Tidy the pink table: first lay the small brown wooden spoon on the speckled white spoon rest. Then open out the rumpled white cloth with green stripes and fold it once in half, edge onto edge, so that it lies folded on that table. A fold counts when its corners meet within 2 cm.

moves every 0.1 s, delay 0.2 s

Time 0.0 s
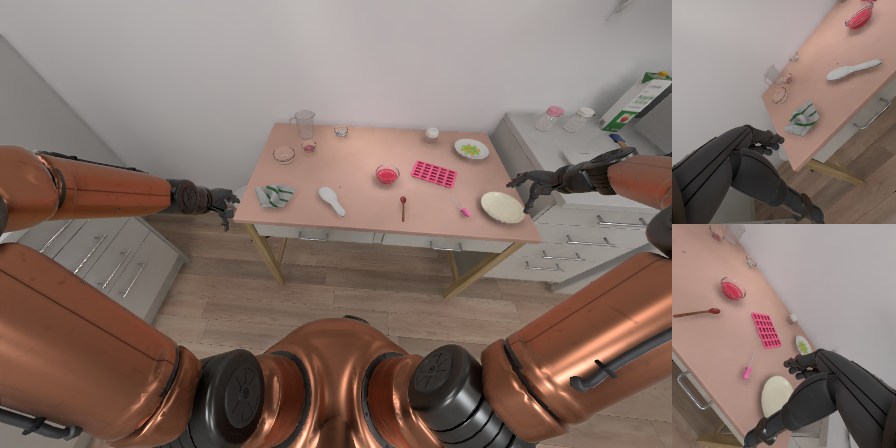C555 R630618358500600500502500600081t513490603i518589604m503590605r489590602e594541274 L425624349500600501498501400081t513510603i518411604m503411605r489410602e424525269

hold
R500502500 L500502500
R500508500e500508500 L500508500e500508500
R500516500e500517500 L500516500e500517499
R500523499e500522500 L500523499e500522500
R500526500e501523501 L500526500e500522504
R500523500e501522500 L500523500e500521503
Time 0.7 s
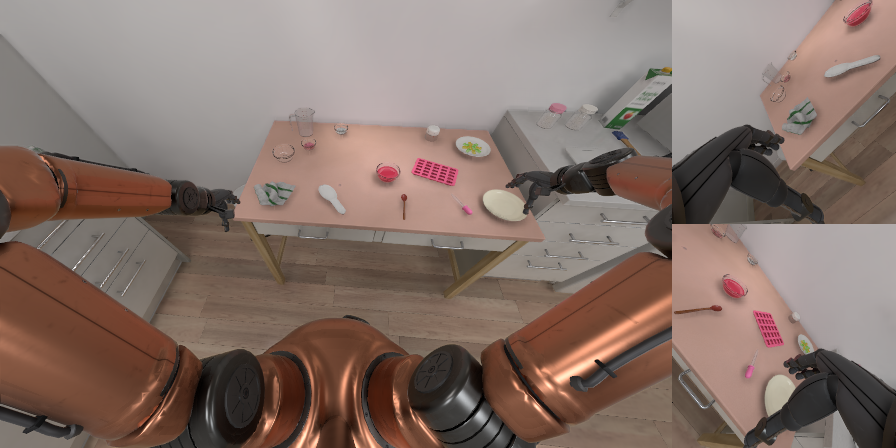C555 R630619357500600500502500600081t513490603i518589604m503590605r489590602e594542274 L425625349500600501498501400081t513510603i518411604m503411605r489410602e424525269

R500519500e500520500 L500519500e500520500
R500518499e500519500 L500518500e500519499
R500519499e500520500 L500519499e500520500
R500520500e500520500 L500520500e500520500
R500519500e500520500 L500519500e500520499
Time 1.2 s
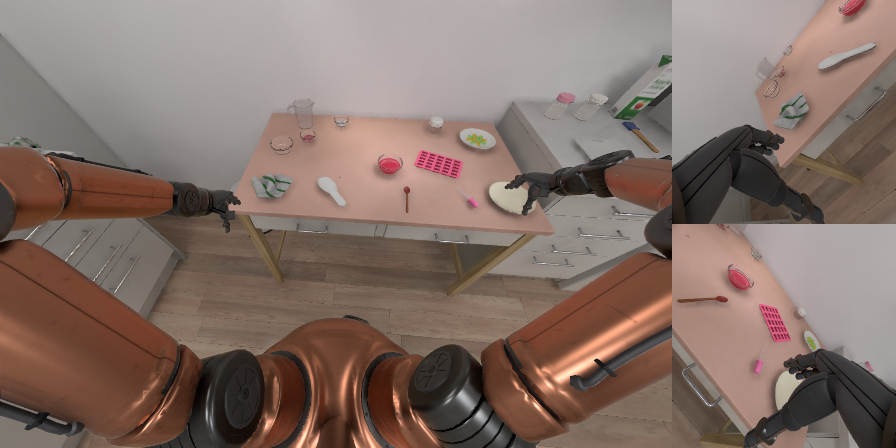C555 R630620357500600500502500600081t513490603i518589604m503590605r489590602e594542275 L425626349500600501498501400081t513510603i518411604m503411605r489410602e424526270

R500514500e499519499 L500515500e500519496
R500507500e498512499 L500507500e500513495
hold
hold
hold
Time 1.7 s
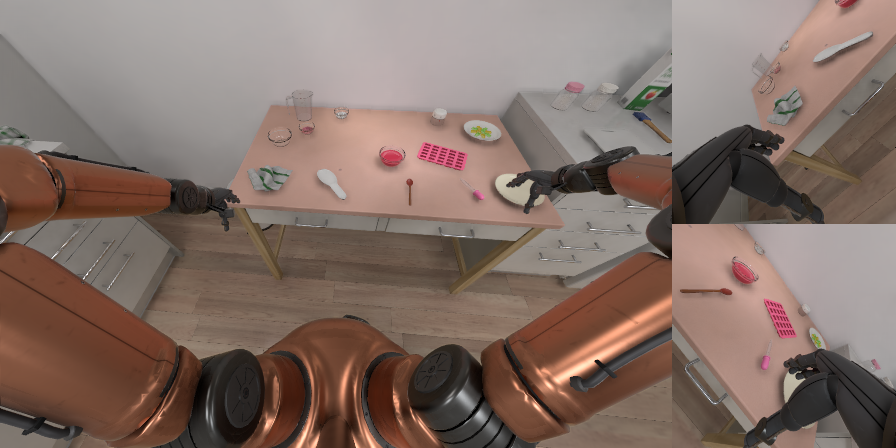C555 R630617358500600500502500600081t513490603i518589604m503590605r489590602e594541274 L425623349500600501498501400081t513510603i518411604m503411605r489410602e424525269

L500501499
hold
Rm500498500
Ri498500500m500483498r500489501
Ri496500500m500460486r500467495
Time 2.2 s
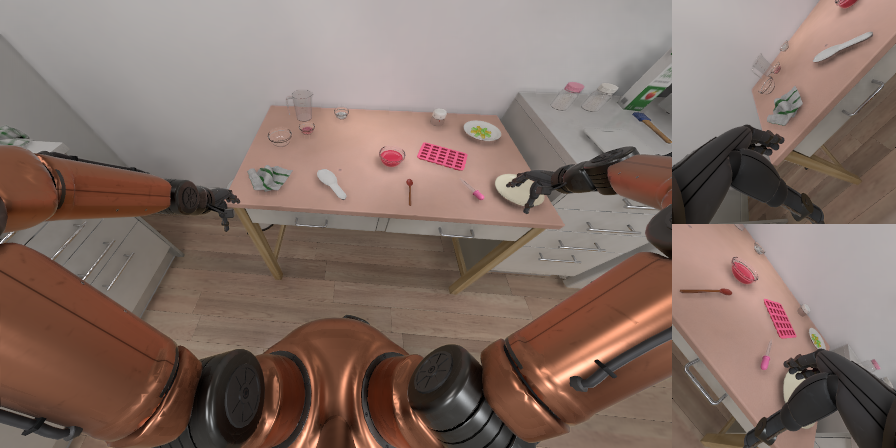C555 R630618358500600500502500600081t513490603i518589604m503589605r489590602e594541274 L425624349500600501498501400081t513510603i518411604m503411605r489410602e424525269

Ri496500500m501453466r501449473
Rm502468462r502458459
Rm501488473r502480461
hold
Rr500500492
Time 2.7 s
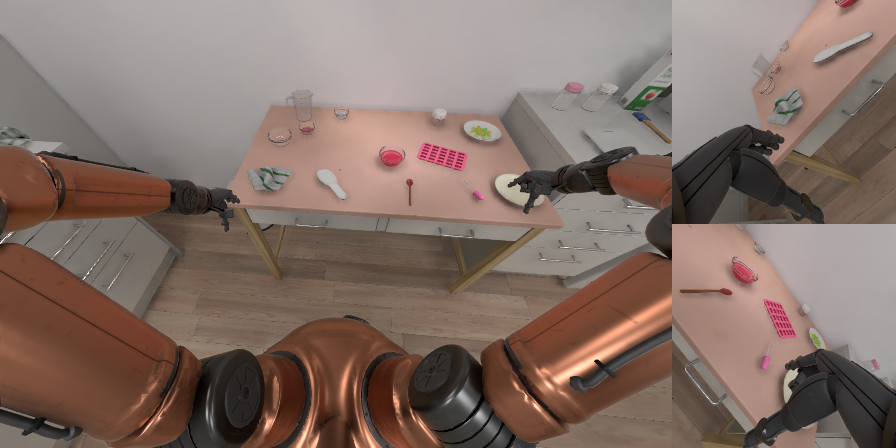C555 R630618358500600500502500600060t513490603i513588604m505537566r491533564e594541274 L425624349500600501498501400081t513510603i518411604m503411605r489410602e424525269

Rt500502501i499497501
R496500501500497499500t500509500i499491498
R490501504501493498500t500512496i500488493
R484503508501488497500t500511494i500488488
R480504510501485496500i500490488
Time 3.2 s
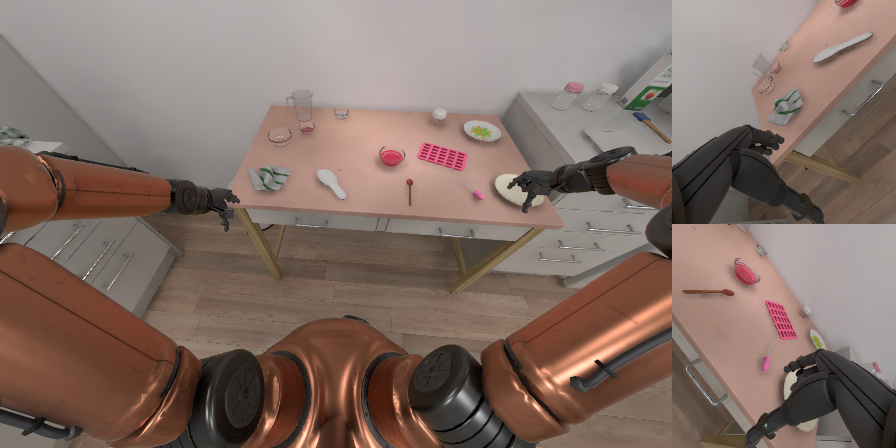C555 R628618358501600500497500600048t512496603i513577603m505537563r491533556e594541274 L425624349500600501498501400081t513510603i518411604m503411605r489410602e424525269

R478504510502483496500i500490493
R477504510503483496500i501490498
R476505511503482496500t499496489i501492500
R476505511503482496500t499503487
R476504511503483496500t500509491i500496500
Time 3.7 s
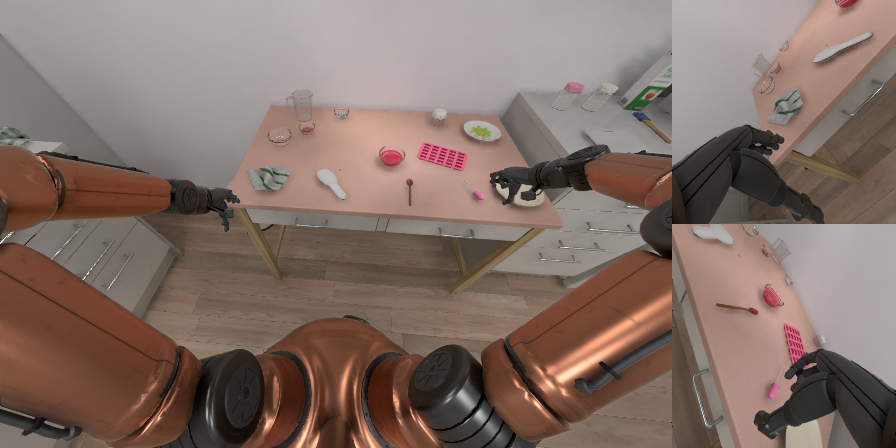C555 R616621364508600506466497594031t513506599i514561592m505537563r491533556e595544276 L425624349500600501498501400081t513510603i518411604m503411605r489410602e424525269

R476504511503483496500t500510495i500497500
R476504511504482497500t501510498
R477504511504482497500t500504500
R478505510504483497500t500502500
R477505510504483497500t501503500
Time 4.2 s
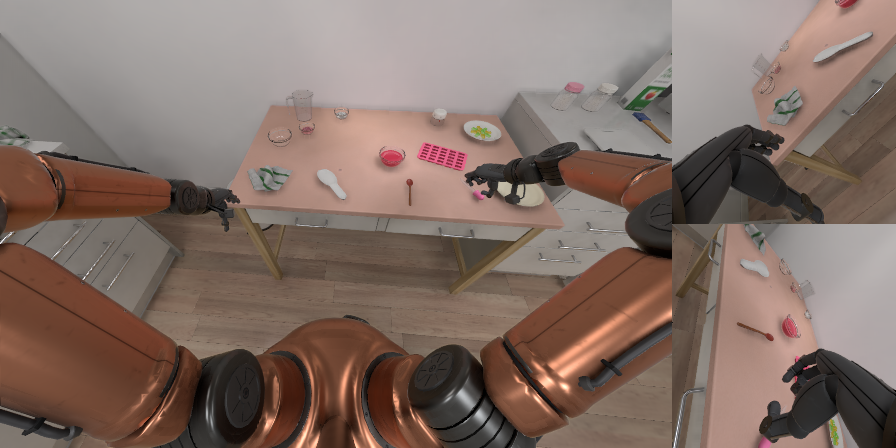C555 R603623371512598516436495577016t514518591i514557592m505537563r491533556e596547280 L425624349500600501498501400081t513510603i518411604m503411605r489410602e424525269

R477504511505483498500t501502500
R477504511505482499500t501503499i501496499m500500499r500500499
R478505510505482499500t500501500i500499500m501500500
R477505510505483498500t500501500i500501500
R477505511505483499500
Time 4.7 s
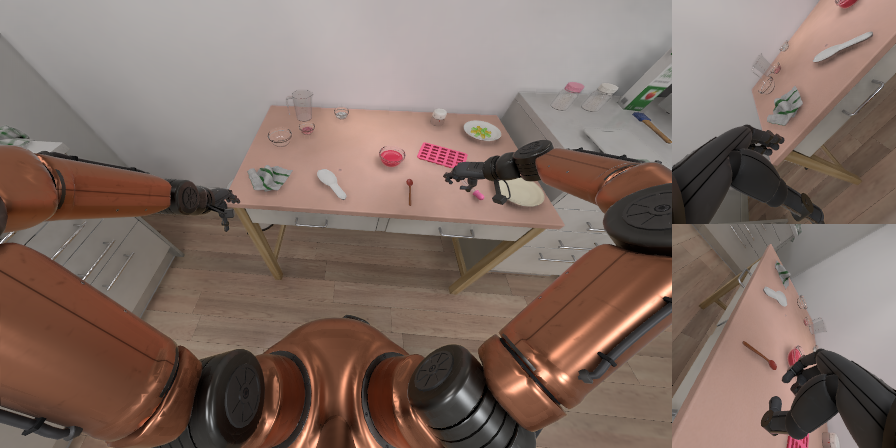C555 R591626377508596528414492551012t514521590i515555591m505537562r491533555e598554285 L425624349500600501498501400081t513510603i518411604m503411605r489410602e424525269

R477504512505482500500i500501500
R476507512505482500500
R474510513505483500500
R473517514504486500500
R475523515503491500500
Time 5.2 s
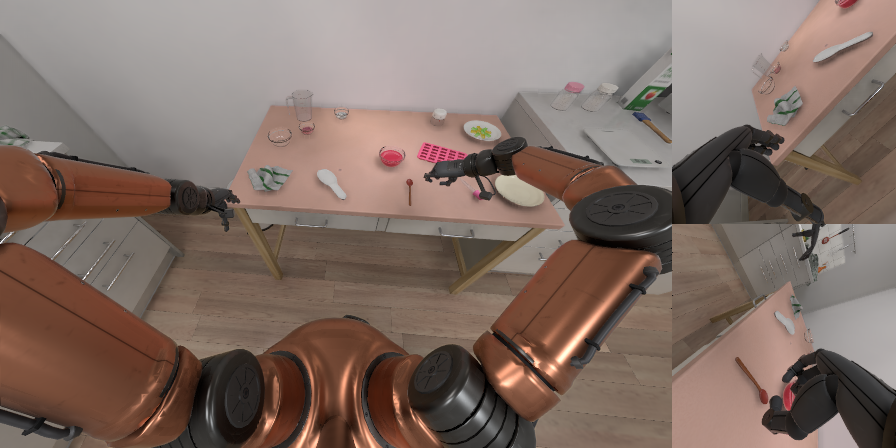C555 R577629384498593538402490520012t514522591i514557592m506537563r491533555e597563293 L425624349500600501498501400081t513510603i518411604m503411605r489410602e424525269

R479523513501496500500
R485520510
R491512506
R497504502501500500500
R500500500
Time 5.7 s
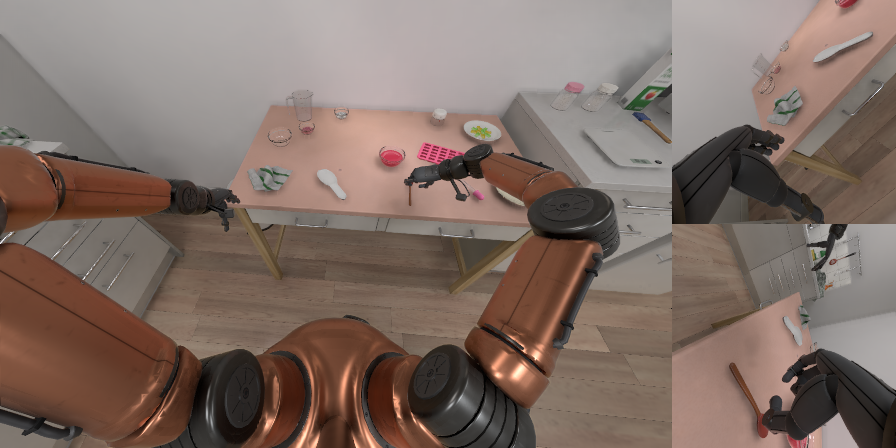C555 R567640390495592539401489511012t514522591i514557592m506537563r491533555e594573301 L425624349500600501498501400081t513510603i518411604m503411605r489410602e424525269

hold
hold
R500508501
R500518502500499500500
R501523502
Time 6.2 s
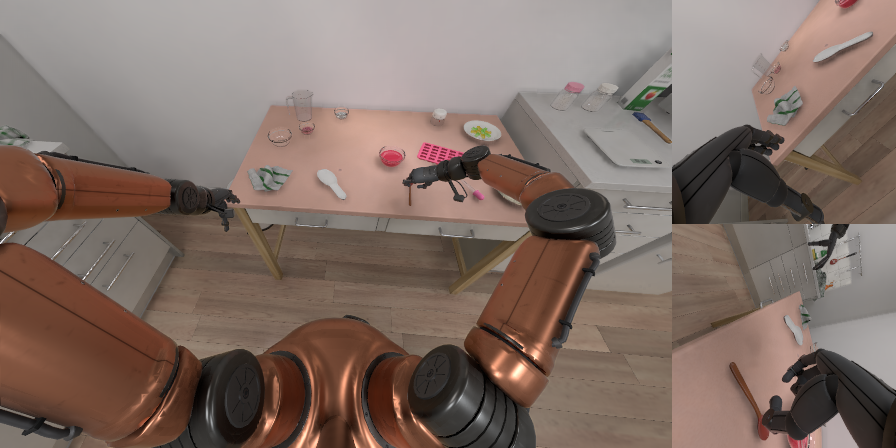C555 R567641391495591540401489511012t514522591i514557592m506537563r491533555e594574302 L425624349500600501498501400081t513510603i518411604m503411605r489410602e424525269

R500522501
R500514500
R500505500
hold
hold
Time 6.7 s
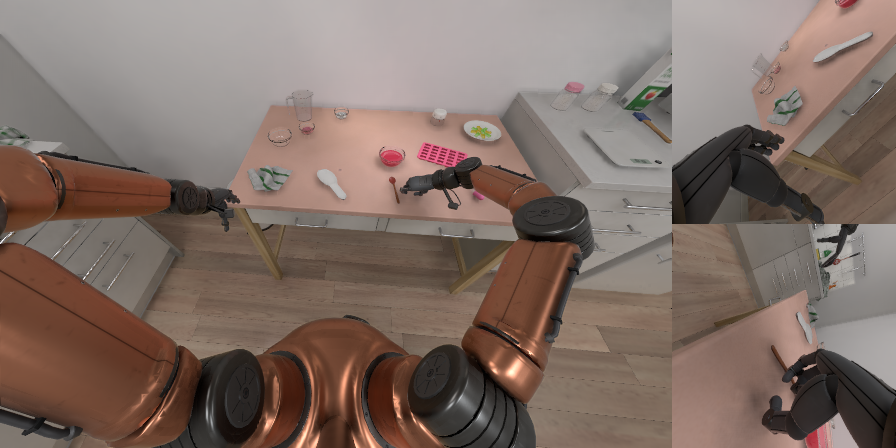C555 R567650391494591540401489510012t514522591i514557592m506537563r491533555e594580304 L425624349500600501498501400081t513510603i518411604m503411605r489410602e424525269

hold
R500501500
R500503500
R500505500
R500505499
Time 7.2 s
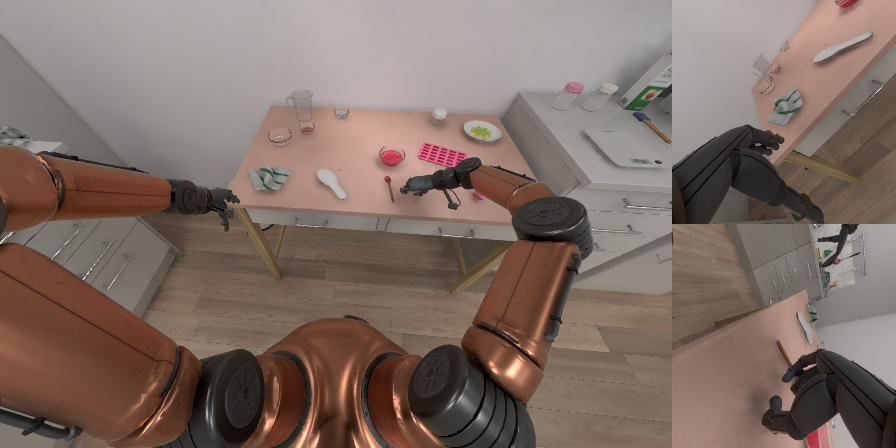C555 R567651392494591540401489510012t514522591i514557592m506537563r491533555e594581304 L425624349500600501498501400081t513510603i518411604m503411605r489410602e424525269

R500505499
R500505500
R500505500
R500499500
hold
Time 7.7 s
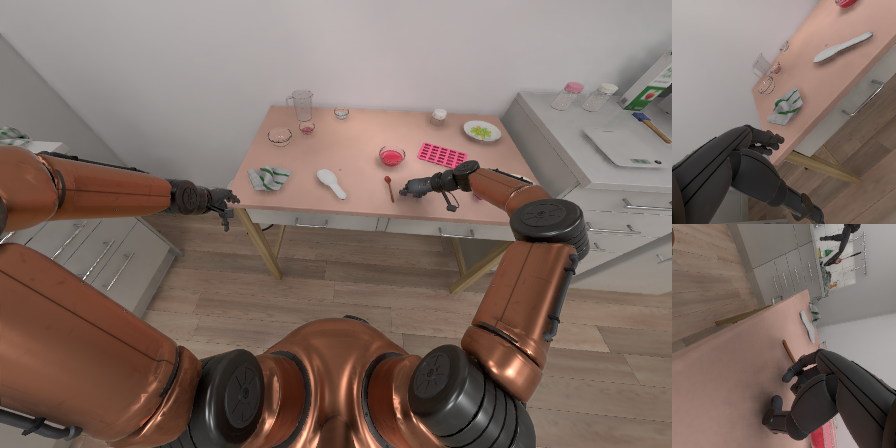C555 R568653392494591540401489510012t514522590i514557592m506537563r491533555e594582304 L425624349500600501498501400081t513510603i518411604m503411605r489410602e424525269

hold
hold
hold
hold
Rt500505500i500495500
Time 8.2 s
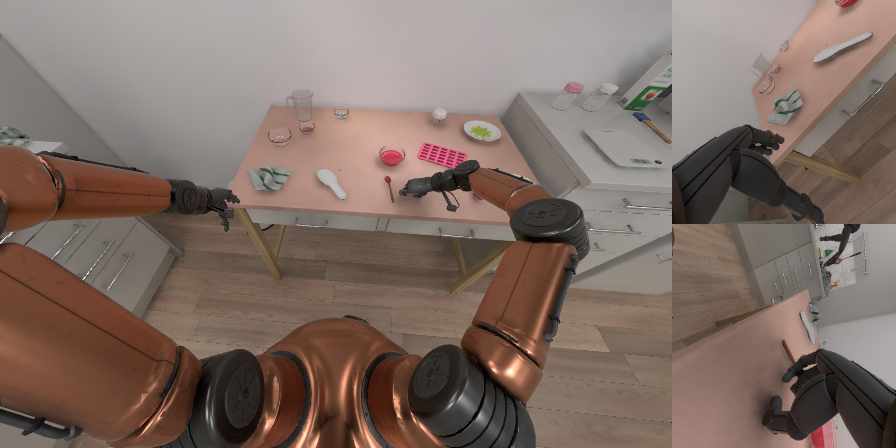C555 R567653391494591540401489510012t514522590i514557592m506537563r491533555e594582304 L425624349500600501498501400081t513510603i518411604m503411605r489410602e424525269

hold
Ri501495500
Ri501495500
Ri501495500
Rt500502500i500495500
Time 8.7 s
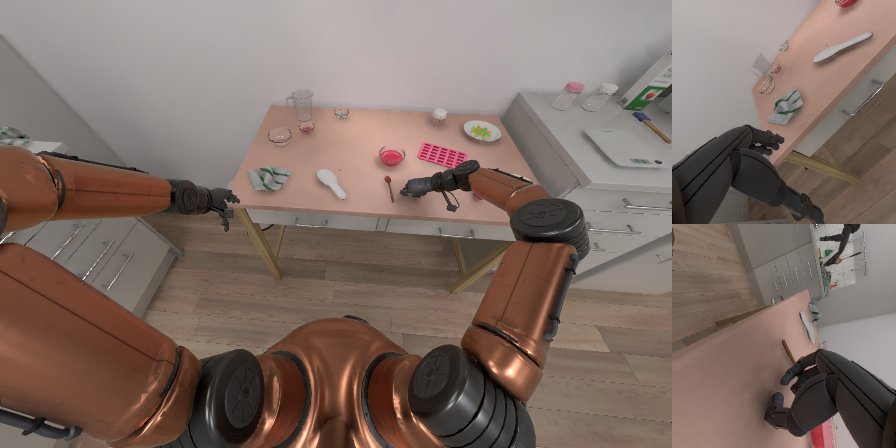C555 R567653391494591540401489510004t514527590i515551592m506537563r491533555e594582304 L425624349500600501498501400081t513510603i518411604m503411605r489410602e424525269

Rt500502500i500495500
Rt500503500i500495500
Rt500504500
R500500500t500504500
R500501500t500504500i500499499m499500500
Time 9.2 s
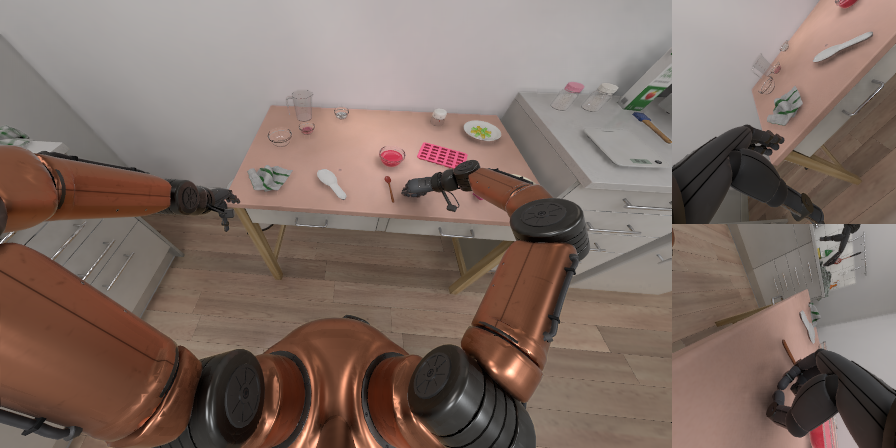C555 R567653391494591540401489510000t514530591i516543592m506537563r491533555e594582304 L425624349500600501498501400081t513510603i518411604m503411605r489410602e424525269

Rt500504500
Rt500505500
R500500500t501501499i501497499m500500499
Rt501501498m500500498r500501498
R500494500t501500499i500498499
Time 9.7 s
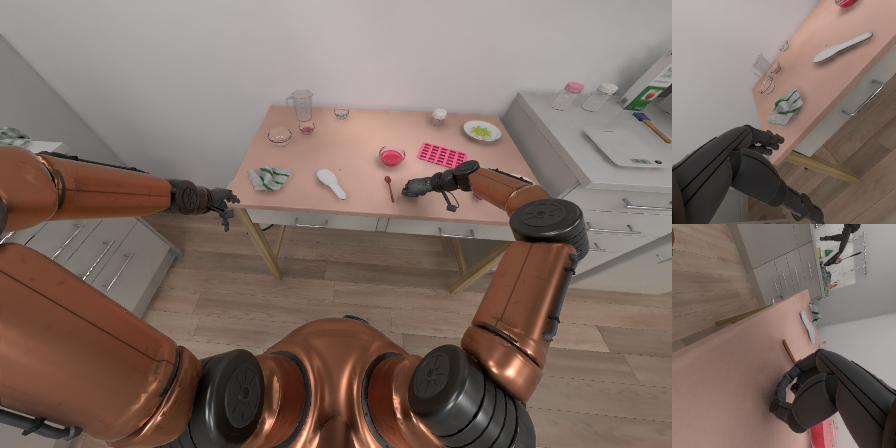C555 R567653392494591540401489510000t514534591i516543592m505537562r491533555e594582304 L425624349500600501498501400081t513510603i518411604m503411605r489410602e424525269

R500485500t500496500i499505500r501500500
R491480502500497500500t500491500i499512500m500500501r500499502
R477482504499492500500t500489501i498513500
R468488506499488500500t500492501r500500501
R463496507500486500500t500496500m500500501
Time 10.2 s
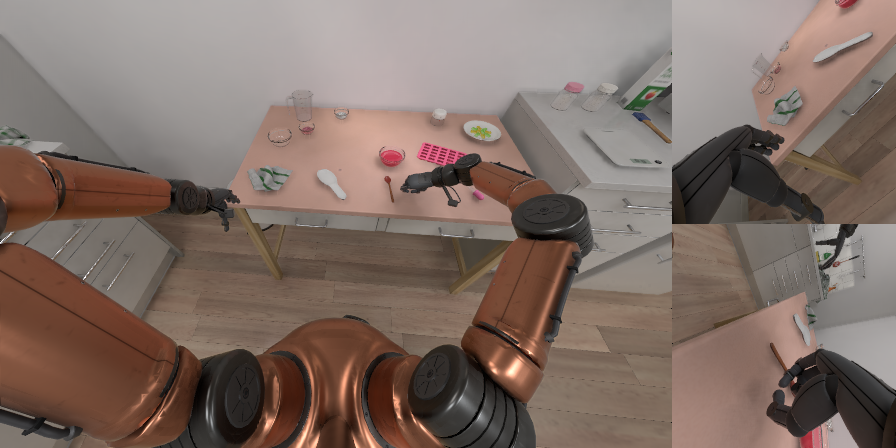C555 R563646393492592539401489505006t514526591i515553592m505537562r491533555e591579306 L425624349500600501498501400081t513510603i518411604m503411605r489410602e424525269

R469504506500488500500
R484512503500494500500
R495513501500498500500
R500507500
hold
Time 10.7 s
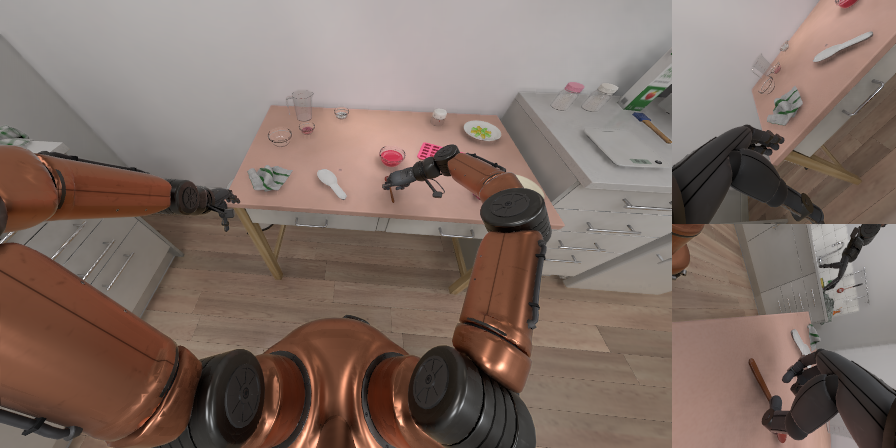C555 R550649395486592537401489488012t514522591i514557592m505537562r492534555e583584312 L425624349500600501498501400081t513510603i518411604m503411605r489410602e424525269

hold
hold
R500501500
R500502500
R500504500
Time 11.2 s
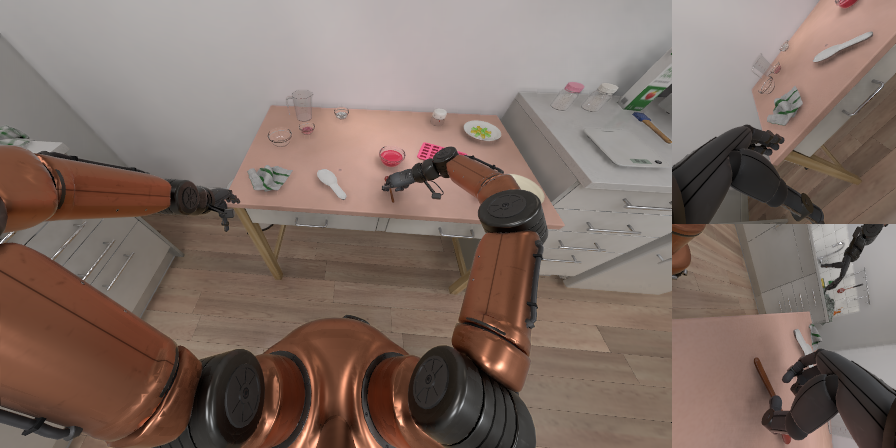C555 R550650395486592537401489488012t514522591i514557592m505537562r492534555e583585312 L425624349500600501498501400081t513510603i518411604m503411605r489410602e424525269

R500505499
R500504499500499500500
R501504500
R500504500
R500504500
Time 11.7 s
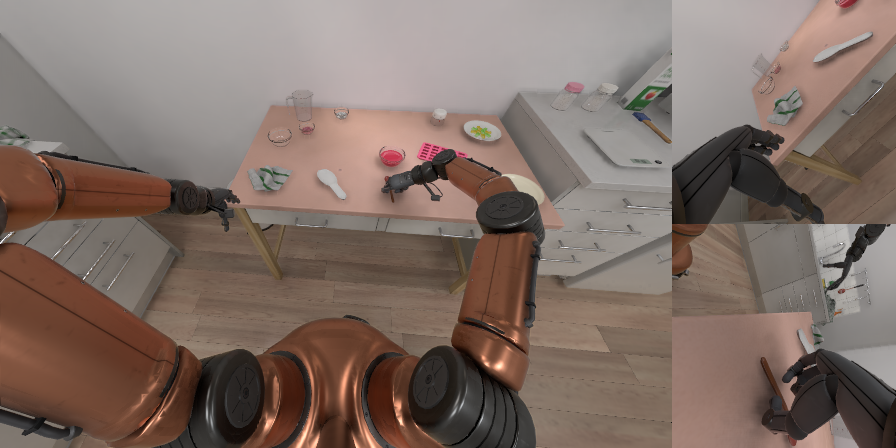C555 R551652395485592537401489487012t514522591i514557592m505537562r492534555e583587313 L425624349500600501498501400081t513510603i518411604m503411605r489410602e424525269

R500505500
R500499500
Rt500500501
hold
hold
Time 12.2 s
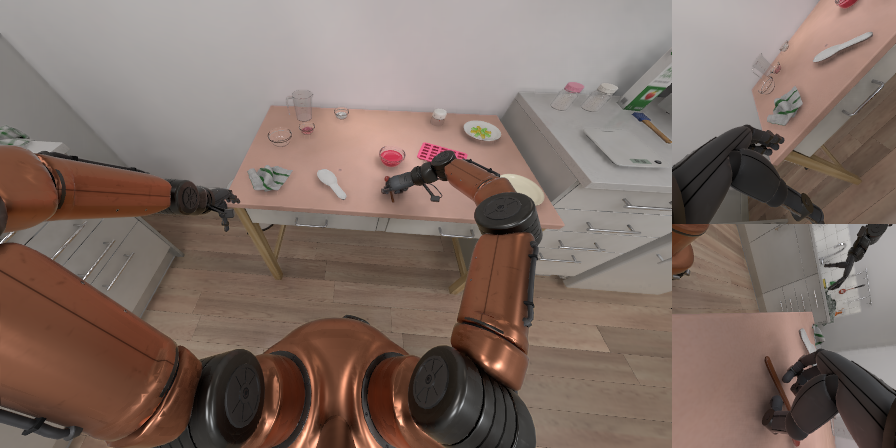C555 R551653395486592537401490487012t514522591i514557592m505537562r492534555e583587313 L425624349500600501498501400081t513510603i518411604m503411605r489410602e424525269

hold
hold
Rt500505500i500495500
hold
Ri501495500
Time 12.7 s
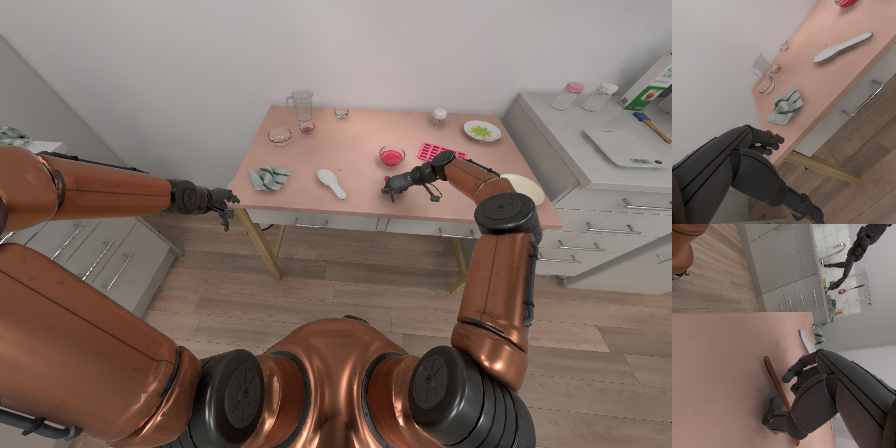C555 R551653395485592537401489487010t514523591i514556592m505537562r492534555e583587313 L425624349500600501498501400081t513510603i518411604m503411605r489410602e424525269

Ri501495500
Rt500501500i500495500
Rt500502500i500495500
Rt500502500i500495500
Rt500504500i501495500
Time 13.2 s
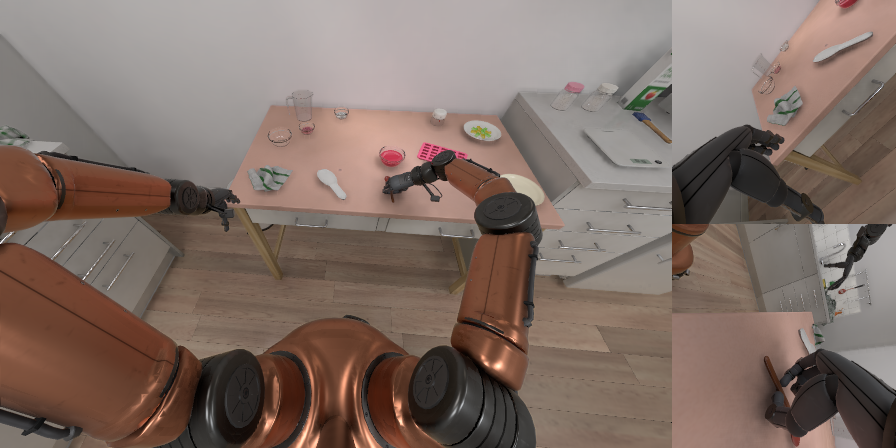C555 R551653395485592537401489487002t514528591i515548592m505536562r492534555e583587313 L425624349500600501498501400081t513510603i518411604m503411605r489410602e424525269

R500500500t500502500i500499500
R500501500t501502498i501498498m500500499
R500502500t501503497i501496497m500500497r500500498
R500503501
Rt500504499i500495498m500500497r500500497
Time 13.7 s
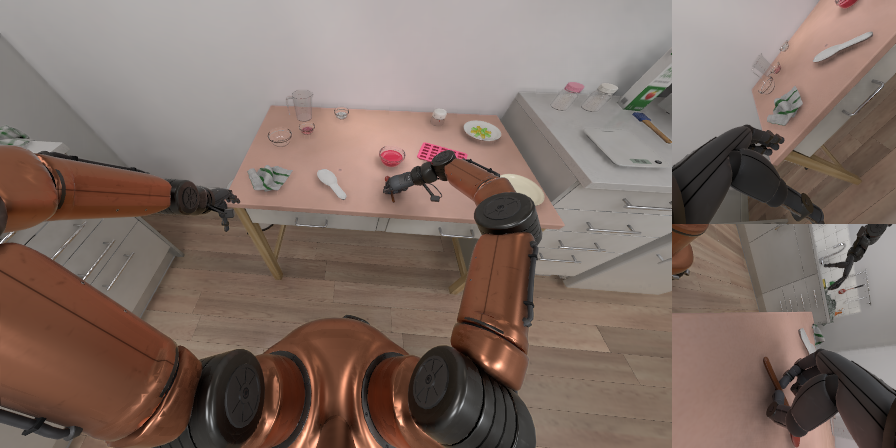C555 R551653395485592537401489488000t515529590i516546592m505537561r492534555e583587313 L425624349500600501498501400081t513510603i518411604m503411605r489410602e424525269

R500502500m500500497
Rr500500498
Rm500500497r500500498
hold
Rm500500498r500500498
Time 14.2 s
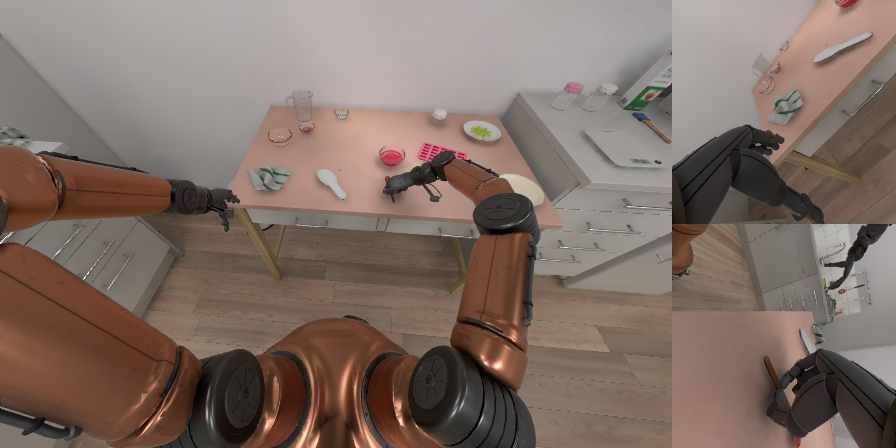C555 R550653395485592537401489488000t514529590i516545592m505537557r492534551e583588313 L425624349500600501498501400081t513510603i518411604m503411605r489410602e424525269

hold
hold
R500497500m500501499r500501499 L498501508500504502500t500489501i500512501m500512500r500512500
R500490500 L496503516501508504500
R499479501 L494505522502512506500t500487500i500512500m500512500r500511500
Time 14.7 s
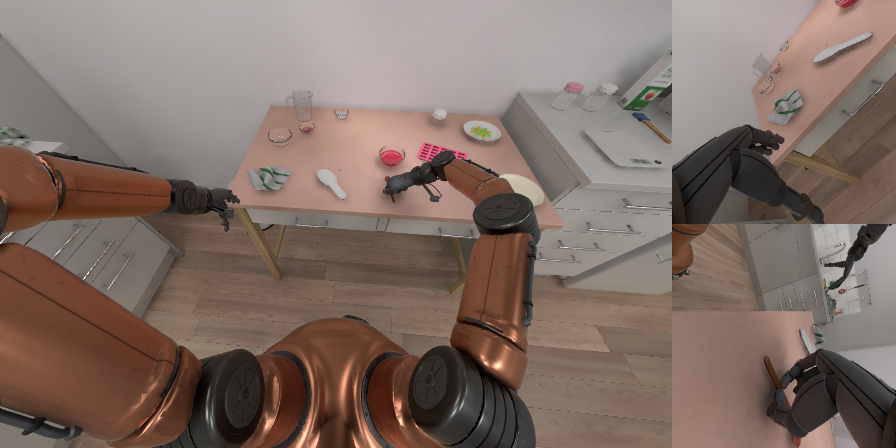C555 R550653395486592537401489488000t514529590i516545592m505537555r492534549e583587313 L425624350499600501496501400081t513508604i518415605m503414605r489413602e423526270

R496471500501499500500 L493504525502514508500t500489500i500511500m500512500r500512500
R483472501501496500500 L492504527503515508500t500488500i500512500m500512500r500512500
R468479502502494501500 L492505528503515508500t500487500i500512500m500512500r500512500
R457488503502493502500 L491506529504515508500t500494500i500501500m500501500r500505500
R453495502502492502500 L492505529505516508500t501484497i500507499m500503499r500505500
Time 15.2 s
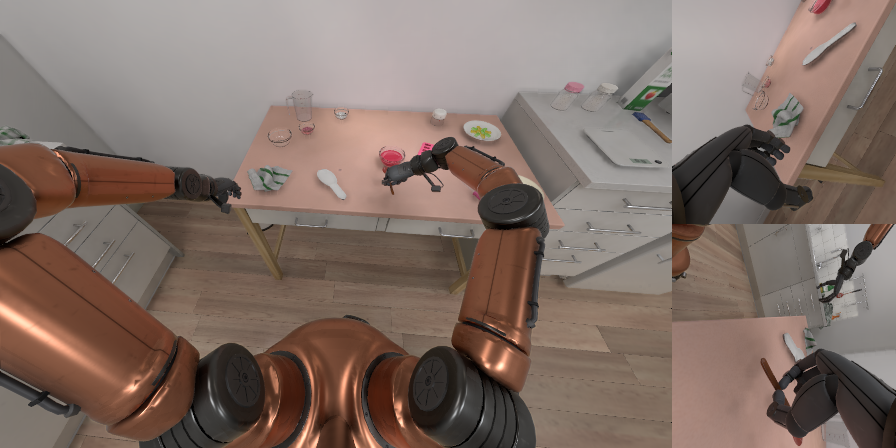C555 R543641396483591538402489482000t514529591i516545592m505538554r492535549e580580313 L421626364486599507470503405040t513488605i518435606m503434605r490433602e415534278

R452498502503491502500 L492505528505516507500t500499500i500502500m500501500
R452497503503491502500 L492505527505515507500t501490498i500510498m500506499
R451498503503491502500 L492505528506515507500t499504501i500499500m500503500
R452499503503491502500 L492505528506516506500i500498500
R456502503502492502500 L491506528506516506500
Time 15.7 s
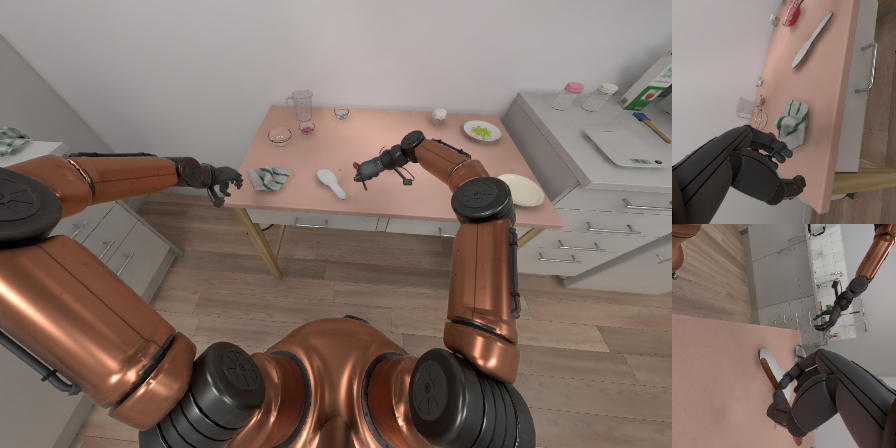C555 R517639398474588539407487466000t514529591i516545592m505538554r492535549e567583319 L416629381477595522443505418024t513477603i518442604m503439605r490438602e404548285

R463507502502493501500 L491506528507515505500
R479513501502496501500 L492505528508515505500t500501500
R493515500 L491505528508515505500
R500510500 L491505527508515505500
L492505525508514504500
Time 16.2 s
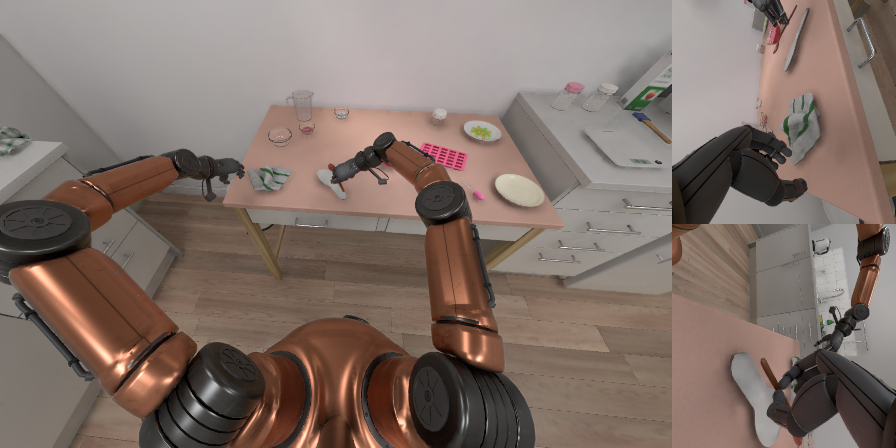C555 R501644399468586539411486457000t514529591i516545592m505538554r492535549e555590323 L412632397476588541421507439031t512482604i518439605m503439605r490438602e394571292

R501500500 L493504520506511503500
L495503514504508502500
L498501507
L500500502501501500500
hold
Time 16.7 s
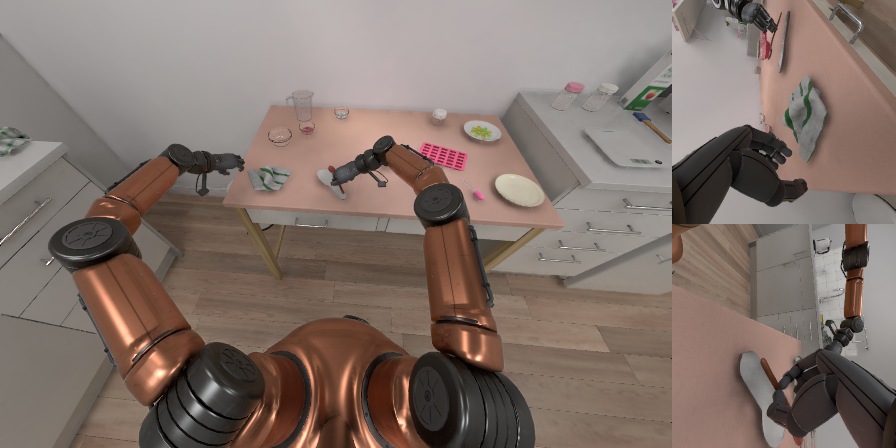C555 R501645399468586539411486457000t514529591i516545592m505538554r492535549e555591323 L408634407481583552411508454031t512483604i518439605m503439605r490438602e395586298

hold
R498504499500498499500
R497508498500497499500
R497509497500497499500
R497508497501497499500
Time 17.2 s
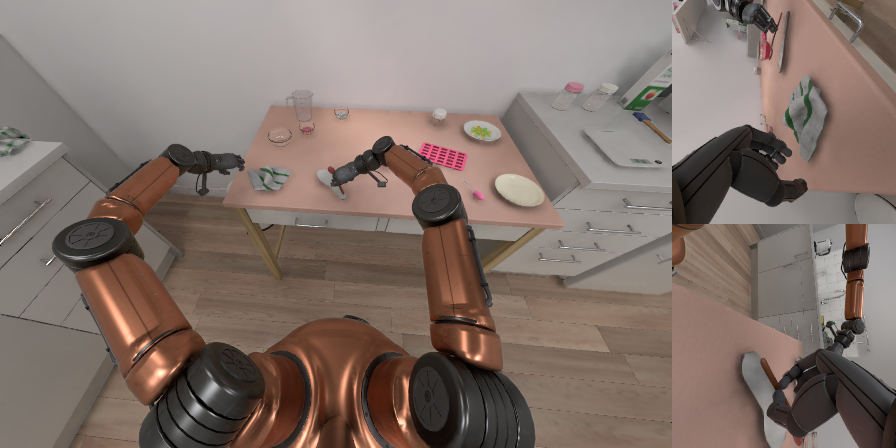C555 R501646398468587538412487455000t514529591i516545592m505538554r492535549e554592323 L409634407481583553411509454031t512483604i518439605m503439605r490438602e395587298

R498505499
R499502500500499500500
hold
hold
hold
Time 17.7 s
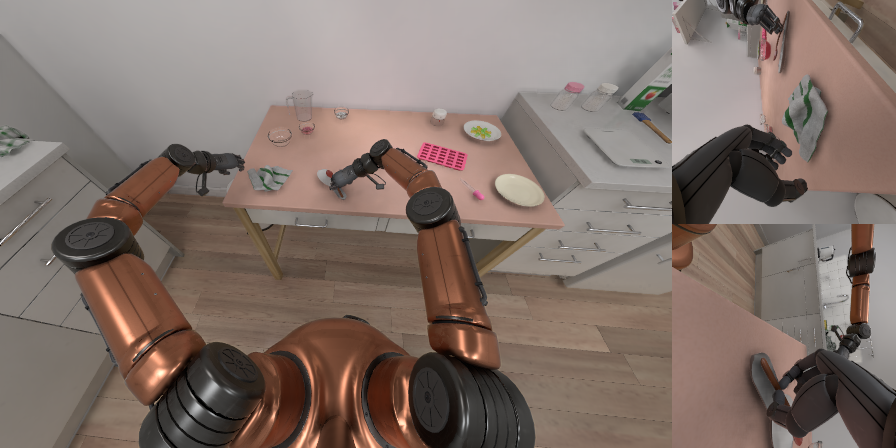C555 R500649398467587537413488452000t514529591i516545592m505538554r492535549e552595324 L408634407481583553411509454031t512483604i518439605m503439605r490438602e395586298

R501501499499500499500
R500502499
R499503499498500499500
R500503500498500499500
R500503500498500499500
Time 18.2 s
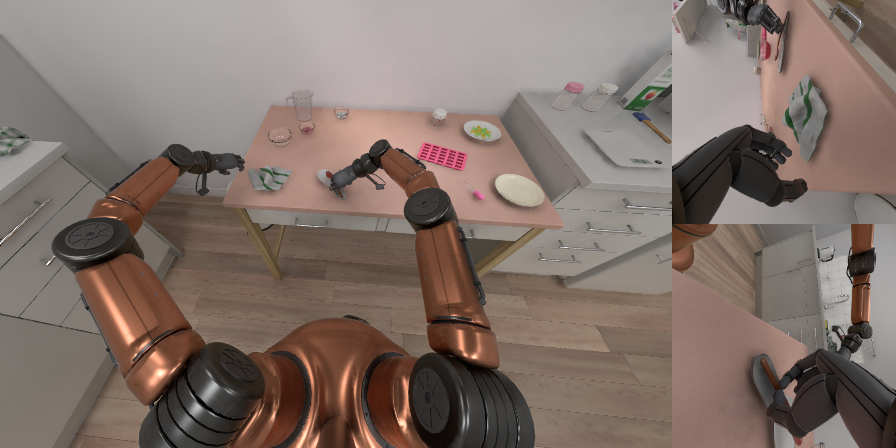C555 R499650397468588536413488452000t514529591i516545592m505538554r492535549e550596324 L408634407481583553411509454031t512483604i518439605m503439605r490438602e395586298

R500503500498500499500
R500503500498499499500
R500499500500500500500
hold
hold
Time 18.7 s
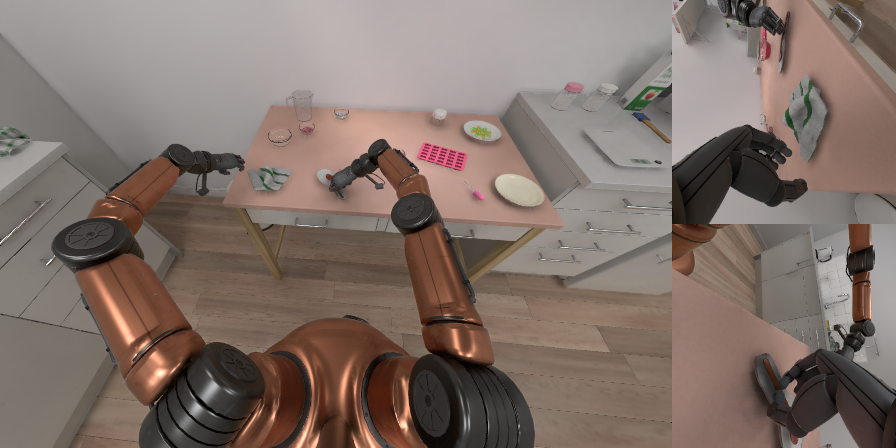C555 R500651398469589533413488452000t514529591i516545592m505538554r492535549e546598324 L409634407481583553411509454031t512483604i518439605m503439605r490438602e395586298

hold
hold
hold
Rt501502499i501497499r500501500
Rt500501500i500499500r500501500
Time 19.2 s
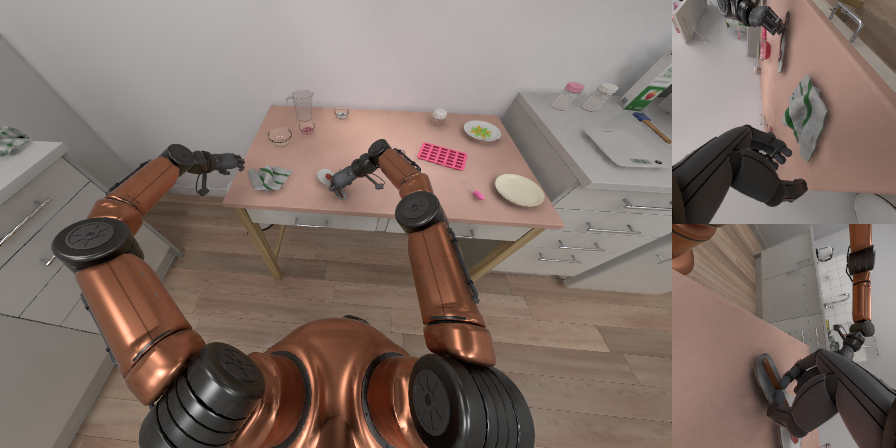C555 R500651398469589533413488452000t514529591i516545592m505538554r492535549e547598324 L408634407481583553411509454031t512483604i518439605m503439605r490438602e395586298

Rt500498500i500502500r500499500
Rt500496500i499504500r500499500
Rt500495500i499505499
hold
Rt500497500
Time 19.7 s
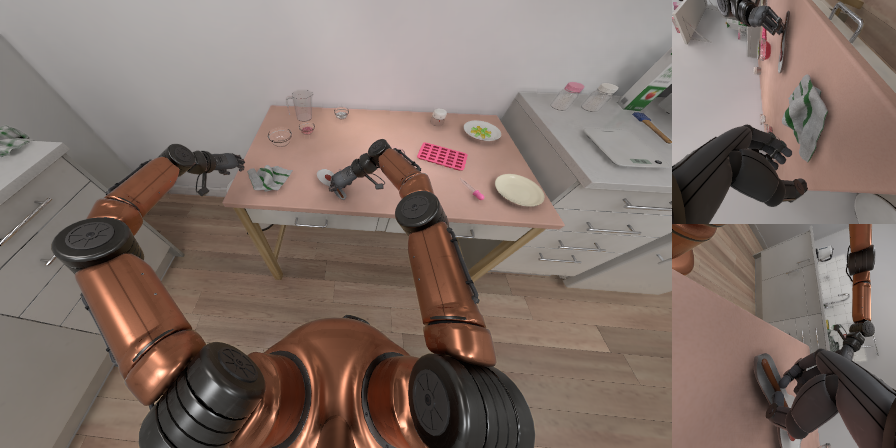C555 R500651398469589533413488452004t514526591i515548592m505538554r492534549e547598324 L408634407481583553411509454031t512483604i518439605m503439605r490438602e395586298

Ri500502501
Rt500497500i499502501
Ri499503501
R500498499
R500492500t500499501i499504501m500499505r500499504
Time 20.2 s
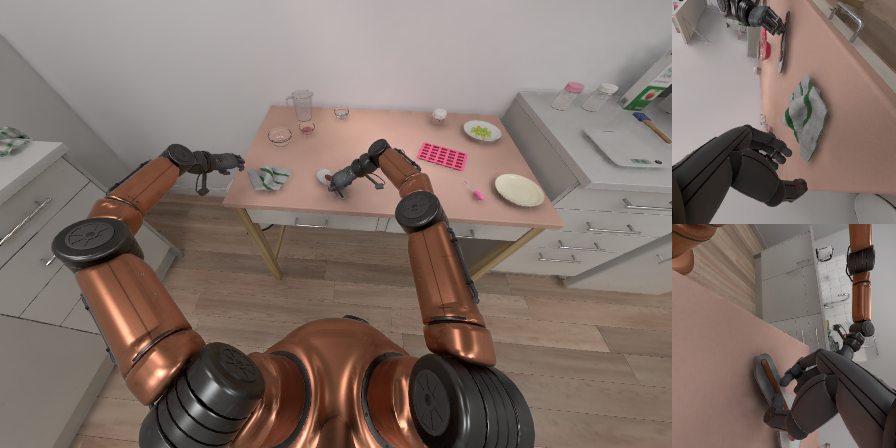C555 R500650398469589533413488452007t514524590i515550591m505538554r492534549e547598324 L408634407481583553411509454031t512483604i518439605m503439605r490438602e395586298

R500483500499501499500i500500499m500499508r500499507
R498473498498504498500t501504499i501496498m500499505r500500504
R497470495496507497500t501501500i500500499m500500504r500500503
R497474493493511495500t500501500i500499500
R495479492491514494500t500501500i500502501
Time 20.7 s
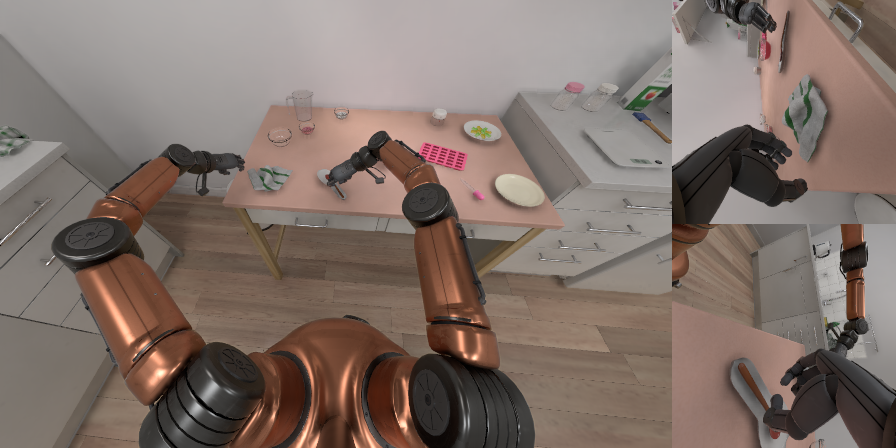C555 R499641397473591532410489458006t515525590i515550591m505536561r492534554e551588323 L408634407481583553411509454031t512483604i518439605m503439605r490438602e395586298

R494482492491515495500i500499500
R495485493490515496500t500502500i500501500
R495487493490515497500
R494489493490515497500
R494491494489515498500
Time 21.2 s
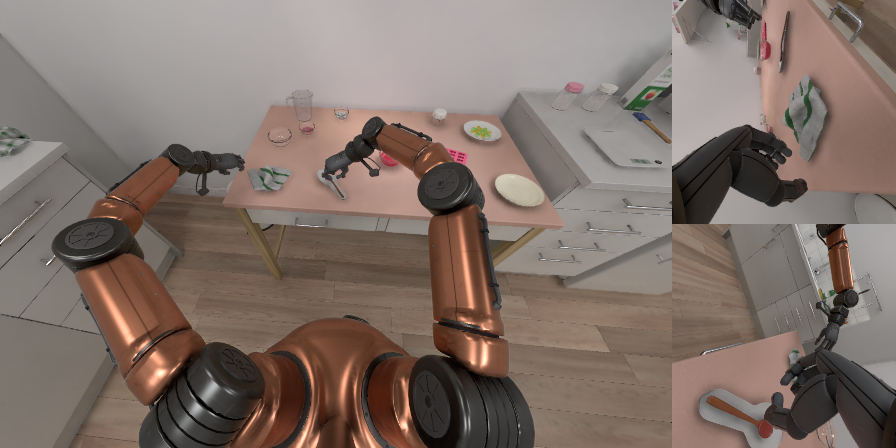C555 R497632392489597520401492486005t515526590i515552591m505536562r492533555e553573320 L408634407481583553411509454031t512483604i518439605m503439605r490438602e395586298

R495492494489515499500
R495493494490515499500
R495493494490515500500
R495494494489515501500
R495495494489515501500
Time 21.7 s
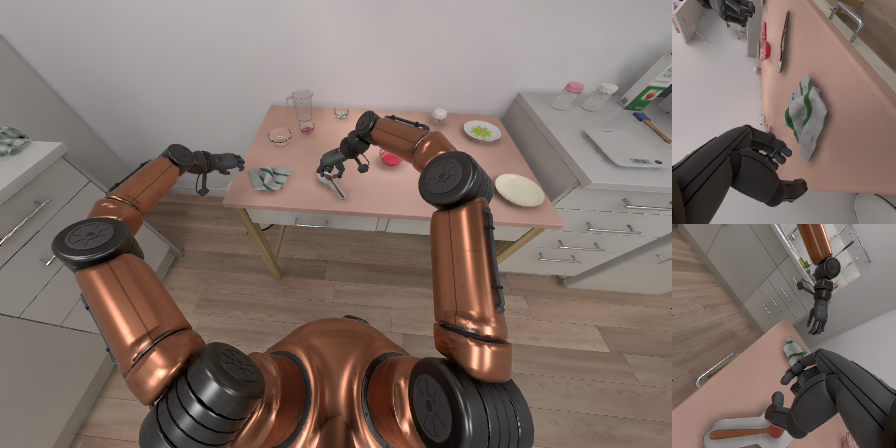C555 R494628389495600502401495516005t515527590i515552591m505536562r492533555e550566318 L408634407481583553411509454031t512483604i518439605m503439605r490438602e395586298

R496496494490515502500
R496495494490515503500
R496495494490515503500
R495496494490515504500 L501501501
R496497495491515505500 L503504506501499499500
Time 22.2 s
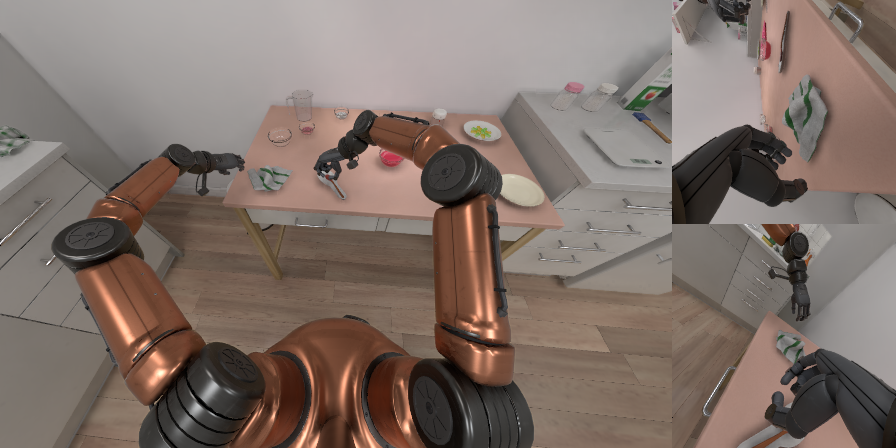C555 R491625385489598484410497544005t515527590i515552591m505536562r492533555e550562316 L408634407481583553411509454031t512483604i518439605m503439605r490438602e395586298

R497497495491515505500 L505507510502499498500
R497497494491515506500 L506508511502499497500
R496497493491515506500 L506507510503499498500
R497497494492515506500 L505507510503499498500
R497496494493515507500 L505508510502498498500
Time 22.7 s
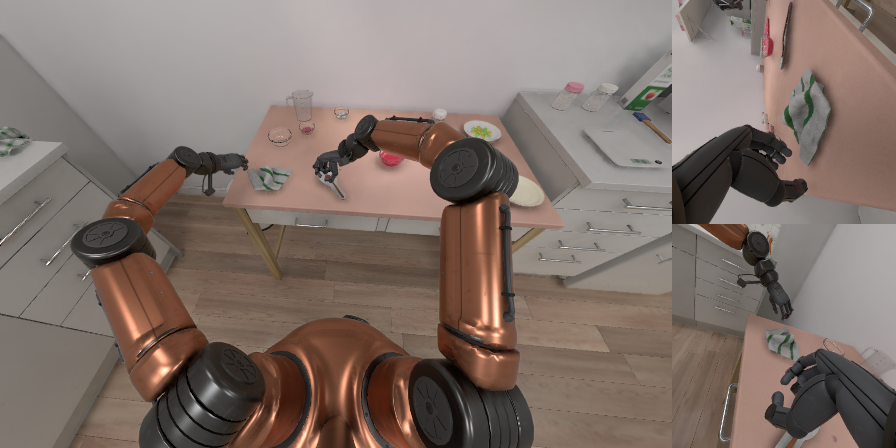C555 R489624381473592473427498568005t515527590i515552591m505536562r492533555e552557314 L411637412483582555413513453031t512483604i518439605m503439605r490438602e398591301

R497497493493515508500 L505508511502498498500
R497497493493515508500 L506508511502499498500
R497497493494514508500 L505508510502499498500
R497497494495512507500 L506507510503499498500
R498498495496510506500 L505507510503499498500
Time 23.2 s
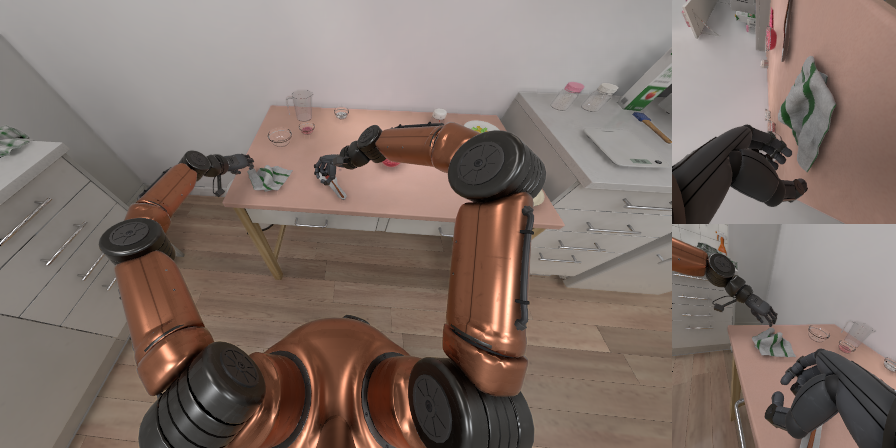C555 R486622378452583472449500586005t515527590i515552591m505536562r492533555e557552310 L414642418485580558415519452031t512483604i518439605m503439605r490438602e403597306

R499499497498507504500 L504506508502499498500
R499499499499503502500 L503503504
hold
hold
hold
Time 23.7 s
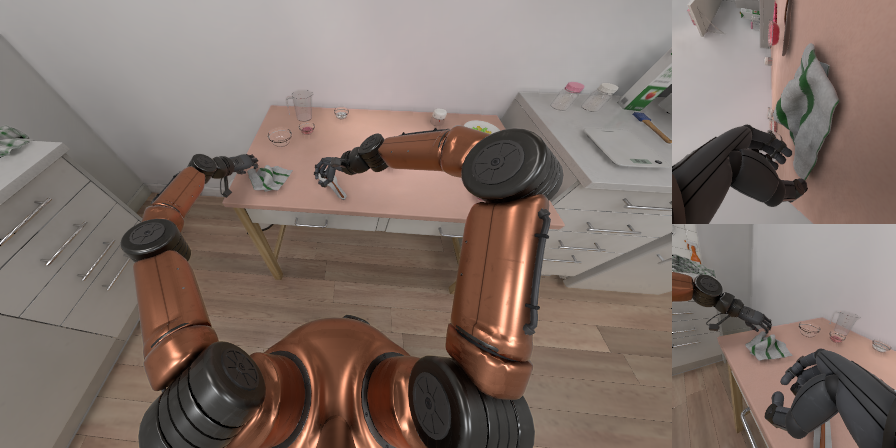C555 R485621377444579474459501591005t515527590i515552591m505536562r492533555e560551309 L416644421486579560416522451031t512483604i518439605m503439605r490438602e406601308

L500503499501500497500t500498500r500502500
L500507498502500495500t501492499i500503500m500502500
L499509498502500495500t501497500i500501500m500501500r500501500
L500508498502500495500t501491498i500505499m500503499
L501504499t500503500i500500501m500501500
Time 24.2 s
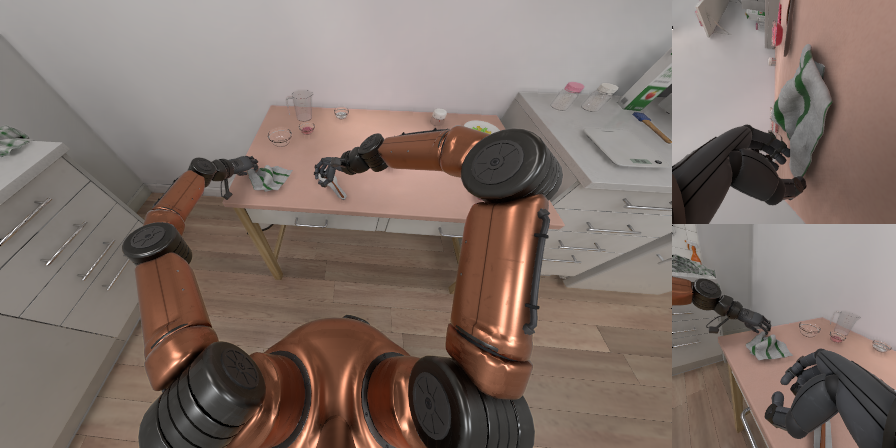C555 R485621377444579474459501591005t515527590i515552591m505536562r492533555e560551309 L416647421491578561417528452025t513478604i518441605m503440605r490440602e405605307

L501502499500500499500i500499501
Lt501507502m500499501
Lt501507502
Lt502507501
Lt502508501
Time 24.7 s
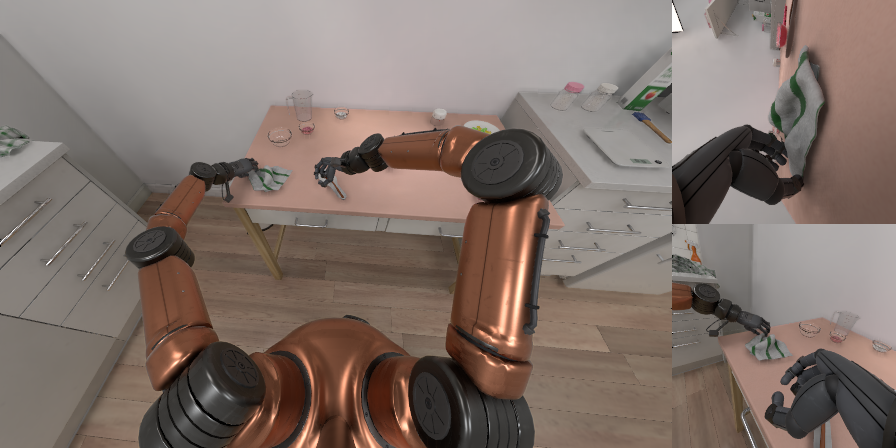C555 R485621377444579474459500591005t515527590i515552591m505536562r492533555e559551309 L416648421493578562418531452024t511477604i518441606m503440605r490440602e405607307

hold
L499501499498500504500t503508502
L500501499495500509500
L501500499493500511500t503507501
L502500499492500511500
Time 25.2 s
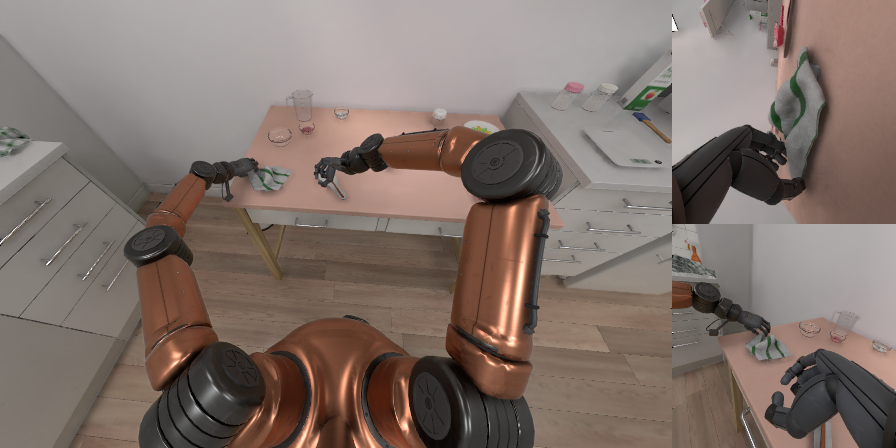C555 R485621377444579474459501591005t515527590i515552591m505536562r492533555e560551309 L416648420488579560416524451029t511481605i518440606m503440605r490440602e405604308

L502499499493500511500t503504500
L502498499494500511500t503501500
L502498500496500507500t500497500
L501498500498500503500t499495499
Lt498495499
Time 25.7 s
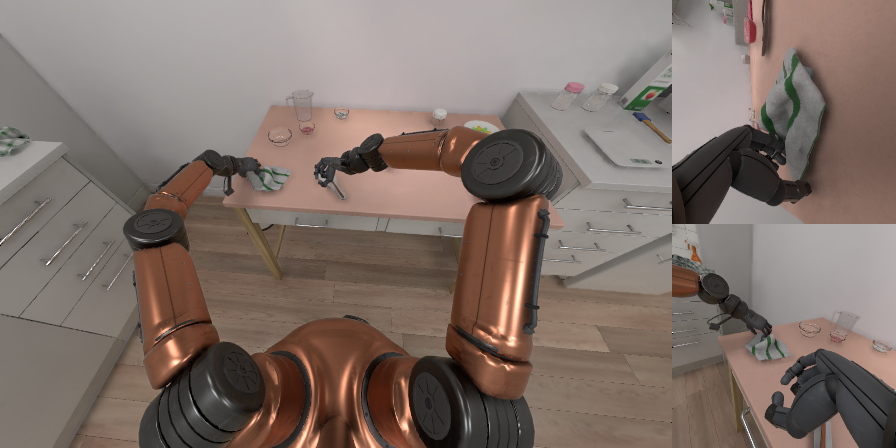C555 R485621377444579474459501591005t515527590i515552591m505536562r492533555e560551309 L417647420473582551414503450033t515486605i518440606m503440605r490440602e409595311

hold
hold
hold
hold
L500501500
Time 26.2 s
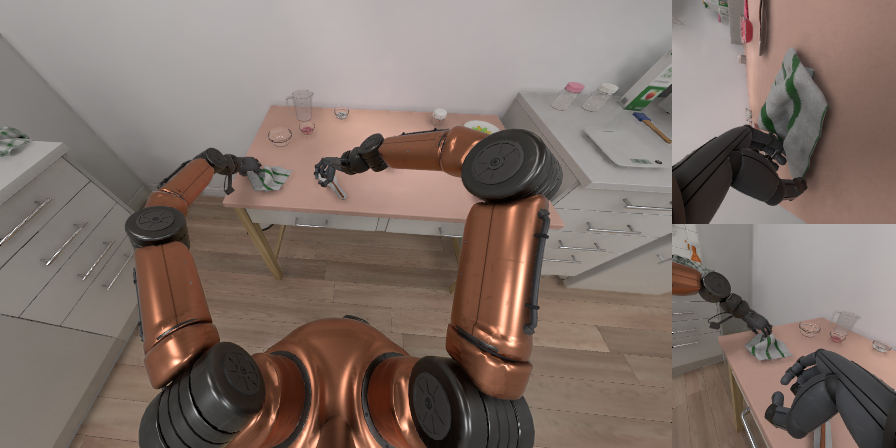C555 R485621377444579474459501591005t515527590i515552591m505536562r492533555e560551309 L417647420472582550414502450028t513481604i518440606m503440605r490440602e410595311

hold
L500501500
L500501499
hold
hold
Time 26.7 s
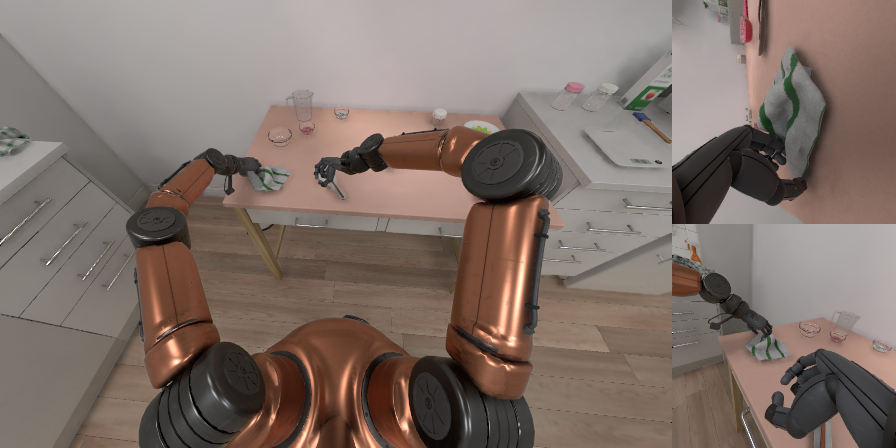C555 R485621377444579474459501591005t515527590i515552591m505536562r492533555e560551309 L417648420472582550414502450028t513481604i518440606m503440605r490440602e410595311

hold
L500500500
L500501500i500500499
L498502499
L492502496
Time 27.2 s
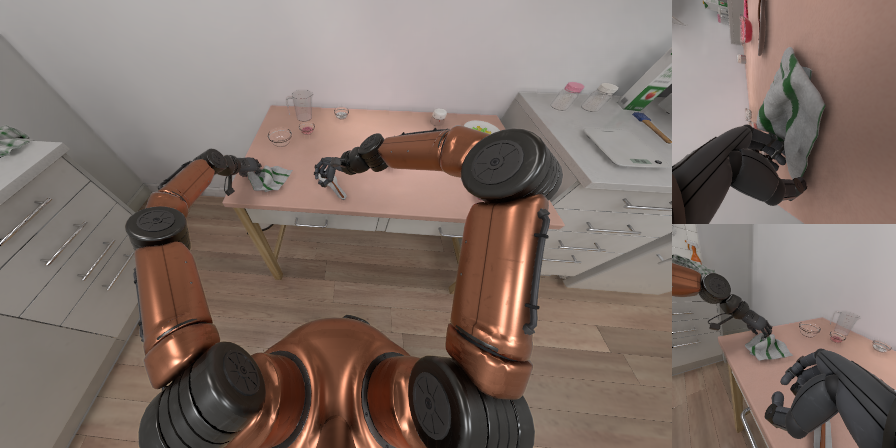C555 R485621377444579474459501591005t515527590i515552591m505536562r492533555e560551309 L417648420472582550414502450028t513481604i517440605m503440605r490440602e410595311

L487501493
L484501492
L484502492
L484502492i501502501
L485502492
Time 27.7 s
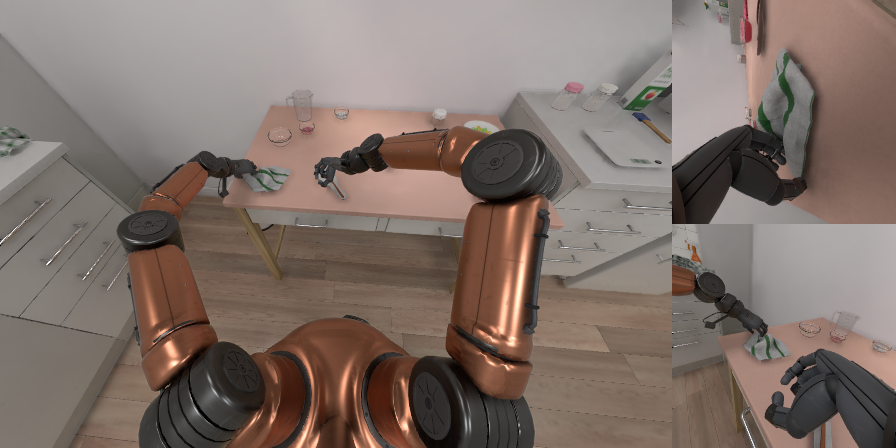C555 R485621377444579474459500591005t515527590i515552591m505536562r492533555e559551309 L411648417473582550414502450029t513481604i517439605m503440605r490440602e406595308

L484502492
L484502492i501504500
R500500500 L484502492
L485502492i501504499
L485502492
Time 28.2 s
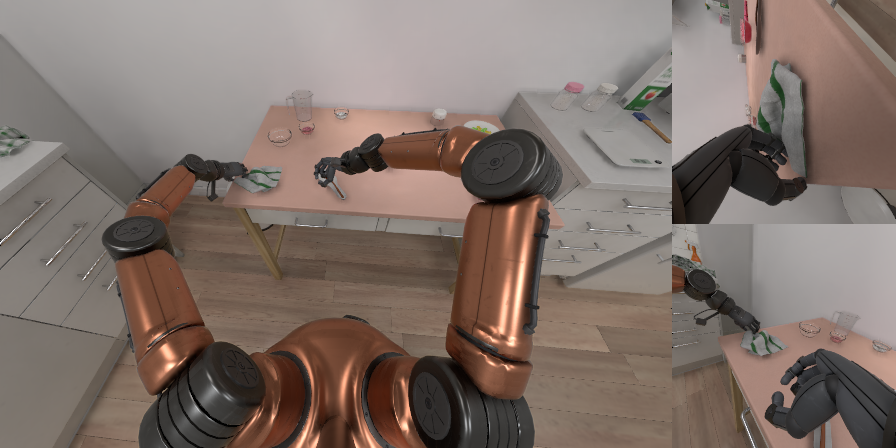C555 R485621377444579474459501591005t515527590i515552591m505536562r492533555e560551309 L403648413473582550414502450028t513481604i518440606m503440605r490440602e401595305

L487502493
hold
L497502499i500501500
hold
hold
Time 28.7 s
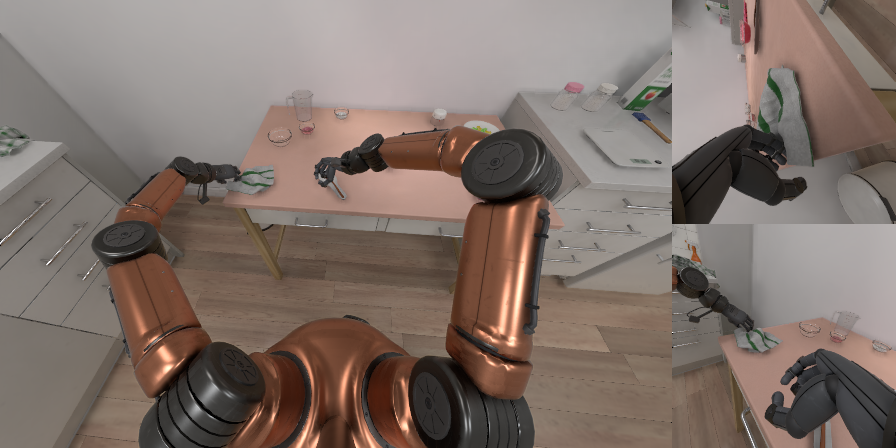C555 R485621377444579474459500591005t515527590i515552591m505536562r492533555e560551309 L398648411473582550414502450027t513481604i518442605m503440605r490440602e399596303

L499502497499498500500i499500500
L500501491496493499500i500499500
L501501486493489498500
L502501484493487497500i501500500
L502501484493486497500
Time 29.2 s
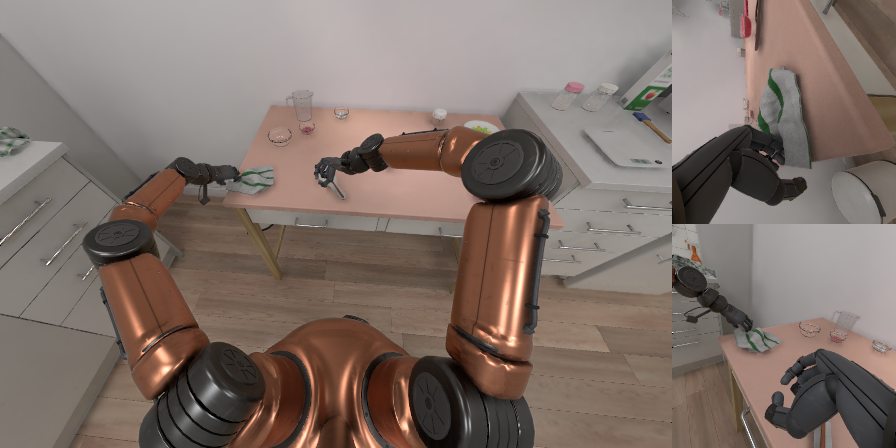C555 R485621377444579474459501591005t515527590i515552591m505536562r492533555e560551309 L398648407470585543419501442028t513481604i517441605m503440605r490440602e397590301

L502502484493486497500
L502502483493487496500
L501502483493487496500
L501501483493486495500
L502501483493486495500i501501500
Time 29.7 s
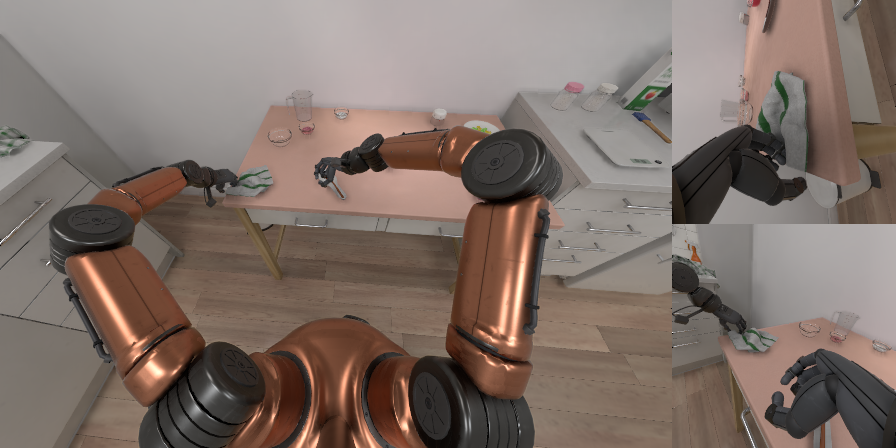C555 R485621377444579474459500591005t515527590i515552591m505536562r492533555e560551309 L399648398467591525436498423028t513481604i517440605m503440605r490440602e398576299

L502501484494487495500
L502500485494487495500
L501500487495489496500
Li501500501
L500501498
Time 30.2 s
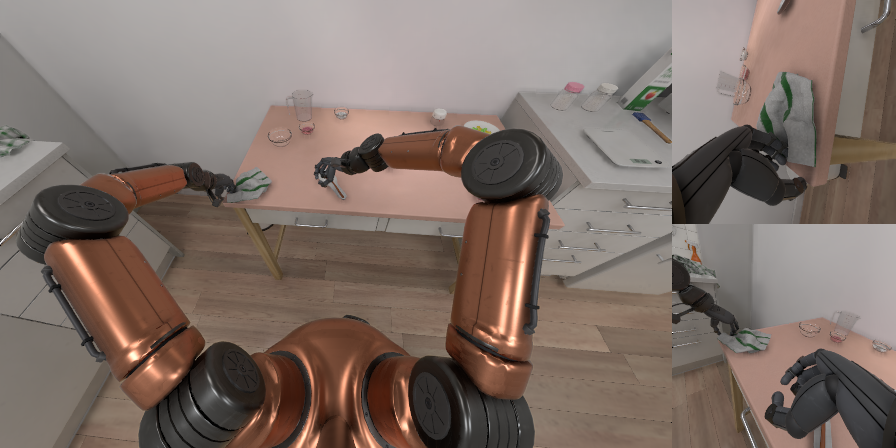C555 R485621377444579474459501591005t515527590i515552591m505536562r492533555e560551309 L400648390472596508456495411028t513481604i518441605m503440605r490440602e403565298

hold
hold
L500492498500499499500t500499500m500501500r500501500
L501485497501498498500i499500500
L503485495504494495500
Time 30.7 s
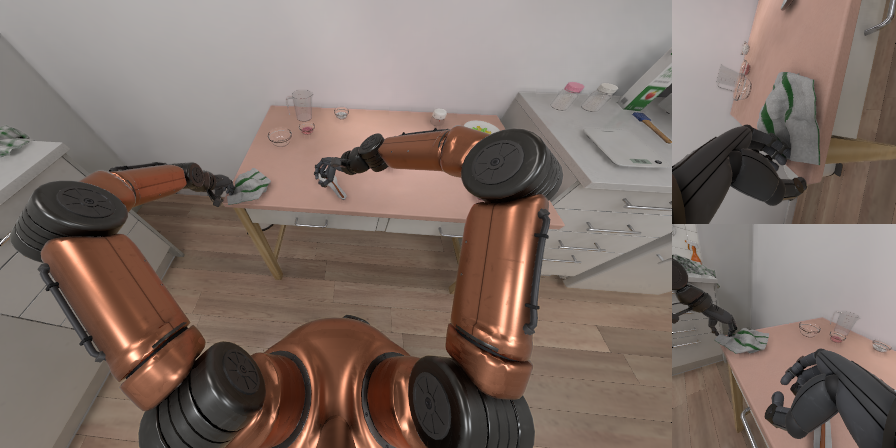C555 R485621377444579474459501591005t515527590i515552591m505536562r492533555e560551309 L400647389473596507457495410028t513481604i519441606m503440605r490440602e403564297

L505491493507490492500
L505497492508488491500
L506499493509487491500
L506499493510488491500
L506499492510488491500
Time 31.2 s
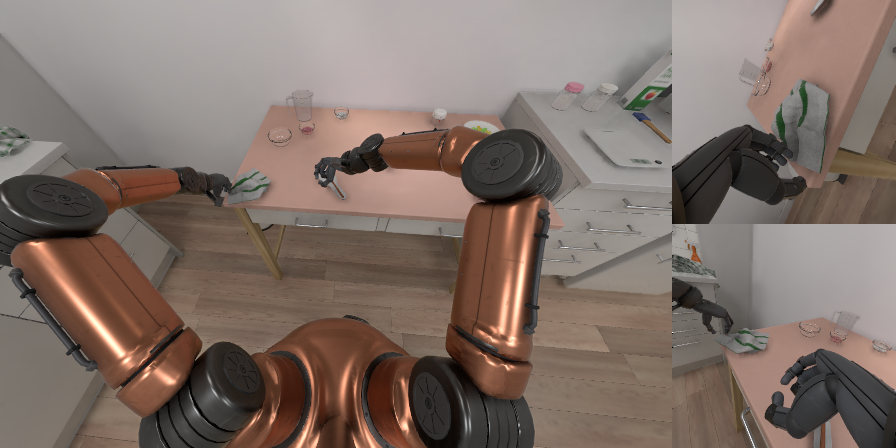C555 R485621377444579474459501591005t515527590i515552591m505536562r492533555e560551309 L403643386485598515475511404026t513480604i517441606m503441605r490441602e404556293

L506501492511488492500
L507501493512489493500
L507503493512489494500
L506505494512489495500
L505510496512489496500
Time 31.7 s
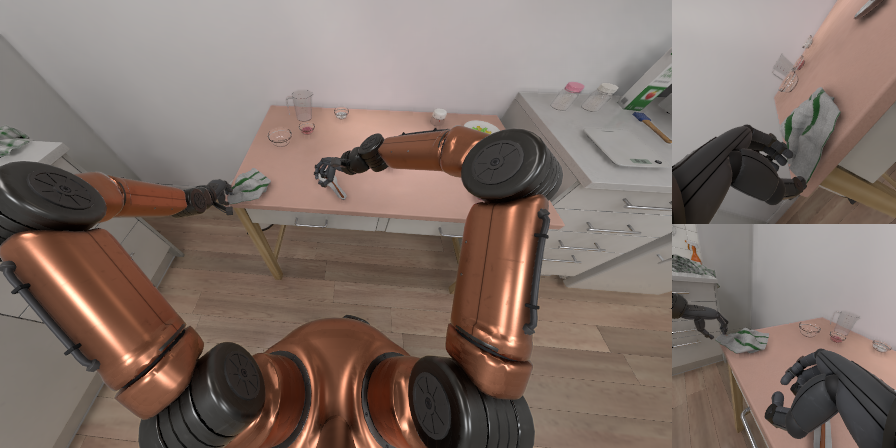C555 R485621377444579474459501591005t515527590i515552591m505536562r492533555e560551309 L407644382494594533499533406026t513480604i517441606m503441605r490441602e408552293

L504514498512490497500
L503514500508494499500
L502512501
L501507501501500500500
hold
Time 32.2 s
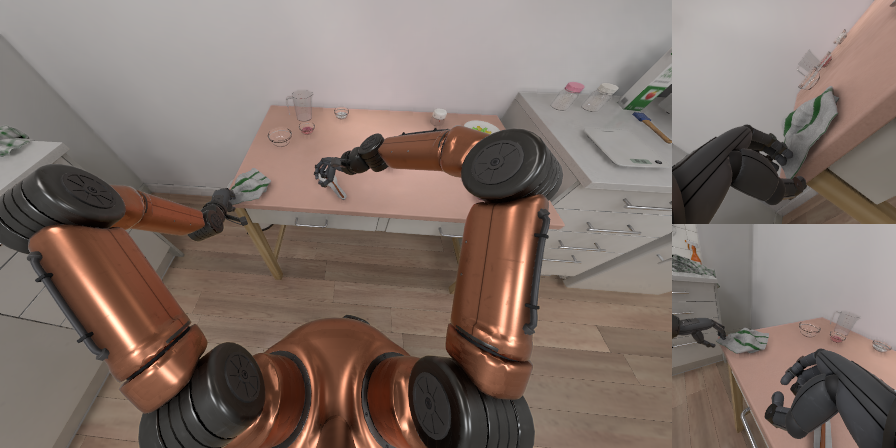C555 R485621377444579474459501591005t515527590i515552591m505536562r492533555e560551309 L408650382492588547513548413026t513480604i517441606m503441605r490441602e408557298

hold
hold
L500499501499500500500t500496500i500507500m500505500r500505500
L500498501498500500500
L500497500498500499500t500496500i500507499m500505500r500505500
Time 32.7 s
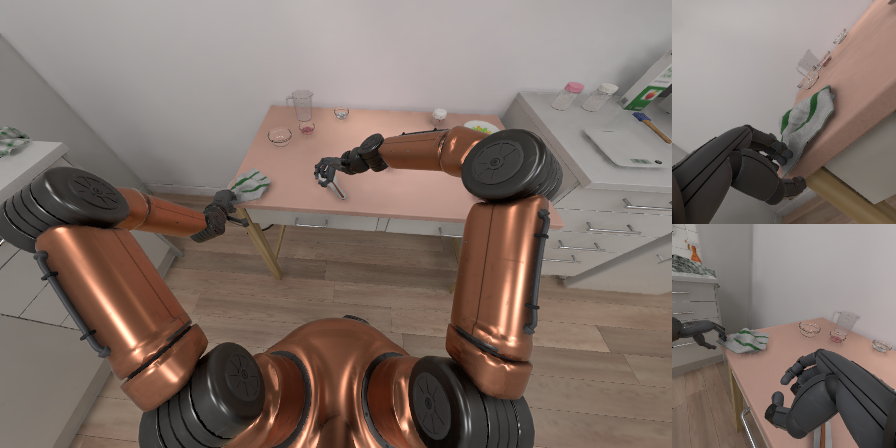C555 R485621377444579474459501591005t515527590i515552591m505536562r492533555e560551309 L408651382493588547514548413024t513479604i517443606m503442605r490442602e407558298

L500497500t500496500i500507499m500505500r500505500
L500497501498500500500t500496500i500506500m500505500r500505500
L500498501498500500500t500496500i500505500m500506500r500506500
L500498500498500500500t500496500i500505500m500506500r500506500
L500498500t500496500i500506499m500506499r500506500
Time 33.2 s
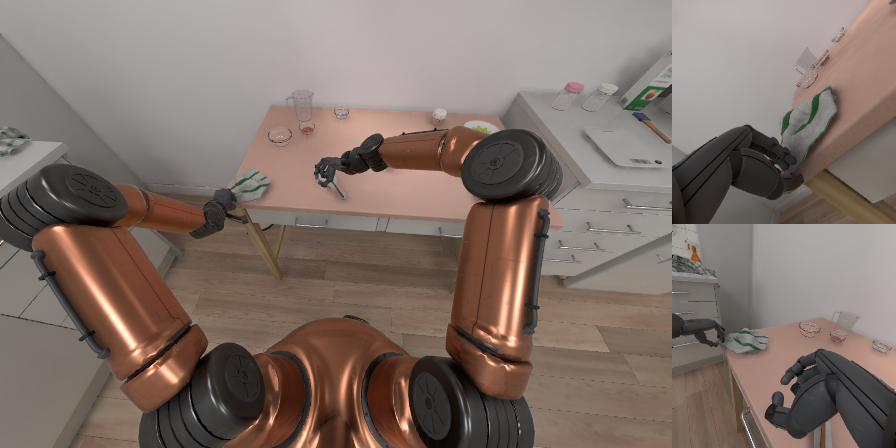C555 R485621377444579474459501591005t515527590i515552591m505536562r492533555e560551309 L409650382493590544514544411008t513473604i517453606m504451606r490451602e408556297

L500497501498500500500t500496500i500506499m500506499r500506500
Lt500495500i500505499m500505500r500506500
L500498500t499495500m500504500r500506499
Lt500494500i500504499m500504500
Lt500492500
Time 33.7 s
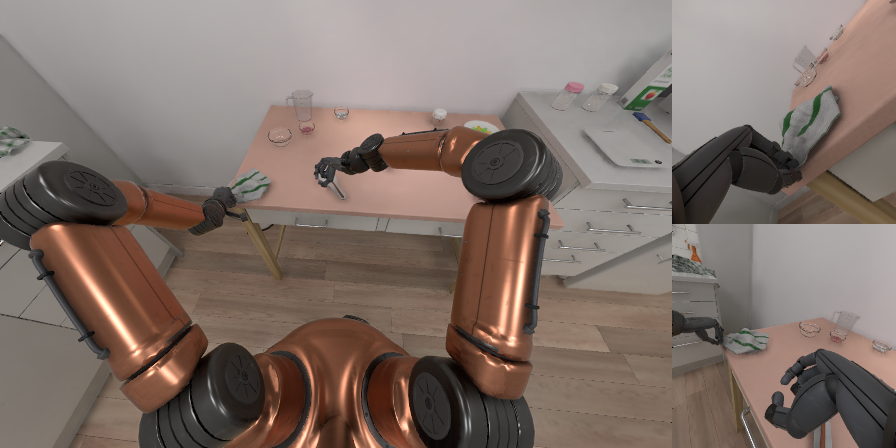C555 R485621377444579474459501591005t515527590i515552591m505536562r492533555e560551309 L408649382493591542514542410000t513470605i518458605m503459605r489460602e409555297

Lt500491499
Lt501490496i499505498m500503498
Lt502480493i499510496m501507497
Lt503473489i498514493m501509495
Lt503475489i497513493
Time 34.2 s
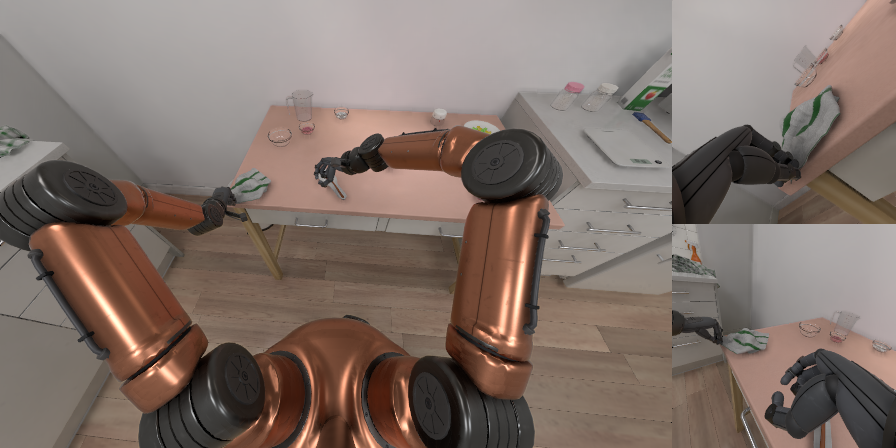C555 R485621377444579474459501591005t515527590i515552591m505536562r492533555e560551309 L408649382493591542514542410000t512464605i519460605m503460606r489462602e409555297

Li496512494
hold
Li497512494
Lt502487494i497508496m499503497r500496501
Lt501503499i499496500m499491501r499488502
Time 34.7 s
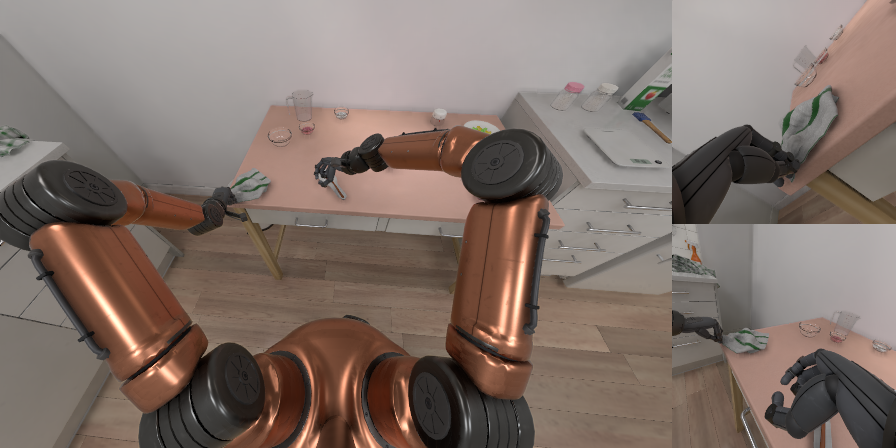C555 R485621377444579474459501591005t515527590i515552591m505536562r492533555e560551309 L408649382493591542514542410000t512460604i519461605m505461606r489462602e409555297

Lt502514500i500485501m499483500r498479502
Lt502519501i500484501m500483500r500485500
Lt502518502i500488501r501493499
Li500493500m500495500r501497499
hold
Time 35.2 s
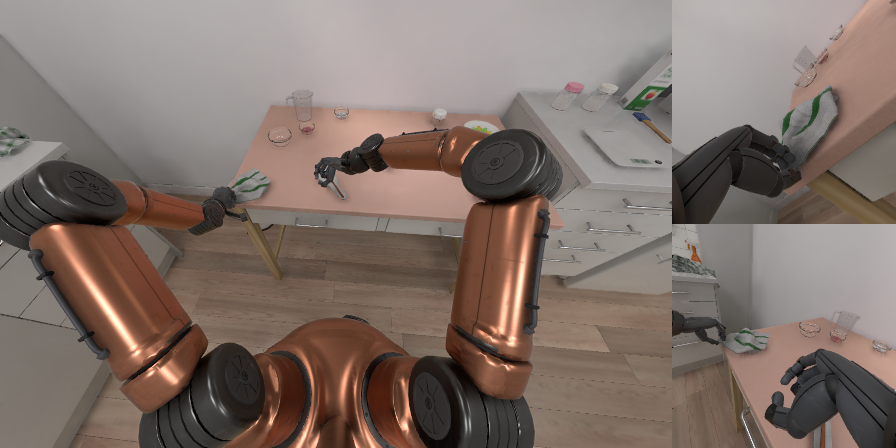C555 R485621377444579474459501591005t515527590i515552591m505536562r492533555e560551309 L408649382493591542514542410019t513476604i518445606m503443605r489443603e409555297

hold
hold
hold
hold
hold
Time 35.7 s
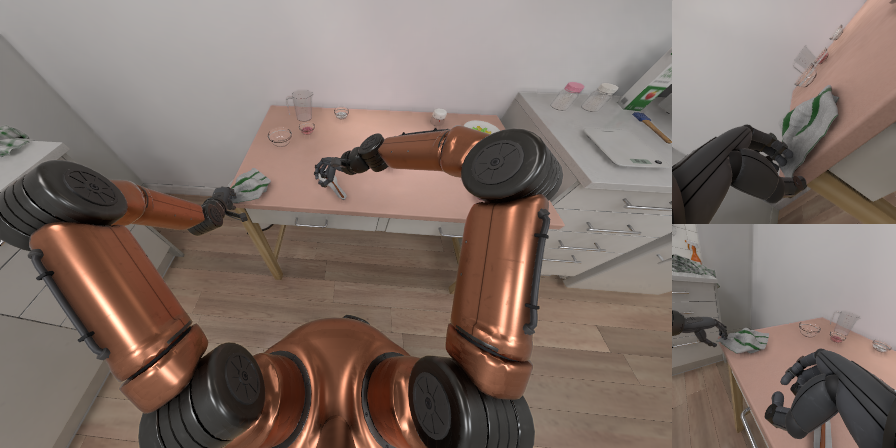C555 R485621377444579474459501591005t515527590i515552591m505536562r492533555e560551309 L408649382493591542514542410026t513480605i518442606m503442605r489441603e409555297

L499501500505500500500
L499503499512501502500
L499506499511501502500
L500507499505501500500
L501505500502501500500
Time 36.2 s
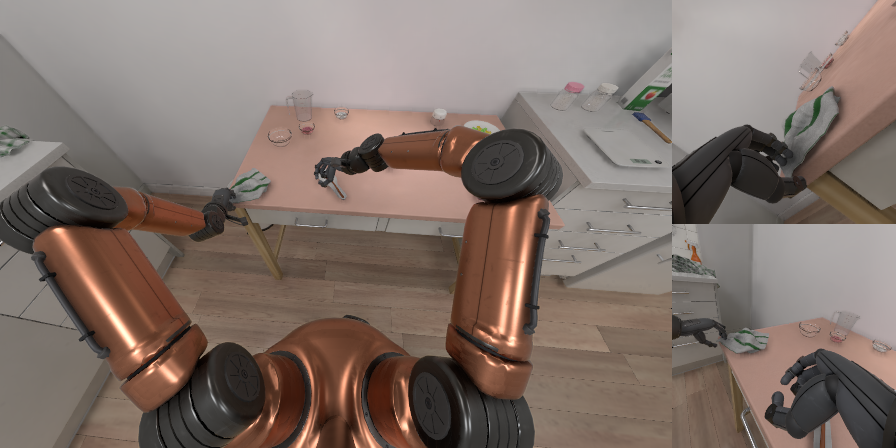C555 R485621377444579474459501591005t515527590i515552591m505536562r492533555e560551309 L408650383492585552512553416026t513480605i518442606m503442605r489441603e406559298

L501502500
hold
hold
hold
L500502500
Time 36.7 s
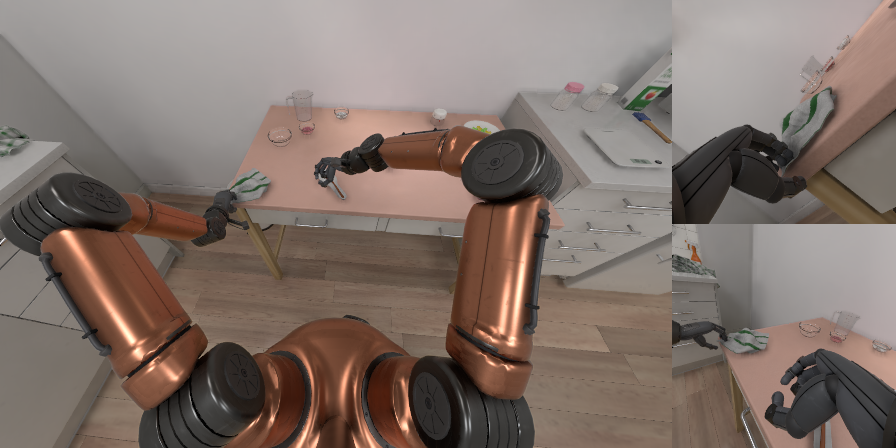C555 R485621377444579474459501591005t515527590i515552591m505536562r492533555e560551309 L408651383493584554512554417026t513480605i518442606m503442605r489441603e406561298

L500504500
L500505499
L500499500
hold
hold
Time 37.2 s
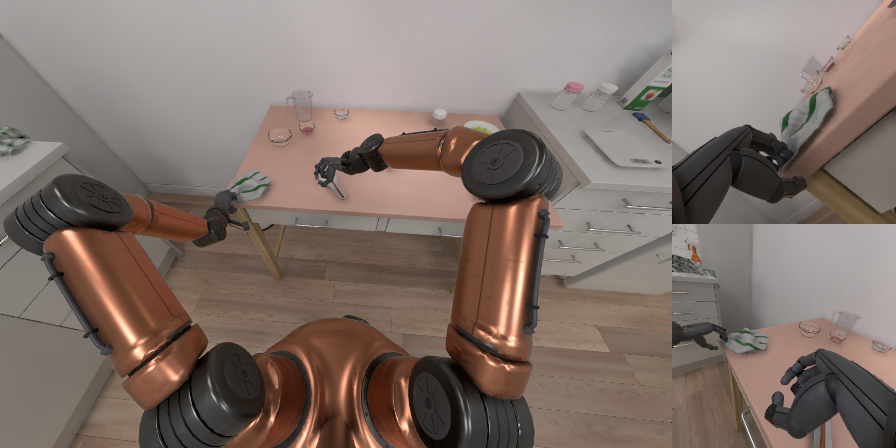C555 R485621377444579474459500591005t515527590i515552591m505536562r492533555e560551309 L408652383493584554511555417026t513480605i518441606m503441605r489441603e405562299

L500500499
hold
hold
L500497500
L499494501
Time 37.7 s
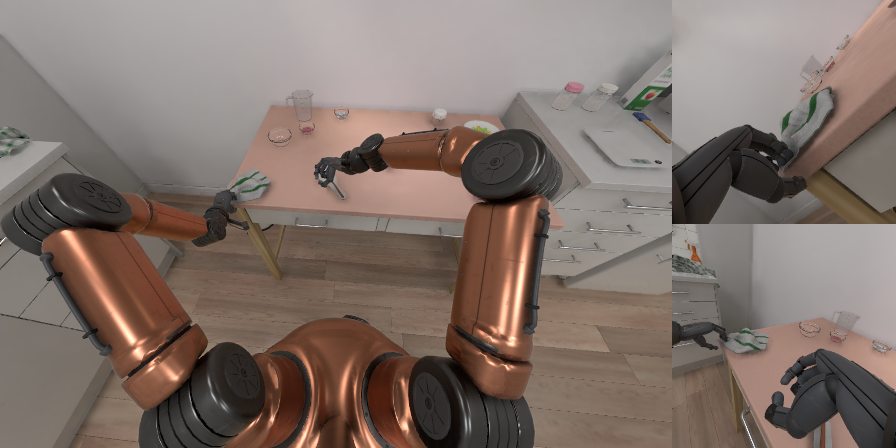C555 R485621377444579474459501591005t515527590i515552591m505536562r492533555e560551309 L408652383493584554512554417026t513480605i518441606m503441605r489441603e406562298

L499496504
L500499505
L500503504
L500504502
L500503500
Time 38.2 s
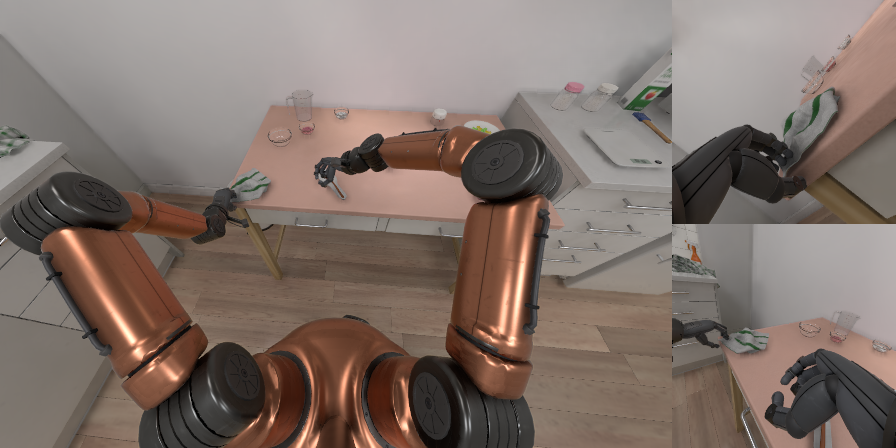C555 R485621377444579474459501591005t515527590i515552591m505536562r492533555e560551309 L408651384493584554512554417026t513480605i518441606m503441605r489441603e406562299

hold
hold
hold
L500501500
L500501498
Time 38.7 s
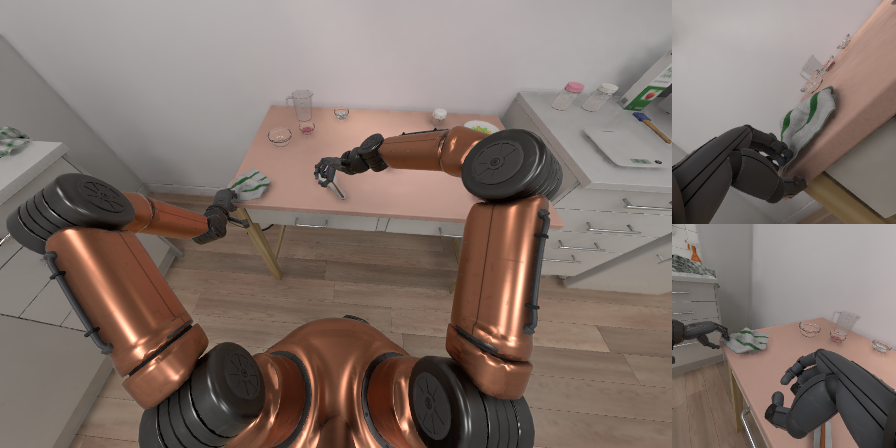C555 R485621377444579474459501591005t515527590i515552591m505536562r492533555e560551309 L408652385493584554512554417026t513480605i518441606m503441605r489441603e406562299

L500501495
L501501493
L501501492
L501501492
L501501492m501502499
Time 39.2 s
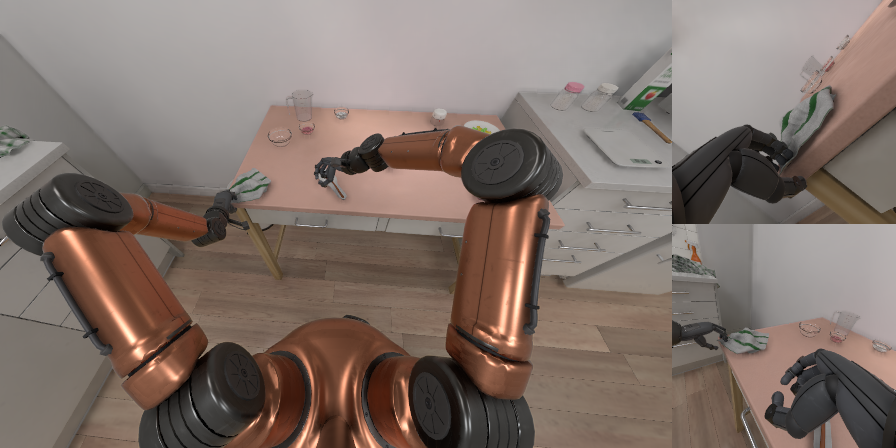C555 R485621377444579474459501591005t515527590i515552591m505536562r492533555e560551309 L408652382493584554511554417027t513480605i518441606m503440606r489441603e405562298

L501501494
Lm501503499
L500501499
Lm500503500
hold
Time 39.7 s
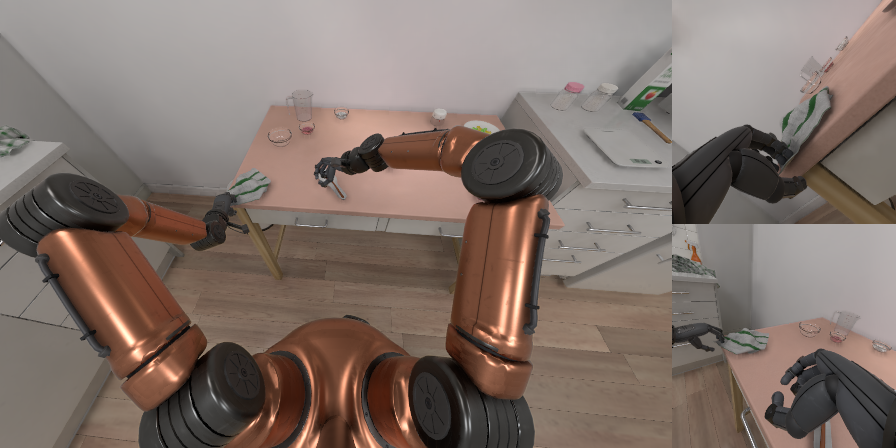C555 R485621377444579474459501591005t515527590i515552591m505536562r492533555e560551309 L409652380493584554511554417027t513480605i518441606m504441605r489441603e405561298

L500500500t500493500i500506500m499512500r500506500
Lm499511500
L500501500t500494499i500506499m500500499r500506499
L499502500t500494499i500506499r500506499
L499501501t500495498i500503499m500506498r500506500
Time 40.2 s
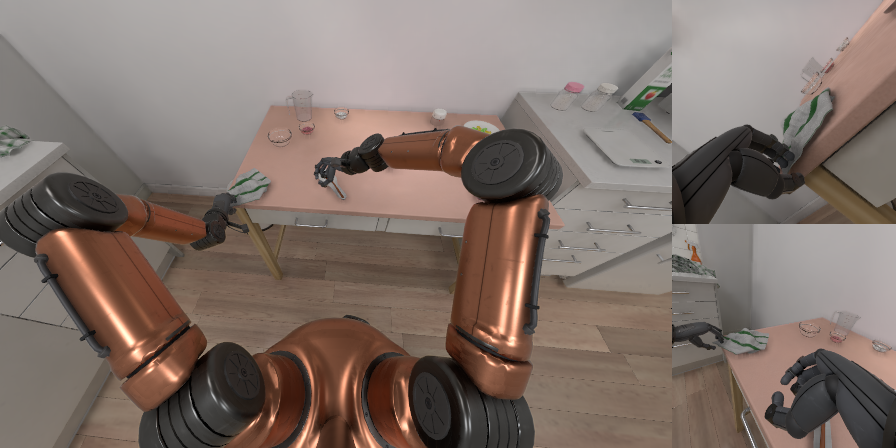C555 R485621377444579474459500591005t515527590i515552591m505536562r492533555e560551309 L409651380492584554511555417016t513474605i518447605m503444606r489447602e405561298

Lt500497500i499500500m500505500r500503500
L500500501m500505500
L500500501i500499500m500505500
L499500501i500501500m500501500
Lt500492498i500506499m500503499r500501500
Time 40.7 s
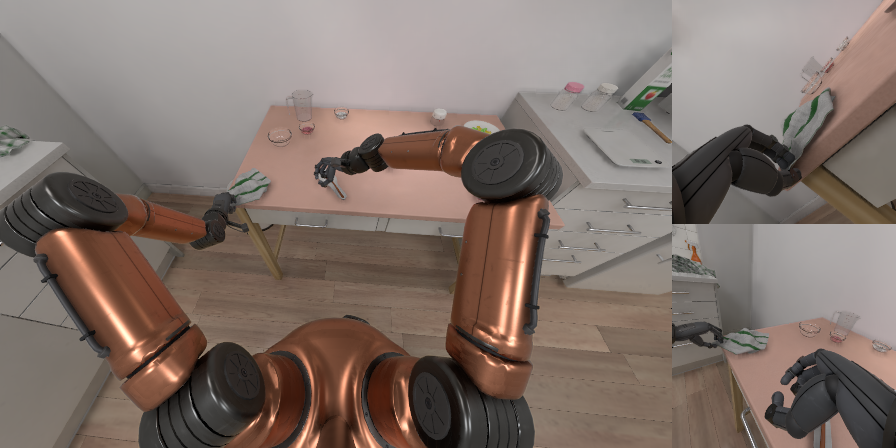C555 R485621377444579474459501591005t515527590i515552591m505536562r492533555e560551309 L409651380493584554511554417010t513470604i517447605m503447606r489452602e405560298

Lt501484494i500510497m500505498
Lt502481491i500511496m500507497r500502500
Lt502486494
hold
hold
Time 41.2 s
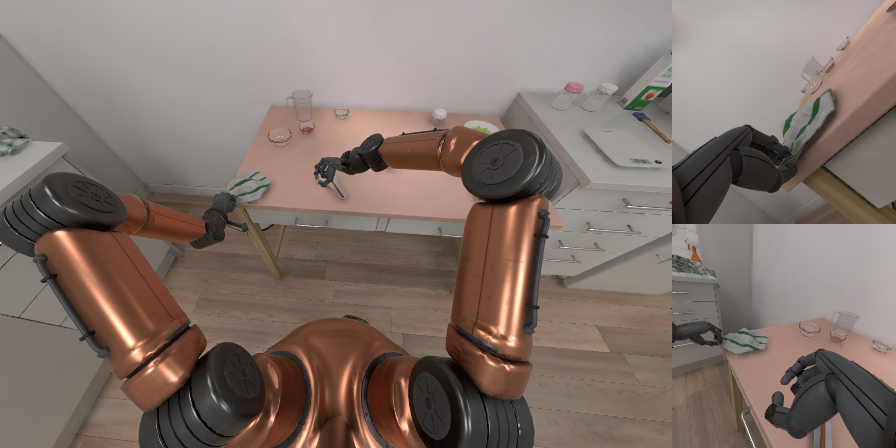C555 R485621377444579474459501591005t515527590i515552591m505536562r492533555e560551309 L408651381493584554512554417000t513461601i518451604m503453603r489454602e405560297

L501499500t501489494i499510496
L501496501499500500500i499511496r500501500
L502490502498501500500
L505482504495503499500
L507476505493504499500
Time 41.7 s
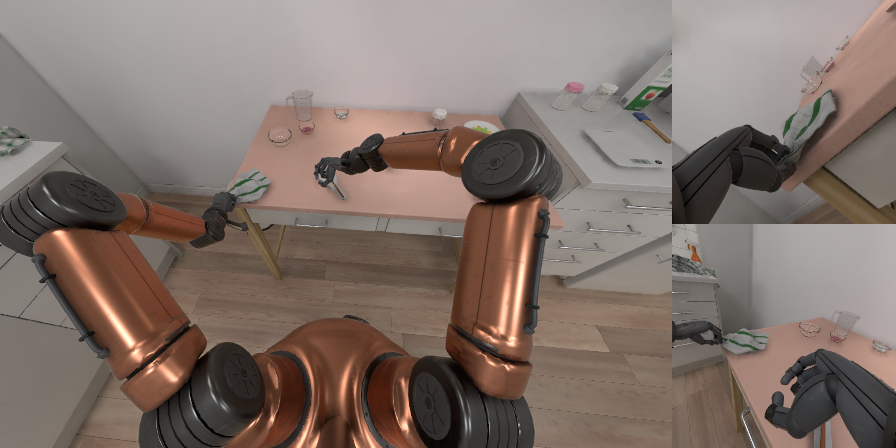C555 R485621377444579474459501591005t515527590i515552591m505536562r492533555e560551309 L409649381493585552511553416000t513460601i518451605m503453603r489455602e406558297

L507475505493503499500
L506480504494503499500
L503489502
hold
L500499500
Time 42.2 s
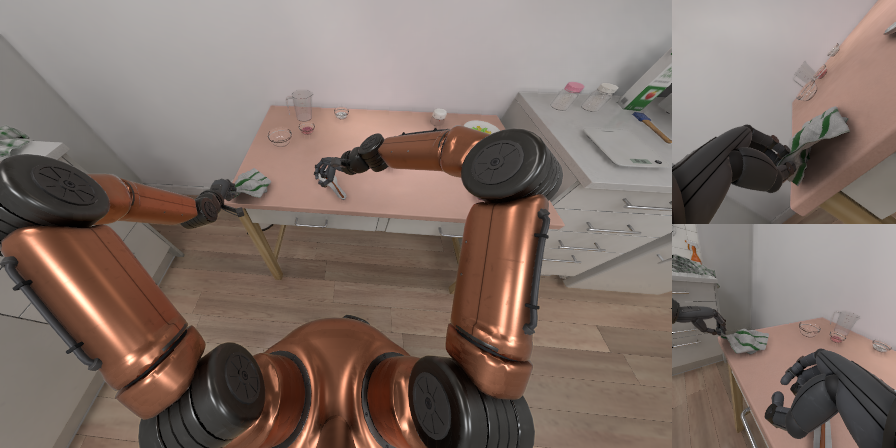C555 R485621377444579474459501591005t515527590i515552591m505536562r492533555e560551309 L412639383497590543507543410000t513460601i518451605m503453603r489455602e410549293

hold
hold
hold
Rt500499502i500501501m500500501
Rt500493508i499510510m499501510r500500505
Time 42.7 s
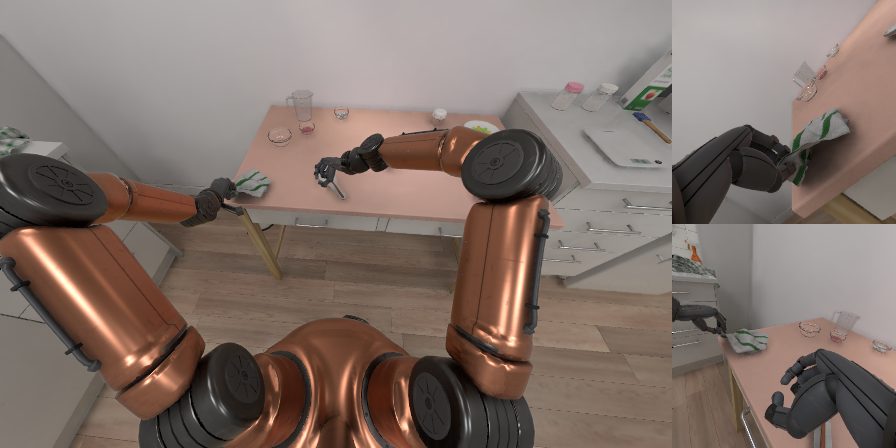C555 R485621377444579474459501591005t515527590i515552591m505536562r492533555e560551309 L412639383497590543507544410000t513460601i518451605m503453603r489455602e410549292

Rt500479514i500524515m498513530r499501522
Rt499471511i500531510m498539539r498523542
Rt500472504i503524502m499549529r498553539
Rt499484500i503511498m500538511r499554521
Rt499491499i503504499m500517502r500528504
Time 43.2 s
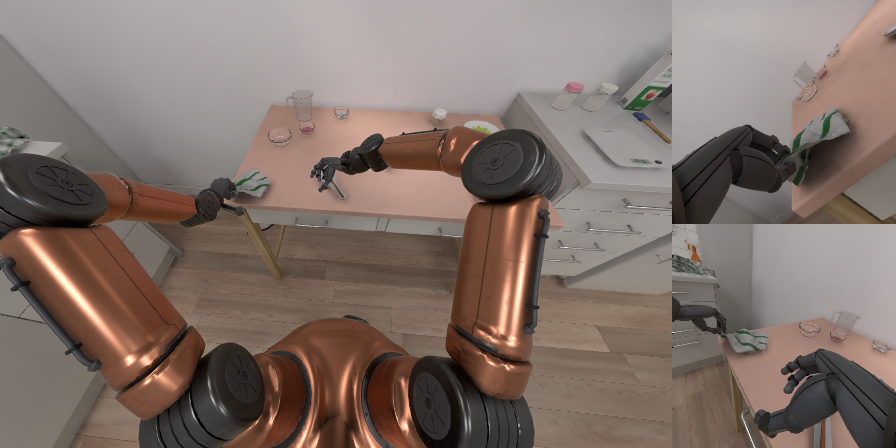C555 R485621377444579474459501591066t514498605i515585605m503570604r490555599e560551309 L412639383497590544507544410000t513460601i518451605m503453603r489455602e410549293

Rm500507499r500510499
Rm500504500r500505499
R499500500t499514501i500486501m500489500r500491499 L502495501499500500500
R497501499500499500500t499516501i500488501m500488500r500489499 L505485503498500501500
R496501499500498501500i500488500m500489500r500489500 L508475505497500501500
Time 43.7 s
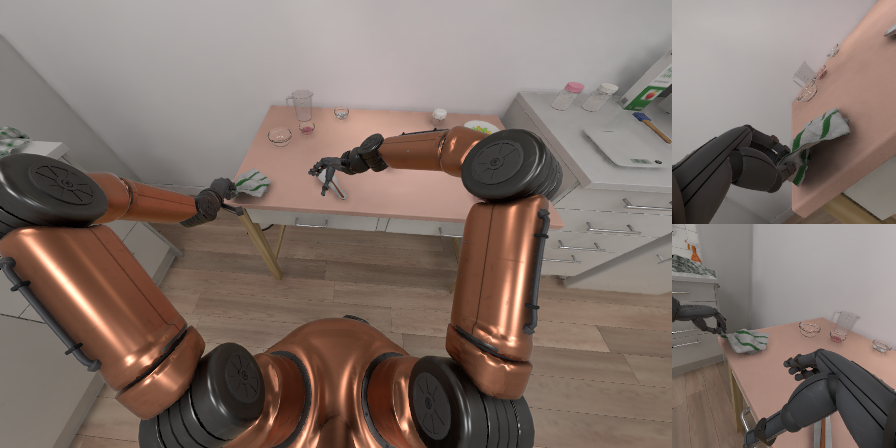C555 R485621377444579474459501591079t513493604i518585605m503586606r490585603e560552309 L412638383497590543507543410000t513460601i518451605m503453603r489455602e410549292

R496501499500498501500t500510500i500490500m500489500r500488500 L510468506496501501500
R496502499499498501500t500512500i500488500m500488500r500488500 L512464507495501502500
R495502498499498501500t500506500i500489500m500488500r500489500 L512463508495501502500
R495501499500498501500t500504500i500495500m500495500r500495500 L513463508495501503500
R496501499t500503500i500497500m500496500r500497500 L513463507495501503500
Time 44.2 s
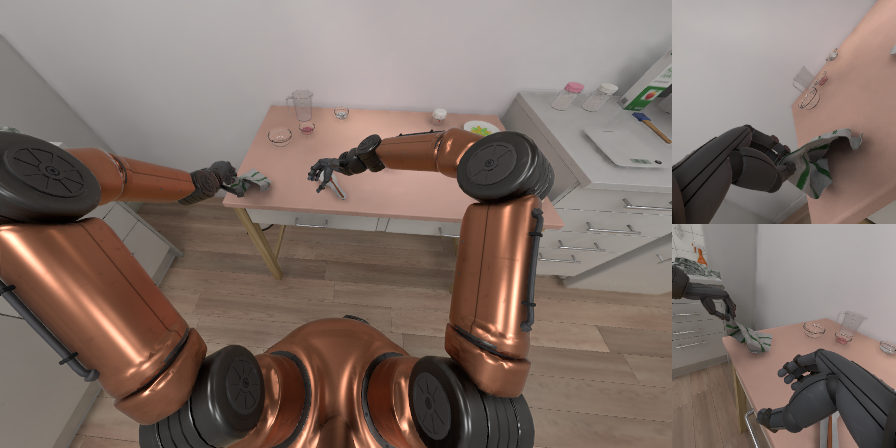C555 R483622376444578471455501590039t512513605i518565606m503566606r490565602e559554310 L418621386495593536505536407000t513459601i518451605m503453603r489455602e419538288

R496501499500499500500t500503500 L514462507496501503500
R496502499500498500500i500497499m500498499 L515463507496501503500
R497502499t500502500i500499500m500499500 L515464506496501503500
R497501499499499501500 L515464506496501504500
R496500499499499501500i500501500 L513467505496501504500
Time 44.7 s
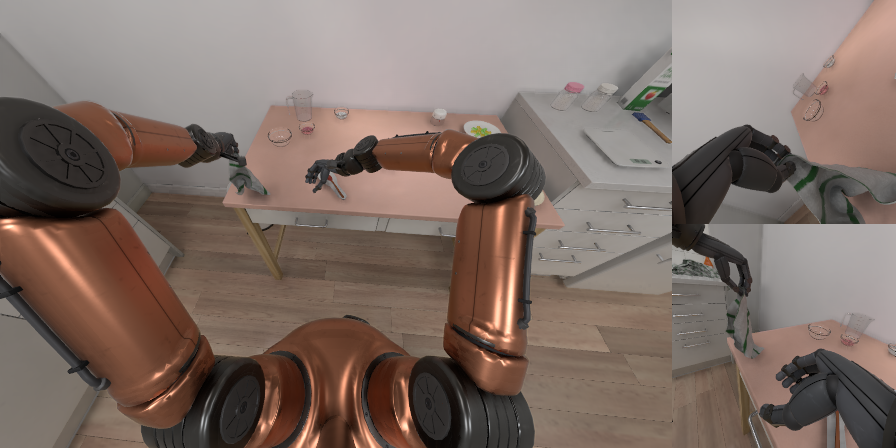C555 R480623376444578470453500588032t512516605i518561605m503562605r490562602e558555311 L425602389490595528501528404000t513459601i518451605m503453603r489455602e436529286

R496501499500498501500 L511474504497500503500
L506484503498500501500
R499500500 L503493501
hold
hold
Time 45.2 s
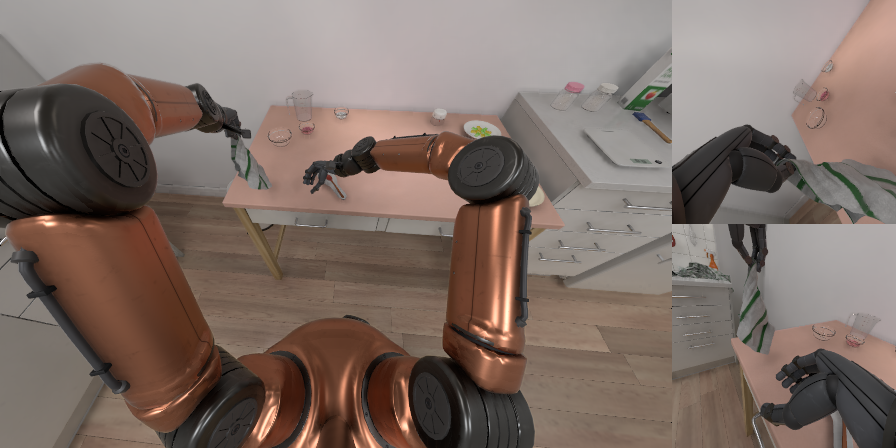C555 R479624375444577468451500587032t512517605i518562605m503562606r490562602e557556312 L430590391487596524499524403000t513459601i518451605m503453603r489455602e445526285

L500500500
hold
hold
hold
hold
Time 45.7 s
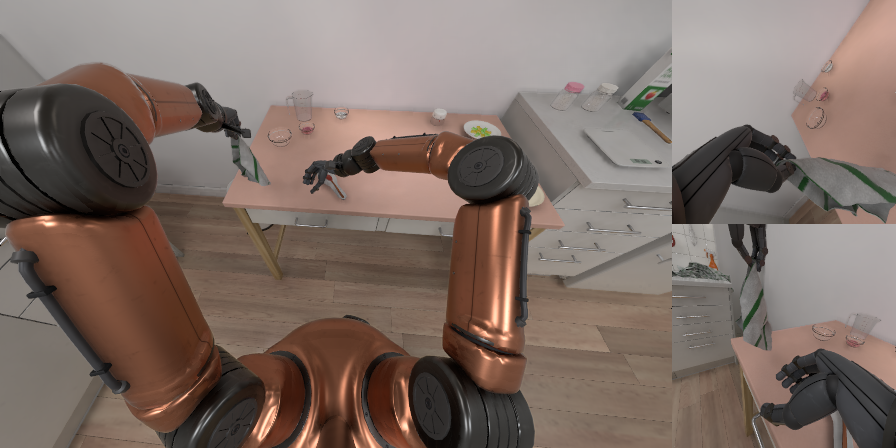C555 R479624375444577468451500587032t512517605i518562605m503562606r490562602e558556312 L430590391487596524499524403000t513459601i518451605m503453603r489455602e445526285

hold
hold
hold
hold
hold
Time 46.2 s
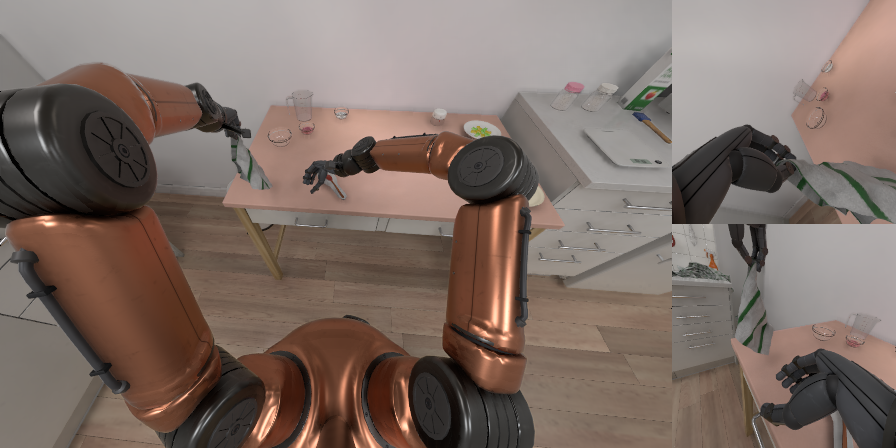C555 R479624375444577468451500587032t512517605i518562605m503562606r490562602e558556312 L430591391487596524499524403000t513459601i518451605m503453603r489455602e445526285

hold
hold
hold
hold
hold
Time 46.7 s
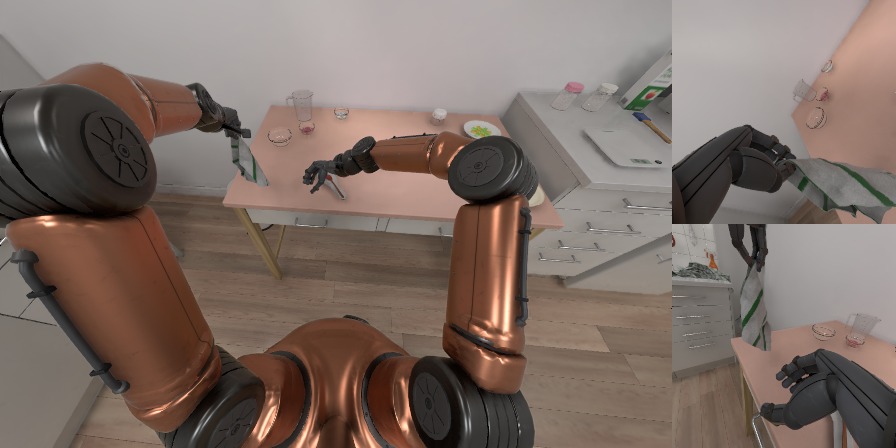C555 R479624375444577468451500587032t512517605i518562605m503562606r490562602e558556312 L430591391487596524499524403000t513459601i518451605m503453603r489455602e445526285

hold
hold
hold
hold
hold
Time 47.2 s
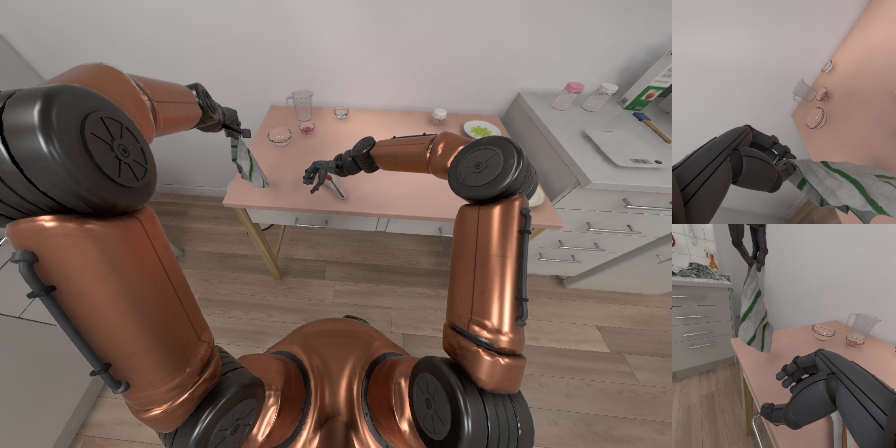C555 R479624375444577468451500587032t512517605i518562605m503562606r490562602e558556312 L430591391487596524499524403000t513459601i518451605m503453603r489455602e445526285

hold
hold
hold
hold
hold
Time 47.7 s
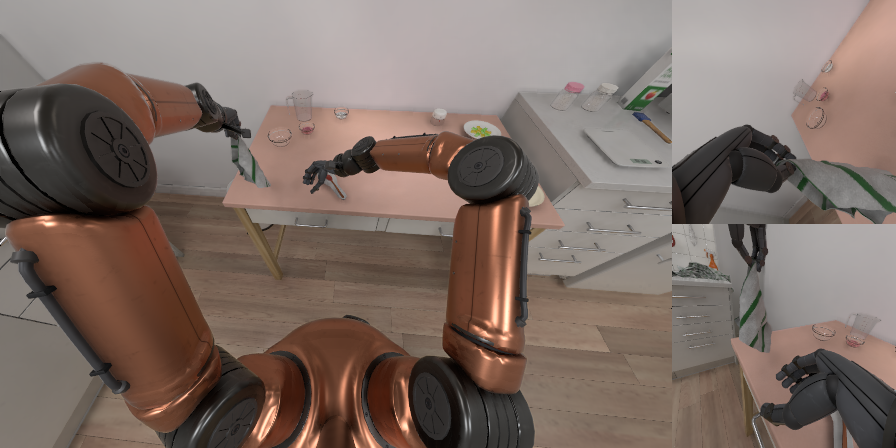C555 R479624375444577468451500587032t512517605i518562605m503562606r490562602e558556312 L430591391487596524499524403000t513459601i518451605m503453603r489455602e445526285

hold
hold
hold
hold
hold
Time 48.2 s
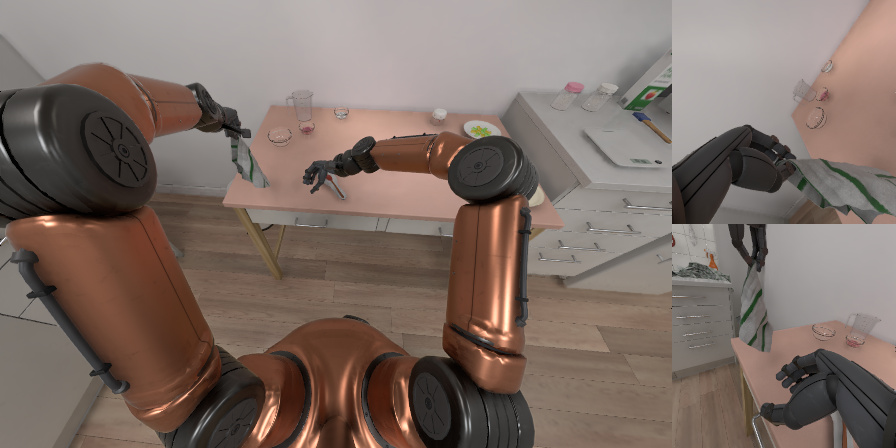C555 R479624375444577468451500587032t512517605i518562605m503562606r490562602e558556312 L430591391487596524499524403000t513459601i518451605m503453603r489455602e445526285

hold
hold
hold
hold
hold
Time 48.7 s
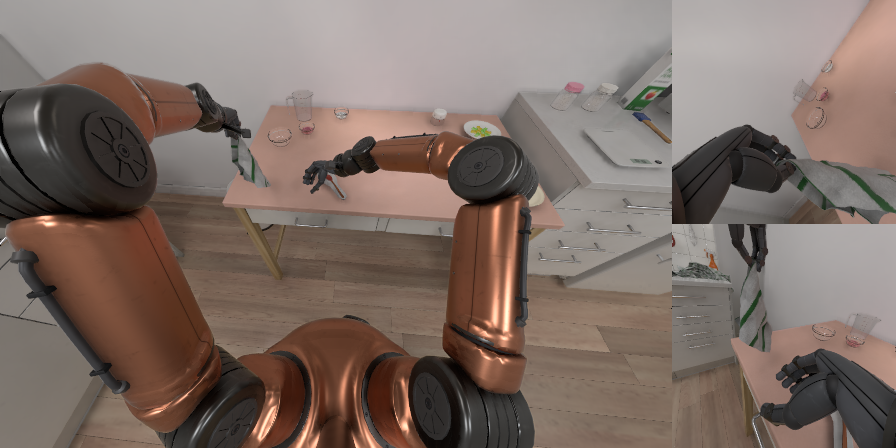C555 R479624375444577468451500587032t512517605i518562605m503562606r490562602e558556312 L430591391487596524499524403000t513459601i518451605m503453603r489455602e445526285

hold
hold
hold
hold
hold
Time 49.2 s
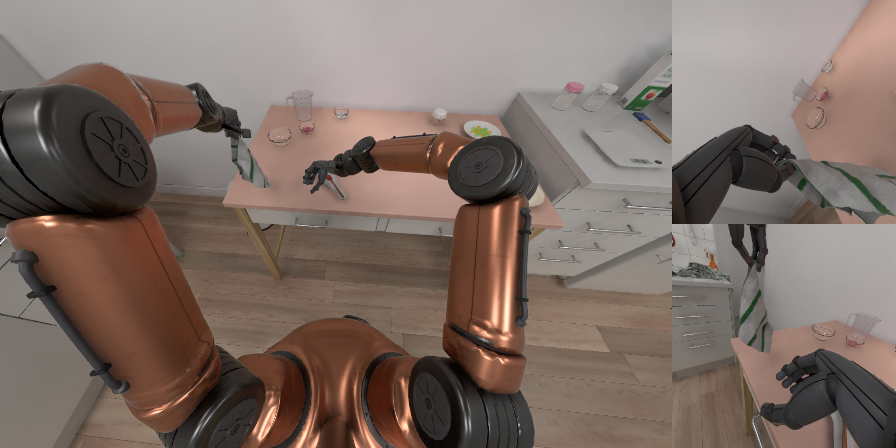C555 R479624375444577468451500587032t512517605i518562605m503562606r490562602e558556312 L430591391487596524499524403000t513459601i518451605m503453603r489455602e445526285

hold
hold
hold
hold
hold
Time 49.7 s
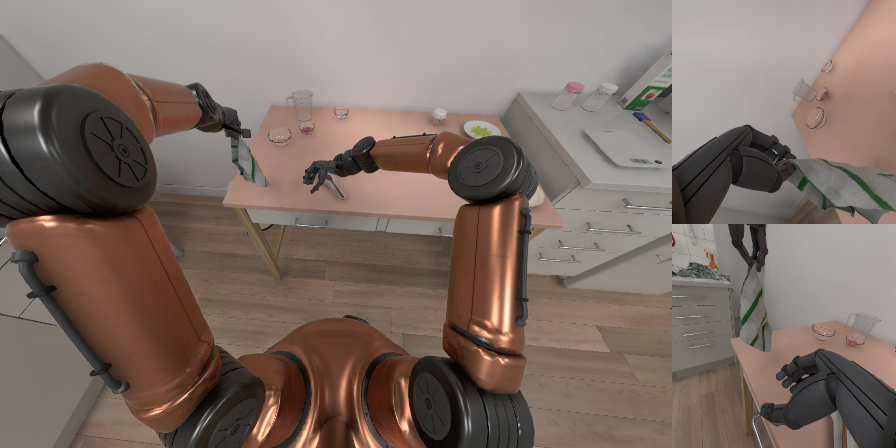C555 R479624375444577468451500587032t512517605i518562605m503562606r490562602e558556312 L430591391487596524499524403000t513459601i518451605m503453603r489455602e445526285

hold
hold
hold
hold
hold
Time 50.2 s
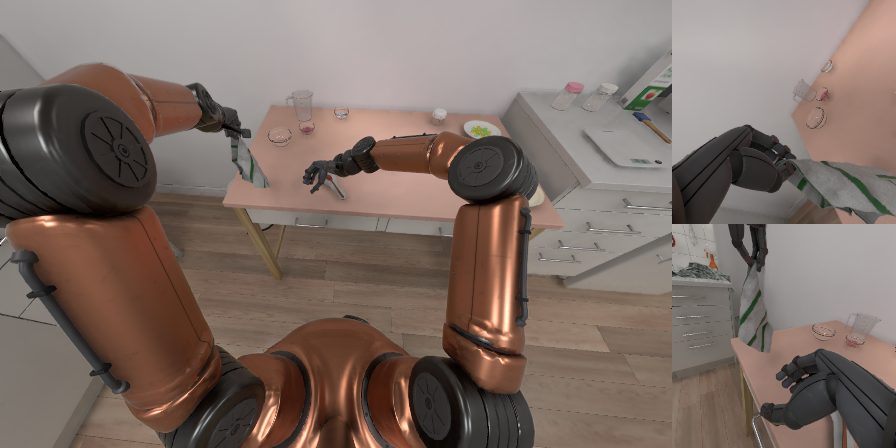C555 R479624375444577468451500587032t512517605i518562605m503562606r490562602e558556312 L430591391487596524499524403000t513459601i518451605m503453603r489455602e445526285

hold
hold
hold
hold
hold
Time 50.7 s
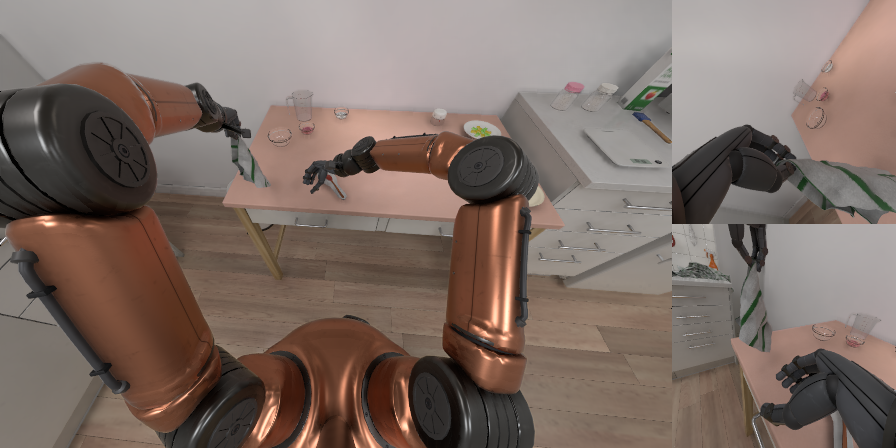C555 R479624375444577468451500587032t512517605i518562605m503562606r490562602e558556312 L430591391487596524499524403000t513459601i518451605m503453603r489455602e445526285

hold
hold
hold
hold
hold
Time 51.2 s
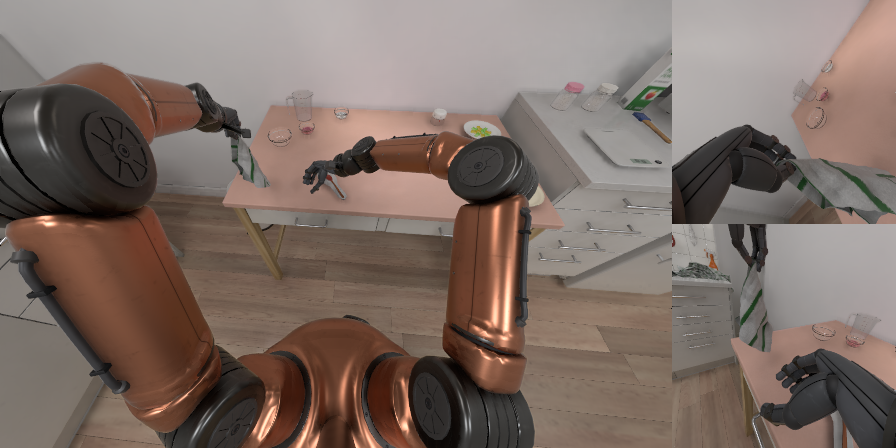C555 R479624375444577468451500587032t512517605i518562605m503562606r490562602e558556312 L430591391487596524499524403000t513459601i518451605m503453603r489455602e445526285

hold
R499500500500501500500t500502500i500499500m500498500r500499500 L500500500500499500500
R495499500501506501500t500503499r500496500 L502500500500495500500
R491497499502512503500t501508498i500497499m500498499 L504500500500490499500
R489496498502515504500t500502500i500499500 L505499500500487498500
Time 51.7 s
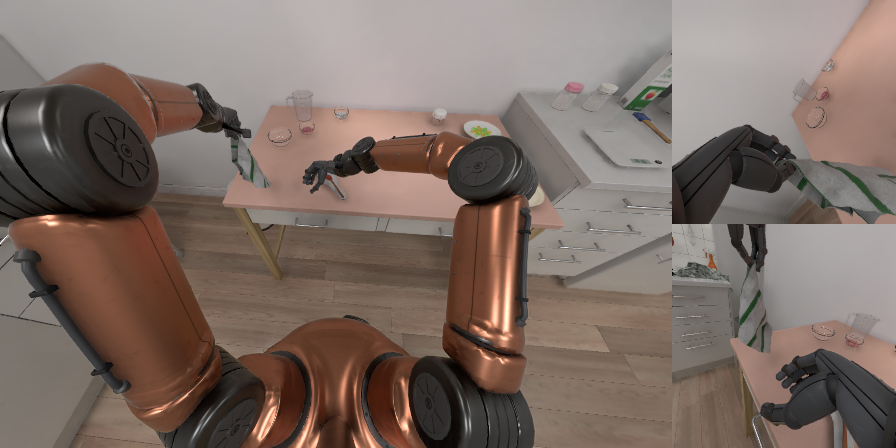C555 R478624376443577471454499589029t512519605i518561605m503560606r490561602e558556312 L430591391486596523502524403000t513459601i518451605m503453603r489455602e447526285

R488496499503517504500t500504500i500498500m500498500 L504499500500485498500
R486496499504517504500t500504500i500498500m500498500 L504499501501485499500
R486497499504517503500t500499500i500501500m500500501 L504499501501485499500
R486497499504517503500i500499500m500499500 L504499500501485498500
R485496499504517503500 L504499500501485498500
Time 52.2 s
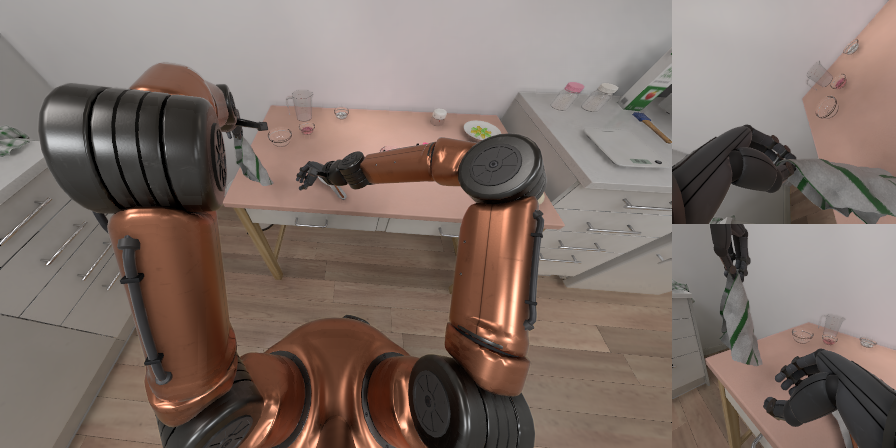C555 R471622376432573495484492598021t513524604i518559605m503558605r490558602e560555311 L432591391484597520529524407000t513459601i518451605m503453603r489455602e466529289

R485496499504518503500 L504500500500484499500
R485496498505518503500 L505500501500484499500
R485496499505517502500 L505499501501485499500
R485496499505517502500 L504499500502485499500
R484497499505517501500 L504500500502485499500
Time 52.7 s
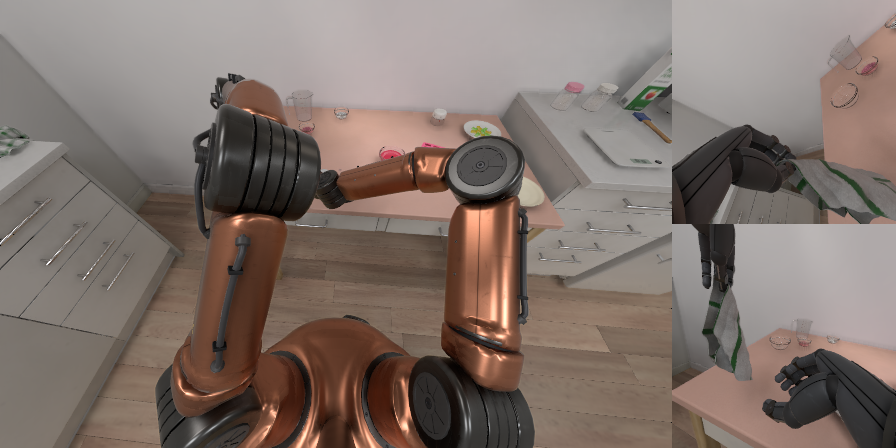C555 R462620376431569523517484597023t513521604i518558605m503557605r490558602e553558314 L434590392482597516555524420000t513459601i518451604m503453603r489455602e483537294

R484497499505517501500 L505500501501485499500e522523510
R485496499505518501500e467508504 L504500500501485499500e518524511
R485496499505517500500e466510503 L504500500501485499500
R486497499505515500500 L504500500501487499500t502490496
R489497499504512500500 L503500500501490499500
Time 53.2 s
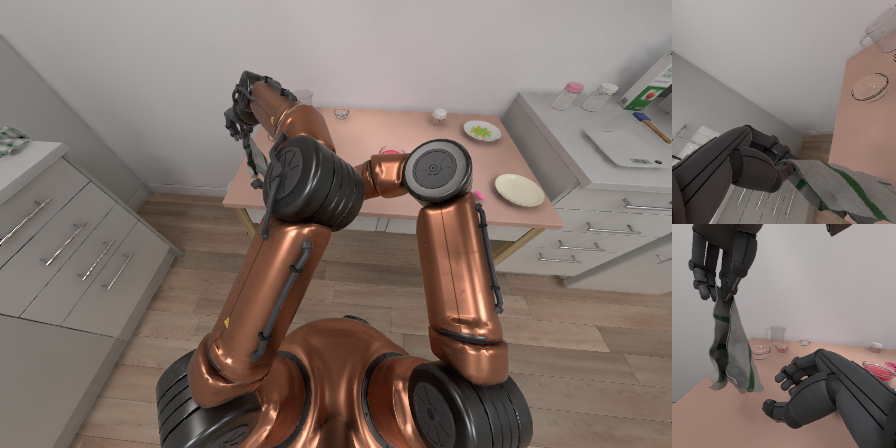C555 R454618377442564550547476585023t513521604i518558605m503557605r490558602e536561316 L436590392480597513576524439000t513459601i519451604m503453603r489455602e494549299

R494499499502507500500 L501500500501494499500
Lt502490495m501503499
hold
hold
R500499500 L500500499
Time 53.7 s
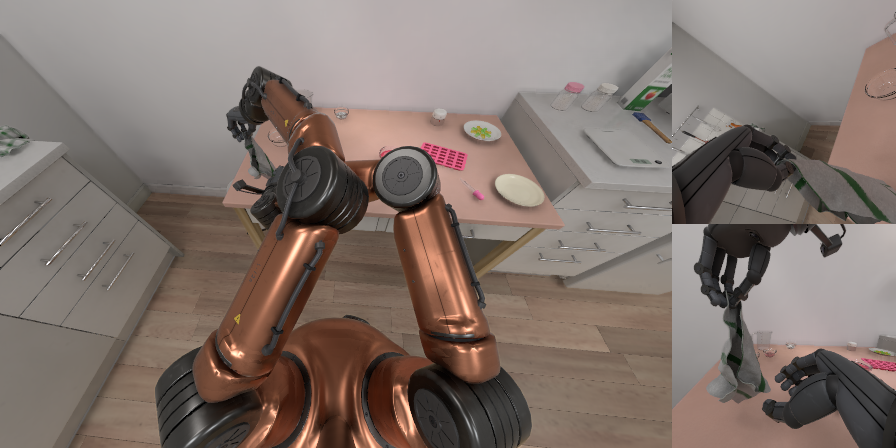C555 R452617377448562559556473578023t513521604i518558605m503557605r490558602e528563316 L437591392480597513582524447000t513459601i519451605m504453603r489455602e495553301

hold
hold
hold
hold
hold
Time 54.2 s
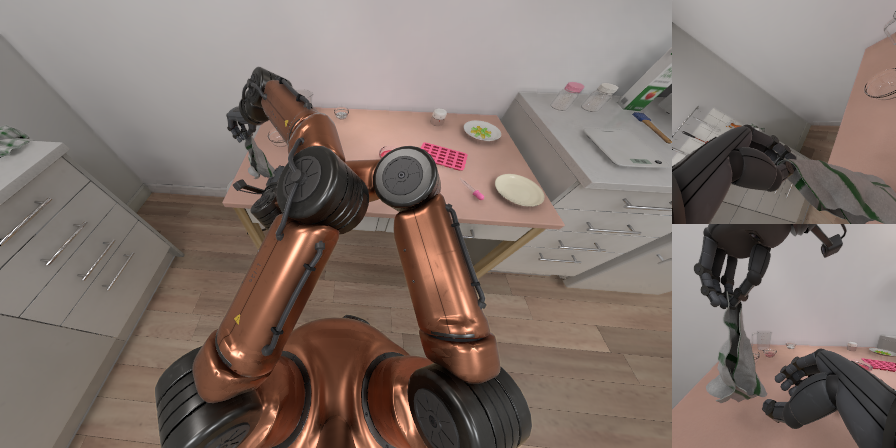C555 R452617377448562559556473578023t513521604i518558605m503557605r490558602e529563316 L437591392480597513582524447000t513459601i519451605m504453603r489455602e495552300

hold
hold
hold
hold
hold
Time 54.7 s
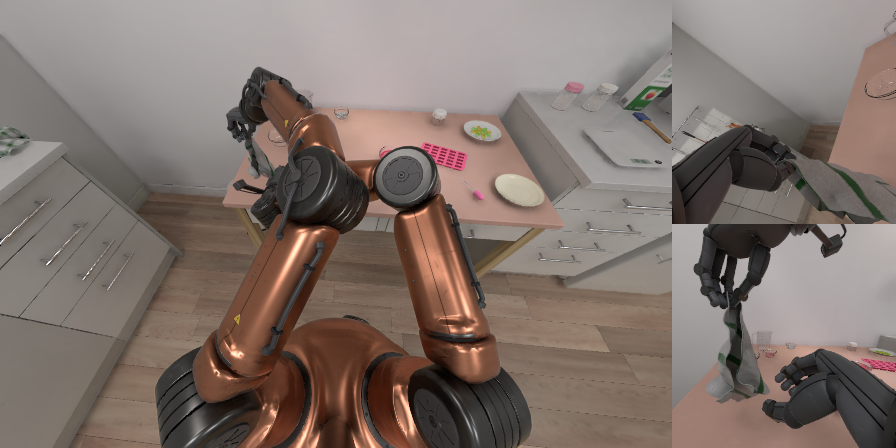C555 R452617377448562559556473578023t513521604i518558605m503557605r490558602e529563316 L437591392480597513582524447000t513459601i519451605m504453603r489455602e495552301

hold
hold
hold
hold
hold
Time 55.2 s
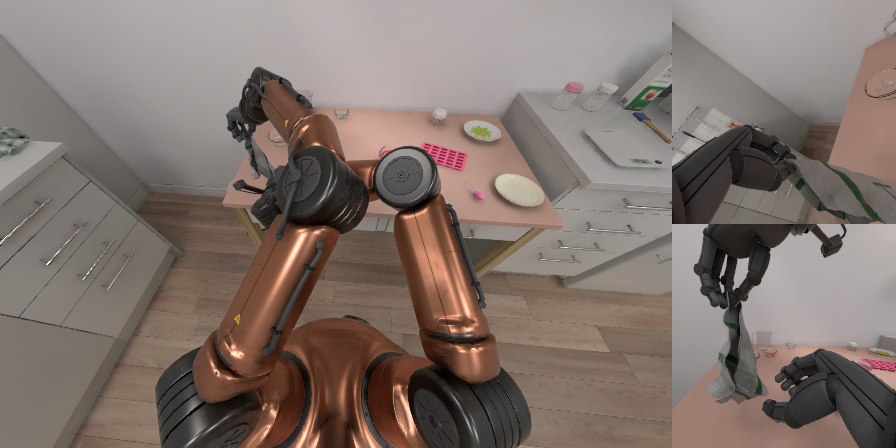C555 R452617377448562559556473578023t513521604i518558605m503557605r490558602e529563316 L437591392480597513582524447000t513459601i519451605m504453603r489455602e495552301

hold
hold
hold
hold
hold
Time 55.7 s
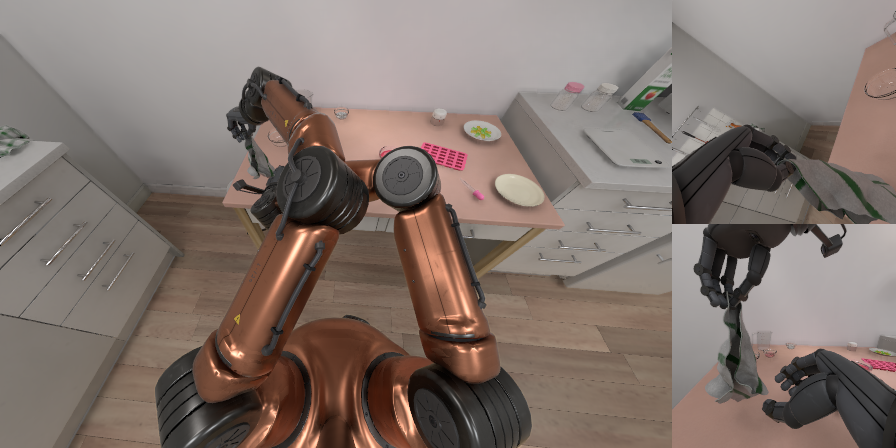C555 R452617377448562559556473578023t513521604i518558605m503557605r490558602e529563316 L437591392480597513582524447000t513459601i519451605m504453603r489455602e495552301

R492500503502505495500t500504500i500497500m500495500r500495500
R485501506503510490500
R480503507503512488500i500497500
R481504508503512488500t500499500i500501500m500500499e457523493
R484505508502510491500t500504499i500498500m500499500e466523493
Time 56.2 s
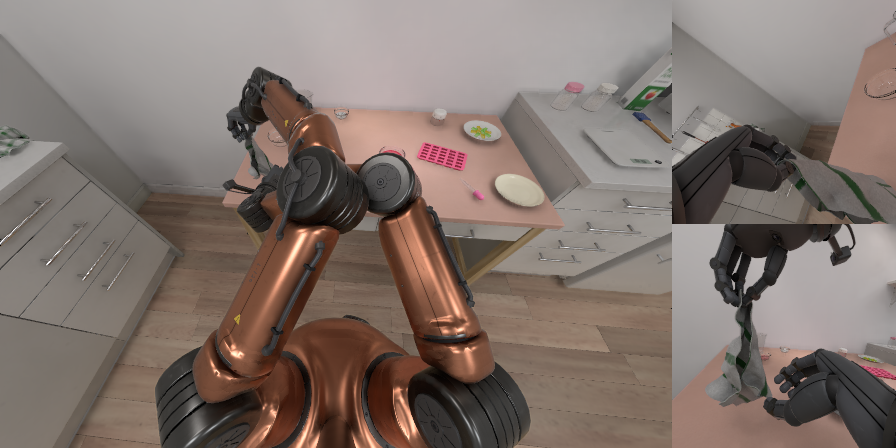C555 R447618380463565566561463570016t513525604i518555605m503553605r490554602e516567314 L437591392480597513582524447000t513459601i519451605m504453603r489455602e495552301

R488507509501506495500t500501500i500501500e475520495
R492507509500503498500t500504499i500498500
R495507508500501499500t500504499i500497499m500498499r500495500
R496506508t500499500i500501500m500499500
R496506508t500502500i500499500m500499500
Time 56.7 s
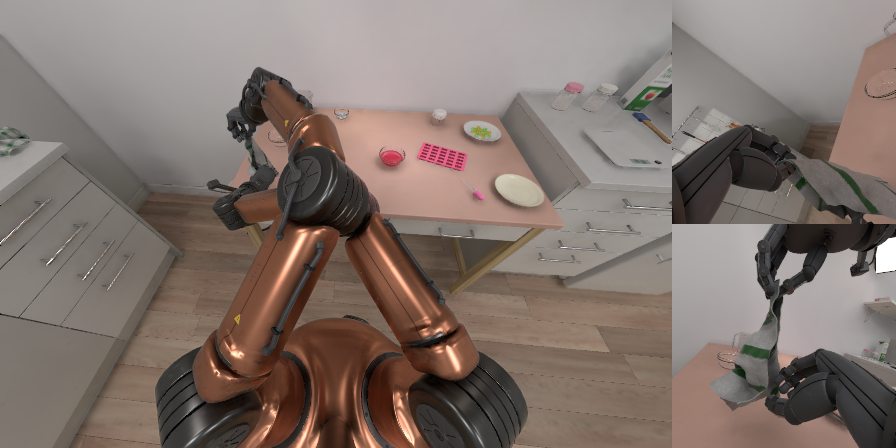C555 R441622385477567570564456563011t513528603i518553605m503551605r490552602e504577312 L437591392480597513582524447000t513459601i519451605m504453603r489455602e495552300

Rt500503500m500499500
R500501501i500498500
Ri500498500m500498500r500499500
Rr500498500
hold
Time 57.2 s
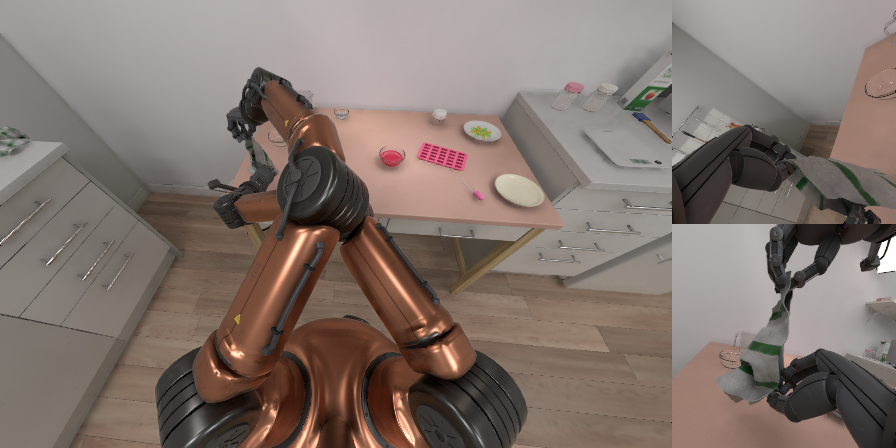C555 R440624387477567570564456563007t513531603i518552605m503550605r490548602e502579312 L437591392480597513582524447000t513459601i519451605m504453603r489455602e495552301

Rt500499500r500498500
Rt500498501
Ri500501500
hold
Rt500499500
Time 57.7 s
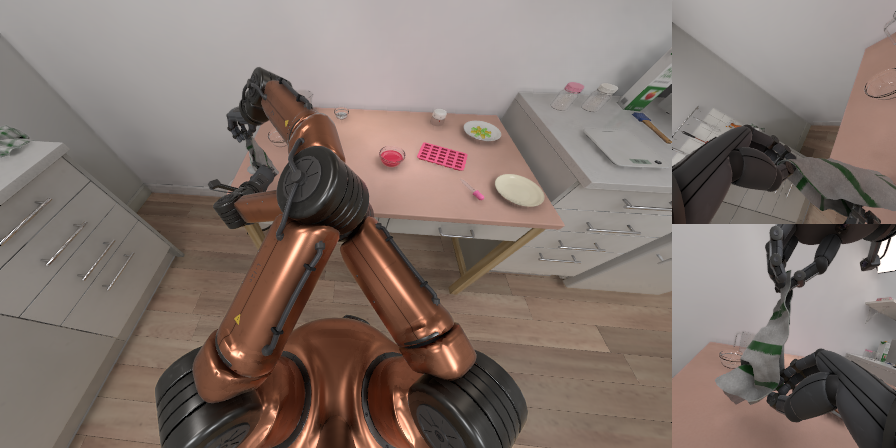C555 R440624387477567570564456563008t513530604i518551605m503549605r490546602e502579312 L437591392480597513582524447000t513459601i519451605m504453603r489455602e495552301

hold
hold
hold
hold
R501499497506505499500
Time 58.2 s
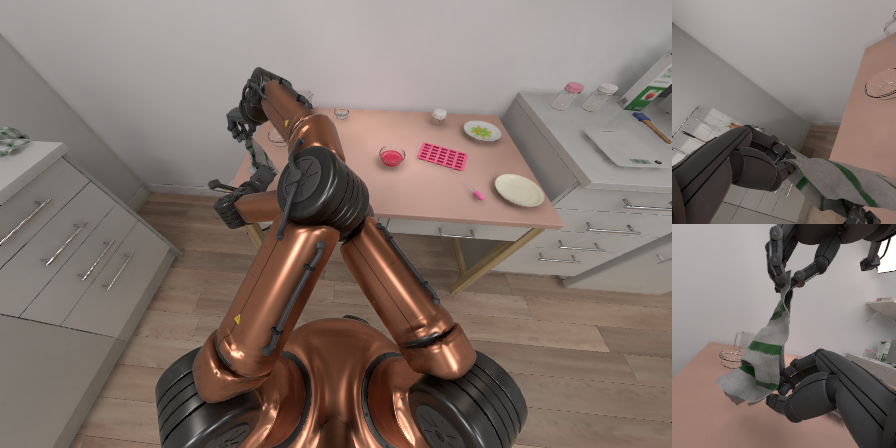C555 R440624387477567570564456563009t513529604i518552605m503549605r490546602e502579312 L437591392480597513582524447000t513459601i519451605m504453603r489455602e495552301

R503498494511509497500t500499500m500501500r500501500
R503498492513510495500t500497501i500501501m500503501r499505500
R504497492513510495500t500496501i500502501m500505501r500508500
R504497492512510494500r500507500
R504498493511510494500t500498500i500501500m500503500
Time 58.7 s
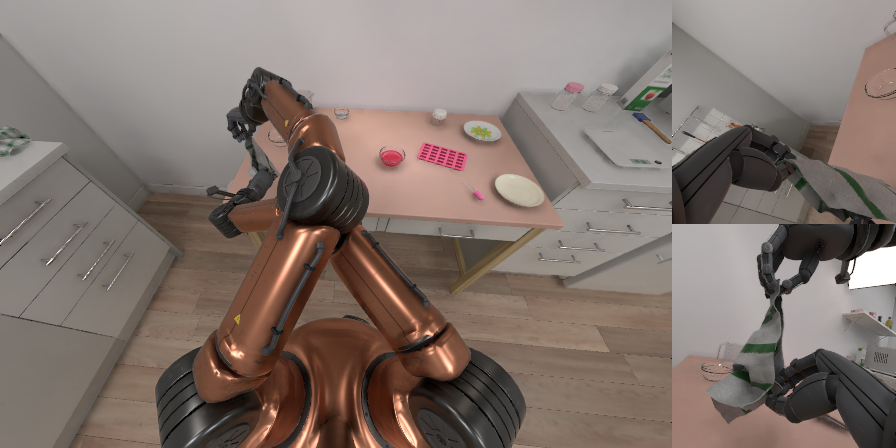C555 R442622384491554583569442545013t513526605i518553606m503551606r489550602e495584308 L437591392480597513582524447000t513459601i519451605m504453603r489455602e495552301

R502499496507506496500r500502500
R501499498
hold
hold
hold
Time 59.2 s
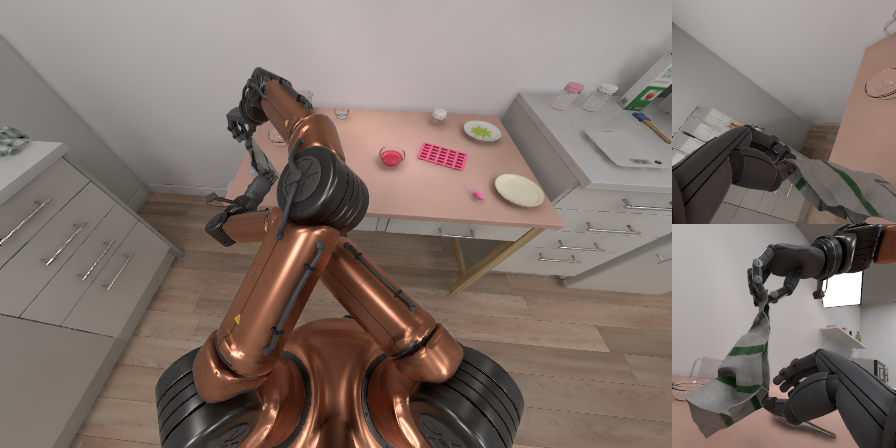C555 R444622383502546589568434532017t513525605i518554606m503554606r490555602e490589305 L437591392480597513582524447000t513459601i519451605m504453603r489455602e495552301

hold
hold
R498500502
R496501504
R495502504
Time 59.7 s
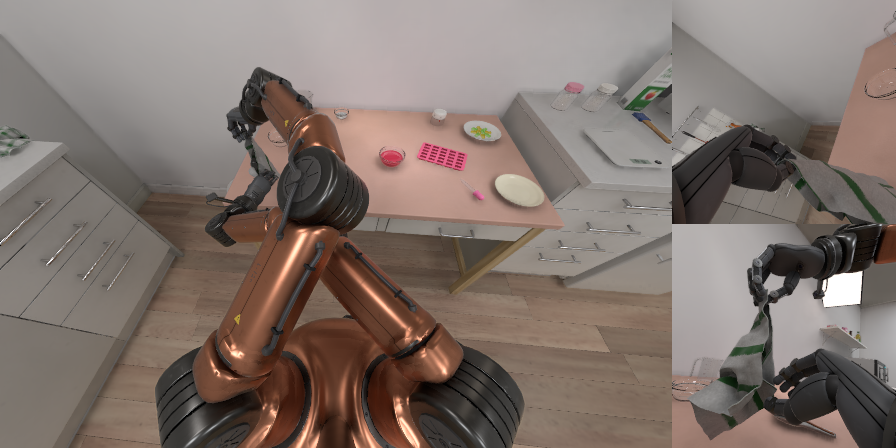C555 R443622383502546589568434532017t513524605i518554606m503554606r490555602e489590304 L437591392480597513582524447000t513459601i519451605m504453603r489455602e495552301

R496502504
R496502504
R496502504
R497501502
hold
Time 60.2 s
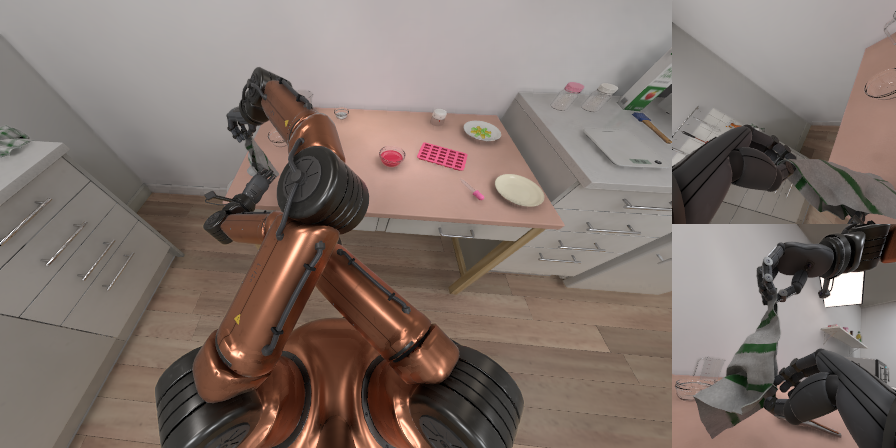C555 R441623386503546589568434532017t513524605i518554606m503554606r490555602e486595302 L437591392480597513582524447000t513459601i519451605m504453603r489455602e495552301

hold
hold
hold
hold
hold
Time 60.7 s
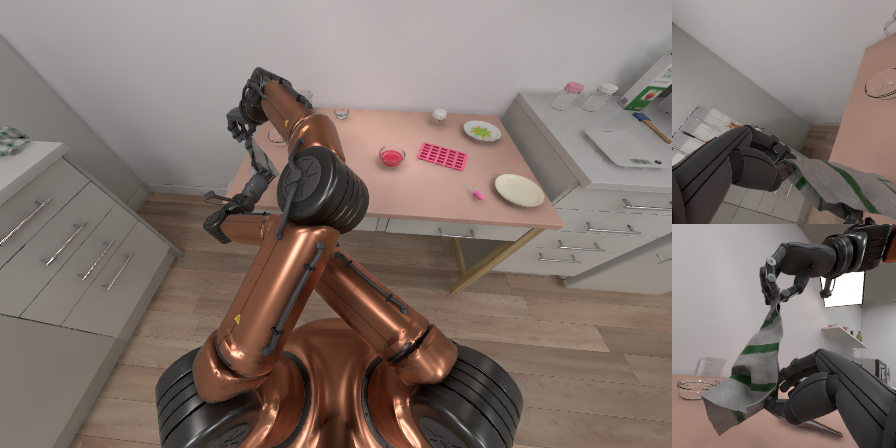C555 R441623386502546589568434532017t513524605i518554606m503554606r490555602e486595302 L437591392480597513582524447000t513459601i519451605m504453603r489455602e495552301

hold
hold
hold
hold
Le496495498
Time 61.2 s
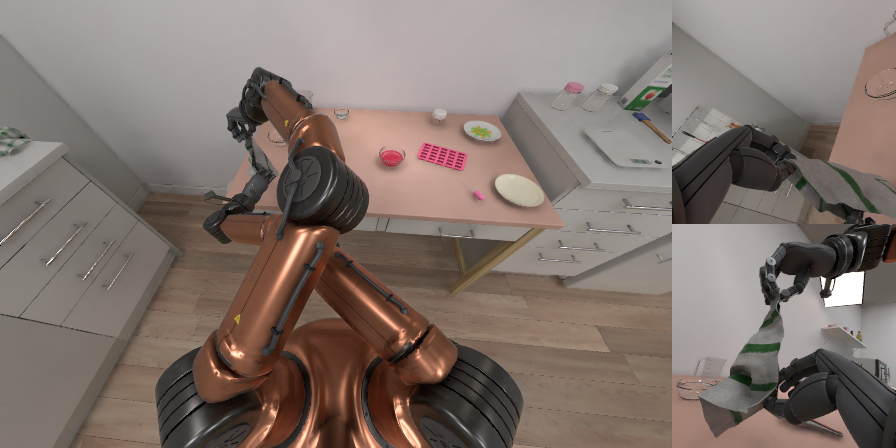C555 R441623386502546589568434532017t513524605i518554606m503554606r490555602e486595302 L437591392480597513582524447000t513459601i519451605m504453603r489455602e495552301

Le491489497
L500499500e489487497
R501499499t500498500i500502500m500502500r500502500 L500499500500499500500e490489497
R508499497 L501499499500497500500e495495499
R514497496500501500500 L503499499500495500500e500501501
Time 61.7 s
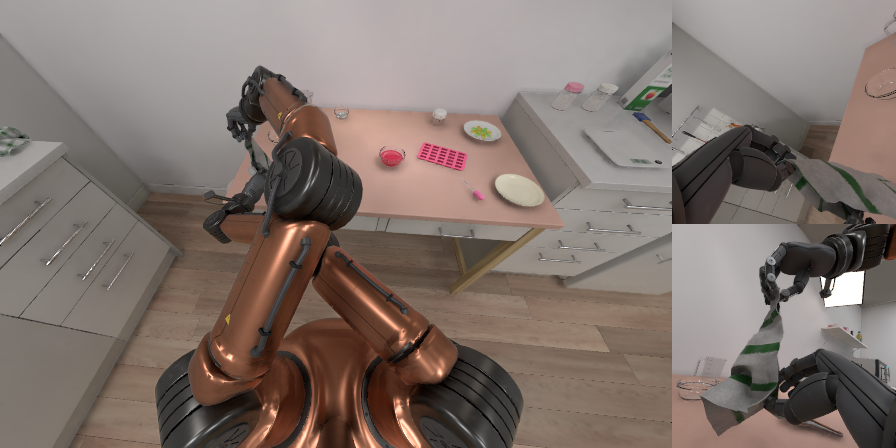C555 R441623386502546589568434532018t513524605i518555606m503555606r490555602e486595302 L437591392480597512582523448000t513459601i519451605m504453603r489455602e491548299

R515496495 L505500498500493501500e503506503
R513497495 L505500497500491500500e504510505
R510498496 L505499497500489500500e504512507
R507498498501501501500 L506499497500488500500
R504499499 L505500498500490500500
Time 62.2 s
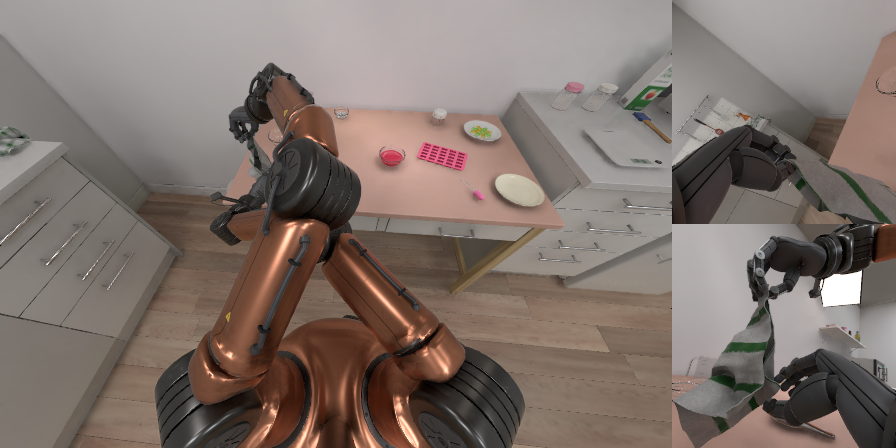C555 R448622383503546589568434531021t512523605i518556606m503556606r490557602e493587307 L439590391478597509589524460000t513459601i519451605m504453603r489455602e492551301

R502499499 L503500498500493500500
hold
L501500499500499500500
hold
hold
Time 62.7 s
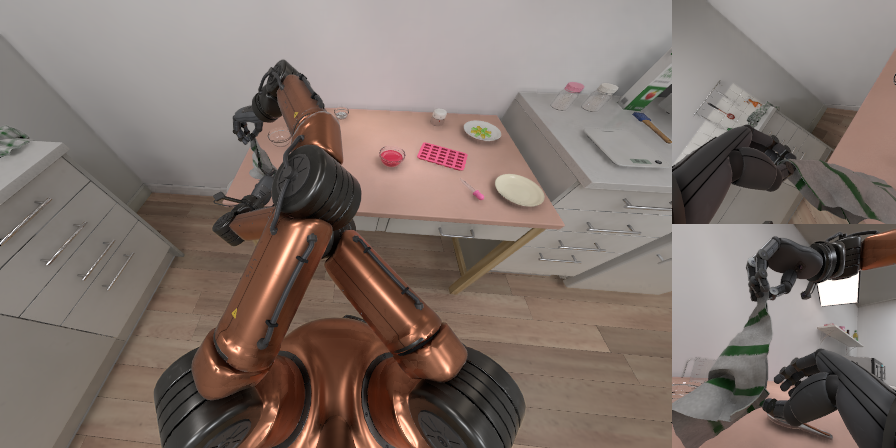C555 R449621383503545589569435530021t512523605i518556606m503556606r490557602e494586307 L441591390477597507592524470000t513459601i519451605m504453603r489455602e493554303

hold
hold
hold
hold
hold
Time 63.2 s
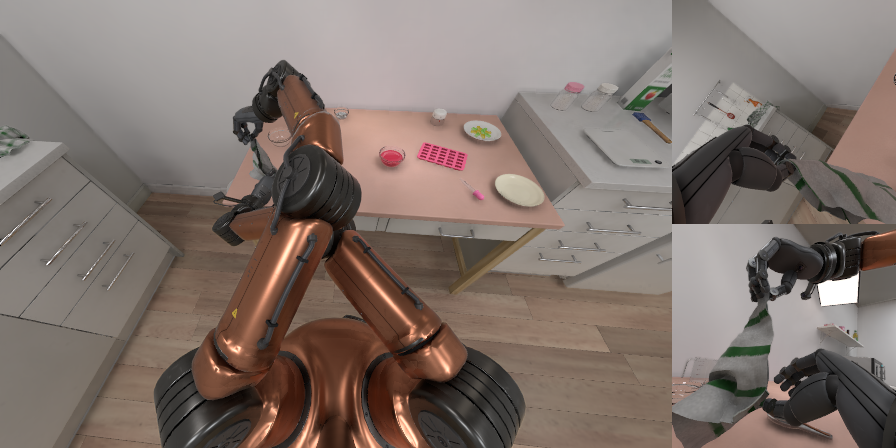C555 R449621383503545589569435530021t512523605i518556606m503556606r490557602e494586307 L441591390477597507593524470000t513459601i519451605m504453603r489455602e493554303

hold
R498501499
R496502498
R495501499
R495499500
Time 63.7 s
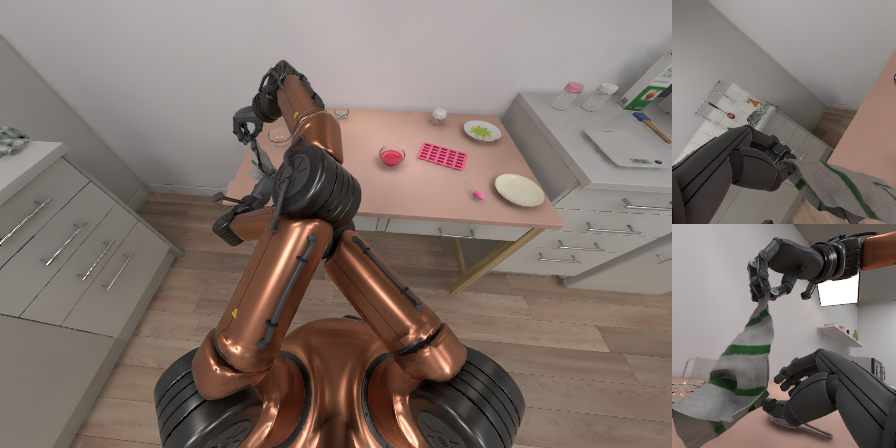C555 R448622383503545589569434530021t512523605i518556606m503556606r490557602e493587307 L441591390477597507593524470000t513459601i519451605m504453603r489455602e493554303

L500499500
hold
hold
hold
hold
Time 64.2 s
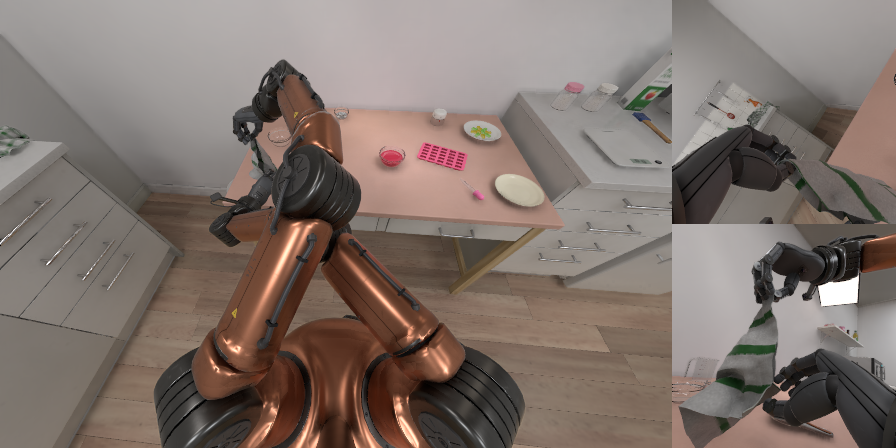C555 R447622383503545589569435530021t512523605i518556606m503556606r490557602e492588306 L441591390477597507593524470000t513459601i519451605m504453603r489455602e493554303

hold
hold
R499499502
R499499504
hold
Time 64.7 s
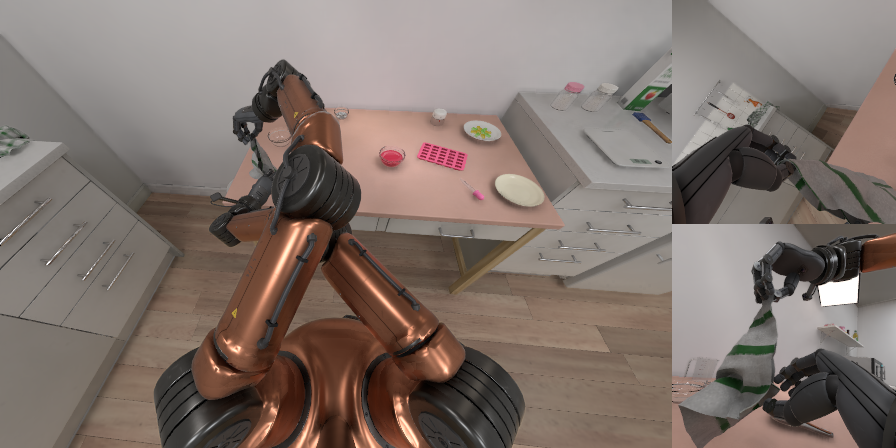C555 R447622383503545589569435530021t512523605i518556606m503556606r490557602e492588306 L441591390477597507593524470000t513459601i519451605m504453603r489455602e493554303

hold
hold
hold
hold
R500499500t500506500i500494500m500494500r500495500
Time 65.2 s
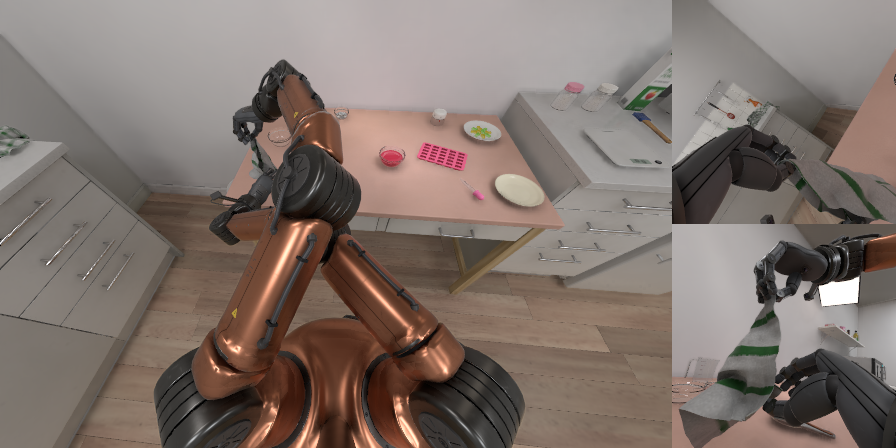C555 R446622384503545589569435530021t512523605i518556606m503556606r490557602e491588306 L441591390477597507593524470000t513459601i519451605m504453603r489455602e493554303

R501498501
Rt500506500i500494500m500494500r500495500
R501498501t500505500i500494500m500494500r500495500
R501498501t500505500i500494500m500494500r500495500
R501498501t500505500i500493500m500494500r500495500
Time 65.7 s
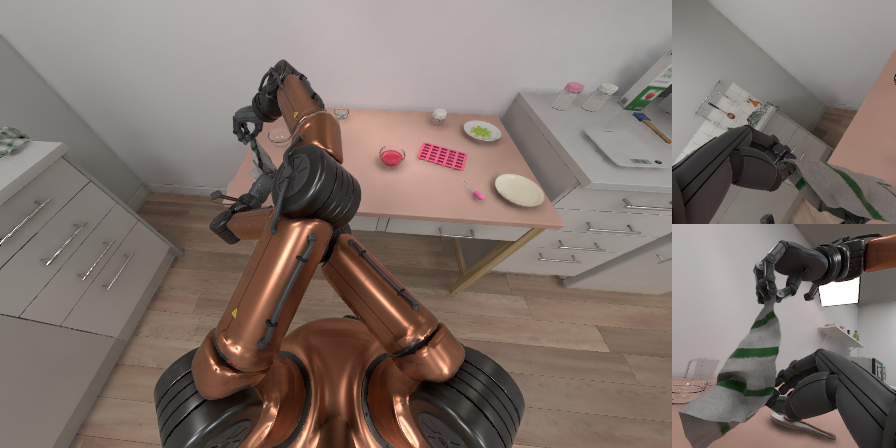C555 R447621384503545589569434530007t513529605i518549606m503549606r490550602e492588306 L441591390477597507593524470000t513459601i519451605m504453603r489455602e493554303

R501499501t500505500i500493499m500494500r500495500
Rt500505500i500493498m500494499r500495500
Rt500507499m500494499r500494500
Rt501509498i499496499m500497499r500494500
Rt502516494i498492497m501495497
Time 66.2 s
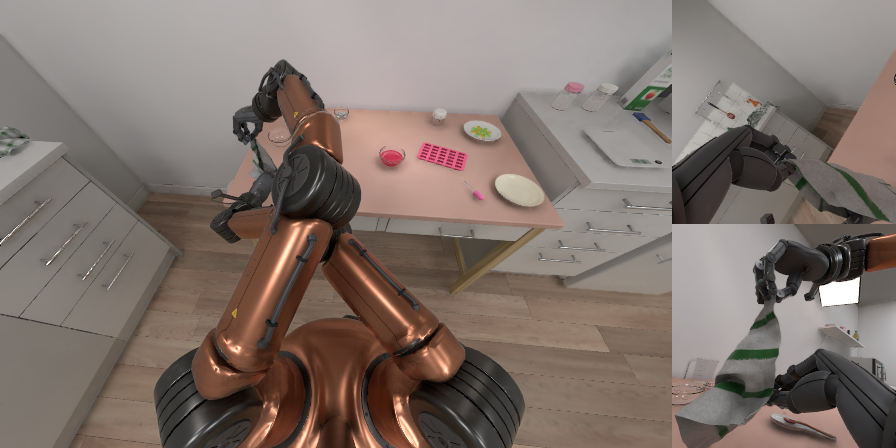C555 R447621385503545589569434530000t512532606i519542605m503542607r489542603e492588306 L441591390477597507593524470000t513459601i519451605m504453603r489455602e493554303

Rt503524490i498487494m501492495
Rt504526488i498485493m501491495
Rt504526489
hold
hold
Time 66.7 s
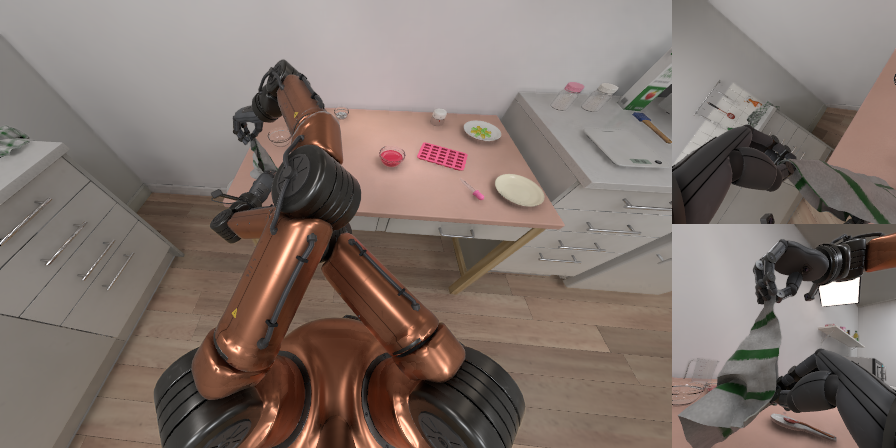C555 R447621385503545589569435530000t511534605i517541605m503542606r489538602e492588306 L441591390477597507593524470000t513459601i519451605m504453603r489455602e493554303

Ri498487494
hold
hold
hold
hold
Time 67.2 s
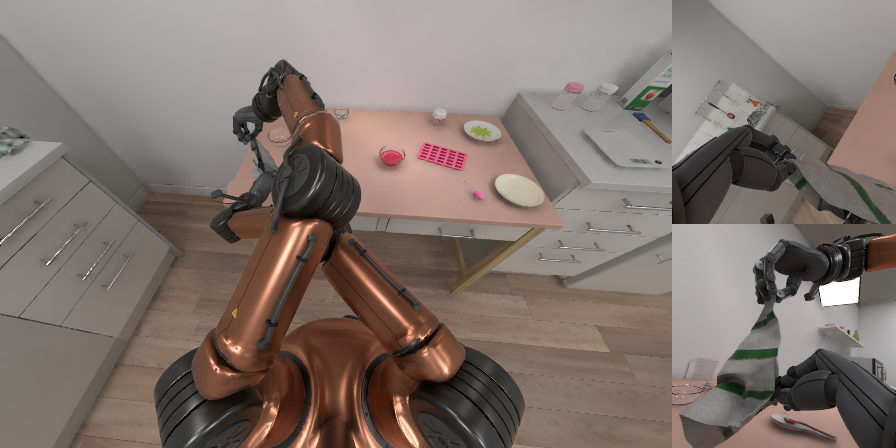C555 R447621385503545589569435530000t511536605i518540605m504542606r490538602e492588306 L441591390477597507593524470000t513459601i519451605m504453603r489455602e493554303

hold
hold
hold
hold
hold
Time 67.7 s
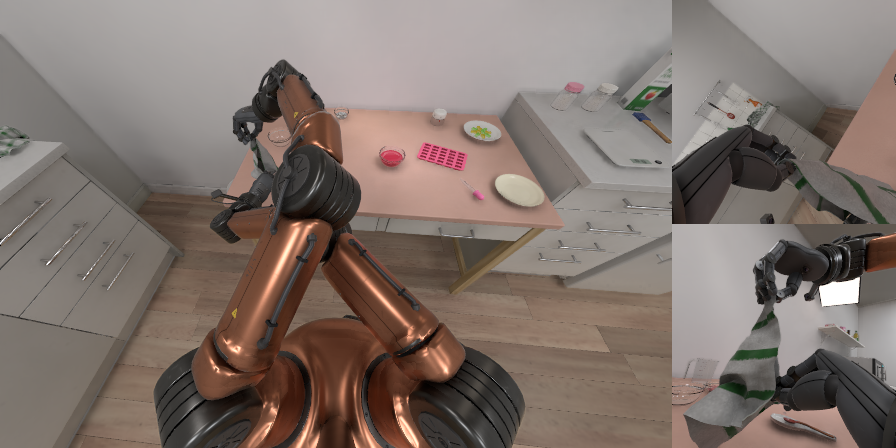C555 R447621385503545589569435530000t511536605i518540605m504542606r490538602e492588306 L441591390477597507593524470000t513459601i519451605m504453603r489455602e493554303

hold
hold
hold
hold
hold
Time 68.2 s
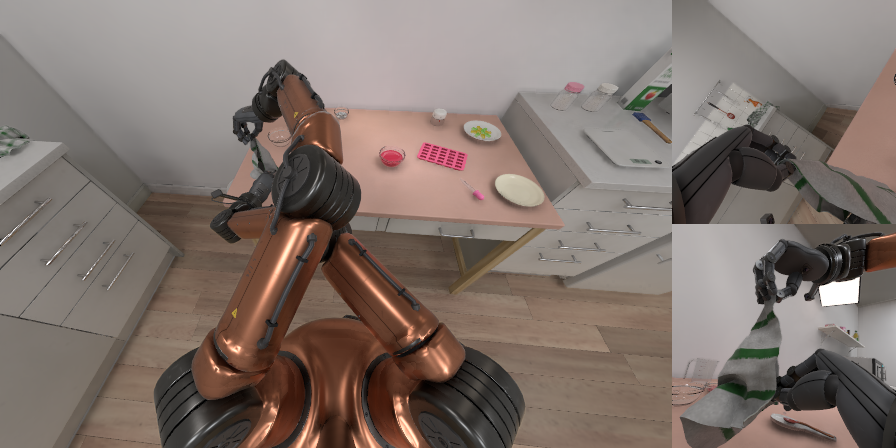C555 R447621385503545589569435530000t511536605i518540605m504542606r490538602e492588306 L441591390477597507593524470000t513459601i519451605m504453603r489455602e493554303

hold
hold
hold
hold
hold
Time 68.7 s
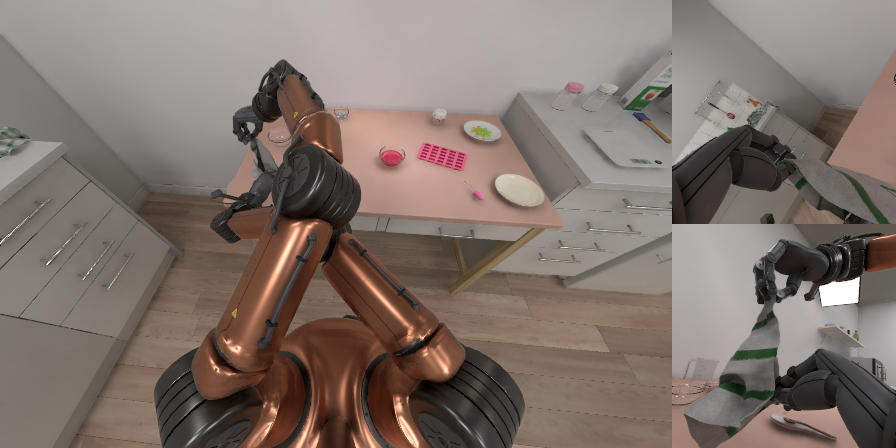C555 R447621385503545589569435530000t511536605i518540605m504542606r490538602e492588306 L441591390477597507593524470000t513459601i519451605m504453603r489455602e493554303

hold
hold
R503499500499495501500 L499498500500505500500
R506499500498490502500 L498496501500510500500
R508499499497488502500 L500495502499512501500
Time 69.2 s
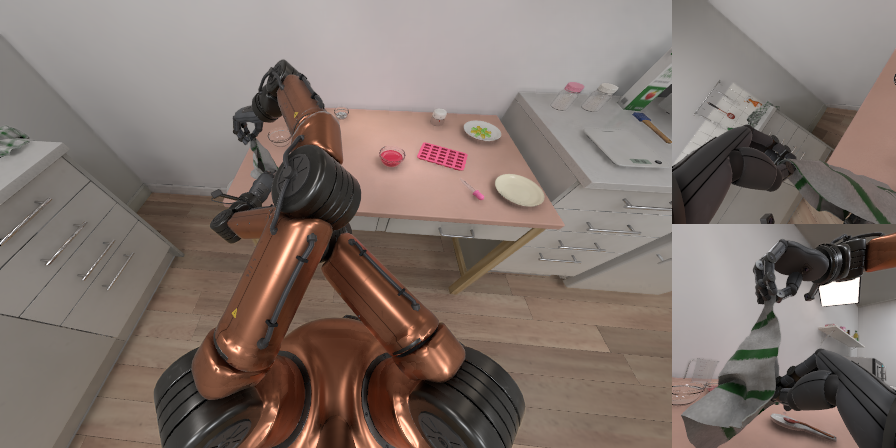C555 R447621385501545589569435533000t511536605i518540605m504542606r490538602e494586307 L441590390478597507592524468000t513459601i519451605m504453603r489455602e493553303

R507499499497488502500 L500495502499512501500
R506499500497489502500 L498496502500511500500
R505500500498490501500 L498496501500510500500
R503500499499494501500
hold
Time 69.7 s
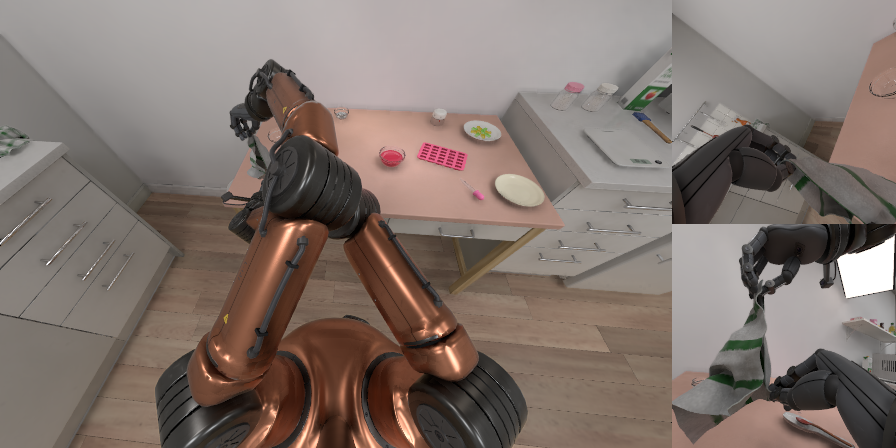C555 R450621384480549585562439550000t511536605i518540605m504542607r490538602e506575313 L440588391479597511582524449000t513459601i519451605m504453603r489455602e491547298

L500499500500500500500
L500499500
hold
hold
hold
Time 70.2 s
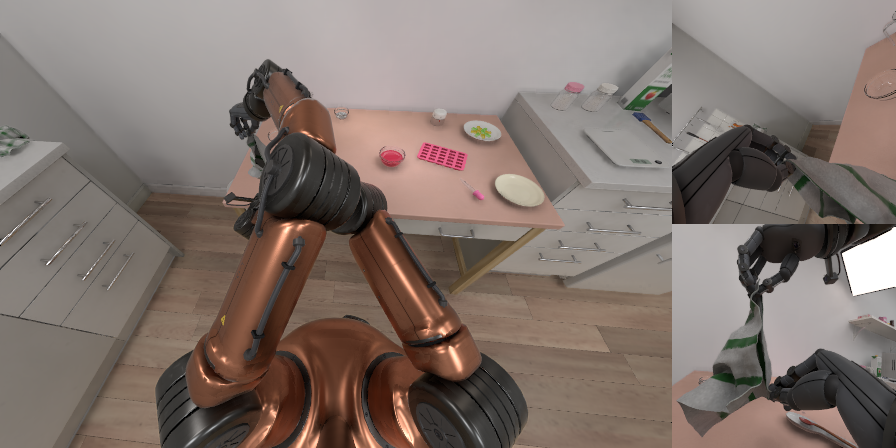C555 R450621384479549584562440551000t511536605i518540605m504542607r490538602e507575313 L440588391479597511582524448000t513459601i519451605m504453603r489455602e491546298

L499498500
hold
hold
hold
hold
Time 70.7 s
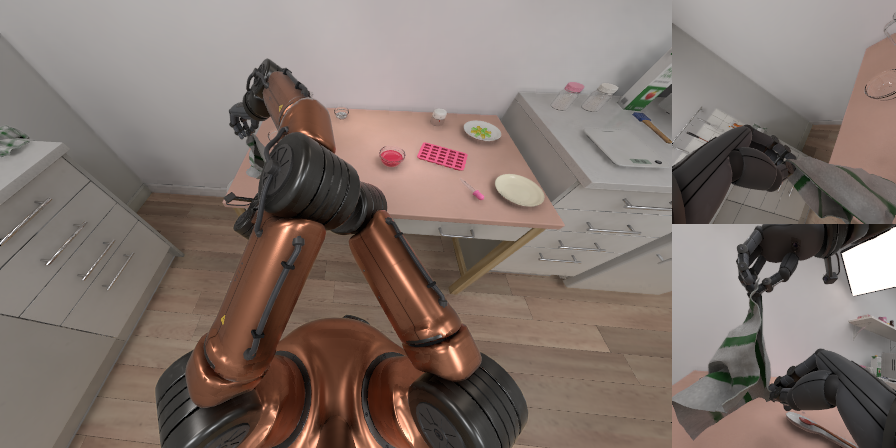C555 R450621384479549584562440551000t511536605i518540605m504542607r490538602e507575313 L440588391479597511582524448000t513459601i519451605m504453603r489455602e491546298

hold
hold
hold
hold
hold
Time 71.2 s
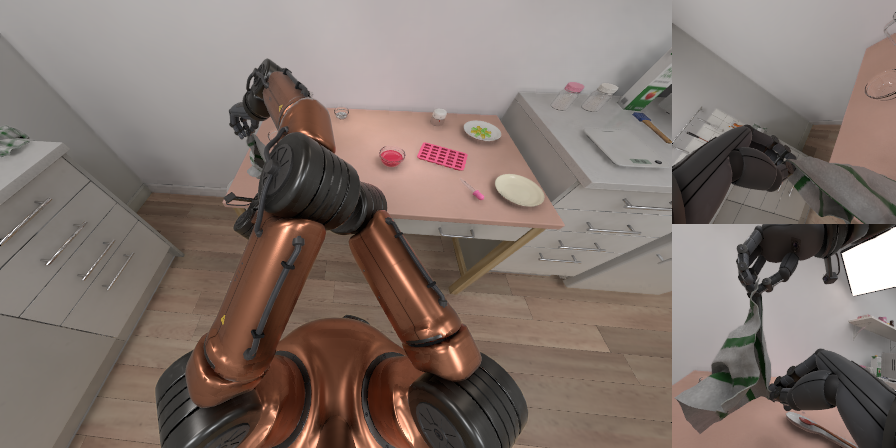C555 R450621384479549584562440551000t511536605i518540605m504542607r490538602e507575313 L440588391479597511582524448000t513459601i519451605m504453603r489455602e491546298

hold
hold
hold
hold
hold
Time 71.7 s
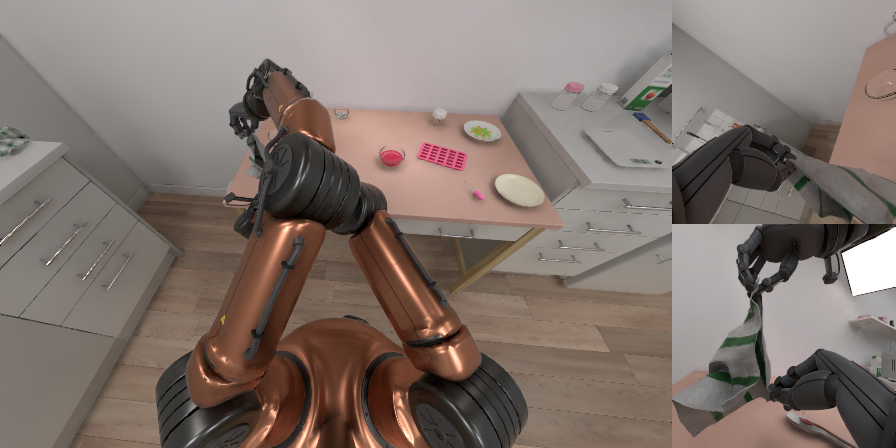C555 R450621384479549584562440551000t511536605i518540605m504542607r490538602e507575313 L440588391479597511582524448000t513459601i519451605m504453603r489455602e491546298

hold
hold
hold
hold
hold
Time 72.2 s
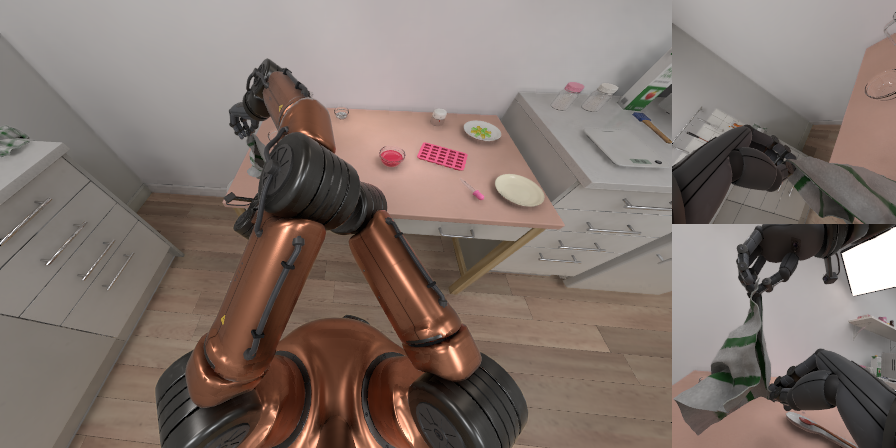C555 R450621384479549584562440551000t511536605i518540605m504542607r490538602e507575313 L440588391479597511582524448000t513459601i519451605m504453603r489455602e491546298

hold
R503497502497495500500 L499500500499506500500
R506495505495490501500 L497501501498512501500
R508493506494487501500 L497502501498515501500
R507493506493485500500 L497503502498517502500
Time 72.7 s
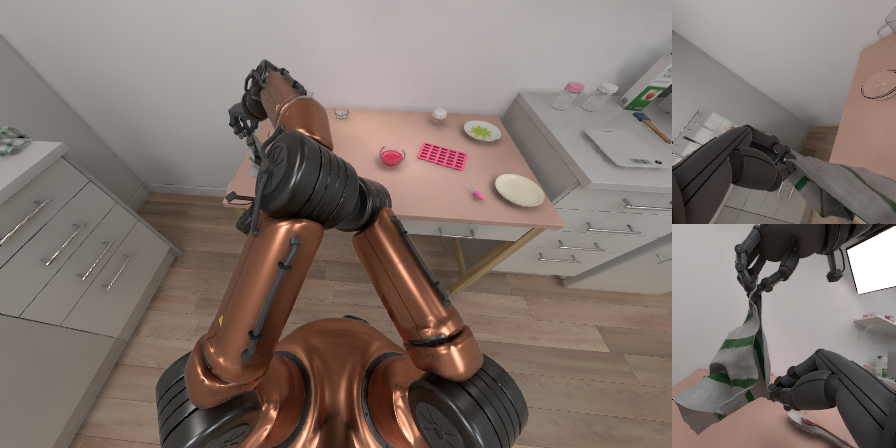C555 R452620385472552581558442557000t511536605i518540605m504542607r490538602e512571314 L439588392479597512577524440000t513459601i519451605m504453603r489455602e489544297

R508492507492485499500 L495503503499518502500m500503499
R508492508491486499500 L494503503499518501500
R508492509491487498500 L494503503499517501500
R508492509491487496500 L494504503499517501500
R508491510490486494500e525488498 L494504504499518501500
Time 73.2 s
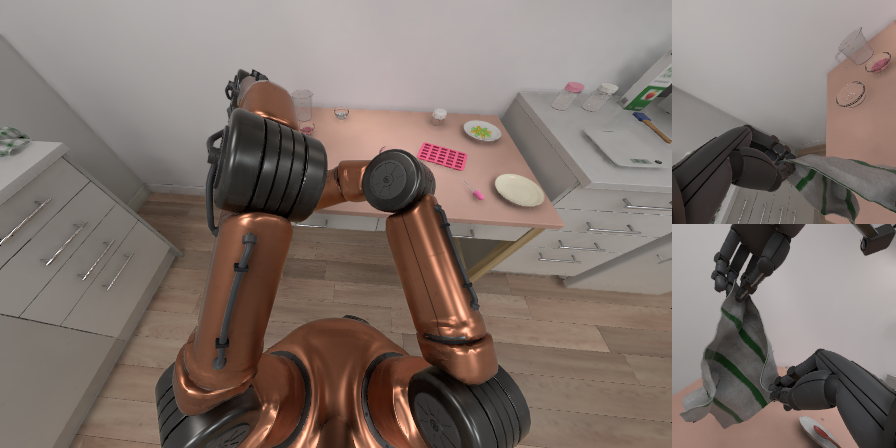C555 R455616389454564562539452578000t511537605i518540605m504542607r490538602e528561315 L437590394481597516553524418000t513459601i519451605m504453604r489455602e479535293

R508491510490487493500 L493504504499518500500
R508491511491488491500 L493505504500517500500
R507491511492489489500 L493507505500516500500
R506489510492490488500 L493508505500515499500
R505489511492491487500 L493508506501514498500
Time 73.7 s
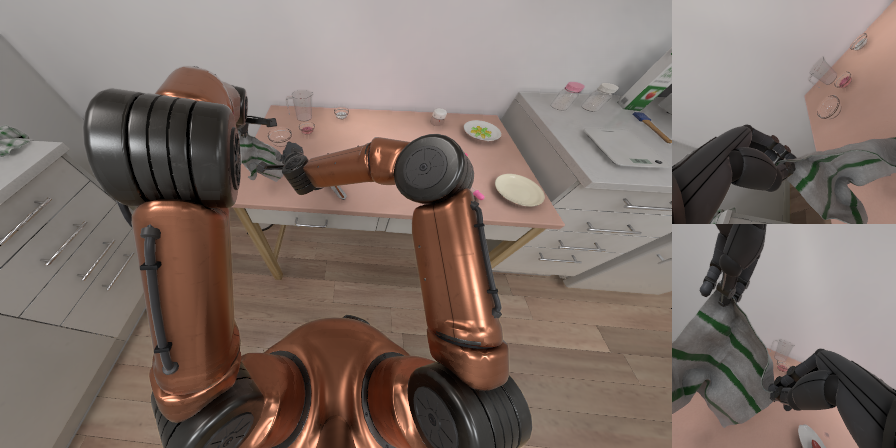C555 R459612394454580538513463592000t511537605i518540605m504543607r490538602e536554313 L434593396485597520523523406000t513459601i519451605m504453604r489455602e460530292

R504487511494493485500 L494510507501513497500
R504487512496495484500 L495511508500513497500
R503488512497496483500 L495513510500511496500
R503490511497497483500 L496514511500510495500
R502491510498499485500 L497513510500508495500
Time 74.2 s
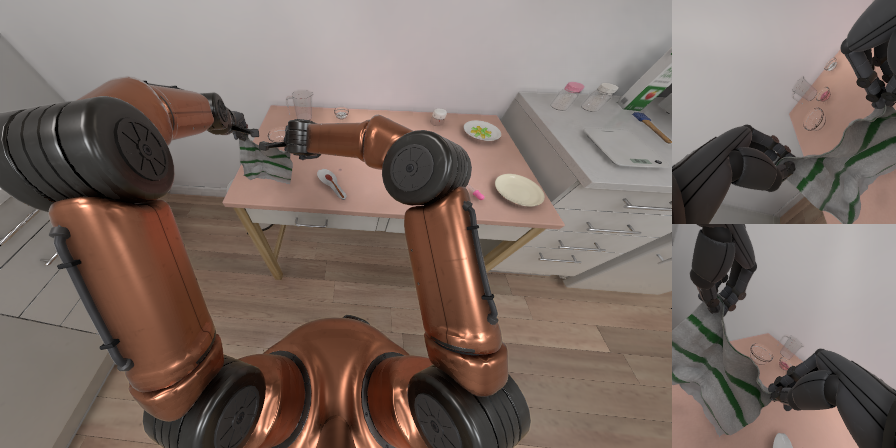C555 R463606400474593525493472596000t511537605i518540605m504543607r490538602e530552311 L431599401494597524501524403000t513459601i519452605m504453604r489455602e438534294

R502493508499500488500 L497510508500505496500
R501496504500500493500 L500505504500503498500
L501501501
hold
hold
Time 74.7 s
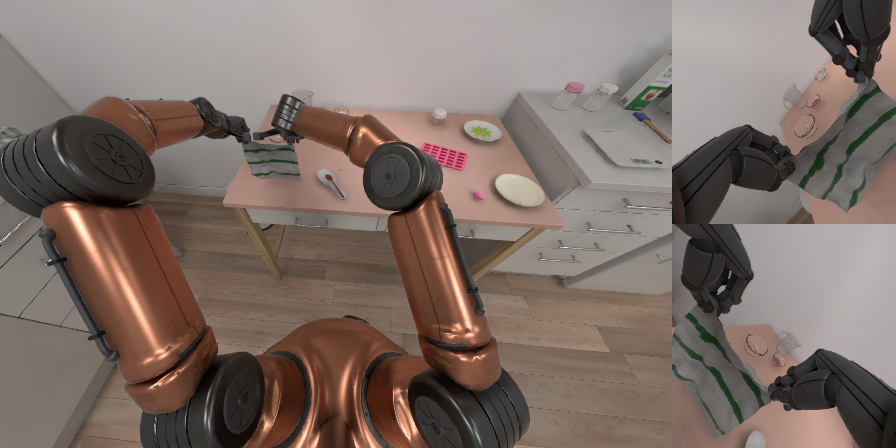C555 R464603404490597523488476596000t511537604i519540605m503543607r490538602e524557312 L430603404501597523494523403000t513459601i519452605m504453604r489455602e429540297

hold
hold
hold
hold
hold
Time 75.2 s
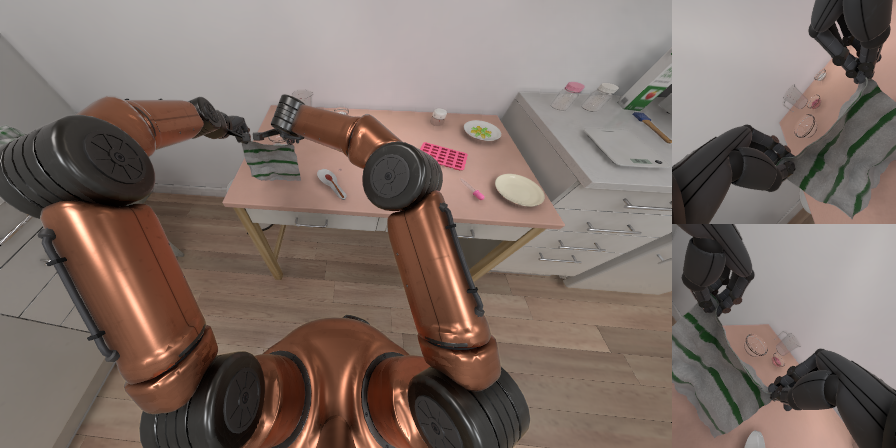C555 R464603404490597523488476596000t511537604i519540605m503543607r490538602e524557312 L430603404501597523494523403000t513459601i519452605m504453604r489455602e429540297

hold
hold
hold
hold
hold
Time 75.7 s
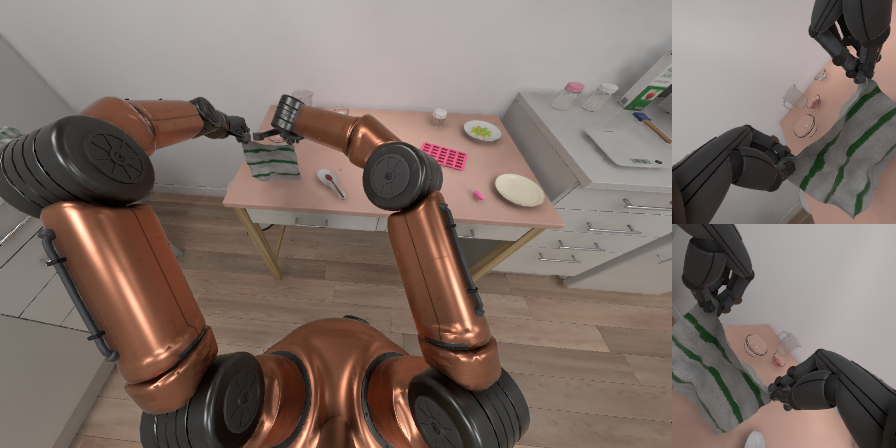C555 R464603404490597523488476596000t511537604i519540605m503543607r490538602e524557312 L430603404501597523494523403000t513459601i519452605m504453604r489455602e429540297

hold
hold
hold
hold
hold
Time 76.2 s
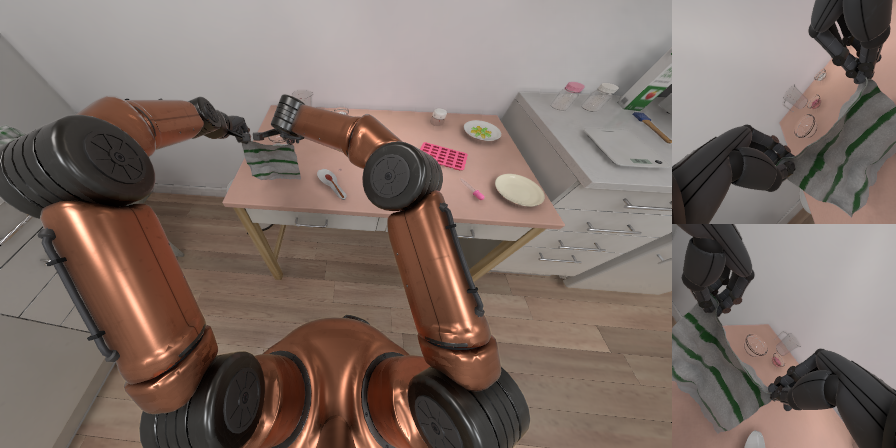C555 R464603404490597523488476596000t511537604i519540605m503543607r490538602e524557312 L430603404501597523494523403000t513459601i519452605m504453604r489455602e429540297

hold
hold
R501505509503497500500 L500506510501500500500
R502510519507495501500 L499513520502501499500
R502516526509494502500 L499519526
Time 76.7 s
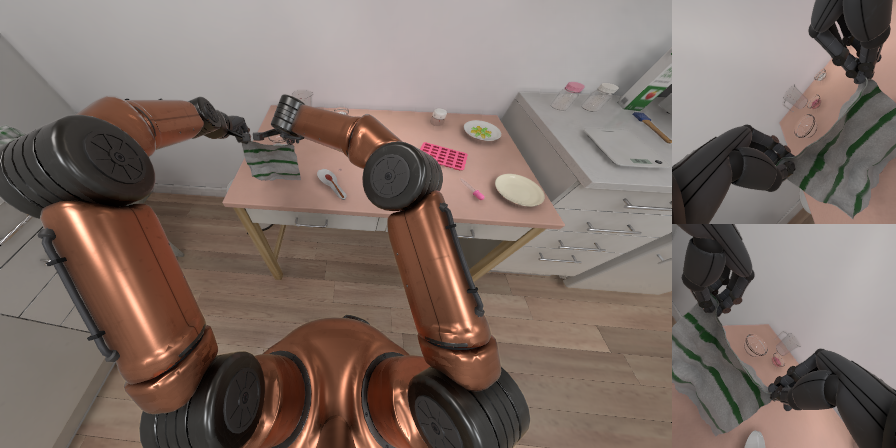C554 R464604405490596525486474596000t511537604i519540605m503543607r490538602e524558313 L430604406501597524494524403000t513459601i519452605m504453604r489455602e429541299

R501518526510494502500 L498520526502501500500
R502522520509495502500 L499523521503501500500
R501526512507496502500 L499527513503500500500
R501528502 L499529503503500500500
R500529493 L500528494504500500500
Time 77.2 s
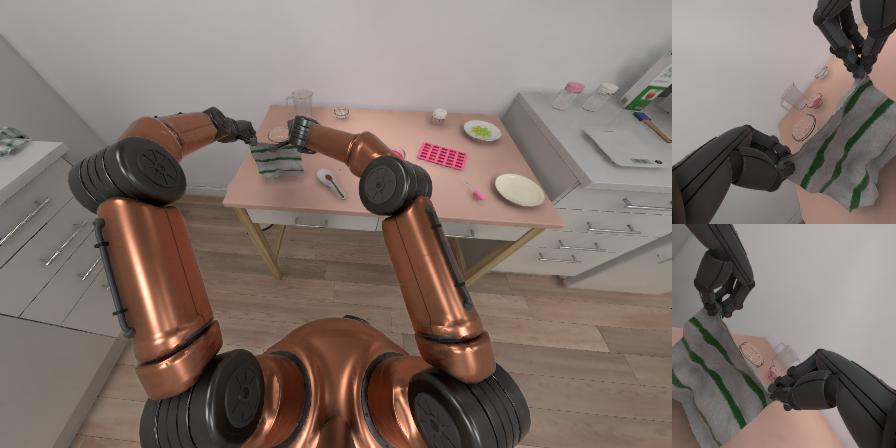C555 R465615417484591538478459589000t511537604i518540605m503543607r490538602e524568317 L429616418502596528492528404000t513459601i519452605m504453604r489455602e428555309

R500527486501500500500 L500526487504500500500
R500525482501501500500 L500523483504500499500
R500523479 L500522481504500499500
R500522478501502500500 L500521479505500500500
R500520477 L500519478505500500500
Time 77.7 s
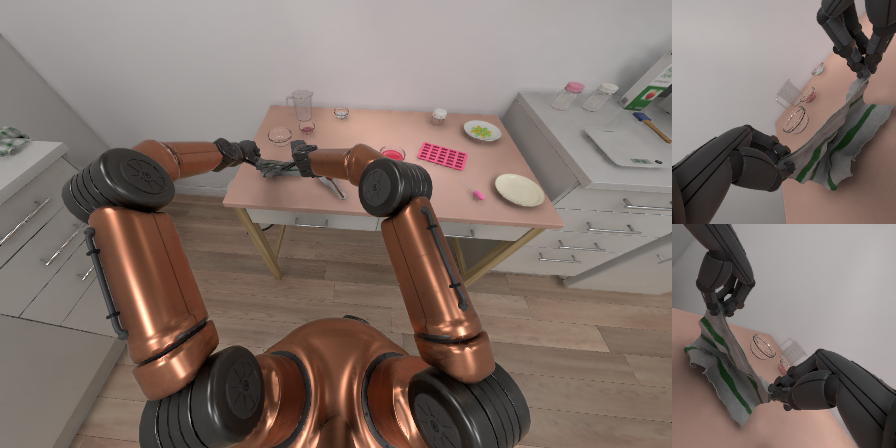C555 R465630410484590539479458588000t511537604i518540605m503543607r490538602e525567317 L429631412503594534493535406000t513459601i519452605m504453604r489455602e419558306

R500518476501502500500 L500517477504500500500
R499515475 L500514477503500499500
R500514475500502500500 L500513476503500499500
R500512475501502500500 L500511475503500500500
R500511474501502500500 L500510475502501500500
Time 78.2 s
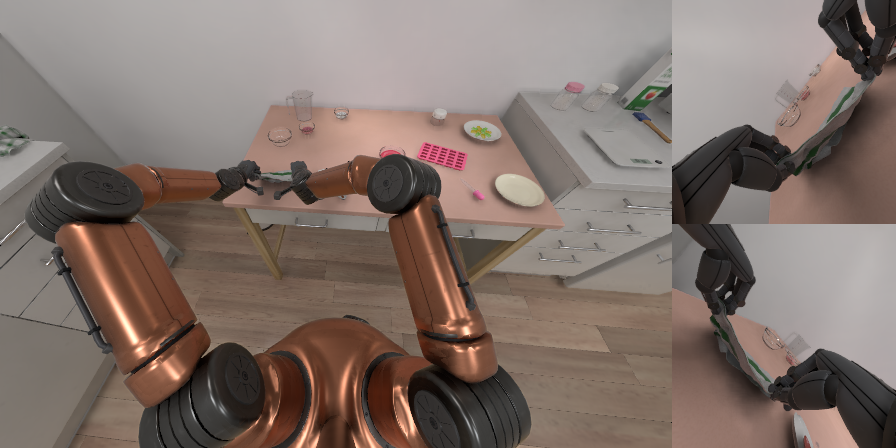C555 R464640396485590541482456588000t511537604i518540605m503543607r490538602e528566317 L429639399504591542493542409000t513459601i519452605m504453604r489455602e409560300

R500510474 L500509474502501500500
R499510475500501500500 L500509475502500499500
R500509477500502500500 L500508478502500499500
R500507481e501502501 L501507482502500500500
R500504489e502501501 L501504489
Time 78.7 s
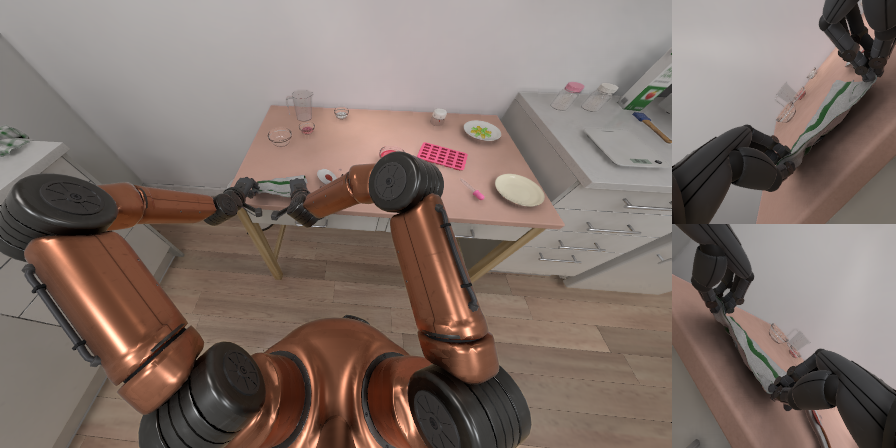C555 R464645383486589543485455588000t511537604i518540605m503543607r490538602e528565317 L429645386504589545493546411000t513459601i519452605m504453604r489455602e403560295

L500501496
hold
hold
R500488503501500500500 L500489503
R500477507 L500478507499500500500
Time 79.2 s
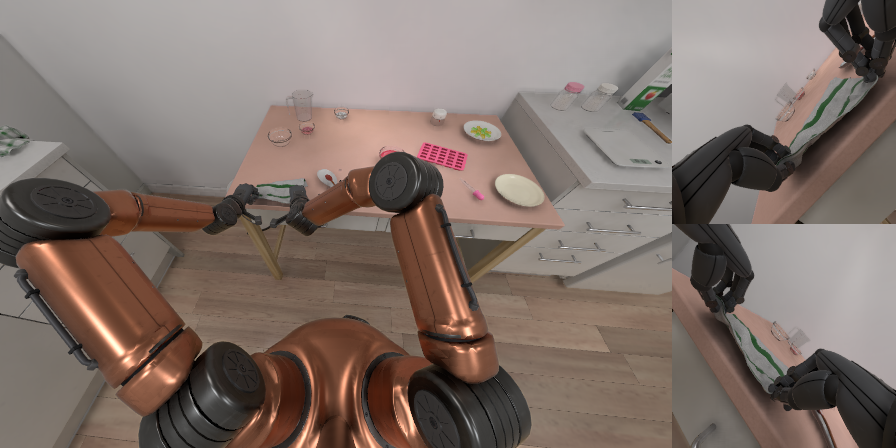C555 R464647380486589543485456588000t511537604i518540605m503543607r490538602e528565317 L429646383504589546493546412000t513459601i519452605m504453604r489455602e402560294

R500469509501499501500 L500471509
R501467511501498501500 L500469510499500500500
R500466513501498500500 L500467512498500500500
R500466514501498500500 L500467514
R500466517502498500500 L500468517
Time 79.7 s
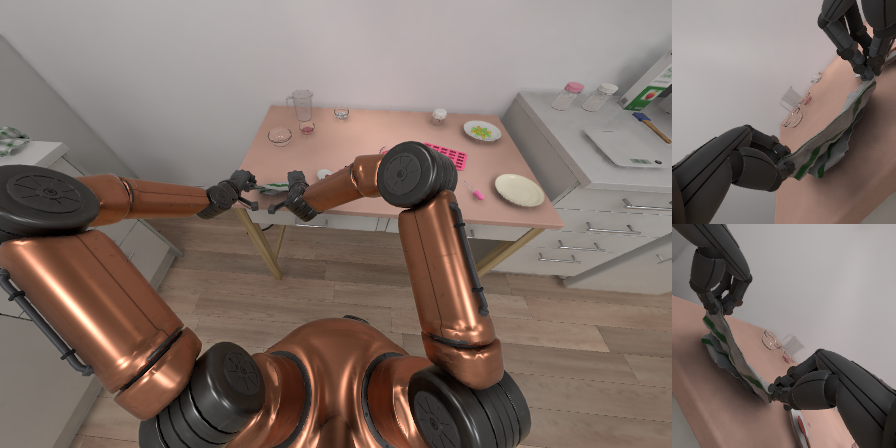C555 R464631386485589544483454587000t511537604i518540605m503543607r490538602e531557313 L429631388504590544493544411000t513459601i519452605m504453604r489455602e407550291

R501467520502498500500 L500469520
R501469524503498501500e504496498 L500470523
R501469527504498501500e502500501 L500471525
R501472528504498501500e499503502 L501473527
R500474530504498501500 L500475529
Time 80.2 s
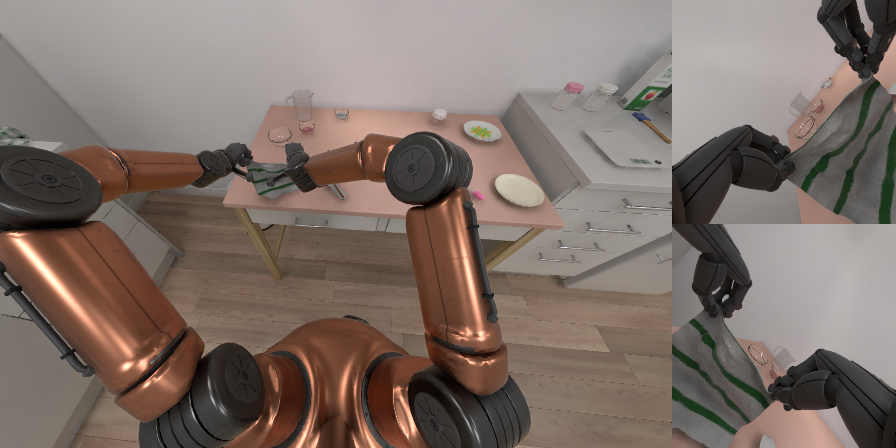C555 R464614398482586547480450584000t511537605i518540605m503543607r490538602e532553311 L429615400504590544493544410000t513459601i519452605m504453604r489455602e414545292

R501479532505498501500 L500480531501500500500
R501484533506497502500 L500486533502500500500
R501493534506497502500 L500493533503500500500
R501498534507497502500 L500497533504500500500
R500500528506498502500 L500500527504500500500
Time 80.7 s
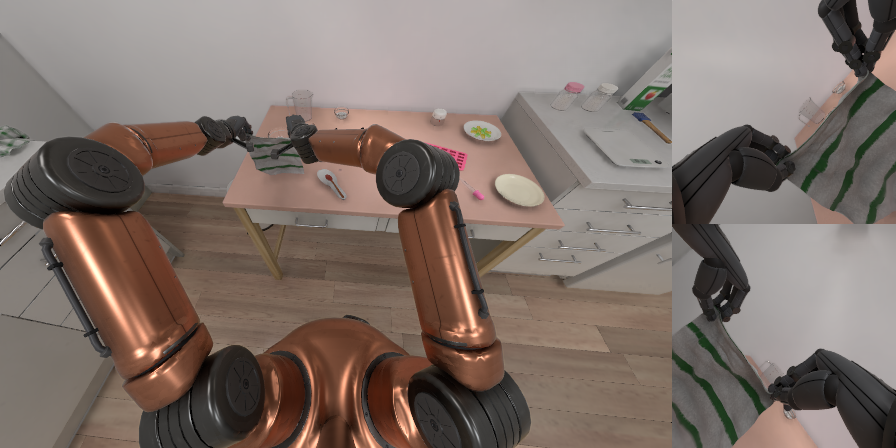C555 R465604416478581554478442578000t511537605i518539605m503543607r490538602e529559314 L429605417504589546493546411000t513459601i519452605m504453604r489455602e420551302

R501500521505498501500 L500501520503499500500
R500499511 L500500511
L501499503501500500500
hold
hold
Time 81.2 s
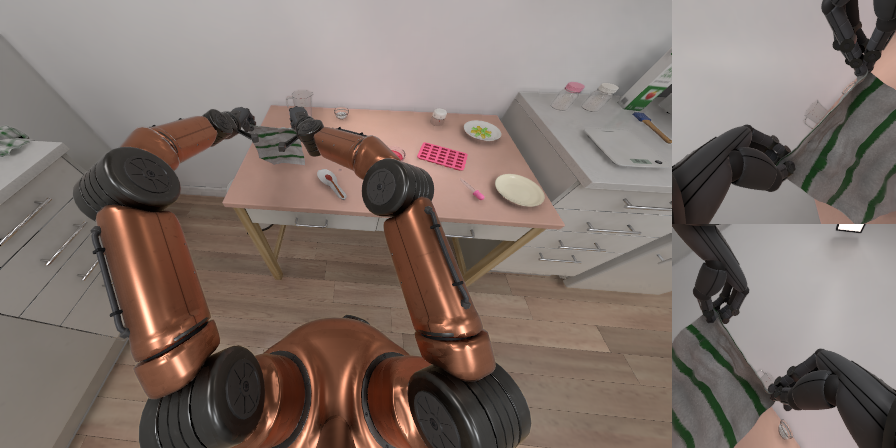C555 R465604425475577559476436573000t511537605i518539605m503543607r490538602e525569318 L429605427504587549493549413000t513459601i519452605m504453604r489455602e423558308

hold
hold
hold
hold
hold
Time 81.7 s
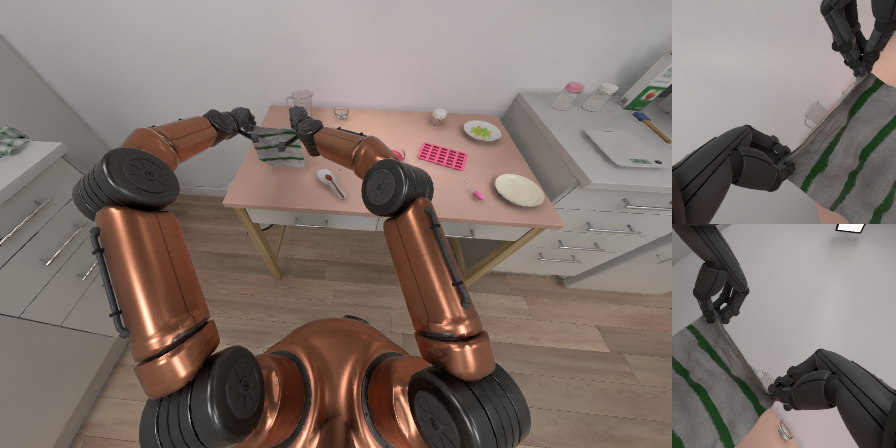C555 R465604425475577559477436573000t511537605i518539605m503543607r490538602e526569318 L429605427504587549493550413000t513459601i519452605m504453604r489455602e423558308

hold
hold
hold
hold
hold
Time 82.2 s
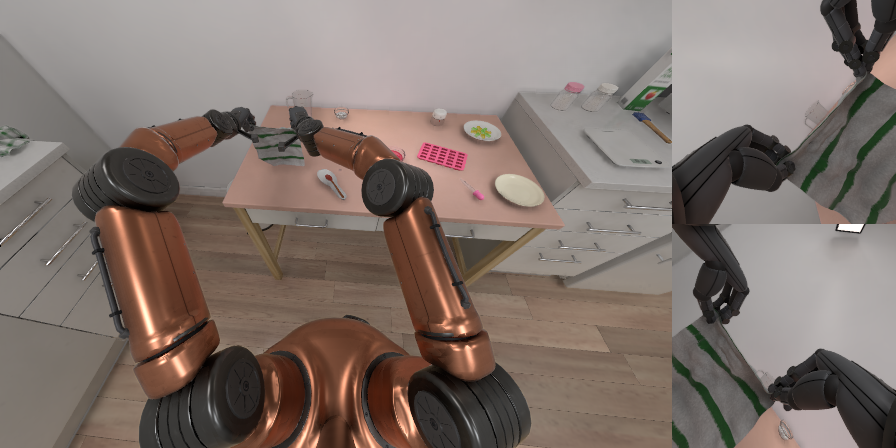C555 R465604425475577559477436573000t511537605i518539605m503543607r490538602e526569318 L429605427504587549493550413000t513459601i519452605m504453604r489455602e423558308

hold
hold
hold
hold
hold
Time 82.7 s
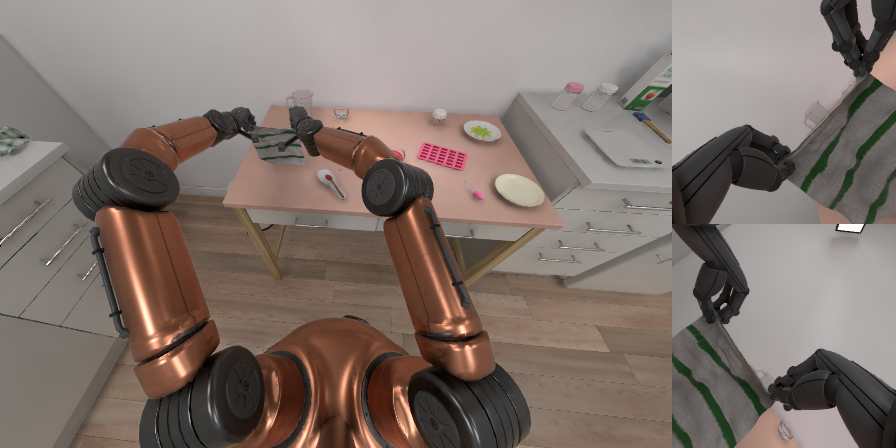C555 R465604425475577559477436573000t511537605i518539605m503543607r490538602e526569318 L429605427504587549493550413000t513459601i519452605m504453604r489455602e423558308

hold
hold
hold
hold
hold
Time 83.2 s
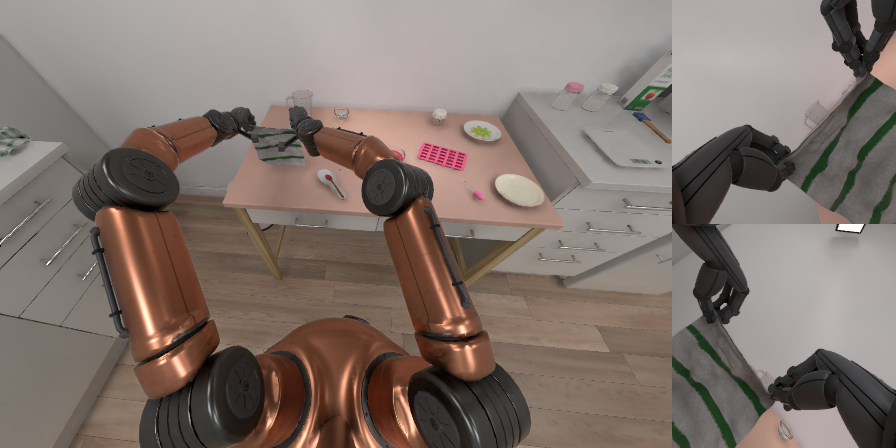C555 R465604425475577559477436573000t511537605i518539605m503543607r490538602e526569318 L429605427504587549493550413000t513459601i519452605m504453604r489455602e423558308

hold
hold
hold
hold
hold
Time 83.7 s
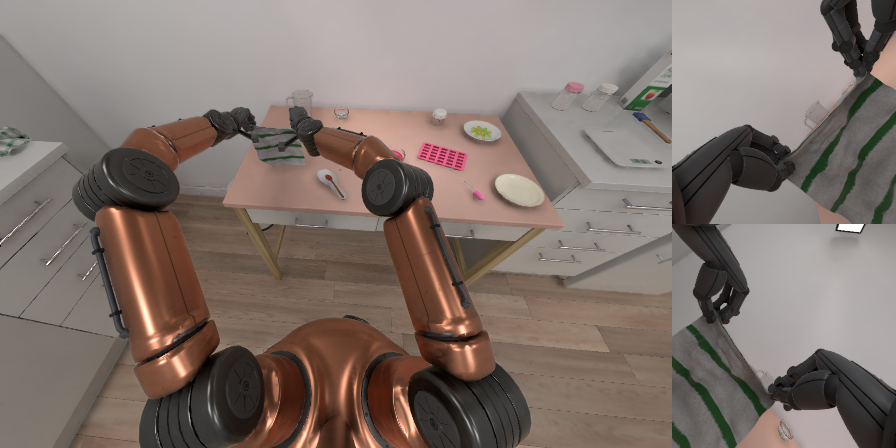C555 R465604425475577559477436573000t511537605i518539605m503543607r490538602e526569318 L429605427504587549493550413000t513459601i519452605m504453604r489455602e423558308

hold
hold
hold
R500509497499501500500 L500509497
R500519493498501500500 L500519493499500500500
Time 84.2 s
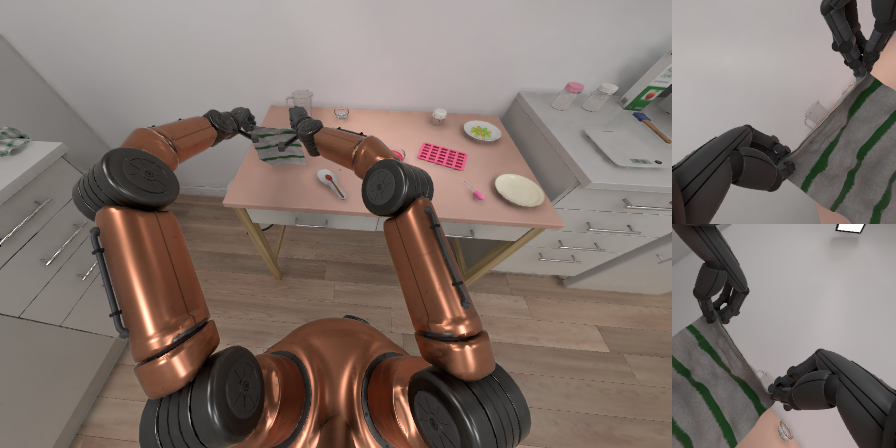C555 R465604425475577559477436573000t511537605i518539605m503543607r490538602e526569318 L429605427504587549493550413000t513459601i519452605m504453604r489455602e423558308

R500522488497502499500 L500522487498500500500
R500520484496502499500 L500520483498500500500
R499516478495502499500e509492499 L500516479
R500515475495503499500e509489497 L500514476499500500500
R500515474495503499500e506488496 L500513474498500500500
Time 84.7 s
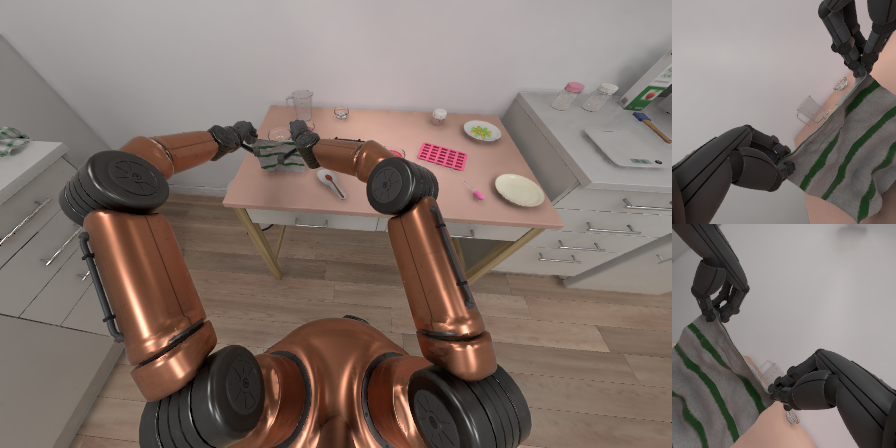C555 R465614418478581555478441578000t511537605i518539605m503543607r490538602e529568318 L429616419504588547493548412000t513459601i519452605m504453604r489455602e418558305

R500515473495502498500 L500515473
R500517473495502498500 L500516474499500500500
R499519474495502499500 L500518474499500500500
R500520474496502499500 L500519475e486501490
R500521474497502499500 L500520476499500500500e486503490
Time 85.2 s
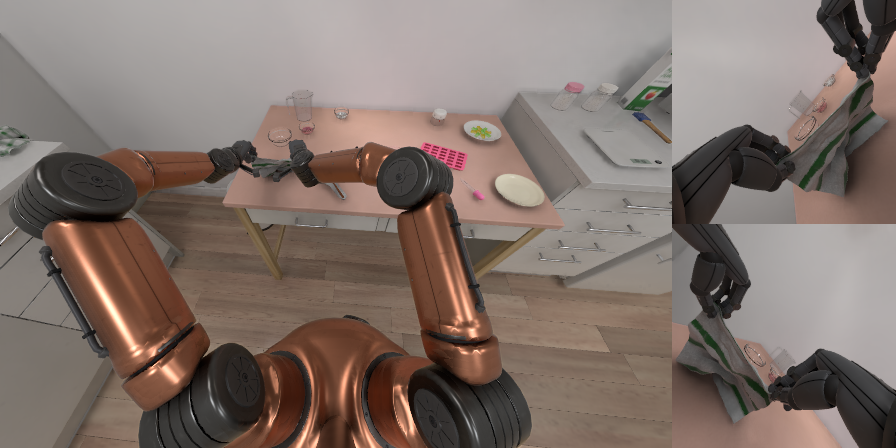C555 R464624403482586548481449584000t511537605i518540605m503543607r490538602e531562316 L429624405504589546493546411000t513459601i519452605m504453604r489455602e412554299

R499521475497502499500 L500520476e488503492
R500522476497502500500 L500519476
R500521476497502500500 L500519477
R500521477498502499500 L500519478
R499520478 L500518480501501500500
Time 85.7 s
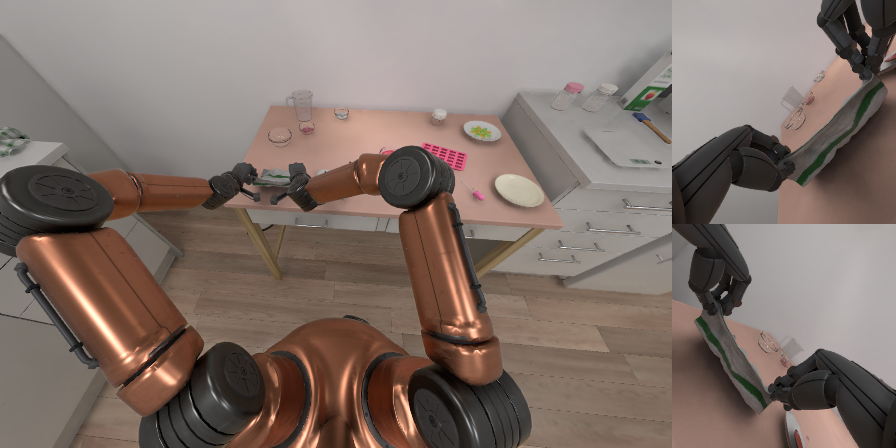C555 R464636389485589544484454587000t511537605i518540605m503543607r490538602e532562316 L429636392504589545493545411000t513459601i519452605m504453604r489455602e405556294

R500519480499501500500 L500518481
R500517483 L500516483
R500514486500501500500e499508503 L500513486501500500500
R500508491 L500507492
hold
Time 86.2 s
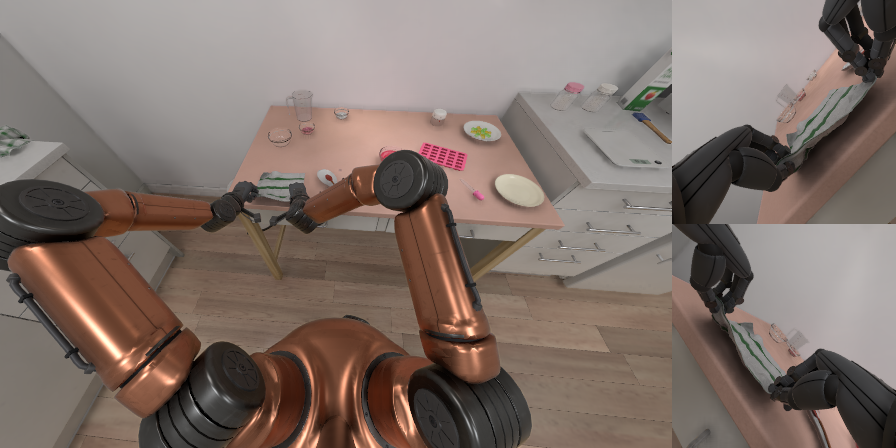C555 R464646379486589543485455588000t511537605i518540605m503543607r490538602e530565317 L429645382504589546492546412000t513459601i519452605m504453604r489455602e401560292

hold
hold
R500490504498500500500 L500491504497500500500
R500481509497500500500 L500483509493500500500
R501477515496500499500 L500479514492500501500
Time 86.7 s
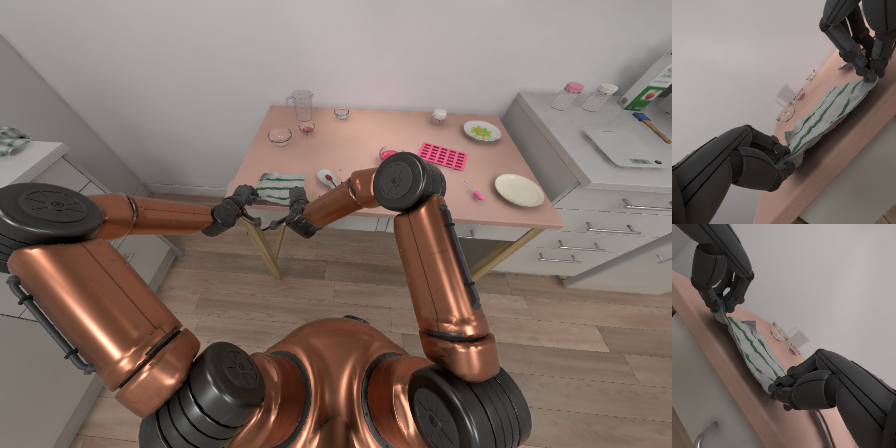C555 R464645379486590542485456589000t511537605i518540605m503543607r490538602e531565317 L429644382504589545493545411000t513459601i519452605m504453604r489455602e402559292

R501480519495500499500 L500481518491500501500
R500482524496500499500 L500485523490500501500
R500487527496499499500 L500489526490500501500
R500493529496499500500 L501494527490500501500
R500500530496499500500e494515506 L501499527490500501500
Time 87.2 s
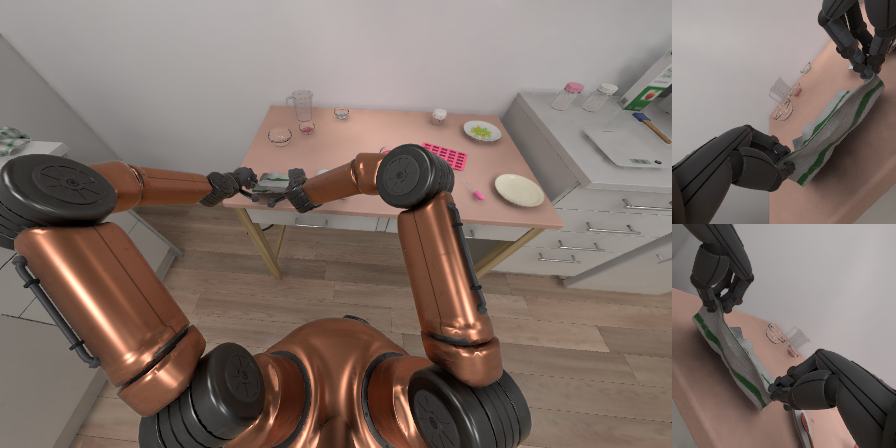C555 R464635390487593535484463592000t511537604i518540605m503543607r490538602e530561315 L429636393503596529492529405000t513458601i519452605m504453604r489455602e413551297

R500507528497498499500 L501505526491500501500
R501512525497498499500 L500511523492500501500
R501516521 L500515518494500501500
R500518517499500500500 L500516514495499501500
R500518513 L500516511496499500500
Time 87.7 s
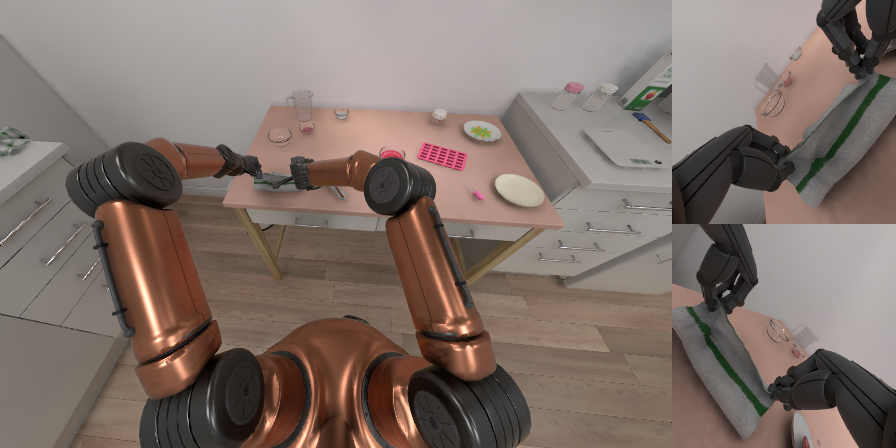C555 R465640405487595529481469593000t511537604i518540605m503543607r490538602e526571318 L429640405501599513491513401000t512458601i519452605m504452604r489455602e427557310

R501515509 L501514508497500500500
R501509505 L500509504
R500502501
hold
hold
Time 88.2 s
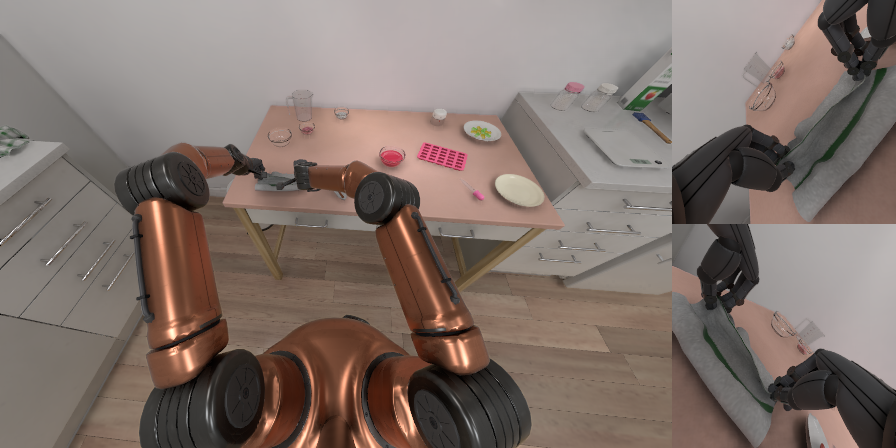C555 R465646409487595529482469593000t511537604i518540605m503543607r490538602e523578320 L429646409501600508492508401000t512458601i519452605m504452604r489455602e430564315

hold
R500501505 L499501505
R501502510501499500500 L499501510499500500500
R501504512 L500502511498500500500
R501504512501499500500 L501502510
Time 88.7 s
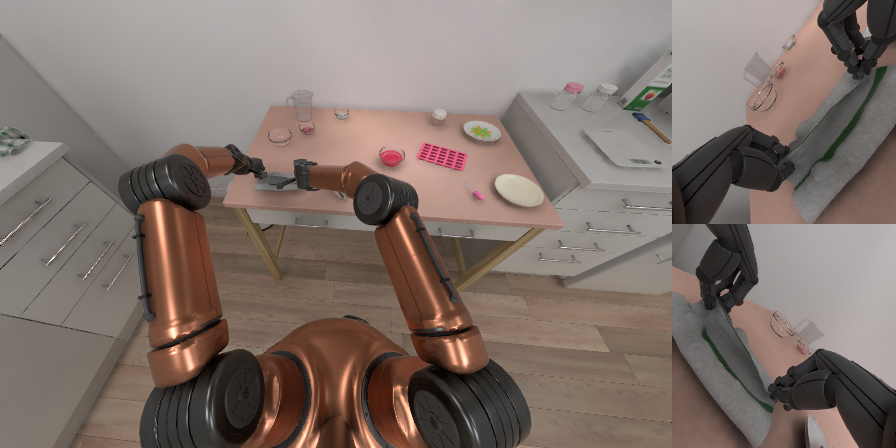C555 R465647411487595529481469593000t511537604i518540605m503543607r490538602e522580320 L429646411501600507492507401000t512458601i519452605m504452604r489455602e431567316

R500503511 L500502509499500500500
R500502509 L499502508499500500500
R500501505 L500501505499500501500
hold
L501499500500500500500
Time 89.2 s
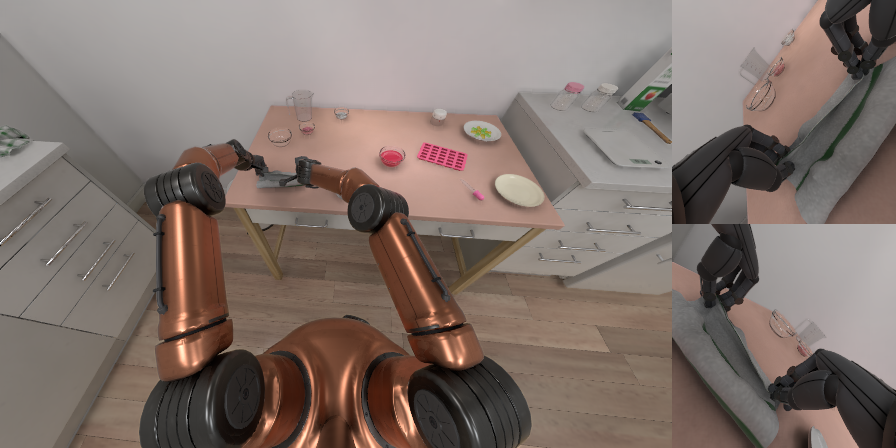C555 R465648416487595530480468593000t511537604i518540605m503543607r490538602e520587320 L429647416501600505492505400000t512458601i519452605m504452604r489455602e433573319

hold
R500500500
hold
L500499500
L499500503
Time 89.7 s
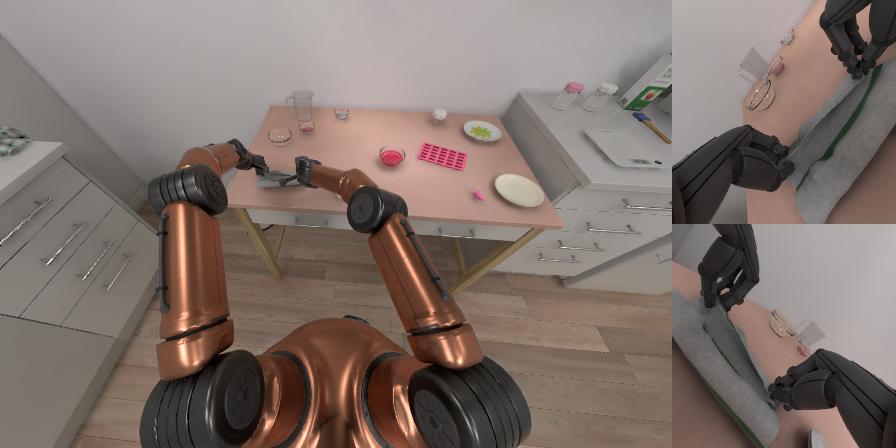C555 R465648416487595530480468593000t511537604i518540605m503543607r490538602e520588321 L429647416501600505492505400000t512458601i519452605m504452604r489455602e434573319

L499501506
L499500505
hold
L500499500
hold
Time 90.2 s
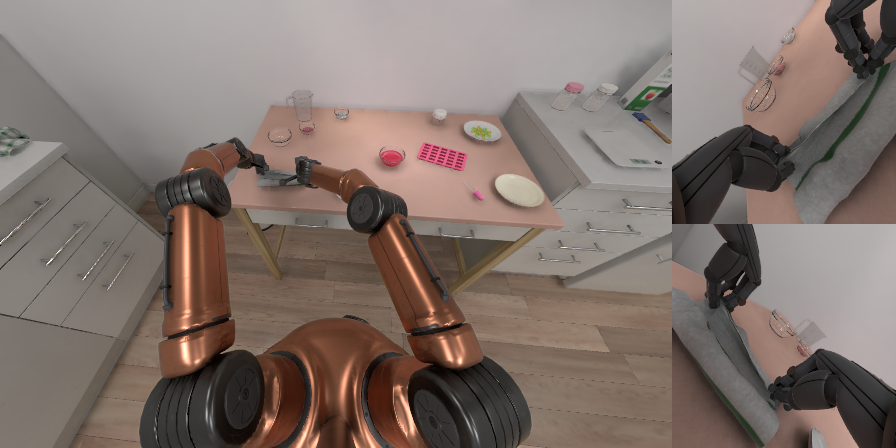C555 R465648416487595530480468593000t511537604i518540605m503543607r490538602e520588321 L429648418501600505492505400000t512458601i519452605m504452604r489455602e434576320

hold
Rt503513494i499495497m500496496r499505500 Lt502498499i499505498m500500499r500497501
Rt502496499i499508500m500508499r499513501 Lt501511503i499496500m500494501r500492500
Rt501483500i500516501m500512499r499521501 Lt500521504i499490501m500490501r501491500
Rt502481501i499518501m501512499r501513500 Lt501522504i499490501m500490501r501492499
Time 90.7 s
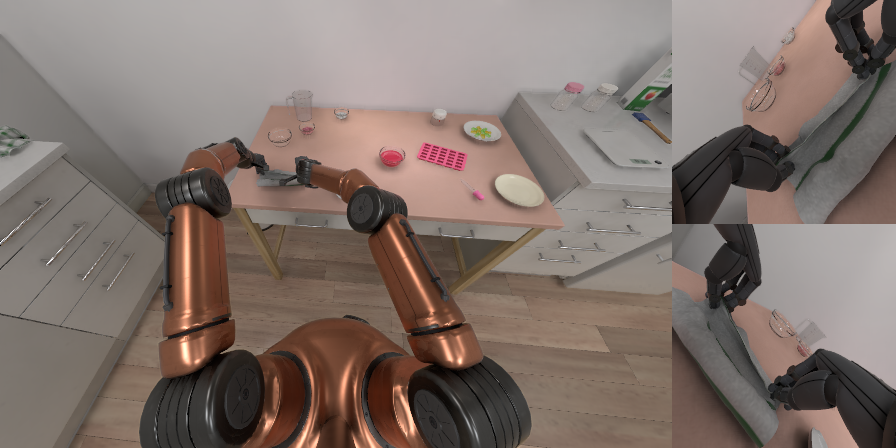C555 R465648416487595530480468593000t511537604i519542605m503546606r489543603e520588321 L429648418501600505492505400000t512460601i518451605m503450604r489452602e434576320

Rt501485500i499514500m500509499r501507499 Lt500513502m500494501r500493500
Rt500494500i499505500r501503499 Lt500505500i500498500m500498500
Rt500499500m500502500
Ri500499500
Lr500499500
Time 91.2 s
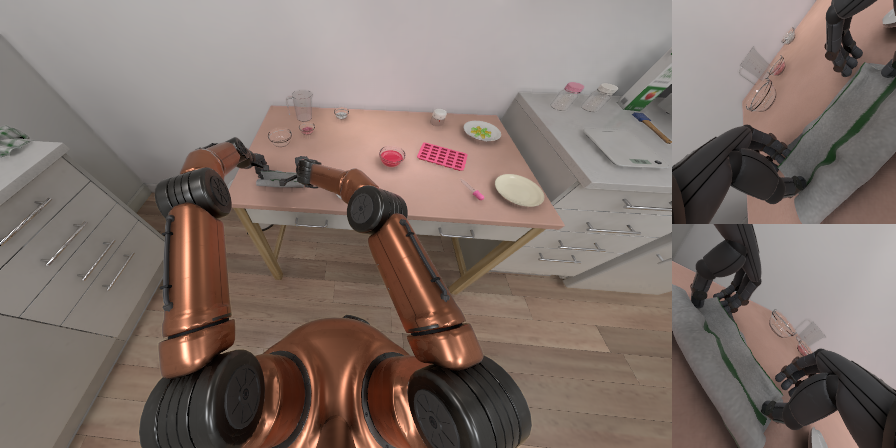C555 R465648416487595530480468593027t513519604i517559605m503559605r490558602e520588321 L429648418501600505492505400026t513480604i518441605m504441605r489442602e434576320

hold
hold
R500499500500499500500
R500499501501499501500 L500499502501500500500
R500498503503499501500 L500499504502500500500
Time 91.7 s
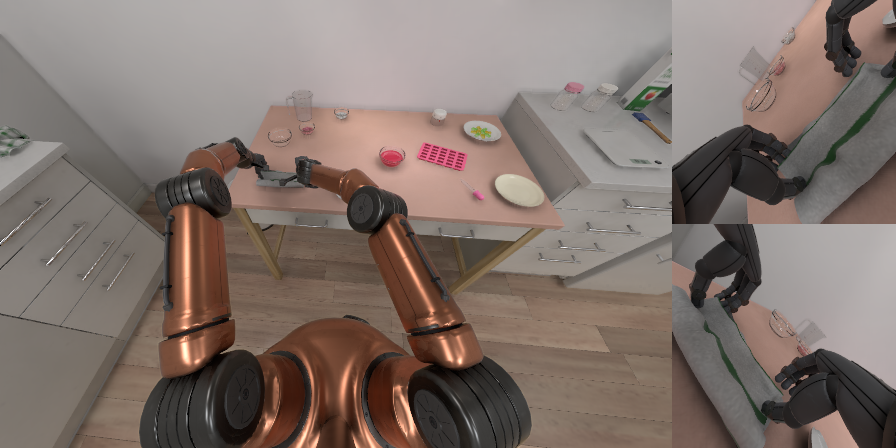C555 R465648416487595530480468593026t513520604i517559605m504559605r490559602e520588321 L429648418501600505492505400026t513480604i518442605m504441605r489441602e434576320

R500498504504499501500 L500499505502500500500
R499498503503499501500 L500498505502500500500
R499498503503499501500 L500498505503500500500
R500498504504499501500 L500498505503500500500
R500497504504498501500 L500498506503500499500
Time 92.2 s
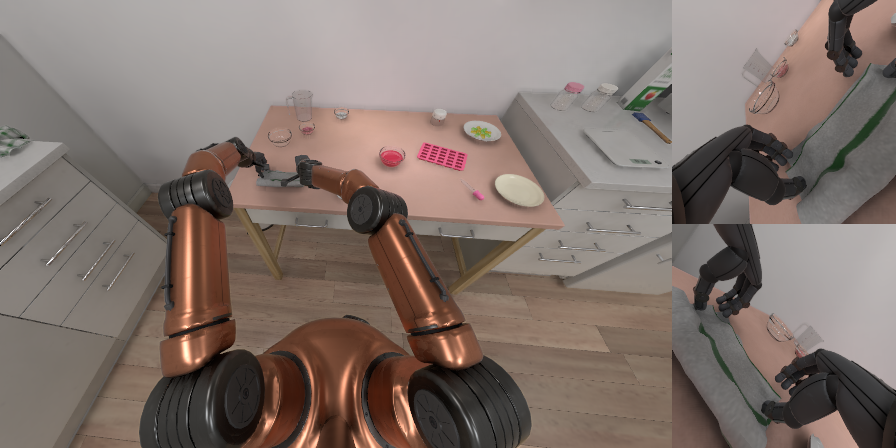C555 R465648418484592535479462590026t513520605i517559605m504559605r490559602e520588321 L429647421501600509492509401026t513480604i518442605m504441605r489441602e434578321

R501496504505498501500 L500497506504500499500
R502494505506498501500 L499493506507500500500
R503490505507497502500 L500488505509500500500
R504482503 L499481504507500499500
R504475500500499500500 L497476501504501499500
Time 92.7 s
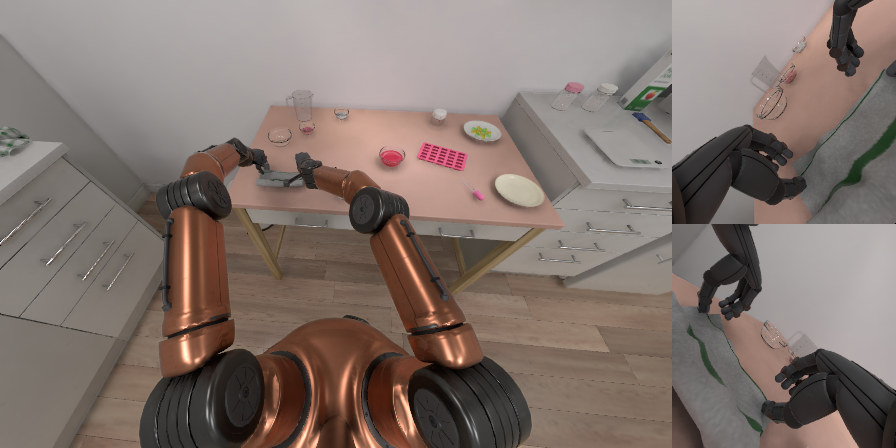C555 R465645421481588543476453585026t513520605i517559605m504559605r490559602e523589321 L429644424501598519492519402026t513480604i518442605m504441605r489441602e432577320

R507472494495500497500e503470496 L493472497501502500500
R511471489491500495500e509468496 L491472492498504500500
R516473485488501493500e515470496 L489474489495507500500
R518475482486501492500 L486476487494508501500
R514480483487500493500 L487481488495506501500
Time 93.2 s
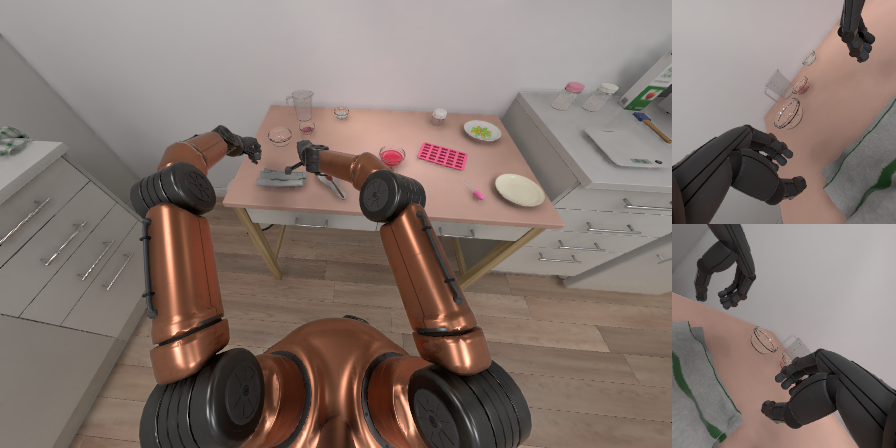C555 R471630418486593534474464589026t513520605i517559605m504559605r490559602e527574320 L425630422503598519486519403026t513480604i518442605m504441605r489441602e428570316

R510485487490499495500 L492486491497505501500
R506493492494499497500 L495492495498503500500
R502497497
hold
hold
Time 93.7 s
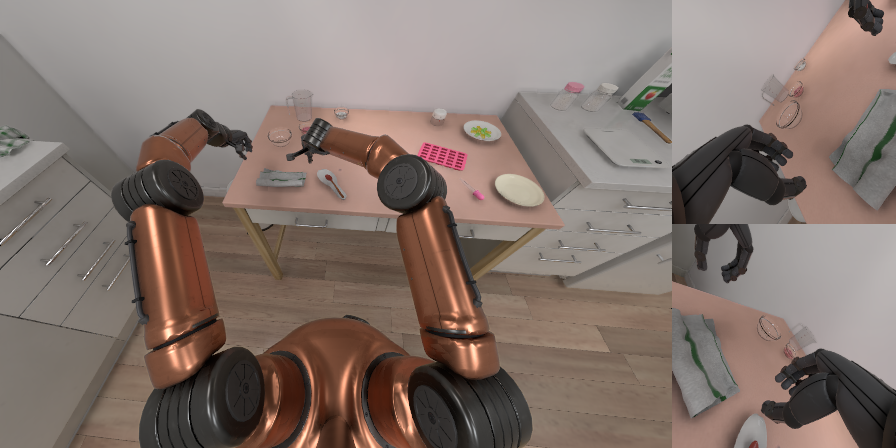C555 R475624411494598519471480594026t513520605i517559605m504559605r490559602e532569319 L421624418504599513478513403026t513480604i518442605m504441605r489441602e425568315

hold
L501503500503504503500t500502500i500498500m500498500r500498500
L503506501506509506500
L504508501508511507500
L504509501509512508500
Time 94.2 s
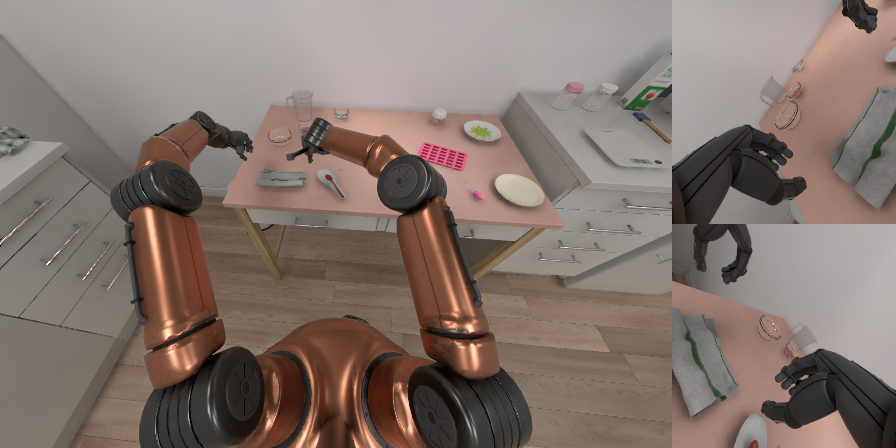C555 R476624411494598519471480594026t513520605i517559605m504559605r490559602e532569319 L421625418500599517472517406029t513481604i518440605m503440605r489439602e424568314

L503510500509513508500
L503510500510513507500
L504511501510512505500
L504511502510512505500
L504512502511513505500
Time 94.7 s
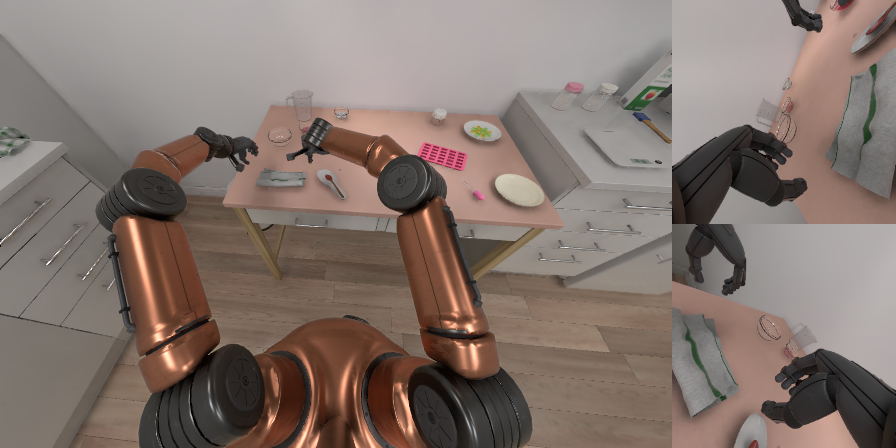C555 R476624411494598519471480593026t513520605i517559605m504559605r490559602e532569319 L423631419493593535448527419030t513482604i518440605m503439605r489439602e416572311

L504513501512513504500
L503513501512513503500
L503513502511513502500
L503512502511512501500
L502511502510510500500
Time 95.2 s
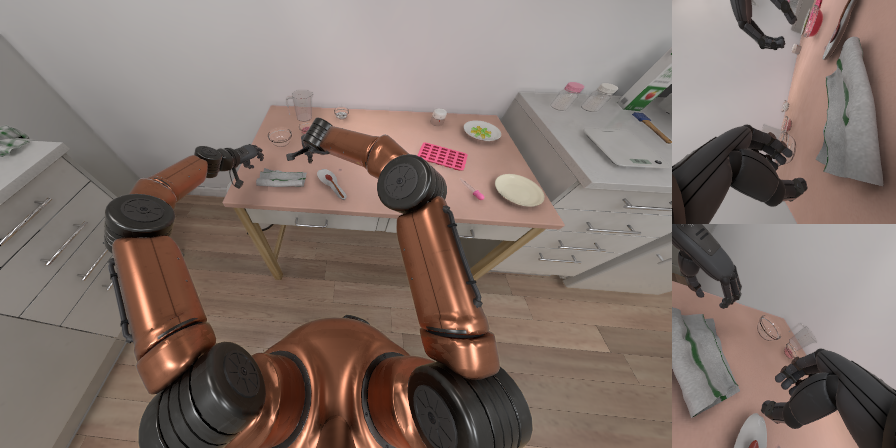C555 R476624411494598519471480593026t513520605i517559605m504559605r490559602e532569319 L425637421498583555429538441030t513482604i518440605m503439605r489439602e407588309

hold
L500502500
hold
hold
hold
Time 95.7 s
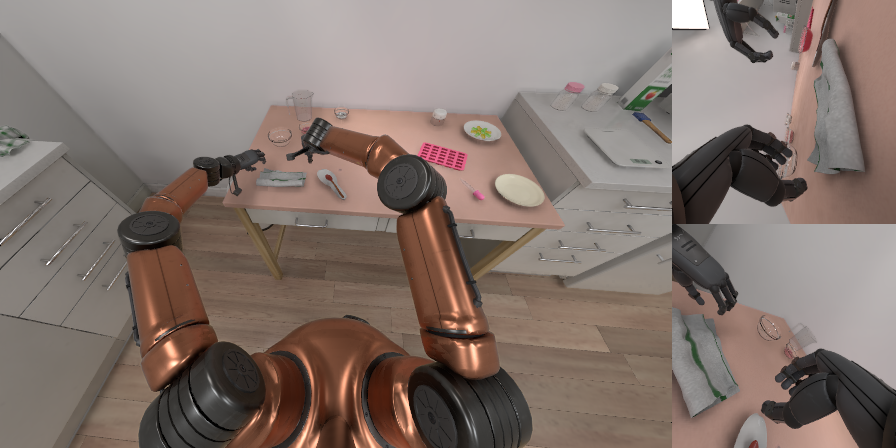C555 R475624411494598519471480593026t513520605i517559605m504559605r490559602e532569319 L426640422503578562424542451030t513482604i518440605m503439605r489439602e406596309

L501499499498495502500t500497500i500502500r500503500
L502499499495489503500t501490498i500505499m500502499
L502499499492486502500t500496500i500502500m500501500
L502500499491485502500t501491498i500505499m500503500
L502500499491484502500t500501500i500501500m500500501
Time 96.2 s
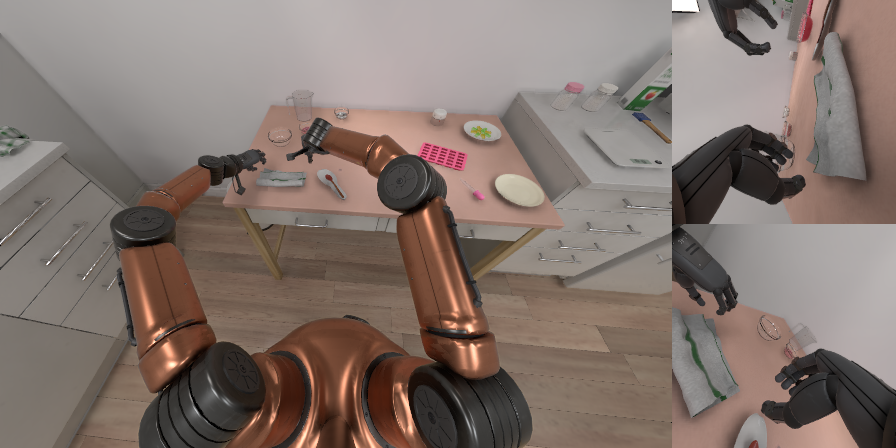C555 R476624412494598519471480593026t513520605i517559605m504559605r490559602e532569319 L426640422493582556430536438021t513476603i518443605m504441605r489442602e407588309

L501500499492484502500t499504501i500499500m500501500
L500500499492484501500
L500500499491484500500m500501500
L500500499491484499500
L499499500491484499500t500501500
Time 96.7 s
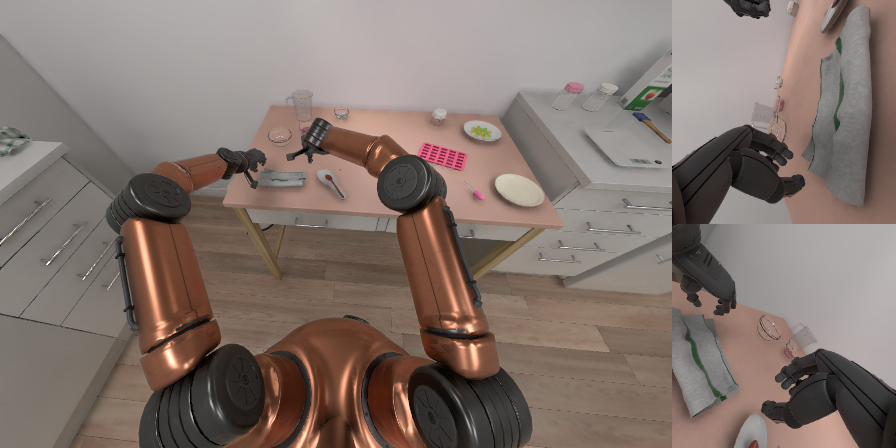C555 R476624411494598519471480593026t513520605i517559605m504559605r490559602e532569319 L426641421477590538452523416023t512478604i518443605m504442605r489442602e422572314

L498500500491484499500
L499500499491484498500
L498500499492483498500e542506510
L497500500492483497500
L498500500493484496500
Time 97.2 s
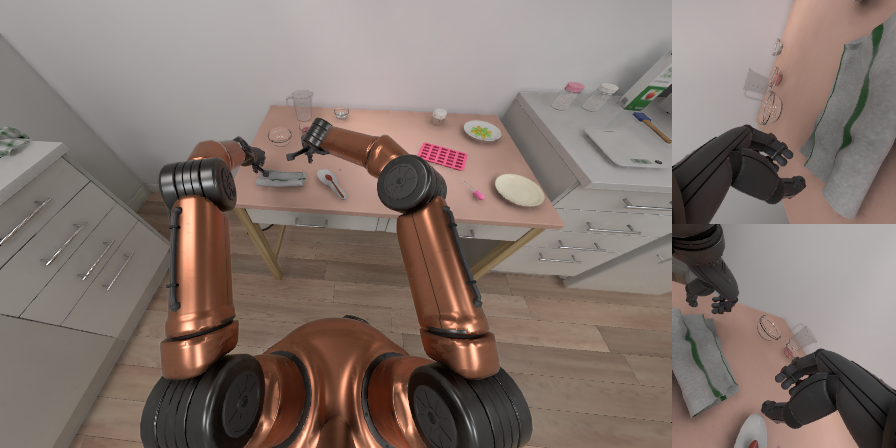C555 R476624411494598519471480593026t513520605i517559605m504559605r490559602e532569319 L425642420473595515480510402024t512479604i518443605m504442605r489442602e445569320

L497501499493484496500
L497500499493485496500
L498501499494487497500
L499501499497492498500
hold
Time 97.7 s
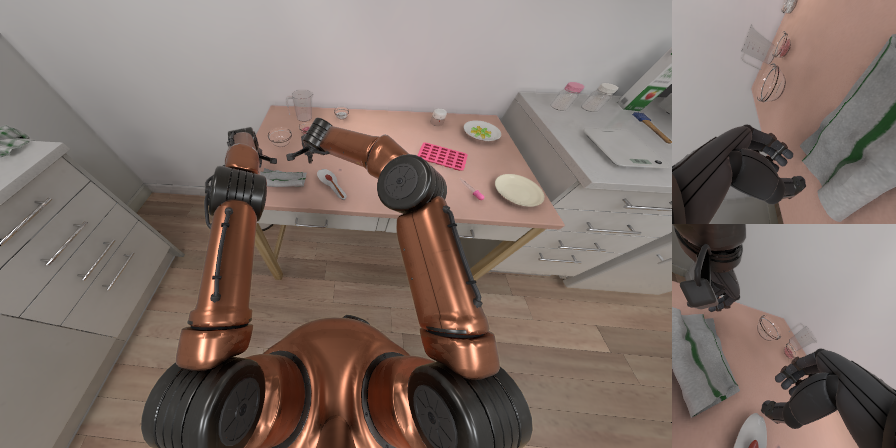C555 R476624411494598519471480593026t513520605i517559605m504559605r490559602e532569319 L425642419479598496508497400024t512479604i518443605m504442605r489442602e452580324

hold
hold
hold
L500504500
L500509500
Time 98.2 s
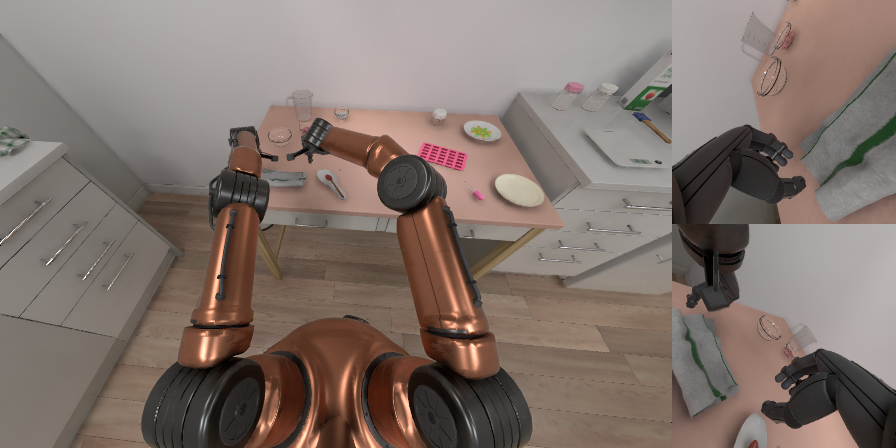C555 R476624411494598519471480593026t513520605i517559605m504559605r490559602e532569319 L425642419480598495511497401024t512479604i518443605m504442605r489442602e452581324

L500511500
L500508500
L500504500
hold
hold
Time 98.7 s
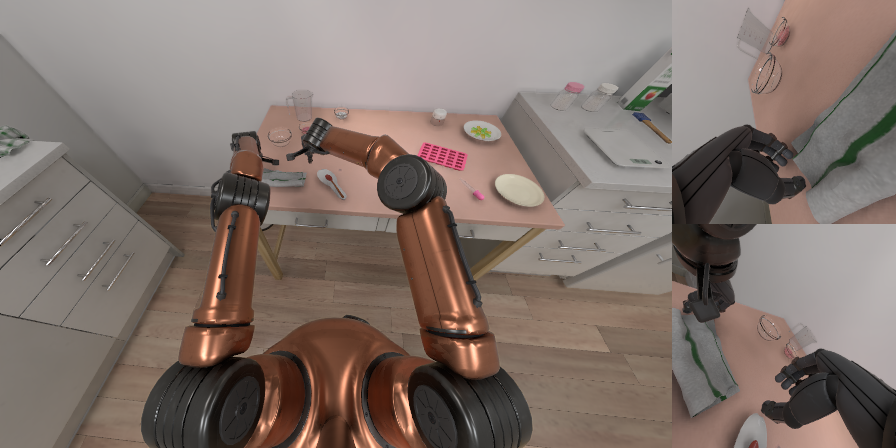C555 R476624411494598519471480593026t513520605i517559605m504559605r490559602e532569319 L424647419480598495511497401024t512479604i518443605m504442605r489442602e452583324

hold
L500500500
L500501500
L500503500
L500503500
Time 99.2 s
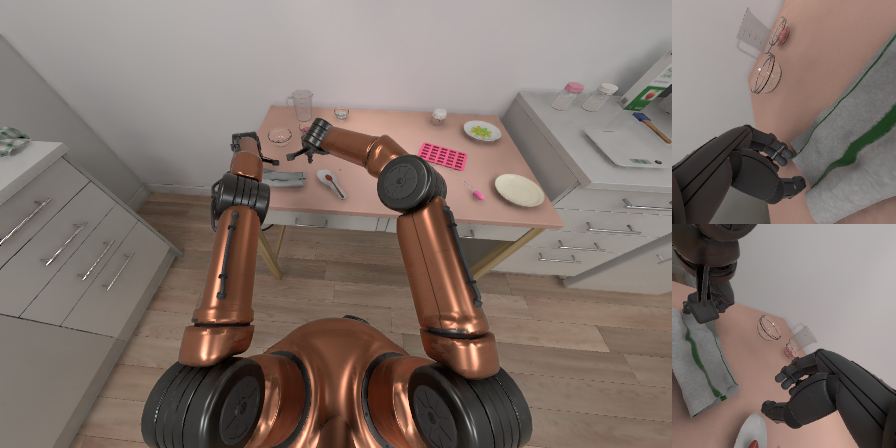C555 R476624411494598519471480593026t513520605i517559605m504559605r490559602e532569319 L424647419480598495511497401024t512479604i518443605m504442605r489442602e452584325

L500503499
L500502499
L500502500
L500503500
L500499499
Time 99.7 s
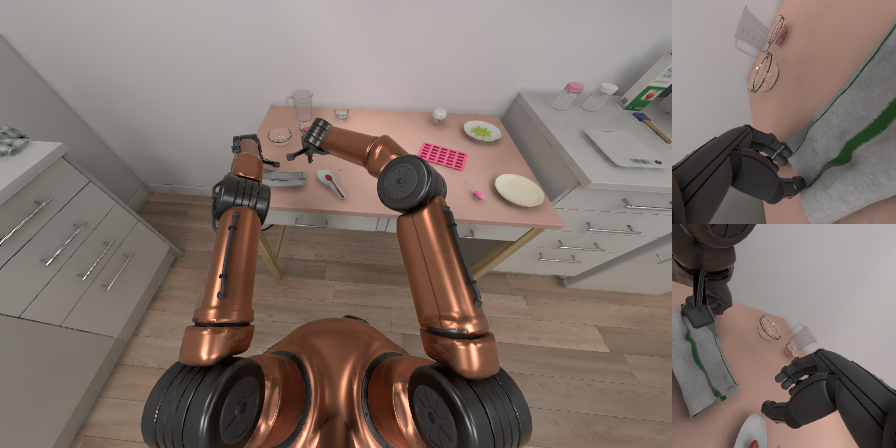C555 R476624411494598519471480593026t513520605i517559605m504559605r490559602e532569319 L424649420480598495511497401024t512479604i518443605m504442605r489442602e452585325

L500499499i500499501
hold
hold
hold
hold
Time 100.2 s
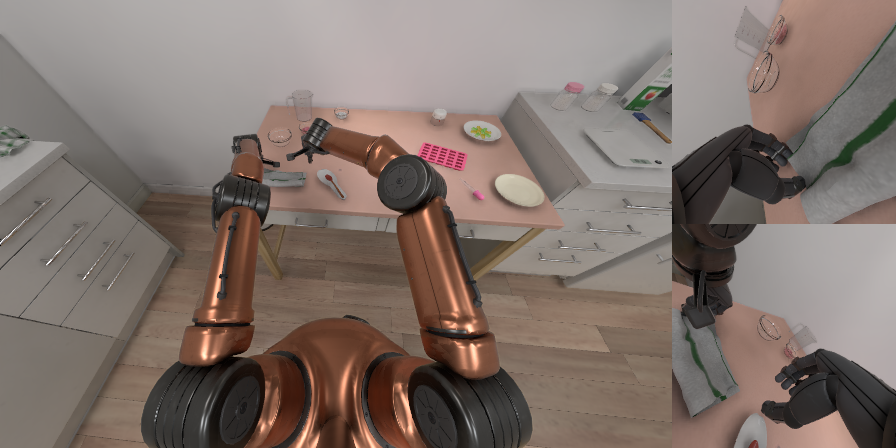C555 R476624411494598519471480593026t513520605i517559605m504559605r490559602e532569319 L425649419480598495511497401024t512479604i517443606m504442605r489442602e452584325

L500500499t500495500i500505500m500505500r500505500
L499499498
L500499497t500495500r500504500
L501498497t501495499i500504499r500502500
L502497497t501489497i500507498m500503499
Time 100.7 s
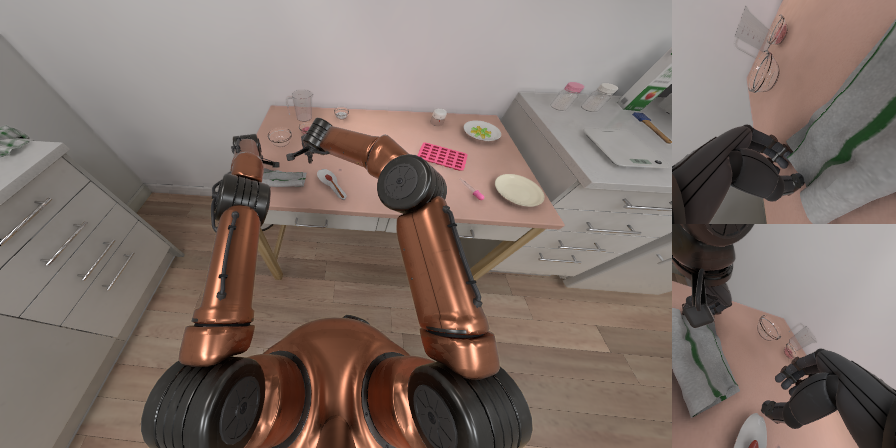C555 R476624411494598519471480593026t513520605i517559605m504559605r490559602e532569319 L424649419480598495511497401015t512475604i517447606m504447605r489446602e452583324

L502497497t500500501i501500500m500501500
L503496497t499503501i500498501
L503496498
L504497498t500502500
L503498499
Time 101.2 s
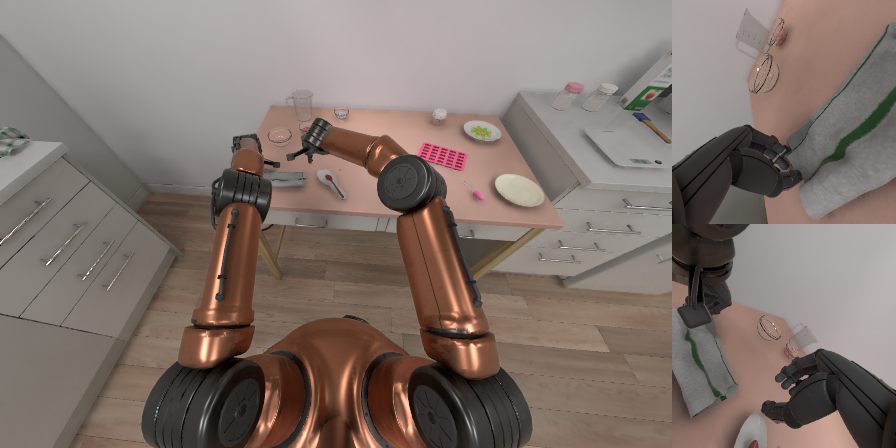C555 R476624411494598519471480593026t513520605i517559605m504559605r490559602e532569319 L426647417480598495511497401012t512473604i518448606m504448605r489447602e454579324

hold
L500499499
hold
hold
hold
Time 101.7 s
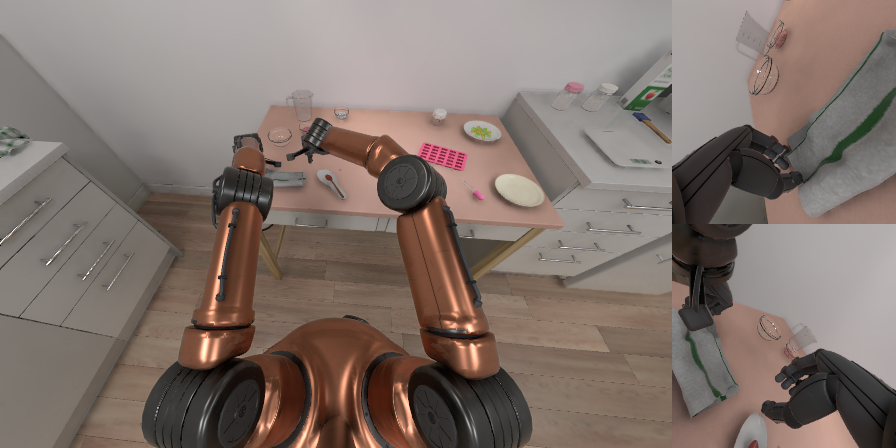C555 R476624411494598519471480593026t513520605i517559605m504559605r490559602e532569319 L427647417480598495511497401012t512473604i517448606m504448605r489447602e455578324

L502500500500494500500
L503500500500488500500
L505501499500486501500
L504501499500487501500
L503500499500492500500
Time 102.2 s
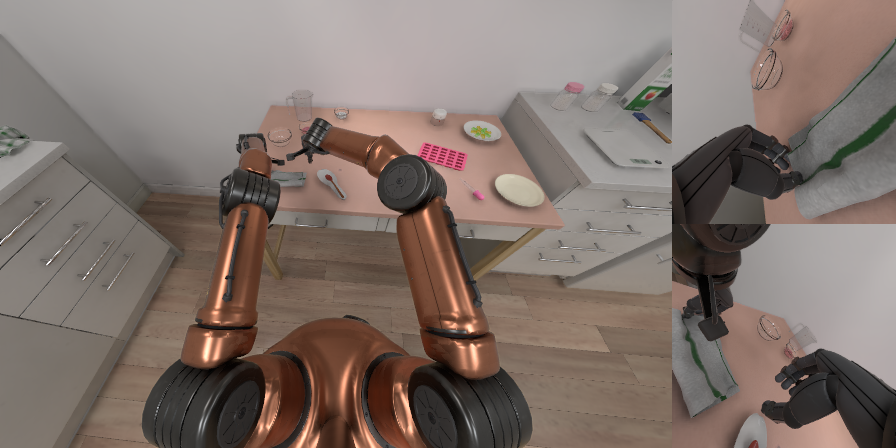C555 R476624411494598519471480593026t513520605i517559605m504559605r490559602e532569319 L428647417481598492525497403012t512473604i517448606m504448605r489447602e459581324

hold
hold
hold
L499500501500498500500t500495500i500506500m500505500r500505500
L499501501500495500500
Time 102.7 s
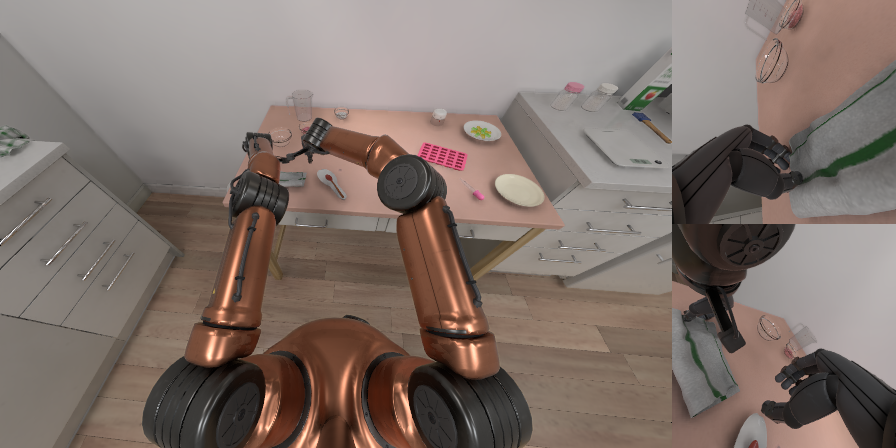C555 R476624411494598519471480593026t513520605i517559605m504559605r490559602e532569319 L428647417481598491531497405012t513473604i517448606m504448605r489447602e461583324

L499501501500494500500t500495500i500507499m500505500r500505500
L500501502500495500500t500496500i500507499m500505500r500505500
L500500501500497500500t500496500m500505500r500505500
Lt500496500i500505499m500505500r500505500
Lt500494500i500505499m500505500r500506500
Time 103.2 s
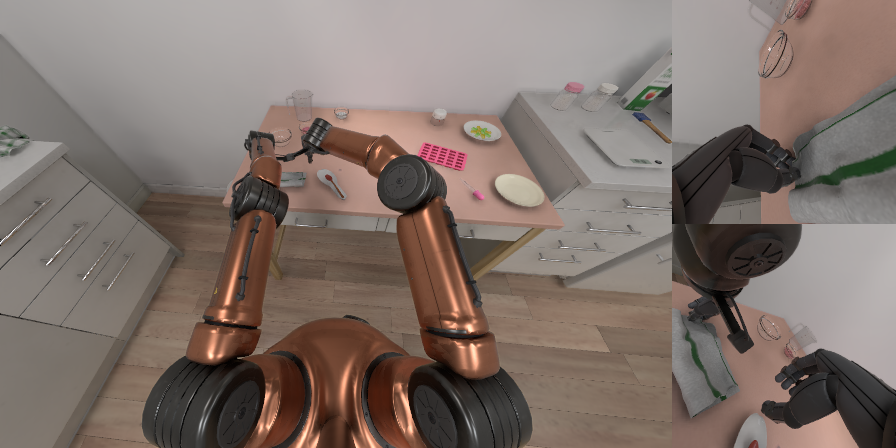C555 R476624411494598519471480593026t513520605i517559605m504559605r490559602e532569319 L428648417482598489539497408000t513468605i518457606m504456605r489455602e459587325

Lt500493500m500505500r500505500
Lt500492499i500503499m500502500
Lt501489496i499506498m500503498
Lt502480493i498511495m500506497
Lt503476491i498514494m501507496
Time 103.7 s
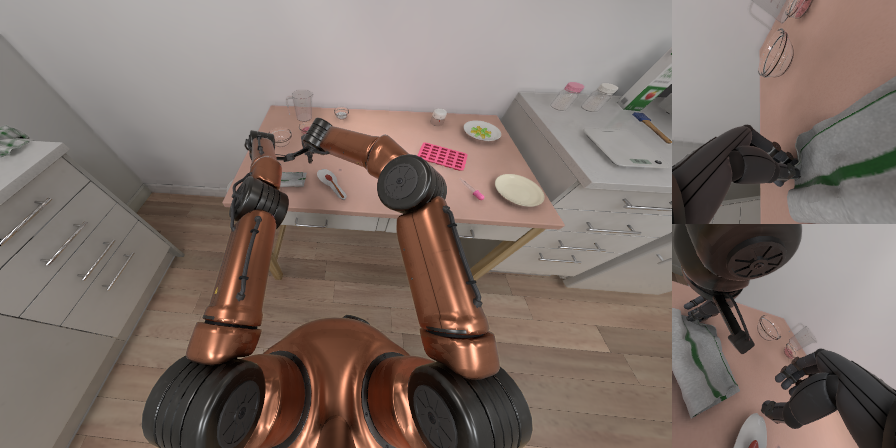C555 R476624411494598519471480593026t513520605i517559605m504559605r490559602e532569319 L428648417482598489539497408000t512466606i518458605m503460606r489461602e459587325

Lm501506497
hold
hold
hold
hold
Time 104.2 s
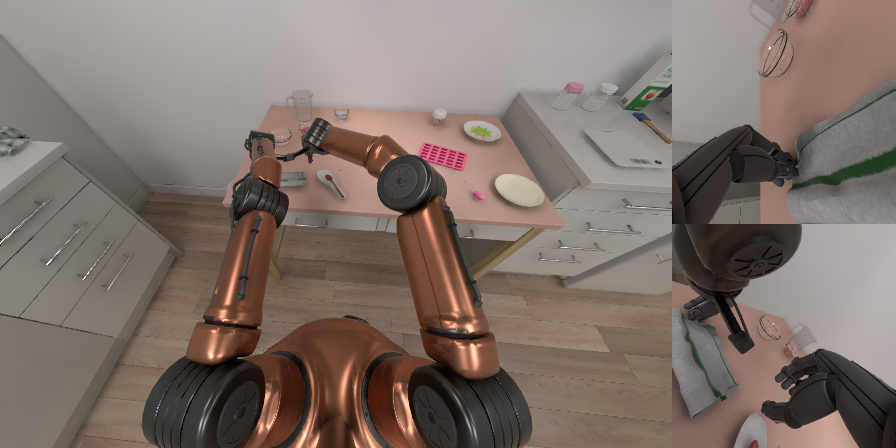C555 R476624411494598519471480593026t513520605i517559605m504559605r490559602e532569319 L428647417482598489539497408000t511463605i517457606m502462605r489462602e459587325

hold
hold
hold
L498498500501505500500
L497495501503510500500
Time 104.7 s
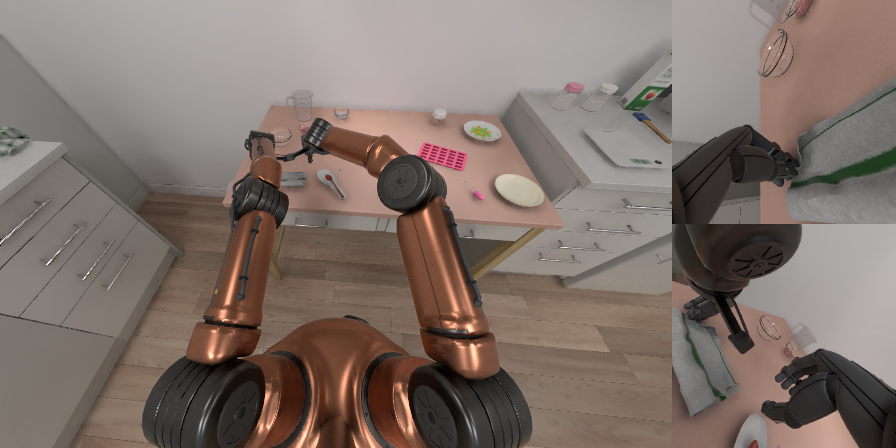C555 R476624411494598519471480593026t513520605i517559605m504559605r490559602e532569319 L428648417482598489539497408000t511463605i517457606m502462605r489462602e459587325

L497494501504512500500
L498494501504513500500
L498495502504513499500
L498495502504511499500
L499497501503506499500
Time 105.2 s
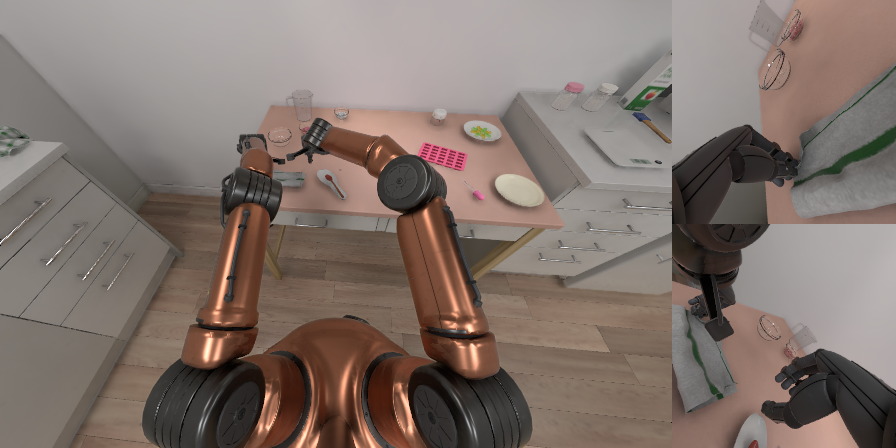C555 R476624411494598519471480593026t513520605i517559605m504559605r490559602e532569319 L427645419481598499518503402000t510463605i517457606m502462605r489462602e457578323

L500498501501502500500
hold
hold
hold
L500495498501502498500
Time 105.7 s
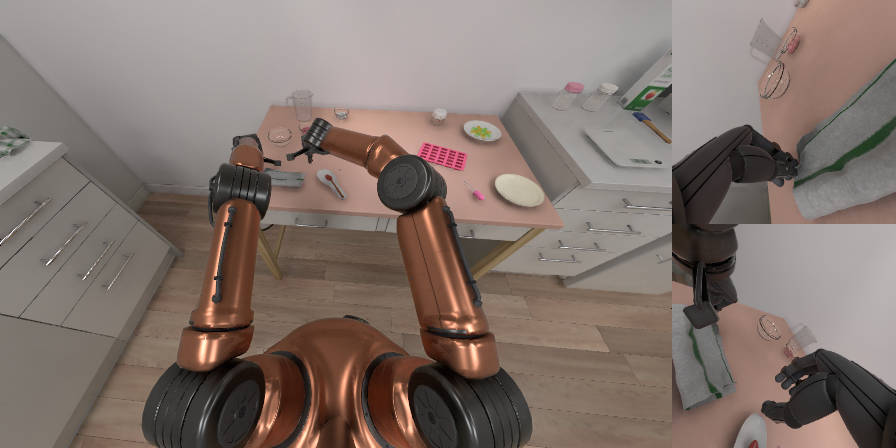C555 R476624411494598519471480593026t513520605i517559605m504559605r490559602e532569319 L426644419482598503513505401000t510463605i517457606m502462605r489462602e455576323

L500489498502504497500
L499487498503505497500
L499487498503505497500
L499487499503505496500
L500487500503505496500
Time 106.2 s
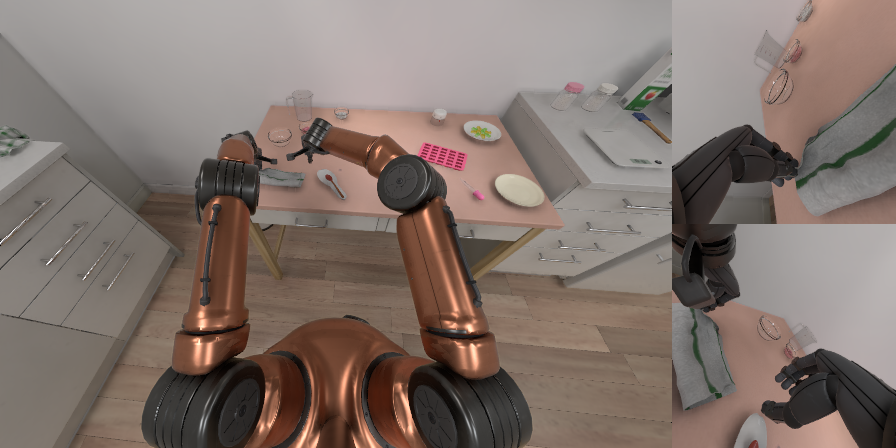C555 R476624411494598519471480593026t513520605i517559605m504559605r490559602e532569319 L426640419486599507507508401000t510463605i517457606m502462605r489462602e450569321

L500488499503505496500
L501489500504505497500
L500493500
hold
hold
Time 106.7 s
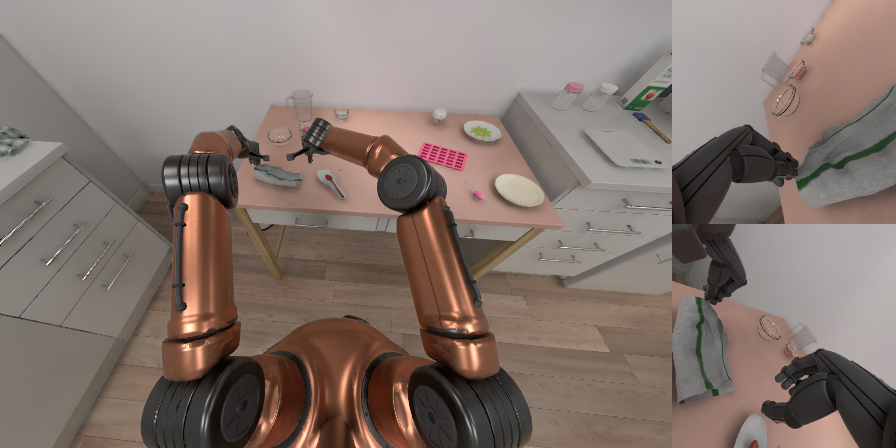C555 R476624411494598519471480593026t513520605i517559605m504559605r490559602e532569319 L427634419493599514499514401000t510463605i517458606m502462605r489462602e443564318

hold
hold
hold
L496505498499499500500
L493512496498497500500
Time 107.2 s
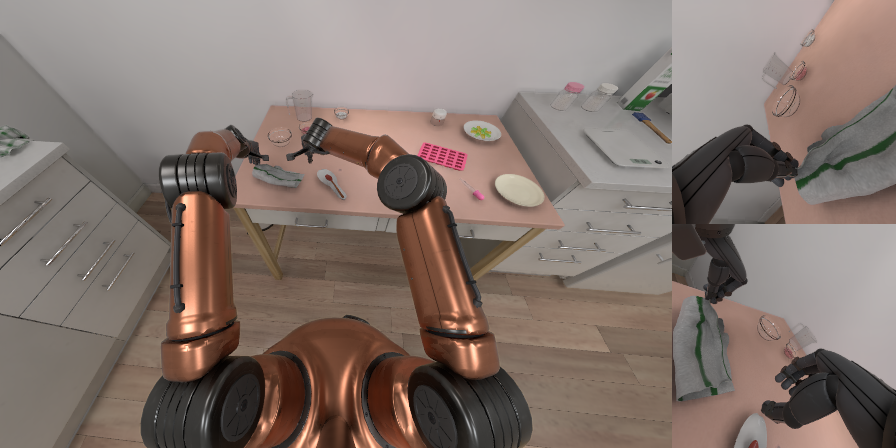C555 R476624411494598519471480593026t513520605i517559605m504559605r490559602e532569319 L427634419493599514499514401000t510463605i517458606m502462605r489462602e443565318

L492515495497496500500
L493514495497495500500
L493512494498495500500
L493512493498495500500
L493512493497495500500
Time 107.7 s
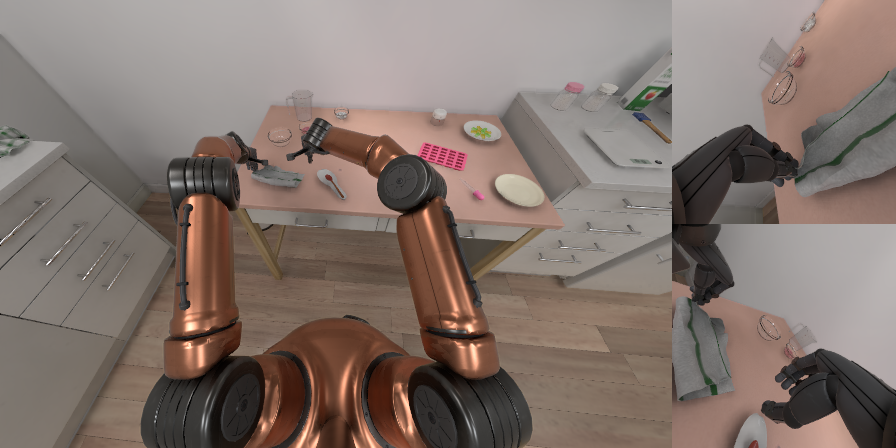C555 R476624411494598519471480593026t513520605i517559605m504559605r490559602e532569319 L423641416492599509506509401000t510463605i517458606m502462605r489462602e444567319

L495510493497495499500
L495508493497495499500
L495507493497496500500
hold
L500501499500499500500
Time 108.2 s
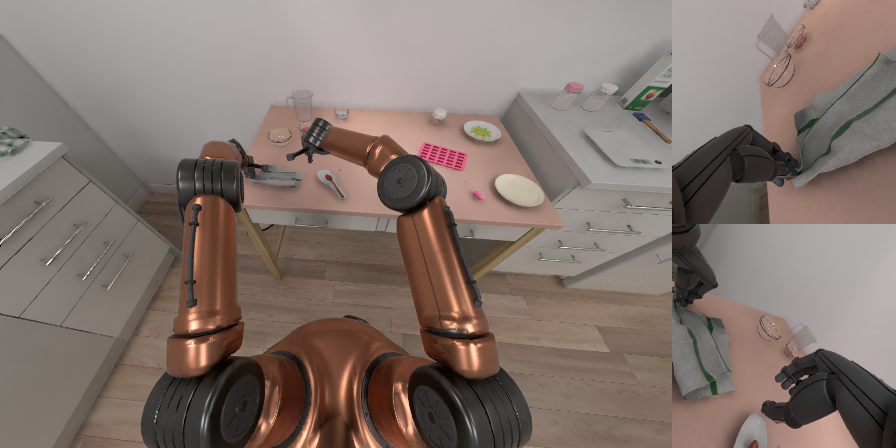C555 R476624411494598519471480593026t513520605i517559605m504559605r490559602e532569319 L419647412492600503515504401000t510463605i517458606m502462605r489462602e446569320

hold
hold
hold
L503496503502500500500
L505492507504500501500
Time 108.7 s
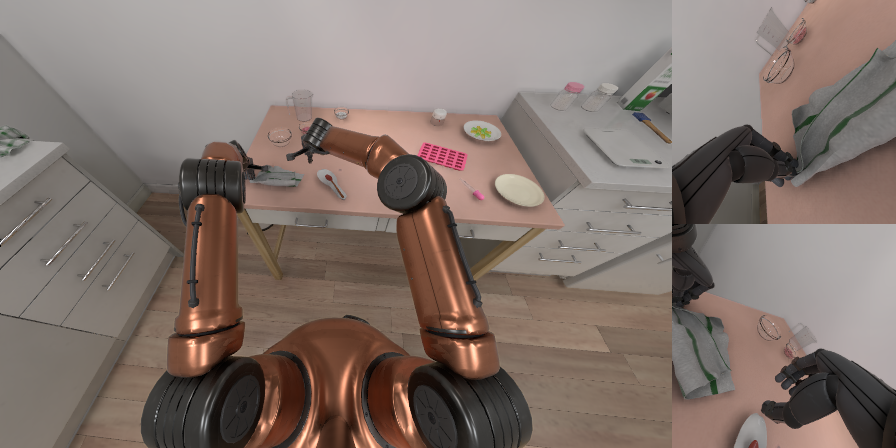C555 R476624411494598519471480593026t513520605i517559605m504559605r490559602e532569319 L419647412492600503516504401000t510463605i517458606m502462605r489462602e446569320

L508492509505500501500
L509494509505500501500
L510497509506500501500
L510498509506500501500
L510499509506500501500
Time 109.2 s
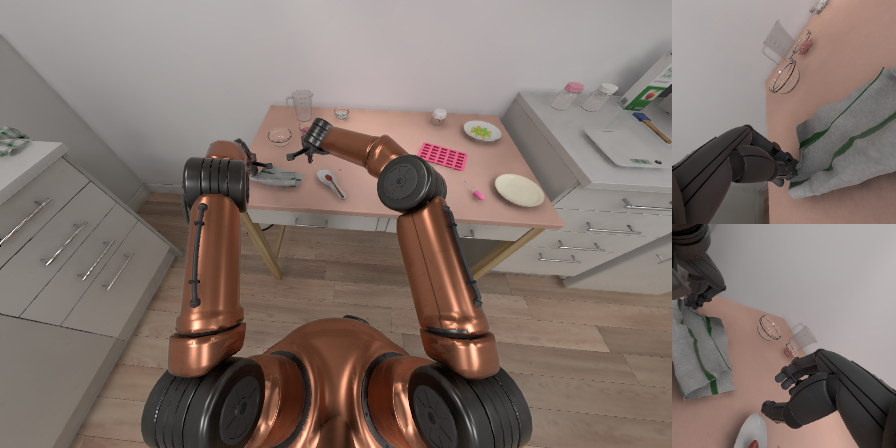C555 R476624411494598519471480593026t513520605i517559605m504559605r490559602e532569319 L424644417491599511516513402000t510463605i517458606m502462605r489462602e448569321

L510499508506500501500
L506500505
hold
hold
hold
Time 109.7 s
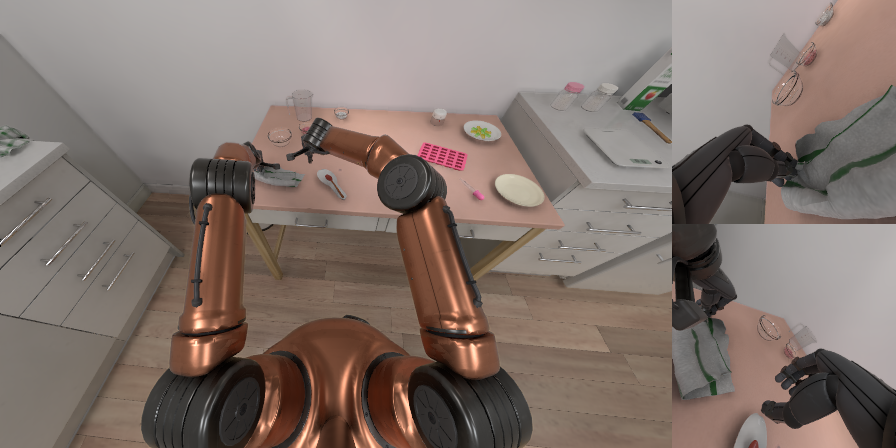C555 R476624411494598519471480593026t513520605i517559605m504559605r490559602e532569319 L427644421490598519516520403000t510463605i517458606m502462605r489462602e450570321

R501499496499499503500 L501490498
R502499491499499506500 L503479498
R504498488499499508500 L505473497
R504498487498498509500 L505472496
R504498486497497510500 L504471495
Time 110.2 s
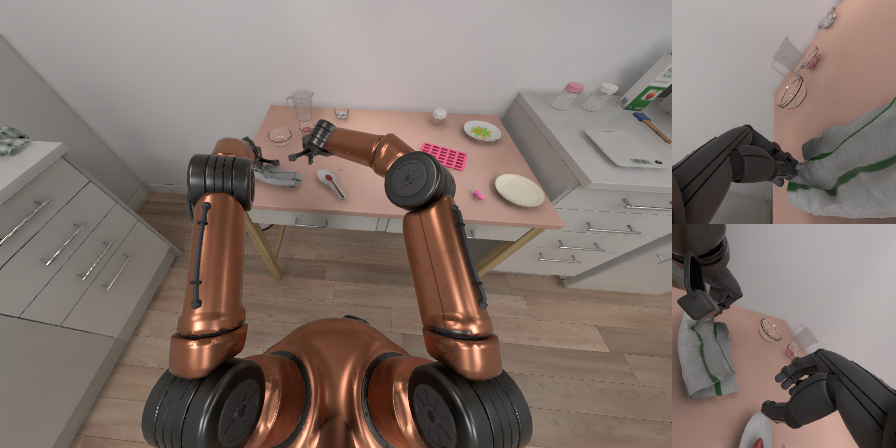C555 R476624408486597518471479593026t513520605i517559605m504559605r490559602e537566318 L428637420490598519516520403000t510463605i517458606m502462605r489462602e452565319

R504498484497497511500 L506471494500501500500
R504499483497498512500 L507469492
R503499483498498512500 L507468490500501499500
R503499483498498512500 L507468488500501499500e507476486
R502499483497498511500 L508468487500502499500e507477484
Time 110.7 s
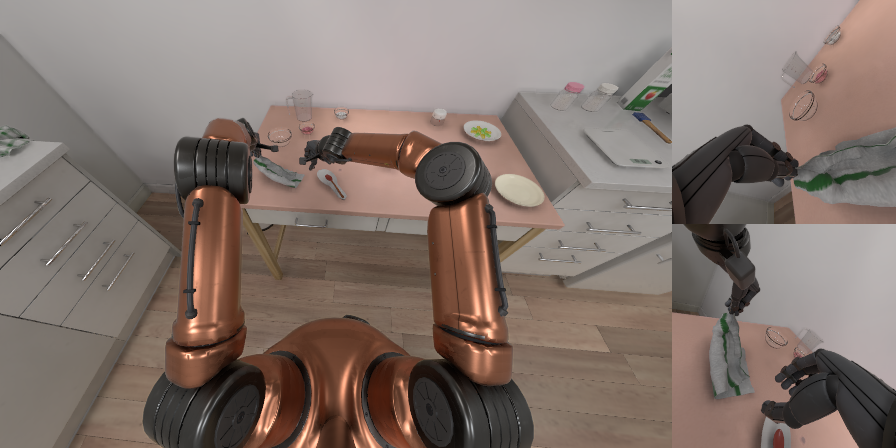C555 R477623400465593512472477593026t513520605i517559605m504559605r490559602e548560316 L432621416490598519515520403000t510463605i517458606m502462605r489462602e454553314

R501501482497497511500e505487492 L508468487500502499500
R500502481497497512500e490479489 L506469486500502499500
R500500482497498512500 L505470486501503498500
R500500483498499511500 L505471485500503498500
R501501484498500510500 L506472485500502498500
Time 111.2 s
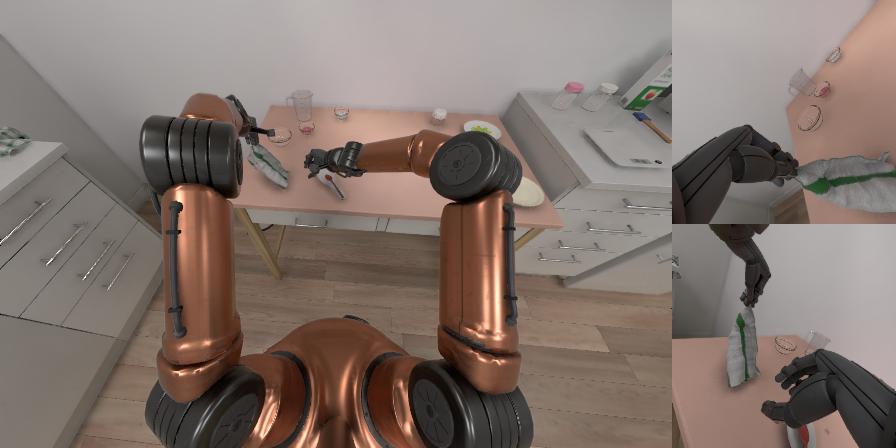C555 R477623390445584506473476593026t513520605i517559605m504559605r490559602e549552311 L435604409494598520511521403000t510463605i517458605m502462605r489462602e456541304

R500500486498500508500 L505473486500502498500
R500500489499499507500 L504476487500503498500
R500500492499499505500 L503481489
R500501495499500503500 L502490494500501499500
hold
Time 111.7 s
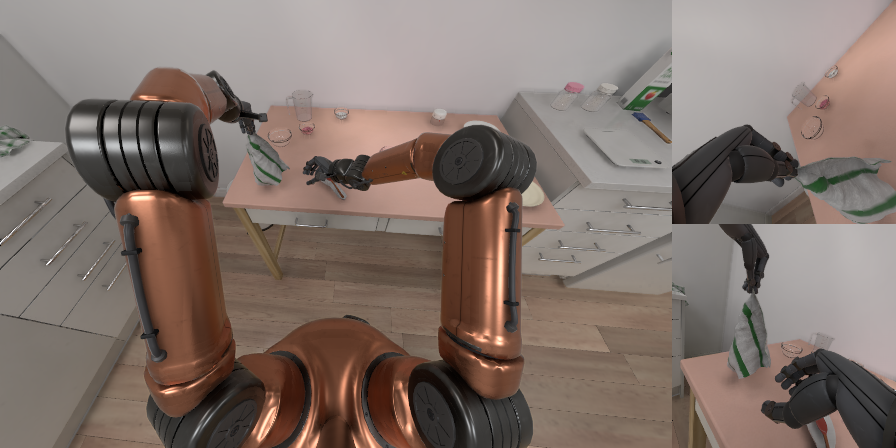C555 R477623383434575503476475594026t513520605i517559605m504559605r490559602e549550310 L438591402498598520508521402000t510463605i517458605m502462605r489462602e454532295

hold
hold
hold
hold
hold
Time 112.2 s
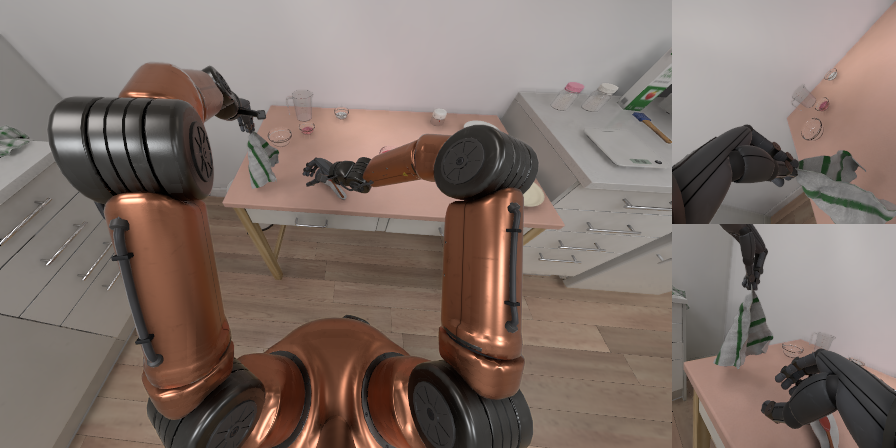C555 R477623383433574503476474594026t513520605i517559605m504559605r490559602e549549309 L438590401498598520507521402000t510463605i517458605m502462605r489462602e454532295

hold
hold
hold
hold
hold
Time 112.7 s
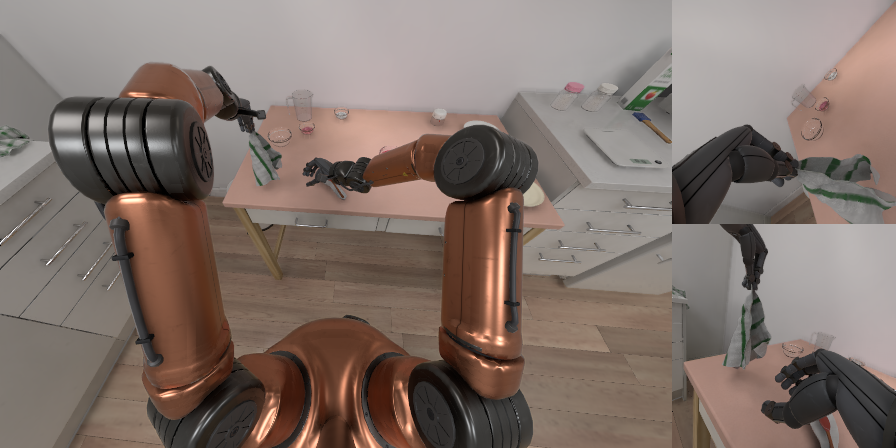C555 R477623383433574503476475594026t513520605i517559605m504559605r490559602e549550309 L438590401498598520507521402000t510463605i517458605m502462605r489462602e454532295

hold
hold
hold
hold
hold
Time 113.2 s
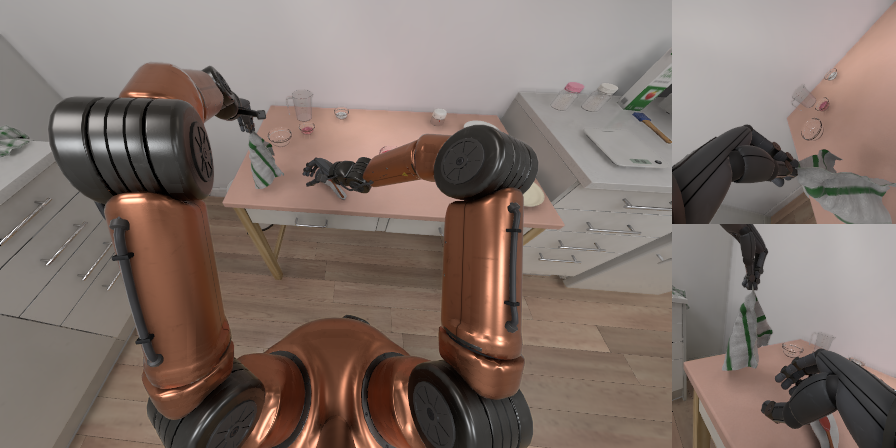C555 R477623383433574503476475594026t513520605i517559605m504559605r490559602e549550309 L438590401498598520507521402000t510463605i517458605m502462605r489462602e454532295

hold
hold
hold
hold
hold
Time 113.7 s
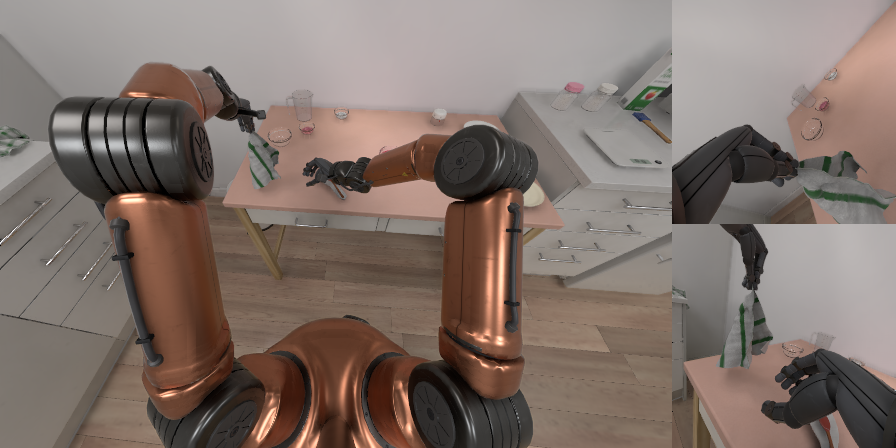C555 R477623383433574503476475594026t513520605i517559605m504559605r490559602e549550309 L438590401498598520507521402000t510463605i517458605m502462605r489462602e454532295

hold
hold
hold
hold
hold
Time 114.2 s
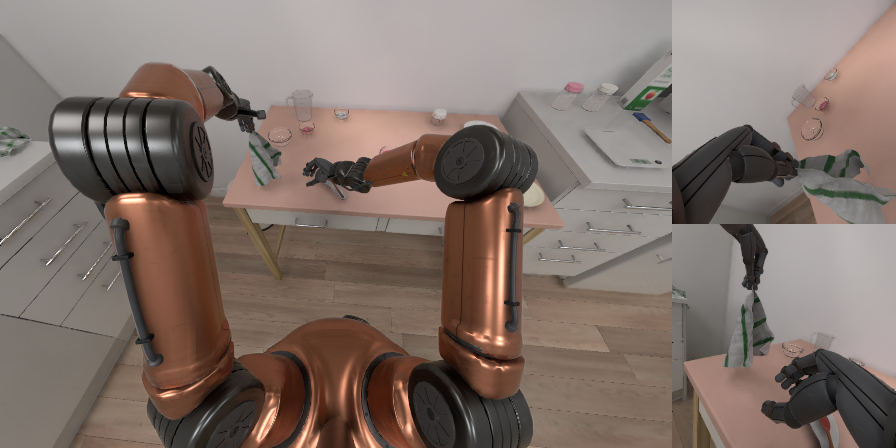C555 R477623383433574503476475594026t513520605i517559605m504559605r490559602e549550309 L438590401498598520507521402000t510463605i517458605m502462605r489462602e454532295

hold
hold
hold
hold
hold
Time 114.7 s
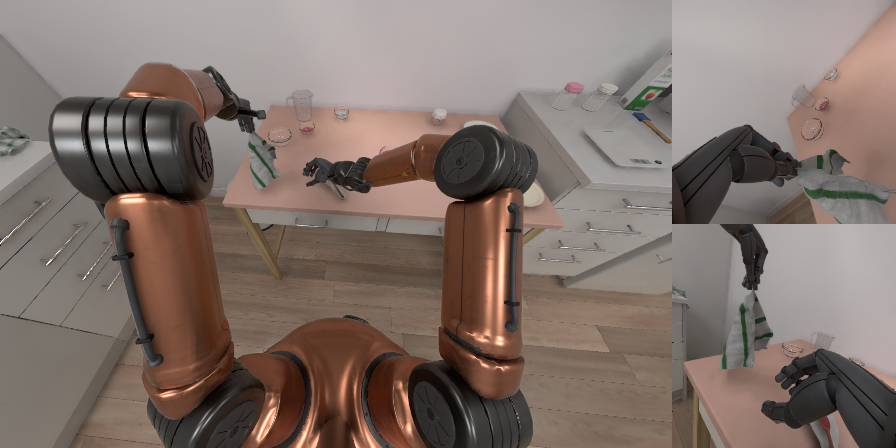C555 R477623383433574503476475594026t513520605i517559605m504559605r490559602e549550309 L438590401498598520507521402000t510463605i517458605m502462605r489462602e454532295

hold
hold
hold
hold
hold
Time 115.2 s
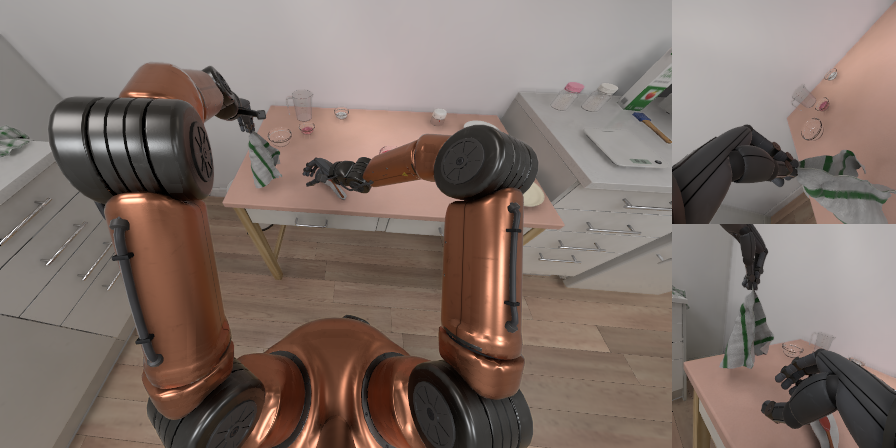C555 R477623383433574503476475594026t513520605i517559605m504559605r490559602e549550309 L438590401498598520507521402000t510463605i517458605m502462605r489462602e454532295

hold
hold
hold
hold
hold
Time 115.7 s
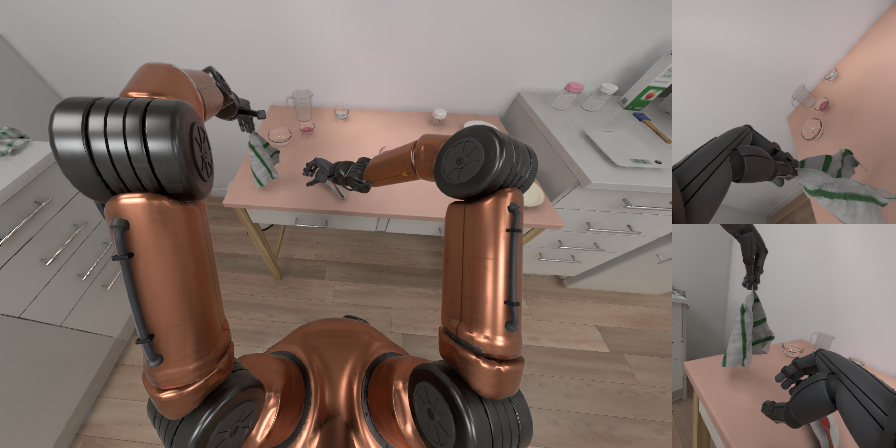C555 R477623383433574503476475594026t513520605i517559605m504559605r490559602e549550309 L438590401498598520507521402000t510463605i517458605m502462605r489462602e454532295

hold
hold
hold
hold
hold
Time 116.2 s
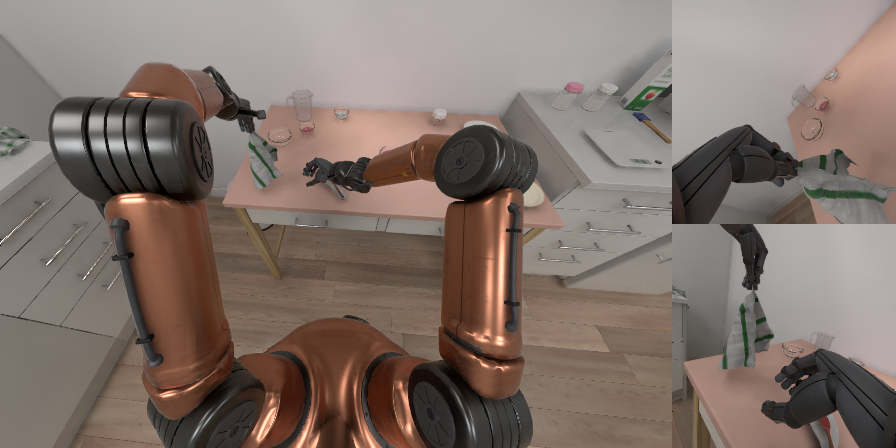C555 R477623383433574503476475594026t513520605i517559605m504559605r490559602e549550309 L438590401498598520507521402000t510463605i517458605m502462605r489462602e454532295

hold
hold
hold
hold
hold
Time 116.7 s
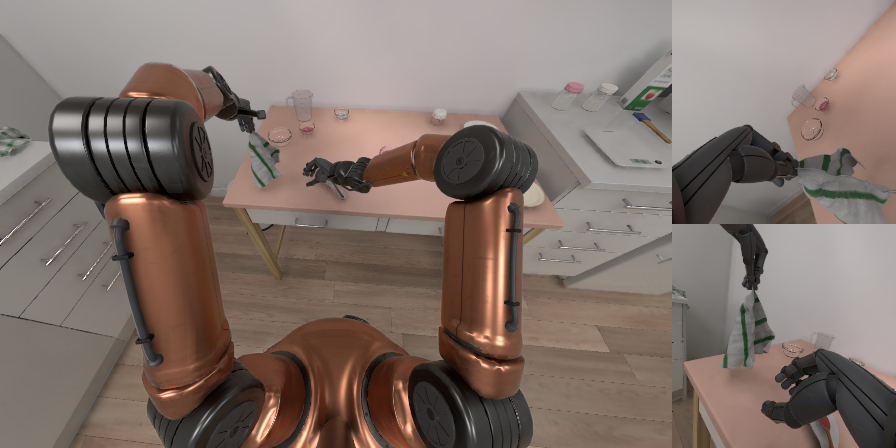C555 R477623383433574503476475594026t513520605i517559605m504559605r490559602e549550309 L438590401498598520507521402000t510463605i517458605m502462605r489462602e454532295

hold
hold
hold
hold
hold
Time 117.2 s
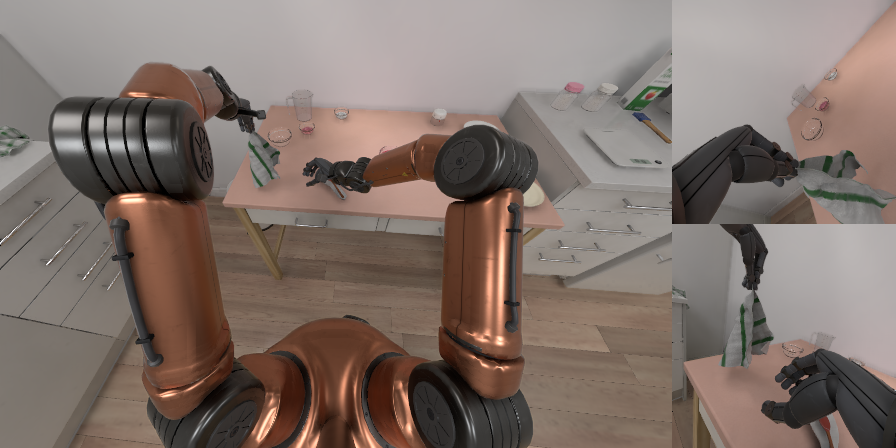C555 R477623383433574503476475594026t513520605i517559605m504559605r490559602e549550309 L438590401498598520507521402000t510463605i517458605m502462605r489462602e454532295

hold
hold
hold
hold
hold
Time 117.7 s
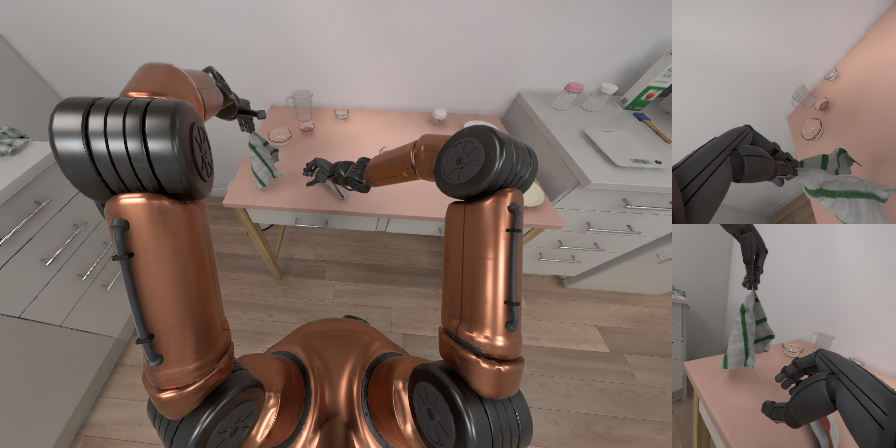C555 R477623383433574503476475594026t513520605i517559605m504559605r490559602e549550309 L438590401498598520507521402000t510463605i517458605m502462605r489462602e454532295

hold
hold
hold
hold
hold
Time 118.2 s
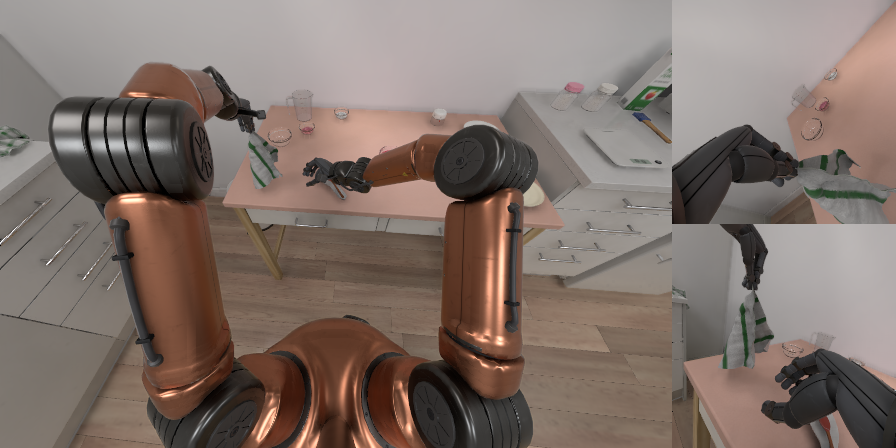C555 R477623383433574503476475594026t513520605i517559605m504559605r490559602e549550309 L438590401498598520507521402000t510463605i517458605m502462605r489462602e454532295

hold
hold
hold
hold
hold
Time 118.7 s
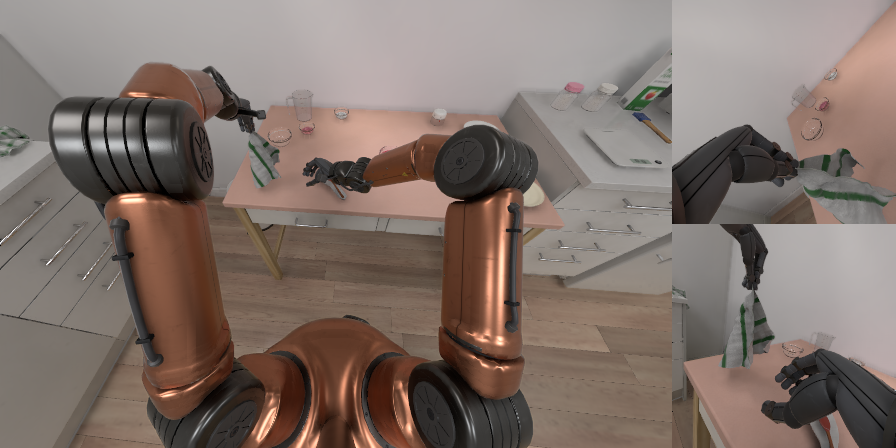C555 R477623383433574503476475594026t513520605i517559605m504559605r490559602e549550309 L438590401498598520507521402000t510463605i517458605m502462605r489462602e454532295

hold
hold
hold
hold
R496501500497505501500t500496500i500504500m500504500r500504500
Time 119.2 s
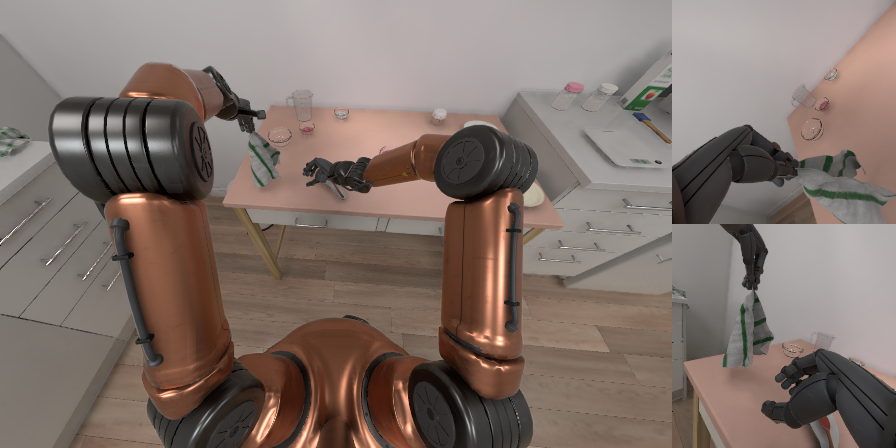C555 R477623383433574503476475594026t513520605i517559605m504559605r490559602e549550309 L438590401498598520507521402000t510463605i517458605m502462605r489462602e454532295

R491502501494510502500
R487503500492512503500 L499499499
R487504501491514504500
R487504502492516505500
R486503502492516506500
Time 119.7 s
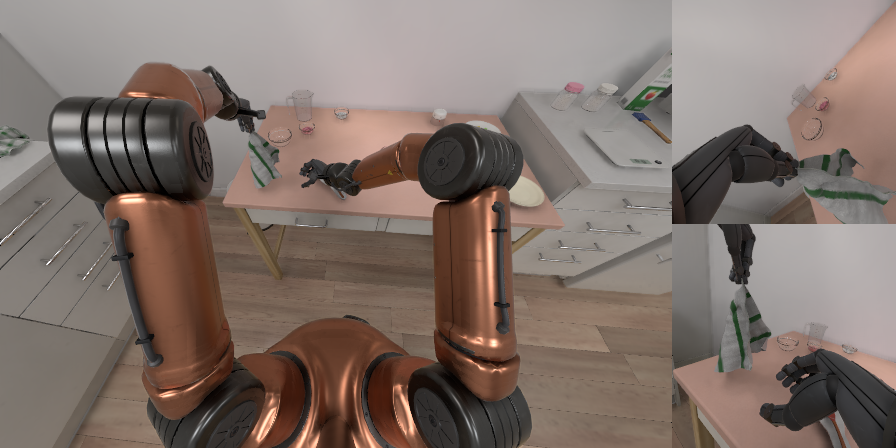C555 R472625383430571507494485599034t513516604i517562605m504563605r490563602e539547308 L438590401498598520507521402000t510463605i517458605m502462605r489462602e454532295

R486504502492516506500e462497490
R486505503493516506500e457499488
R485504503494515506500e449502483
R485504504494515507500e442506479
R485503504494516507500e442511476
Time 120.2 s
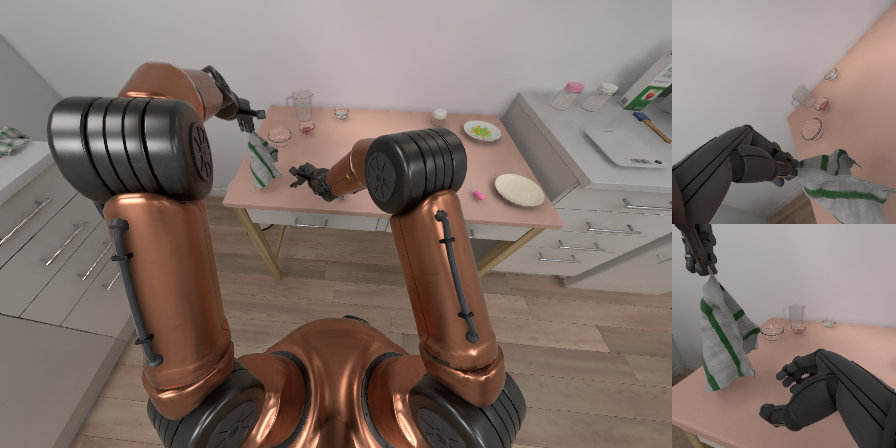C555 R464627385426565518524500597034t513516604i517562605m504563605r490563602e517546302 L438590401498598520507521402000t510463605i517458605m502462605r489462602e454532295

R485502505495516507500e448516476
R486503504495515507500e458518480
R488503503496513506500e468516484
R493501502498508504500e481511490
hold
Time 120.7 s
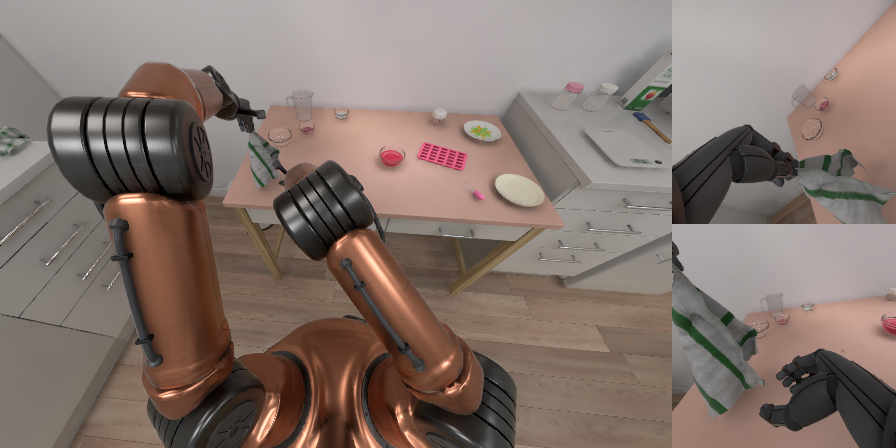C555 R457629388426558533549514586034t513516604i517562605m504563605r490563602e492554291 L438590401498598520507521402000t510463605i517458605m502462605r489462602e454532295

hold
hold
hold
hold
hold
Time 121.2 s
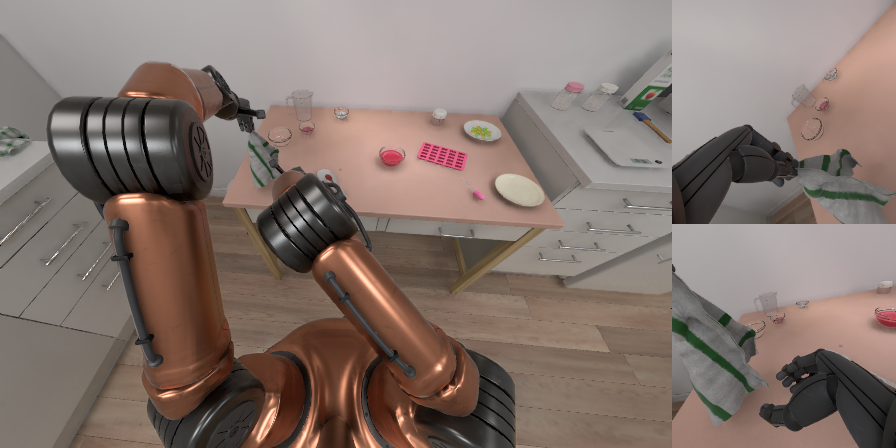C555 R456628389426557535551515585034t513516604i517562605m504563605r490563602e491554290 L438590401498598520507521402000t510463605i517458605m502462605r489462602e454532295

hold
hold
hold
R497499504
R493498507
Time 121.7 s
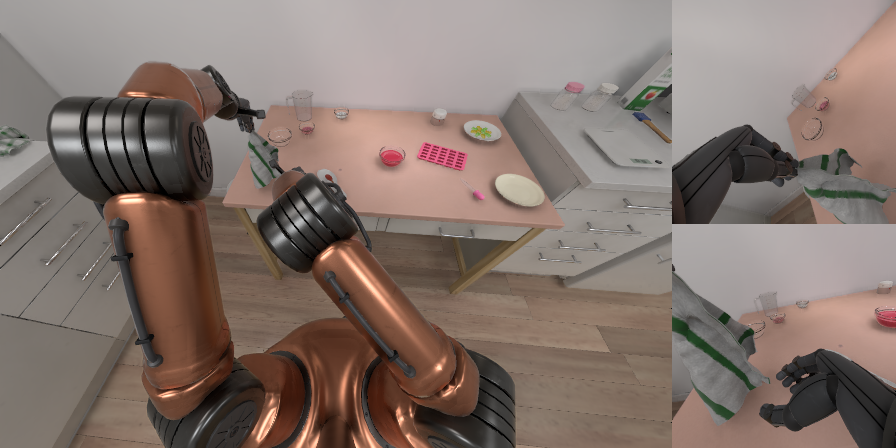C555 R456629389426557535551515585034t513516604i517562605m504563605r490563602e491555290 L438590401498598520507521402000t510463605i517458605m502462605r489462602e454532295

R492499508
R492498508
R493498508e498507504
R494498507
R496498504
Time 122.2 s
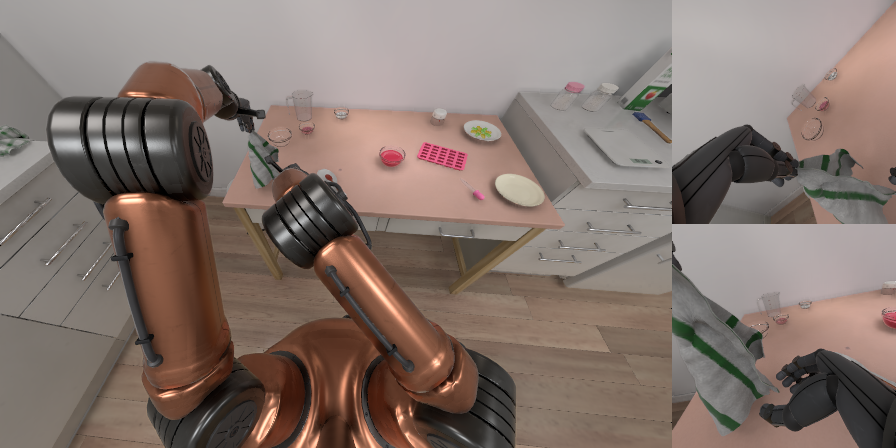C555 R452628393426557534551515585034t513516604i517562605m504563605r490563602e491558293 L438590401498598520507521402000t510463605i517458605m502462605r489462602e454532295

hold
hold
R500500500
Rt500506500i500495500m500495500r500495500
R499500500
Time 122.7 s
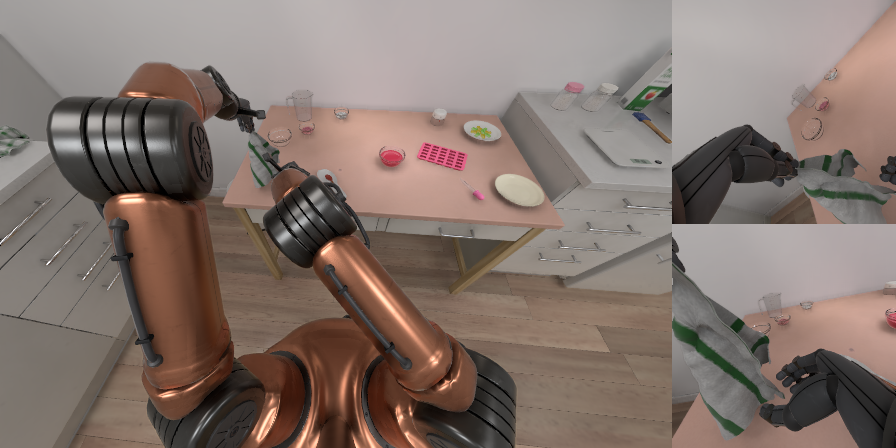C555 R451628394426557535551515585034t513516604i517562605m504563605r490563602e491558293 L438590401498598520507521402000t510463605i517458605m502462605r489462602e454532295

R499500500t500506500i500495500m500495500r500495500
R499500500t500505500i500495500m500495500r500495500
R499500500t500504500i500495500m500495500r500495500e496503498
R499500500t500504500i500495500m500495500r500495500
R499500500t500504500i500495500m500495500r500495500
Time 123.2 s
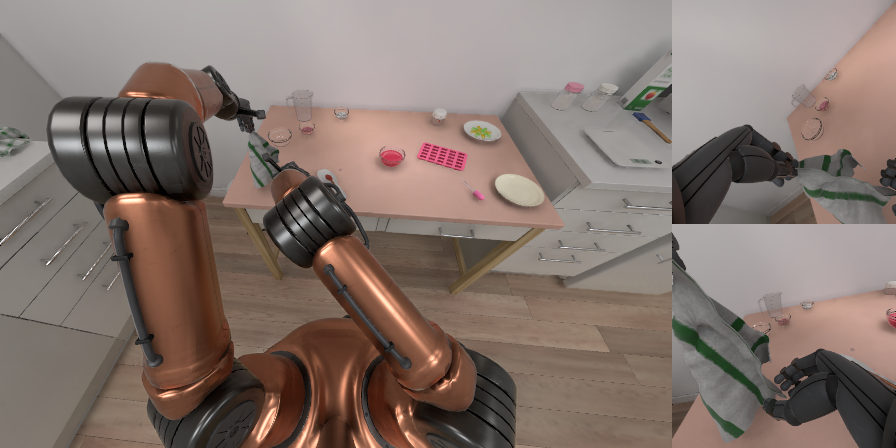C555 R451628394426557535551515585018t513524605i517555605m504555605r490555602e490559293 L438590401498598520507521402000t510463605i517458605m502462605r489462602e454532295

R500501500t500504500i500494500m500495500r500495500
R500501500t500505500i500494500m500495500r500495500
Rt500505500i500494500m500495500r500495500
Rt500505500i500494500m500495500r500494500
Rt500505500i500494499m500495500r500494500
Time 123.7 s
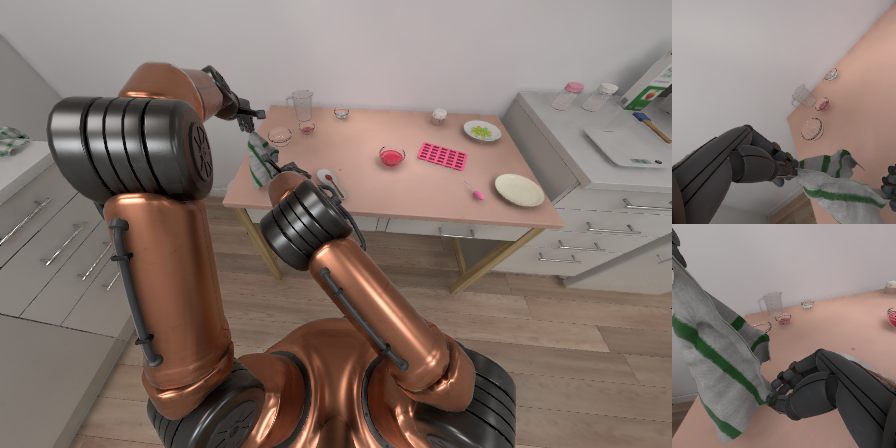C555 R451628394426557535551515585004t513531605i517546606m504547605r490547602e489560293 L438590401498598520507521402000t510463605i517458605m502462605r489462602e454532295

Rt500505500i500494498m500495500r500494500
Rt500506500i500494498m500495500r500495500
Rt500508499m500495499
Rt501508497i499496499m500498499
Rt502518494i498490496m500495498
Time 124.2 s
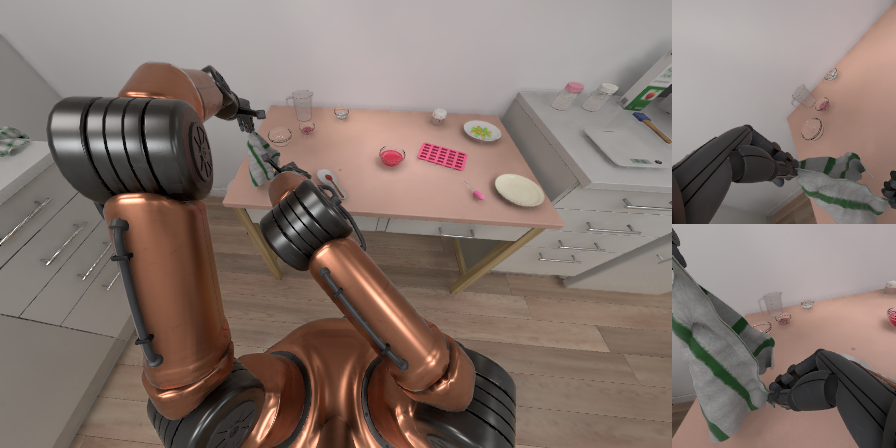C555 R451628394426557535551515585000t512534606i518543606m503540606r489539603e489560293 L438590401498598520507521402000t510463605i517458605m502462605r489462602e454532295

Rt503525490i498485494m501493497
Rt504526489i499485493m501492496
hold
hold
hold
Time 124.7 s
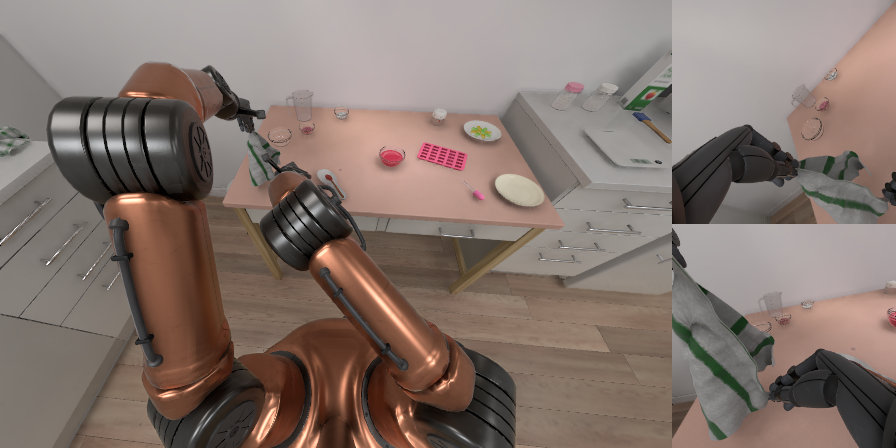C555 R451628394426557535551515585000t511537605i517543606m504540606r490538603e489560293 L438590401498598520507521402000t510463605i517458605m502462605r489462602e454532295

hold
hold
hold
hold
hold
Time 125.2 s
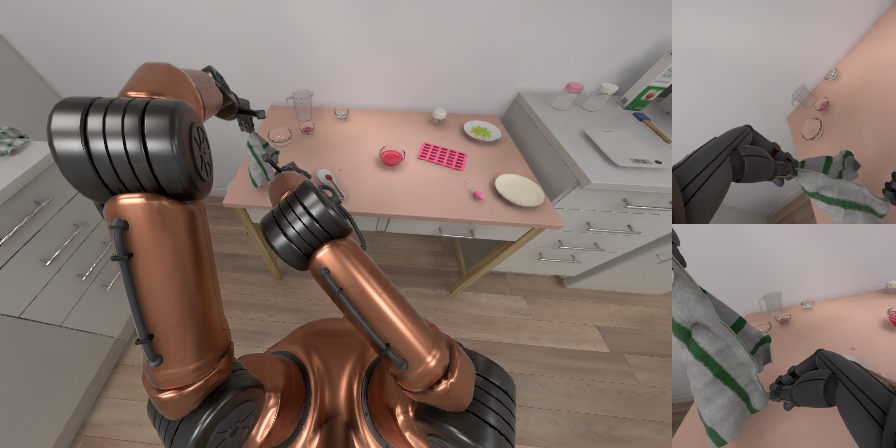C555 R451628394426557535551515585000t511537605i517543606m504540606r490538603e489560293 L438590401498598520507521402000t510463605i517458605m502462605r489462602e454532295

hold
hold
hold
hold
hold
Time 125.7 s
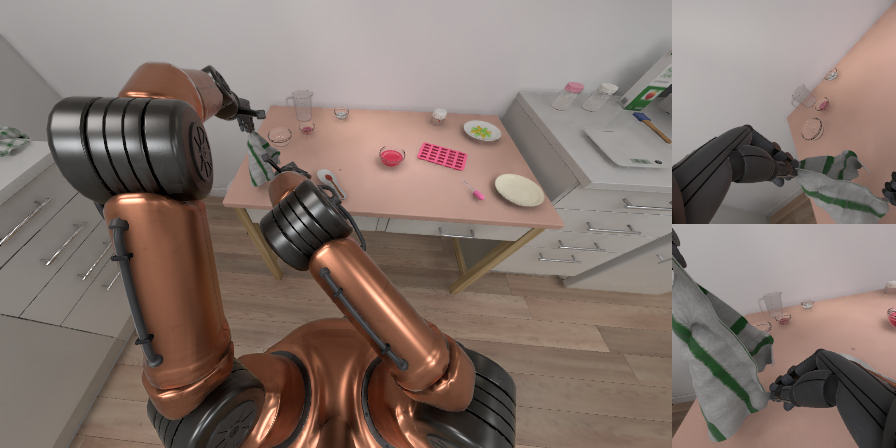C555 R451628394426557535551515585000t511537605i517543606m504540606r490538603e489560293 L438590401498598520507521402000t510463605i517458605m502462605r489462602e454532295

hold
hold
R500499501501499499500 L500500501
R503496505502496495500e503500504 L498500504501501500500
R506494509503492491500e511497509 L496501507502501500500
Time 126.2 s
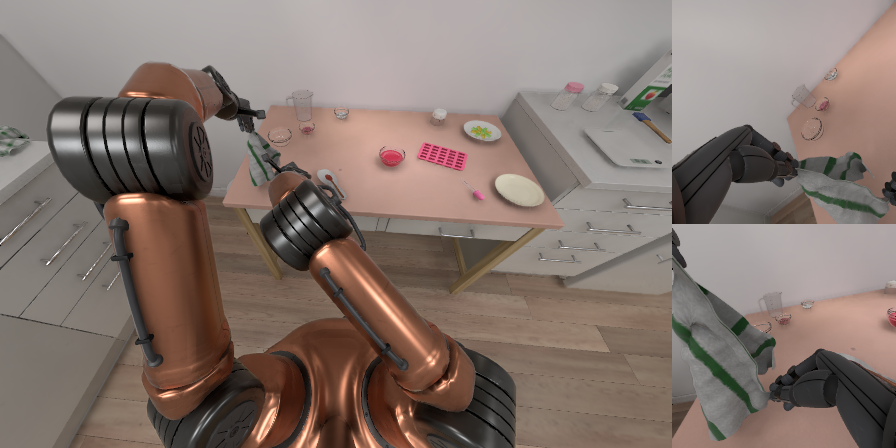C555 R451628395426557534550514585000t511537605i517543606m504540606r490538603e489560293 L438590401498598520507521402000t510463605i517458605m502462605r489462602e454532295

R507492511503490488500e517495513 L494501510503501500500
R508491512504490486500e521494515 L495502511504502500500
R508489513506490486500 L494502511504502500500
R508489513506489486500 L493503511504502500500
R509489513507490486500 L493504511504502500500
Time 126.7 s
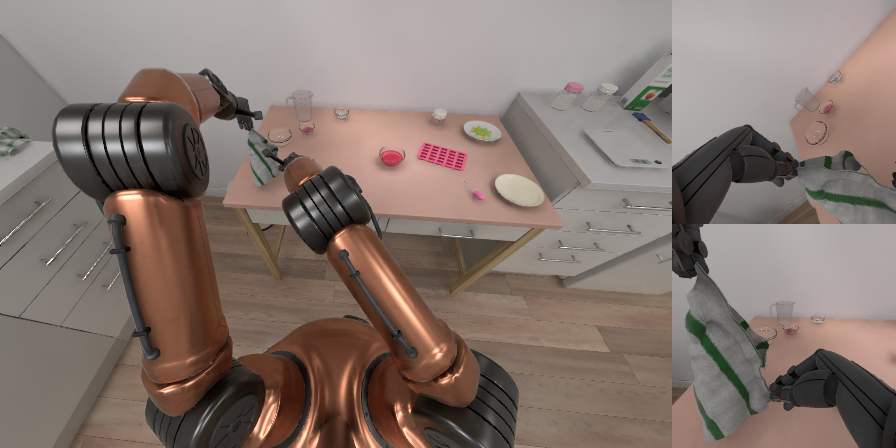C555 R455625400435571527536498593000t511537605i517543606m504540606r490538603e498558300 L435591407499597526505526404000t510463605i517458605m502462605r489462602e450535298

R510487514508491486500 L493504511504502500500
R508487513508491486500 L493505511504502500500
R509486514509491487500 L494506511504502500500
R508486514509491487500 L494506511504503500500
R507485513510492487500 L493506511504503500500
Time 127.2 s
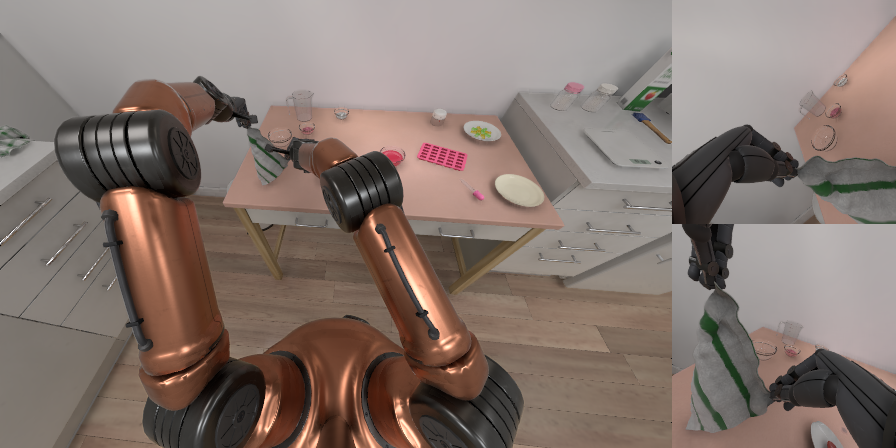C555 R460619408451582528516477596000t512538605i517542605m504539606r490538603e509557306 L432594413500594533501533406000t510463605i517458605m502462605r489462602e443540302

R508484514511493488500 L494507512504502500500
R505486514512492488500e486506496 L496508512504502500500
R506486515513493489500e474511492 L497508512504502500500
R505485515513494490500e471515491 L497509512505502500500
R503483515514494490500e476518494 L497508512505503500500
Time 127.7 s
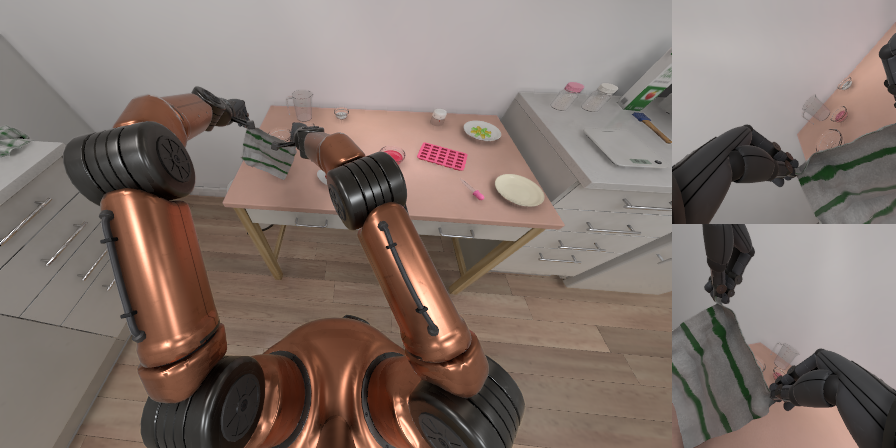C555 R464611416466585540494456590000t512538605i517542605m504540606r490538603e506560307 L429598420501592539497539408000t510463605i517458605m502462605r489462602e436547306

R503484515515494491500 L498507513504503500500
R503486513514496493500 L500507511504502499500
R502488511512497495500 L500506509503502499500
R501493506507498497500 L499502505502501500500
hold
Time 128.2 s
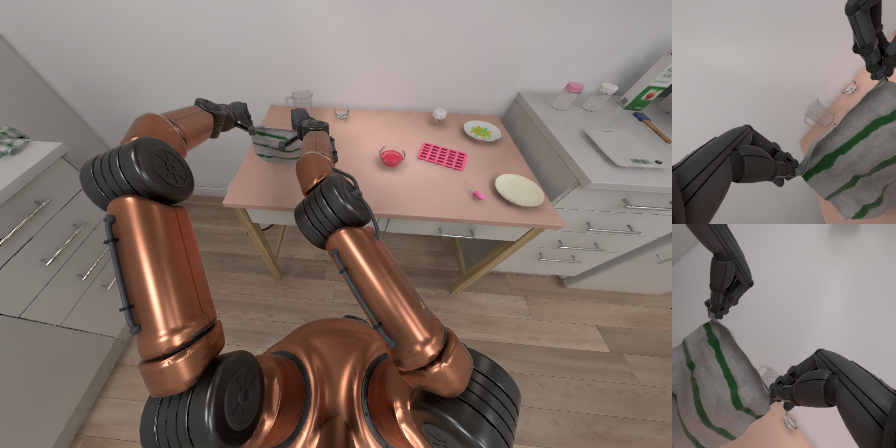C555 R466603424474578557478437575000t512538605i517542606m504540606r490538603e497570305 L428602427504589546493546412000t510463605i517458605m502462605r489462602e430555310

hold
hold
hold
hold
hold
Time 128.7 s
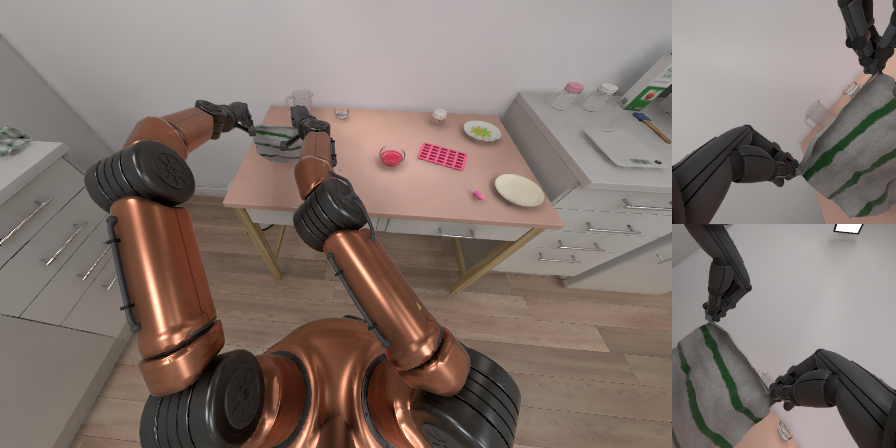C555 R466603425474577559477436573000t512538605i517542606m504540606r490538603e497571306 L428602427504588547493547412000t510463605i517458605m502462605r489462602e429556310

hold
hold
R501499500
hold
hold
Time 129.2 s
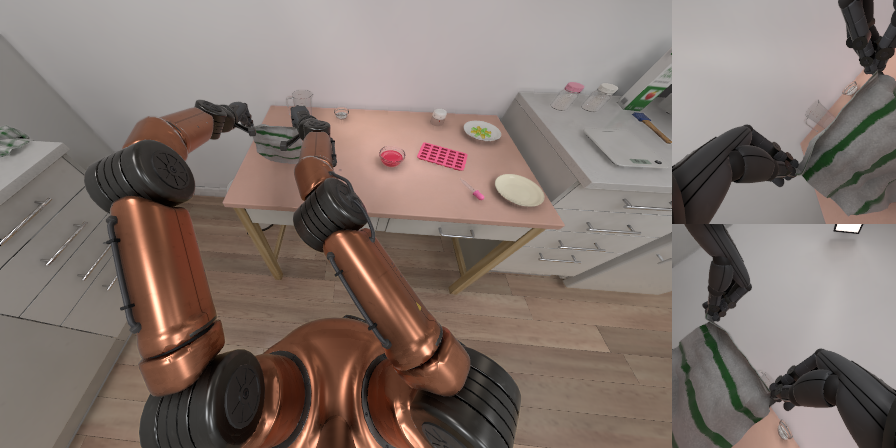C555 R467603425474577559477436573000t512538605i517542606m504540606r490538603e497571306 L428602427504588547493547412000t510463605i517458605m502462605r489462602e429556310

hold
hold
hold
hold
hold
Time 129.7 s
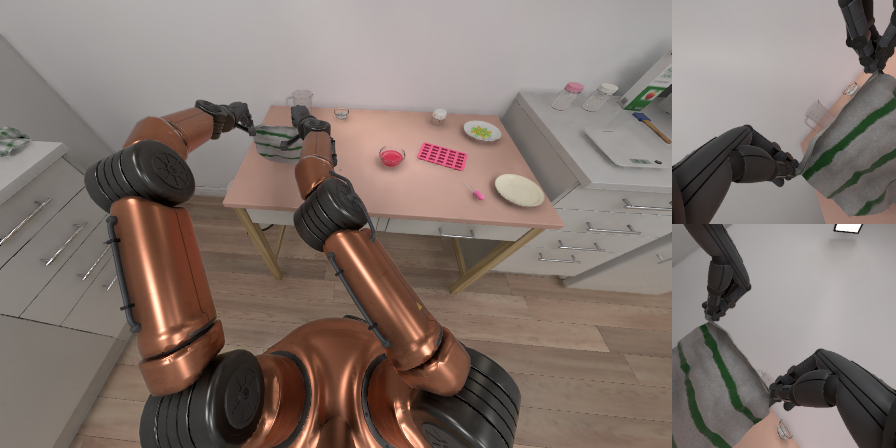C555 R467603425474577559477436573000t512538605i517542606m504540606r490538603e497571306 L428602427504588547493547412000t510463605i517458605m502462605r489462602e429556310

hold
hold
hold
hold
hold
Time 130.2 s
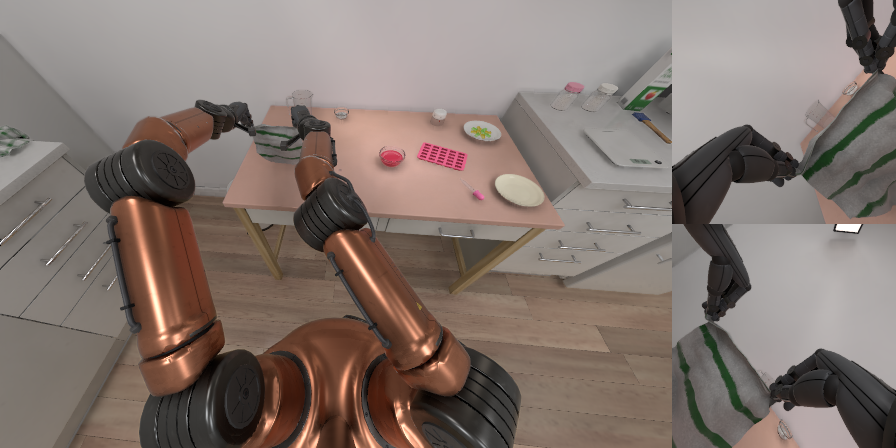C555 R467603425474577559477436573000t512538605i517542606m504540606r490538603e497571306 L428602427504588547493547412000t510463605i517458605m502462605r489462602e429556310

hold
hold
hold
hold
hold
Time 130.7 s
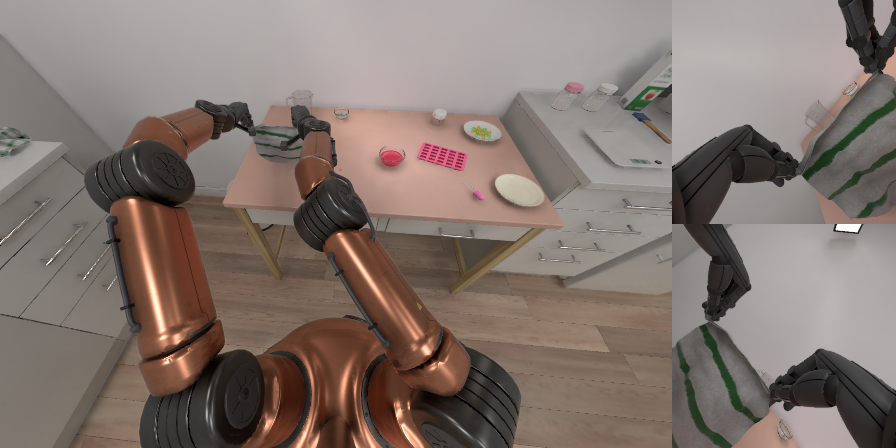C555 R467603425474577559477436573000t512538605i517542606m504540606r490538603e497571306 L428602427504588547493547412000t510463605i517458605m502462605r489462602e429556310

R500508497499500500500 L500509497
R500516494498500499500 L499518493
R500519491498500499500 L499522490
R500517488498500499500 L499521487
R500517483497500499500 L500521481
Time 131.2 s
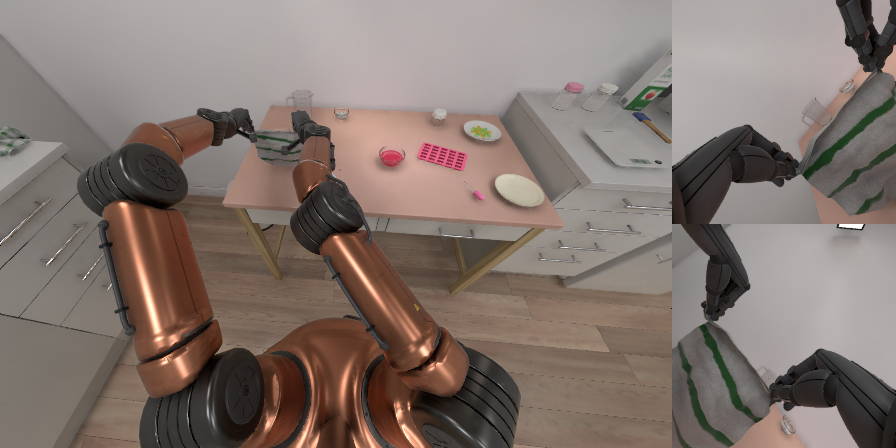C555 R467608423475578557477438575000t512538605i517542606m504540606r490538603e494572304 L428609425504588547493547412000t510462605i517458605m502462605r489462602e424557308

R499516477497500499500 L500519477
R500517473497500499500 L500518474
R500517472497500499500 L500518472
R500519473497500499500 L500518472
R500520474496500499500 L500519473
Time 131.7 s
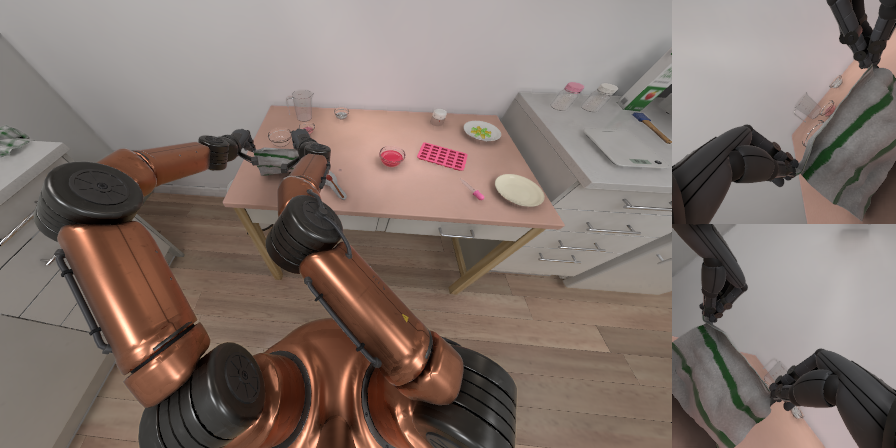C555 R466618410476582553475442578000t512538605i517542606m504540606r490538603e485572295 L428620412503588547492547412000t510462605i517458605m502462605r489462602e408561300

R500521474496500499500 L500520474e477513484
R500522473497500499500 L500520474e478514484
R500522474497500499500 L500520475
R500522475497500499500 L500520476
R500523476497500499500 L500521477
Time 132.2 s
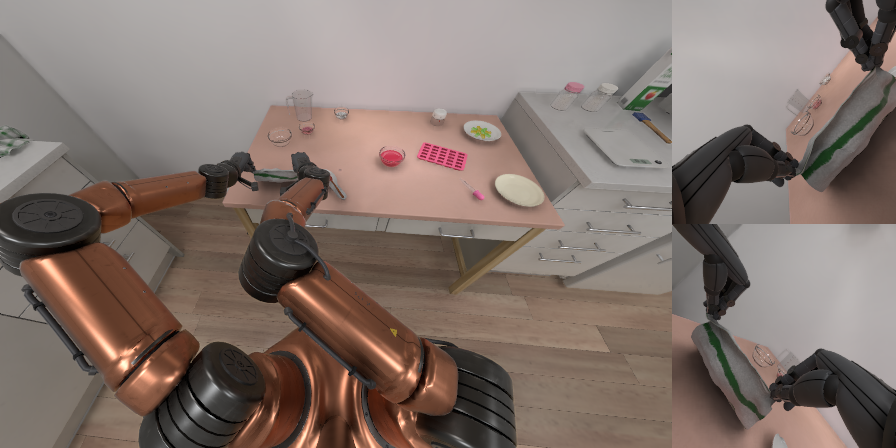C555 R466630396477585548475447581000t512538605i517542606m504540606r490538603e476574285 L428630398503588547493547412000t510462605i517458605m502462605r489462602e396567291

R499522477497500499500 L500521478
R499521478496500499500 L500520479
R500520480496500499500 L500519481
R501518482497500499500e491513487 L500517483
R501515486498500499500e491515487 L501513486
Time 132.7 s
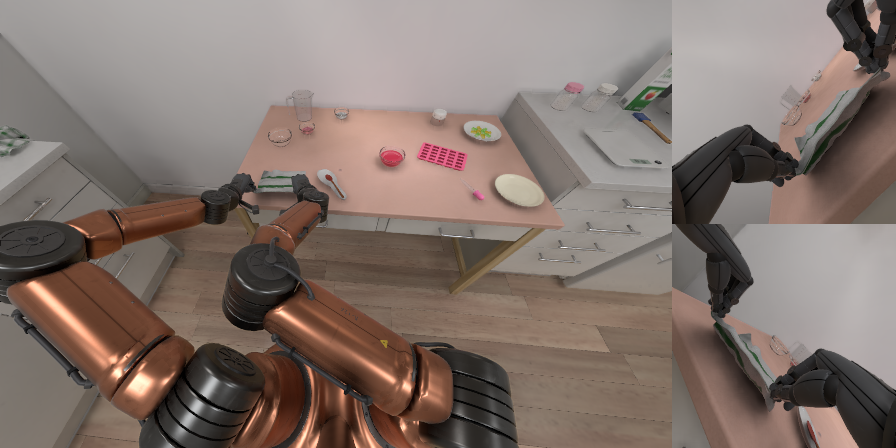C555 R466642383479588542474453584000t512538605i517542606m504540606r490538603e471578277 L427641387503588547492547412000t510462605i517458605m502462605r489462602e389574285

R500508492e495509493 L500507492
Re499501498
hold
hold
hold
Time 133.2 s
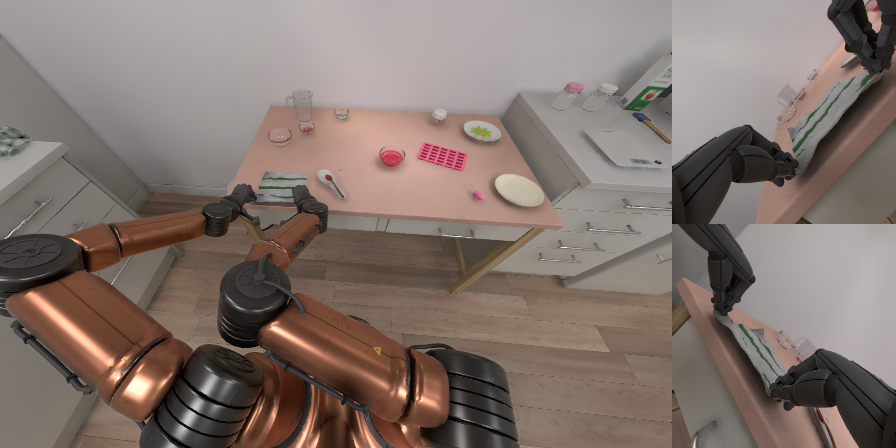C555 R466646379480589541473455585000t512538605i517542606m504540606r490538603e469582274 L428645383503588547492547412000t510462605i517458605m502462605r489462602e387577283

hold
hold
hold
hold
hold
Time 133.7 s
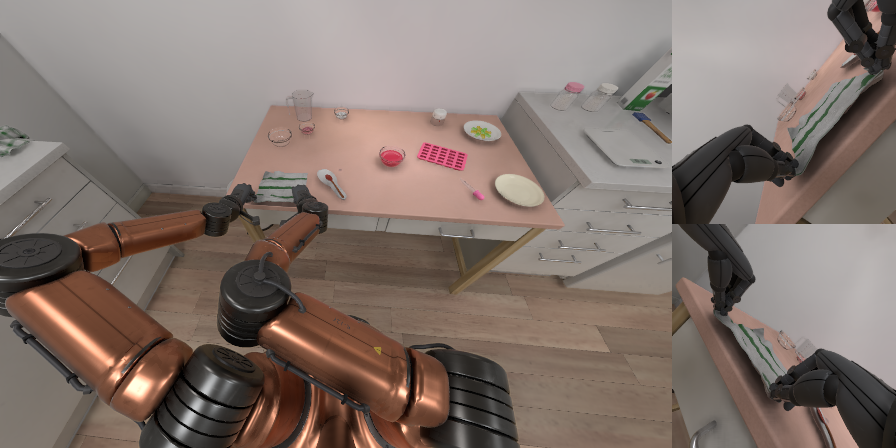C555 R466646380480589541473455585000t512538605i517542606m504540606r490538603e469582274 L428645383503588547492547412000t510462605i517458605m502462605r489462602e387577283

hold
R500501498e498504497 L500502497
R500501496e497506495 L500504493
R500501496e497506495 L500505492
R500501496e497506495 L500504493
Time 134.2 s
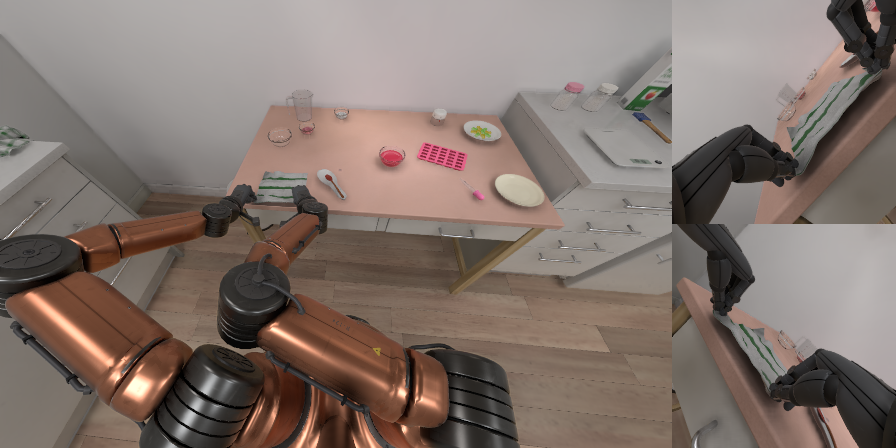C555 R466646379480589541473455585000t512538605i517542606m504540606r490538603e468583273 L427646381503588547492547412000t510462605i517458605m502462605r489462602e386578282

Re498505497 L500502496
hold
hold
hold
Lt504483494i499512495m502503498r500499500
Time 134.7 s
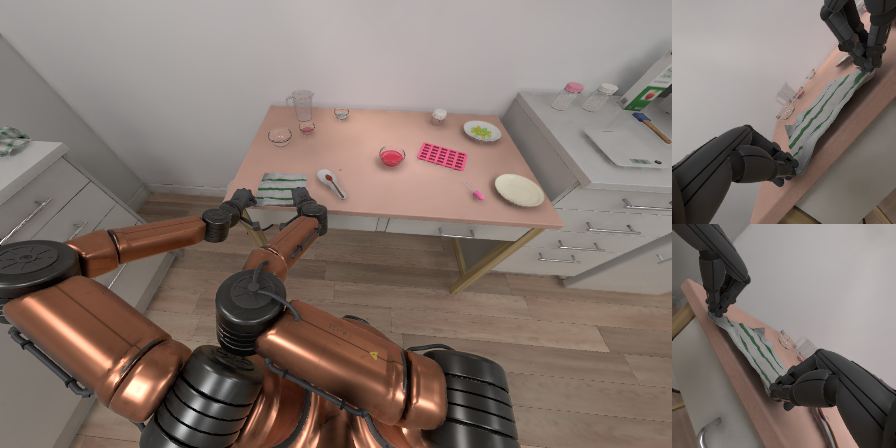C555 R466647378480589541473455585000t512538605i517542606m504540606r490538603e467585272 L427647380503588547492547412000t510462605i517458605m502462605r489462602e385579281

Lt503496498i500501499m501495500r500493500
Lt502512500i500490500m500486500r499486501
Lt503515500i500489500m499484500r500485501
Lt503517499i500484499m500488500r501491500
Lt501509499i500490499r501494499
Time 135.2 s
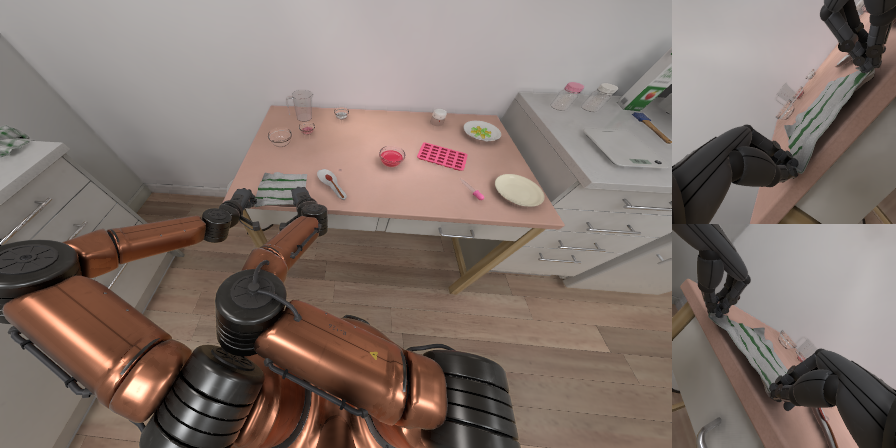C555 R466647378480589541473455585000t512538605i517542606m504540606r490538603e467585272 L427647380503588547492547412007t512470605i517452606m503450605r489449603e385579281

Lt500503500i500496500
hold
hold
Lr500499500
L499500498
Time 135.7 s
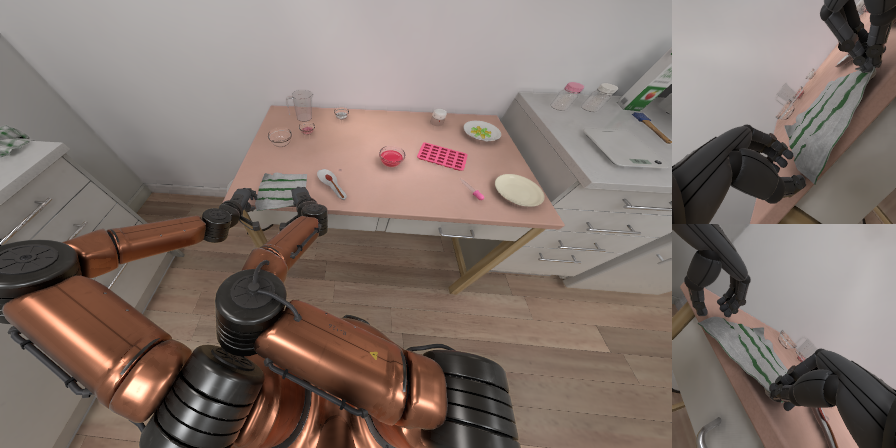C555 R466647378480589541473455585000t512538605i517542606m504540606r490538603e467585272 L427647380503588547492547412022t513478605i517443605m503444605r490444602e385579281

L497500495
R500500500498500499500 L495497493
R500500500496500499500 L493494492499500500500
R500499500493501498500 L492489494498501500500
R500500501488501495500 L493482498496502500500
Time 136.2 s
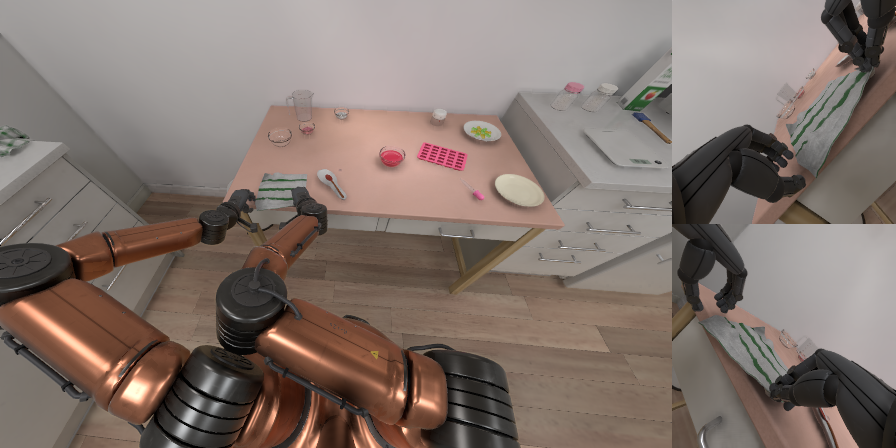C555 R466647378480590538473457586000t512538605i517542606m504540606r490538603e468583273 L425646377503589546492546412022t513478605i517443605m503444605r490443602e385577279

R500499502484501494500 L492477501496503500500
R500499502483501494500 L493477502496503500500
R500499501485500495500 L493479501496503500500
R500497501489500496500 L495483500497502501500
R500497501491500496500e525483519 L495486500497501501500
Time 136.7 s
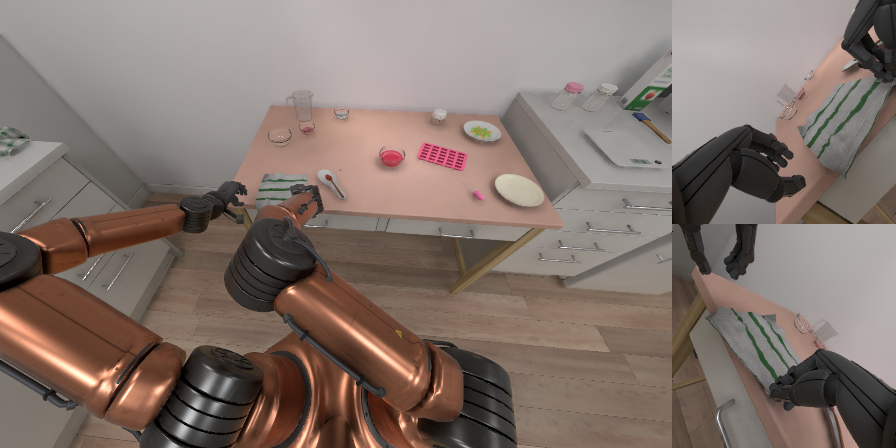C555 R466647378489599513472485595000t511538605i517542605m504540606r490538603e482563286 L421636377506592539488540409022t513478605i517443605m503444605r490443602e389562276

R500498501 L497490500498501500500
R501500501498500499500e504499504
Re502499502
hold
hold
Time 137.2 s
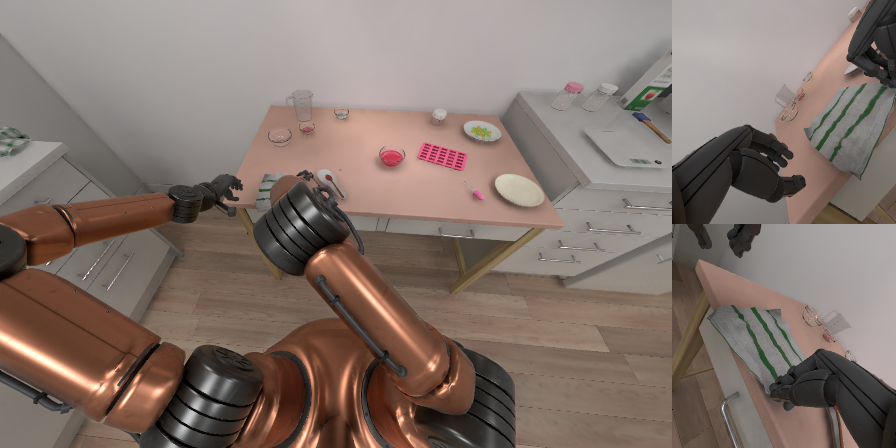C555 R466647378493600505472493596000t511538605i517542605m504540606r490538603e489558291 L420632377506593537486537408022t513478605i517443605m503444605r490443602e391557276

hold
L500500500
hold
hold
L504501507500496500500t500497500i500502500m500503500r500502500
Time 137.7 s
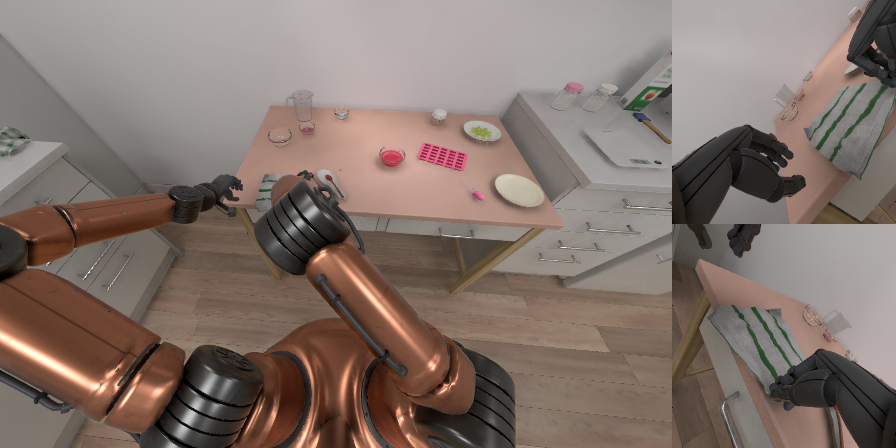C555 R466647378493600505472493596000t511538605i517542605m504540606r490538603e489558291 L420632377506593537486537408022t513478605i517443605m503444605r490443602e391558276

L508501515501492500500t500495500i500505500m500505500r500505500e509501517
L512500522501488500500e514501524
L513501526501485500500t500495498i500502499m500502499e519501530
L514501528501484501500t500499500i501500500m500501500e522503534
L515502529500484501500i500501500e522507534
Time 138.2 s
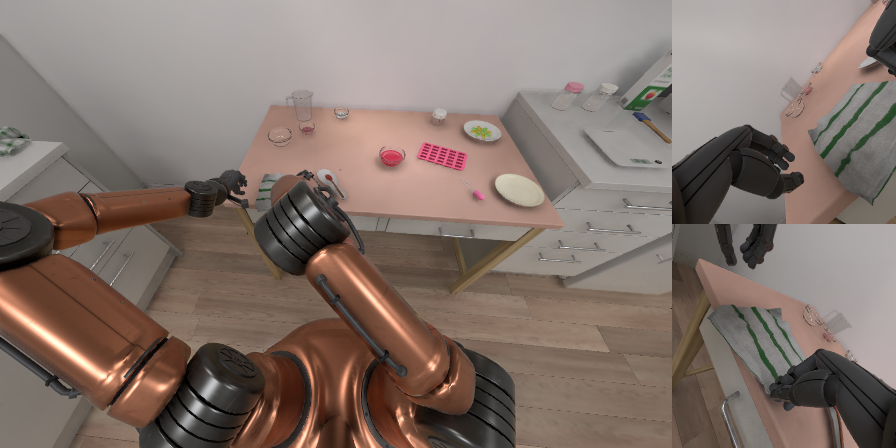C555 R466646378493600505472493596000t511538605i517542605m504540606r490538603e489558291 L424632386500592538502538408012t513473604i517448605m503448605r490447602e397558286

L515503527500484500500
L515504526501483500500
L516505526501483501500
L516506525500484501500
L514509524500486500500
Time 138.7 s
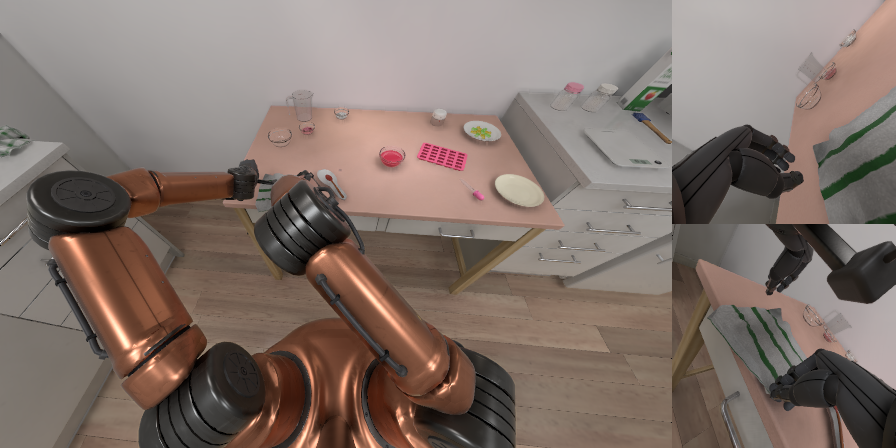C555 R466647378493600505472493596000t511538605i517542605m504540606r490538603e489558291 L432635401487592537530539413012t513473605i517449605m503449606r490448602e410564304

L511512522500488500500
L506515515500492500500
L501514508
L499508503
L500502501
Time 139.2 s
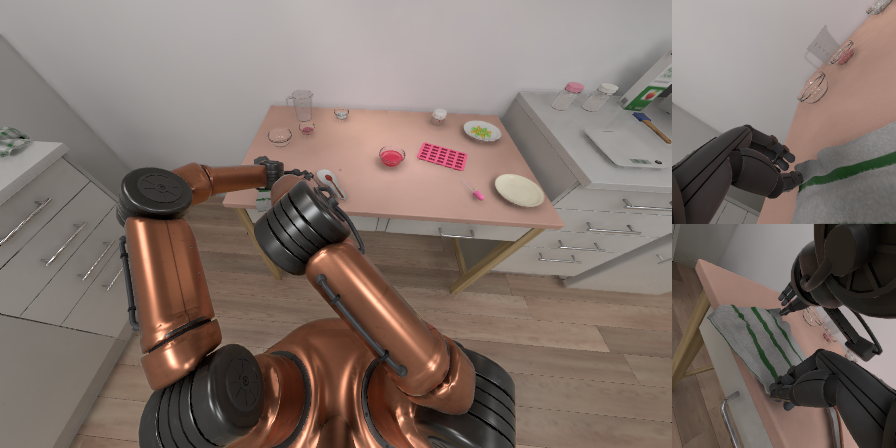C555 R466647378493600505472493596000t511538605i517542605m504540606r490538603e488558291 L436641410481592533546539420012t513473605i517449605m503449606r490448602e421573314

L500500500
hold
L500500499
L502502496
L503505494
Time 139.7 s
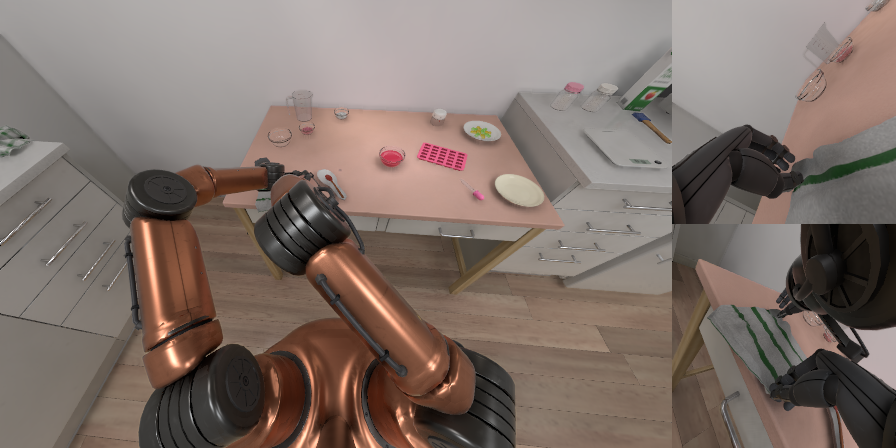C555 R466647378493600505472493596000t511538605i517542605m504540606r490538603e489558291 L436642410481592534545539420012t513473605i517449605m503449606r490448602e421574315

L502509495
L501510498e498508501
L500506500
hold
L500500499
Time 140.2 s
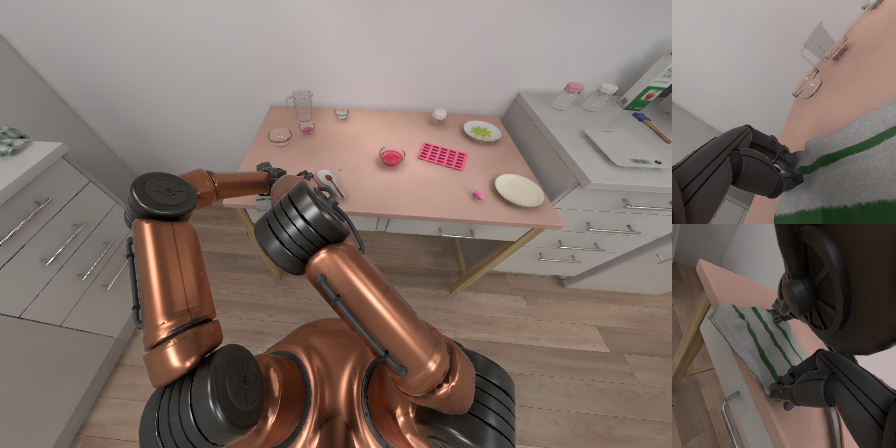C555 R466647378493600505472494596000t511538605i517542605m504540606r490538603e488558291 L437646409481592533546538420012t513473605i517449605m503449606r490448602e420576315

hold
L501501500
L501502500
Rt503517493i499488495m499495497 L500504500
Rt502515495i499490496 L499506499
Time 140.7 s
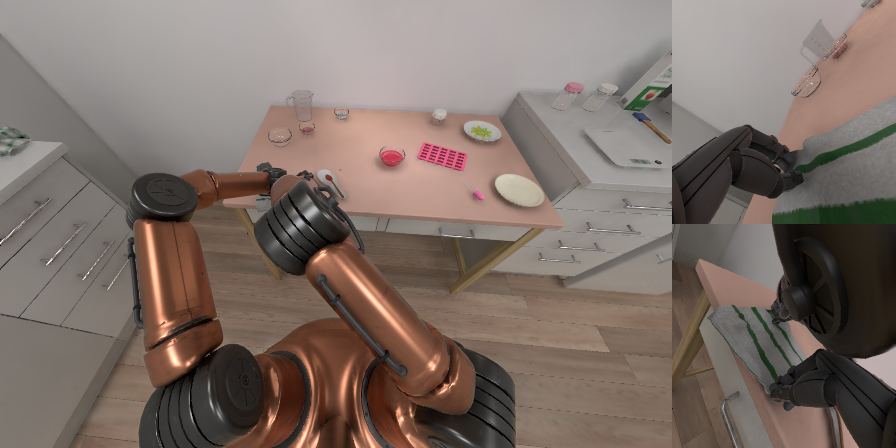C555 R466647378493600505472493596000t511538605i517542605m504540606r490538603e488558291 L437647409481592533546538420012t513473605i517449605m503449606r490448602e421577315

R500499500t503517494i500489496 L500499500500500500500
Rt504518493i500488495m502494497 L500496499501501501500
Rt504518493i499488495m502494497
Rt503518493m501493497
Rt503517493
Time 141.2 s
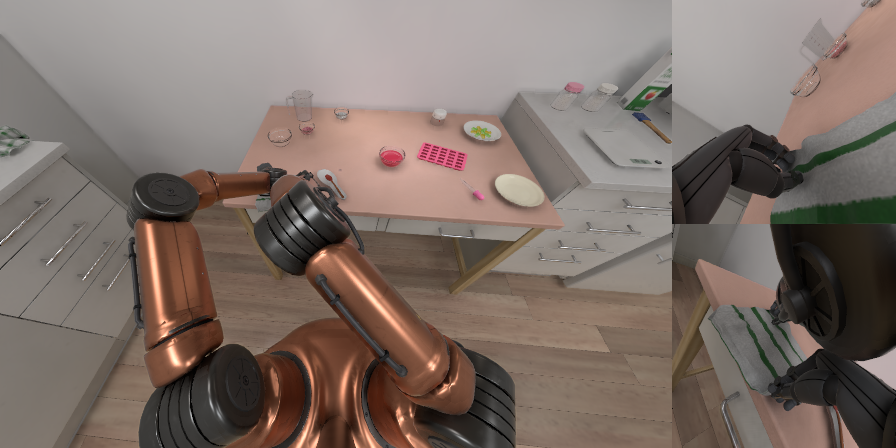C555 R466647378493600505472493596000t511540604i519540605m504540606r490538603e488558291 L437647409481592533546538420012t513473605i517449605m503449606r490448602e421576315

Ri500489495
Rt506519493
Rt506520492i500488495m503492496 L500500500
Rt506521491i500487494m503492495
Rt505522490m502491495
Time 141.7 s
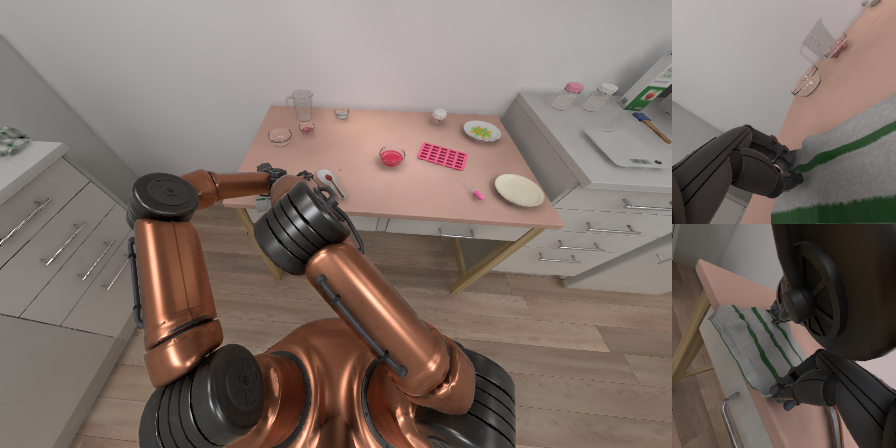C555 R466647378493600505472493596000t510540604i517540605m503540607r490538603e488558291 L437647409481593533546538420012t513473605i517449605m503449606r490448602e421576315

hold
hold
hold
hold
hold
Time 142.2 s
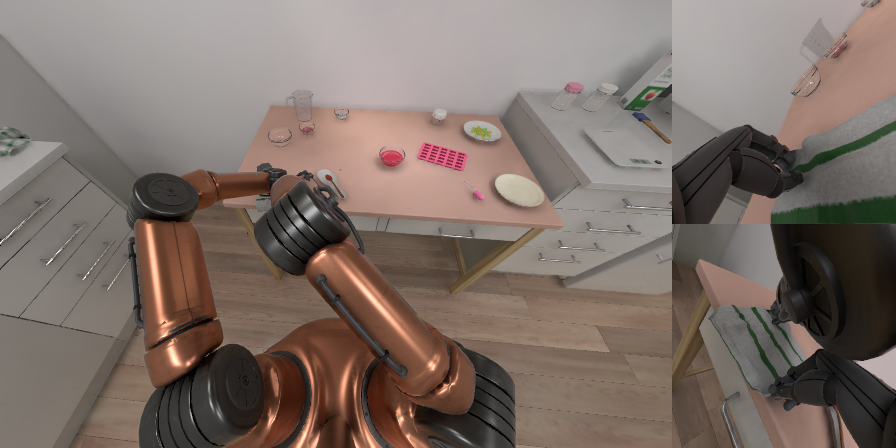C555 R466647378493600505472493596000t512540604i518539605m506541607r490538603e488558291 L437647409481593533546538420012t513473605i517449605m503449606r490448602e421577315

hold
hold
hold
hold
hold
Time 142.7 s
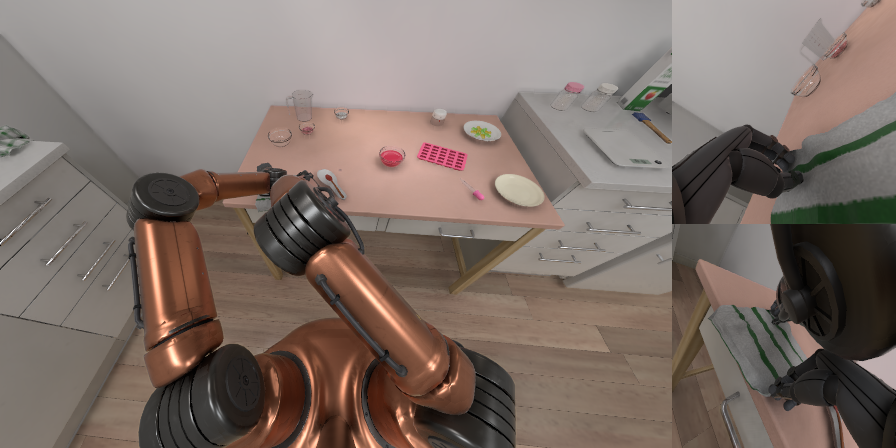C555 R466647378493600505472493596000t512540604i518539605m506541607r490538603e488558291 L437647409481593533546538420012t513473605i517449605m503449606r490448602e421577315

hold
hold
hold
hold
hold
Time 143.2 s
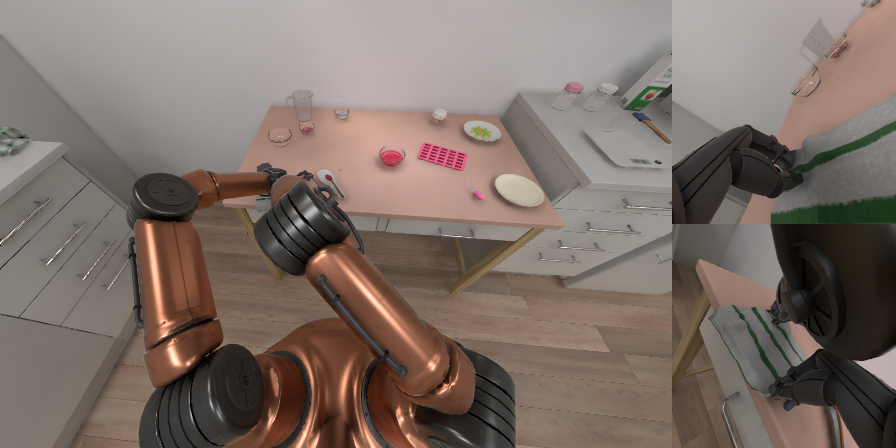C555 R466647378493600505472493596000t512540604i518539605m506541607r490538603e488558291 L437647409481593533546538420012t513473605i517449605m503449606r490448602e421577315

hold
hold
L500500500499506500500
L500500500498511499500
L499500500498513499500
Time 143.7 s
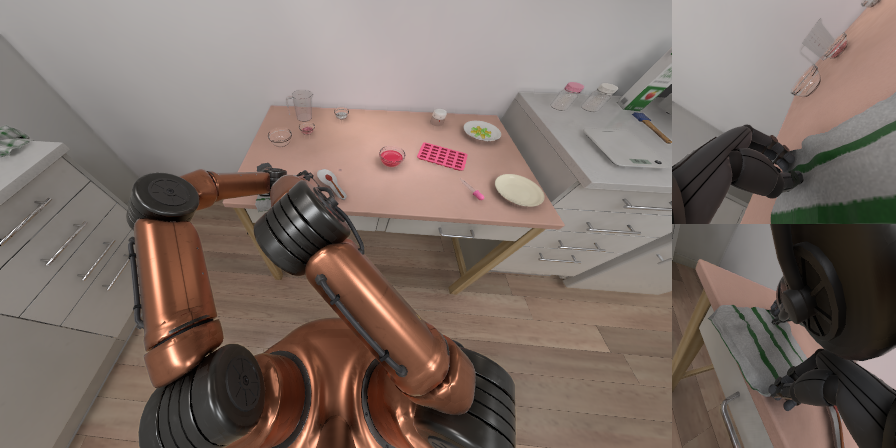C555 R465647378493600505472493596000t512540604i518539605m506541607r490538603e488558291 L437647409482593532544537418012t513473605i517449605m503449606r490448602e420576315

L498501499498513499500
L498501499500510500500
hold
hold
hold
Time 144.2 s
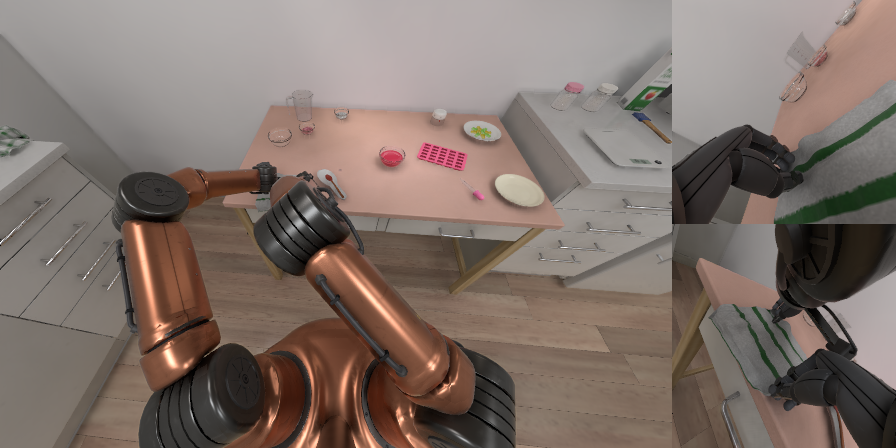C555 R466647378493600505472493596000t512540604i518539605m506541607r490538603e488558291 L437647409489595529533532411012t513473605i517449605m503449606r490448602e418574313

L501501500
L501503500
L500505500
R500499500 L500499500501500501500
hold
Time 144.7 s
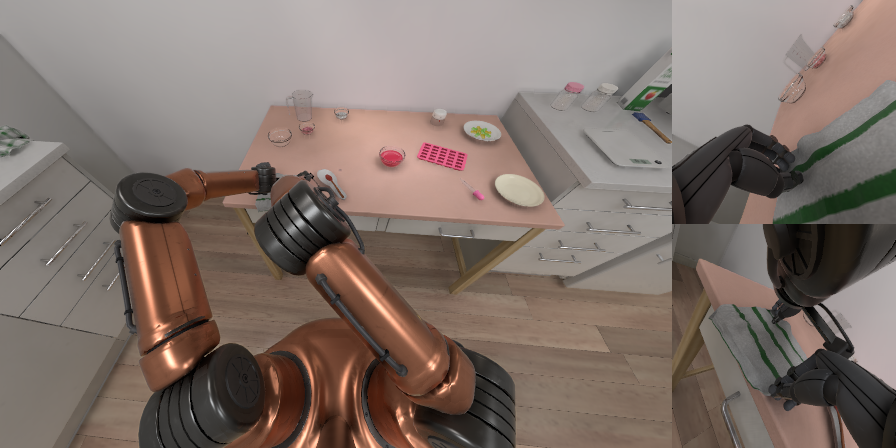C555 R466647378493600505472493596000t512540604i518539605m506541607r490538603e488558291 L437647409490595530533531411012t513473605i517449605m503449606r490448602e417574313

hold
hold
L500500500501501501500
hold
hold
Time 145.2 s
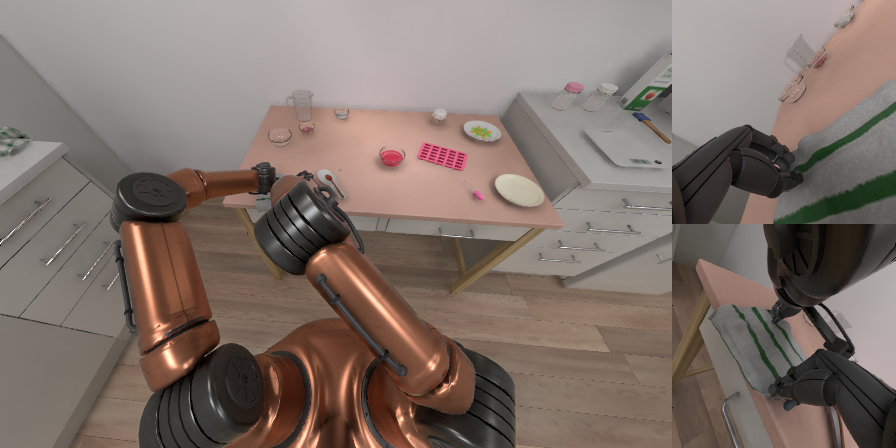C555 R466647378493600505472493596000t512540604i518539605m506541607r490538603e488558291 L437647409489595530533532411012t513473605i517449605m503449606r490448602e417574313

hold
hold
hold
hold
hold
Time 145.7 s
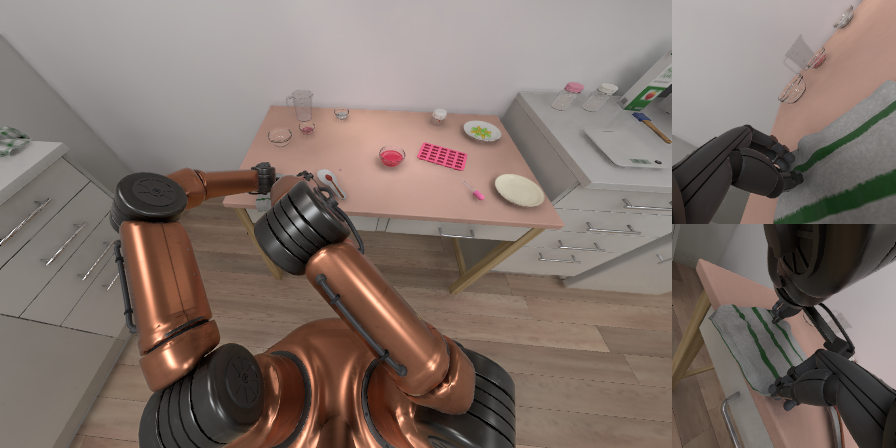C555 R466647378493600505472493596000t512540604i518539605m506541607r490538603e488558291 L437647409489595530533532411012t513473605i517449605m503449606r490448602e417574313

hold
hold
hold
hold
hold
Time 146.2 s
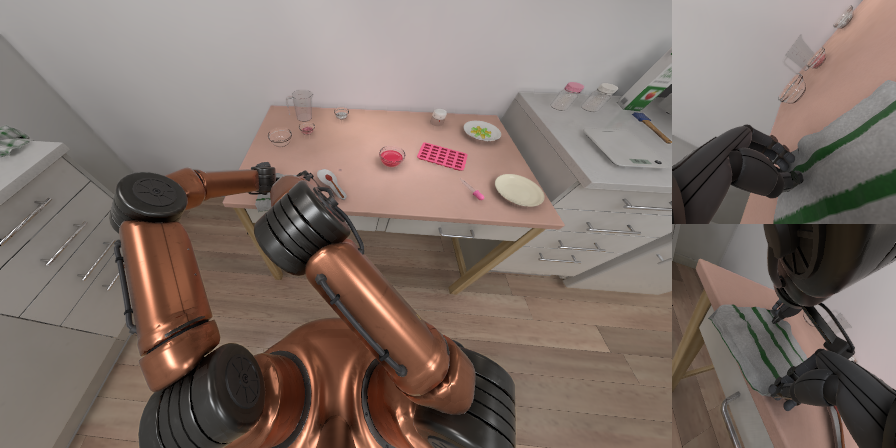C555 R466647378493600505472493596000t512540604i518539605m506541607r490538603e488558291 L437647409489595530533532411012t513473605i517449605m503449606r490448602e417574313

hold
hold
hold
hold
hold
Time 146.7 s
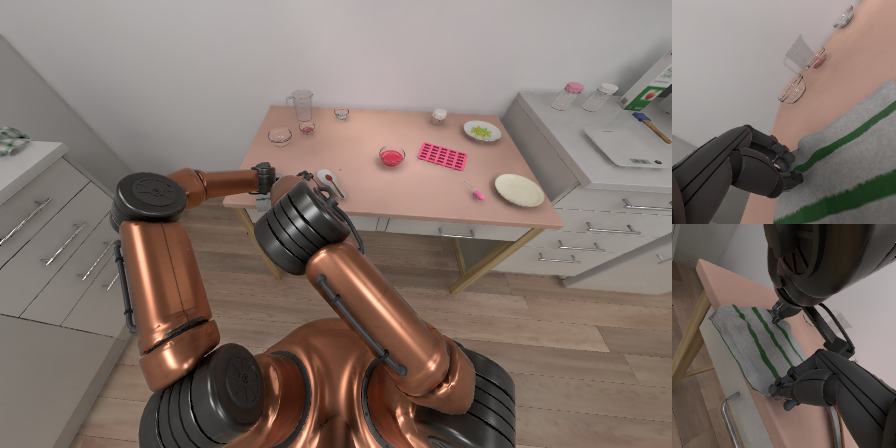C555 R466647378493600505472493596000t512540604i518539605m506541607r490538603e488558291 L437647409489595530533532411012t513473605i517449605m503449606r490448602e417574313

hold
hold
hold
hold
Lt500501500i500499501m500499500r500499500
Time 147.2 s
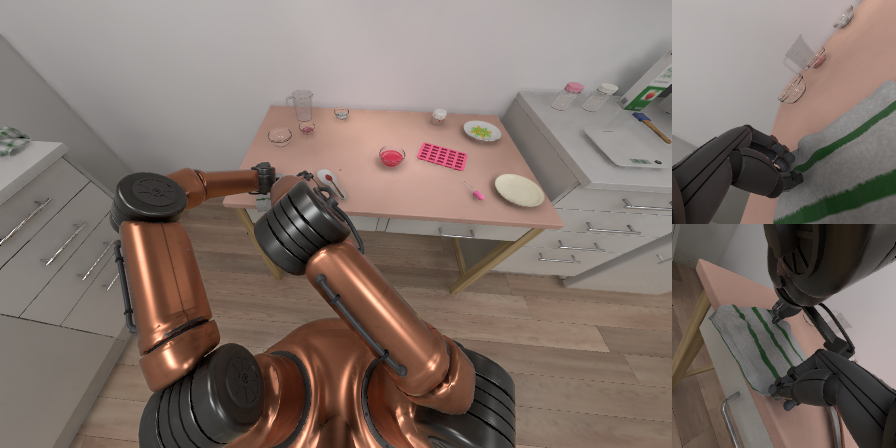C555 R466647378493600505472493596000t512540604i518539605m506541607r490538603e488558291 L437647409489595530533532411012t513473605i517449605m503449606r490448602e417574313

L499501501498501500500t500513500i500487501m500487500r500491500
L498501503495501499500t500514500i500486500m500485500r500486500
L499500504495501499500
L499500504496500499500
L499500504496500499500i500498500
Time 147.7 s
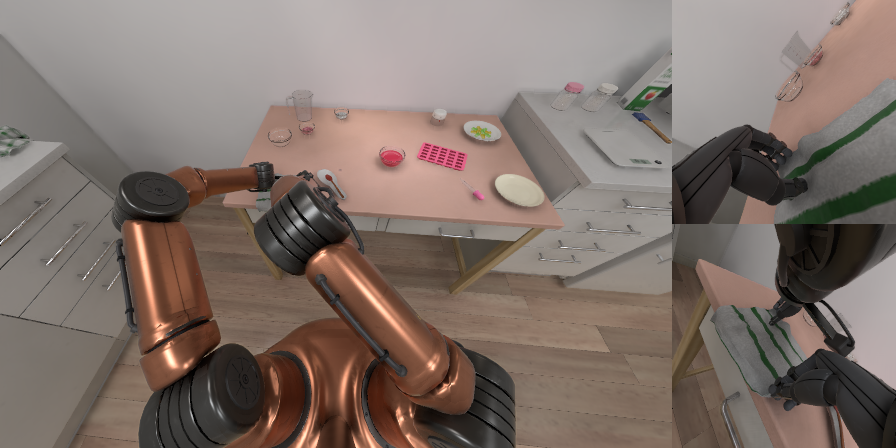C555 R466647378493600505472493596000t512540604i518539605m506541607r490538603e488558291 L437647410491597524532526409037t513485605i517436606m503435606r490435602e419574313

L499501504495500498500t500502500
L498501505493500497500
L498501505492500497500
L498501505491500497500
L499501504491500497500
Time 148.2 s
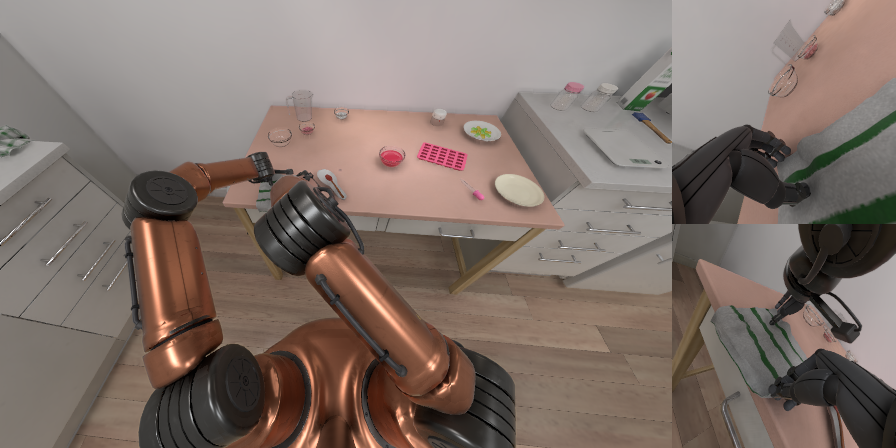C555 R466647378493600505472493596000t512540604i518539605m506541607r490538603e488558291 L436648412495599513533514407041t513488605i517434605m503434606r490434602e421576315

L499500503493500497500
L500500501496500498500
hold
hold
hold
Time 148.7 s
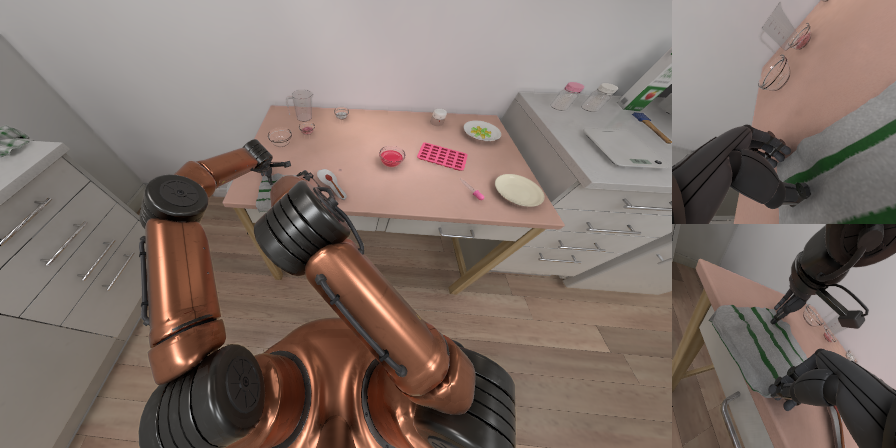C555 R466647378493600505472493596000t512540604i518539605m506541607r490538603e488558291 L436649413499600502533502406042t513488605i517434605m503434606r490434602e423579317

hold
hold
L500499501
hold
L500499500
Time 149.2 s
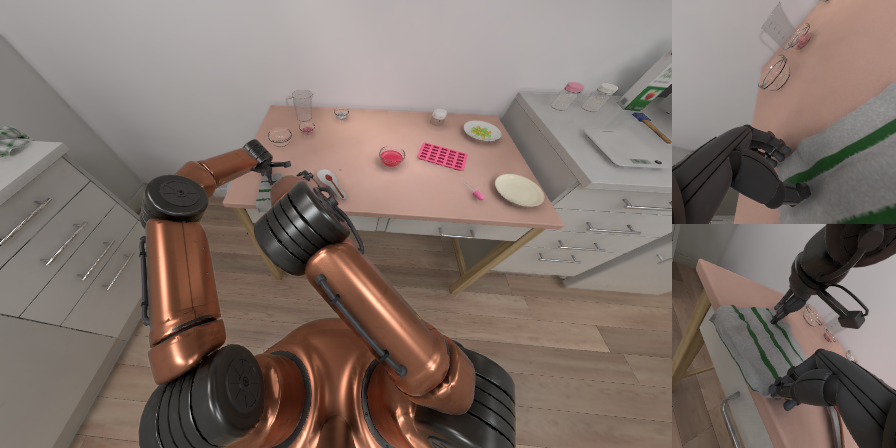C555 R466647378493600505472493596000t512540604i518539605m506541607r490538603e488558291 L436648413499600502533502406042t513488605i517434605m503434606r490434602e423580317

hold
hold
hold
L500500500
L500501500
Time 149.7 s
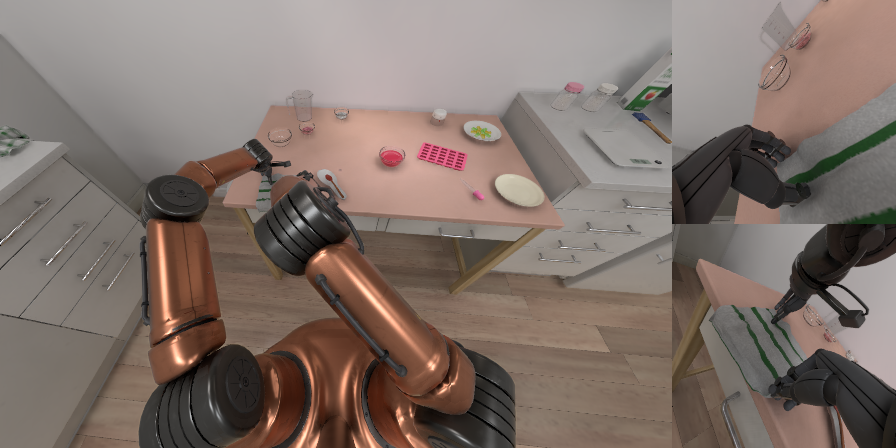C555 R466647378493600505472493596000t512540604i518539605m506541607r490538603e488558291 L436648413499600502533502406042t513488605i517434605m503434606r490434602e423579317

L500502500
L500502500
L500502499
L500503499t500499500
hold
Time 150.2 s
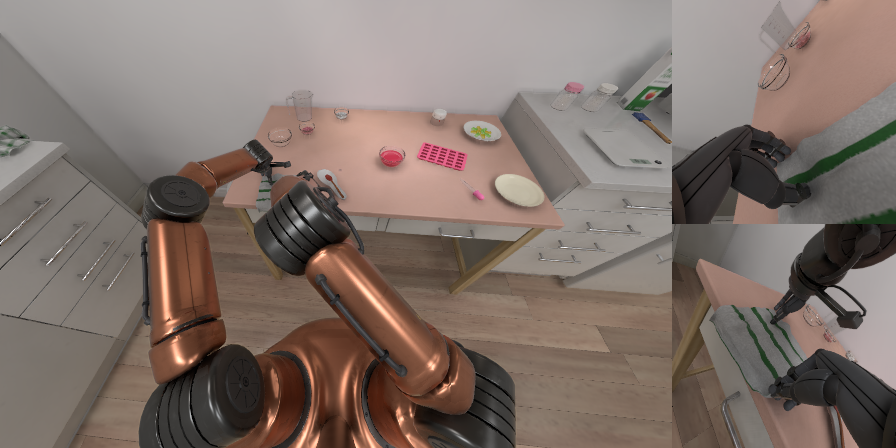C555 R466647378493600505472493596000t512540604i518539605m506541607r490538603e488558291 L436649413499600502533502406042t513488605i517434605m503434606r490434602e423580317

hold
hold
hold
hold
hold
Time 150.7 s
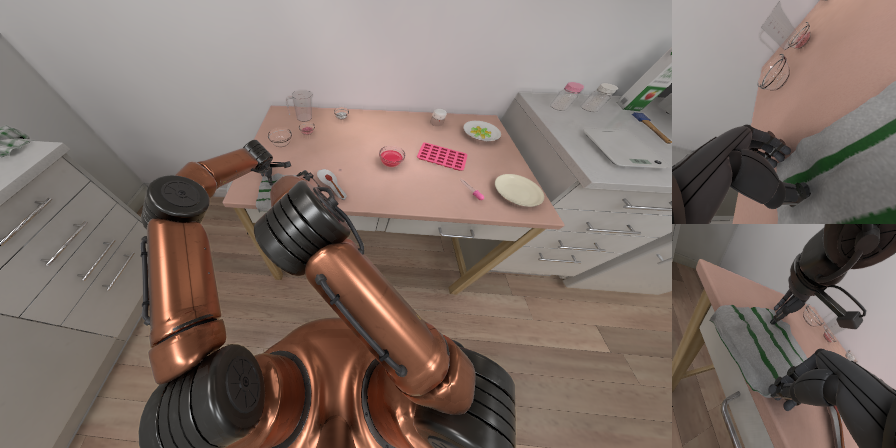C555 R466647378493600505472493596000t512540604i518539605m506541607r490538603e488558291 L436649413499600502533502406041t513488605i517434605m503434606r490434602e423580317

hold
hold
hold
hold
hold
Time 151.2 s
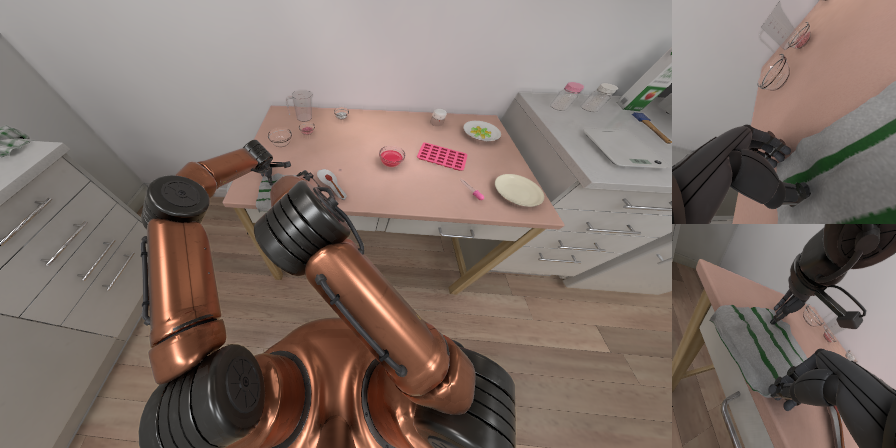C555 R466647378493600505472493596000t512540604i518539605m506541607r490538603e488558291 L436649413499600502533502406041t513488605i517434605m503434606r490434602e423580317

hold
hold
hold
hold
hold
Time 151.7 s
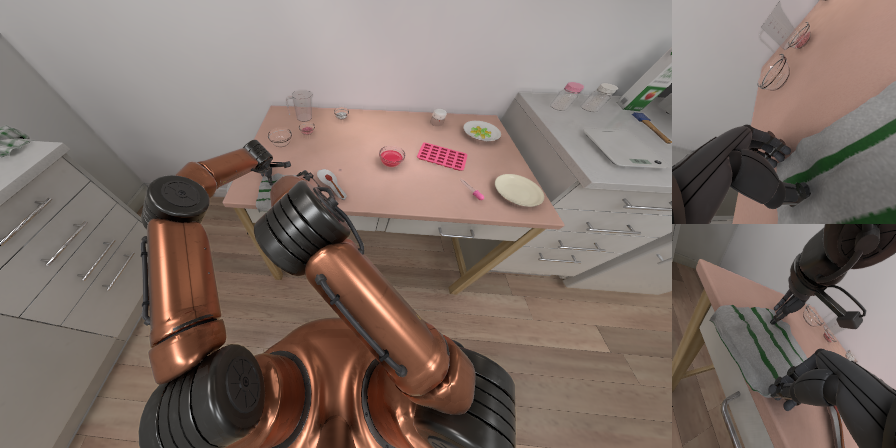C555 R466647378493600505472493596000t512540604i518539605m506541607r490538603e488558291 L436649413499600502533502406041t513488605i517434605m503434606r490434602e423580317

hold
hold
hold
hold
hold
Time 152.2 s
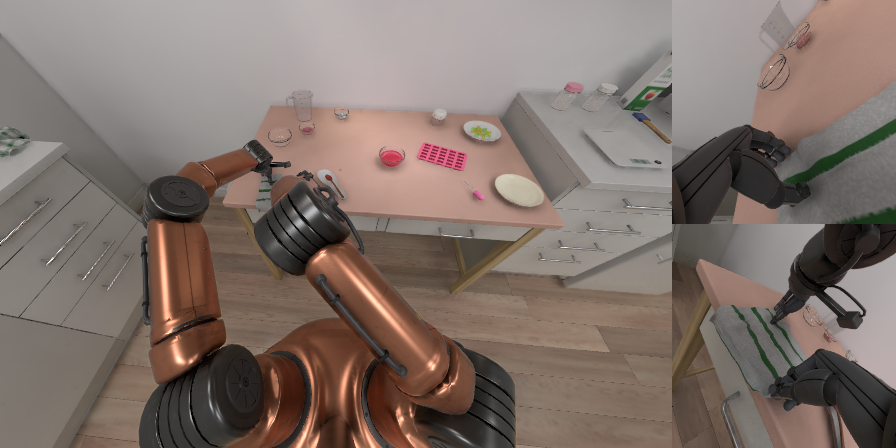C555 R466647378493600505472493596000t512540604i518539605m506541607r490538603e488558291 L436649413499600502533502406041t513488605i517434605m503434606r490434602e423580317

hold
L500498500t500498500i500501500m500502500r500501500
L499491499t500495500i500505500m500506500r500505500
L497483497501501501500
L492478489504506501500t500496499i500503499m500501499r500506500
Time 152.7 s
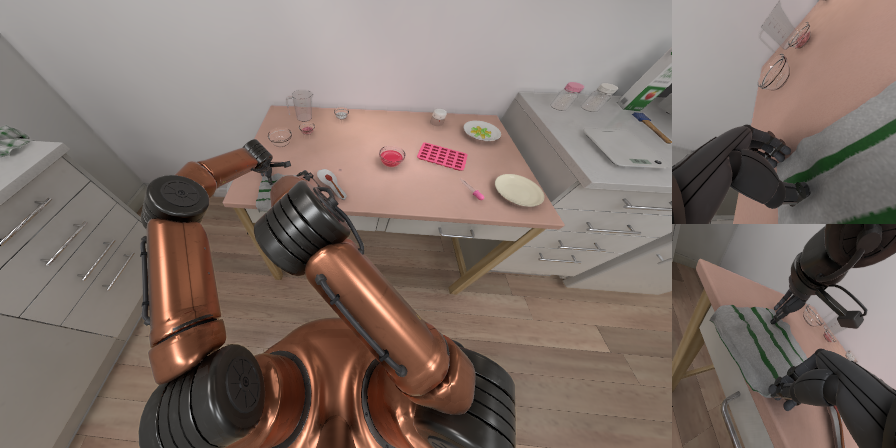C555 R466647378493600505472494596000t512540604i518539605m506541607r490538603e488558291 L436648413499600502533502406037t513486605i517436606m503436606r490435602e423579317

L488478480507511502500t501489498i500506499m500503499r500506500
L485482473508513502500t500501500i501500500m500501500r500501500
L486486469509514502500t500497500i500502500m500503500r500504500
L488490466511514501500t499504501i500498501m500499501r500497500e468479464
L491495462513513500500m500499500e461493460
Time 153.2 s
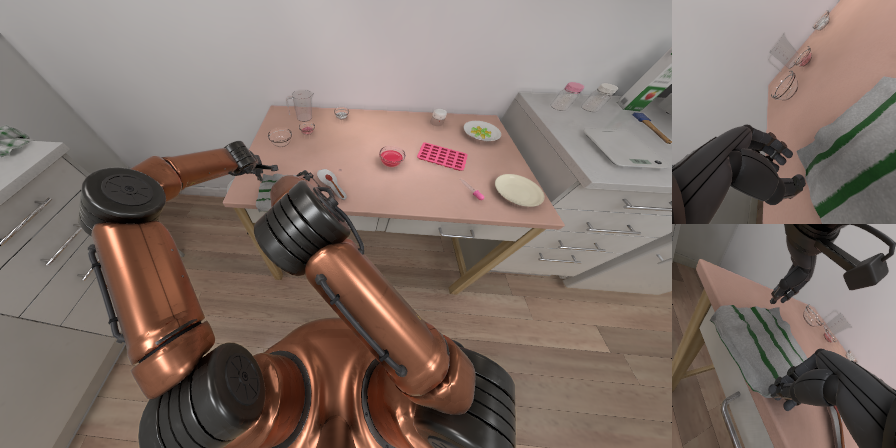C555 R466647378493600505472494596000t512540604i518539605m506541607r490538603e488558291 L429638402497599515515515402027t513480604i518440605m503440605r490442602e411564304

L495500459514511500500i500499500e453512456
L498503458516508501500t500501500
L499505458518506500500
L501508460518505499500
L502514467516503499500e470556460
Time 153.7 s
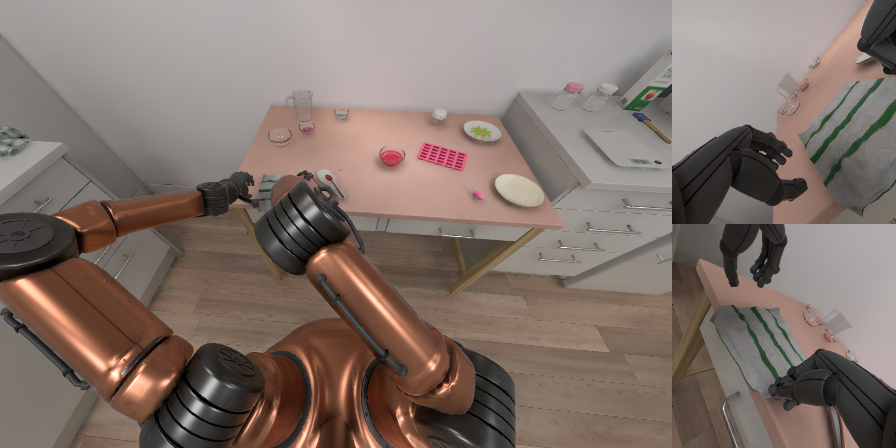C555 R466647378493600505472494596000t512540604i518539605m506541607r490538603e489558291 L427638381501591542497542409030t512482604i518440605m503439605r490439602e387572281

L503521475512502500500e481558470
Re500501501 L504523483509501500500e490550479
L504519489507500500500e496538487
L502511495e498522492
L500505498e500507498
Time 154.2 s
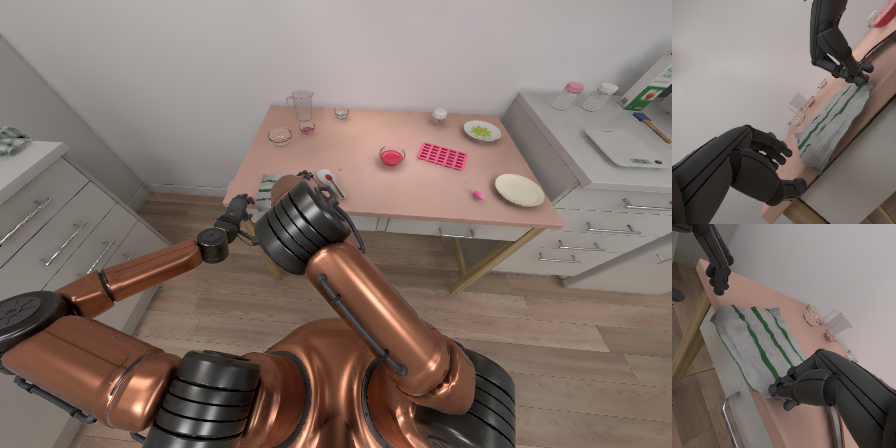C555 R466647378493600505472493596000t512540604i518539605m506541607r490538603e489558291 L428646369504579561495561421030t512482604i518440605m503439605r490439602e377599266

Le500500500
hold
hold
hold
hold
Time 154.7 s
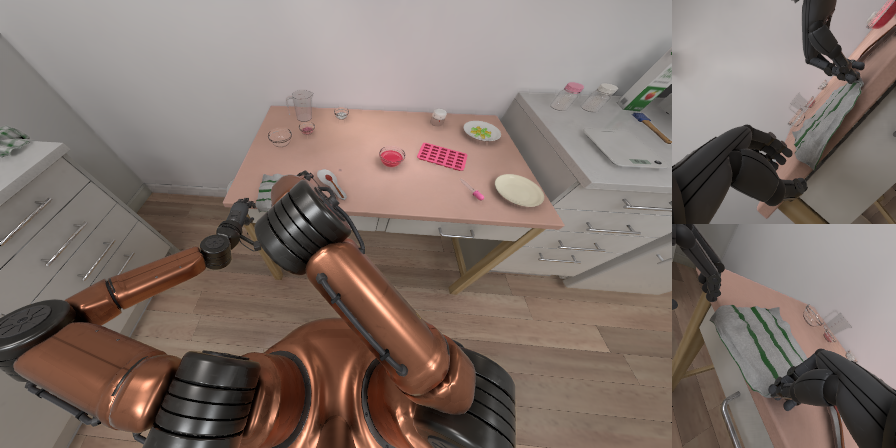C555 R466647378493600505472493596000t512540604i518539605m506541607r490538603e489558291 L428648369504579561495561421030t512482604i518440605m503439605r490439602e377601265

hold
hold
hold
hold
hold
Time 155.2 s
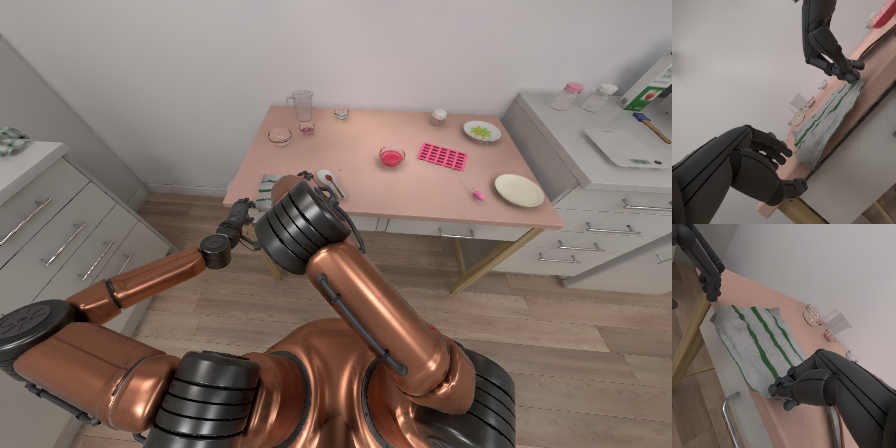C555 R466647378493600505472493596000t512540604i518539605m506541607r490538603e489558291 L428648369504579561495561421030t512482604i518440605m503439605r490439602e377601265

hold
hold
hold
hold
hold
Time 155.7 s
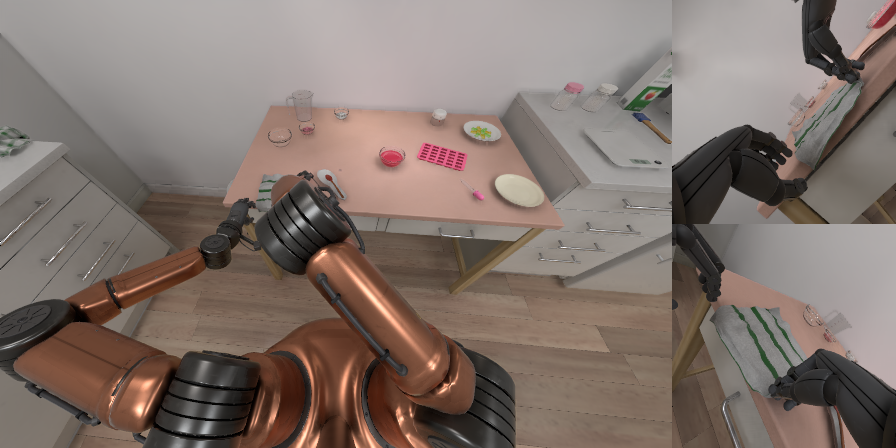C555 R466647378493600505472493596000t512540604i518539605m506541607r490538603e489558291 L428648369504579561495561421030t512482604i518440605m503439605r490439602e377601265

hold
hold
hold
hold
hold
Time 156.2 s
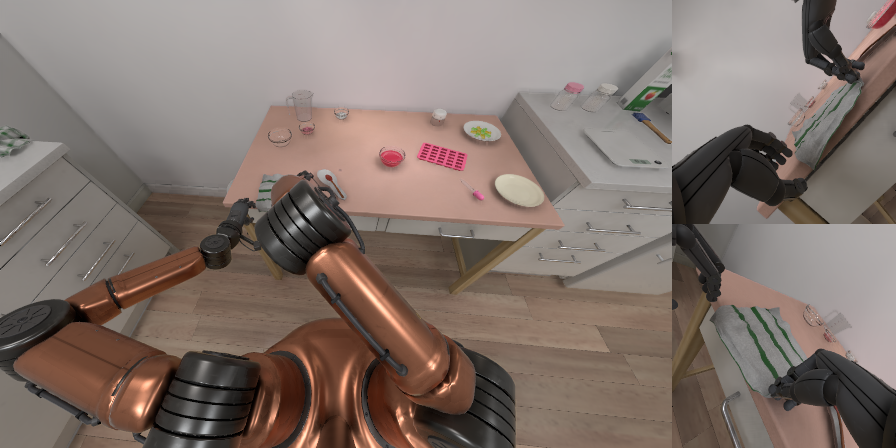C555 R466647378493600505472493596000t512540604i518539605m506541607r490538603e489558291 L428648369504579561495561421030t512482604i518440605m503439605r490439602e377601265

hold
hold
hold
hold
hold
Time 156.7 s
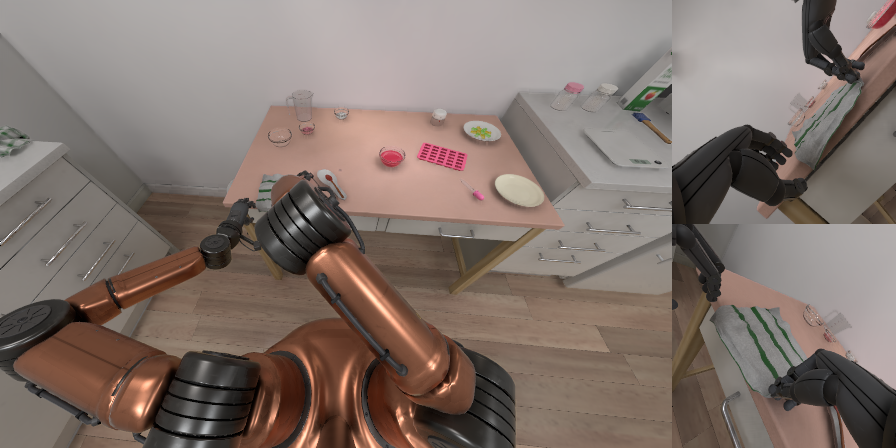C555 R466647378493600505472493596000t512540604i518539605m506541607r490538603e489558291 L428648369504579561495561421030t512482604i518440605m503439605r490439602e377601265

hold
hold
hold
hold
hold
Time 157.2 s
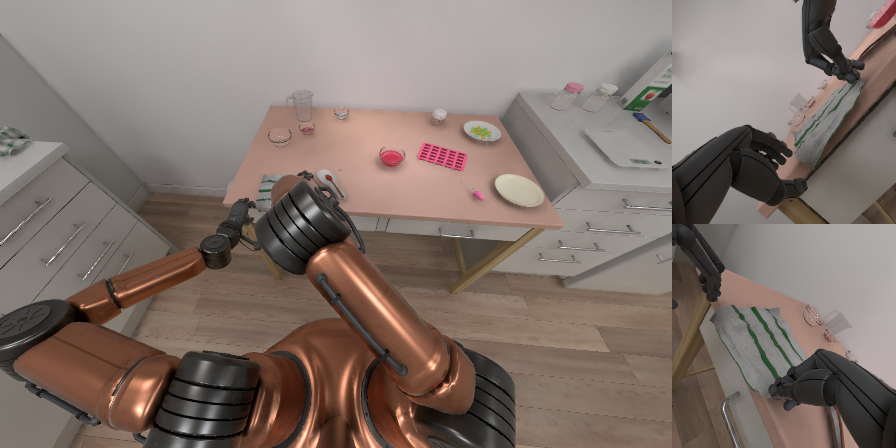C555 R466647378493600505472493596000t512540604i518539605m506541607r490538603e489558291 L428648369504579561495561421030t512482604i518440605m503439605r490439602e377601265

hold
hold
hold
L505504503506500500500t500504500i500496500m500496500r500496500
L509509507511500499500
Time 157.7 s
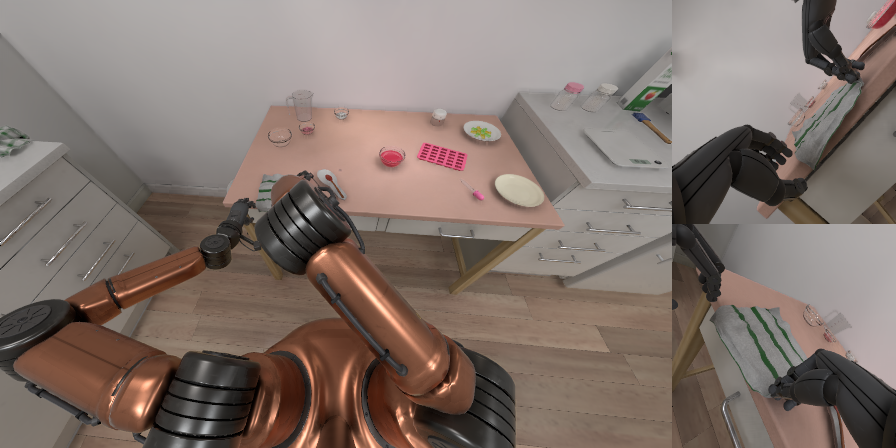C555 R466647378493600505472493596000t512540604i518539605m506541607r490538603e489558291 L428648369504579561495561421030t512482604i518440605m503439605r490439602e377601265

L508511509511500499500
L507509510509500500500
L506507510508500500500
L505505509506500499500
L502503506
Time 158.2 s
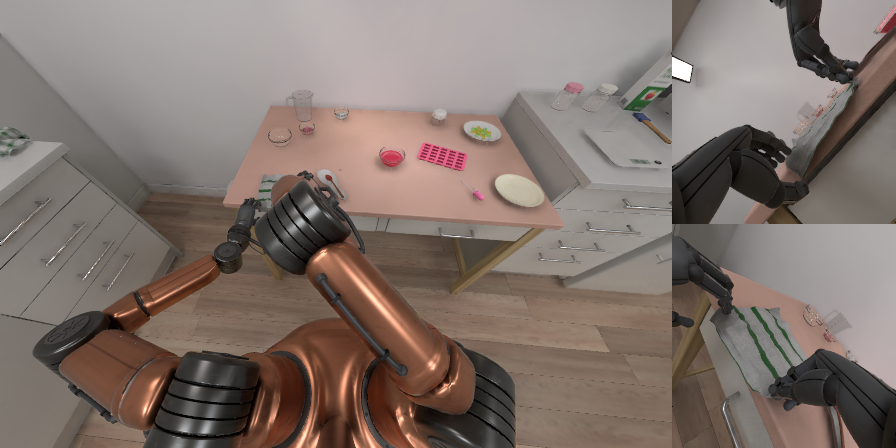C555 R466647378493600505472493596000t512540604i518539605m506541607r490538603e489558291 L432652374504567574495574433037t512486604i518436605m503435605r490435602e381621265

L501501502501500500500
hold
hold
hold
hold
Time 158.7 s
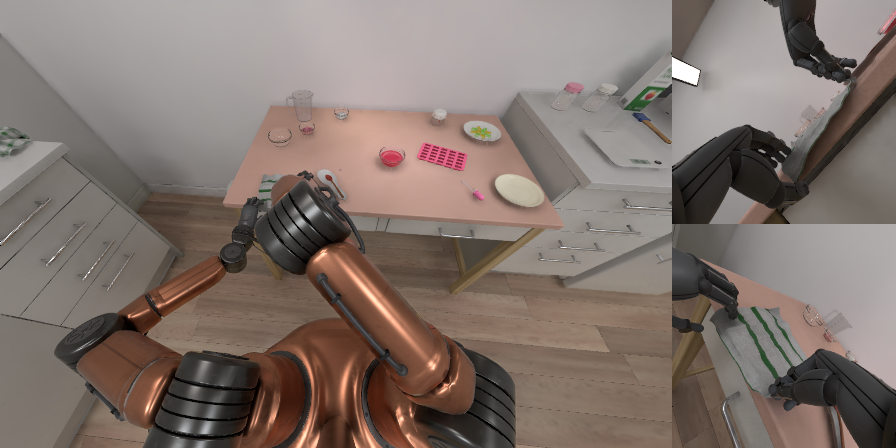C555 R466647378493600505472493596000t512540604i518539605m506541607r490538603e489558291 L433653376505565576496576435038t512486604i518436605m503435605r490435602e382624265

hold
hold
hold
hold
hold
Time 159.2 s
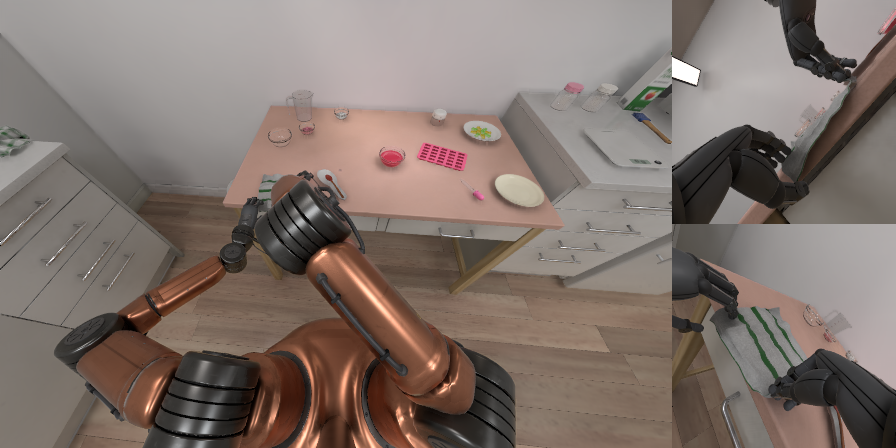C555 R466647378493600505472493596000t512540604i518539605m506541607r490538603e489558291 L433653376505565576496576435038t512486604i518436605m503435605r490435602e382624265

hold
hold
hold
hold
hold
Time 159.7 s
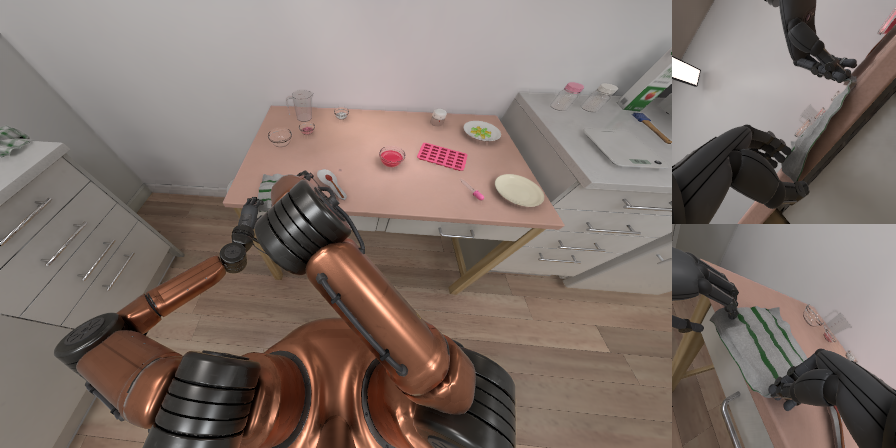C555 R466647378493600505472493596000t512540604i518539605m506541607r490538603e489558291 L433653376505565576496576435038t512486604i518436605m503435605r490435602e382624265

hold
hold
hold
hold
hold
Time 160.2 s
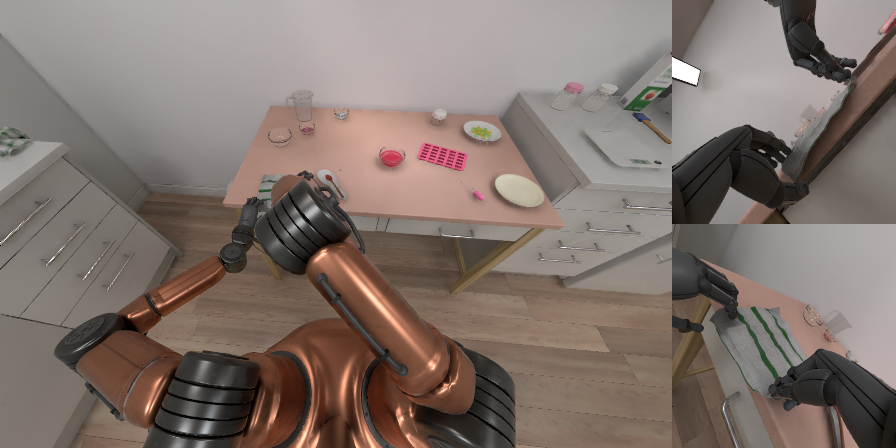C555 R466647378493600505472493596000t512540604i518539605m506541607r490538603e489558291 L433653376505565576496576435038t512486604i518436605m503435605r490435602e382624265

hold
hold
hold
hold
L502499505t500503500i500497500m500497500r500498500
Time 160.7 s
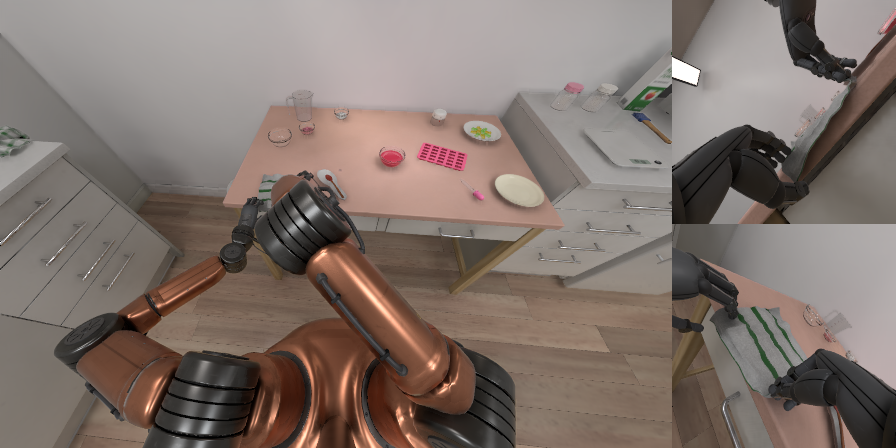C555 R466647378493600505472493596000t512540604i518539605m506541607r490538603e489558291 L433653376505565576496576435038t512486604i518436605m503435605r490435602e382624265

L504499510
L504499512r500498500e504503510
L502499511
L501498510
L500496508
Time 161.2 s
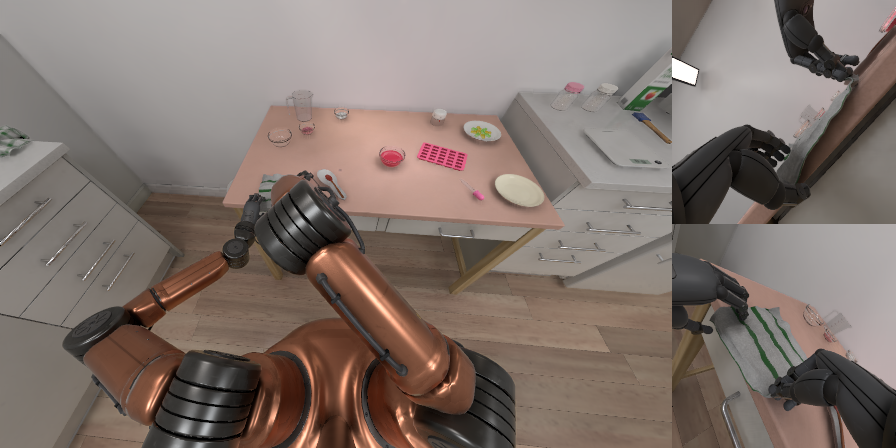C555 R466647378493600505472493596000t512540604i518539605m506541607r490538603e489558291 L434653381505565576496576435043t512488604i518433605m503433605r490433602e384624269

L500493504
L500491499
L500489497
L500489497
L500489496
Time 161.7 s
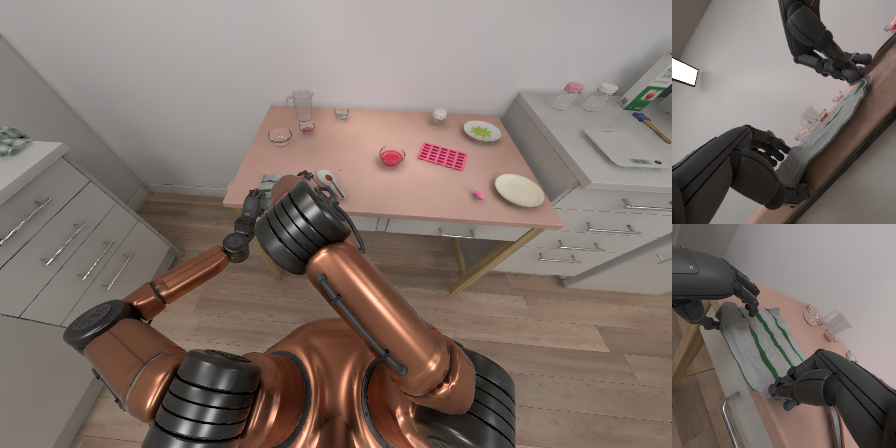C555 R466647378493600505472493596000t512540604i518539605m506541607r490538603e489558291 L434649382505565576496576435043t512488604i518433605m503433605r490433602e383621271

L500490496
hold
L501498499
hold
hold
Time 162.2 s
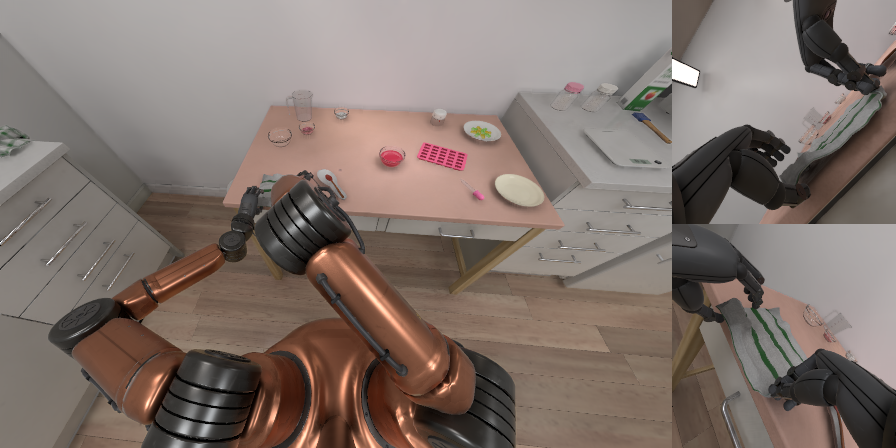C555 R466647378493600505472493596000t512540604i518539605m506541607r490538603e489558291 L434645381505565576496576435043t512488604i518433605m503433605r490433602e382618271

hold
hold
hold
L500499500
hold
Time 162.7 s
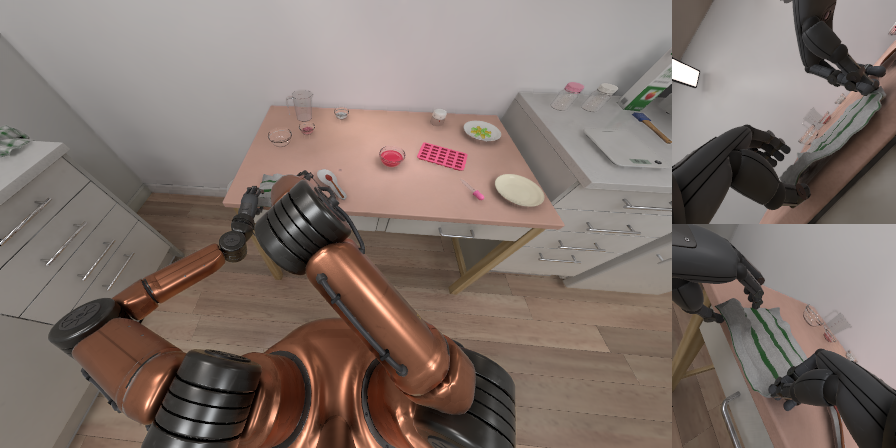C555 R466647378493600505472493596000t512540604i518539605m506541607r490538603e489558291 L434645381505565576496576435043t512488604i518433605m503433605r490433602e382618271

hold
hold
hold
hold
hold
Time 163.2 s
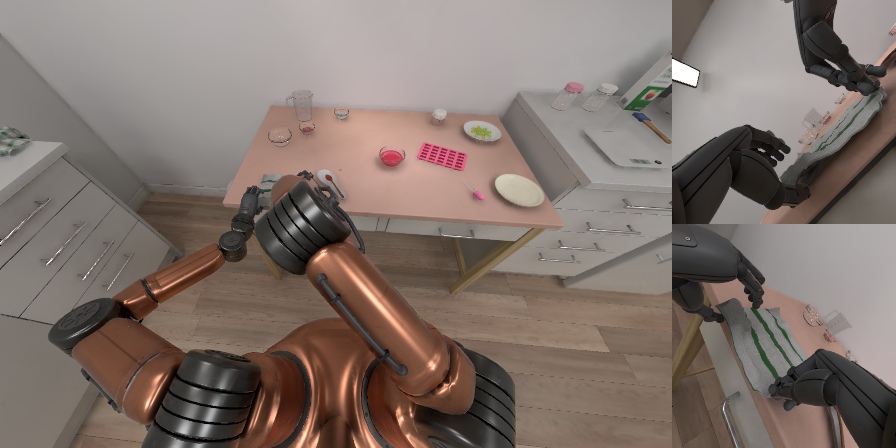C555 R466647378493600505472493596000t512540604i518539605m506541607r490538603e489558291 L434645381505565576496576435043t512488604i518433605m503433605r490433602e382617271

hold
hold
hold
hold
hold
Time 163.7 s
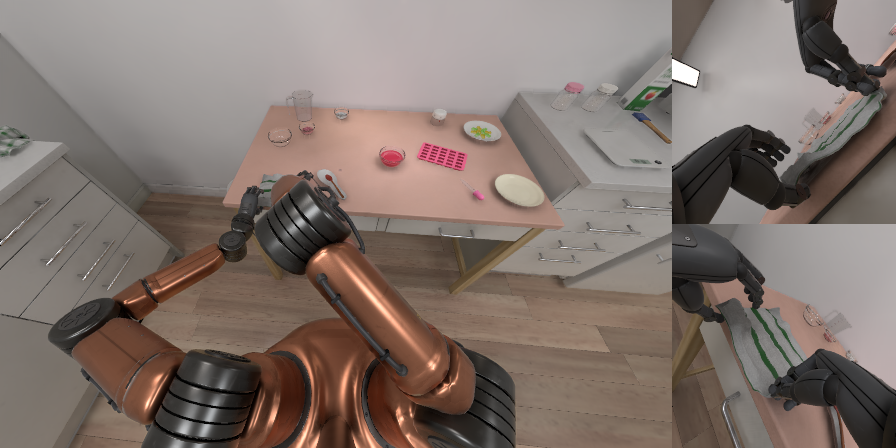C555 R466647378493600505472493596000t512540604i518539605m506541607r490538603e489558291 L434645381505565576496576435043t512488604i518433605m503433605r490433602e382617271

hold
hold
hold
hold
hold
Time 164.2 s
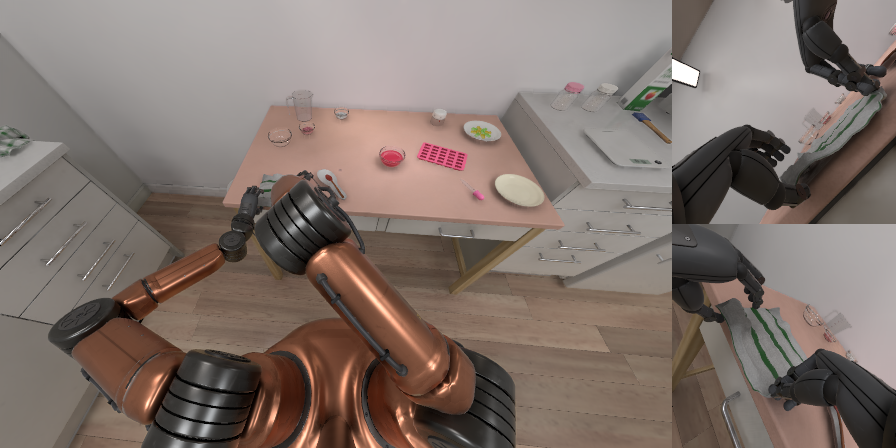C555 R466647378493600505472493596000t512540604i518539605m506541607r490538603e489558291 L434645381505565576496576435043t512488604i518433605m503433605r490433602e382617271

hold
L500495500505500500500
L500491500509500500500
L500490501510500500500e505523491
L501490501510500499500
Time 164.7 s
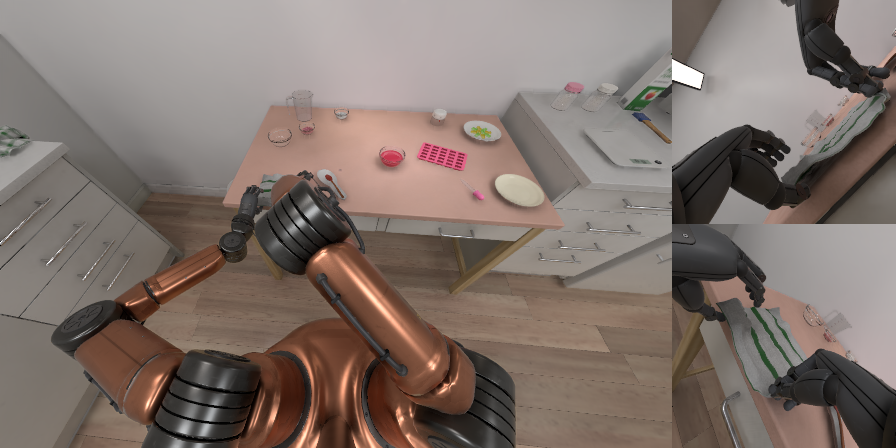C555 R466647378493600505472493596000t512540604i518539605m506541607r490538603e489558291 L434643381505559580496580441043t512488604i518433605m503433605r490433602e383621269

L500490501510500499500
L500491502509500500500
L500495501506500500500
hold
hold
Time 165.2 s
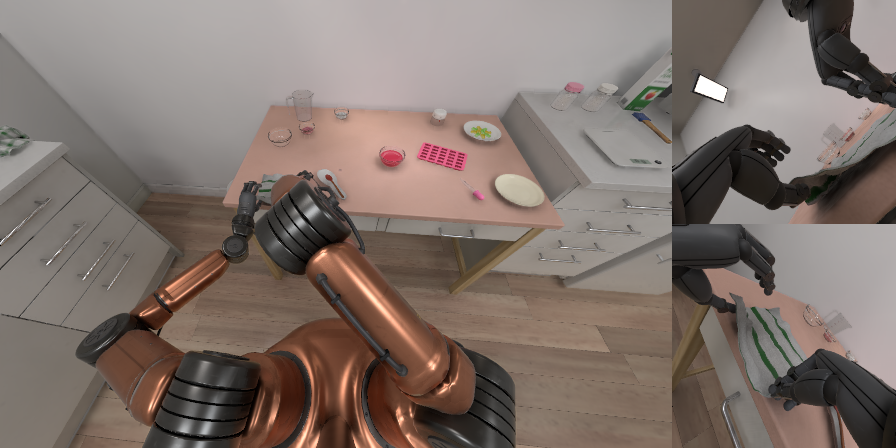C555 R466647378493600505472493596000t512540604i518539605m506541607r490538603e489558291 L434638382505546589497589454043t512488604i518433605m503433605r490433602e386631266

hold
hold
hold
L501499500
hold
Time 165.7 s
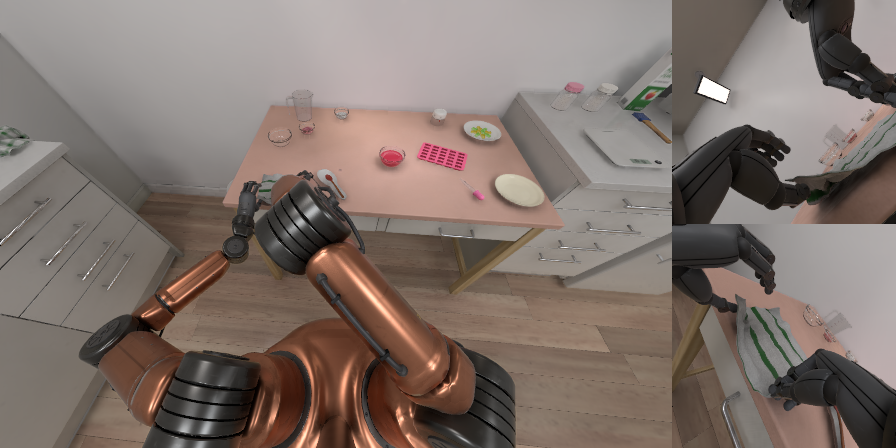C555 R466647378493600505472493596000t512540604i518539605m506541607r490538603e489558291 L434638382505546589497589455043t512488604i518433605m503433605r490433602e386631266

hold
hold
L500500500t500498500i500501500m500501500r500501500
L500501499t500494500i500505500m500505500r500505500
L501502499
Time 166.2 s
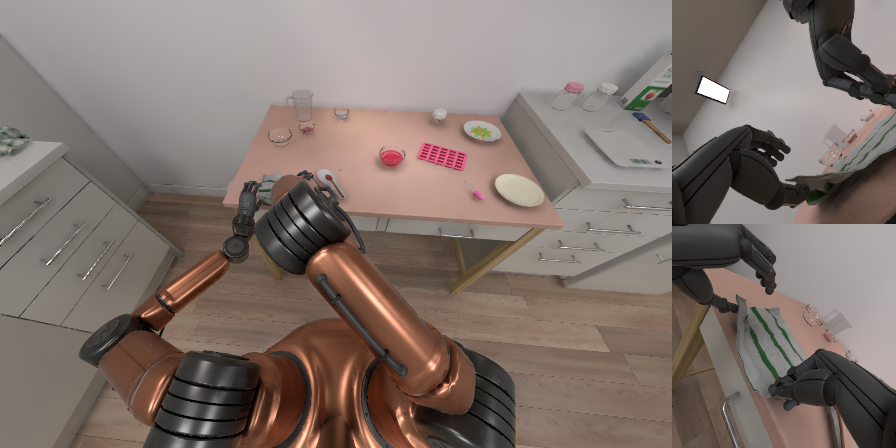C555 R466647378493600505472493596000t512540604i518539605m506541607r490538603e489558291 L435638382505546589497589455043t512488604i518433605m503433605r490433602e386631266

L501502499t500495500i500505500m500505500r500505500
L500502499t500496500i500505500m500505500r500505500
L500502499t500496500i500505500m500505500r500505500
L500502499t500496500i500505500m500505500r500505500
L500502499t500496500i500505500m500505500r500505500
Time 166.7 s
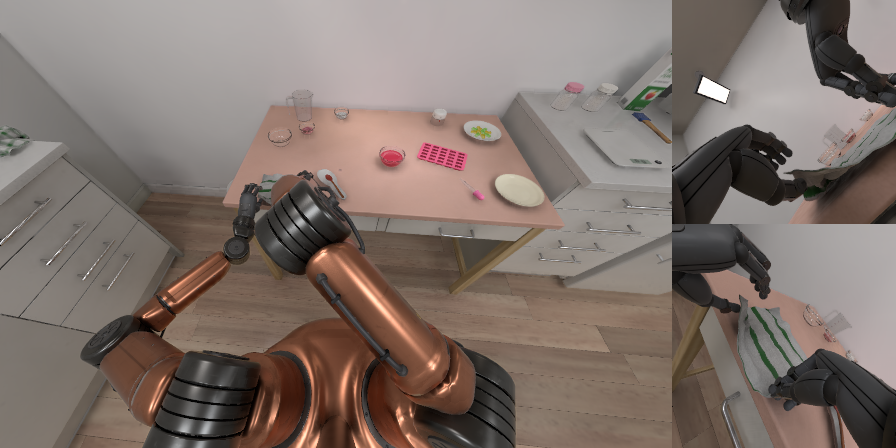C555 R466647378493600505472493596000t512540604i518539605m506541607r490538603e489558291 L435639382505546589497589455027t512481605i518441605m503441605r490441602e387632266

L500502499t500496500i500505500m500505500r500505500
L500502499t500496500i500505500m500505500r500505500
L500502499t500496500i500505500m500505500r500505500
L501503498t500495500i500505500m500505500r500505500
Lt500495500i500505500m500505500r500505500
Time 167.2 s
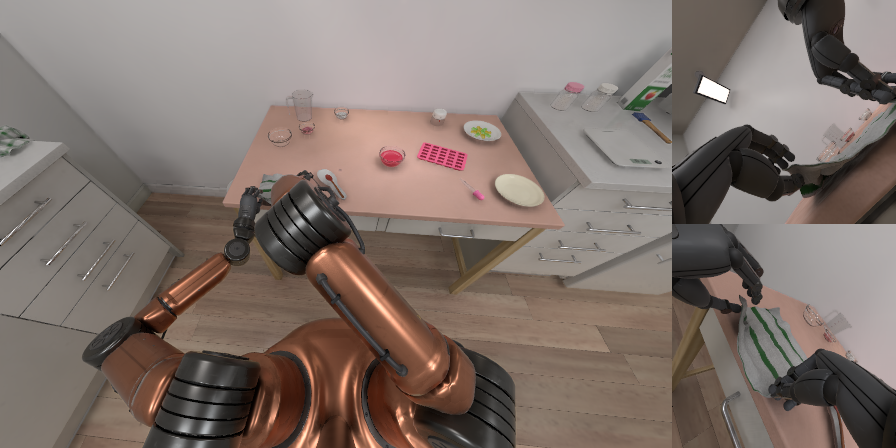C555 R466647378493600505472493596000t512540604i518539605m506541607r490538603e489558291 L435641381505545589497589455014t513475605i518449605m503449605r490449602e387633265

L500502499t500495500i500505500m500505500r500506500
L500502499t500495500i500506500m500505500r500506500
L500503499t500495500i500506500m500505500r500506500
L500502499t500495500i500506499m500506500r500506500
L500502499t500494500i500506498m500506500
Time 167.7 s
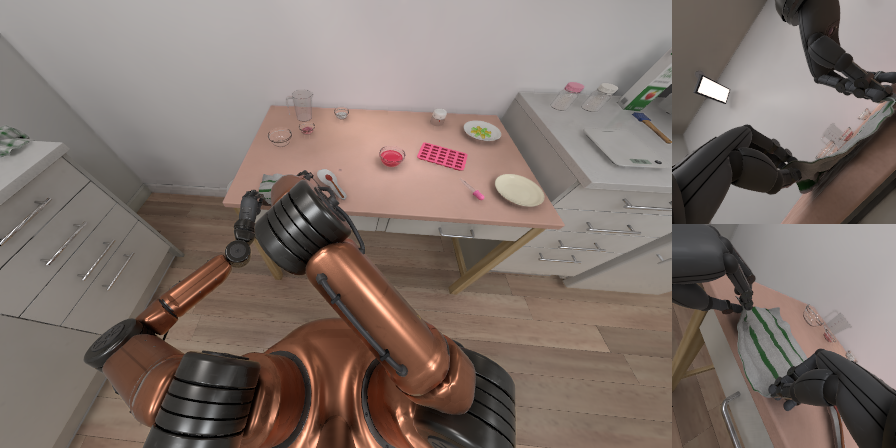C555 R466647378493600505472493596000t512540604i518539605m506541607r490538603e489558291 L435642381506545589497589455000t513468605i518456606m503456606r490457603e387634265

L500502499t500493499
L500502499t501492498m501503499
Lt502484494i498509496m501505497
Lt502477490i497514494m501507496
Lt503474488i498516493m501508495
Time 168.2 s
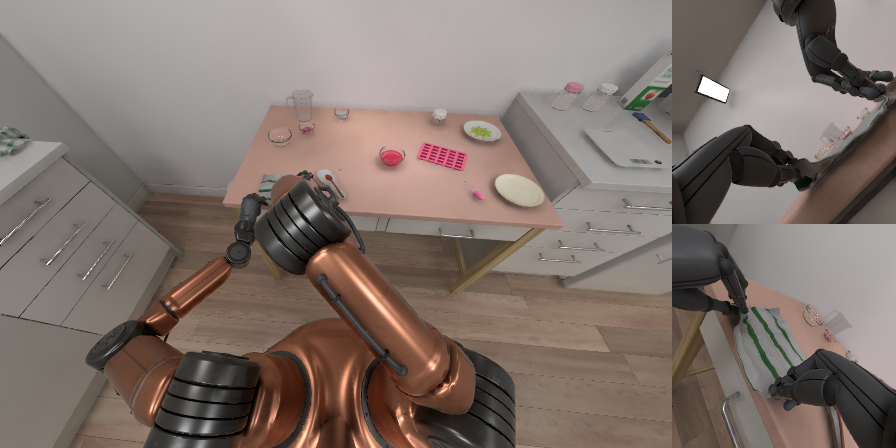C555 R466647378493600505472493596000t512540604i518539605m506541607r490538603e489558291 L435643380506546589497589455000t512467606i518457606m503460606r490461603e388635264

Li497515493
Lt503475489
Li498515493
Lm502506497
hold
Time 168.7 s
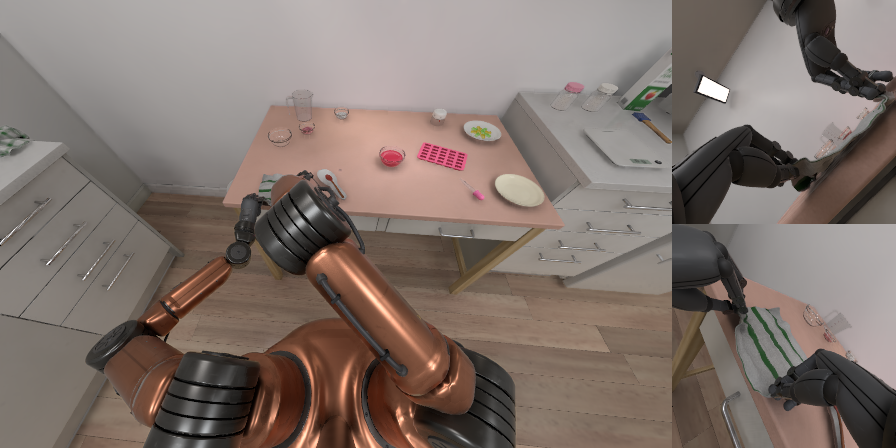C555 R466647378493600505472493596000t512540604i518539605m506541607r490538603e489558291 L435643380505546589497589455000t512465605i518457606m502462605r490461603e387635264

hold
hold
hold
hold
hold
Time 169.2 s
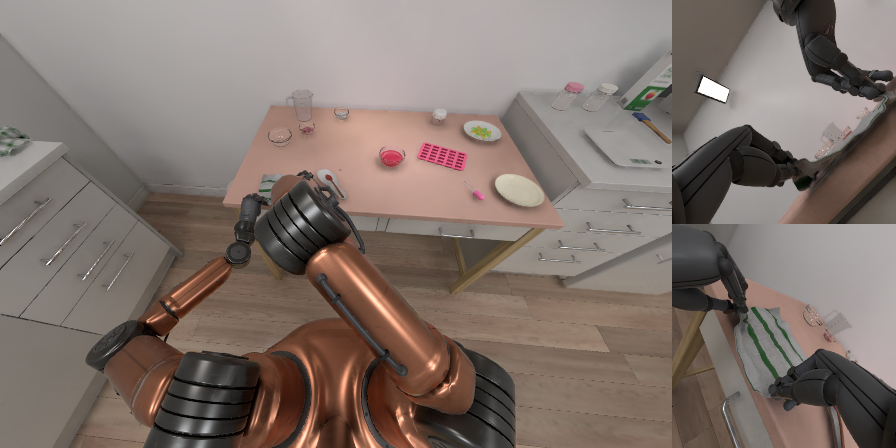C555 R466647378493600505472493596000t512540604i518539605m506541607r490538603e489558291 L435643380505545589497589455000t512464605i518457606m504461606r490461603e388635264

hold
Lm500507496
hold
hold
hold
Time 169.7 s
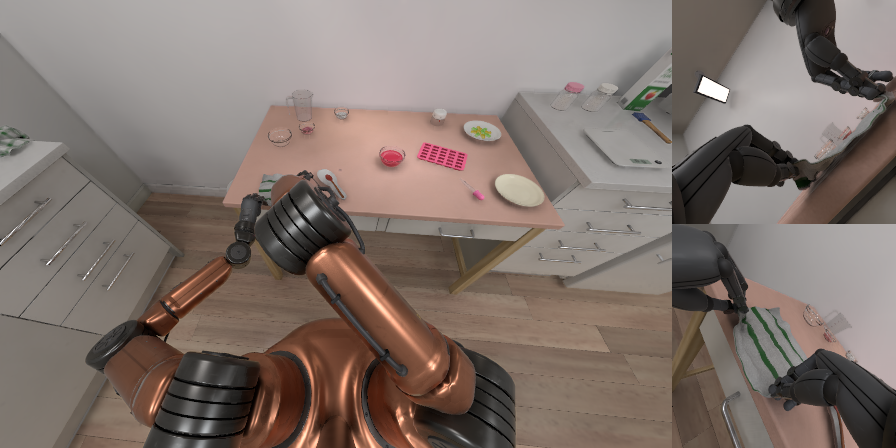C555 R466647378493600505472493596000t512540604i518539605m506541607r490538603e489558291 L435643380505546589497589455000t512464605i518457606m504461606r490461603e387635264

hold
hold
hold
hold
hold
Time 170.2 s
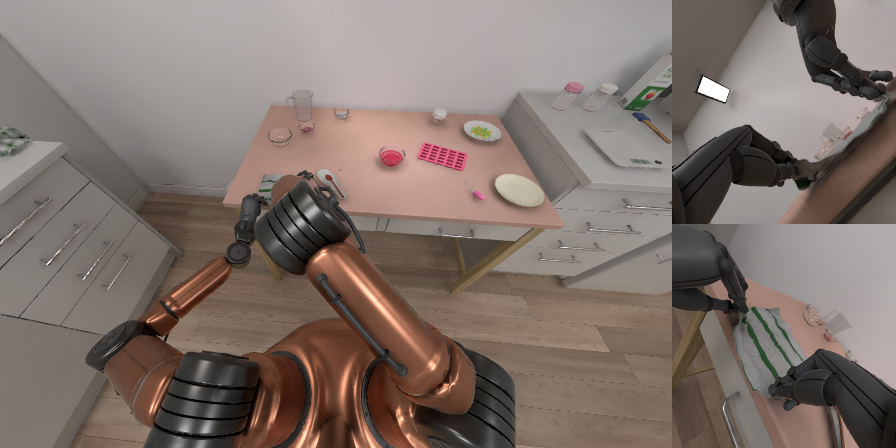C555 R466647378493600505472493596000t512540604i518539605m506541607r490538603e489558291 L435643380505546589497589455000t512464605i518456606m504461606r490461603e387635264

hold
Li498517492
hold
hold
hold
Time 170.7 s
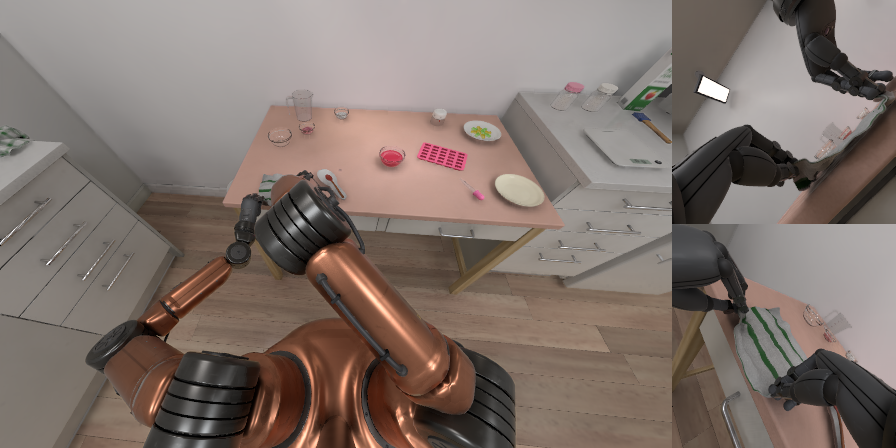C555 R466647378493600505472493596000t512540604i518539605m506541607r490538603e489558291 L435643380505546589497589455000t512464605i518456606m504462606r490461603e387635264

hold
hold
hold
hold
hold
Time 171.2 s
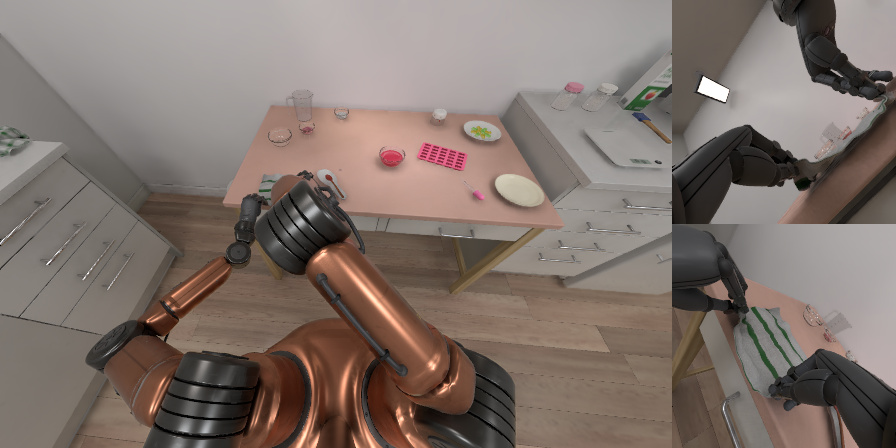C555 R466647378493600505472493596000t512540604i518539605m506541607r490538603e489558291 L435643380505545589497589455000t513464605i518456606m504462605r490461603e387635264

hold
hold
hold
hold
hold
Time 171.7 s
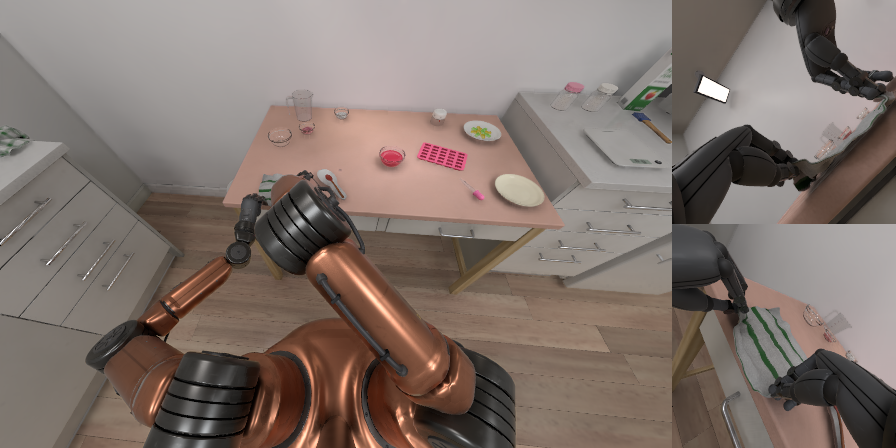C555 R466647378493600505472493596000t512540604i518539605m506541607r490538603e489558291 L435643380505546589497589455000t513464605i518456606m504463605r490461603e387635264

hold
hold
hold
hold
hold
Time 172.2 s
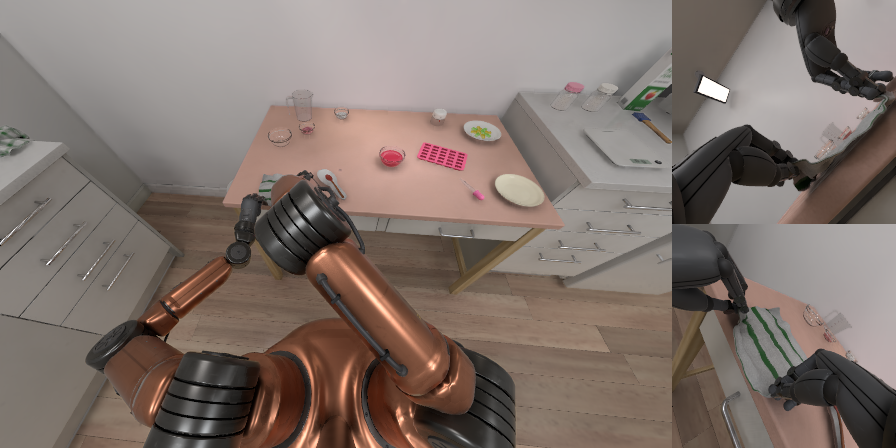C555 R466647378493600505472493596000t512540604i518539605m506541607r490538603e489558291 L435643380505545589497589455000t513464605i518456606m504463605r490461603e387635264

hold
hold
hold
hold
hold
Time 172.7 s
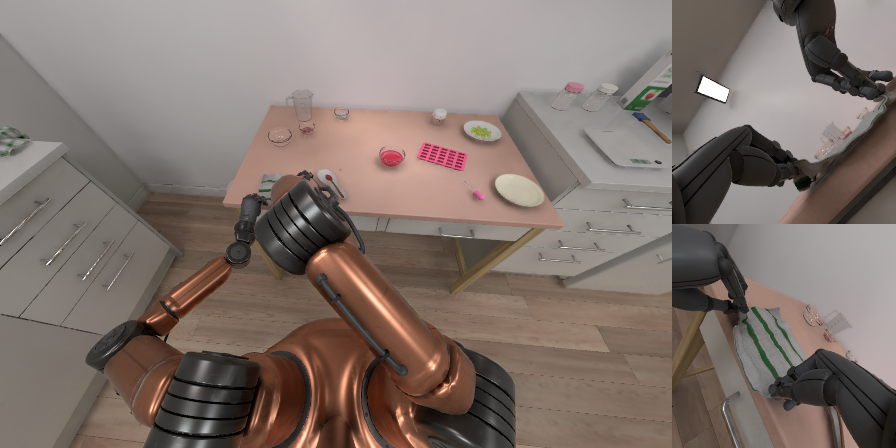C555 R466647378493600505472493596000t512540604i518539605m506541607r490538603e489558291 L435643380505546589497589455000t513464605i518456606m504463605r490461603e387635264

hold
hold
hold
hold
hold
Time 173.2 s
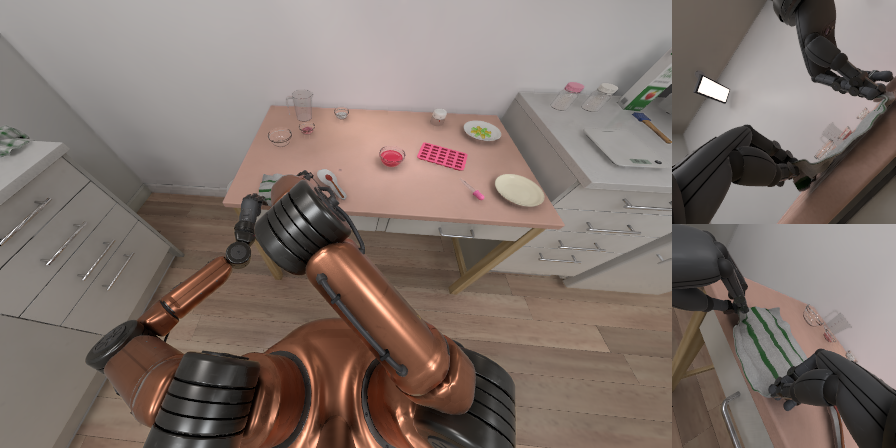C555 R466647378493600505472493596000t512540604i518539605m506541607r490538603e489558291 L435643380505546589497589455000t513464605i518456606m504462605r490461603e387635264

hold
hold
hold
hold
hold
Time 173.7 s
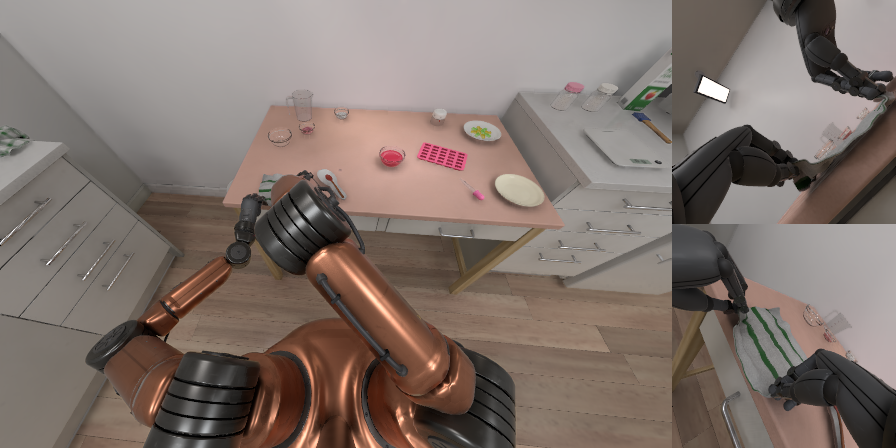C555 R466647378493600505472493596000t512540604i518539605m506541607r490538603e489558291 L435643380505546589497589455000t513464605i518456606m504462605r490461603e387635264

hold
hold
hold
hold
hold
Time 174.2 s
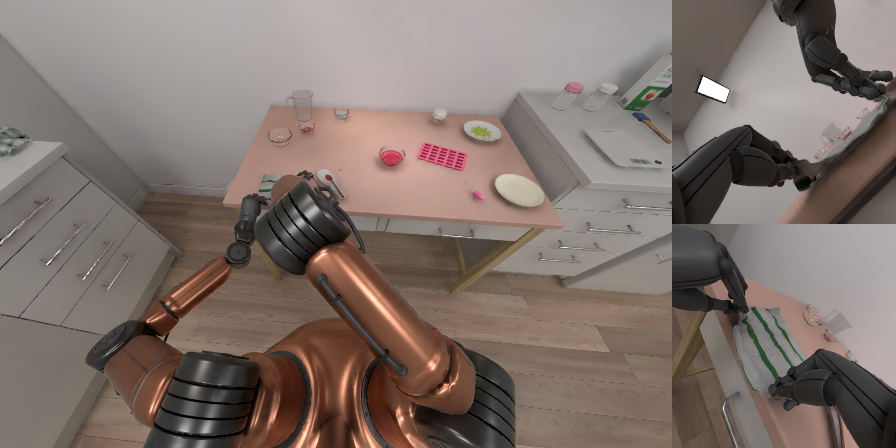C555 R466647378493600505472493596000t512540604i518539605m506541607r490538603e489558291 L435643380505546589497589455000t513464605i518456606m504462605r490461603e387635264

hold
hold
hold
hold
hold
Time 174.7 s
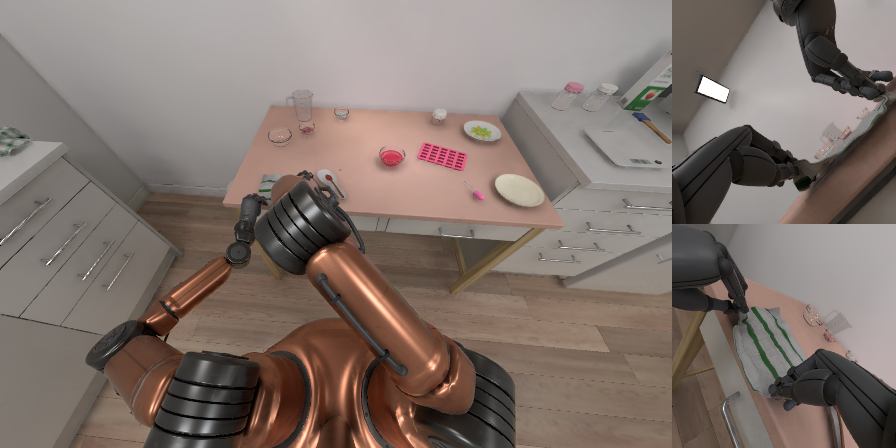C555 R466647378493600505472493596000t512540604i518539605m506541607r490538603e489558291 L435643380505546589497589455000t513464605i518456606m504462605r490461603e387635264

hold
hold
hold
hold
hold
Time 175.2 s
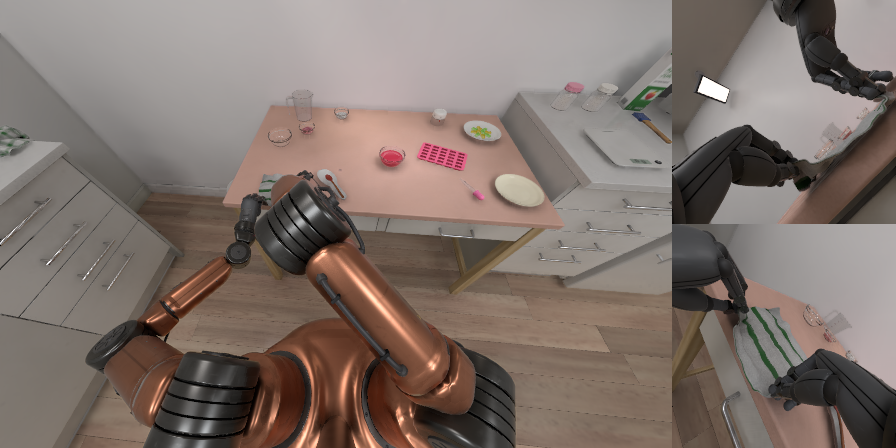C555 R466647378493600505472493596000t512540604i518539605m506541607r490538603e489558291 L435643380505546589497589455000t513464605i518456606m504462605r490461603e387635264

hold
hold
hold
hold
hold
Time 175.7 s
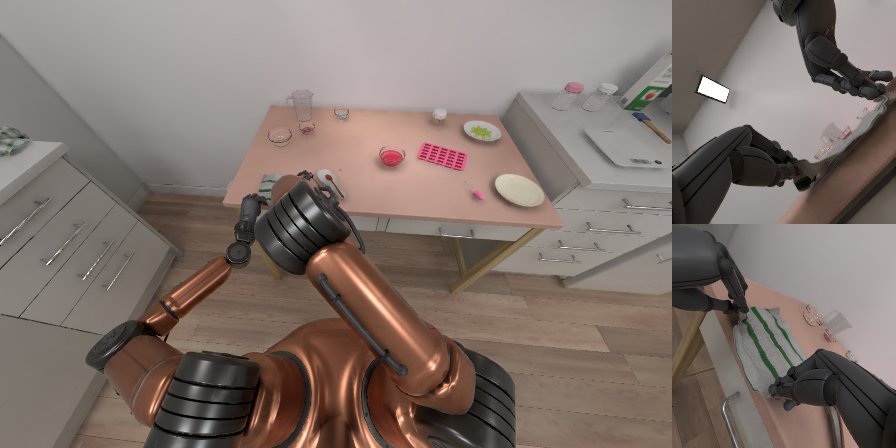C555 R466647378493600505472493596000t512540604i518539605m506541607r490538603e489558291 L435643380505546589497589455000t513464605i518456606m504462605r490461603e387635264

hold
hold
hold
hold
hold
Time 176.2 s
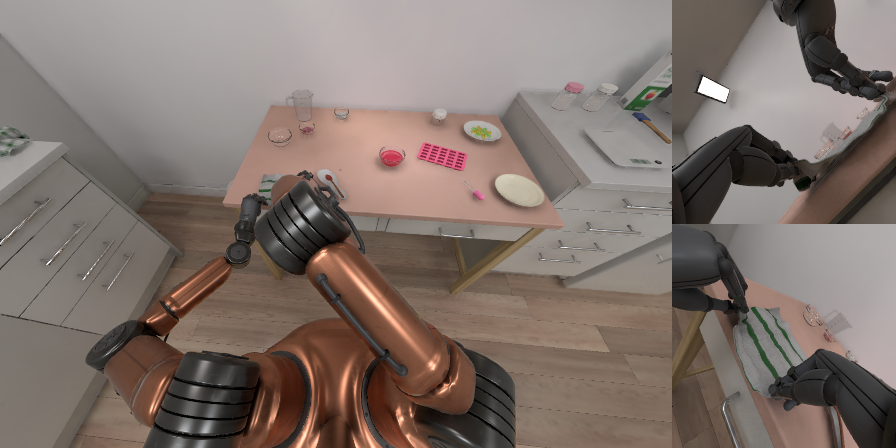C555 R466647378493600505472493596000t512540604i518539605m506541607r490538603e489558291 L435643380505546589497589455000t513464605i518456606m504462605r490461603e387635264

hold
hold
R502496499501501500500 L496496500493500500500
R503491499502501500500 L491492500487500500500
R503485502502501501500 L492488503484501501500
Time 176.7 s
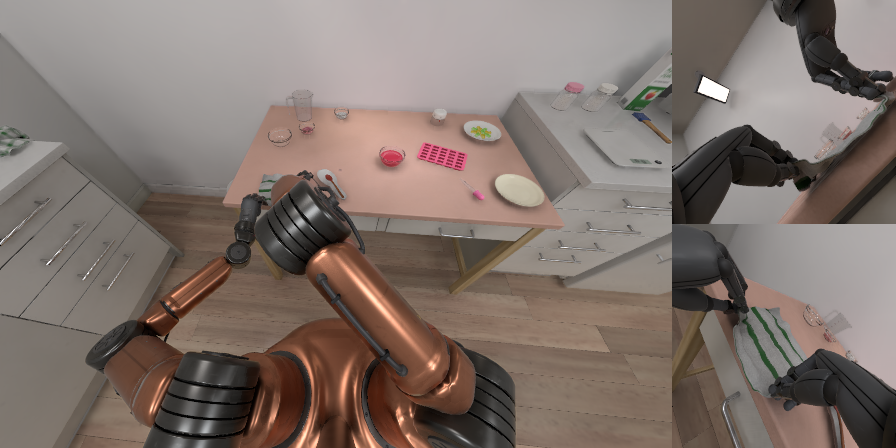C555 R466646378493600505472493596000t512540604i518539605m506541607r490538603e489558291 L434643380505549587497587451000t513464605i518456606m504462605r490461603e386632265

R503482506502501501500 L494486508483500501500e487441519
R502481512 L496484513484500501500
R501482515502500500500 L497484516485500501500
R501484517503500500500t501497500i500503501m497502499r500504500 L498485519485500501500
R501486519503500501500t501496499i501503501m496502499 L500486521485500501500
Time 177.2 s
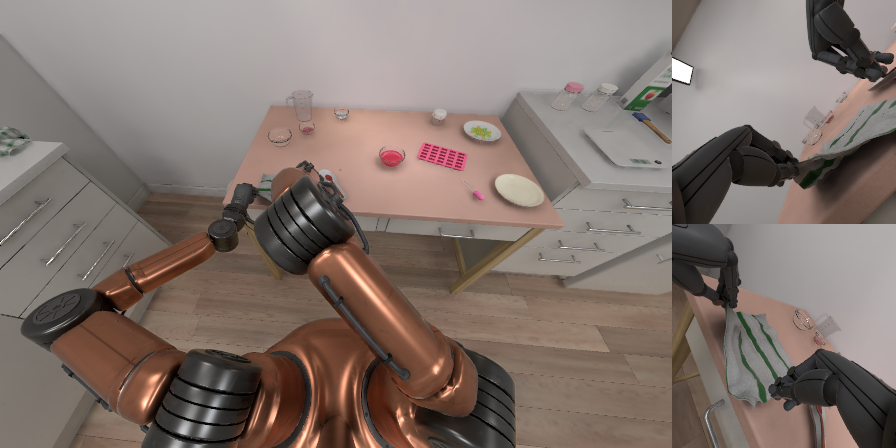C555 R467637383492599509474489596000t512540604i518539605m506541607r490538603e490556290 L431637385505572569495569428000t513464605i518456606m504462605r490461603e381601275

R501490522503500501500t502496499 L500489522485500501500
R501493523503500501500i501501500 L500492523485499501500
R500496523504500502500t503501499i501499500e503514512 L500496525485499501500e529460528
R501499523505500502500m500499500e504515514 L501498525486500500500e534465529
R500503523505500501500e505516515 L501503524486500500500e540466530
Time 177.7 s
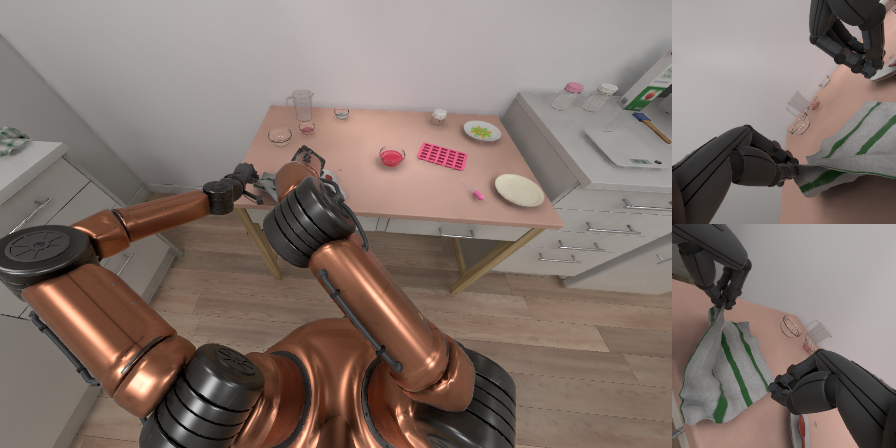C555 R468632395490598515474483595000t511538603i519542605m502542606r490542603e491561295 L431632397502589546494546412000t513464605i518456606m504462605r490461603e392574291

R500506522504500501500 L501504522487500501500e546469530
R500506517503500501500t502500500 L501505517490500501500e542478525
R500506512503500501500t502500499 L500503513493499500500e532488518
R500505509503500501500i499500500 L498503510495499500500e521497514
R500505509503500501500t502501499m501499499 L499505510495499501500e514505512
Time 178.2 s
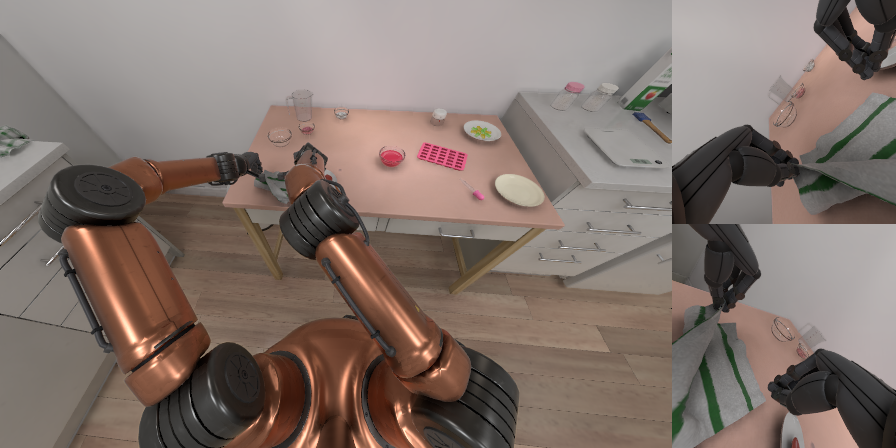C555 R468635405488597522474476594000t512538602i520541605m502542606r490542603e493569302 L431634407502596527493527404000t513464605i518456606m504462605r490461603e413561304

R500507511503500501500 L501508512495500501500e502518510
R500510512503500501500i501500500 L501511513494500500500e494528509
R500508509 L499509509495500500500
hold
R500500500t501501500
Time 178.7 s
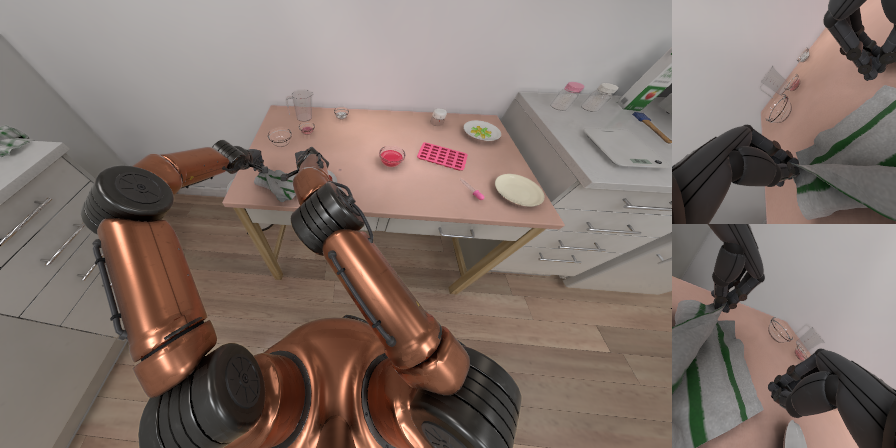C555 R468640411487596526475471592000t512538602i520542605m503542605r490542603e496575306 L431639413501598518493518402000t513464605i518456606m504462605r490461603e415570309

hold
hold
hold
hold
R500498500
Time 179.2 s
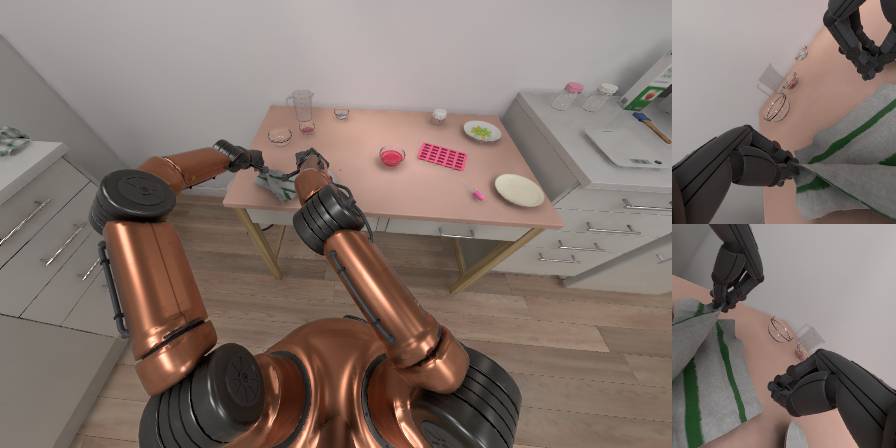C555 R468640411487596526475471592000t512538602i520542605m503542605r490542603e496575306 L431639413501598517493517402000t513464605i518456606m504462605r490461603e415570310

hold
hold
R501495489501500500500
R502491478501501500500t501497500i500503501m500502500r500503500e499469487
R502488469t501487501i501511502m500507500r500510500e485472475
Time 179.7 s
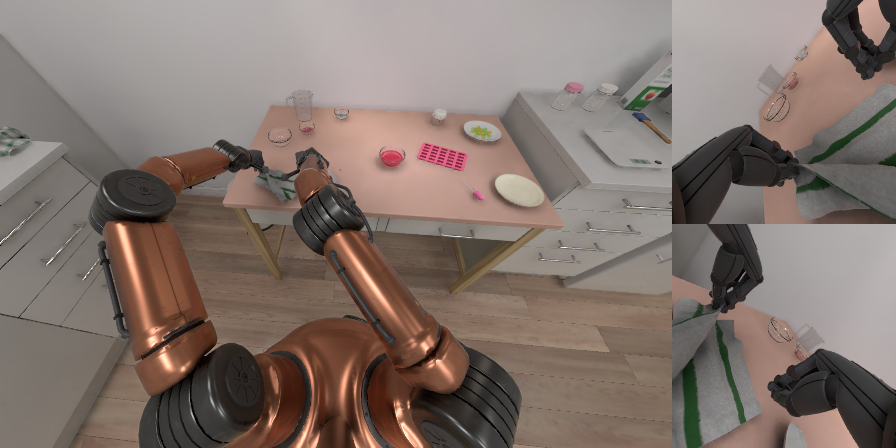C555 R468639410487595527475471592000t512538602i520542605m503542605r490542603e497572306 L431639413501598517493517402000t513464605i518456606m504462605r490461603e415570310

R502489466t501478501i500519501m500517500r500520501
R501491463501501500500t500480501i500519501m500518501r500515500
R501494462502501501500i500514499m500512500r500508499
R500500463503501501500i498506498m500506499r500504499
R498506465t500499500
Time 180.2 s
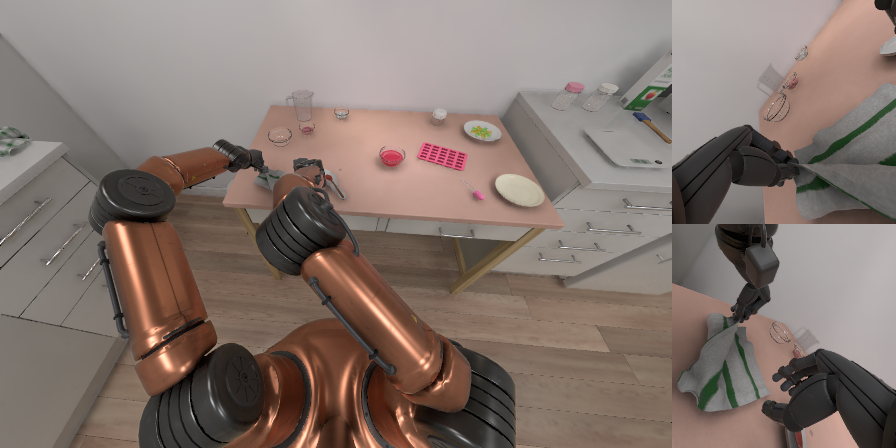C555 R468634391487595529476469592032t513516603i521562607m503560606r489560603e484562288 L431639413501598517493517402000t513464605i518456606m504462605r490461603e415570310

R496509467502501500500t500500501
R496511469503501501500i499500500
R496510472503501501500
R497508477502501500500t500501501i499499500
R498506486t500501500
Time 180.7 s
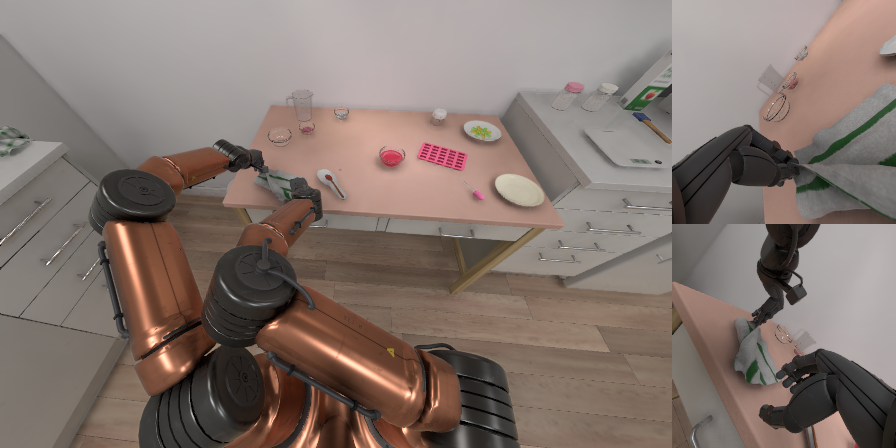C555 R467638374486593534478463590035t513515604i518563606m503562605r489563602e470570269 L431639413501598517493517402000t513464605i518456606m504462605r490461603e415570310

hold
R500501499
hold
hold
hold
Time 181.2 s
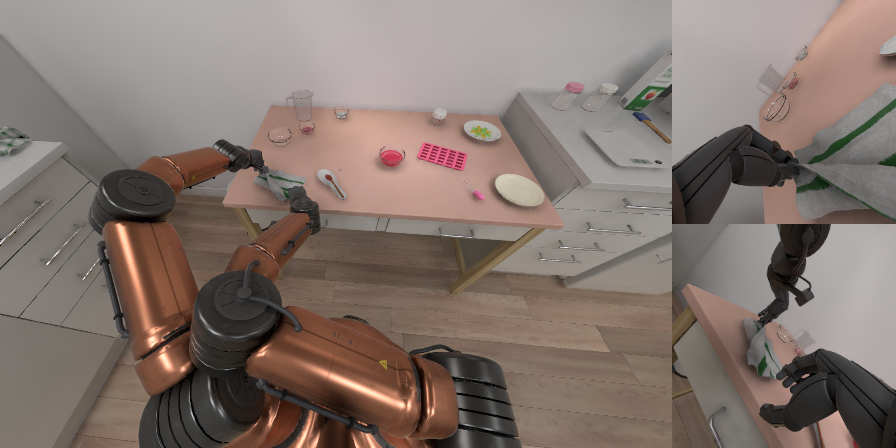C555 R466639370486593535479463590034t513516604i518563606m503562605r489563602e468572265 L431639413501598517493517402000t513464605i518456606m504462605r490461603e415570310

R502498500497500499500 L497493492503501500500
R504496500494499498500 L494487483507503499500
R505496500494499499500 L494488482507504499500
R504498500495499499500 L497495485504503499500e497484489
R503499501496500499500 L498499487503502499500e483499487
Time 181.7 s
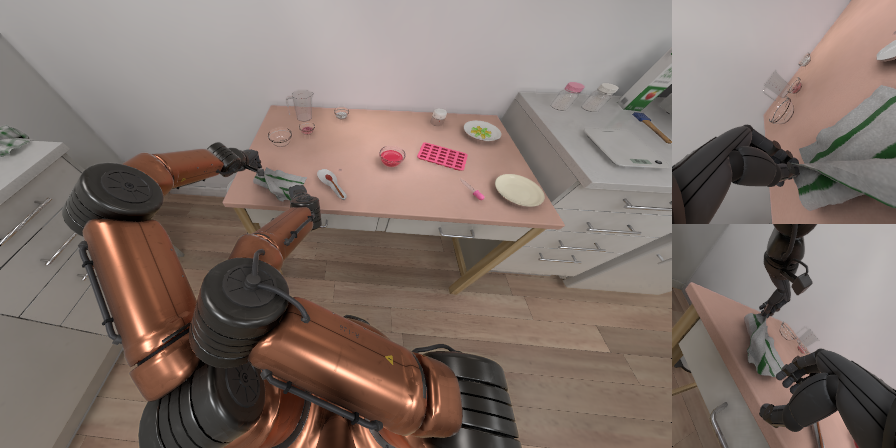C555 R468639370487595529477469592034t513516604i518563606m503562605r489563602e472565269 L429635408502597525490525404000t513464605i518456606m504462605r490461603e414561305

R503497501497500499500 L497498488504502499500
R502497500496499498500 L495497487505502499500
R504497500494499498500 L494499481507503499500
R506496501493499498500e525474518 L493501476510504499500
R506496500493499498500 L491506474512504498500
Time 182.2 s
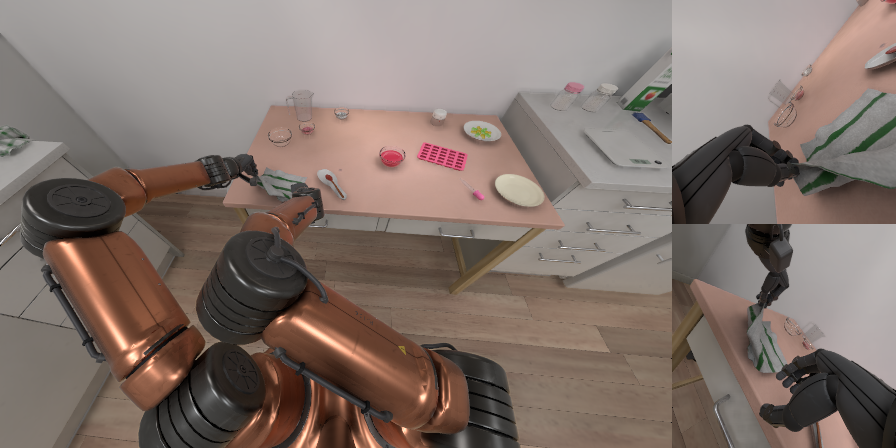C555 R469638370490597520476478594034t513516604i518563606m503562605r489563602e478557274 L427634400505594533486533407000t513464605i518456606m504462605r490461603e399567295

R506495500493499498500 L492511474512505498500
R505497500493499497500e533478521 L494515476512505498500
R505496501494499498500e533482520 L496518478511505498500
R504495502495499499500e524488514 L496519481509504498500
R504496501496499498500e514494508 L499517484506503498500
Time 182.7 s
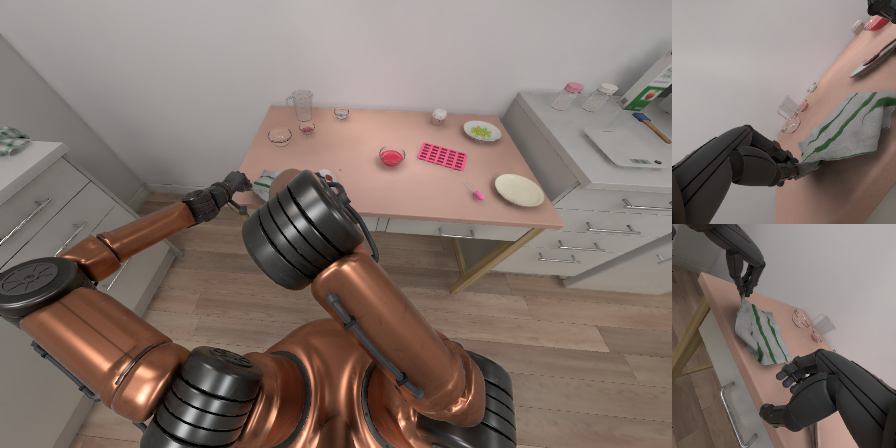C555 R472636370494599508473491596034t513516604i518563606m503562605r489563602e494545284 L423640388512585552481553418000t513464605i518456606m504463605r490461603e381594275

R502498500 L500510491503502499500
hold
hold
L500500500500500500500
hold
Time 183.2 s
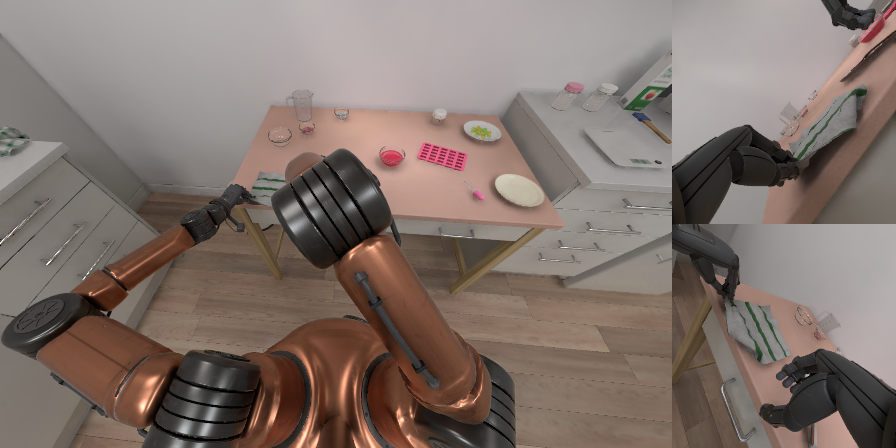C555 R473635370495600504472495596034t513516604i518563606m503562605r489563602e498543286 L423645384515581556479558421000t513464605i518456606m504463605r490461603e379605269

hold
hold
hold
hold
hold
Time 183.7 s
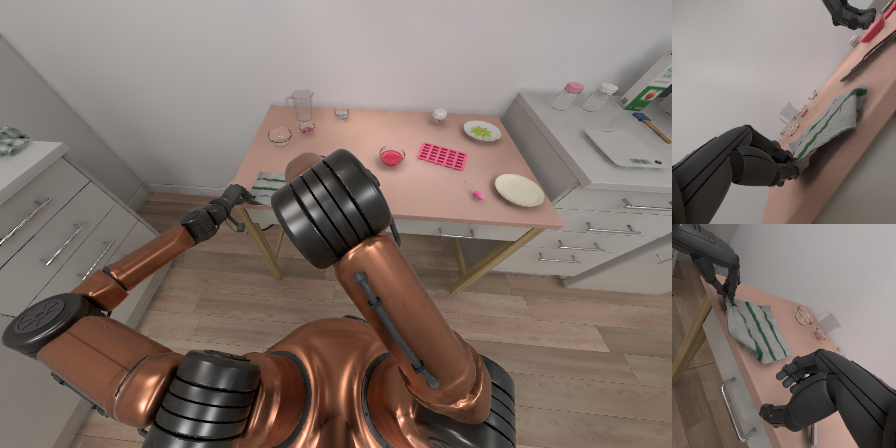C555 R473635370495600504472495596034t513516604i518563606m503562605r489563602e498543286 L423645384515581556479558421000t513464605i518456606m504463605r490461603e379605269

hold
hold
R501498501500500503500 L503489503498497501500
R503497502500500506500 L506477506496494501500
R506498502499500507500e552489528 L508469509495492501500
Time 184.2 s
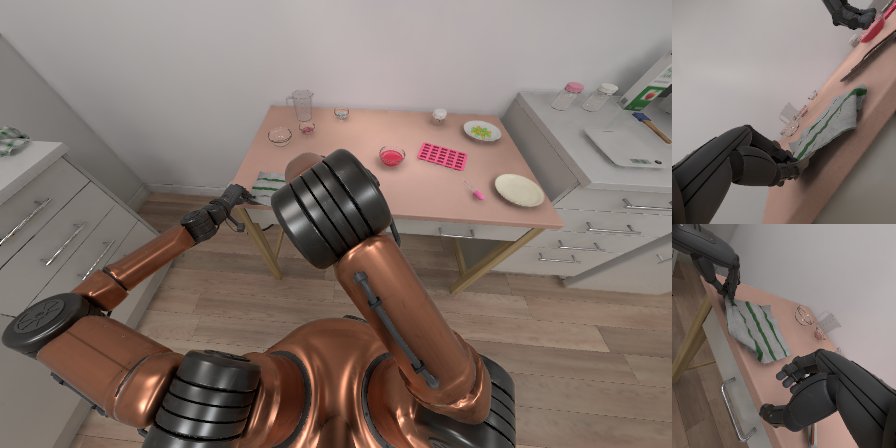C555 R473635370494600504472494596034t513516604i518563606m503562605r489563602e501542288 L423643384514582556480557420000t513464605i518456606m504463605r490461603e380602271

R505493504500500509500e562493529 L508467511494491501500
R504488506501500511500e563499526 L508465511493491501500
R504487506501500512500e557504521 L509465511493490501500e517453519
R504489505501500511500 L509465511493489501500e521456519
R504490506501500512500 L509466512492489500500e524459519
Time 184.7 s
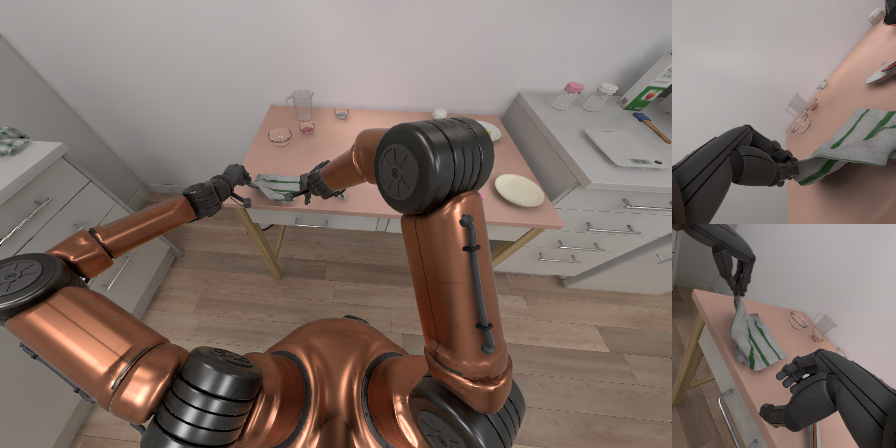C555 R475631373477597505474489596034t513516604i518563606m503562605r489563602e531540301 L427626389503588547493547412000t513464605i518456606m504463605r490461603e385578280

R504492505500499512500 L510467513492488500500e526464519
R505492505500499512500 L512468513493487500500e527470519
R505493505500500512500 L512468512493487499500e527477519
R505494506499500512500 L511469511493487499500e525483518
R504495506499500511500 L510471510493488499500e524487517
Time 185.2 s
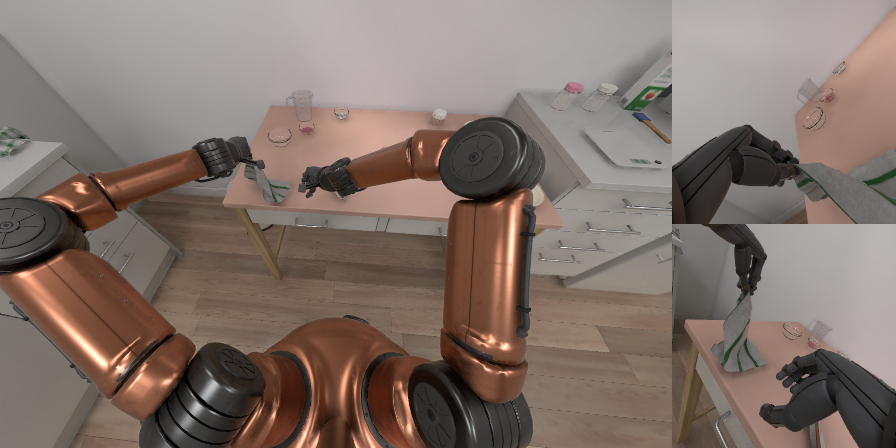C555 R477626376456590506477483596034t513516604i518563606m503562605r489563602e552547308 L432608396495594534515534407000t513464605i518456606m504463605r490461603e399560290

R503496506499500511500 L509473509494489499500e522491516
R503497504499500510500 L507477507495490499500
R503497504500499508500 L506479506496491498500
R502498503500499506500 L505482504496492498500
R502498502499500505500 L504485503497493499500
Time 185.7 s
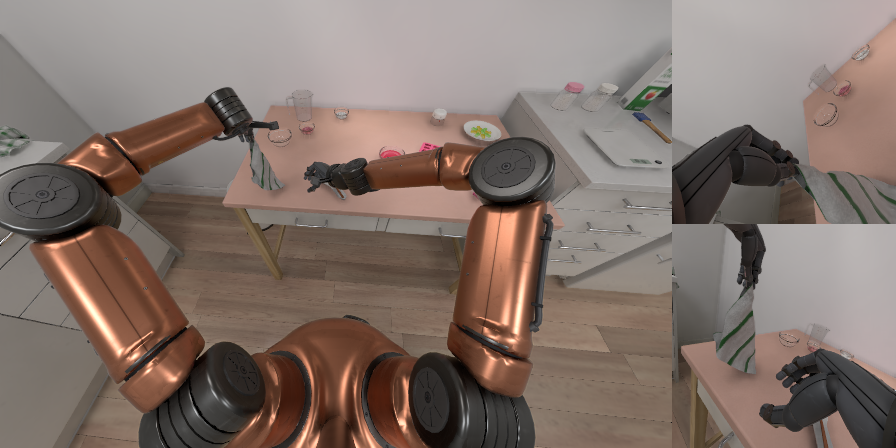C555 R478624379440580504480480596034t513516604i518563606m503562605r489563602e566558311 L437594400492597522534524409000t513464605i518456606m504463605r490461603e410556298

R501499501 L502491502
R500499501500500501500
R500500500
hold
hold
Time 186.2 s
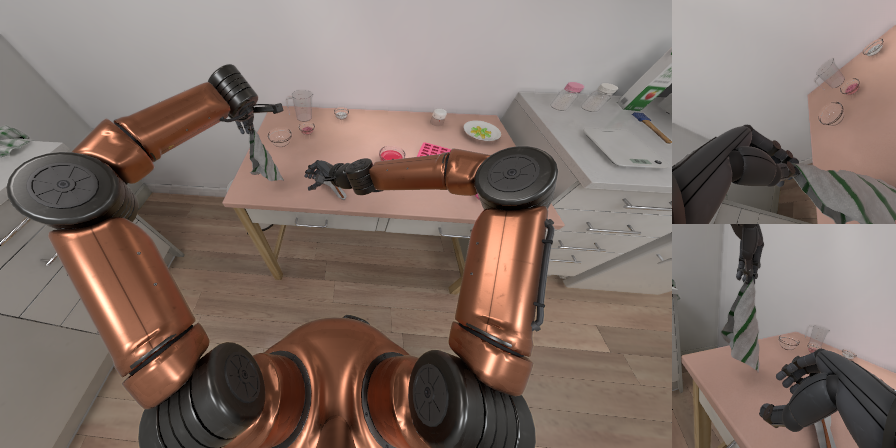C555 R479623380436577504481480596034t513516604i518563606m503562605r489563602e569561312 L438590400491598519540521411000t513464605i518456606m504463605r490461603e414555301

L500499499
hold
hold
hold
hold
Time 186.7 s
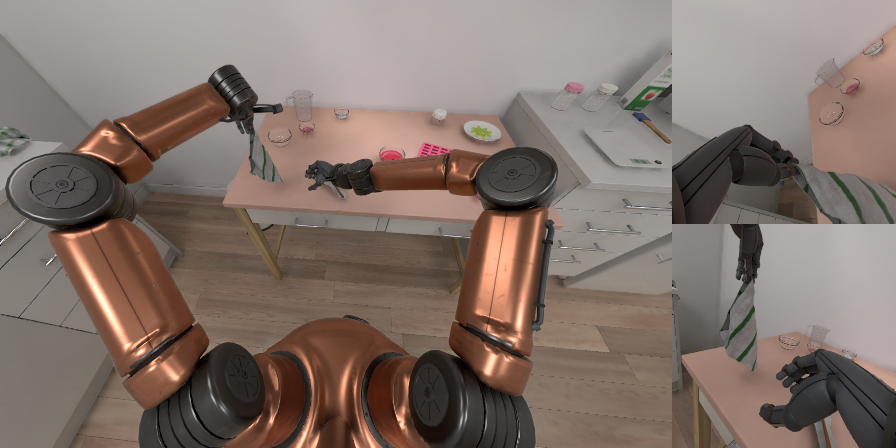C555 R479623380436577504481480596034t513516604i518563606m503562605r489563602e568561312 L438590400491598519540521411000t513464605i518456606m504463605r490461603e414555300

hold
hold
hold
hold
hold
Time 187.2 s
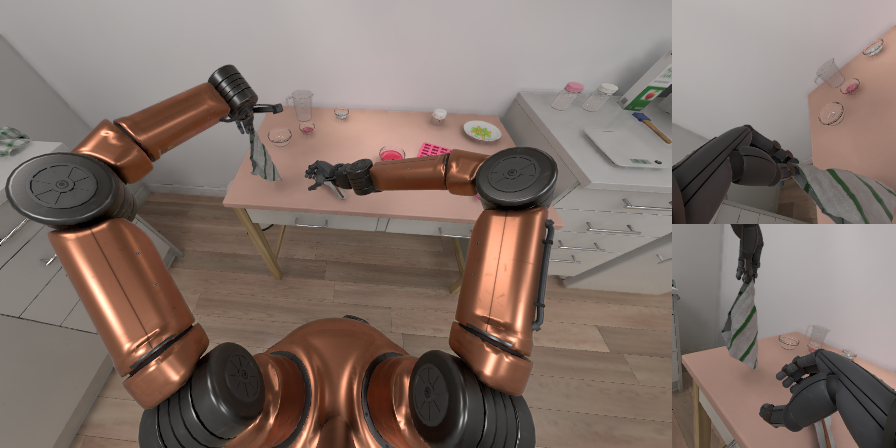C555 R479623379436577504481480596034t513516604i518563606m503562605r489563602e568561312 L438590400491598519540521411000t513464605i518456606m504463605r490461603e414555300

hold
hold
hold
hold
hold
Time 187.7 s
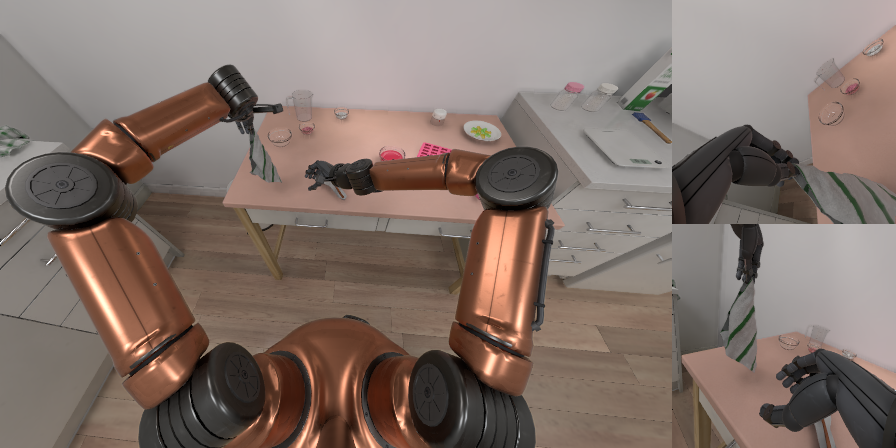C555 R479623379436577504481480596034t513516604i518563606m503562605r489563602e568561312 L438590400491598519540521411000t513464605i518456606m504463605r490461603e414555300

hold
hold
hold
hold
hold
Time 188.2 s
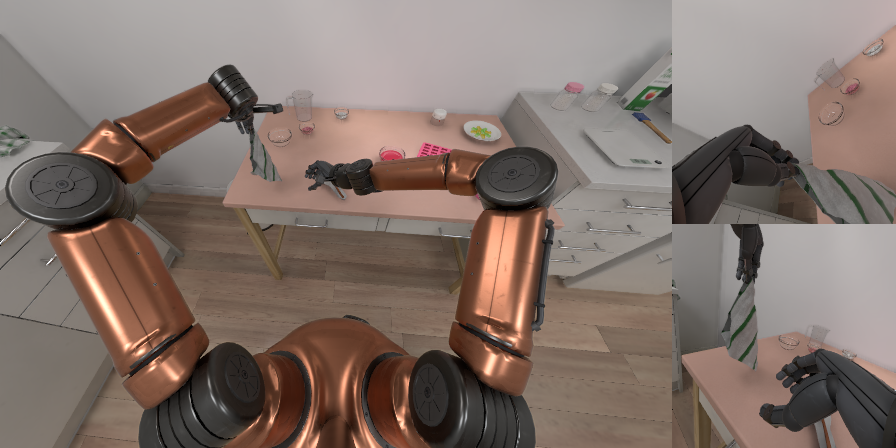C555 R479623379436577504481480596034t513516604i518563606m503562605r489563602e568561312 L438590400491598519540521411000t513464605i518456606m504463605r490461603e414555300

hold
Le503496500
L500500500e507489497
L500499500e510486496
Le510486496
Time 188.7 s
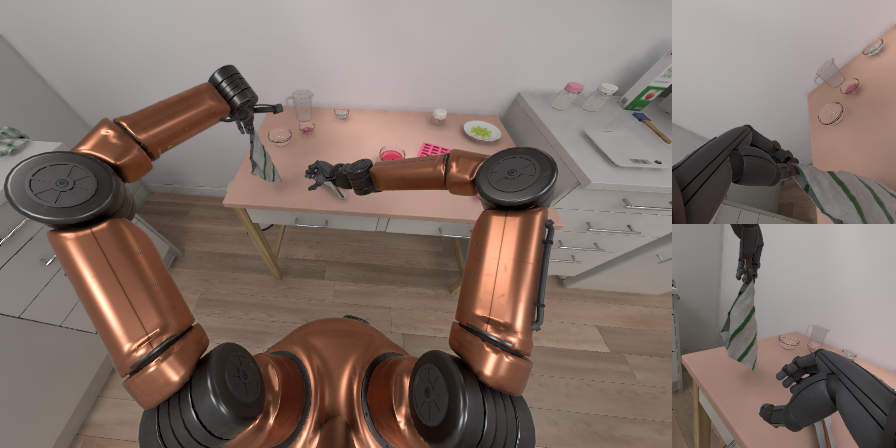C555 R479623379436577504481480596034t513516604i518563606m503562605r489563602e569561311 L438590400491598519540521411000t513464605i518456606m504463605r490461603e415552300

L500499499500501501500e509487496
R500499499500499500500 L501499497501504503500e503490493
R501500499500498500500 L502499495503508505500
R502500499500497500500 L502499494504512508500
R502500499499497500500 L503499492505514509500
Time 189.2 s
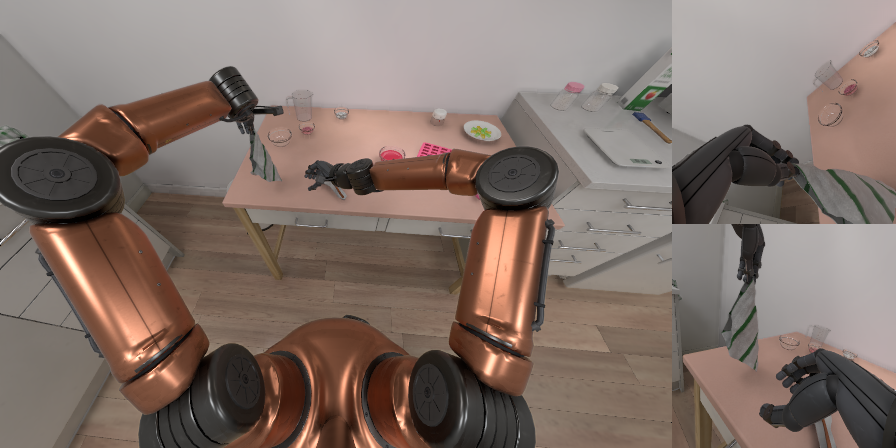C555 R479623379436577503479480596034t513516604i518563606m503562605r489563602e569561311 L438590399488597522533524409000t513464605i518456606m504463605r490461603e417546296

R502500499499497500500 L504499491506514509500
R501499498499497500500 L504499491506515508500
R501499499500497500500 L503500491505515508500
R501499499500497500500 L503499491505515508500
R502500498499497500500 L504499491505516507500
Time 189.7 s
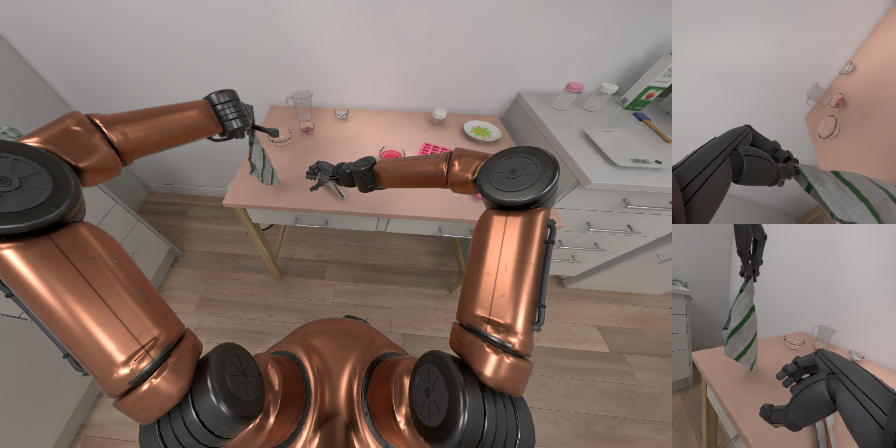C555 R479623379436577498474481595034t513516604i518563606m503562605r489563602e569560311 L440590395480591536503537407000t513464605i518457606m504462605r490461603e414541288

R502500498499496499500 L503499490504516506500
R502500498499495499500 L503500489503516506500
R502500498499495500500 L503499490503517506500
R503500498499496500500 L504499490503517505500
R503500498499496500500 L504499489502517505500
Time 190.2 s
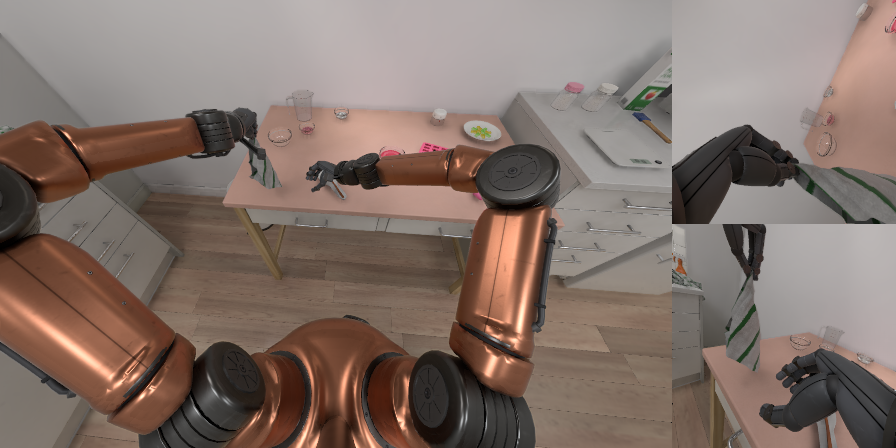C555 R481623378437577492466483592034t513516604i518563606m503562605r489563602e568559311 L442589391482586548470542414000t513464605i518457606m504462605r490461603e411538280

R502500498499495500500 L503499489501517505500
R502501499499495499500 L503499490501517504500
R502500499499496499500 L503499490500518504500
R501499498499496500500 L502499490500518504500
R503500498499496500500 L504497490500517503500
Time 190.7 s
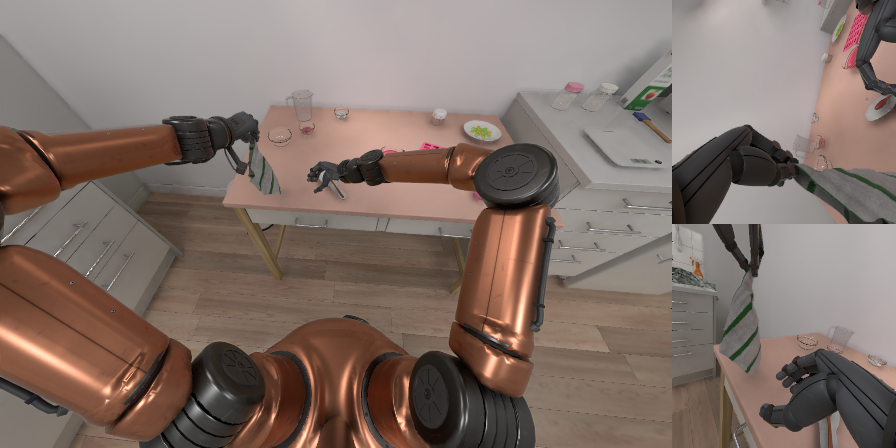C555 R482624376439578485458485590034t513516604i518563606m503562605r489563602e567559311 L444589385492583555440540430000t513464605i518457606m504462605r490461603e412534274

R503501498499495499500 L504499490499517503500
R502500498499495499500 L503499490498518503500
R502500498499496499500 L503500490498518503500
R502500498499496500500 L503499490498518503500
R501500498499495500500 L503499490497517503500
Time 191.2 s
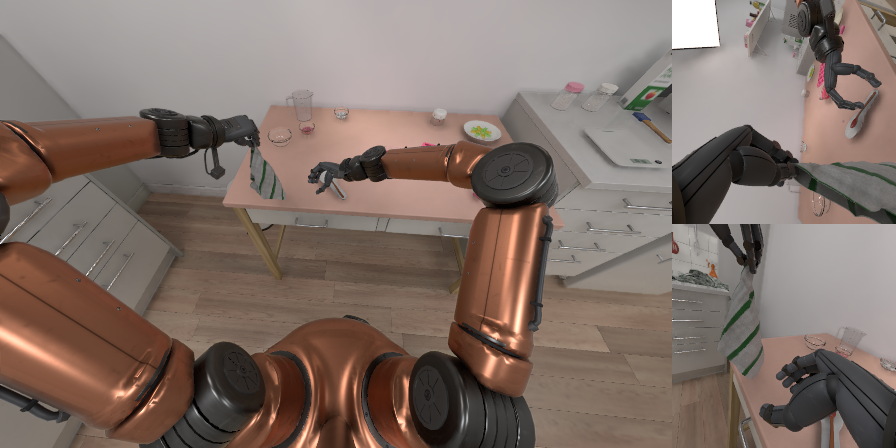C555 R483624375441578478451487586034t513516604i518563606m503562605r489563602e566558311 L446589380505584554418534454000t513464605i518457606m504462605r490461603e414532274

R502500499499495499500 L503499491497517503500
R502500498499496499500 L503499492497518503500
R502500498499496500500 L502499492496517504500
R502500499500496500500 L503499491496517504500
R502500499500496499500 L504498491496517504500
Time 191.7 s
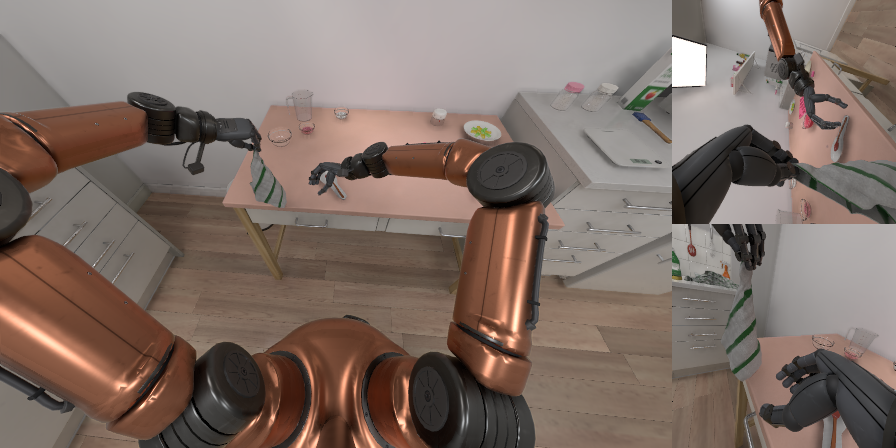C555 R484624374444578472444489582034t513516604i518563606m503562605r489563602e566559312 L448588375516588545405527481000t513464605i518457606m504462605r490461603e414535279

R502500498499496499500 L503498492496517505500
R501500498499496500500 L504499492496516505500
R501500499499497500500 L504499492495516505500
R501499499500498500500 L503499492494516506500
R501500499500498499500 L503499493494516507500
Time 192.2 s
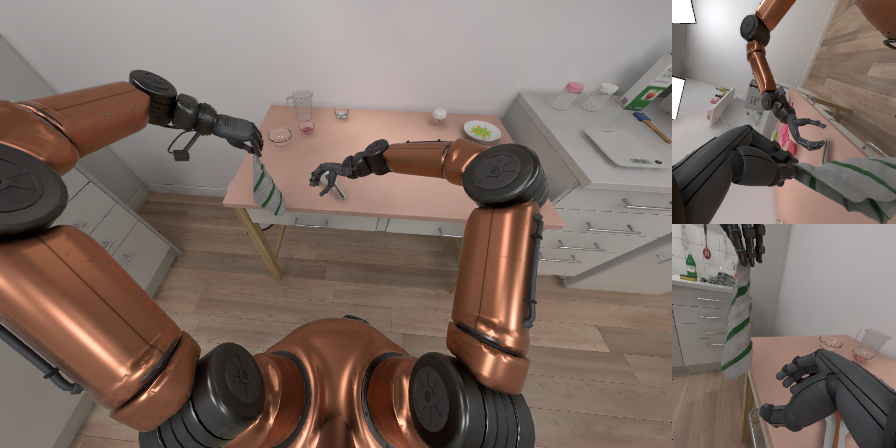C555 R485624374447578467438490578034t513516604i518563606m503562605r489563602e564560313 L450588370520593532402518510000t513464605i518457606m504462605r490461603e415539286

L504498493495516507500
R501500499499498500500 L504498493495514506500
R501499499499498500500 L503499494495511505500
R501500499500498500500 L502499495497508504500
R500500499 L501499497499505503500
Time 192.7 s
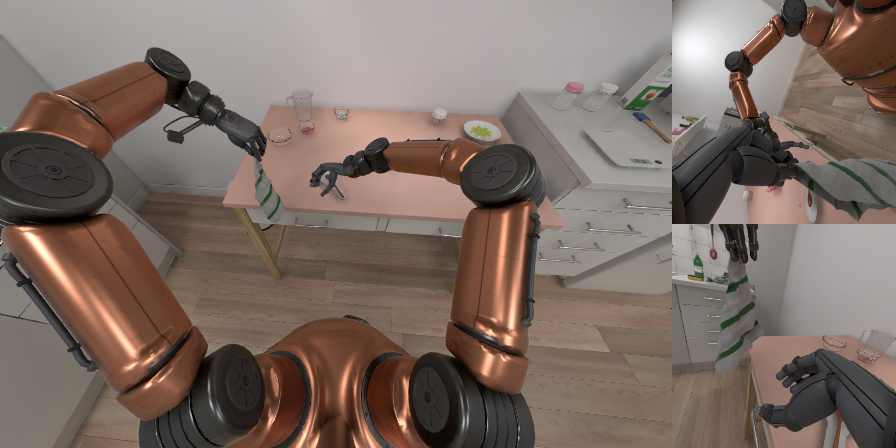C555 R486624373448578465435491576034t513516604i518563606m503562605r489563602e564560313 L451587366515597518407508535000t513464605i518457606m504462605r490461603e419543295

hold
hold
hold
hold
hold
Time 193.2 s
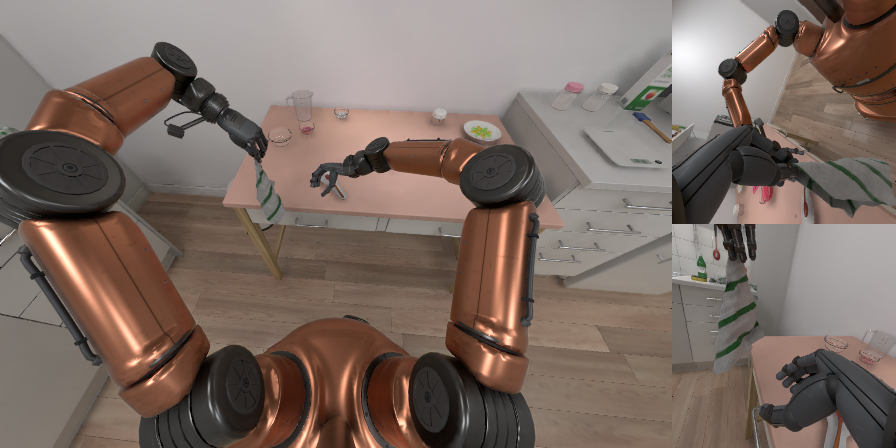C555 R486625373449578465434491575034t513516604i518563606m503562605r489563602e564561313 L451587365514598516408506539000t513464605i518457606m504462605r490461603e420544296

hold
hold
hold
hold
hold
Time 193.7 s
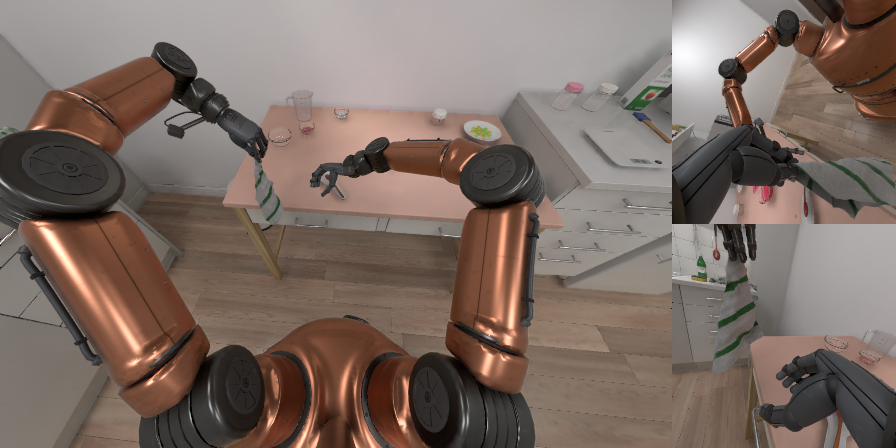C555 R486625373449578465434491575034t513516604i518563606m503562605r489563602e564561313 L451587365514598516408506539000t513464605i518457606m504462605r490461603e420544296

hold
hold
R496498498498497499500 L505500494
R493497497496494498500 L510500488
R491496497495493498500 L512499484
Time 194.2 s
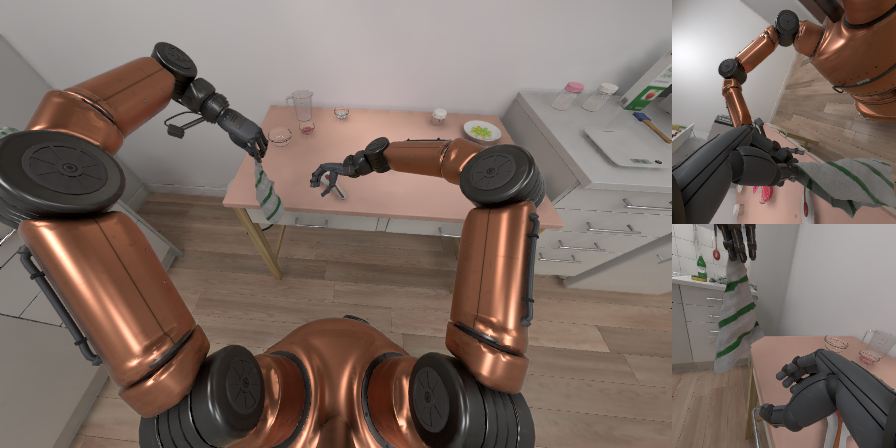C555 R485624372450578463433492574034t513516604i518563606m503562605r489563602e563561313 L452588364514598516408506539000t513464605i518457606m504462605r490461603e420543295

R490495496495493498500 L513499483
R490496496495493498500 L513499483
R490496496495493498500 L512499484
R490496497495493497500 L513499484
R490496496495492497500 L513499484
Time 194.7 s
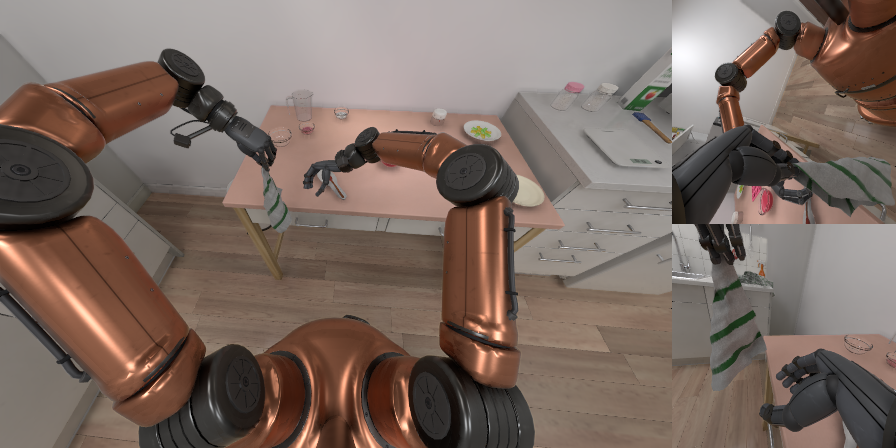C555 R480622370459576449424502565034t513516604i518563606m503562605r489563602e554563316 L459588355513598517408506539000t513464605i518457606m504462605r490461603e420536287

R490496496495492497500 L513499483
R490496496496493497500 L512499483
R491496496496494498500 L512499485
R492496496496494498500 L511500486
R493498497497495497500 L509500488
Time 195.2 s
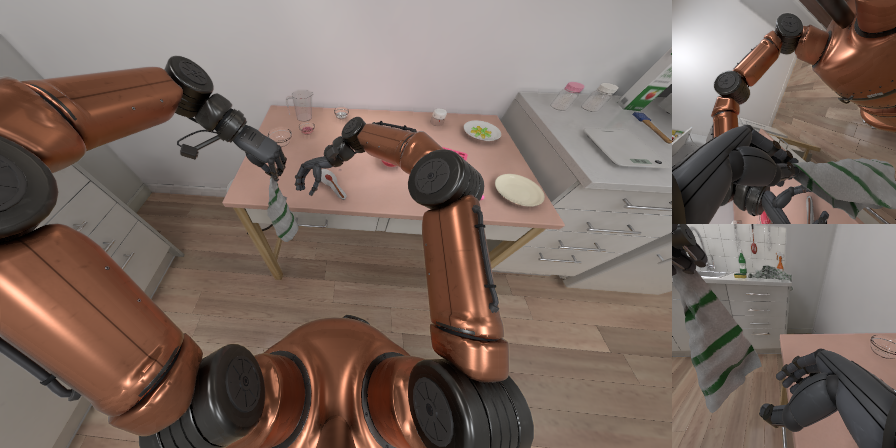C555 R475620368470572438416511553034t513516604i518563606m503562605r489563602e544567319 L466587347514598517408506539000t513464605i518457606m504462605r490461603e421531280

R494498497498496498500 L507499491
R497498499499498499500 L504499495
hold
hold
hold
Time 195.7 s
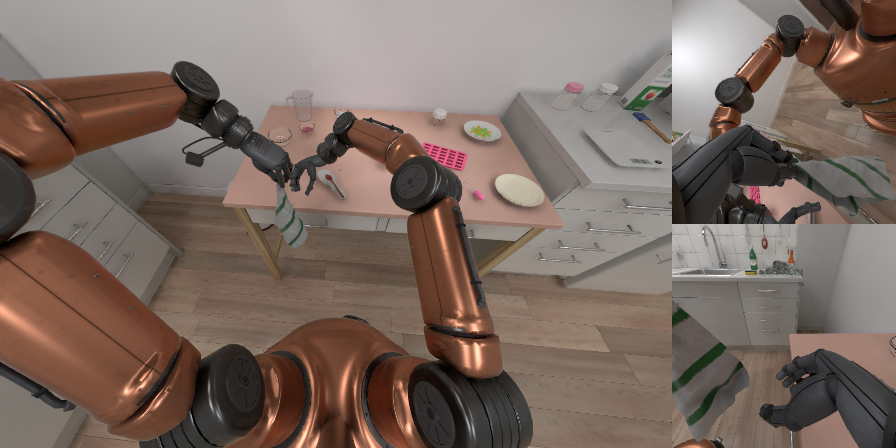C555 R473619367476571434413516547034t513516604i518563606m503562605r489563602e539570320 L469587343514598516408506539000t513464605i518457606m504462605r490461603e422529277

hold
hold
hold
hold
hold
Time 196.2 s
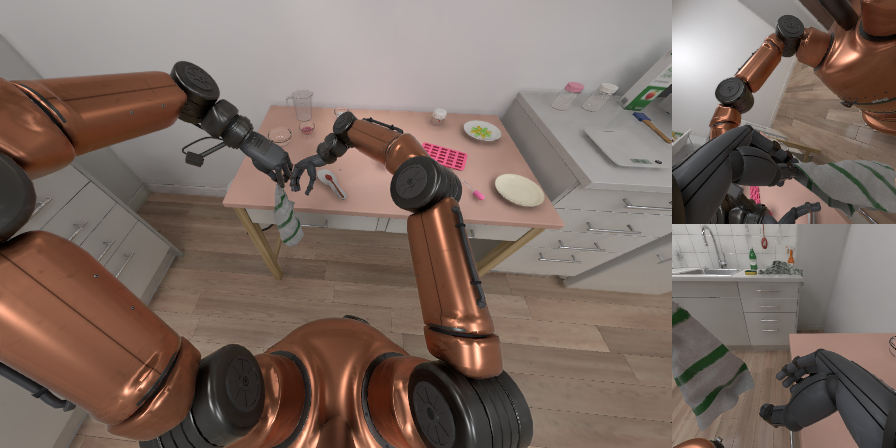C555 R473619367476571434413516548034t513516604i518563606m503562605r489563602e539570320 L469587343514598516408506539000t513464605i518457606m504462605r490461603e422529277

hold
hold
hold
hold
hold
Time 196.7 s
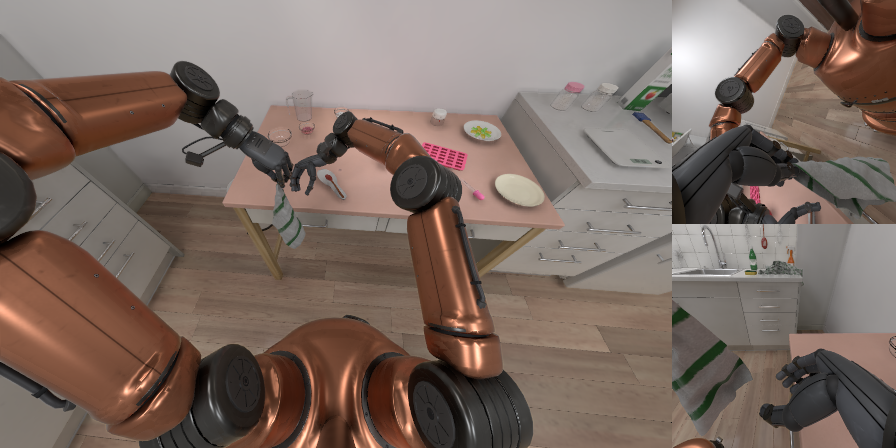C555 R473619367476571434413516548034t513516604i518563606m503562605r489563602e539570320 L469587343514598516408506539000t513464605i518457606m504462605r490461603e422529277

hold
hold
hold
hold
hold
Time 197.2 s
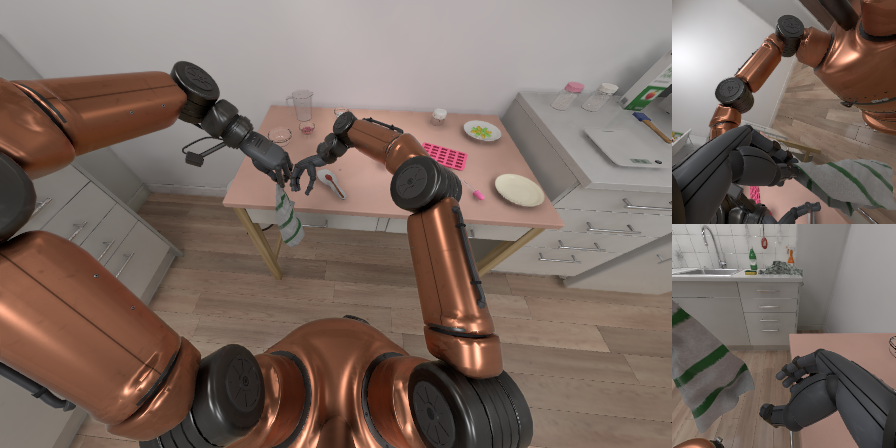C555 R473619367476571434413516548034t513516604i518563606m503562605r489563602e539570320 L469587343514598516408506539000t513464605i518457606m504462605r490461603e422529277

hold
hold
hold
R493505494497497497500
R487509488495495495500
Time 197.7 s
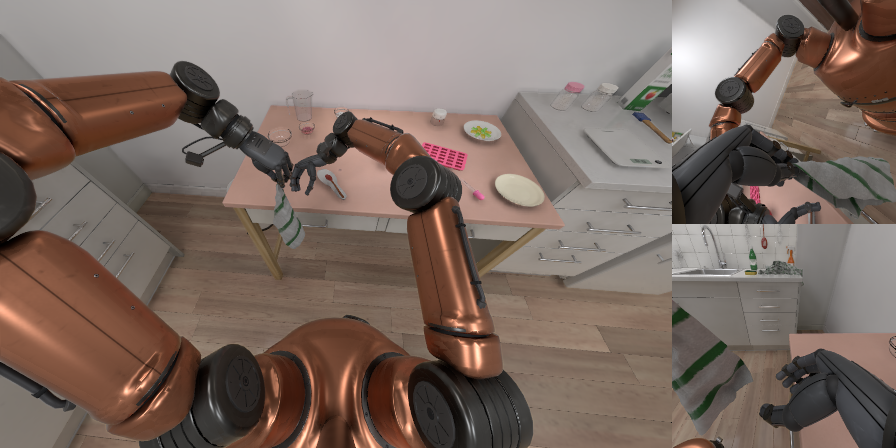C555 R473619367476571434413516548034t513516604i518563606m503562605r489563602e539570320 L469587343514598516408506539000t513464605i518457606m504462605r490461603e422529277

R484510485495494494500
R487507485496495494500
R490504484497496496500
R493500485498497497500
R494499486499498497500
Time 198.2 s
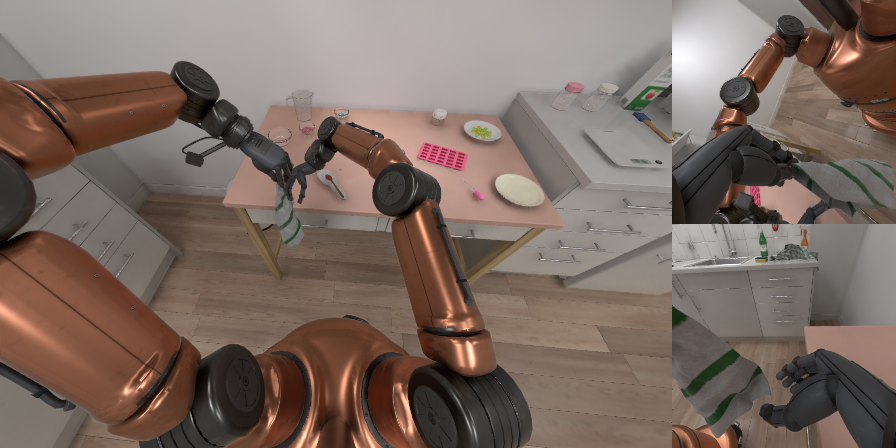C555 R467623359489567427412527538034t513516604i518563606m503562605r489563602e531573320 L469587343514598516408506539000t513464605i518457606m504462605r490461603e422529277

R494499487499499498500
R497499492499499499500
R499499497
hold
hold
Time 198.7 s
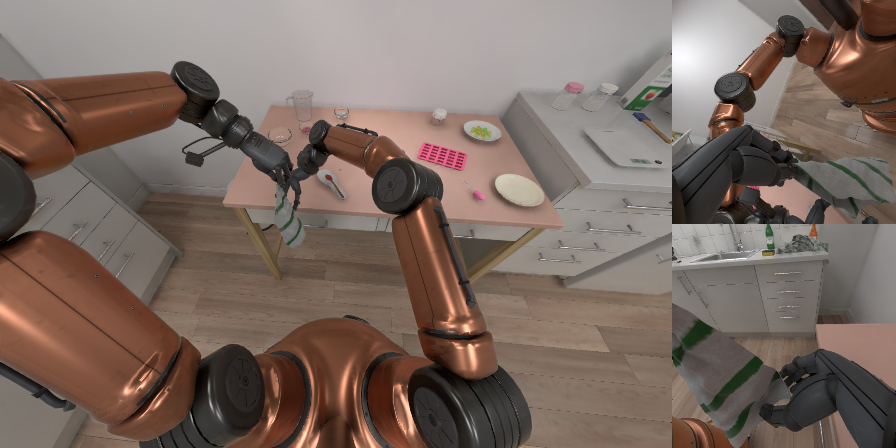C555 R465623354493566425412531535034t513516604i518563606m503562605r489563602e530570319 L469587343514598516408506539000t513464605i518457606m504462605r490461603e422529277

hold
Rt500504500i500494499m500496500r500495500
Ri500494499
Rt500504500i500495500m500496500r500495500
Rt500504500i500497500m500496500r500495500
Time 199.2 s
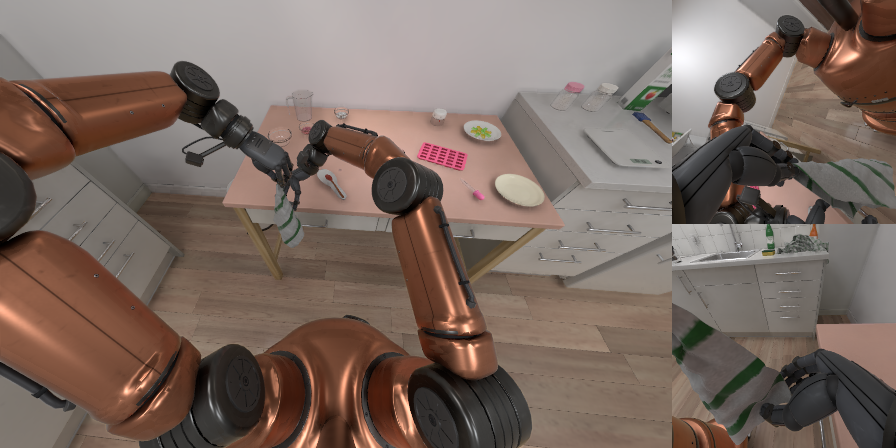C555 R465623354493566425412531535028t513518604i518558605m503560605r489559602e530570319 L469587343514598516408506539000t513464605i518457606m504462605r490461603e422529277

Rt500504500i500497500m500496500r500495500
Rt500504500i500496500m500496500r500495500
Rt500504500i500496500m500496500r500495500
Rt500504500i500496500m500496500r500495500
Rt500504500i500496500m500496500r500495500
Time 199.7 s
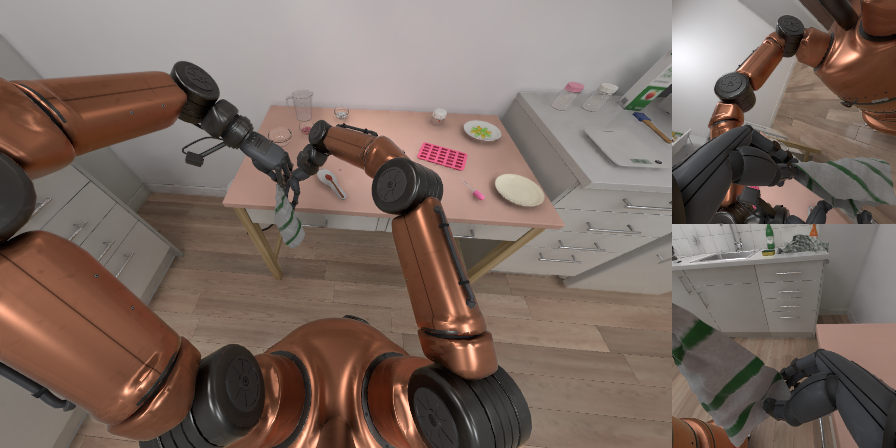C555 R465623354493566425412531535017t513524604i517553605m503554605r489552602e530570319 L469587343514598516408506539000t513464605i518457606m504462605r490461603e422529277

Rt500504500i500496500m500496500r500495500
Rt500504500i500496500m500496500r500494500
Rt500504500i500496500m500496500r500494500
Rt500504500i500495500m500495500r500494500
Rt499505500i500495500m500495500r500495500
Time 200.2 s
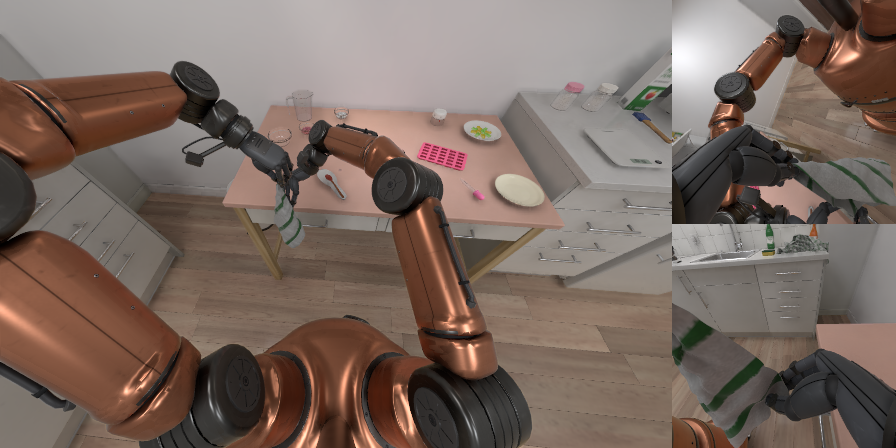C555 R465623354493566425412531535005t513530604i517547605m503547605r489543603e530570319 L469587343514598516408506539000t513464605i518457606m504462605r490461603e422529277

Rt499505500i500495500m500495500
Rt500505500i500495499m500495500
Rt500506500i500494498m500495500
Rt500507499
Rt501511496i499493497m501497498
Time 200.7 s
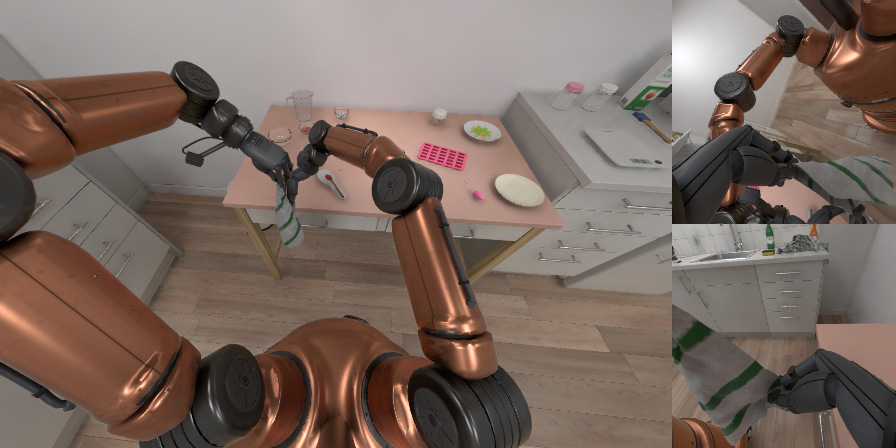C555 R465623354493566425412531535000t512533606i518543606m503541606r489538603e530570319 L469587343514598516408506539000t513464605i518457606m504462605r490461603e422529277

Rt502519493i498489495m501494496
Rt503525490i498485493m501492496
hold
hold
hold
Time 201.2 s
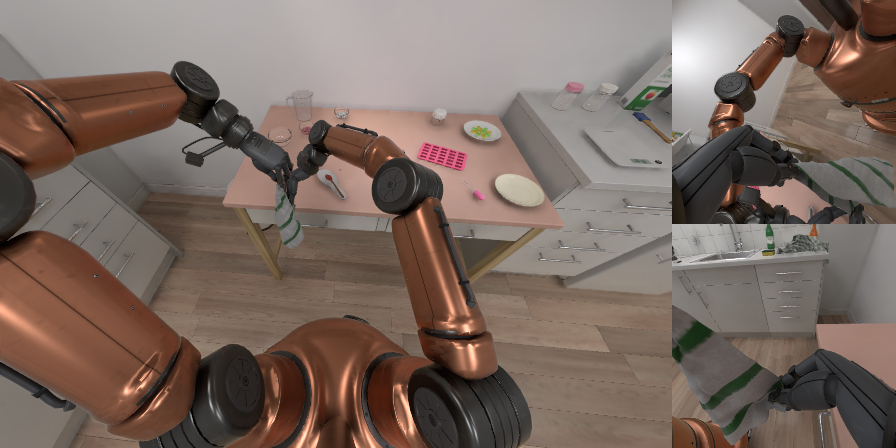C555 R465623354493566425412531535000t511534606i517542605m502540606r489538603e530570319 L469587343514598516408506539000t513464605i518457606m504462605r490461603e422529277

R500500499
hold
hold
hold
hold
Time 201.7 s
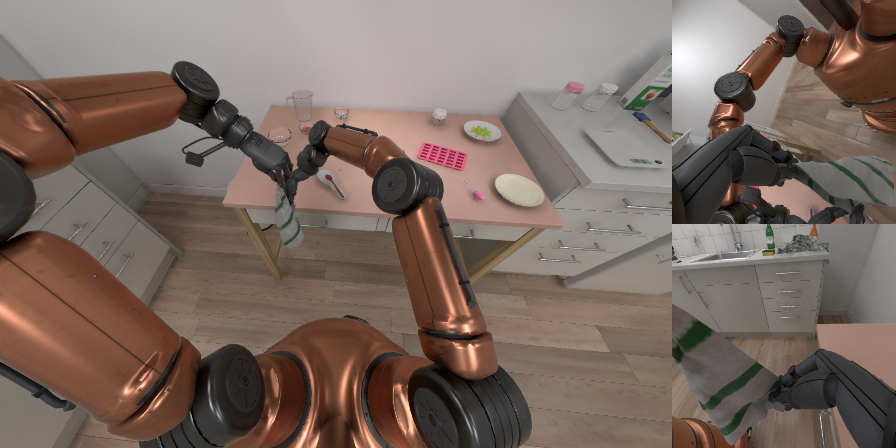C555 R465623354493566425412531535000t511534606i517542606m502540606r489538603e530569319 L469587343514598516408506539000t513464605i518457606m504462605r490461603e422529277

hold
hold
hold
hold
hold
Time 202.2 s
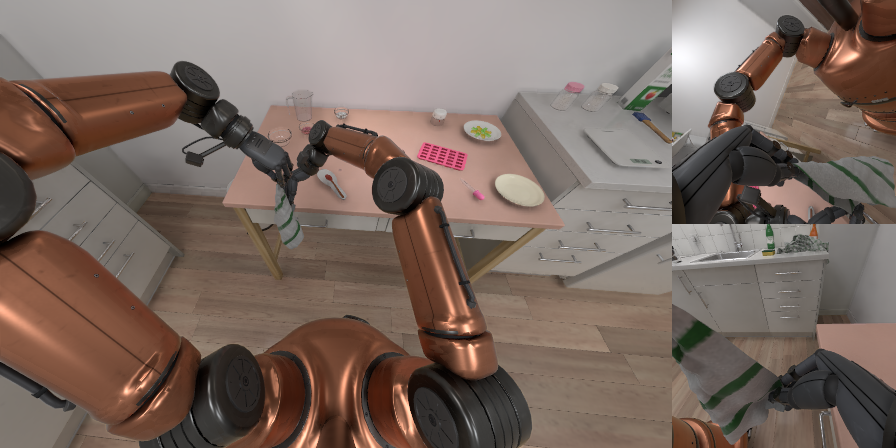C555 R465623354493566425412531535000t511534606i517542606m502540606r489538603e530569319 L469587343514598516408506539000t513464605i518457606m504462605r490461603e422529277

hold
hold
hold
hold
R502497505504503502500 L496497506502497498500
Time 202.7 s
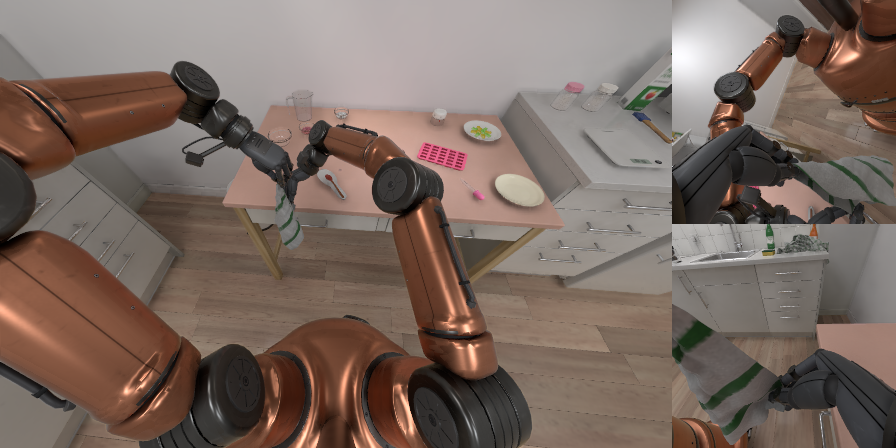C555 R465623354493566425412531535000t511534606i517542606m502540606r489538603e530570319 L469587343514598516408506539000t513464605i518457606m504462605r490461603e422529277

R505493510509506505500 L491495512505495497500
R507490514512508506500 L487495516506493497500
R506489516513510506500 L486495518507492496500
R506489518513511506500 L484496521508492496500
R506489520513510506500 L484496523508492497500
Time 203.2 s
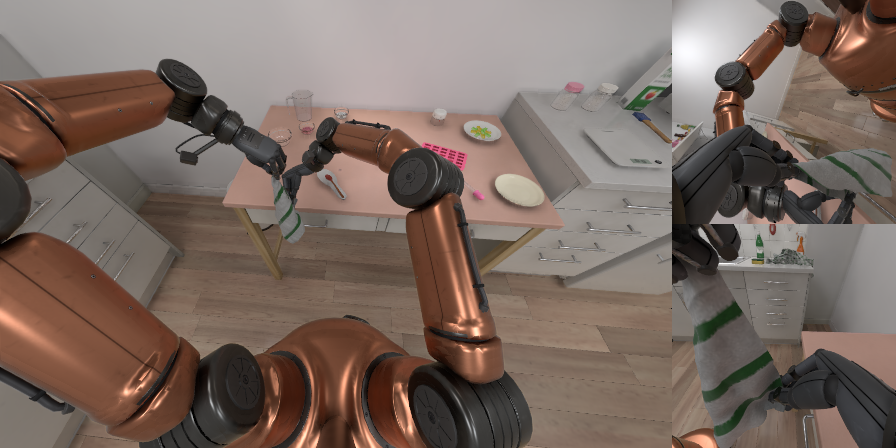C555 R466620360480576438415517549000t511534606i517542606m502540606r489538603e539562317 L464585350517595526405508530000t513464605i518457606m504463605r490461603e420530276

R507489522514511505500 L484498525507492497500
R507490522514511504500 L483499527507493497500
R506490523514511503500 L482501529507493498500
R505489524513511503500 L481503530508492498500
R505489524513511502500 L482505531508492498500
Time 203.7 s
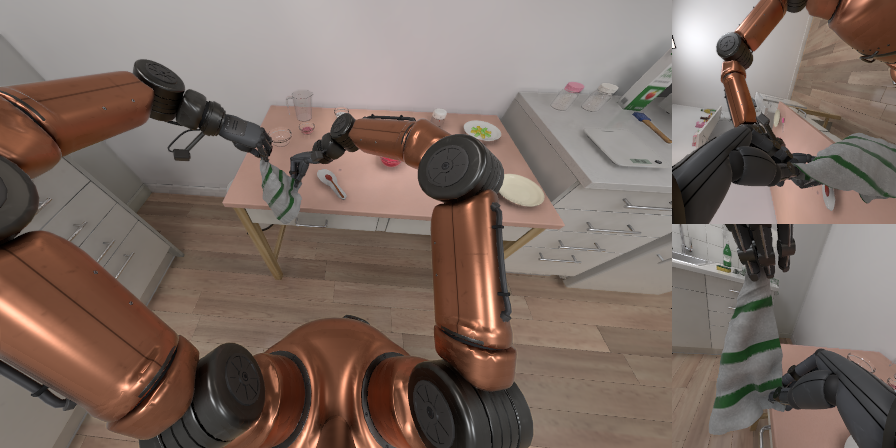C555 R469615373463586465426495567000t511535606i517542606m502540606r489538603e547555313 L455584365517590541402510518000t513464605i518457606m504463605r490461603e417533279

R504490524513511501500 L483506531507493498500e496511515
R503490525513512501500 L483507531507493498500
R502490525512511501500 L485507532507493499500
R500491525512511500500 L485509532506493499500
R499491525512511500500 L486510532507494499500
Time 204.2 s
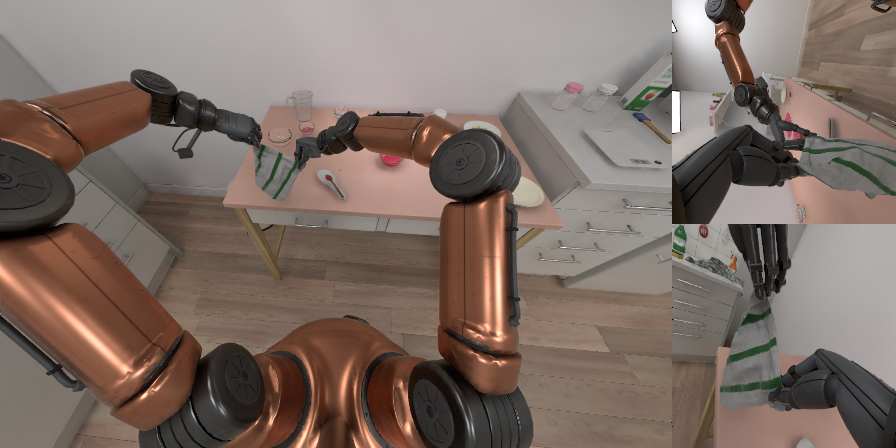C555 R471610388456590495442476578000t512535605i517543606m502540606r489538603e548552312 L445588383514583554401513506000t513464605i518457606m504463605r490461603e415540287

R499492525511512500500 L486510532507493499500
R499492525511512499500 L487510533507493499500
R498493526512512498500 L488511533507493500500
R497495527512513498500 L488512533507493500500
R496495527511513499500 L488512533507493500500
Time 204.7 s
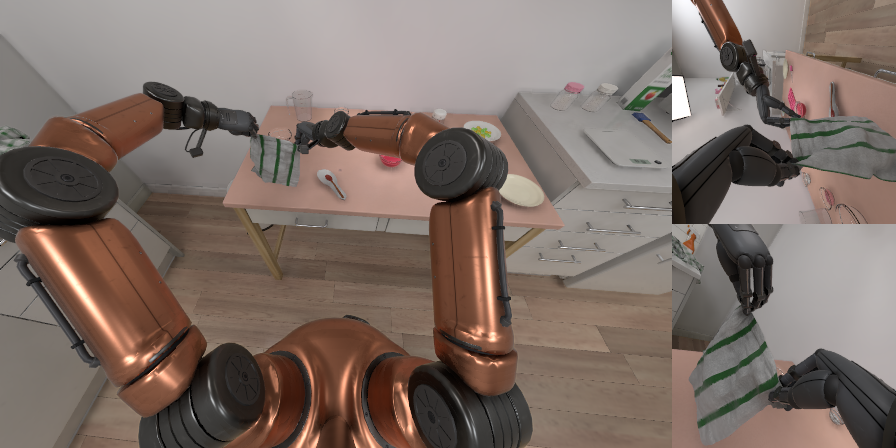C555 R470605403460588524459459581000t512535605i517543606m502540606r489538603e540552311 L439594401508575565401515496000t513464605i518457606m504462606r490461603e413551298

R496496527511513498500 L488512533507492500500
R496497528511514497500 L489512534507492500500
R495497528511514497500 L489511533507492500500
R496497524510512498500 L490510528506493501500
R497497518508509498500 L492507521504495501500
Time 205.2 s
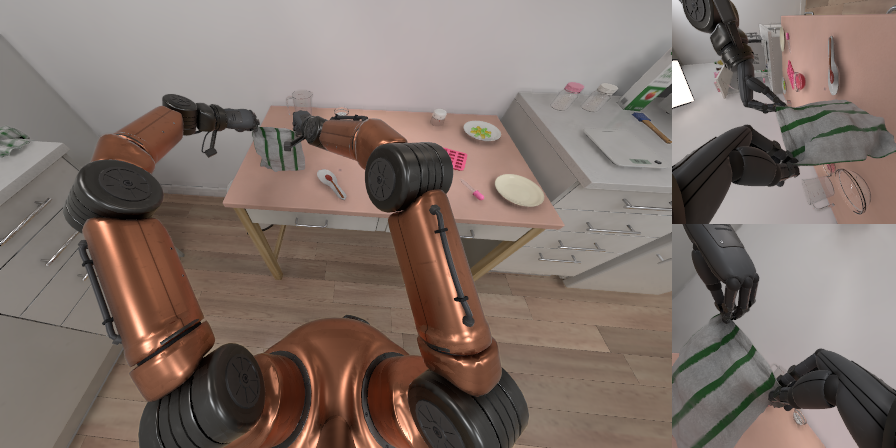C555 R467603419473582550477444579000t512535605i517543606m502539606r489538603e519557310 L434600420500567575403517485000t513464605i518457606m504459607r490461603e416566309

R500497510 L495503512503497501500
hold
R503499500500501500500
L497499499500499500500
hold
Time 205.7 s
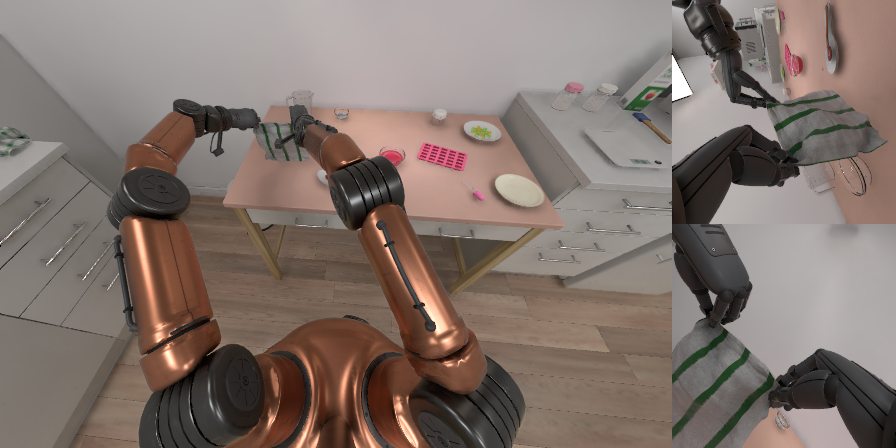C555 R466602424479579558482439577000t512535605i517543606m502539606r489538603e510562309 L432602426496563577403517482000t513464605i518457606m504459607r490461603e419571313

hold
R502500500 L501499500
R501500500 L504498500500499500500
L503498499
hold
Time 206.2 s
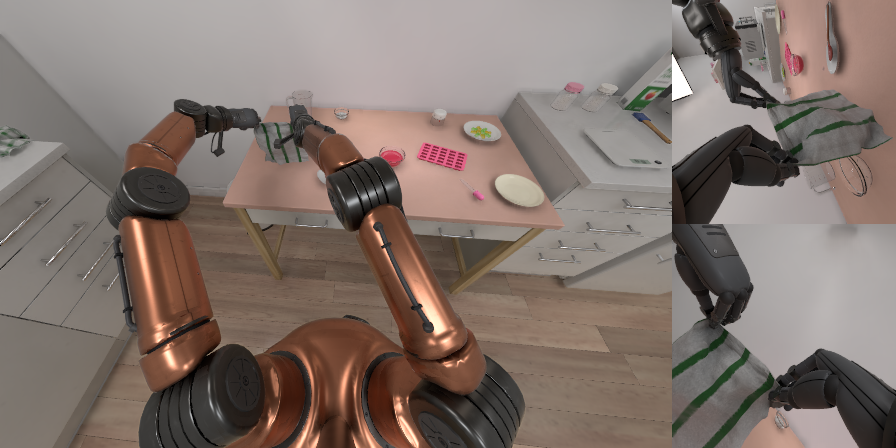C555 R466602424479579558482438577000t512535605i517543606m502539606r489538603e509562309 L433602426496563577403517481000t513464605i518457606m504459607r490461603e419571313

hold
hold
hold
hold
hold
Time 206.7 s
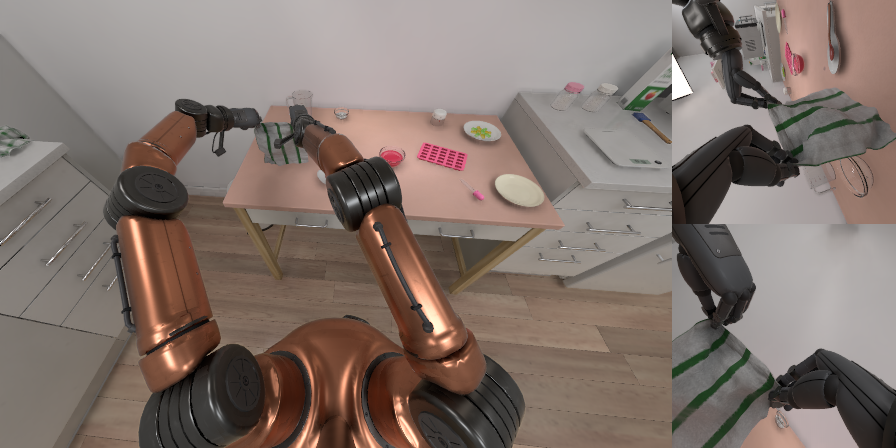C555 R466602424479579558482439577000t512535605i517543606m502539606r489538603e509562309 L433602426496564577403517481000t513464605i518457606m504459607r490461603e419570312

L500500500
hold
hold
hold
hold
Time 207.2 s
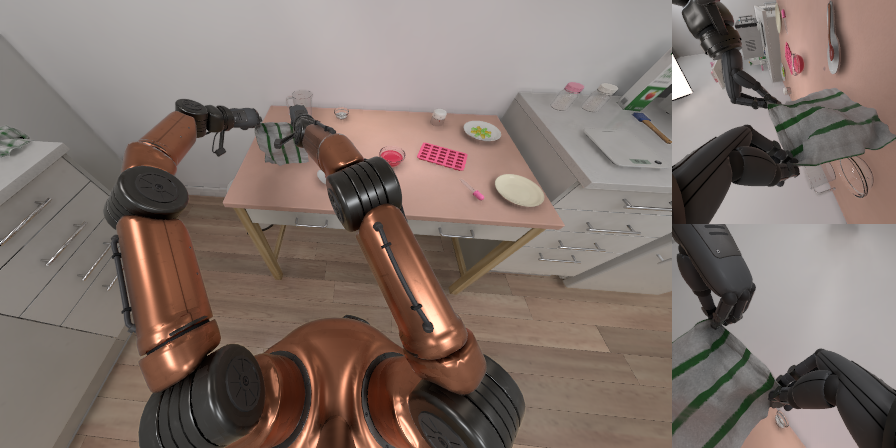C555 R466602424479579558482439577000t512535605i517543606m502539606r489538603e509562309 L433602426496564577403517481000t513464605i518457606m504459607r490461603e419570312

hold
hold
hold
hold
hold
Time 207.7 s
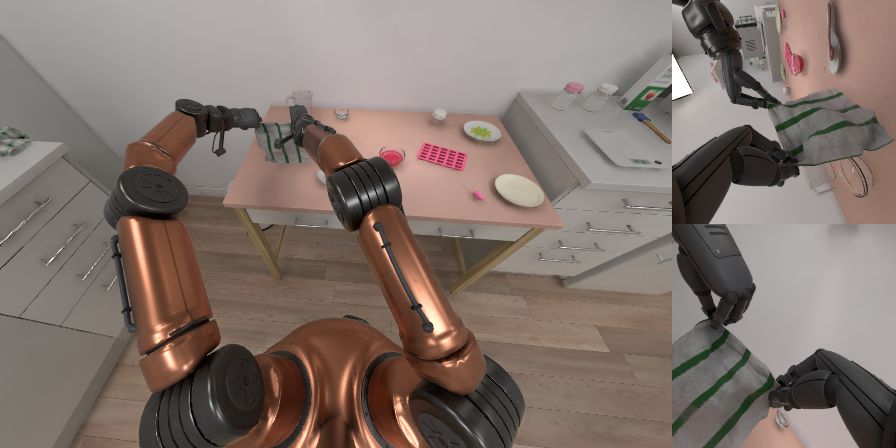C555 R466602424479579558482439577000t512535605i517543606m502539606r489538603e509562309 L433602426496564577403517481000t513464605i518457606m504459607r490461603e419570312

hold
R500508499 L500510499
R500517498 L501521498
R499522496499500500500 L501526496
R499522492498500500500 L501525491
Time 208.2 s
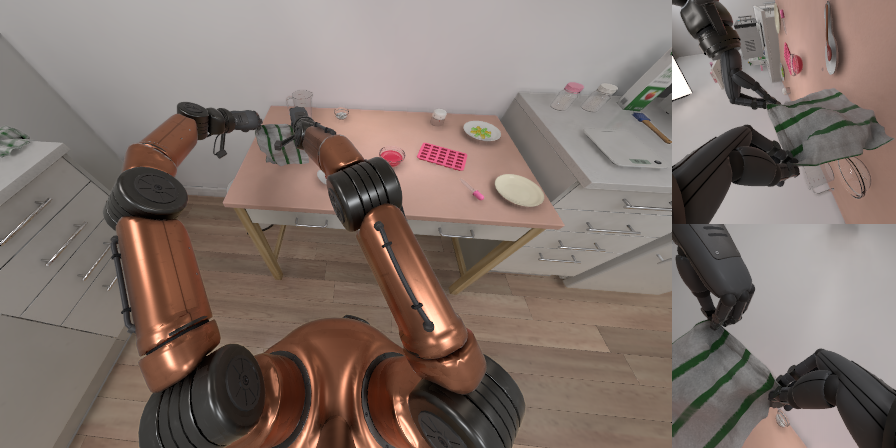C555 R466606424479579558482439577000t512535605i517543606m502539606r489538603e510563310 L434606426496564577403517481000t513464605i518457606m504459607r490461603e418572312

R500518483498500499500e507491499 L501520482
R499514474498500499500 L501516474500501500500
R499512469497500500500 L500513469
R499513469496499499500 L500513467500502500500
R500515469496500499500 L500514468
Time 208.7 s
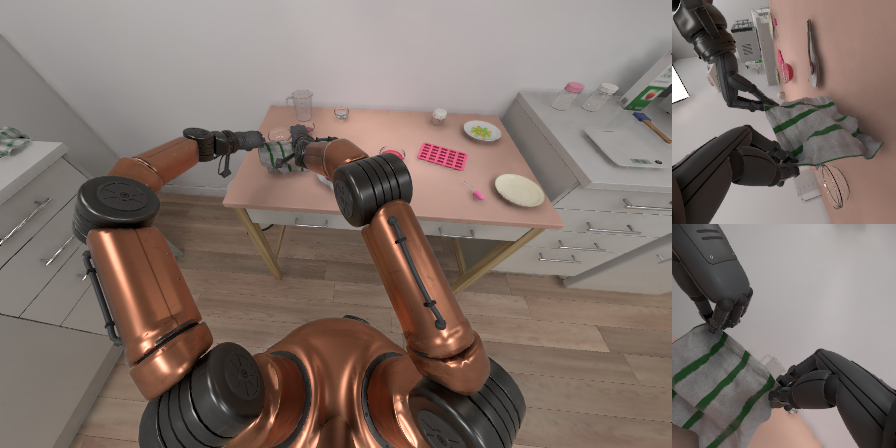C555 R465616413480581555482442580000t512535605i517543606m502539606r489538603e513558308 L434617415496563577403517481000t513464605i518457606m504460607r490461603e407569304

R500517469496500499500 L500516469500502500500
R499519470496500499500 L500518469500502499500
R500521472496500499500 L500519471500502499500e478512480
R500523473496500499500 L500520473500502500500e478517480
R500522475496500499500 L500519475500503500500e480519481
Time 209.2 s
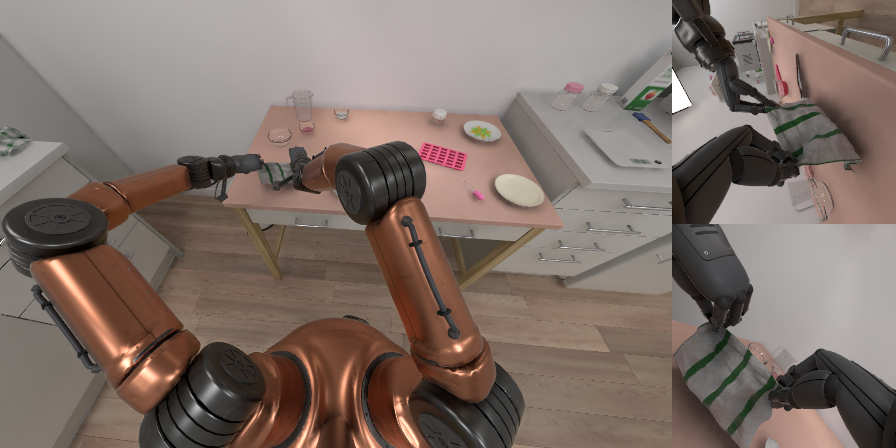C555 R465626397481586548480449583000t512535605i517543606m502539606r489538603e513551304 L434627398499563577403518485000t513464605i518457606m504461606r490461603e394571291

R500522476497500499500 L500519476e483519483
R500522478497500500500 L500519479500502500500e486517484
R500520482497500500500 L500517482e489516487
R500516486498500499500 L500514486e491514488
R499509491 L500508492
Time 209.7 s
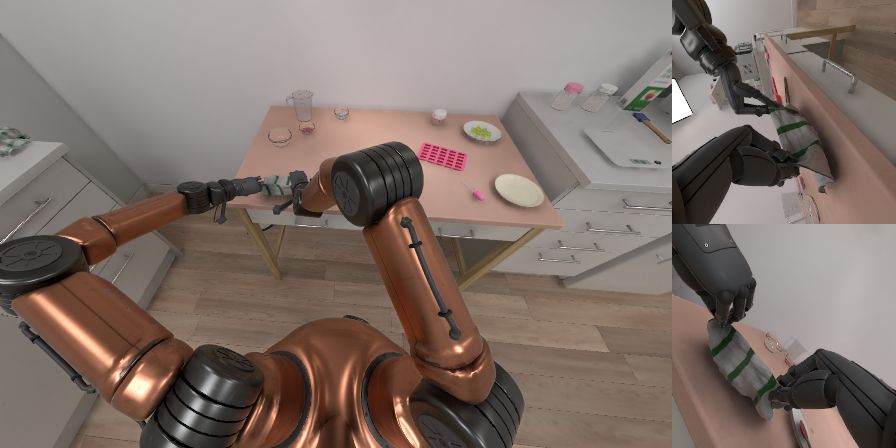C555 R465638384482588543480454586000t512535605i517543606m502539606r489538603e512552304 L434637386502563577402517488000t513464605i518457606m504461606r490461603e385581282

L500502497500501500500
R501500500
hold
hold
hold
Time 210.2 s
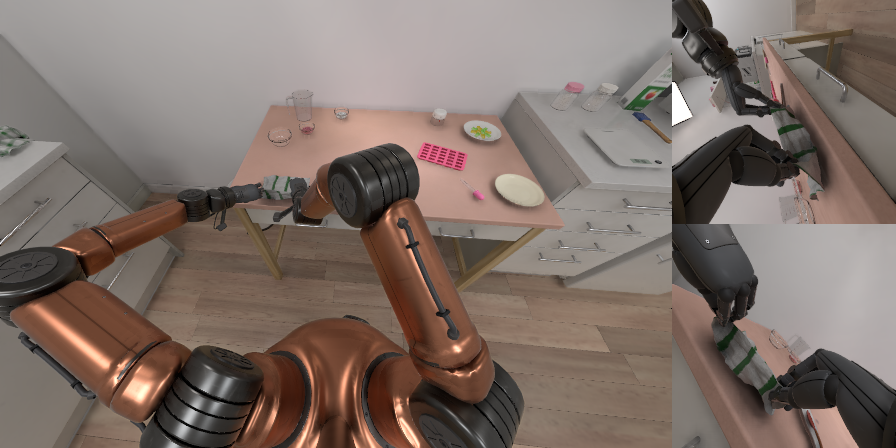C555 R465640382483589543479454587000t512535605i517543606m502539606r489538603e511552304 L434639384503563577402517489000t513464605i518457606m504462606r490461603e384583281

hold
hold
hold
hold
hold
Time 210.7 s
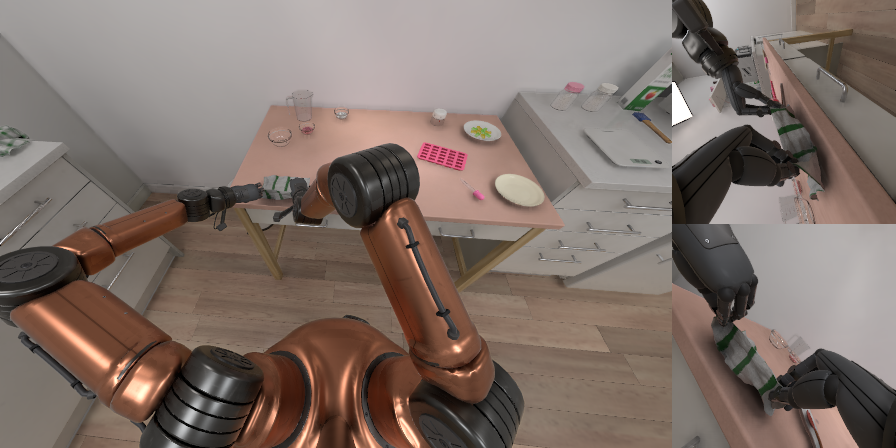C555 R465640382483589543479454587000t512535605i517543606m502539606r489538603e511552304 L434639384503563577402517489000t513464605i518457606m504462606r490461603e384583281

hold
hold
hold
hold
hold
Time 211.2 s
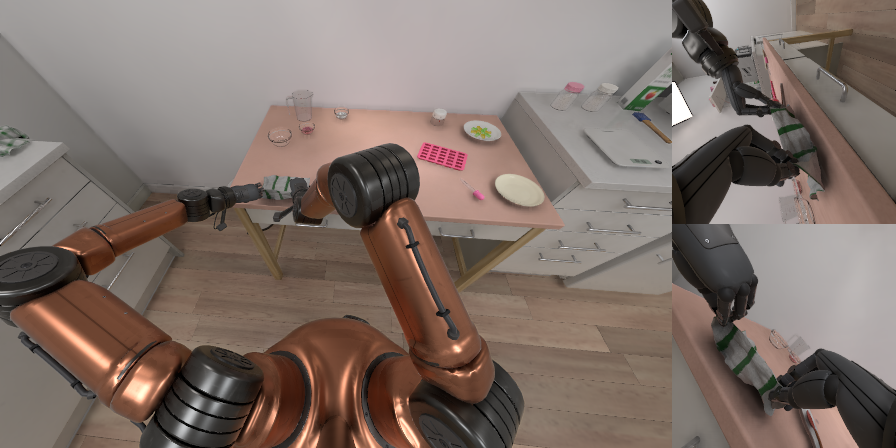C555 R465640382483589543479454587000t512535605i517543606m502539606r489538603e511552304 L434639384503563577402517489000t513464605i518457606m504462606r490461603e384583281

hold
hold
hold
hold
hold
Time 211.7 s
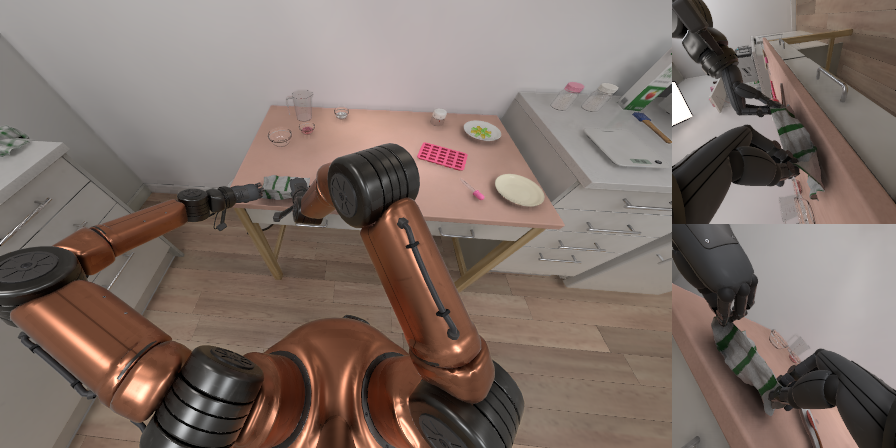C555 R465640382483589543479454587000t512535605i517543606m502539606r489538603e511552304 L434639384503563577402517489000t513464605i518456606m504462606r490461603e384583281

R500494505498500500500 L500493506498500500500
R500489511497500500500 L499487512496500501500
R501487515497500499500 L500485517495501501500
R501489517497500499500 L500487519494500501500
R500492519496500499500 L500490521494499502500
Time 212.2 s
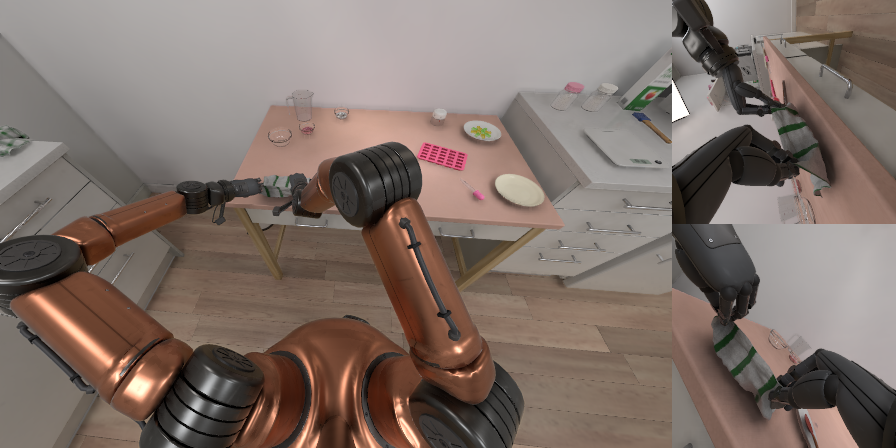C555 R465637386483590540479458588000t512535605i517543606m502539606r489538603e511551303 L433635388503567574402516489000t513464605i518457606m504462606r490461603e388577286

R501495521495500499500 L500494522494499503500
R500499522495500499500 L500498523494498503500
R500502522495500499500 L500502522494497503500
R500506521496500499500 L500506521494497503500
R500509520497500499500 L501508520494497503500
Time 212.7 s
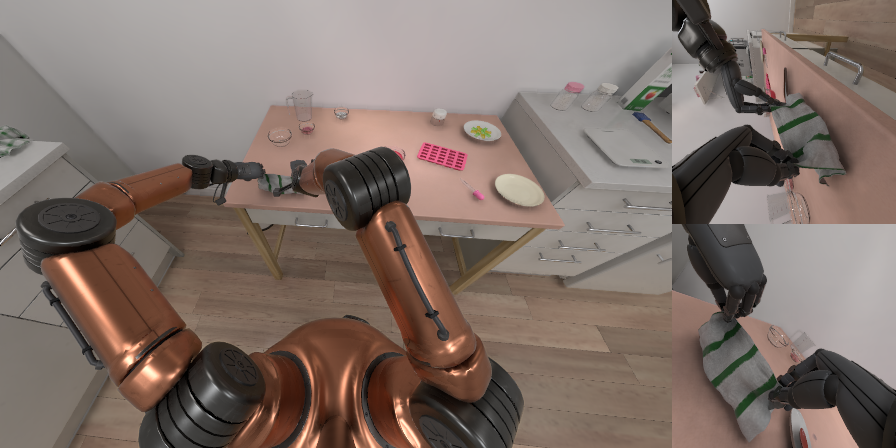C555 R465635397485594531478466592000t512535605i517543606m502539606r489538603e508556305 L434633400497575566402510485000t513464605i518457606m504462606r490461603e400571298

R501512519497500499500 L501509519495497503500
R500513518497500499500 L500511518495497503500
R500513515498500500500 L500512516495498503500
R500512511499500500500 L501511512496498502500
R501507506 L501506506
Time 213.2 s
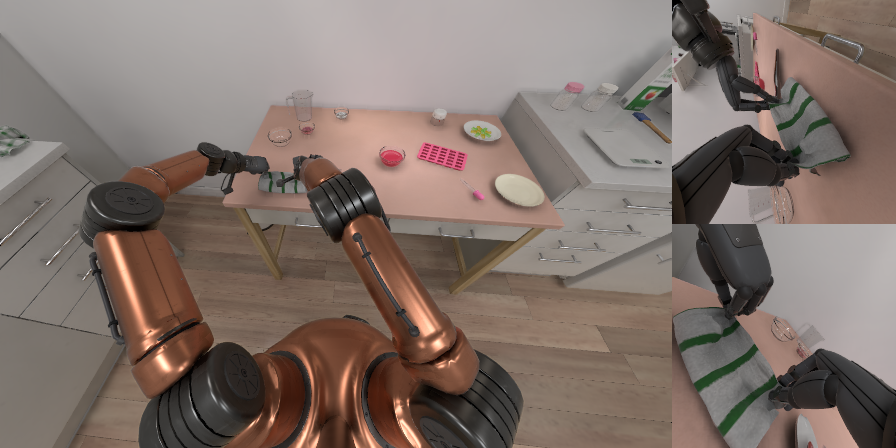C555 R465642407486596526478472593000t512535605i517543606m502539606r489538603e502569308 L434639410490581558402503479000t513464605i518457606m504462606r490461603e411575309

L500501502
R500499500500500500500
hold
hold
hold
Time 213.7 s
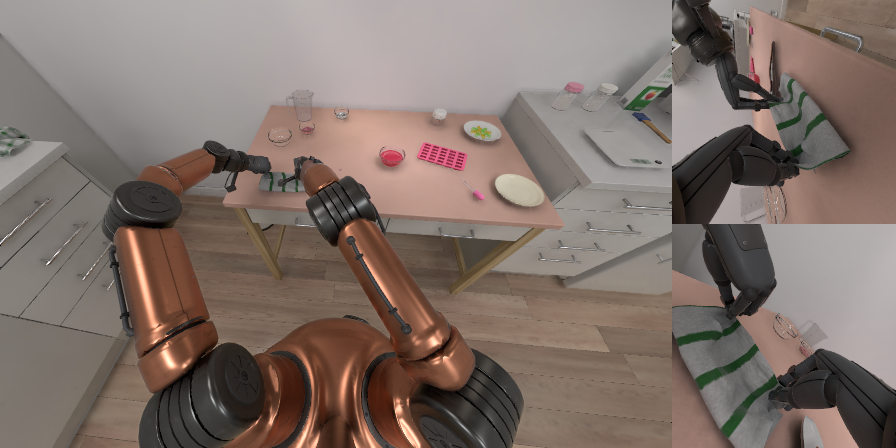C555 R465644409486596525478472594000t512535605i517543606m502539606r489538603e501573309 L434640412489582556402502478000t513464605i518457606m504462606r490461603e413577311

hold
R500503500 L501505502499500501500
R501506501 L501510504
R502508502 L502511505498499501500
R501506502 L501510504
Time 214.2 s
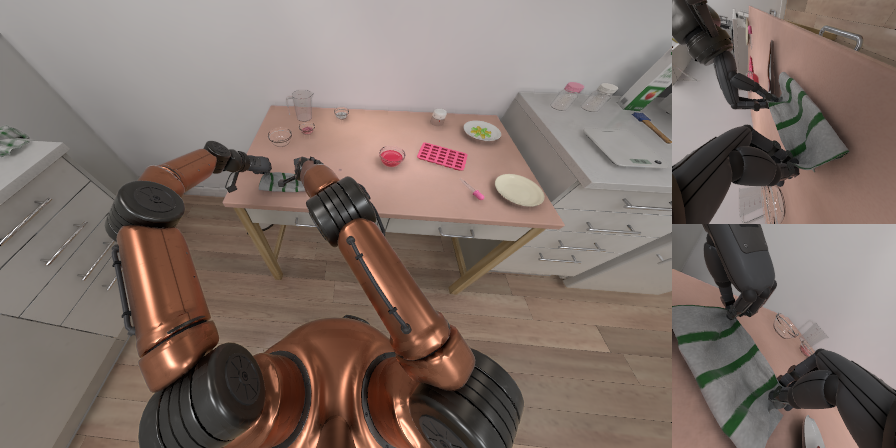C555 R466646409486596525478473594000t512535605i517543606m502539606r489538603e501574310 L434642413488582556402501478000t513464605i518457606m504462606r490461603e414579312

R501503501 L501506502
hold
R500500500 L500499500
hold
hold
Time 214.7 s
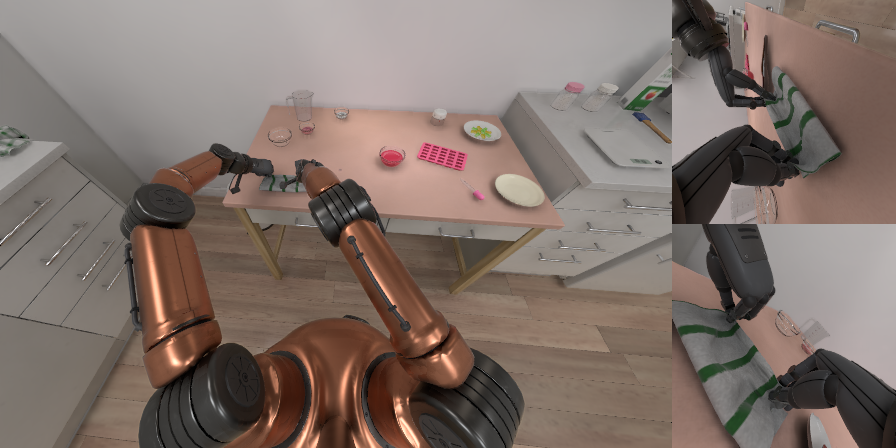C555 R466647410486596525478472594000t512535605i517543606m502539606r489538603e502576310 L434645414487583554403500477000t513464605i518457606m504462606r490461603e416582314

hold
hold
L499499500
hold
hold
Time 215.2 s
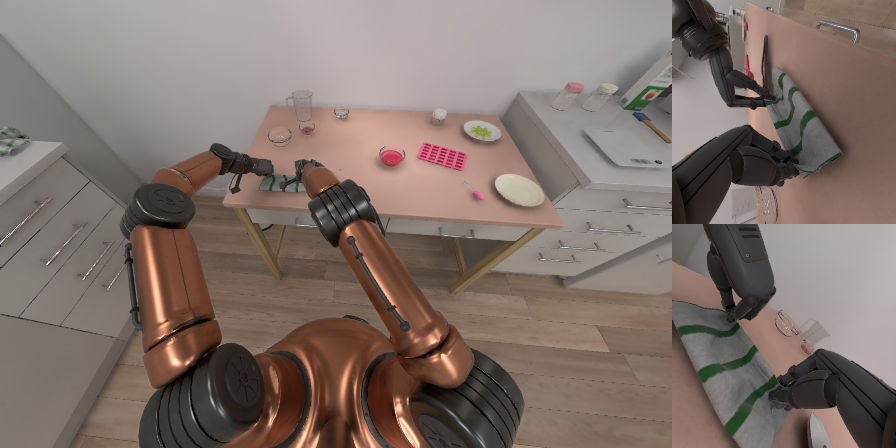C555 R466647410486596525478472594000t512535605i517543606m502539606r489538603e502576310 L434645414487583554403500477000t513464605i518457606m504462606r490461603e416582314

hold
R500499501t502519492i499487494m502496497r500502500 L498500499t502481491i498514494m500504496r500499500
R500499502t501505497i500499498m501505499r500507500 L497500499t501494496i499503498m499494499r499490501
R500499502t501488499i501512500m501517500r499518500 L497499499t500510499i499489500m499486500r499483500
R499499502t500482500i500515501m500519500r499519500 L498499499t499516500i499489499m499483500r500483499
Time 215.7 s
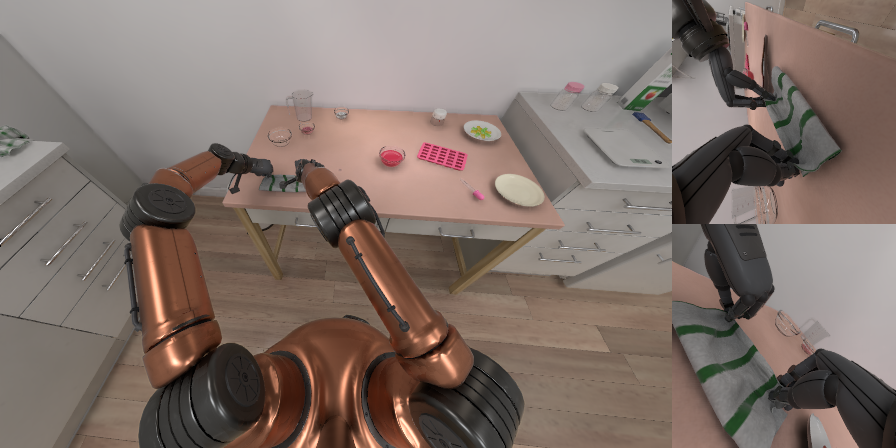C555 R466647410487596525478472594000t512536605i518544606m503541605r489541602e501576310 L433645414487583554403500477000t513464605i519456606m504460605r489459603e416582314

R499498502t500481500i500516500m501515500r501514500 L498499499t500518500i499485499m500484500r501489499
R499498502t500490500i500508500r501507500 L497499499t500510501i499491500m500491500r501494500
R500498503i500503499 L497499499t500503500i500496500m500497500
R500499503 L497500499
R500499502 L497500499
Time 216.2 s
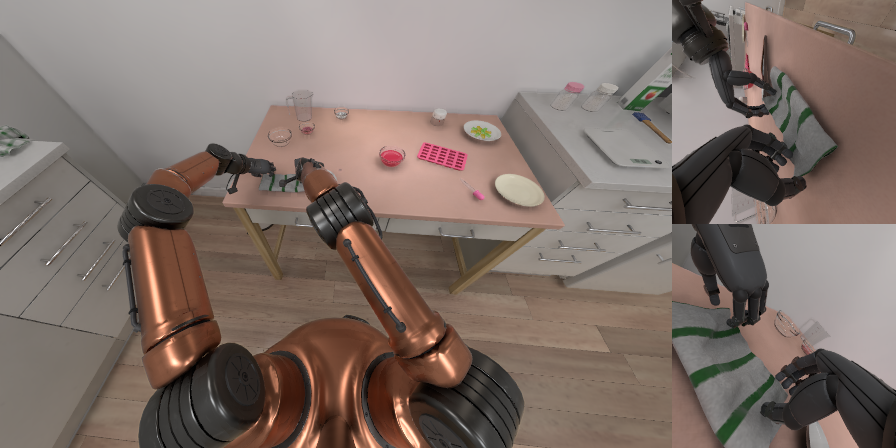C555 R465647412486596525478472594031t513518605i518561606m504561605r490560603e501578311 L432645414487583554403500477027t513481605i517441605m503441605r490441602e415582313

R499499502t500501500 L497500499
R499499502
R500498502 L500498500
R501491501 L499491500
R501483501 L498484500
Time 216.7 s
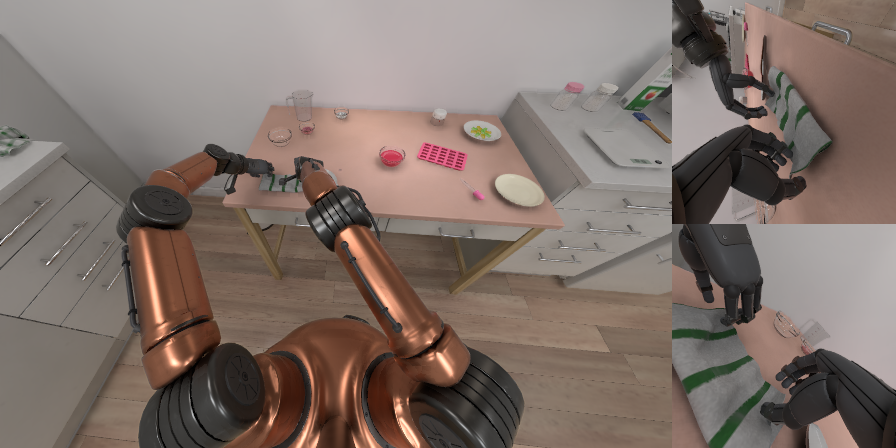C555 R465646413486596525478472594030t513518605i518561605m504561605r489561603e500580311 L431645414487583554403500477026t513480604i518441605m503441605r490441602e415582313

R501477500 L497479500500499500500
R502476499499499500500 L496478500499498499500
R505475496498497500500 L494476497497495497500
R509474492497496500500 L490476494495491495500
R512474489497495501500 L488476492494488494500
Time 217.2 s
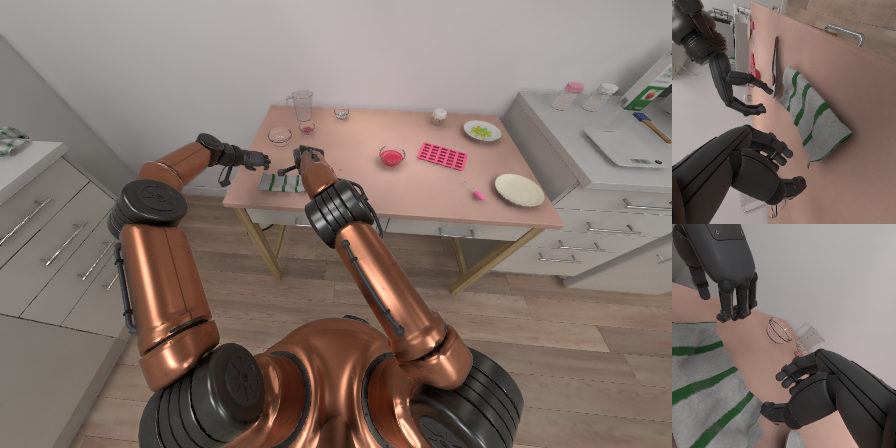C555 R466635413486596523476474593030t513518605i518561605m504561605r490561603e502573309 L428635413487584552404502473026t513480604i518441605m503441605r490441602e415576311

R512477488496494501500 L487478491494488493500
R511481490496495500500 L489482492495490494500
R508486492497497500500 L491487494497493496500
R504492496 L495493497499496498500
R502497499500499500500
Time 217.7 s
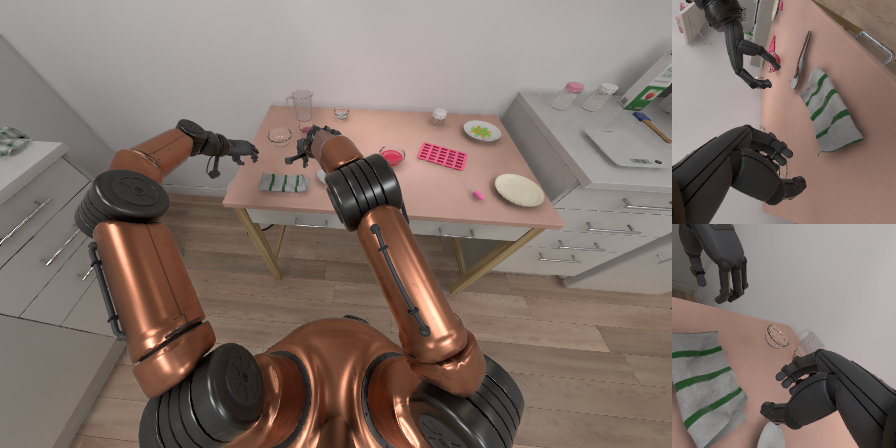C555 R472624407483597516468479593030t513518605i518561605m504561605r489561603e510559308 L422624409487590542411508455026t513480604i518441605m503441605r490441602e413567307

hold
hold
R499500499 L498505501503504502500
L494510503507507505500
L492514504510508507500
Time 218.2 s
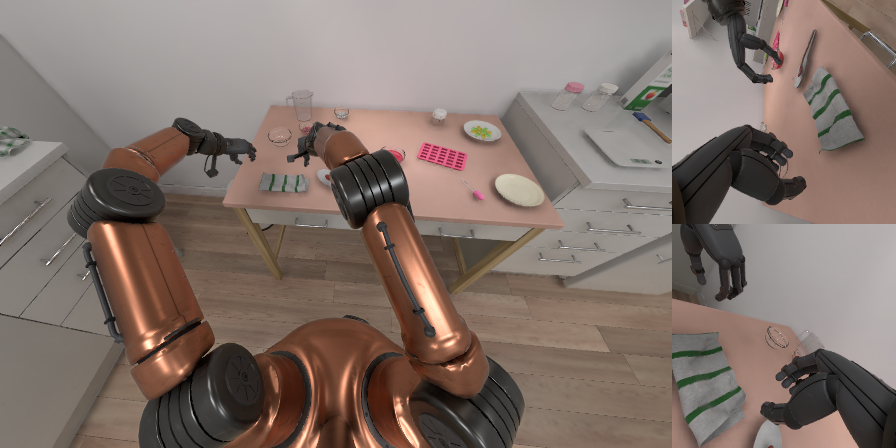C555 R472623407483597516468479592030t513518605i518561605m504561605r490561603e511558308 L421625409487589543411508456026t513480604i518441605m503441605r490441602e412568307

L491515504511509507500
L491515503511510507500
L491515504512510506500
L491515504512510505500
L491515504512510505500
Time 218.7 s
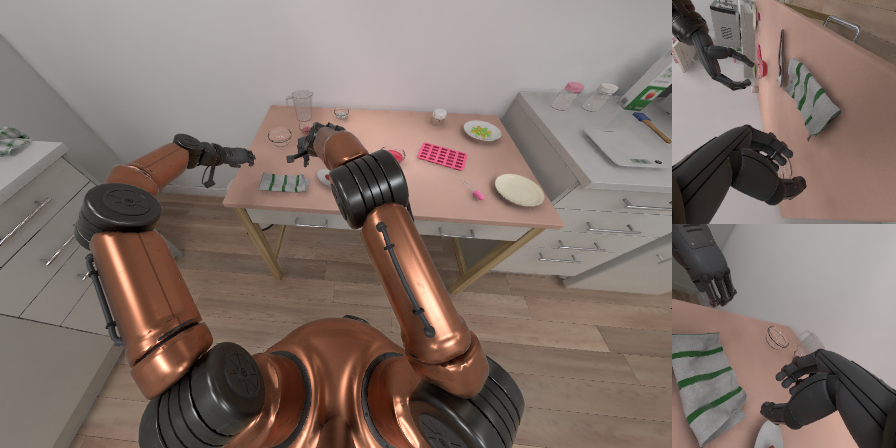C555 R472624407483597516468479592030t513518605i518561605m504561605r490561603e511558308 L417633412486577562404504474026t513480604i518441605m503441605r490441602e406577306

L492513503510509505500
L494510502508507503500
L497505501505504501500
hold
L500499500
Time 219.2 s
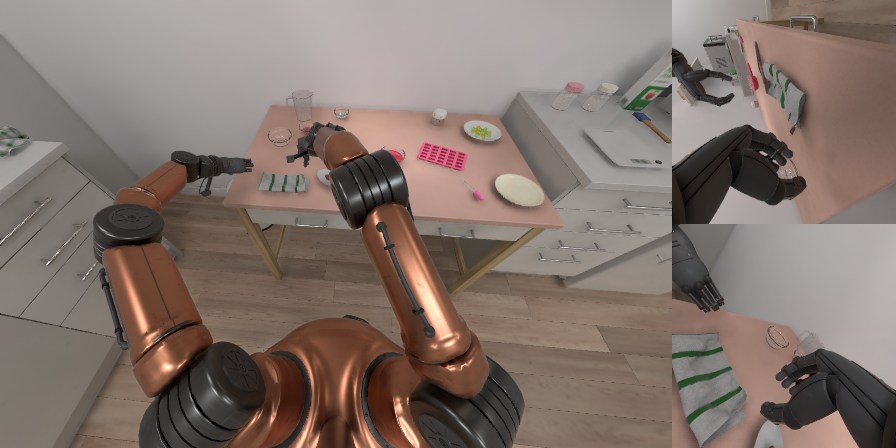C555 R472624407483597516468479592030t513518605i518561605m504561605r489561603e511558308 L413638414491565576401501488026t513480604i518441605m503441605r490441602e403587306

hold
hold
hold
Lt500501501i500498501m500501500
Lt500507502i499491502m500507497r500504498
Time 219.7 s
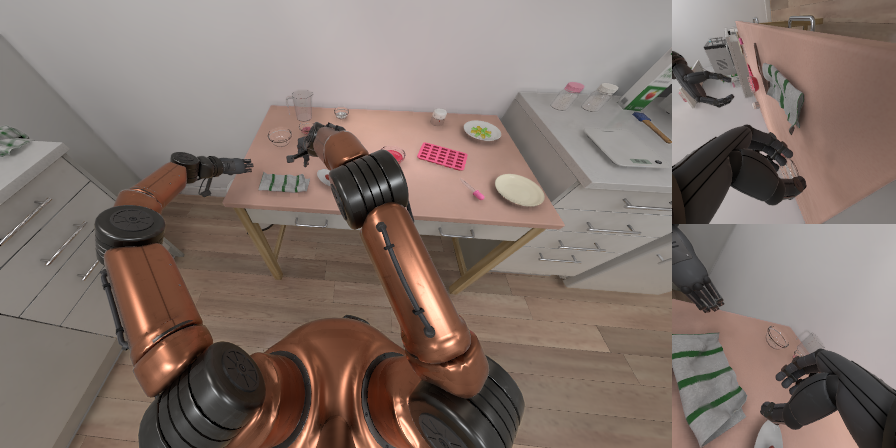C555 R472624407483597516468479592030t513518605i518561605m504561605r490561603e511558308 L413638414491564576401501488026t513480604i518441605m503441605r490441602e403587306

Lt500518501i497481501m501516482r501518487
Lt500525499i495475498m502521467r501524472
Lt500523497i496480497m501513466r502519461
Lm501503480r501506470
Lm500501492r501501485
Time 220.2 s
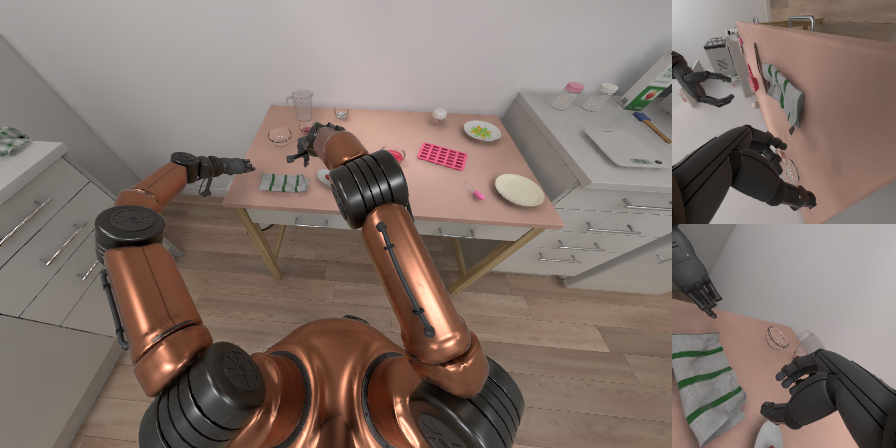C555 R472624407483597516468479592030t513518605i518561605m504561605r490561603e511558308 L413638414491565576401501488053t512504605i514415605m505463573r491466573e403587306

Lm500500496r500501495
Lr500500497
R506499500 L503497500498497500500t500484501i500511501m500500498
R516497500 L509493500493493499500t500483501
R525497500500499499500 L514488499490490499500t500486500i500513500
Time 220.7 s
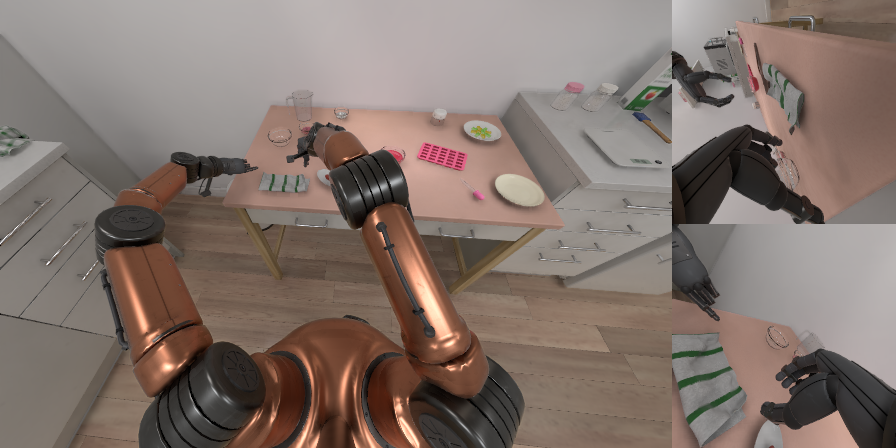C555 R473623407483597516468479592030t513518605i518561605m504561605r490561603e512558308 L414638414490565575401501486055t512507604i513415605m505463563r492466556e403586306

R530497501500496497500 L517486499488488498500t500488500i500513500
R529499501501493494500e520493504 L518487499487487497500t500493500i500513500
R527500502502491493500e517496504 L518488499488487496500t500493500i500506500
R522501502502490492500e516499504 L519490498488487496500i500505500
R519502502503490491500 L521492498488486495500
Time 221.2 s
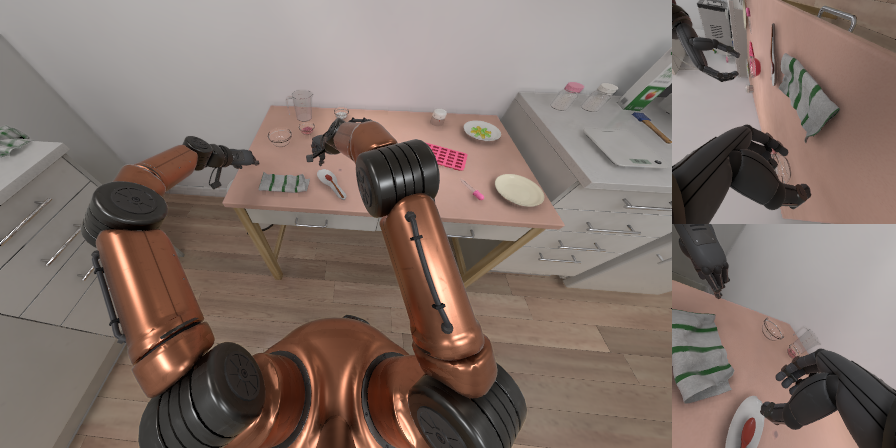C555 R487623407489598516458481588030t513518605i518561605m504561605r490561603e522554310 L422633413479580556406500465026t512488604i513435605m505463563r492466556e411572308

R516503503504489491500 L523493499488486495500t500501500i499500500
R515504502504489491500 L524496498488486495500t500495500i500505500m500500499r500500499
R513503502504489491500 L525498498489486495500t500498500i500501500
R512503502504489492500 L526499498490486494500t501493499i501508499
R512503502505489492500 L526500498490485493500t500501500i500499500m500500501
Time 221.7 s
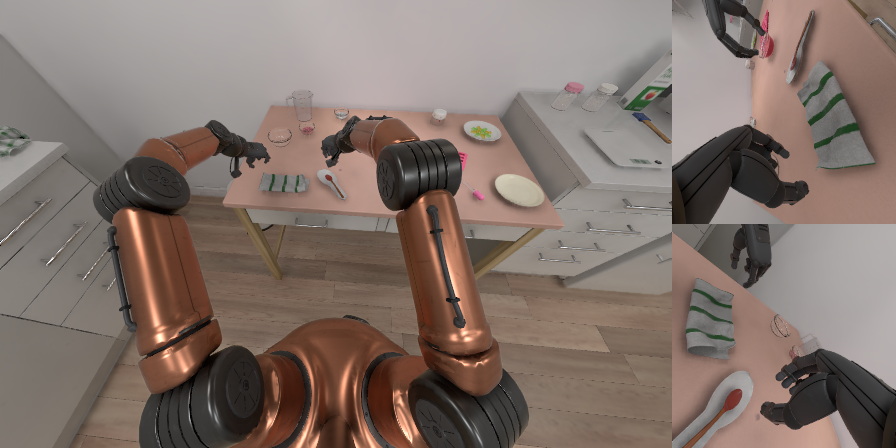C555 R497625409502598522438484576030t513518605i518561605m504561605r490561603e529555312 L434630411476592531419498442020t512483604i513439605m505463562r492466555e425564312

R512503502506489492500 L526501498490485493500t500501500
R512503502506489492500 L528502497490486493500
R512504502506489493500 L530503497491486493500
R512504502506489493500 L531505498492485493500
R512504502506489494500 L533507497493486493500
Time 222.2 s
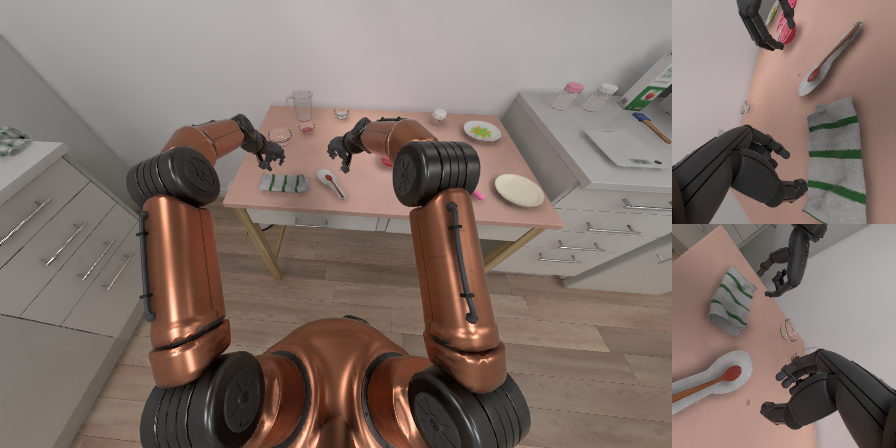C555 R503627411510594533421487560030t513518605i518561605m504561605r490561603e537556314 L449632409484598507437495423020t512483604i513438605m505464563r492466555e438562316

R511503501506489494500 L533509497495487494500
R510503501507490495500 L533510497495488495500
R509502501506492496500 L530509498496490496500
R507502501504494497500 L525508498497491497500
R504501500503496498500 L517506498498494497500
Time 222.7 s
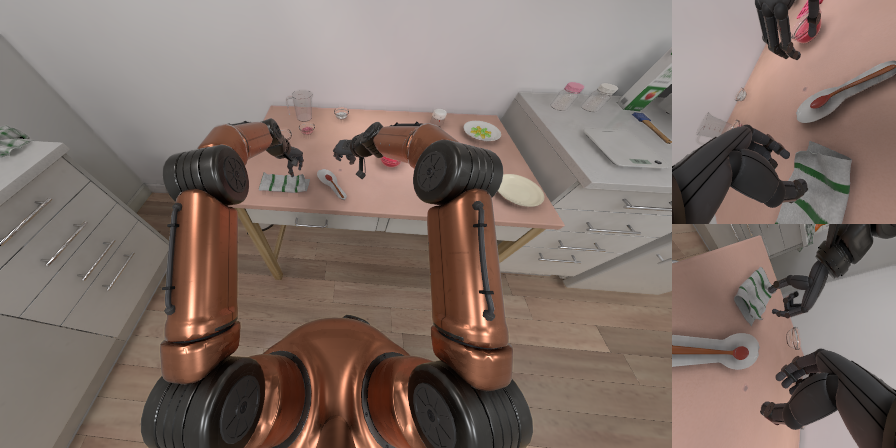C555 R509628412512588546410490542030t513518605i518561605m504561605r490561603e547558315 L467636407494600494456492411020t512483604i513438605m505464563r492466555e450562318

hold
L501500500500499500500
hold
hold
hold
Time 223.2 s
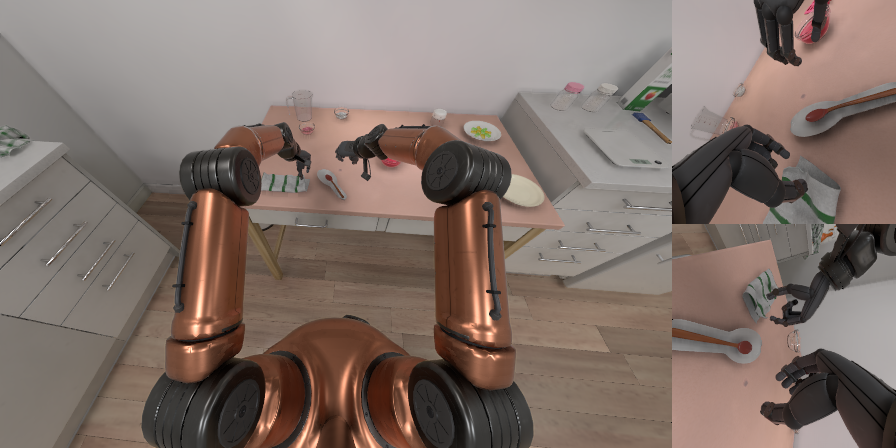C555 R510629412512586549408491539030t513518605i518561605m504561605r490561603e549559315 L472638407497600492461491408020t512483604i513438605m505464563r492466555e453562318

hold
L499507499500503500500
L498514499501505499500
L498516500
L499513500500502500500
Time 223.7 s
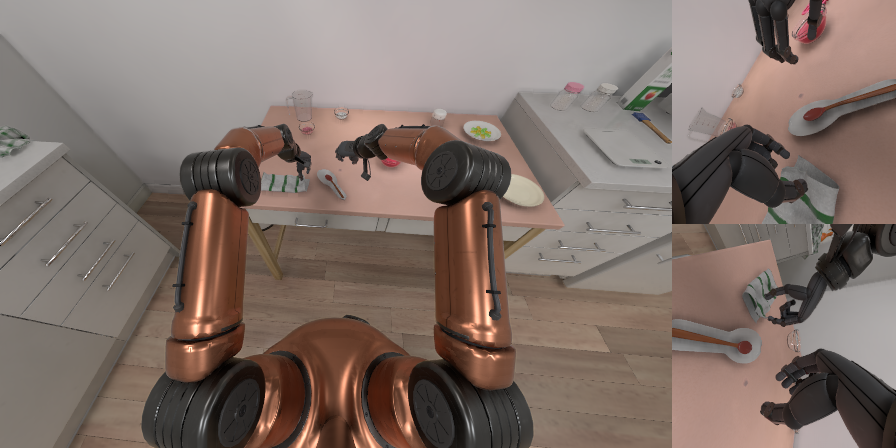C555 R510629412512586549408491539030t513518605i518561605m504561605r490561603e549559315 L471641407497600492458492410020t512483604i513438605m505464563r492466555e451564319

L500511499
L500509499
L500505500
L500501500
hold
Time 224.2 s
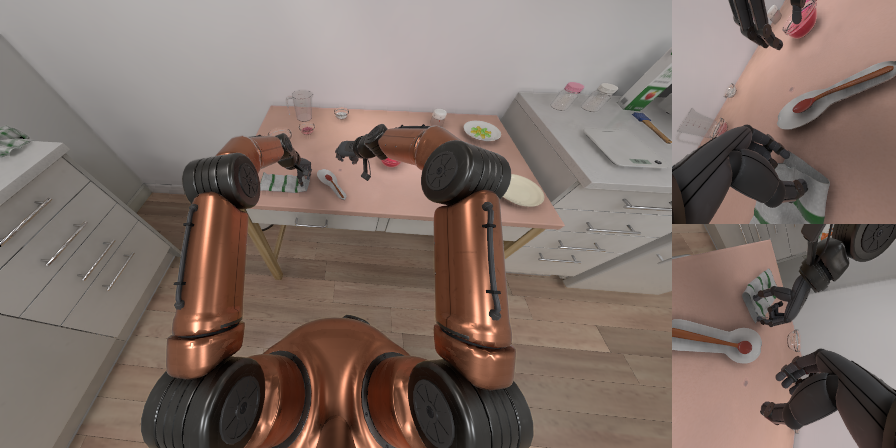C555 R510629412512586549408491539030t513518605i518561605m504561605r490561603e549559315 L471647407497600492456492411020t512483604i513438605m505464563r492466555e451567320

hold
hold
L500500500
L500501500
L500502499
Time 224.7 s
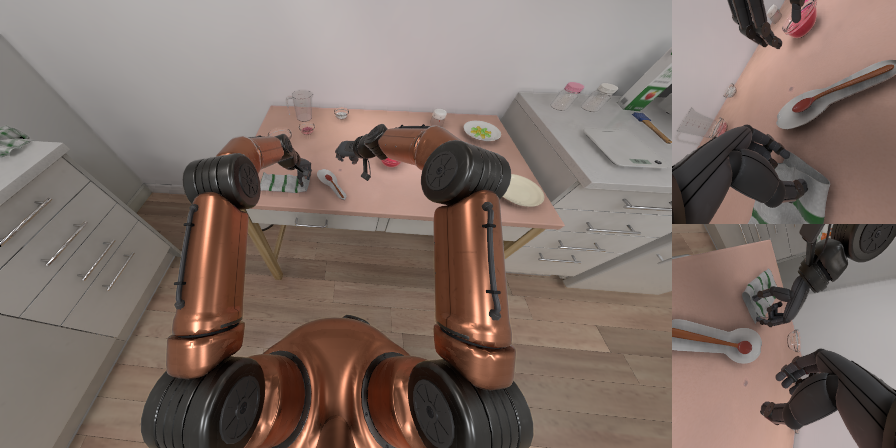C555 R510629412512586549408491539030t513518605i518561605m504561605r490561603e549559315 L471647407497600492456492411020t512483604i513438605m505464563r492466555e451567320

L500502499
L499502500
L500502500
L500502499
L500502499
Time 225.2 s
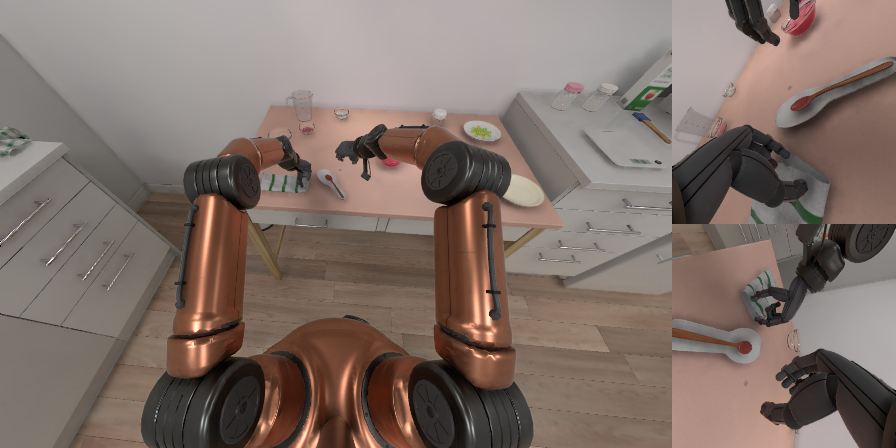C555 R510629412512586549408491539030t513518605i518561605m504561605r490561603e549559315 L471648407497600492456492411020t512483604i513438605m505464563r492466555e451568321

hold
hold
L500501499501498500500t500511500i499488500
L500502497502496499500i499486500
L500502496502494499500i500486499
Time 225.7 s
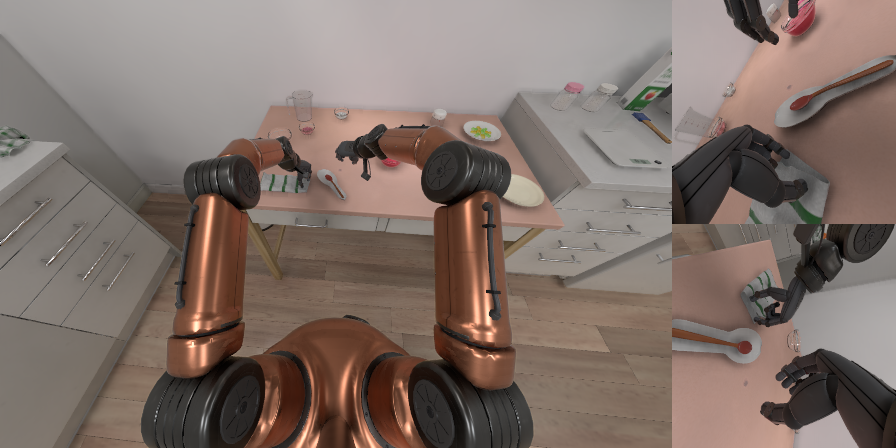C555 R510629412512586549408491539030t513518605i518561605m504561605r490561603e549559315 L471649407497600493457493410023t512485604i513436605m505464563r492466555e451568320

L500502496502493499500i500491499
L501501496501493500500
L501501496500493500500
L501501496500493500500i501500500
L501501496500493500500i500502501
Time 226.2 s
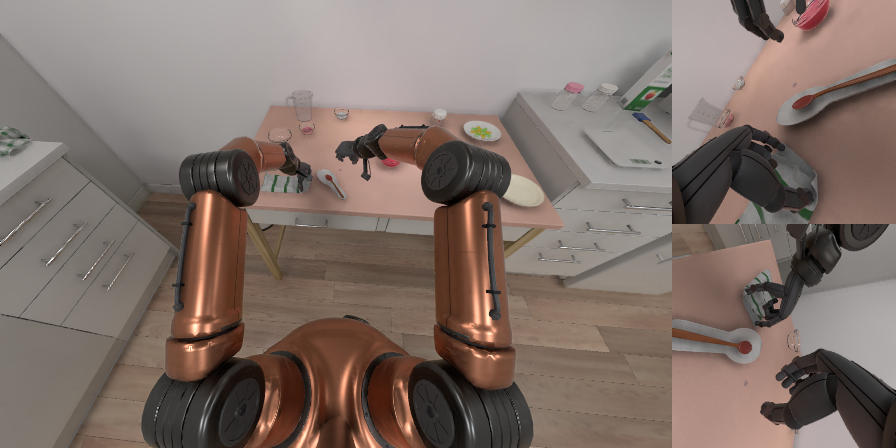C555 R510629412512586549408491539030t513518605i518561605m504561605r490561603e549559315 L471649405499600496468496405039t512494604i512422604m505464563r492466555e453563319

L500501497499494500500i500504501
Lt500498500
Lt501492500i501510501m500500499
Lt501485499i501517500m500500497r500500498
Lt501481498i502522499
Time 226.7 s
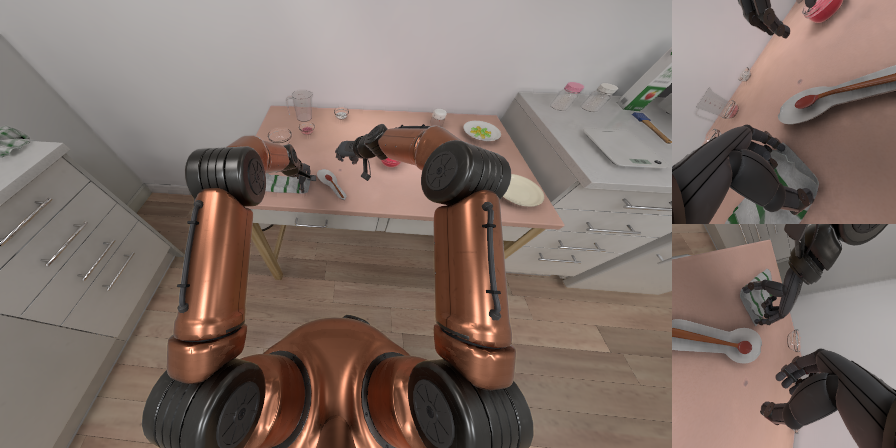C555 R510629412512586549408491539030t513518605i518561605m504561605r490561603e549559315 L471649404500600496476496403035t513492604i512424605m505463563r492466555e456561318

Lt500487498i501515498m500500497r500500498
Lt500492499i500508499m500500497r500500498
Lt500496500i500504499r500500498
Lt500499501i500501501m500500497r500500498
Li500499501r500500498
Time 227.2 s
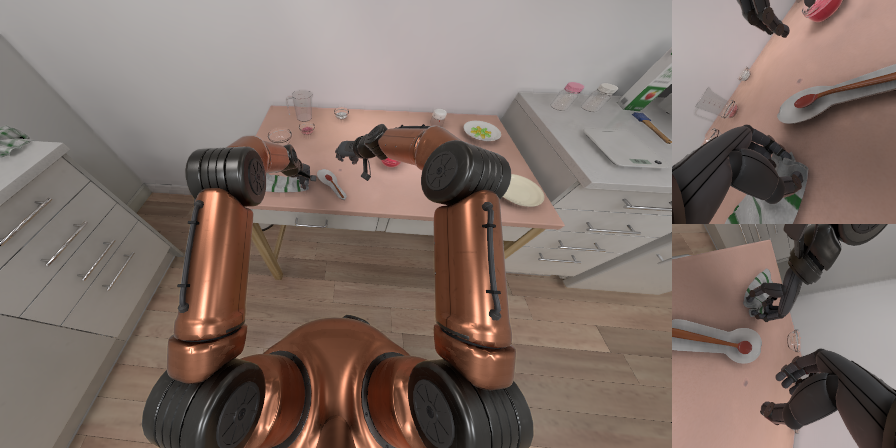C555 R510629412512586549408491539030t513518605i518561605m504561605r490561603e549559315 L471649404500600496476496403006t513473603i514445604m505463558r492466552e456562318

L500500500t499502501i499498501r500499498
L500499500t499501501m500500501r500499500
L500498499m500500502r500500501
Lm500500503r500500502
Lr500500502
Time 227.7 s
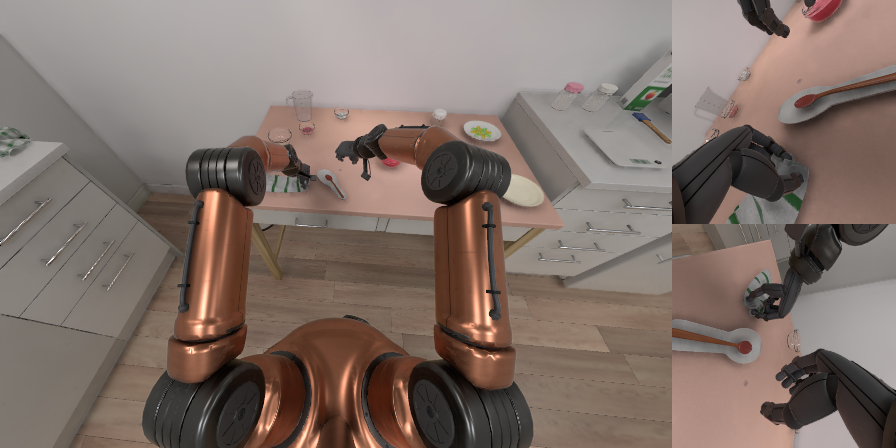C555 R510629412512586549408491539030t513518605i518561605m504561605r490561603e549559315 L471649404500600495476495403008t513474604i513444605m505464557r492465550e456561318

Lm500500502r500500502
Lm500500502
Lr500501502
hold
L500499500m500500501
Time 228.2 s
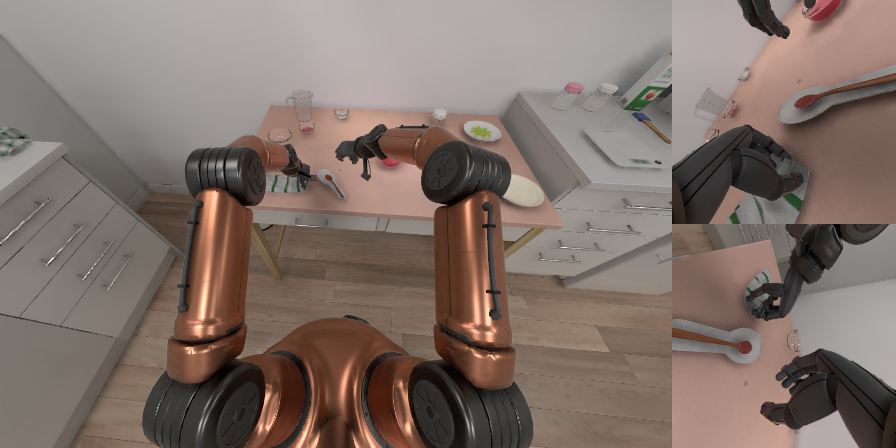C555 R510629412512586549408491539030t513518605i518561605m504561605r490561603e549559315 L471649404500600495476495403008t513474604i513443605m505464560r492466553e456561318

L500497500t500502500i500499500
L500494500t500506500i500496500m500500502r500500501
L500488500t500510500i500494500
L500482500i500494500r500500501
L500479500
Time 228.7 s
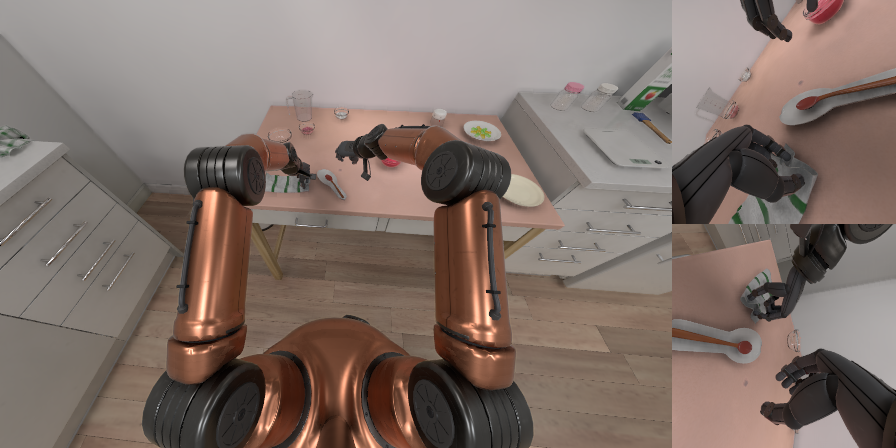C555 R510629412512586549408491539030t513518605i518561605m504561605r490561603e549559315 L471646404500600495476495403015t513480604i513440605m505464562r492466555e456560317

L501480499
L501485500
hold
hold
hold
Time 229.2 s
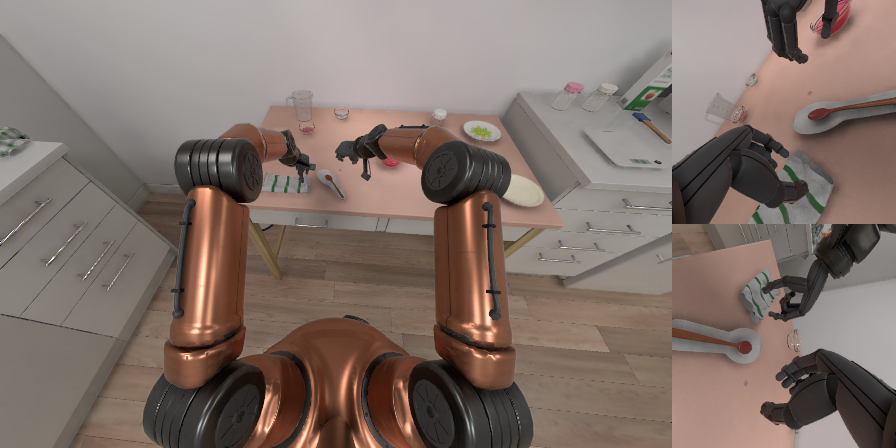C555 R510629412512586549408491539030t513518605i518561605m504561605r490561603e549559315 L472638404500600495476495403022t512484604i513436605m505464562r492466555e456556315

Lt500501500
Lt500505501i500494501m500499507r500500503
Lt500514501i502486501m499491525r500501516
Lt500521500i504479500m498468539r498483539
Lt500520498i504482498m499450533r497454543
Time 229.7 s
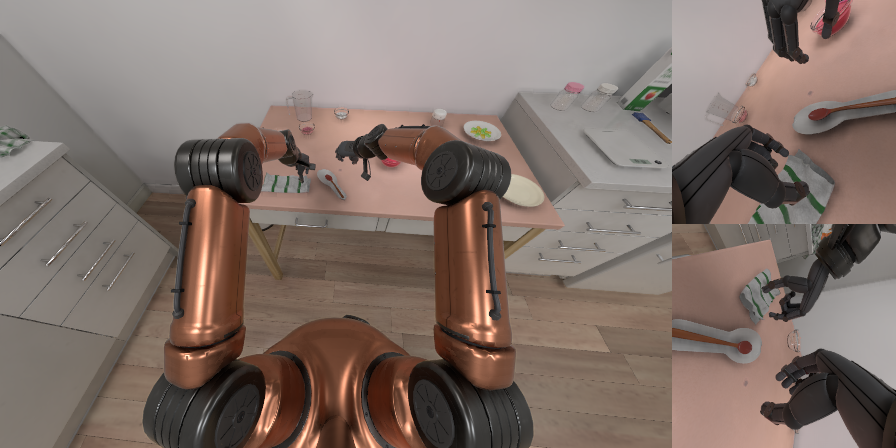C555 R510629412512586549408491539030t513518605i518561605m504561605r490561603e549559315 L472638404500600495476495403032t512490605i513429606m505463573r492468561e456556315

Lm499463517r498451528
Lm500479502r500465507
Li501497499m500490499r501482498
Lr500490498
L499500500501502500500t500487501i500508500m500511500r500507499
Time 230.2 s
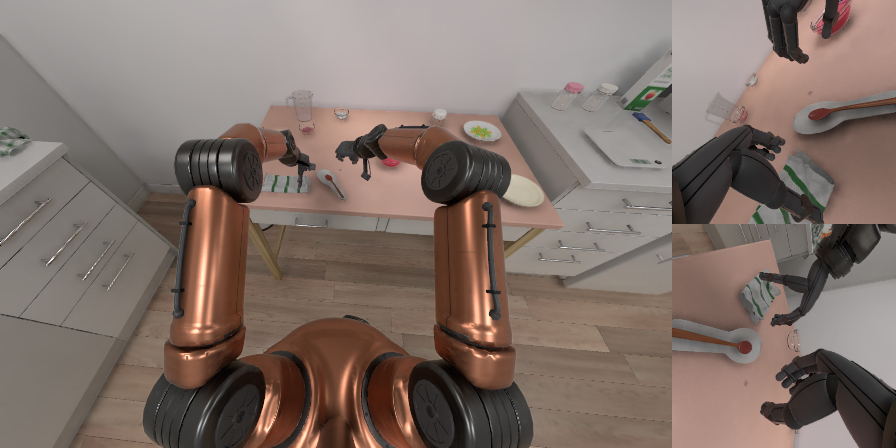C555 R510629412512586549408491539030t513518605i518561605m504561605r490561603e549559315 L472638404500600495476495403081t512510603i517414605m503414605r490416603e456556315

L496500501501507500500t500484501i500511500m500512500r500511500
L493501502501511500500t500486501i500511500m500512500r500511500
L492500503501513500500t500489500i500510500m500512500r500511500
L493500503501513500500t500488500i500512500m500512500r500511500
L493500503501513500500t500489500i500511500m500512500r500511500
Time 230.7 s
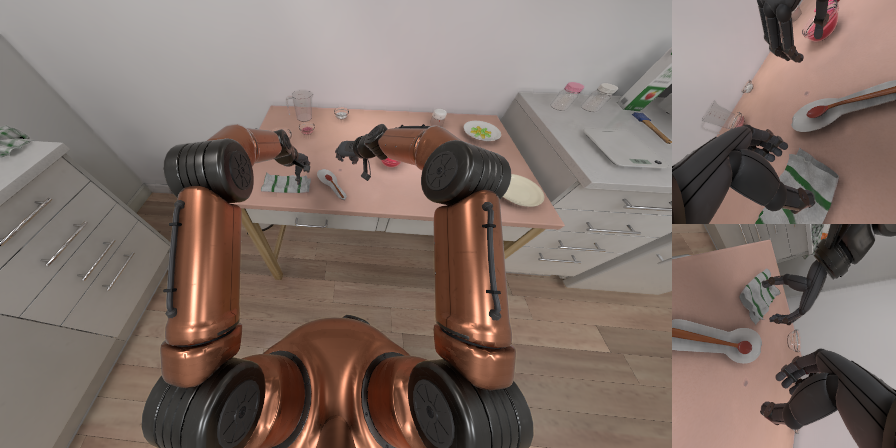C555 R510629412512586549408491539030t513518605i518561605m504561605r490561603e549559315 L469639405499600497462497407053t512493605i517427606m503427605r490426602e449558316

L493501502501513499500t500489500i500512500m500511500r500512500
L493501502501513499500t501497499i500502499m500502499r500507500
L493501502501513499500t500499500i500503500m500503500r500503500
L493500503501513499500t500497499i500504499r500502500
L494501502501510499500t501488497i500509498m500505499
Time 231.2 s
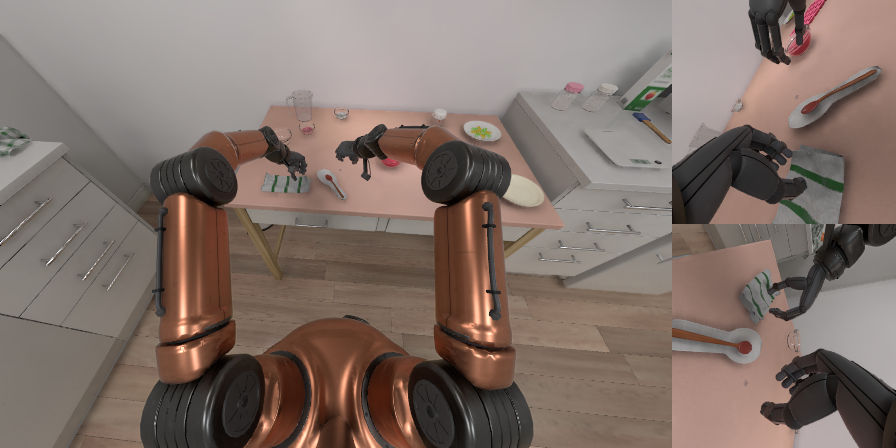C555 R510629412512586549408491539030t513518605i518561605m504561605r490561603e549559315 L466639406499600499441499420029t513481604i517439605m503440605r490440602e440565318

L497501501500505500500t500499500i500501500m500501500
Lt500494499i500502500m500502499
L500499500t500502501i500498501m500500501
Lt500503501
hold
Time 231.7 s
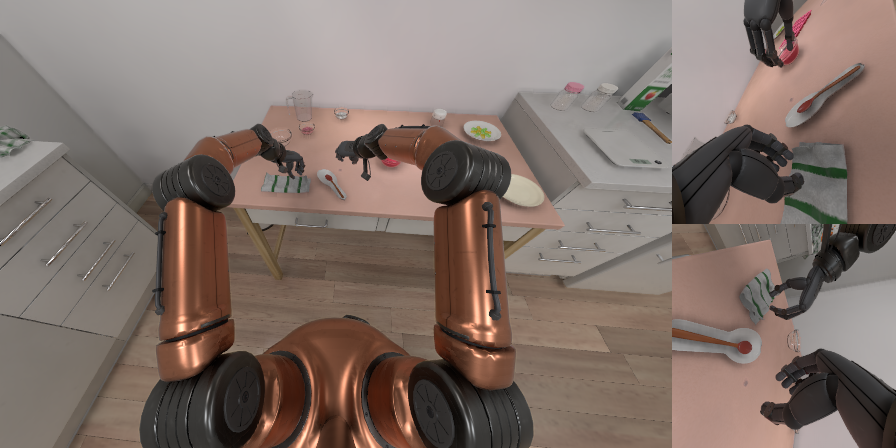C555 R510629412512586549408491539030t513518605i518561605m504561605r490561603e549559315 L464639407499600500433499426018t513474603i517445605m503443605r490442602e438569319

hold
Li500499500
hold
hold
hold
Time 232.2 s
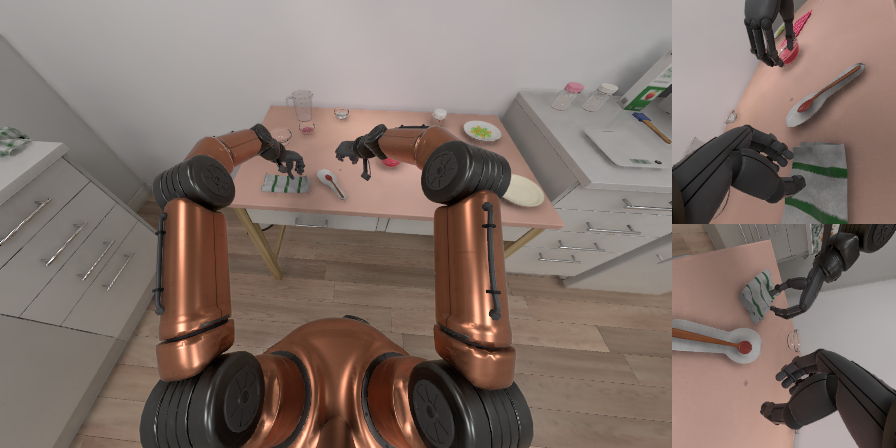C555 R510629412512586549408491539030t513518605i518561605m504561605r490561603e549559315 L464639407499600500433499425023t513478604i517443605m503443606r490442602e438569319

hold
hold
hold
hold
hold
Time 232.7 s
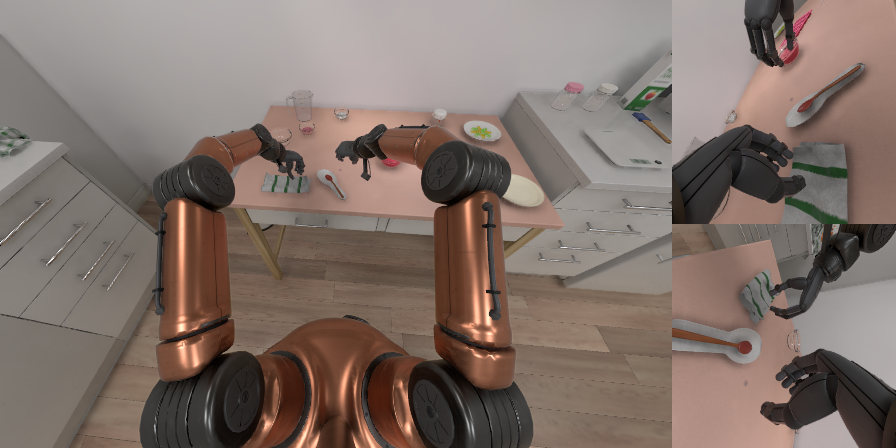C555 R510629412512586549408491539030t513518605i518561605m504561605r490561603e549559315 L464639407499600500433499425023t513478604i517443605m503443606r490442602e438569319

L502506502
L504512504500499500500
L505513505
L505511505
L504508504
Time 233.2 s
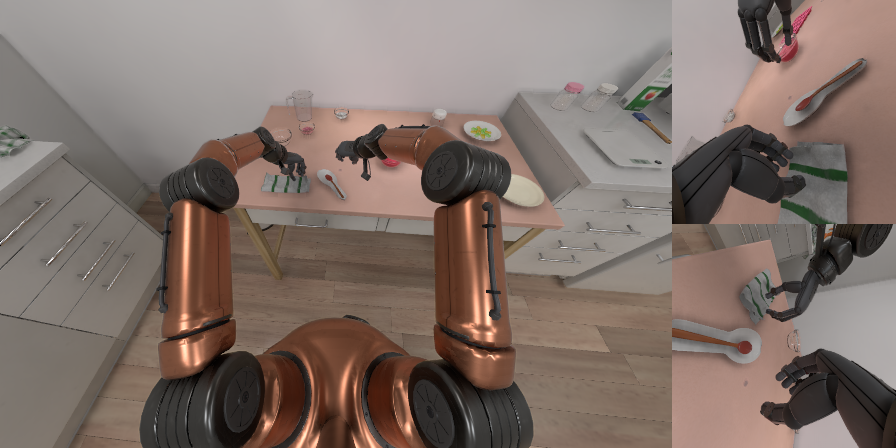C555 R510629412512586549408491539030t513518605i518561605m504561605r490561603e549559315 L465643409499600500434499425023t513478604i517443605m503443606r490442602e440572320

L504506504
L504504504
L504504504
L503503504
L503505503
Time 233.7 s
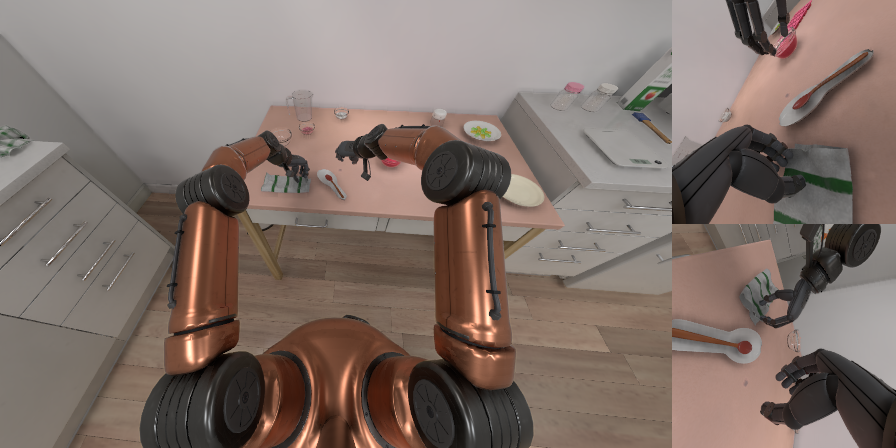C555 R510629412512586549408491539030t513518605i518561605m504561605r490561603e549559315 L467647411499600500434499425023t513478604i517443605m503443606r490442602e442577322

hold
hold
hold
L500500500
L500502500
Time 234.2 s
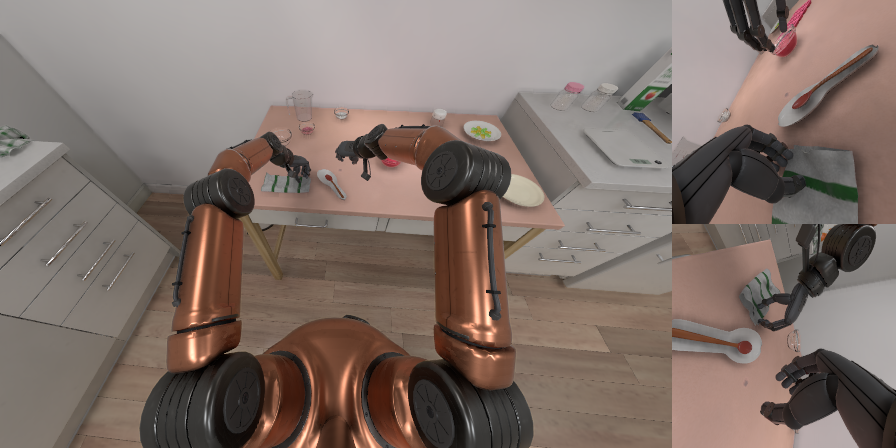C555 R510629412512586549408491539030t513518605i518561605m504561605r490561603e549559315 L468648412499600500434499425023t513478604i517443605m503443606r490442602e443580323

L500503499
L500503499
L500503500m500499500
L500503500
L500503499m500499500
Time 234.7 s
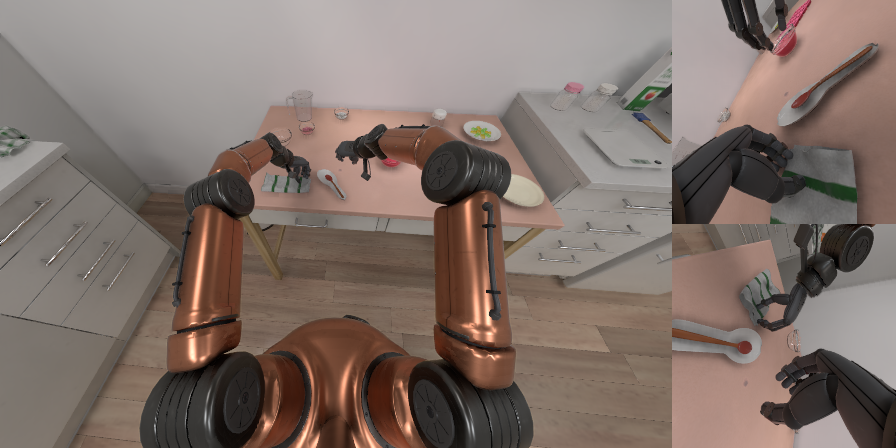C555 R510629412512586549408491539030t513518605i518561605m504561605r490561603e549559315 L468649412499600500434500425022t513479605i517443605m503444605r490442602e443580323

hold
Li501499501
Lm500498500
hold
L500504499
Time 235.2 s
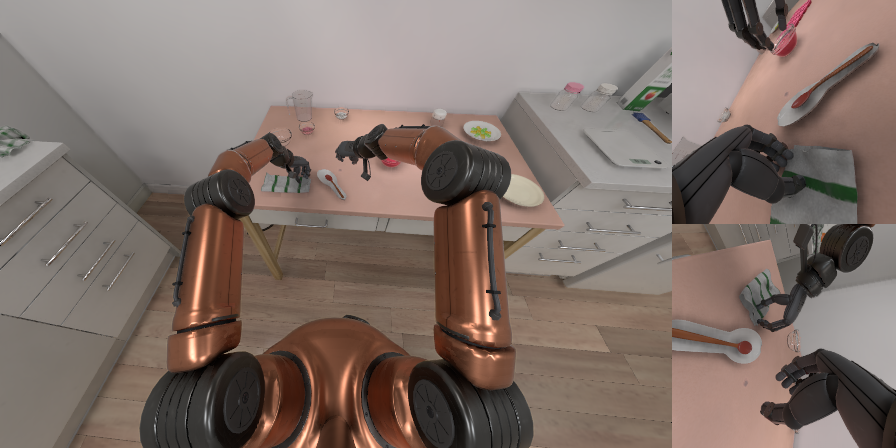C555 R510629412512586549408491539030t513518605i518561605m504561605r490561603e549559315 L468649412500600500434500425023t513479605i518443605m503443605r490442602e443580323

L500506499m500500501
L500507499
Li500498501
R500500501 L500508498
hold
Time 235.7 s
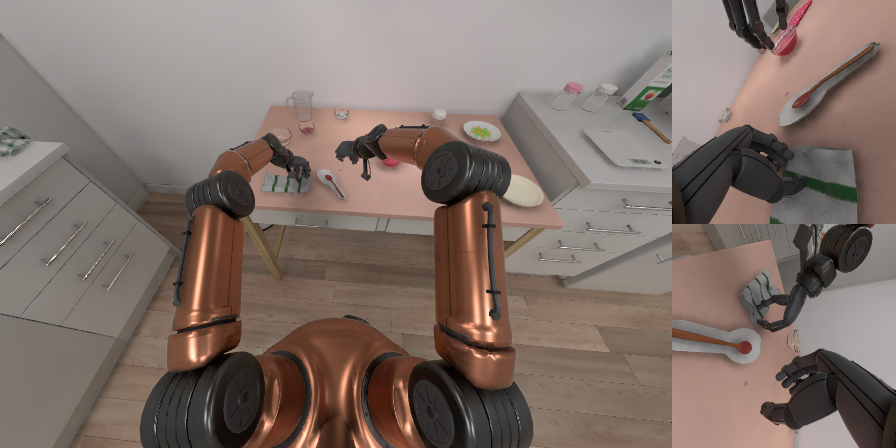C555 R510629412512586549408491539030t513518605i518561605m504561605r490561603e549559315 L468649413500600501434500425022t513479605i518444605m503443605r490442602e443581323

Li500497501
hold
L500509498499500501500i500496500
hold
Lt500499500m500499500
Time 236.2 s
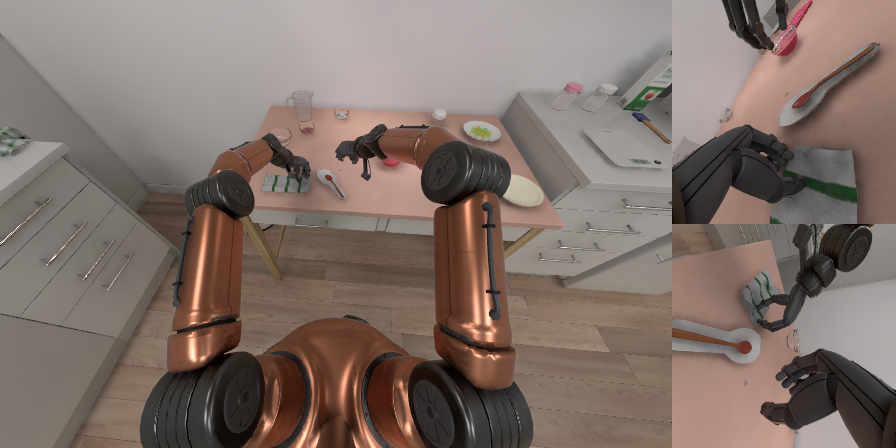C555 R510629412512586549408491539030t513518605i518561605m504561605r490561603e549559316 L468649413500600501434501425022t513479605i518444605m503443605r490442602e443580323

Li500496501
hold
L500501500500500500500
L500501499499500500500
L499498498
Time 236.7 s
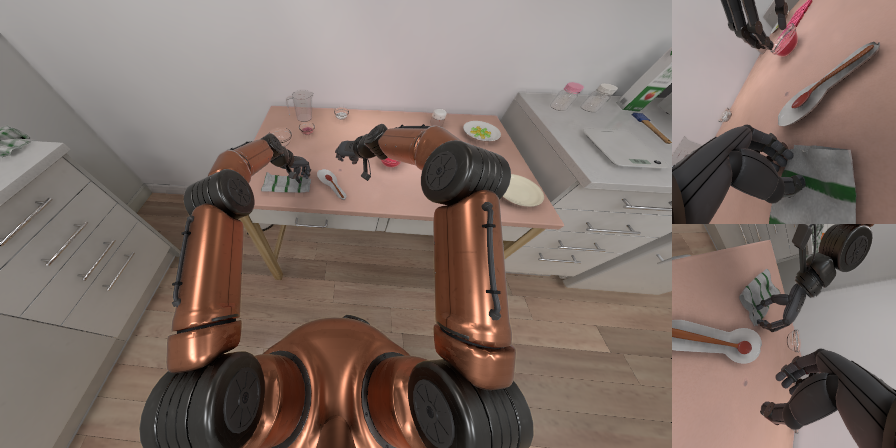C555 R510629412512586549408491539030t513518605i518561605m504561605r490561603e549559315 L468649413500600501434501425023t512478604i518442605m503443605r490442602e443580323

L497491496t500501500
L495486496
L495484496i500502500m500501500
L497488496
Li500503499
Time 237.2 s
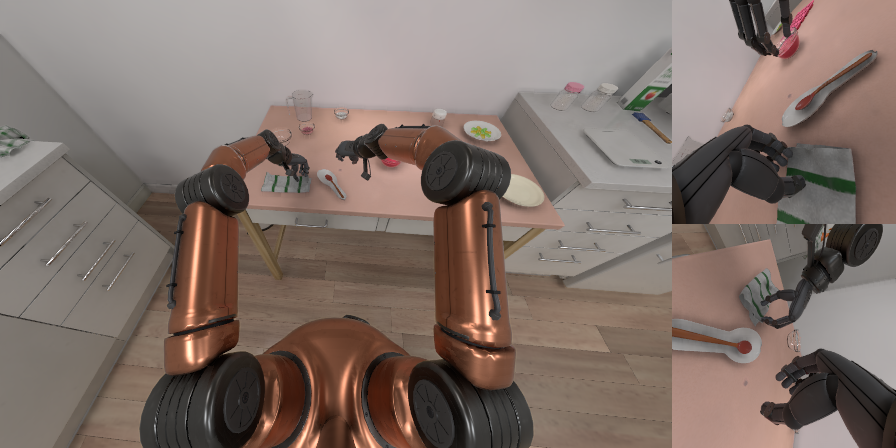C555 R510629412512586549408491539030t513518605i518561605m504561605r490561603e549559315 L467644411500600500434500424025t512479604i518440606m503442605r490442602e441575321

hold
hold
hold
hold
L502501501t500498500m500501500r500504500
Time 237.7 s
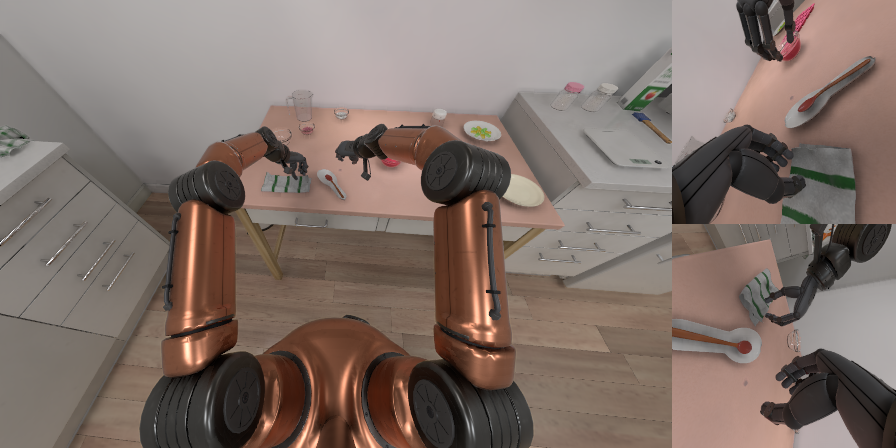C555 R510629412512586549408491539030t513518605i518561605m504561605r490561603e549559315 L466643410500600500434500424023t512479604i518443605m503443605r490442602e441574321

L504503502t501491498i500503499m500503499
L504505502t500497499i500501500m500501499
L503505503t501491497i500504499m500503499
L503504503t500501501i500499501m500500501
L503504503t500494499i500503500m500502500
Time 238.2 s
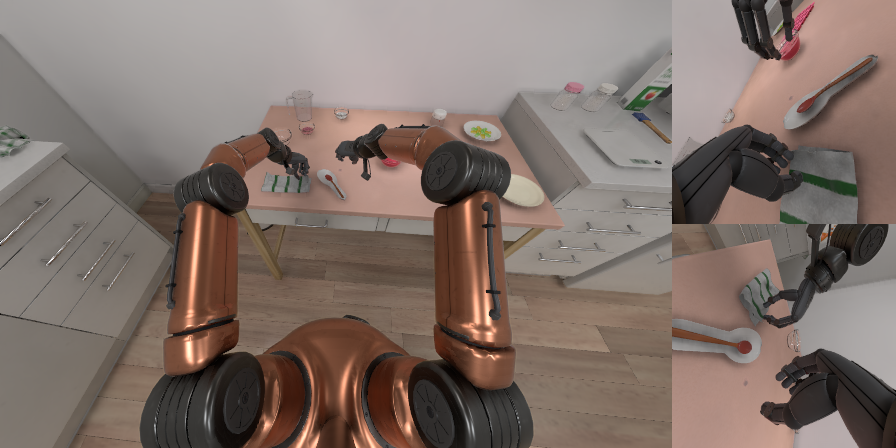C555 R510629412512586549408491539030t513518605i518561605m504561605r490561603e549559315 L468645411500600500434500424014t513472603i518446604m503445604r490446602e442576322

L503504503t501487496i500507498m500504499
L503504503t500501500i500501500m500501500
L502504503t499508502m500499501
L502505502t499511503
L501503501
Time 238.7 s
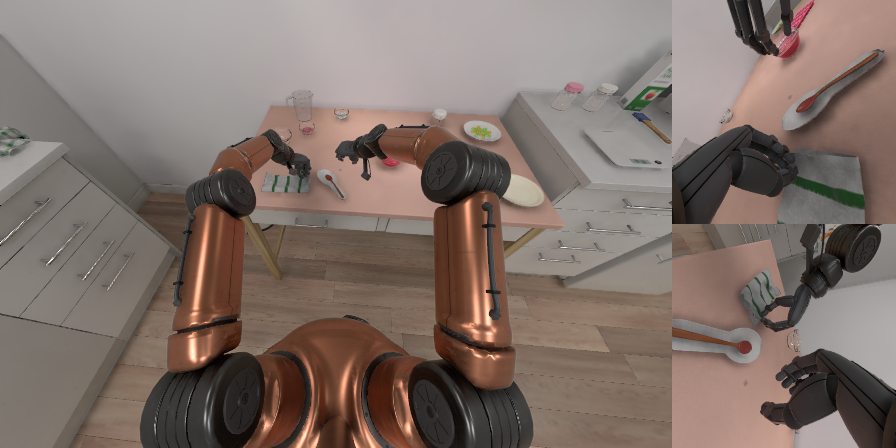C555 R510629412512586549408491539030t513518605i518561605m504561605r490561603e549559315 L469647413500600500434500425009t513469603i518448605m503447605r490446602e444580323

hold
hold
hold
L500500499
L500501499
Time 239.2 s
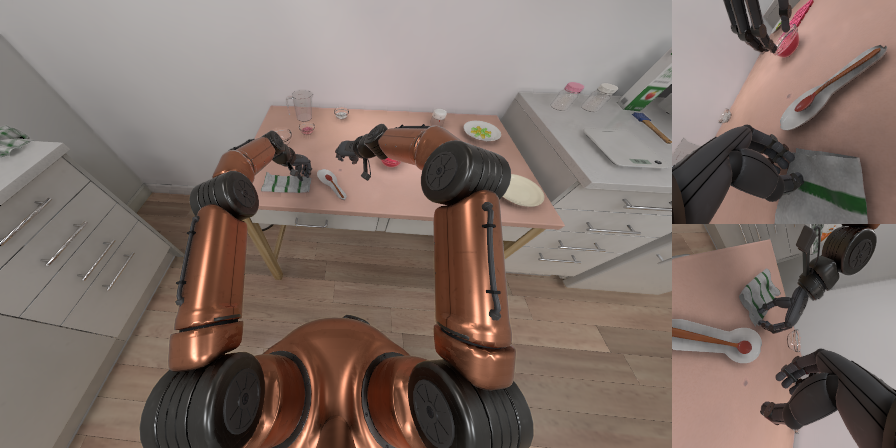C555 R510629412512586549408491539030t513518605i518561605m504561605r490561603e549559315 L470648414500600500434500425016t513475604i518447605m503447605r490446602e445581324

L500502500
L500502500
hold
L500501499
Li500499501
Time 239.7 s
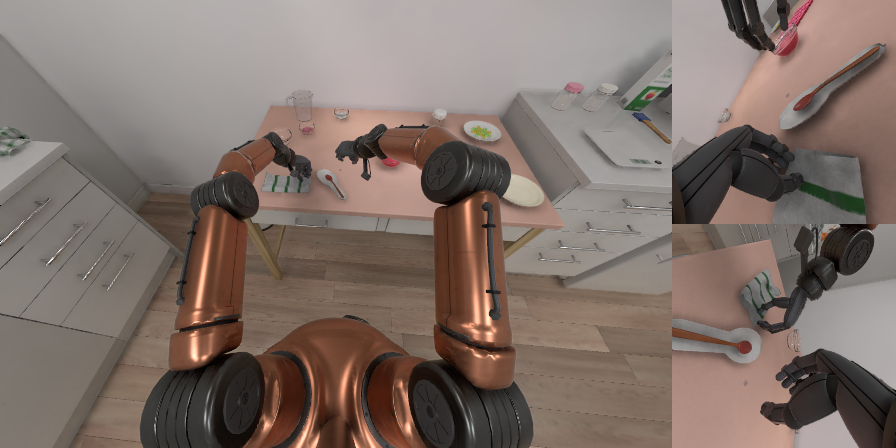C555 R510629412512586549408491539030t513518605i518561605m504561605r490561603e549559315 L470649413500600500434500424016t513475604i518447605m503447605r490446602e445582324

hold
hold
L500501500t500497500i500502500m500501500r500506500
Lt501489497i500506498m500504499
Lt502482494i500510496m500506498r500505500
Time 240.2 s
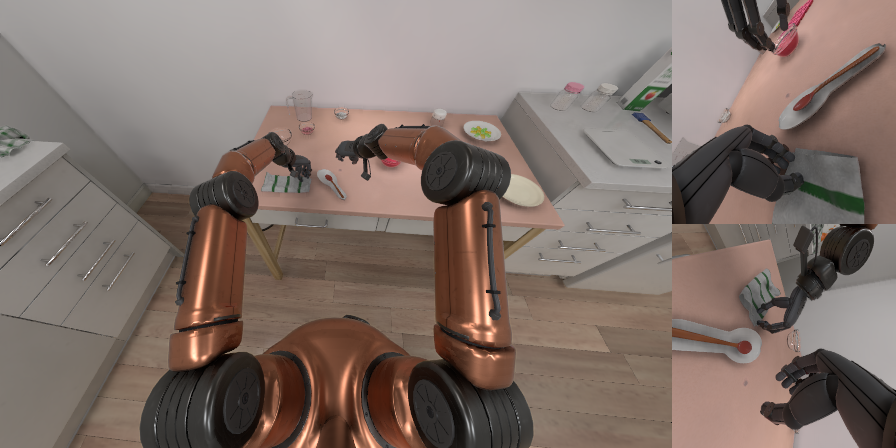C555 R510629412512586549408491539030t513518605i518561605m504561605r490561603e549559315 L470649414500600500434500424015t513475604i518447605m503447605r490447603e445582324

Lt502482493i499511496m500506498r500503500
hold
Lt501493497m500503499r500502500
Lt501495499i500505499r500502500
Lt500511504i501495502m500496502r500496500
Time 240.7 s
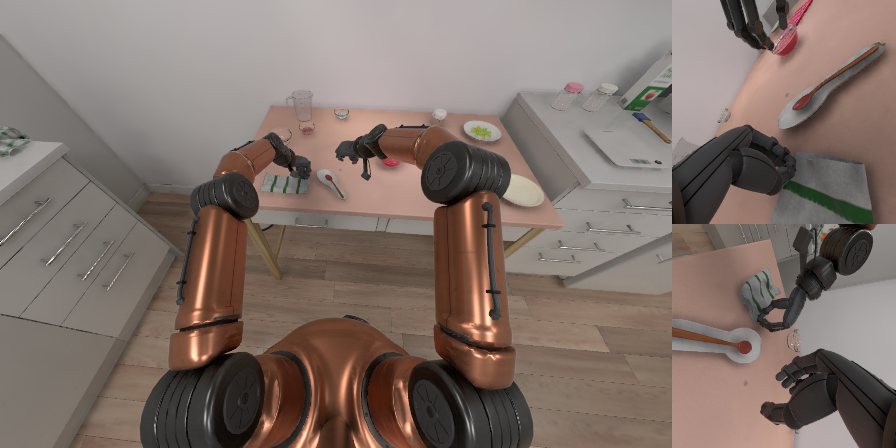C555 R510629412512586549408491539030t513518605i518561605m504561605r490561603e549559315 L470649413500600500434500424000t513461600i517454603m503454603r490453603e445582324

Li501494502
Lt500509503i501494502
L500500500i501495502
hold
hold
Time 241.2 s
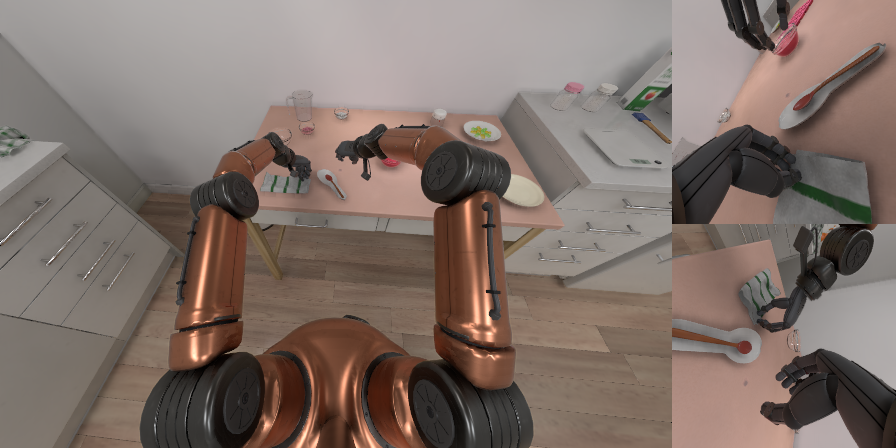C555 R510629412512586549408491539030t513518605i518561605m504561605r490561603e549559315 L470649414500600500434500424009t513471604i518450606m503450605r490449603e445582324

hold
R505500499502500499500 L500495499t500507500i500490500m500492500r500493500
R509499498503501499500 L500490499500500501500i500488500
R511499498504501499500 L501487500502500504500i499493499
R512499499504501498500 L502488499503500508500i499500499m500498500
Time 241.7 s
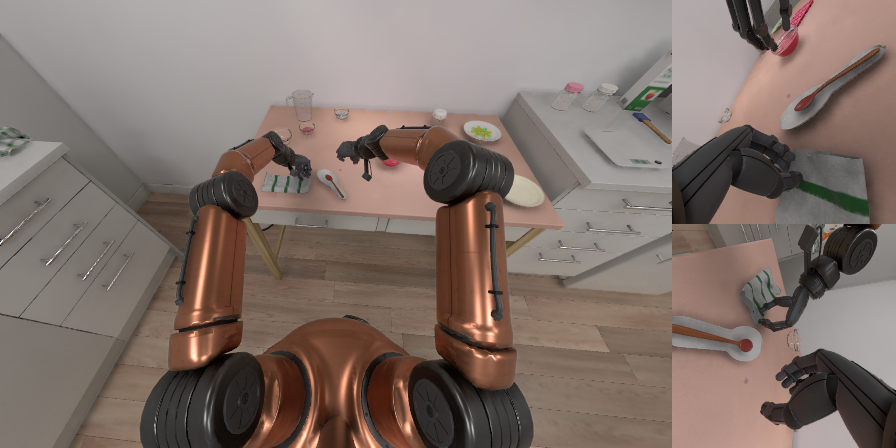C555 R512629412513585551408491539030t513518605i518561605m504561605r489561603e551558314 L469647413499600500434500424021t513476605i518441606m503444605r490444603e445580323

R514499498505501498500 L503491499504499513500i500503500
R516499497506502498500 L503494499506499516500
R518499497506502497500 L504496498507500517500
R517499498505502497500 L503496498506501518500
R512500498504501498500 L502496498506501518500
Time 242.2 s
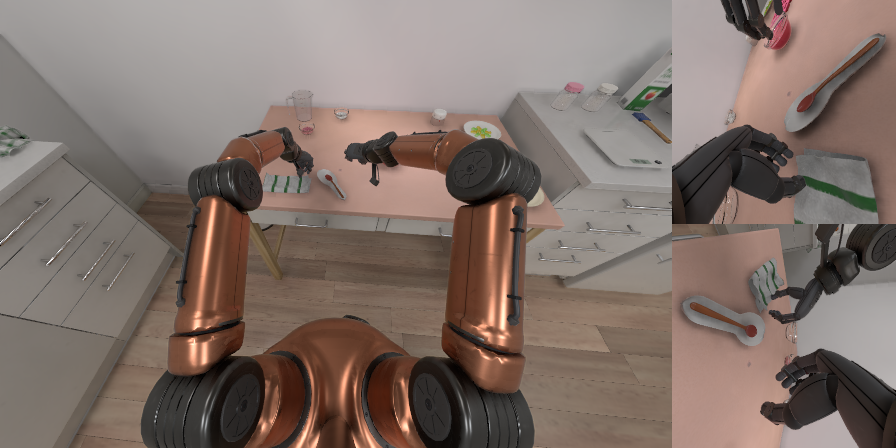C555 R520628411518579559409491541030t513518605i518561605m504561605r490561603e560557312 L470643413475596509436491424024t512479604i518442606m503442605r490442603e453569321

R509500499504501499500 L503497499506502517500
R508499499503501499500 L503498499505502516500
R508499499502501499500 L503499499504501514500
R505499499502500499500 L502499499503501508500
L501500500
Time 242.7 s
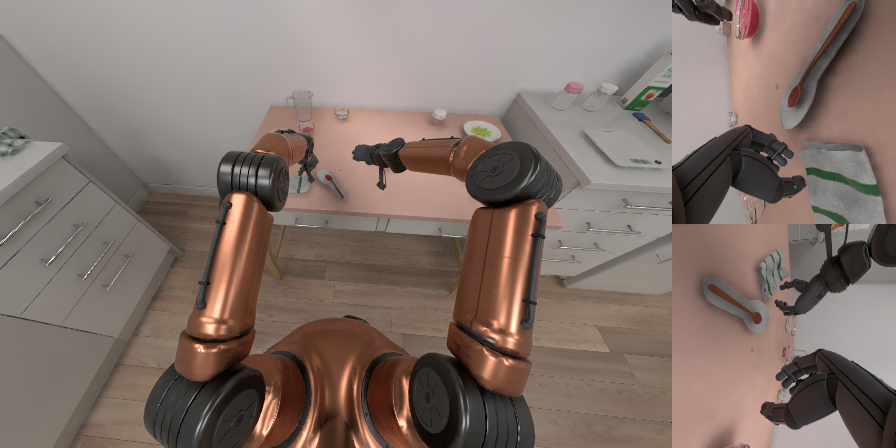C555 R526628411522575563410491542030t513518605i518561605m504561605r490561603e566558311 L471641413448583520439480424024t512479604i518442606m503442605r490442603e469564318

R499500500500500500500 L499500500
hold
hold
hold
L501502501498496495500
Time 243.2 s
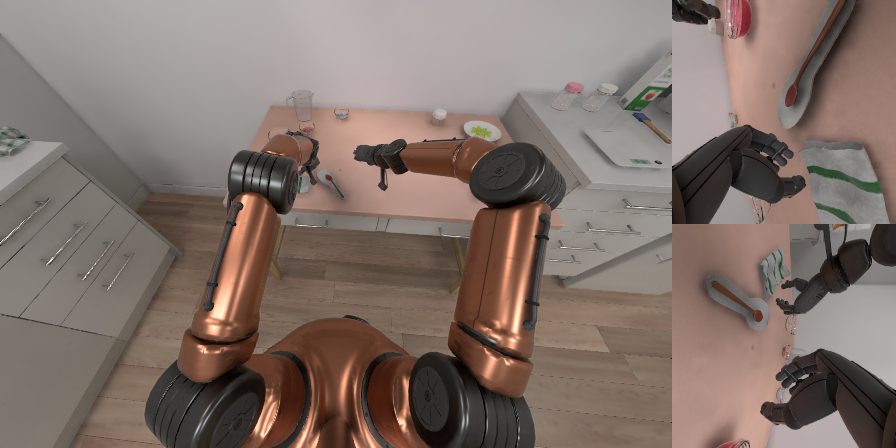C555 R526628411522574564410491542030t513518605i518561605m504561605r490561603e567558311 L471641413447582521438479424024t512479604i518442606m503442605r490442603e470564318

L502505502496492489500
L502507503496491488500
L502507502497491489500
L501507500497493491500
L499507500498494493500
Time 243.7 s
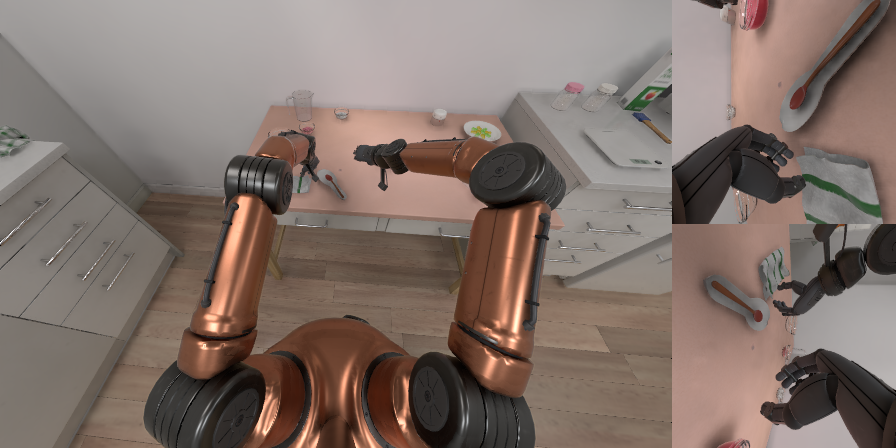C555 R526628411522574564410491542030t513518605i518561605m504561605r490561603e567558311 L472644414459590510445484418024t512479604i518442606m503442605r490442603e466569320

L498506499499496495500
L498505498
hold
hold
hold
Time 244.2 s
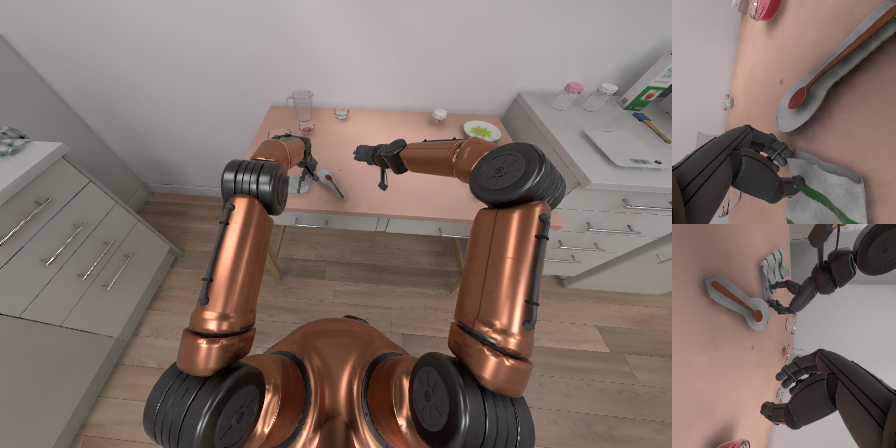C555 R526628411522574564410491542030t513518605i518561605m504561605r490561603e567558311 L472648413465594506449486415024t512479604i518442606m503442605r490442603e464570321

Lt500495500i500507500m500505500r500506500
hold
Lt500495500i500507499m500505500r500506499
Lt500496500i500507499m500505500r500506499
Lt500496500i500506500m500505500r500506500
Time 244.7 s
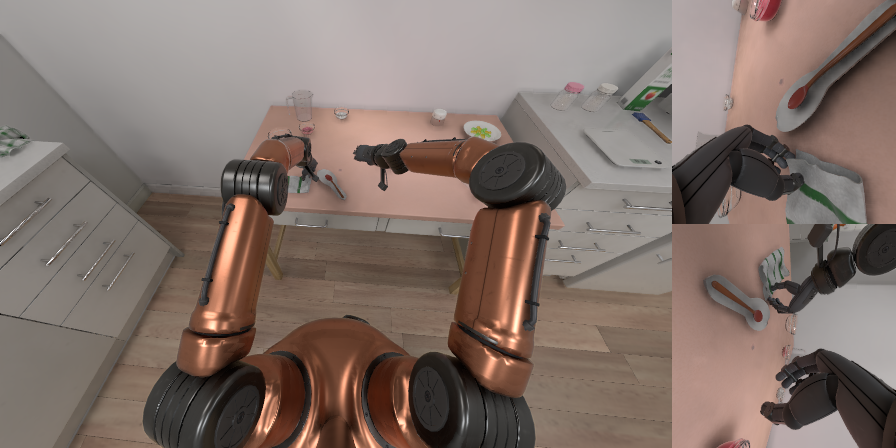C555 R526628411522574564410491542030t513518605i518561605m504561605r490561603e567558311 L471647413465594506449486415014t513474605i518449606m503447605r490448602e464570321

Lt500496500i500505500m500505500
Lt500495500i500505500m500505500r500505500
Lt500495500i500506499m500505500r500506500
Lt500495500i500506499m500505500r500506500
Lt500494500m500505500r500505500
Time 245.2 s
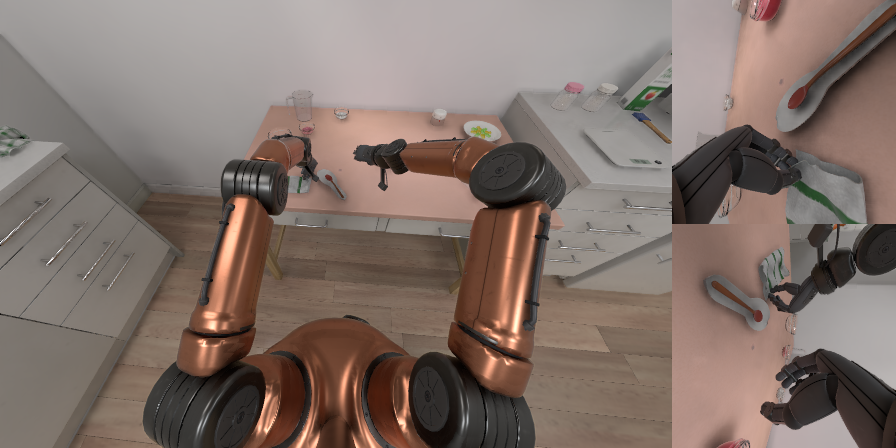C555 R526628411522574564410491542030t513518605i518561605m504561605r490561603e567558311 L472647413465593506449486415000t513468605i518457606m503455605r489457602e464570321

Lt500493499i499505498m500506499
Lt500491499
Lt501490497i499507498m500502499
Lt502484493i498510496m500502498
Lt503477491i498515494m501505497
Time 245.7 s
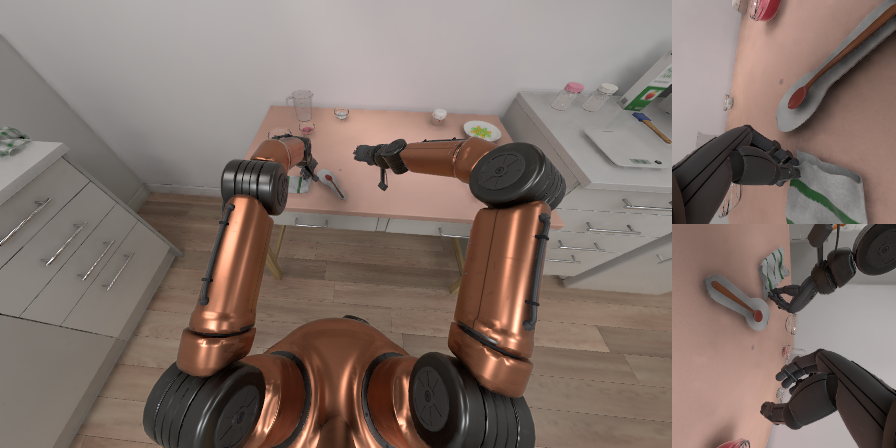C555 R526628411522574564410491542030t513518605i518561605m504561605r490561603e567558311 L472647413465593506449486415000t512466606i519457606m503460605r489461602e464570321

Li498514494m501506498
L500499499t504478492m501506498
hold
L499498500
hold
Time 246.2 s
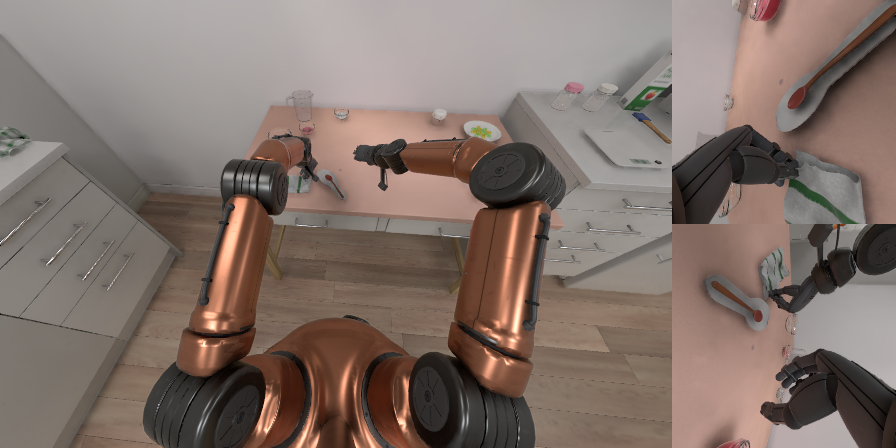C555 R526628411522574564410491542030t513518605i518561605m504561605r490561603e567558311 L472647413465593506449486415000t511464605i517458605m504461606r489461602e464570321

hold
L500499499
hold
hold
hold
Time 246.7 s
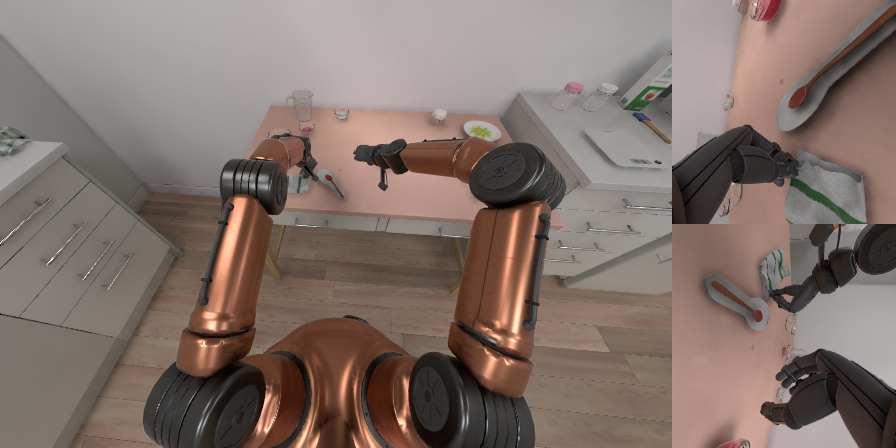C555 R526628411522574564410491542030t513518605i518561605m504561605r490561603e567558311 L471647413465594506449486415000t511463605i517458605m504461606r489461602e464570321

hold
hold
hold
L501497500498503506500
L501494499496506512500
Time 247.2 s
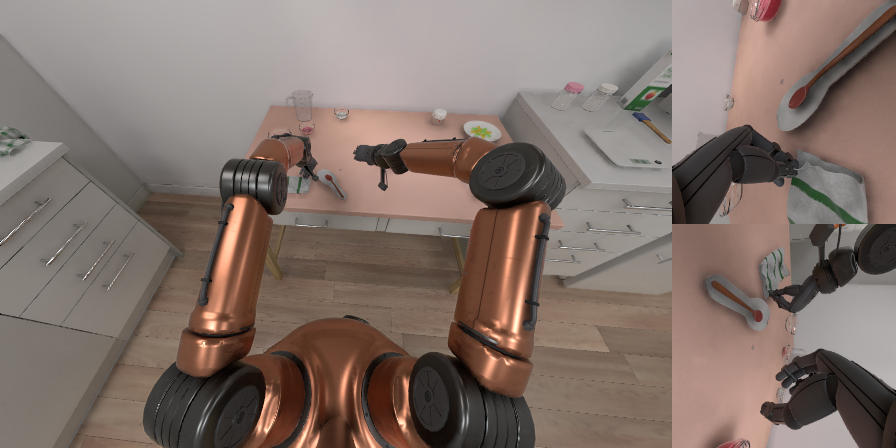C555 R526628411522574564410491542030t513518605i518561605m504561605r490561603e567558311 L471647413465593506449486415000t510462605i517458605m504460606r489461602e464570321

L502493498496507514500
L501494498497508515500
L501495498497508515500
L501495498496508514500
L500495498496509513500
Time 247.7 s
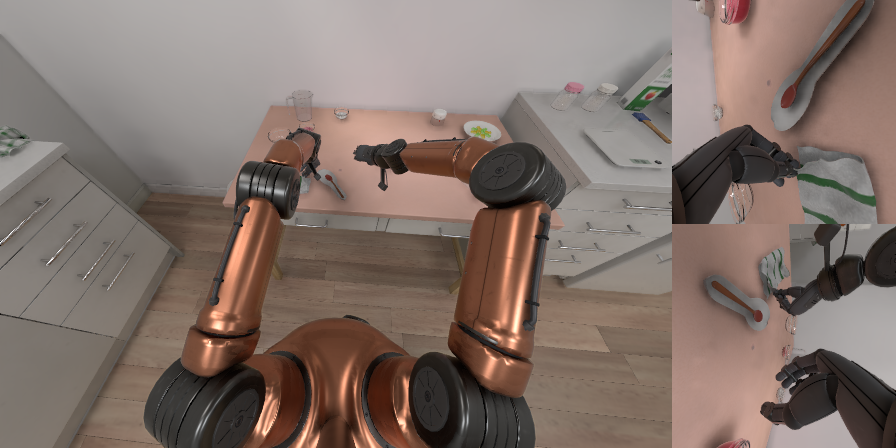C555 R526628411522574564410491542030t513518605i518561605m504561605r490561603e567558311 L471644412443582506445467423000t511462605i517459605m504460606r489461602e471572321

L500496497496510513500
L500495497496509513500
L499495497495509513500
L499496497495510513500
L499496496495510512500
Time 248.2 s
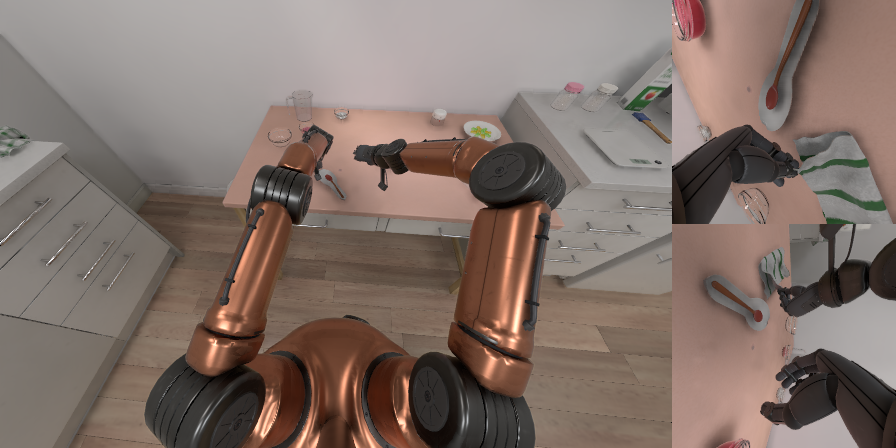C555 R526628411522574564410491542030t513518605i518561605m504561605r490561603e567558311 L470641411426566512443448437000t511463605i517459605m504460606r489461602e476575320

L500496496495510512500
L499496497495509511500
L499497498497505507500
hold
hold
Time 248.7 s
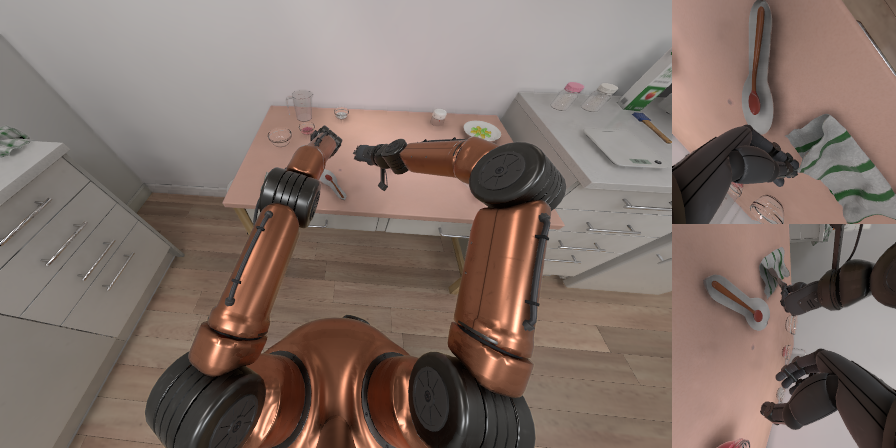C555 R526628411522574564410491542030t513518605i518561605m504561605r490561603e567558311 L470639410417552520446432451000t510463605i517459605m504460606r489461602e479576320

hold
L501502502503496495500
L503504504505492490500
L503504504505491488500
L502504504504491488500
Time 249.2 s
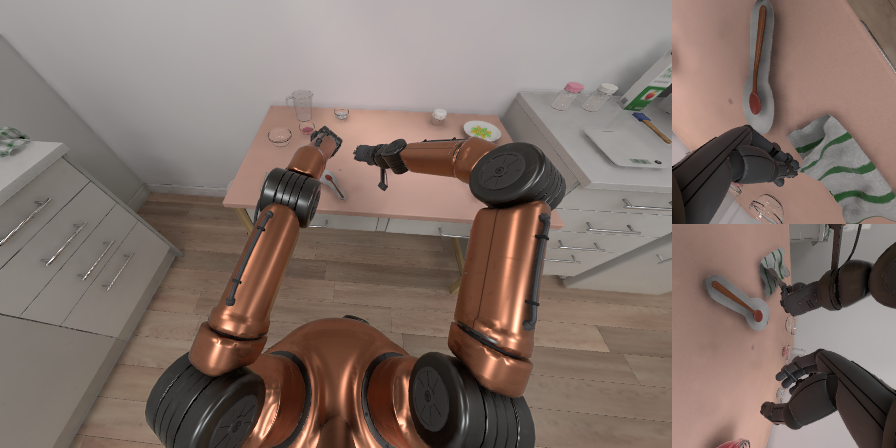C555 R526628411522574564410491542030t513518605i518561605m504561605r490561603e567558311 L470640411419557517444437445000t510463605i517460605m504460606r489461602e478576320

L502504504504491487500
L502505503504491487500
L502505503504491487500
L502505503503492488500
L501502502502495492500
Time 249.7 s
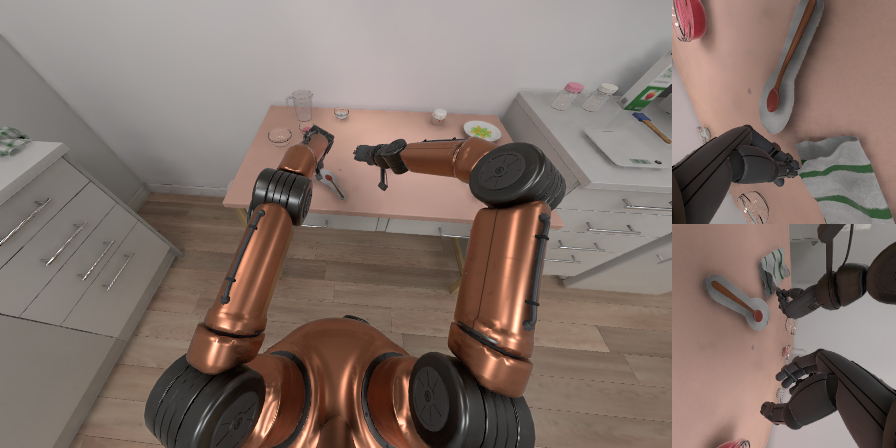C555 R526628411522574564410491542030t513518605i518561605m504561605r490561603e567558311 L472643412433574509442456431000t510463605i517460605m504460606r489461602e474577321

hold
hold
L500500500
hold
Li499511495
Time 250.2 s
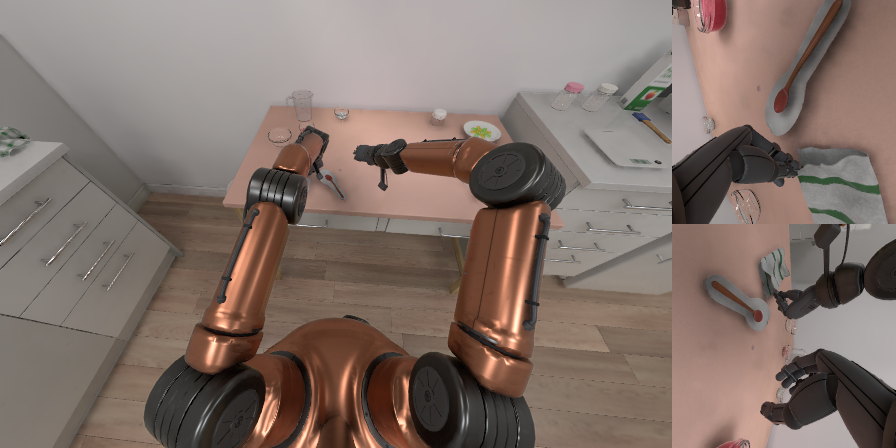C555 R526628411522574564410491542030t513518605i518561605m504561605r490561603e567558311 L473644413438578507442461428000t510463605i517460605m504460606r489461602e472577321

L499499499t503488496i500505498m500501498r500497500
L499499498t503502499i501494501m499493500r500490500
L499498498t502510500i500487502m499490500r500488500
L499498498t502513499i500485501m500491500
Lt503512499i500485499m500493499r500493500
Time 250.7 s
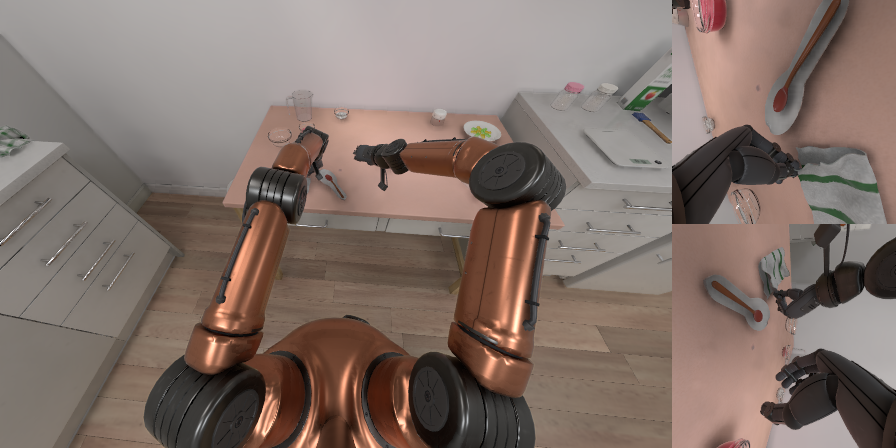C555 R526628411522574564410491542030t513518605i518561605m504561605r490561603e567558311 L472644413438578507442461428000t510466605i518458606m503454606r489453602e472576321

Lt501506499i500492498
Lt500501500i500498499r500497500
Lm500499500
hold
hold
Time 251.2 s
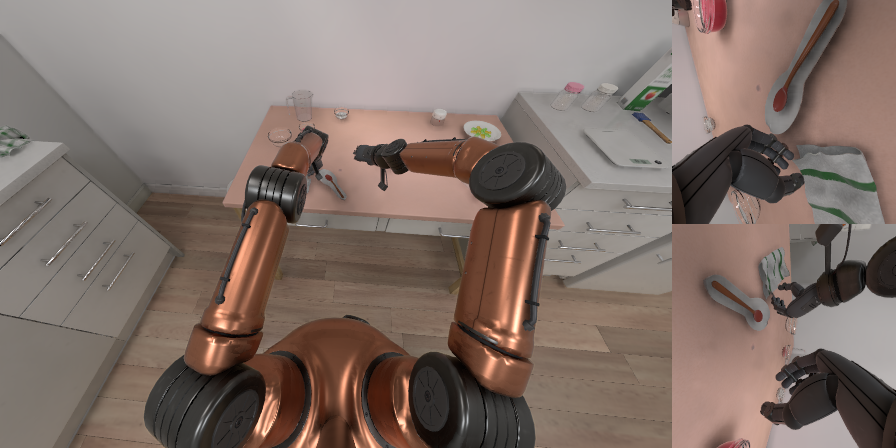C555 R526628411522574564410491542030t513518605i518561605m504561605r490561603e567558311 L472643412438578507442461428017t513475604i518445605m503447605r489446602e472575321

L500499503503499495500
L500497505506497489500
L499494505507496488500
L498491504506497490500
L498489502505498492500
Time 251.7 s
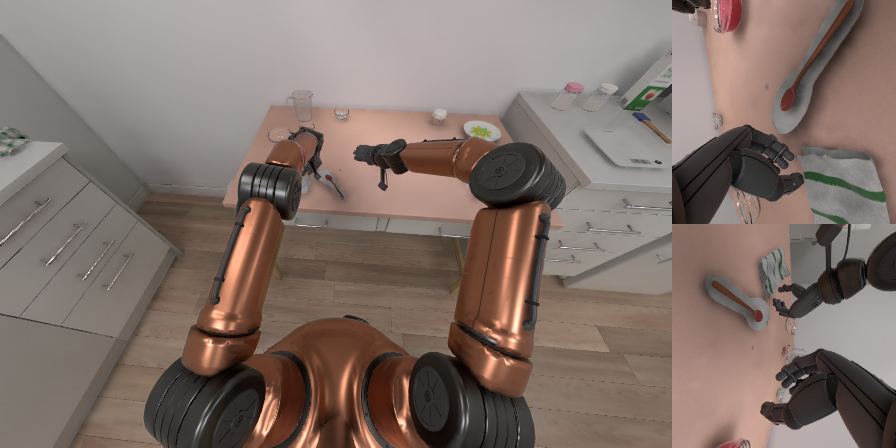C555 R526628411522574564410491542030t513518605i518561605m504561605r490561603e567558311 L472643414448584511441473424016t513475604i518446605m503447605r489446602e469571321

L497488500503498494500
L498492499502499496500
hold
L501500500500500500500
L501500500
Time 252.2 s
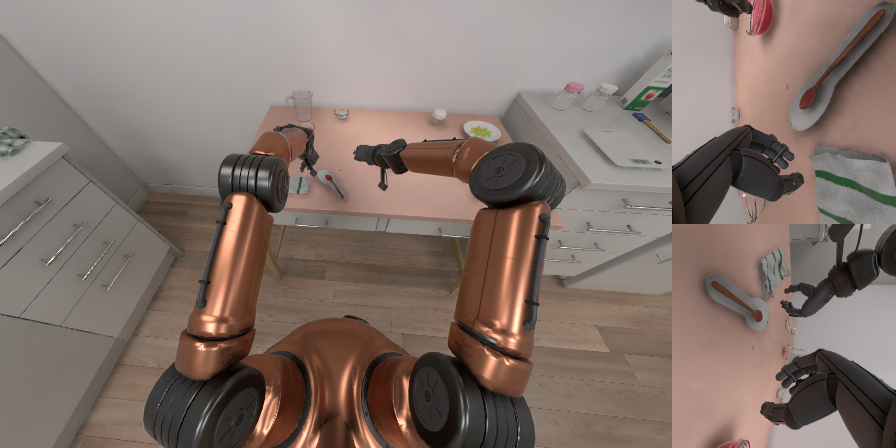C555 R526628411522574564410491542030t513518605i518561605m504561605r490561603e567558311 L472638415456589514441483421016t513475604i518446605m503447605r489446602e465566319

hold
hold
L496501495499502494500t500502500i500498500m500497500r500498500
L493502491497503488500
L491502489497503486500t500502500r500498500
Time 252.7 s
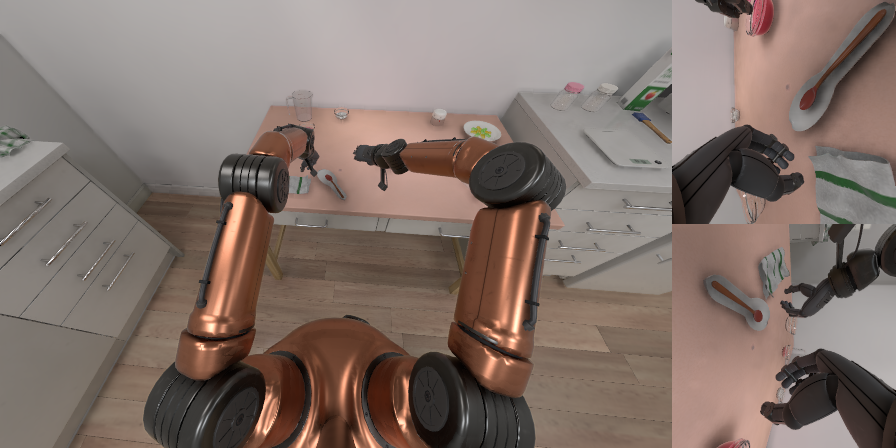C555 R526628411522574564410491542030t513518605i518561605m504561605r490561603e566558311 L471639414459590514439484422017t513475604i518446605m503446605r489445602e463565319

L493502490497504486500
L494503492497504486500
L494506493497503486500
L495508495497501487500
L496507498497500489500
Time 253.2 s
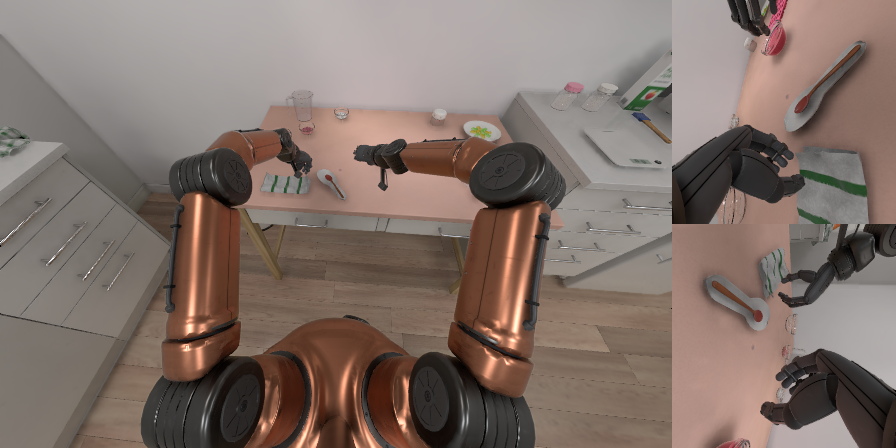C555 R526628411522574564410491542030t513518605i518561605m504561605r490561603e567558311 L468641409484598510432496427021t512477604i518444605m503444605r489443602e445565319

L498505499498500493500
hold
hold
hold
L500502502501500499500
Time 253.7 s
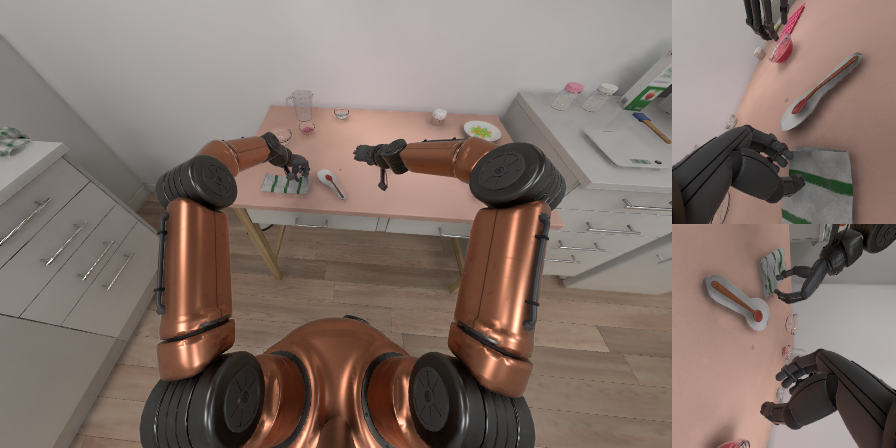C555 R526628411522574564410491542030t513518605i518561605m504561605r490561603e567558311 L468644408495600507432502427021t512477604i518444605m503444605r489443602e439569319

L501504503501500498500
L501505504500500498500
L502505503500500498500
L503505503
L503504503
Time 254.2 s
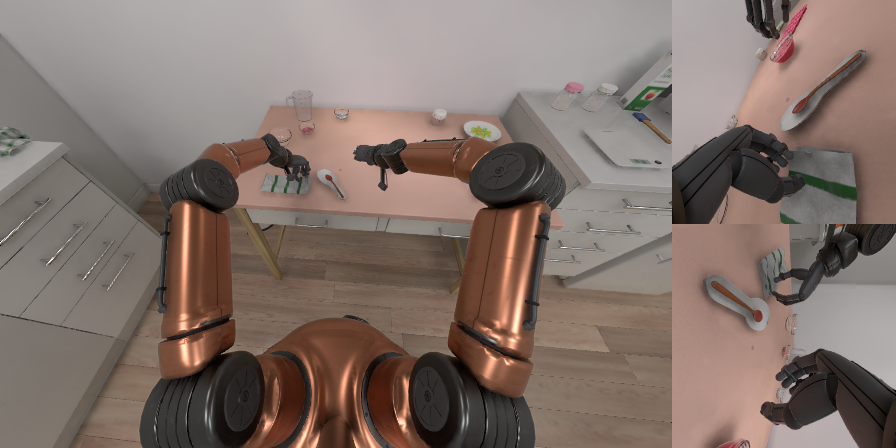C555 R526628411522574564410491542030t513518605i518561605m504561605r490561603e567558311 L468646410498600508432504427021t512477604i518444605m503444605r489443602e439572320

L503505502
L502505501
L501504500
hold
hold
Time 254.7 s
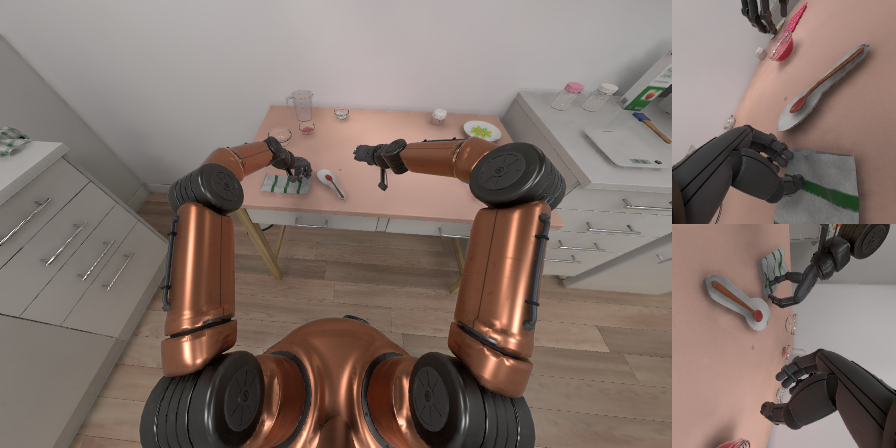C555 R526628411522574564410491542030t513518605i518561605m504561605r490561603e567558311 L470648411498600508432504427021t512477604i518444605m503444605r489443602e440575321

hold
hold
L500501500
L500502500
L500503500
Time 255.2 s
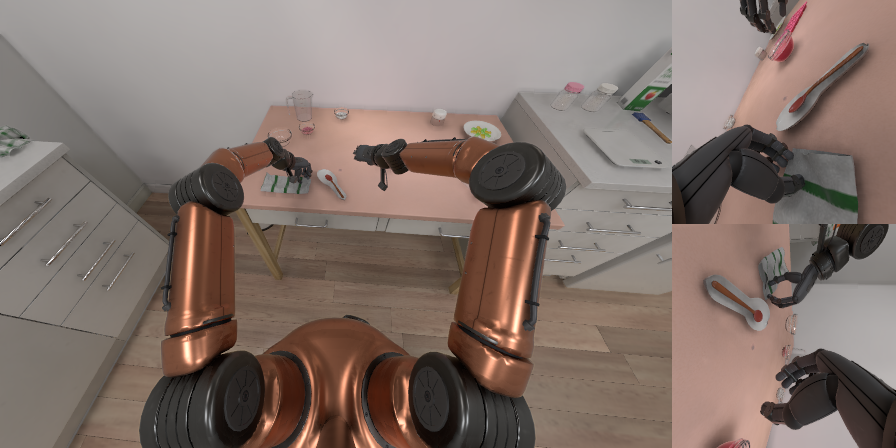C555 R526628411522574564410491542030t513518605i518561605m504561605r490561603e567558311 L470649411498600508432504427021t512477604i518444605m503444605r489443602e440575321

L500504500
hold
R500500500 Li500500501
Lt500500501
Li500499501
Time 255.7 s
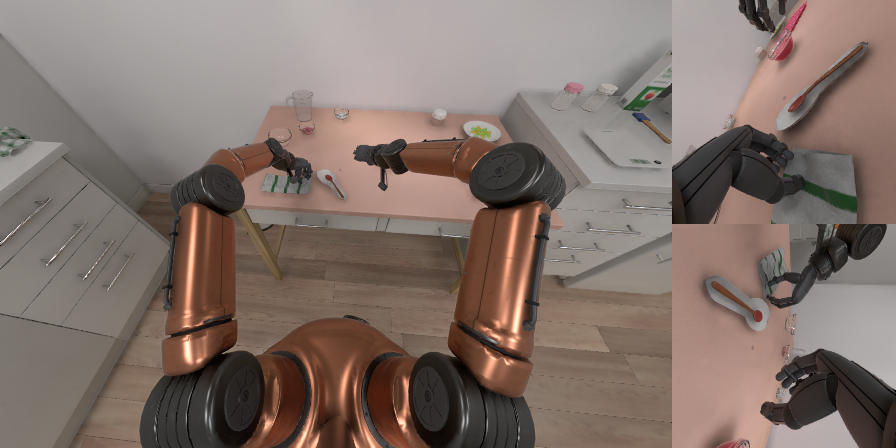C555 R526628411522574564410491542030t513518605i518561605m504561605r490561603e567558311 L470649411498600508432505427021t512478604i518444605m503444605r489443602e440576322

hold
hold
L499504500499500501500
L499504500498500502500i500499500
L500503500
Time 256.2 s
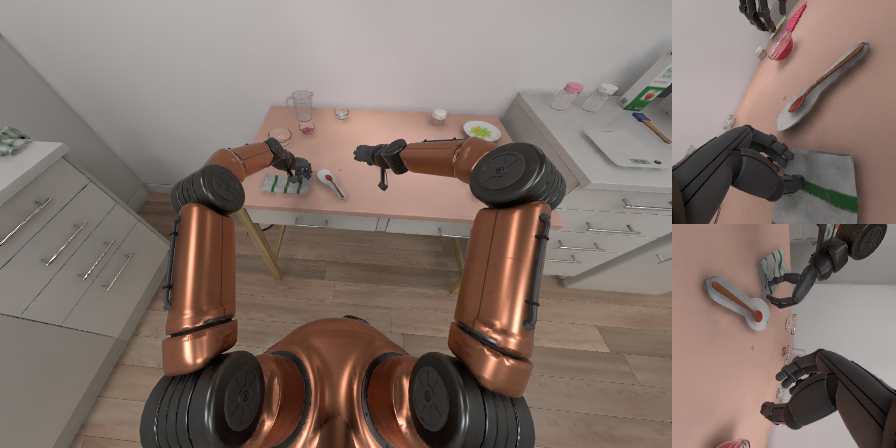C555 R526628411522574564410491542030t513518605i518561605m504561605r490561603e567558311 L470649412497600508432504427021t513477605i518444606m503444605r489443602e440576322

Li500498500
Lt501500499i500498500
hold
hold
L499503499
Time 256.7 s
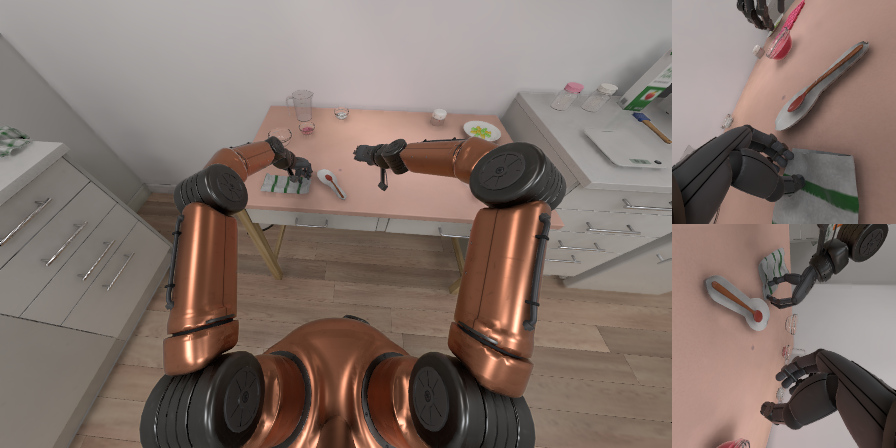C555 R526628411522574564410491542030t513518605i518561605m504561605r490561603e567558311 L470649411496600507432502427021t513478604i518444605m503444605r489443602e441576322

Li500498500
hold
Lt500496500i500503500m500505500r500506500
hold
L499504500m500505500r500506500
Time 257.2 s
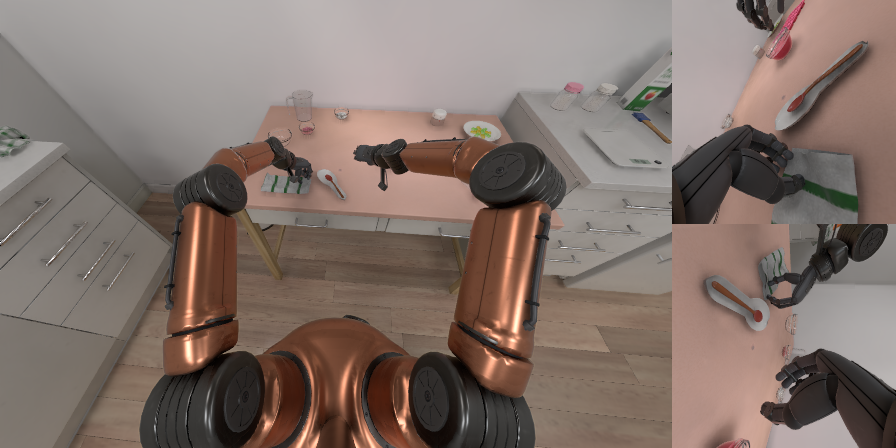C555 R526628411522574564410491542030t513518605i518561605m504561605r490561603e567558311 L470649411496600507432502427020t513477604i518444605m503445605r489445602e441576322

Lt500497500i500504500m500505500r500504500
L499504499
Lt500497501i500504501
Lt500497501
L499504499t500497499i500501499m500502499r500505500
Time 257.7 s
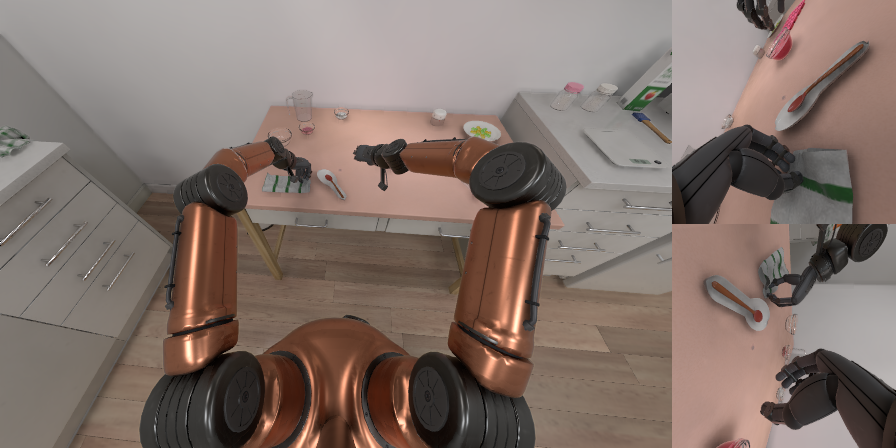C555 R526628411522574564410491542030t513518605i518561605m504561605r490561603e567558311 L470649412496600507432503427010t513473604i517450605m503451605r489452602e441576322

Lt501489497i500506498m500506499r500507500
Lt501487496i500507498m500507499
Lt501490497m500505499
Lt500495498i500503499r500502499
Lt500496499
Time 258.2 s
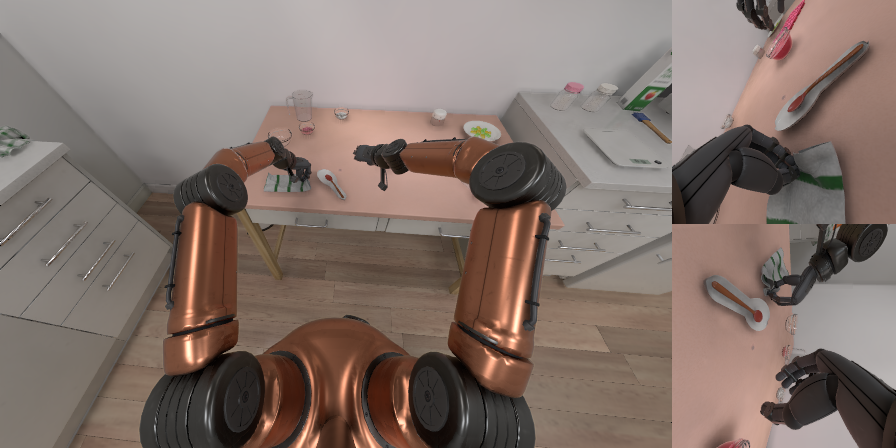C555 R526628411522574564410491542030t513518605i518561605m504561605r490561603e567558311 L470649412496600507432503427000t513467604i517454605m503456605r489458603e441576322

Lt500498500i500501500m500502500
Lt500499500m500501500r500501500
L499504499
Lr500501500
Lt500499500
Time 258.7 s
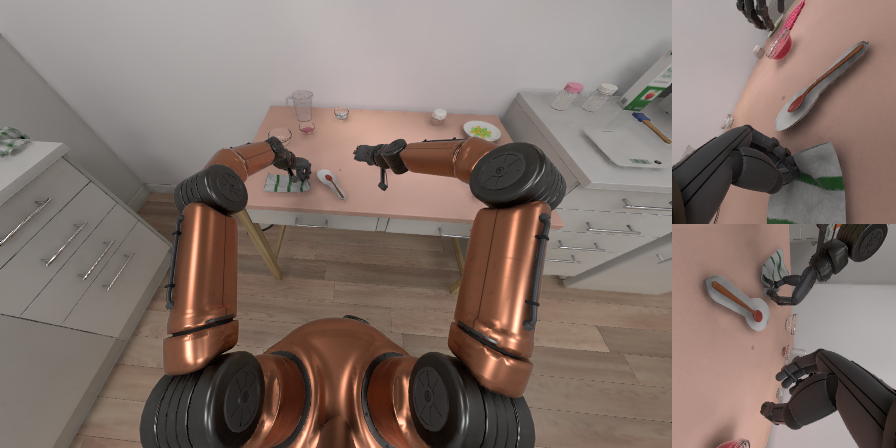C555 R526628411522574564410491542030t513518605i518561605m504561605r490561603e567558311 L470649412496600507432503427000t513467604i517455605m503456605r489460602e441576322

Lt499500500i500500501
hold
hold
L499499500i500499500m500502500r500501500
L499498499t500499500
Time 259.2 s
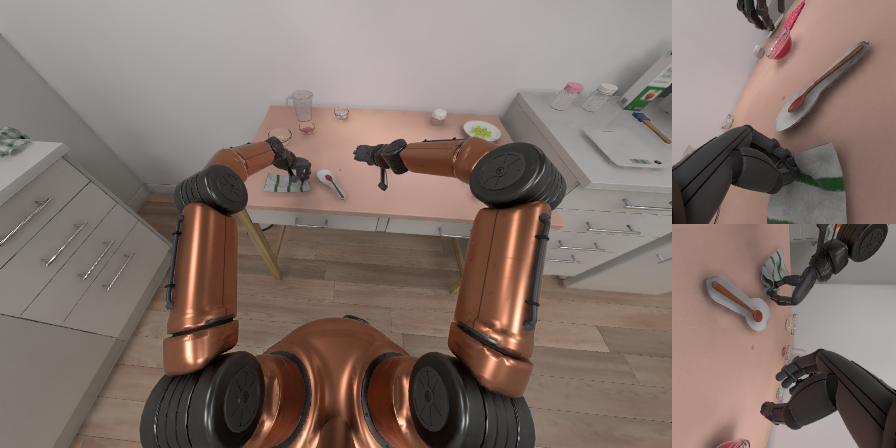C555 R526628411522574564410491542030t513518605i518561605m504561605r490561603e567558311 L470649412496600507432503427000t513468604i517455605m503457605r489460602e441576322

hold
L499499499
Li500501500
hold
hold
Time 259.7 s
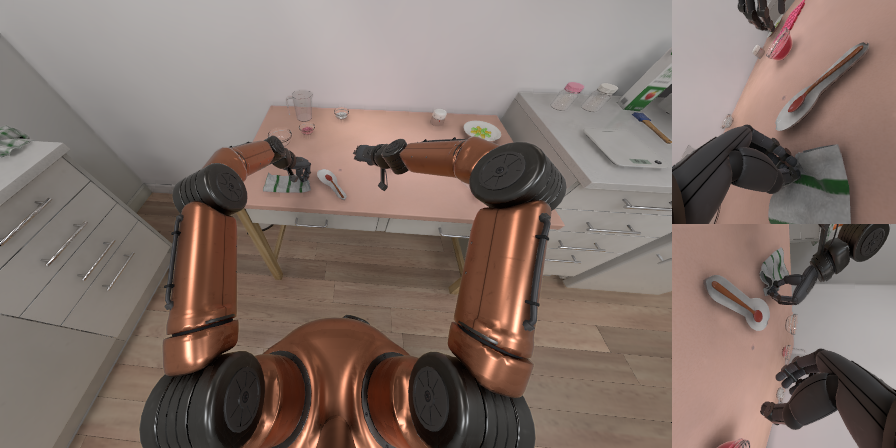C555 R526628411522574564410491542030t513518605i518561605m504561605r490561603e567558311 L469648411496600506432502427000t513468604i517454605m503458606r489461602e441576322

Lt500502500i500498500m500497500r500496501
Lt500506500i500493500m500490500r499488501
Lt500509500i500489500m501489500r499485501
Lt500508500m501489500r500490500
Lr501492499
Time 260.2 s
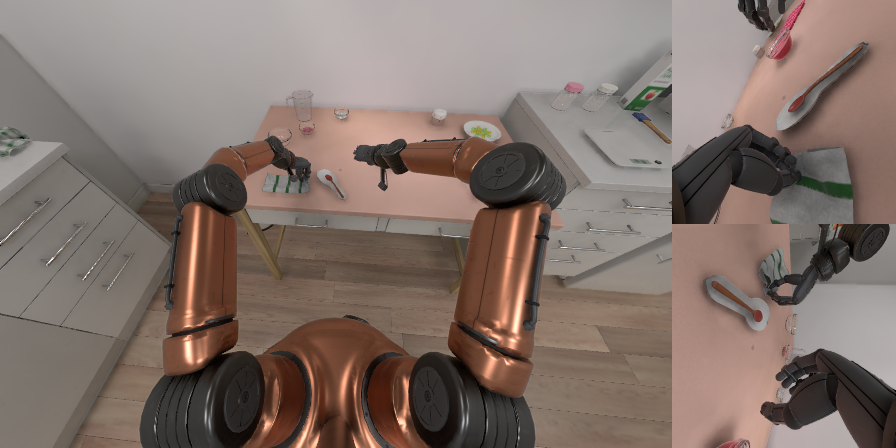C555 R526628411522574564410491542030t513518605i518561605m504561605r490561603e567558311 L469648411496600506432502427011t512473605i517449605m503450605r489451603e441576322

hold
hold
hold
hold
hold
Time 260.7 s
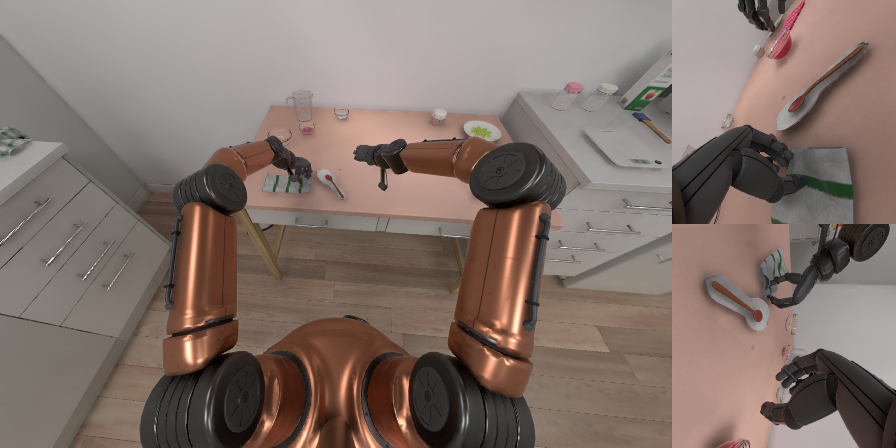C555 R526628411522574564410491542030t513518605i518561605m504561605r490561603e567558311 L469648411496600506432502427022t513478604i517443605m504443605r489443602e441576322

L500498500
L500496500
L500493499
L499489498
L499486498
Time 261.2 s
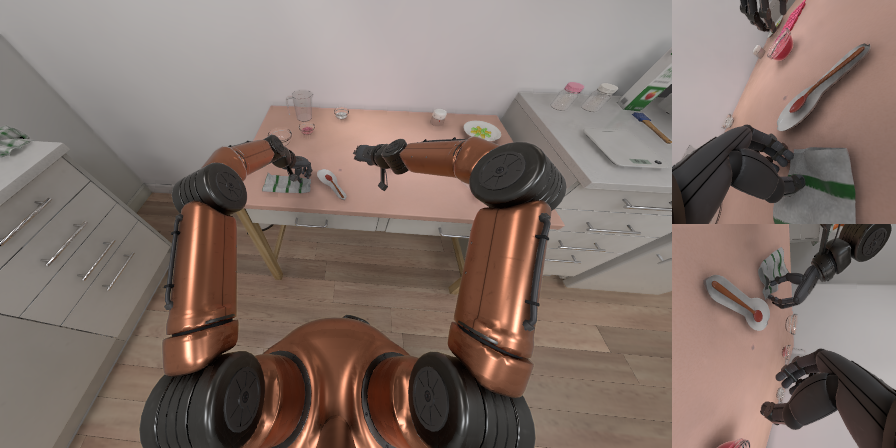C555 R526628411522574564410491542030t513518605i518561605m504561605r490561603e567558311 L469647411496600506432502427022t513478604i517443605m504443606r489443602e441575321

L499484499
L500485498
L500487498
L500492499
hold
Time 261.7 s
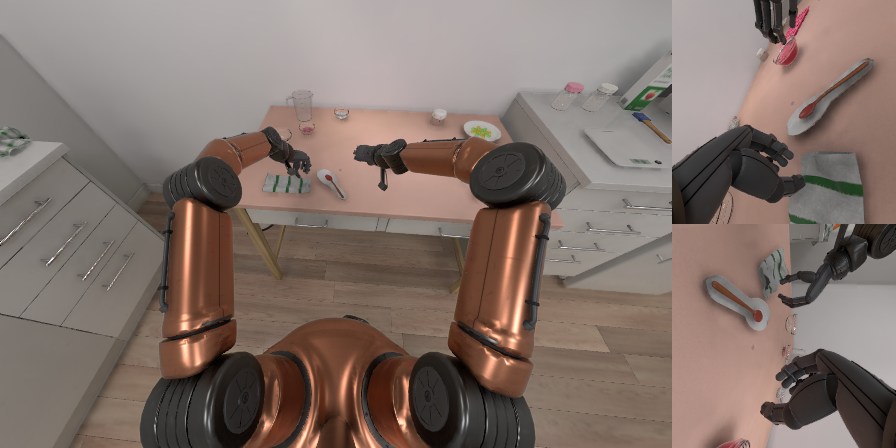C555 R526628411522574564410491542030t513518605i518561605m504561605r490561603e567558311 L469639410496600506432502427022t513478604i517443605m504443606r489443602e440569320

hold
hold
hold
L495499499500493500500m500501500
L490498499500486500500
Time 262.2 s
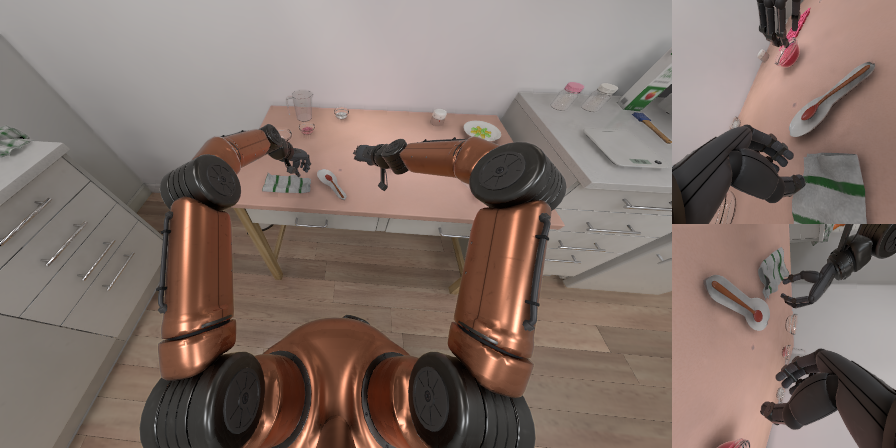C555 R526628411522574564410491542030t513518605i518561605m504561605r490561603e567558311 L469639410496600506432502427022t513478604i517443605m504443605r489443602e441569320

L487497499500483500500
L487497498499482500500
L487497499499481500500
L487497499500481500500
L487498499500482500500
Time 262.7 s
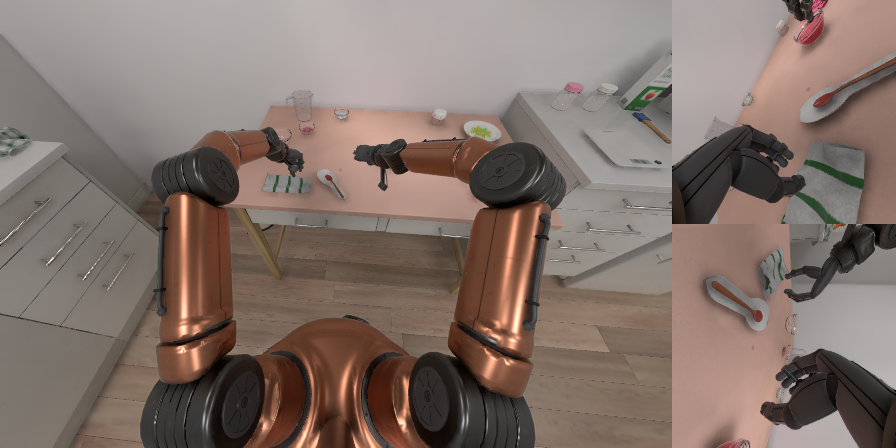C555 R526628411522574564410491542030t513518605i518561605m504561605r490561603e567558311 L463638410495600504458501409022t513478604i517443605m504444605r489443602e444561317

L487498499500482500500
L487499499500481500500
L487499499500481500500
L488499499500482500500
L488500500500481500500
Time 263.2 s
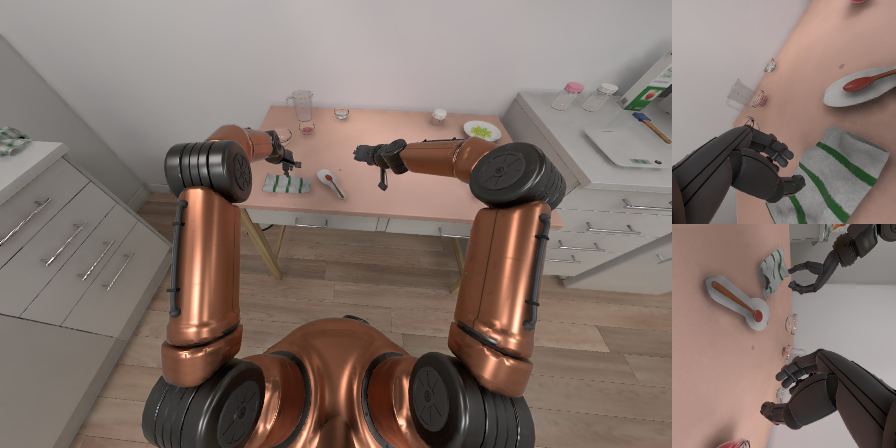C555 R526628411522574564410491542030t513518605i518561605m504561605r490561603e567558311 L455637409495600502492502400022t513478604i517443605m504444605r489443602e454557316

L488500500500481500500
L488500500500482500500
L488501500500482500500
L488501500500481500500
L489501500500481501500
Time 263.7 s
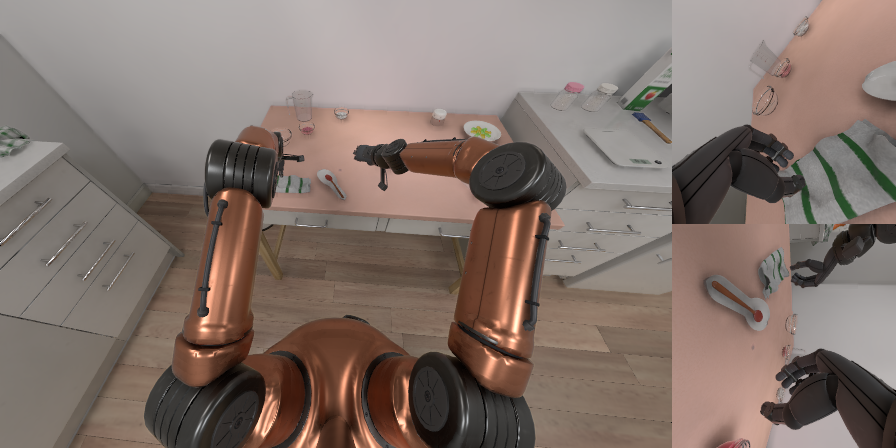C555 R526628411522574564410491542030t513518605i518561605m504561605r490561603e567558311 L448638409496600500527501404022t513478604i517443605m504444605r489443602e466560316

L489502500501481500500
L489502501501482500500
L488502500500482500500
L490502500500484500500
L492501500500487500500
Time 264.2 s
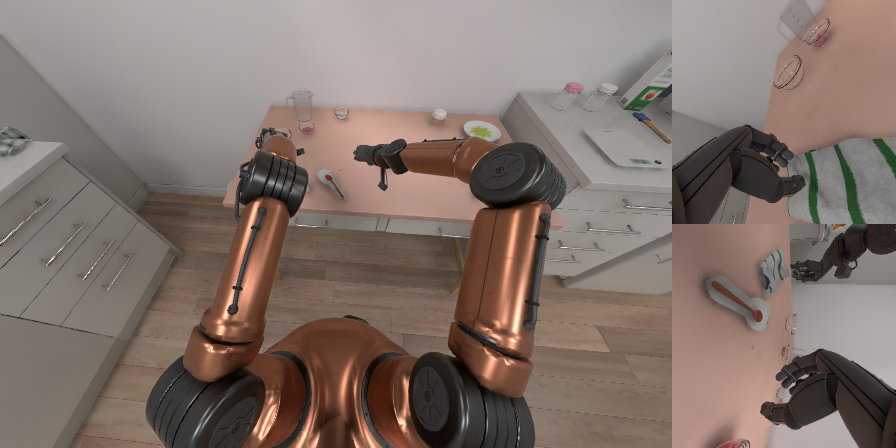C555 R526628411522574564410491542030t513518605i518561605m504561605r490561603e567558311 L442639410496600499559502419022t513478604i517443605m504444605r489443602e474568318

L495500500500492500500
hold
hold
hold
L498506501
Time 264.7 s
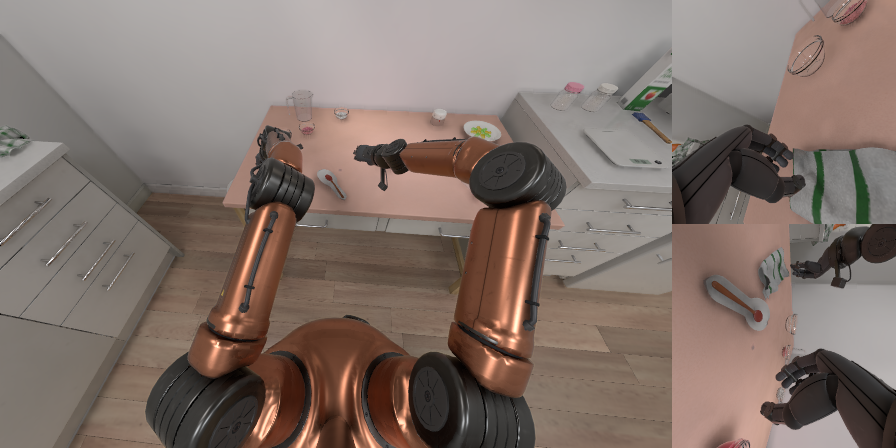C555 R526628411522574564410491542030t513518605i518561605m504561605r490561603e567558311 L440639410496600499569502427022t513478604i517443605m504444605r489443602e474572320

L496511502
L495512502
L496509502
L496508502
L496507502
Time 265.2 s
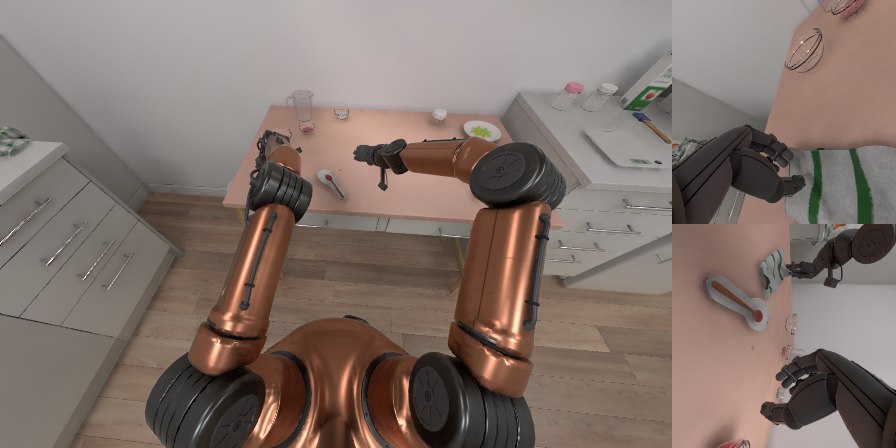C555 R526628411522574564410491542030t513518605i518561605m504561605r490561603e567558311 L438644411496600499568502427022t513478604i517443605m504444605r489443602e473575321

L496506502
L497505502
L497505501
L497506501
hold
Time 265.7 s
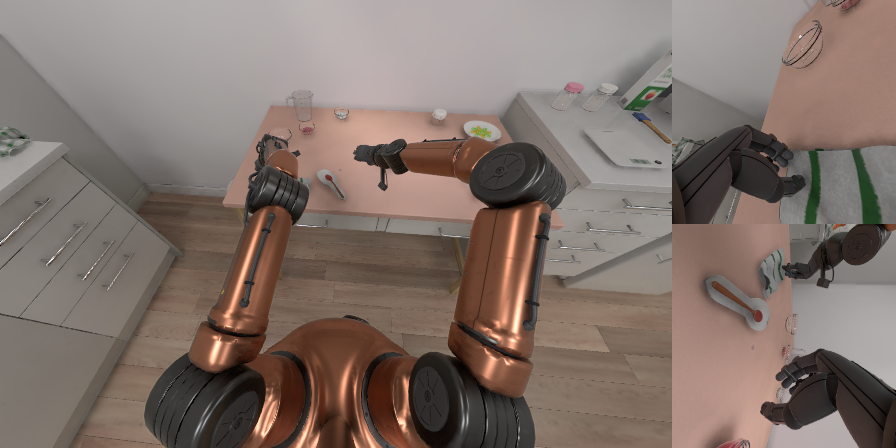C555 R526628411522574564410491542030t513518605i518561605m504561605r490561603e567558311 L436647412496600499569502427022t513478604i517443605m504444605r489443602e471578322

hold
hold
hold
L500501500
L500502500
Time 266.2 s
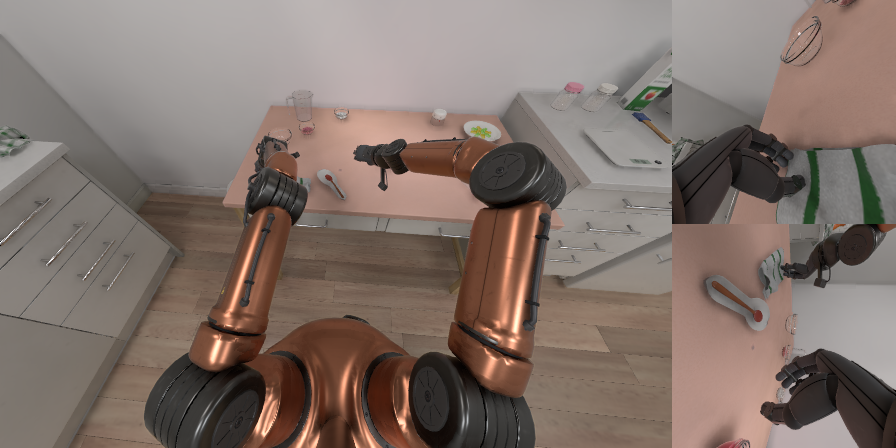C555 R526628411522574564410491542030t513518605i518561605m504561605r490561603e567558311 L436648412496600499568502427022t513478604i517443605m504444605r489443602e470579322

L500503499
L500503499
L500504499
Li500501500
Lt500499500
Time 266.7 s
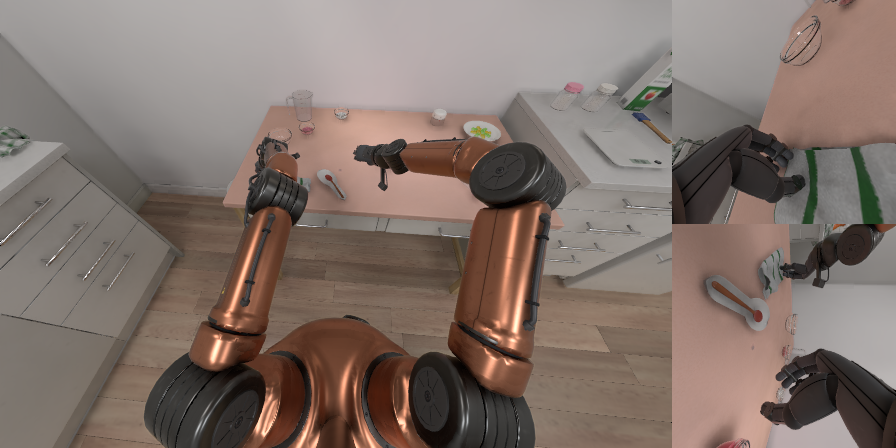C555 R526628411522574564410491542030t513518605i518561605m504561605r490561603e567558311 L436649413496600499568502427021t512478604i517443605m504444605r489443602e470580323

hold
hold
Lt500495500i500505500m500505500r500504500
hold
Lt500495500i500505500m500506500r500504500
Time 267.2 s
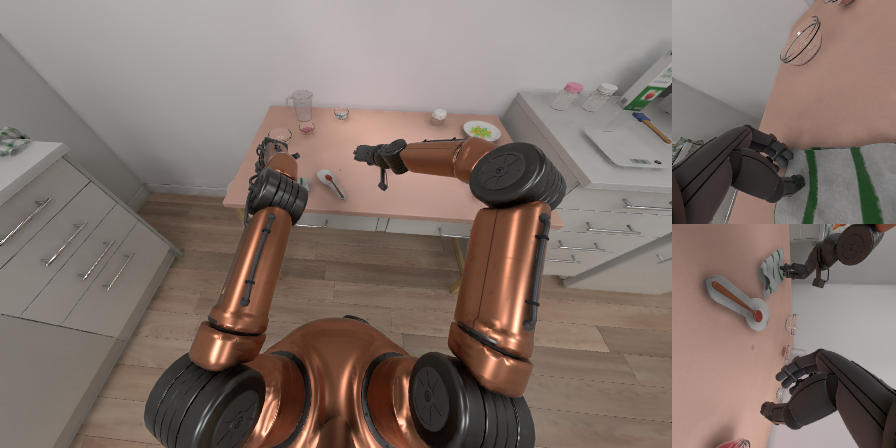C555 R526628411522574564410491542030t513518605i518561605m504561605r490561603e567558311 L436649413496600499568502427019t512477604i517445605m504445606r489444602e470580323

Lt500495500i500505500r500504500
Lt501496499i500502499m500502499r500507500
Lt501490497i500506498m500503498r500508500
Lt502484494i500509497m500505498
hold
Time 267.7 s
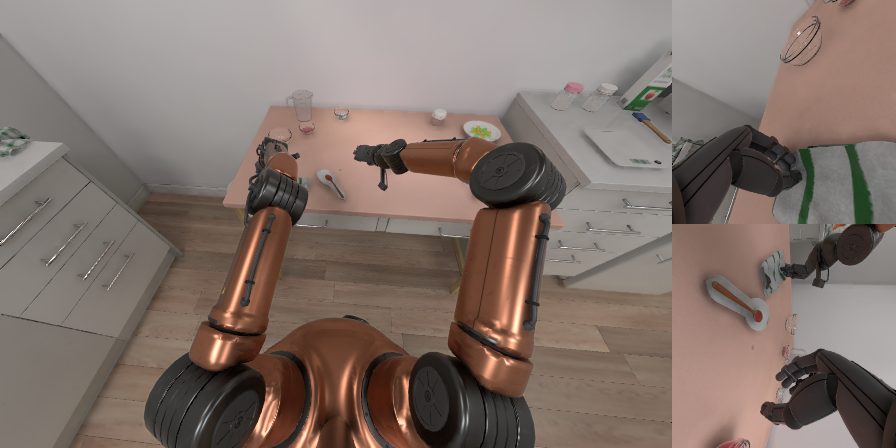C555 R526628411522574564410491542030t513518605i518561605m504561605r490561603e567558311 L436649413496600499568502427004t513469604i517452604m504452605r489453602e470580323

L500504499
L500504500m500503499r500501500
Lt501491496
Lt501492497i500505498
L500504499t501493498i500504499m500502500r500501500
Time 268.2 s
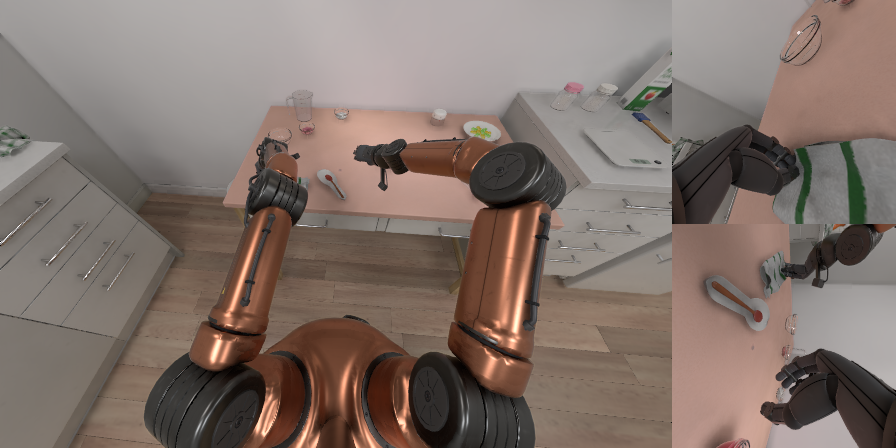C555 R526628411522574564410491542030t513518605i518561605m504561605r490561603e567558311 L436649413496600499568502427000t513466603i518454604m504454604r489456602e470580323

Lt500494498i500503499m500501500
Lt500495499
Lt500496499i499502500
Lt500498499i499501500
Lt500499500r500501500
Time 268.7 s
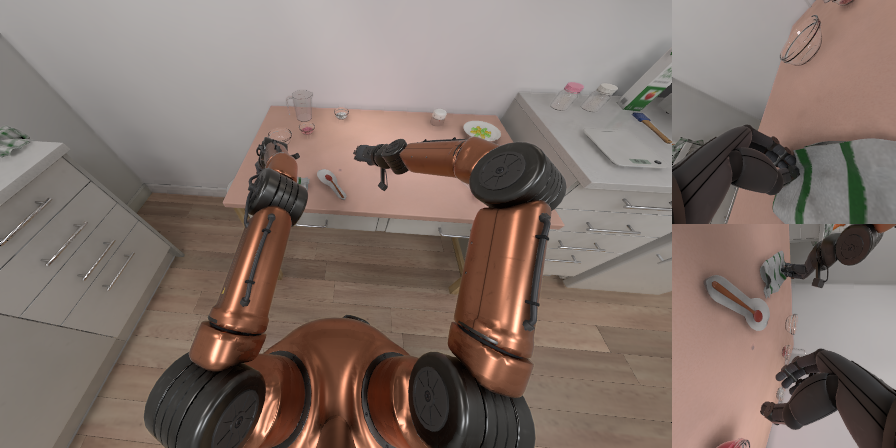C555 R526628411522574564410491542030t513518605i518561605m504561605r490561603e567558311 L436649413496600499568502427000t513466603i518454604m504454605r489457602e470580323

Lt500499500i500500501
L500499500500500500500t500501500m500500501
L500498499t500501500i500499500
Lr500501500
L500499499i500499500
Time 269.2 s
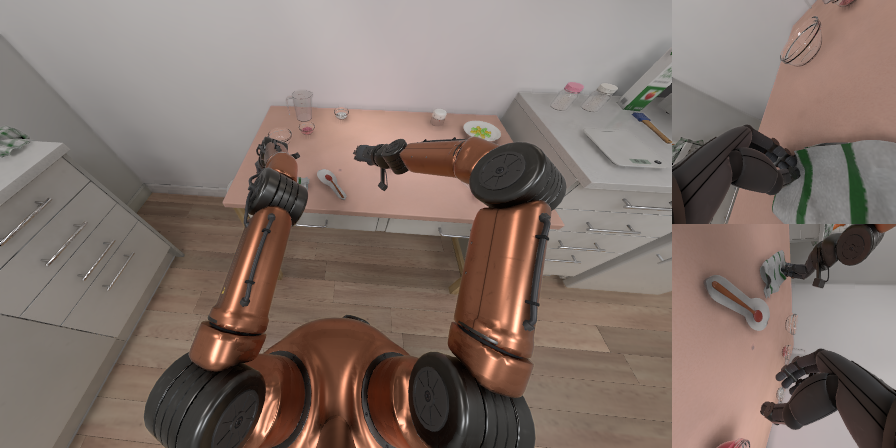C555 R526628411522574564410491542030t513518605i518561605m504561605r490561603e567558311 L436649413496600499568502427001t513467604i517454605m504454605r489458602e471579322

hold
L500499500t500500501
hold
Lt500501500i500499500m500499499r500499500
Lt500504500i500496500m500496500r500493501
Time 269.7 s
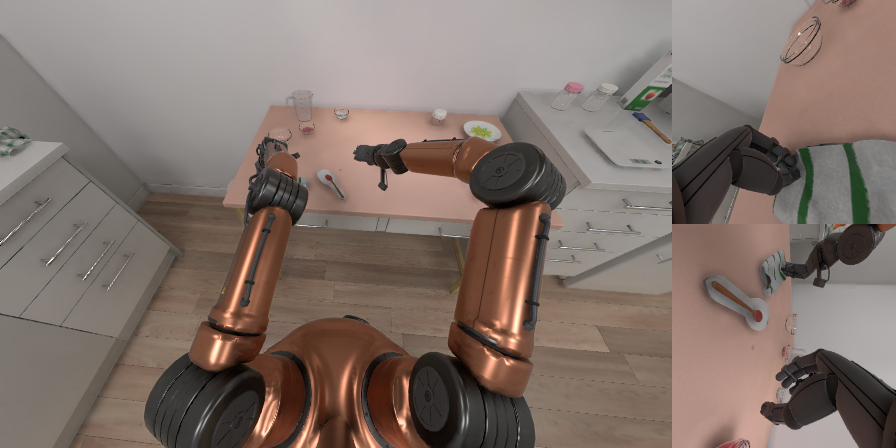C555 R526628411522574564410491542030t513518605i518561605m504561605r490561603e567558311 L436649412496600499568502427002t512468604i517453605m504454606r489459602e471579322

Lt500508500i500492500m500491500r500491500
Lt500509500i500491500m500490500r500489500
hold
Lm500497500r500493500
hold
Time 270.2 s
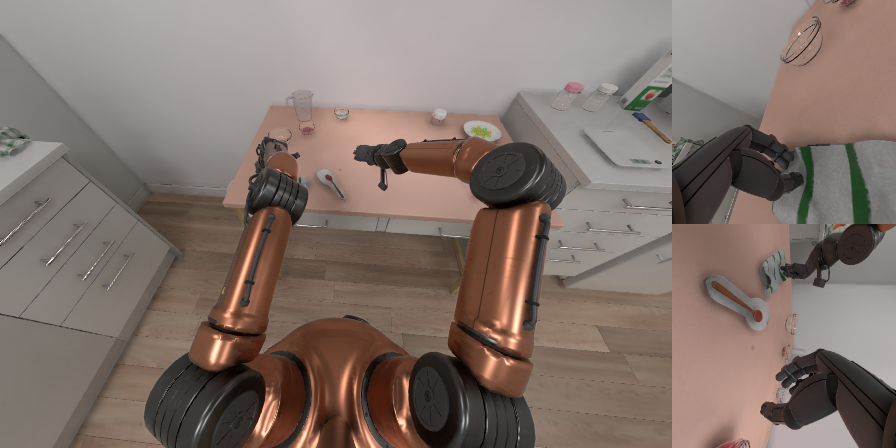C555 R526628411522574564410491542030t513518605i518561605m504561605r490561603e567558311 L436649412496600499568502427020t512477604i517444605m504444605r489447602e471579322

Lr500497500
hold
hold
L500499500
L500498500
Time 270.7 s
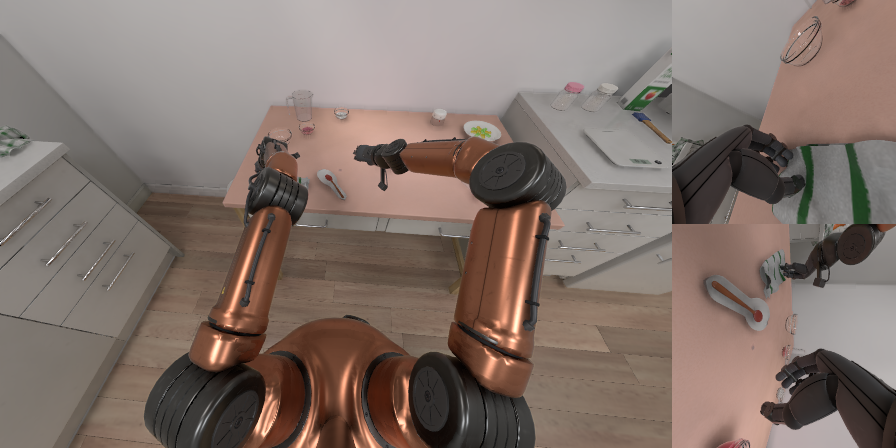C555 R526628411522574564410491542030t513518605i518561605m504561605r490561603e567558311 L436649412496600499568502427022t513478604i517443605m504443605r489443602e471579322

L500495499
L500491499
L501487499
L501485498
L501485498
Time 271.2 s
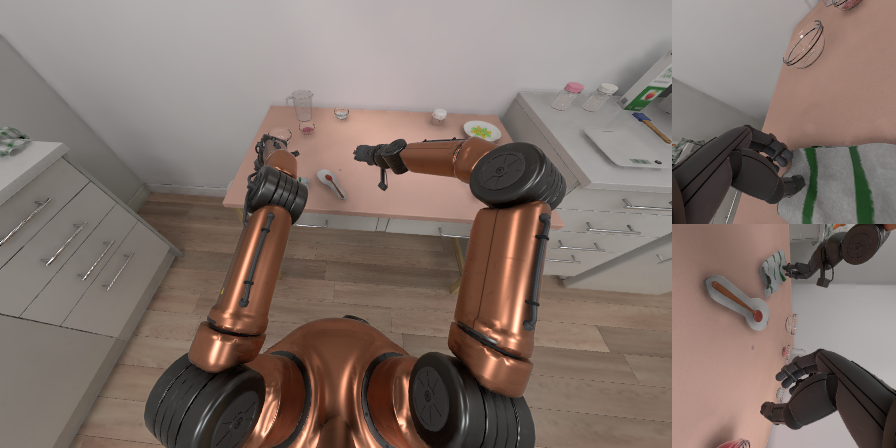C555 R526628411522574564410491542030t513518605i518561605m504561605r490561603e567558311 L436645412496600500568502427022t512478604i517443605m504443605r489443602e471577322

L501486499
L501489499
hold
hold
hold
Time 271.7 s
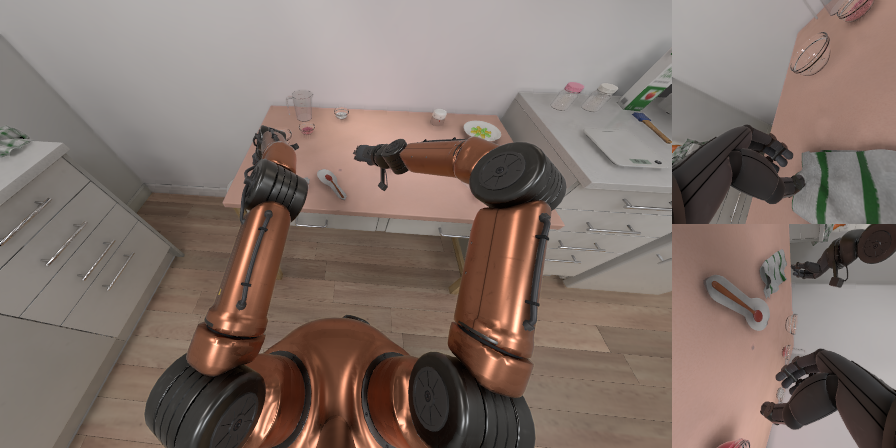C555 R526628411522574564410491542030t513518605i518561605m504561605r490561603e567558311 L436639412496600500568502427022t513478604i517443605m504443605r489443602e471573321

L499494500498504502500
L497489501497509503500
L495490501497513504500
L494494501496516505500
L494497502496516505500
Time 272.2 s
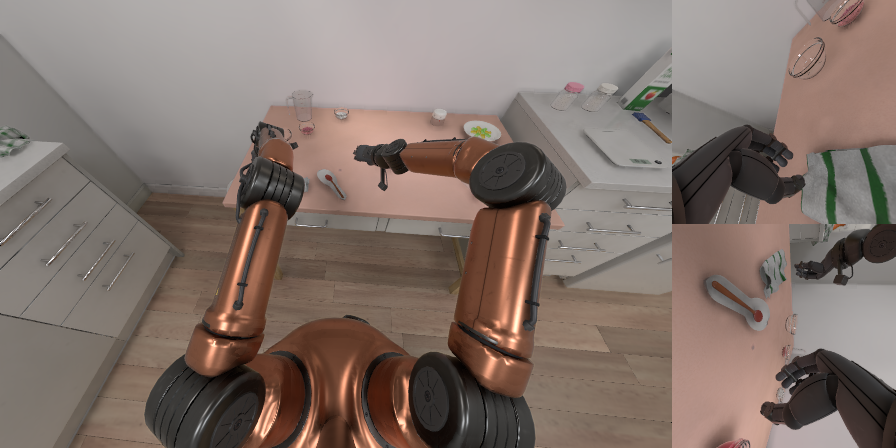C555 R526628411522574564410491542030t513518605i518561605m504561605r490561603e567558311 L435636412492600497559502419022t513478604i517443605m504443605r489443602e469570320

L494498502497516505500
L494498501497517506500
L494497500497517507500
L494498501498517507500
L494498501498517506500
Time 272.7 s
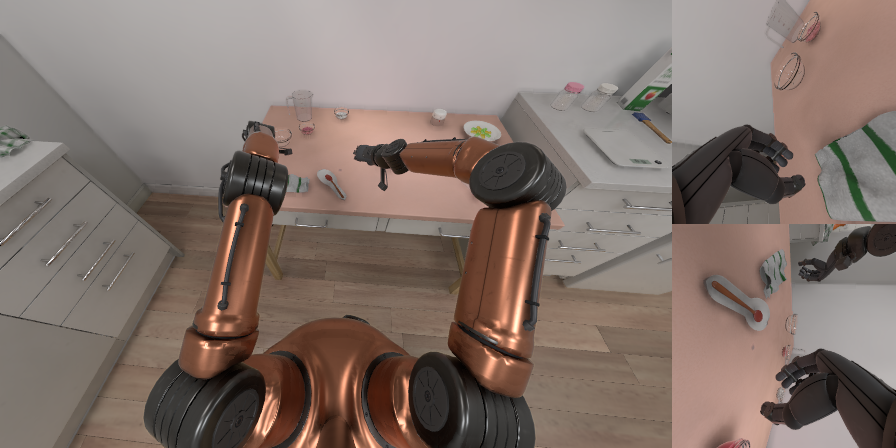C555 R526628411522574564410491542030t513518605i518561605m504561605r490561603e567558311 L431635413478598495531502405022t513478604i517443605m504443605r489443602e463567320

L494499500498517506500
L494499500499517506500
L494500500500516506500
L494500501500516507500
L493500500500517507500
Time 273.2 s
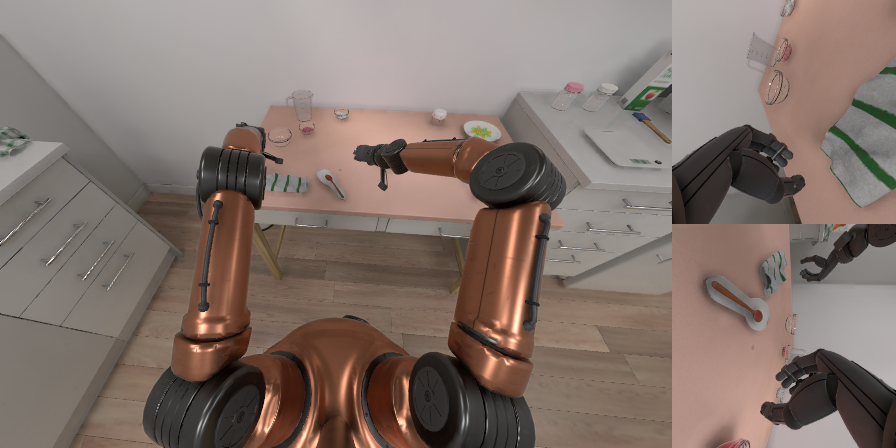C555 R526628411522574564410491542030t513518605i518561605m504561605r490561603e567558311 L428634414466594502499501400022t513478604i517443605m504443605r489443602e456562318

L494500500501517506500
L494501500501517506500
L494502500501517507500
L494502500502517506500
L494502500503517506500
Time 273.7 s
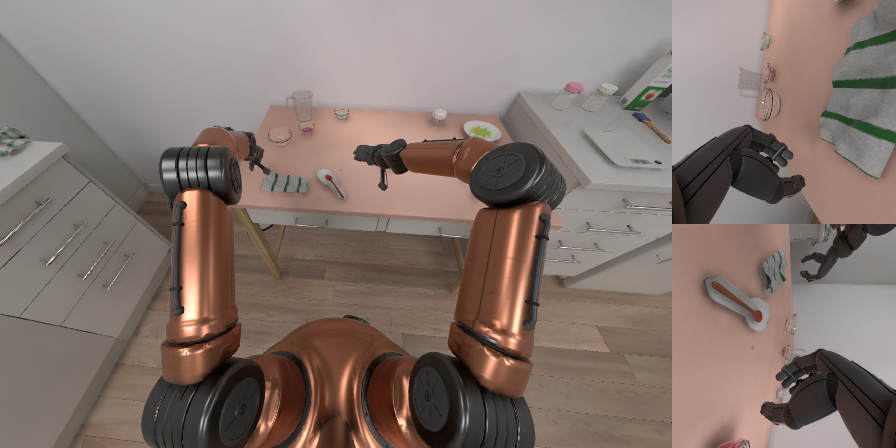C555 R526628411522574564410491542030t513518605i518561605m504561605r490561603e567558311 L424635414456589516467500406022t513478604i517443605m504443605r489443602e445560316

L493502500503517506500
L493502500503516506500
L493502500503517505500
L494503500504517505500
L492503500505517505500
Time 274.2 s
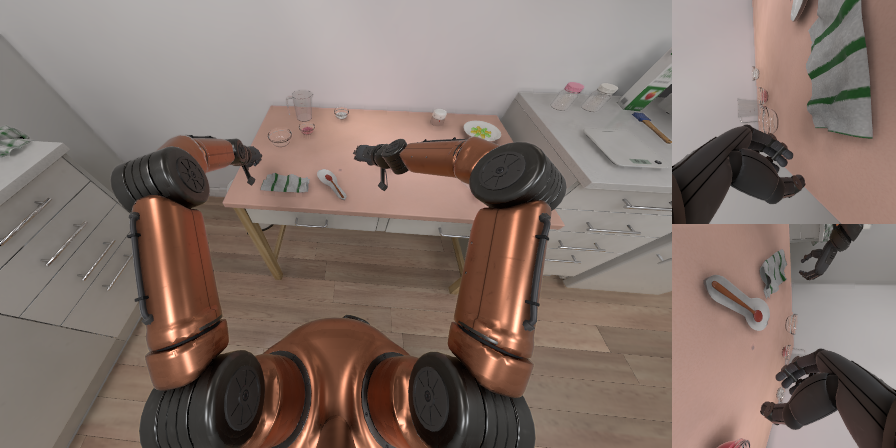C555 R526628411522574564410491542030t513518605i518561605m504561605r490561603e567558311 L421636415455582535439500421022t513478604i517443605m504443605r489443602e428562313

L494503500505517505500
L493503500505517504500
L494502500505517504500
L493502500506517503500
L493502500506517503500
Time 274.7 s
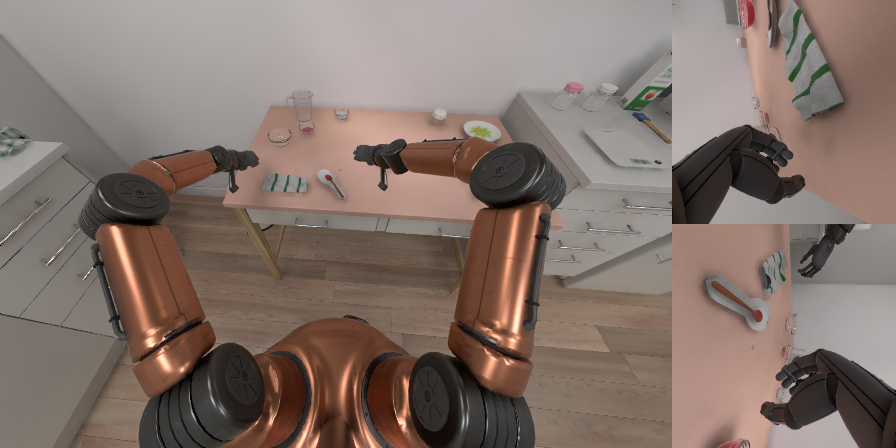C555 R526628411522574564410491542030t513518605i518561605m504561605r490561603e567558311 L417637416462574555417499444022t513478604i517443605m504443605r489443602e409573307

L493502500505514503500
L496500501504511502500
L499500500503506500500
L500500500501502500500
L501499500
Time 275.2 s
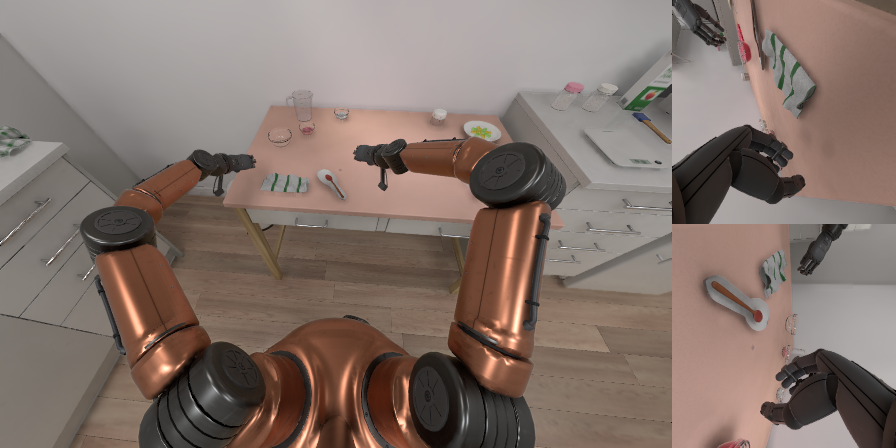C555 R526628411522574564410491542030t513518605i518561605m504561605r490561603e567558311 L414638417473567569407500463022t513478604i517443605m504443605r489443602e401587303

hold
hold
hold
hold
hold
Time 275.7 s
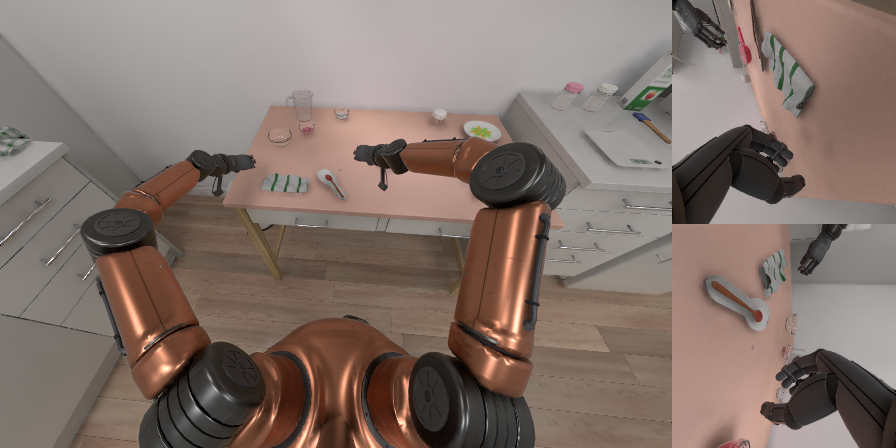C555 R526628411522574564410491542030t513518605i518561605m504561605r490561603e567558311 L415638417473567569407499464022t513478604i517443605m504443605r489443602e401587304

hold
hold
L502502500505504501500
L504505500509508503500
L503506500511510503500
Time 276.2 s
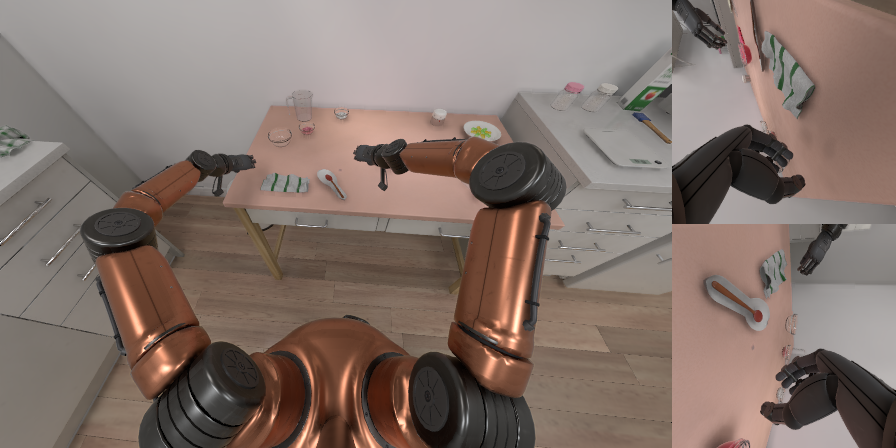C555 R526628411522574564410491542030t513518605i518561605m504561605r490561603e567558311 L415638417474565571406500466022t513478604i517443605m504443605r489443602e400589303

L503505500511510503500
L503505500510509503500
L502504500509508502500
L501503500506505501500
hold
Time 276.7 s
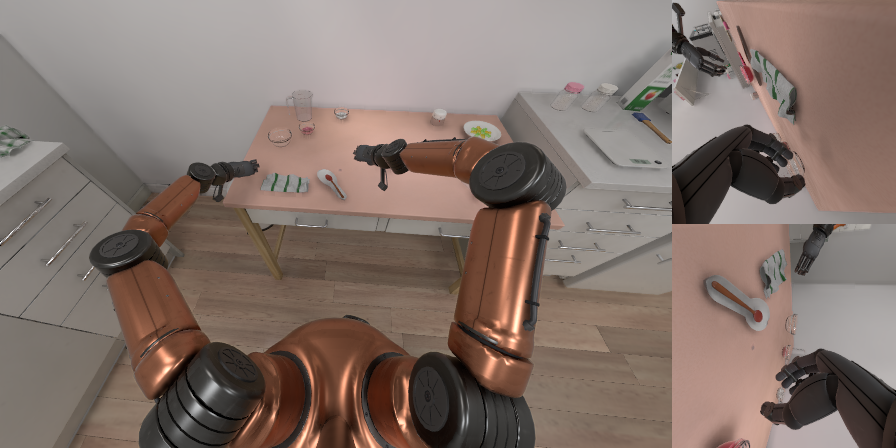C555 R526628411522574564410491542030t513518605i518561605m504561605r490561603e567558311 L417641417485549586402499483022t513478604i517443605m504443605r489443602e397603300

hold
hold
R504492495498502501500t500488500i500512500m500512500r500511500 L498488495496497499500t500513500i500488500m500487500r500489500
R509484489496504502500t500476500i500523500m500519501r500522500 L496477489492494498500t500525500i500476500m500480500r500481501
R513477483495505502500i500522500m500520500 L495468484489492497500t500525500i500475500m500475500r500474500
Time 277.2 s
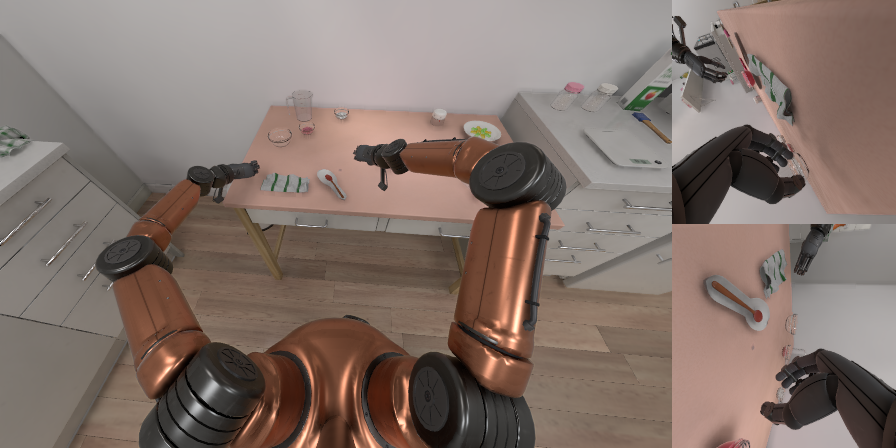C555 R527627410522575562410491543035t513516605i518564605m504564605r489563603e567556309 L417639417485549586402500483028t512481604i517440605m504440605r489440602e396601299

R515477481494506503500t500486499m500514499r500514499 L495466481487491497500t500517500m500482500r500482500
R516477479494507504500r500507499 L495466478486490496500i500493500r500490499
R517479477494508504500 L495469475487489496500t500503500
R518480475494508504500 L496470472488488495500
R518481473494508504500 L497472471488488495500
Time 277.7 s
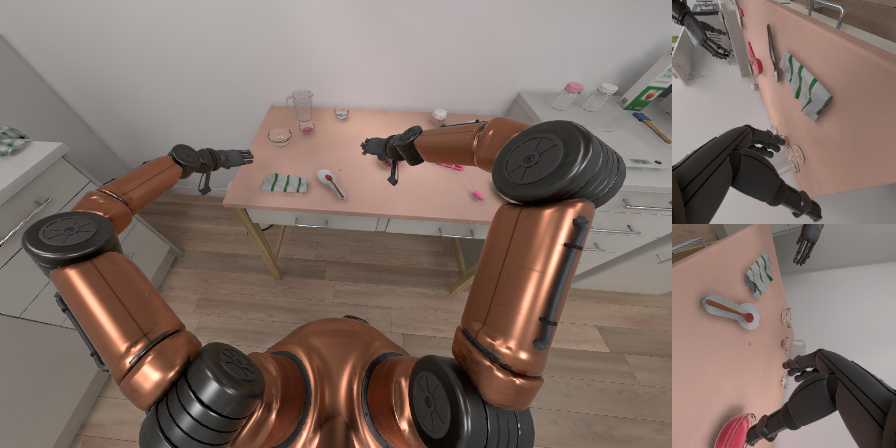C555 R535615399524582552417490555080t513493604i518586605m504585605r489586602e564541299 L414623405475568568406500465080t512506604i517414605m503414606r489414603e395572293

R519482473494508504500 L497474471488488494500
R518483474494507504500 L497475472489488494500
R515486478495506503500 L498480477491491495500
R511490484497504502500 L499485484494494496500
R506495492498502501500 L499492492497497498500
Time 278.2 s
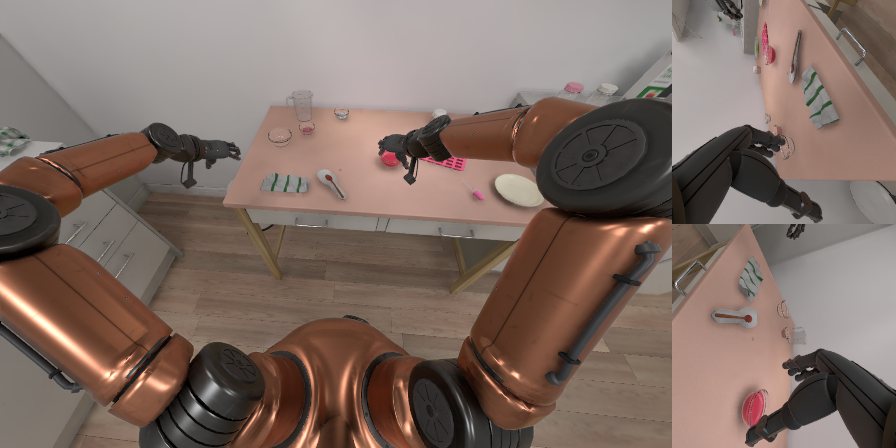C555 R545606385524589539426491566080t513493604i518586605m504585605r489586602e563530286 L412610390470583547416500446080t512507604i517414605m504414606r489414602e400551283

hold
R500500501500500500500
hold
hold
hold
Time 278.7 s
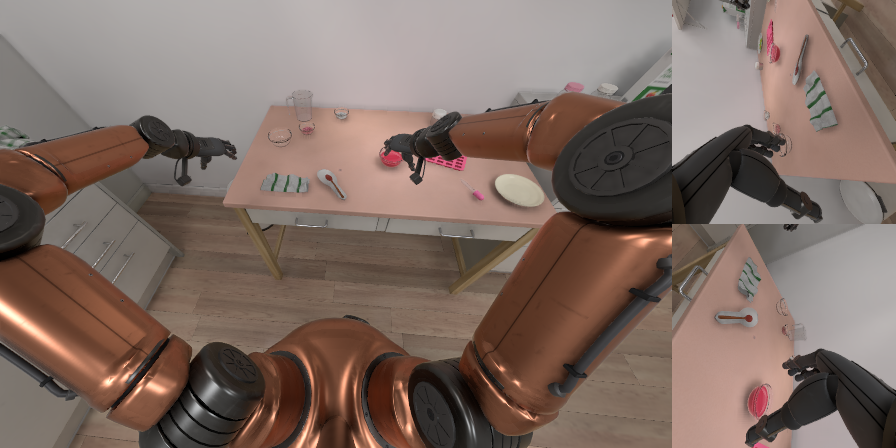C555 R546605383524590538427491568080t513493604i518586605m504585605r489586602e563528283 L412608388470585544417500444080t512507604i517414605m504414606r489414602e401548282

hold
hold
hold
hold
hold
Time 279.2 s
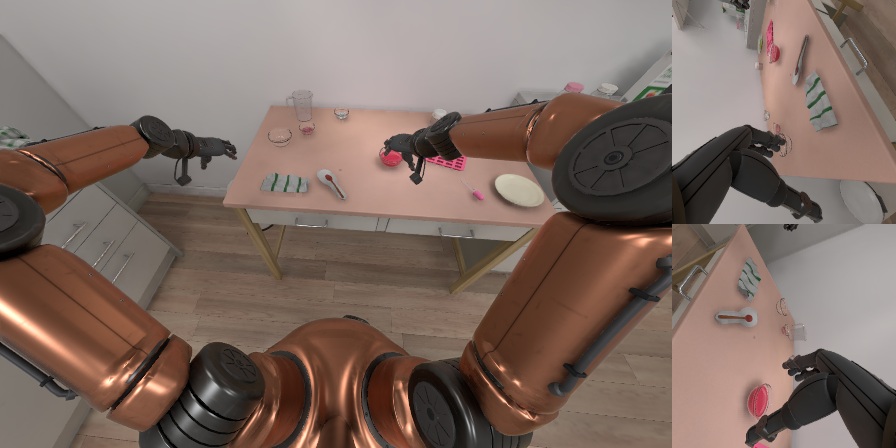C555 R546605383524590538427491568080t513493604i518586605m504585605r489586602e563528284 L412608388470585544417500444080t512507604i517414605m503414606r489414602e401548282

hold
hold
hold
hold
hold
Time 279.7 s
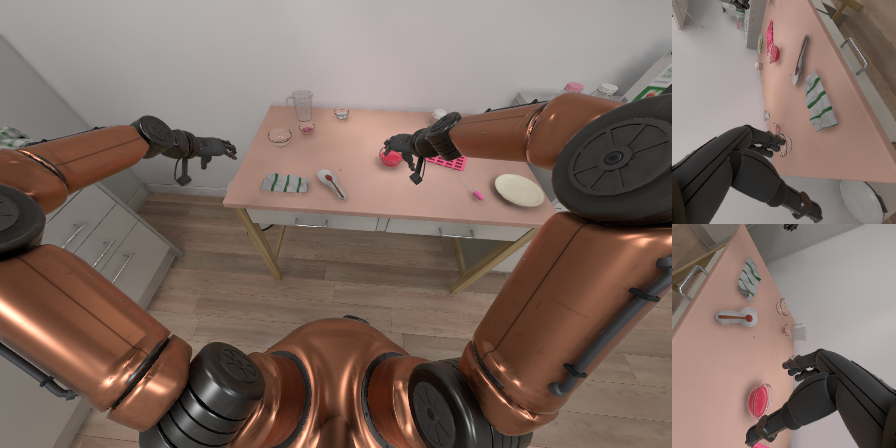C555 R546605383524590538427491568080t513493604i518586605m504585605r489586602e563528284 L412608388470585544417500444080t512507604i517414605m504414606r489414602e401548282

hold
hold
hold
hold
hold
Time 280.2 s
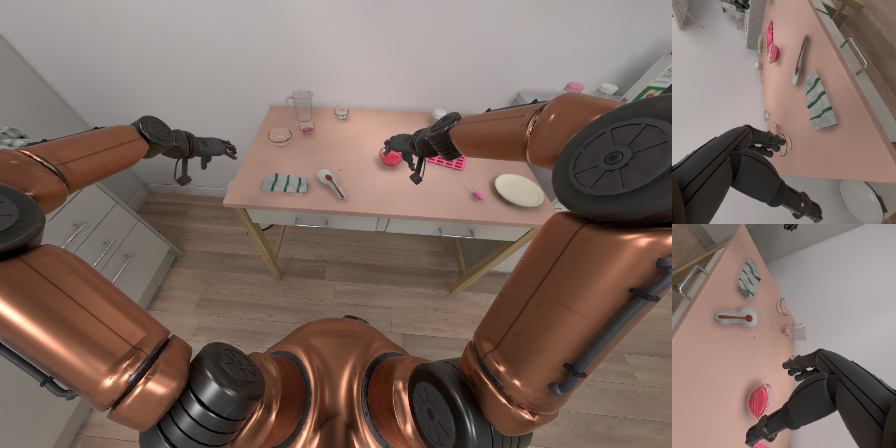C555 R546605383524590538427491568080t513493604i518586605m504585605r489586602e563528284 L412608388470585544417500444080t512507604i517414605m504414606r489414602e401548282

done
